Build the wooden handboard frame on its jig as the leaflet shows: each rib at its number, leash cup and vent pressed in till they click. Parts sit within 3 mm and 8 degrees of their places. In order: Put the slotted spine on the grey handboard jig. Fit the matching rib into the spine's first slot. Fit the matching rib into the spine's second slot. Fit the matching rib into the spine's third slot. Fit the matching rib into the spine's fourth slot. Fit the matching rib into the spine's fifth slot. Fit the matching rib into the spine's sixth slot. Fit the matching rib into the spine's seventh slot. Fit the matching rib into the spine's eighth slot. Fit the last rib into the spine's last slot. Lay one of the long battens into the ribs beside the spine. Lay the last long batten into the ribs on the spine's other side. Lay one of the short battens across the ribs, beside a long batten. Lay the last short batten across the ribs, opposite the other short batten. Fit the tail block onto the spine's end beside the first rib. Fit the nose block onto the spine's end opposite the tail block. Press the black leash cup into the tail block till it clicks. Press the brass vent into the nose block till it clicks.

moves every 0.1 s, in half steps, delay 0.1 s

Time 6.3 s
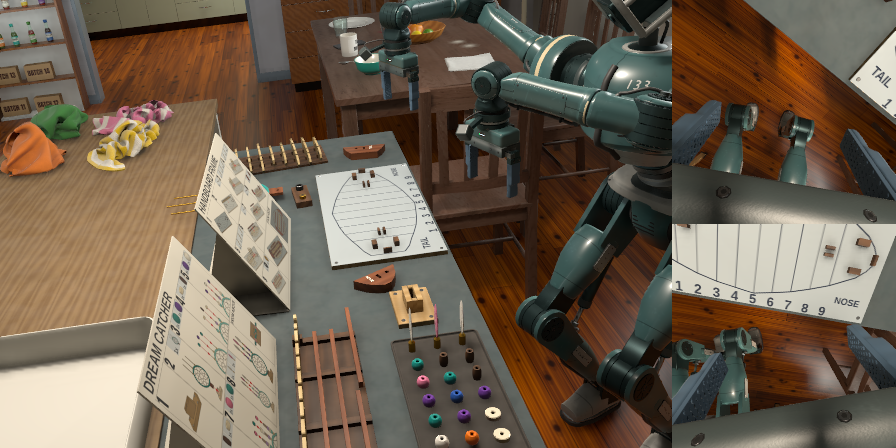C528 R524648677500600499452501588110e581601726 L562660569501600500451500587110e620614524

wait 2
R497500498498500503500
R490502494496502507500
R483502493495502513500
R476502489493502517500
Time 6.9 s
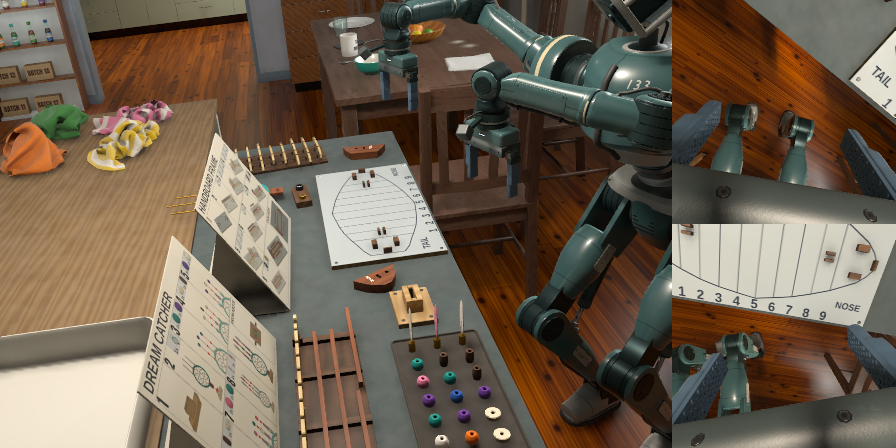C528 R523649676495600497453500588110e582602727 L562660569501600500451500587110e620614524

R469498485490502522500
R463496480487504527500
R459492475482504533500
R454486468478502536500
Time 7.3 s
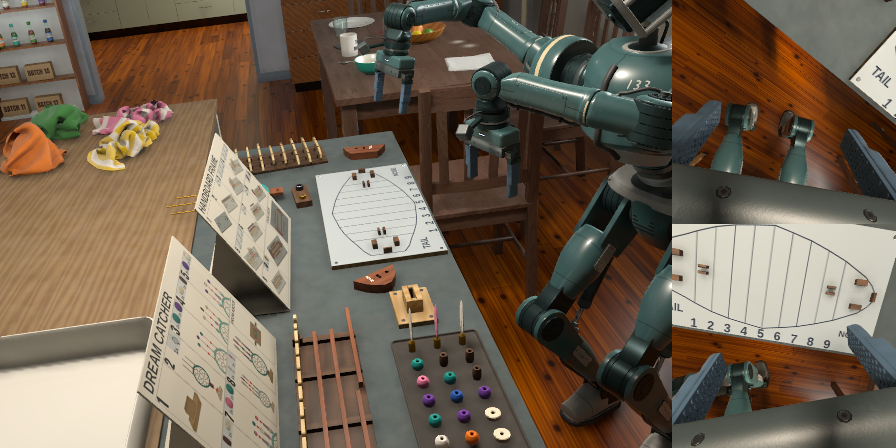C528 R516648672479597490455499589110e582604729 L562660569501600500451500587110e620614524

R451476461475500541500
R452464455472500546500
R457460453474498547500e507528516
R464468455485492544500e510504508
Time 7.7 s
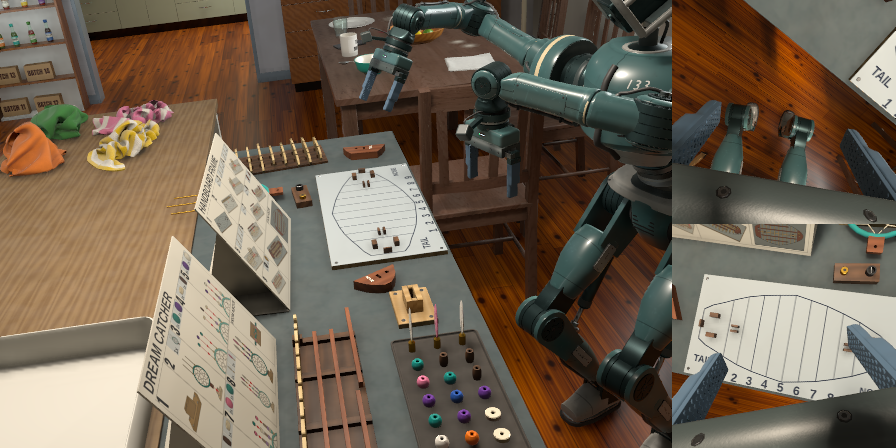C528 R505641663448580471454502589110e584612733 L562660569501600500451500587110e620614524

R472478455492488544500e512488502
R481492455494486540500e514486503
R492506457490484534500e514486503
R505518455489480528500e516486504
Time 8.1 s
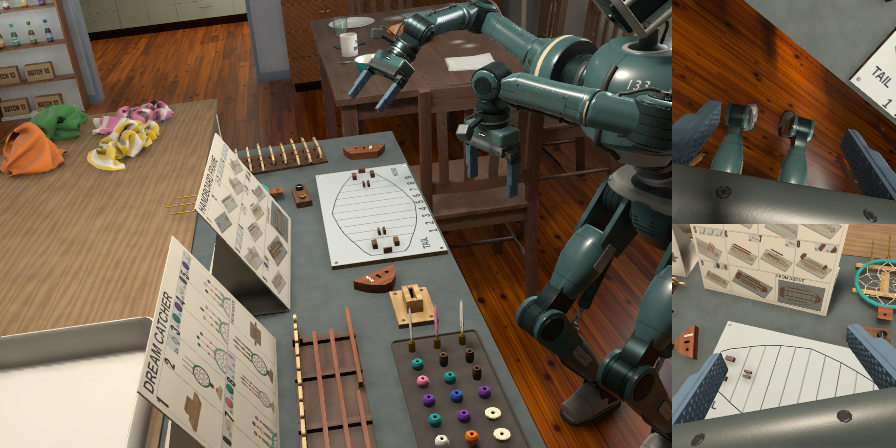C528 R501639653431561461447493584110e586609734 L562659569501600500451500587110e620614524

R511508451483478527500e516488504
R504460456467480534500e518506512
R498412462453478540500e519524520
R512394461448470540500e515536522
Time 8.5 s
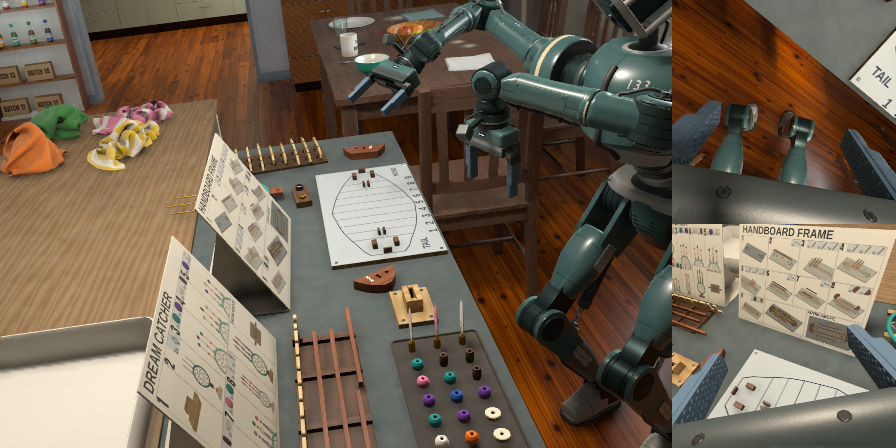C528 R502634645427538444437495578110e589608735 L562660569501600500451500587110e620614524

R537400459452462537500e512540520
R562414454459452532500
R586436452469444526500e504544514
R602458456479438521500e500546512
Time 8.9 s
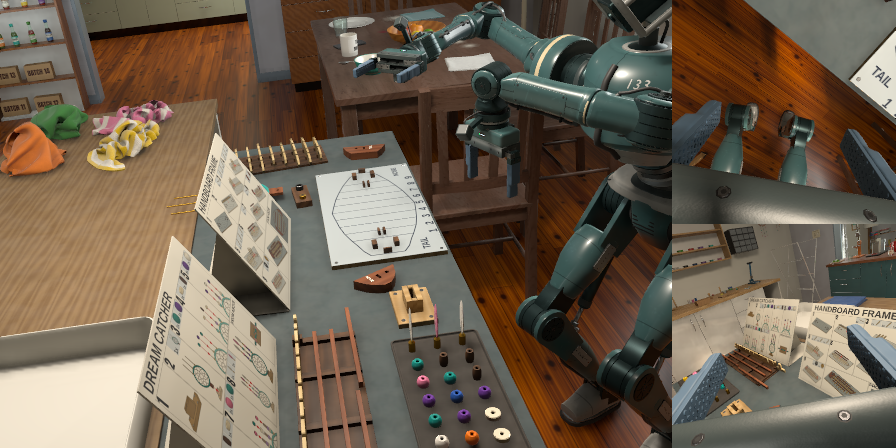C528 R512615636444499417417499556110e592615739 L562660569501600500451500587110e620614524

R618484460490432517500e496542507
R623502468502432517500e490538501
R622518474514434517500e487534499
R616538485527438517500e483534497
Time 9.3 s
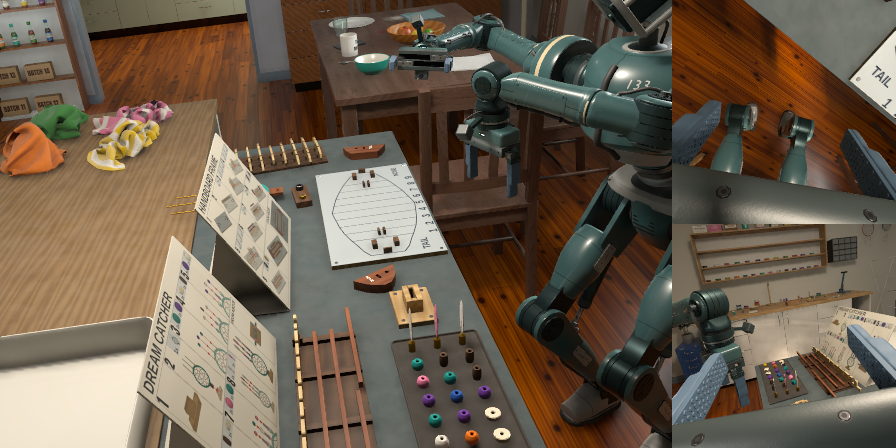C528 R537613629489491401401489512110e591624741 L562660569501600500451500587110e620614524

R604560498537444516500e481532496
R588578510545450514500e479528493
R569588520552458513500e475522491
R550594530559468512500e474518490
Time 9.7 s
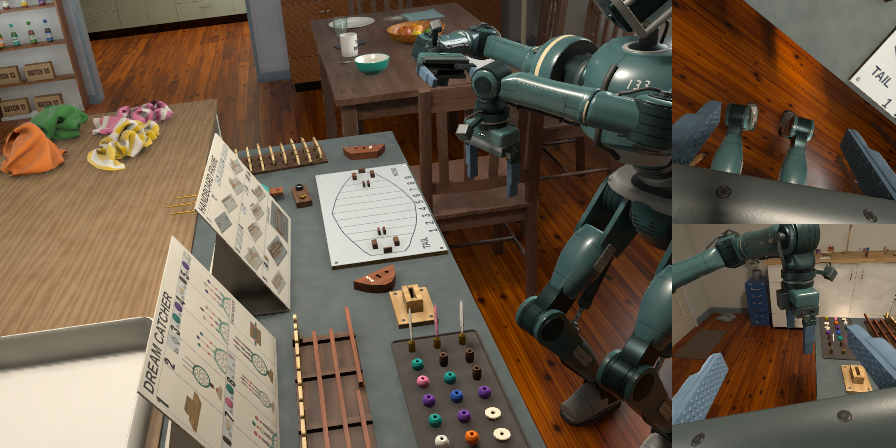C528 R559629630530524408408483466110e587631739 L562660569501600500451500587110e620614524

R530594540564476513500
R511590550566484514500
R492582555565492515500
R480570560564500517500e475506484
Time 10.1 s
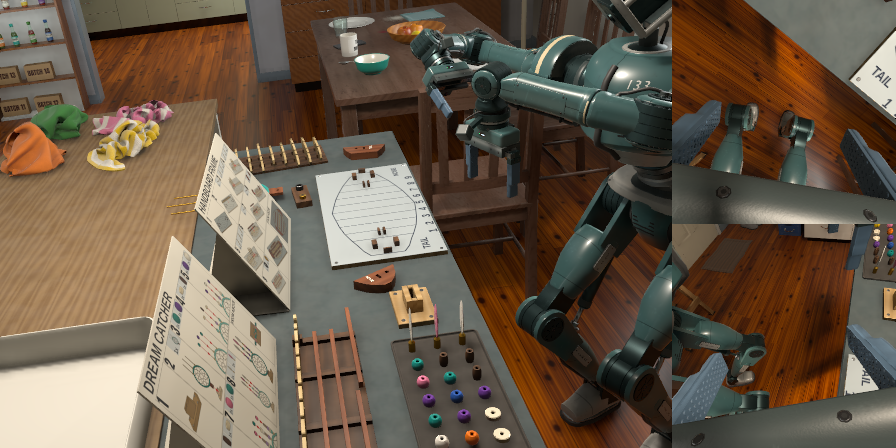C528 R562647640536565433414495449110e582634736 L562660569501600500451500587110e620614524

R470556561561506518500e476504482
R466544561558512519500e480494487 Le502498501
R462532559553516520500e483494486
R458522563552518522500e484492487
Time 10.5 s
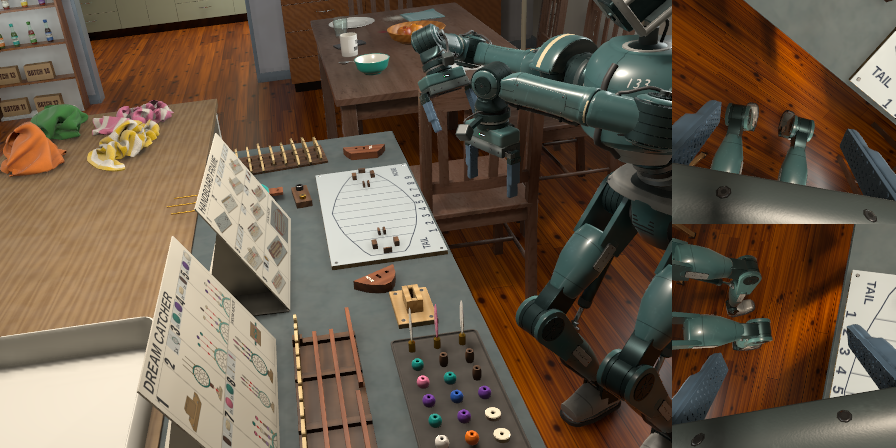C528 R557656650525588459412504453110e579634734 L562660569501600500451500587110e620614523

R461512558545518518500e485492489 Le502498501
R467504548537518516500e487494490
R470498541531518515500e489496491
R476496535524516514500e495492493
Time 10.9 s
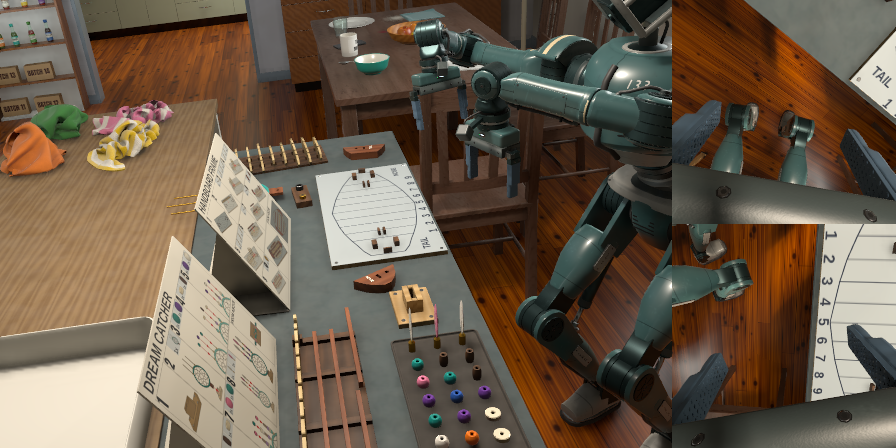C528 R549658662509599486406504467110e576632732 L562660569501600500451500587110e621614524

R482494529519512511500
R487494520514510508500
R491496511509506505500
hold
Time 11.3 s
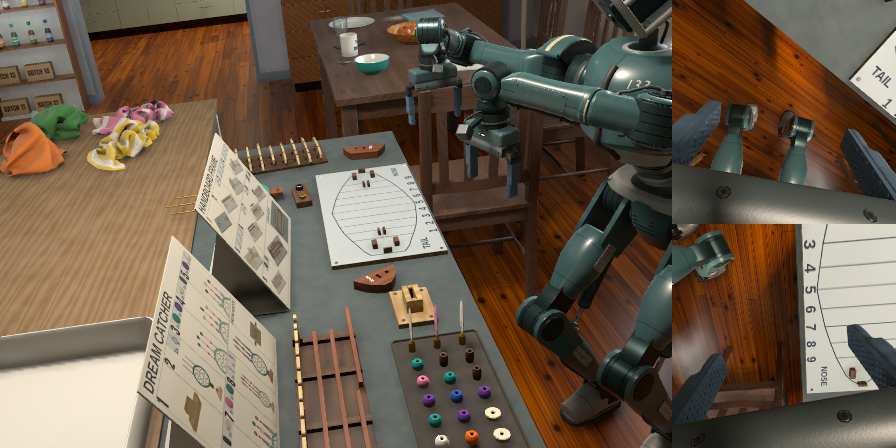C528 R545657667501600499403501476110e574631731 L562660569501600500451500587110e621614524

R499500502502500501500
hold
R500500500
hold
B503499499
B511498496
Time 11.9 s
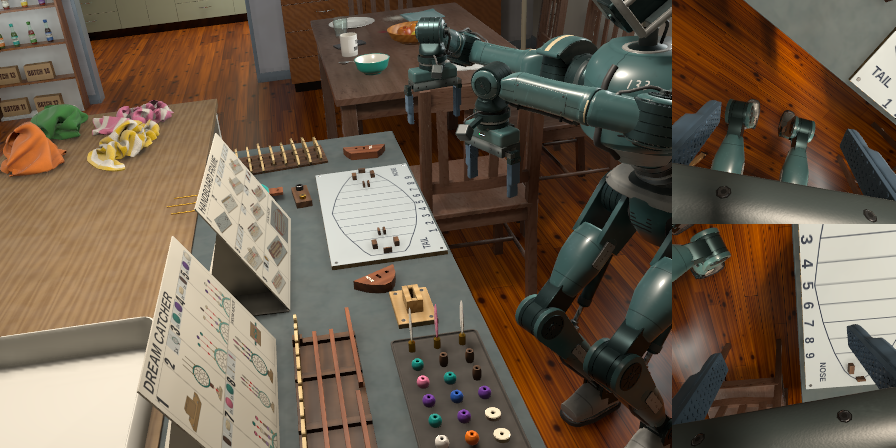C528 R545657668500600500403500476110e574631731 L562660569501600500451500587110e621614524

B522496491
R497502498500500500500 B533494486
B543491482
B552489479
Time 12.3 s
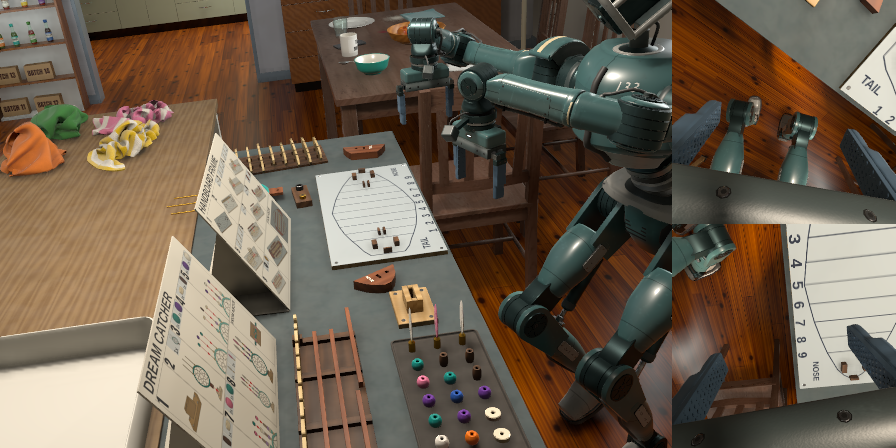C528 R538657668500600500402500479110e569631730 L554659569500600500453500588110e610614522

B559488477
B563487475
B566486474
B567486473
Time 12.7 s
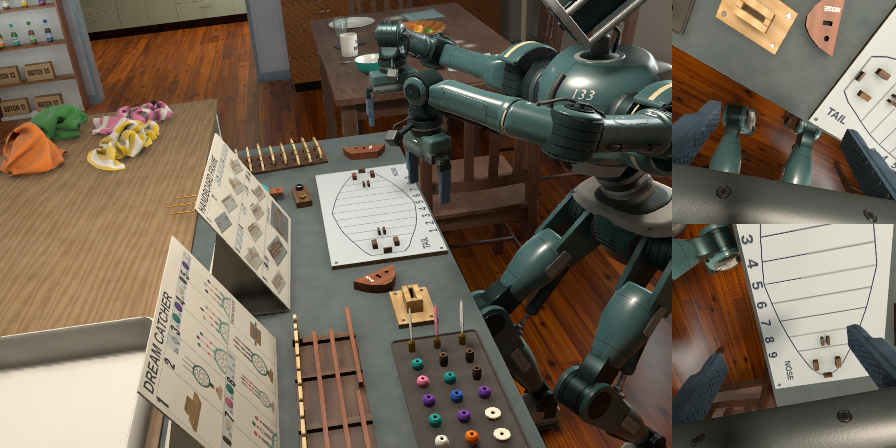C528 R515657669500600500401500486110e548631729 L523660570501600500460500592110e571614518

B566486473
B563486474
B559487476
B552489479
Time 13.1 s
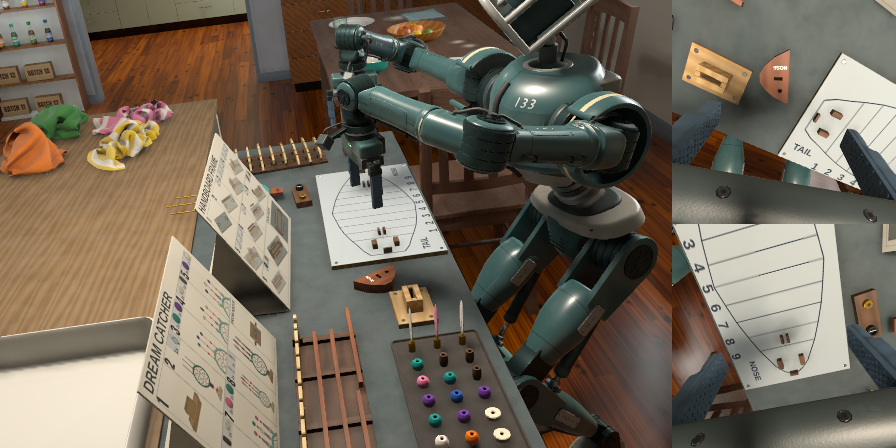C528 R494657672500600500400500493110e534631730 L495660572501600500467500594110e545614518

B544492482
B534494486
B524495490
B513497495
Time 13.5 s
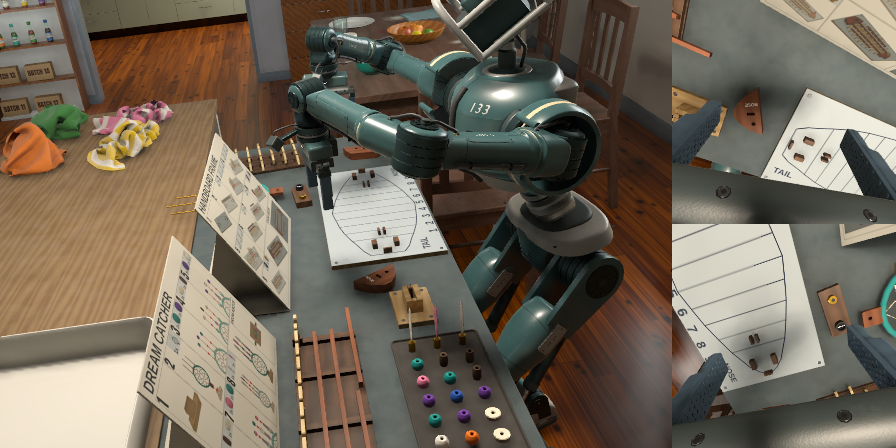C528 R478657676500600500400500498110e521631731 L473660576501600500472500596110e520614519

hold
hold
hold
hold
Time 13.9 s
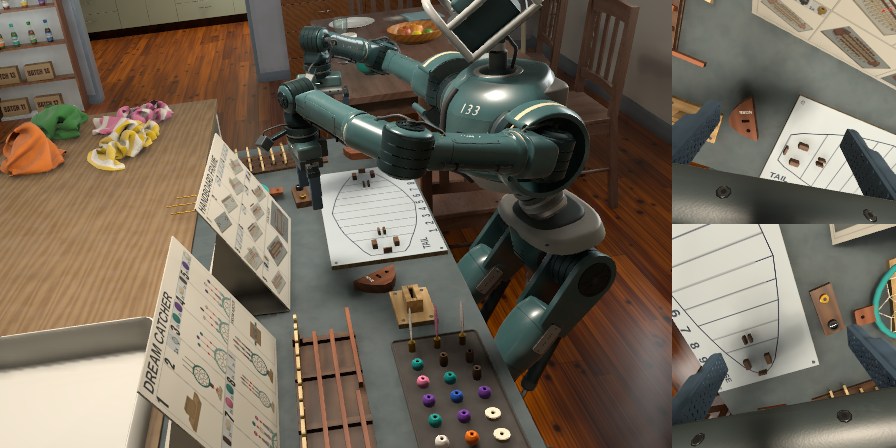C528 R476657676500600500400500499110e518631731 L470659577501600500473500596110e516614519

hold
hold
L499504486500494500460
L497510469500486500460
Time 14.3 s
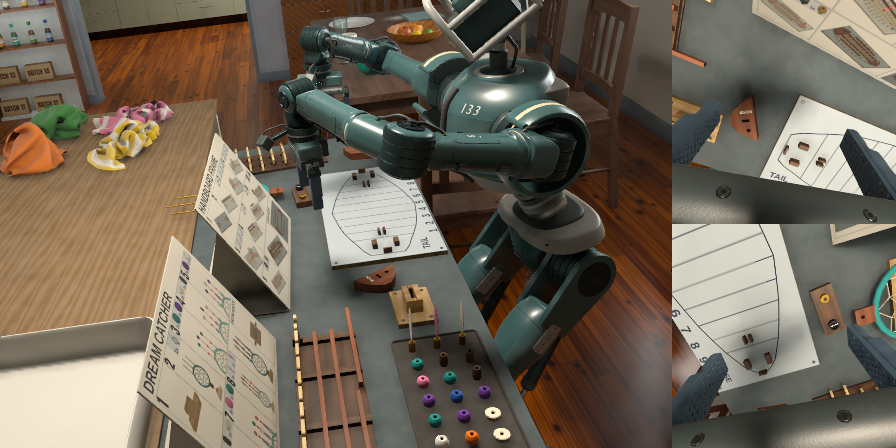C528 R476657676500600500400500499110e518631731 L470660577501600500473500596110e516614519

L496518445500476500460
L494524428500470500460
L493526418500466500460
L492526415500464500460
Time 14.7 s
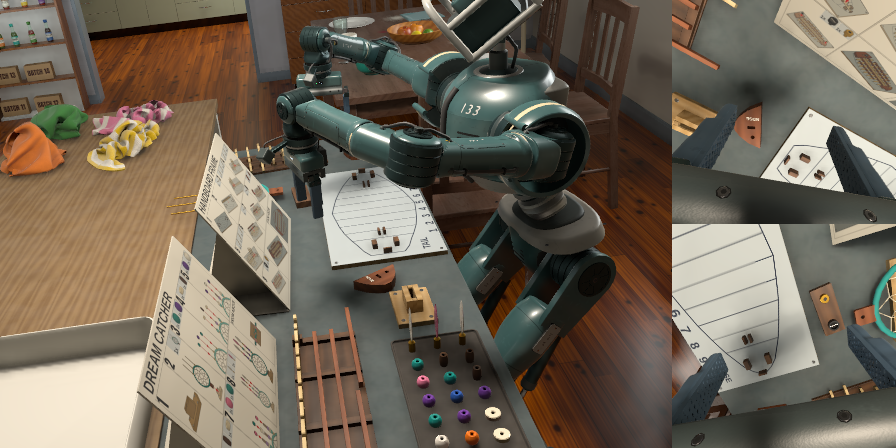C528 R475657676500600500400500499110e518631731 L469663566501600500458500591079e519616512

L493526414500462500460
L493528414500464500460
L493528414500464500463
L493528414500464500500
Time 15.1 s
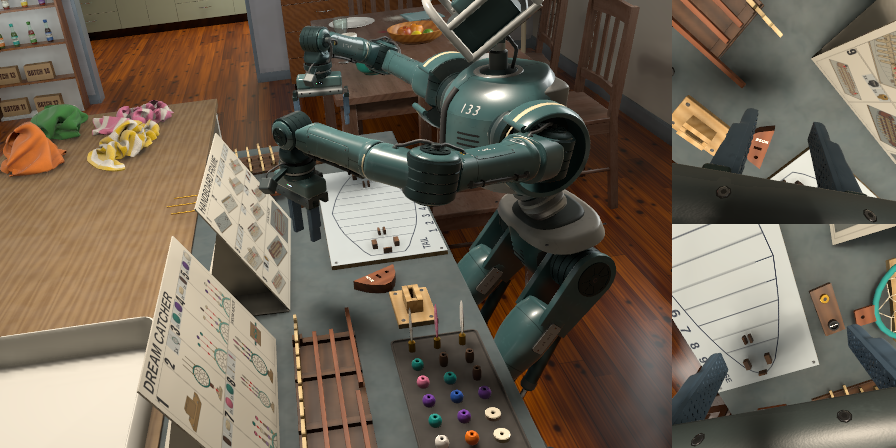C528 R475657676500600500400500499110e518631731 L468669546501600500434500575038e527620500

L493528414500462500500
L492526415500464500500e527508472
L492526415498464499500
L495526415497464501500
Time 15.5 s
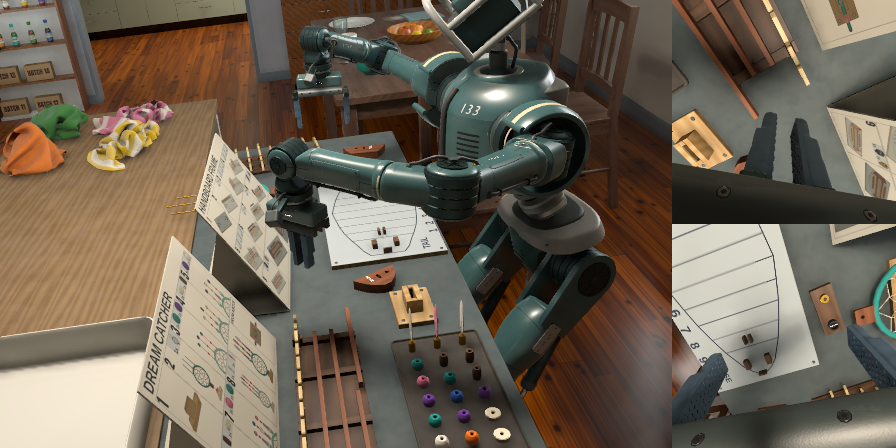C528 R475657676500600500400500499110e518631731 L466675530501600501418500557015e532623495

L495528415499464502500
L493528414500462500500
L492528415500462500500
L492528415500464500500
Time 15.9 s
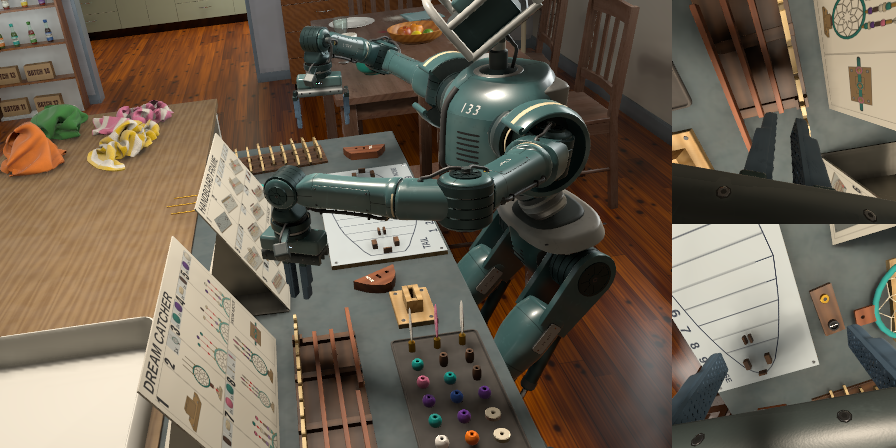C528 R475657676500600500400500499110e518631731 L465680512500600500406500533015e536626490

L493526414500464500500
L492528415499464502500
L495536419499466502500
L495540426500470500500
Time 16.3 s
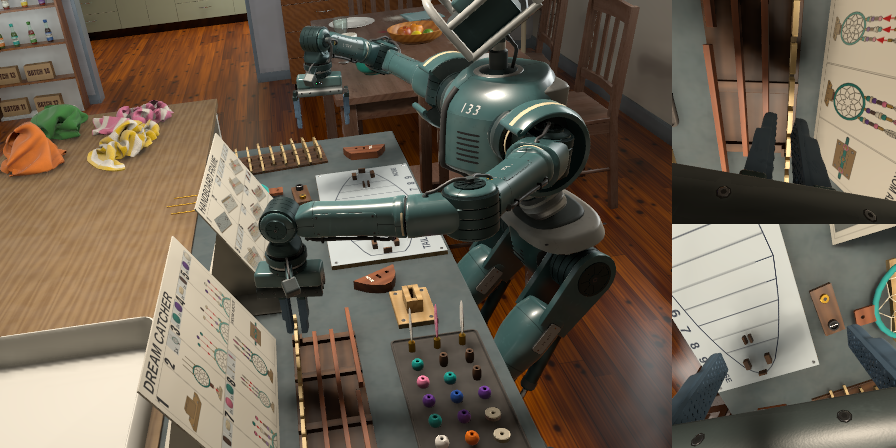C528 R475657676500600500400500499110e518631731 L464686495500600500400500506015e538629488

L495542451500478500500
L497538477
L500524496
hold
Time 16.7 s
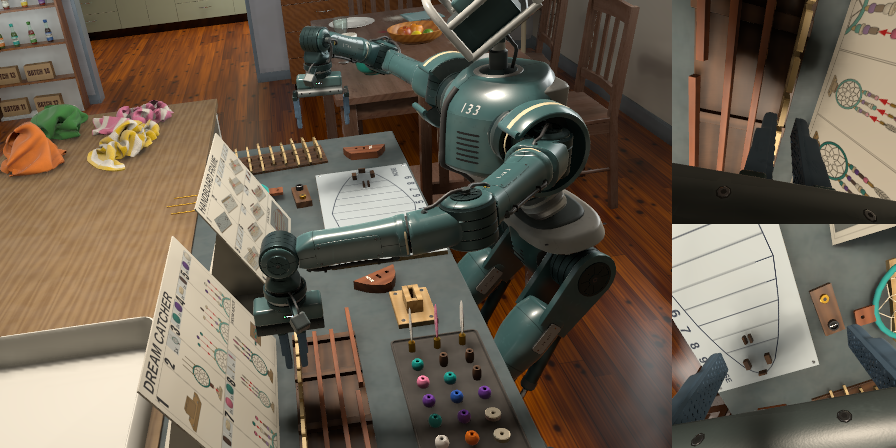C528 R475657676500600500400500499110e518631731 L463695484500600501400501491015e537633489

L500502500
hold
L499504502500498500500
L500516504
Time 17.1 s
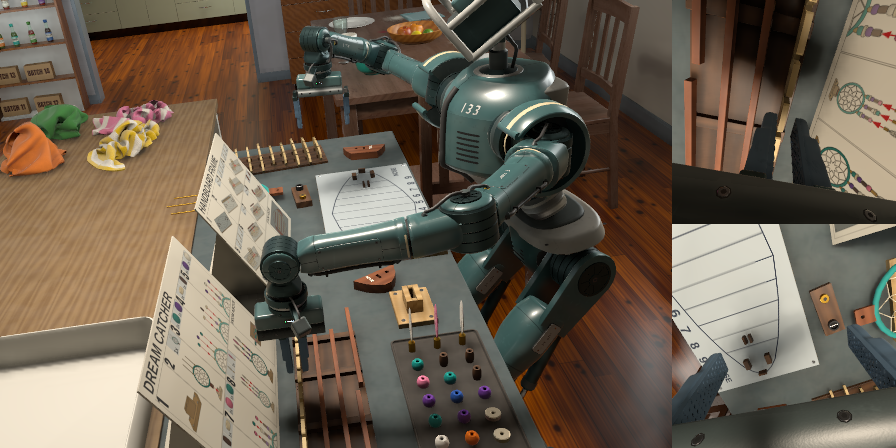C528 R475657676500600500400500499110e518631731 L463696484500600500400500490015e537634489

L499534506
L499546506498500499500
L499546502
L500530500
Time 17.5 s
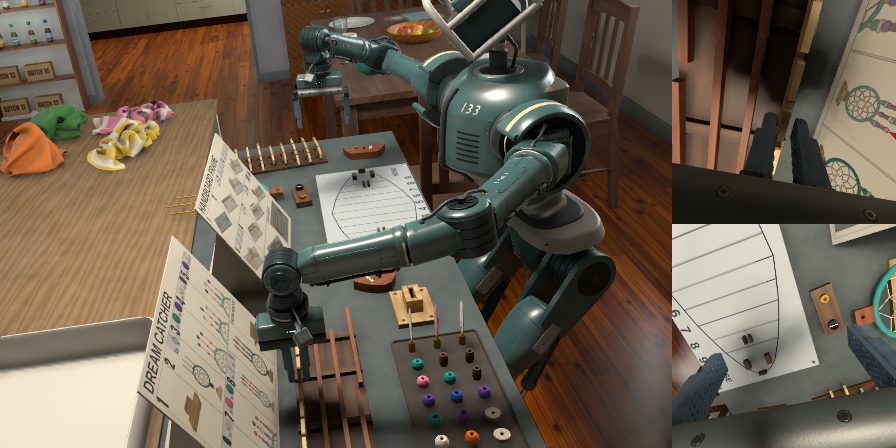C528 R475657676500600500400500499110e518631731 L463703485501600500401501490015e536636489

L501512498
hold
L500500500
L500500500500500500485
hold
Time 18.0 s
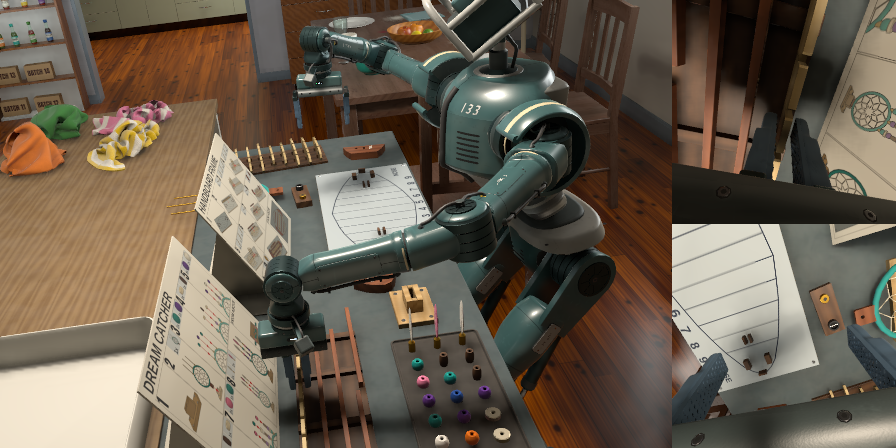C528 R475657676500600500400500499110e518631731 L463706484501600500401501490015e536638490

hold
hold
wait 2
L500494500
L500482500
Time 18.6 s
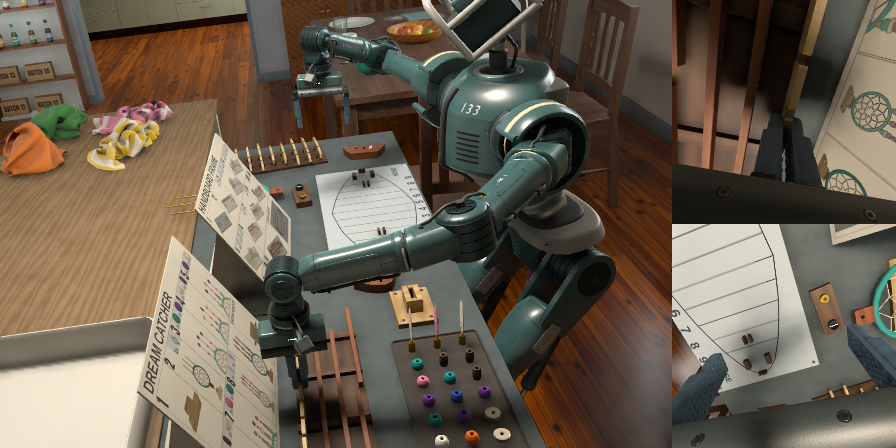C528 R475657676500600500400500499110e518631731 L463706484501600500401501490005e536638490

L500476500
L500482500
L500480500
L500464500
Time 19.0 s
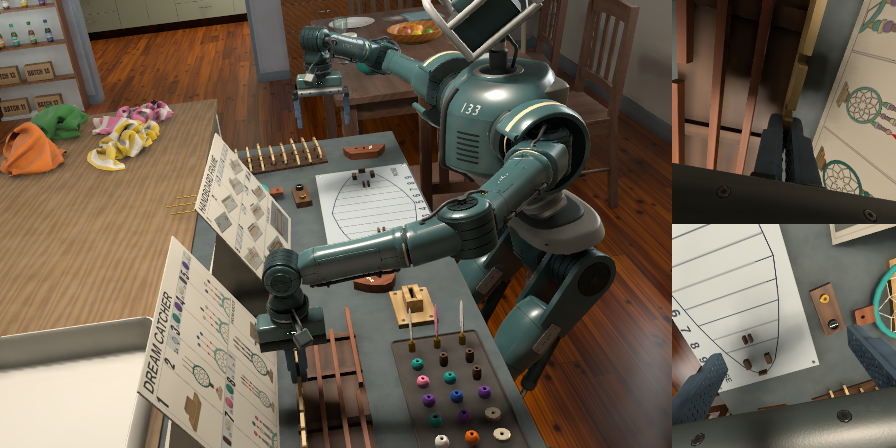C528 R475657676500600500400500499110e518631731 L463702484501600500401501490005e537636489

L506448515e507468495
L513438542501502498500
L523448570501504498500
L532474591500504500500
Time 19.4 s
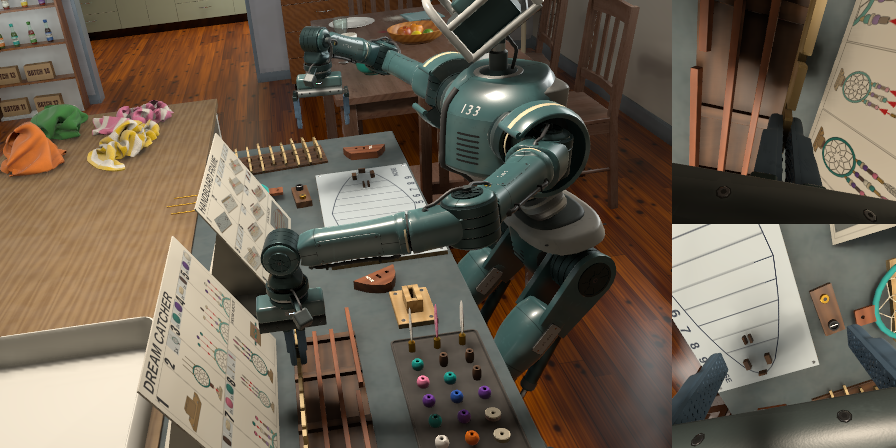C528 R475657676500600500400500499110e518631731 L464691490501600500400501491005e539630487

L537496603500504500500
L536500607501506498500
L535500609503506499500
L535500609
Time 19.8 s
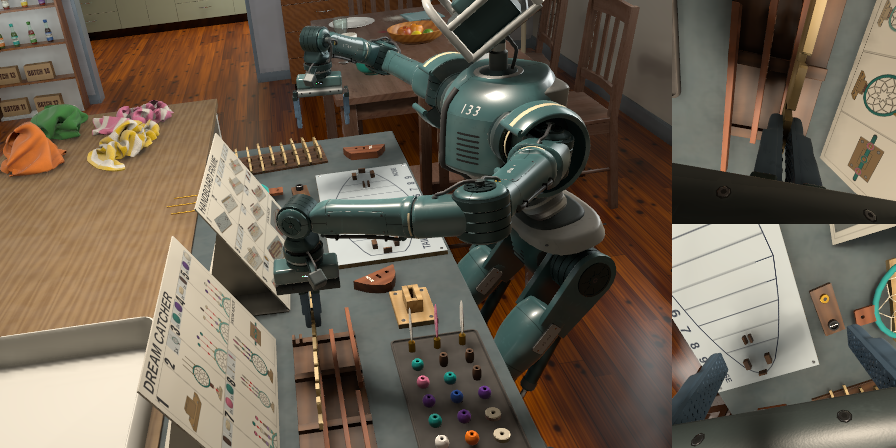C528 R475657676500600500400500499110e518631731 L472689511501600499400501494005e541629486

L536500607502504501500
L535500609500506500500
L535502609501506498500e469490524
L536502607501506498500e463488530
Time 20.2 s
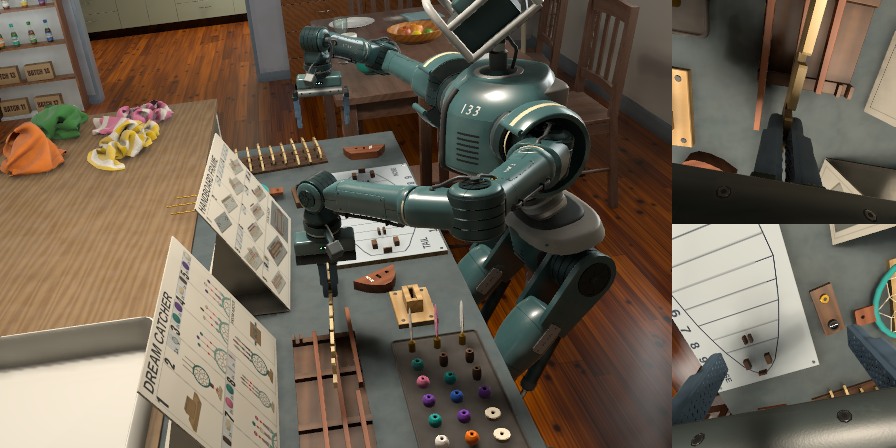C528 R475657676500600500400500499110e518631731 L479689534500600499400500498005e537627489

L537500606
L536500607502504501500
L536500607502506501500
L536500607501506498500
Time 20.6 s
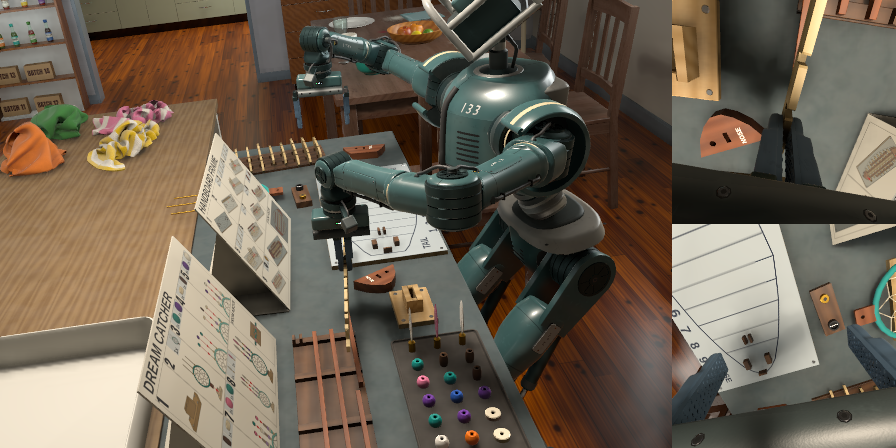C528 R475657676500600500400500499110e518631731 L487690557500600500400500501005e528626497

L536500607501504498500
L536500607500504500500e449488570
L536500607502506501500
L536502605502506501500
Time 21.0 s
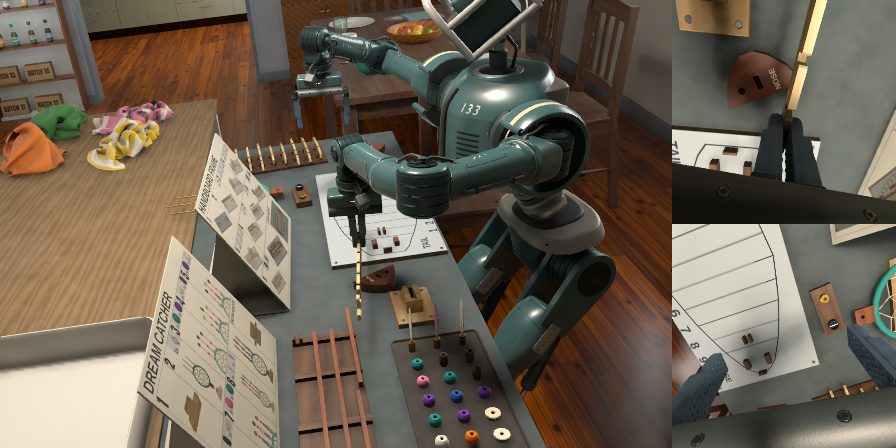C528 R475657676500600500400500499110e518631731 L494690576501600499400501504005e520625507

L529510587
L520522559501502498500
L509522528501502498500
L503512511
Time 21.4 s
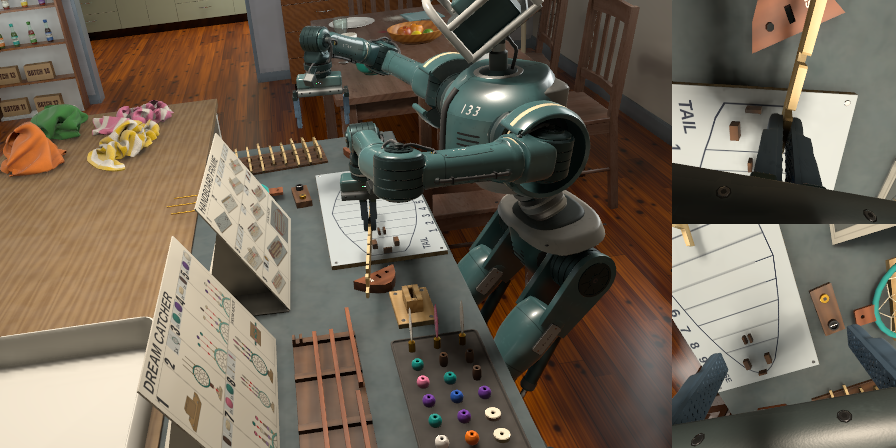C528 R475657677500600500400500499110e518631731 L500692594501600500400501507005e512626521

hold
hold
hold
B499499500
B498496501
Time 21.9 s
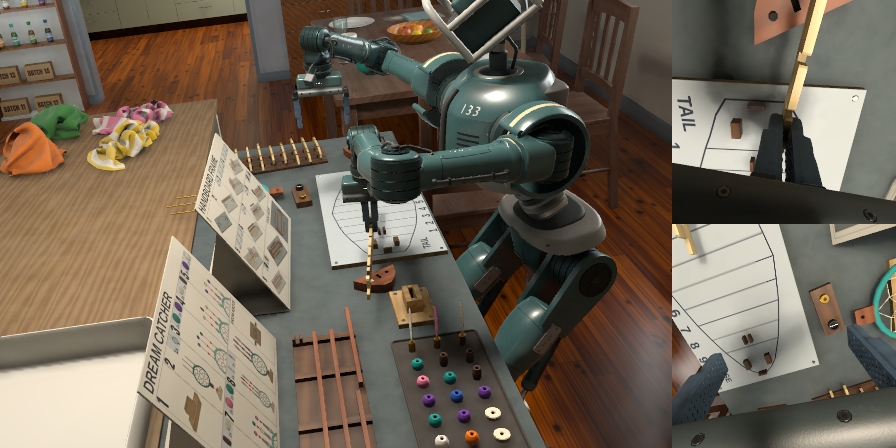C528 R475657677500600500400500499110e518631731 L500693596501600500400501507005e512627523

B497492503
B496488504
B494484506
B493479507
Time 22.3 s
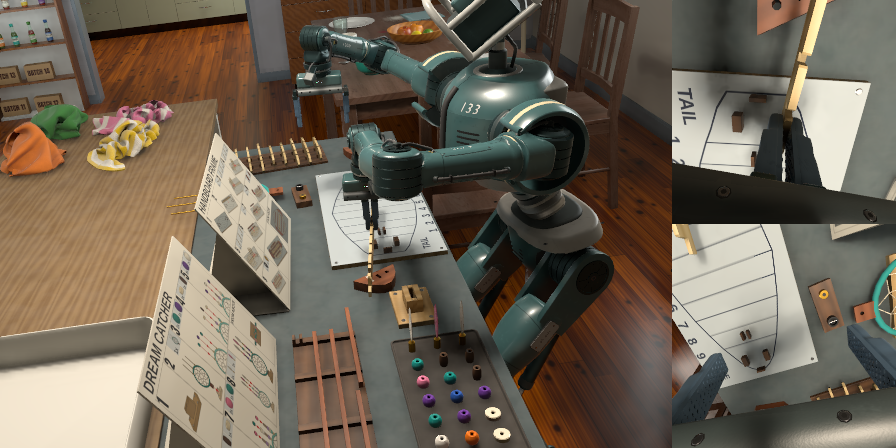C528 R475657679500600500400500498110e518631734 L500693599501600500400501506005e513627525

B492476508
B491473509
B489470510
B488467511
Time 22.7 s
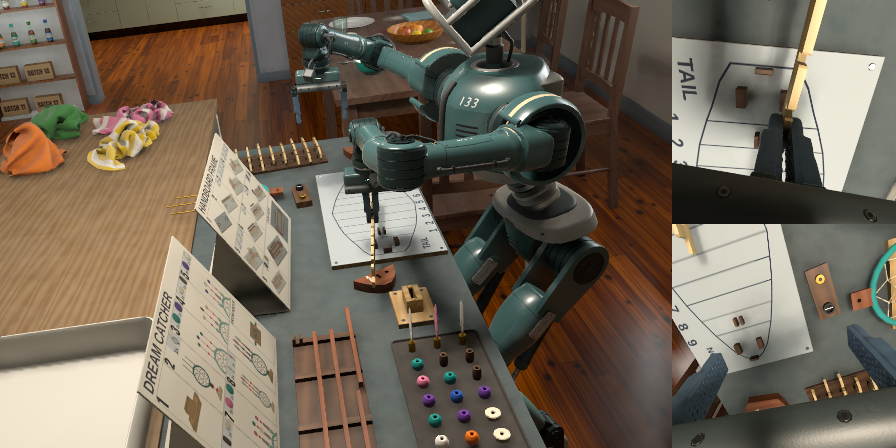C528 R474657688500600500400500496110e515631742 L501693608501600500400501504005e515627534

B488464511
B488463512
L500500500 B487462513
B486461513
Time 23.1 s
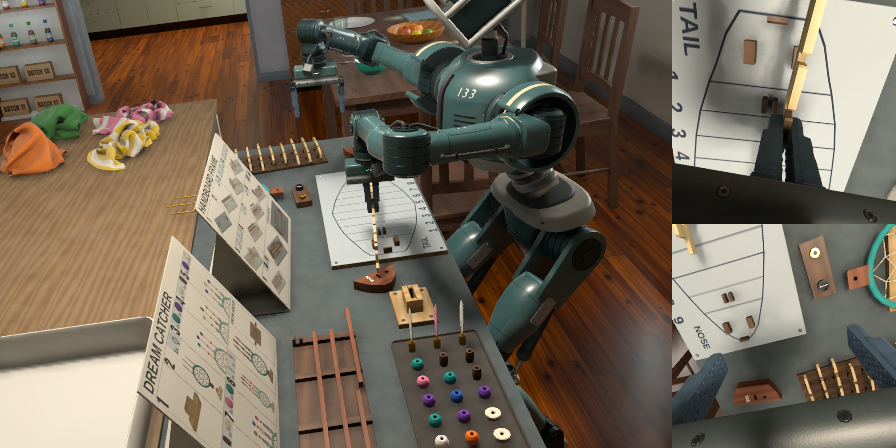C528 R472657700500600500400500492110e512631756 L502693621501600500400501501005e518627547

B486460513
B487460513
B487461513
B487463512
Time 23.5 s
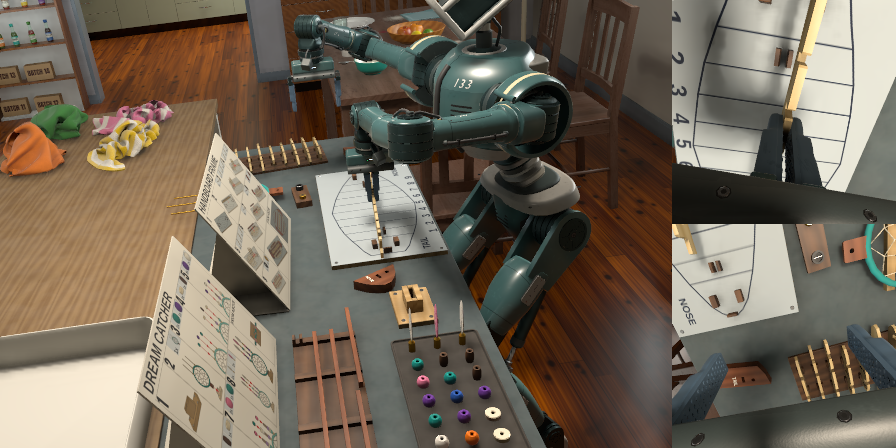C528 R470657714500600500401500489110e507631771 L503693636501600500400501497005e522627563

B487464512
B488466512
B489468511
B490471509
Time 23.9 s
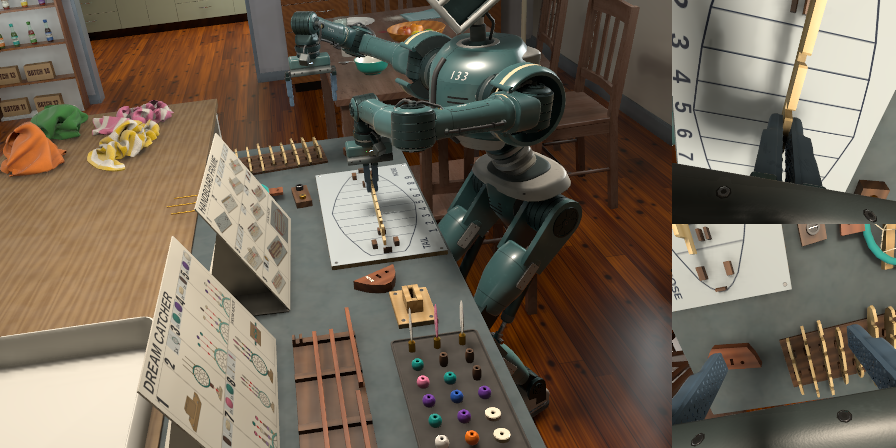C528 R467657726500600500401500485110e502631784 L503693649501600500400501493005e524626577

B492474508
B493477507
B494481507
B494485505
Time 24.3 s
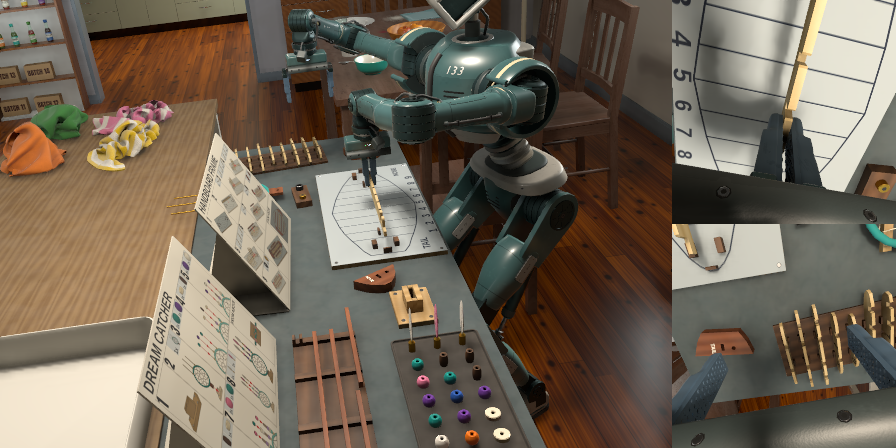C528 R464657735500600500402500483110e498631796 L502693659501600500400501491005e526627589

B496490504
B498494502
hold
hold
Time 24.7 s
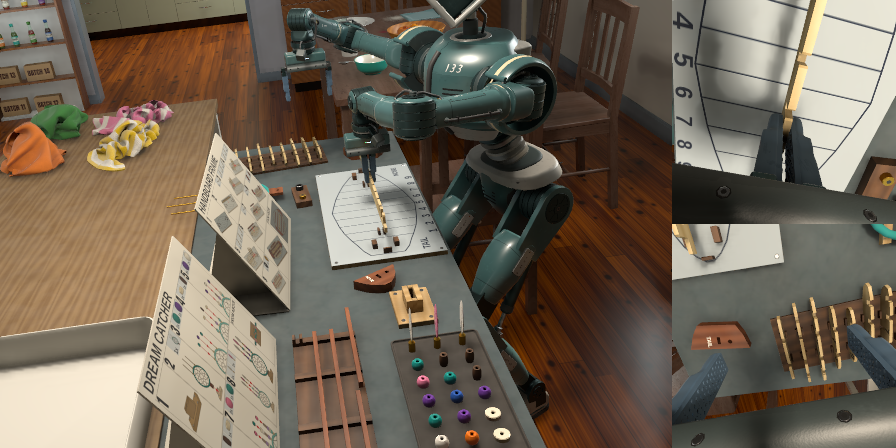C528 R464657737500600500402500482110e497631798 L502693662501600500401501490005e526626592

hold
hold
hold
L499512502
L499524502
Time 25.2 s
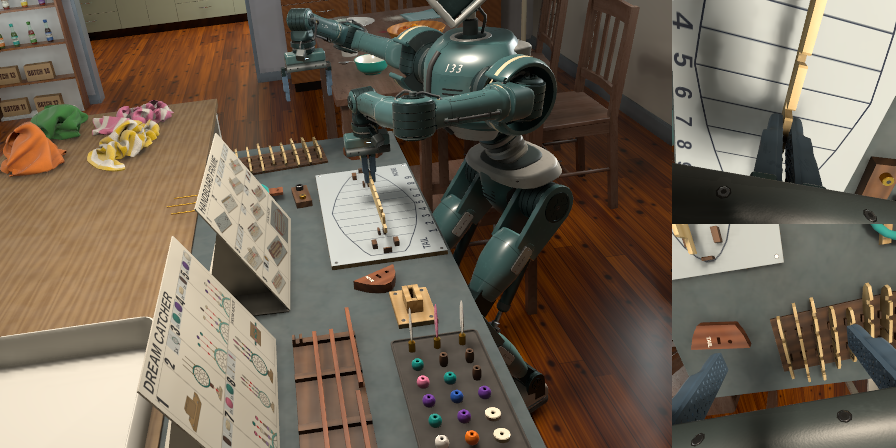C528 R464657737500600500402500482110e497631798 L502693662501600500401501490005e526627592

L499530502
L499526502
L501516503
L501506503
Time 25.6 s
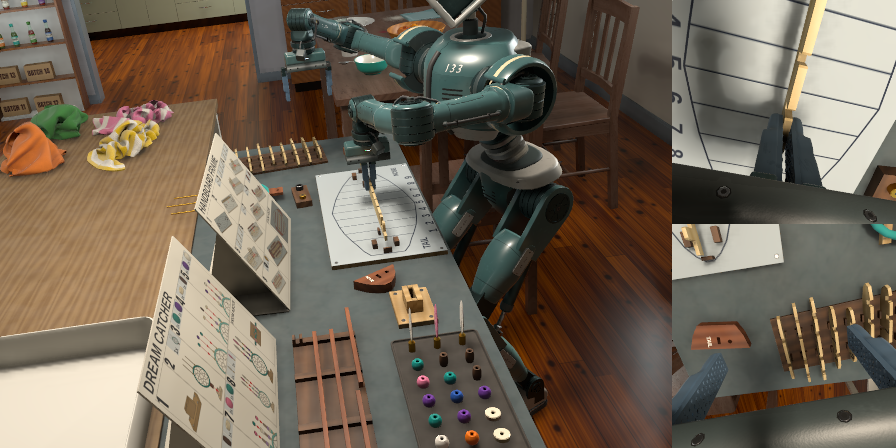C528 R464657737500600500402500482110e497631798 L502699662501600500401501490005e526629592

hold
hold
L501508498498500499500
L501518498
L501520498497500501500
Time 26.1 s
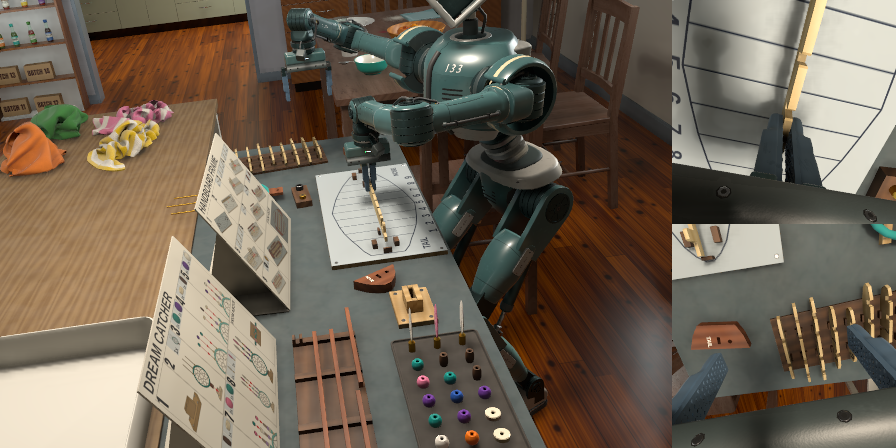C528 R464657737500600500402500482110e497631798 L502700662501600500401501490005e525630593

L500516500
L500516500
L500518500
L500514500
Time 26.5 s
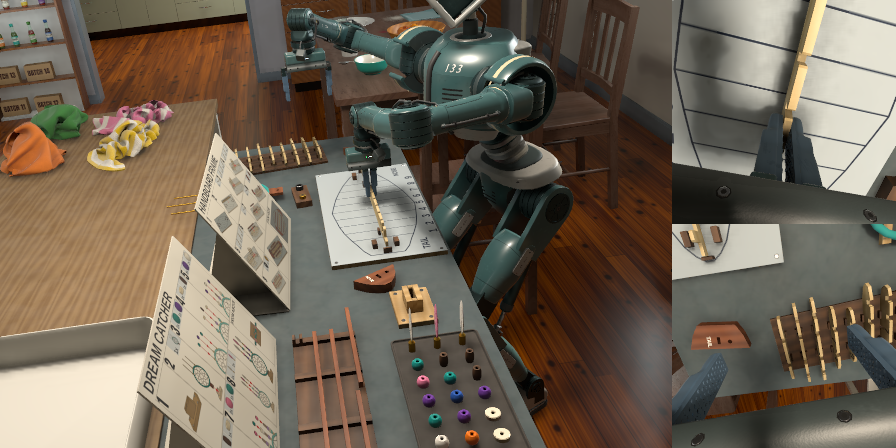C528 R464657737500600500402500482110e497631798 L502704662501600499401501490005e525632594

L500510500
hold
hold
hold
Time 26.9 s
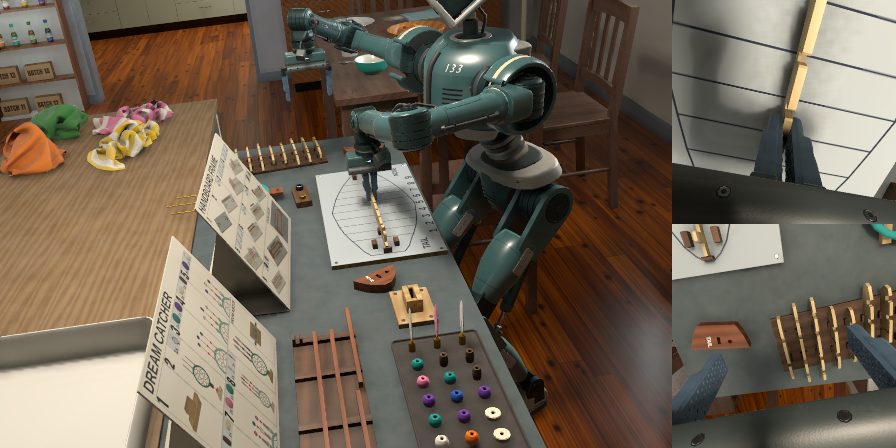C528 R464657737500600500402500482110e497631798 L502706662501600499401501490005e525633594

L500500500500500500510
hold
hold
hold
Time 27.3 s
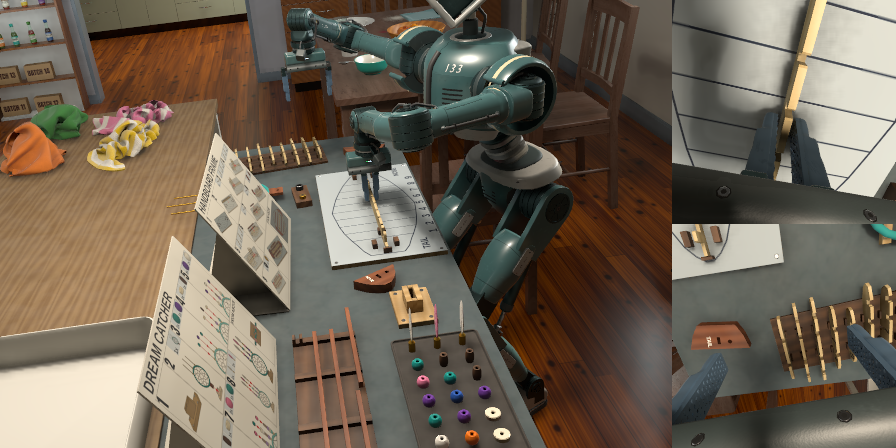C528 R464657737500600500402500482110e497631798 L502706662501600499401501490015e525633594

R494506503500500500460 L500488500
R485518510500500500460 L500470500
R471538518500500500460 L504450489
R455558528500500500460 L512440470
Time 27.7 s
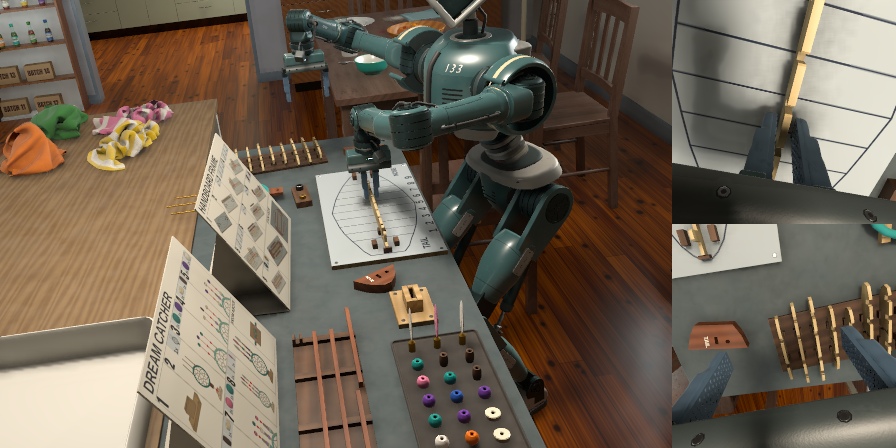C528 R462659738500600500402500482090e498632799 L502702662501600499401501490015e526630592

R442572534500500500460 L526440446
R437576538499500502460 L535448421
R437576538499500502460 L541456406
R437578538501502503460 L544458401
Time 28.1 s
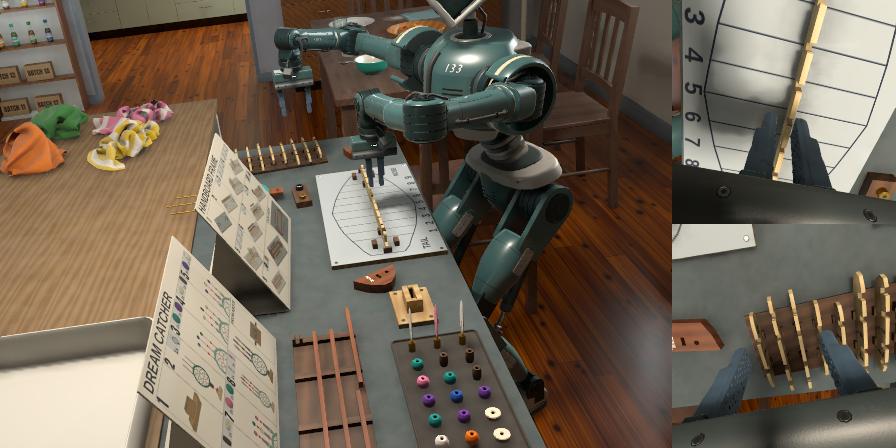C528 R450675746500600500402500482054e500635801 L508690649501600499401500490015e537624578

R438580537501502503466 L546460402e596478425
R446582532 L544460401
R459574525 L545460399
R477558512 L544458401
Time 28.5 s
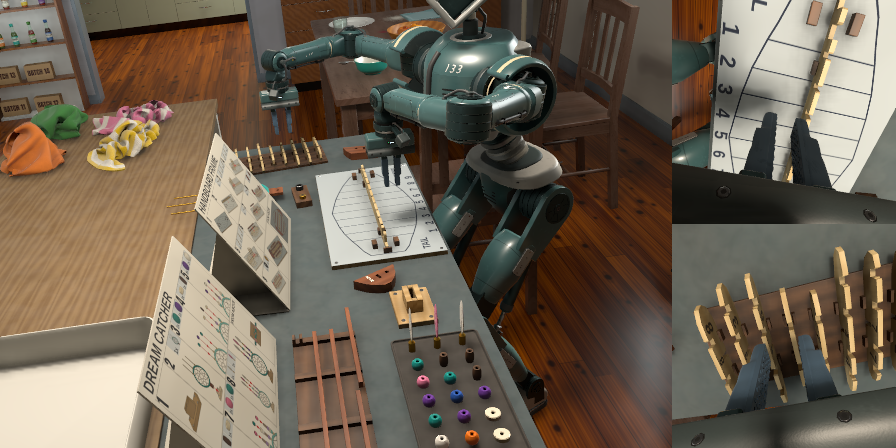C528 R440690752500600500402500483023e498636800 L516683631500600499401500490015e553621567

R491536504 L546458402
L546458400
R500502500 L545458399e616508477
L545460399e610510488
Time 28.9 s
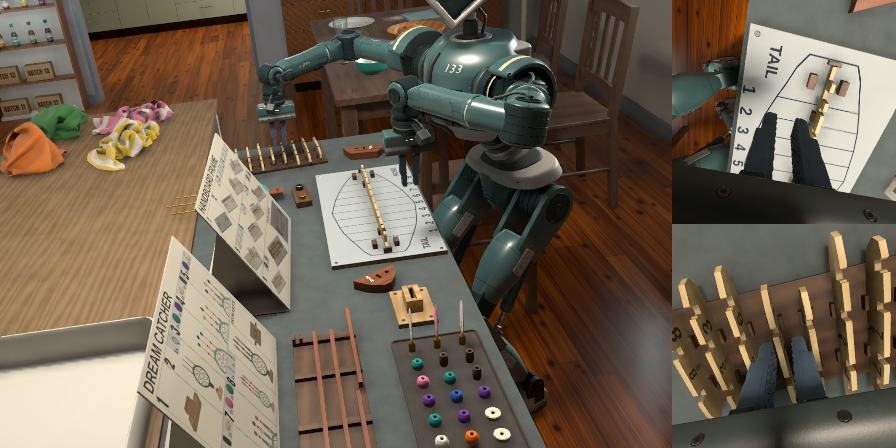C528 R437698754500600500402500483016e497637799 L526674611500600500400500490015e578622557

L545458399e604516494
L545458399e594522500
L544458401500500500500e581520506
L543460403e570518509
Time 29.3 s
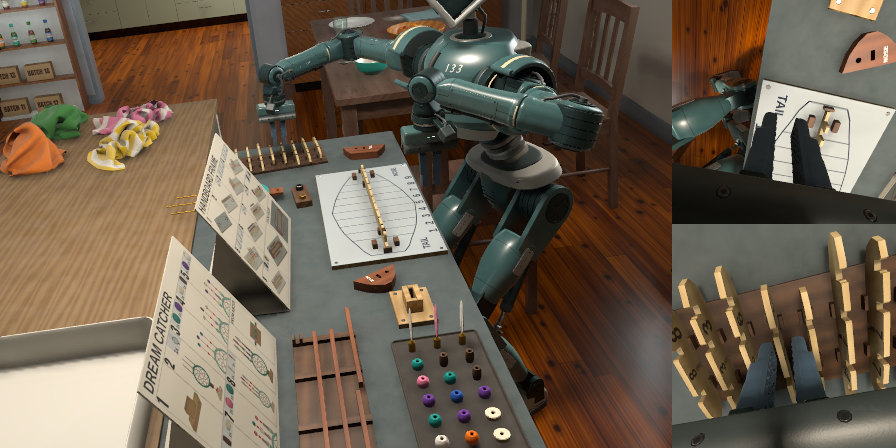C528 R437698754500600500402500483016e497637799 L535665590500600500400500490015e600626556

L537464413
L527474435
L516484459
L507494483
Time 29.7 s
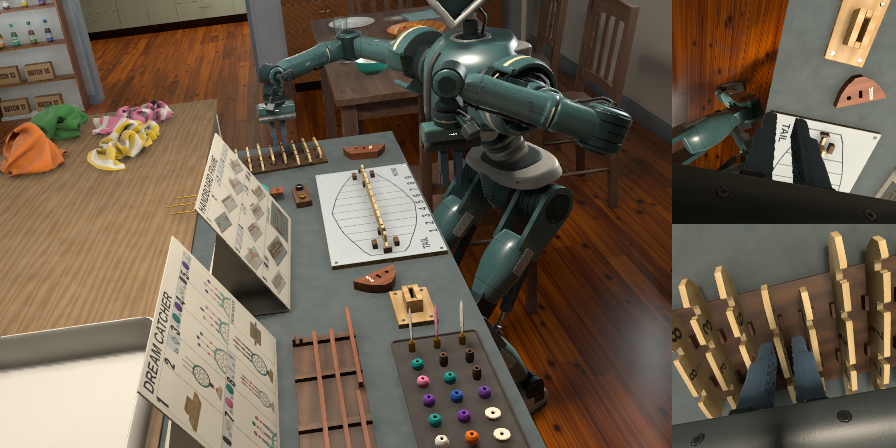C528 R437698754500600500402500483016e497637799 L543658573500600501400500490015e612629558

L503498495
hold
hold
R506516506502498497500
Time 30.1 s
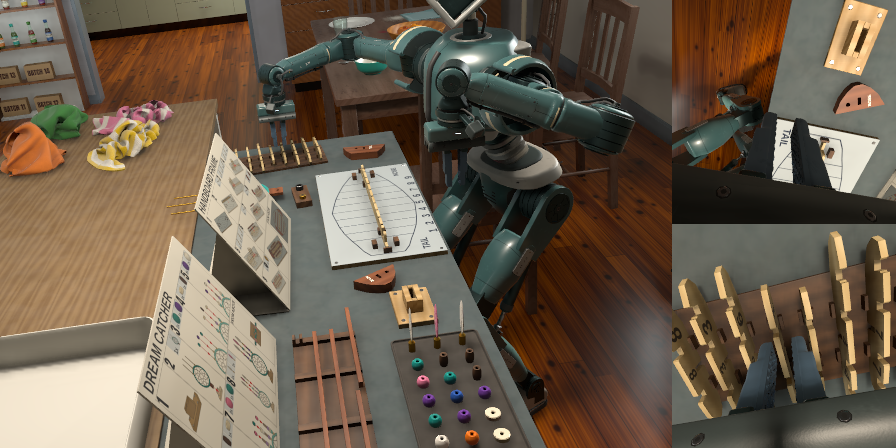C528 R437698754500600500402500483016e497637799 L544657570500600500400500490015e613629558

R510532510503498495500
R509544509
R503544504
R500528500
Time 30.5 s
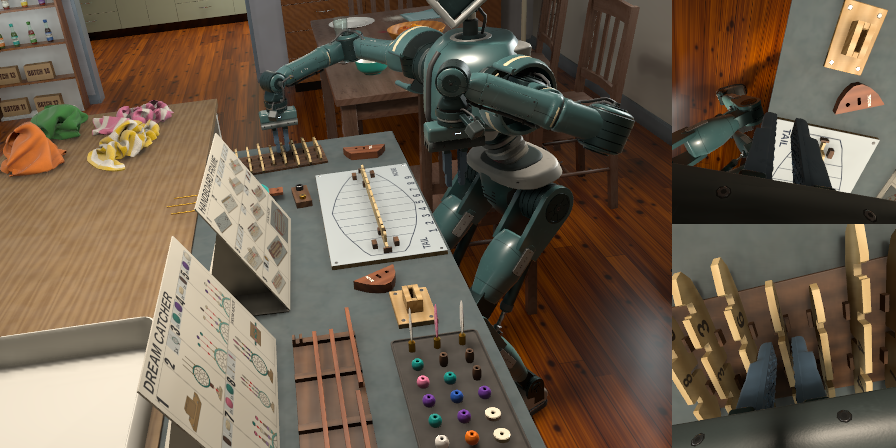C528 R438705756502600501402502482016e497638799 L544657570500600500400500490015e613629558

R500512500
hold
hold
R500500500500500500484
hold
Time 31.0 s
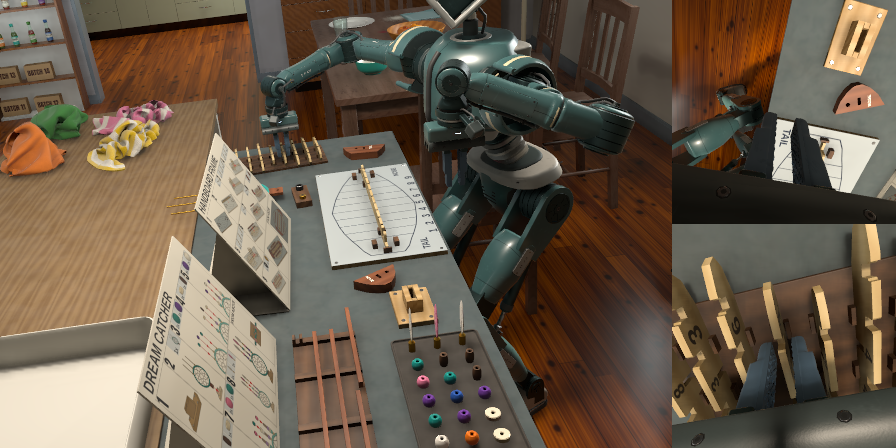C528 R438707756502600501402502482016e497639799 L544657570500600500400500490015e612629558

hold
hold
R500498500
R500488500
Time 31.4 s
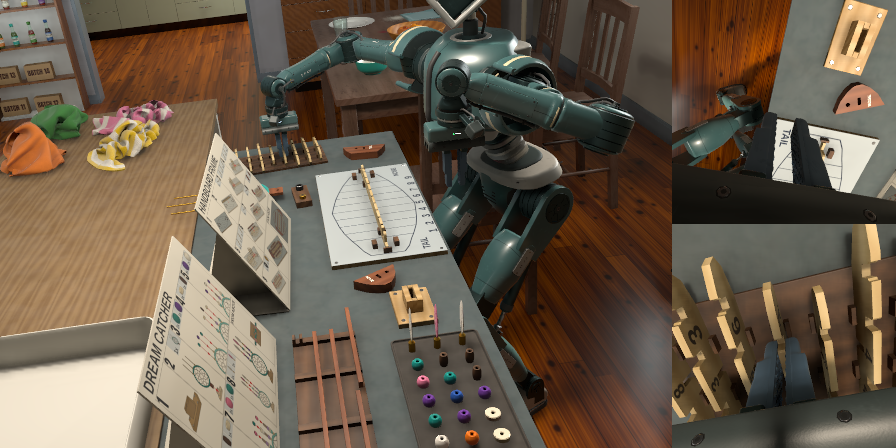C528 R438707756502600501402502482005e497639799 L544657570500600500400500490015e612629558

R500474500
R501454498
R500440496
R509434480500494500500
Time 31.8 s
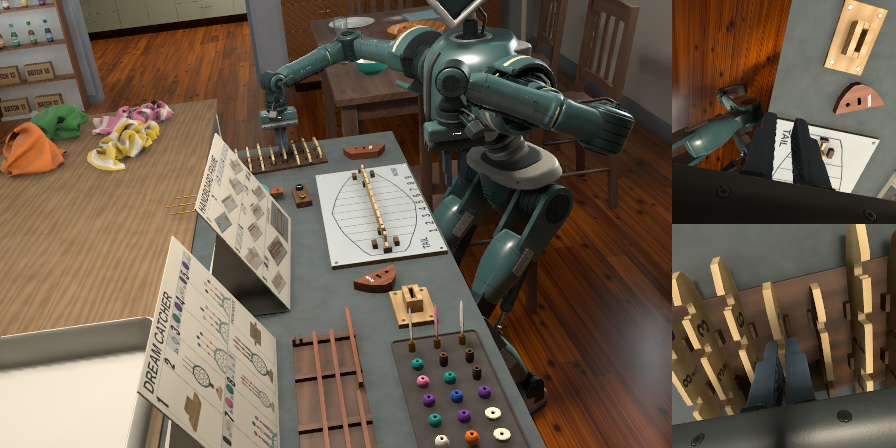C528 R438700756502600501402502482005e498638799 L544657570500600500400500490015e612629558

R521438459500486500500
R537460434501478498500
R548486414501474498500e475494484
R551498405500472500500e469496478
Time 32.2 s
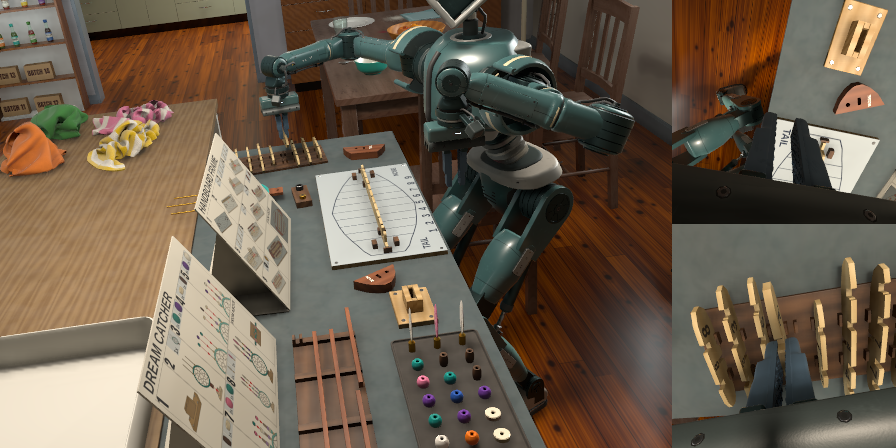C528 R444690745502600502404502471005e495637797 L544657570500600500400500490015e613629558

R551500405498470499500e464498473
R553502404498470499500e459500466
R553500404498470499500
R551500405498470499500
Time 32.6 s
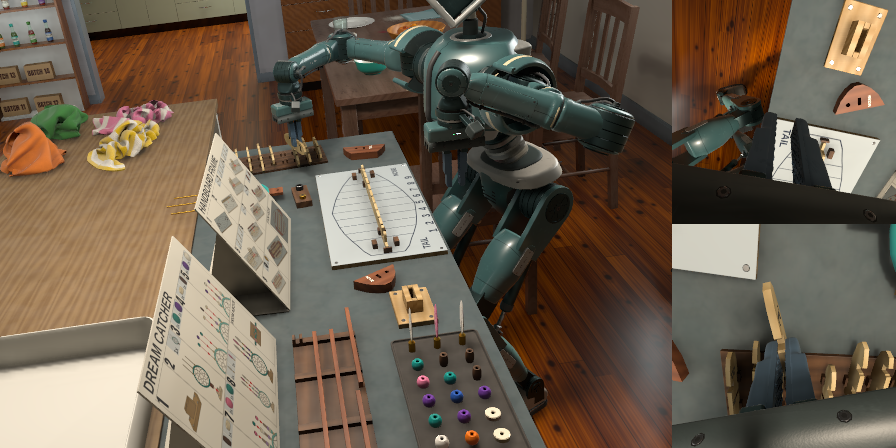C528 R453690728501600502412502453005e489636792 L544657570500600500400500490015e613629558

R550502406499470497500
R551500405500470500500
R551500405500470500500
R551500405498472499500e452500421
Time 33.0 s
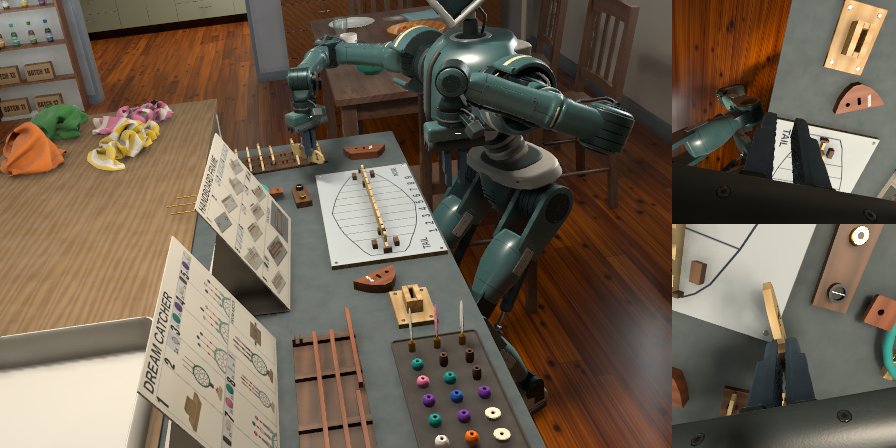C528 R464690707502600502424502435005e479637780 L544657570500600500400500490015e613629558

R553500406498472499500e456498414
R551498405498470499500e460496407
R550500406498470499500
R550500406498470499500
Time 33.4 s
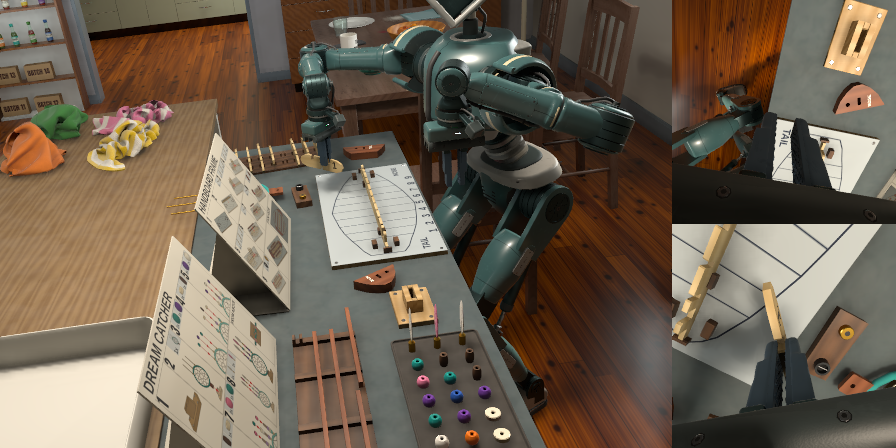C528 R474690687501600502439502420005e469637762 L544657570500600500400500490015e613629558

R551500405500472500500
R551500405500472500500
R550500406497470501500
R551500405497470501500
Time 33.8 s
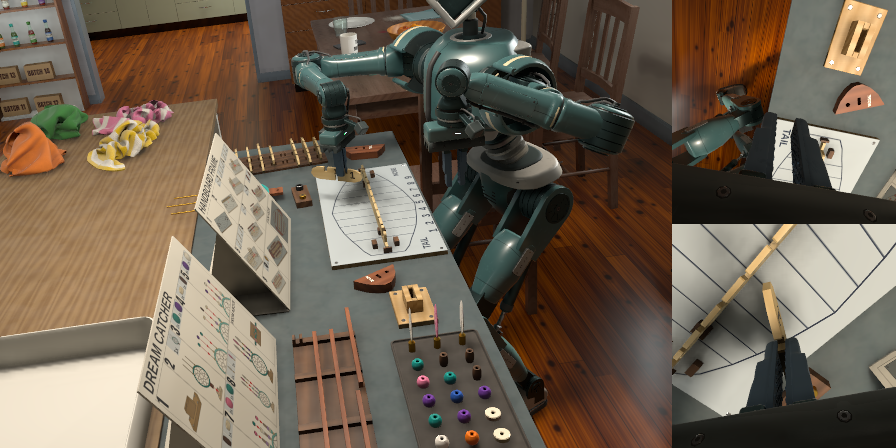C528 R485690667501600502457503410005e465637739 L544657570500600500400500490015e612629558

R551500405498470499500
R551500405498470499500
R550500406498470499500
R550500406497472501500
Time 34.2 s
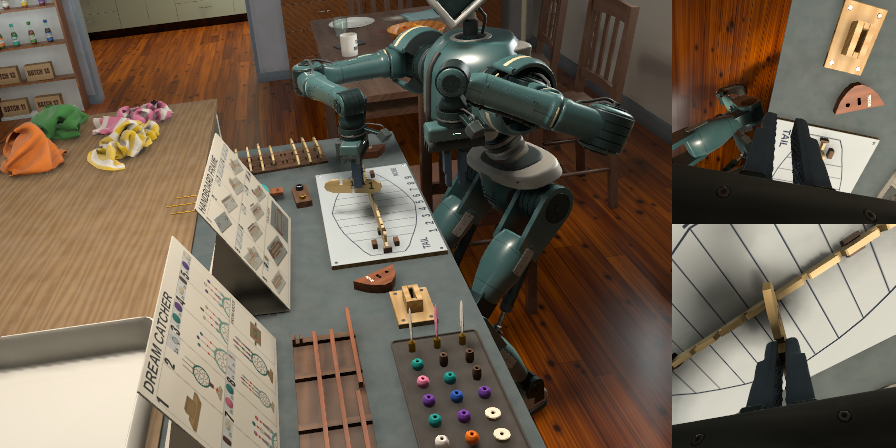C528 R495690647501600502479502402005e467638716 L544657570500600500400500490015e612629558

R551500405497472501500
R548502405499472502500
R544504412499472502500
R533514436497480501500
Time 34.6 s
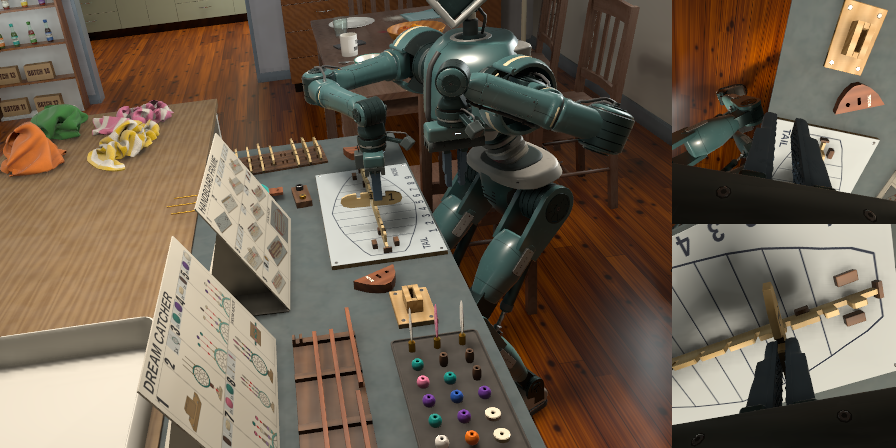C528 R506690627501600502499502400005e476637696 L544657570500600500400500490015e612629558

R519522462498488499500
R506518485
R500508496
hold
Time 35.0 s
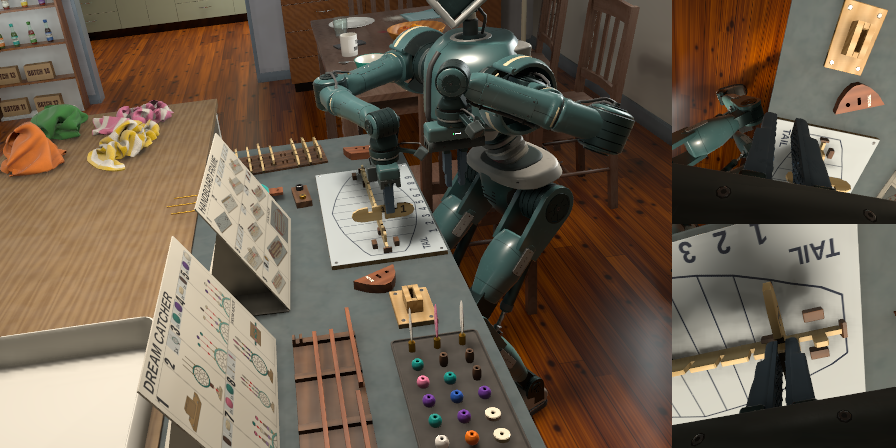C528 R511694618501600502510501401005e482639687 L544657570500600500400500490015e612629558

hold
R494506506501500503500
R491514509
R492514507
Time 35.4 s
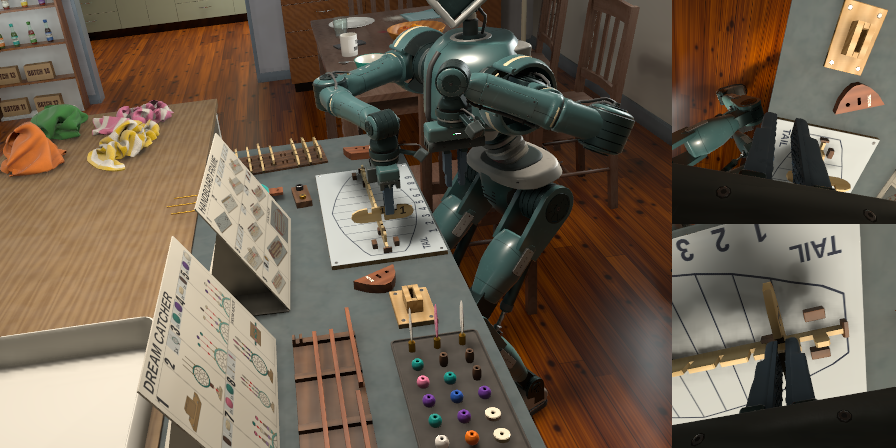C528 R510695618500600502510502400005e482639687 L544657570500600500400500490015e613629558

R496510503
R500512500
R500520500
R500526500
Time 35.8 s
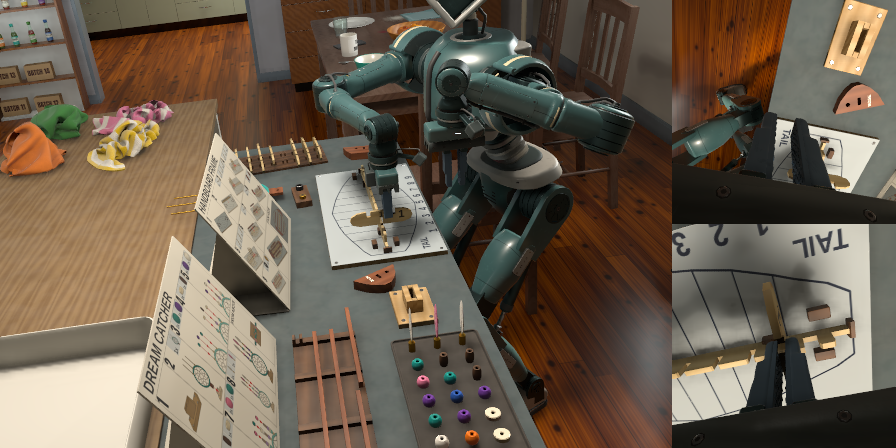C528 R510697619500600502510502400005e481640688 L544657570500600500400500490015e613629558

R500528500
R500528500
R500528500
R500524500
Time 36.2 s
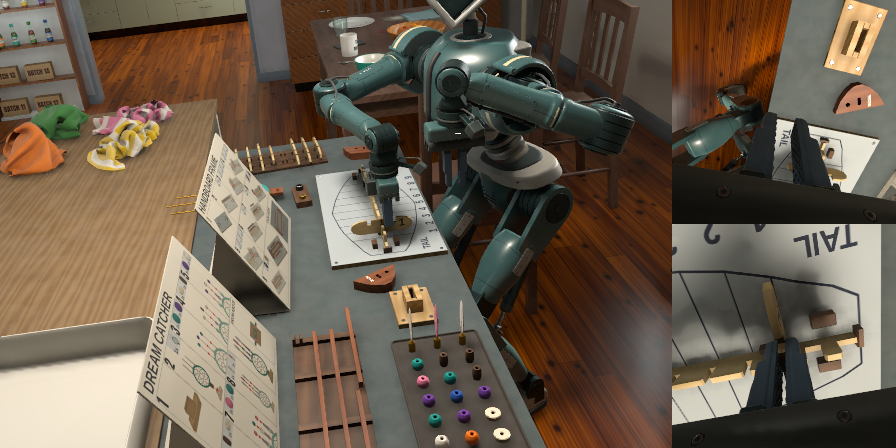C528 R510704619500600502510502400005e482644688 L544657570500600500400500490015e613629558

R500516500
R499508502
hold
hold
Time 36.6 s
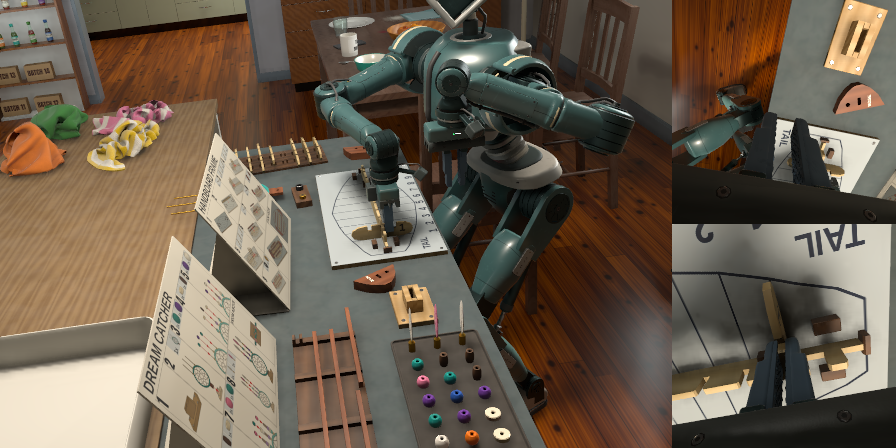C528 R510706619500600501510501401005e482645688 L544657570500600500400500490015e613629558

R500500500500500500511
hold
R500500500
hold
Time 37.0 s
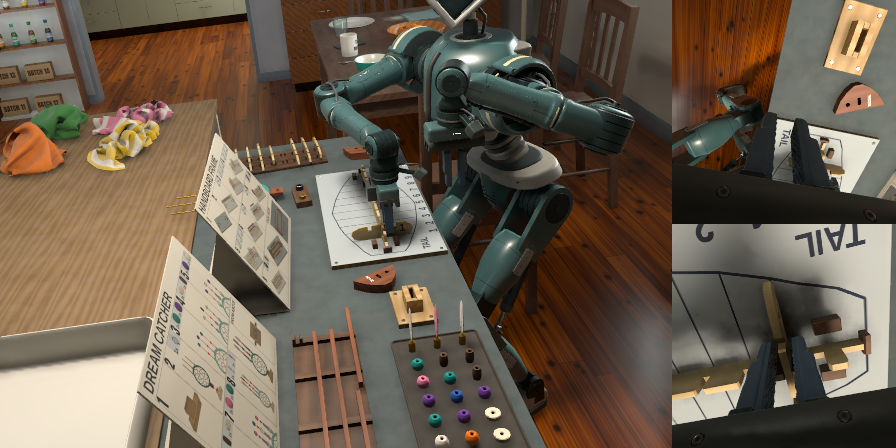C528 R510706619500600501510501401016e482645688 L544657570500600500400500490015e612629558

R500496500
R500480500
R498462503500502500500
R488448514500506500500
R475446529500510500500
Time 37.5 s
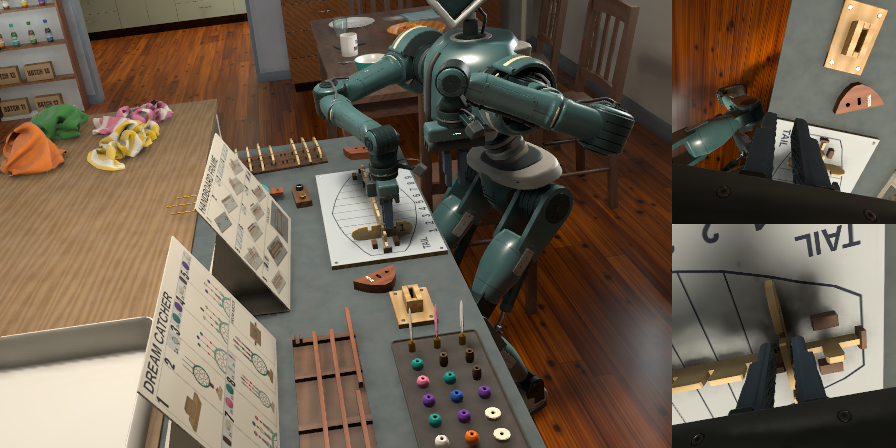C528 R510702619500600501510501400016e481643688 L544657570500600500400500490015e613629558

R455464555500518500500
R440486574500524500500
R430498585502528501500
R431500583502528501500
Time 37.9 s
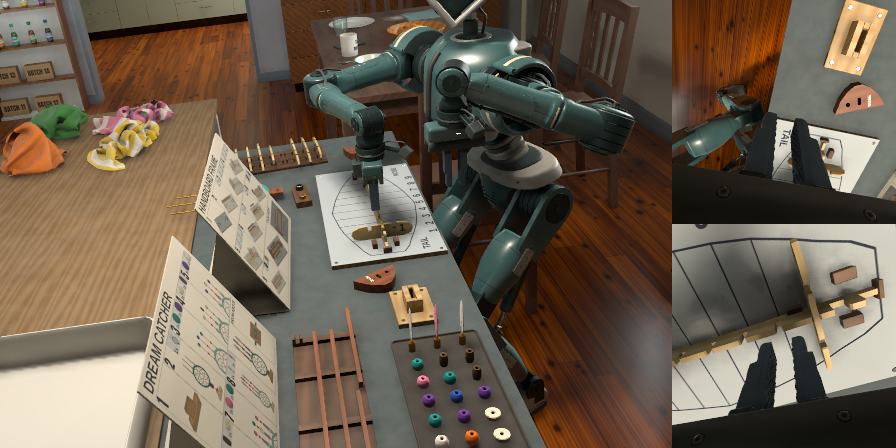C528 R501695630500600501497501400016e474639700 L544657570500600500400500490015e613629558

R431500583500528500500 L500500500
R430500585501528498500
R430500585501528498500
R431500583502526501500
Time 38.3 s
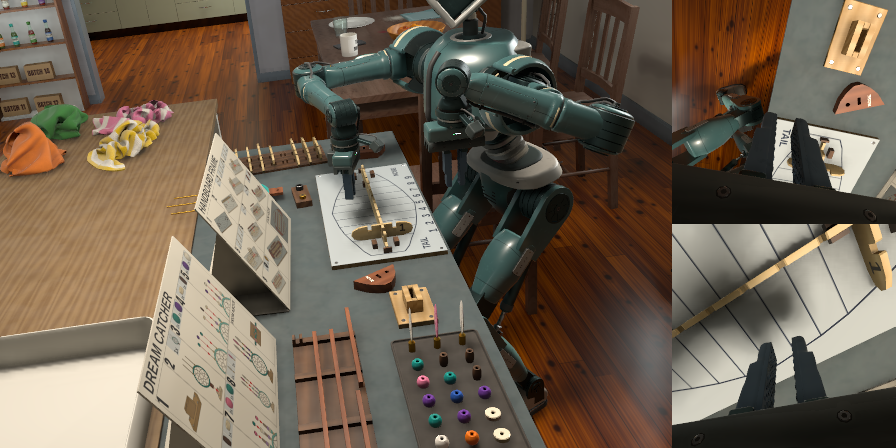C528 R484695650500600501474501403016e466639725 L544657570500600500400500490015e612629558

R431500583502526501500
R430500585502528501500
R430500585500528500500
R431500583500528500500e510492588
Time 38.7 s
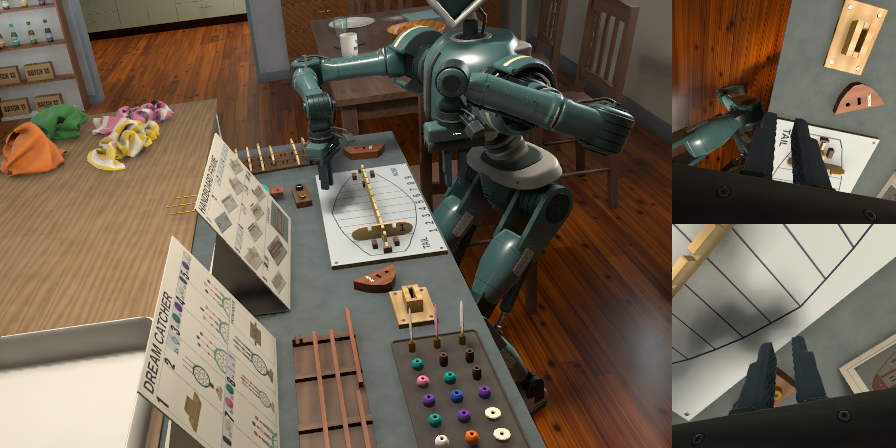C528 R472695665500600502458501409016e465639740 L544657570500600500400500490015e612629558

R431500583500528500500
R431500583502528501500
R428502584502528501500
R428500584500528500500
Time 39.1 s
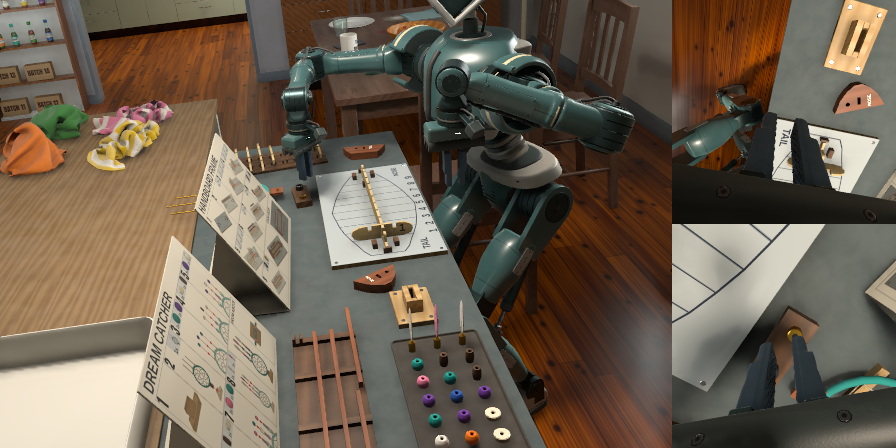C528 R455695685500600502438501421016e469638760 L544657570500600500400500490015e613629558

R431500583500526500500
R431500583502526501500
R431500583502528501500
R430500585500528500500
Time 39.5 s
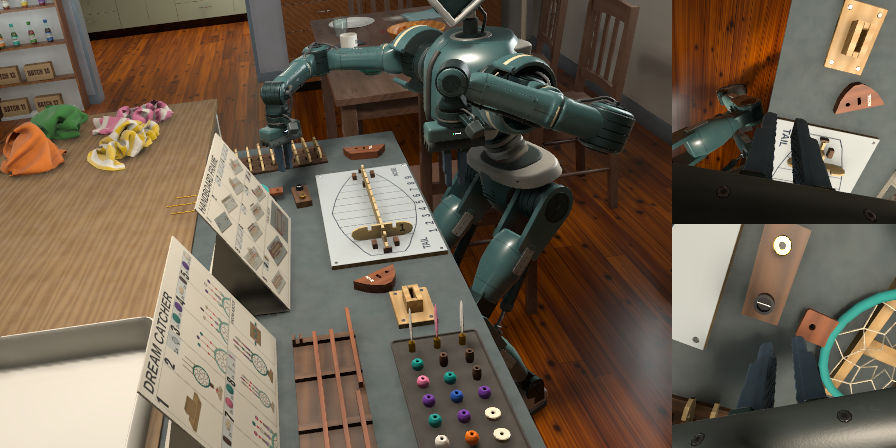C528 R443695701501600502426502433016e472638769 L544657570500600500400500490015e613629558

R430500585500528500500
R430500585502528501500
R430500585502528501500
R428500584499528502500e507492513
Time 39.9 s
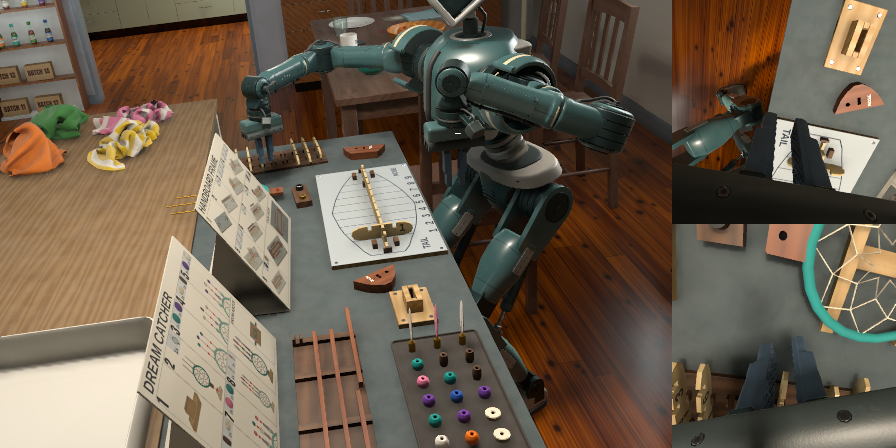C528 R428695719501600502414502450016e476638775 L544657570500600500400500490015e613629558

R428500584499528502500
R429498582502526501500
R432502581502526501500
R436506579502526501500
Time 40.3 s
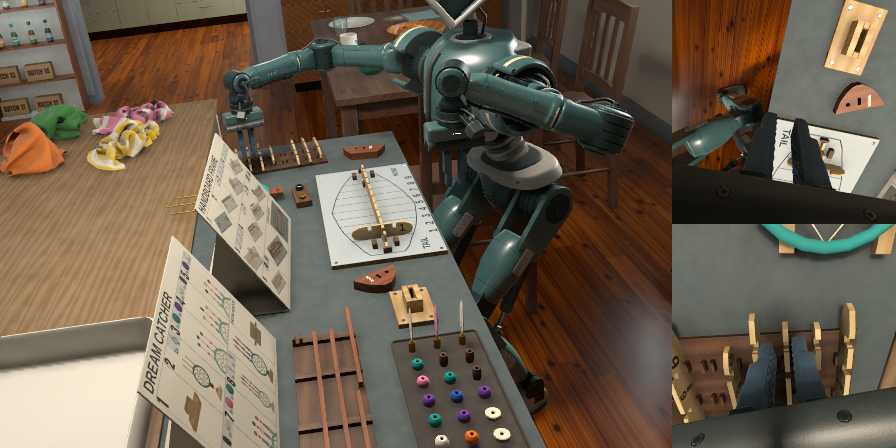C528 R412695738502600502405502470016e476637775 L544657570500600500400500490015e612629558

R452516558502518501500
R471524532502510501500
R487518511
R496506503
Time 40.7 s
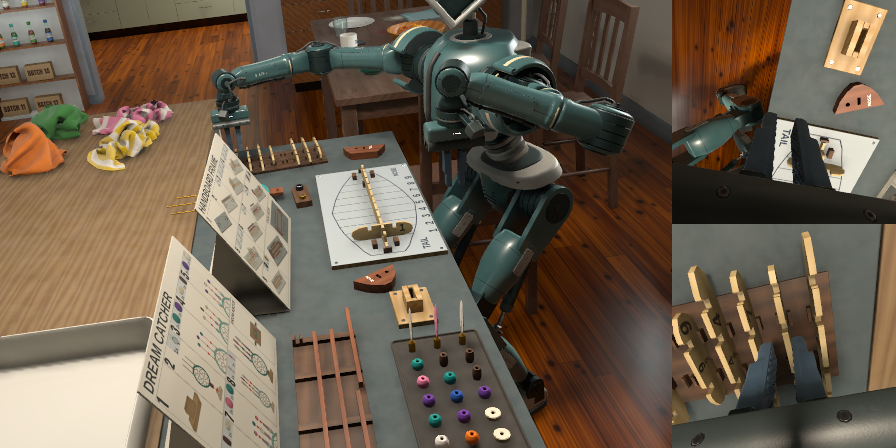C528 R403698749502600502402502482016e473639771 L544657570500600500400500490015e612629558

hold
hold
R502516501500502500500
R503530499
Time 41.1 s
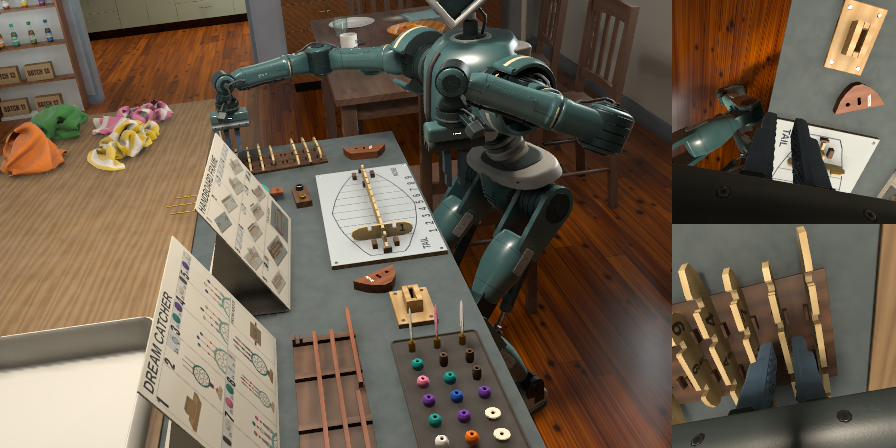C528 R403699749501600502402502482016e474639771 L544657570500600500400500490015e612629558

R503542499
R500540500
R500528500
R500512500
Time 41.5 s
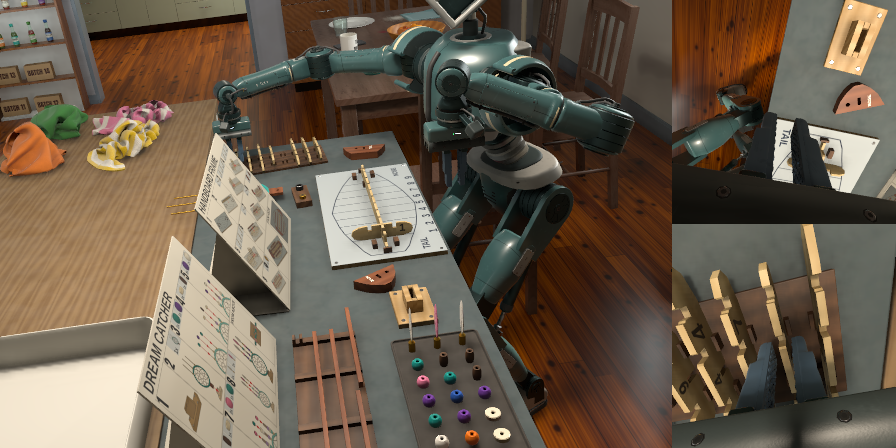C528 R403707749502600502402502483016e474642771 L544657570500600500400500490015e612629558

hold
hold
R500500500499500502484
hold
hold
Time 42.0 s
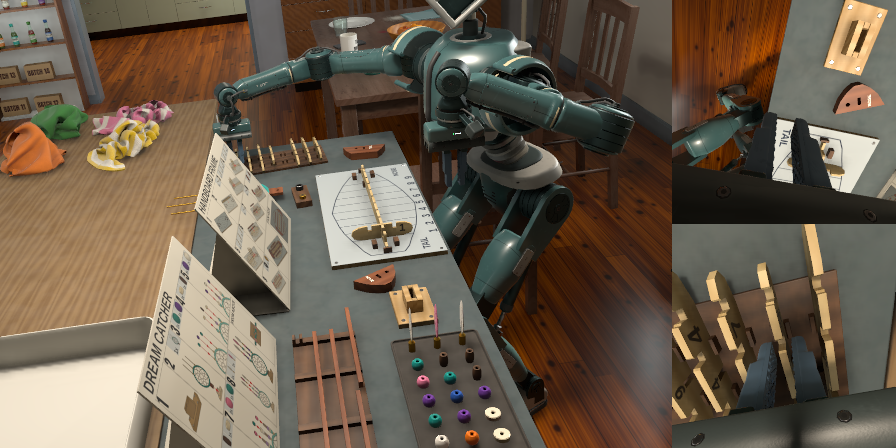C528 R403708749501600502402501483012e474642771 L544657570500600500400500490015e612629558

hold
R500496500
R500488500
R500474500
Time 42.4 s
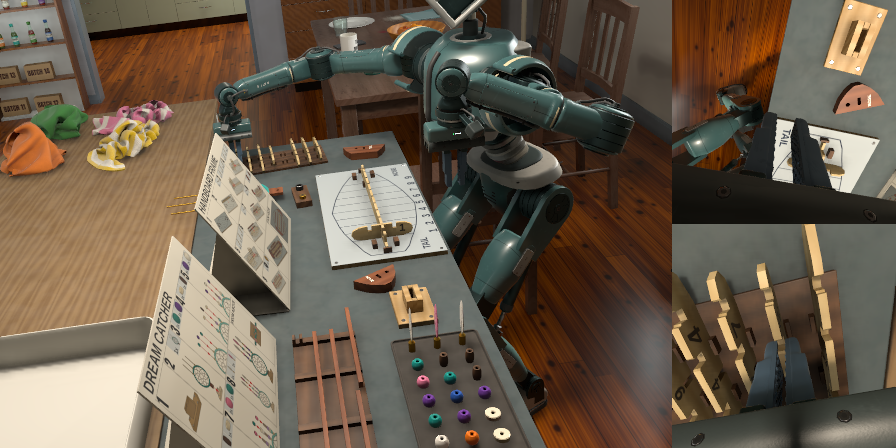C528 R403707749501600502402501483005e474642772 L544657570500600500400500490015e612629558

R500456500
R502440497
R517438477501492498500
R537446459499484497500
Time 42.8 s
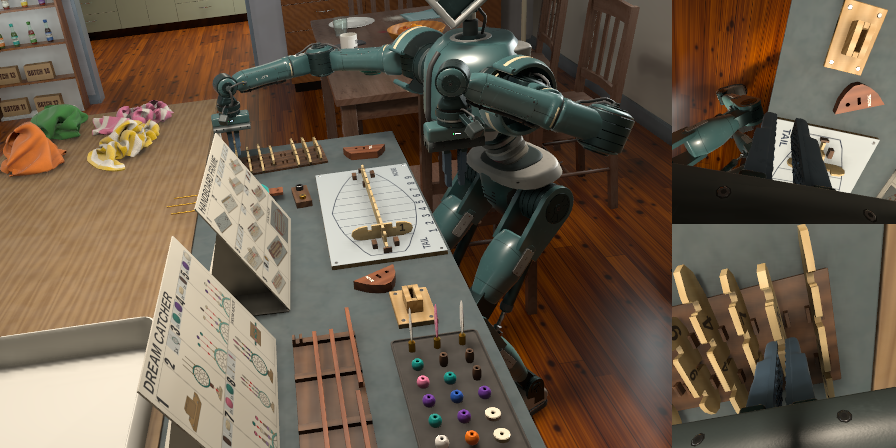C528 R403699749500600502402501483005e474639773 L544657570500600500400500490015e612629558

R556468437498478499500
R570488424498474499500
R573500417500472500500
R574502416499470497500e503494506
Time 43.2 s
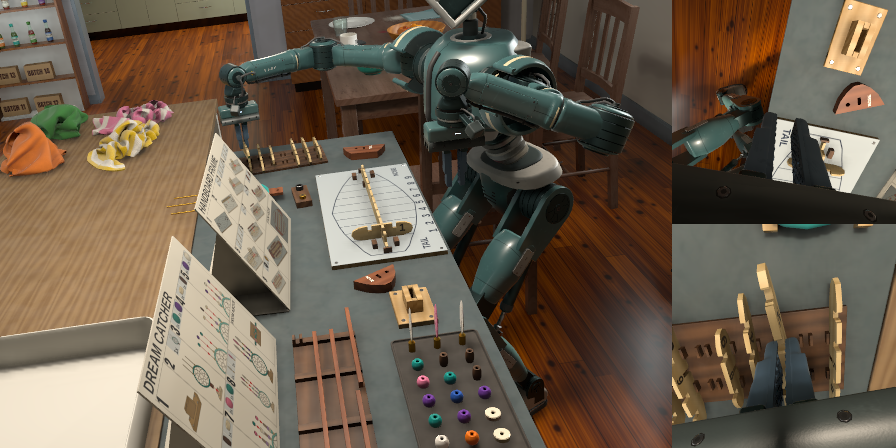C528 R414691737500600502405501468005e477637777 L544657571500600500400500490015e612629558

R576502417499470497500
R574500416498470499500
R574502416498470499500
R573502417499470497500
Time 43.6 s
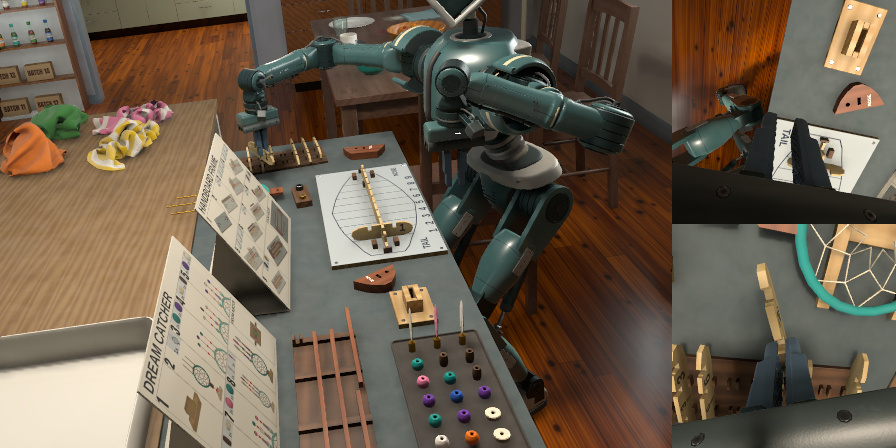C528 R431691718500600501416501446005e476636776 L544657570500600500400500490015e613629558

R573502417501472498500
R573500417500472500500
R573500417498470499500
R575500418498470499500e477496451
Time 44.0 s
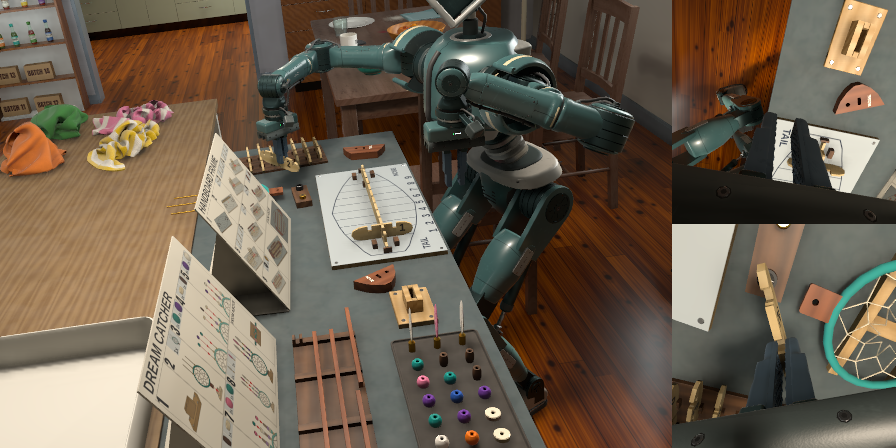C528 R444691702500600502427501432005e473637771 L544657570500600500400500490015e613629558

R573500417500470500500e476494441
R573500419500472500500e476496432
R573500419499472497500
R573500419498470499500
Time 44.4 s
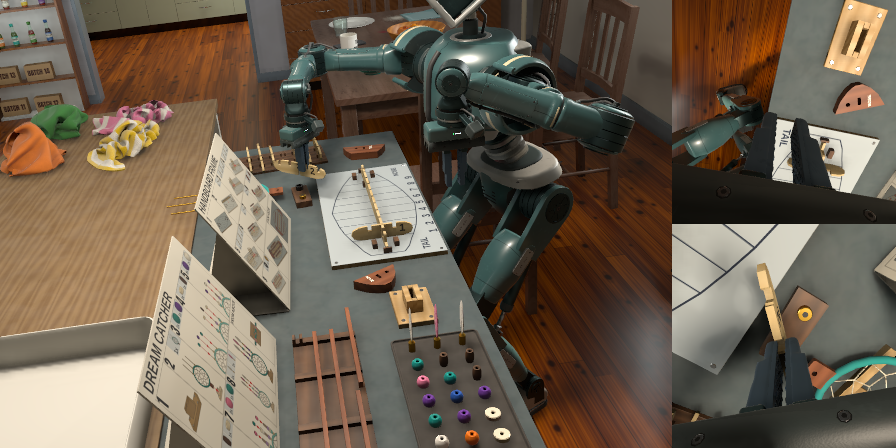C528 R462692683500600502445502416005e467636755 L544657570500600500400500490015e612629558

R573500417500470500500
R573500417500470500500
R573500419498472499500
R573500419498472499500
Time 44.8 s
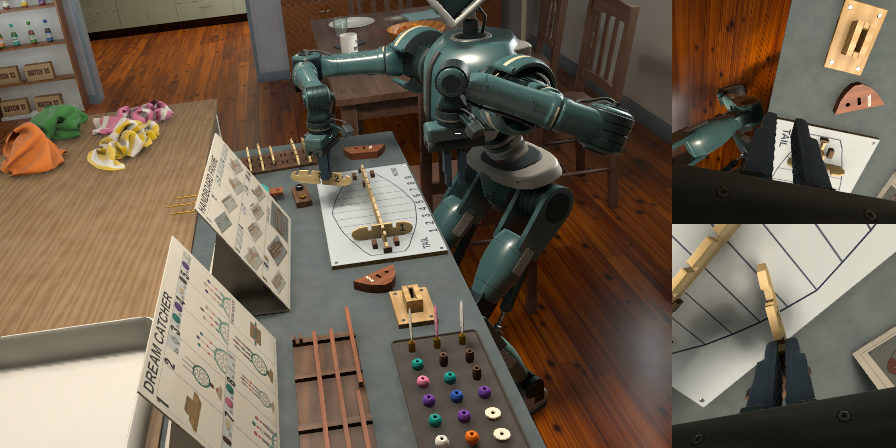C528 R477691665500600502465502406005e465637737 L544657570500600500400500490015e612629558

R573500417500470500500
R573500419500470500500
R573500419500472500500
R573500419498472499500
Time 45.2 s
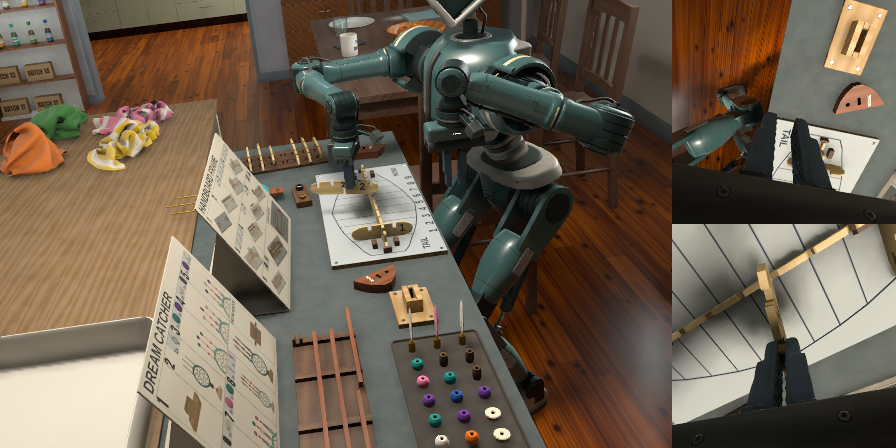C528 R490691650500600502483502401005e466637721 L544657570500600500400500490015e612629558

R573502419498470499500
R565506424498472499500
R549516445499480502500
R529524468499488502500
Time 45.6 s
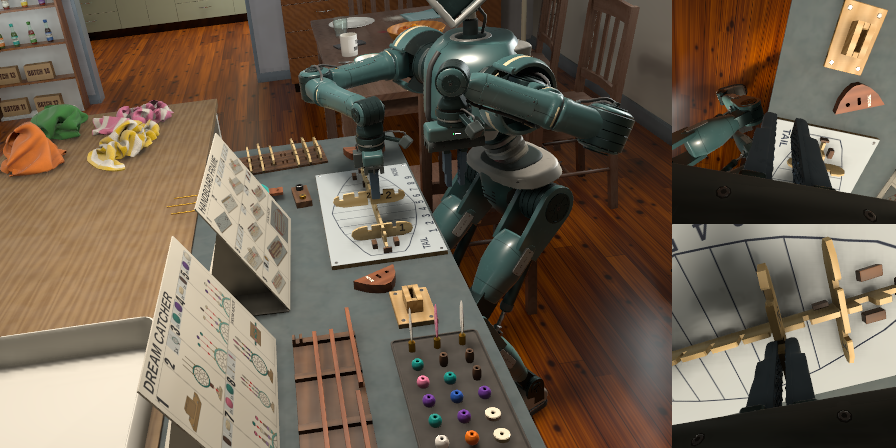C528 R505692633500600502504502400005e473638701 L544657570500600500400500490015e612629558

R512518486
hold
hold
hold
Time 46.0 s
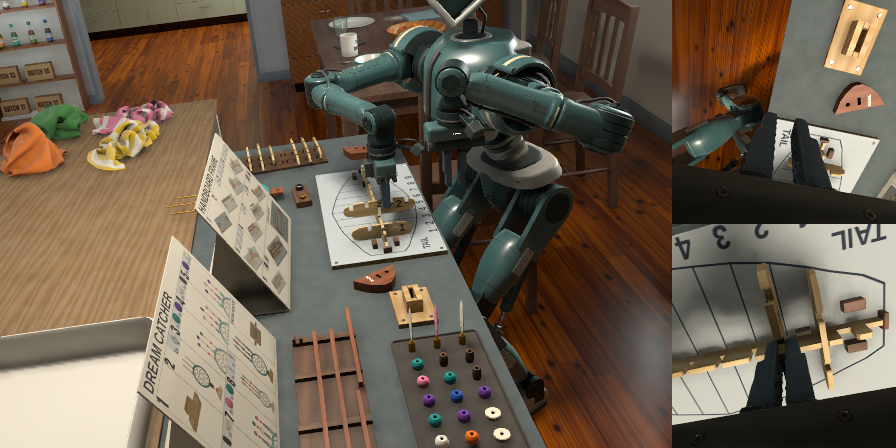C528 R509695629500600501509501400005e476639696 L544657570500600500400500490015e612629558

R497504501
R496508500
R496516500
R498520499
R500526500
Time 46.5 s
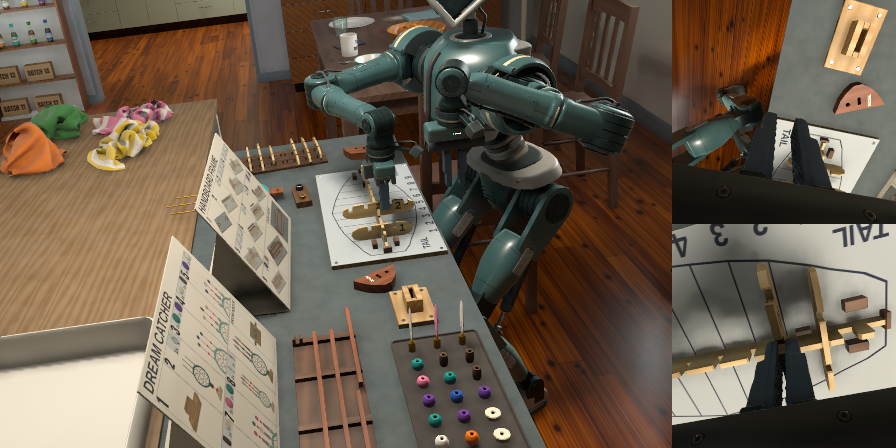C528 R509697629500600501509501400005e476640696 L544657570500600500400500490015e613629558

R500528500
R500530500
R500528500
R499526502
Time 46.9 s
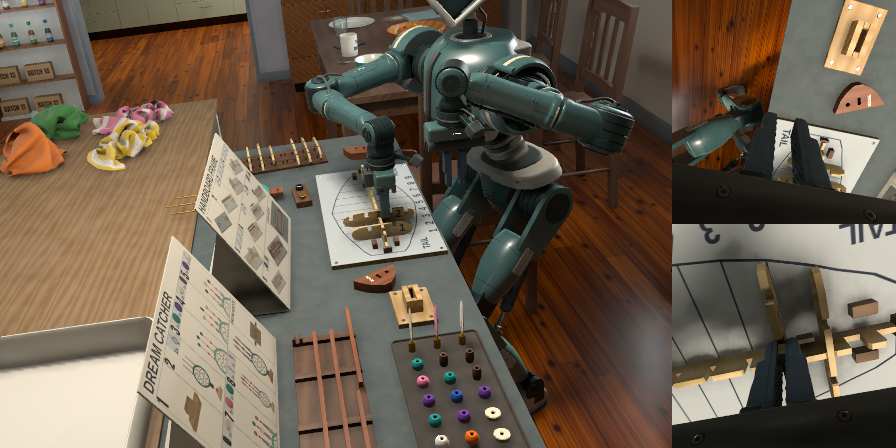C528 R509703629500600501509501400005e476644696 L544657571500600500400500490015e613629558

R499518502
R499508502502500501500
hold
hold
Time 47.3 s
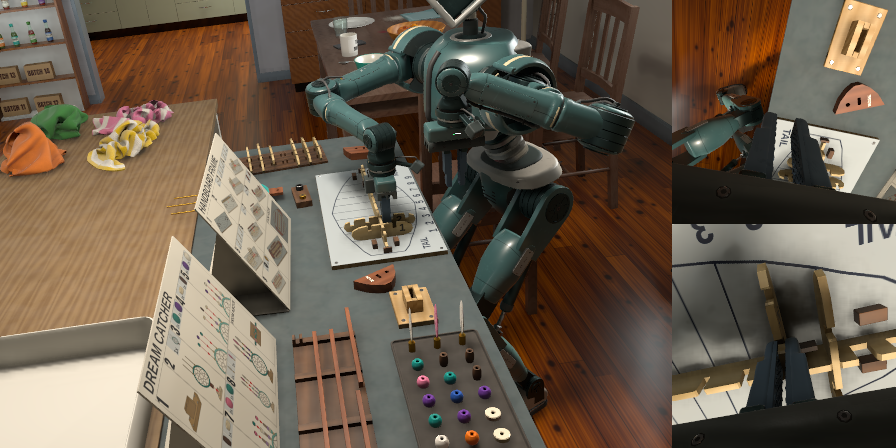C528 R509706629500600501509501400005e476645696 L544657570500600500400500490015e613629558

R500500500500500500500
R500500500500500500511
hold
hold
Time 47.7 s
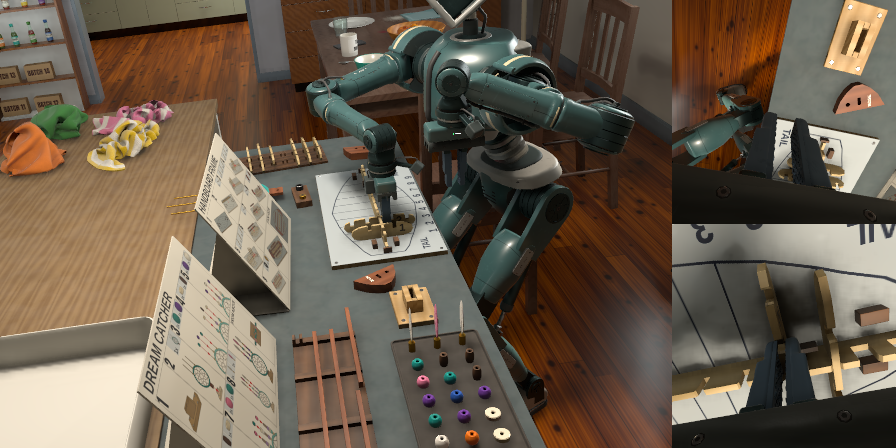C528 R509706629500600502509502400009e476645696 L544657570500600500400500490015e613629558

hold
R500496500
R500480500
R498462503
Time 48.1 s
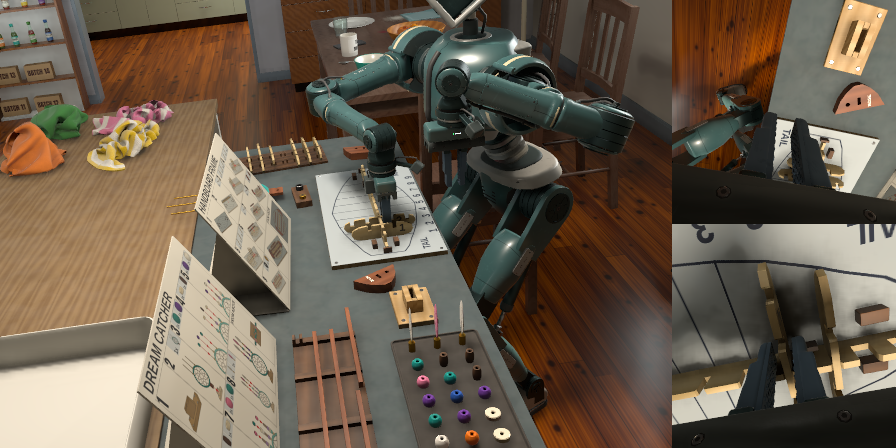C528 R509705629500600502509502400016e476644696 L544657570500600500400500490015e613629558

R492448518500506500500
R484446541500514500500
R470464570500524500500
R462486593501530498500
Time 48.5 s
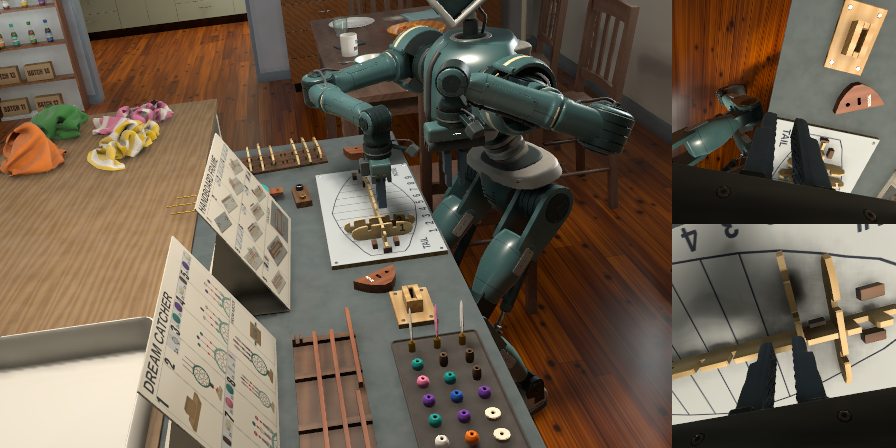C528 R506695635499600501503501400016e474640700 L544657570500600500400500490015e613629558

R458500605501534498500e462494609
R457502606500534500500
R457500606502536501500
R457502606503536499500
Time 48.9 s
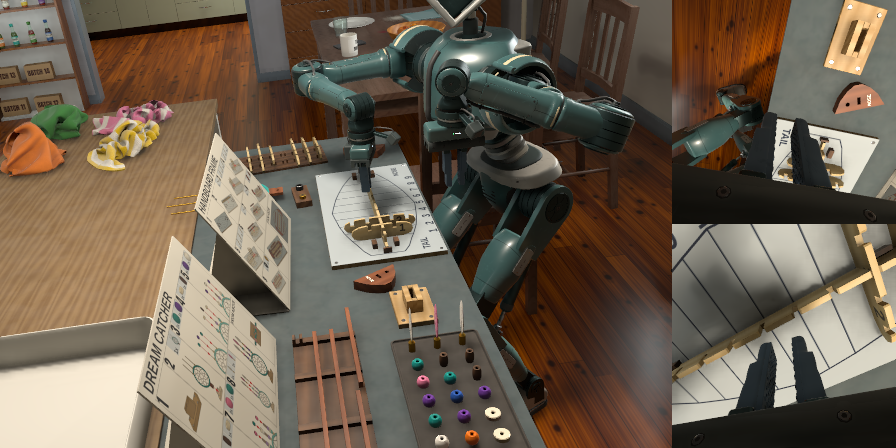C528 R496695659500600501475501403016e465638727 L544657570500600500400500490015e613629558

R458502605501534498500
R458502605500534500500
R455500605500534500500
R455500605503534499500
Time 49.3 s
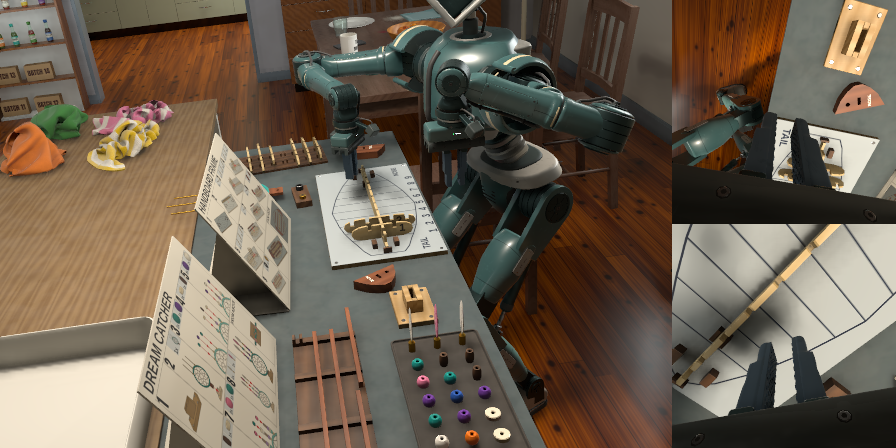C528 R488695679500600501454501411016e466638747 L544657570500600500400500490015e613629558

R458500605503534499500
R459500603502536501500
R456500604500536500500
R456502604500534500500
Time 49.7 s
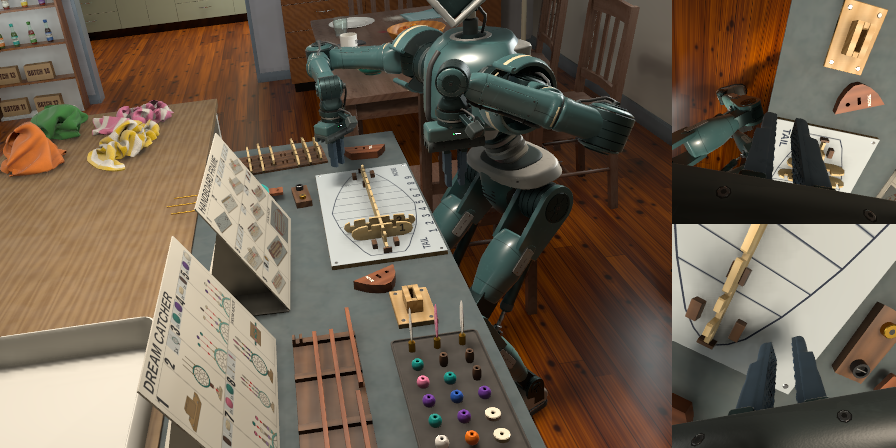C528 R479695701500600501433501426016e474638773 L544657570500600500400500490015e613629558

R455502605502534501500
R456500604502534501500
R455500605500534500500
R456500604500534500500
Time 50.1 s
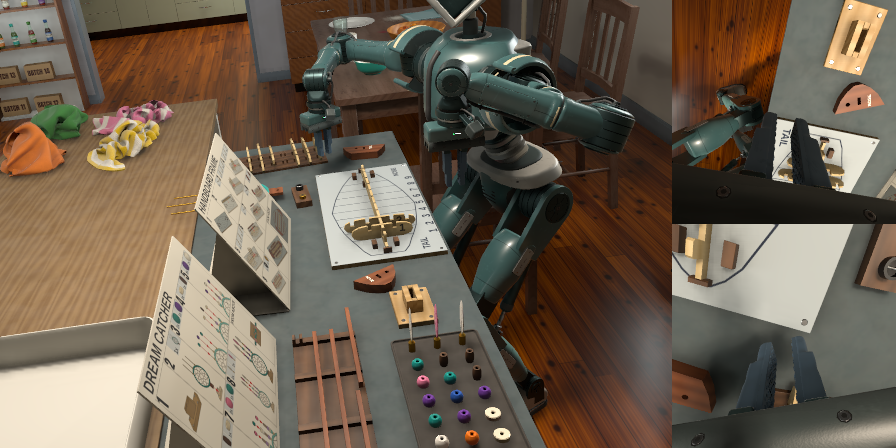C528 R470695723501600501417501445016e490637793 L544657570500600500400500490015e613629558

R455500605502534501500
R455500605502536501500
R456502604502534501500
R457504597500532500500e544500524
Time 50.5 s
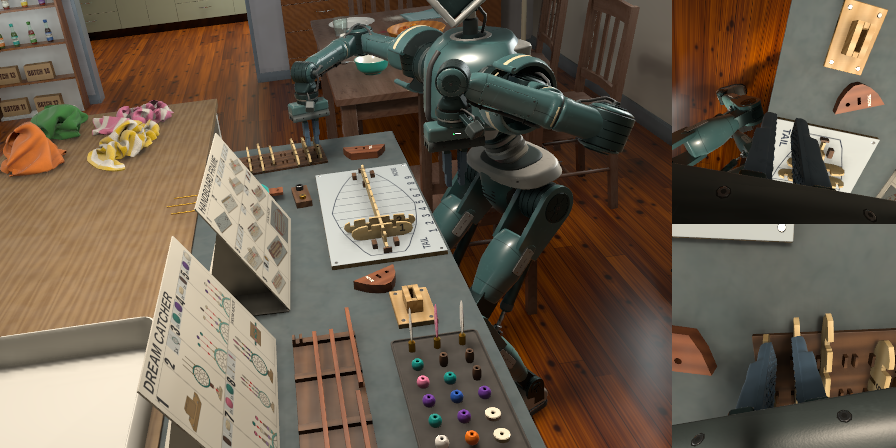C528 R461695745501600501405501468016e505636804 L544657570500600500400500490015e613629558

R469514572500524500500e526502515
R483524543502514501500e512502507
R492518518502506501500e503500504
Re499500502
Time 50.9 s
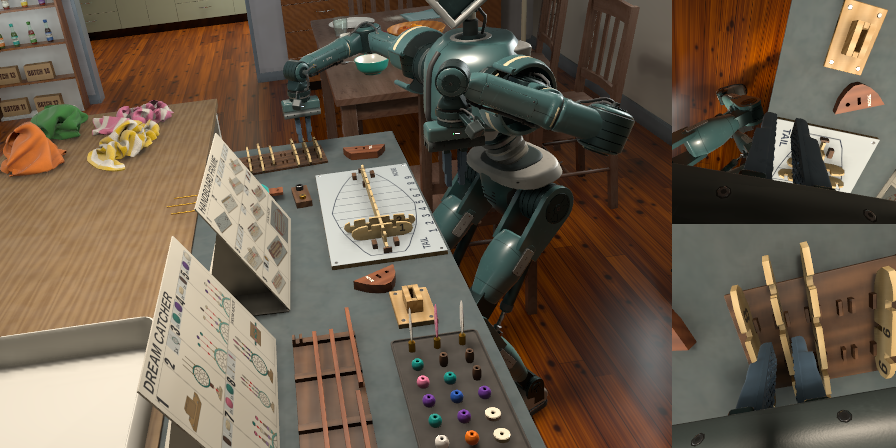C528 R456698759501600501402502482016e512636807 L544657570500600500400500490015e612629558

hold
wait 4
R501500498
hold
hold
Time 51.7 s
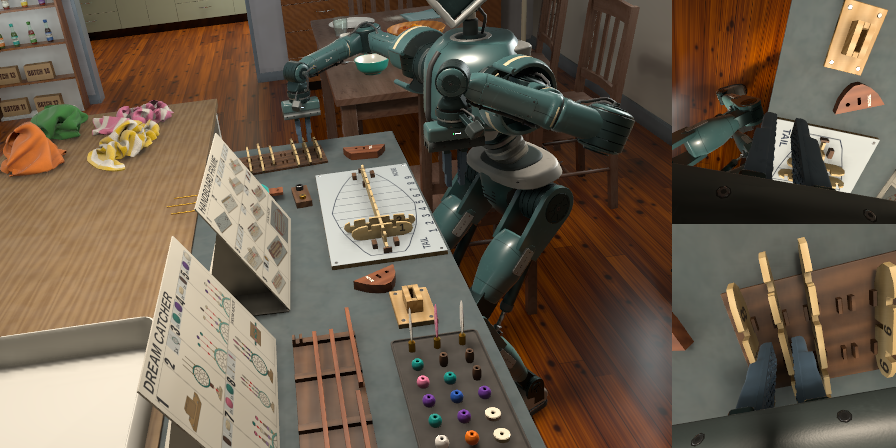C528 R456699759501600501402501482016e512636807 L544657570500600500400500490015e612629558

hold
R500512500
R502526501501500498500
R501538503
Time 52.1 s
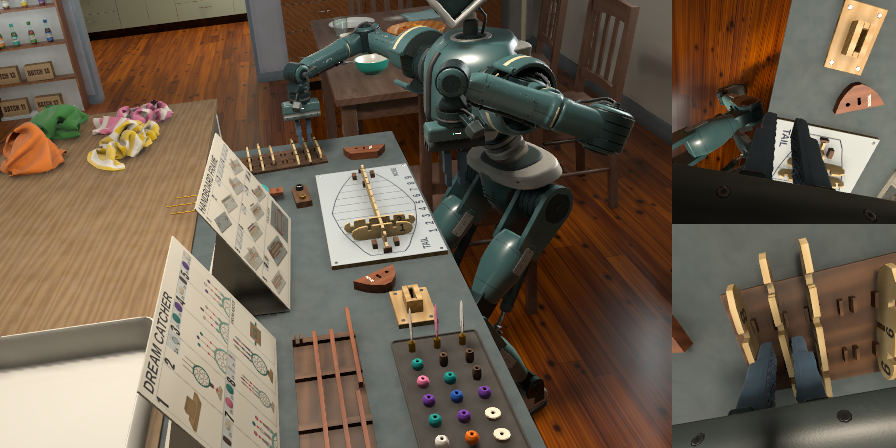C528 R456701759502600501402502482016e511636807 L544657570500600500400500490015e612629558

R499540502
R500528500
R500512500
hold
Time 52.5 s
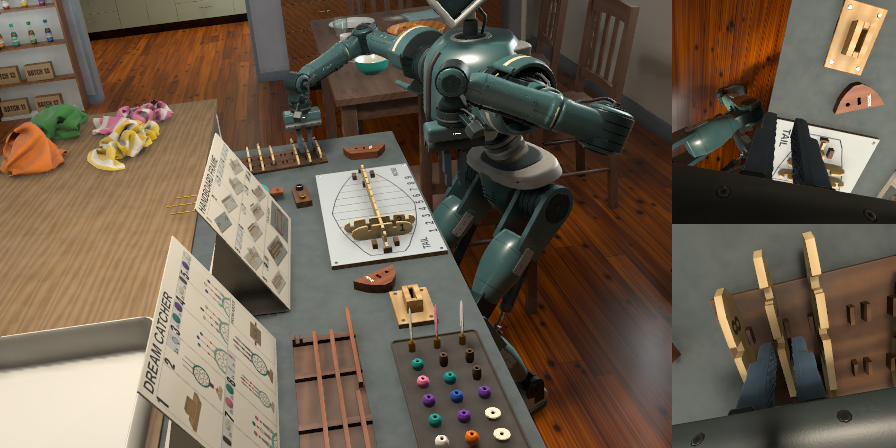C528 R456707759502600502402502482016e510636806 L544657570500600500400500490015e612629558

hold
R500500500500500500484
hold
hold
hold
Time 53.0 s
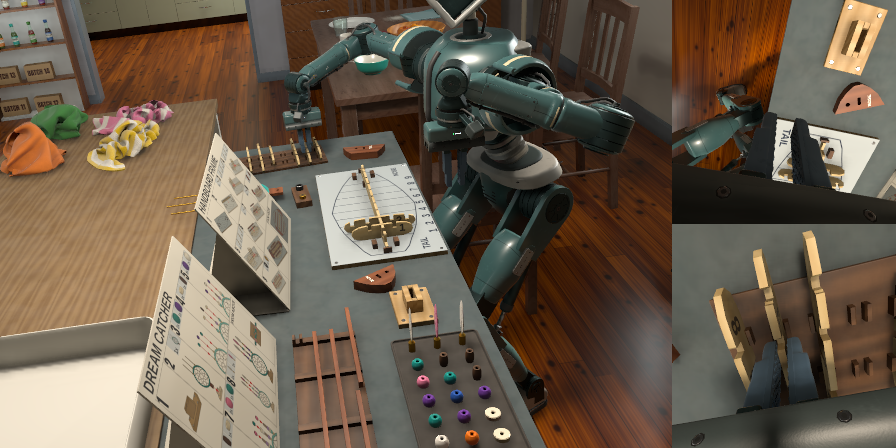C528 R456707759502600502402502482006e510636806 L544657570500600500400500490015e612629558

R500498500
R500488500
R500474500
R500454500
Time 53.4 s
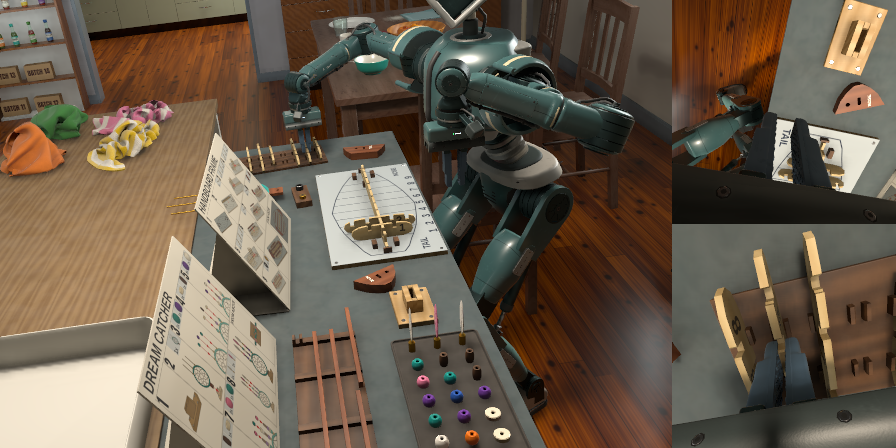C528 R456706759502600502402502482005e511636806 L544657570500600500400500490015e612629558

R501440494
R511440472500492500500
R524448445500480500500
R536470419500470500500
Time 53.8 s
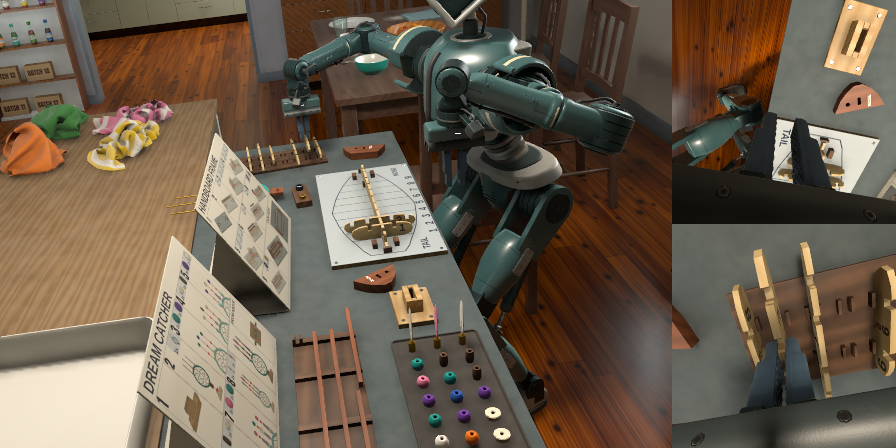C528 R457695757502600501402502480005e511635807 L544657571500600500400500490015e612629558

R545488403500466500500
R547500398501464498500
R547502396499462497500e434500459 Le499500502
R547500396498462499500
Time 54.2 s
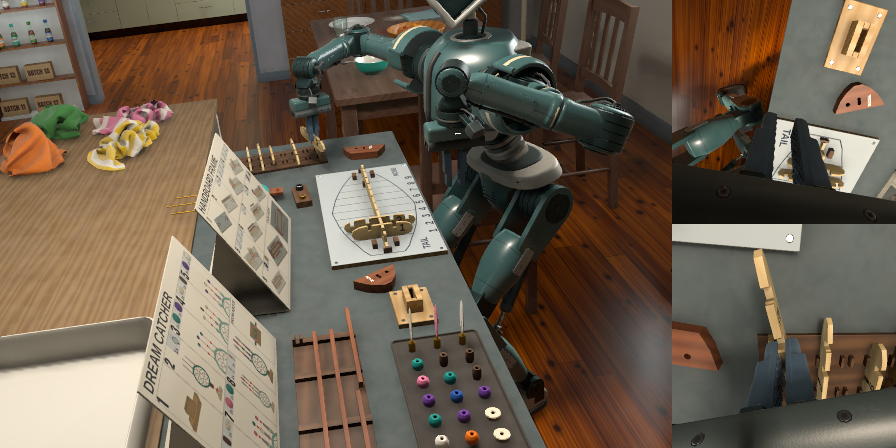C528 R465691738501600502409502458005e502636802 L544657570500600500400500490015e612629558

R547498396498462499500
R548502396498464499500
R547500396498464499500
R547500396498462499500e425496405
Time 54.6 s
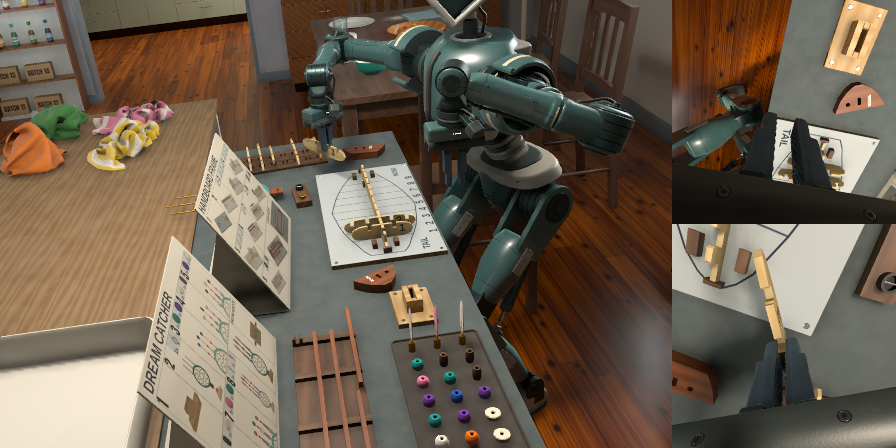C528 R474691716501600502424502435005e486636789 L544657570500600500400500490015e612629558

R544500396500462500500
R545500395500464500500
R547500396498464499500
R546500397498462499500
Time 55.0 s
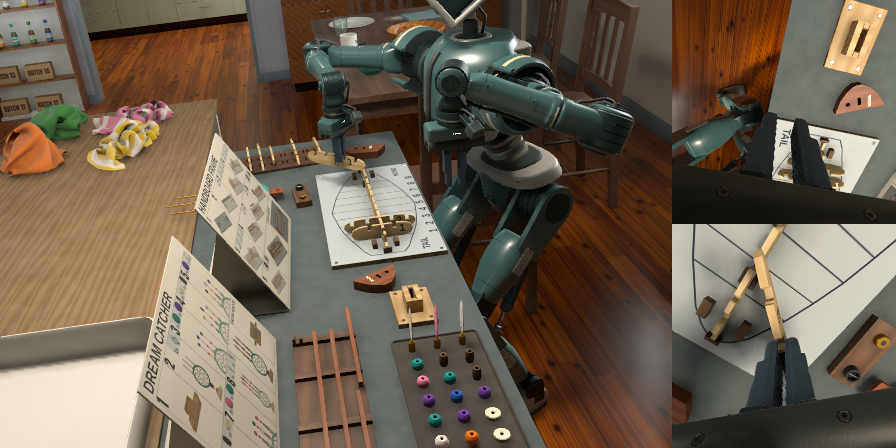C528 R484691693501600503445502417005e471636766 L544657570500600500400500490015e612629558

R546498397498462499500
R545498395498464499500
R547500396497464501500e494498380
R546500397497462501500e504492381
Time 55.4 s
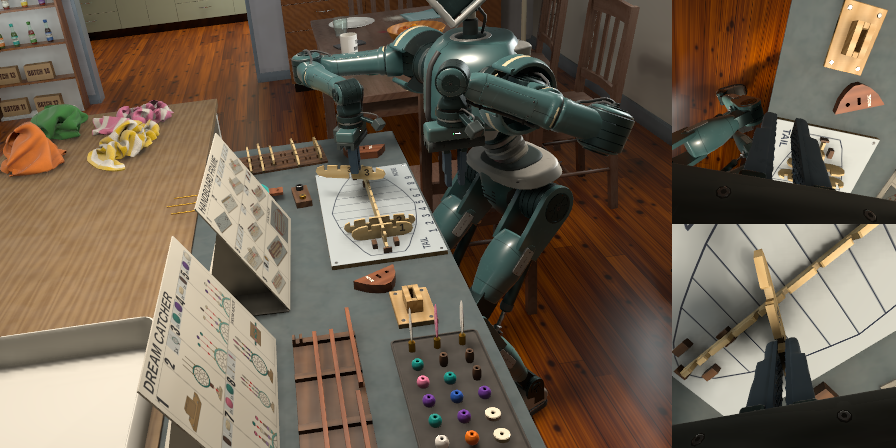C528 R495691668501600502472502404005e465637733 L544657570500600500400500490015e612629558

R544500396499462502500
R544502396500464500500
R541504402498466499500
R531514428497474501500
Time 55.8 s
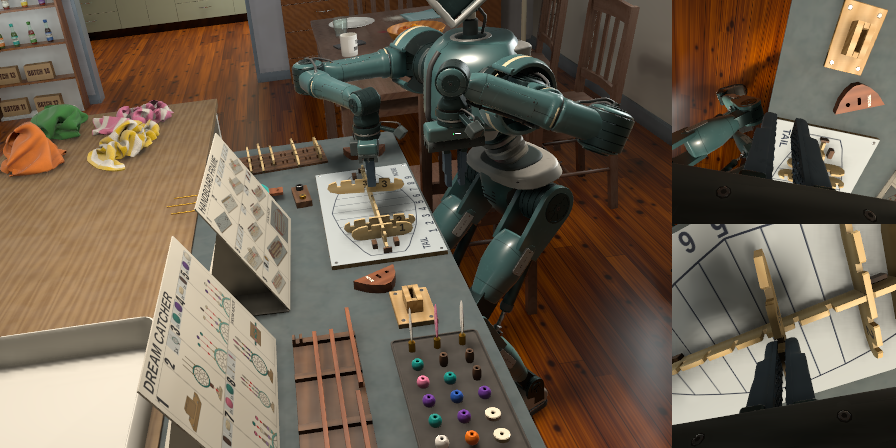C528 R503691649500600503496503400005e468636715 L544657570500600500400500490015e612629558

R517524457497484501500
R505518482
R500508496
hold
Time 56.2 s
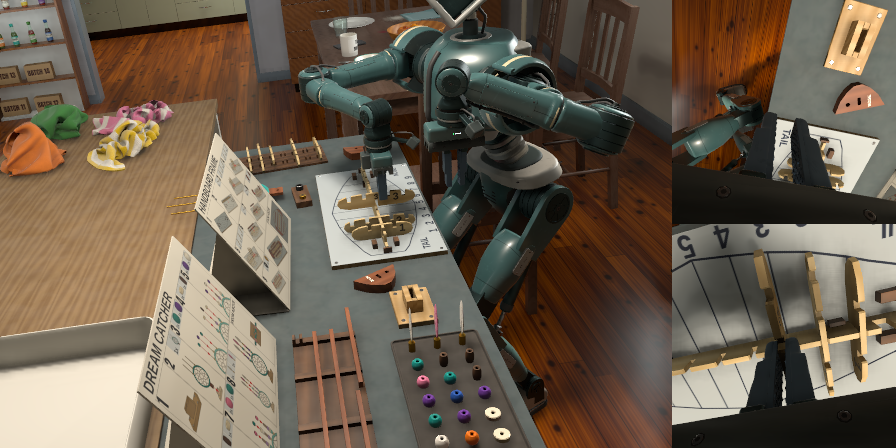C528 R508695639500600501509501400005e472638704 L544657570500600500400500490015e612629558

R500500500
hold
R498506499
R497512501502498501500
R499518502
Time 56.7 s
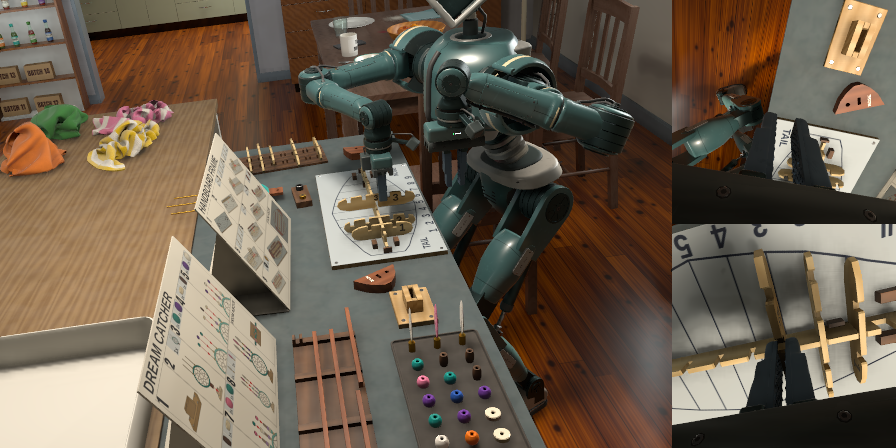C528 R508696639500600502509502400005e472638704 L544657570500600500400500490015e612629558

R500520500
R500524500
R499528502
R499530502
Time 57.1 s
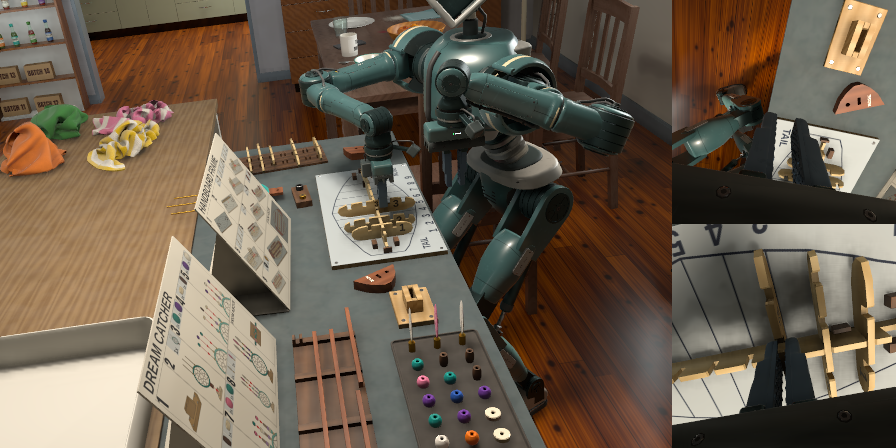C528 R508701639500600502510502401005e472641704 L544657570500600500400500490015e612629558

R500528500
R500524500
R500516500
hold
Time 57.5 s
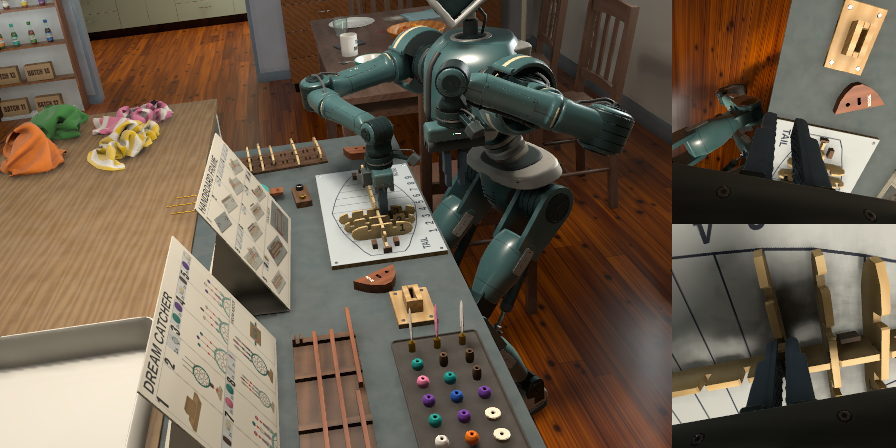C528 R508706639500600502510502401005e472643704 L544657570500600500400500490015e612629558

R500502500
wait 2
R500502500500502500511
hold
R500502500500500500500
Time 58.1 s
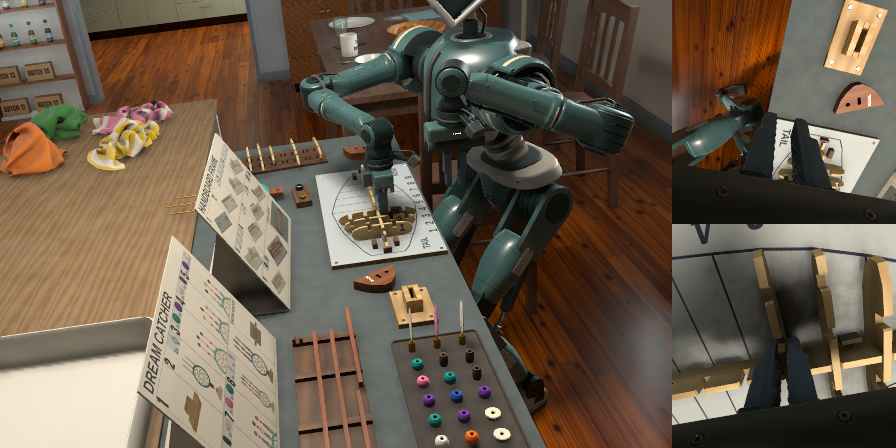C528 R508706639500600502509502400012e472644704 L544657570500600500400500490015e612629558

hold
R500488500
R500470500
R493454508500502500500
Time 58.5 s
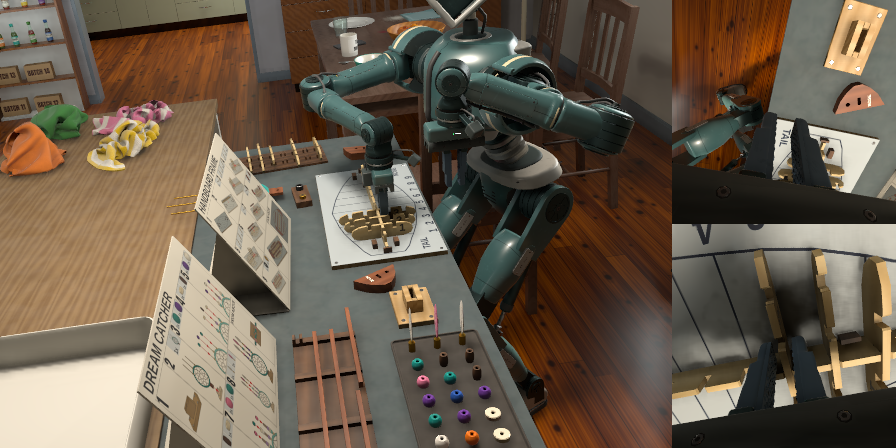C528 R508705639500600502510502400016e472644704 L544657570500600500400500490015e612629558

R483446523500508500500
R465454542500516500500
R450476566500526500500
R439494581500530500500
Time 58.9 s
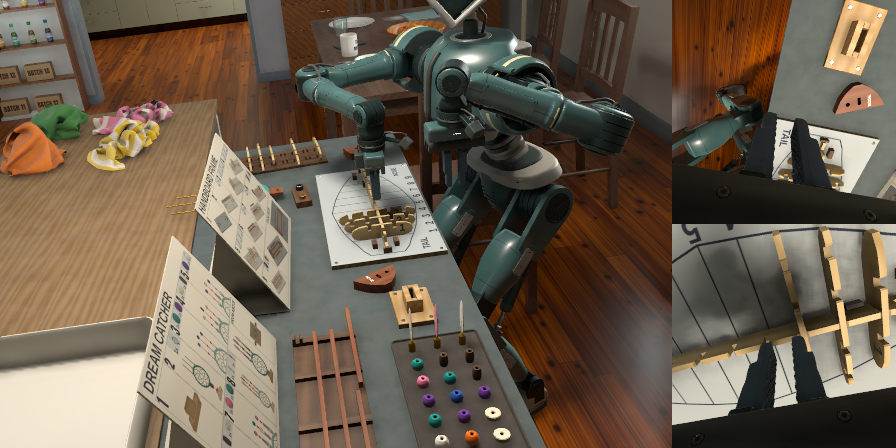C528 R503695645500600502502502400016e469638709 L544657570500600500400500490015e612629558

R434500585500532500500
R434500585500532500500
R434500585500532500500
R434500585501532498500
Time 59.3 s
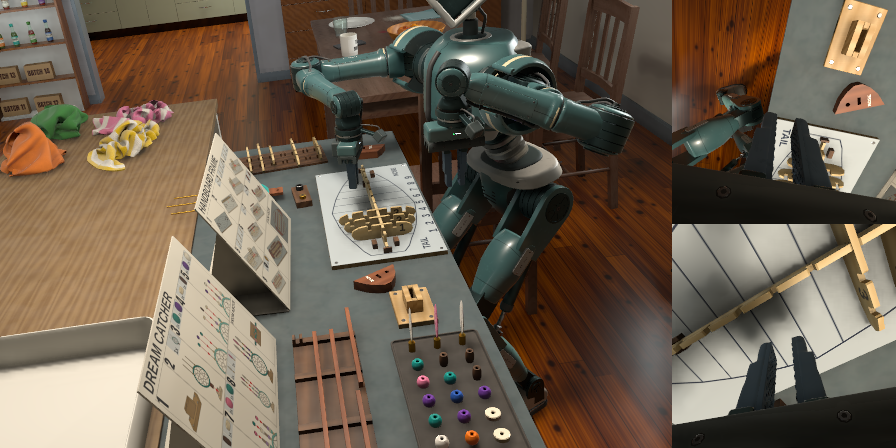C528 R487695665500600501475501403016e465638737 L544657570500600500400500490015e612629558

R434500585501532498500
R434500585502532501500
R434500585502532501500
R433500584500532500500e527492591
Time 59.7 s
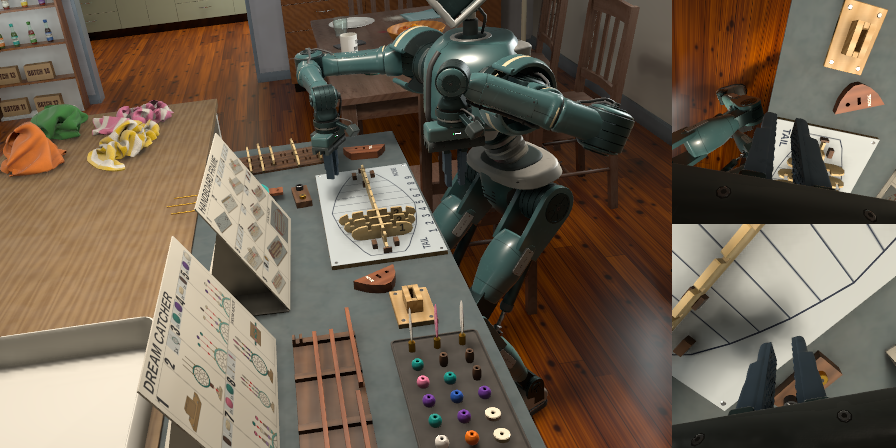C528 R474695683500600501453502412016e468638758 L544657570500600500400500490015e612629558

R433500584500532500500e531490584
R434500582502532501500
R433500584502532501500
R434500585500532500500
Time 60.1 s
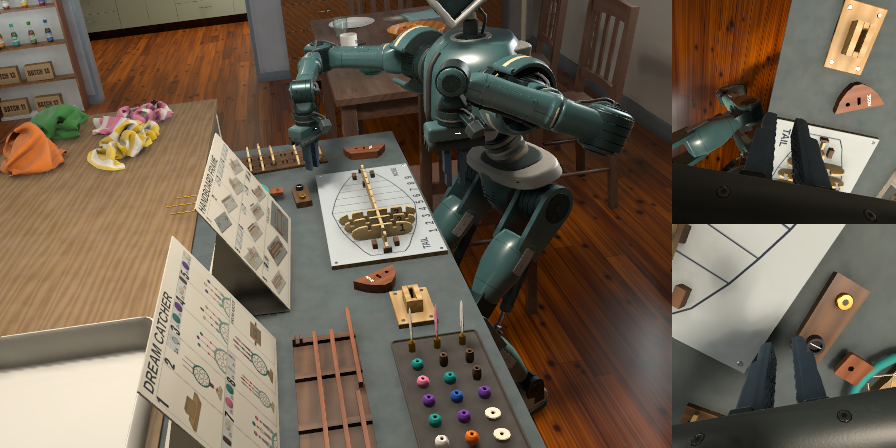C528 R461695699501600502436502423016e473637771 L544657570500600500400500490015e612629558

R434500587500532500500
R434500585502532501500
R433500584502532501500
R433500584502532501500
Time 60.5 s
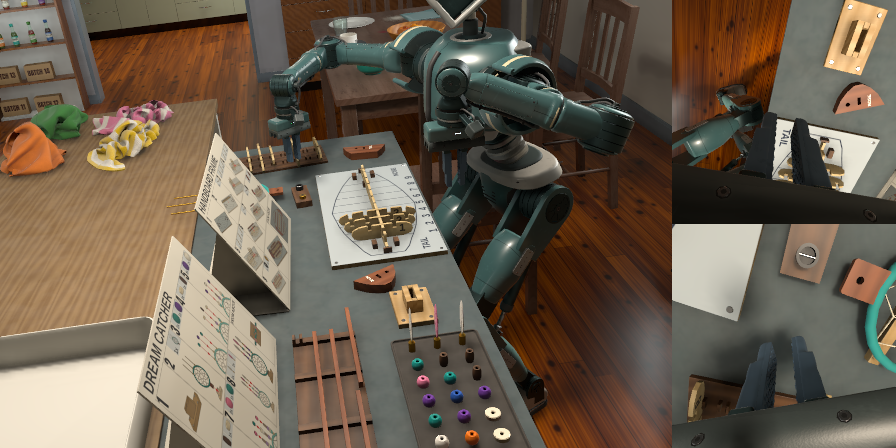C528 R446695719501600502418502442016e482637784 L544657570500600500400500490015e612629558

R433500584500532500500
R434500585500532500500
R434500587502532501500e512492516
R434502585502532501500
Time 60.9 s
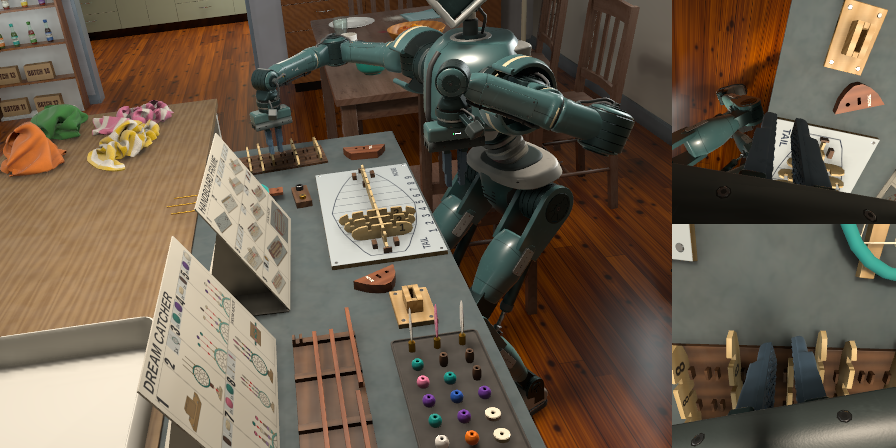C528 R432695737502600501407502463016e486637789 L544657570500600500400500490015e612629558

R434502582501532503500
R446510568502526501500
R466520545502518501500
R482522520
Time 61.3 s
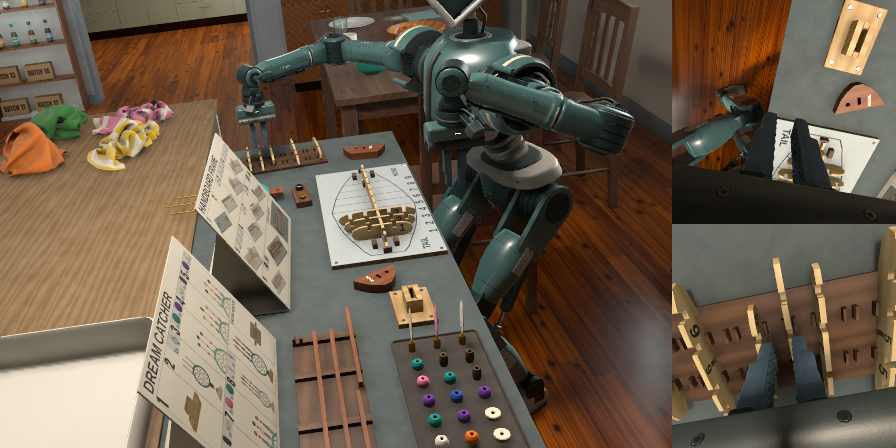C528 R421697751502600502402502481016e485637788 L544657571500600500400500490015e612629558

R493512508
R499504502500500500500
hold
hold
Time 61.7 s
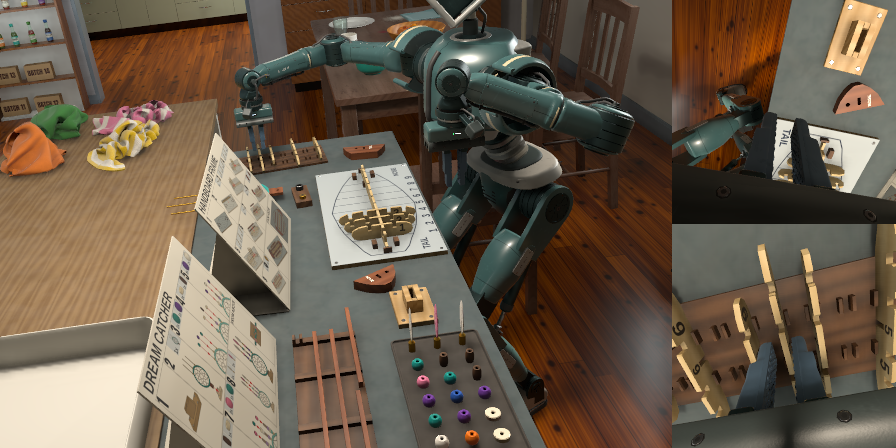C528 R421699752502600502402502482016e485638788 L544657570500600500400500490015e612629558

R501512498
R500526500499502502500
R500538500
R502542501
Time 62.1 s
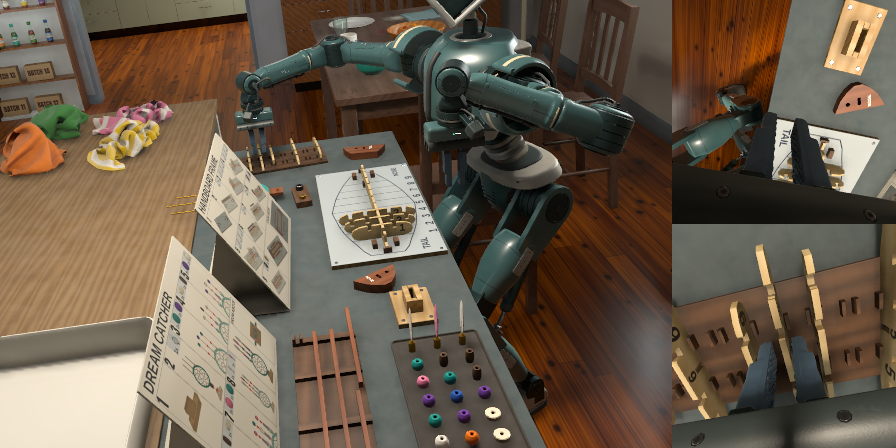C528 R421703752501600501401501483016e485639788 L544657570500600500400500490015e612629558

R500530500
hold
hold
R500500500500500500484
hold
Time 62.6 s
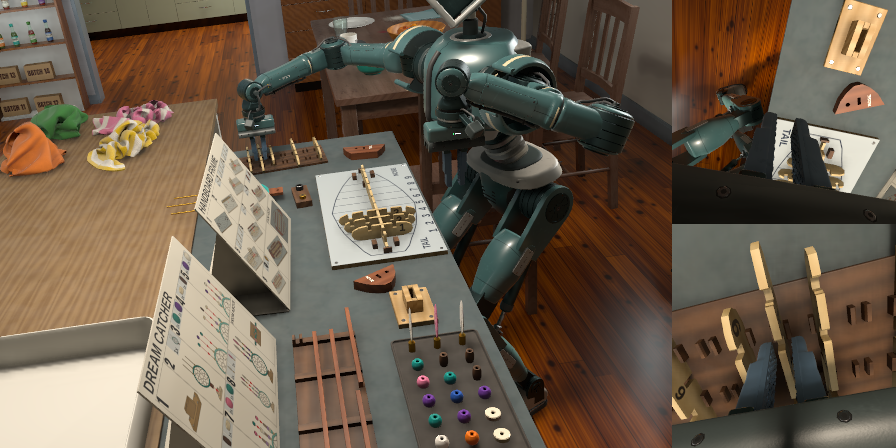C528 R421707752501600501401501483016e485640788 L544657570500600500400500490015e612629558

hold
hold
hold
hold
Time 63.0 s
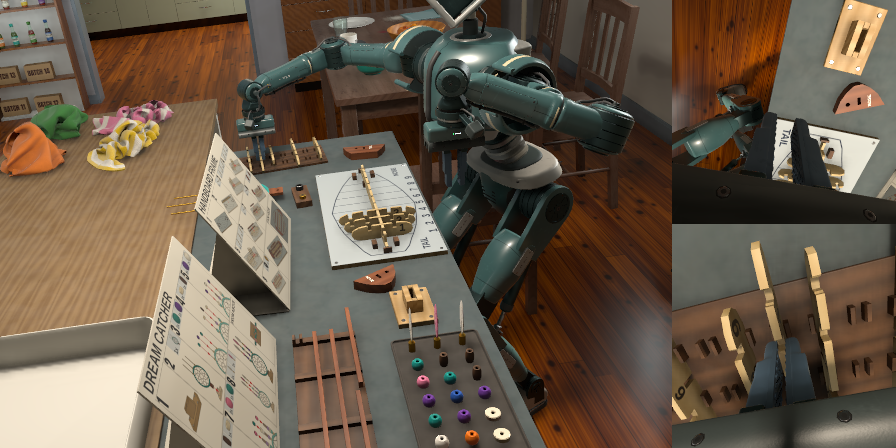C528 R421707752501600501401501483005e485640788 L544657570500600500400500490015e612629558

R500498500
R500488500
R500474500
R500454500
R503440495500498500500
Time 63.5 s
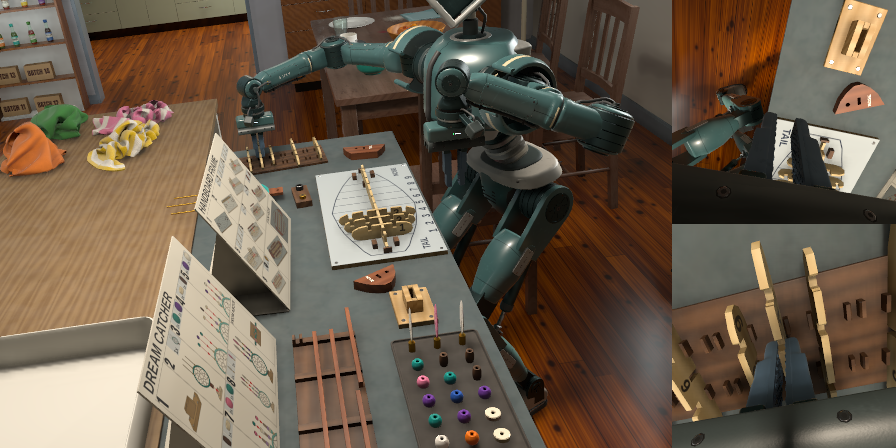C528 R421702752501600501401501483005e485639788 L544657570500600500400500490015e612629558

R516436479500492500500
R534446459501484498500
R553468438501474498500
R565488424500468500500
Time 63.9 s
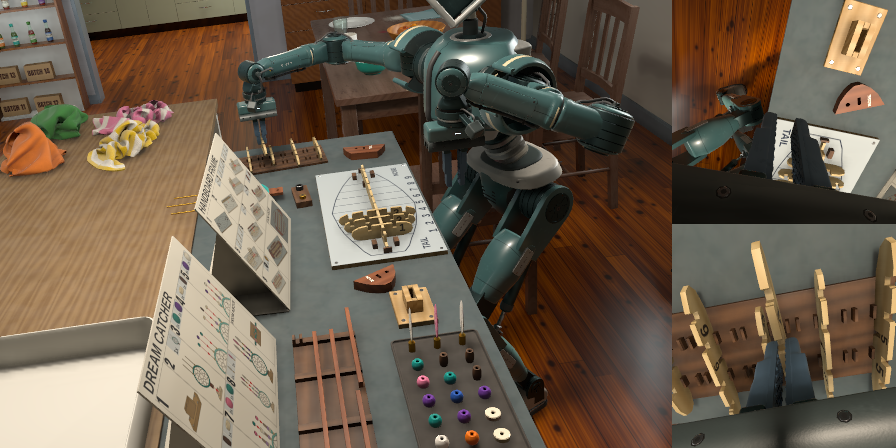C528 R425692746501600502403501475005e486637789 L544657570500600500400500490015e612629558

R571500418500466500500e497494498
R572502416498466499500
R570500415498464499500
R572502416499464497500
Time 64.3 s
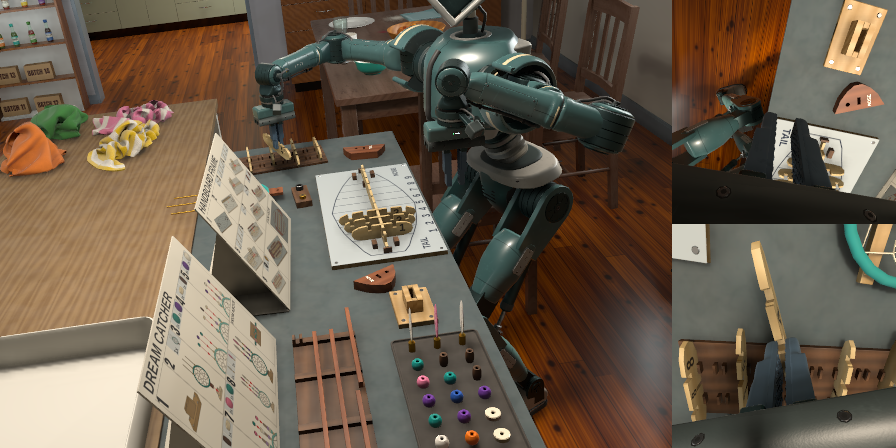C528 R440691729500600502412501452005e486636789 L544657570500600500400500490015e613629558

R572500416499466497500
R569500417500466500500
R570500415500466500500e466496458
R571500418499466497500e463494447
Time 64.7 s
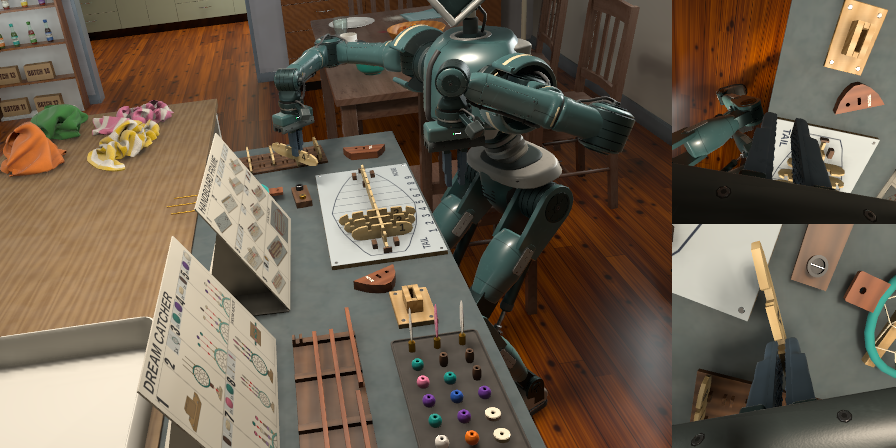C528 R456691709500600502429501429005e479636780 L544657570500600500400500490015e613629558

R571500418498466499500e464496441
R571500418500466500500
R569500417500466500500
R569500417499466497500
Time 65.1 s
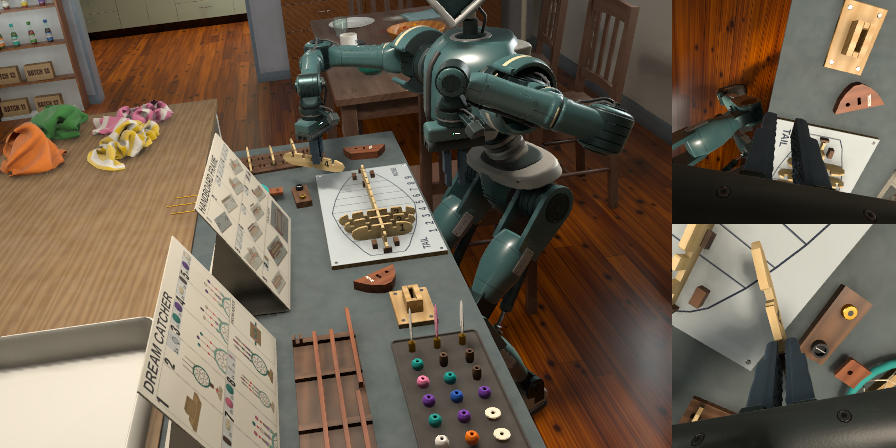C528 R469691694500600502447502415005e473636770 L544657571500600500400500490015e612629558

R571500418498466499500
R571500418500466500500
R569500417500466500500e479496399
R569500417498466499500e487494396
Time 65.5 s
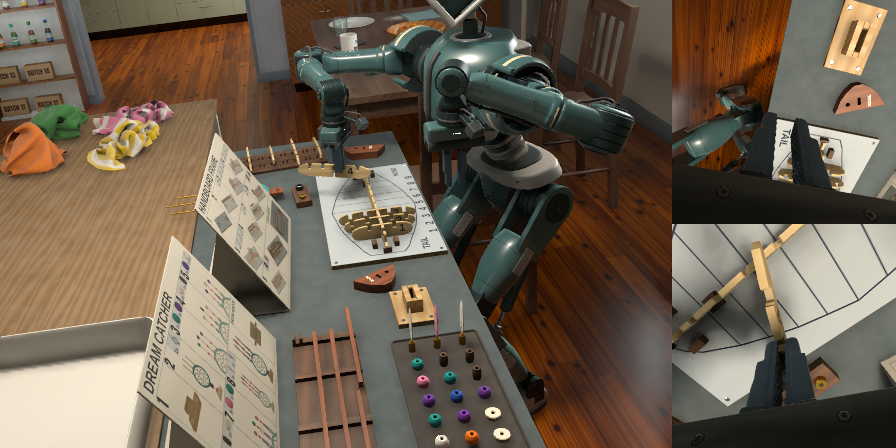C528 R486691674500600502472502404005e465636746 L544657570500600500400500490015e612629558

R569500417498466499500
R568500419500466500500
R568502419500466500500
R565506424498468499500
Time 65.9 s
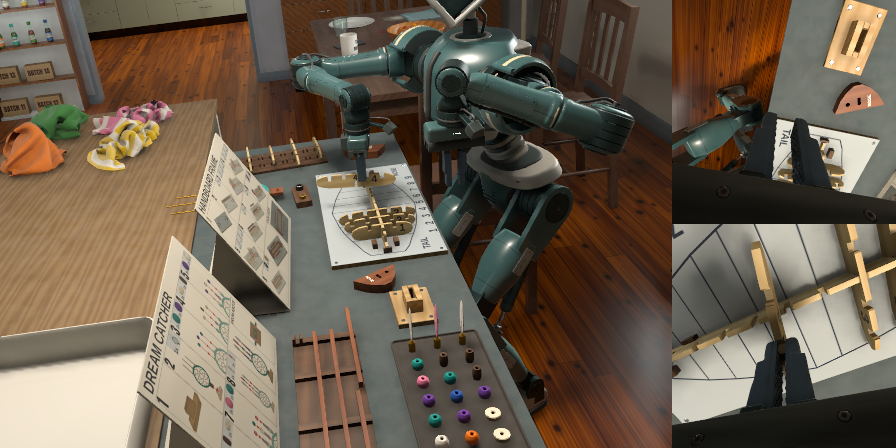C528 R498691659500600502494502400005e465636729 L544657570500600500400500490015e612629558

R546516446498476499500
R526524469500486500500
R510518487
hold
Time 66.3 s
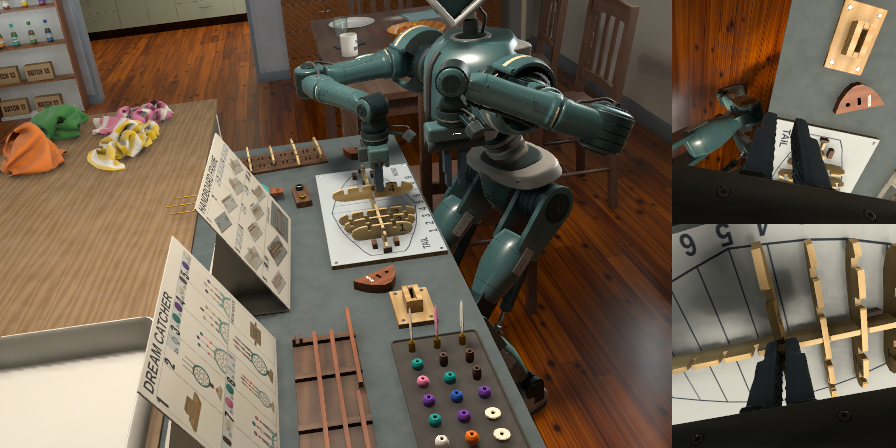C528 R507695649500600502509502400005e468638713 L544657570500600500400500490015e612629558

R500500500
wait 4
R499500502
hold
hold
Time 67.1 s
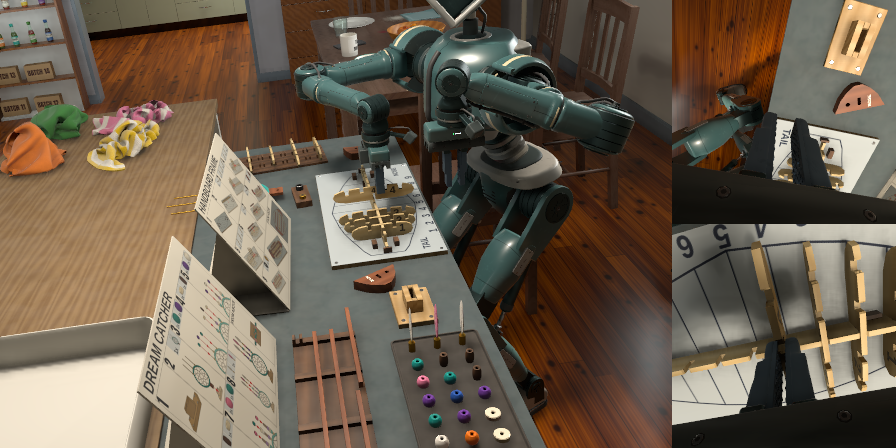C528 R507695649500600502509502400005e468638712 L544657570500600500400500490015e612629558

hold
R501504498498498499500
R501510498
R501516498
R500520500
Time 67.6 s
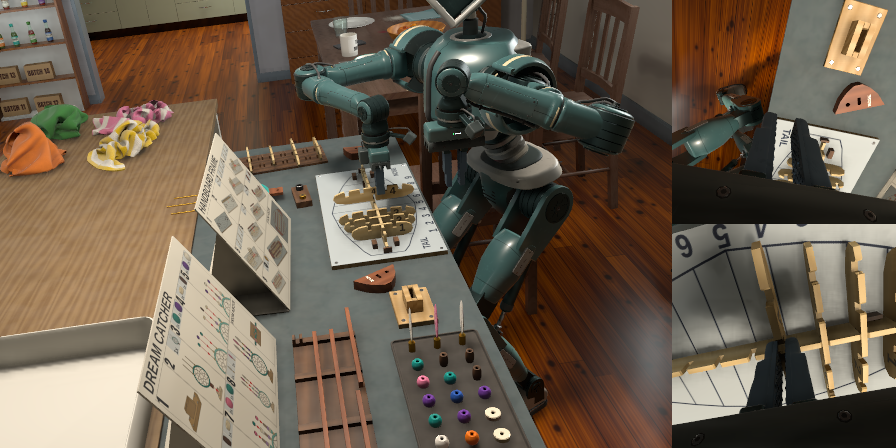C528 R507696649500600501510501401005e468639713 L544657570500600500400500490015e612629558

R500526500
R500530500
R500530500
R500526500
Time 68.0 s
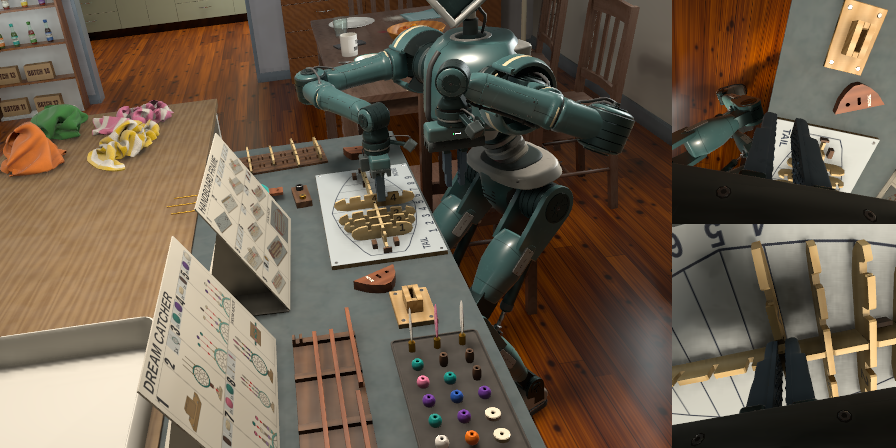C528 R507701649500600501510501401005e468642713 L544657570500600500400500490015e612629558

R500522500
R498516499
R500508500
hold
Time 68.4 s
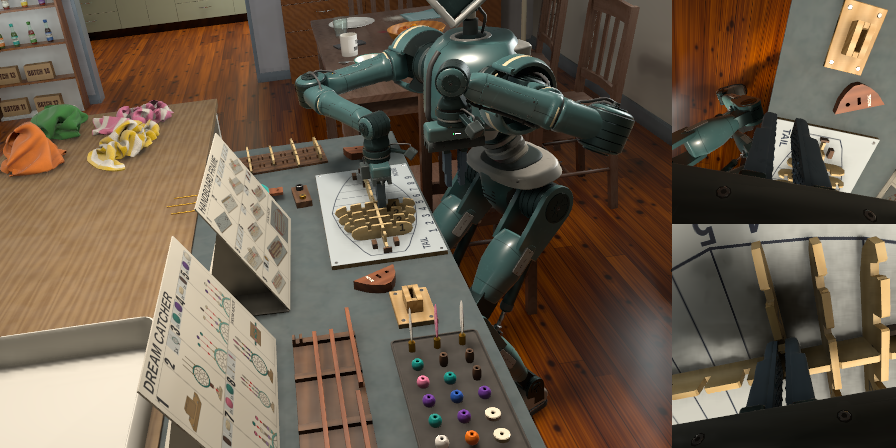C528 R507706649500600501510501401005e469644713 L544657570500600500400500490015e612629558

hold
R500500500500500500511
hold
hold
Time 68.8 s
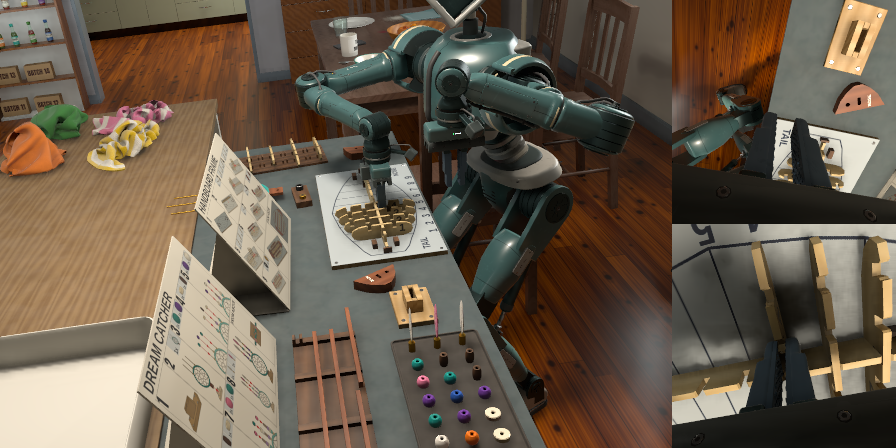C528 R507706649500600501510501401009e469644713 L544657570500600500400500490015e612629558

hold
R500490500
R500472500
R491454509500504500500
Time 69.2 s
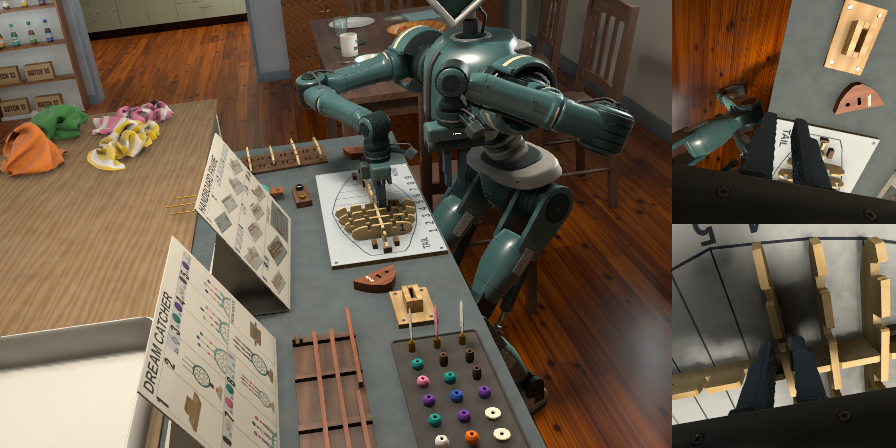C528 R507705649500600501510501401016e469644713 L544657570500600500400500490015e612629558

R477446521500510500500
R455456539500516500500
R434478557500524500500
R420494570499530502500
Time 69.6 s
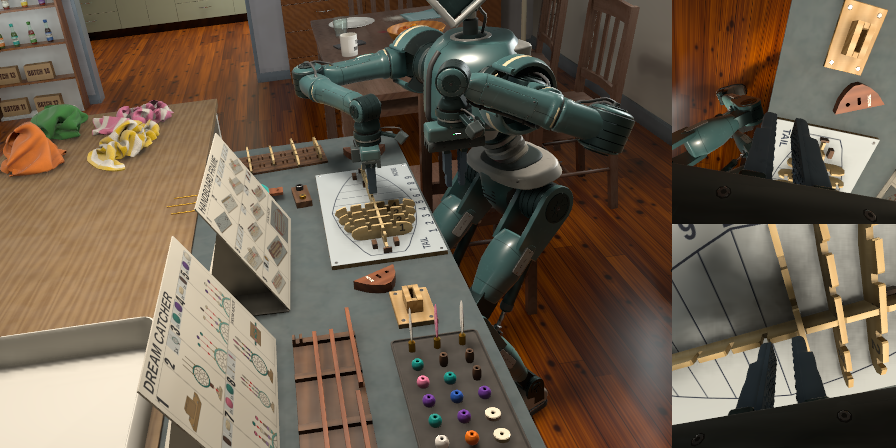C528 R500695655500600501501501400016e467639719 L544657570500600500400500490015e612629558

R415500574499532502500
R415500574501532503500e499488600
R416500572502532501500
R417500571500532500500
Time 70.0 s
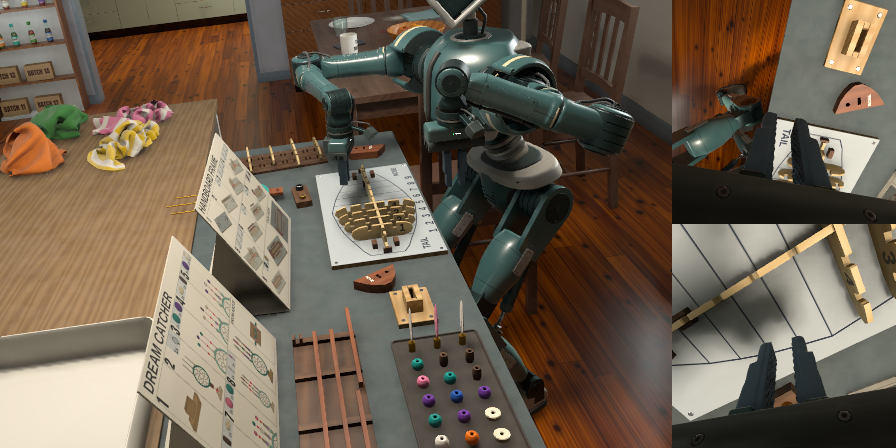C528 R483695670499600501478500402016e465637740 L544657570500600500400500490015e612630558

R416500572499532502500
R416500572501532503500
R414498573501532503500
R414500573499532502500
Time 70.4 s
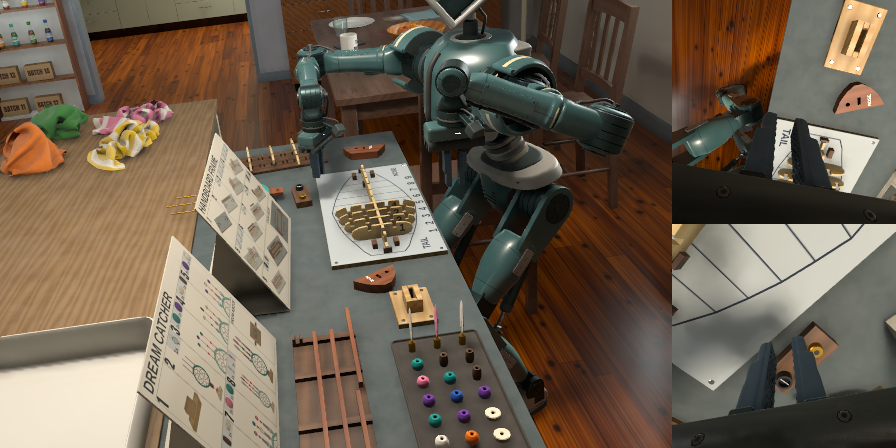C528 R463695687498600501453500412016e469637762 L544657570500600500400500490015e612630558

R415500574499532502500
R415500574499532502500
R415500574499532502500e521492541
R416500572499532502500
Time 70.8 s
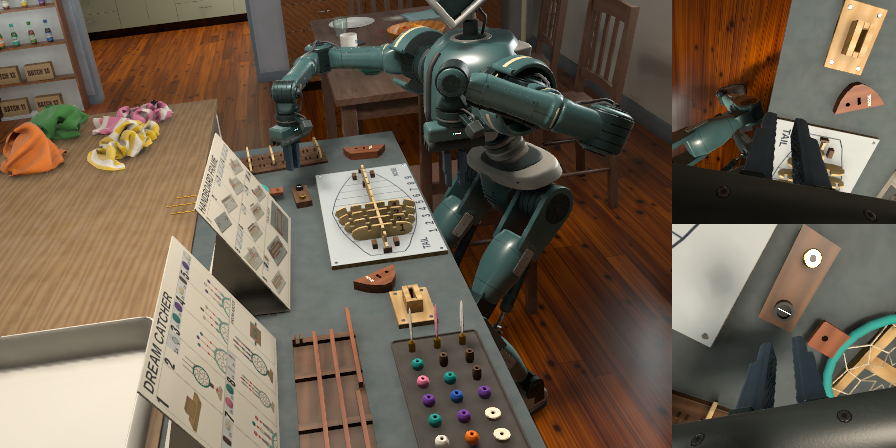C528 R447695701498600500436499423016e473638771 L544657570500600500400500490015e612630558

R414500571499532502500
R414500573499532502500
R415498574499532502500
R415498574501532503500
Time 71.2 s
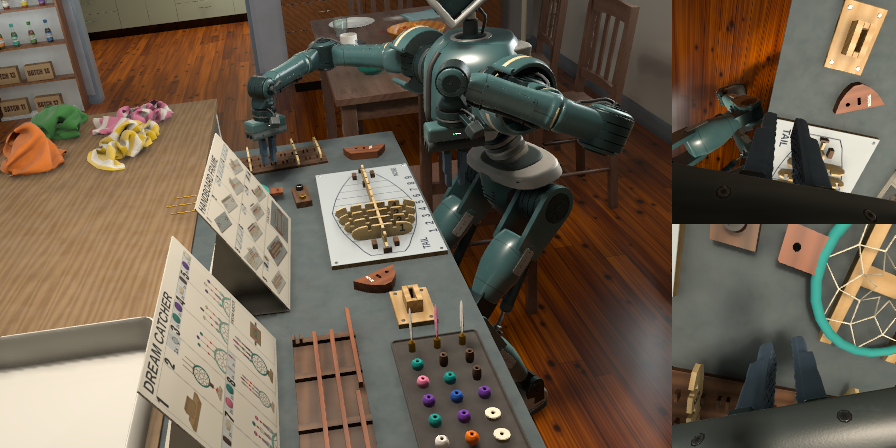C528 R430695717497600500420498440016e476637777 L544657570500600500400500490015e612629558

R415500574501532503500
R415502574498532503500
R416500572498532503500
R414500571499532502500
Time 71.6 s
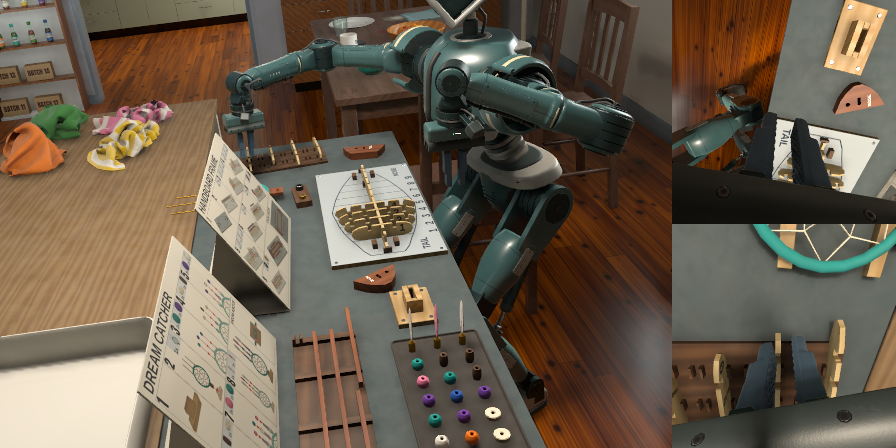C528 R412695733496600500408496460016e476637776 L544657570500600500400500490015e612629558

R415502570499532502500
R431510558499526502500
R453520540501518503500
R474522518501508503500
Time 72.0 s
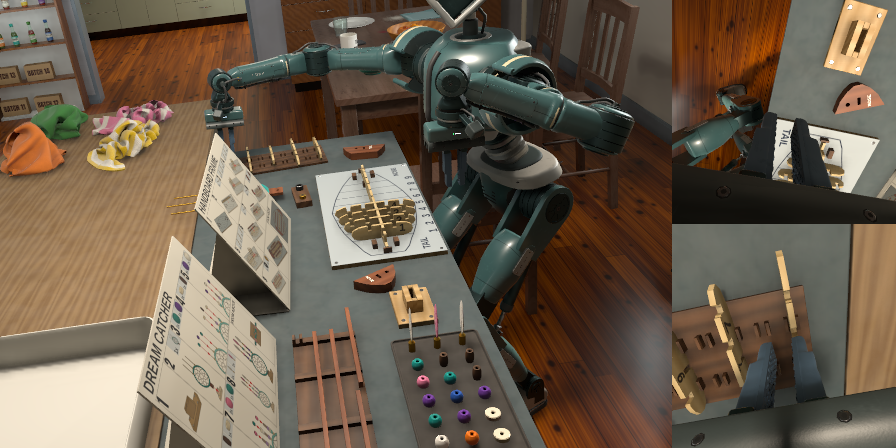C528 R396697747496600500402496481016e471639766 L544657570500600500400500490015e612629558

R490512506
hold
hold
hold
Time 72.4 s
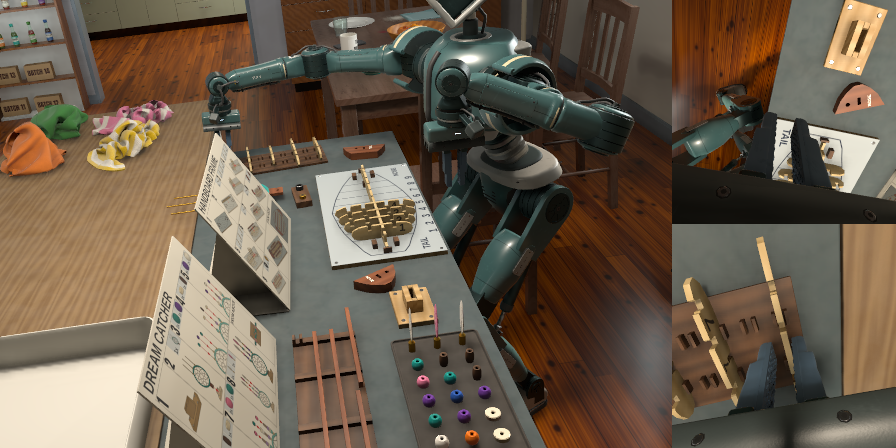C528 R395699748495600500402495482016e471639765 L544657570500600500400500490015e612629558

hold
R499500497
hold
hold
hold
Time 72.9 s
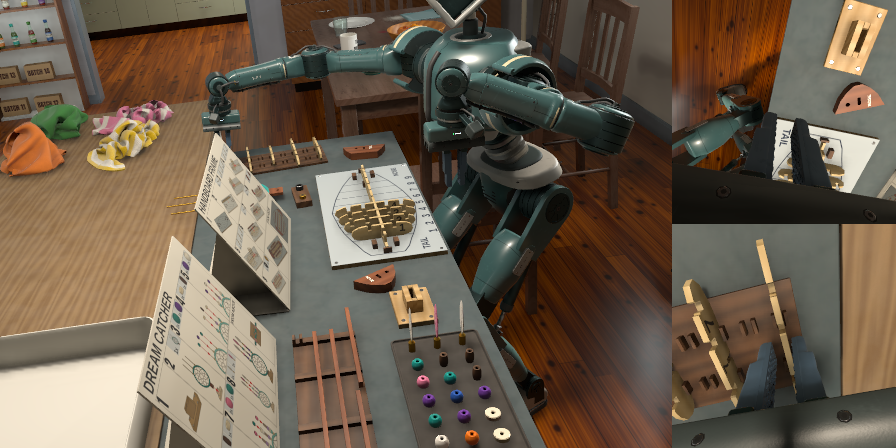C528 R395699747495600500402495482016e471639765 L544657570500600500400500490015e612629558

R499514502
R501528503500502500500
R501540503
R499542502
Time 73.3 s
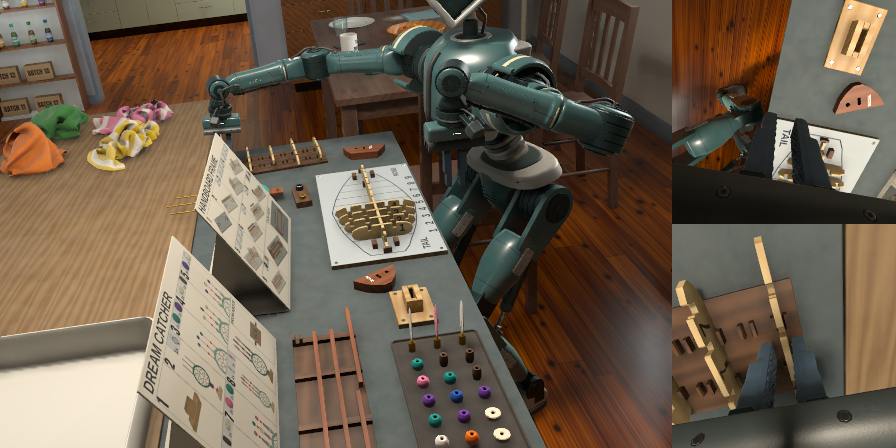C528 R395702748495600500402495483016e471641765 L544657570500600500400500490015e612629558

R498528499
R498512499
hold
R500500500
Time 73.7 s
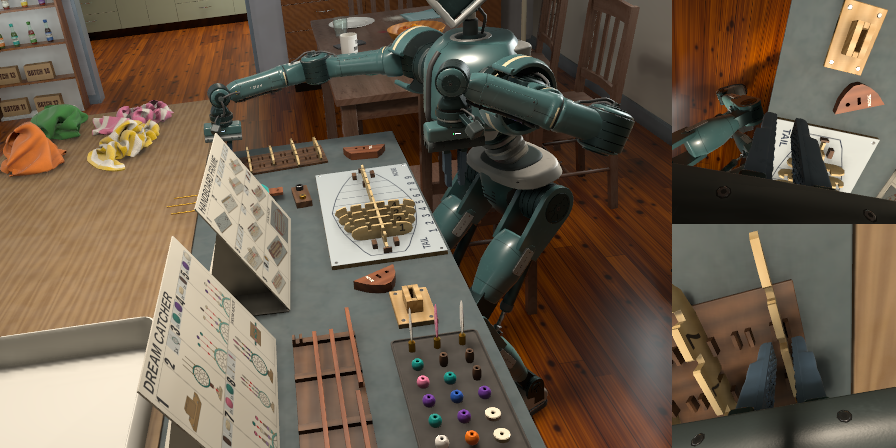C528 R395707748495600500402495483016e470643764 L544657570500600500400500490015e612629558

hold
R500500500500500500484
hold
hold
hold
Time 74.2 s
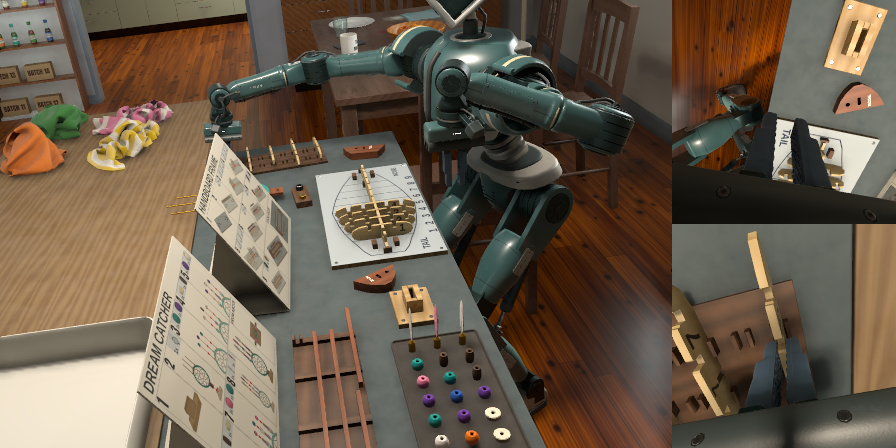C528 R395707748495600500402495483006e470643764 L544657570500600500400500490015e612629558

R500494500
R500482500
R500464500
R500446500
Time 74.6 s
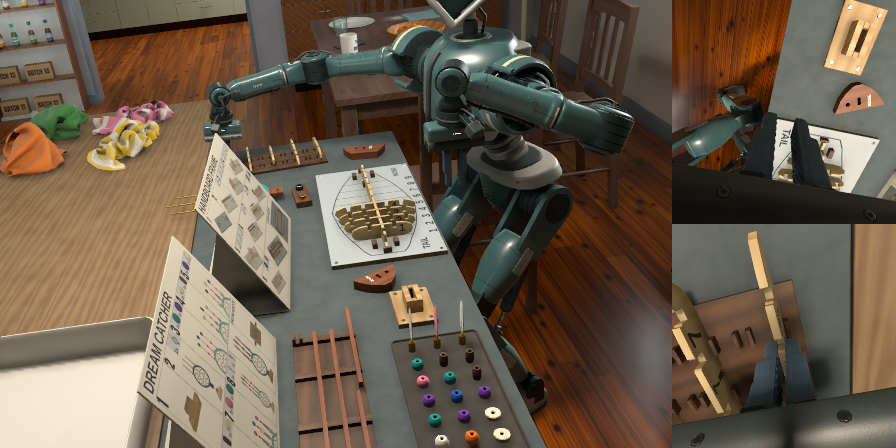C528 R395706748495600500402495483005e470642764 L544657570500600500400500490015e612629558

R512438491500496500500
R533438473501488498500e515468536
R558454454501478498500e522474547
R577478440501470498500
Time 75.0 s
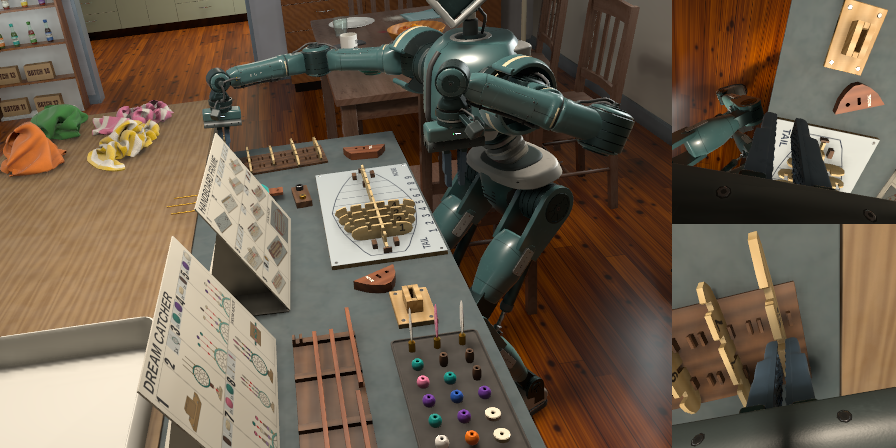C528 R399693744494600501403495477005e473636771 L544657570500600500400500490015e612629558

R588496432501466498500
R593502428502466497500
R594502426502466497500
R594502426502466497500
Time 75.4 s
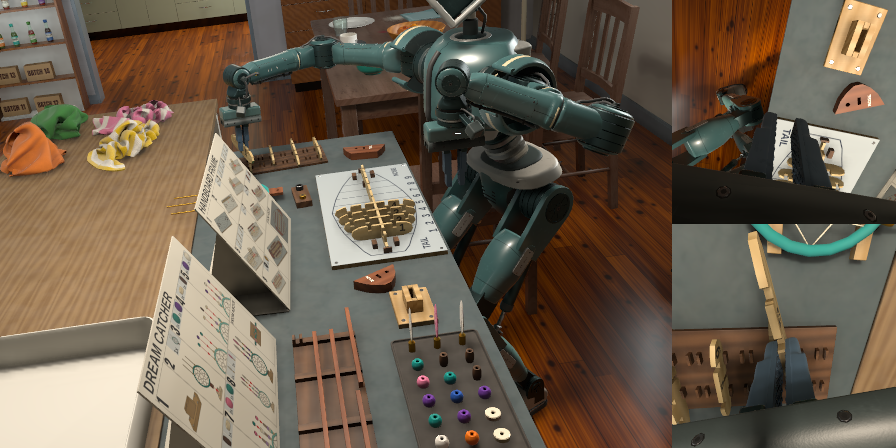C528 R414691732495600501410496458005e477636777 L544657571500600500400500490015e612629558

R593502428502466497500
R593502428502464497500
R591502427499464497500e493498492
R591502427499466497500e488496484
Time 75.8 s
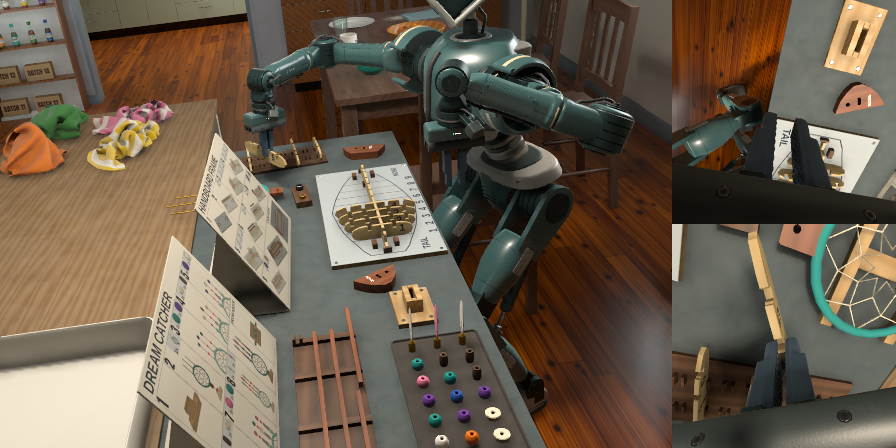C528 R436691715496600501425498434005e477636778 L544657570500600500400500490015e612629558

R591502427501466498500e483498472
R592502430502466497500e479500468
R590500429502466497500e479498456
R590500429502464497500e474498449
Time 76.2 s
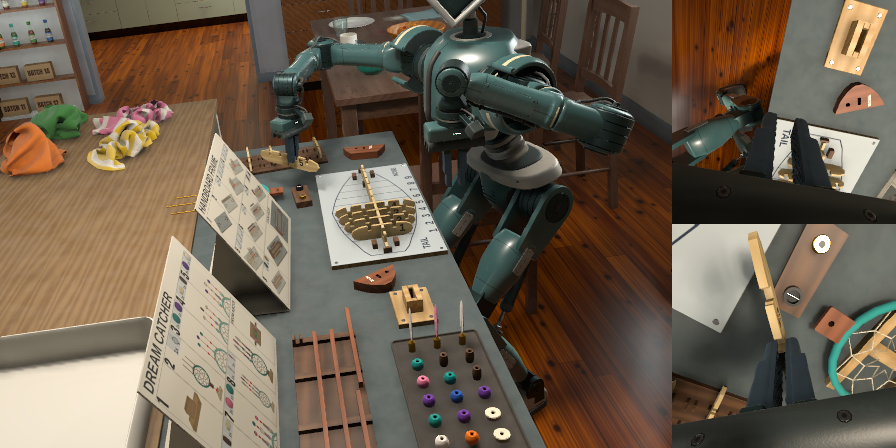C528 R452691702497600501441499419005e475635774 L544657570500600500400500490015e613629558

R592502430501464498500e474498444
R592500430499466497500
R590500429499466497500
R590500429501466498500
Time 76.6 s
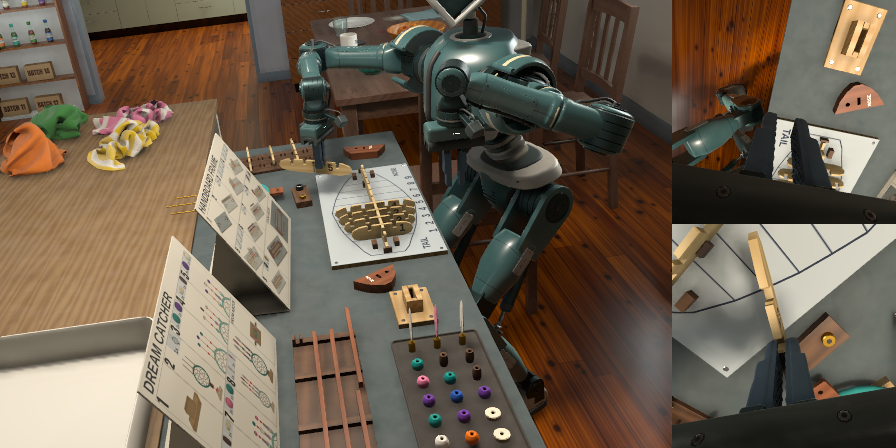C528 R471691687498600501463500407005e469635761 L544657570500600500400500490015e612629558

R590502429501466498500
R589500431501466498500
R589500431499466497500
R588502432499466497500e499498394
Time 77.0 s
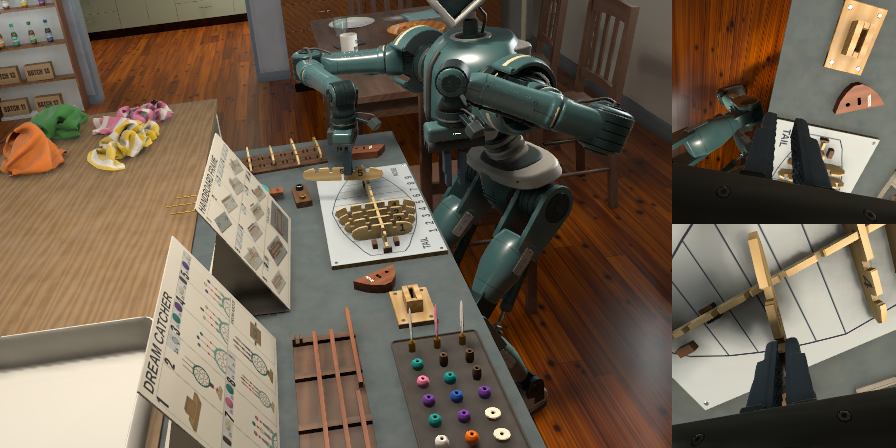C528 R490691672499600501488501401005e465636742 L544657570500600500400500490015e612629558

R573510442501472498500e505500409
R549522461501482498500
R525522480499490497500
R508512493498496499500
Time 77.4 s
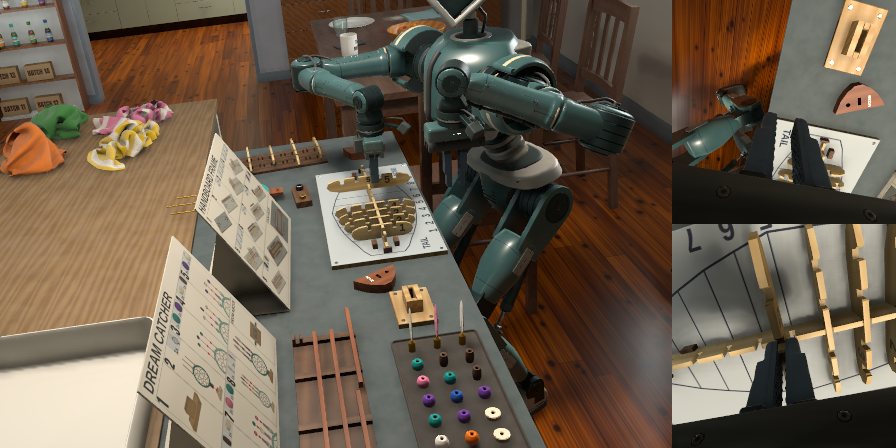C528 R506694659500600502509502400005e466637722 L544657570500600500400500490015e612629558

hold
R500500500
hold
R498502499
R496508500
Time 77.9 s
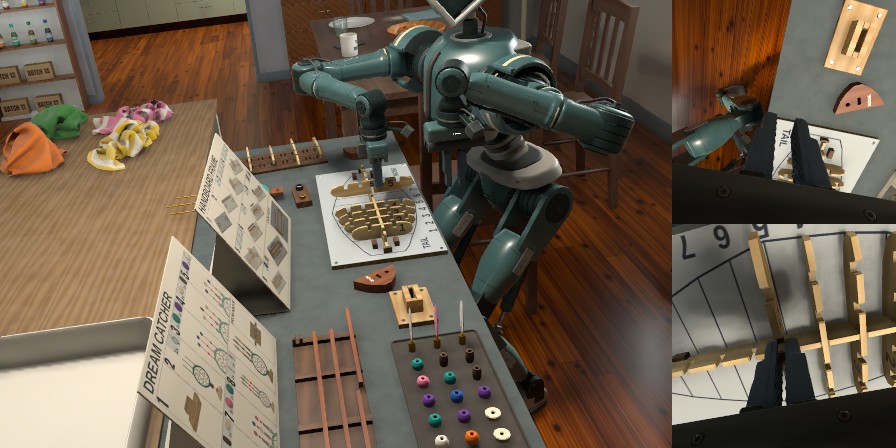C528 R506695659500600501510501400005e466637722 L544657570500600500400500490015e612629558

R496514500
R498518499
R500522500
R502526501
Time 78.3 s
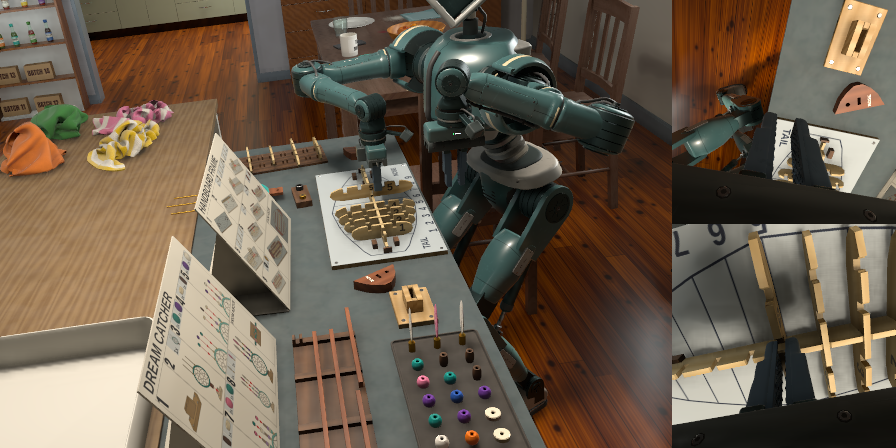C528 R506699659500600501510501400005e466639722 L544657570500600500400500490015e612629558

R500528500
R500530500
R500526500
R500518500
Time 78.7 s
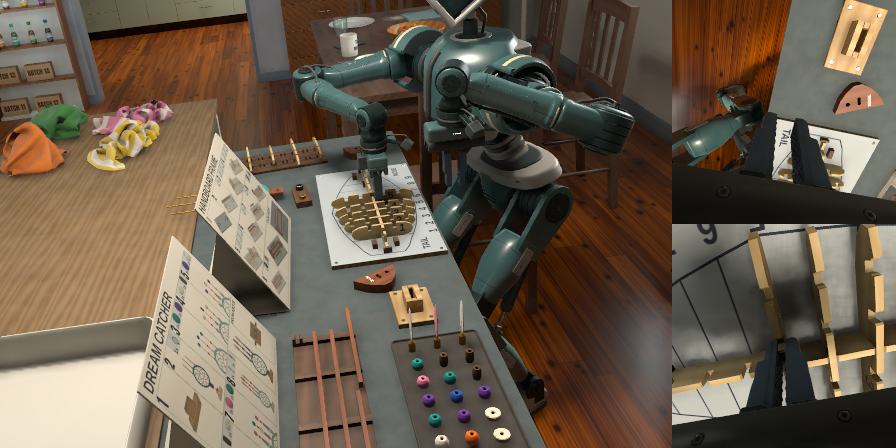C528 R506704659500600501510501400005e466642722 L544657570500600500400500490015e612629558

R500512500
hold
hold
hold
R499500502500500500511
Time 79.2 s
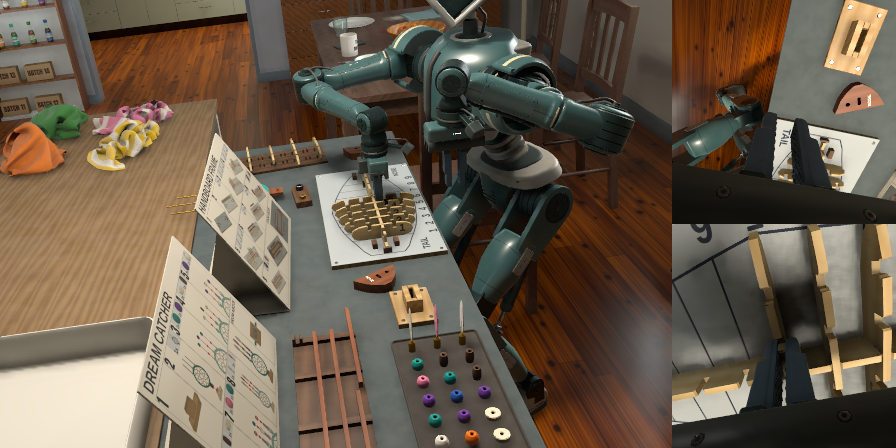C528 R506706659500600501510501400005e466644722 L544657570500600500400500490015e612629558

hold
hold
hold
R501490498
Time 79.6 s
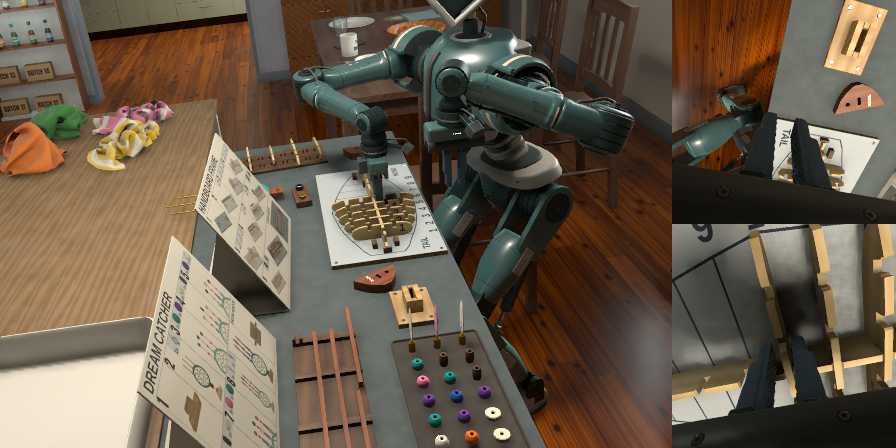C528 R506706659500600501510501400016e466643722 L544657570500600500400500490015e612629558

R500472500
R495454509500504500500
R485446526500512500500
R472456546500520500500
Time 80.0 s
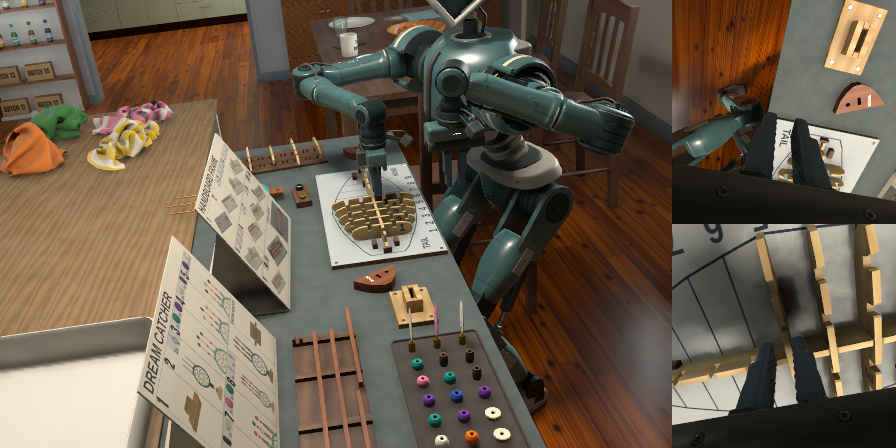C528 R505699660500600501507501400016e466641723 L544657570500600500400500490015e612629558

R458478568500530500500
R449494584500536500500
R449500588500538500500e508492612
R450500586501538498500
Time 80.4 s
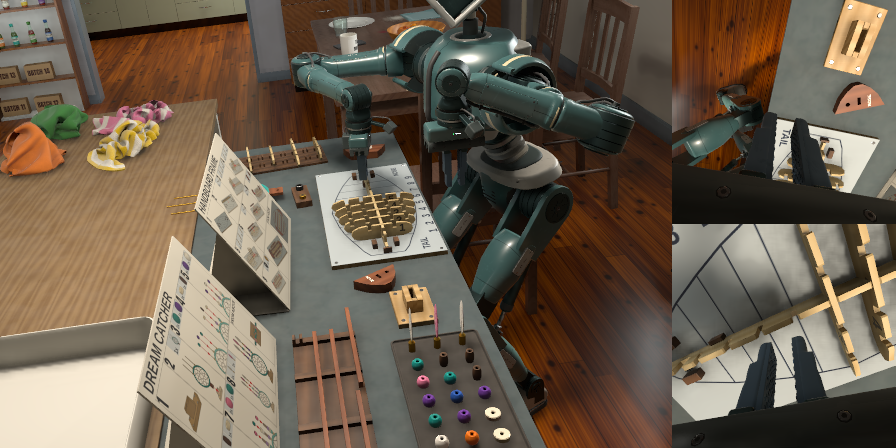C528 R496695675500600501485501401016e465638740 L544657570500600500400500490015e612629558

R448500585503538499500
R448500585502538501500
R447500587502538501500
R447500587500538500500
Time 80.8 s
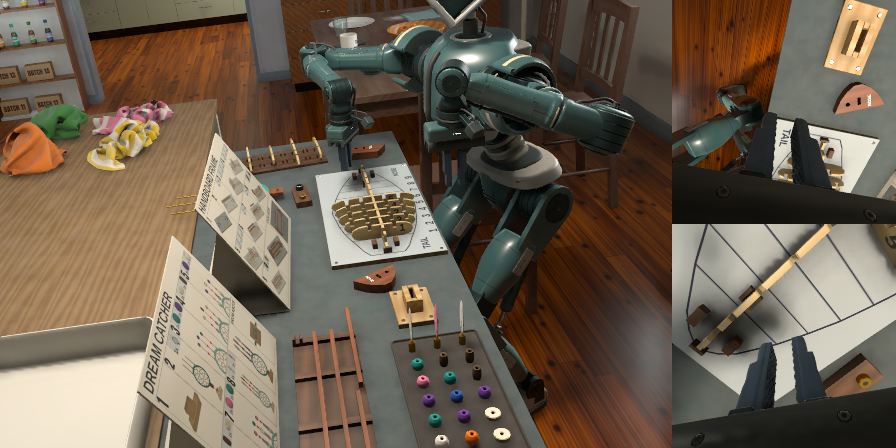C528 R484695696500600501455501411016e472637769 L544657570500600500400500490015e612629558

R448500585500536500500
R448500585500538500500
R447500587502538501500
R447500587502538501500
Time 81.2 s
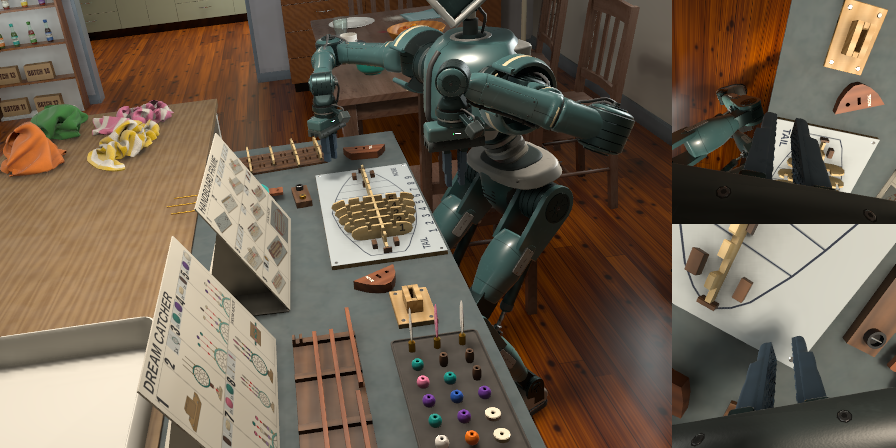C528 R474695712501600501435501424016e482637784 L544657570500600500400500490015e612629558

R447500587502538501500
R447500587500538500500
R445500586500538500500
R445500586502538501500
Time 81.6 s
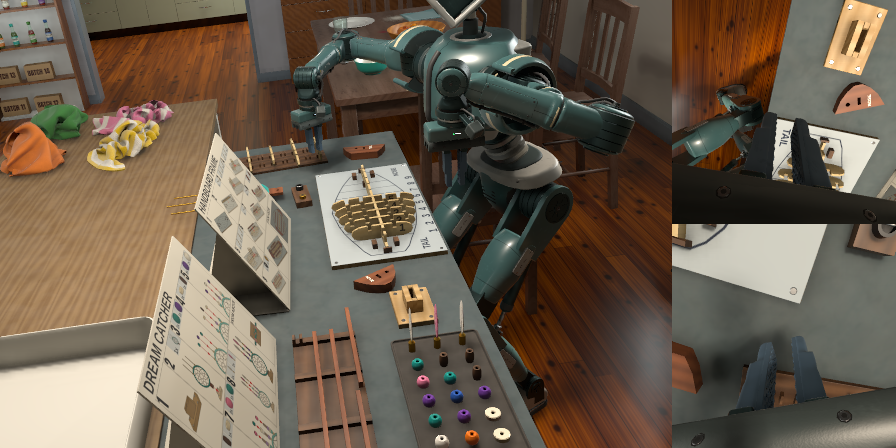C528 R462695732501600501415501448016e497637798 L544657570500600500400500490015e612629558

R447500587502538501500
R448502585500536500500
R449502584500536500500
R456510571502532501500
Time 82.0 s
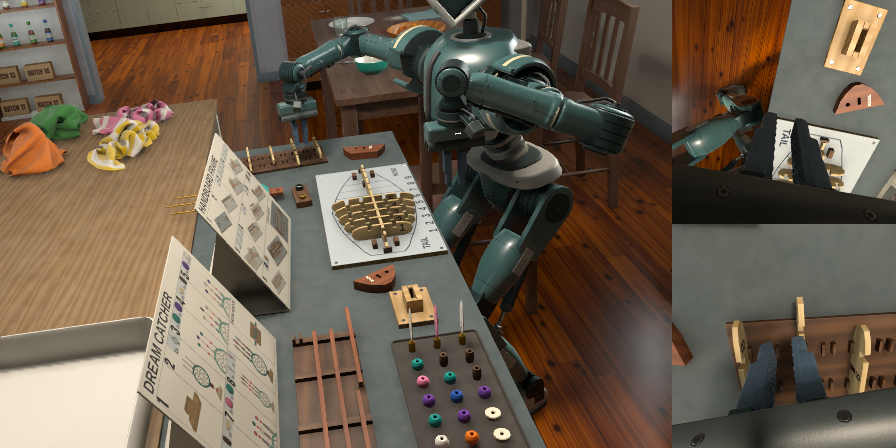C528 R452695748502600501405502469016e502636802 L544657570500600500400500490015e612629558

R471520548502522501500
R485522523502510501500
R494512510
hold
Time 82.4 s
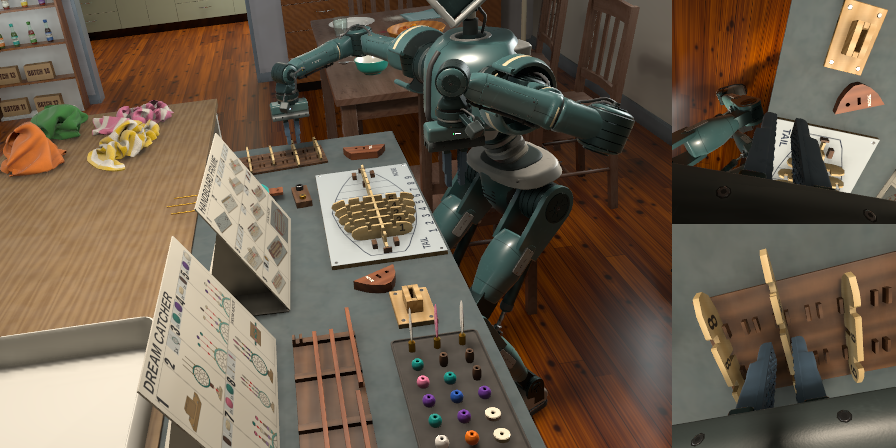C528 R447699757501600502402502483016e505636803 L544657570500600500400500490015e612629558

hold
hold
R501512498
R501526498
R501538498
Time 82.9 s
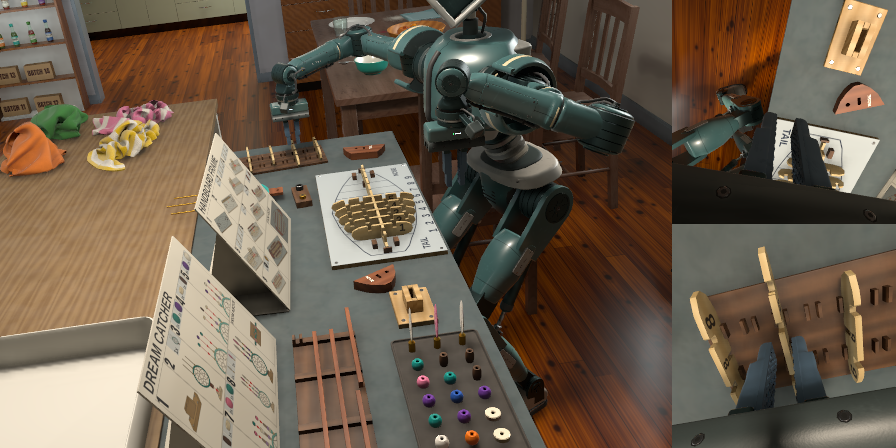C528 R447699757501600502402501483016e505636804 L544657570500600500400500490015e612629558

R500540500
R500528500
R500512500
hold
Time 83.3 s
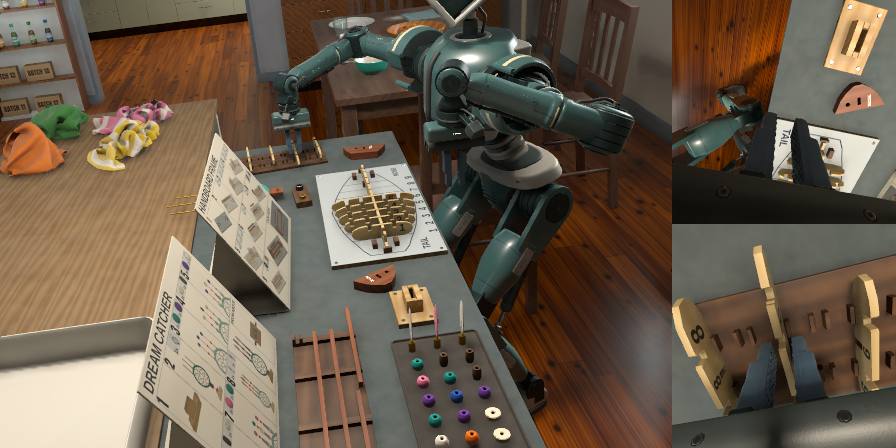C528 R447707757501600502402502482016e504637803 L544657570500600500400500490015e612629558

hold
R500500500500500500484
hold
hold
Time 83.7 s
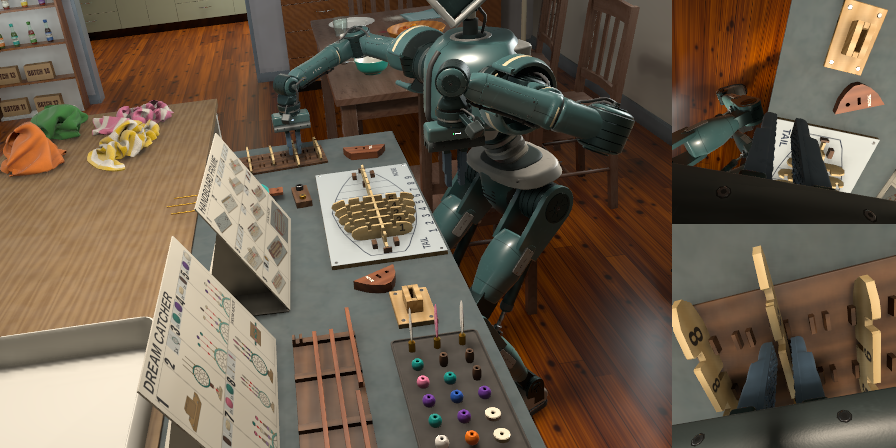C528 R447707757501600502402501482010e504637803 L544657570500600500400500490015e612629558

hold
R500498500
R500488500
R500474500
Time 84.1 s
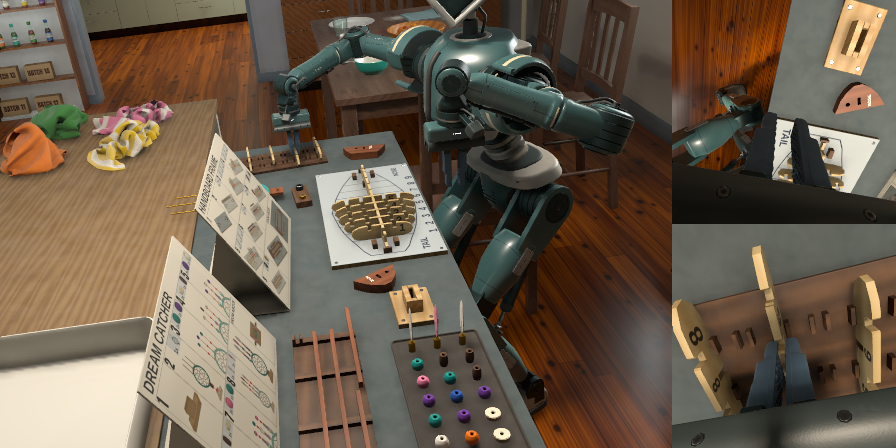C528 R447706757501600502402502482005e504637803 L544657570500600500400500490015e612629558

R501454498
R502440497500498500500
R512438479500490500500
R527446460501482498500
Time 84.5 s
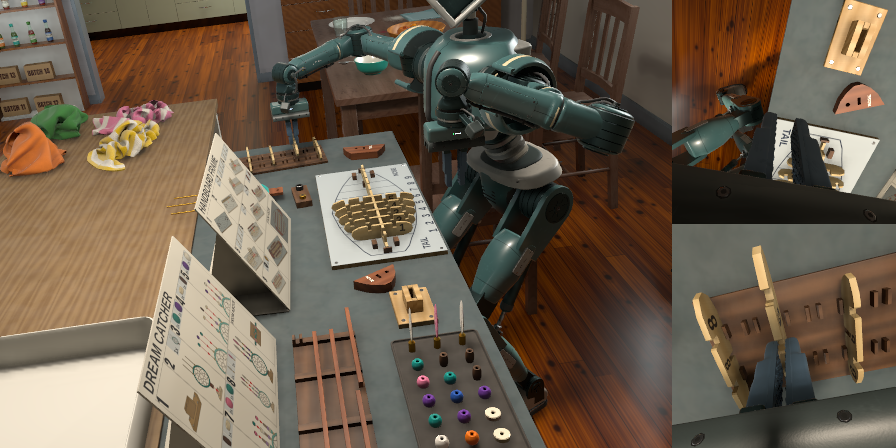C528 R447697757501600502402501481005e505636804 L544657570500600500400500490015e612629558

R540468440501472498500
R547488428498466499500
R552500423498462499500
R552502423500462500500
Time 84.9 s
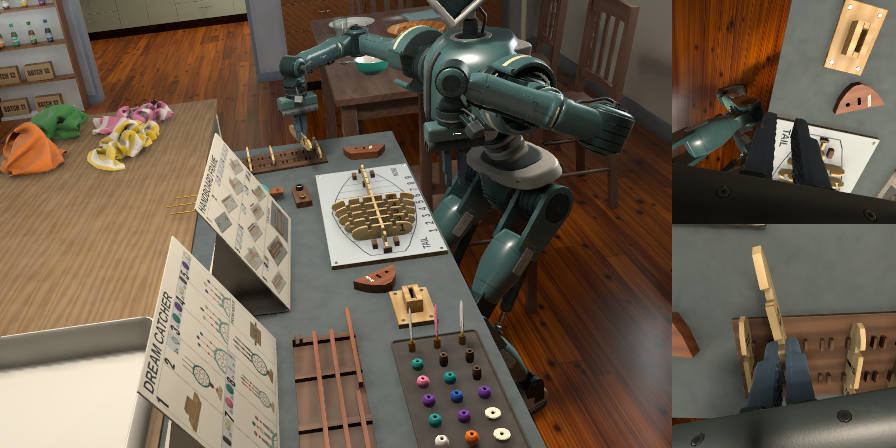C528 R456691744501600502408502461005e502636802 L544657570500600500400500490015e612629558

R553502422500462500500e463496475 Le499500502
R550500423498464499500e458494472
R550498423498464499500e453496465
R553502422501462498500e450500458
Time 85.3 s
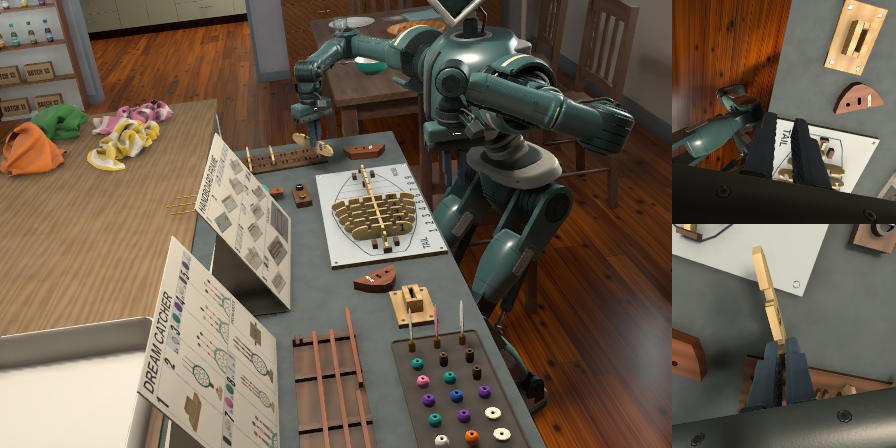C528 R466691727500600502422501438005e495636797 L544657570500600500400500490015e612629558

R552500423500462500500e445498451
R552500423498462499500e445498442
R552500423498464499500e445500435
R552500423500464500500e448498425
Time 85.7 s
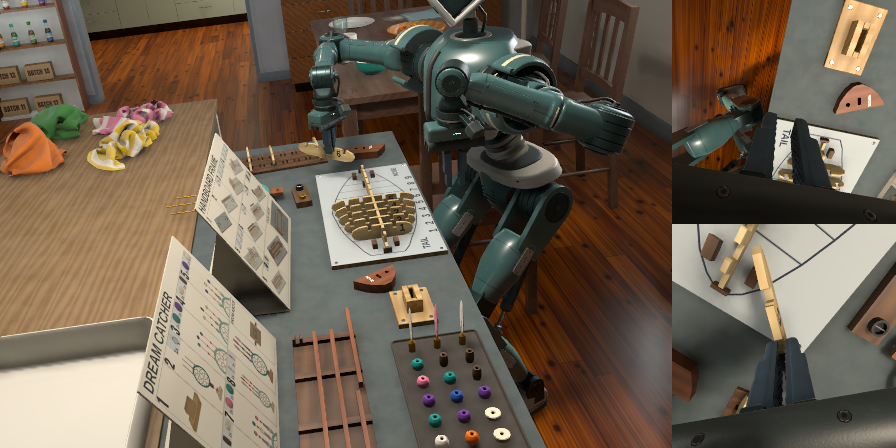C528 R478691709500600502445502417005e481635783 L544657570500600500400500490015e612629558

R552500423500462500500e446496415
R552500423498462499500
R552500423498462499500
R551500425500464500500
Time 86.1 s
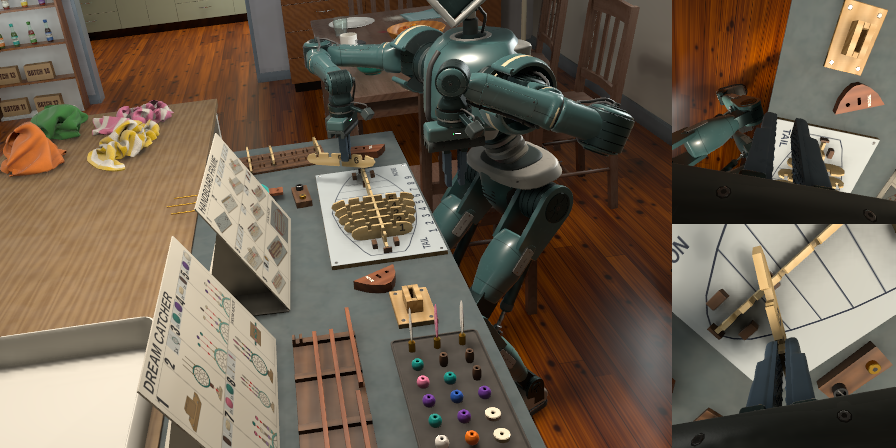C528 R488691694500600502466501406005e473635769 L544657570500600500400500490015e612629558

R550500423500464500500
R550500423500462500500
R551502425498462499500e486496398
R548504430498466499500
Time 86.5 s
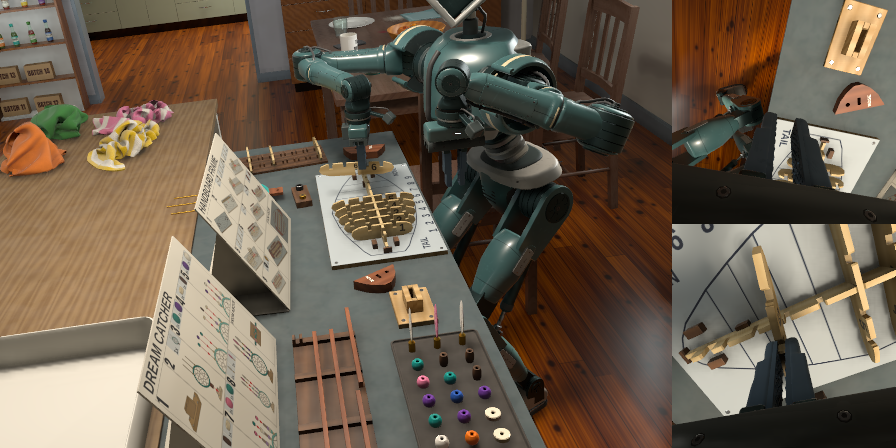C528 R499691678499600502493502400005e466635747 L544657570500600500400500490015e612629558

R534514448500476500500
R520522468500486500500
R510518487
R503508495498498499500
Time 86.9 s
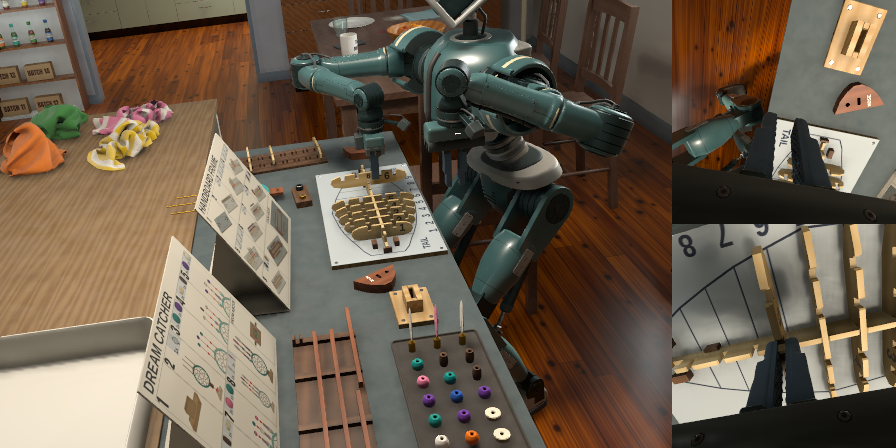C528 R505694668499600502509502400005e465636731 L544657570500600500400500490015e612630558

hold
hold
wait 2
R499500502
hold
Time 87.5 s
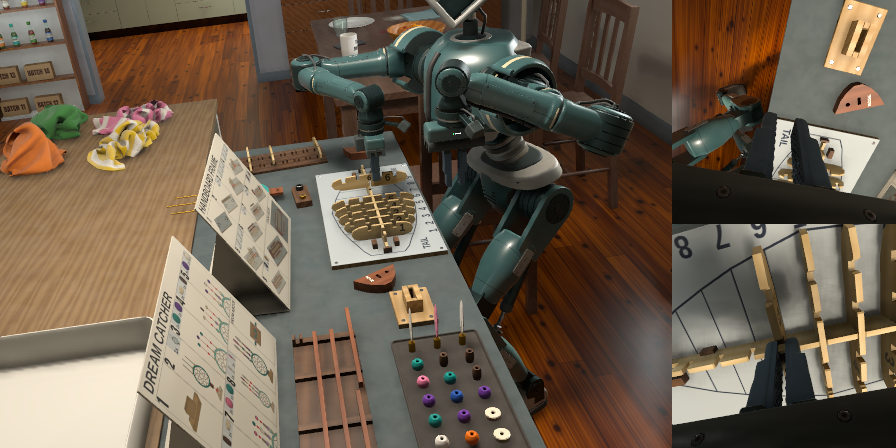C528 R505695668500600501509501400005e465637731 L544657570500600500400500490015e612630558

hold
hold
R502504501
R501510503500498500500
R501516503
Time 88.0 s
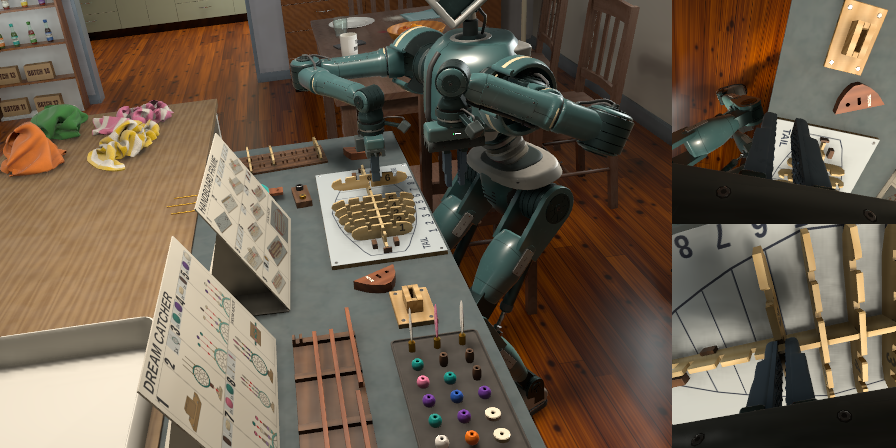C528 R505695669500600501509501400005e465637731 L544657570500600500400500490015e612630558

R500520500
R500526500
R500530500
R500530500
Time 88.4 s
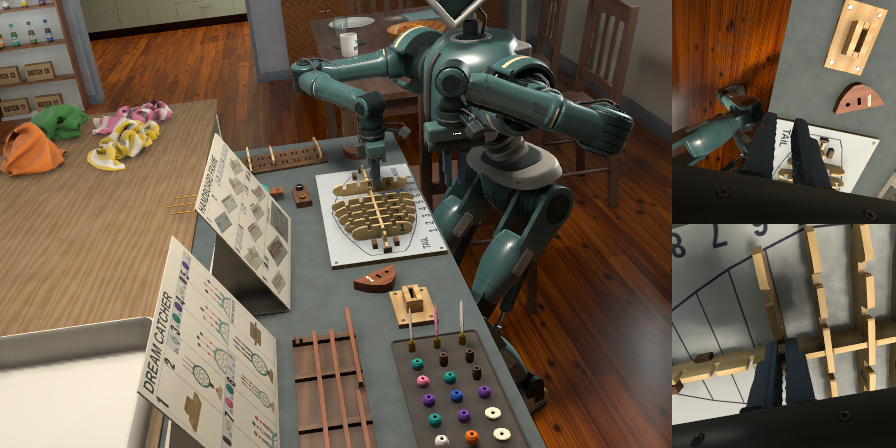C528 R505700669500600501510501401005e465640731 L544657570500600500400500490015e612630558

R500526500
R500522500
R500516500
R500508500
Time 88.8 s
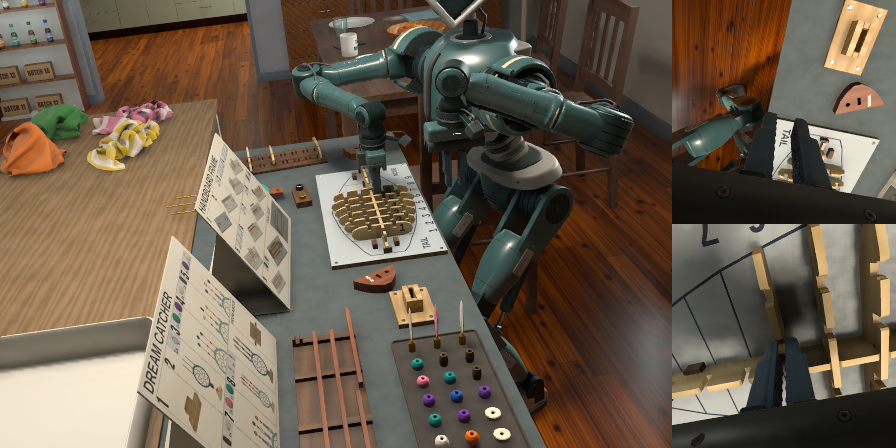C528 R505706669500600501510501401005e465643731 L544657570500600500400500490015e612630558

hold
hold
R500500500500500500511
hold
hold
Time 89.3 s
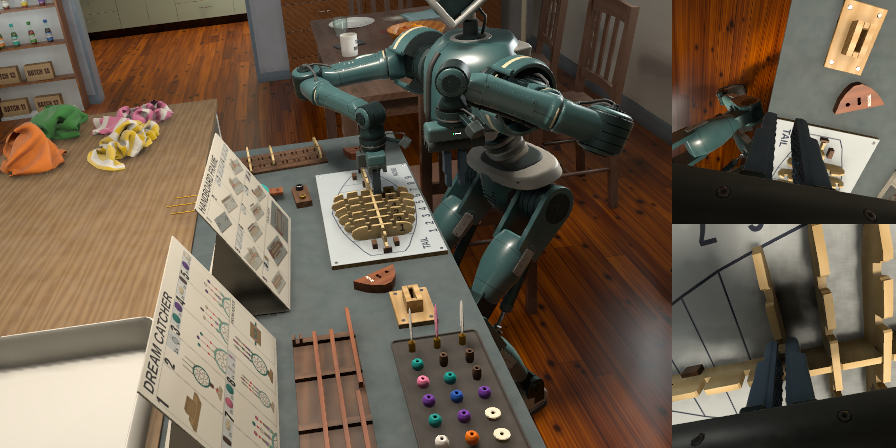C528 R505706669500600501510501401009e465643731 L544657570500600500400500490015e612630558

hold
R500490500
R500472500
R491454509500496500500
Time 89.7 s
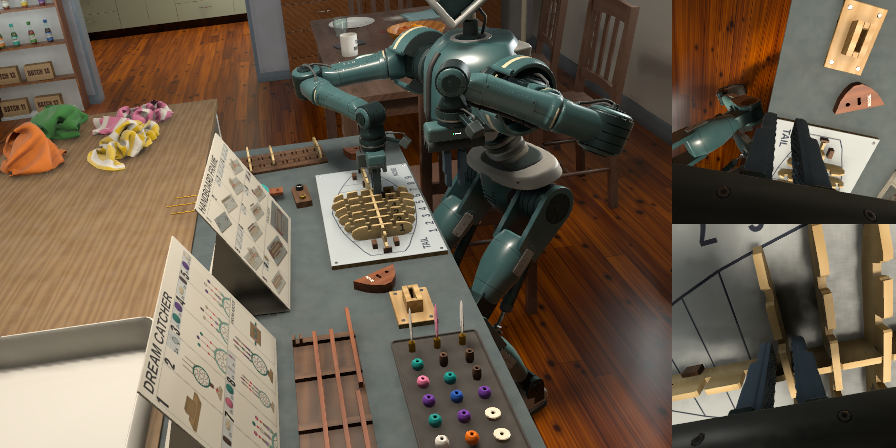C528 R505705669500600501510501401016e465643731 L544657570500600500400500490015e612630558

R477446521500490500500
R458456538500480500500
R438478557500470500500
R427494569499464502500e513488608
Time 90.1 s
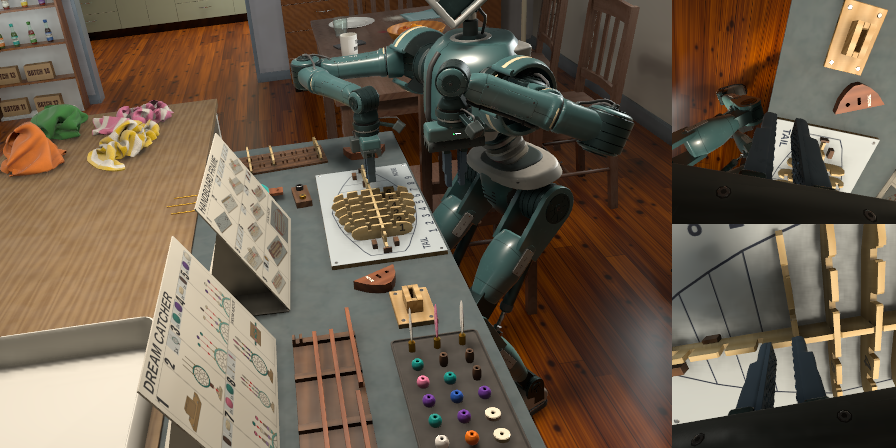C528 R499695674500600501520501402016e465637744 L544657570500600500400500490015e612630558

R422500574499462502500e522490608
R422500571501460503500
R422500571502460501500
R421500573502462501500
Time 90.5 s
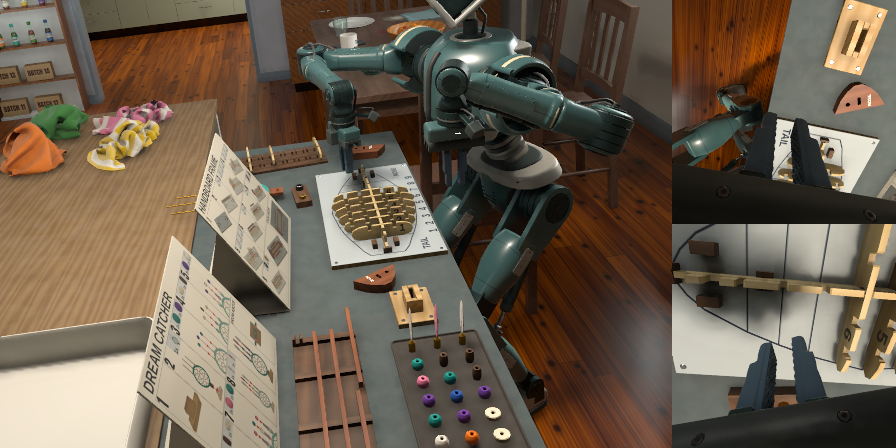C528 R483695690499600501547501412016e471636766 L544657570500600500400500490015e612630558

R422500571499462502500
R422500571499460502500
R422500571501460503500
R423500572501462503500
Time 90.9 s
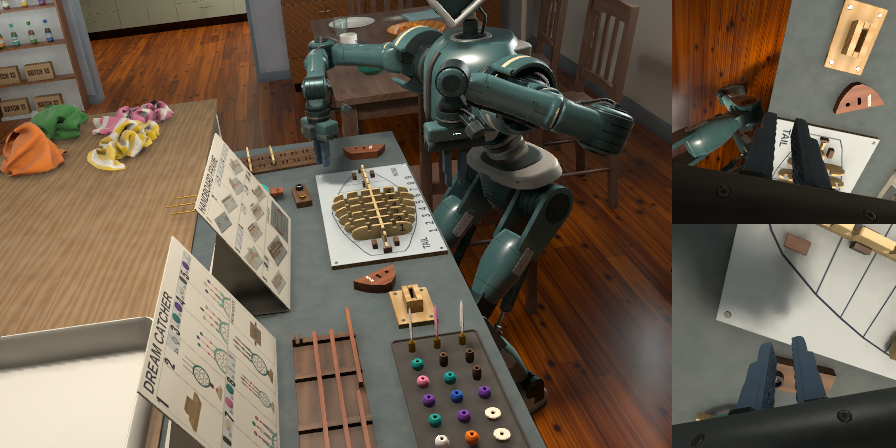C528 R468695703500600500567500425016e477636778 L544657570500600500400500490015e612630558

R422500574502462501500
R421500573502460501500
R422500571501460503500e521494528
R422500571501460503500e518494521
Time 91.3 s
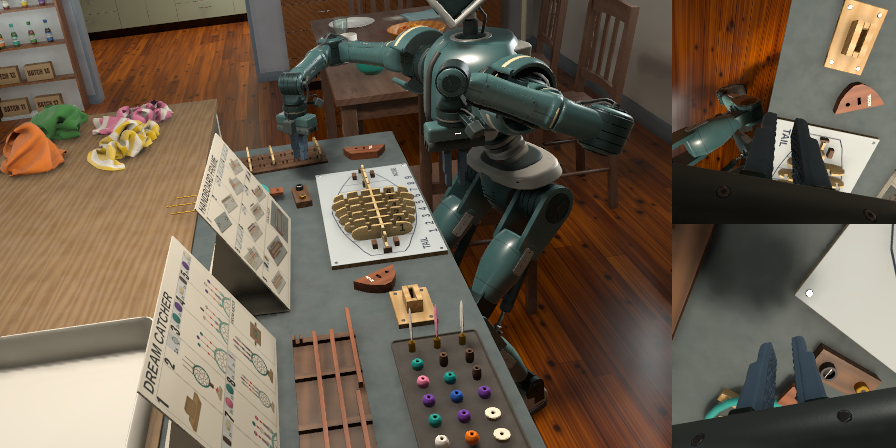C528 R452695719500600501585500447016e484637787 L544657570500600500400500490015e612630558

R421498573501460503500e513498514
R422500574502460501500e507500508
R422500574501462503500e501500503
R422500574501462503500e496500495
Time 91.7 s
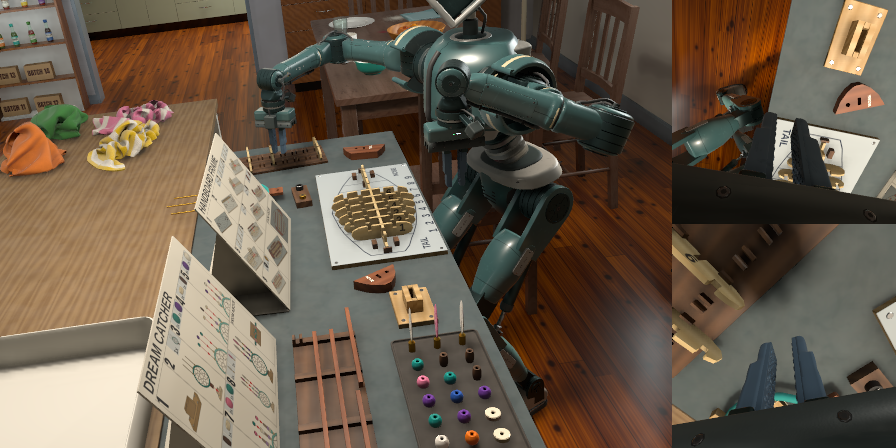C528 R434695736500600500597500476016e487636790 L544657570500600500400500490015e612630558

R421500573501460503500e490500490
R422500571501460503500e484500484
R422502571503462502500e479500477
R436510558503468502500
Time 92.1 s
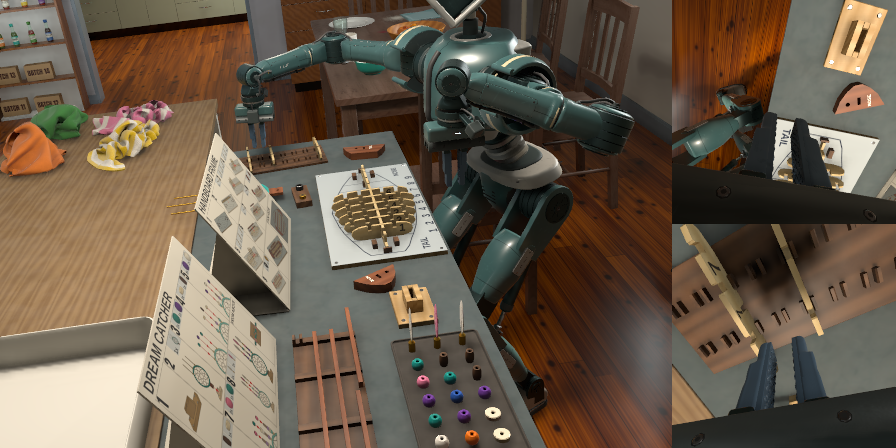C528 R420695749499600499600501500016e485636788 L544657570500600500400500490015e612630558

R456522537502478501500
R478522520501488503500
R492512507
hold
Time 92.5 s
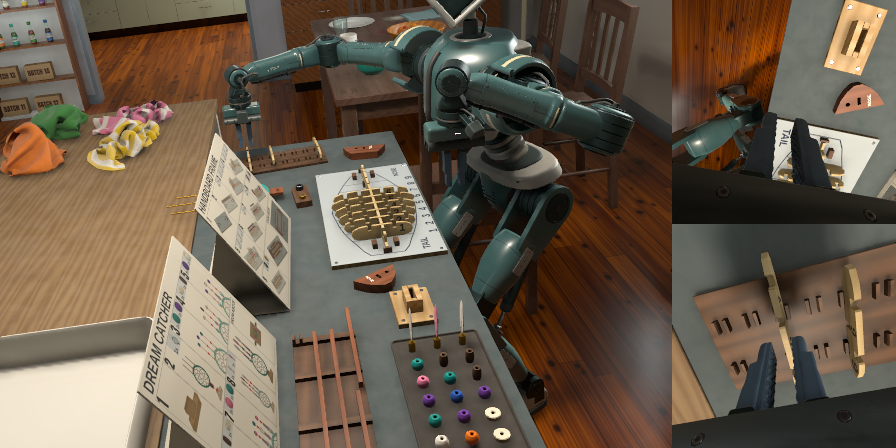C528 R410698758499600500599501517016e481637784 L544657570500600500400500490015e612630558

R500500500500500500500
hold
R499500497
R501506498501500498500
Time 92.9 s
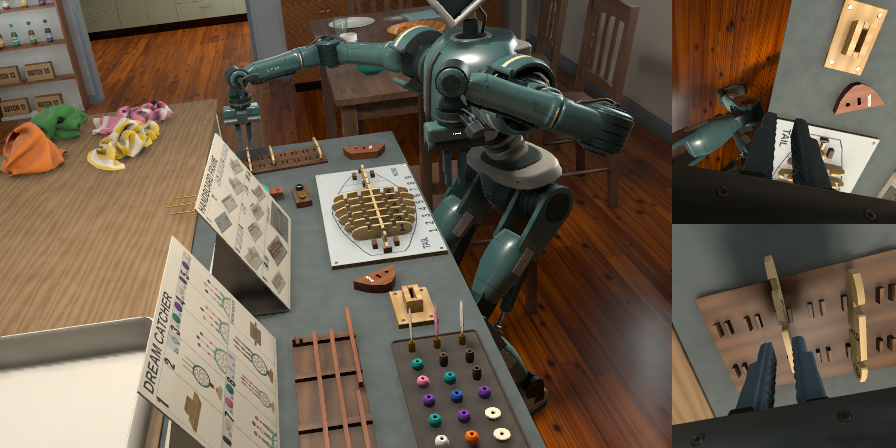C528 R410699759499600500598501517016e481637784 L544657570500600500400500490015e612630558

R503518502502500497500
R503532504502500497500
R501540503
R500536500
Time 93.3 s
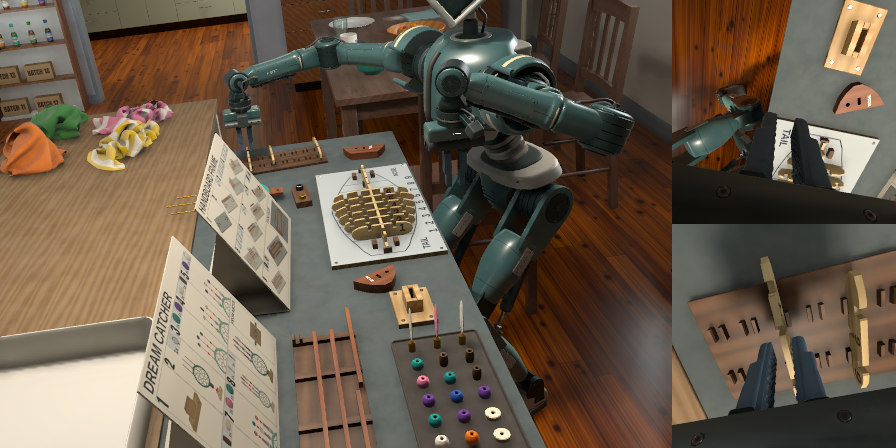C528 R410702759501600501598499517016e481638783 L544657570500600500400500490015e612630558

R500520500
hold
hold
R500500500500500500484
hold
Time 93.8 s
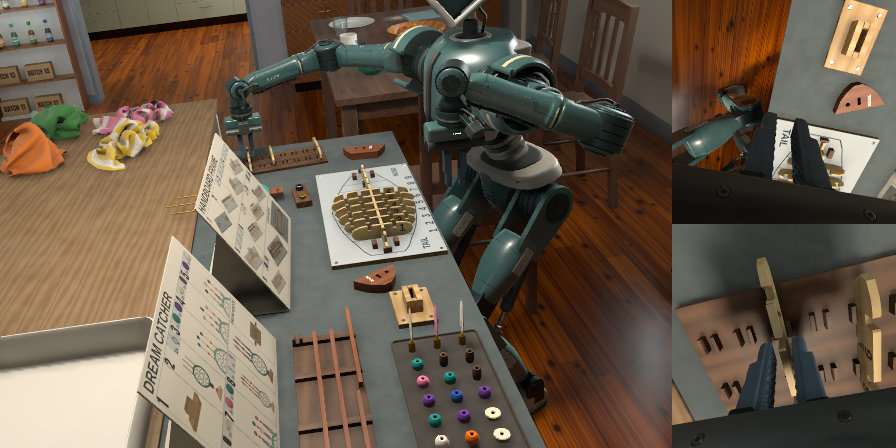C528 R410707759501600501598499518016e480640782 L544657570500600500400500490015e612630558

hold
hold
hold
hold
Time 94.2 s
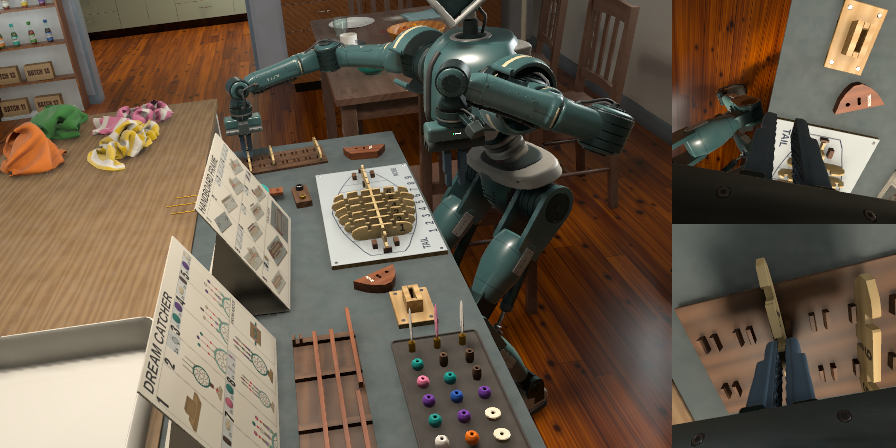C528 R410707759501600501598499518005e480640782 L544657570500600500400500490015e612630558

R500498500
R500488500
R500474500
R500454500
R504440497500498500500
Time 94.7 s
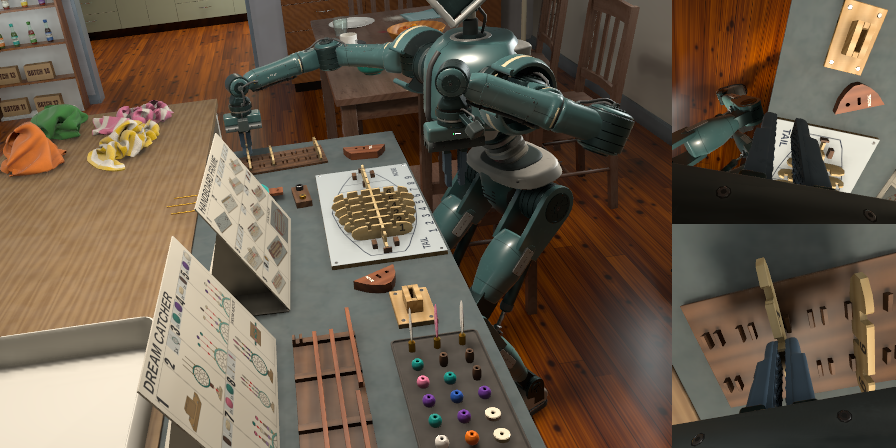C528 R410703759501600501598499518005e481639783 L544657570500600500400500490015e612630558

R518432485500492500500
R534436468501484498500
R553460450501474498500
R569486433498466499500
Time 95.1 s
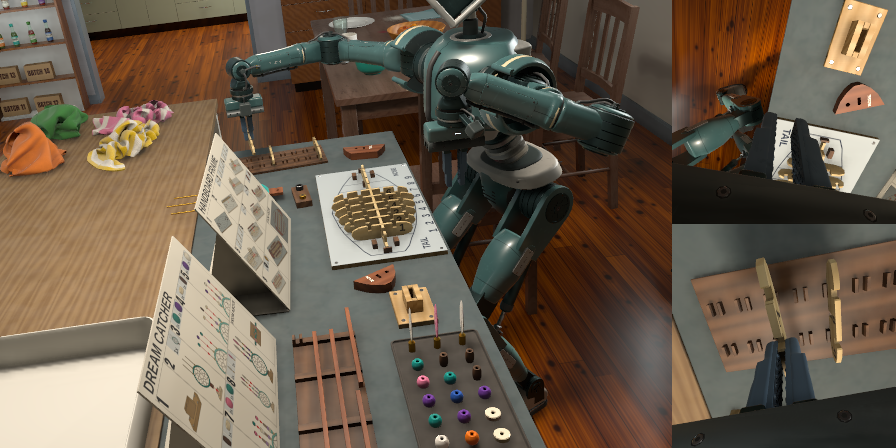C528 R415690754501600501597499526005e483635785 L544657570500600500400500490015e612630558

R577500428498462499500
R578502429498462499500
R578502426499462497500e508496507
R578502426499462497500e503494499
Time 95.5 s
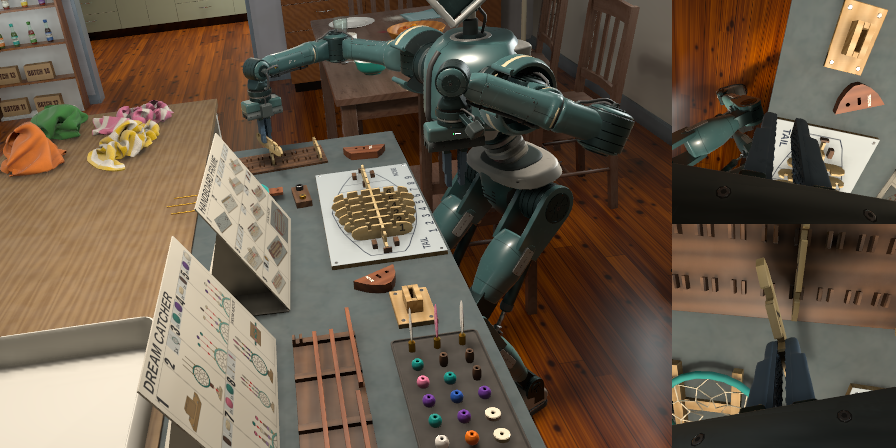C528 R431689740500600501586499551005e486635789 L544657570500600500400500490015e612630558

R578502426498462499500e496496495
R578502426500462500500e491500491
R577500428500462500500e487498486
R578500429499462497500
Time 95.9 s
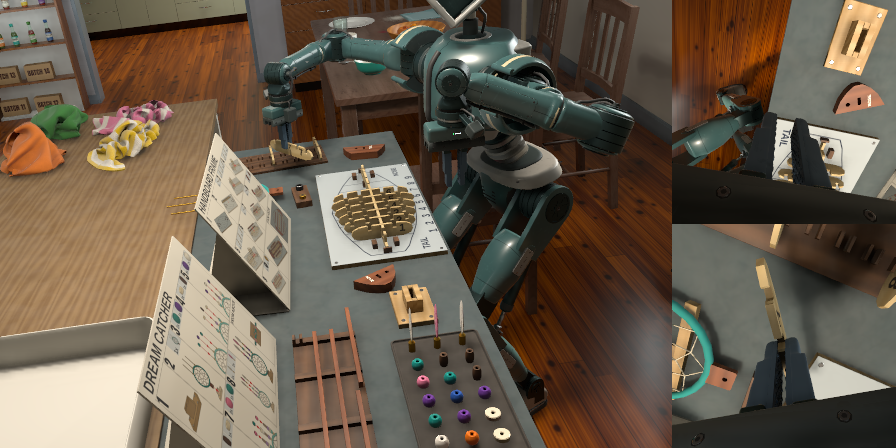C528 R447690724500600501569499572005e486634789 L544657571500600500400500490015e612629558

R577500428499462497500
R577500428498462499500
R577502428498462499500
R578500429500462500500
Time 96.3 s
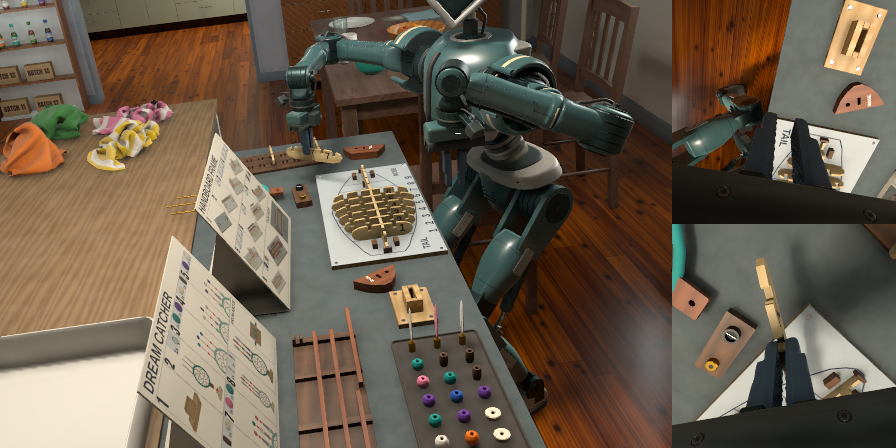C528 R462689709501600500547499589005e481634783 L544657570500600500400500490015e612630558

R577500428500462500500e462492437
R577500428498464499500e463490436
R576500430498464499500
R578502429498462499500
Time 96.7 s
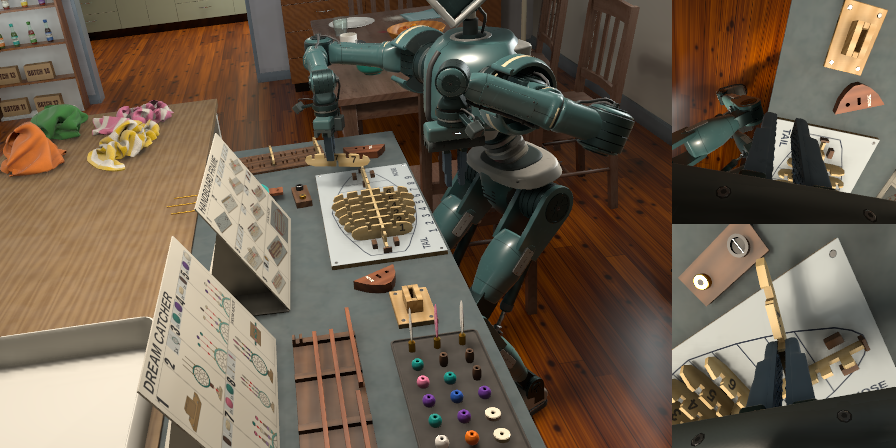C528 R481689692500600500518500598005e471633767 L544657570500600500400500490015e612629558

R576502430500462500500
R571504434500466500500
R551514453500474500500
R530524471498484499500
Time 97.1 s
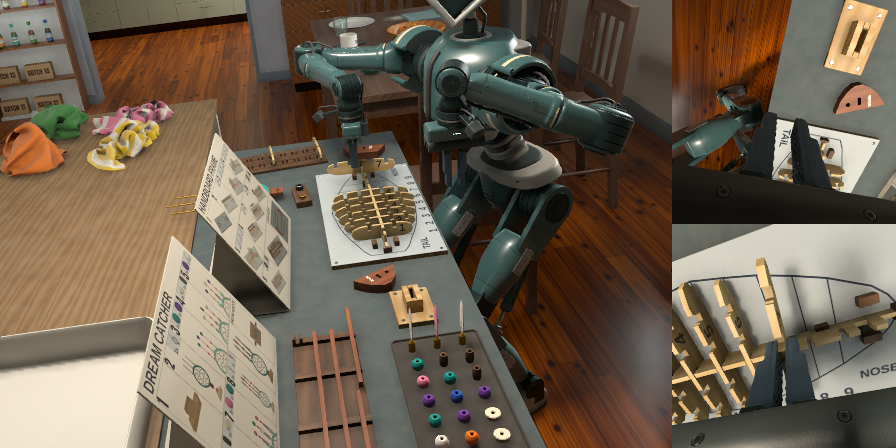C528 R495691679500600501493499600005e466634749 L544657570500600500400500490015e612629558

R511518488
hold
R500500500
hold
R500504500
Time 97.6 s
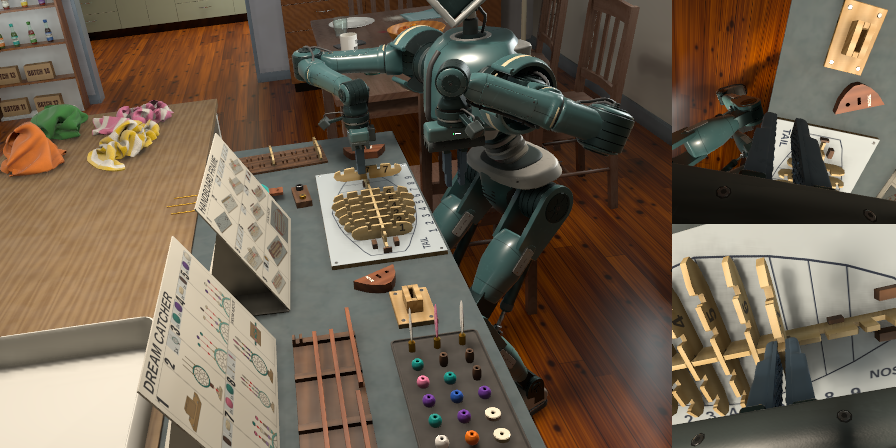C528 R496693678500600500491500600005e466635747 L544657570500600500400500490015e612629558

R497512501503500499500
R496522503
R497526501503500499500
R500524500
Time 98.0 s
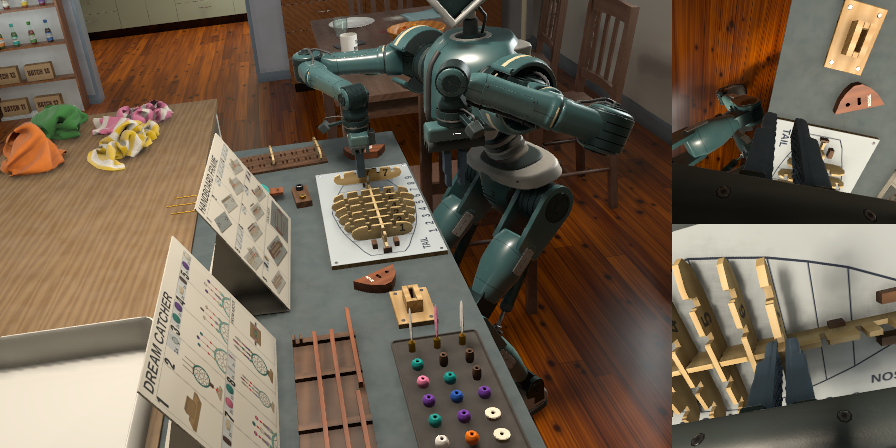C528 R496696678501600501491499600005e465636746 L544657570500600500400500490015e612629558

R500524500e500504496
R499528502
R497528501
R500528500
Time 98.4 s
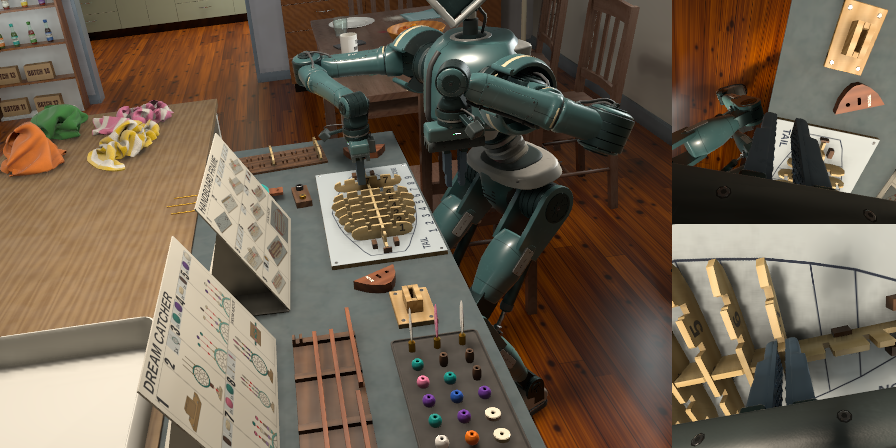C528 R496702678501600502491498600005e465638746 L544657570500600500400500490015e612630558

R500522500
R500516500
R500508500
hold
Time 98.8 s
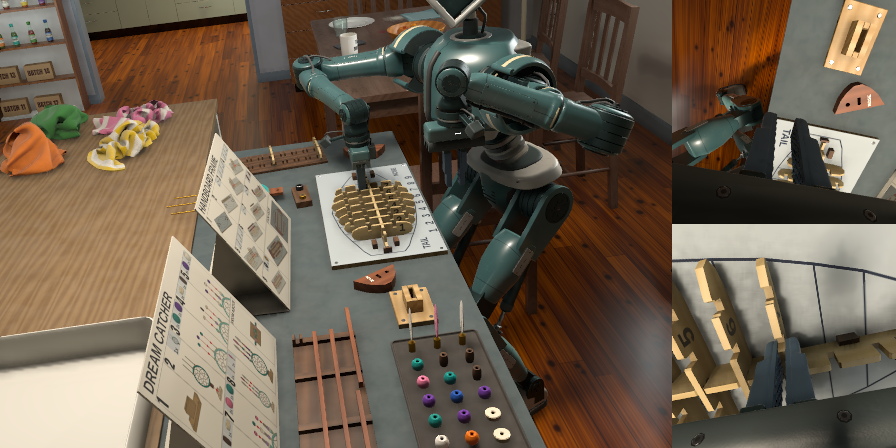C528 R496706678501600502491498600005e466641746 L544657570500600500400500490015e612629558

hold
R500504500500500500511
hold
hold
hold
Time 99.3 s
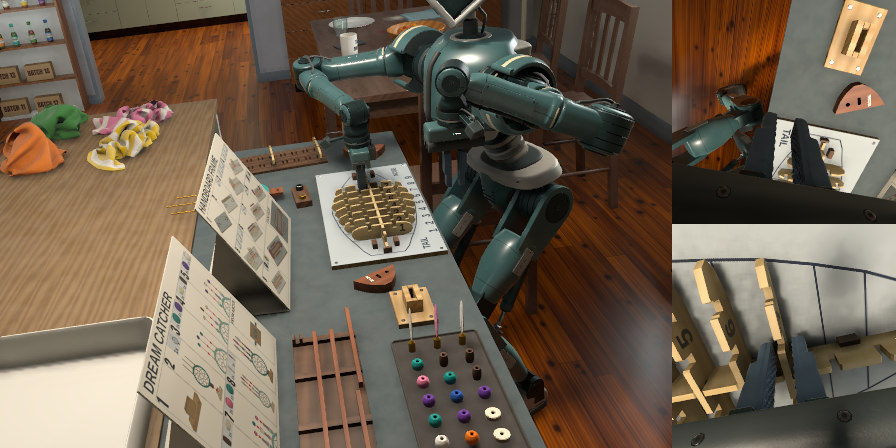C528 R496706678501600502491498600016e466641746 L544657570500600500400500490015e612630558

R500488500
R500470500
R497454510500504500500
R494446524500510500500
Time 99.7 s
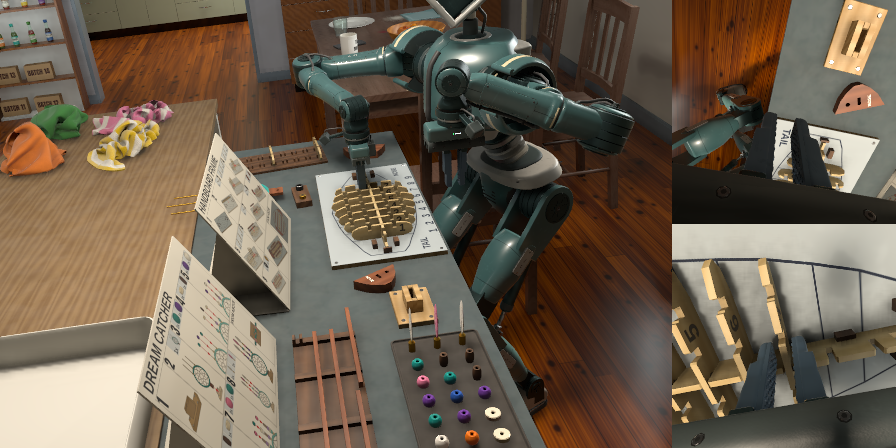C528 R496701679501600502492498600016e466638747 L544657570500600500400500490015e612629558

R485454544500520500500
R477476563500530500500
R472494576500536500500
R471500580500538500500
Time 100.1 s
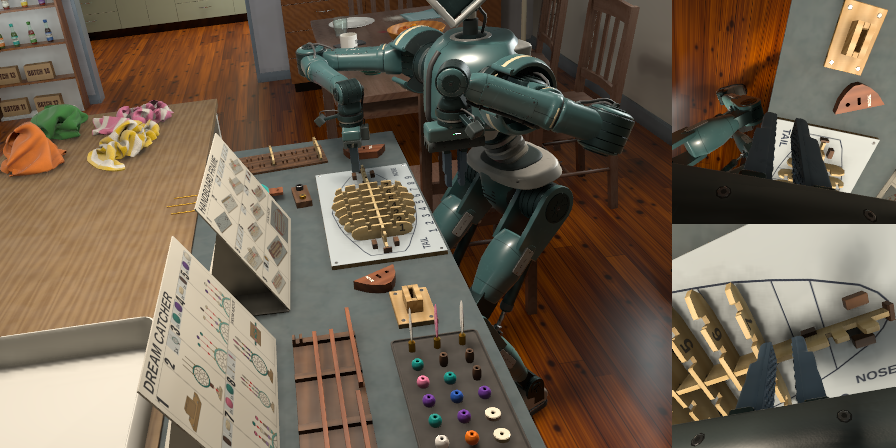C528 R491695691501600501511499599016e469636762 L544657570500600500400500490015e612630558

R471500580502538501500
R471500580502538501500
R470500579500538500500
R470500579500538500500
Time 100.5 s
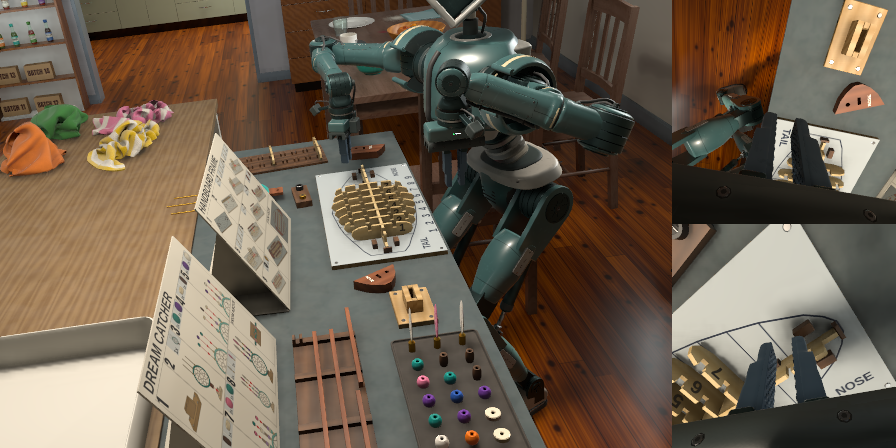C528 R486695706501600501535499594016e477636777 L544657570500600500400500490015e612630558

R471500577500536500500
R470500579502538501500
R470500579502538501500
R469500581500538500500
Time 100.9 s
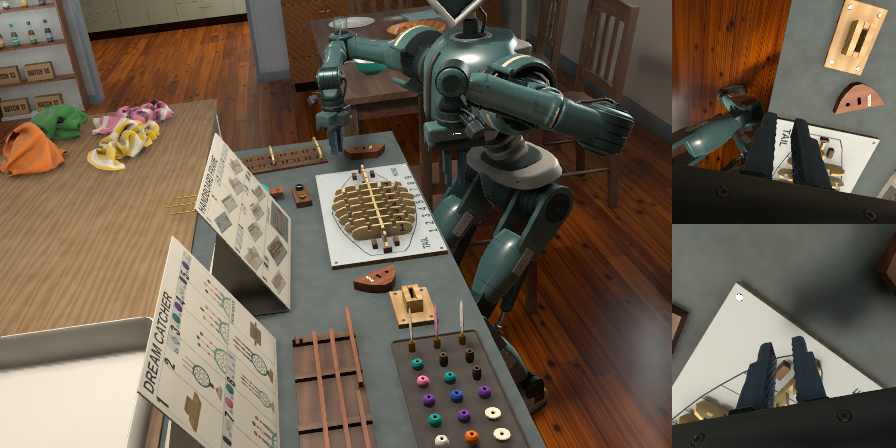C528 R479695725501600501562499578016e495636797 L544657570500600500400500490015e612630558

R470500579500538500500
R471500580502538501500
R470500579502536501500
R470500579500536500500e562504528
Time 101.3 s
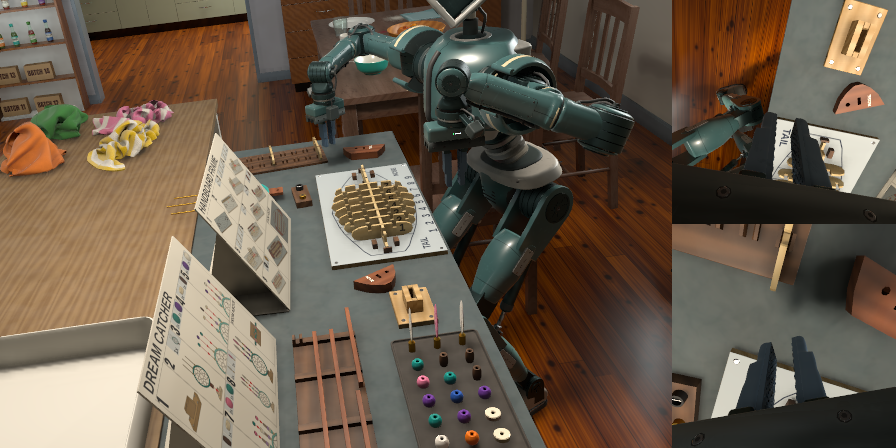C528 R473695742501600501581499559016e510636806 L544657570500600500400500490015e612630558

R470500579499538502500e556508522 Le503500499
R470500579499538502500
R470502579502538501500
R471504580503538499500
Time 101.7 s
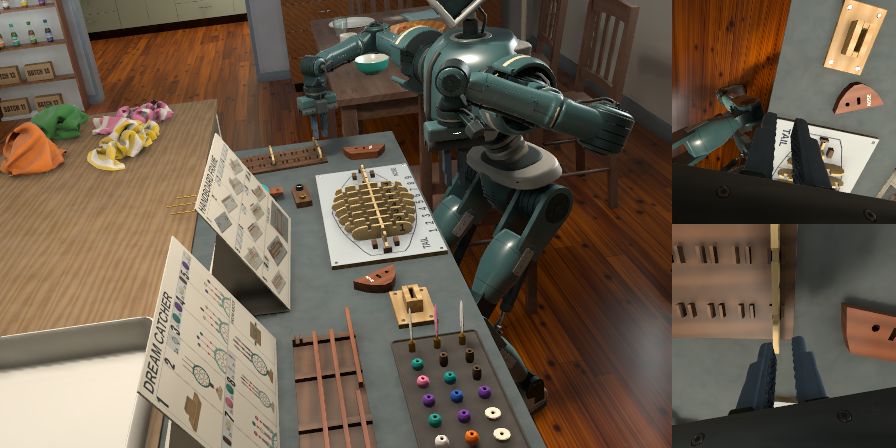C528 R467695756500600500593500537016e519637810 L544657570500600500400500490015e612629558

R476510564500530500500
R485520544499520502500
R492522523500510500500
R497512510
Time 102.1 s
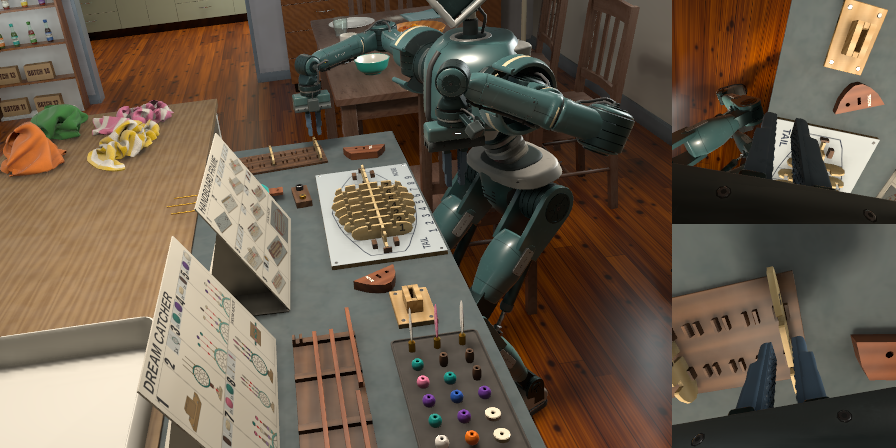C528 R463698768500600500598500519016e524636811 L544657570500600500400500490015e612629558

R499502502502500501500
R500500500
hold
R501508498
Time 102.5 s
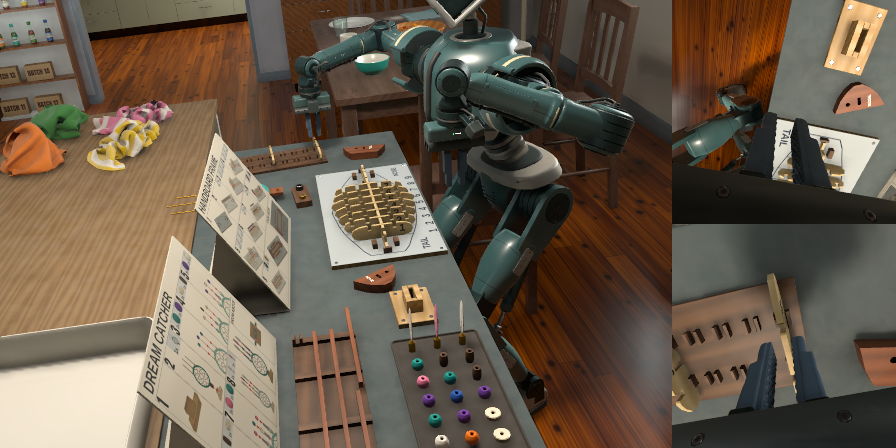C528 R463699769500600501598500518016e525636811 L544657570500600500400500490015e612629558

R501518498501502498500
R501532498
R500542500
R502536501
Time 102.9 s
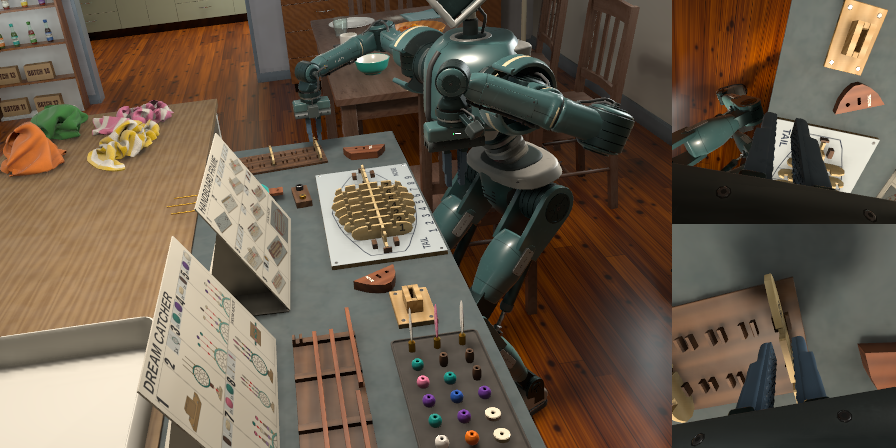C528 R463703769501600501599499517016e524636811 L544657570500600500400500490015e612629558

R500518500
R500506500
hold
hold
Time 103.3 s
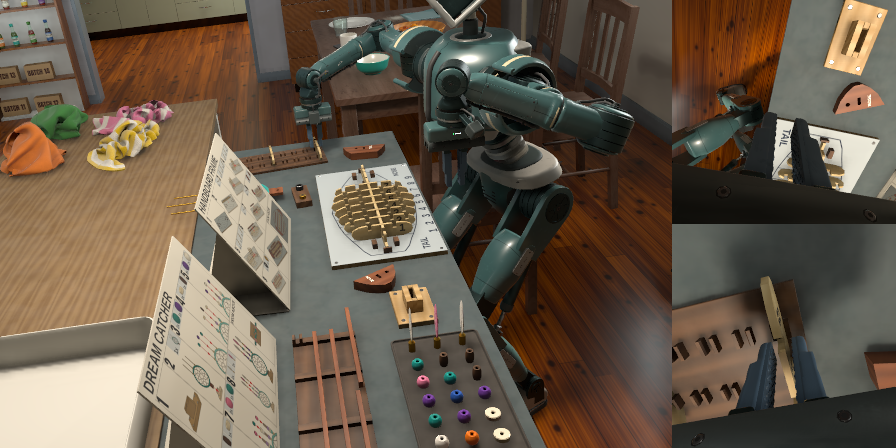C528 R463707769501600502599499517016e523636811 L544657570500600500400500490015e612629558

R500500500500500500484
hold
hold
hold
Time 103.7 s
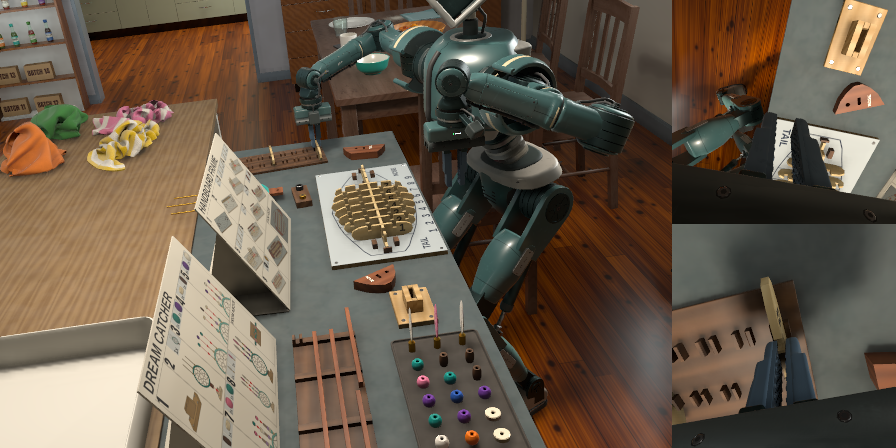C528 R463707769501600502599499517005e523636811 L544657570500600500400500490015e612629558

R500498500
R500488500e503506502
R500474500e507506499
R500454500e509506500
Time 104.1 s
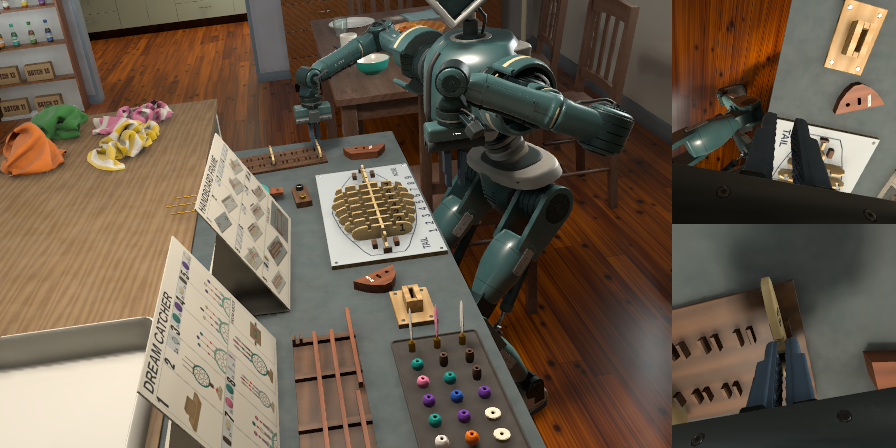C528 R463706769501600501599499517005e523636811 L544657570500600500400500490015e612630558

R499440497500498500500
R508438482500490500500
R516448463501480498500
R521468445501472498500
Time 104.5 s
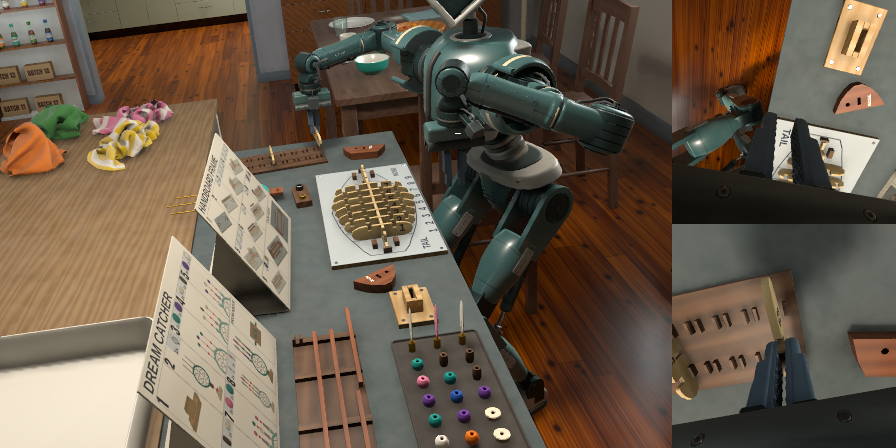C528 R465692765501600501597499524005e523637811 L544657570500600500400500490015e612629558

R525488434500466500500
R528500429498462499500
R528500429498462499500
R528500429498462499500
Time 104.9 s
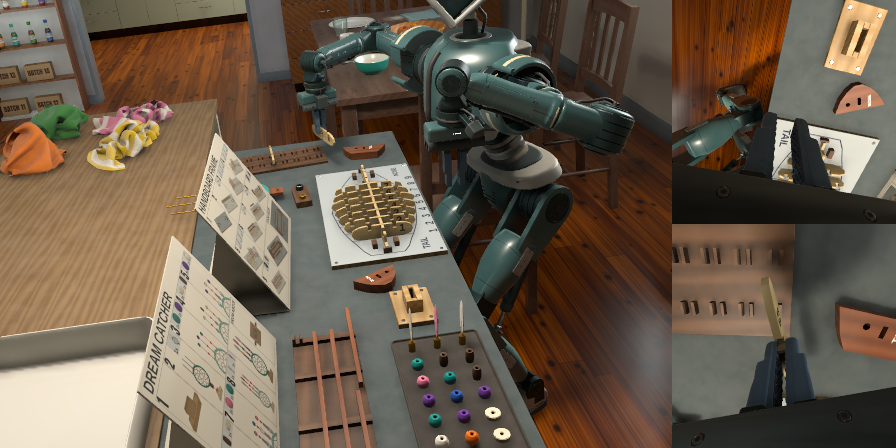C528 R470691751501600501587499549005e517636809 L544657570500600500400500490015e612629558

R528500429500464500500
R530500430500464500500
R530500430500462500500
R527500430498462499500
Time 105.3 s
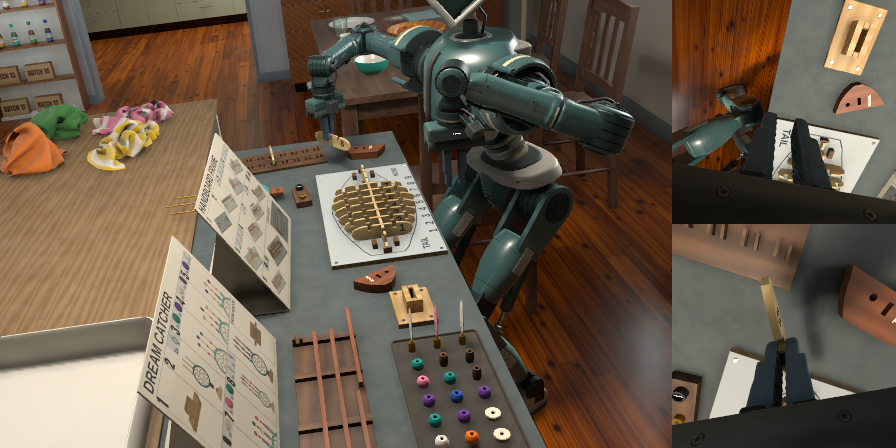C528 R475691738500600502574499568005e509636806 L544657570500600500400500490015e612629558

R527500430498462499500
R528500429498464499500
R528500429500464500500e432492449 Le502500501
R527500430500464500500
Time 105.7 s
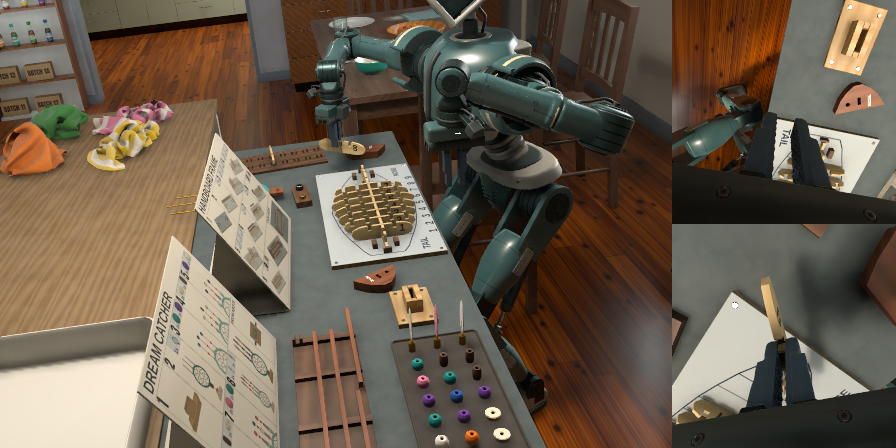C528 R482691721501600501550499587005e492635795 L544657570500600500400500490015e612629558

R527500430500462500500
R530500430498462499500
R528500429498462499500
R527500430500464500500
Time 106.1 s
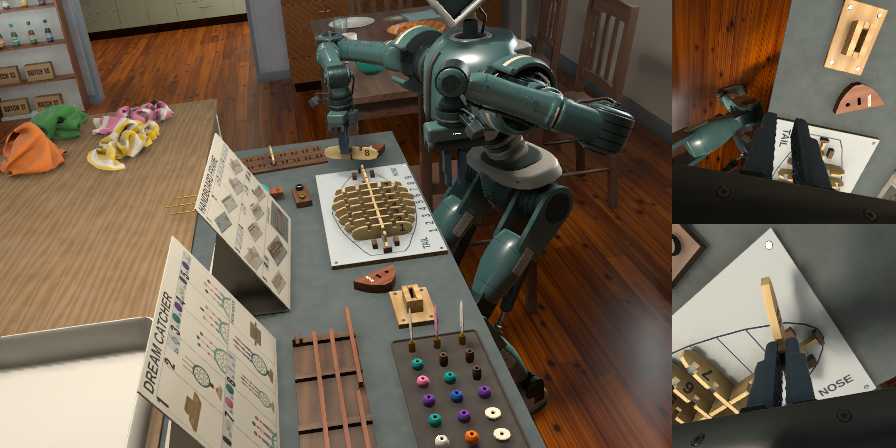C528 R488691706500600501524499597005e479635780 L544657570500600500400500490015e612629558

R527500430500464500500
R527502430498464499500e459492418
R524504436498466499500
R519514453500474500500
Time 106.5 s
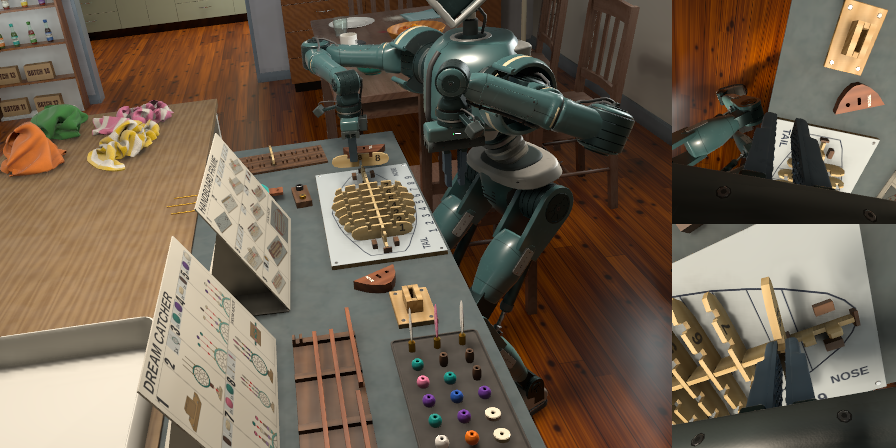C528 R492691693500600501501499600005e471634767 L544657570500600500400500490015e612629558

R511522472500484500500
R505518487
hold
hold
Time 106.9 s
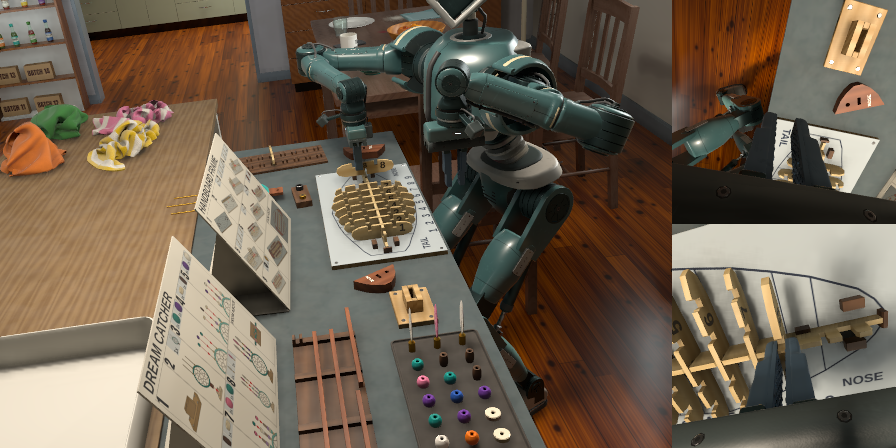C528 R495695687500600501491499600005e468635757 L544657570500600500400500490015e612629558

hold
R499506502
R501512503500498500500
R501518503
R499520502
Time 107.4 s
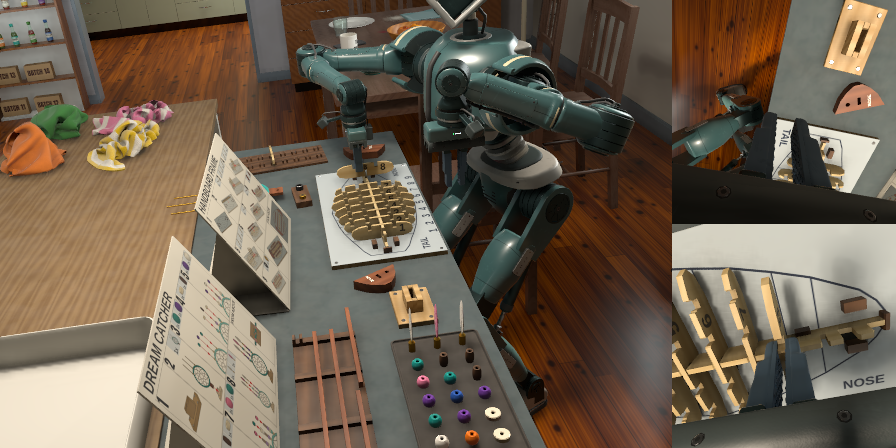C528 R495696688500600501490499600005e468636757 L544657570500600500400500490015e612629558

R499526502
R500528500
R500530500
R500528500
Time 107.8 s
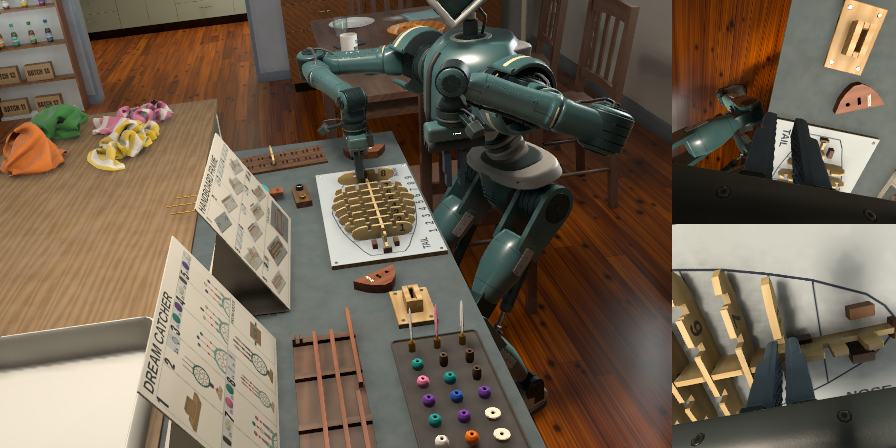C528 R495702688500600501490499600005e468640757 L544657570500600500400500490015e612629558

R500524500
R500516500
R500508500
hold
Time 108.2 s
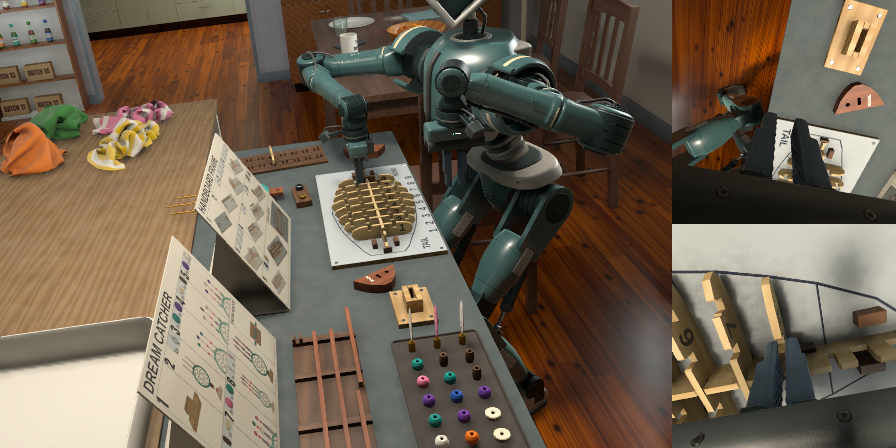C528 R495706688500600501490499600005e468641757 L544657570500600500400500490015e612629558

hold
R500500500500500500511
hold
hold
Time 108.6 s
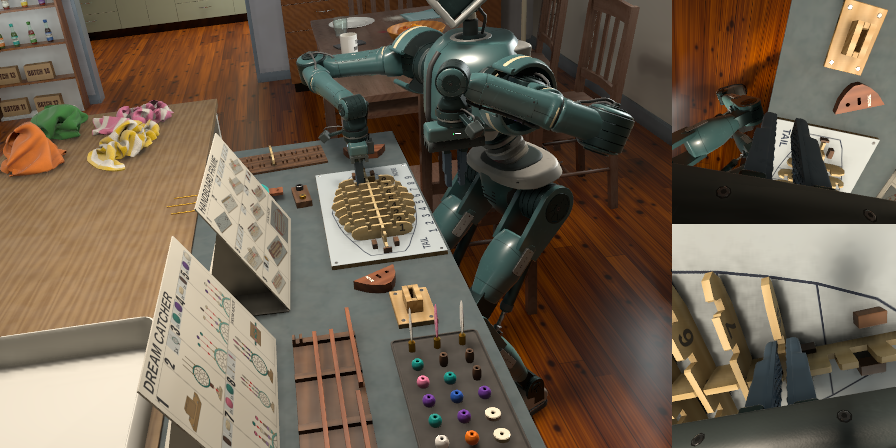C528 R495706688500600501490499600011e468642757 L544657570500600500400500490015e612629558

hold
R500490500
R502472501
R493454508500504500500
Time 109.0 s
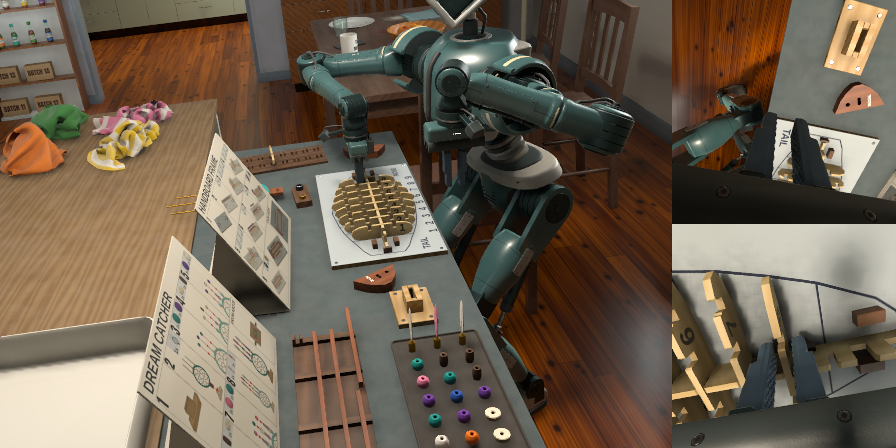C528 R495705688500600501490499600016e468641757 L544657570500600500400500490015e612629558

R482446520500512500500
R468454537500520500500
R455476553500530500500
R444494560500536500500
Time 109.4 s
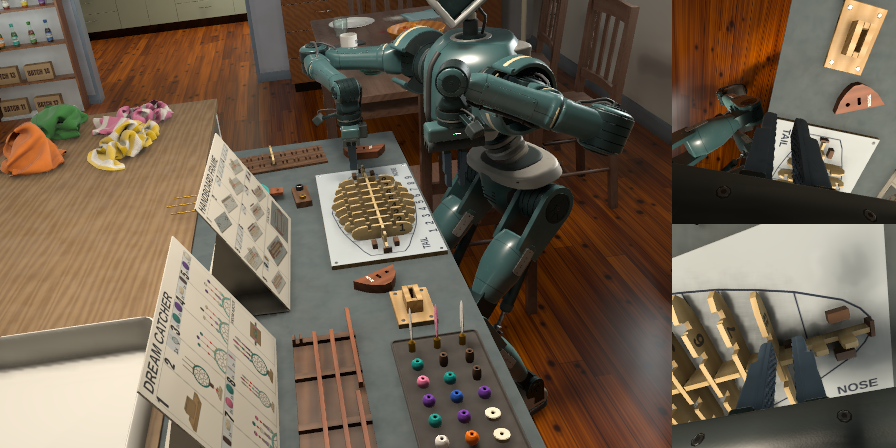C528 R490695693500600501501499600016e470636764 L544657570500600500400500490015e612629558

R439500564500538500500
R441500565500538500500e544496573
R441500565502538501500e545496564
R441500565502538501500e543498554
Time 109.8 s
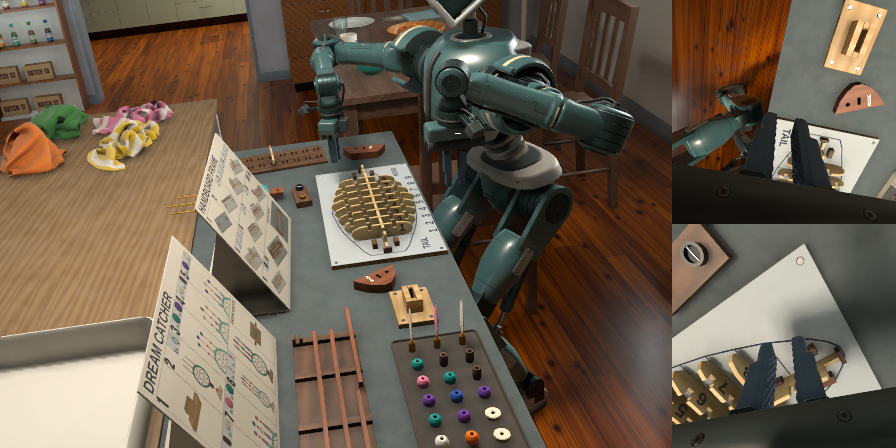C528 R478695707501600501528499596016e479636780 L544657570500600500400500490015e612629558

R438502566500538500500e543500551
R438500566500538500500e540500543
R441500565500536500500e537500537
R441500565501536503500
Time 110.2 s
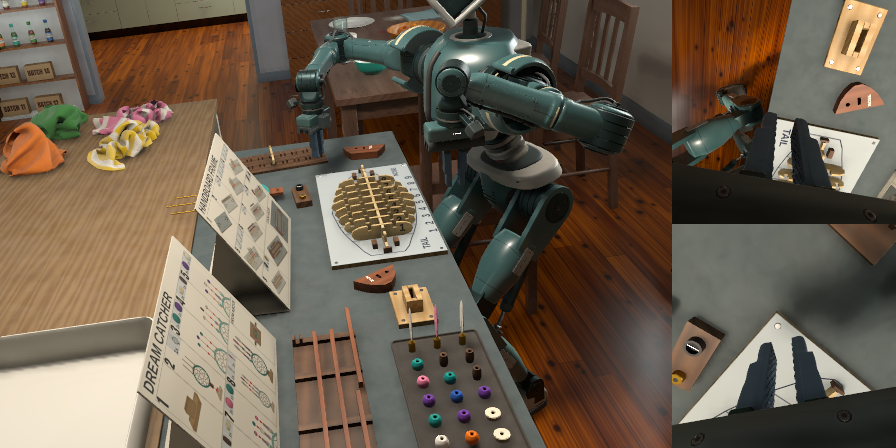C528 R464695723501600501556499583016e490636793 L544657570500600500400500490015e613629558

R439500564501538503500
R441500565500538500500
R441500565500538500500
R441500565502538501500
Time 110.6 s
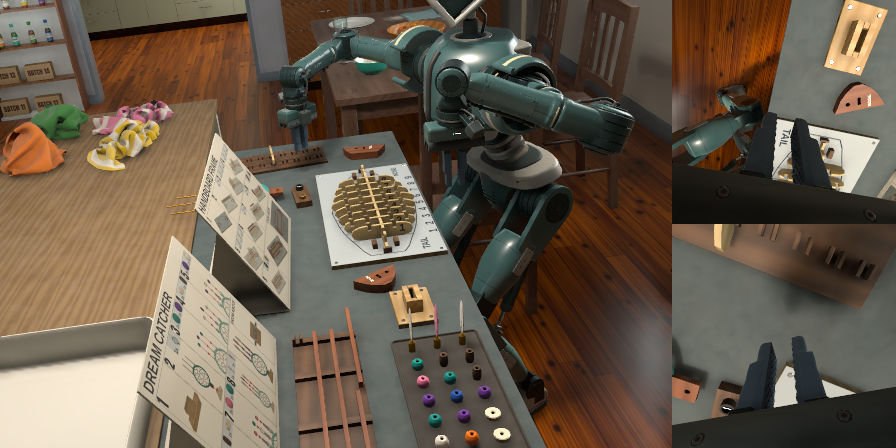C528 R453695735501600500574499567016e494636797 L544657570500600500400500490015e613629558

R440500567502538501500
R440500567500538500500
R438500566499538502500
R439500564501538503500
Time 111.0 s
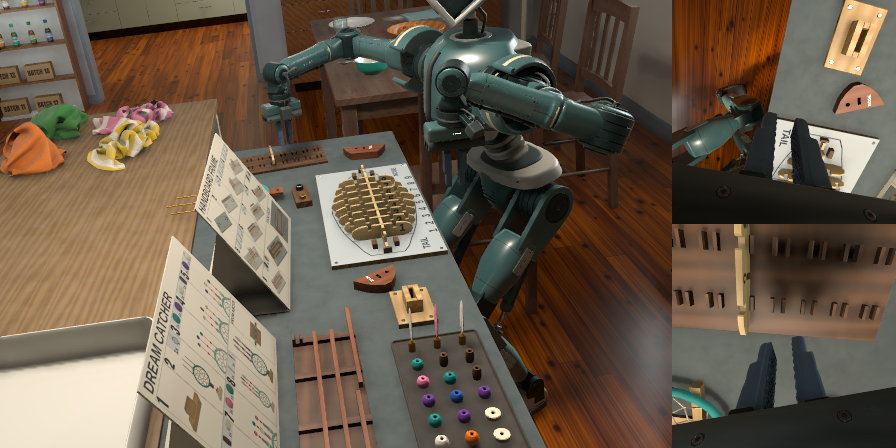C528 R440695749501600501590499544016e496636798 L544657570500600500400500490015e613629558

R442502564502536501500
R452510553500530500500
R467520534500520500500
R483522518502510501500
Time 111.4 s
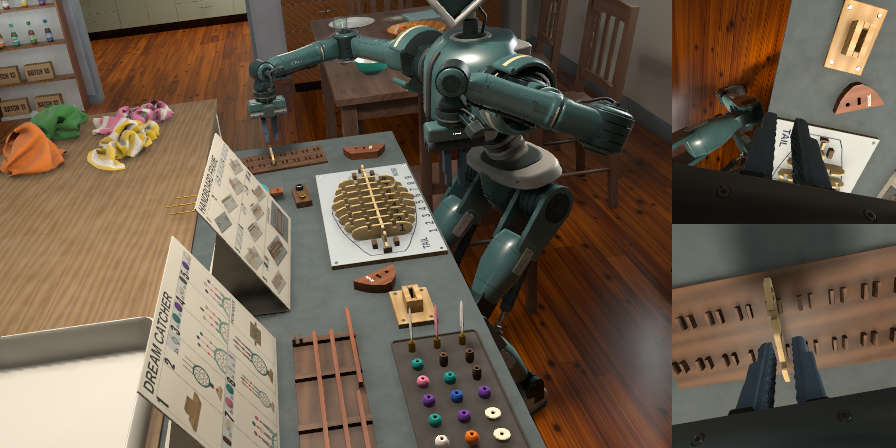C528 R429696761501600500598499521016e495636797 L544657570500600500400500490015e613629558

R494512506502504501500
hold
hold
R500500500
R500502500
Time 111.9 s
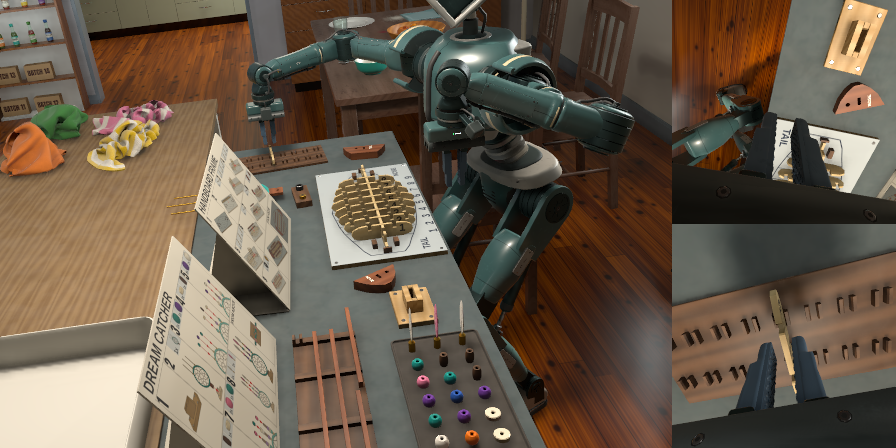C528 R428699763501600501598499518016e494637797 L544657570500600500400500490015e613629558

R500514500
R500526500499500497500
R500538500
R500542500
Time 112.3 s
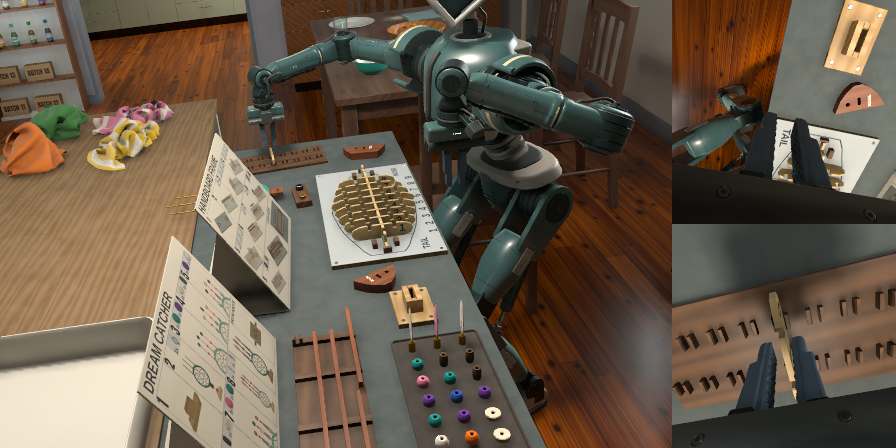C528 R428702763502600501598498518016e494637796 L544657570500600500400500490015e613629558

R500530500
hold
hold
R500500500500500500484
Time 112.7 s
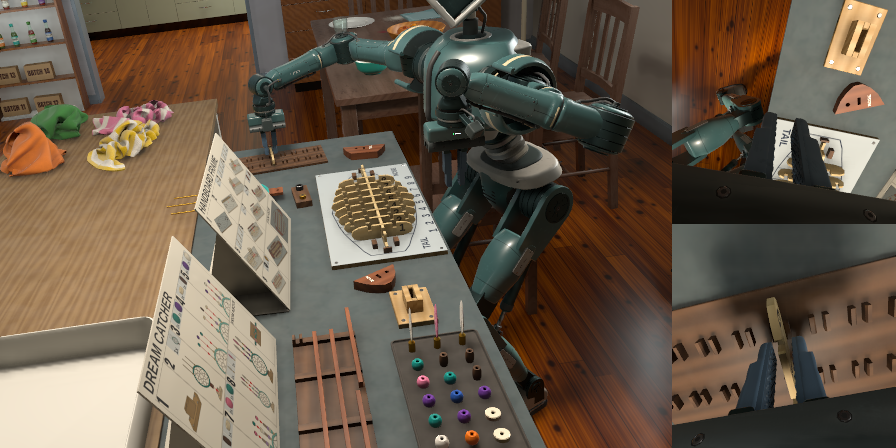C528 R428707763502600501598498518016e493638796 L544657570500600500400500490015e612629558

R500500500
hold
hold
R500498500
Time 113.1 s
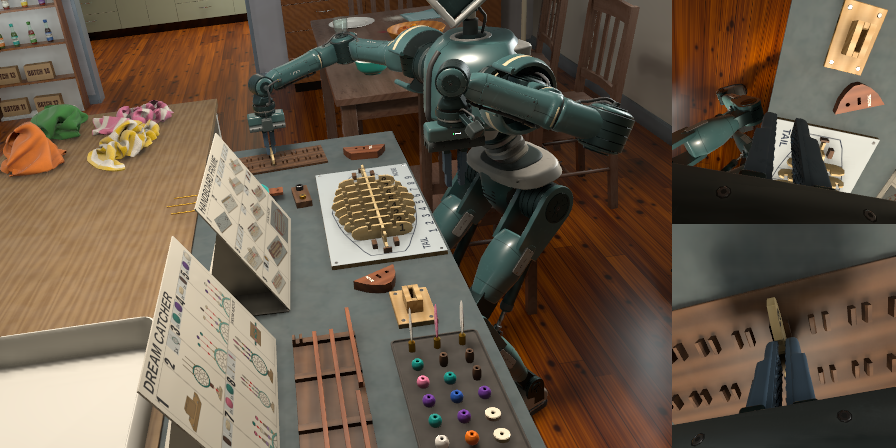C528 R428707763502600501598498518005e493638796 L544657570500600500400500490015e612629558

R500488500
R500474500
R500454500
R500438500
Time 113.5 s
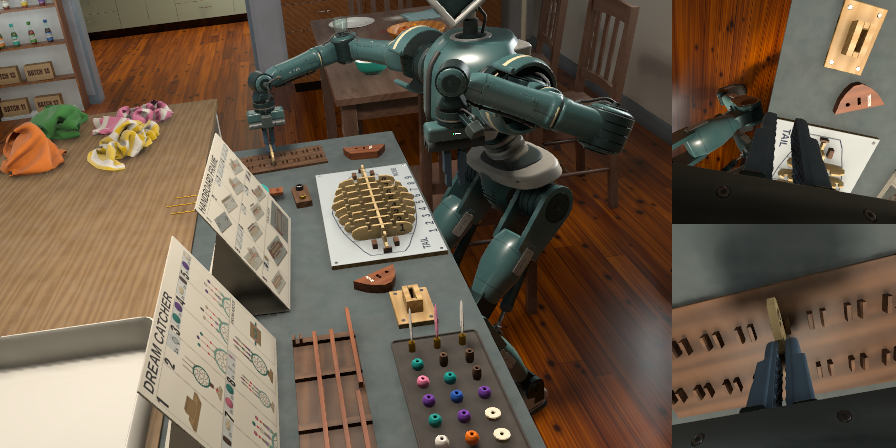C528 R428704763502600501598498518005e493638796 L544657570500600500400500490015e612629558

R506426494500494500500
R511422483500488500500e503482502 Le499500502
R523446471500478500500
R531478460500468500500
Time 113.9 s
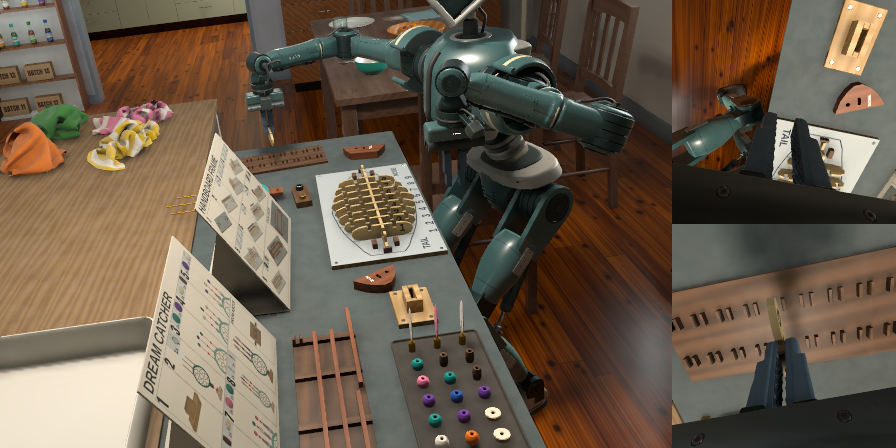C528 R429688760501600501597499523005e494635797 L544657570500600500400500490015e612629558

R536498456501462498500
R535500453500462500500
R536500451500462500500
R536500451500462500500
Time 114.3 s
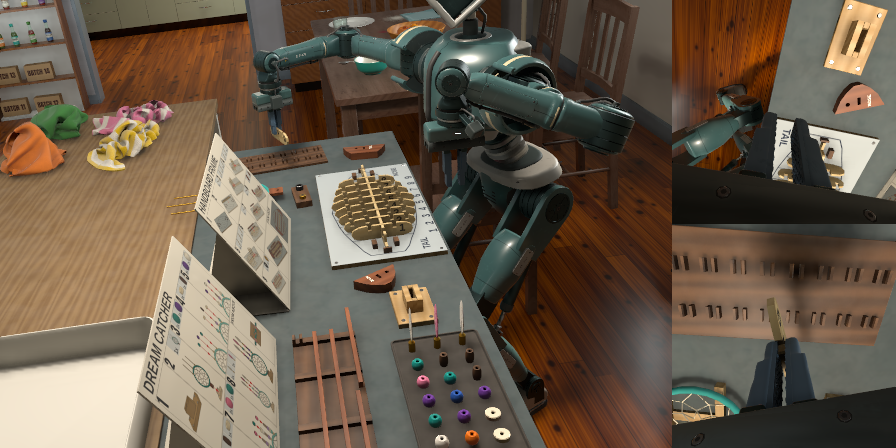C528 R437687751501600501587499549005e495635797 L544657570500600500400500490015e612629558

R535500453500462500500
R535502453500464500500
R535502453498464499500
R536500451498462499500
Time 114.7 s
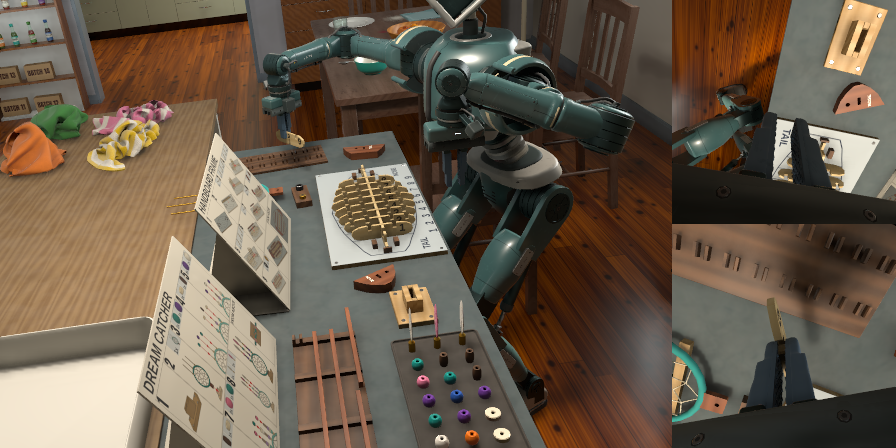C528 R445687740501600501569499573005e494635796 L544657570500600500400500490015e612629558

R538498452500462500500
R537500454500464500500
R537500454500464500500
R535500453500462500500
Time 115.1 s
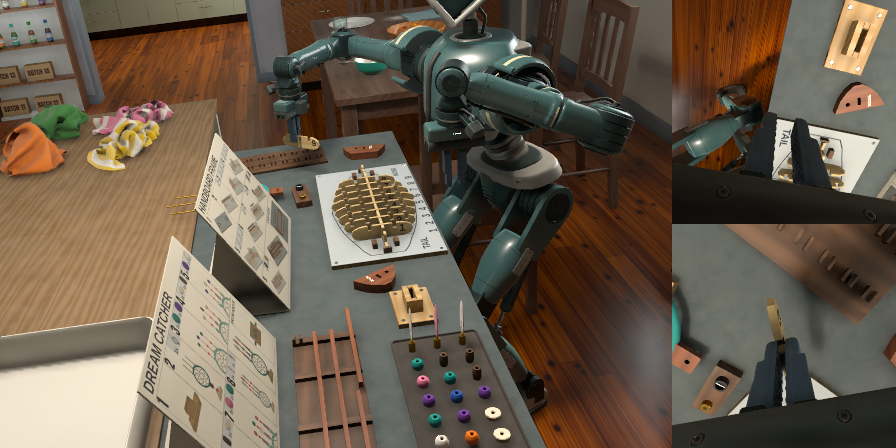C528 R452687731500600501549499587005e492635795 L544657570500600500400500490015e612629558

R535500453500462500500e483492481
R535502453501462498500
R537500454500464500500
R537500454498464499500
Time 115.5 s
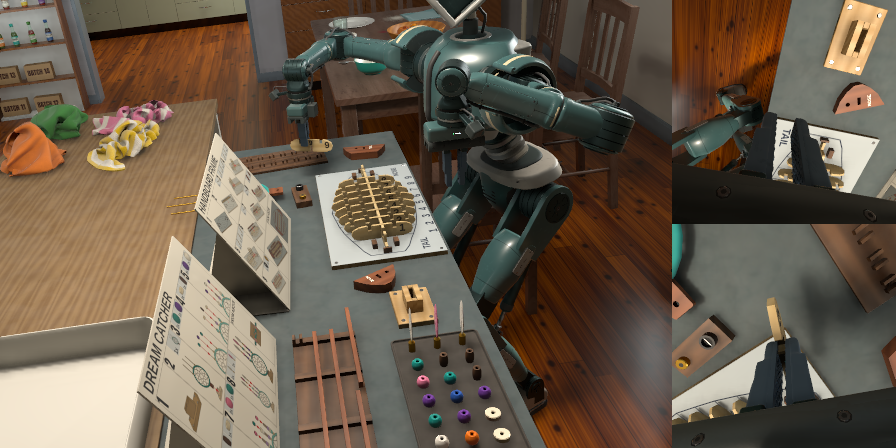C528 R460687720500600502520498598005e487634790 L544657570500600500400500490015e613629558

R537500454498462499500
R535500453500462500500
R535500453500464500500
R537500454500462500500
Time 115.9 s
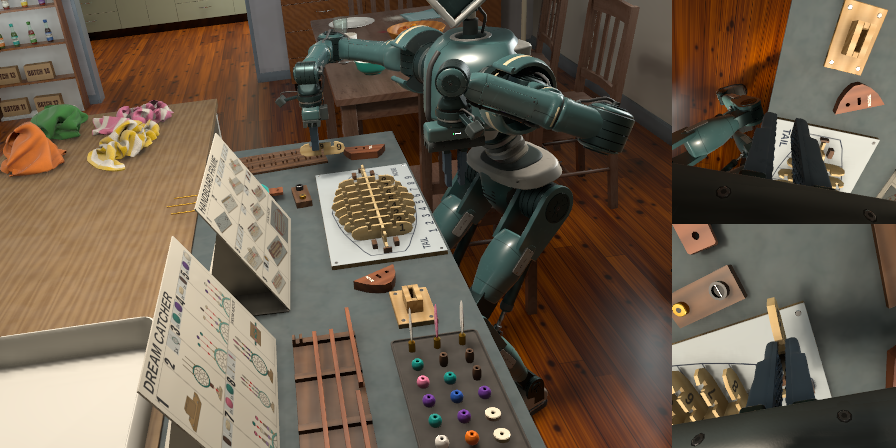C528 R467687711500600501496499600005e483634785 L544657570500600500400500490015e613629558

R537500454500462500500e473494462
R535500453500462500500e472490459
R535500453500464500500
R535500453500464500500
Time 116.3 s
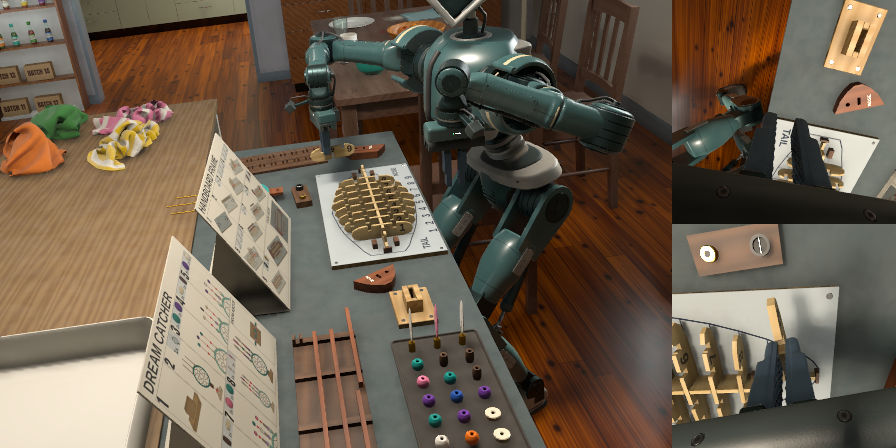C528 R474687701500600501469499595005e477633777 L544657570500600500400500490015e613629558

R535502453500464500500
R533504457500464500500
R525514468500474500500
R515524481500484500500
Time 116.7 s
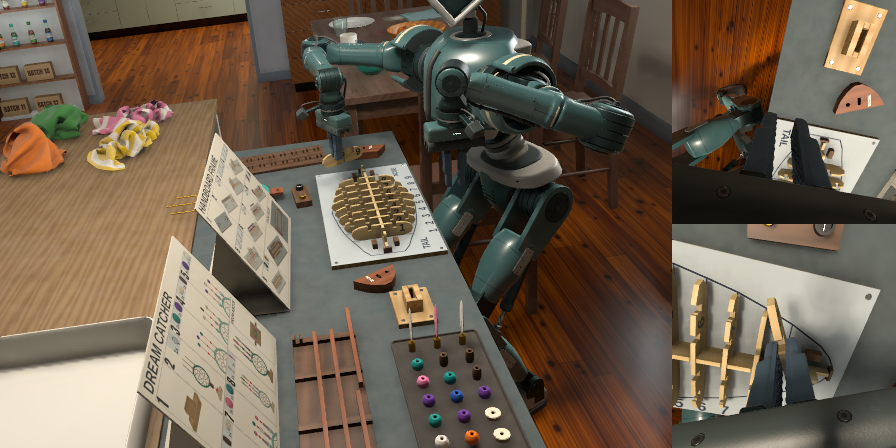C528 R482689691499600501445498583005e471633765 L544657570500600500400500490015e613629558

R507520492
R502506497498498499500
hold
R500500500500500500500
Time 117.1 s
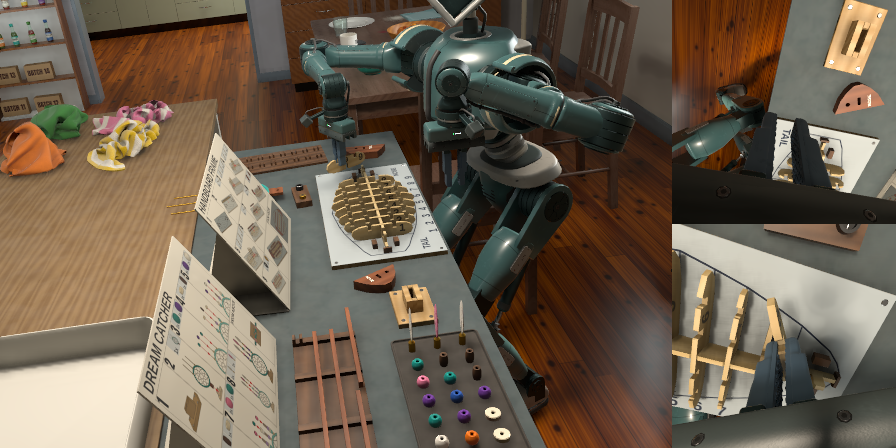C528 R483691690500600501442499581005e470634764 L544657570500600500400500490015e613629558

hold
B501504494
B502509483
B504516469
B506522458
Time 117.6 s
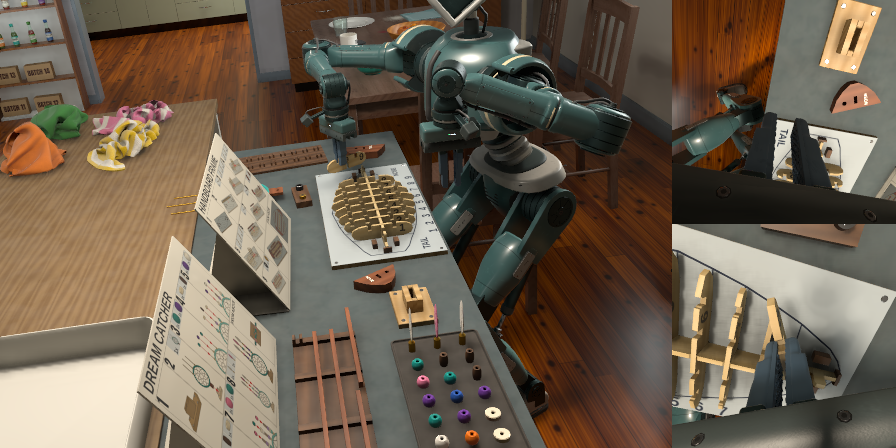C528 R483691691500600501445499583005e472634765 L541657569500600500400500493015e610629556

B508527448
B510531440
B511533435
B511535432
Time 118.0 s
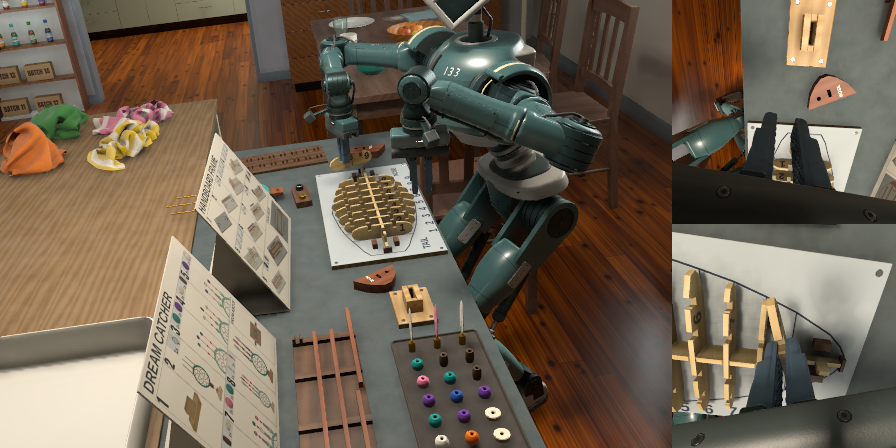C528 R486691694500600501458499591005e485634768 L524657565500600500400500509015e592629541

B511535432
B510534433
B510531438
B508528445
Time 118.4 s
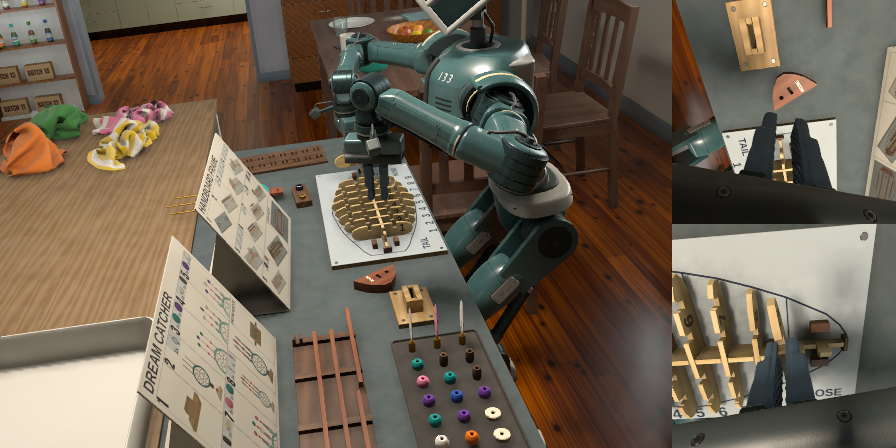C528 R491691697500600501479499598005e509634770 L500657563500600500405500531015e558629524

B507524454
B505518465
B503511477
B501505490
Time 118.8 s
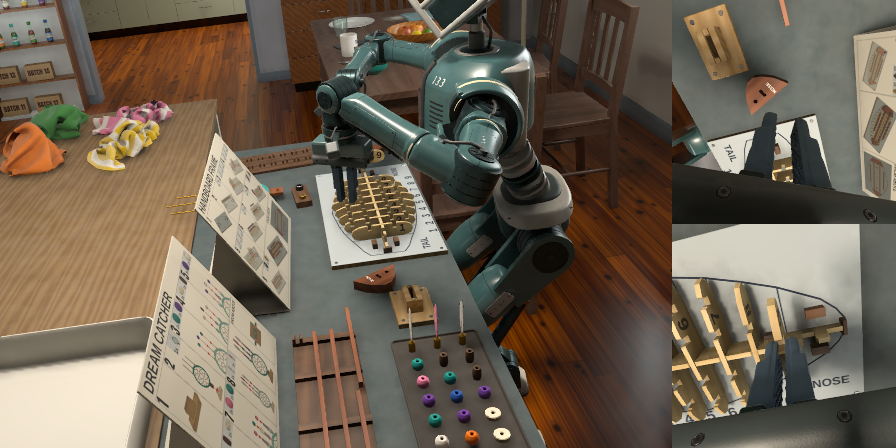C528 R493691698500600501489499599005e518634769 L488657563500600500408500540015e543629519

hold
hold
hold
hold
R501508498
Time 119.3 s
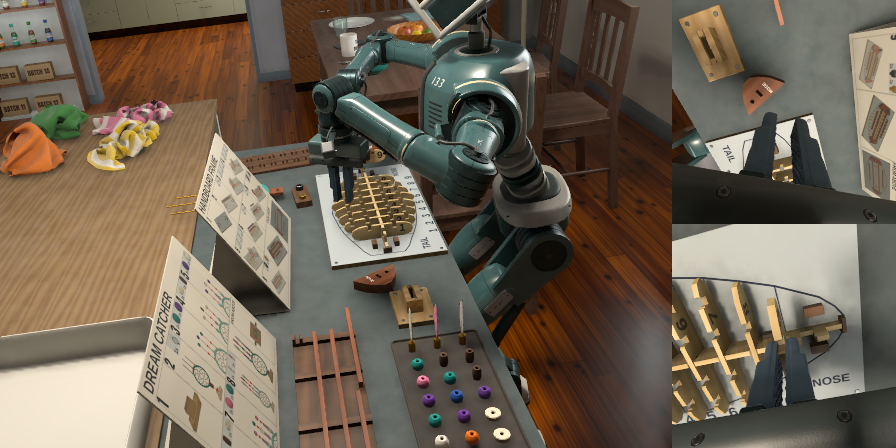C528 R494691698500600501490499600005e520634768 L487657564500600500409500541015e541629519

R502516497499500497500
R502512497
R501504498
hold
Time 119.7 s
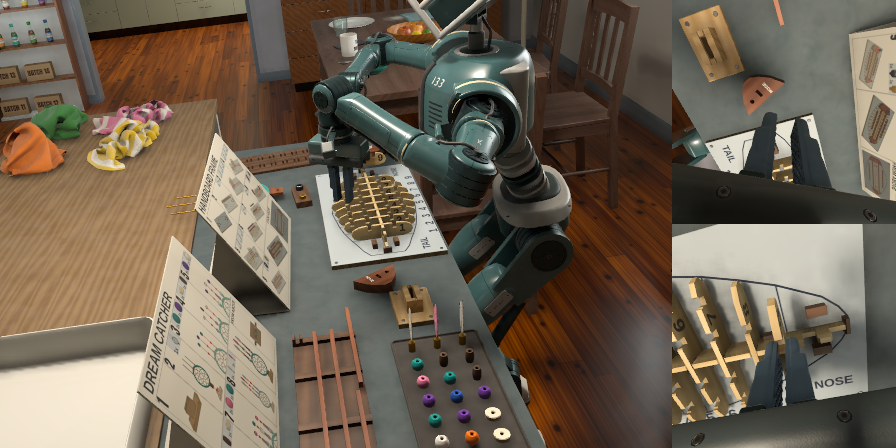C528 R494693698502600501490499600005e519635768 L487657564500600500409500541015e541629519

hold
R499512502
R501524503
R501528503
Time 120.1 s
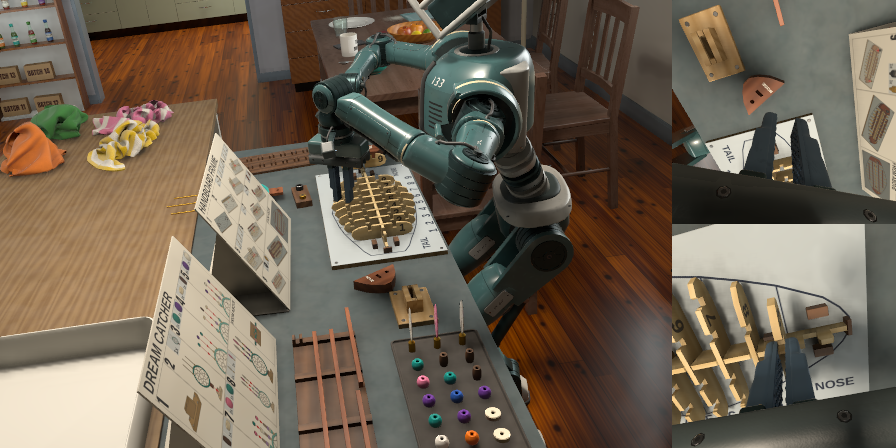C528 R494695698502600501490499600005e519636768 L487657564500600500409500541015e541629519

R500524500
R500524500
R500528500502500501500
R500530500
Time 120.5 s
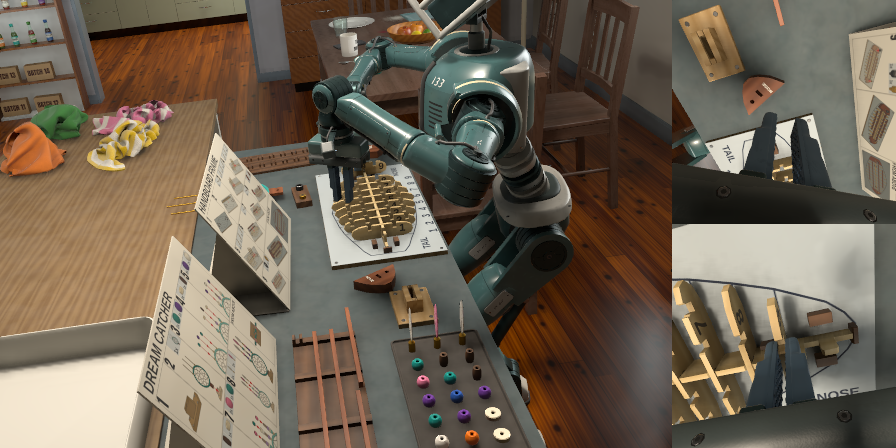C528 R494701698501600501490499600005e519639768 L487657564500600500409500541015e541629519

R500528500
R500522500
R499516502
hold
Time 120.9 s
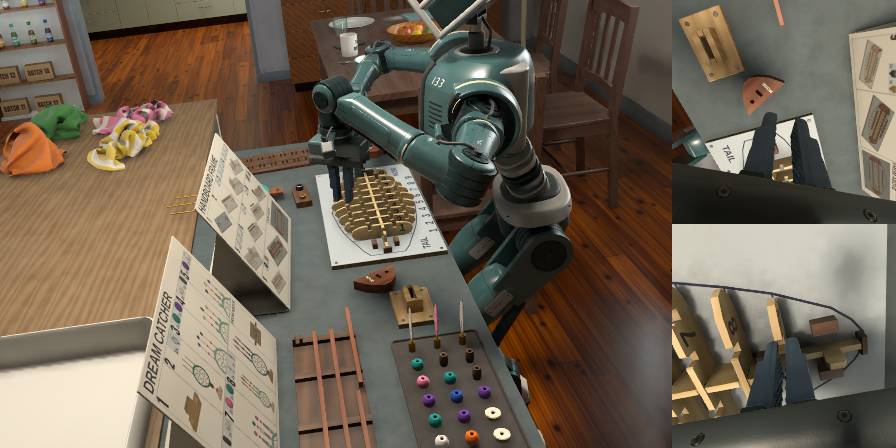C528 R494706698501600502490498600005e519641768 L487657564500600500409500541015e541629519

R500502500
hold
hold
R500502500500500500511
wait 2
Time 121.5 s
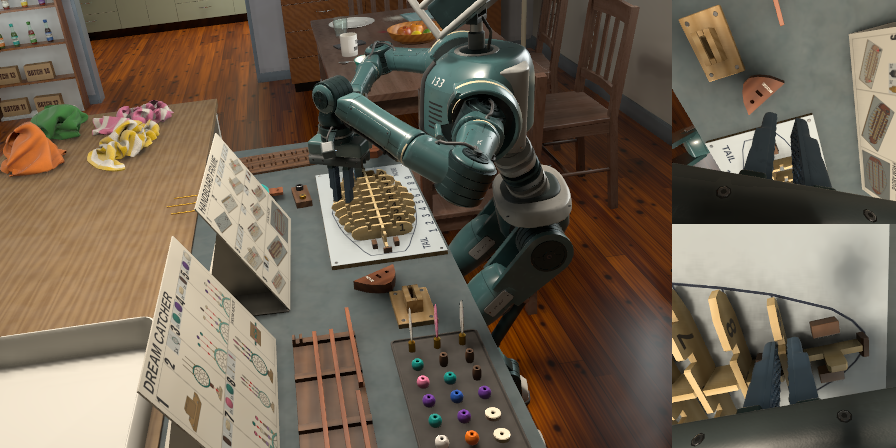C528 R494706698501600502490498600013e519642767 L487657564500600500409500541015e541629519

hold
R500488500 L499504490500498500500
R500470500 L497512476500496500500
R502452508 L496526450500490500500
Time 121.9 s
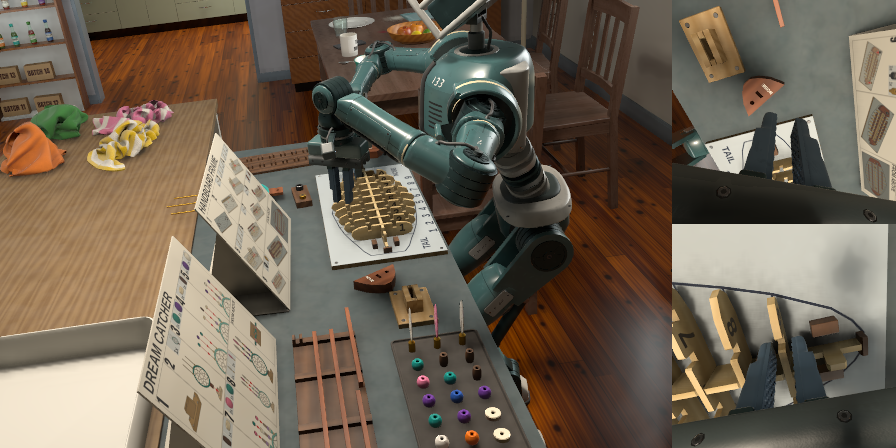C528 R494704698501600502490498600016e519640768 L487658562500600500408500540015e542630518

R503440520499500502500 L493538423500486500500
R505432540500500504500 L491544406500482500500
R507432561499498506500 L491548401500480500500
R509434578498498508500 L489548400498480499500
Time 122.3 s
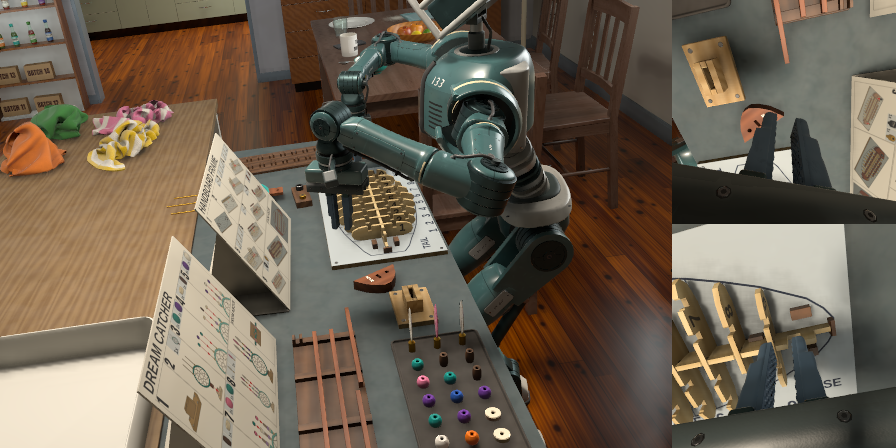C528 R495692704499600501490499600016e524636771 L486666546501600501405500530015e549633517

R509434583498498508500 L489548400497480501500
R509436583500498509500 L489548400497480501500
R509434583500498509500 L490550398499480502500
R509436583500498509500 L490550398499482502500
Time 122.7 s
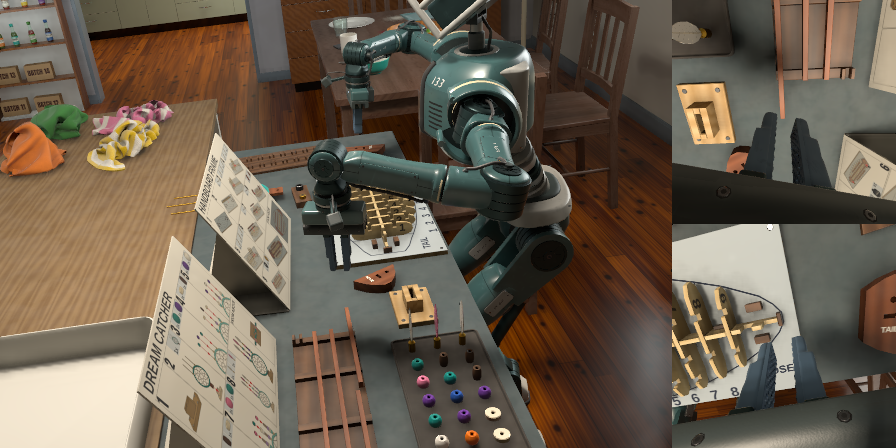C528 R497676724492600499488500599016e548632783 L483677523501600500401501514015e556636516

R509436583500498509500 L490550398500482500500
R507436582500498509500 L487548399498480499500
R506436579500498509500 L486548401497480501500
R506446567501500507500 L487552404499482502500
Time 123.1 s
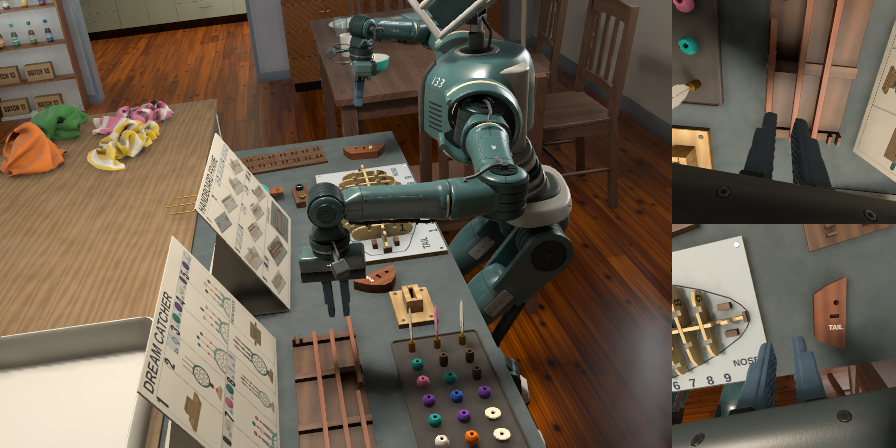C528 R499664739486599498487501599016e561632785 L482686504501600500400501502015e555636516

R506460551502500505500 L489558409499482502500
R503478531 L491556431497486501500
L494550462
R501498503500500500500 L494536485499498502500
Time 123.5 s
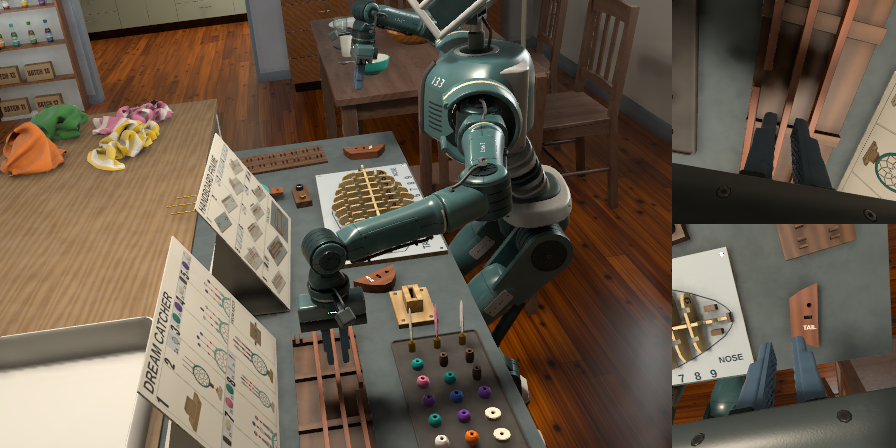C528 R500657748483598498486500599016e568632785 L480698487501600500400501491015e549636517

L497518496
hold
hold
hold
hold
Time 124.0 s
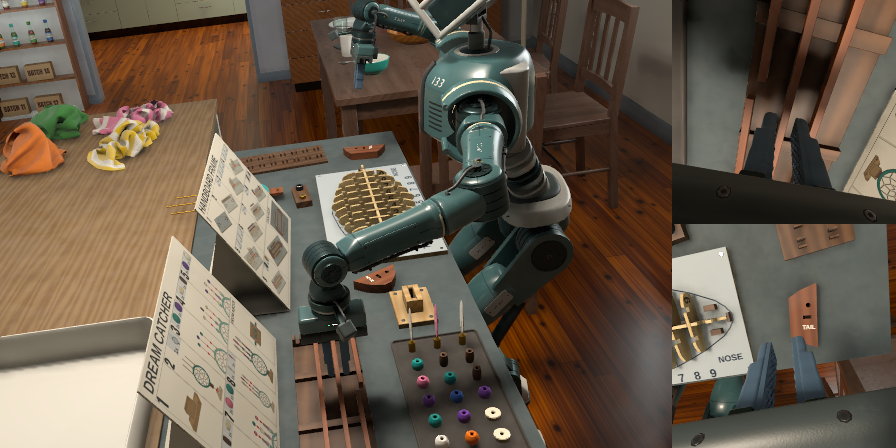C528 R500657748483598498486500599016e568632785 L480701486501600499400501490015e547636517

L497518501
L496536503
L497542501
L500534500
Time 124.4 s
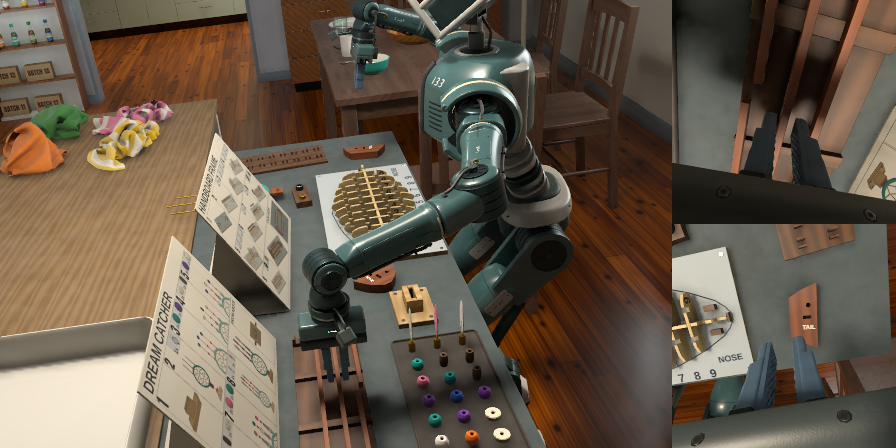C528 R500657748483598498486500599016e568632785 L479707486501600499400501490015e546636517

L500520500
L500508500
L500502500
hold
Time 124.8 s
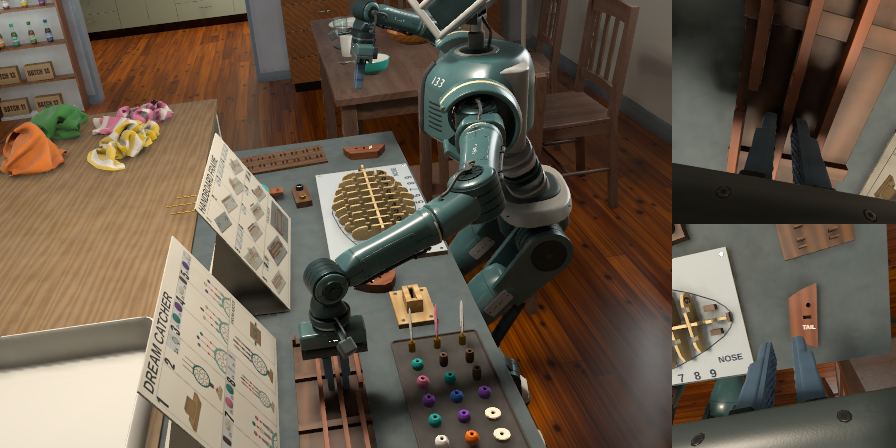C528 R500657748483598498486500599016e568632785 L479710486500600499400500490015e545637517

L500500500501498498485
hold
L500500500500500500500
hold
L500494500
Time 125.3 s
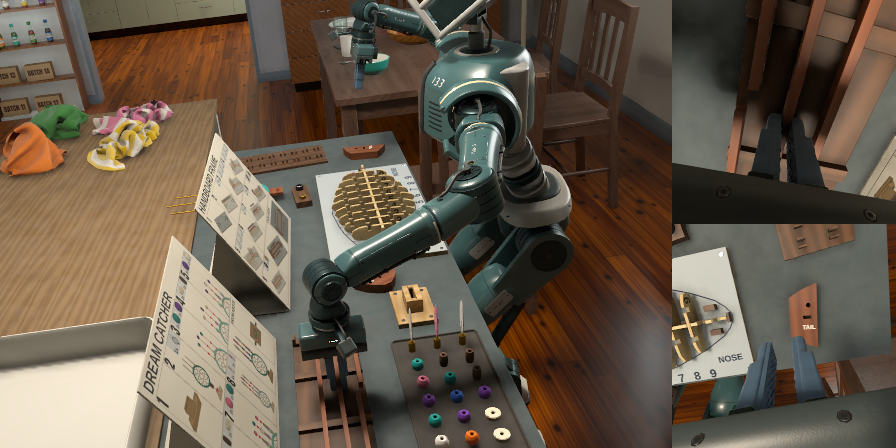C528 R500657748483598498486500599016e568632785 L479710486501600500401501489007e545637517

L500482500
L500476500
L500480500
L500476500
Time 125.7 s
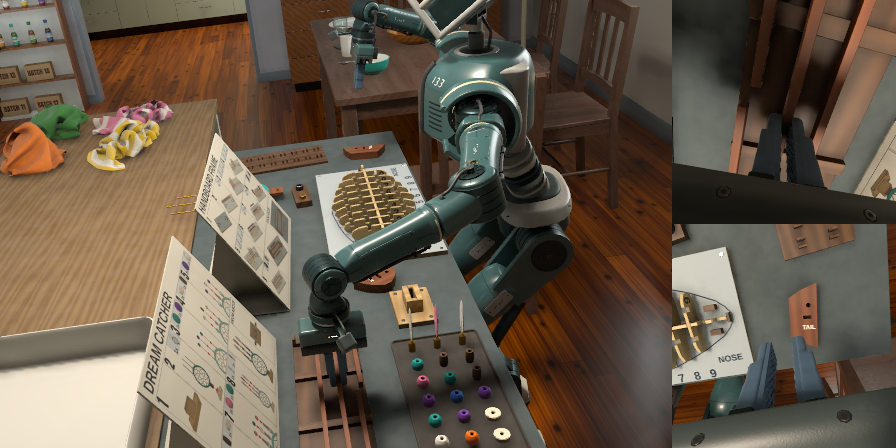C528 R500657748483598498486500599016e568632785 L480706486501600500401501490007e546636517

L500462500
L502448517
L504444550
L506456579
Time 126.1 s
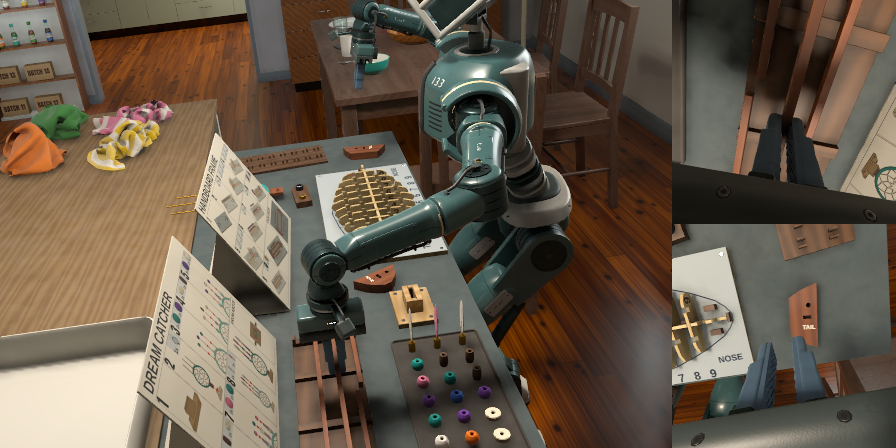C528 R500657748483598498486500599016e568632785 L480698489501600500401501490007e550636517

L509478599
L510496609
L511502612
L511502612
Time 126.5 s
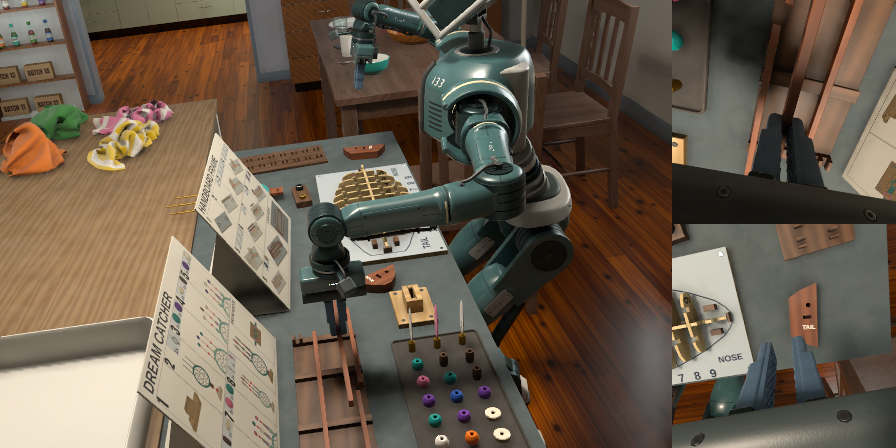C528 R500657748483598498486500599016e568632785 L481693507501600499401500490007e555635516

L511500612
L510502613
L509502615
L507502614
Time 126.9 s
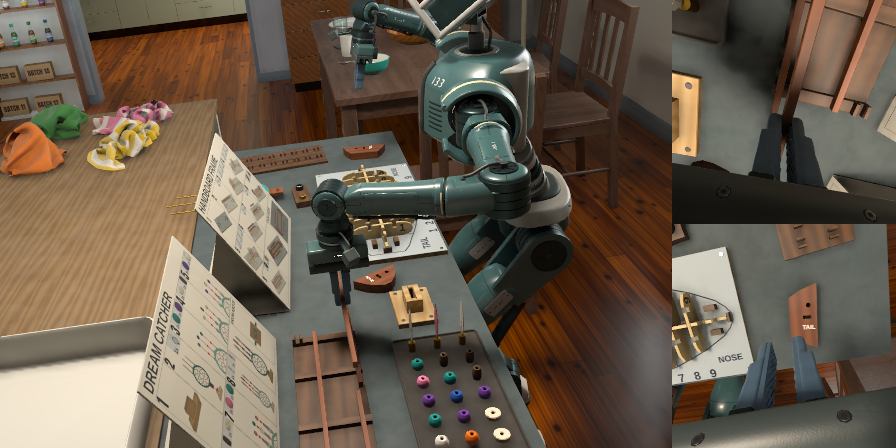C528 R500657748483598498486500599016e568632785 L483693530501600499401501490007e556635516

L508502612
L511502612
L511500612
Re499500502 L511500612e439496512
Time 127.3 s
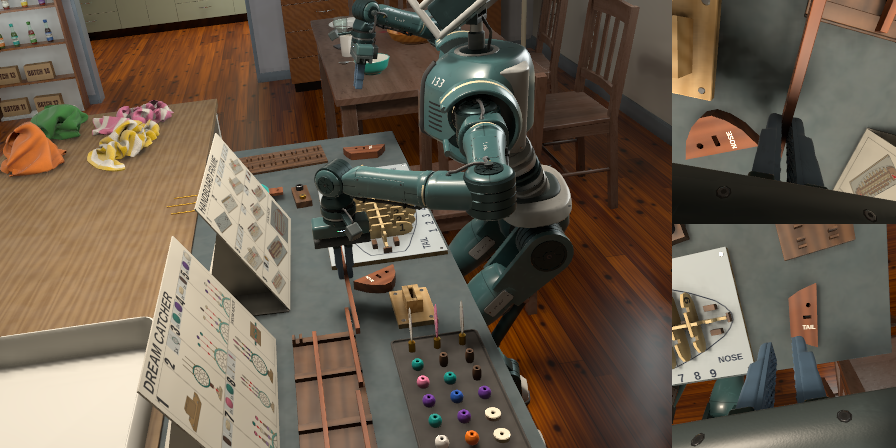C528 R500657748483598498486500599016e568632785 L485694554501600499401501490007e549635517

L508500612
L508498612
L510502613
L511500612
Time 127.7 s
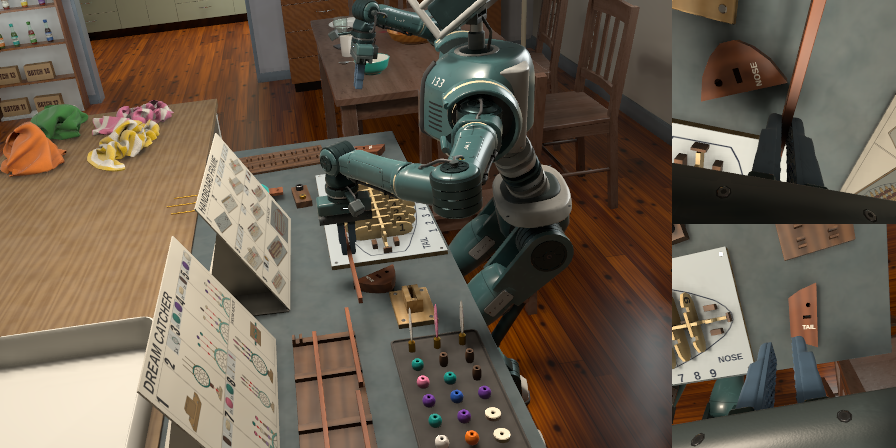C528 R500657748483598498486500599016e568633785 L488693580501600499401501490007e530634522

L509500611502500501500e405494552
L511500612e403488563
L511500612
L510500613
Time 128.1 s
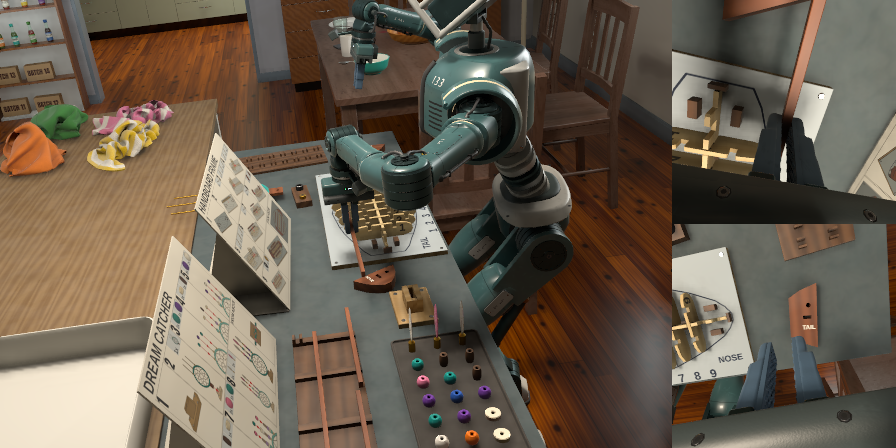C528 R500657748483598498486500599016e568633785 L490694603501600499401501490007e509633535

L509500611
L509500611
L511500612
L511500612e441494609
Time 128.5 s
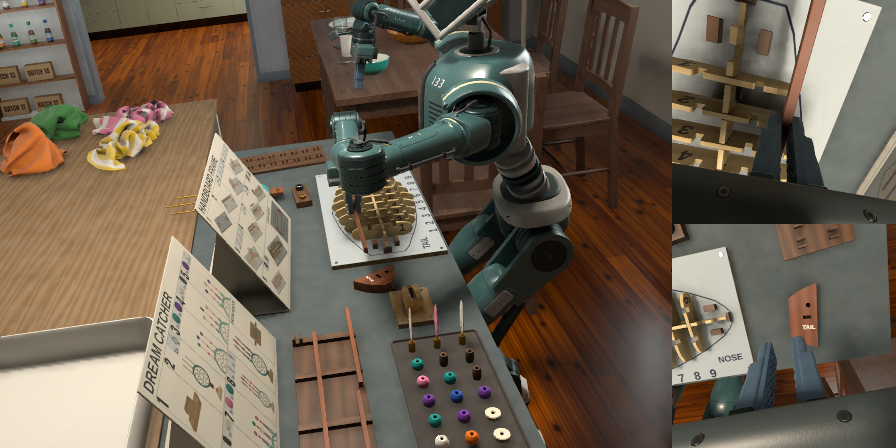C528 R500657748483598498486500599016e568633785 L491694624501600499401501490007e495633550

L511500612
L509500611
L510500609503500499500
L509508590
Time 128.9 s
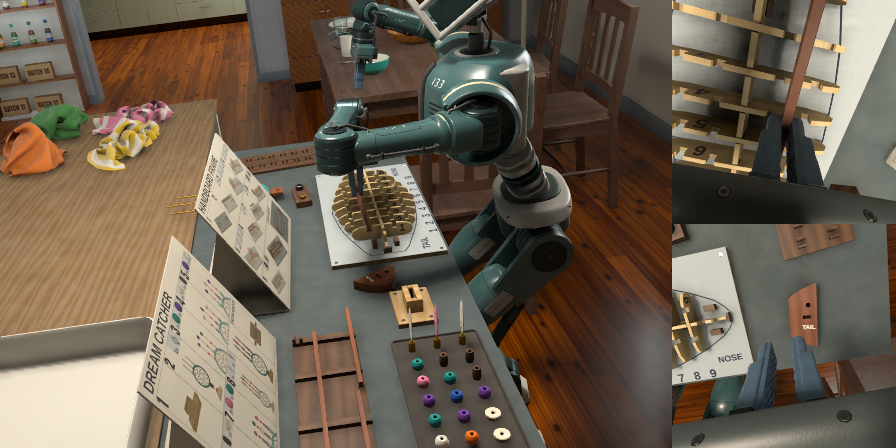C528 R500657748483598498486500599016e568633785 L493694647501600498401500490007e485632574

L505520560
L501524530
L500512512
hold
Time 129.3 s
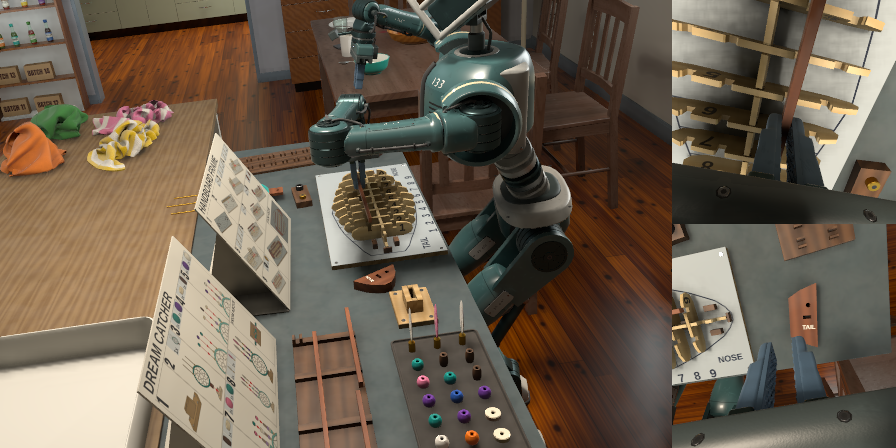C528 R500657748483598498486500599016e568633785 L495697661501600499401501490007e482635588

hold
L498500499
hold
L498502499
L498512499
L498524499
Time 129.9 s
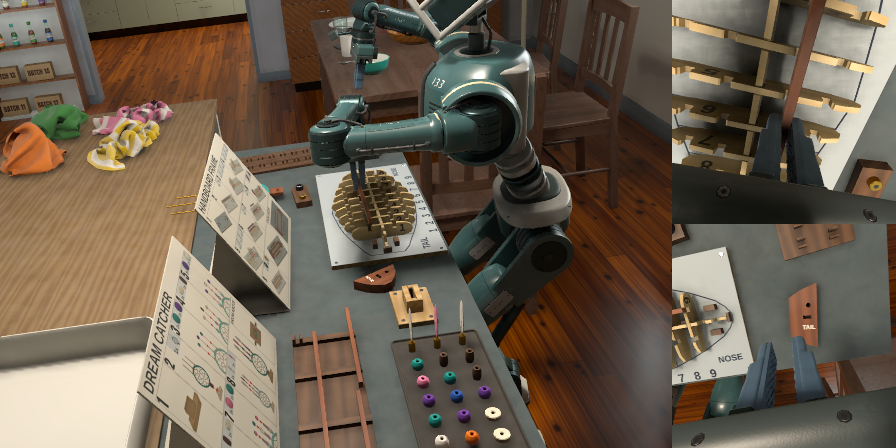C528 R500657748483598498486500599016e568633785 L495697661501600499401501490007e482635588

L499524497
L500518500
L500514500
L500516500
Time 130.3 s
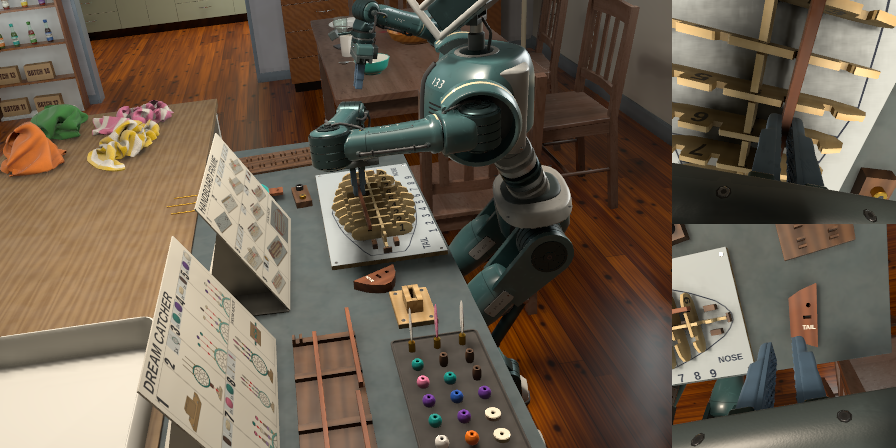C528 R500657748483598498486500599016e568633785 L494702661501600500401501490007e482638588

L501514498
L500510500
hold
hold
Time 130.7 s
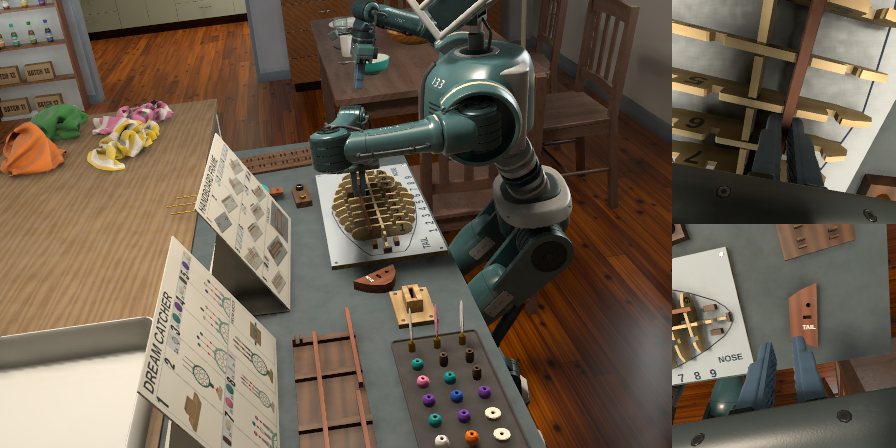C528 R500657748483598498486500599016e568633785 L494704661501600499401501490007e482639588

L500502500
hold
L500502500500500500510
L500502500500500500509
hold
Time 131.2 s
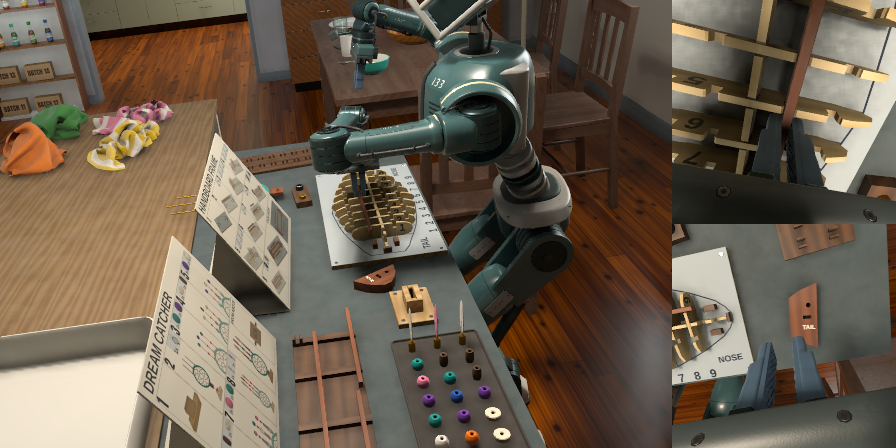C528 R500657748483598498486500599016e568633785 L494705661501600499401501490014e482639589

hold
L500496500
L500486500
L499472497
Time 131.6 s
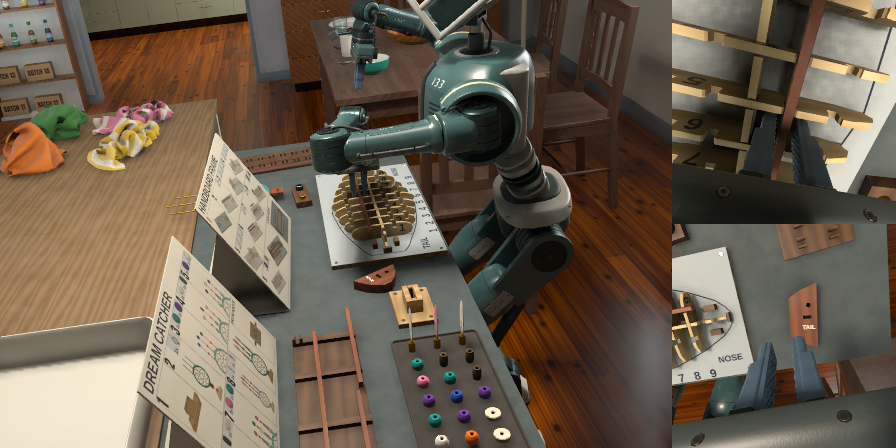C528 R500657748483598498486500599016e568633785 L494705661501600499401501490016e482639588

L498462483
L496460461
L490474432
L486490405
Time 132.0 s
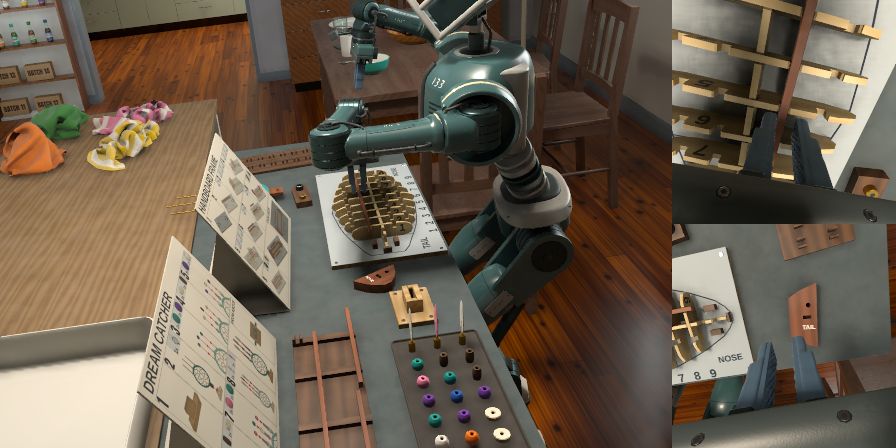C528 R500657748483598497486500599016e568633785 L494697657500600499401500490016e483635584

L484498393
L485500391
L485502391e550492390
L485500391
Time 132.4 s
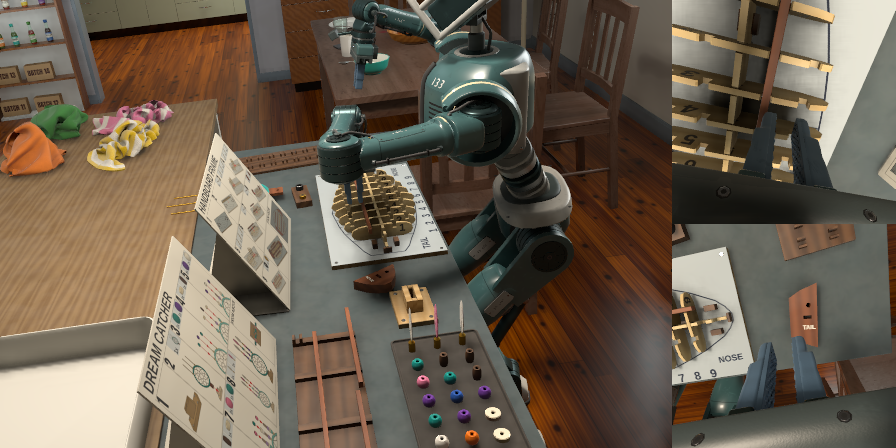C528 R500657748483598497486500599016e568633785 L491696636501600499401501490016e489634562

L484500393
R500502500 L484502393
L485500391
L485500391
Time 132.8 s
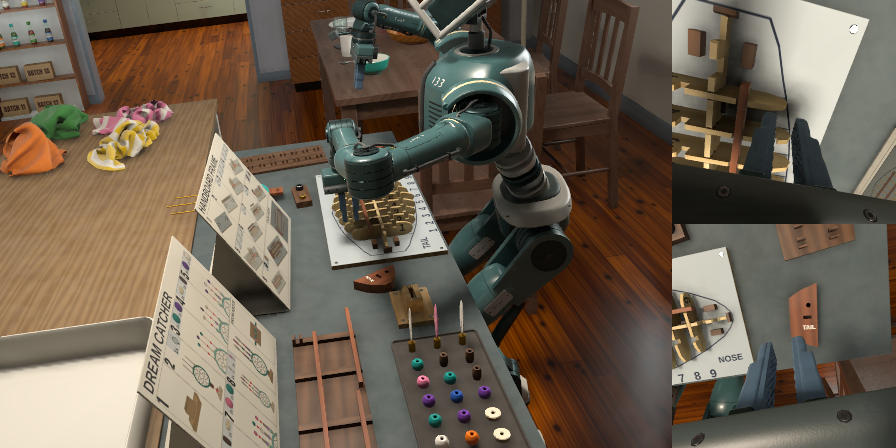C528 R500657748483598497486500599016e568632785 L488696614501600500401501490016e503634541

L485500391
L484500393
L485500391
L484500393
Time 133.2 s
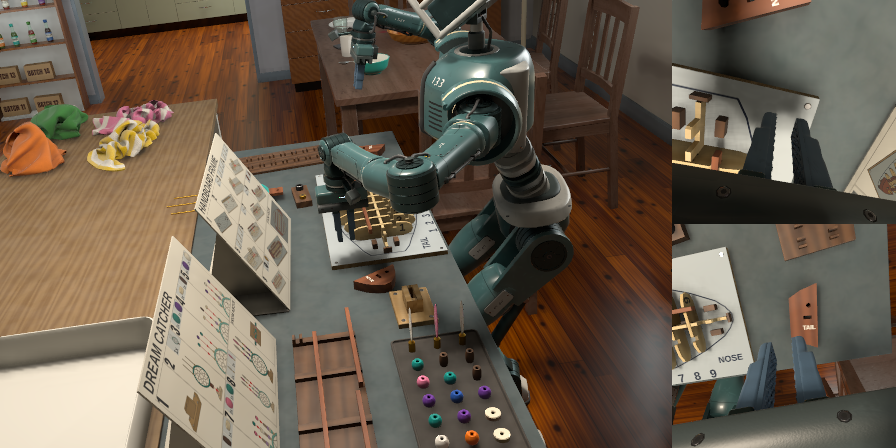C528 R500657748483598497486500599016e568632785 L485696591501600500401501490016e521635526

L485500391
L484500393
L485500391
L486500394
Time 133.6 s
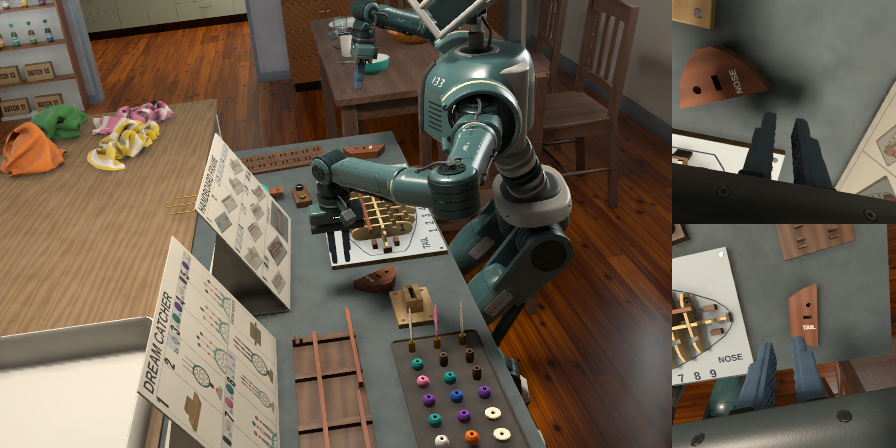C528 R500657748483598497486500599016e568632785 L482696565501600500401501490016e541635518

L487500392
L485500391
L484500393
L486500394
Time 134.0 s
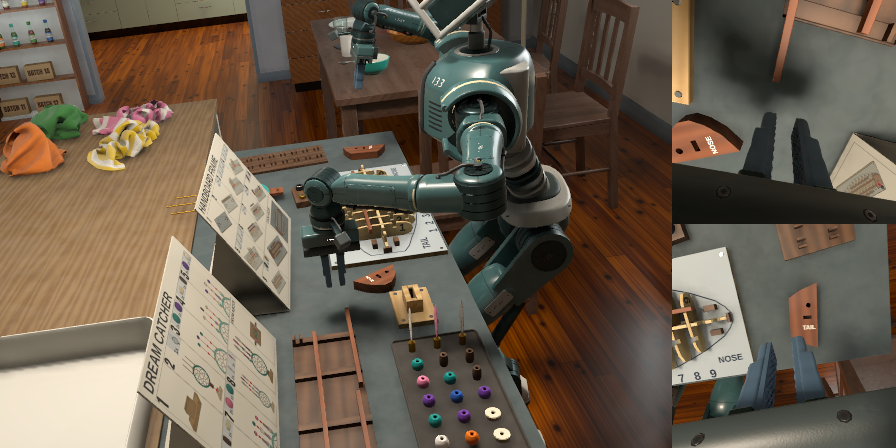C528 R500657748483598497486500599016e568632785 L479696545501600500401501490016e547635517

L486500394497500501500
L484500393
L484500393
L487500392
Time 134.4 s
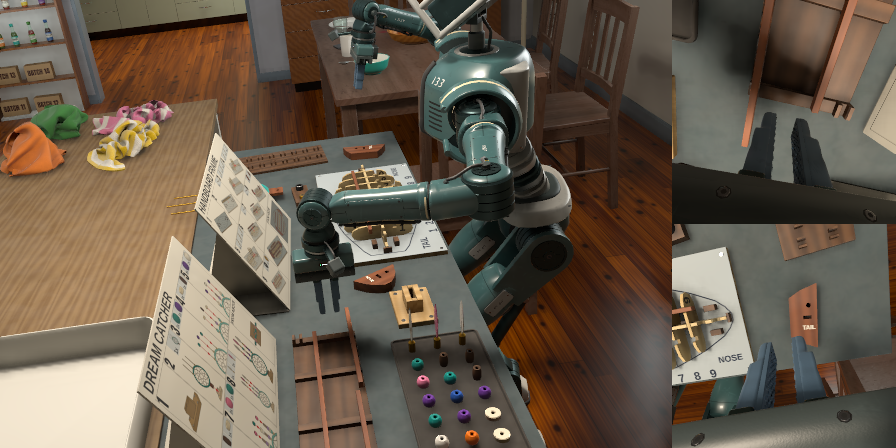C528 R500657748483598497486500599016e568632785 L476696523501600500401501490016e550635517

L486500394
L484500393
L484508397
Re498500499 L486518405e450496511
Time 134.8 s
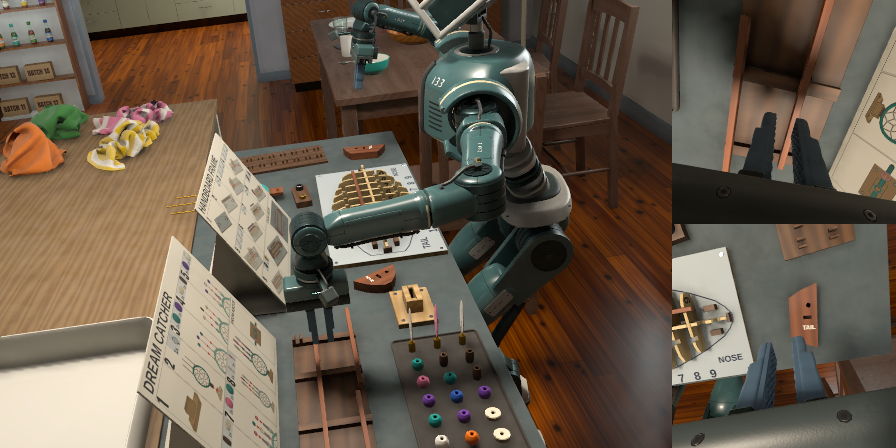C528 R500657748483598497486500599016e568632785 L473696500501600500401501490016e545636517

L489530437
L492530468
L498526492
hold
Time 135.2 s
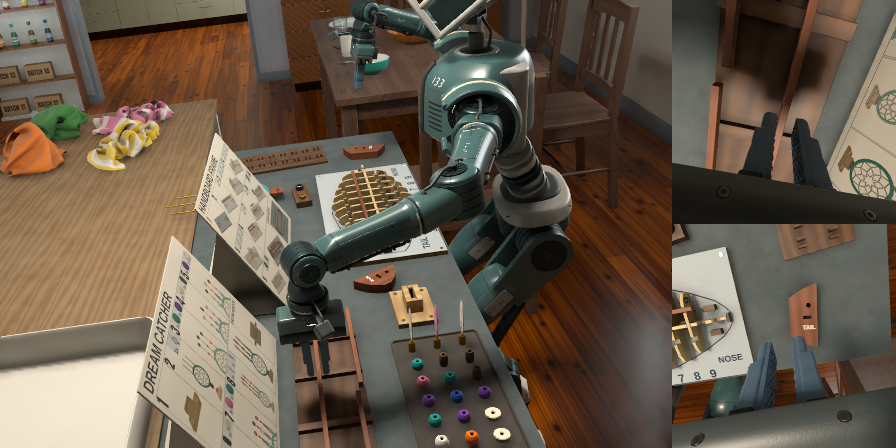C528 R500657748483598497486500599016e568633785 L472702486501600500401501490016e537636519

hold
hold
L500512500
L500526500
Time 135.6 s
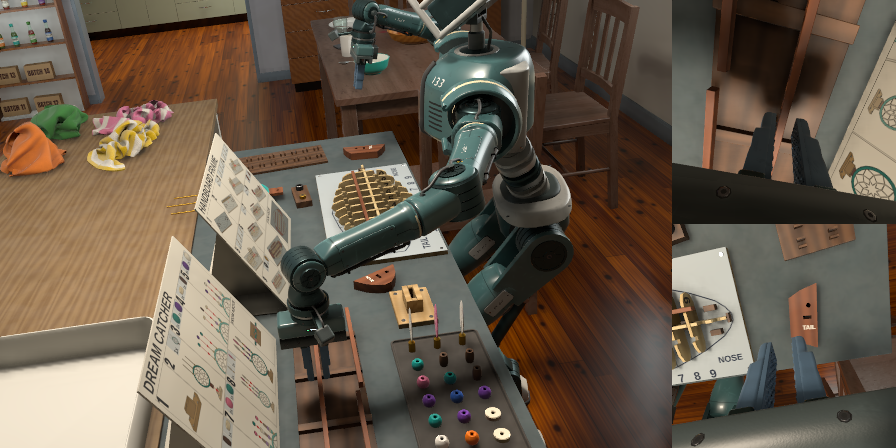C528 R500657748483598497486500599016e568633785 L471703486501600499401500490016e537636519

L500534500
L500530500
L500520500
hold
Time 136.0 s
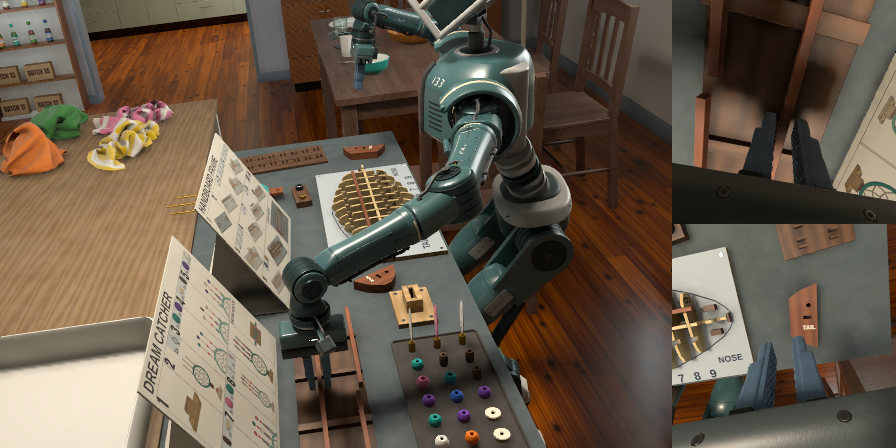C528 R500657748483598498486500599016e568633785 L471709486501600499401501490016e536637520

hold
L500500500500500500484
hold
hold
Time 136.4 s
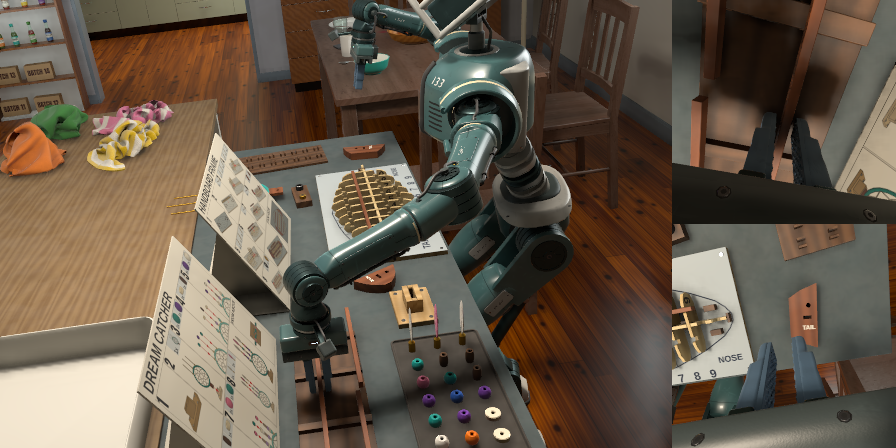C528 R500657748483598498486500599016e568633785 L471710486501600499401501490012e536637520

hold
L500498500
L500488500
L500478500
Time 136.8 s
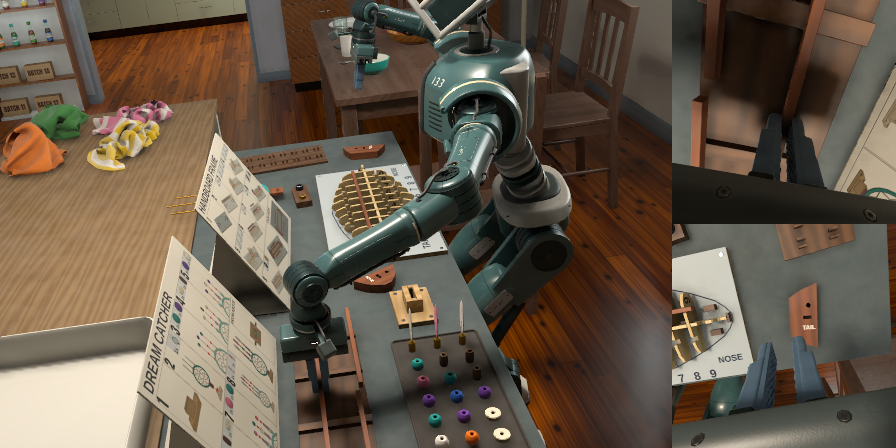C528 R500657748483598498486500599016e568633785 L471709486501600499401501490007e536637520

L500478500
L500480500
L499468502
L502452508
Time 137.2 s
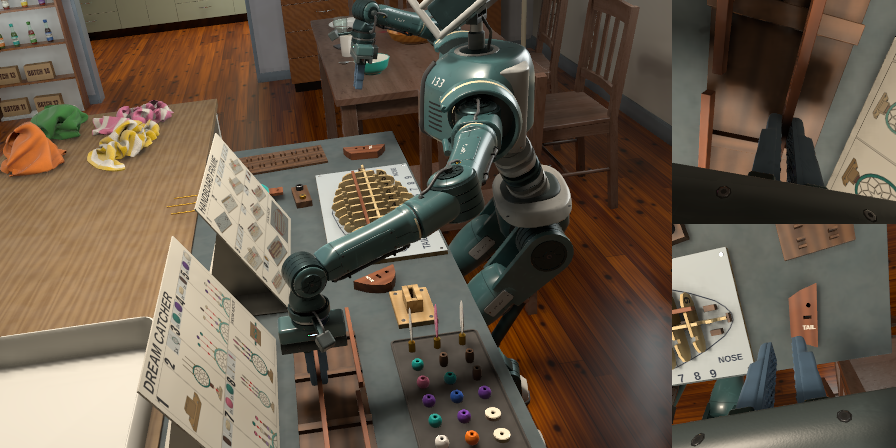C528 R500657748483598498486500599016e568633785 L471705486501600499401501490007e537637519

L510450540
L517460576
L521478599
L523492607
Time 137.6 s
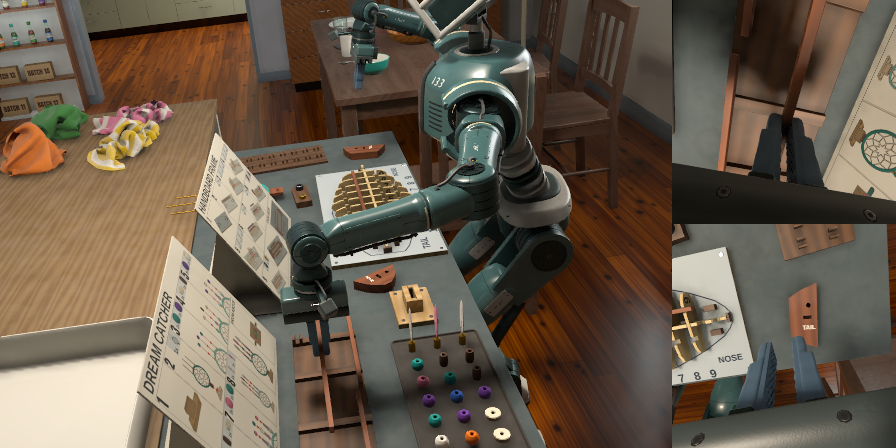C528 R500657748483598498486500599016e568633785 L474695496500600499401500490007e544635518

L525500612
L525500612
L526502613
L525502612
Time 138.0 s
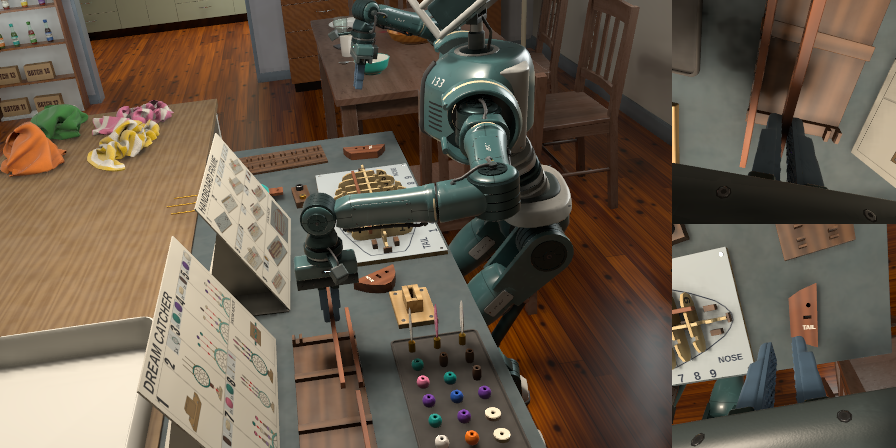C528 R500657748483598498486500599016e568633785 L478695519500600498401500490007e552635516

L524502614
L524502614
L525502615
L524502614
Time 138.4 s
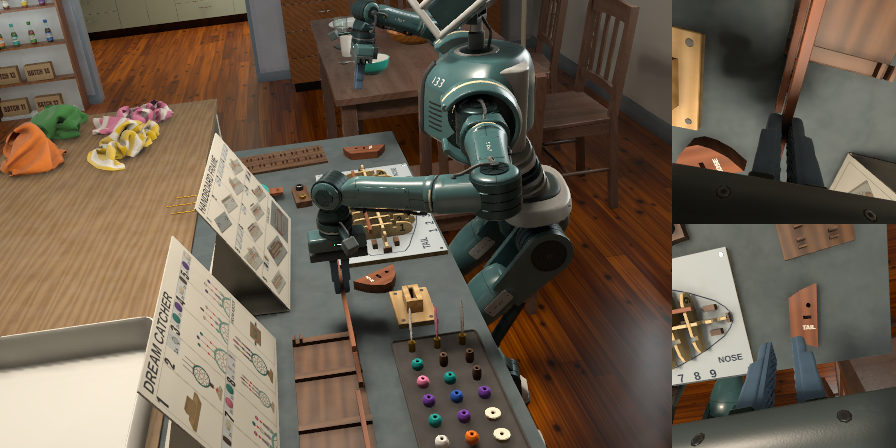C528 R500657748483598498486500599016e568633785 L484695543501600498401501490007e553635516

L524502614
L524502614
Re499500502 L525500612e443494512
L525500612
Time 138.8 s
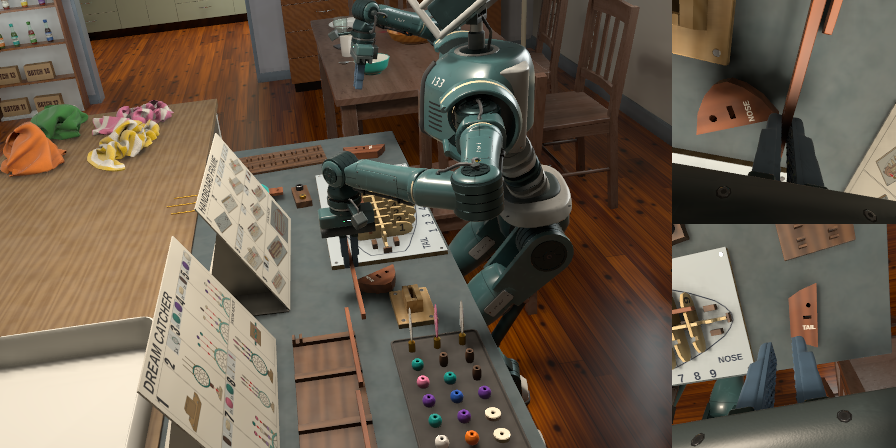C528 R500657748483598498486500599016e568633785 L489695566501600498401501490007e546636517

R500500500 L523500611
L526502613503500499500
L525500612
L525500612
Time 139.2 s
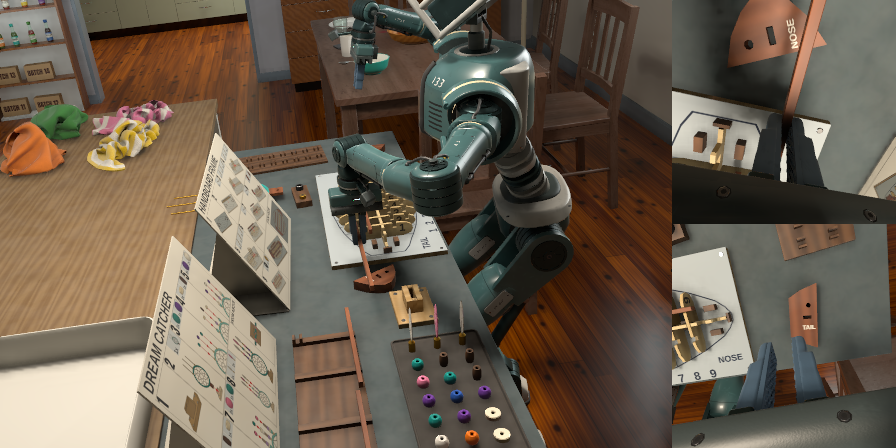C528 R500657748483598498486500599016e568633785 L494695590501600499401501490007e529634522

L525500612e395492570
L526500613e395490581
L525500612e401492596
L525500612
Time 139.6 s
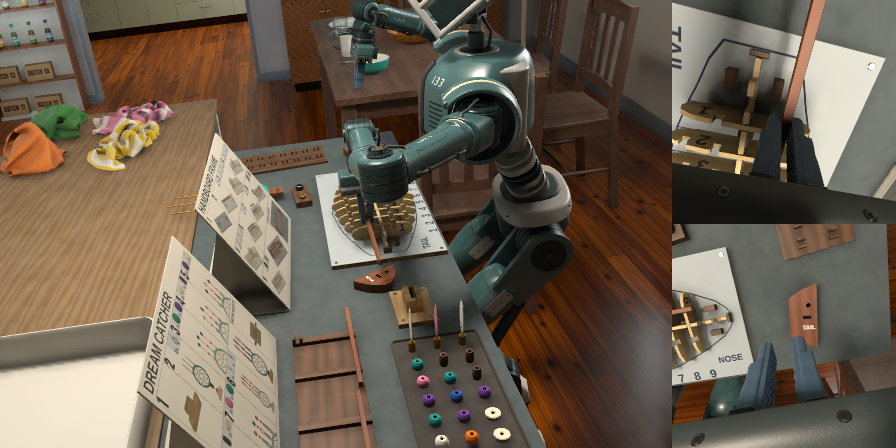C528 R500657748483598498486500599016e568632785 L499695613501600499401501490007e507633537

L525500612
L525498612
L525500612503500499500
L525500612
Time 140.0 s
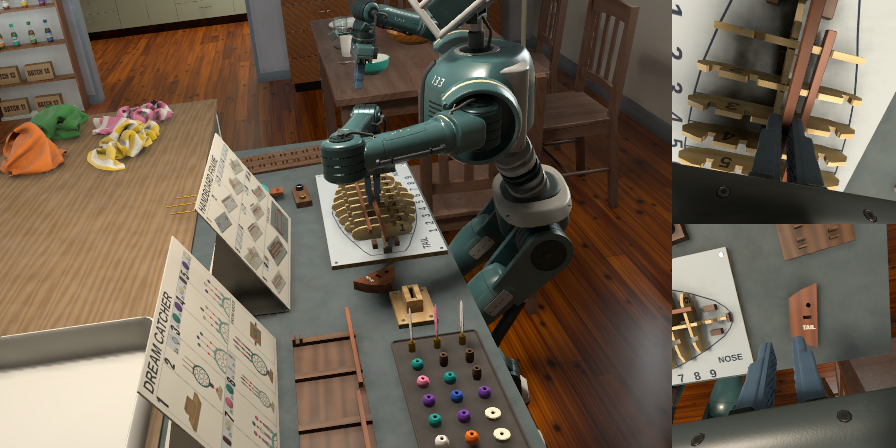C528 R500657748483598498486500599016e568632785 L504695637501600498401501490007e489633561

L524502609e471500619
L523504602
L517514576
L510522547
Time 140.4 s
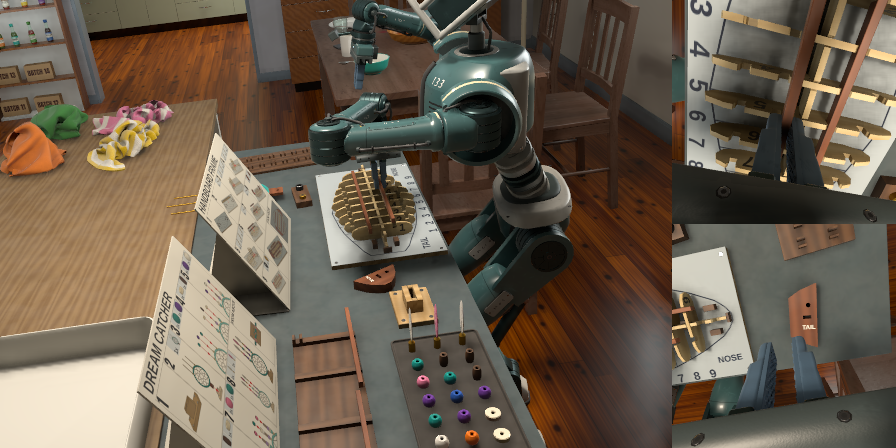C528 R500657748483598498486500599016e568633785 L509696660501600499401501490007e482634591

L503518520
L502508505
hold
hold
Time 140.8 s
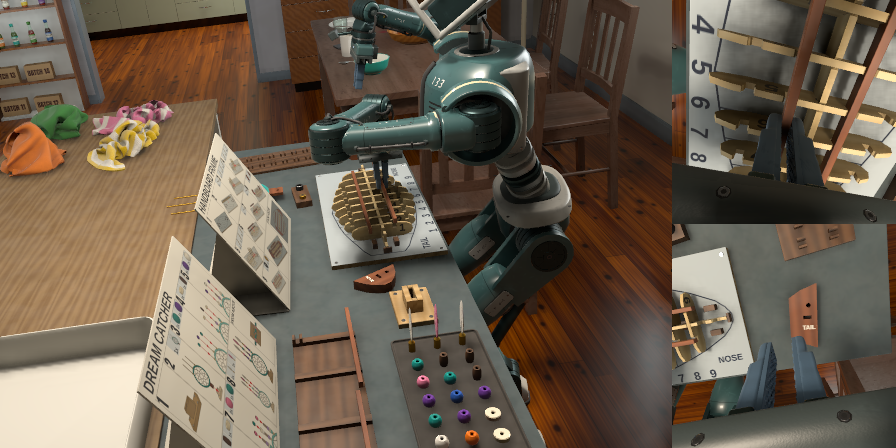C528 R500657748483598498486500599016e568633785 L510699663501600499401501490007e482636594

L498506499500502500500
L498510499
L498514499
L498514499
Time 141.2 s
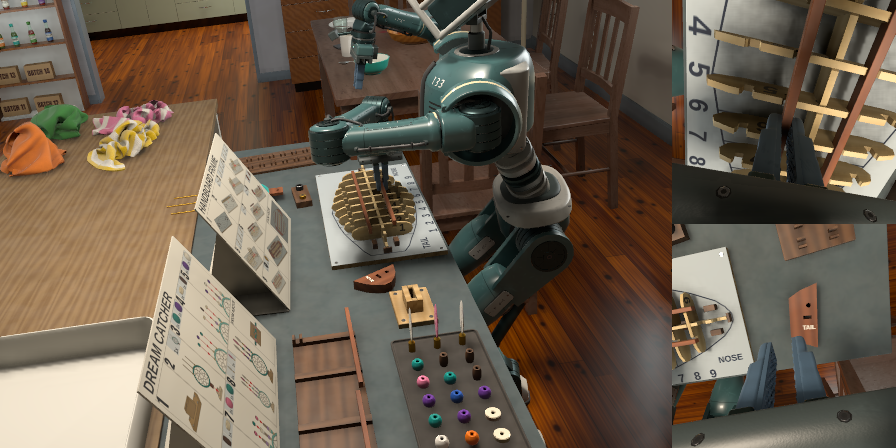C528 R500657748483598497486500599016e568633785 L509700663501600499400501491007e482637594

L500516500
L500516500
L500514500
L500510500
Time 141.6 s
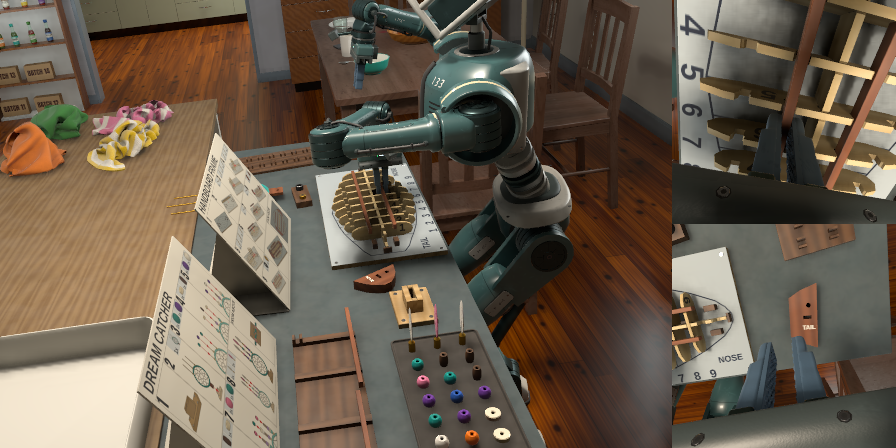C528 R500657748483598497486500599016e568633785 L509704662501600499400501490007e482639594

hold
hold
hold
L500500500500500500510
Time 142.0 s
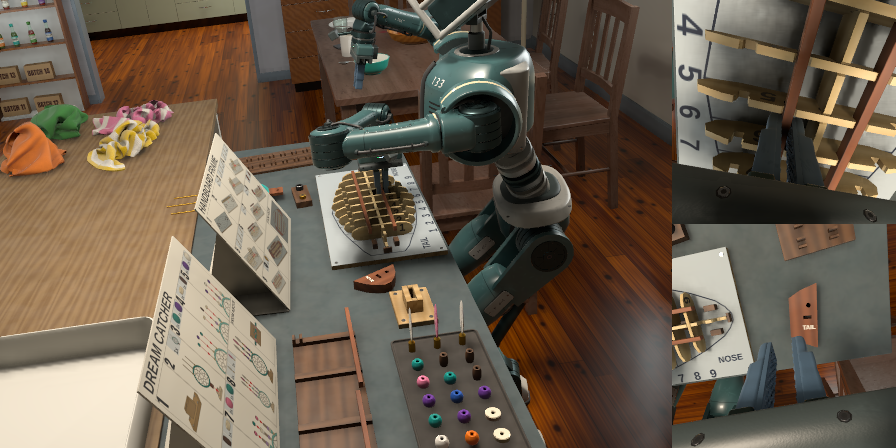C528 R500657748483598497486500599016e568633785 L509704662501600499400501490007e482639594

L500500500500500500509
hold
hold
L500494500
L500480500
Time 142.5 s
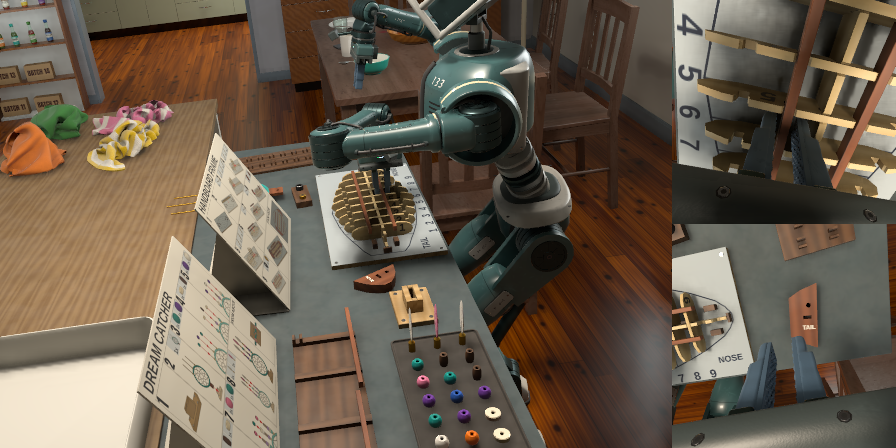C528 R500657748483598497486500599016e568633785 L509704662501600499400501490016e482639594

L497466489
L493458471
L487466445
L479482415
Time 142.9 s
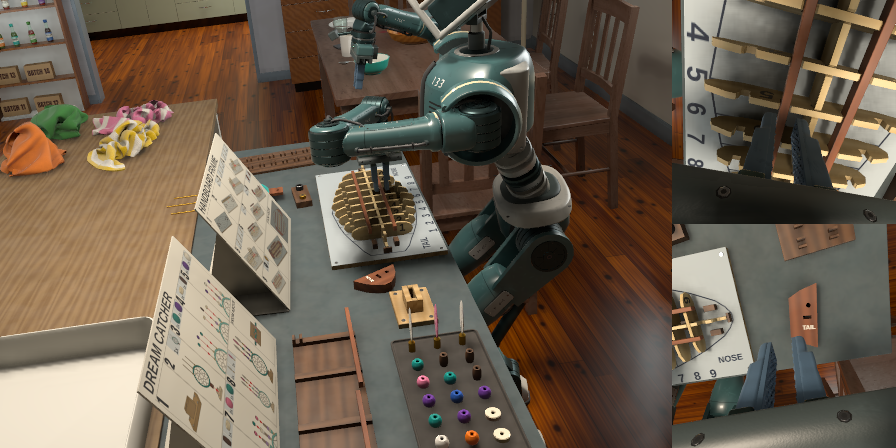C528 R500657748483598497486500599016e568633785 L508697659501600499400501490016e482635587

L473496396
L472500390
L473500391
L473500391e557492381
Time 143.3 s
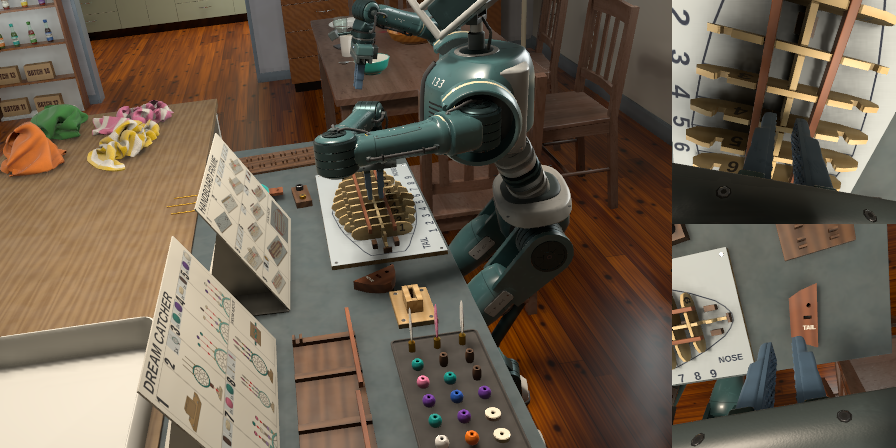C528 R500657748483598497486500599016e568633785 L504696640501600500400501490016e487634567

L472500390e570492383
L472500390e579496395
L473502391e588500400
L473500391497500501500e592500414
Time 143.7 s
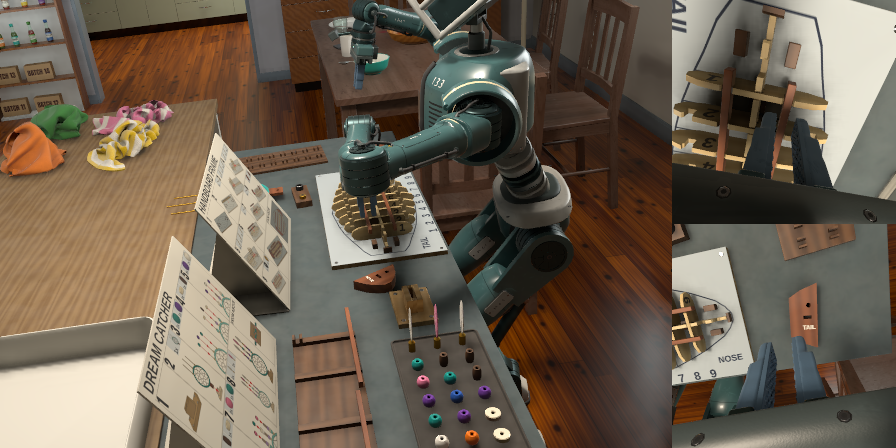C528 R500657748483598497486500599016e568633785 L498696617501600500400501490016e501633543

L472500390e596504423
L472500390e598504435
L474500390e596502446
L474500390
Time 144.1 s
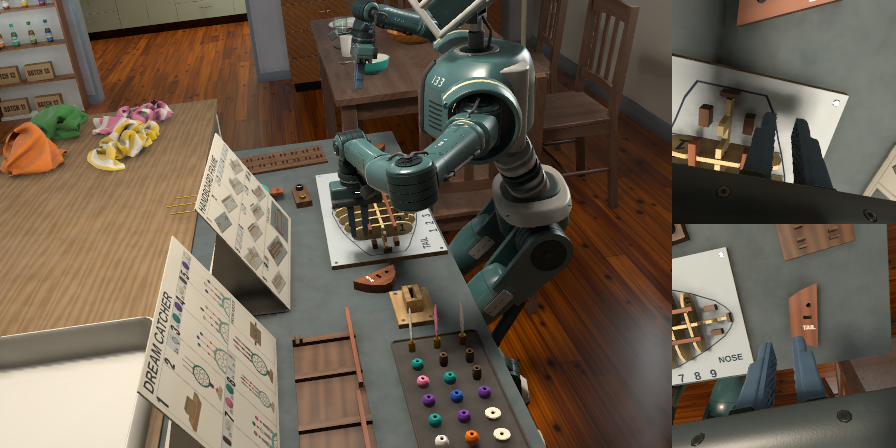C528 R500657748483598497486500599016e568632785 L493696594501600500400501490016e521634526

L476500391
L479500390
L484500388
L492500388
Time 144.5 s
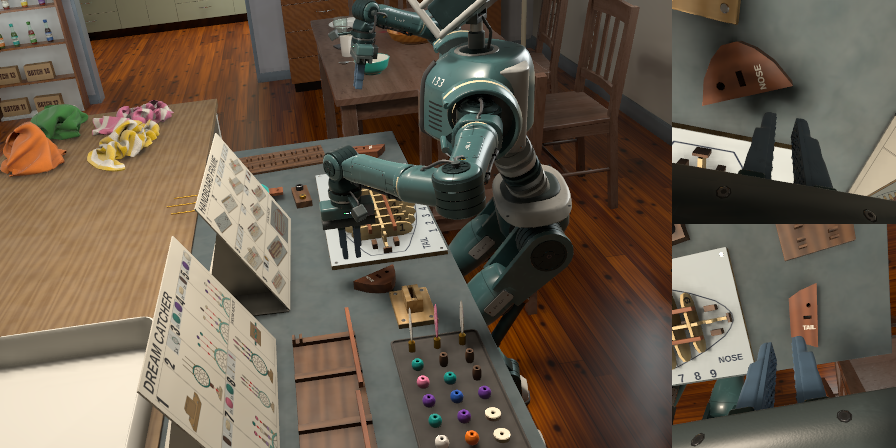C528 R500657748483598497486500599016e568632785 L488696571501600500400501490016e540635518

L496500388
L498500389
L500500388
L503500387e541506500
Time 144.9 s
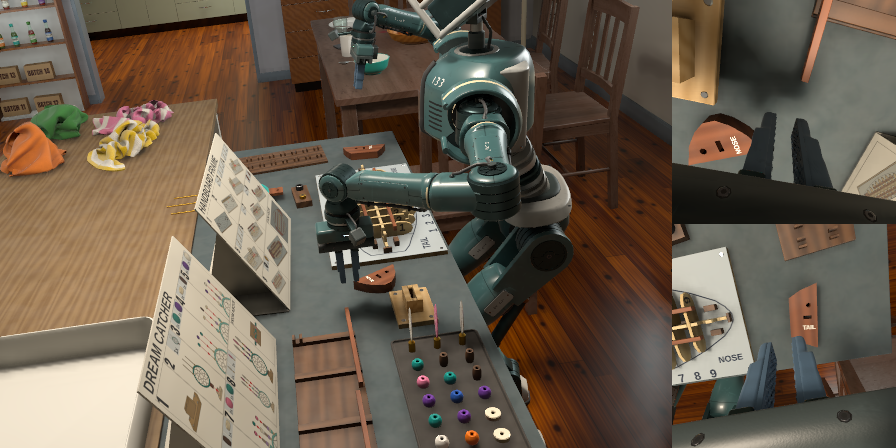C528 R500657748483598497486500599016e568632785 L487696545501600500400501490016e556635516

L502500389e531506501
L502500389e524504502
L502498389e513502501
L502500389e504502500
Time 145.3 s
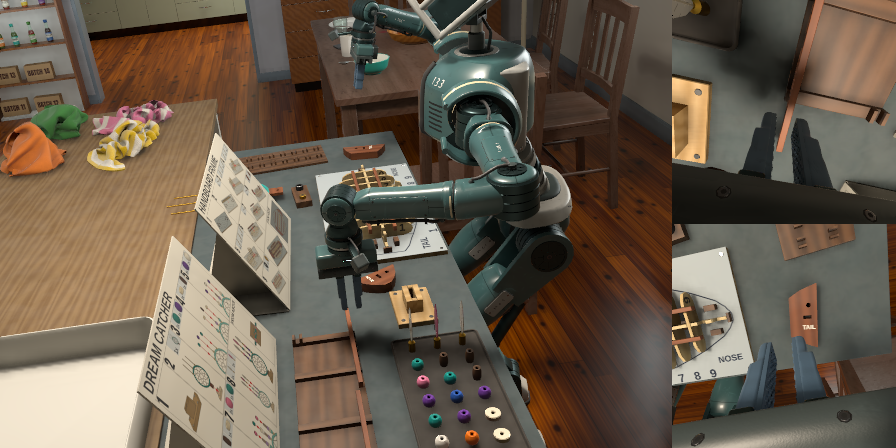C528 R500657748483598497486500599016e568633785 L487696524501600500400501490016e561636516

L500500388e495502502
L500500388
L500500388
L502500389
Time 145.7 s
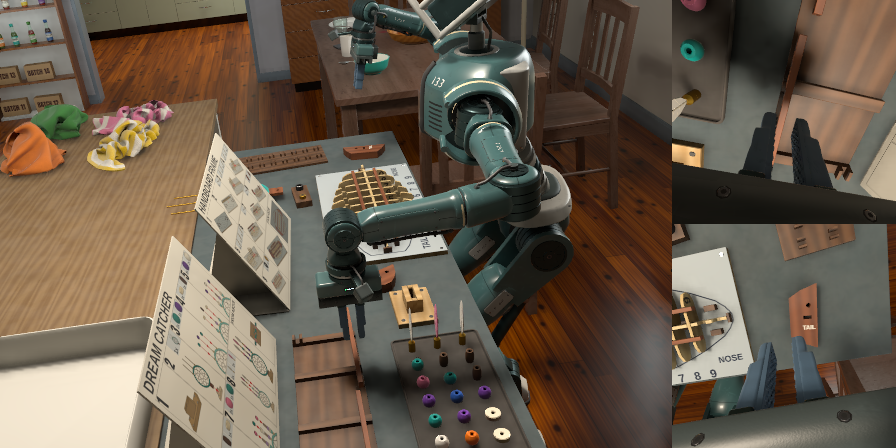C528 R500657748483598497486500599016e568633785 L488696498501600501400501490016e559636516

L500504393
L499512394
L499524415
L498534451
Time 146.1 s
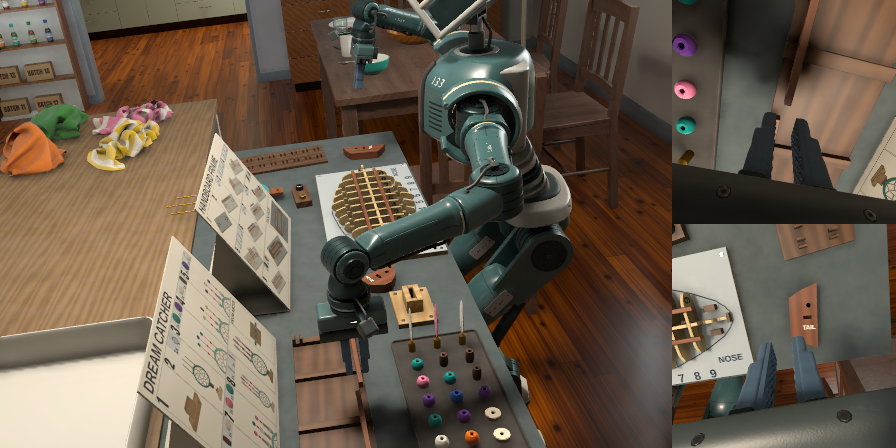C528 R500657748483598497486500599016e568633785 L489698475501600501400501490016e549636517

L497532480
L498518495
hold
hold
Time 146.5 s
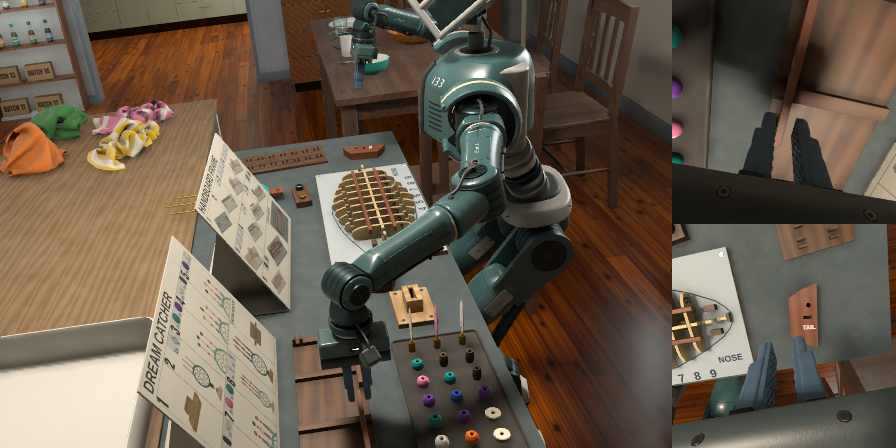C528 R500657748483598497486500599016e568633785 L488703471501600500400501490016e546636517

L500500500
L500508500
L500520500
L500530500500498500500
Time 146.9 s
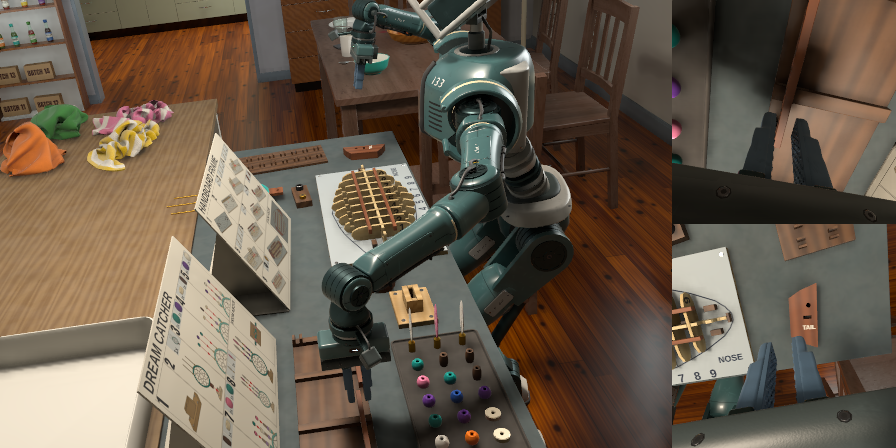C528 R500657748483598497486500599016e568633785 L489704471501600500400501490016e546636517

L501532498
L500526500
L500514500
hold
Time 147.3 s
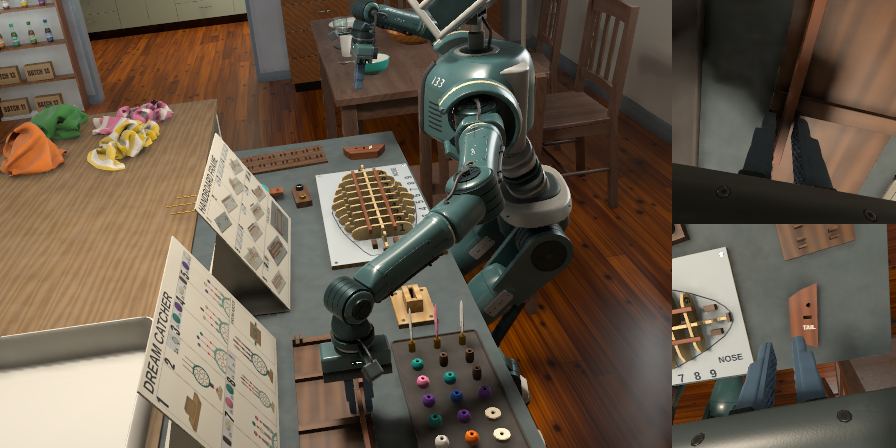C528 R500657748483598497486500599016e568633785 L489710471501600500401501489016e544637517

L500500500
L500500500500500500484
hold
hold
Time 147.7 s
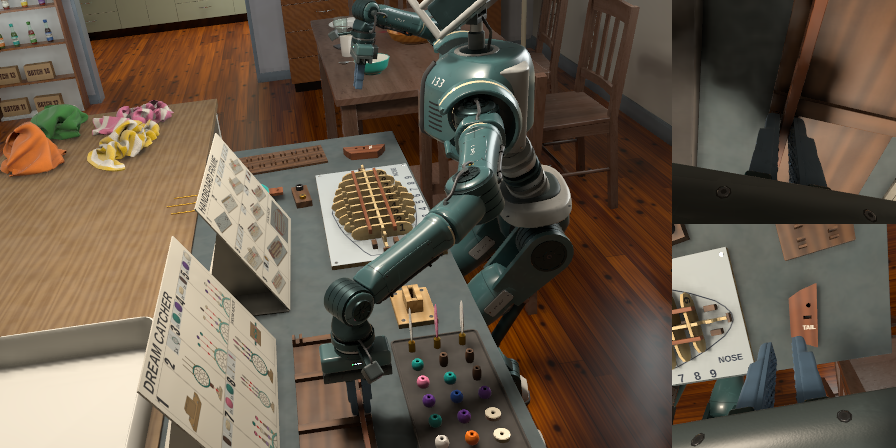C528 R500657748483598497486500599016e568633785 L489710471501600500401501489008e544637517

hold
L500498500
L500488500
L500478500
L500476500
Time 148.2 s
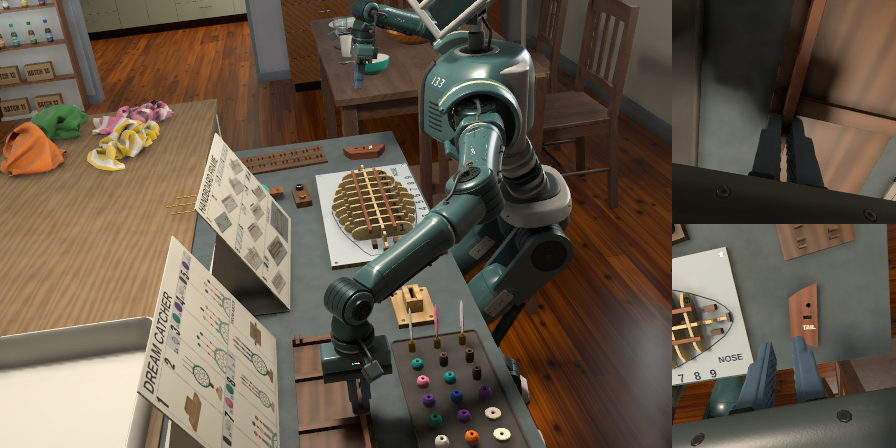C528 R500657748483598498486500599016e568633785 L489709471501600500401501490007e545637517

L499480502
L499470502
L500456509
L499452538
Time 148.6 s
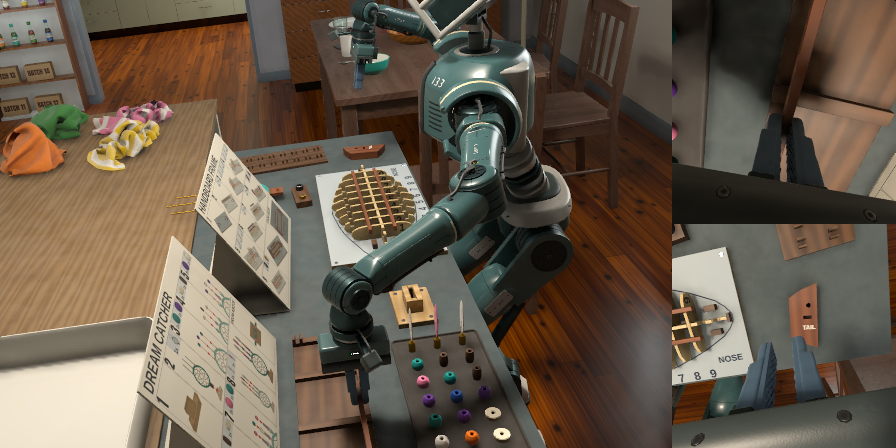C528 R500657748483598498486500599016e568633785 L488704471501600500401501490007e546636517

L499458572
L499474596
L498490606e544506499
L498500611e535508499
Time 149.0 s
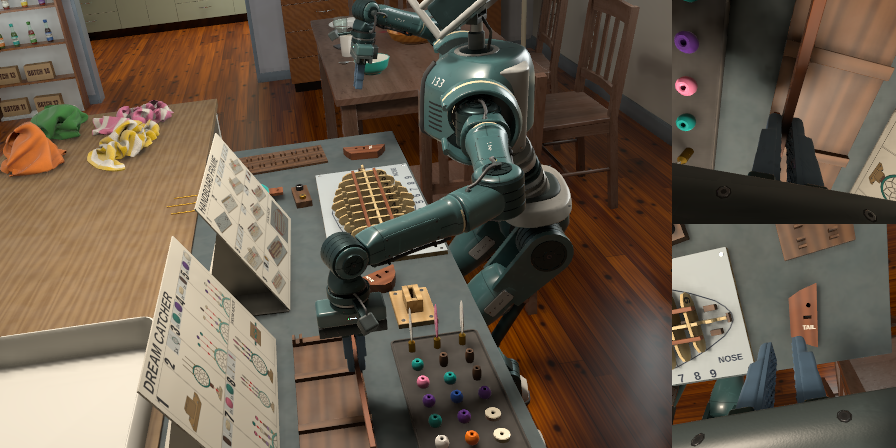C528 R500657748483598498486500599016e568633785 L488695484500600499401500490007e556636516

Re502496501 L497502613e525506500
L497502613e516502500
L499502614e507500499
L499504614e500500500
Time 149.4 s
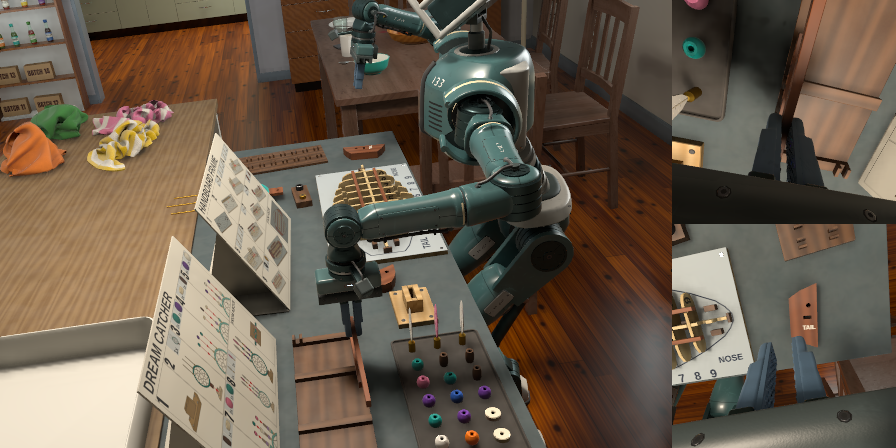C528 R500657748483598498486500599016e568633785 L488695510500600499401500490007e562637516

L497500613e491498500
L497502613e479498500
L497502613
L497502613
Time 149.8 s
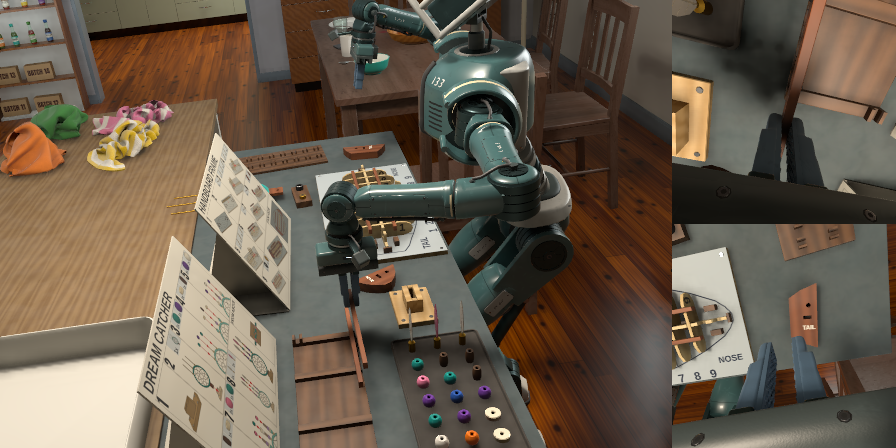C528 R500657748483598498486500599016e568633785 L487695533501600499401501489007e558636516

L497500613
L498500611
L498502611
L498502611
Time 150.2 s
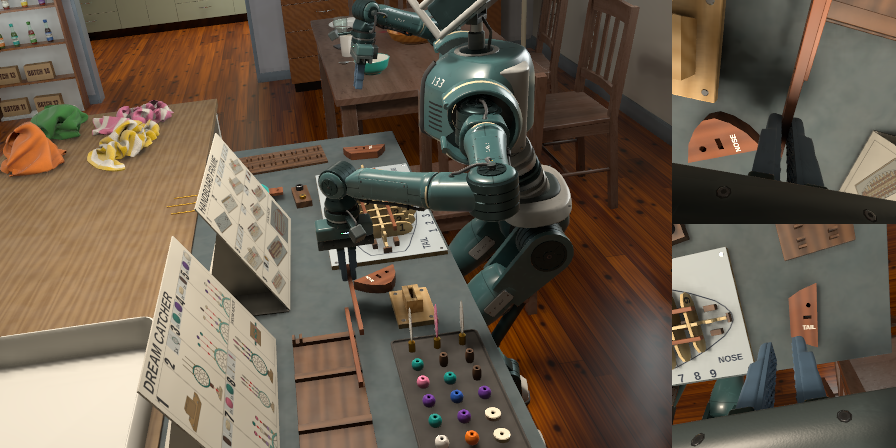C528 R500657748483598498486500599016e568633785 L487695557501600499401501489007e547635517

L497500613
Re501500498 L499500614502502501500e412488527
L498500611
L498498611
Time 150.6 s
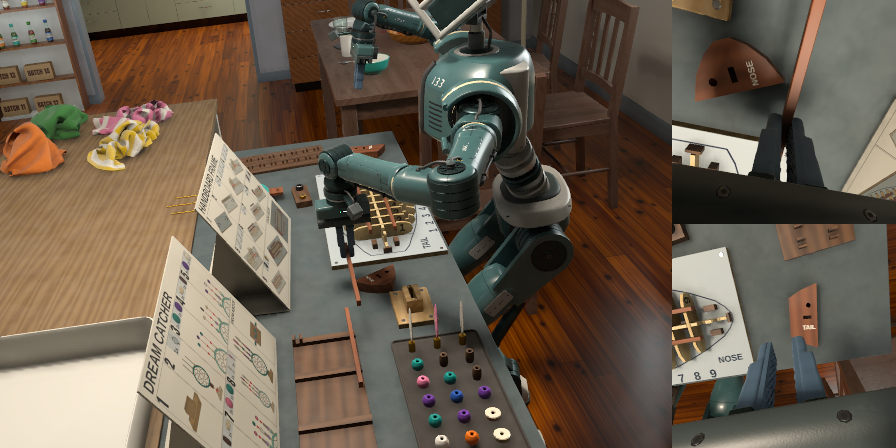C528 R500657748483598498486500599016e568633785 L486695580501600499400501490007e528634523

L500500612
L497500613
L497500613e404492577
L498500611e411490586
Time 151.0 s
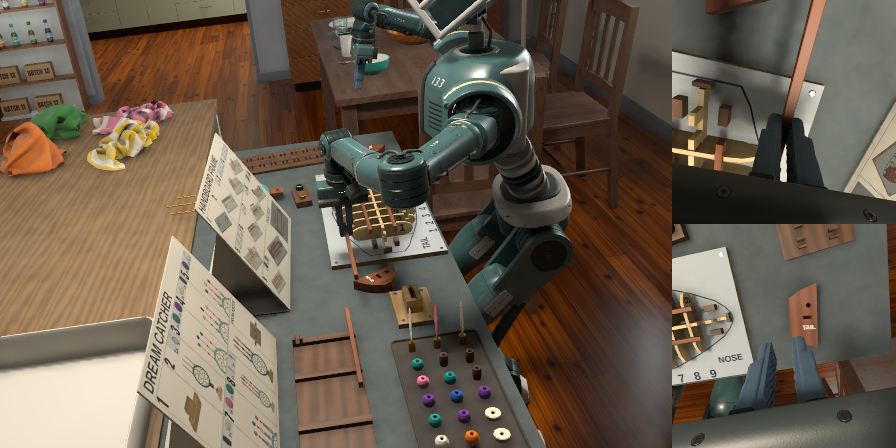C528 R500657748483598498486500599016e568633785 L485695603501600499400501490007e507633536

L498498611
L498498611
L501500610
L500500612
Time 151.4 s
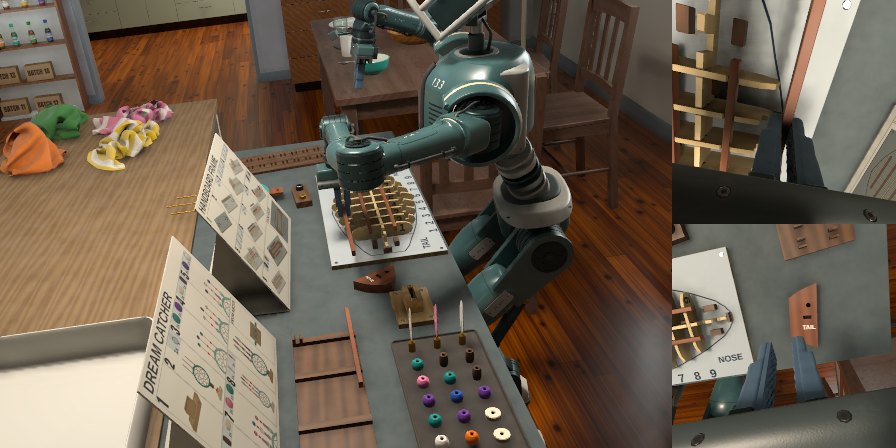C528 R500657748483598498486500599016e568633785 L485695624501600499400500490007e495632551

L499500609
L499500609503500499500
L498500611
L498502611
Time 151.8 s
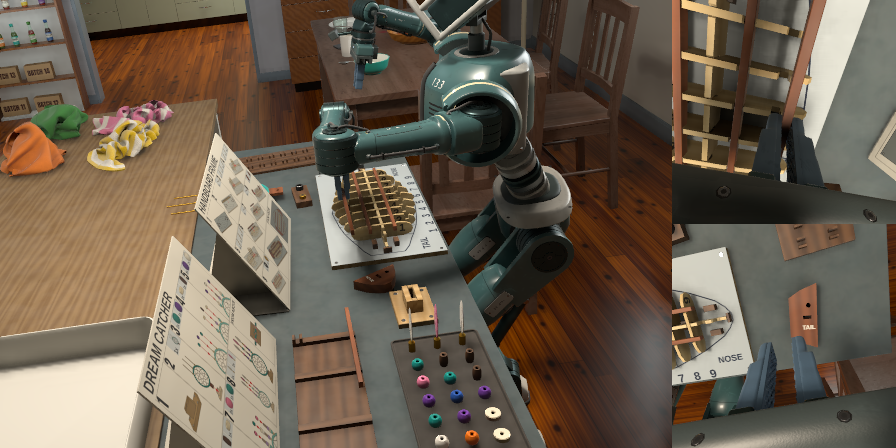C528 R500657748483598498486500599016e568633785 L484695647501600499400501490007e485633573

L498506602
L498514574
L498522545
L496518519
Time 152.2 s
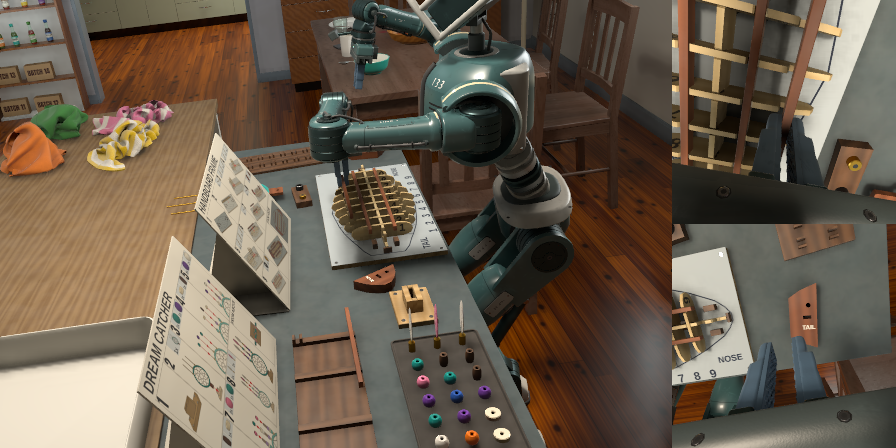C528 R500657748483598498486500599016e568633785 L484697668501600499400501490007e482634594

L500508504
hold
hold
L498508499
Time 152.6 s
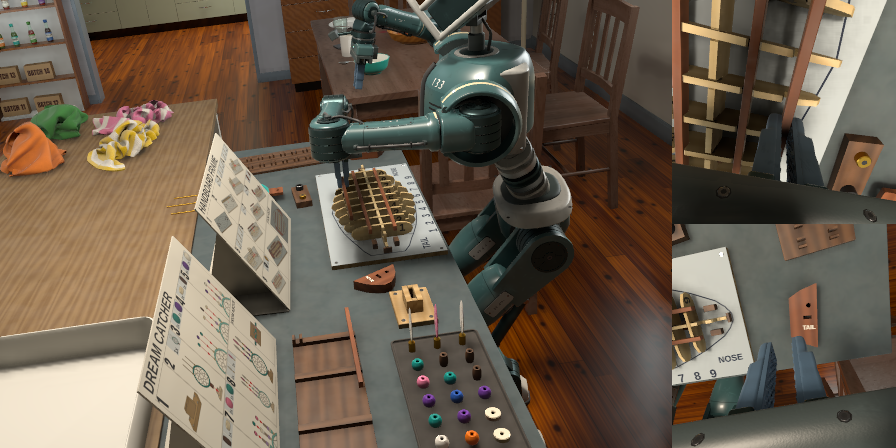C528 R500657748483598498486500599016e568633785 L484699670501600500400501490007e482636596

L500514500498500499500
L500516500
L500516500
L500518500e500502500
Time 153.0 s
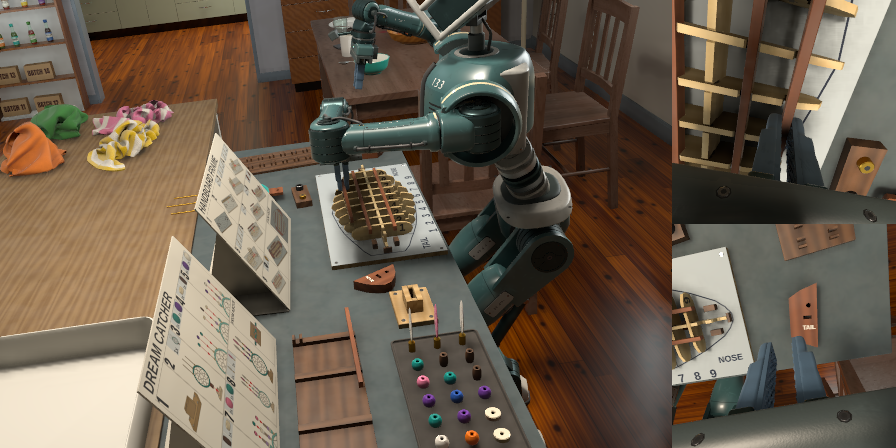C528 R500657748483598497486500599016e568633785 L484701670501600499400501490007e482637596

L500518500
L500514500
L502510501
hold
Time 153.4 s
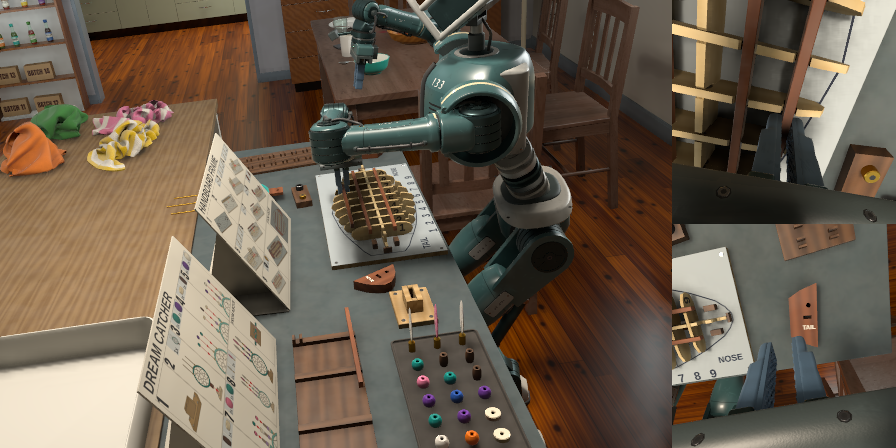C528 R500657748483598497486500599016e568633785 L484705670501600499400501490007e482638597

L500502500
hold
hold
L500500500500500500510
L500500500500500500509
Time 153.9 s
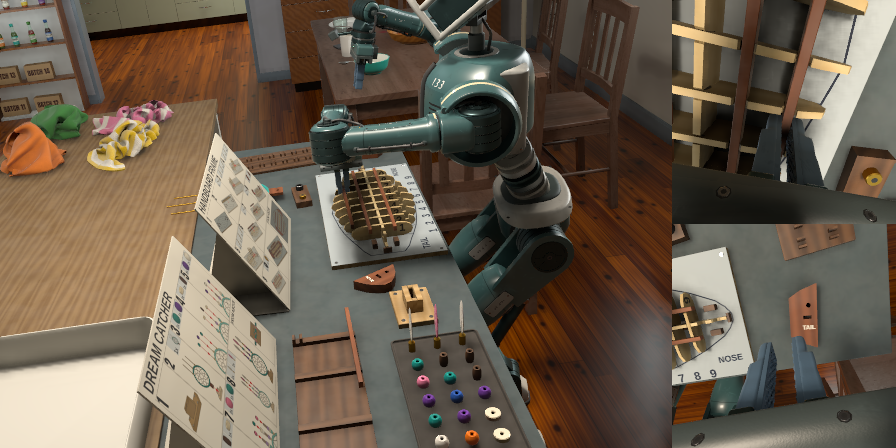C528 R500657748483598497486500599016e568633785 L484705670501600499400501490007e482638597

hold
hold
L500498500
L500486500
L501472498
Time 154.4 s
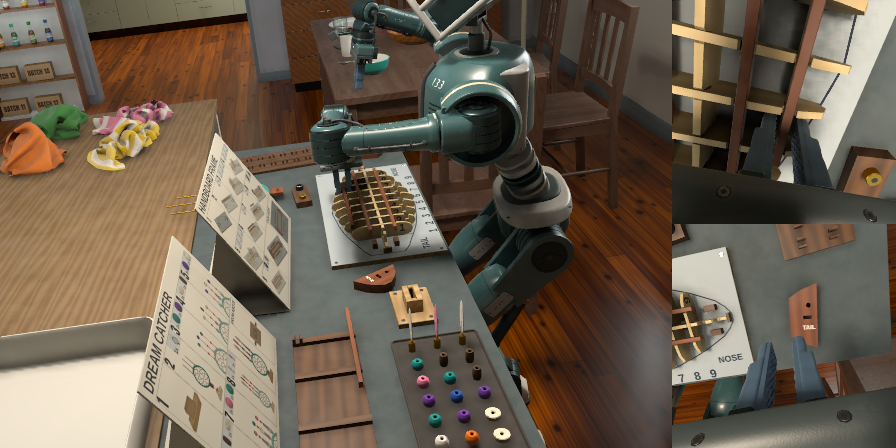C528 R500657748483598497486500599016e568633785 L484705670501600499400501490016e482638597

L501462482
L498460458
L498474426
L498488401
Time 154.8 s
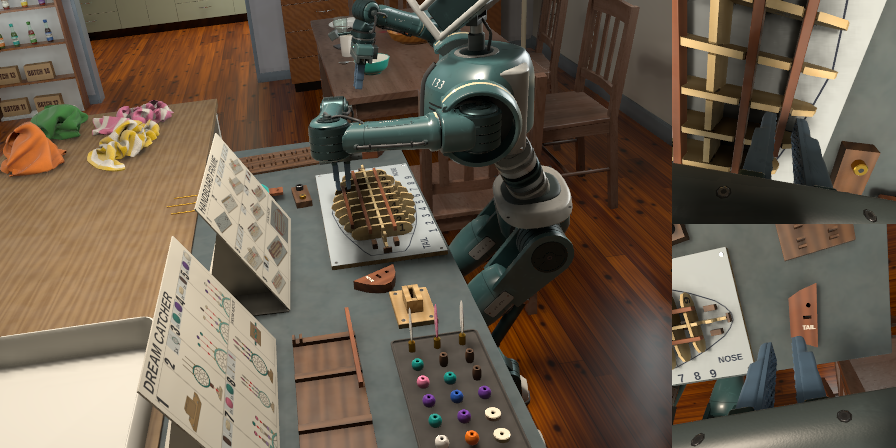C528 R500657748483598497486500599016e568633785 L484698664501600499400501490016e482634588

L500498388500500500500
L499500387
L499502387
L499502387e545494395
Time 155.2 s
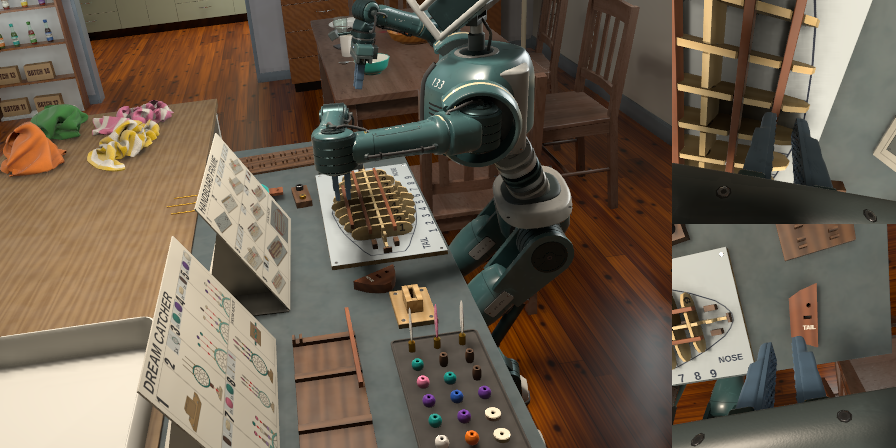C528 R500657748483598497486500599016e568633785 L484697641501600499400501490016e488633564

L500502385e556492391
L500500385
L500500385
L499500387
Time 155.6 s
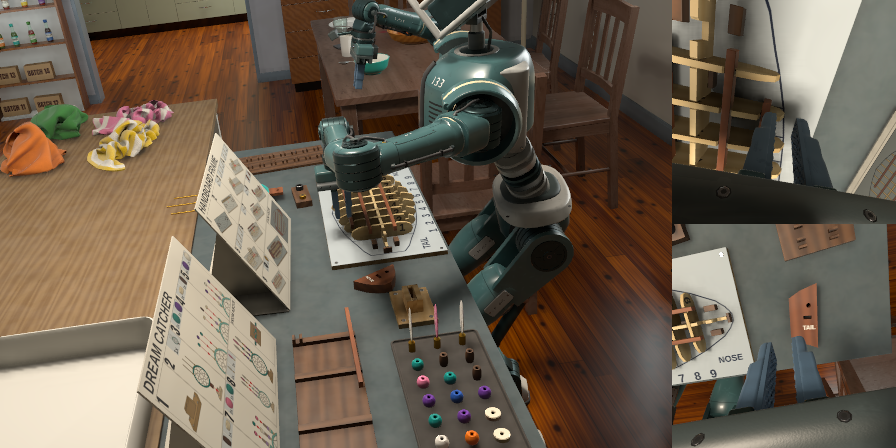C528 R500657748483598497486500599016e568633785 L484697617501600500400501490016e501633542

L499500387
L499500387
L499500387
L499500387
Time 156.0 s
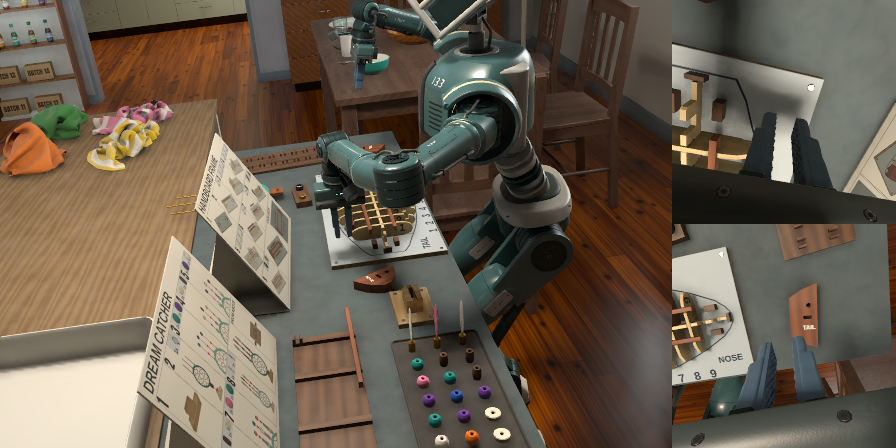C528 R500657748483598497486500599016e568633785 L484697596501600500400501490016e516634530

L500500385
L501500386
L500500388
L499500387
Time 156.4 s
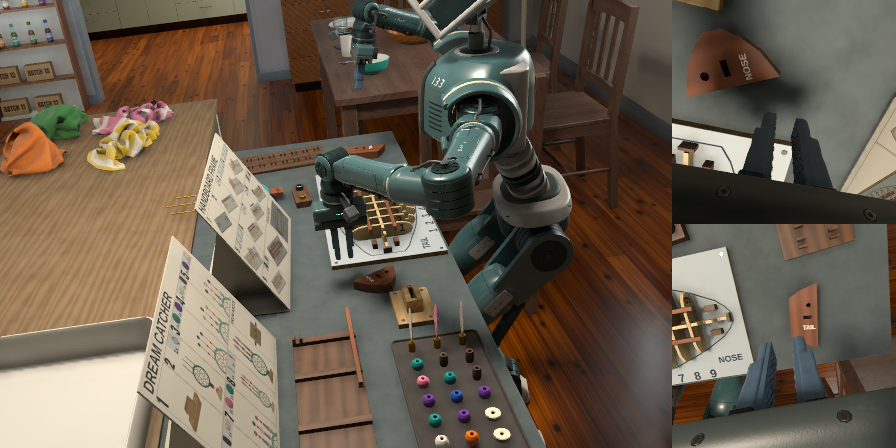C528 R500657748483598497486500599016e568633785 L484697573501600500400501490016e536635520

L500500385
L500502388
L499506390497500501500
L499512399
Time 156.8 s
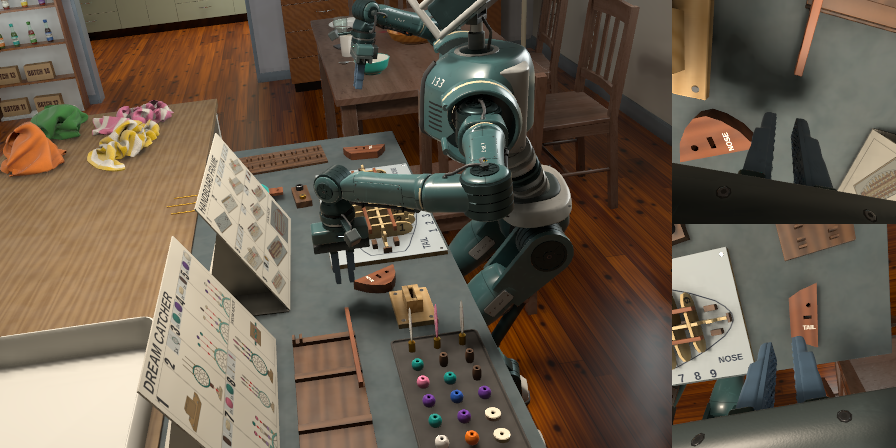C528 R500657748483598497486500599016e568633785 L484697549501600500401501490016e551636516

L500524427
L500532463
L501524487
hold
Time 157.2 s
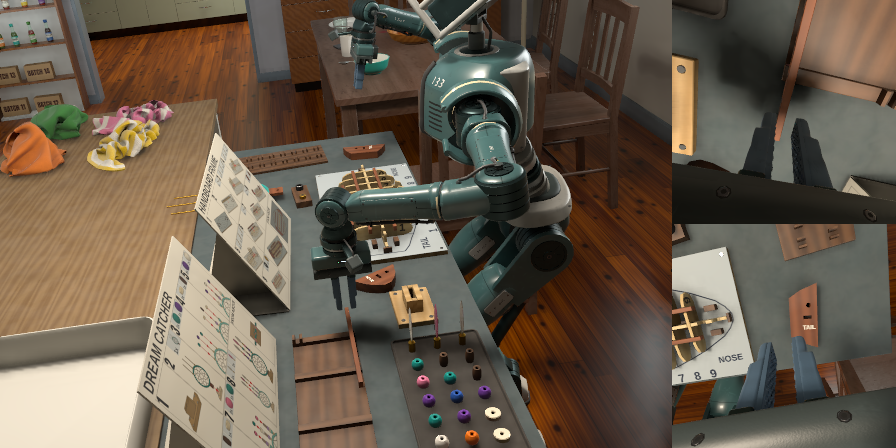C528 R500657748483598497486500599016e568633785 L484702533501600499400501490016e556636516

hold
hold
hold
L501512503
L501526503
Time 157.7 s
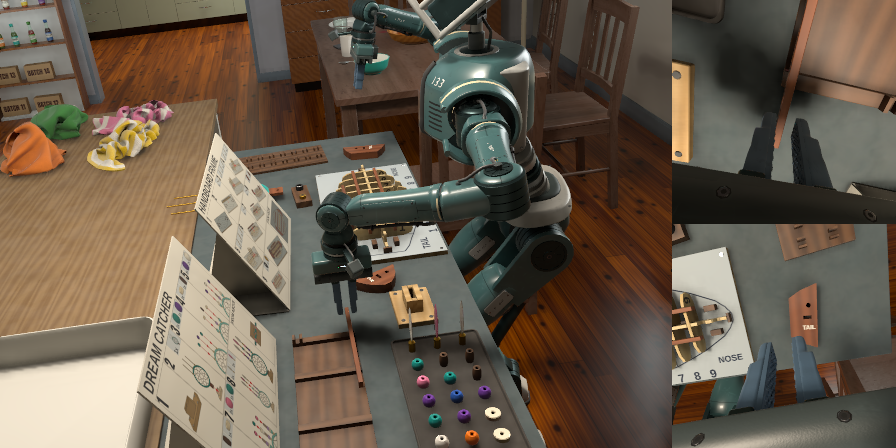C528 R500657748483598497486500599016e568633785 L484703533501600499400501490016e556636516

L501534503
L502532501
L500520500
L500508500
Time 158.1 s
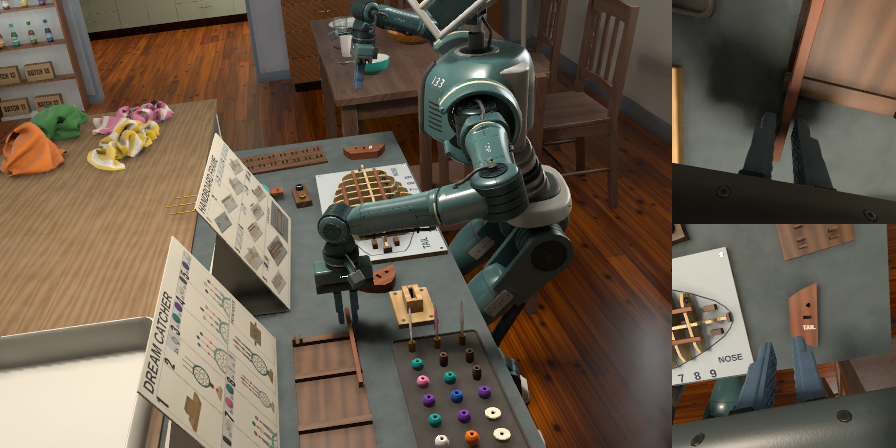C528 R500657748483598498486500599016e568633785 L485709533501600499401501490016e554636516

L500502500
L500500500500500500484
L500500500
hold
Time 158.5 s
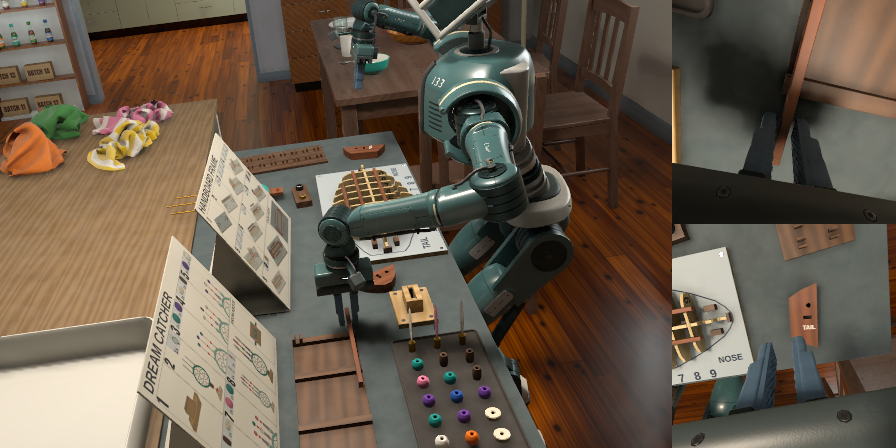C528 R500657748483598497486500599016e568633785 L485710533501600499401501490012e554636516

hold
L500498500
L500488500
L500478500
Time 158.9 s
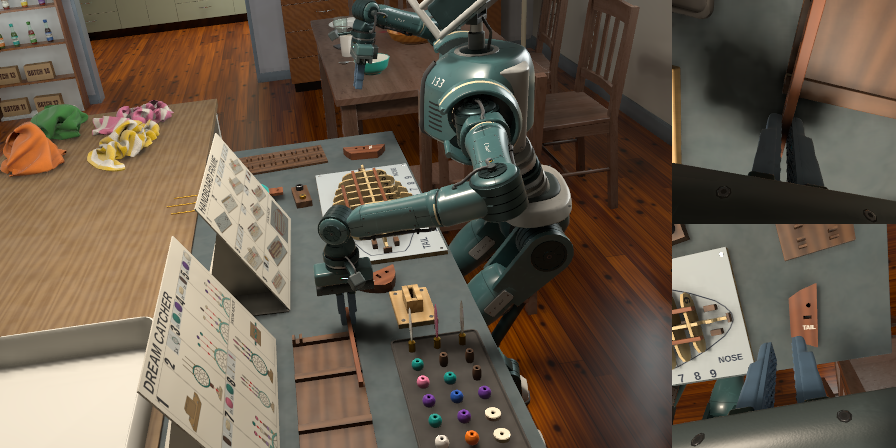C528 R500657748483598498486500599016e568633785 L485709534501600499401501490007e555636516

L500478500
L500480500
L502468501
L504454509
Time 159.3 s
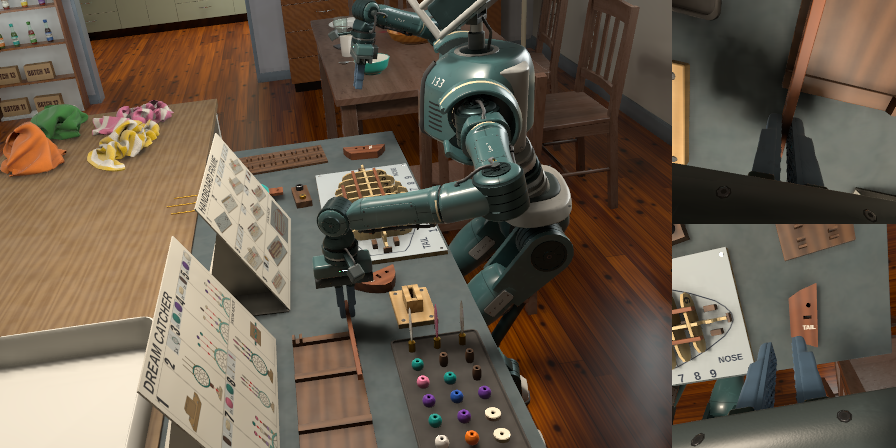C528 R500657748483598498486500599016e568633785 L485705534501600499401501490007e555636516

Re502500501 L510450540e504506500
L516460573
L522476597
L526494606
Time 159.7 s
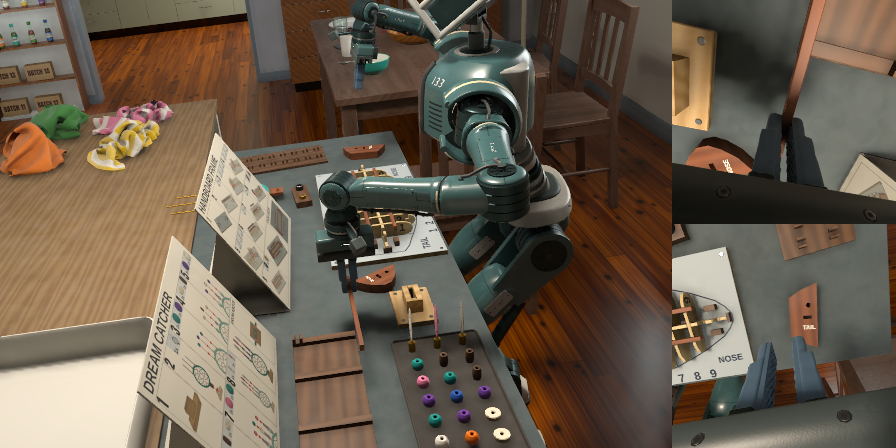C528 R500657748483598498486500599016e568633785 L487695544500600499400500490007e556636516

L526500610
L526500610503500499500
L527500611
L527502611
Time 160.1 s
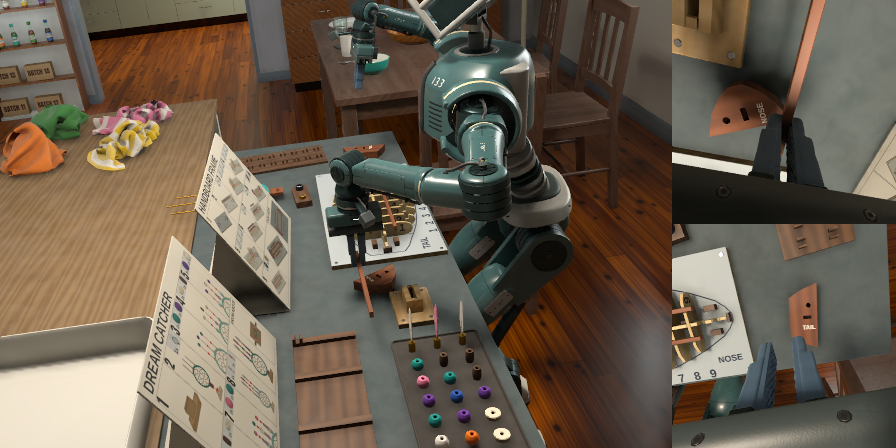C528 R500657748483598498486500599016e568633785 L492695567501600499401501490007e549635517

Re500500500 L526502610e415490521
L526500610
L527498611
L527500611
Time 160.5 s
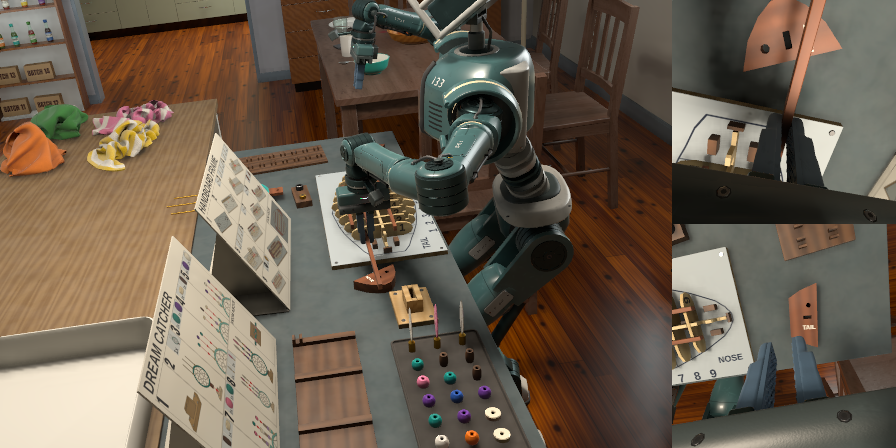C528 R500657748483598498486500599016e568633785 L498695590501600499400501490007e531634521

L526500610e388492570
L527500611e389490585
L527500611e394494599
L527500611e403498613
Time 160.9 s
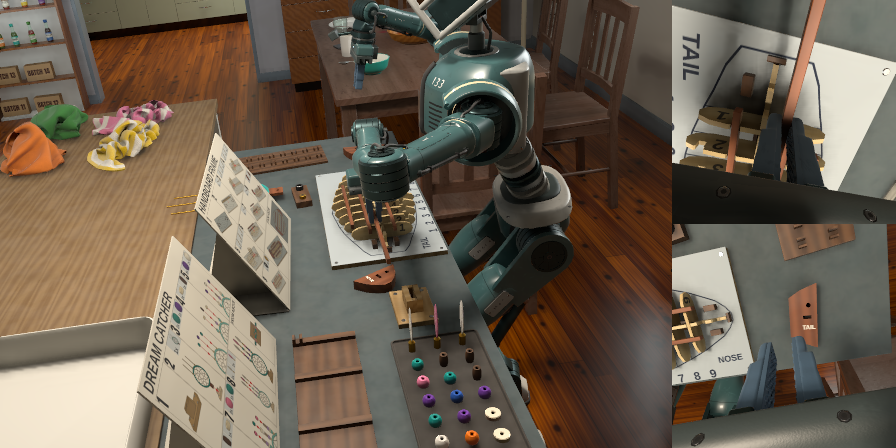C528 R500657748483598498486500599016e568633785 L504695613501600499400501490007e507632537

L527500611503500499500e418500623
L526500610e433500625
L527500611
L528500610
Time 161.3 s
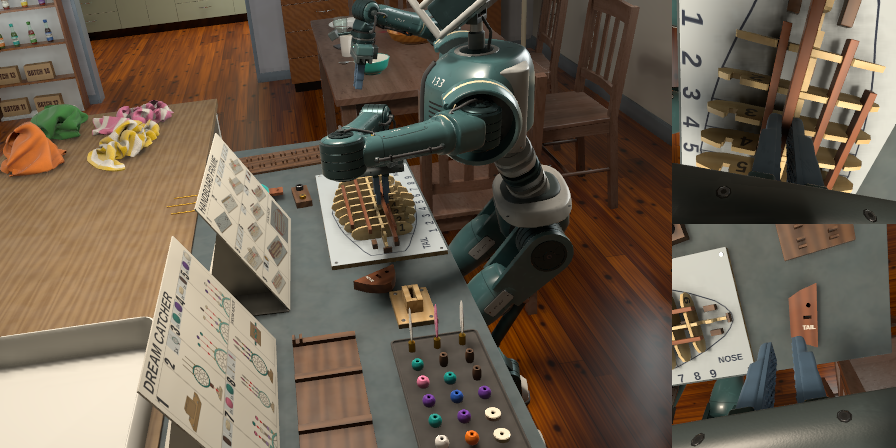C528 R500657748483598498486500599016e568632785 L510695639501600499400501490007e486632569

L528500610
L527500609
L527502609
L525504603
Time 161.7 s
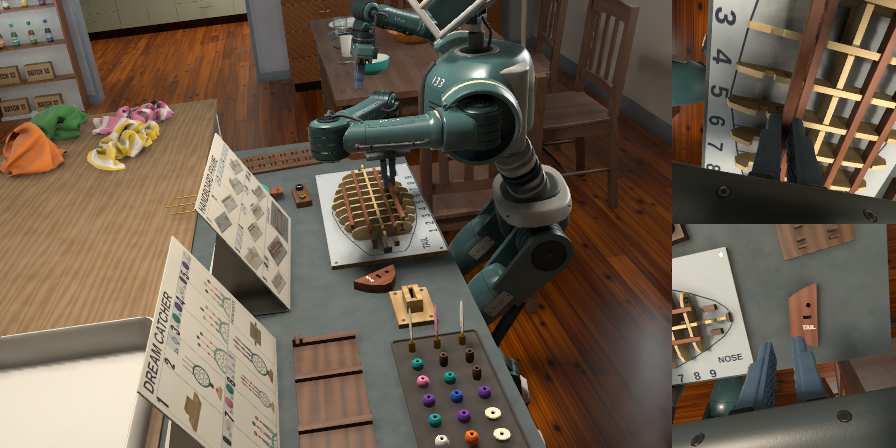C528 R500657748483598498486500599016e568632785 L515695659501600499401501490007e482633589

L517514576
L510522544
L502518517
L500508504
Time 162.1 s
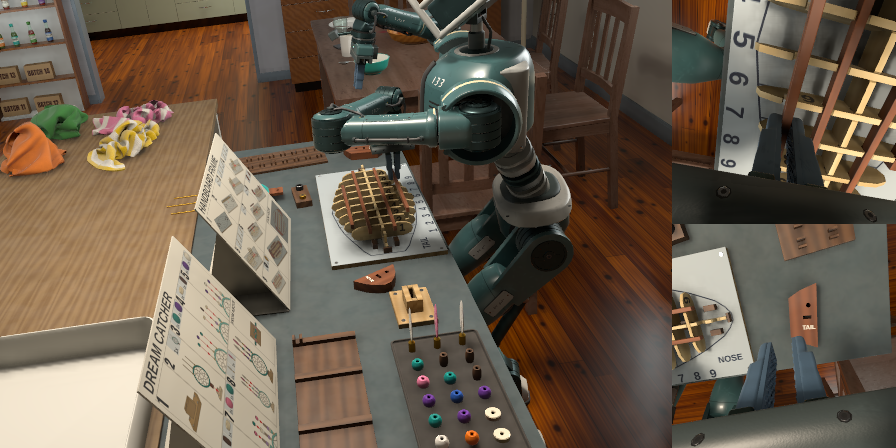C528 R500657748483598498486500599016e568632785 L518698673501600499400501490007e483635607

hold
hold
L497506501
L497512501
L499516502
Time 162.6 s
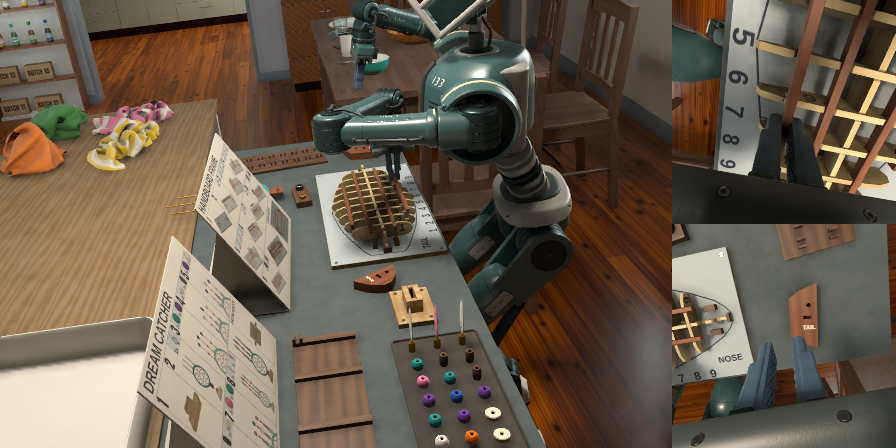C528 R500657748483598497486500599016e568632785 L518699673501600499400500490007e483636608

L500516500
L500518500
L500518500
L500514500
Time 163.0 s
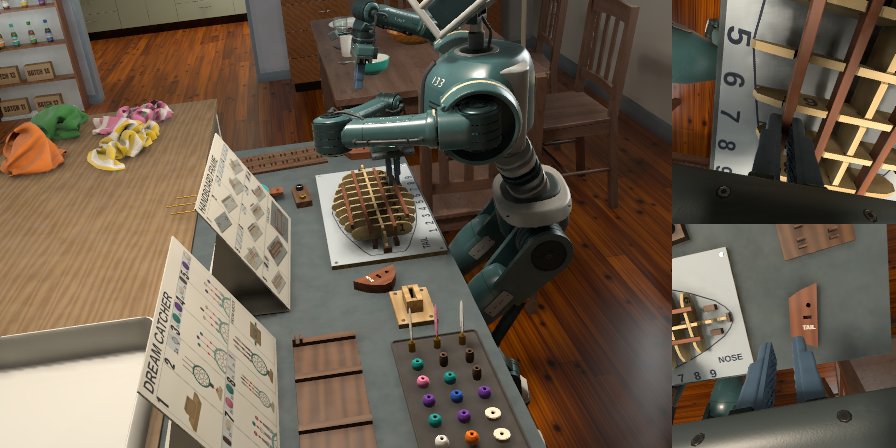C528 R500657748483598498486500599016e568632785 L518703674501600499400501490007e483638608

L500510500
hold
L500502500
hold
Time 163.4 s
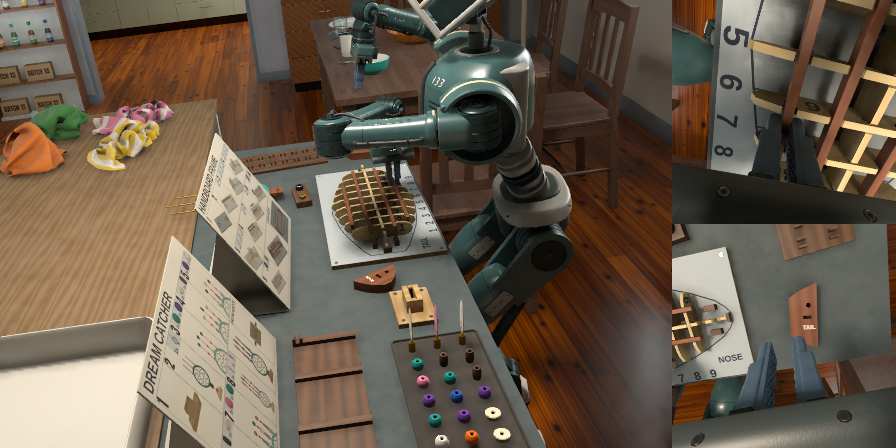C528 R500657748483598497486500599016e568632785 L518705673501600499400501490007e484639608

hold
L500500500502500501510
L500500500502500501509
hold
hold
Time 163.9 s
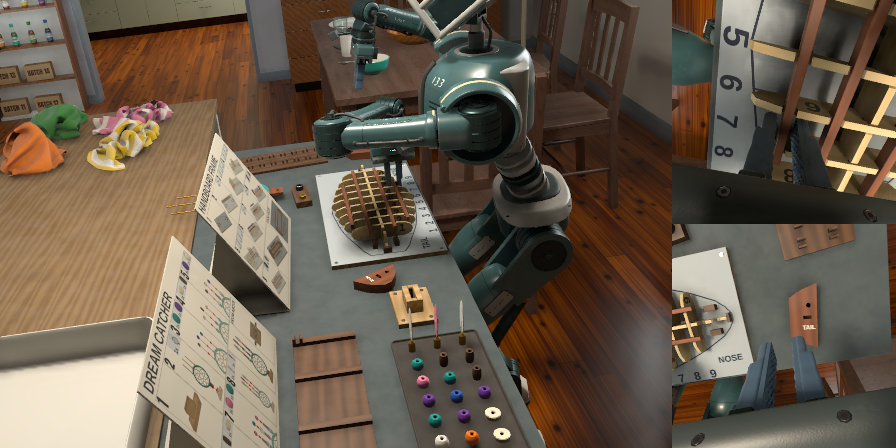C528 R500657748483598498486500599016e568632785 L518705673500600499400500490016e483639608

R499508502500502500540 L500494500
R498522503499502497540 L500480500
R498544508499504493540 L497464494
R495570513500508491540 L495452481
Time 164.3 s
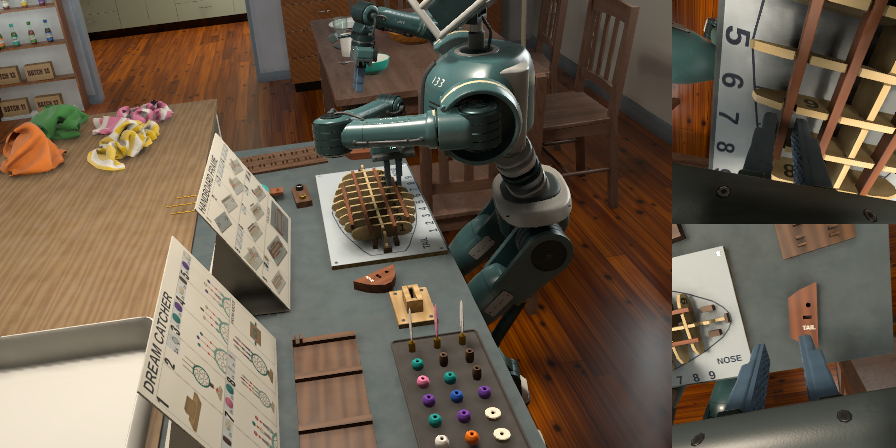C528 R499661749485599498488501599037e569633785 L517701673500600500400500490016e483637607

R493586517501510489532 L488452456
R493594517501510487500 L481456428
R491596516501510487500 L474462408
R490598517502510488500 L471464404
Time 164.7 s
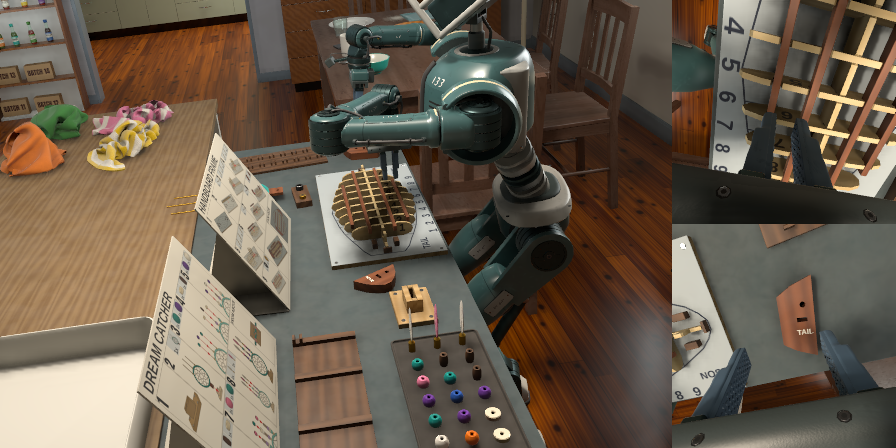C528 R498681752494600499496501600069e569634785 L514692660500600500400500490016e482632592

R493596517501510489500 L472464402
R494592515500508491500 L472466402e526476388
R497578510501506494500 L472466402
R498556503 L472464402
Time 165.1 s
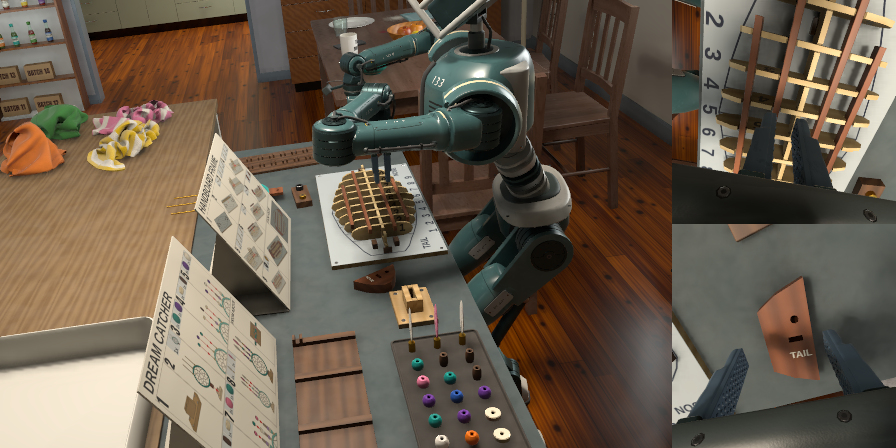C528 R497700755501600500501500600069e565636785 L508684639500600500400500490016e487627567

R499532502 L473466400
R500512500500500500500 L470466401
R500502500 L470466401497500501500
L470464401
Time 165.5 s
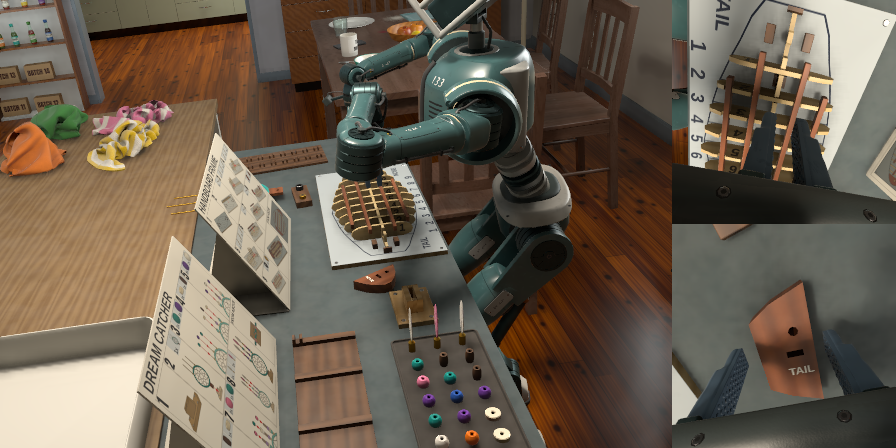C528 R497704756502600500502500600069e564637785 L503678621500600500400500490016e497626549

L473464400
L473464400
L470464401
L470466401
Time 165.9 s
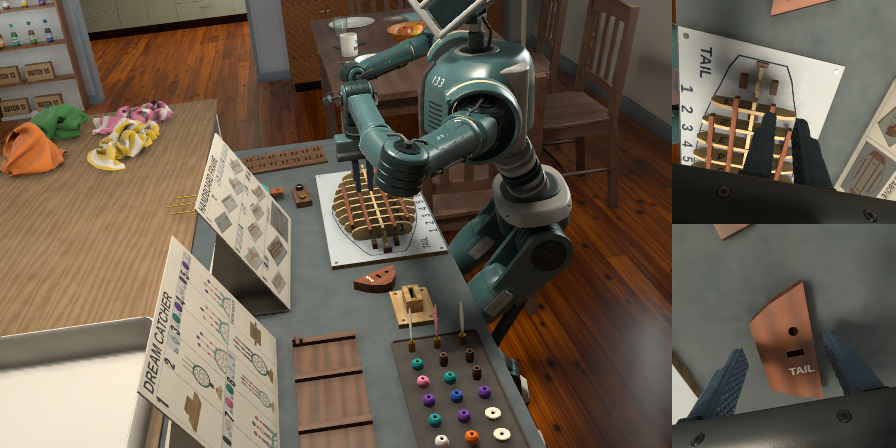C528 R497704756502600500502500600069e564637785 L497669598500600500400500490016e519628528

L472466402
L472464402
L472464402
L471466404
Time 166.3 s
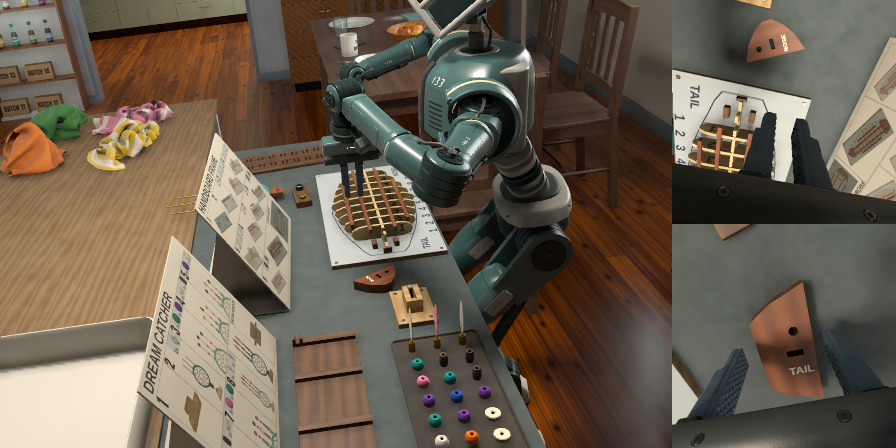C528 R497704756502600500502500600069e564637785 L492663580500600500400500490016e531629522

L475470417
L483478440
L490488465
L495496484
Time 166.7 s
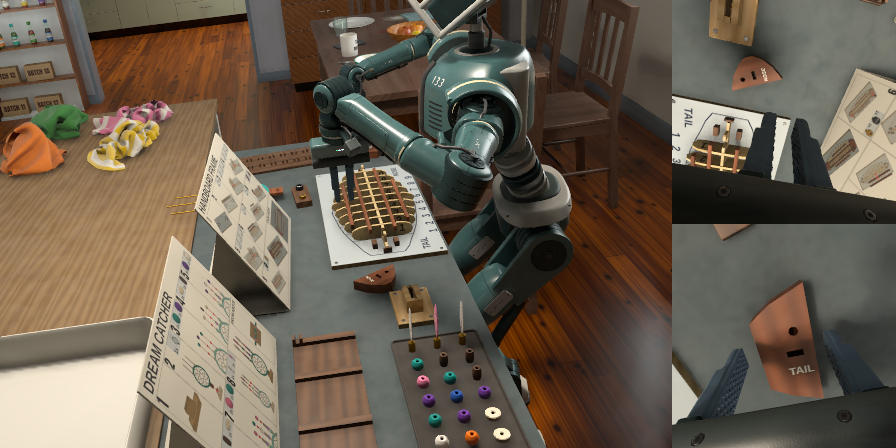C528 R497704756502600500502500600069e564637785 L488657565500600500400501490016e539631519

hold
hold
L499500502
R500506500
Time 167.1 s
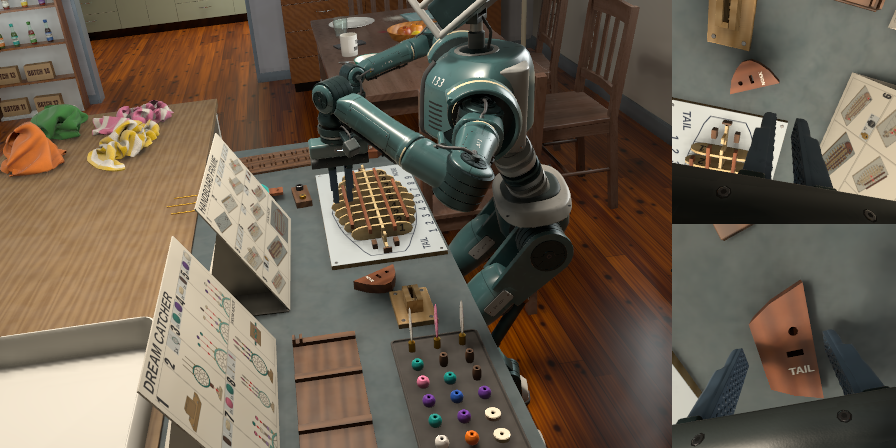C528 R497704756502600500502500600069e564637785 L487657563500600500400500490016e540631519

R503518499
R504530500
R502536501
R500532500
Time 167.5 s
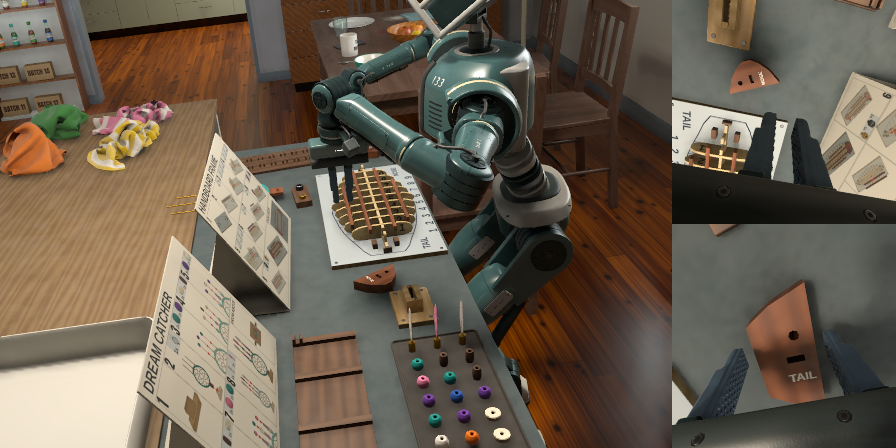C528 R497709756502600500502500600069e564637785 L487657564500600500400500490016e539631519

hold
R500504500
hold
R500500500500500500460
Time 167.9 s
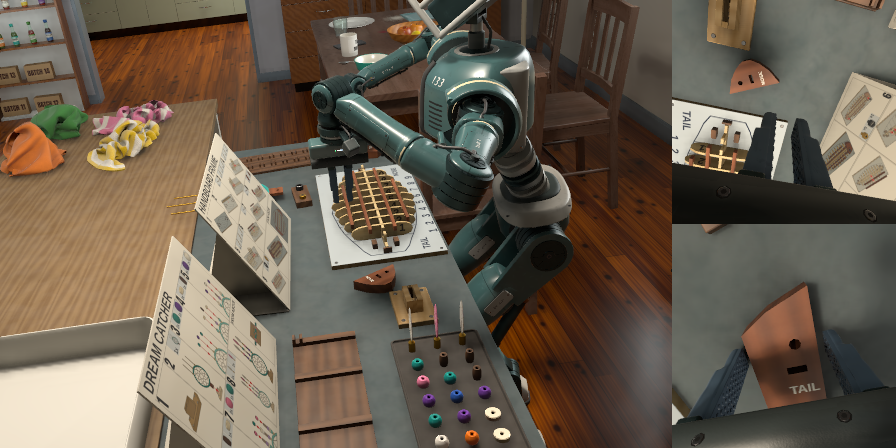C528 R497712756502600500502500600069e563638785 L487657564500600500400500490016e539631519

R500500500501500498460
R500500500501500498460
R500500500500500500460
R500500500500500500490
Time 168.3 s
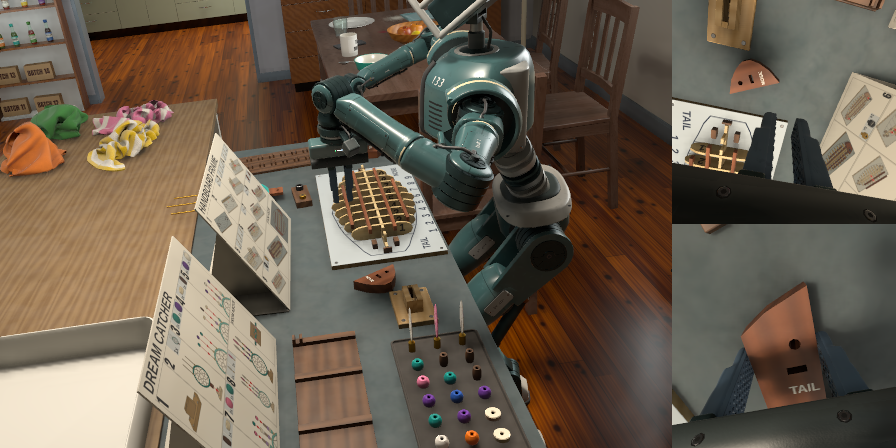C528 R497712756502600501502499600055e563638785 L487657564500600500400500490016e539631519

R502500501500500500490
R500494500500500500490
R500486500
R500470500
R500454500
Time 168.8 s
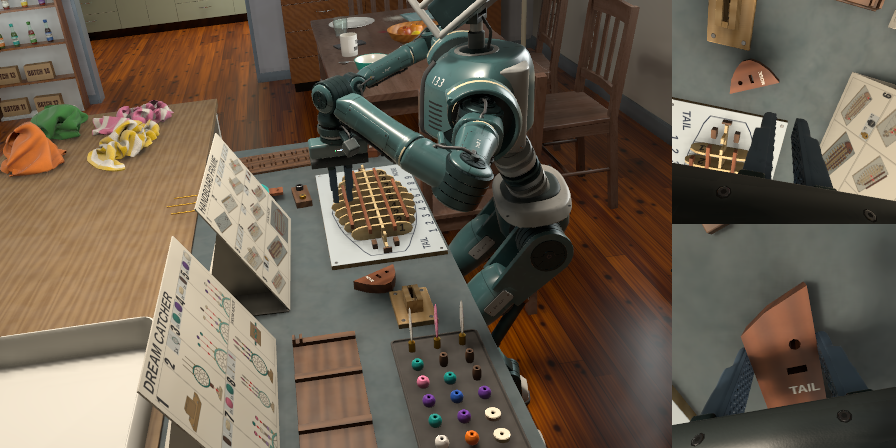C528 R497711756502600501502499600055e563638785 L487657564500600500400500490016e539631519

R500432500
R500408500
R502398492
R502402476501500503500
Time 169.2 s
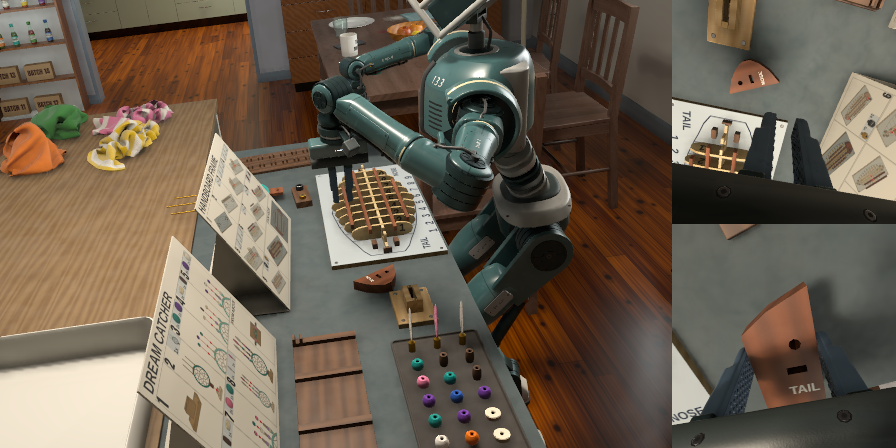C528 R497697756502600500502499600055e565636785 L487657564500600500400500490016e539631519

R500426450
R497462418501502507500
R497490398500502509500
R498500389500502509500e433504493
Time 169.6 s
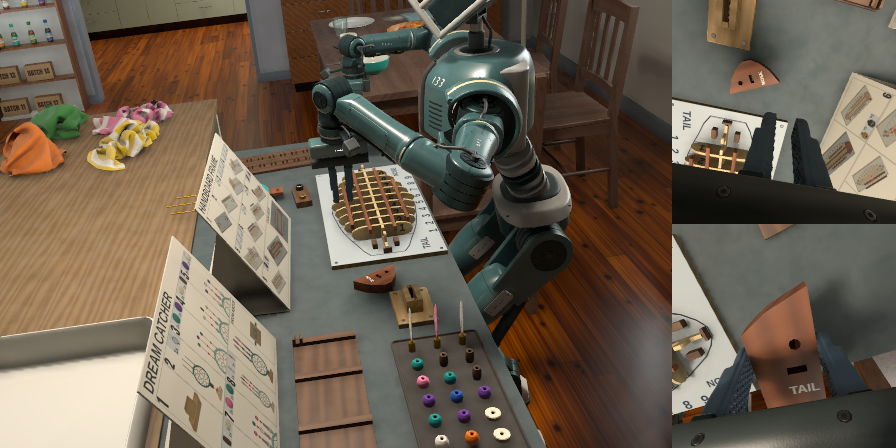C528 R497681746499600501502499600055e561635785 L487657564500600500400500490016e539631519

R498500389500502509500e423500487
R499500390500502509500
R499500390500502509500
R499500390500502509500
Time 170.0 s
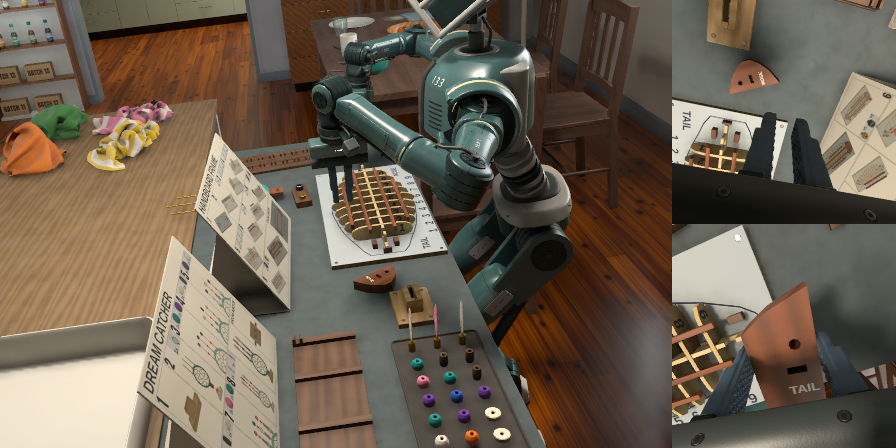C528 R497681722491600502504498600055e545636782 L487657564500600500400500490016e539631519

R499500392500502509500
R499500392498502508500e395500434
R498500393500502509500e397492422
R498500393500502509500
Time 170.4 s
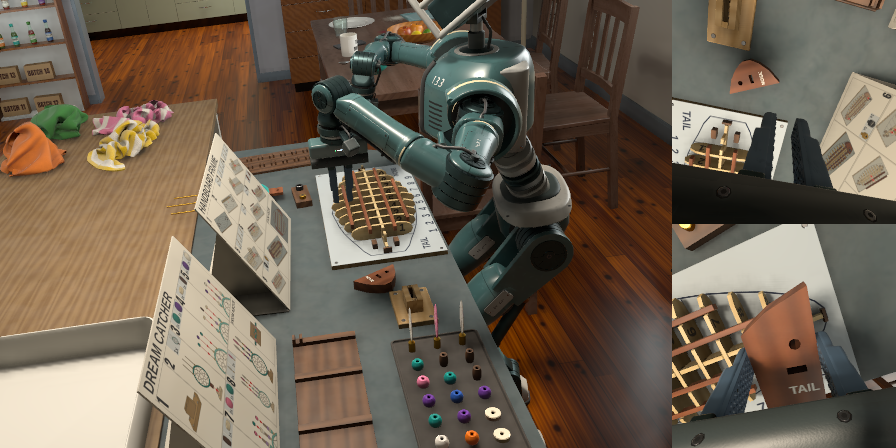C528 R496681699485599503506498600055e522637770 L487657564500600500400500490016e539631519

R497498391499502511500
R499500392499500511500
R498504393500500509500
R499516399500502509500
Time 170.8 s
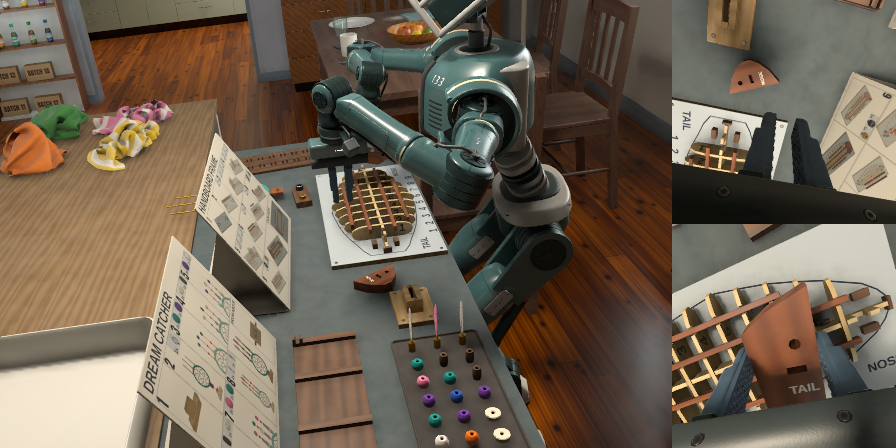C528 R495681676477597503507498600055e502636749 L487657564500600500400500490016e540630519

R498528421e464488416
R500538459498500503500e486486460
R499530486
R501516498
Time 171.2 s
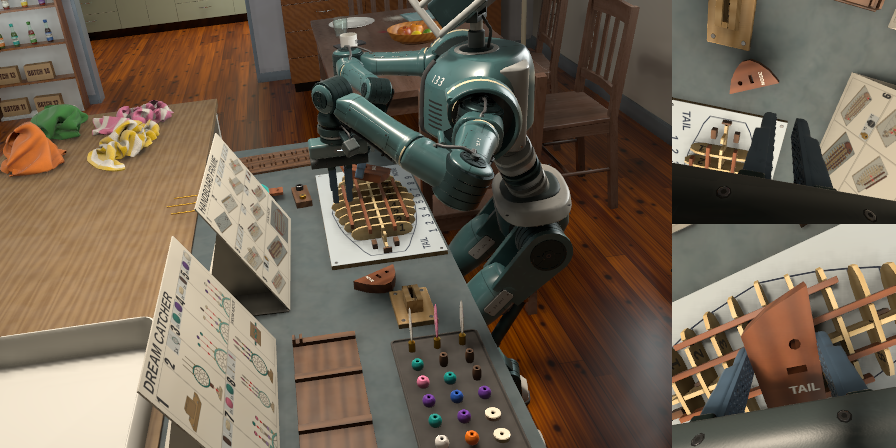C528 R495687660472596504508498600055e494634732 L487657563500600500400500490016e539631519

hold
hold
hold
R500500500 B500501501
B499506504
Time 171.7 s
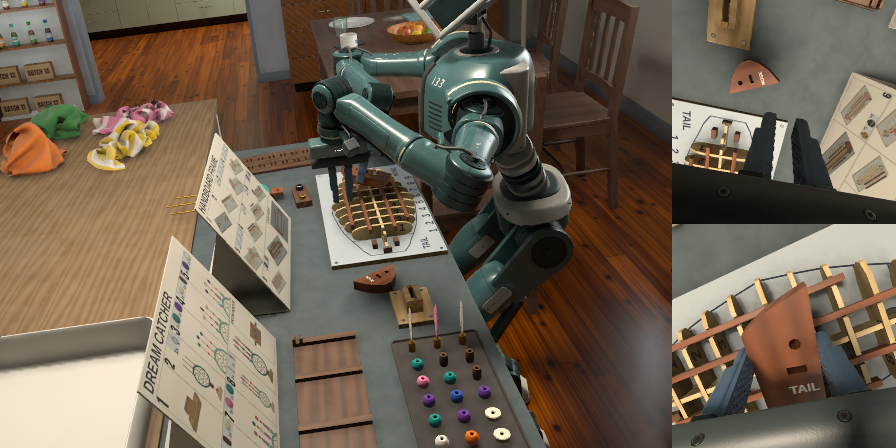C528 R495688660472596503508499600055e494635732 L487657564500600500400500490016e539631519

B497512508
B495519512
B494524515
B493529518
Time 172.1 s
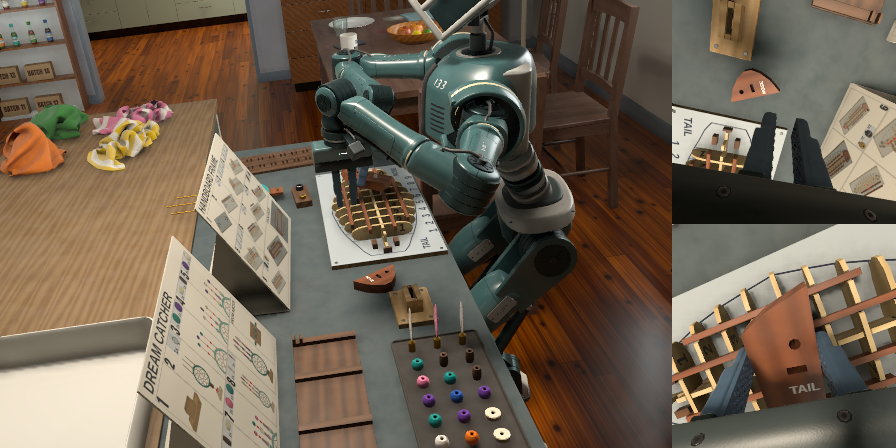C528 R496688654472596502506499600055e493635726 L490657557500600500401500488016e543631514

B492533521
B491535523
B490536523
B491535522
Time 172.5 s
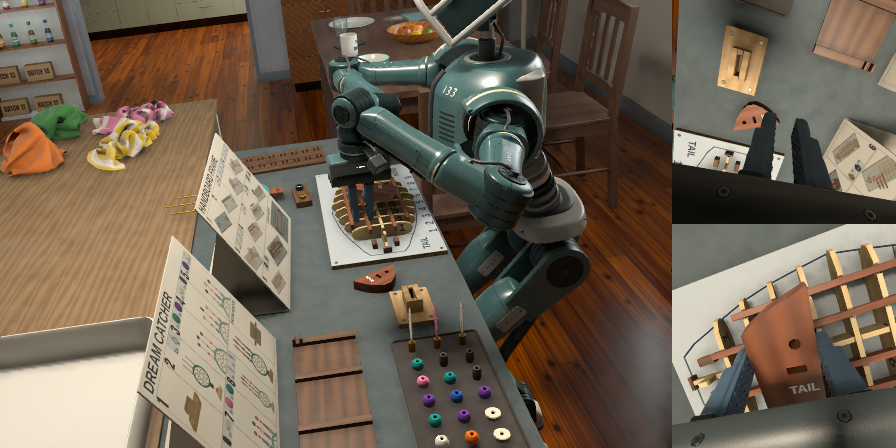C528 R498688635472596501500499600055e491635707 L498657539500600500402500482016e553631498

B492533521
B492530520
B493527518
B494522514
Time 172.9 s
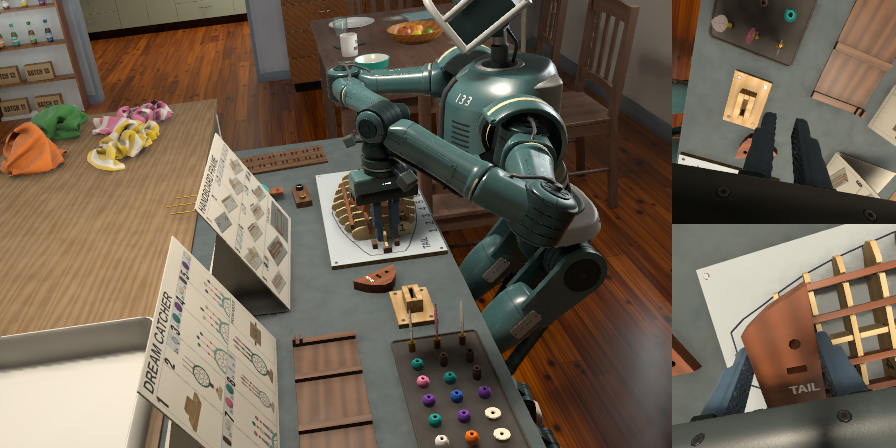C528 R502688616472596499494499600055e491635687 L507657520500600500403500476016e566631483

B496516510
B498510506
hold
hold
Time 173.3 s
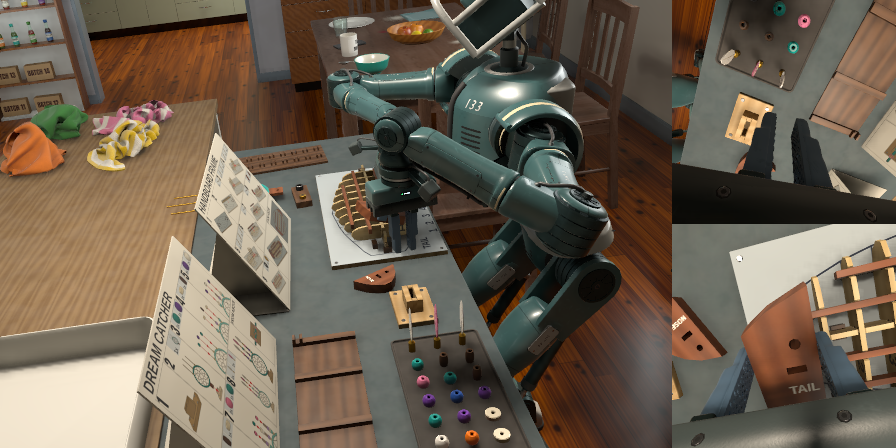C528 R505688606472596498490499600055e491635676 L513657510500600500404500473016e573631475

hold
hold
hold
R501512498
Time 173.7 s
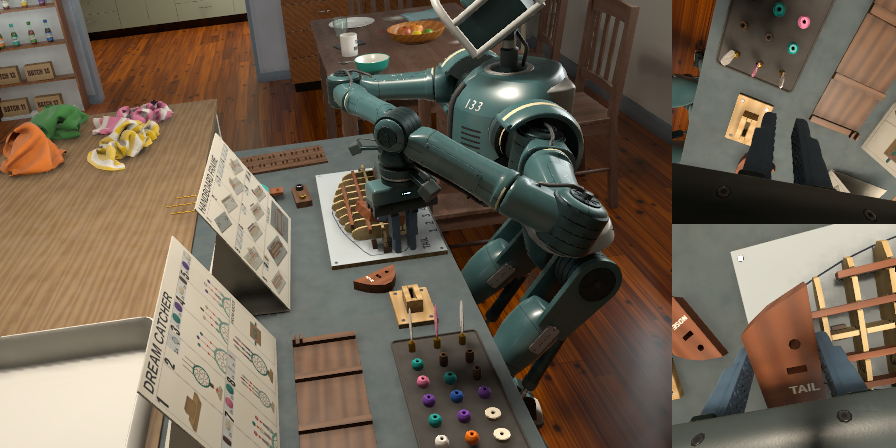C528 R504688606472596498490499600055e491635677 L513657510500600500404500473016e572631475

R501524498
R502530497
R502526497
R501518498
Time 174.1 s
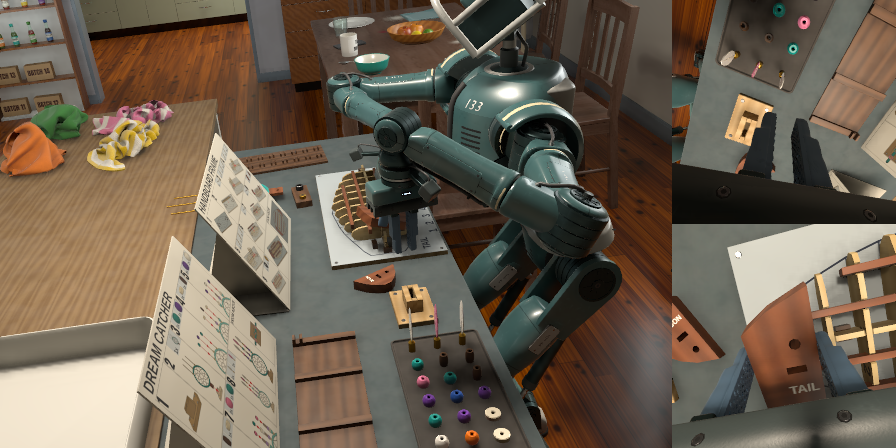C528 R505693606472596498490499600055e491638676 L513657510500600500404500473016e572631475

hold
hold
hold
R497512501
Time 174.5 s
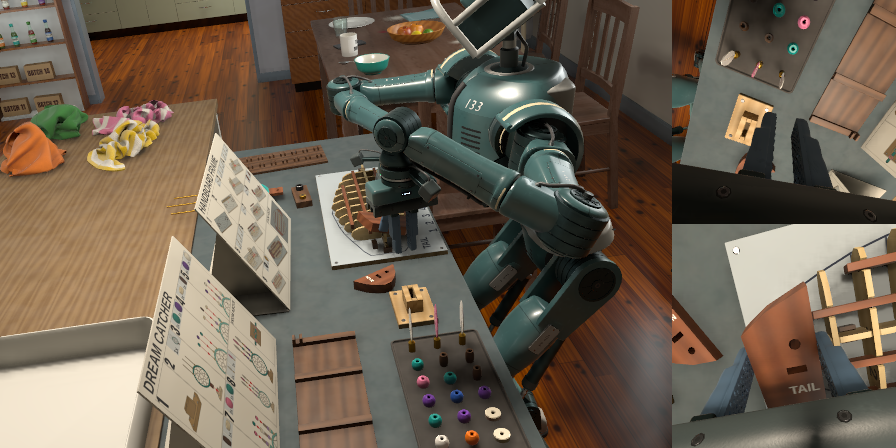C528 R505695606472596498490499600055e491638676 L513657510500600500404500473016e572631475

R496524503502502501500
R496522503
R498510499
R496504500
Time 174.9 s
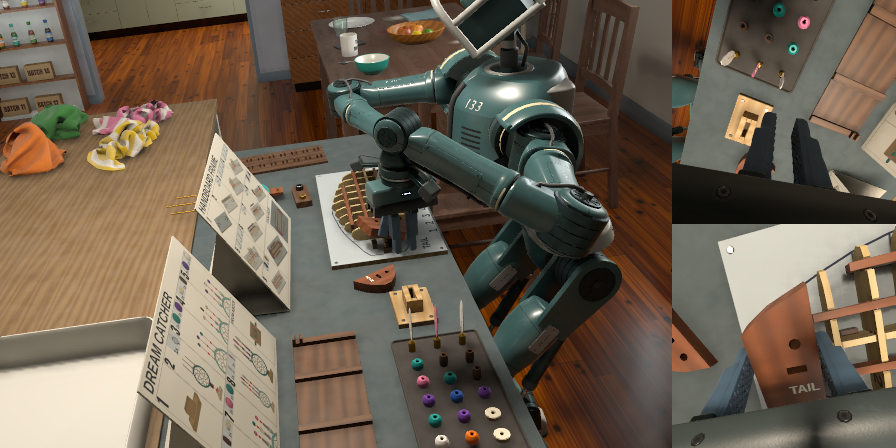C528 R504698606472596499491498600055e491640676 L513657510500600500404500473016e572631475

R491502500499500497500
R491504500502500485500
R496508500503500470500
R498512499503502463500
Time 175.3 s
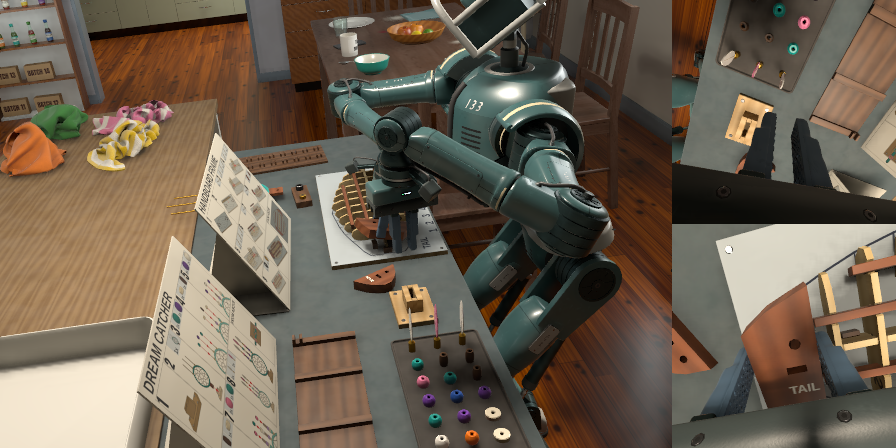C528 R503699606479598500491498600055e491641677 L513657510500600500404500473016e572631475

R500514500503502463500
R500512500502500476500
R500510500
hold
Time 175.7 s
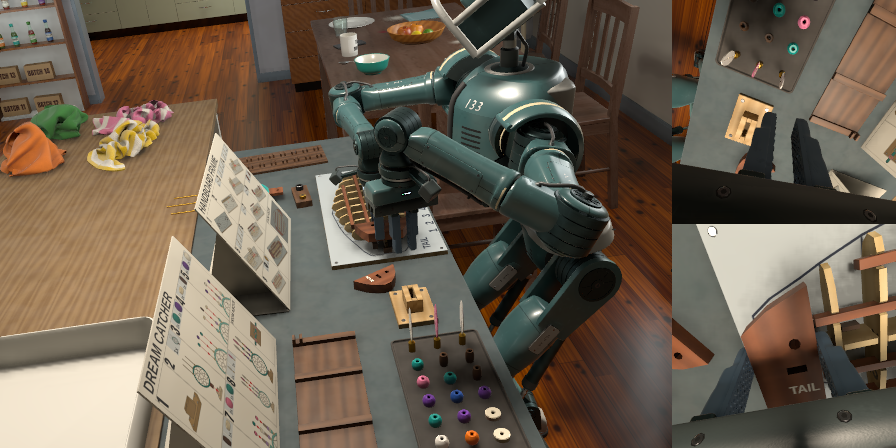C528 R503700606501600502491498600055e492643679 L513657510500600500404500473016e572631475

hold
R498498499
R498490499
R498488499499500511500
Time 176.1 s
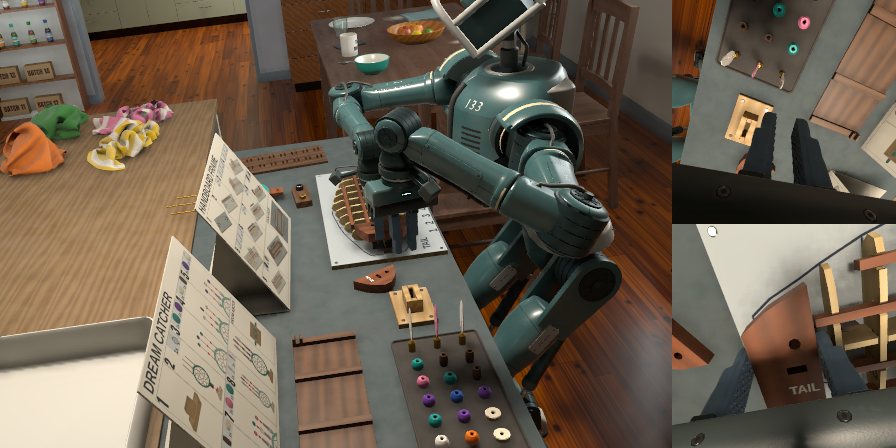C528 R503700606501600502491498600055e492643679 L513657510500600500404500473016e573631475

R503490499497500521500
R506492501499500527500
R506492501498500529500
R504492500496498528500
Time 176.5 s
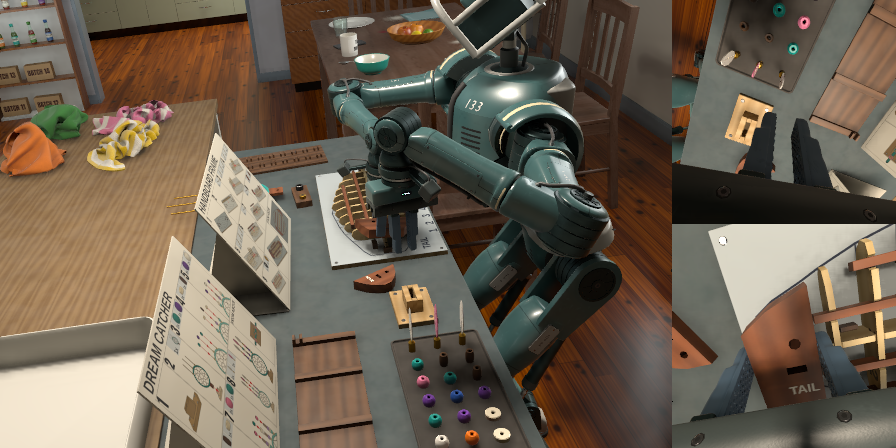C528 R503697606483599500492498600055e491640678 L513657510500600500404500473016e572631475

R504492500497498526500
R504496500
R503498499499500506500
hold
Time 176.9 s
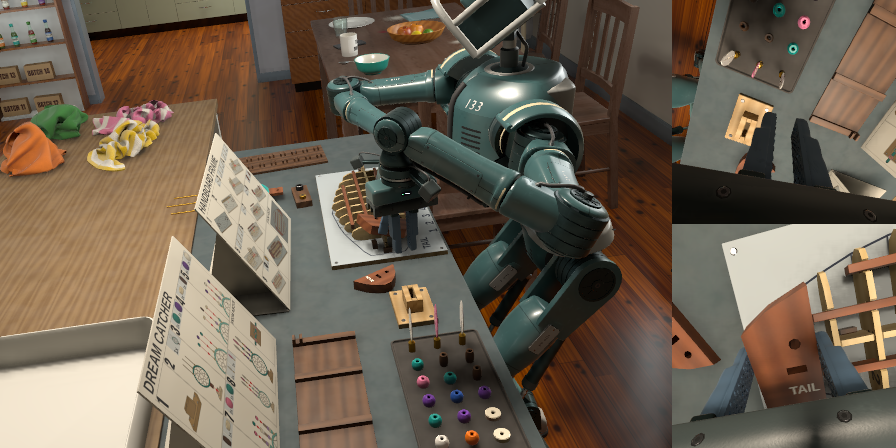C528 R504696606471596499491499600055e491639676 L513657510500600500404500473016e572631475

R500500500500500500500
hold
R499508502
R499514502
R499512502
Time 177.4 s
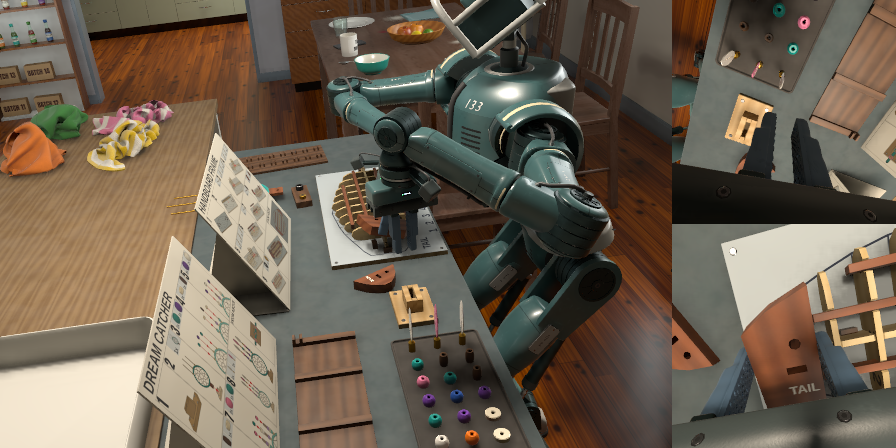C528 R504697606471596499491499600055e491639676 L513657510500600500404500473016e572631475

R500508500
R496504500
R491502500501500498500
R491504500502500485500
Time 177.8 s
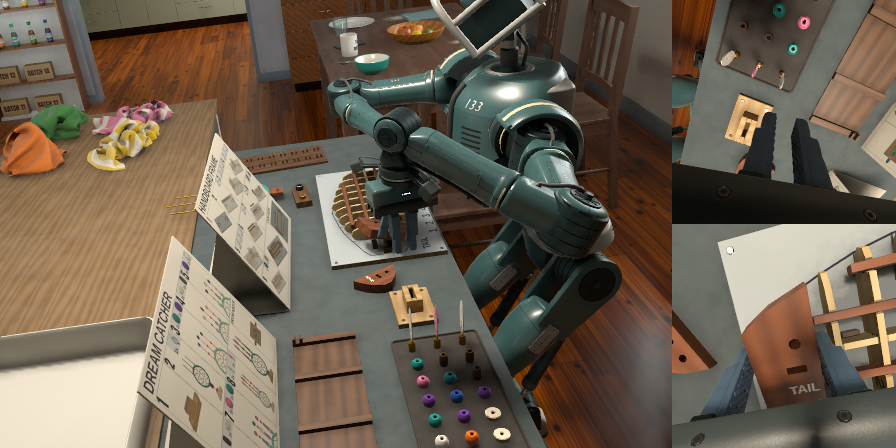C528 R504699606471596499491499600055e491640676 L513657510500600500404500473016e572631475

R494506499502500471500
R496510500502500464500
R498512499503502465500
R500508500501500478500
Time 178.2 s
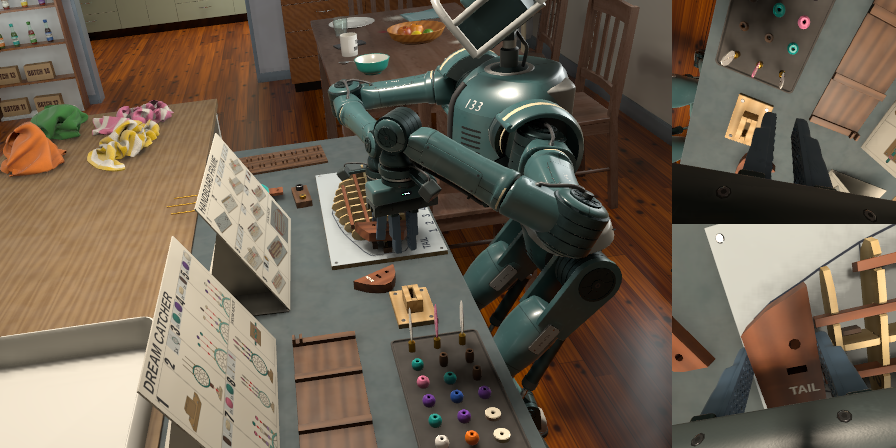C528 R503700606492600501491499600055e492642679 L513657510500600500404500473016e572631475

R500504500500500491500
hold
hold
R500506500
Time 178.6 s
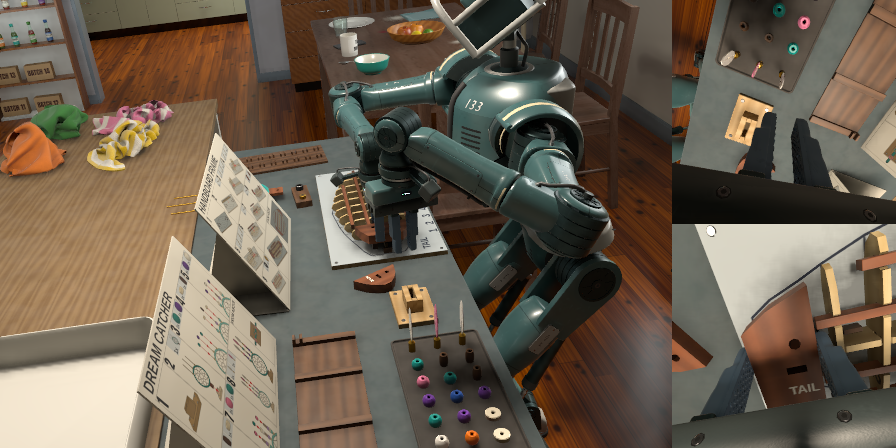C528 R503701606499600501491499600055e492643680 L513657510500600500404500473016e572631475

R499512502
R499516502
R499516502
R499514502
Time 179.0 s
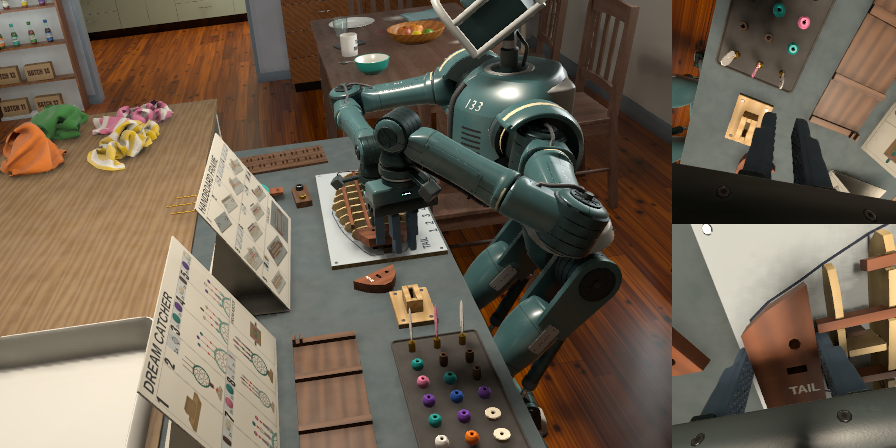C528 R503704606499600501491499600055e492645680 L513657510500600500404500473016e572631475

R497512501
hold
R497504501501498503500
hold
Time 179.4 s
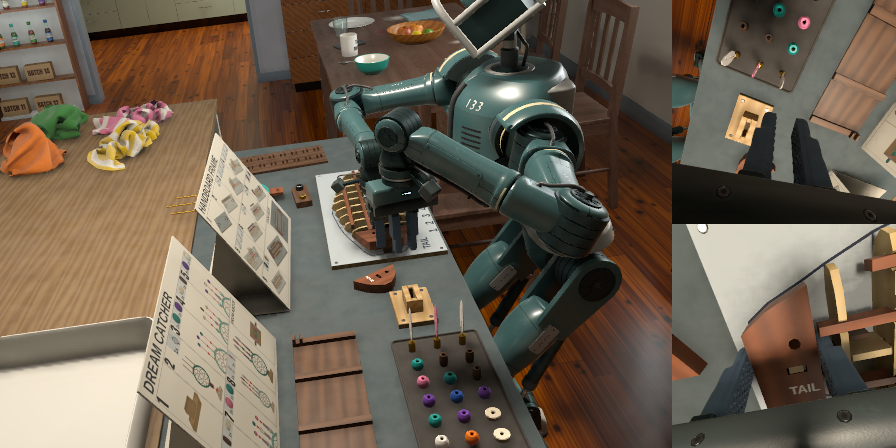C528 R503705606499600501491499600055e492646680 L513657510500600500404500473016e572631475

hold
R497504501500500500510
R497504501500500500508
hold
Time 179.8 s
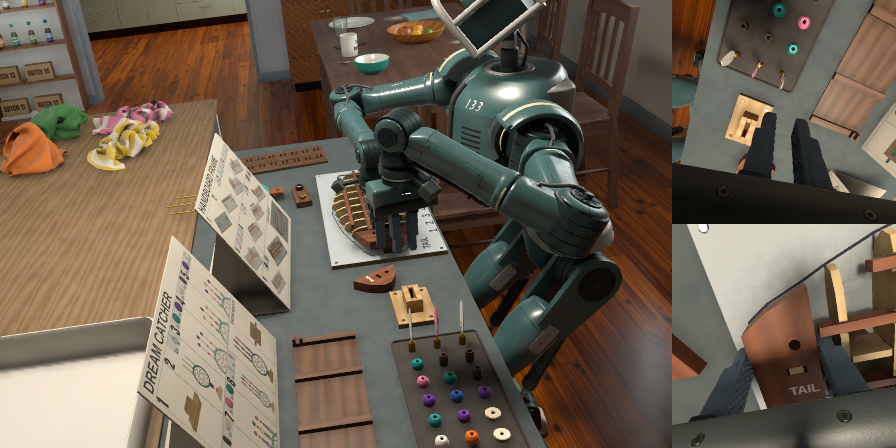C528 R503706606500600501491499600061e492646680 L513657510500600500404500473016e572631475

hold
R500496500
R500482500
R501468498
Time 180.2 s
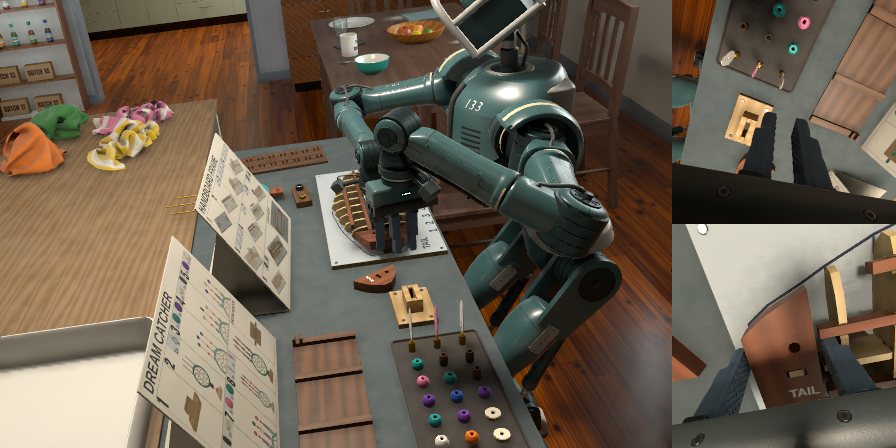C528 R503705606499600501491499600063e492646680 L513657510500600500404500473016e572631475

R501458482500494500500
R502458460500484500500
R503472433503474499500
R504490415503468499507
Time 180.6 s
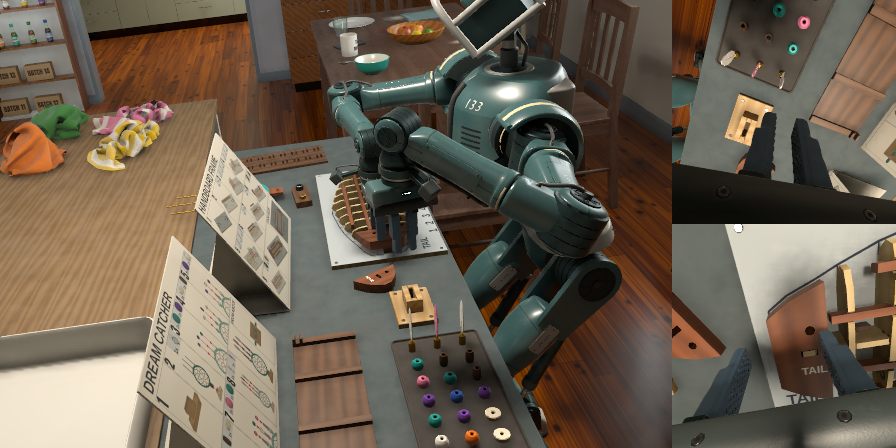C528 R503697600499600501483499599063e491642676 L513657510500600500404500473016e572631475

R503498403501466498500
R503502403500464500500
R502514410500466500500
R502526419498470499500
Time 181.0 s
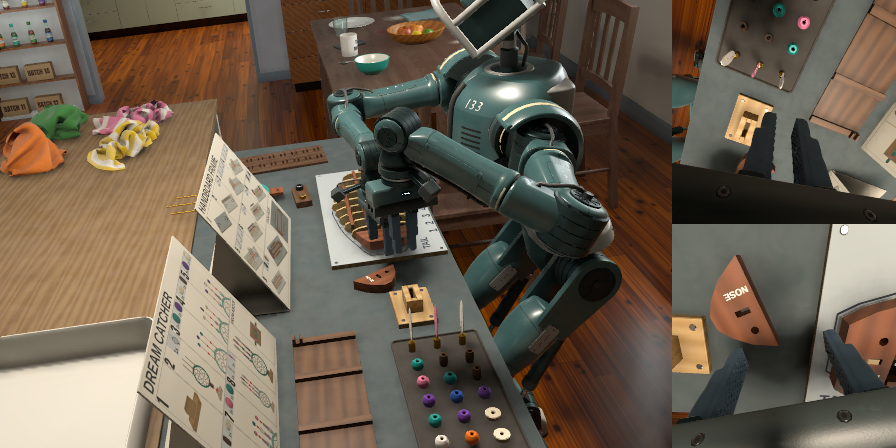C528 R504697581500600503459497591070e491641656 L513657510500600500404500473016e572631475

R501536448498480499500
R501536478
R498526495
R498510499
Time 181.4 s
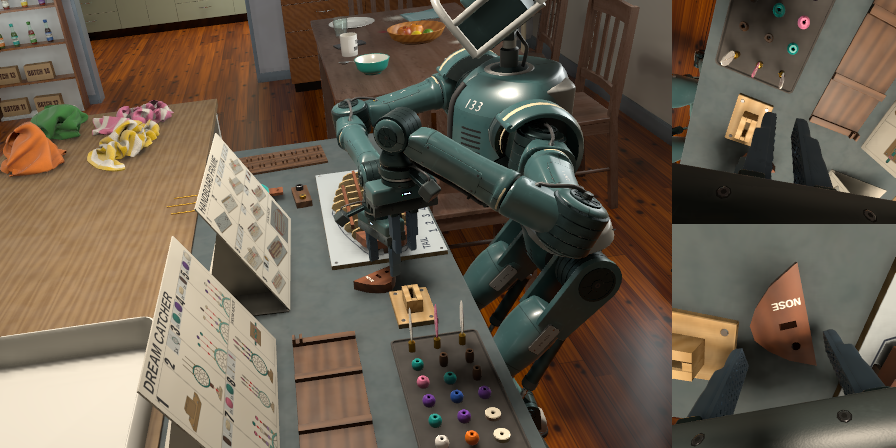C528 R504704571500600503448498586070e494644645 L513657510500600500404500473016e572631475

hold
hold
hold
R502512501
R503524502500498500500
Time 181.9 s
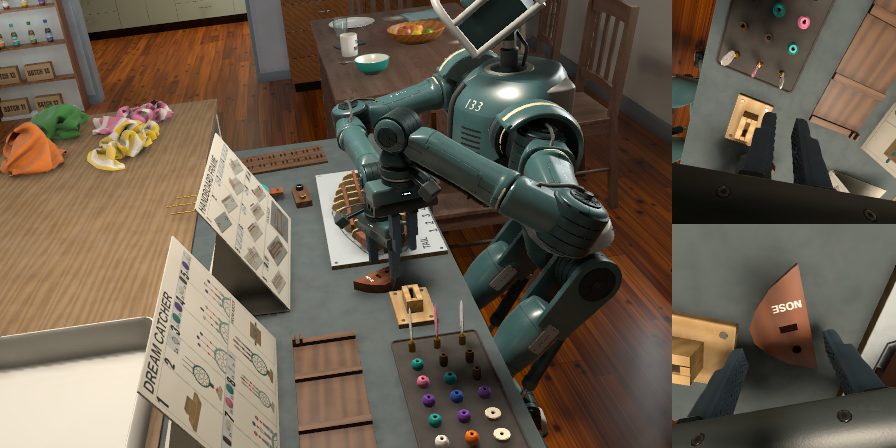C528 R504704571500600502449498586070e494644645 L513657510500600500404500473016e572631475

R503536502
R502536501
R500524500
hold
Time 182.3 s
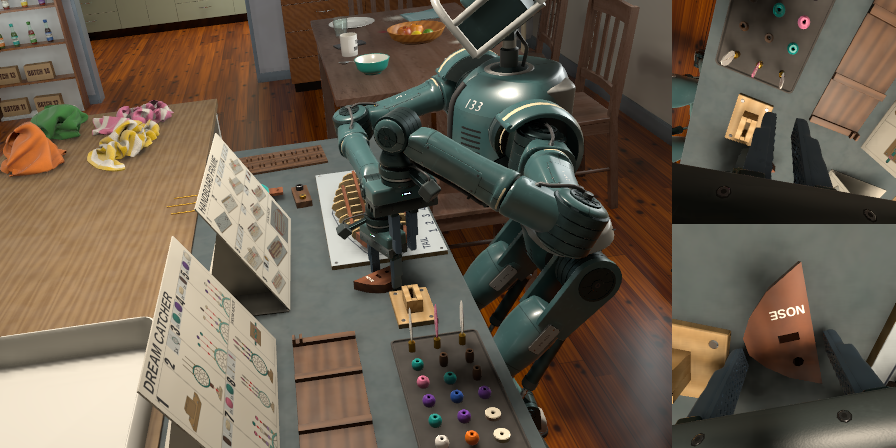C528 R505711572500600502448498585070e494647645 L513657510500600500404500473016e572631475

R500502500
R500500500500500500460
R500500500500500500460
R500500500500500500460
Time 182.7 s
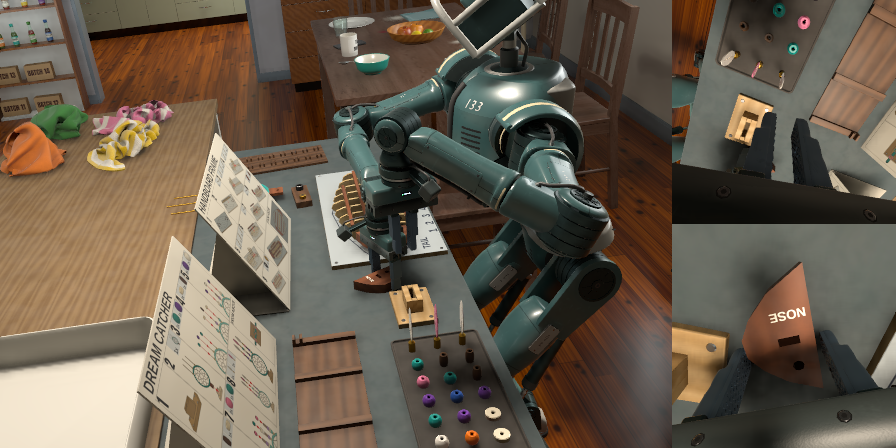C528 R505712572500600502448498585056e494648645 L513657510500600500404500473016e572631475

R500500500500500500460
R500498500500500500490
R500490500500500500490
R501478498500500500490
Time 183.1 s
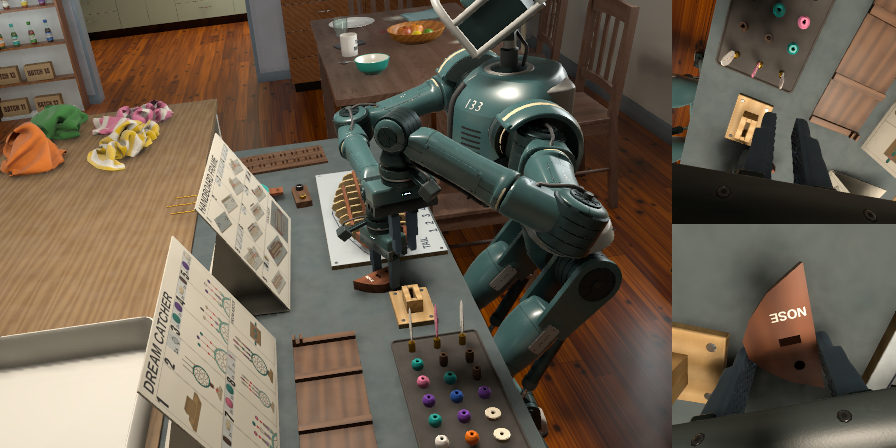C528 R505712572500600502448498585055e494648645 L513657510500600500404500473016e572631475

R500460500
R500440500
R498418508500506500500
R499412518499512502500
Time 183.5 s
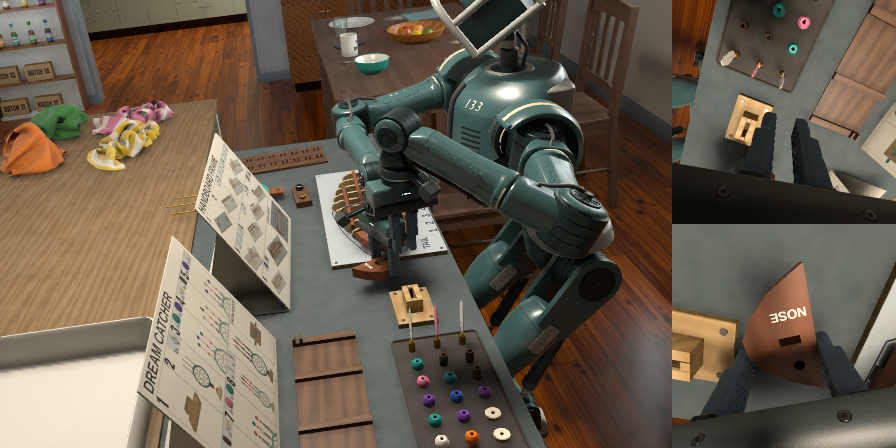C528 R505699572500600502449498586055e493641646 L513657510500600500404500473016e572631475

R499440531499522502500
R499476543501532503500
R496496548501538503500
R497500551501538503500
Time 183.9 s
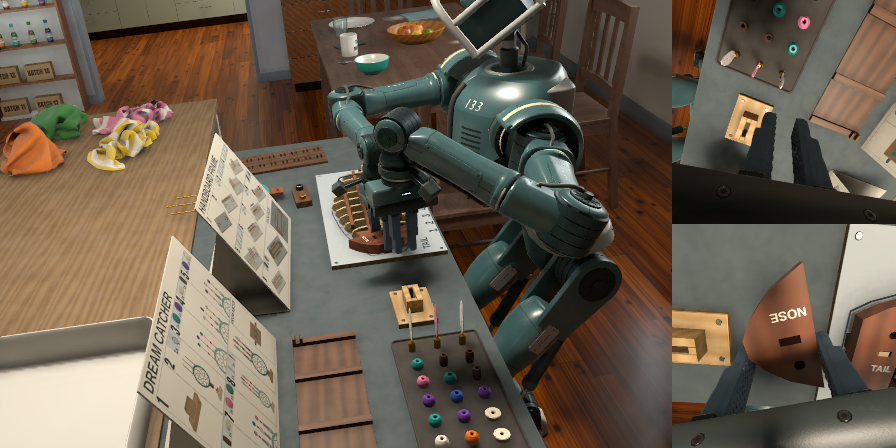C528 R504691579498600502465498594055e492637651 L513657510500600500404500473016e572631475

R497500551499536502500
R495500550499536502500
R496500548499536502500
R498502549499536502500
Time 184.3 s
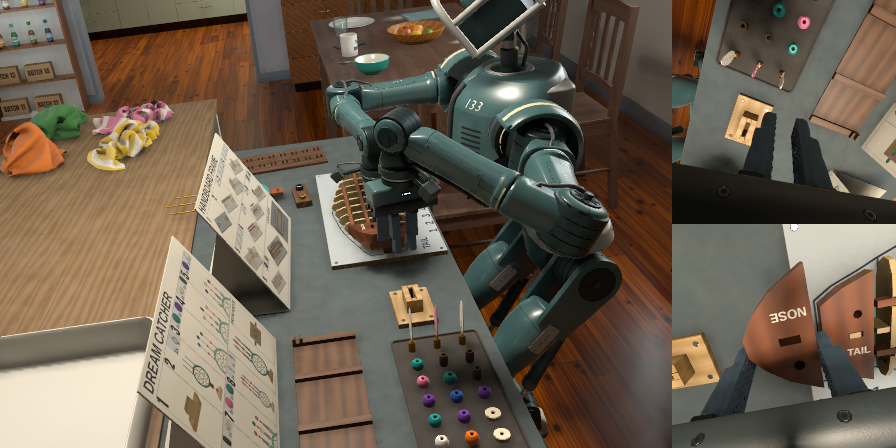C528 R503691589497600501491498600055e490637661 L513657510500600500404500473016e572631475

R498500549498536503500
R496500548498536503500
R496500548499536502500
R496500548499536502500
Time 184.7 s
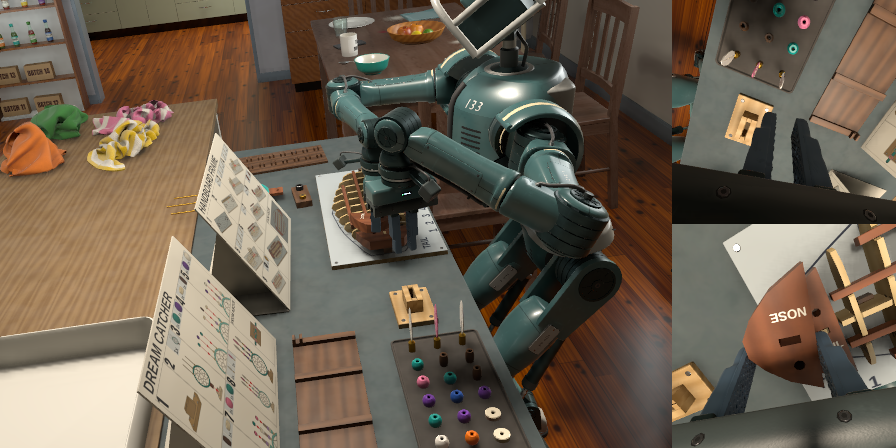C528 R503691600494600501518500598055e490637672 L513657510500600500404500473016e573631475

R497500551498538503500
R498500549496538503500
R496500548497536501500
R496500548497536501500
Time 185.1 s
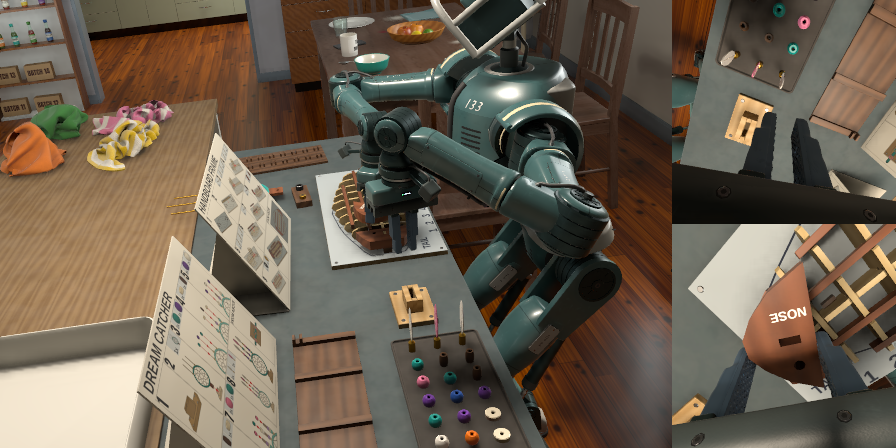C528 R502691610493600501544503590055e492637682 L513657510500600500404500473016e573631475

R496500548496536503500
R498500549496536503500
R495500550496536503500
R495500550498536503500
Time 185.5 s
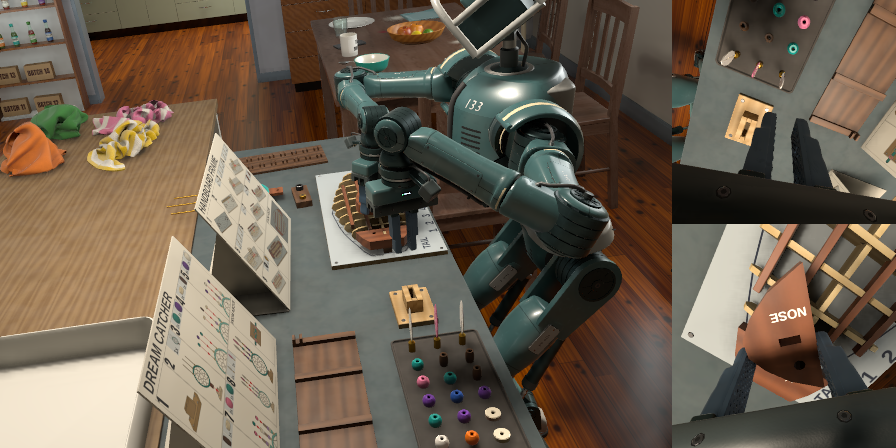C528 R501691621491600500566506575055e495638694 L513657510500600500404500473016e573631475

R496500548496536503500
R496500548496536503500
R496500548496536503500
R498500549496536503500
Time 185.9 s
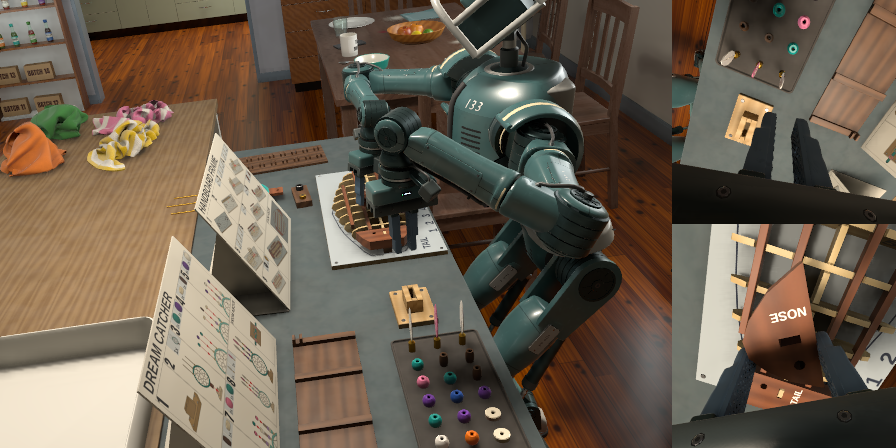C528 R500691632488599500585510552055e502639707 L513657510500600500404500473016e572631475

R498500549495536502500
R496500548495536502500
R496500548496536503500
R495498550496536503500
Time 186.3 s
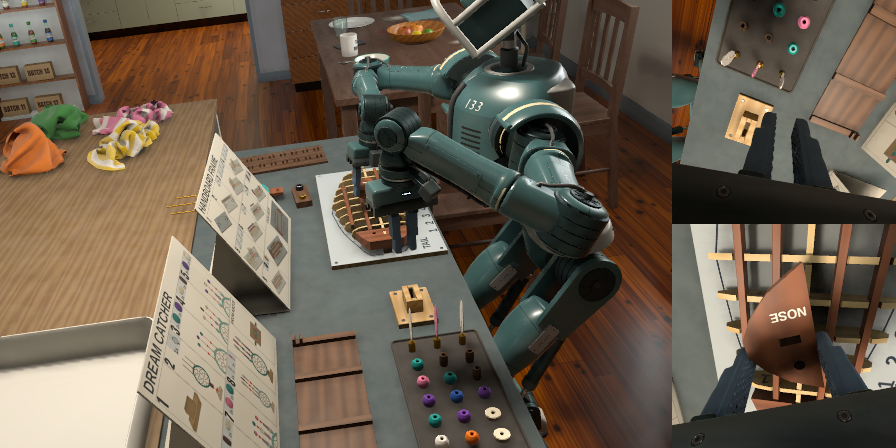C528 R500691643487599500595513528055e510639718 L513657510500600500404500473016e572631475

R495498550494536503500
R496500548494536503500
R496500548495536502500
R496500548495536502500
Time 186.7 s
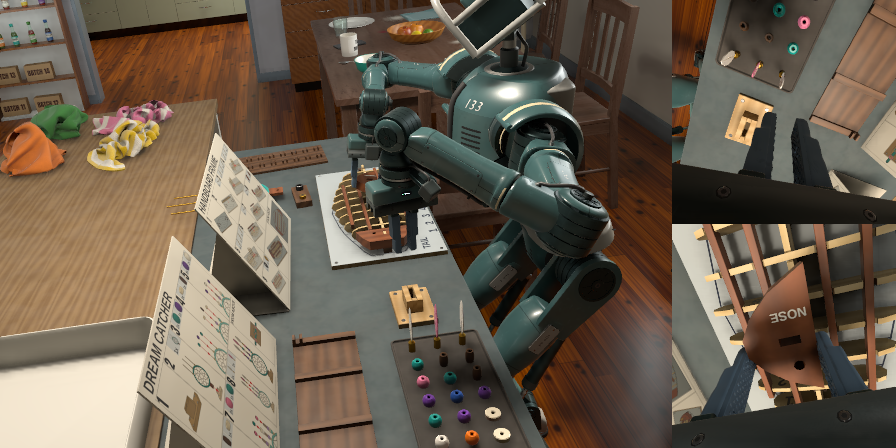C528 R499691653484599499599516501055e520639727 L513657510500600500404500473016e573631475

R496500548494536503500
R498500549494536503500
R495500550494536503500
R495500550493536501500
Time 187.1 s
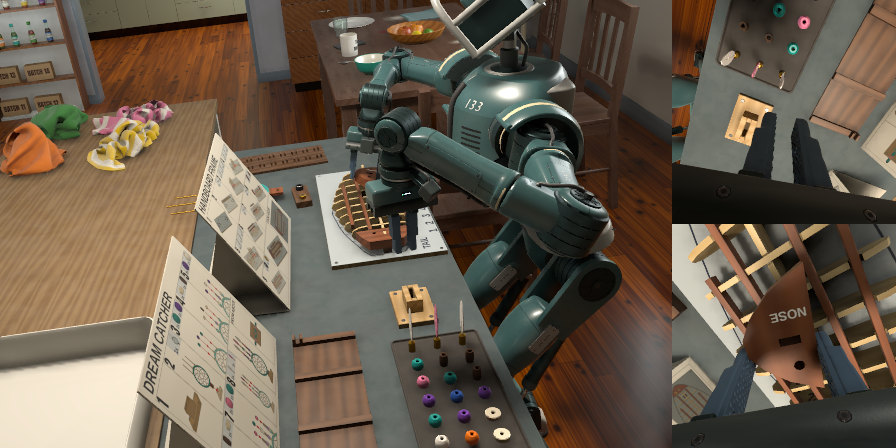C528 R498691663482598499595517474055e532638735 L513657510500600500404500473016e572631475

R496500548493536501500
R496498548494536503500
R495498550494534503500
R496500548492534502500
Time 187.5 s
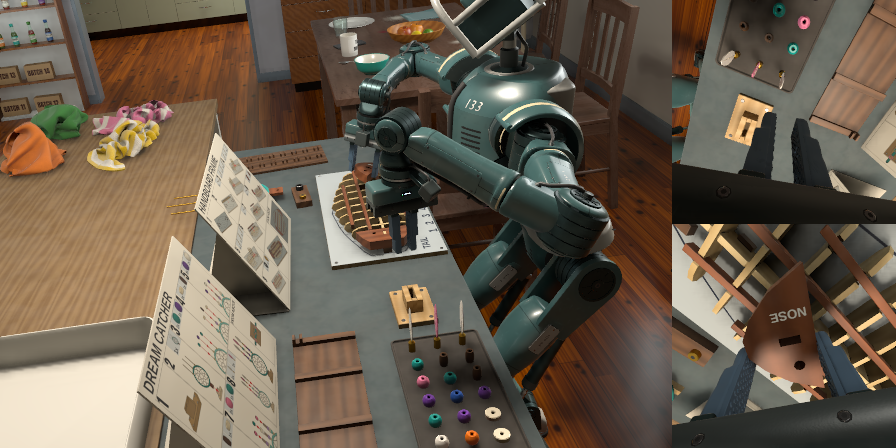C528 R497691672480598499586517452055e542637739 L513657510500600500404500473016e572631475

R495500550492536502500
R495500550492536502500
R495500550492536502500
R496500548492536502500
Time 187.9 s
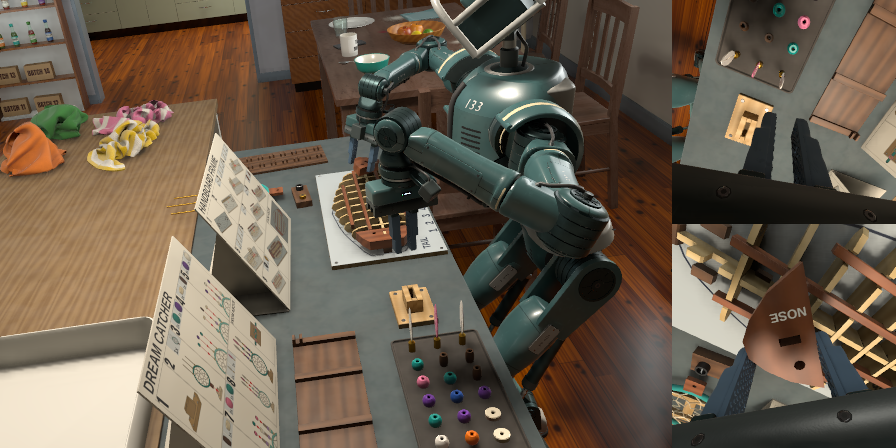C528 R497691683478598499571515431055e554636743 L513657510500600500404500473016e572631475

R496498548492536502500
R496498548492536502500
R496500548489534503500
R495500550489534503500
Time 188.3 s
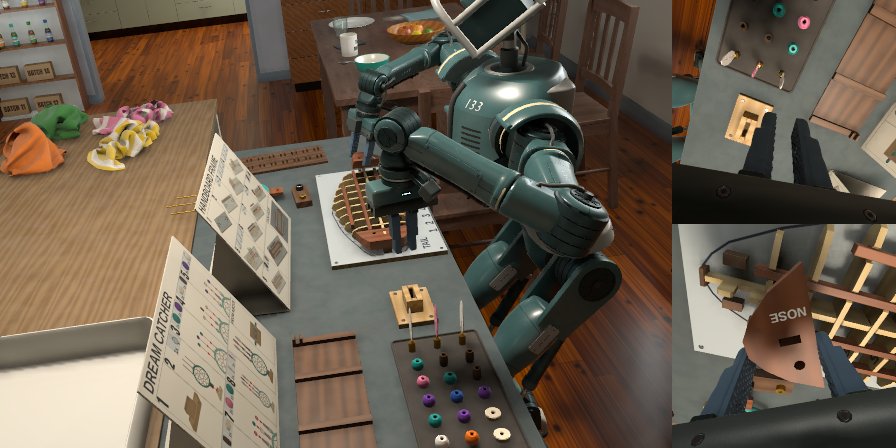C528 R496691693476597499550511414055e564634744 L513657510500600500404500473016e572631475

R497500551490536501500e543498501
R496500548490536501500e535502499
R496500548492534502500
R496502548492532502500
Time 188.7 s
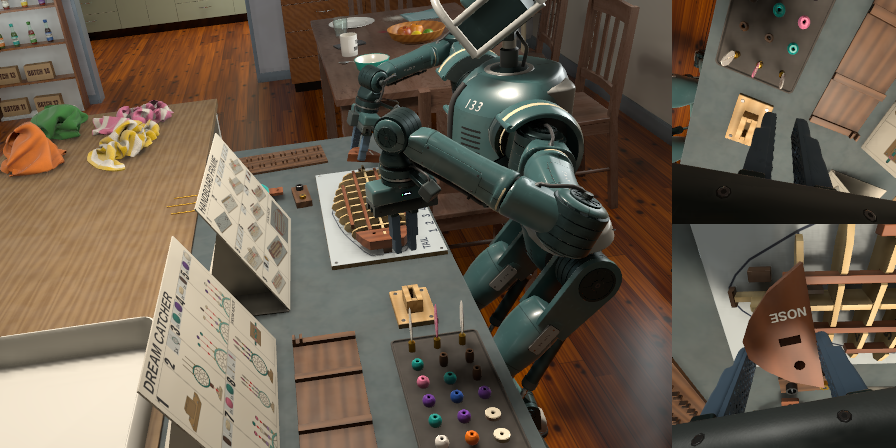C528 R495691704474597498526505404055e573633744 L513657510500600500404500473016e572631475

R497514537493526501500
R498524524495518502500
R499520511
hold
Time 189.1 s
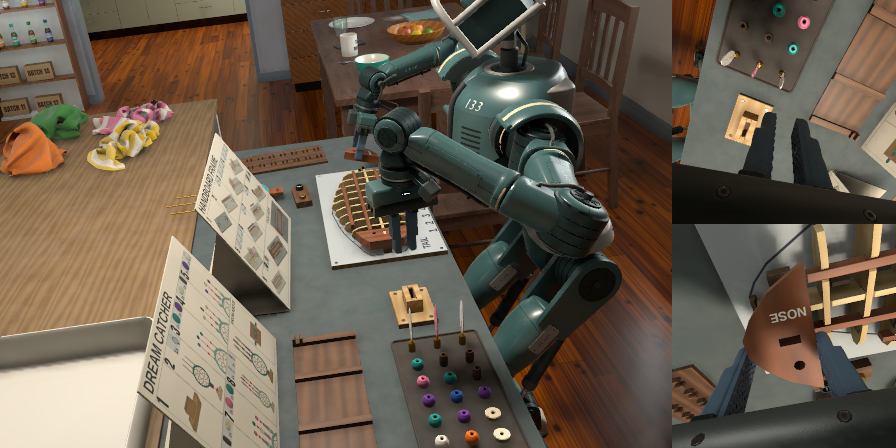C528 R495695711472596498509501400055e578632743 L513657510500600500404500473016e572631475

R500500500500500500500
hold
R500500500
R503508499
R507516499
R506518501
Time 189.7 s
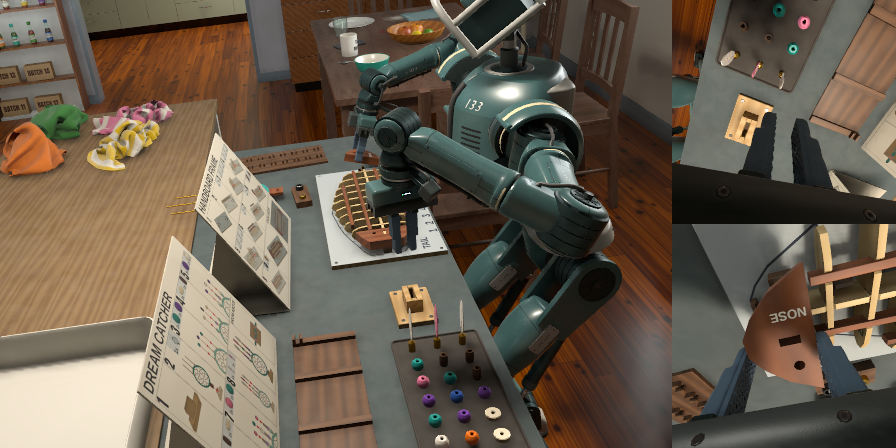C528 R495696711472596498509501400055e578632743 L513657510500600500404500473016e572631475

R503514502
R500512500
R498508499
R494504499
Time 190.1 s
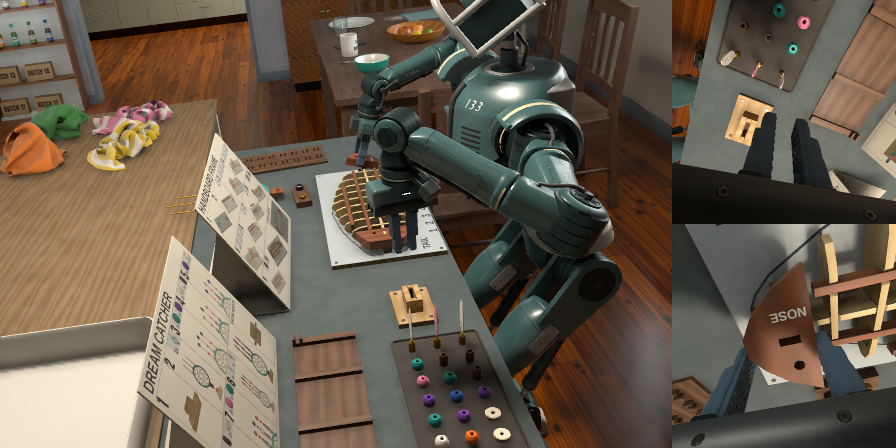C528 R496699711472596498509501400055e578632743 L513657510500600500404500473016e572631475

R491502500500502496500
R493504501501502482500
R496506500503500470500
R498512499504500463500
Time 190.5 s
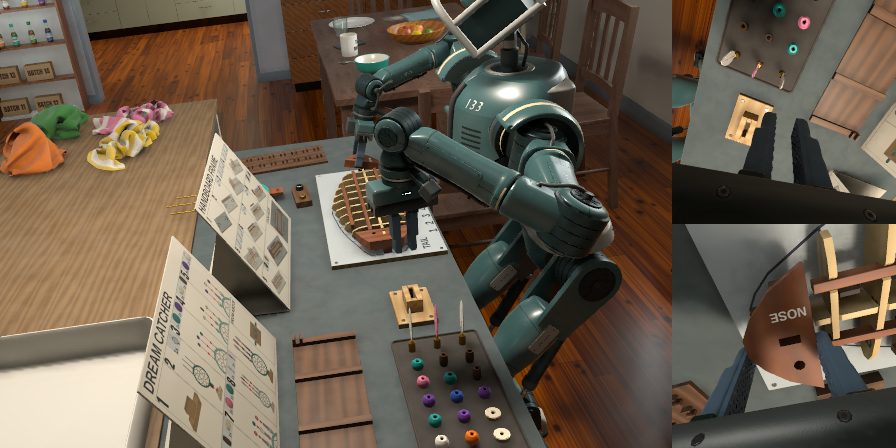C528 R495699711481598498509500400055e574632744 L513657510500600500404500473016e572631475

R500514500504500463500
R502510501502500476500
hold
hold
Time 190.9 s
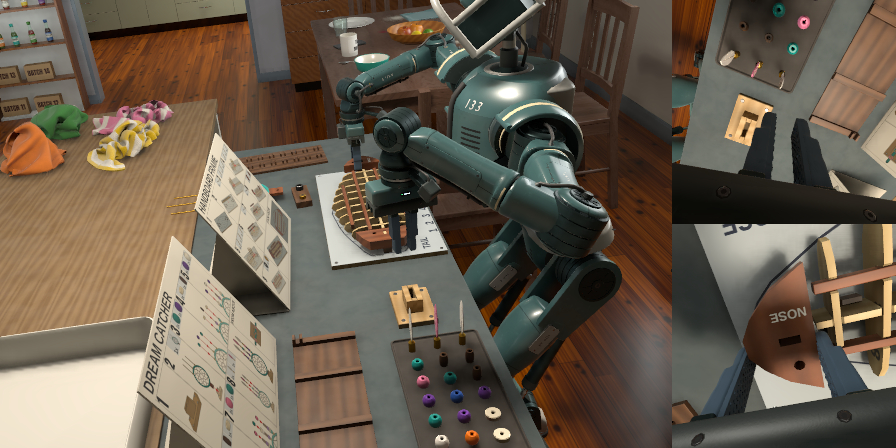C528 R495702711502600500509500400055e561635743 L513657510500600500404500473016e572631475

hold
R500504500
R501510498
R501514498
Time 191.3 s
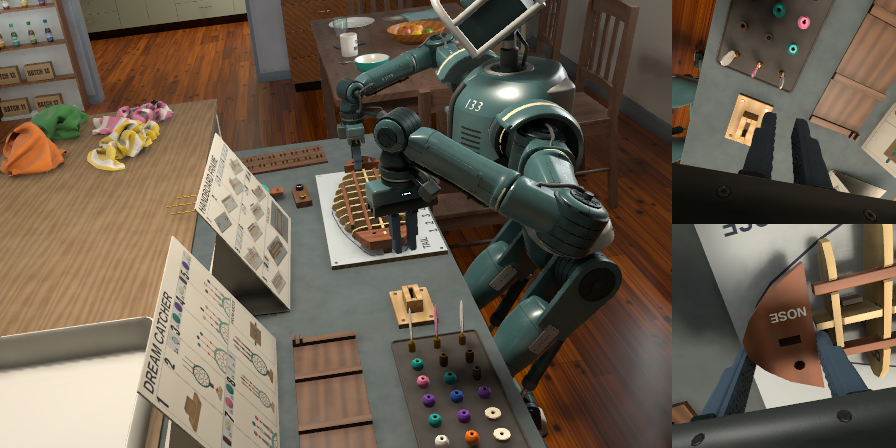C528 R495702711501600500509500400055e561635743 L513657510500600500404500473016e572631475

R500516500
R500514500
R500510500
R500506500
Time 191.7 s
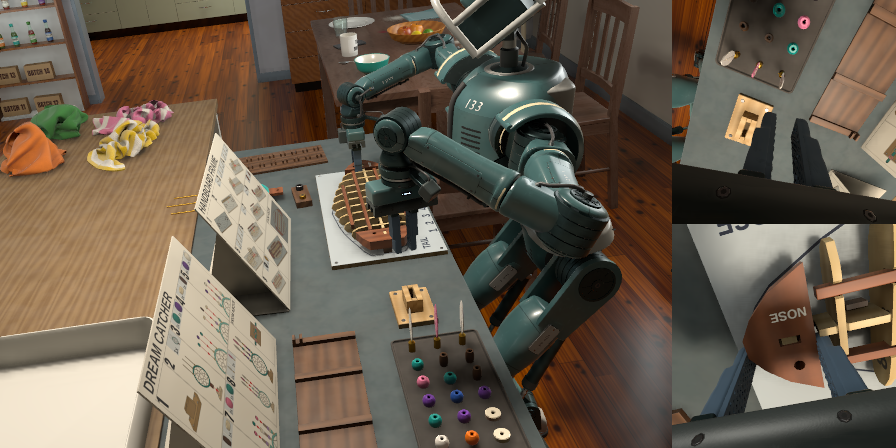C528 R495705710501600500509500400055e560635743 L513657510500600500404500473016e572631475

hold
hold
R500502500500500500510
R500502500500500500508
hold
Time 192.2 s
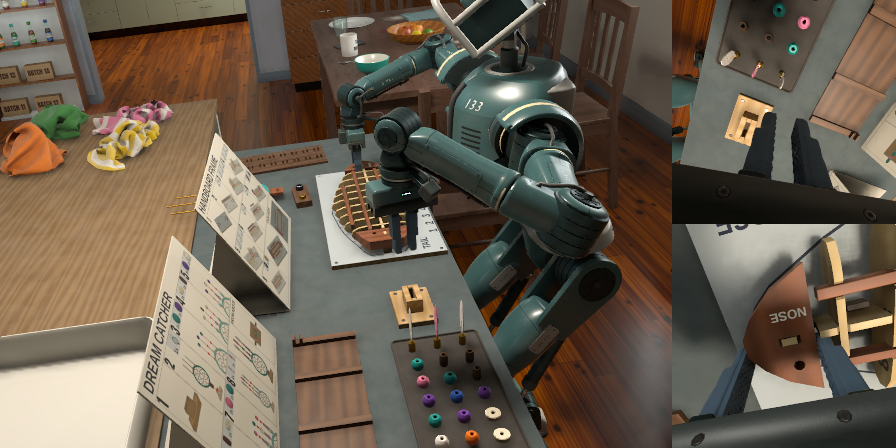C528 R495706710501600500509500400063e560635743 L513657510500600500404500473016e572631475

hold
R500490500
R500474500
R492462498
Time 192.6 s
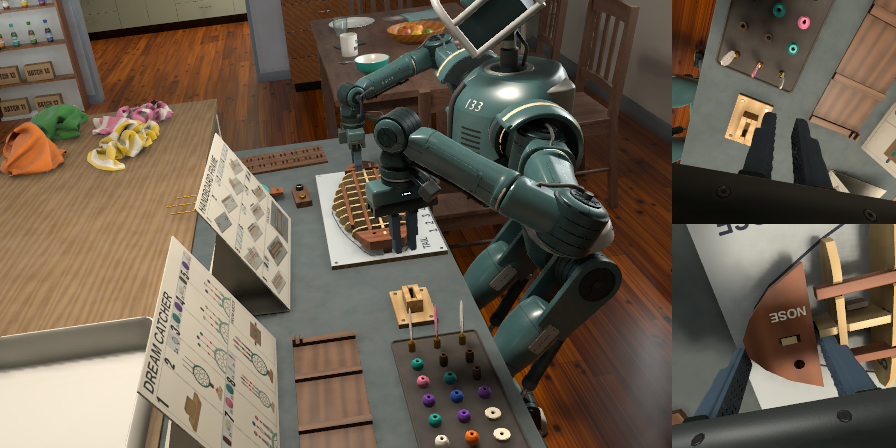C528 R495704710501600500509500400063e560635743 L513657510500600500404500473016e572631475

R478458490500498500500
R455466482
R430480475500496500500
R415494468501494498469
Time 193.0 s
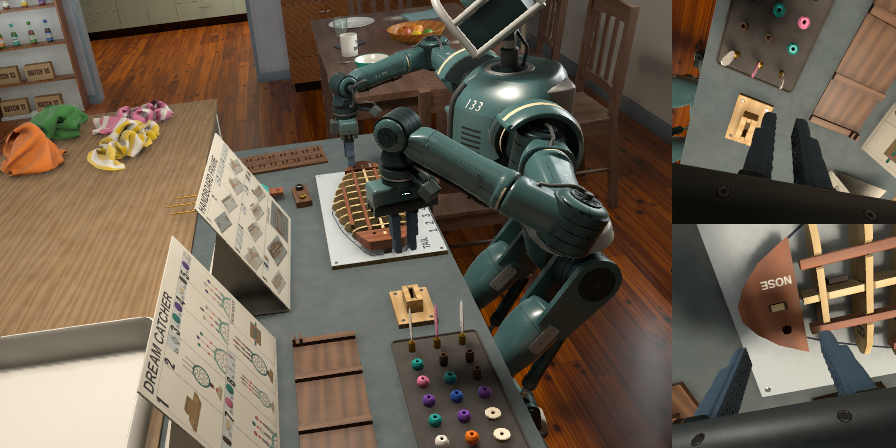C528 R486696707501600500511500401063e552636742 L513657510500600500404500473016e572631475

R409498466500494500500e405512473
R408500465500494500500e408504467
R408498467500494500500e412502460
R411504467502494501500e419508457
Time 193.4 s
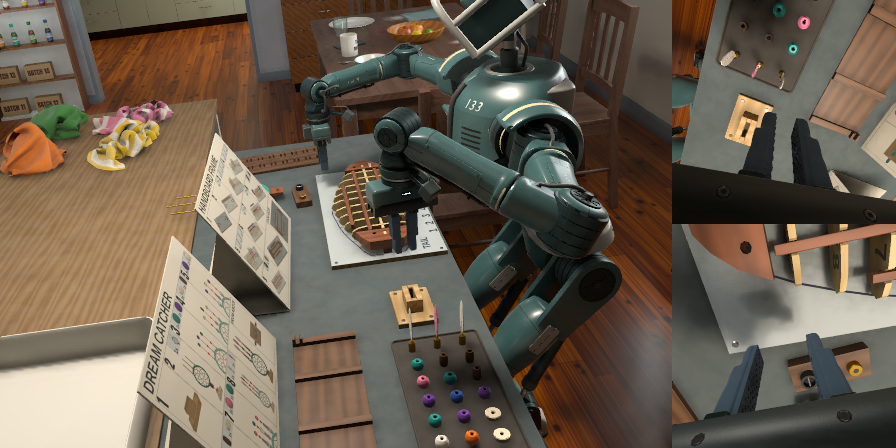C528 R469696701502600500515500401036e537638737 L513657510500600500404500473016e572631475

R417514468501494503500e427510455
R437524477e447512464
R466528488499498502500e471514477
R488526498e490508492
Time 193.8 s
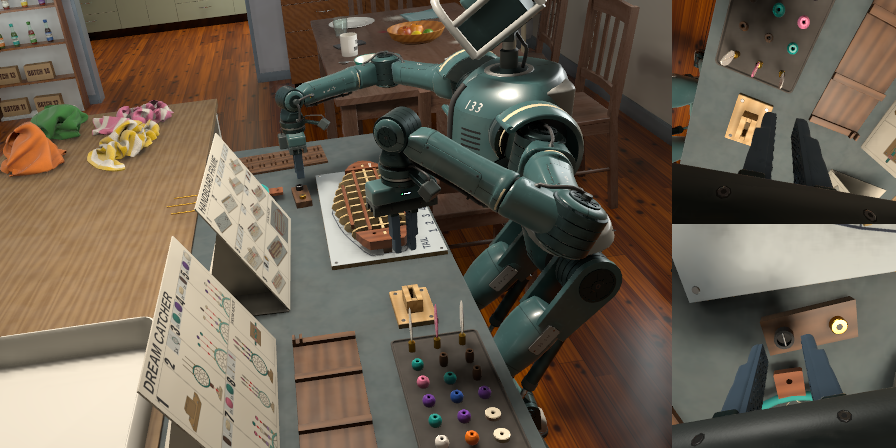C528 R454700695502600501518500402032e521640728 L513657510500600500404500473016e572631475

Re497502498
hold
R500498500
hold
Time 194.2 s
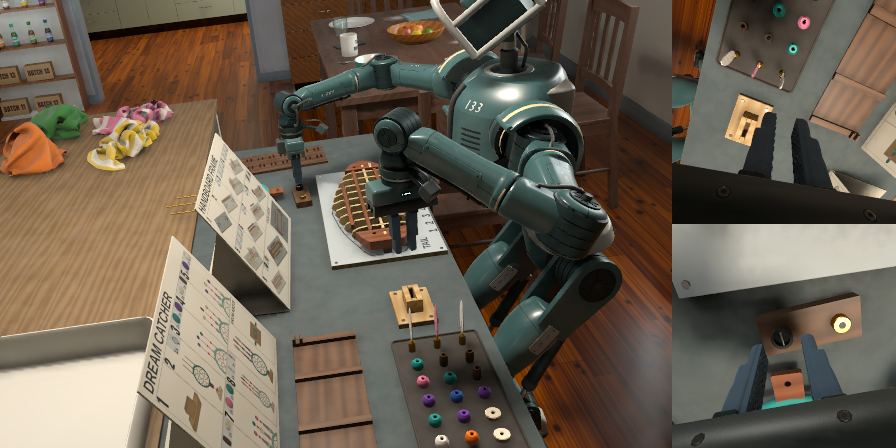C528 R453702695501600500518500402032e520641727 L513657510500600500404500473016e572631475

hold
R502514501501500498500
R501528503
R501532503
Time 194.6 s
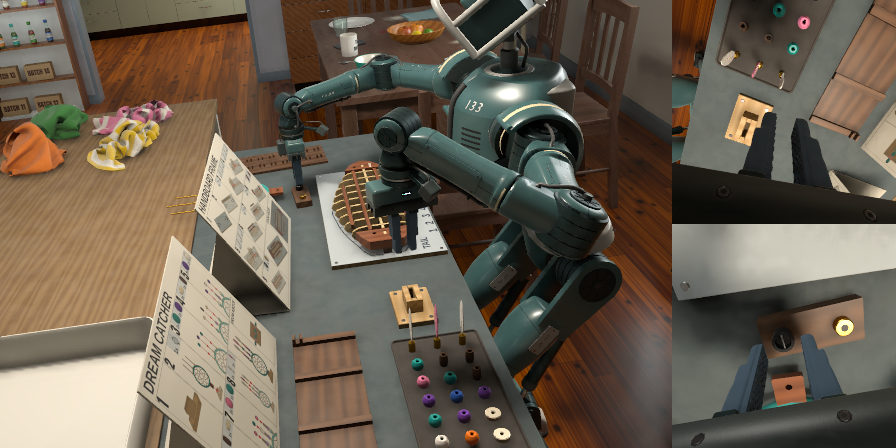C528 R453705695502600501518500402032e520642727 L513657510500600500404500473016e572631475

R500528500
R500518500
hold
hold
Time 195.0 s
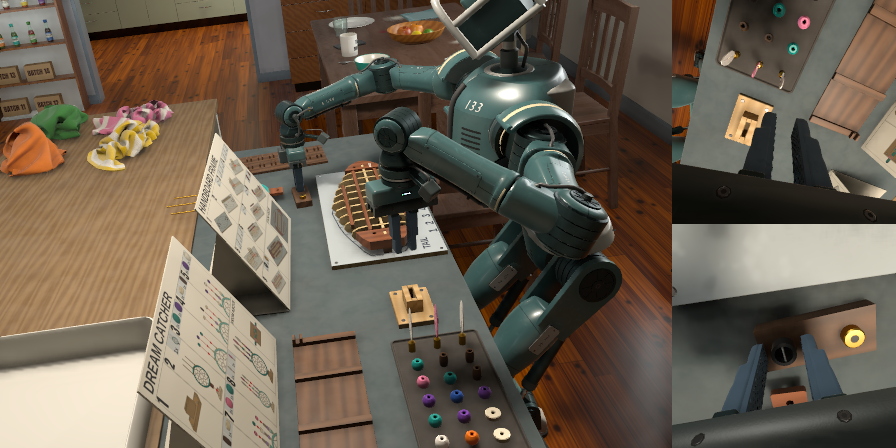C528 R453709695502600501518500402032e520643727 L513657510500600500404500473016e572631475

R500500500502500501468
hold
hold
hold
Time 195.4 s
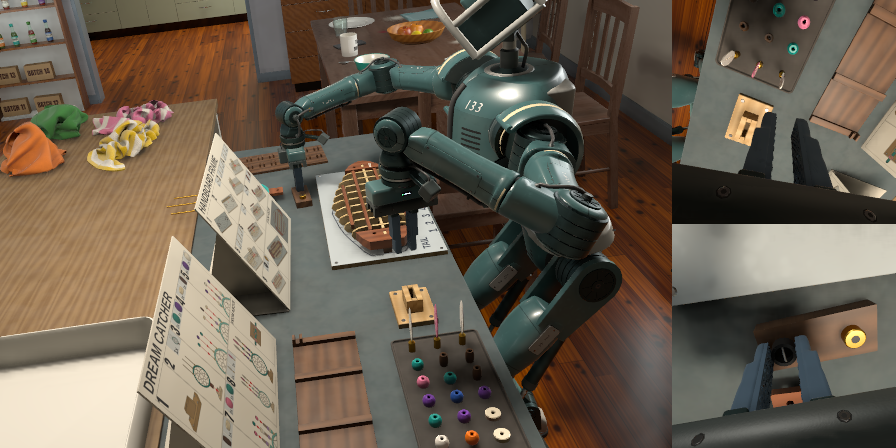C528 R453709695502600502518501402021e520643727 L513657510500600500404500473016e572631475

R500498500
R500488500
R500478500
R500478500
R500484500
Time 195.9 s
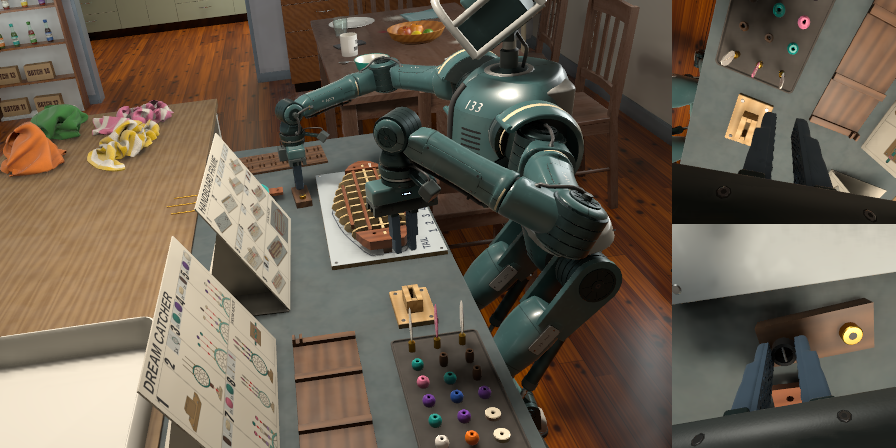C528 R453707695502600502518501402021e520642727 L513657510500600500404500473016e572631475

R500476500
R502460497500498500500
R511442481500490500500
R521436462498482499500
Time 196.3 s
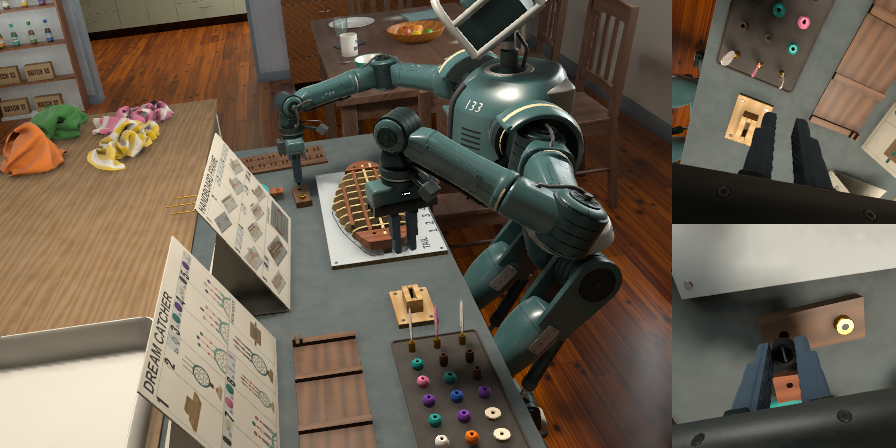C528 R454699695502600502519501402021e520640727 L513657510500600500404500473016e572631475

R532456442498472499500
R539484430501466498500
R543500423501464498500
R542502420500462500500
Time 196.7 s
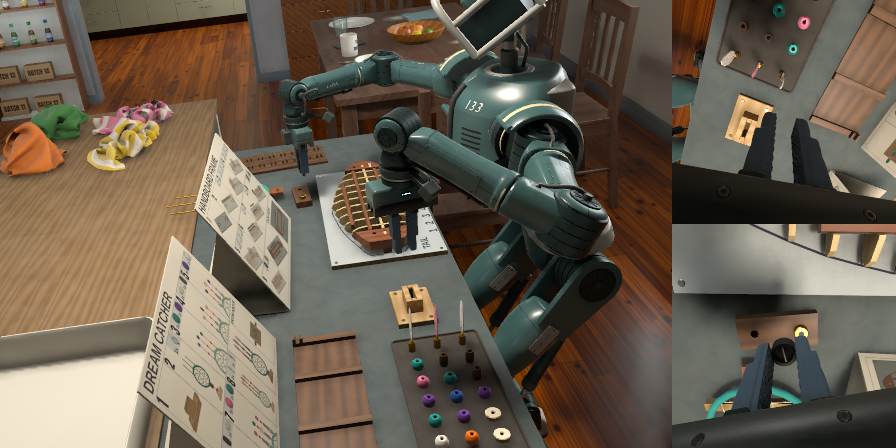C528 R460692682502600502539501408021e519639726 L513657510500600500404500473016e572631475

R543500423498462499500
R543500423498464499500
R543500423498464499500
R543502423500462500500e472494473
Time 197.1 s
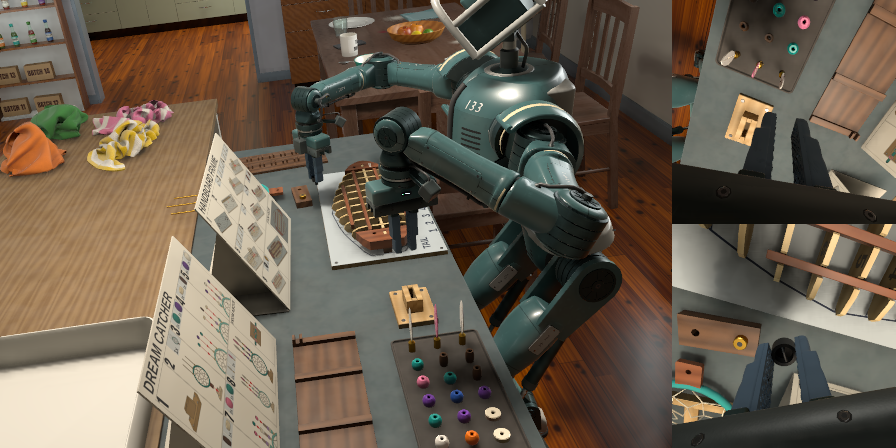C528 R468692668501600502560500420021e516639724 L513657510500600500404500473016e572631475

R543502423500462500500e472496473
R541500422500464500500
R541500422498464499500
R541500422498462499500
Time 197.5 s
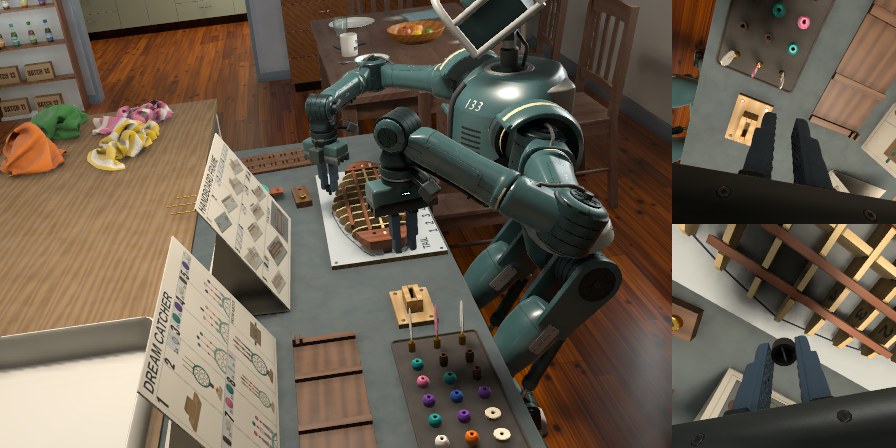C528 R477692651501600502579501439021e510639718 L513657510500600500404500473016e572631475

R543500423500462500500
R543500423500464500500
R542500425500464500500
R542502425500462500500
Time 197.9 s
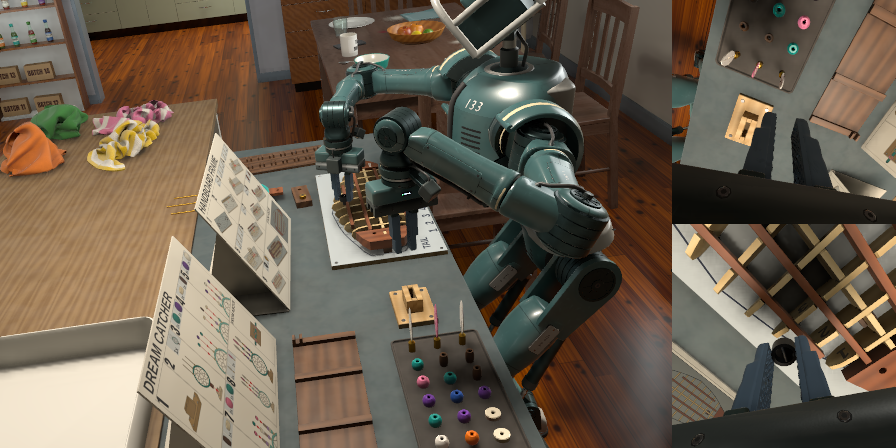C528 R486692635500600502593500463021e502640707 L513657510500600500404500473016e572631475

R543500423500462500500
R543500423498464499500
R542502425498464499500e474494428
R537506429500466500500e478498428
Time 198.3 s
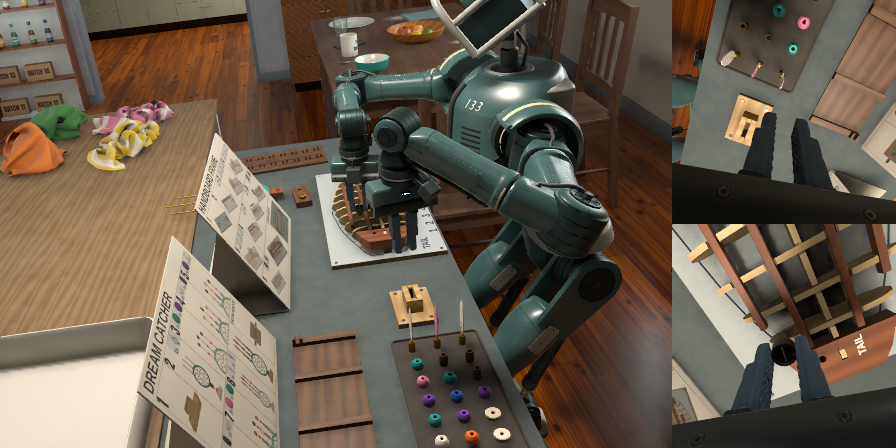C528 R496692617500600502600500493021e494640689 L513657510500600500404500473016e572631475

R526514448500476500500e486506447
R518522469498486499500
R508520486498494499500
hold
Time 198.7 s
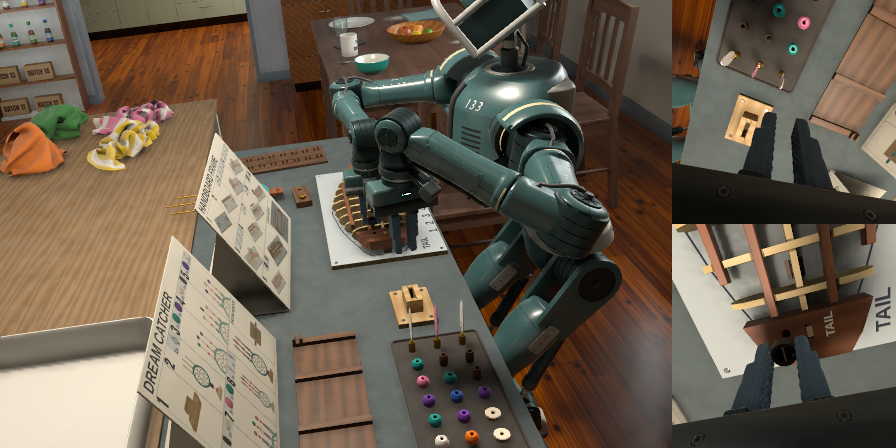C528 R501695607500600502600500509021e492642681 L513657510500600500404500473016e572631475

hold
hold
hold
R500502504500498500500
R499504506
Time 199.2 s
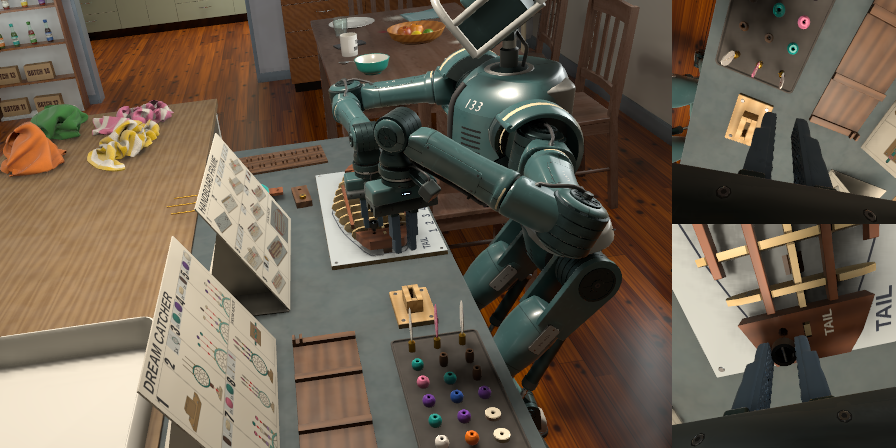C528 R501696607500600501600500509021e492642681 L513657510500600500404500473016e572631475

R499508506
R500508504
R502508505
R502508505
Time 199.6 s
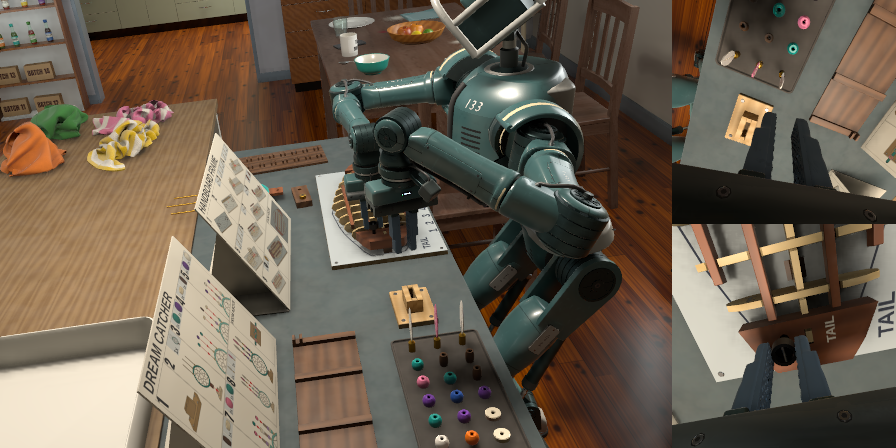C528 R501697608500600501600500510021e492643682 L513657510500600500404500473016e572631475

R501508503
R498508499
hold
hold
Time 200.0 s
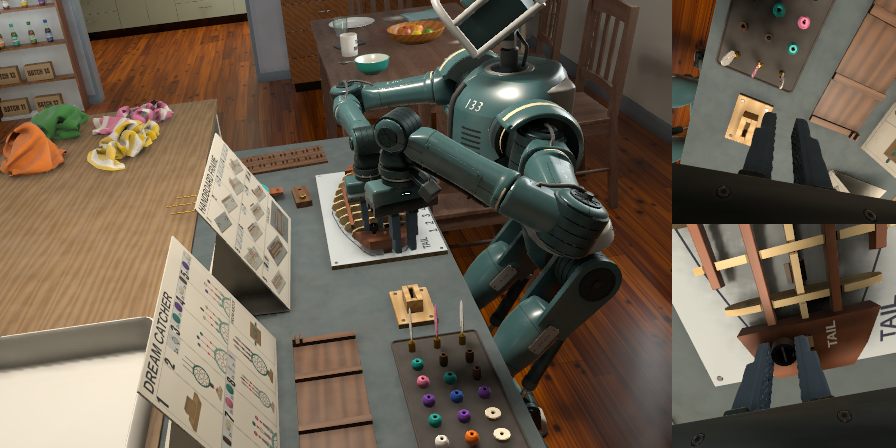C528 R501699609500600501600500510021e492644683 L513657510500600500404500473016e572631475

hold
hold
R500506500
R501514498
R500518500
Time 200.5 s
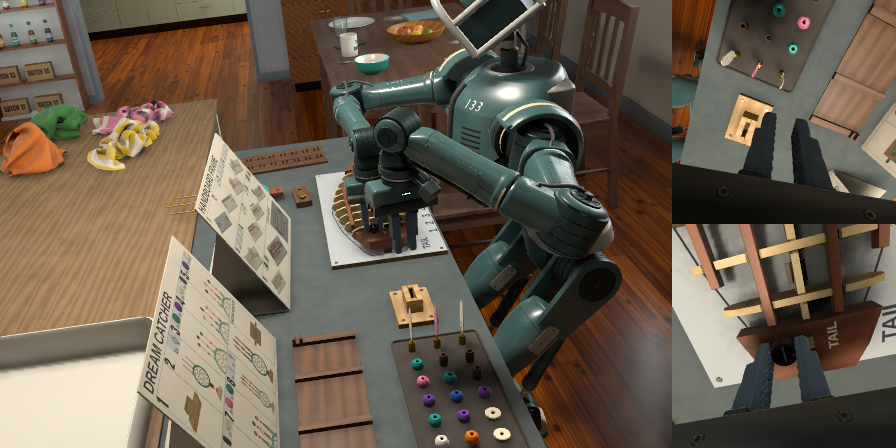C528 R501700609500600501600500510021e493644683 L513657510500600500404500473016e572631475

R500516500
R500518500
R500522500503500499500
R500522500
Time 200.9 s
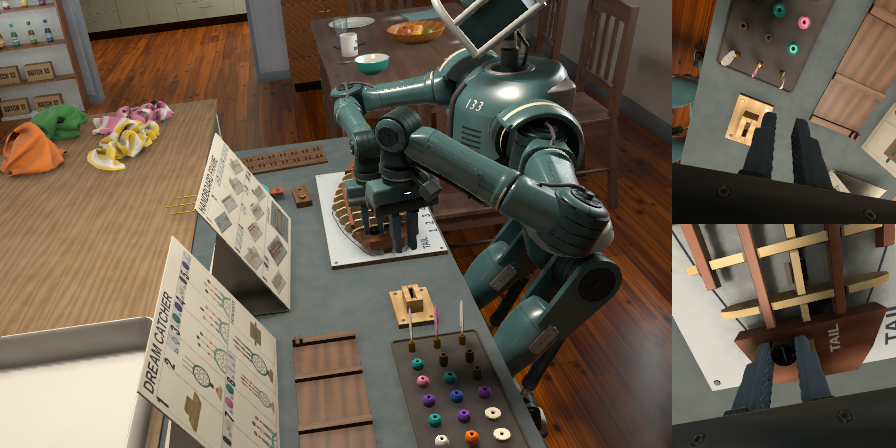C528 R501701608500600501600500510021e493645683 L513657510500600500404500473016e572631475

hold
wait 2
R500510500
R500502500
R500498500
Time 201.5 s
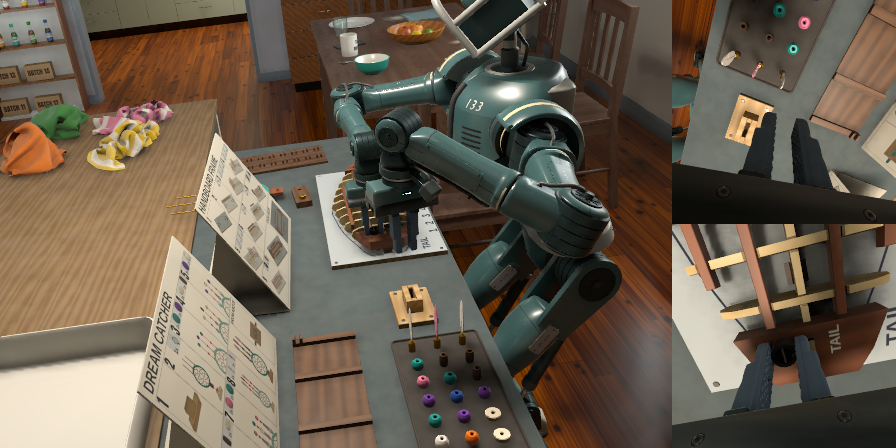C528 R501702608500600502600500510021e492645682 L513657510500600500404500473016e572631475

R500494500
hold
R500496500
hold
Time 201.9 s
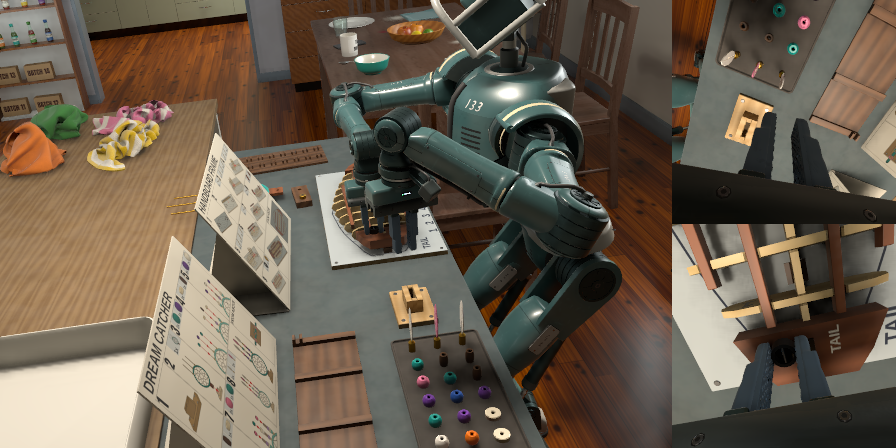C528 R501701608500600502600499510021e492645682 L513657510500600500404500473016e572631475

hold
R500504500
R500508500
R500508500
R500504500502500501511
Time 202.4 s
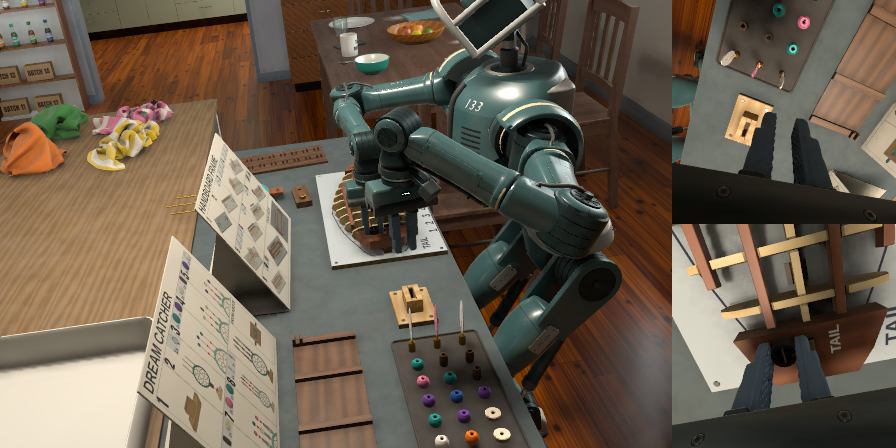C528 R501702608500600502600499510021e492645682 L513657510500600500404500473016e572631475

hold
R500504500500500500500
hold
R500500500
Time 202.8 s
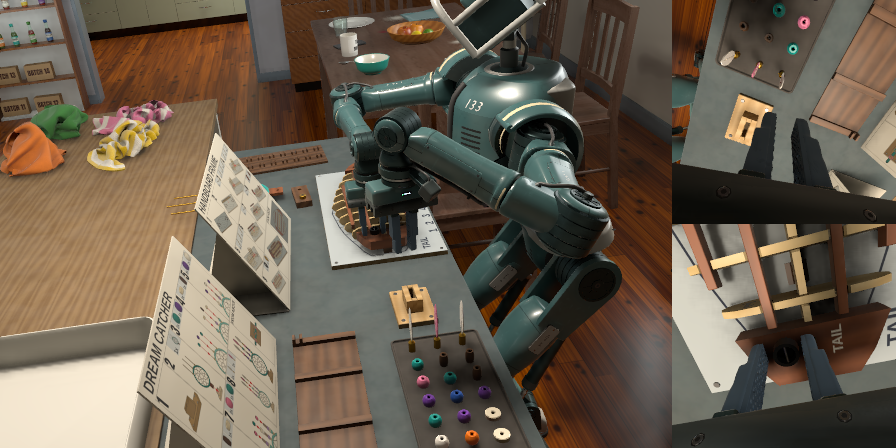C528 R501702608500600503600500510032e492645682 L513657510500600500404500473016e572631475

R500492500
R498480503
R492466514500504500500
R481462530500508500500
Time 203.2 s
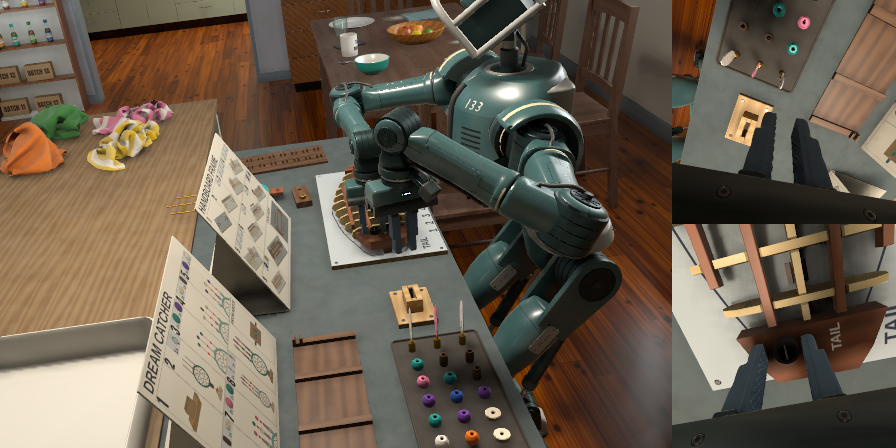C528 R501700608500600502600500510032e492644682 L513657510500600500404500473016e572631475

R463472557500516500500
R448488581500522500496
R441498593500526500500
R440500595500526500500
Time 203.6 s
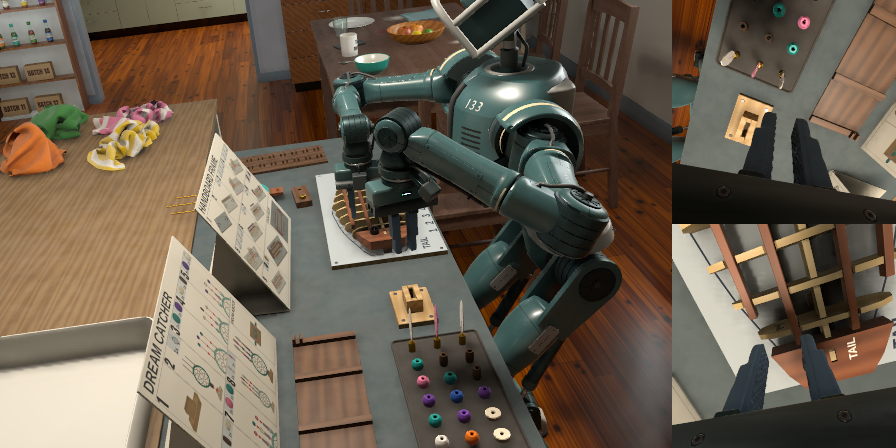C528 R494694620500600502600500499028e496641694 L513657510500600500404500473016e572631475

R441500593500526500500
R440500595499526502500
R441500593499526502500
R440500595500526500500
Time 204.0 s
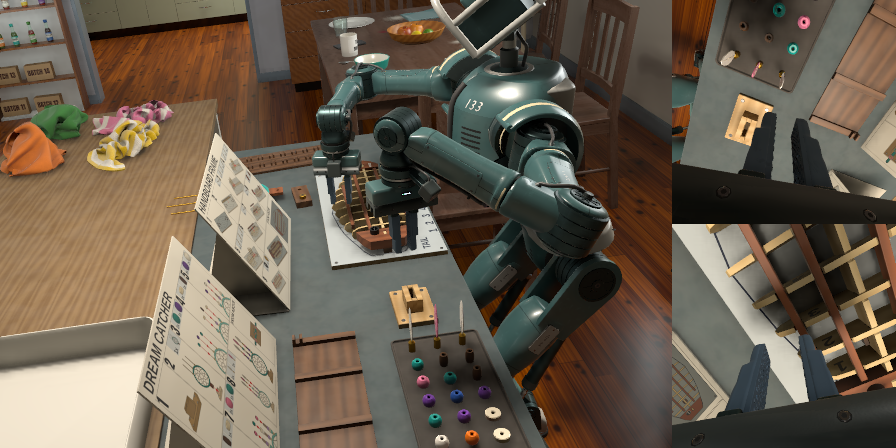C528 R481694640501600501598500480028e504641710 L513657510500600500404500473016e572631475

R440500595502526501500
R441500593502526501500e532490536
R440500592500528500500e527490529
R439502594500526500500
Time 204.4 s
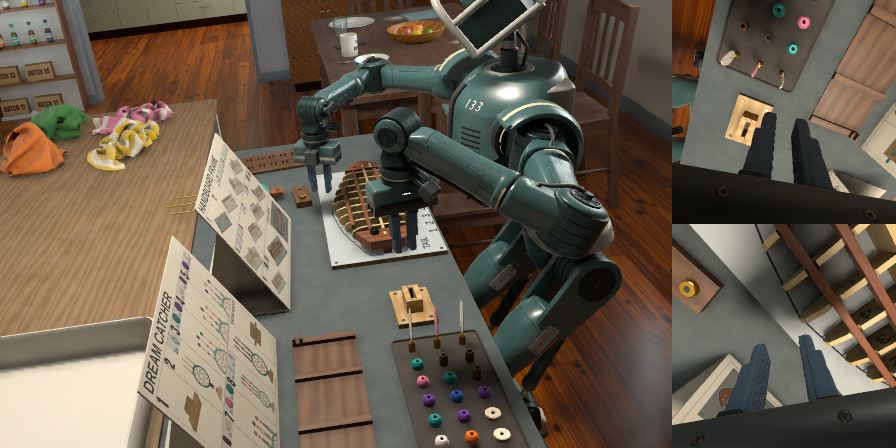C528 R469694659501600501592500462028e512640720 L513657510500600500404500473016e572631475

R444514588500524500500
R451528576502522501500
R469540547502514501500
R487542520
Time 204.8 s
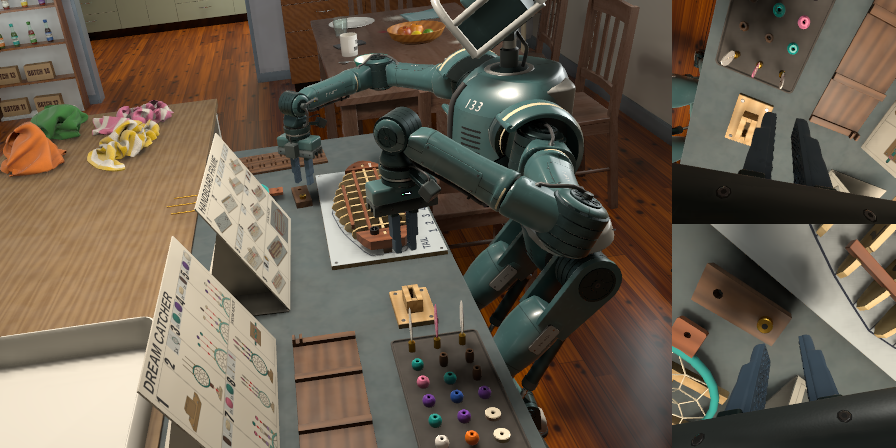C528 R457697678502600501584499446028e516640724 L513657510500600500404500473016e572631475

R498528503
hold
hold
hold
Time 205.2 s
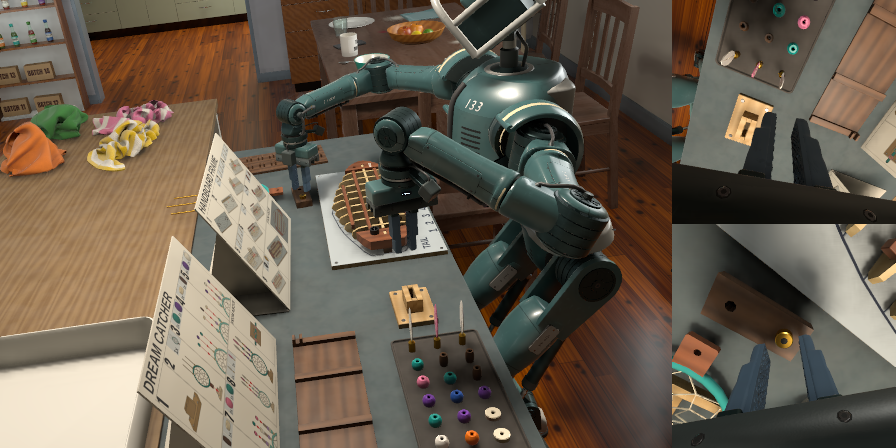C528 R456703680501600501583500444028e516642724 L513657510500600500404500473016e572631475

R500512500
R500524500498502499500
R500530500
R500524500
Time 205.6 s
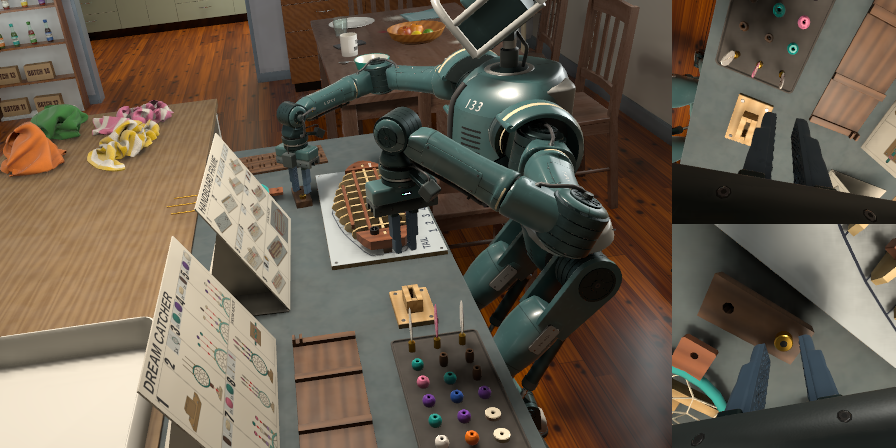C528 R456706680502600501582499443028e516643723 L513657510500600500404500473016e572631475

R500514500
R500506500
hold
R500500500500500500472
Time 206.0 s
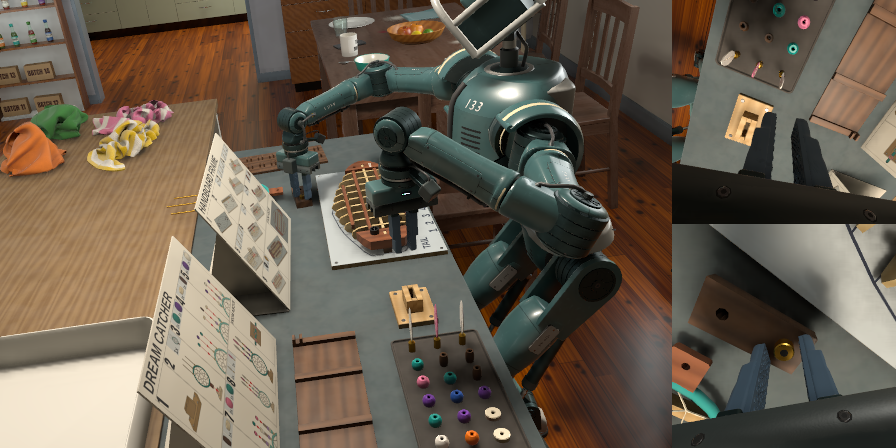C528 R456709680502600501582499443028e516644723 L513657510500600500404500473016e572631475

hold
hold
hold
R500498500
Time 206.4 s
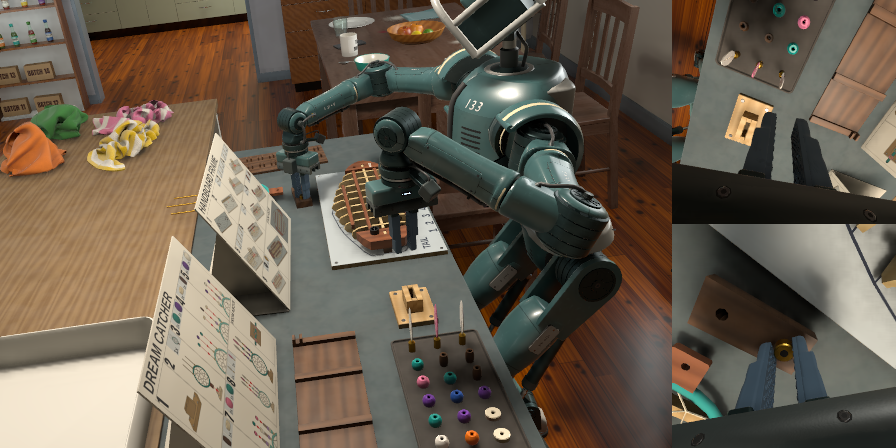C528 R456709680502600501582499443017e516644723 L513657510500600500404500473016e572631475

R500488500
R500478500
R500480500
R501484498
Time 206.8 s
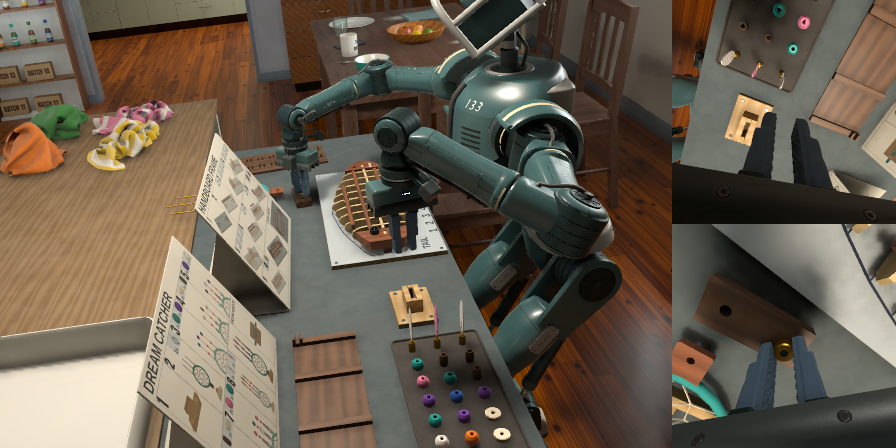C528 R456706680502600501582499443017e516643723 L513657510500600500404500473016e572631475

R500474500
R503458502
R521442516
R544440532502502501500
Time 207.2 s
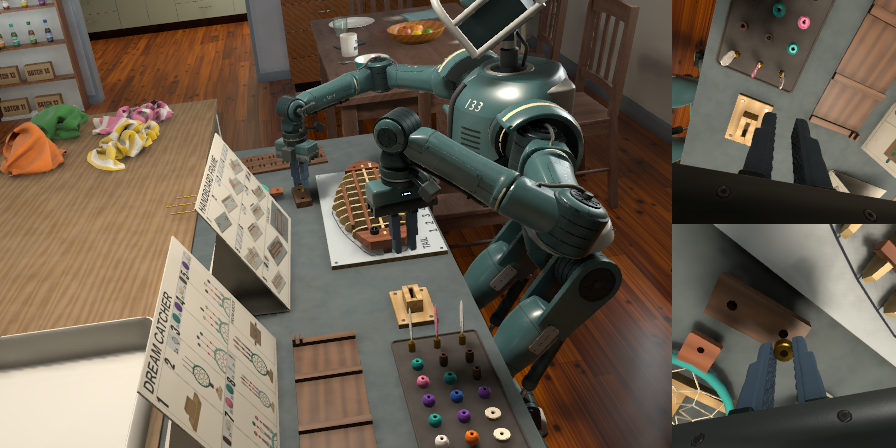C528 R457699681502600501582499443017e516641724 L513657510500600500404500473016e572631475

R568460551500506500500
R582486562500508500500
R589500566501508498500
R589502566501506498500
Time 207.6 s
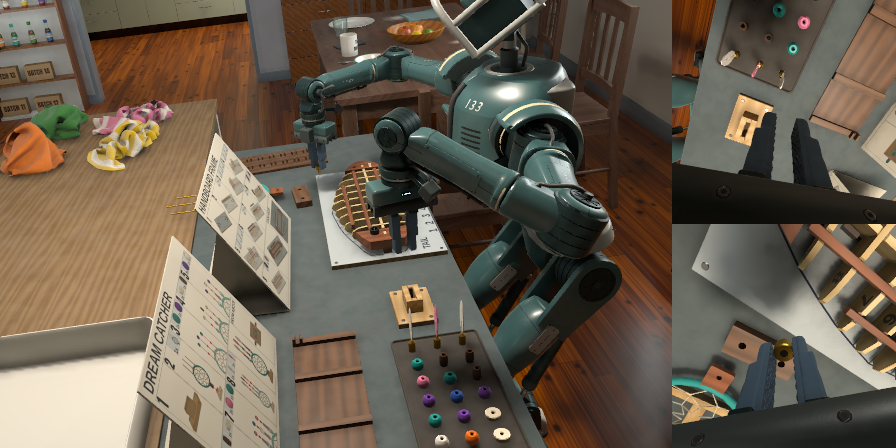C528 R471692692501600501580500440017e529638734 L513657510500600500404500473016e572631475

R588504565499506497500
R581508561498506499500
R558516544500504500500
R534522526
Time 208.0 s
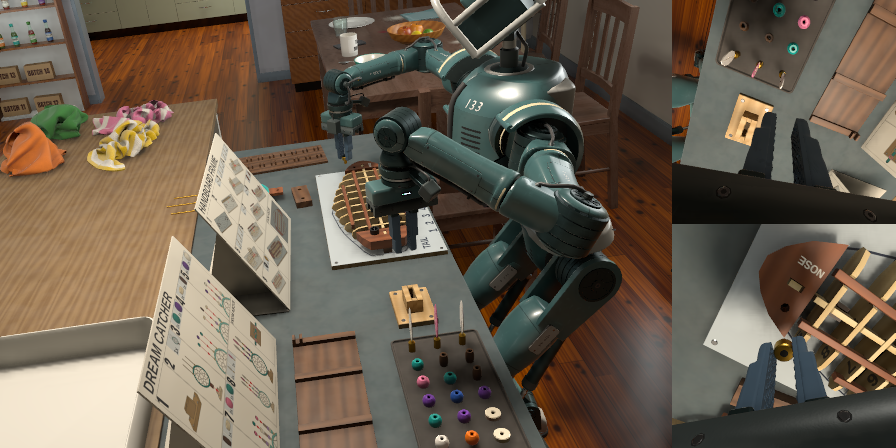C528 R489693705501600501577500436017e551636742 L513657510500600500404500473016e572631475

R515518511501502498500
hold
hold
hold
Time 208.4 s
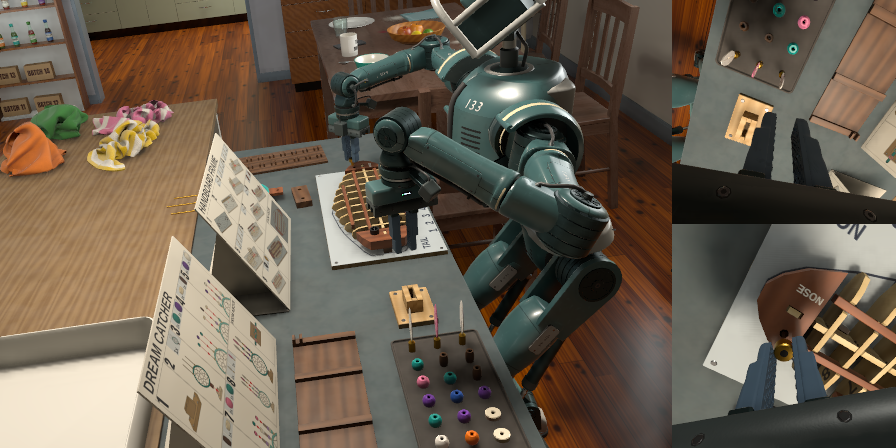C528 R491696707502600501577499436017e556635743 L513657510500600500404500473016e572631475

R500502500
R502504501500498500500
R503506502
R504508505
R504508505
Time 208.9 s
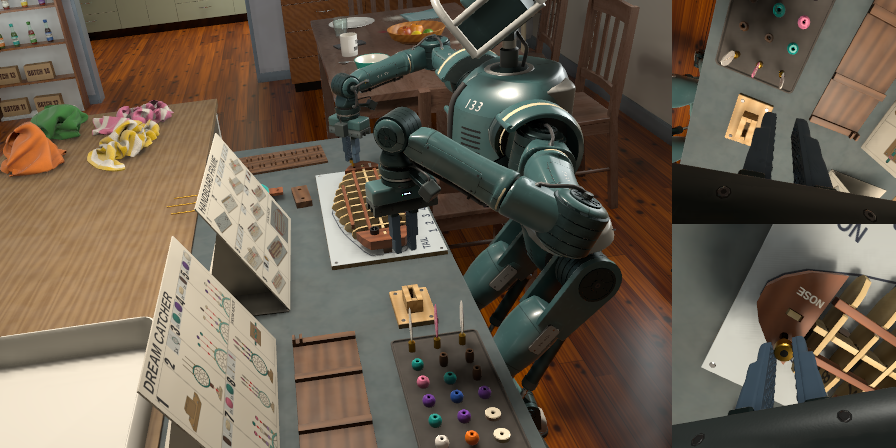C528 R492697707502600501577499436017e557635743 L513657510500600500404500473016e572631475

R503508502
R502508501
R500508500
hold
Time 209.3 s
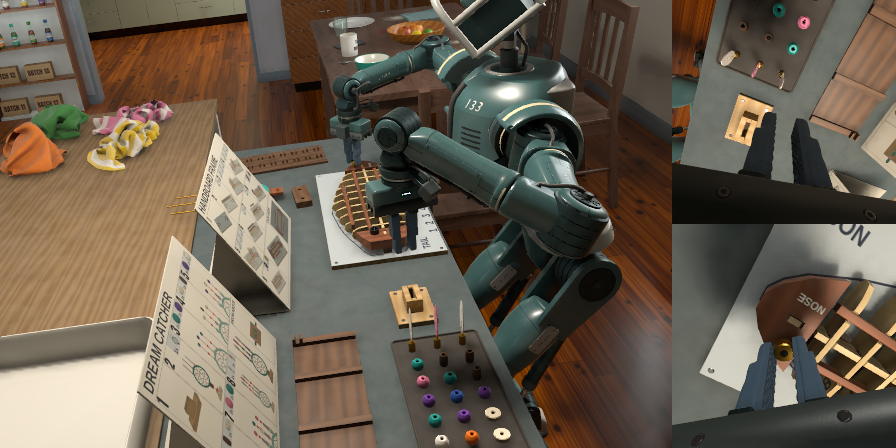C528 R493699708502600501577499436017e557635743 L513657510500600500404500473016e572631475

hold
hold
R500506500
R500510500501502498510
R500508500501502498509
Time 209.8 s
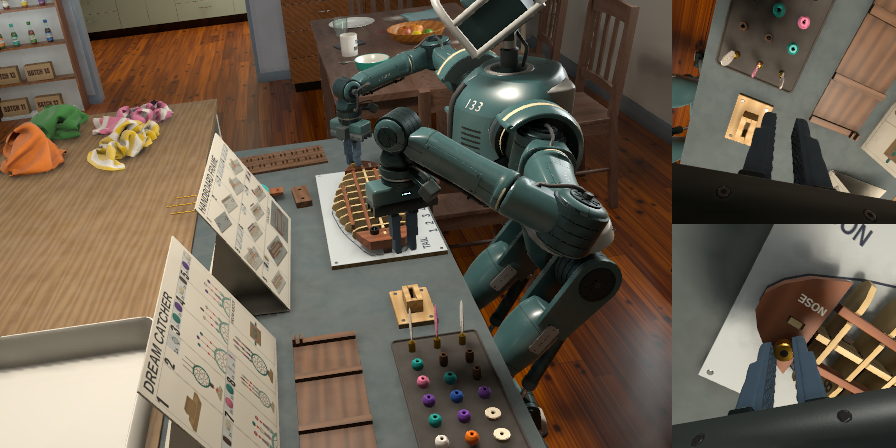C528 R493700708502600501577499436017e557635743 L513657510500600500404500473016e572631475

R500504500
hold
R500498500
R500488500
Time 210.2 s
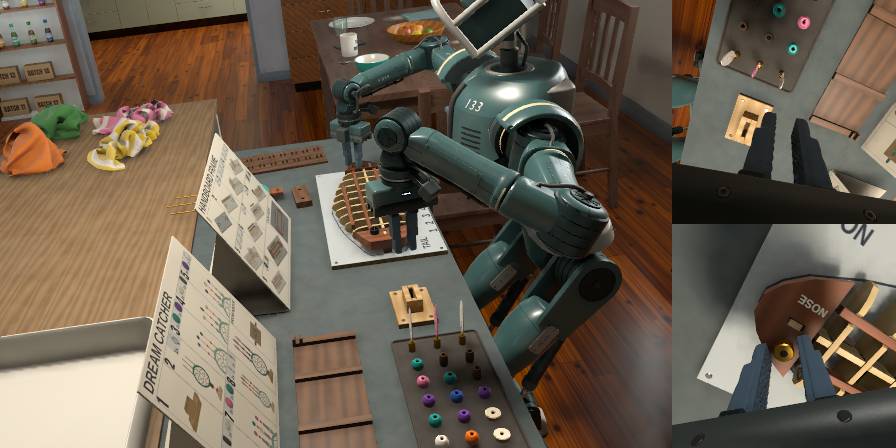C528 R493701708502600502577499436026e557636743 L513657510500600500404500473016e572631475

R500480500
R500484500
hold
hold
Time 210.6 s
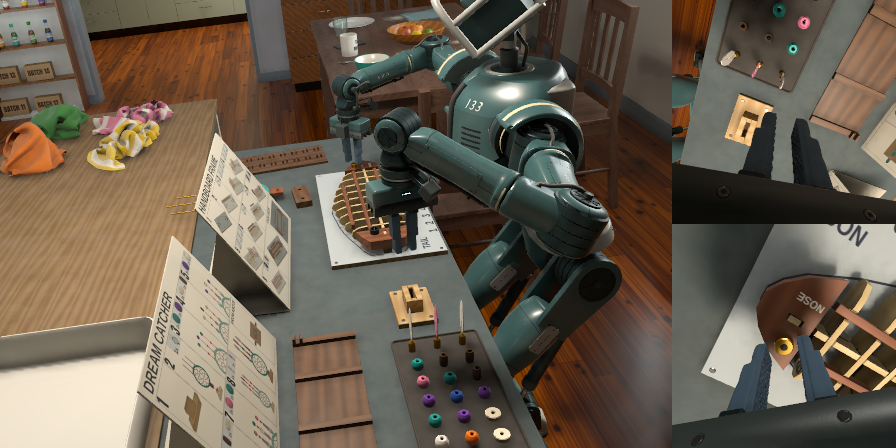C528 R493698708502600501577499436026e557635743 L513657510500600500404500473016e572631475

R500502500499500502474
hold
hold
hold
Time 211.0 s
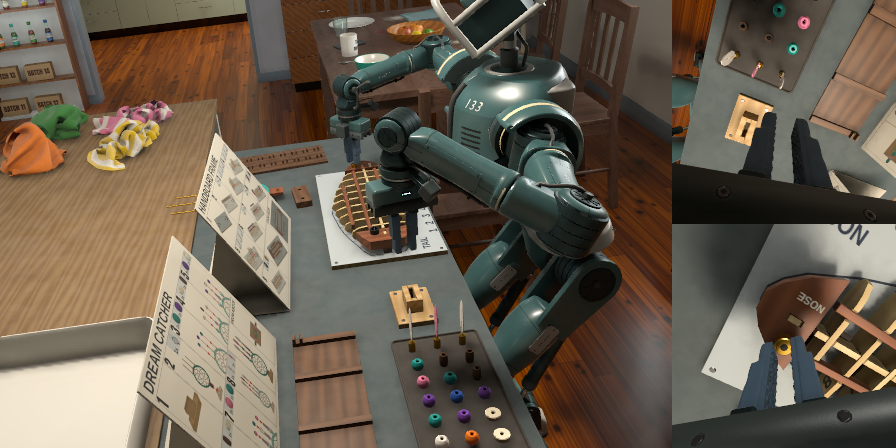C528 R492698708501600501577500436010e557635743 L513657510500600500404500473016e572631475

hold
hold
hold
R500506500
R500510500
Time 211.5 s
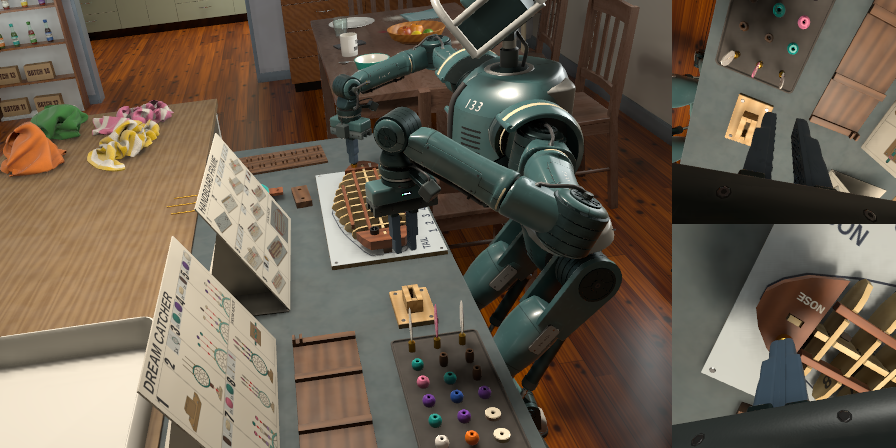C528 R493698708502600501577499436000e557635743 L513657510500600500404500473016e572631475

R500514500
R500516500
R500522500
R500526500499500497500
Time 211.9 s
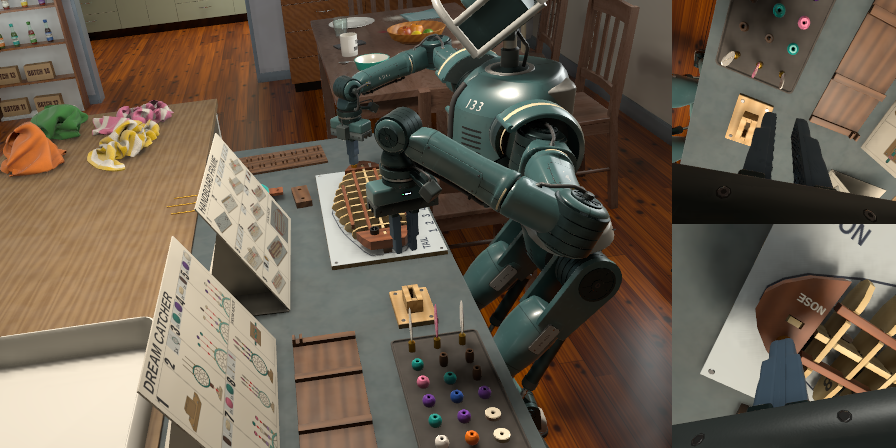C528 R493699708501600501577500436000e557635743 L513657510500600500404500473016e572631475

hold
R500524500
R500512500
R500502500
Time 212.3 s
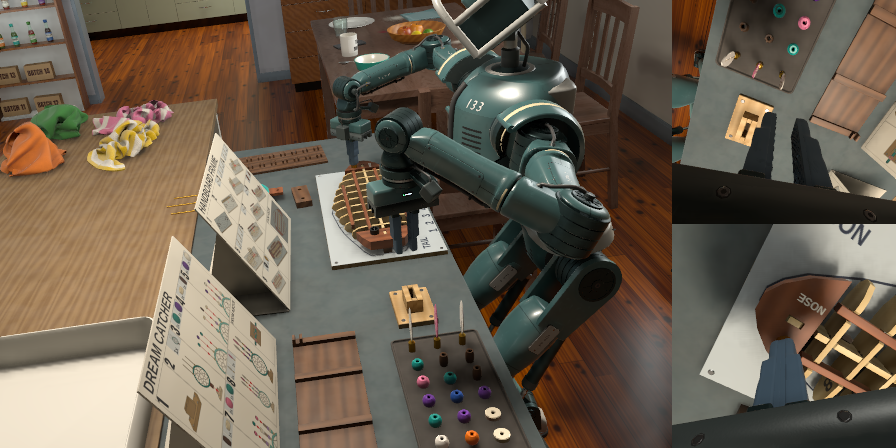C528 R493699708502600501577500436000e557635743 L514657510500600500404500473016e573631475

R500498500
R500496500500500500526
hold
hold
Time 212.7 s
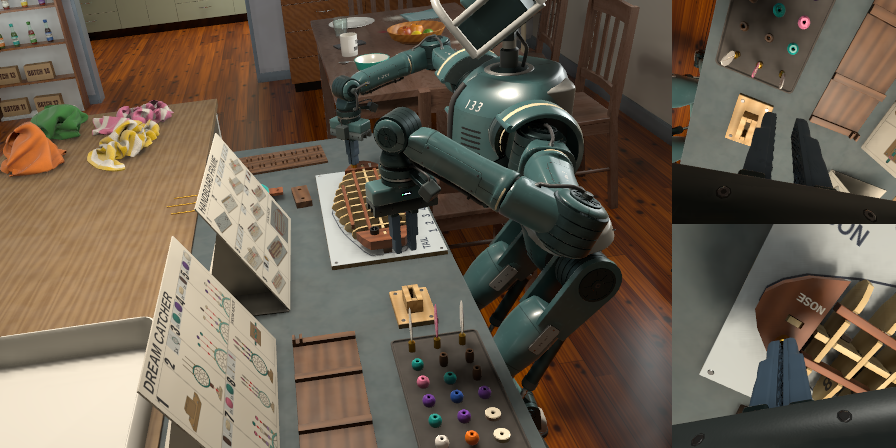C528 R493699708503600501577499436006e557636743 L513657510500600500404500473016e572631475

hold
hold
hold
R500502500
R500510500
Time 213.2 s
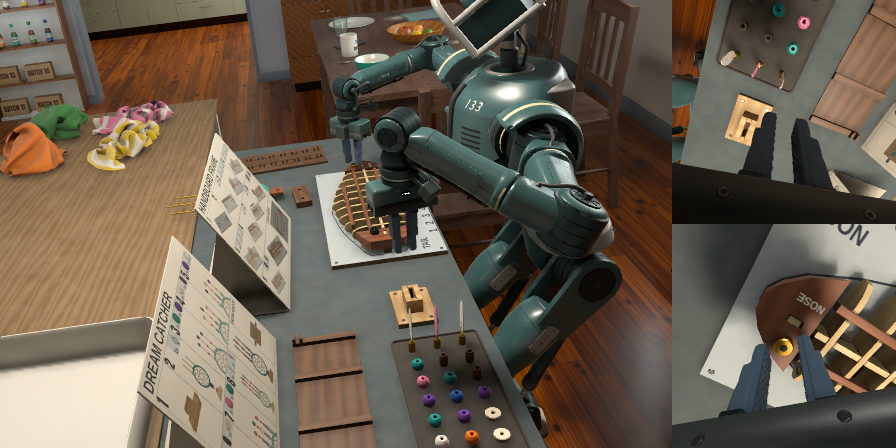C528 R493699708502600501577499436026e557635743 L513657510500600500404500473016e572631475

R500516500
R500514500
hold
R500502500
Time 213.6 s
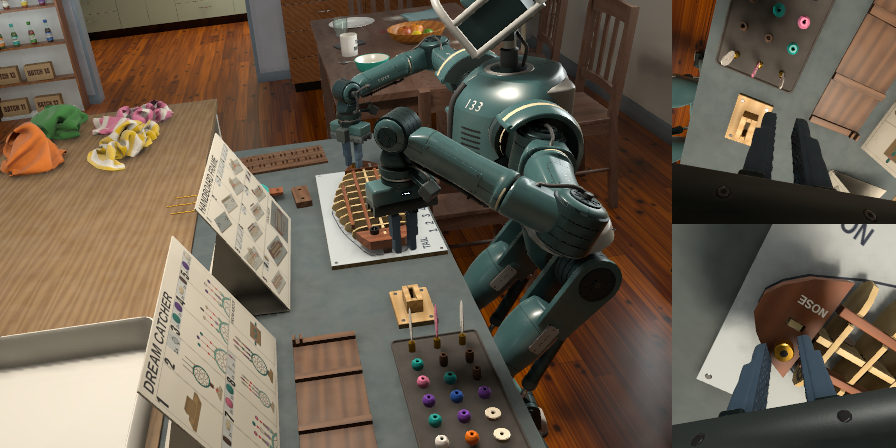C528 R493701708502600501577499436026e557636743 L513657510500600500404500473016e572631475

R500500500500500500474
hold
hold
hold
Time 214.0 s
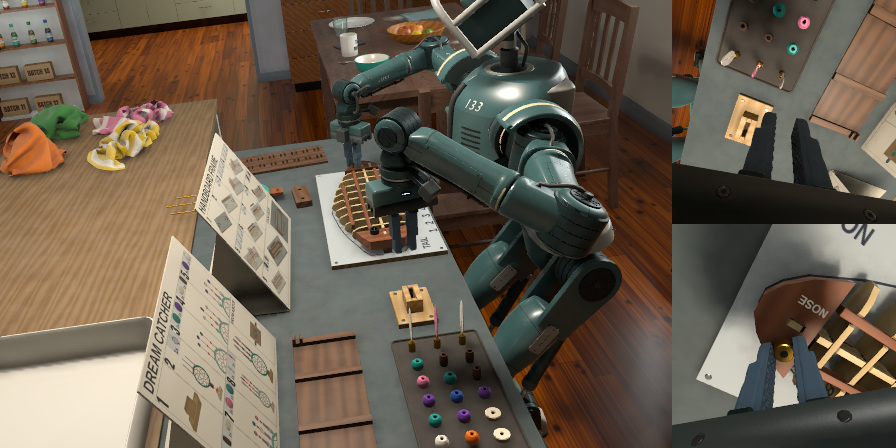C528 R493701708502600501577499436017e557636743 L513657510500600500404500473016e572631475

hold
R500496500
R500494500
R500494500
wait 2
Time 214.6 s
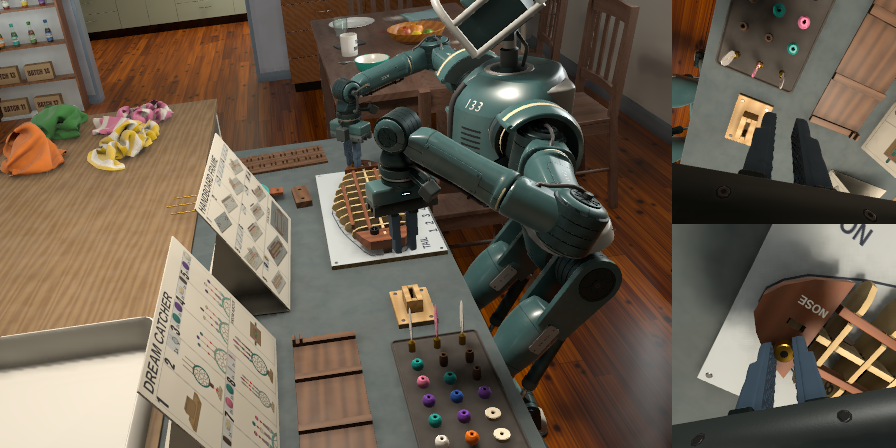C528 R493700708502600501577499436017e557636743 L513657510500600500404500473016e572631475

hold
R500504500
R500508500
R500508500
R500504500500500500511
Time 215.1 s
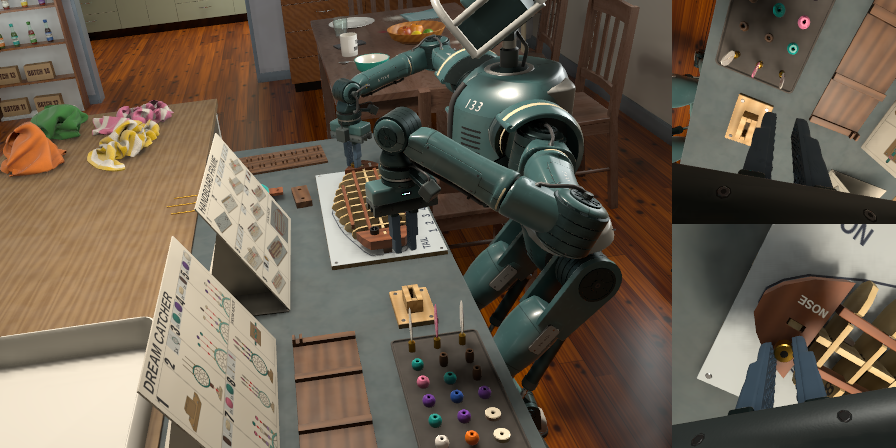C528 R493701708502600501577499436017e557636743 L513657510500600500404500473016e572631475

hold
hold
hold
hold
R500490500
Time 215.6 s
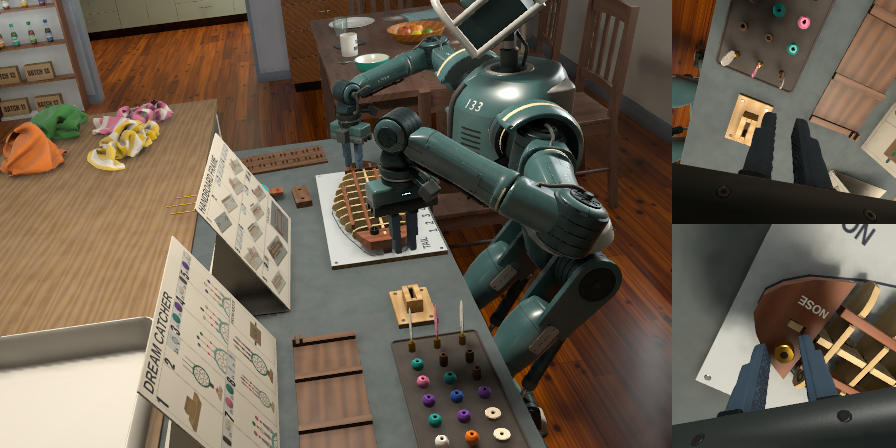C528 R493702708502600501577499436028e557636743 L513657510500600500404500473016e572631475

R501478498
R502462497
R502446492
R503424483
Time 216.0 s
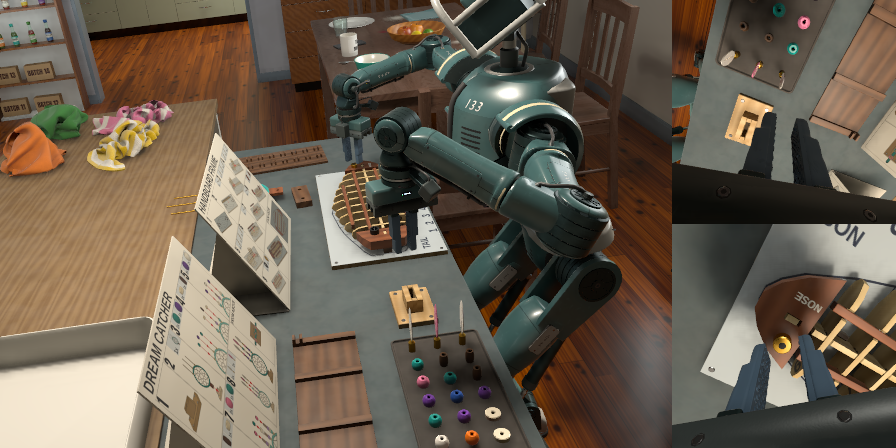C528 R493694707502600501577499436028e557635743 L513657510500600500404500473016e572631475

R506408473
R506400464499500502500
R507398463
R506402464
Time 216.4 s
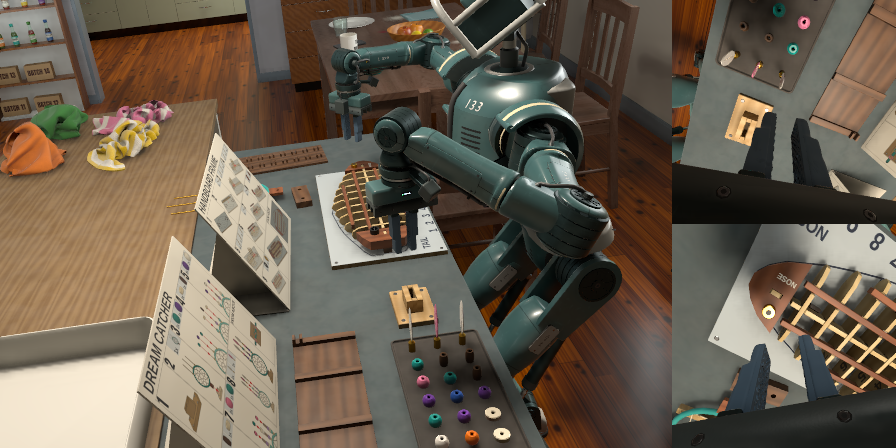C528 R494674700501600501577500436028e553634742 L513657510500600500404500473016e572631475

R507406467499500502500e460488489
R506428473e468484491
R504452481e475486491
R500478491
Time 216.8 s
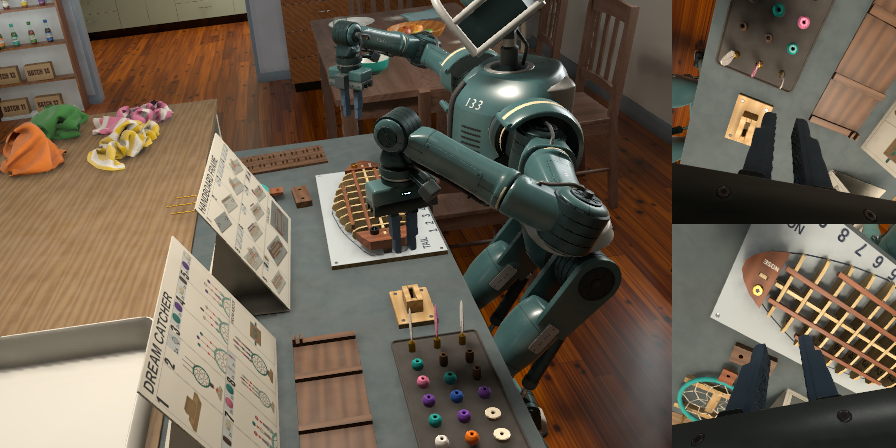C528 R495659695500600500577500436028e548632741 L513657510500600500404500473016e573630475

hold
hold
hold
hold
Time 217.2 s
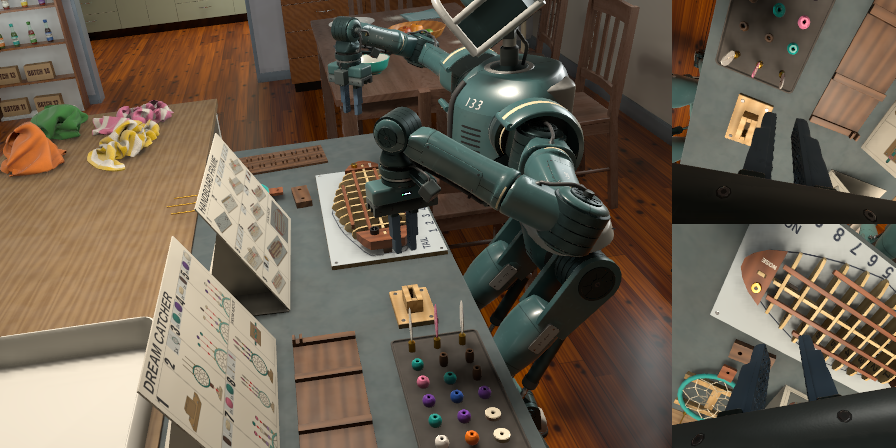C528 R495657694500600500576500436028e546632741 L513657510500600500404500473016e573630475

hold
hold
hold
hold
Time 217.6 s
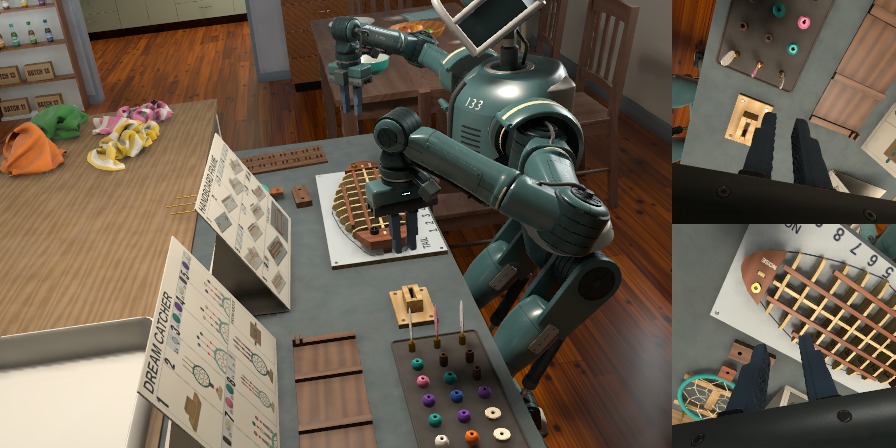C528 R495657694500600500577500436028e546632741 L513657510500600500404500473016e573630475

hold
hold
hold
hold
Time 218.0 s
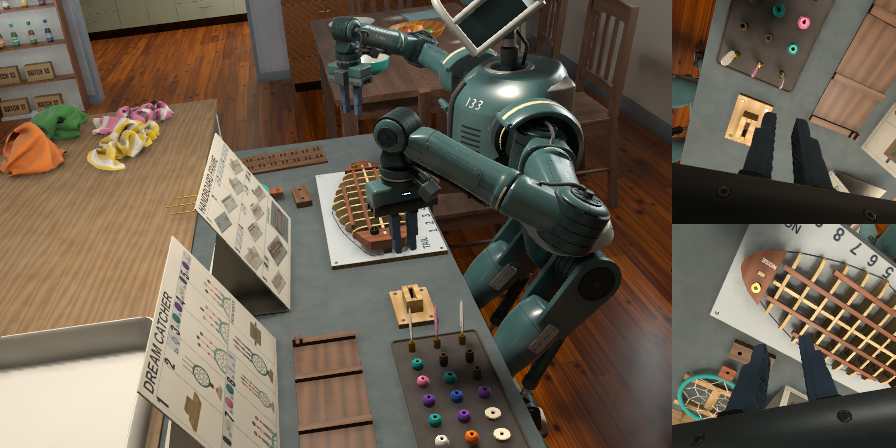C528 R495657694500600500577500436028e546632741 L513657510500600500404500473016e573630475

done
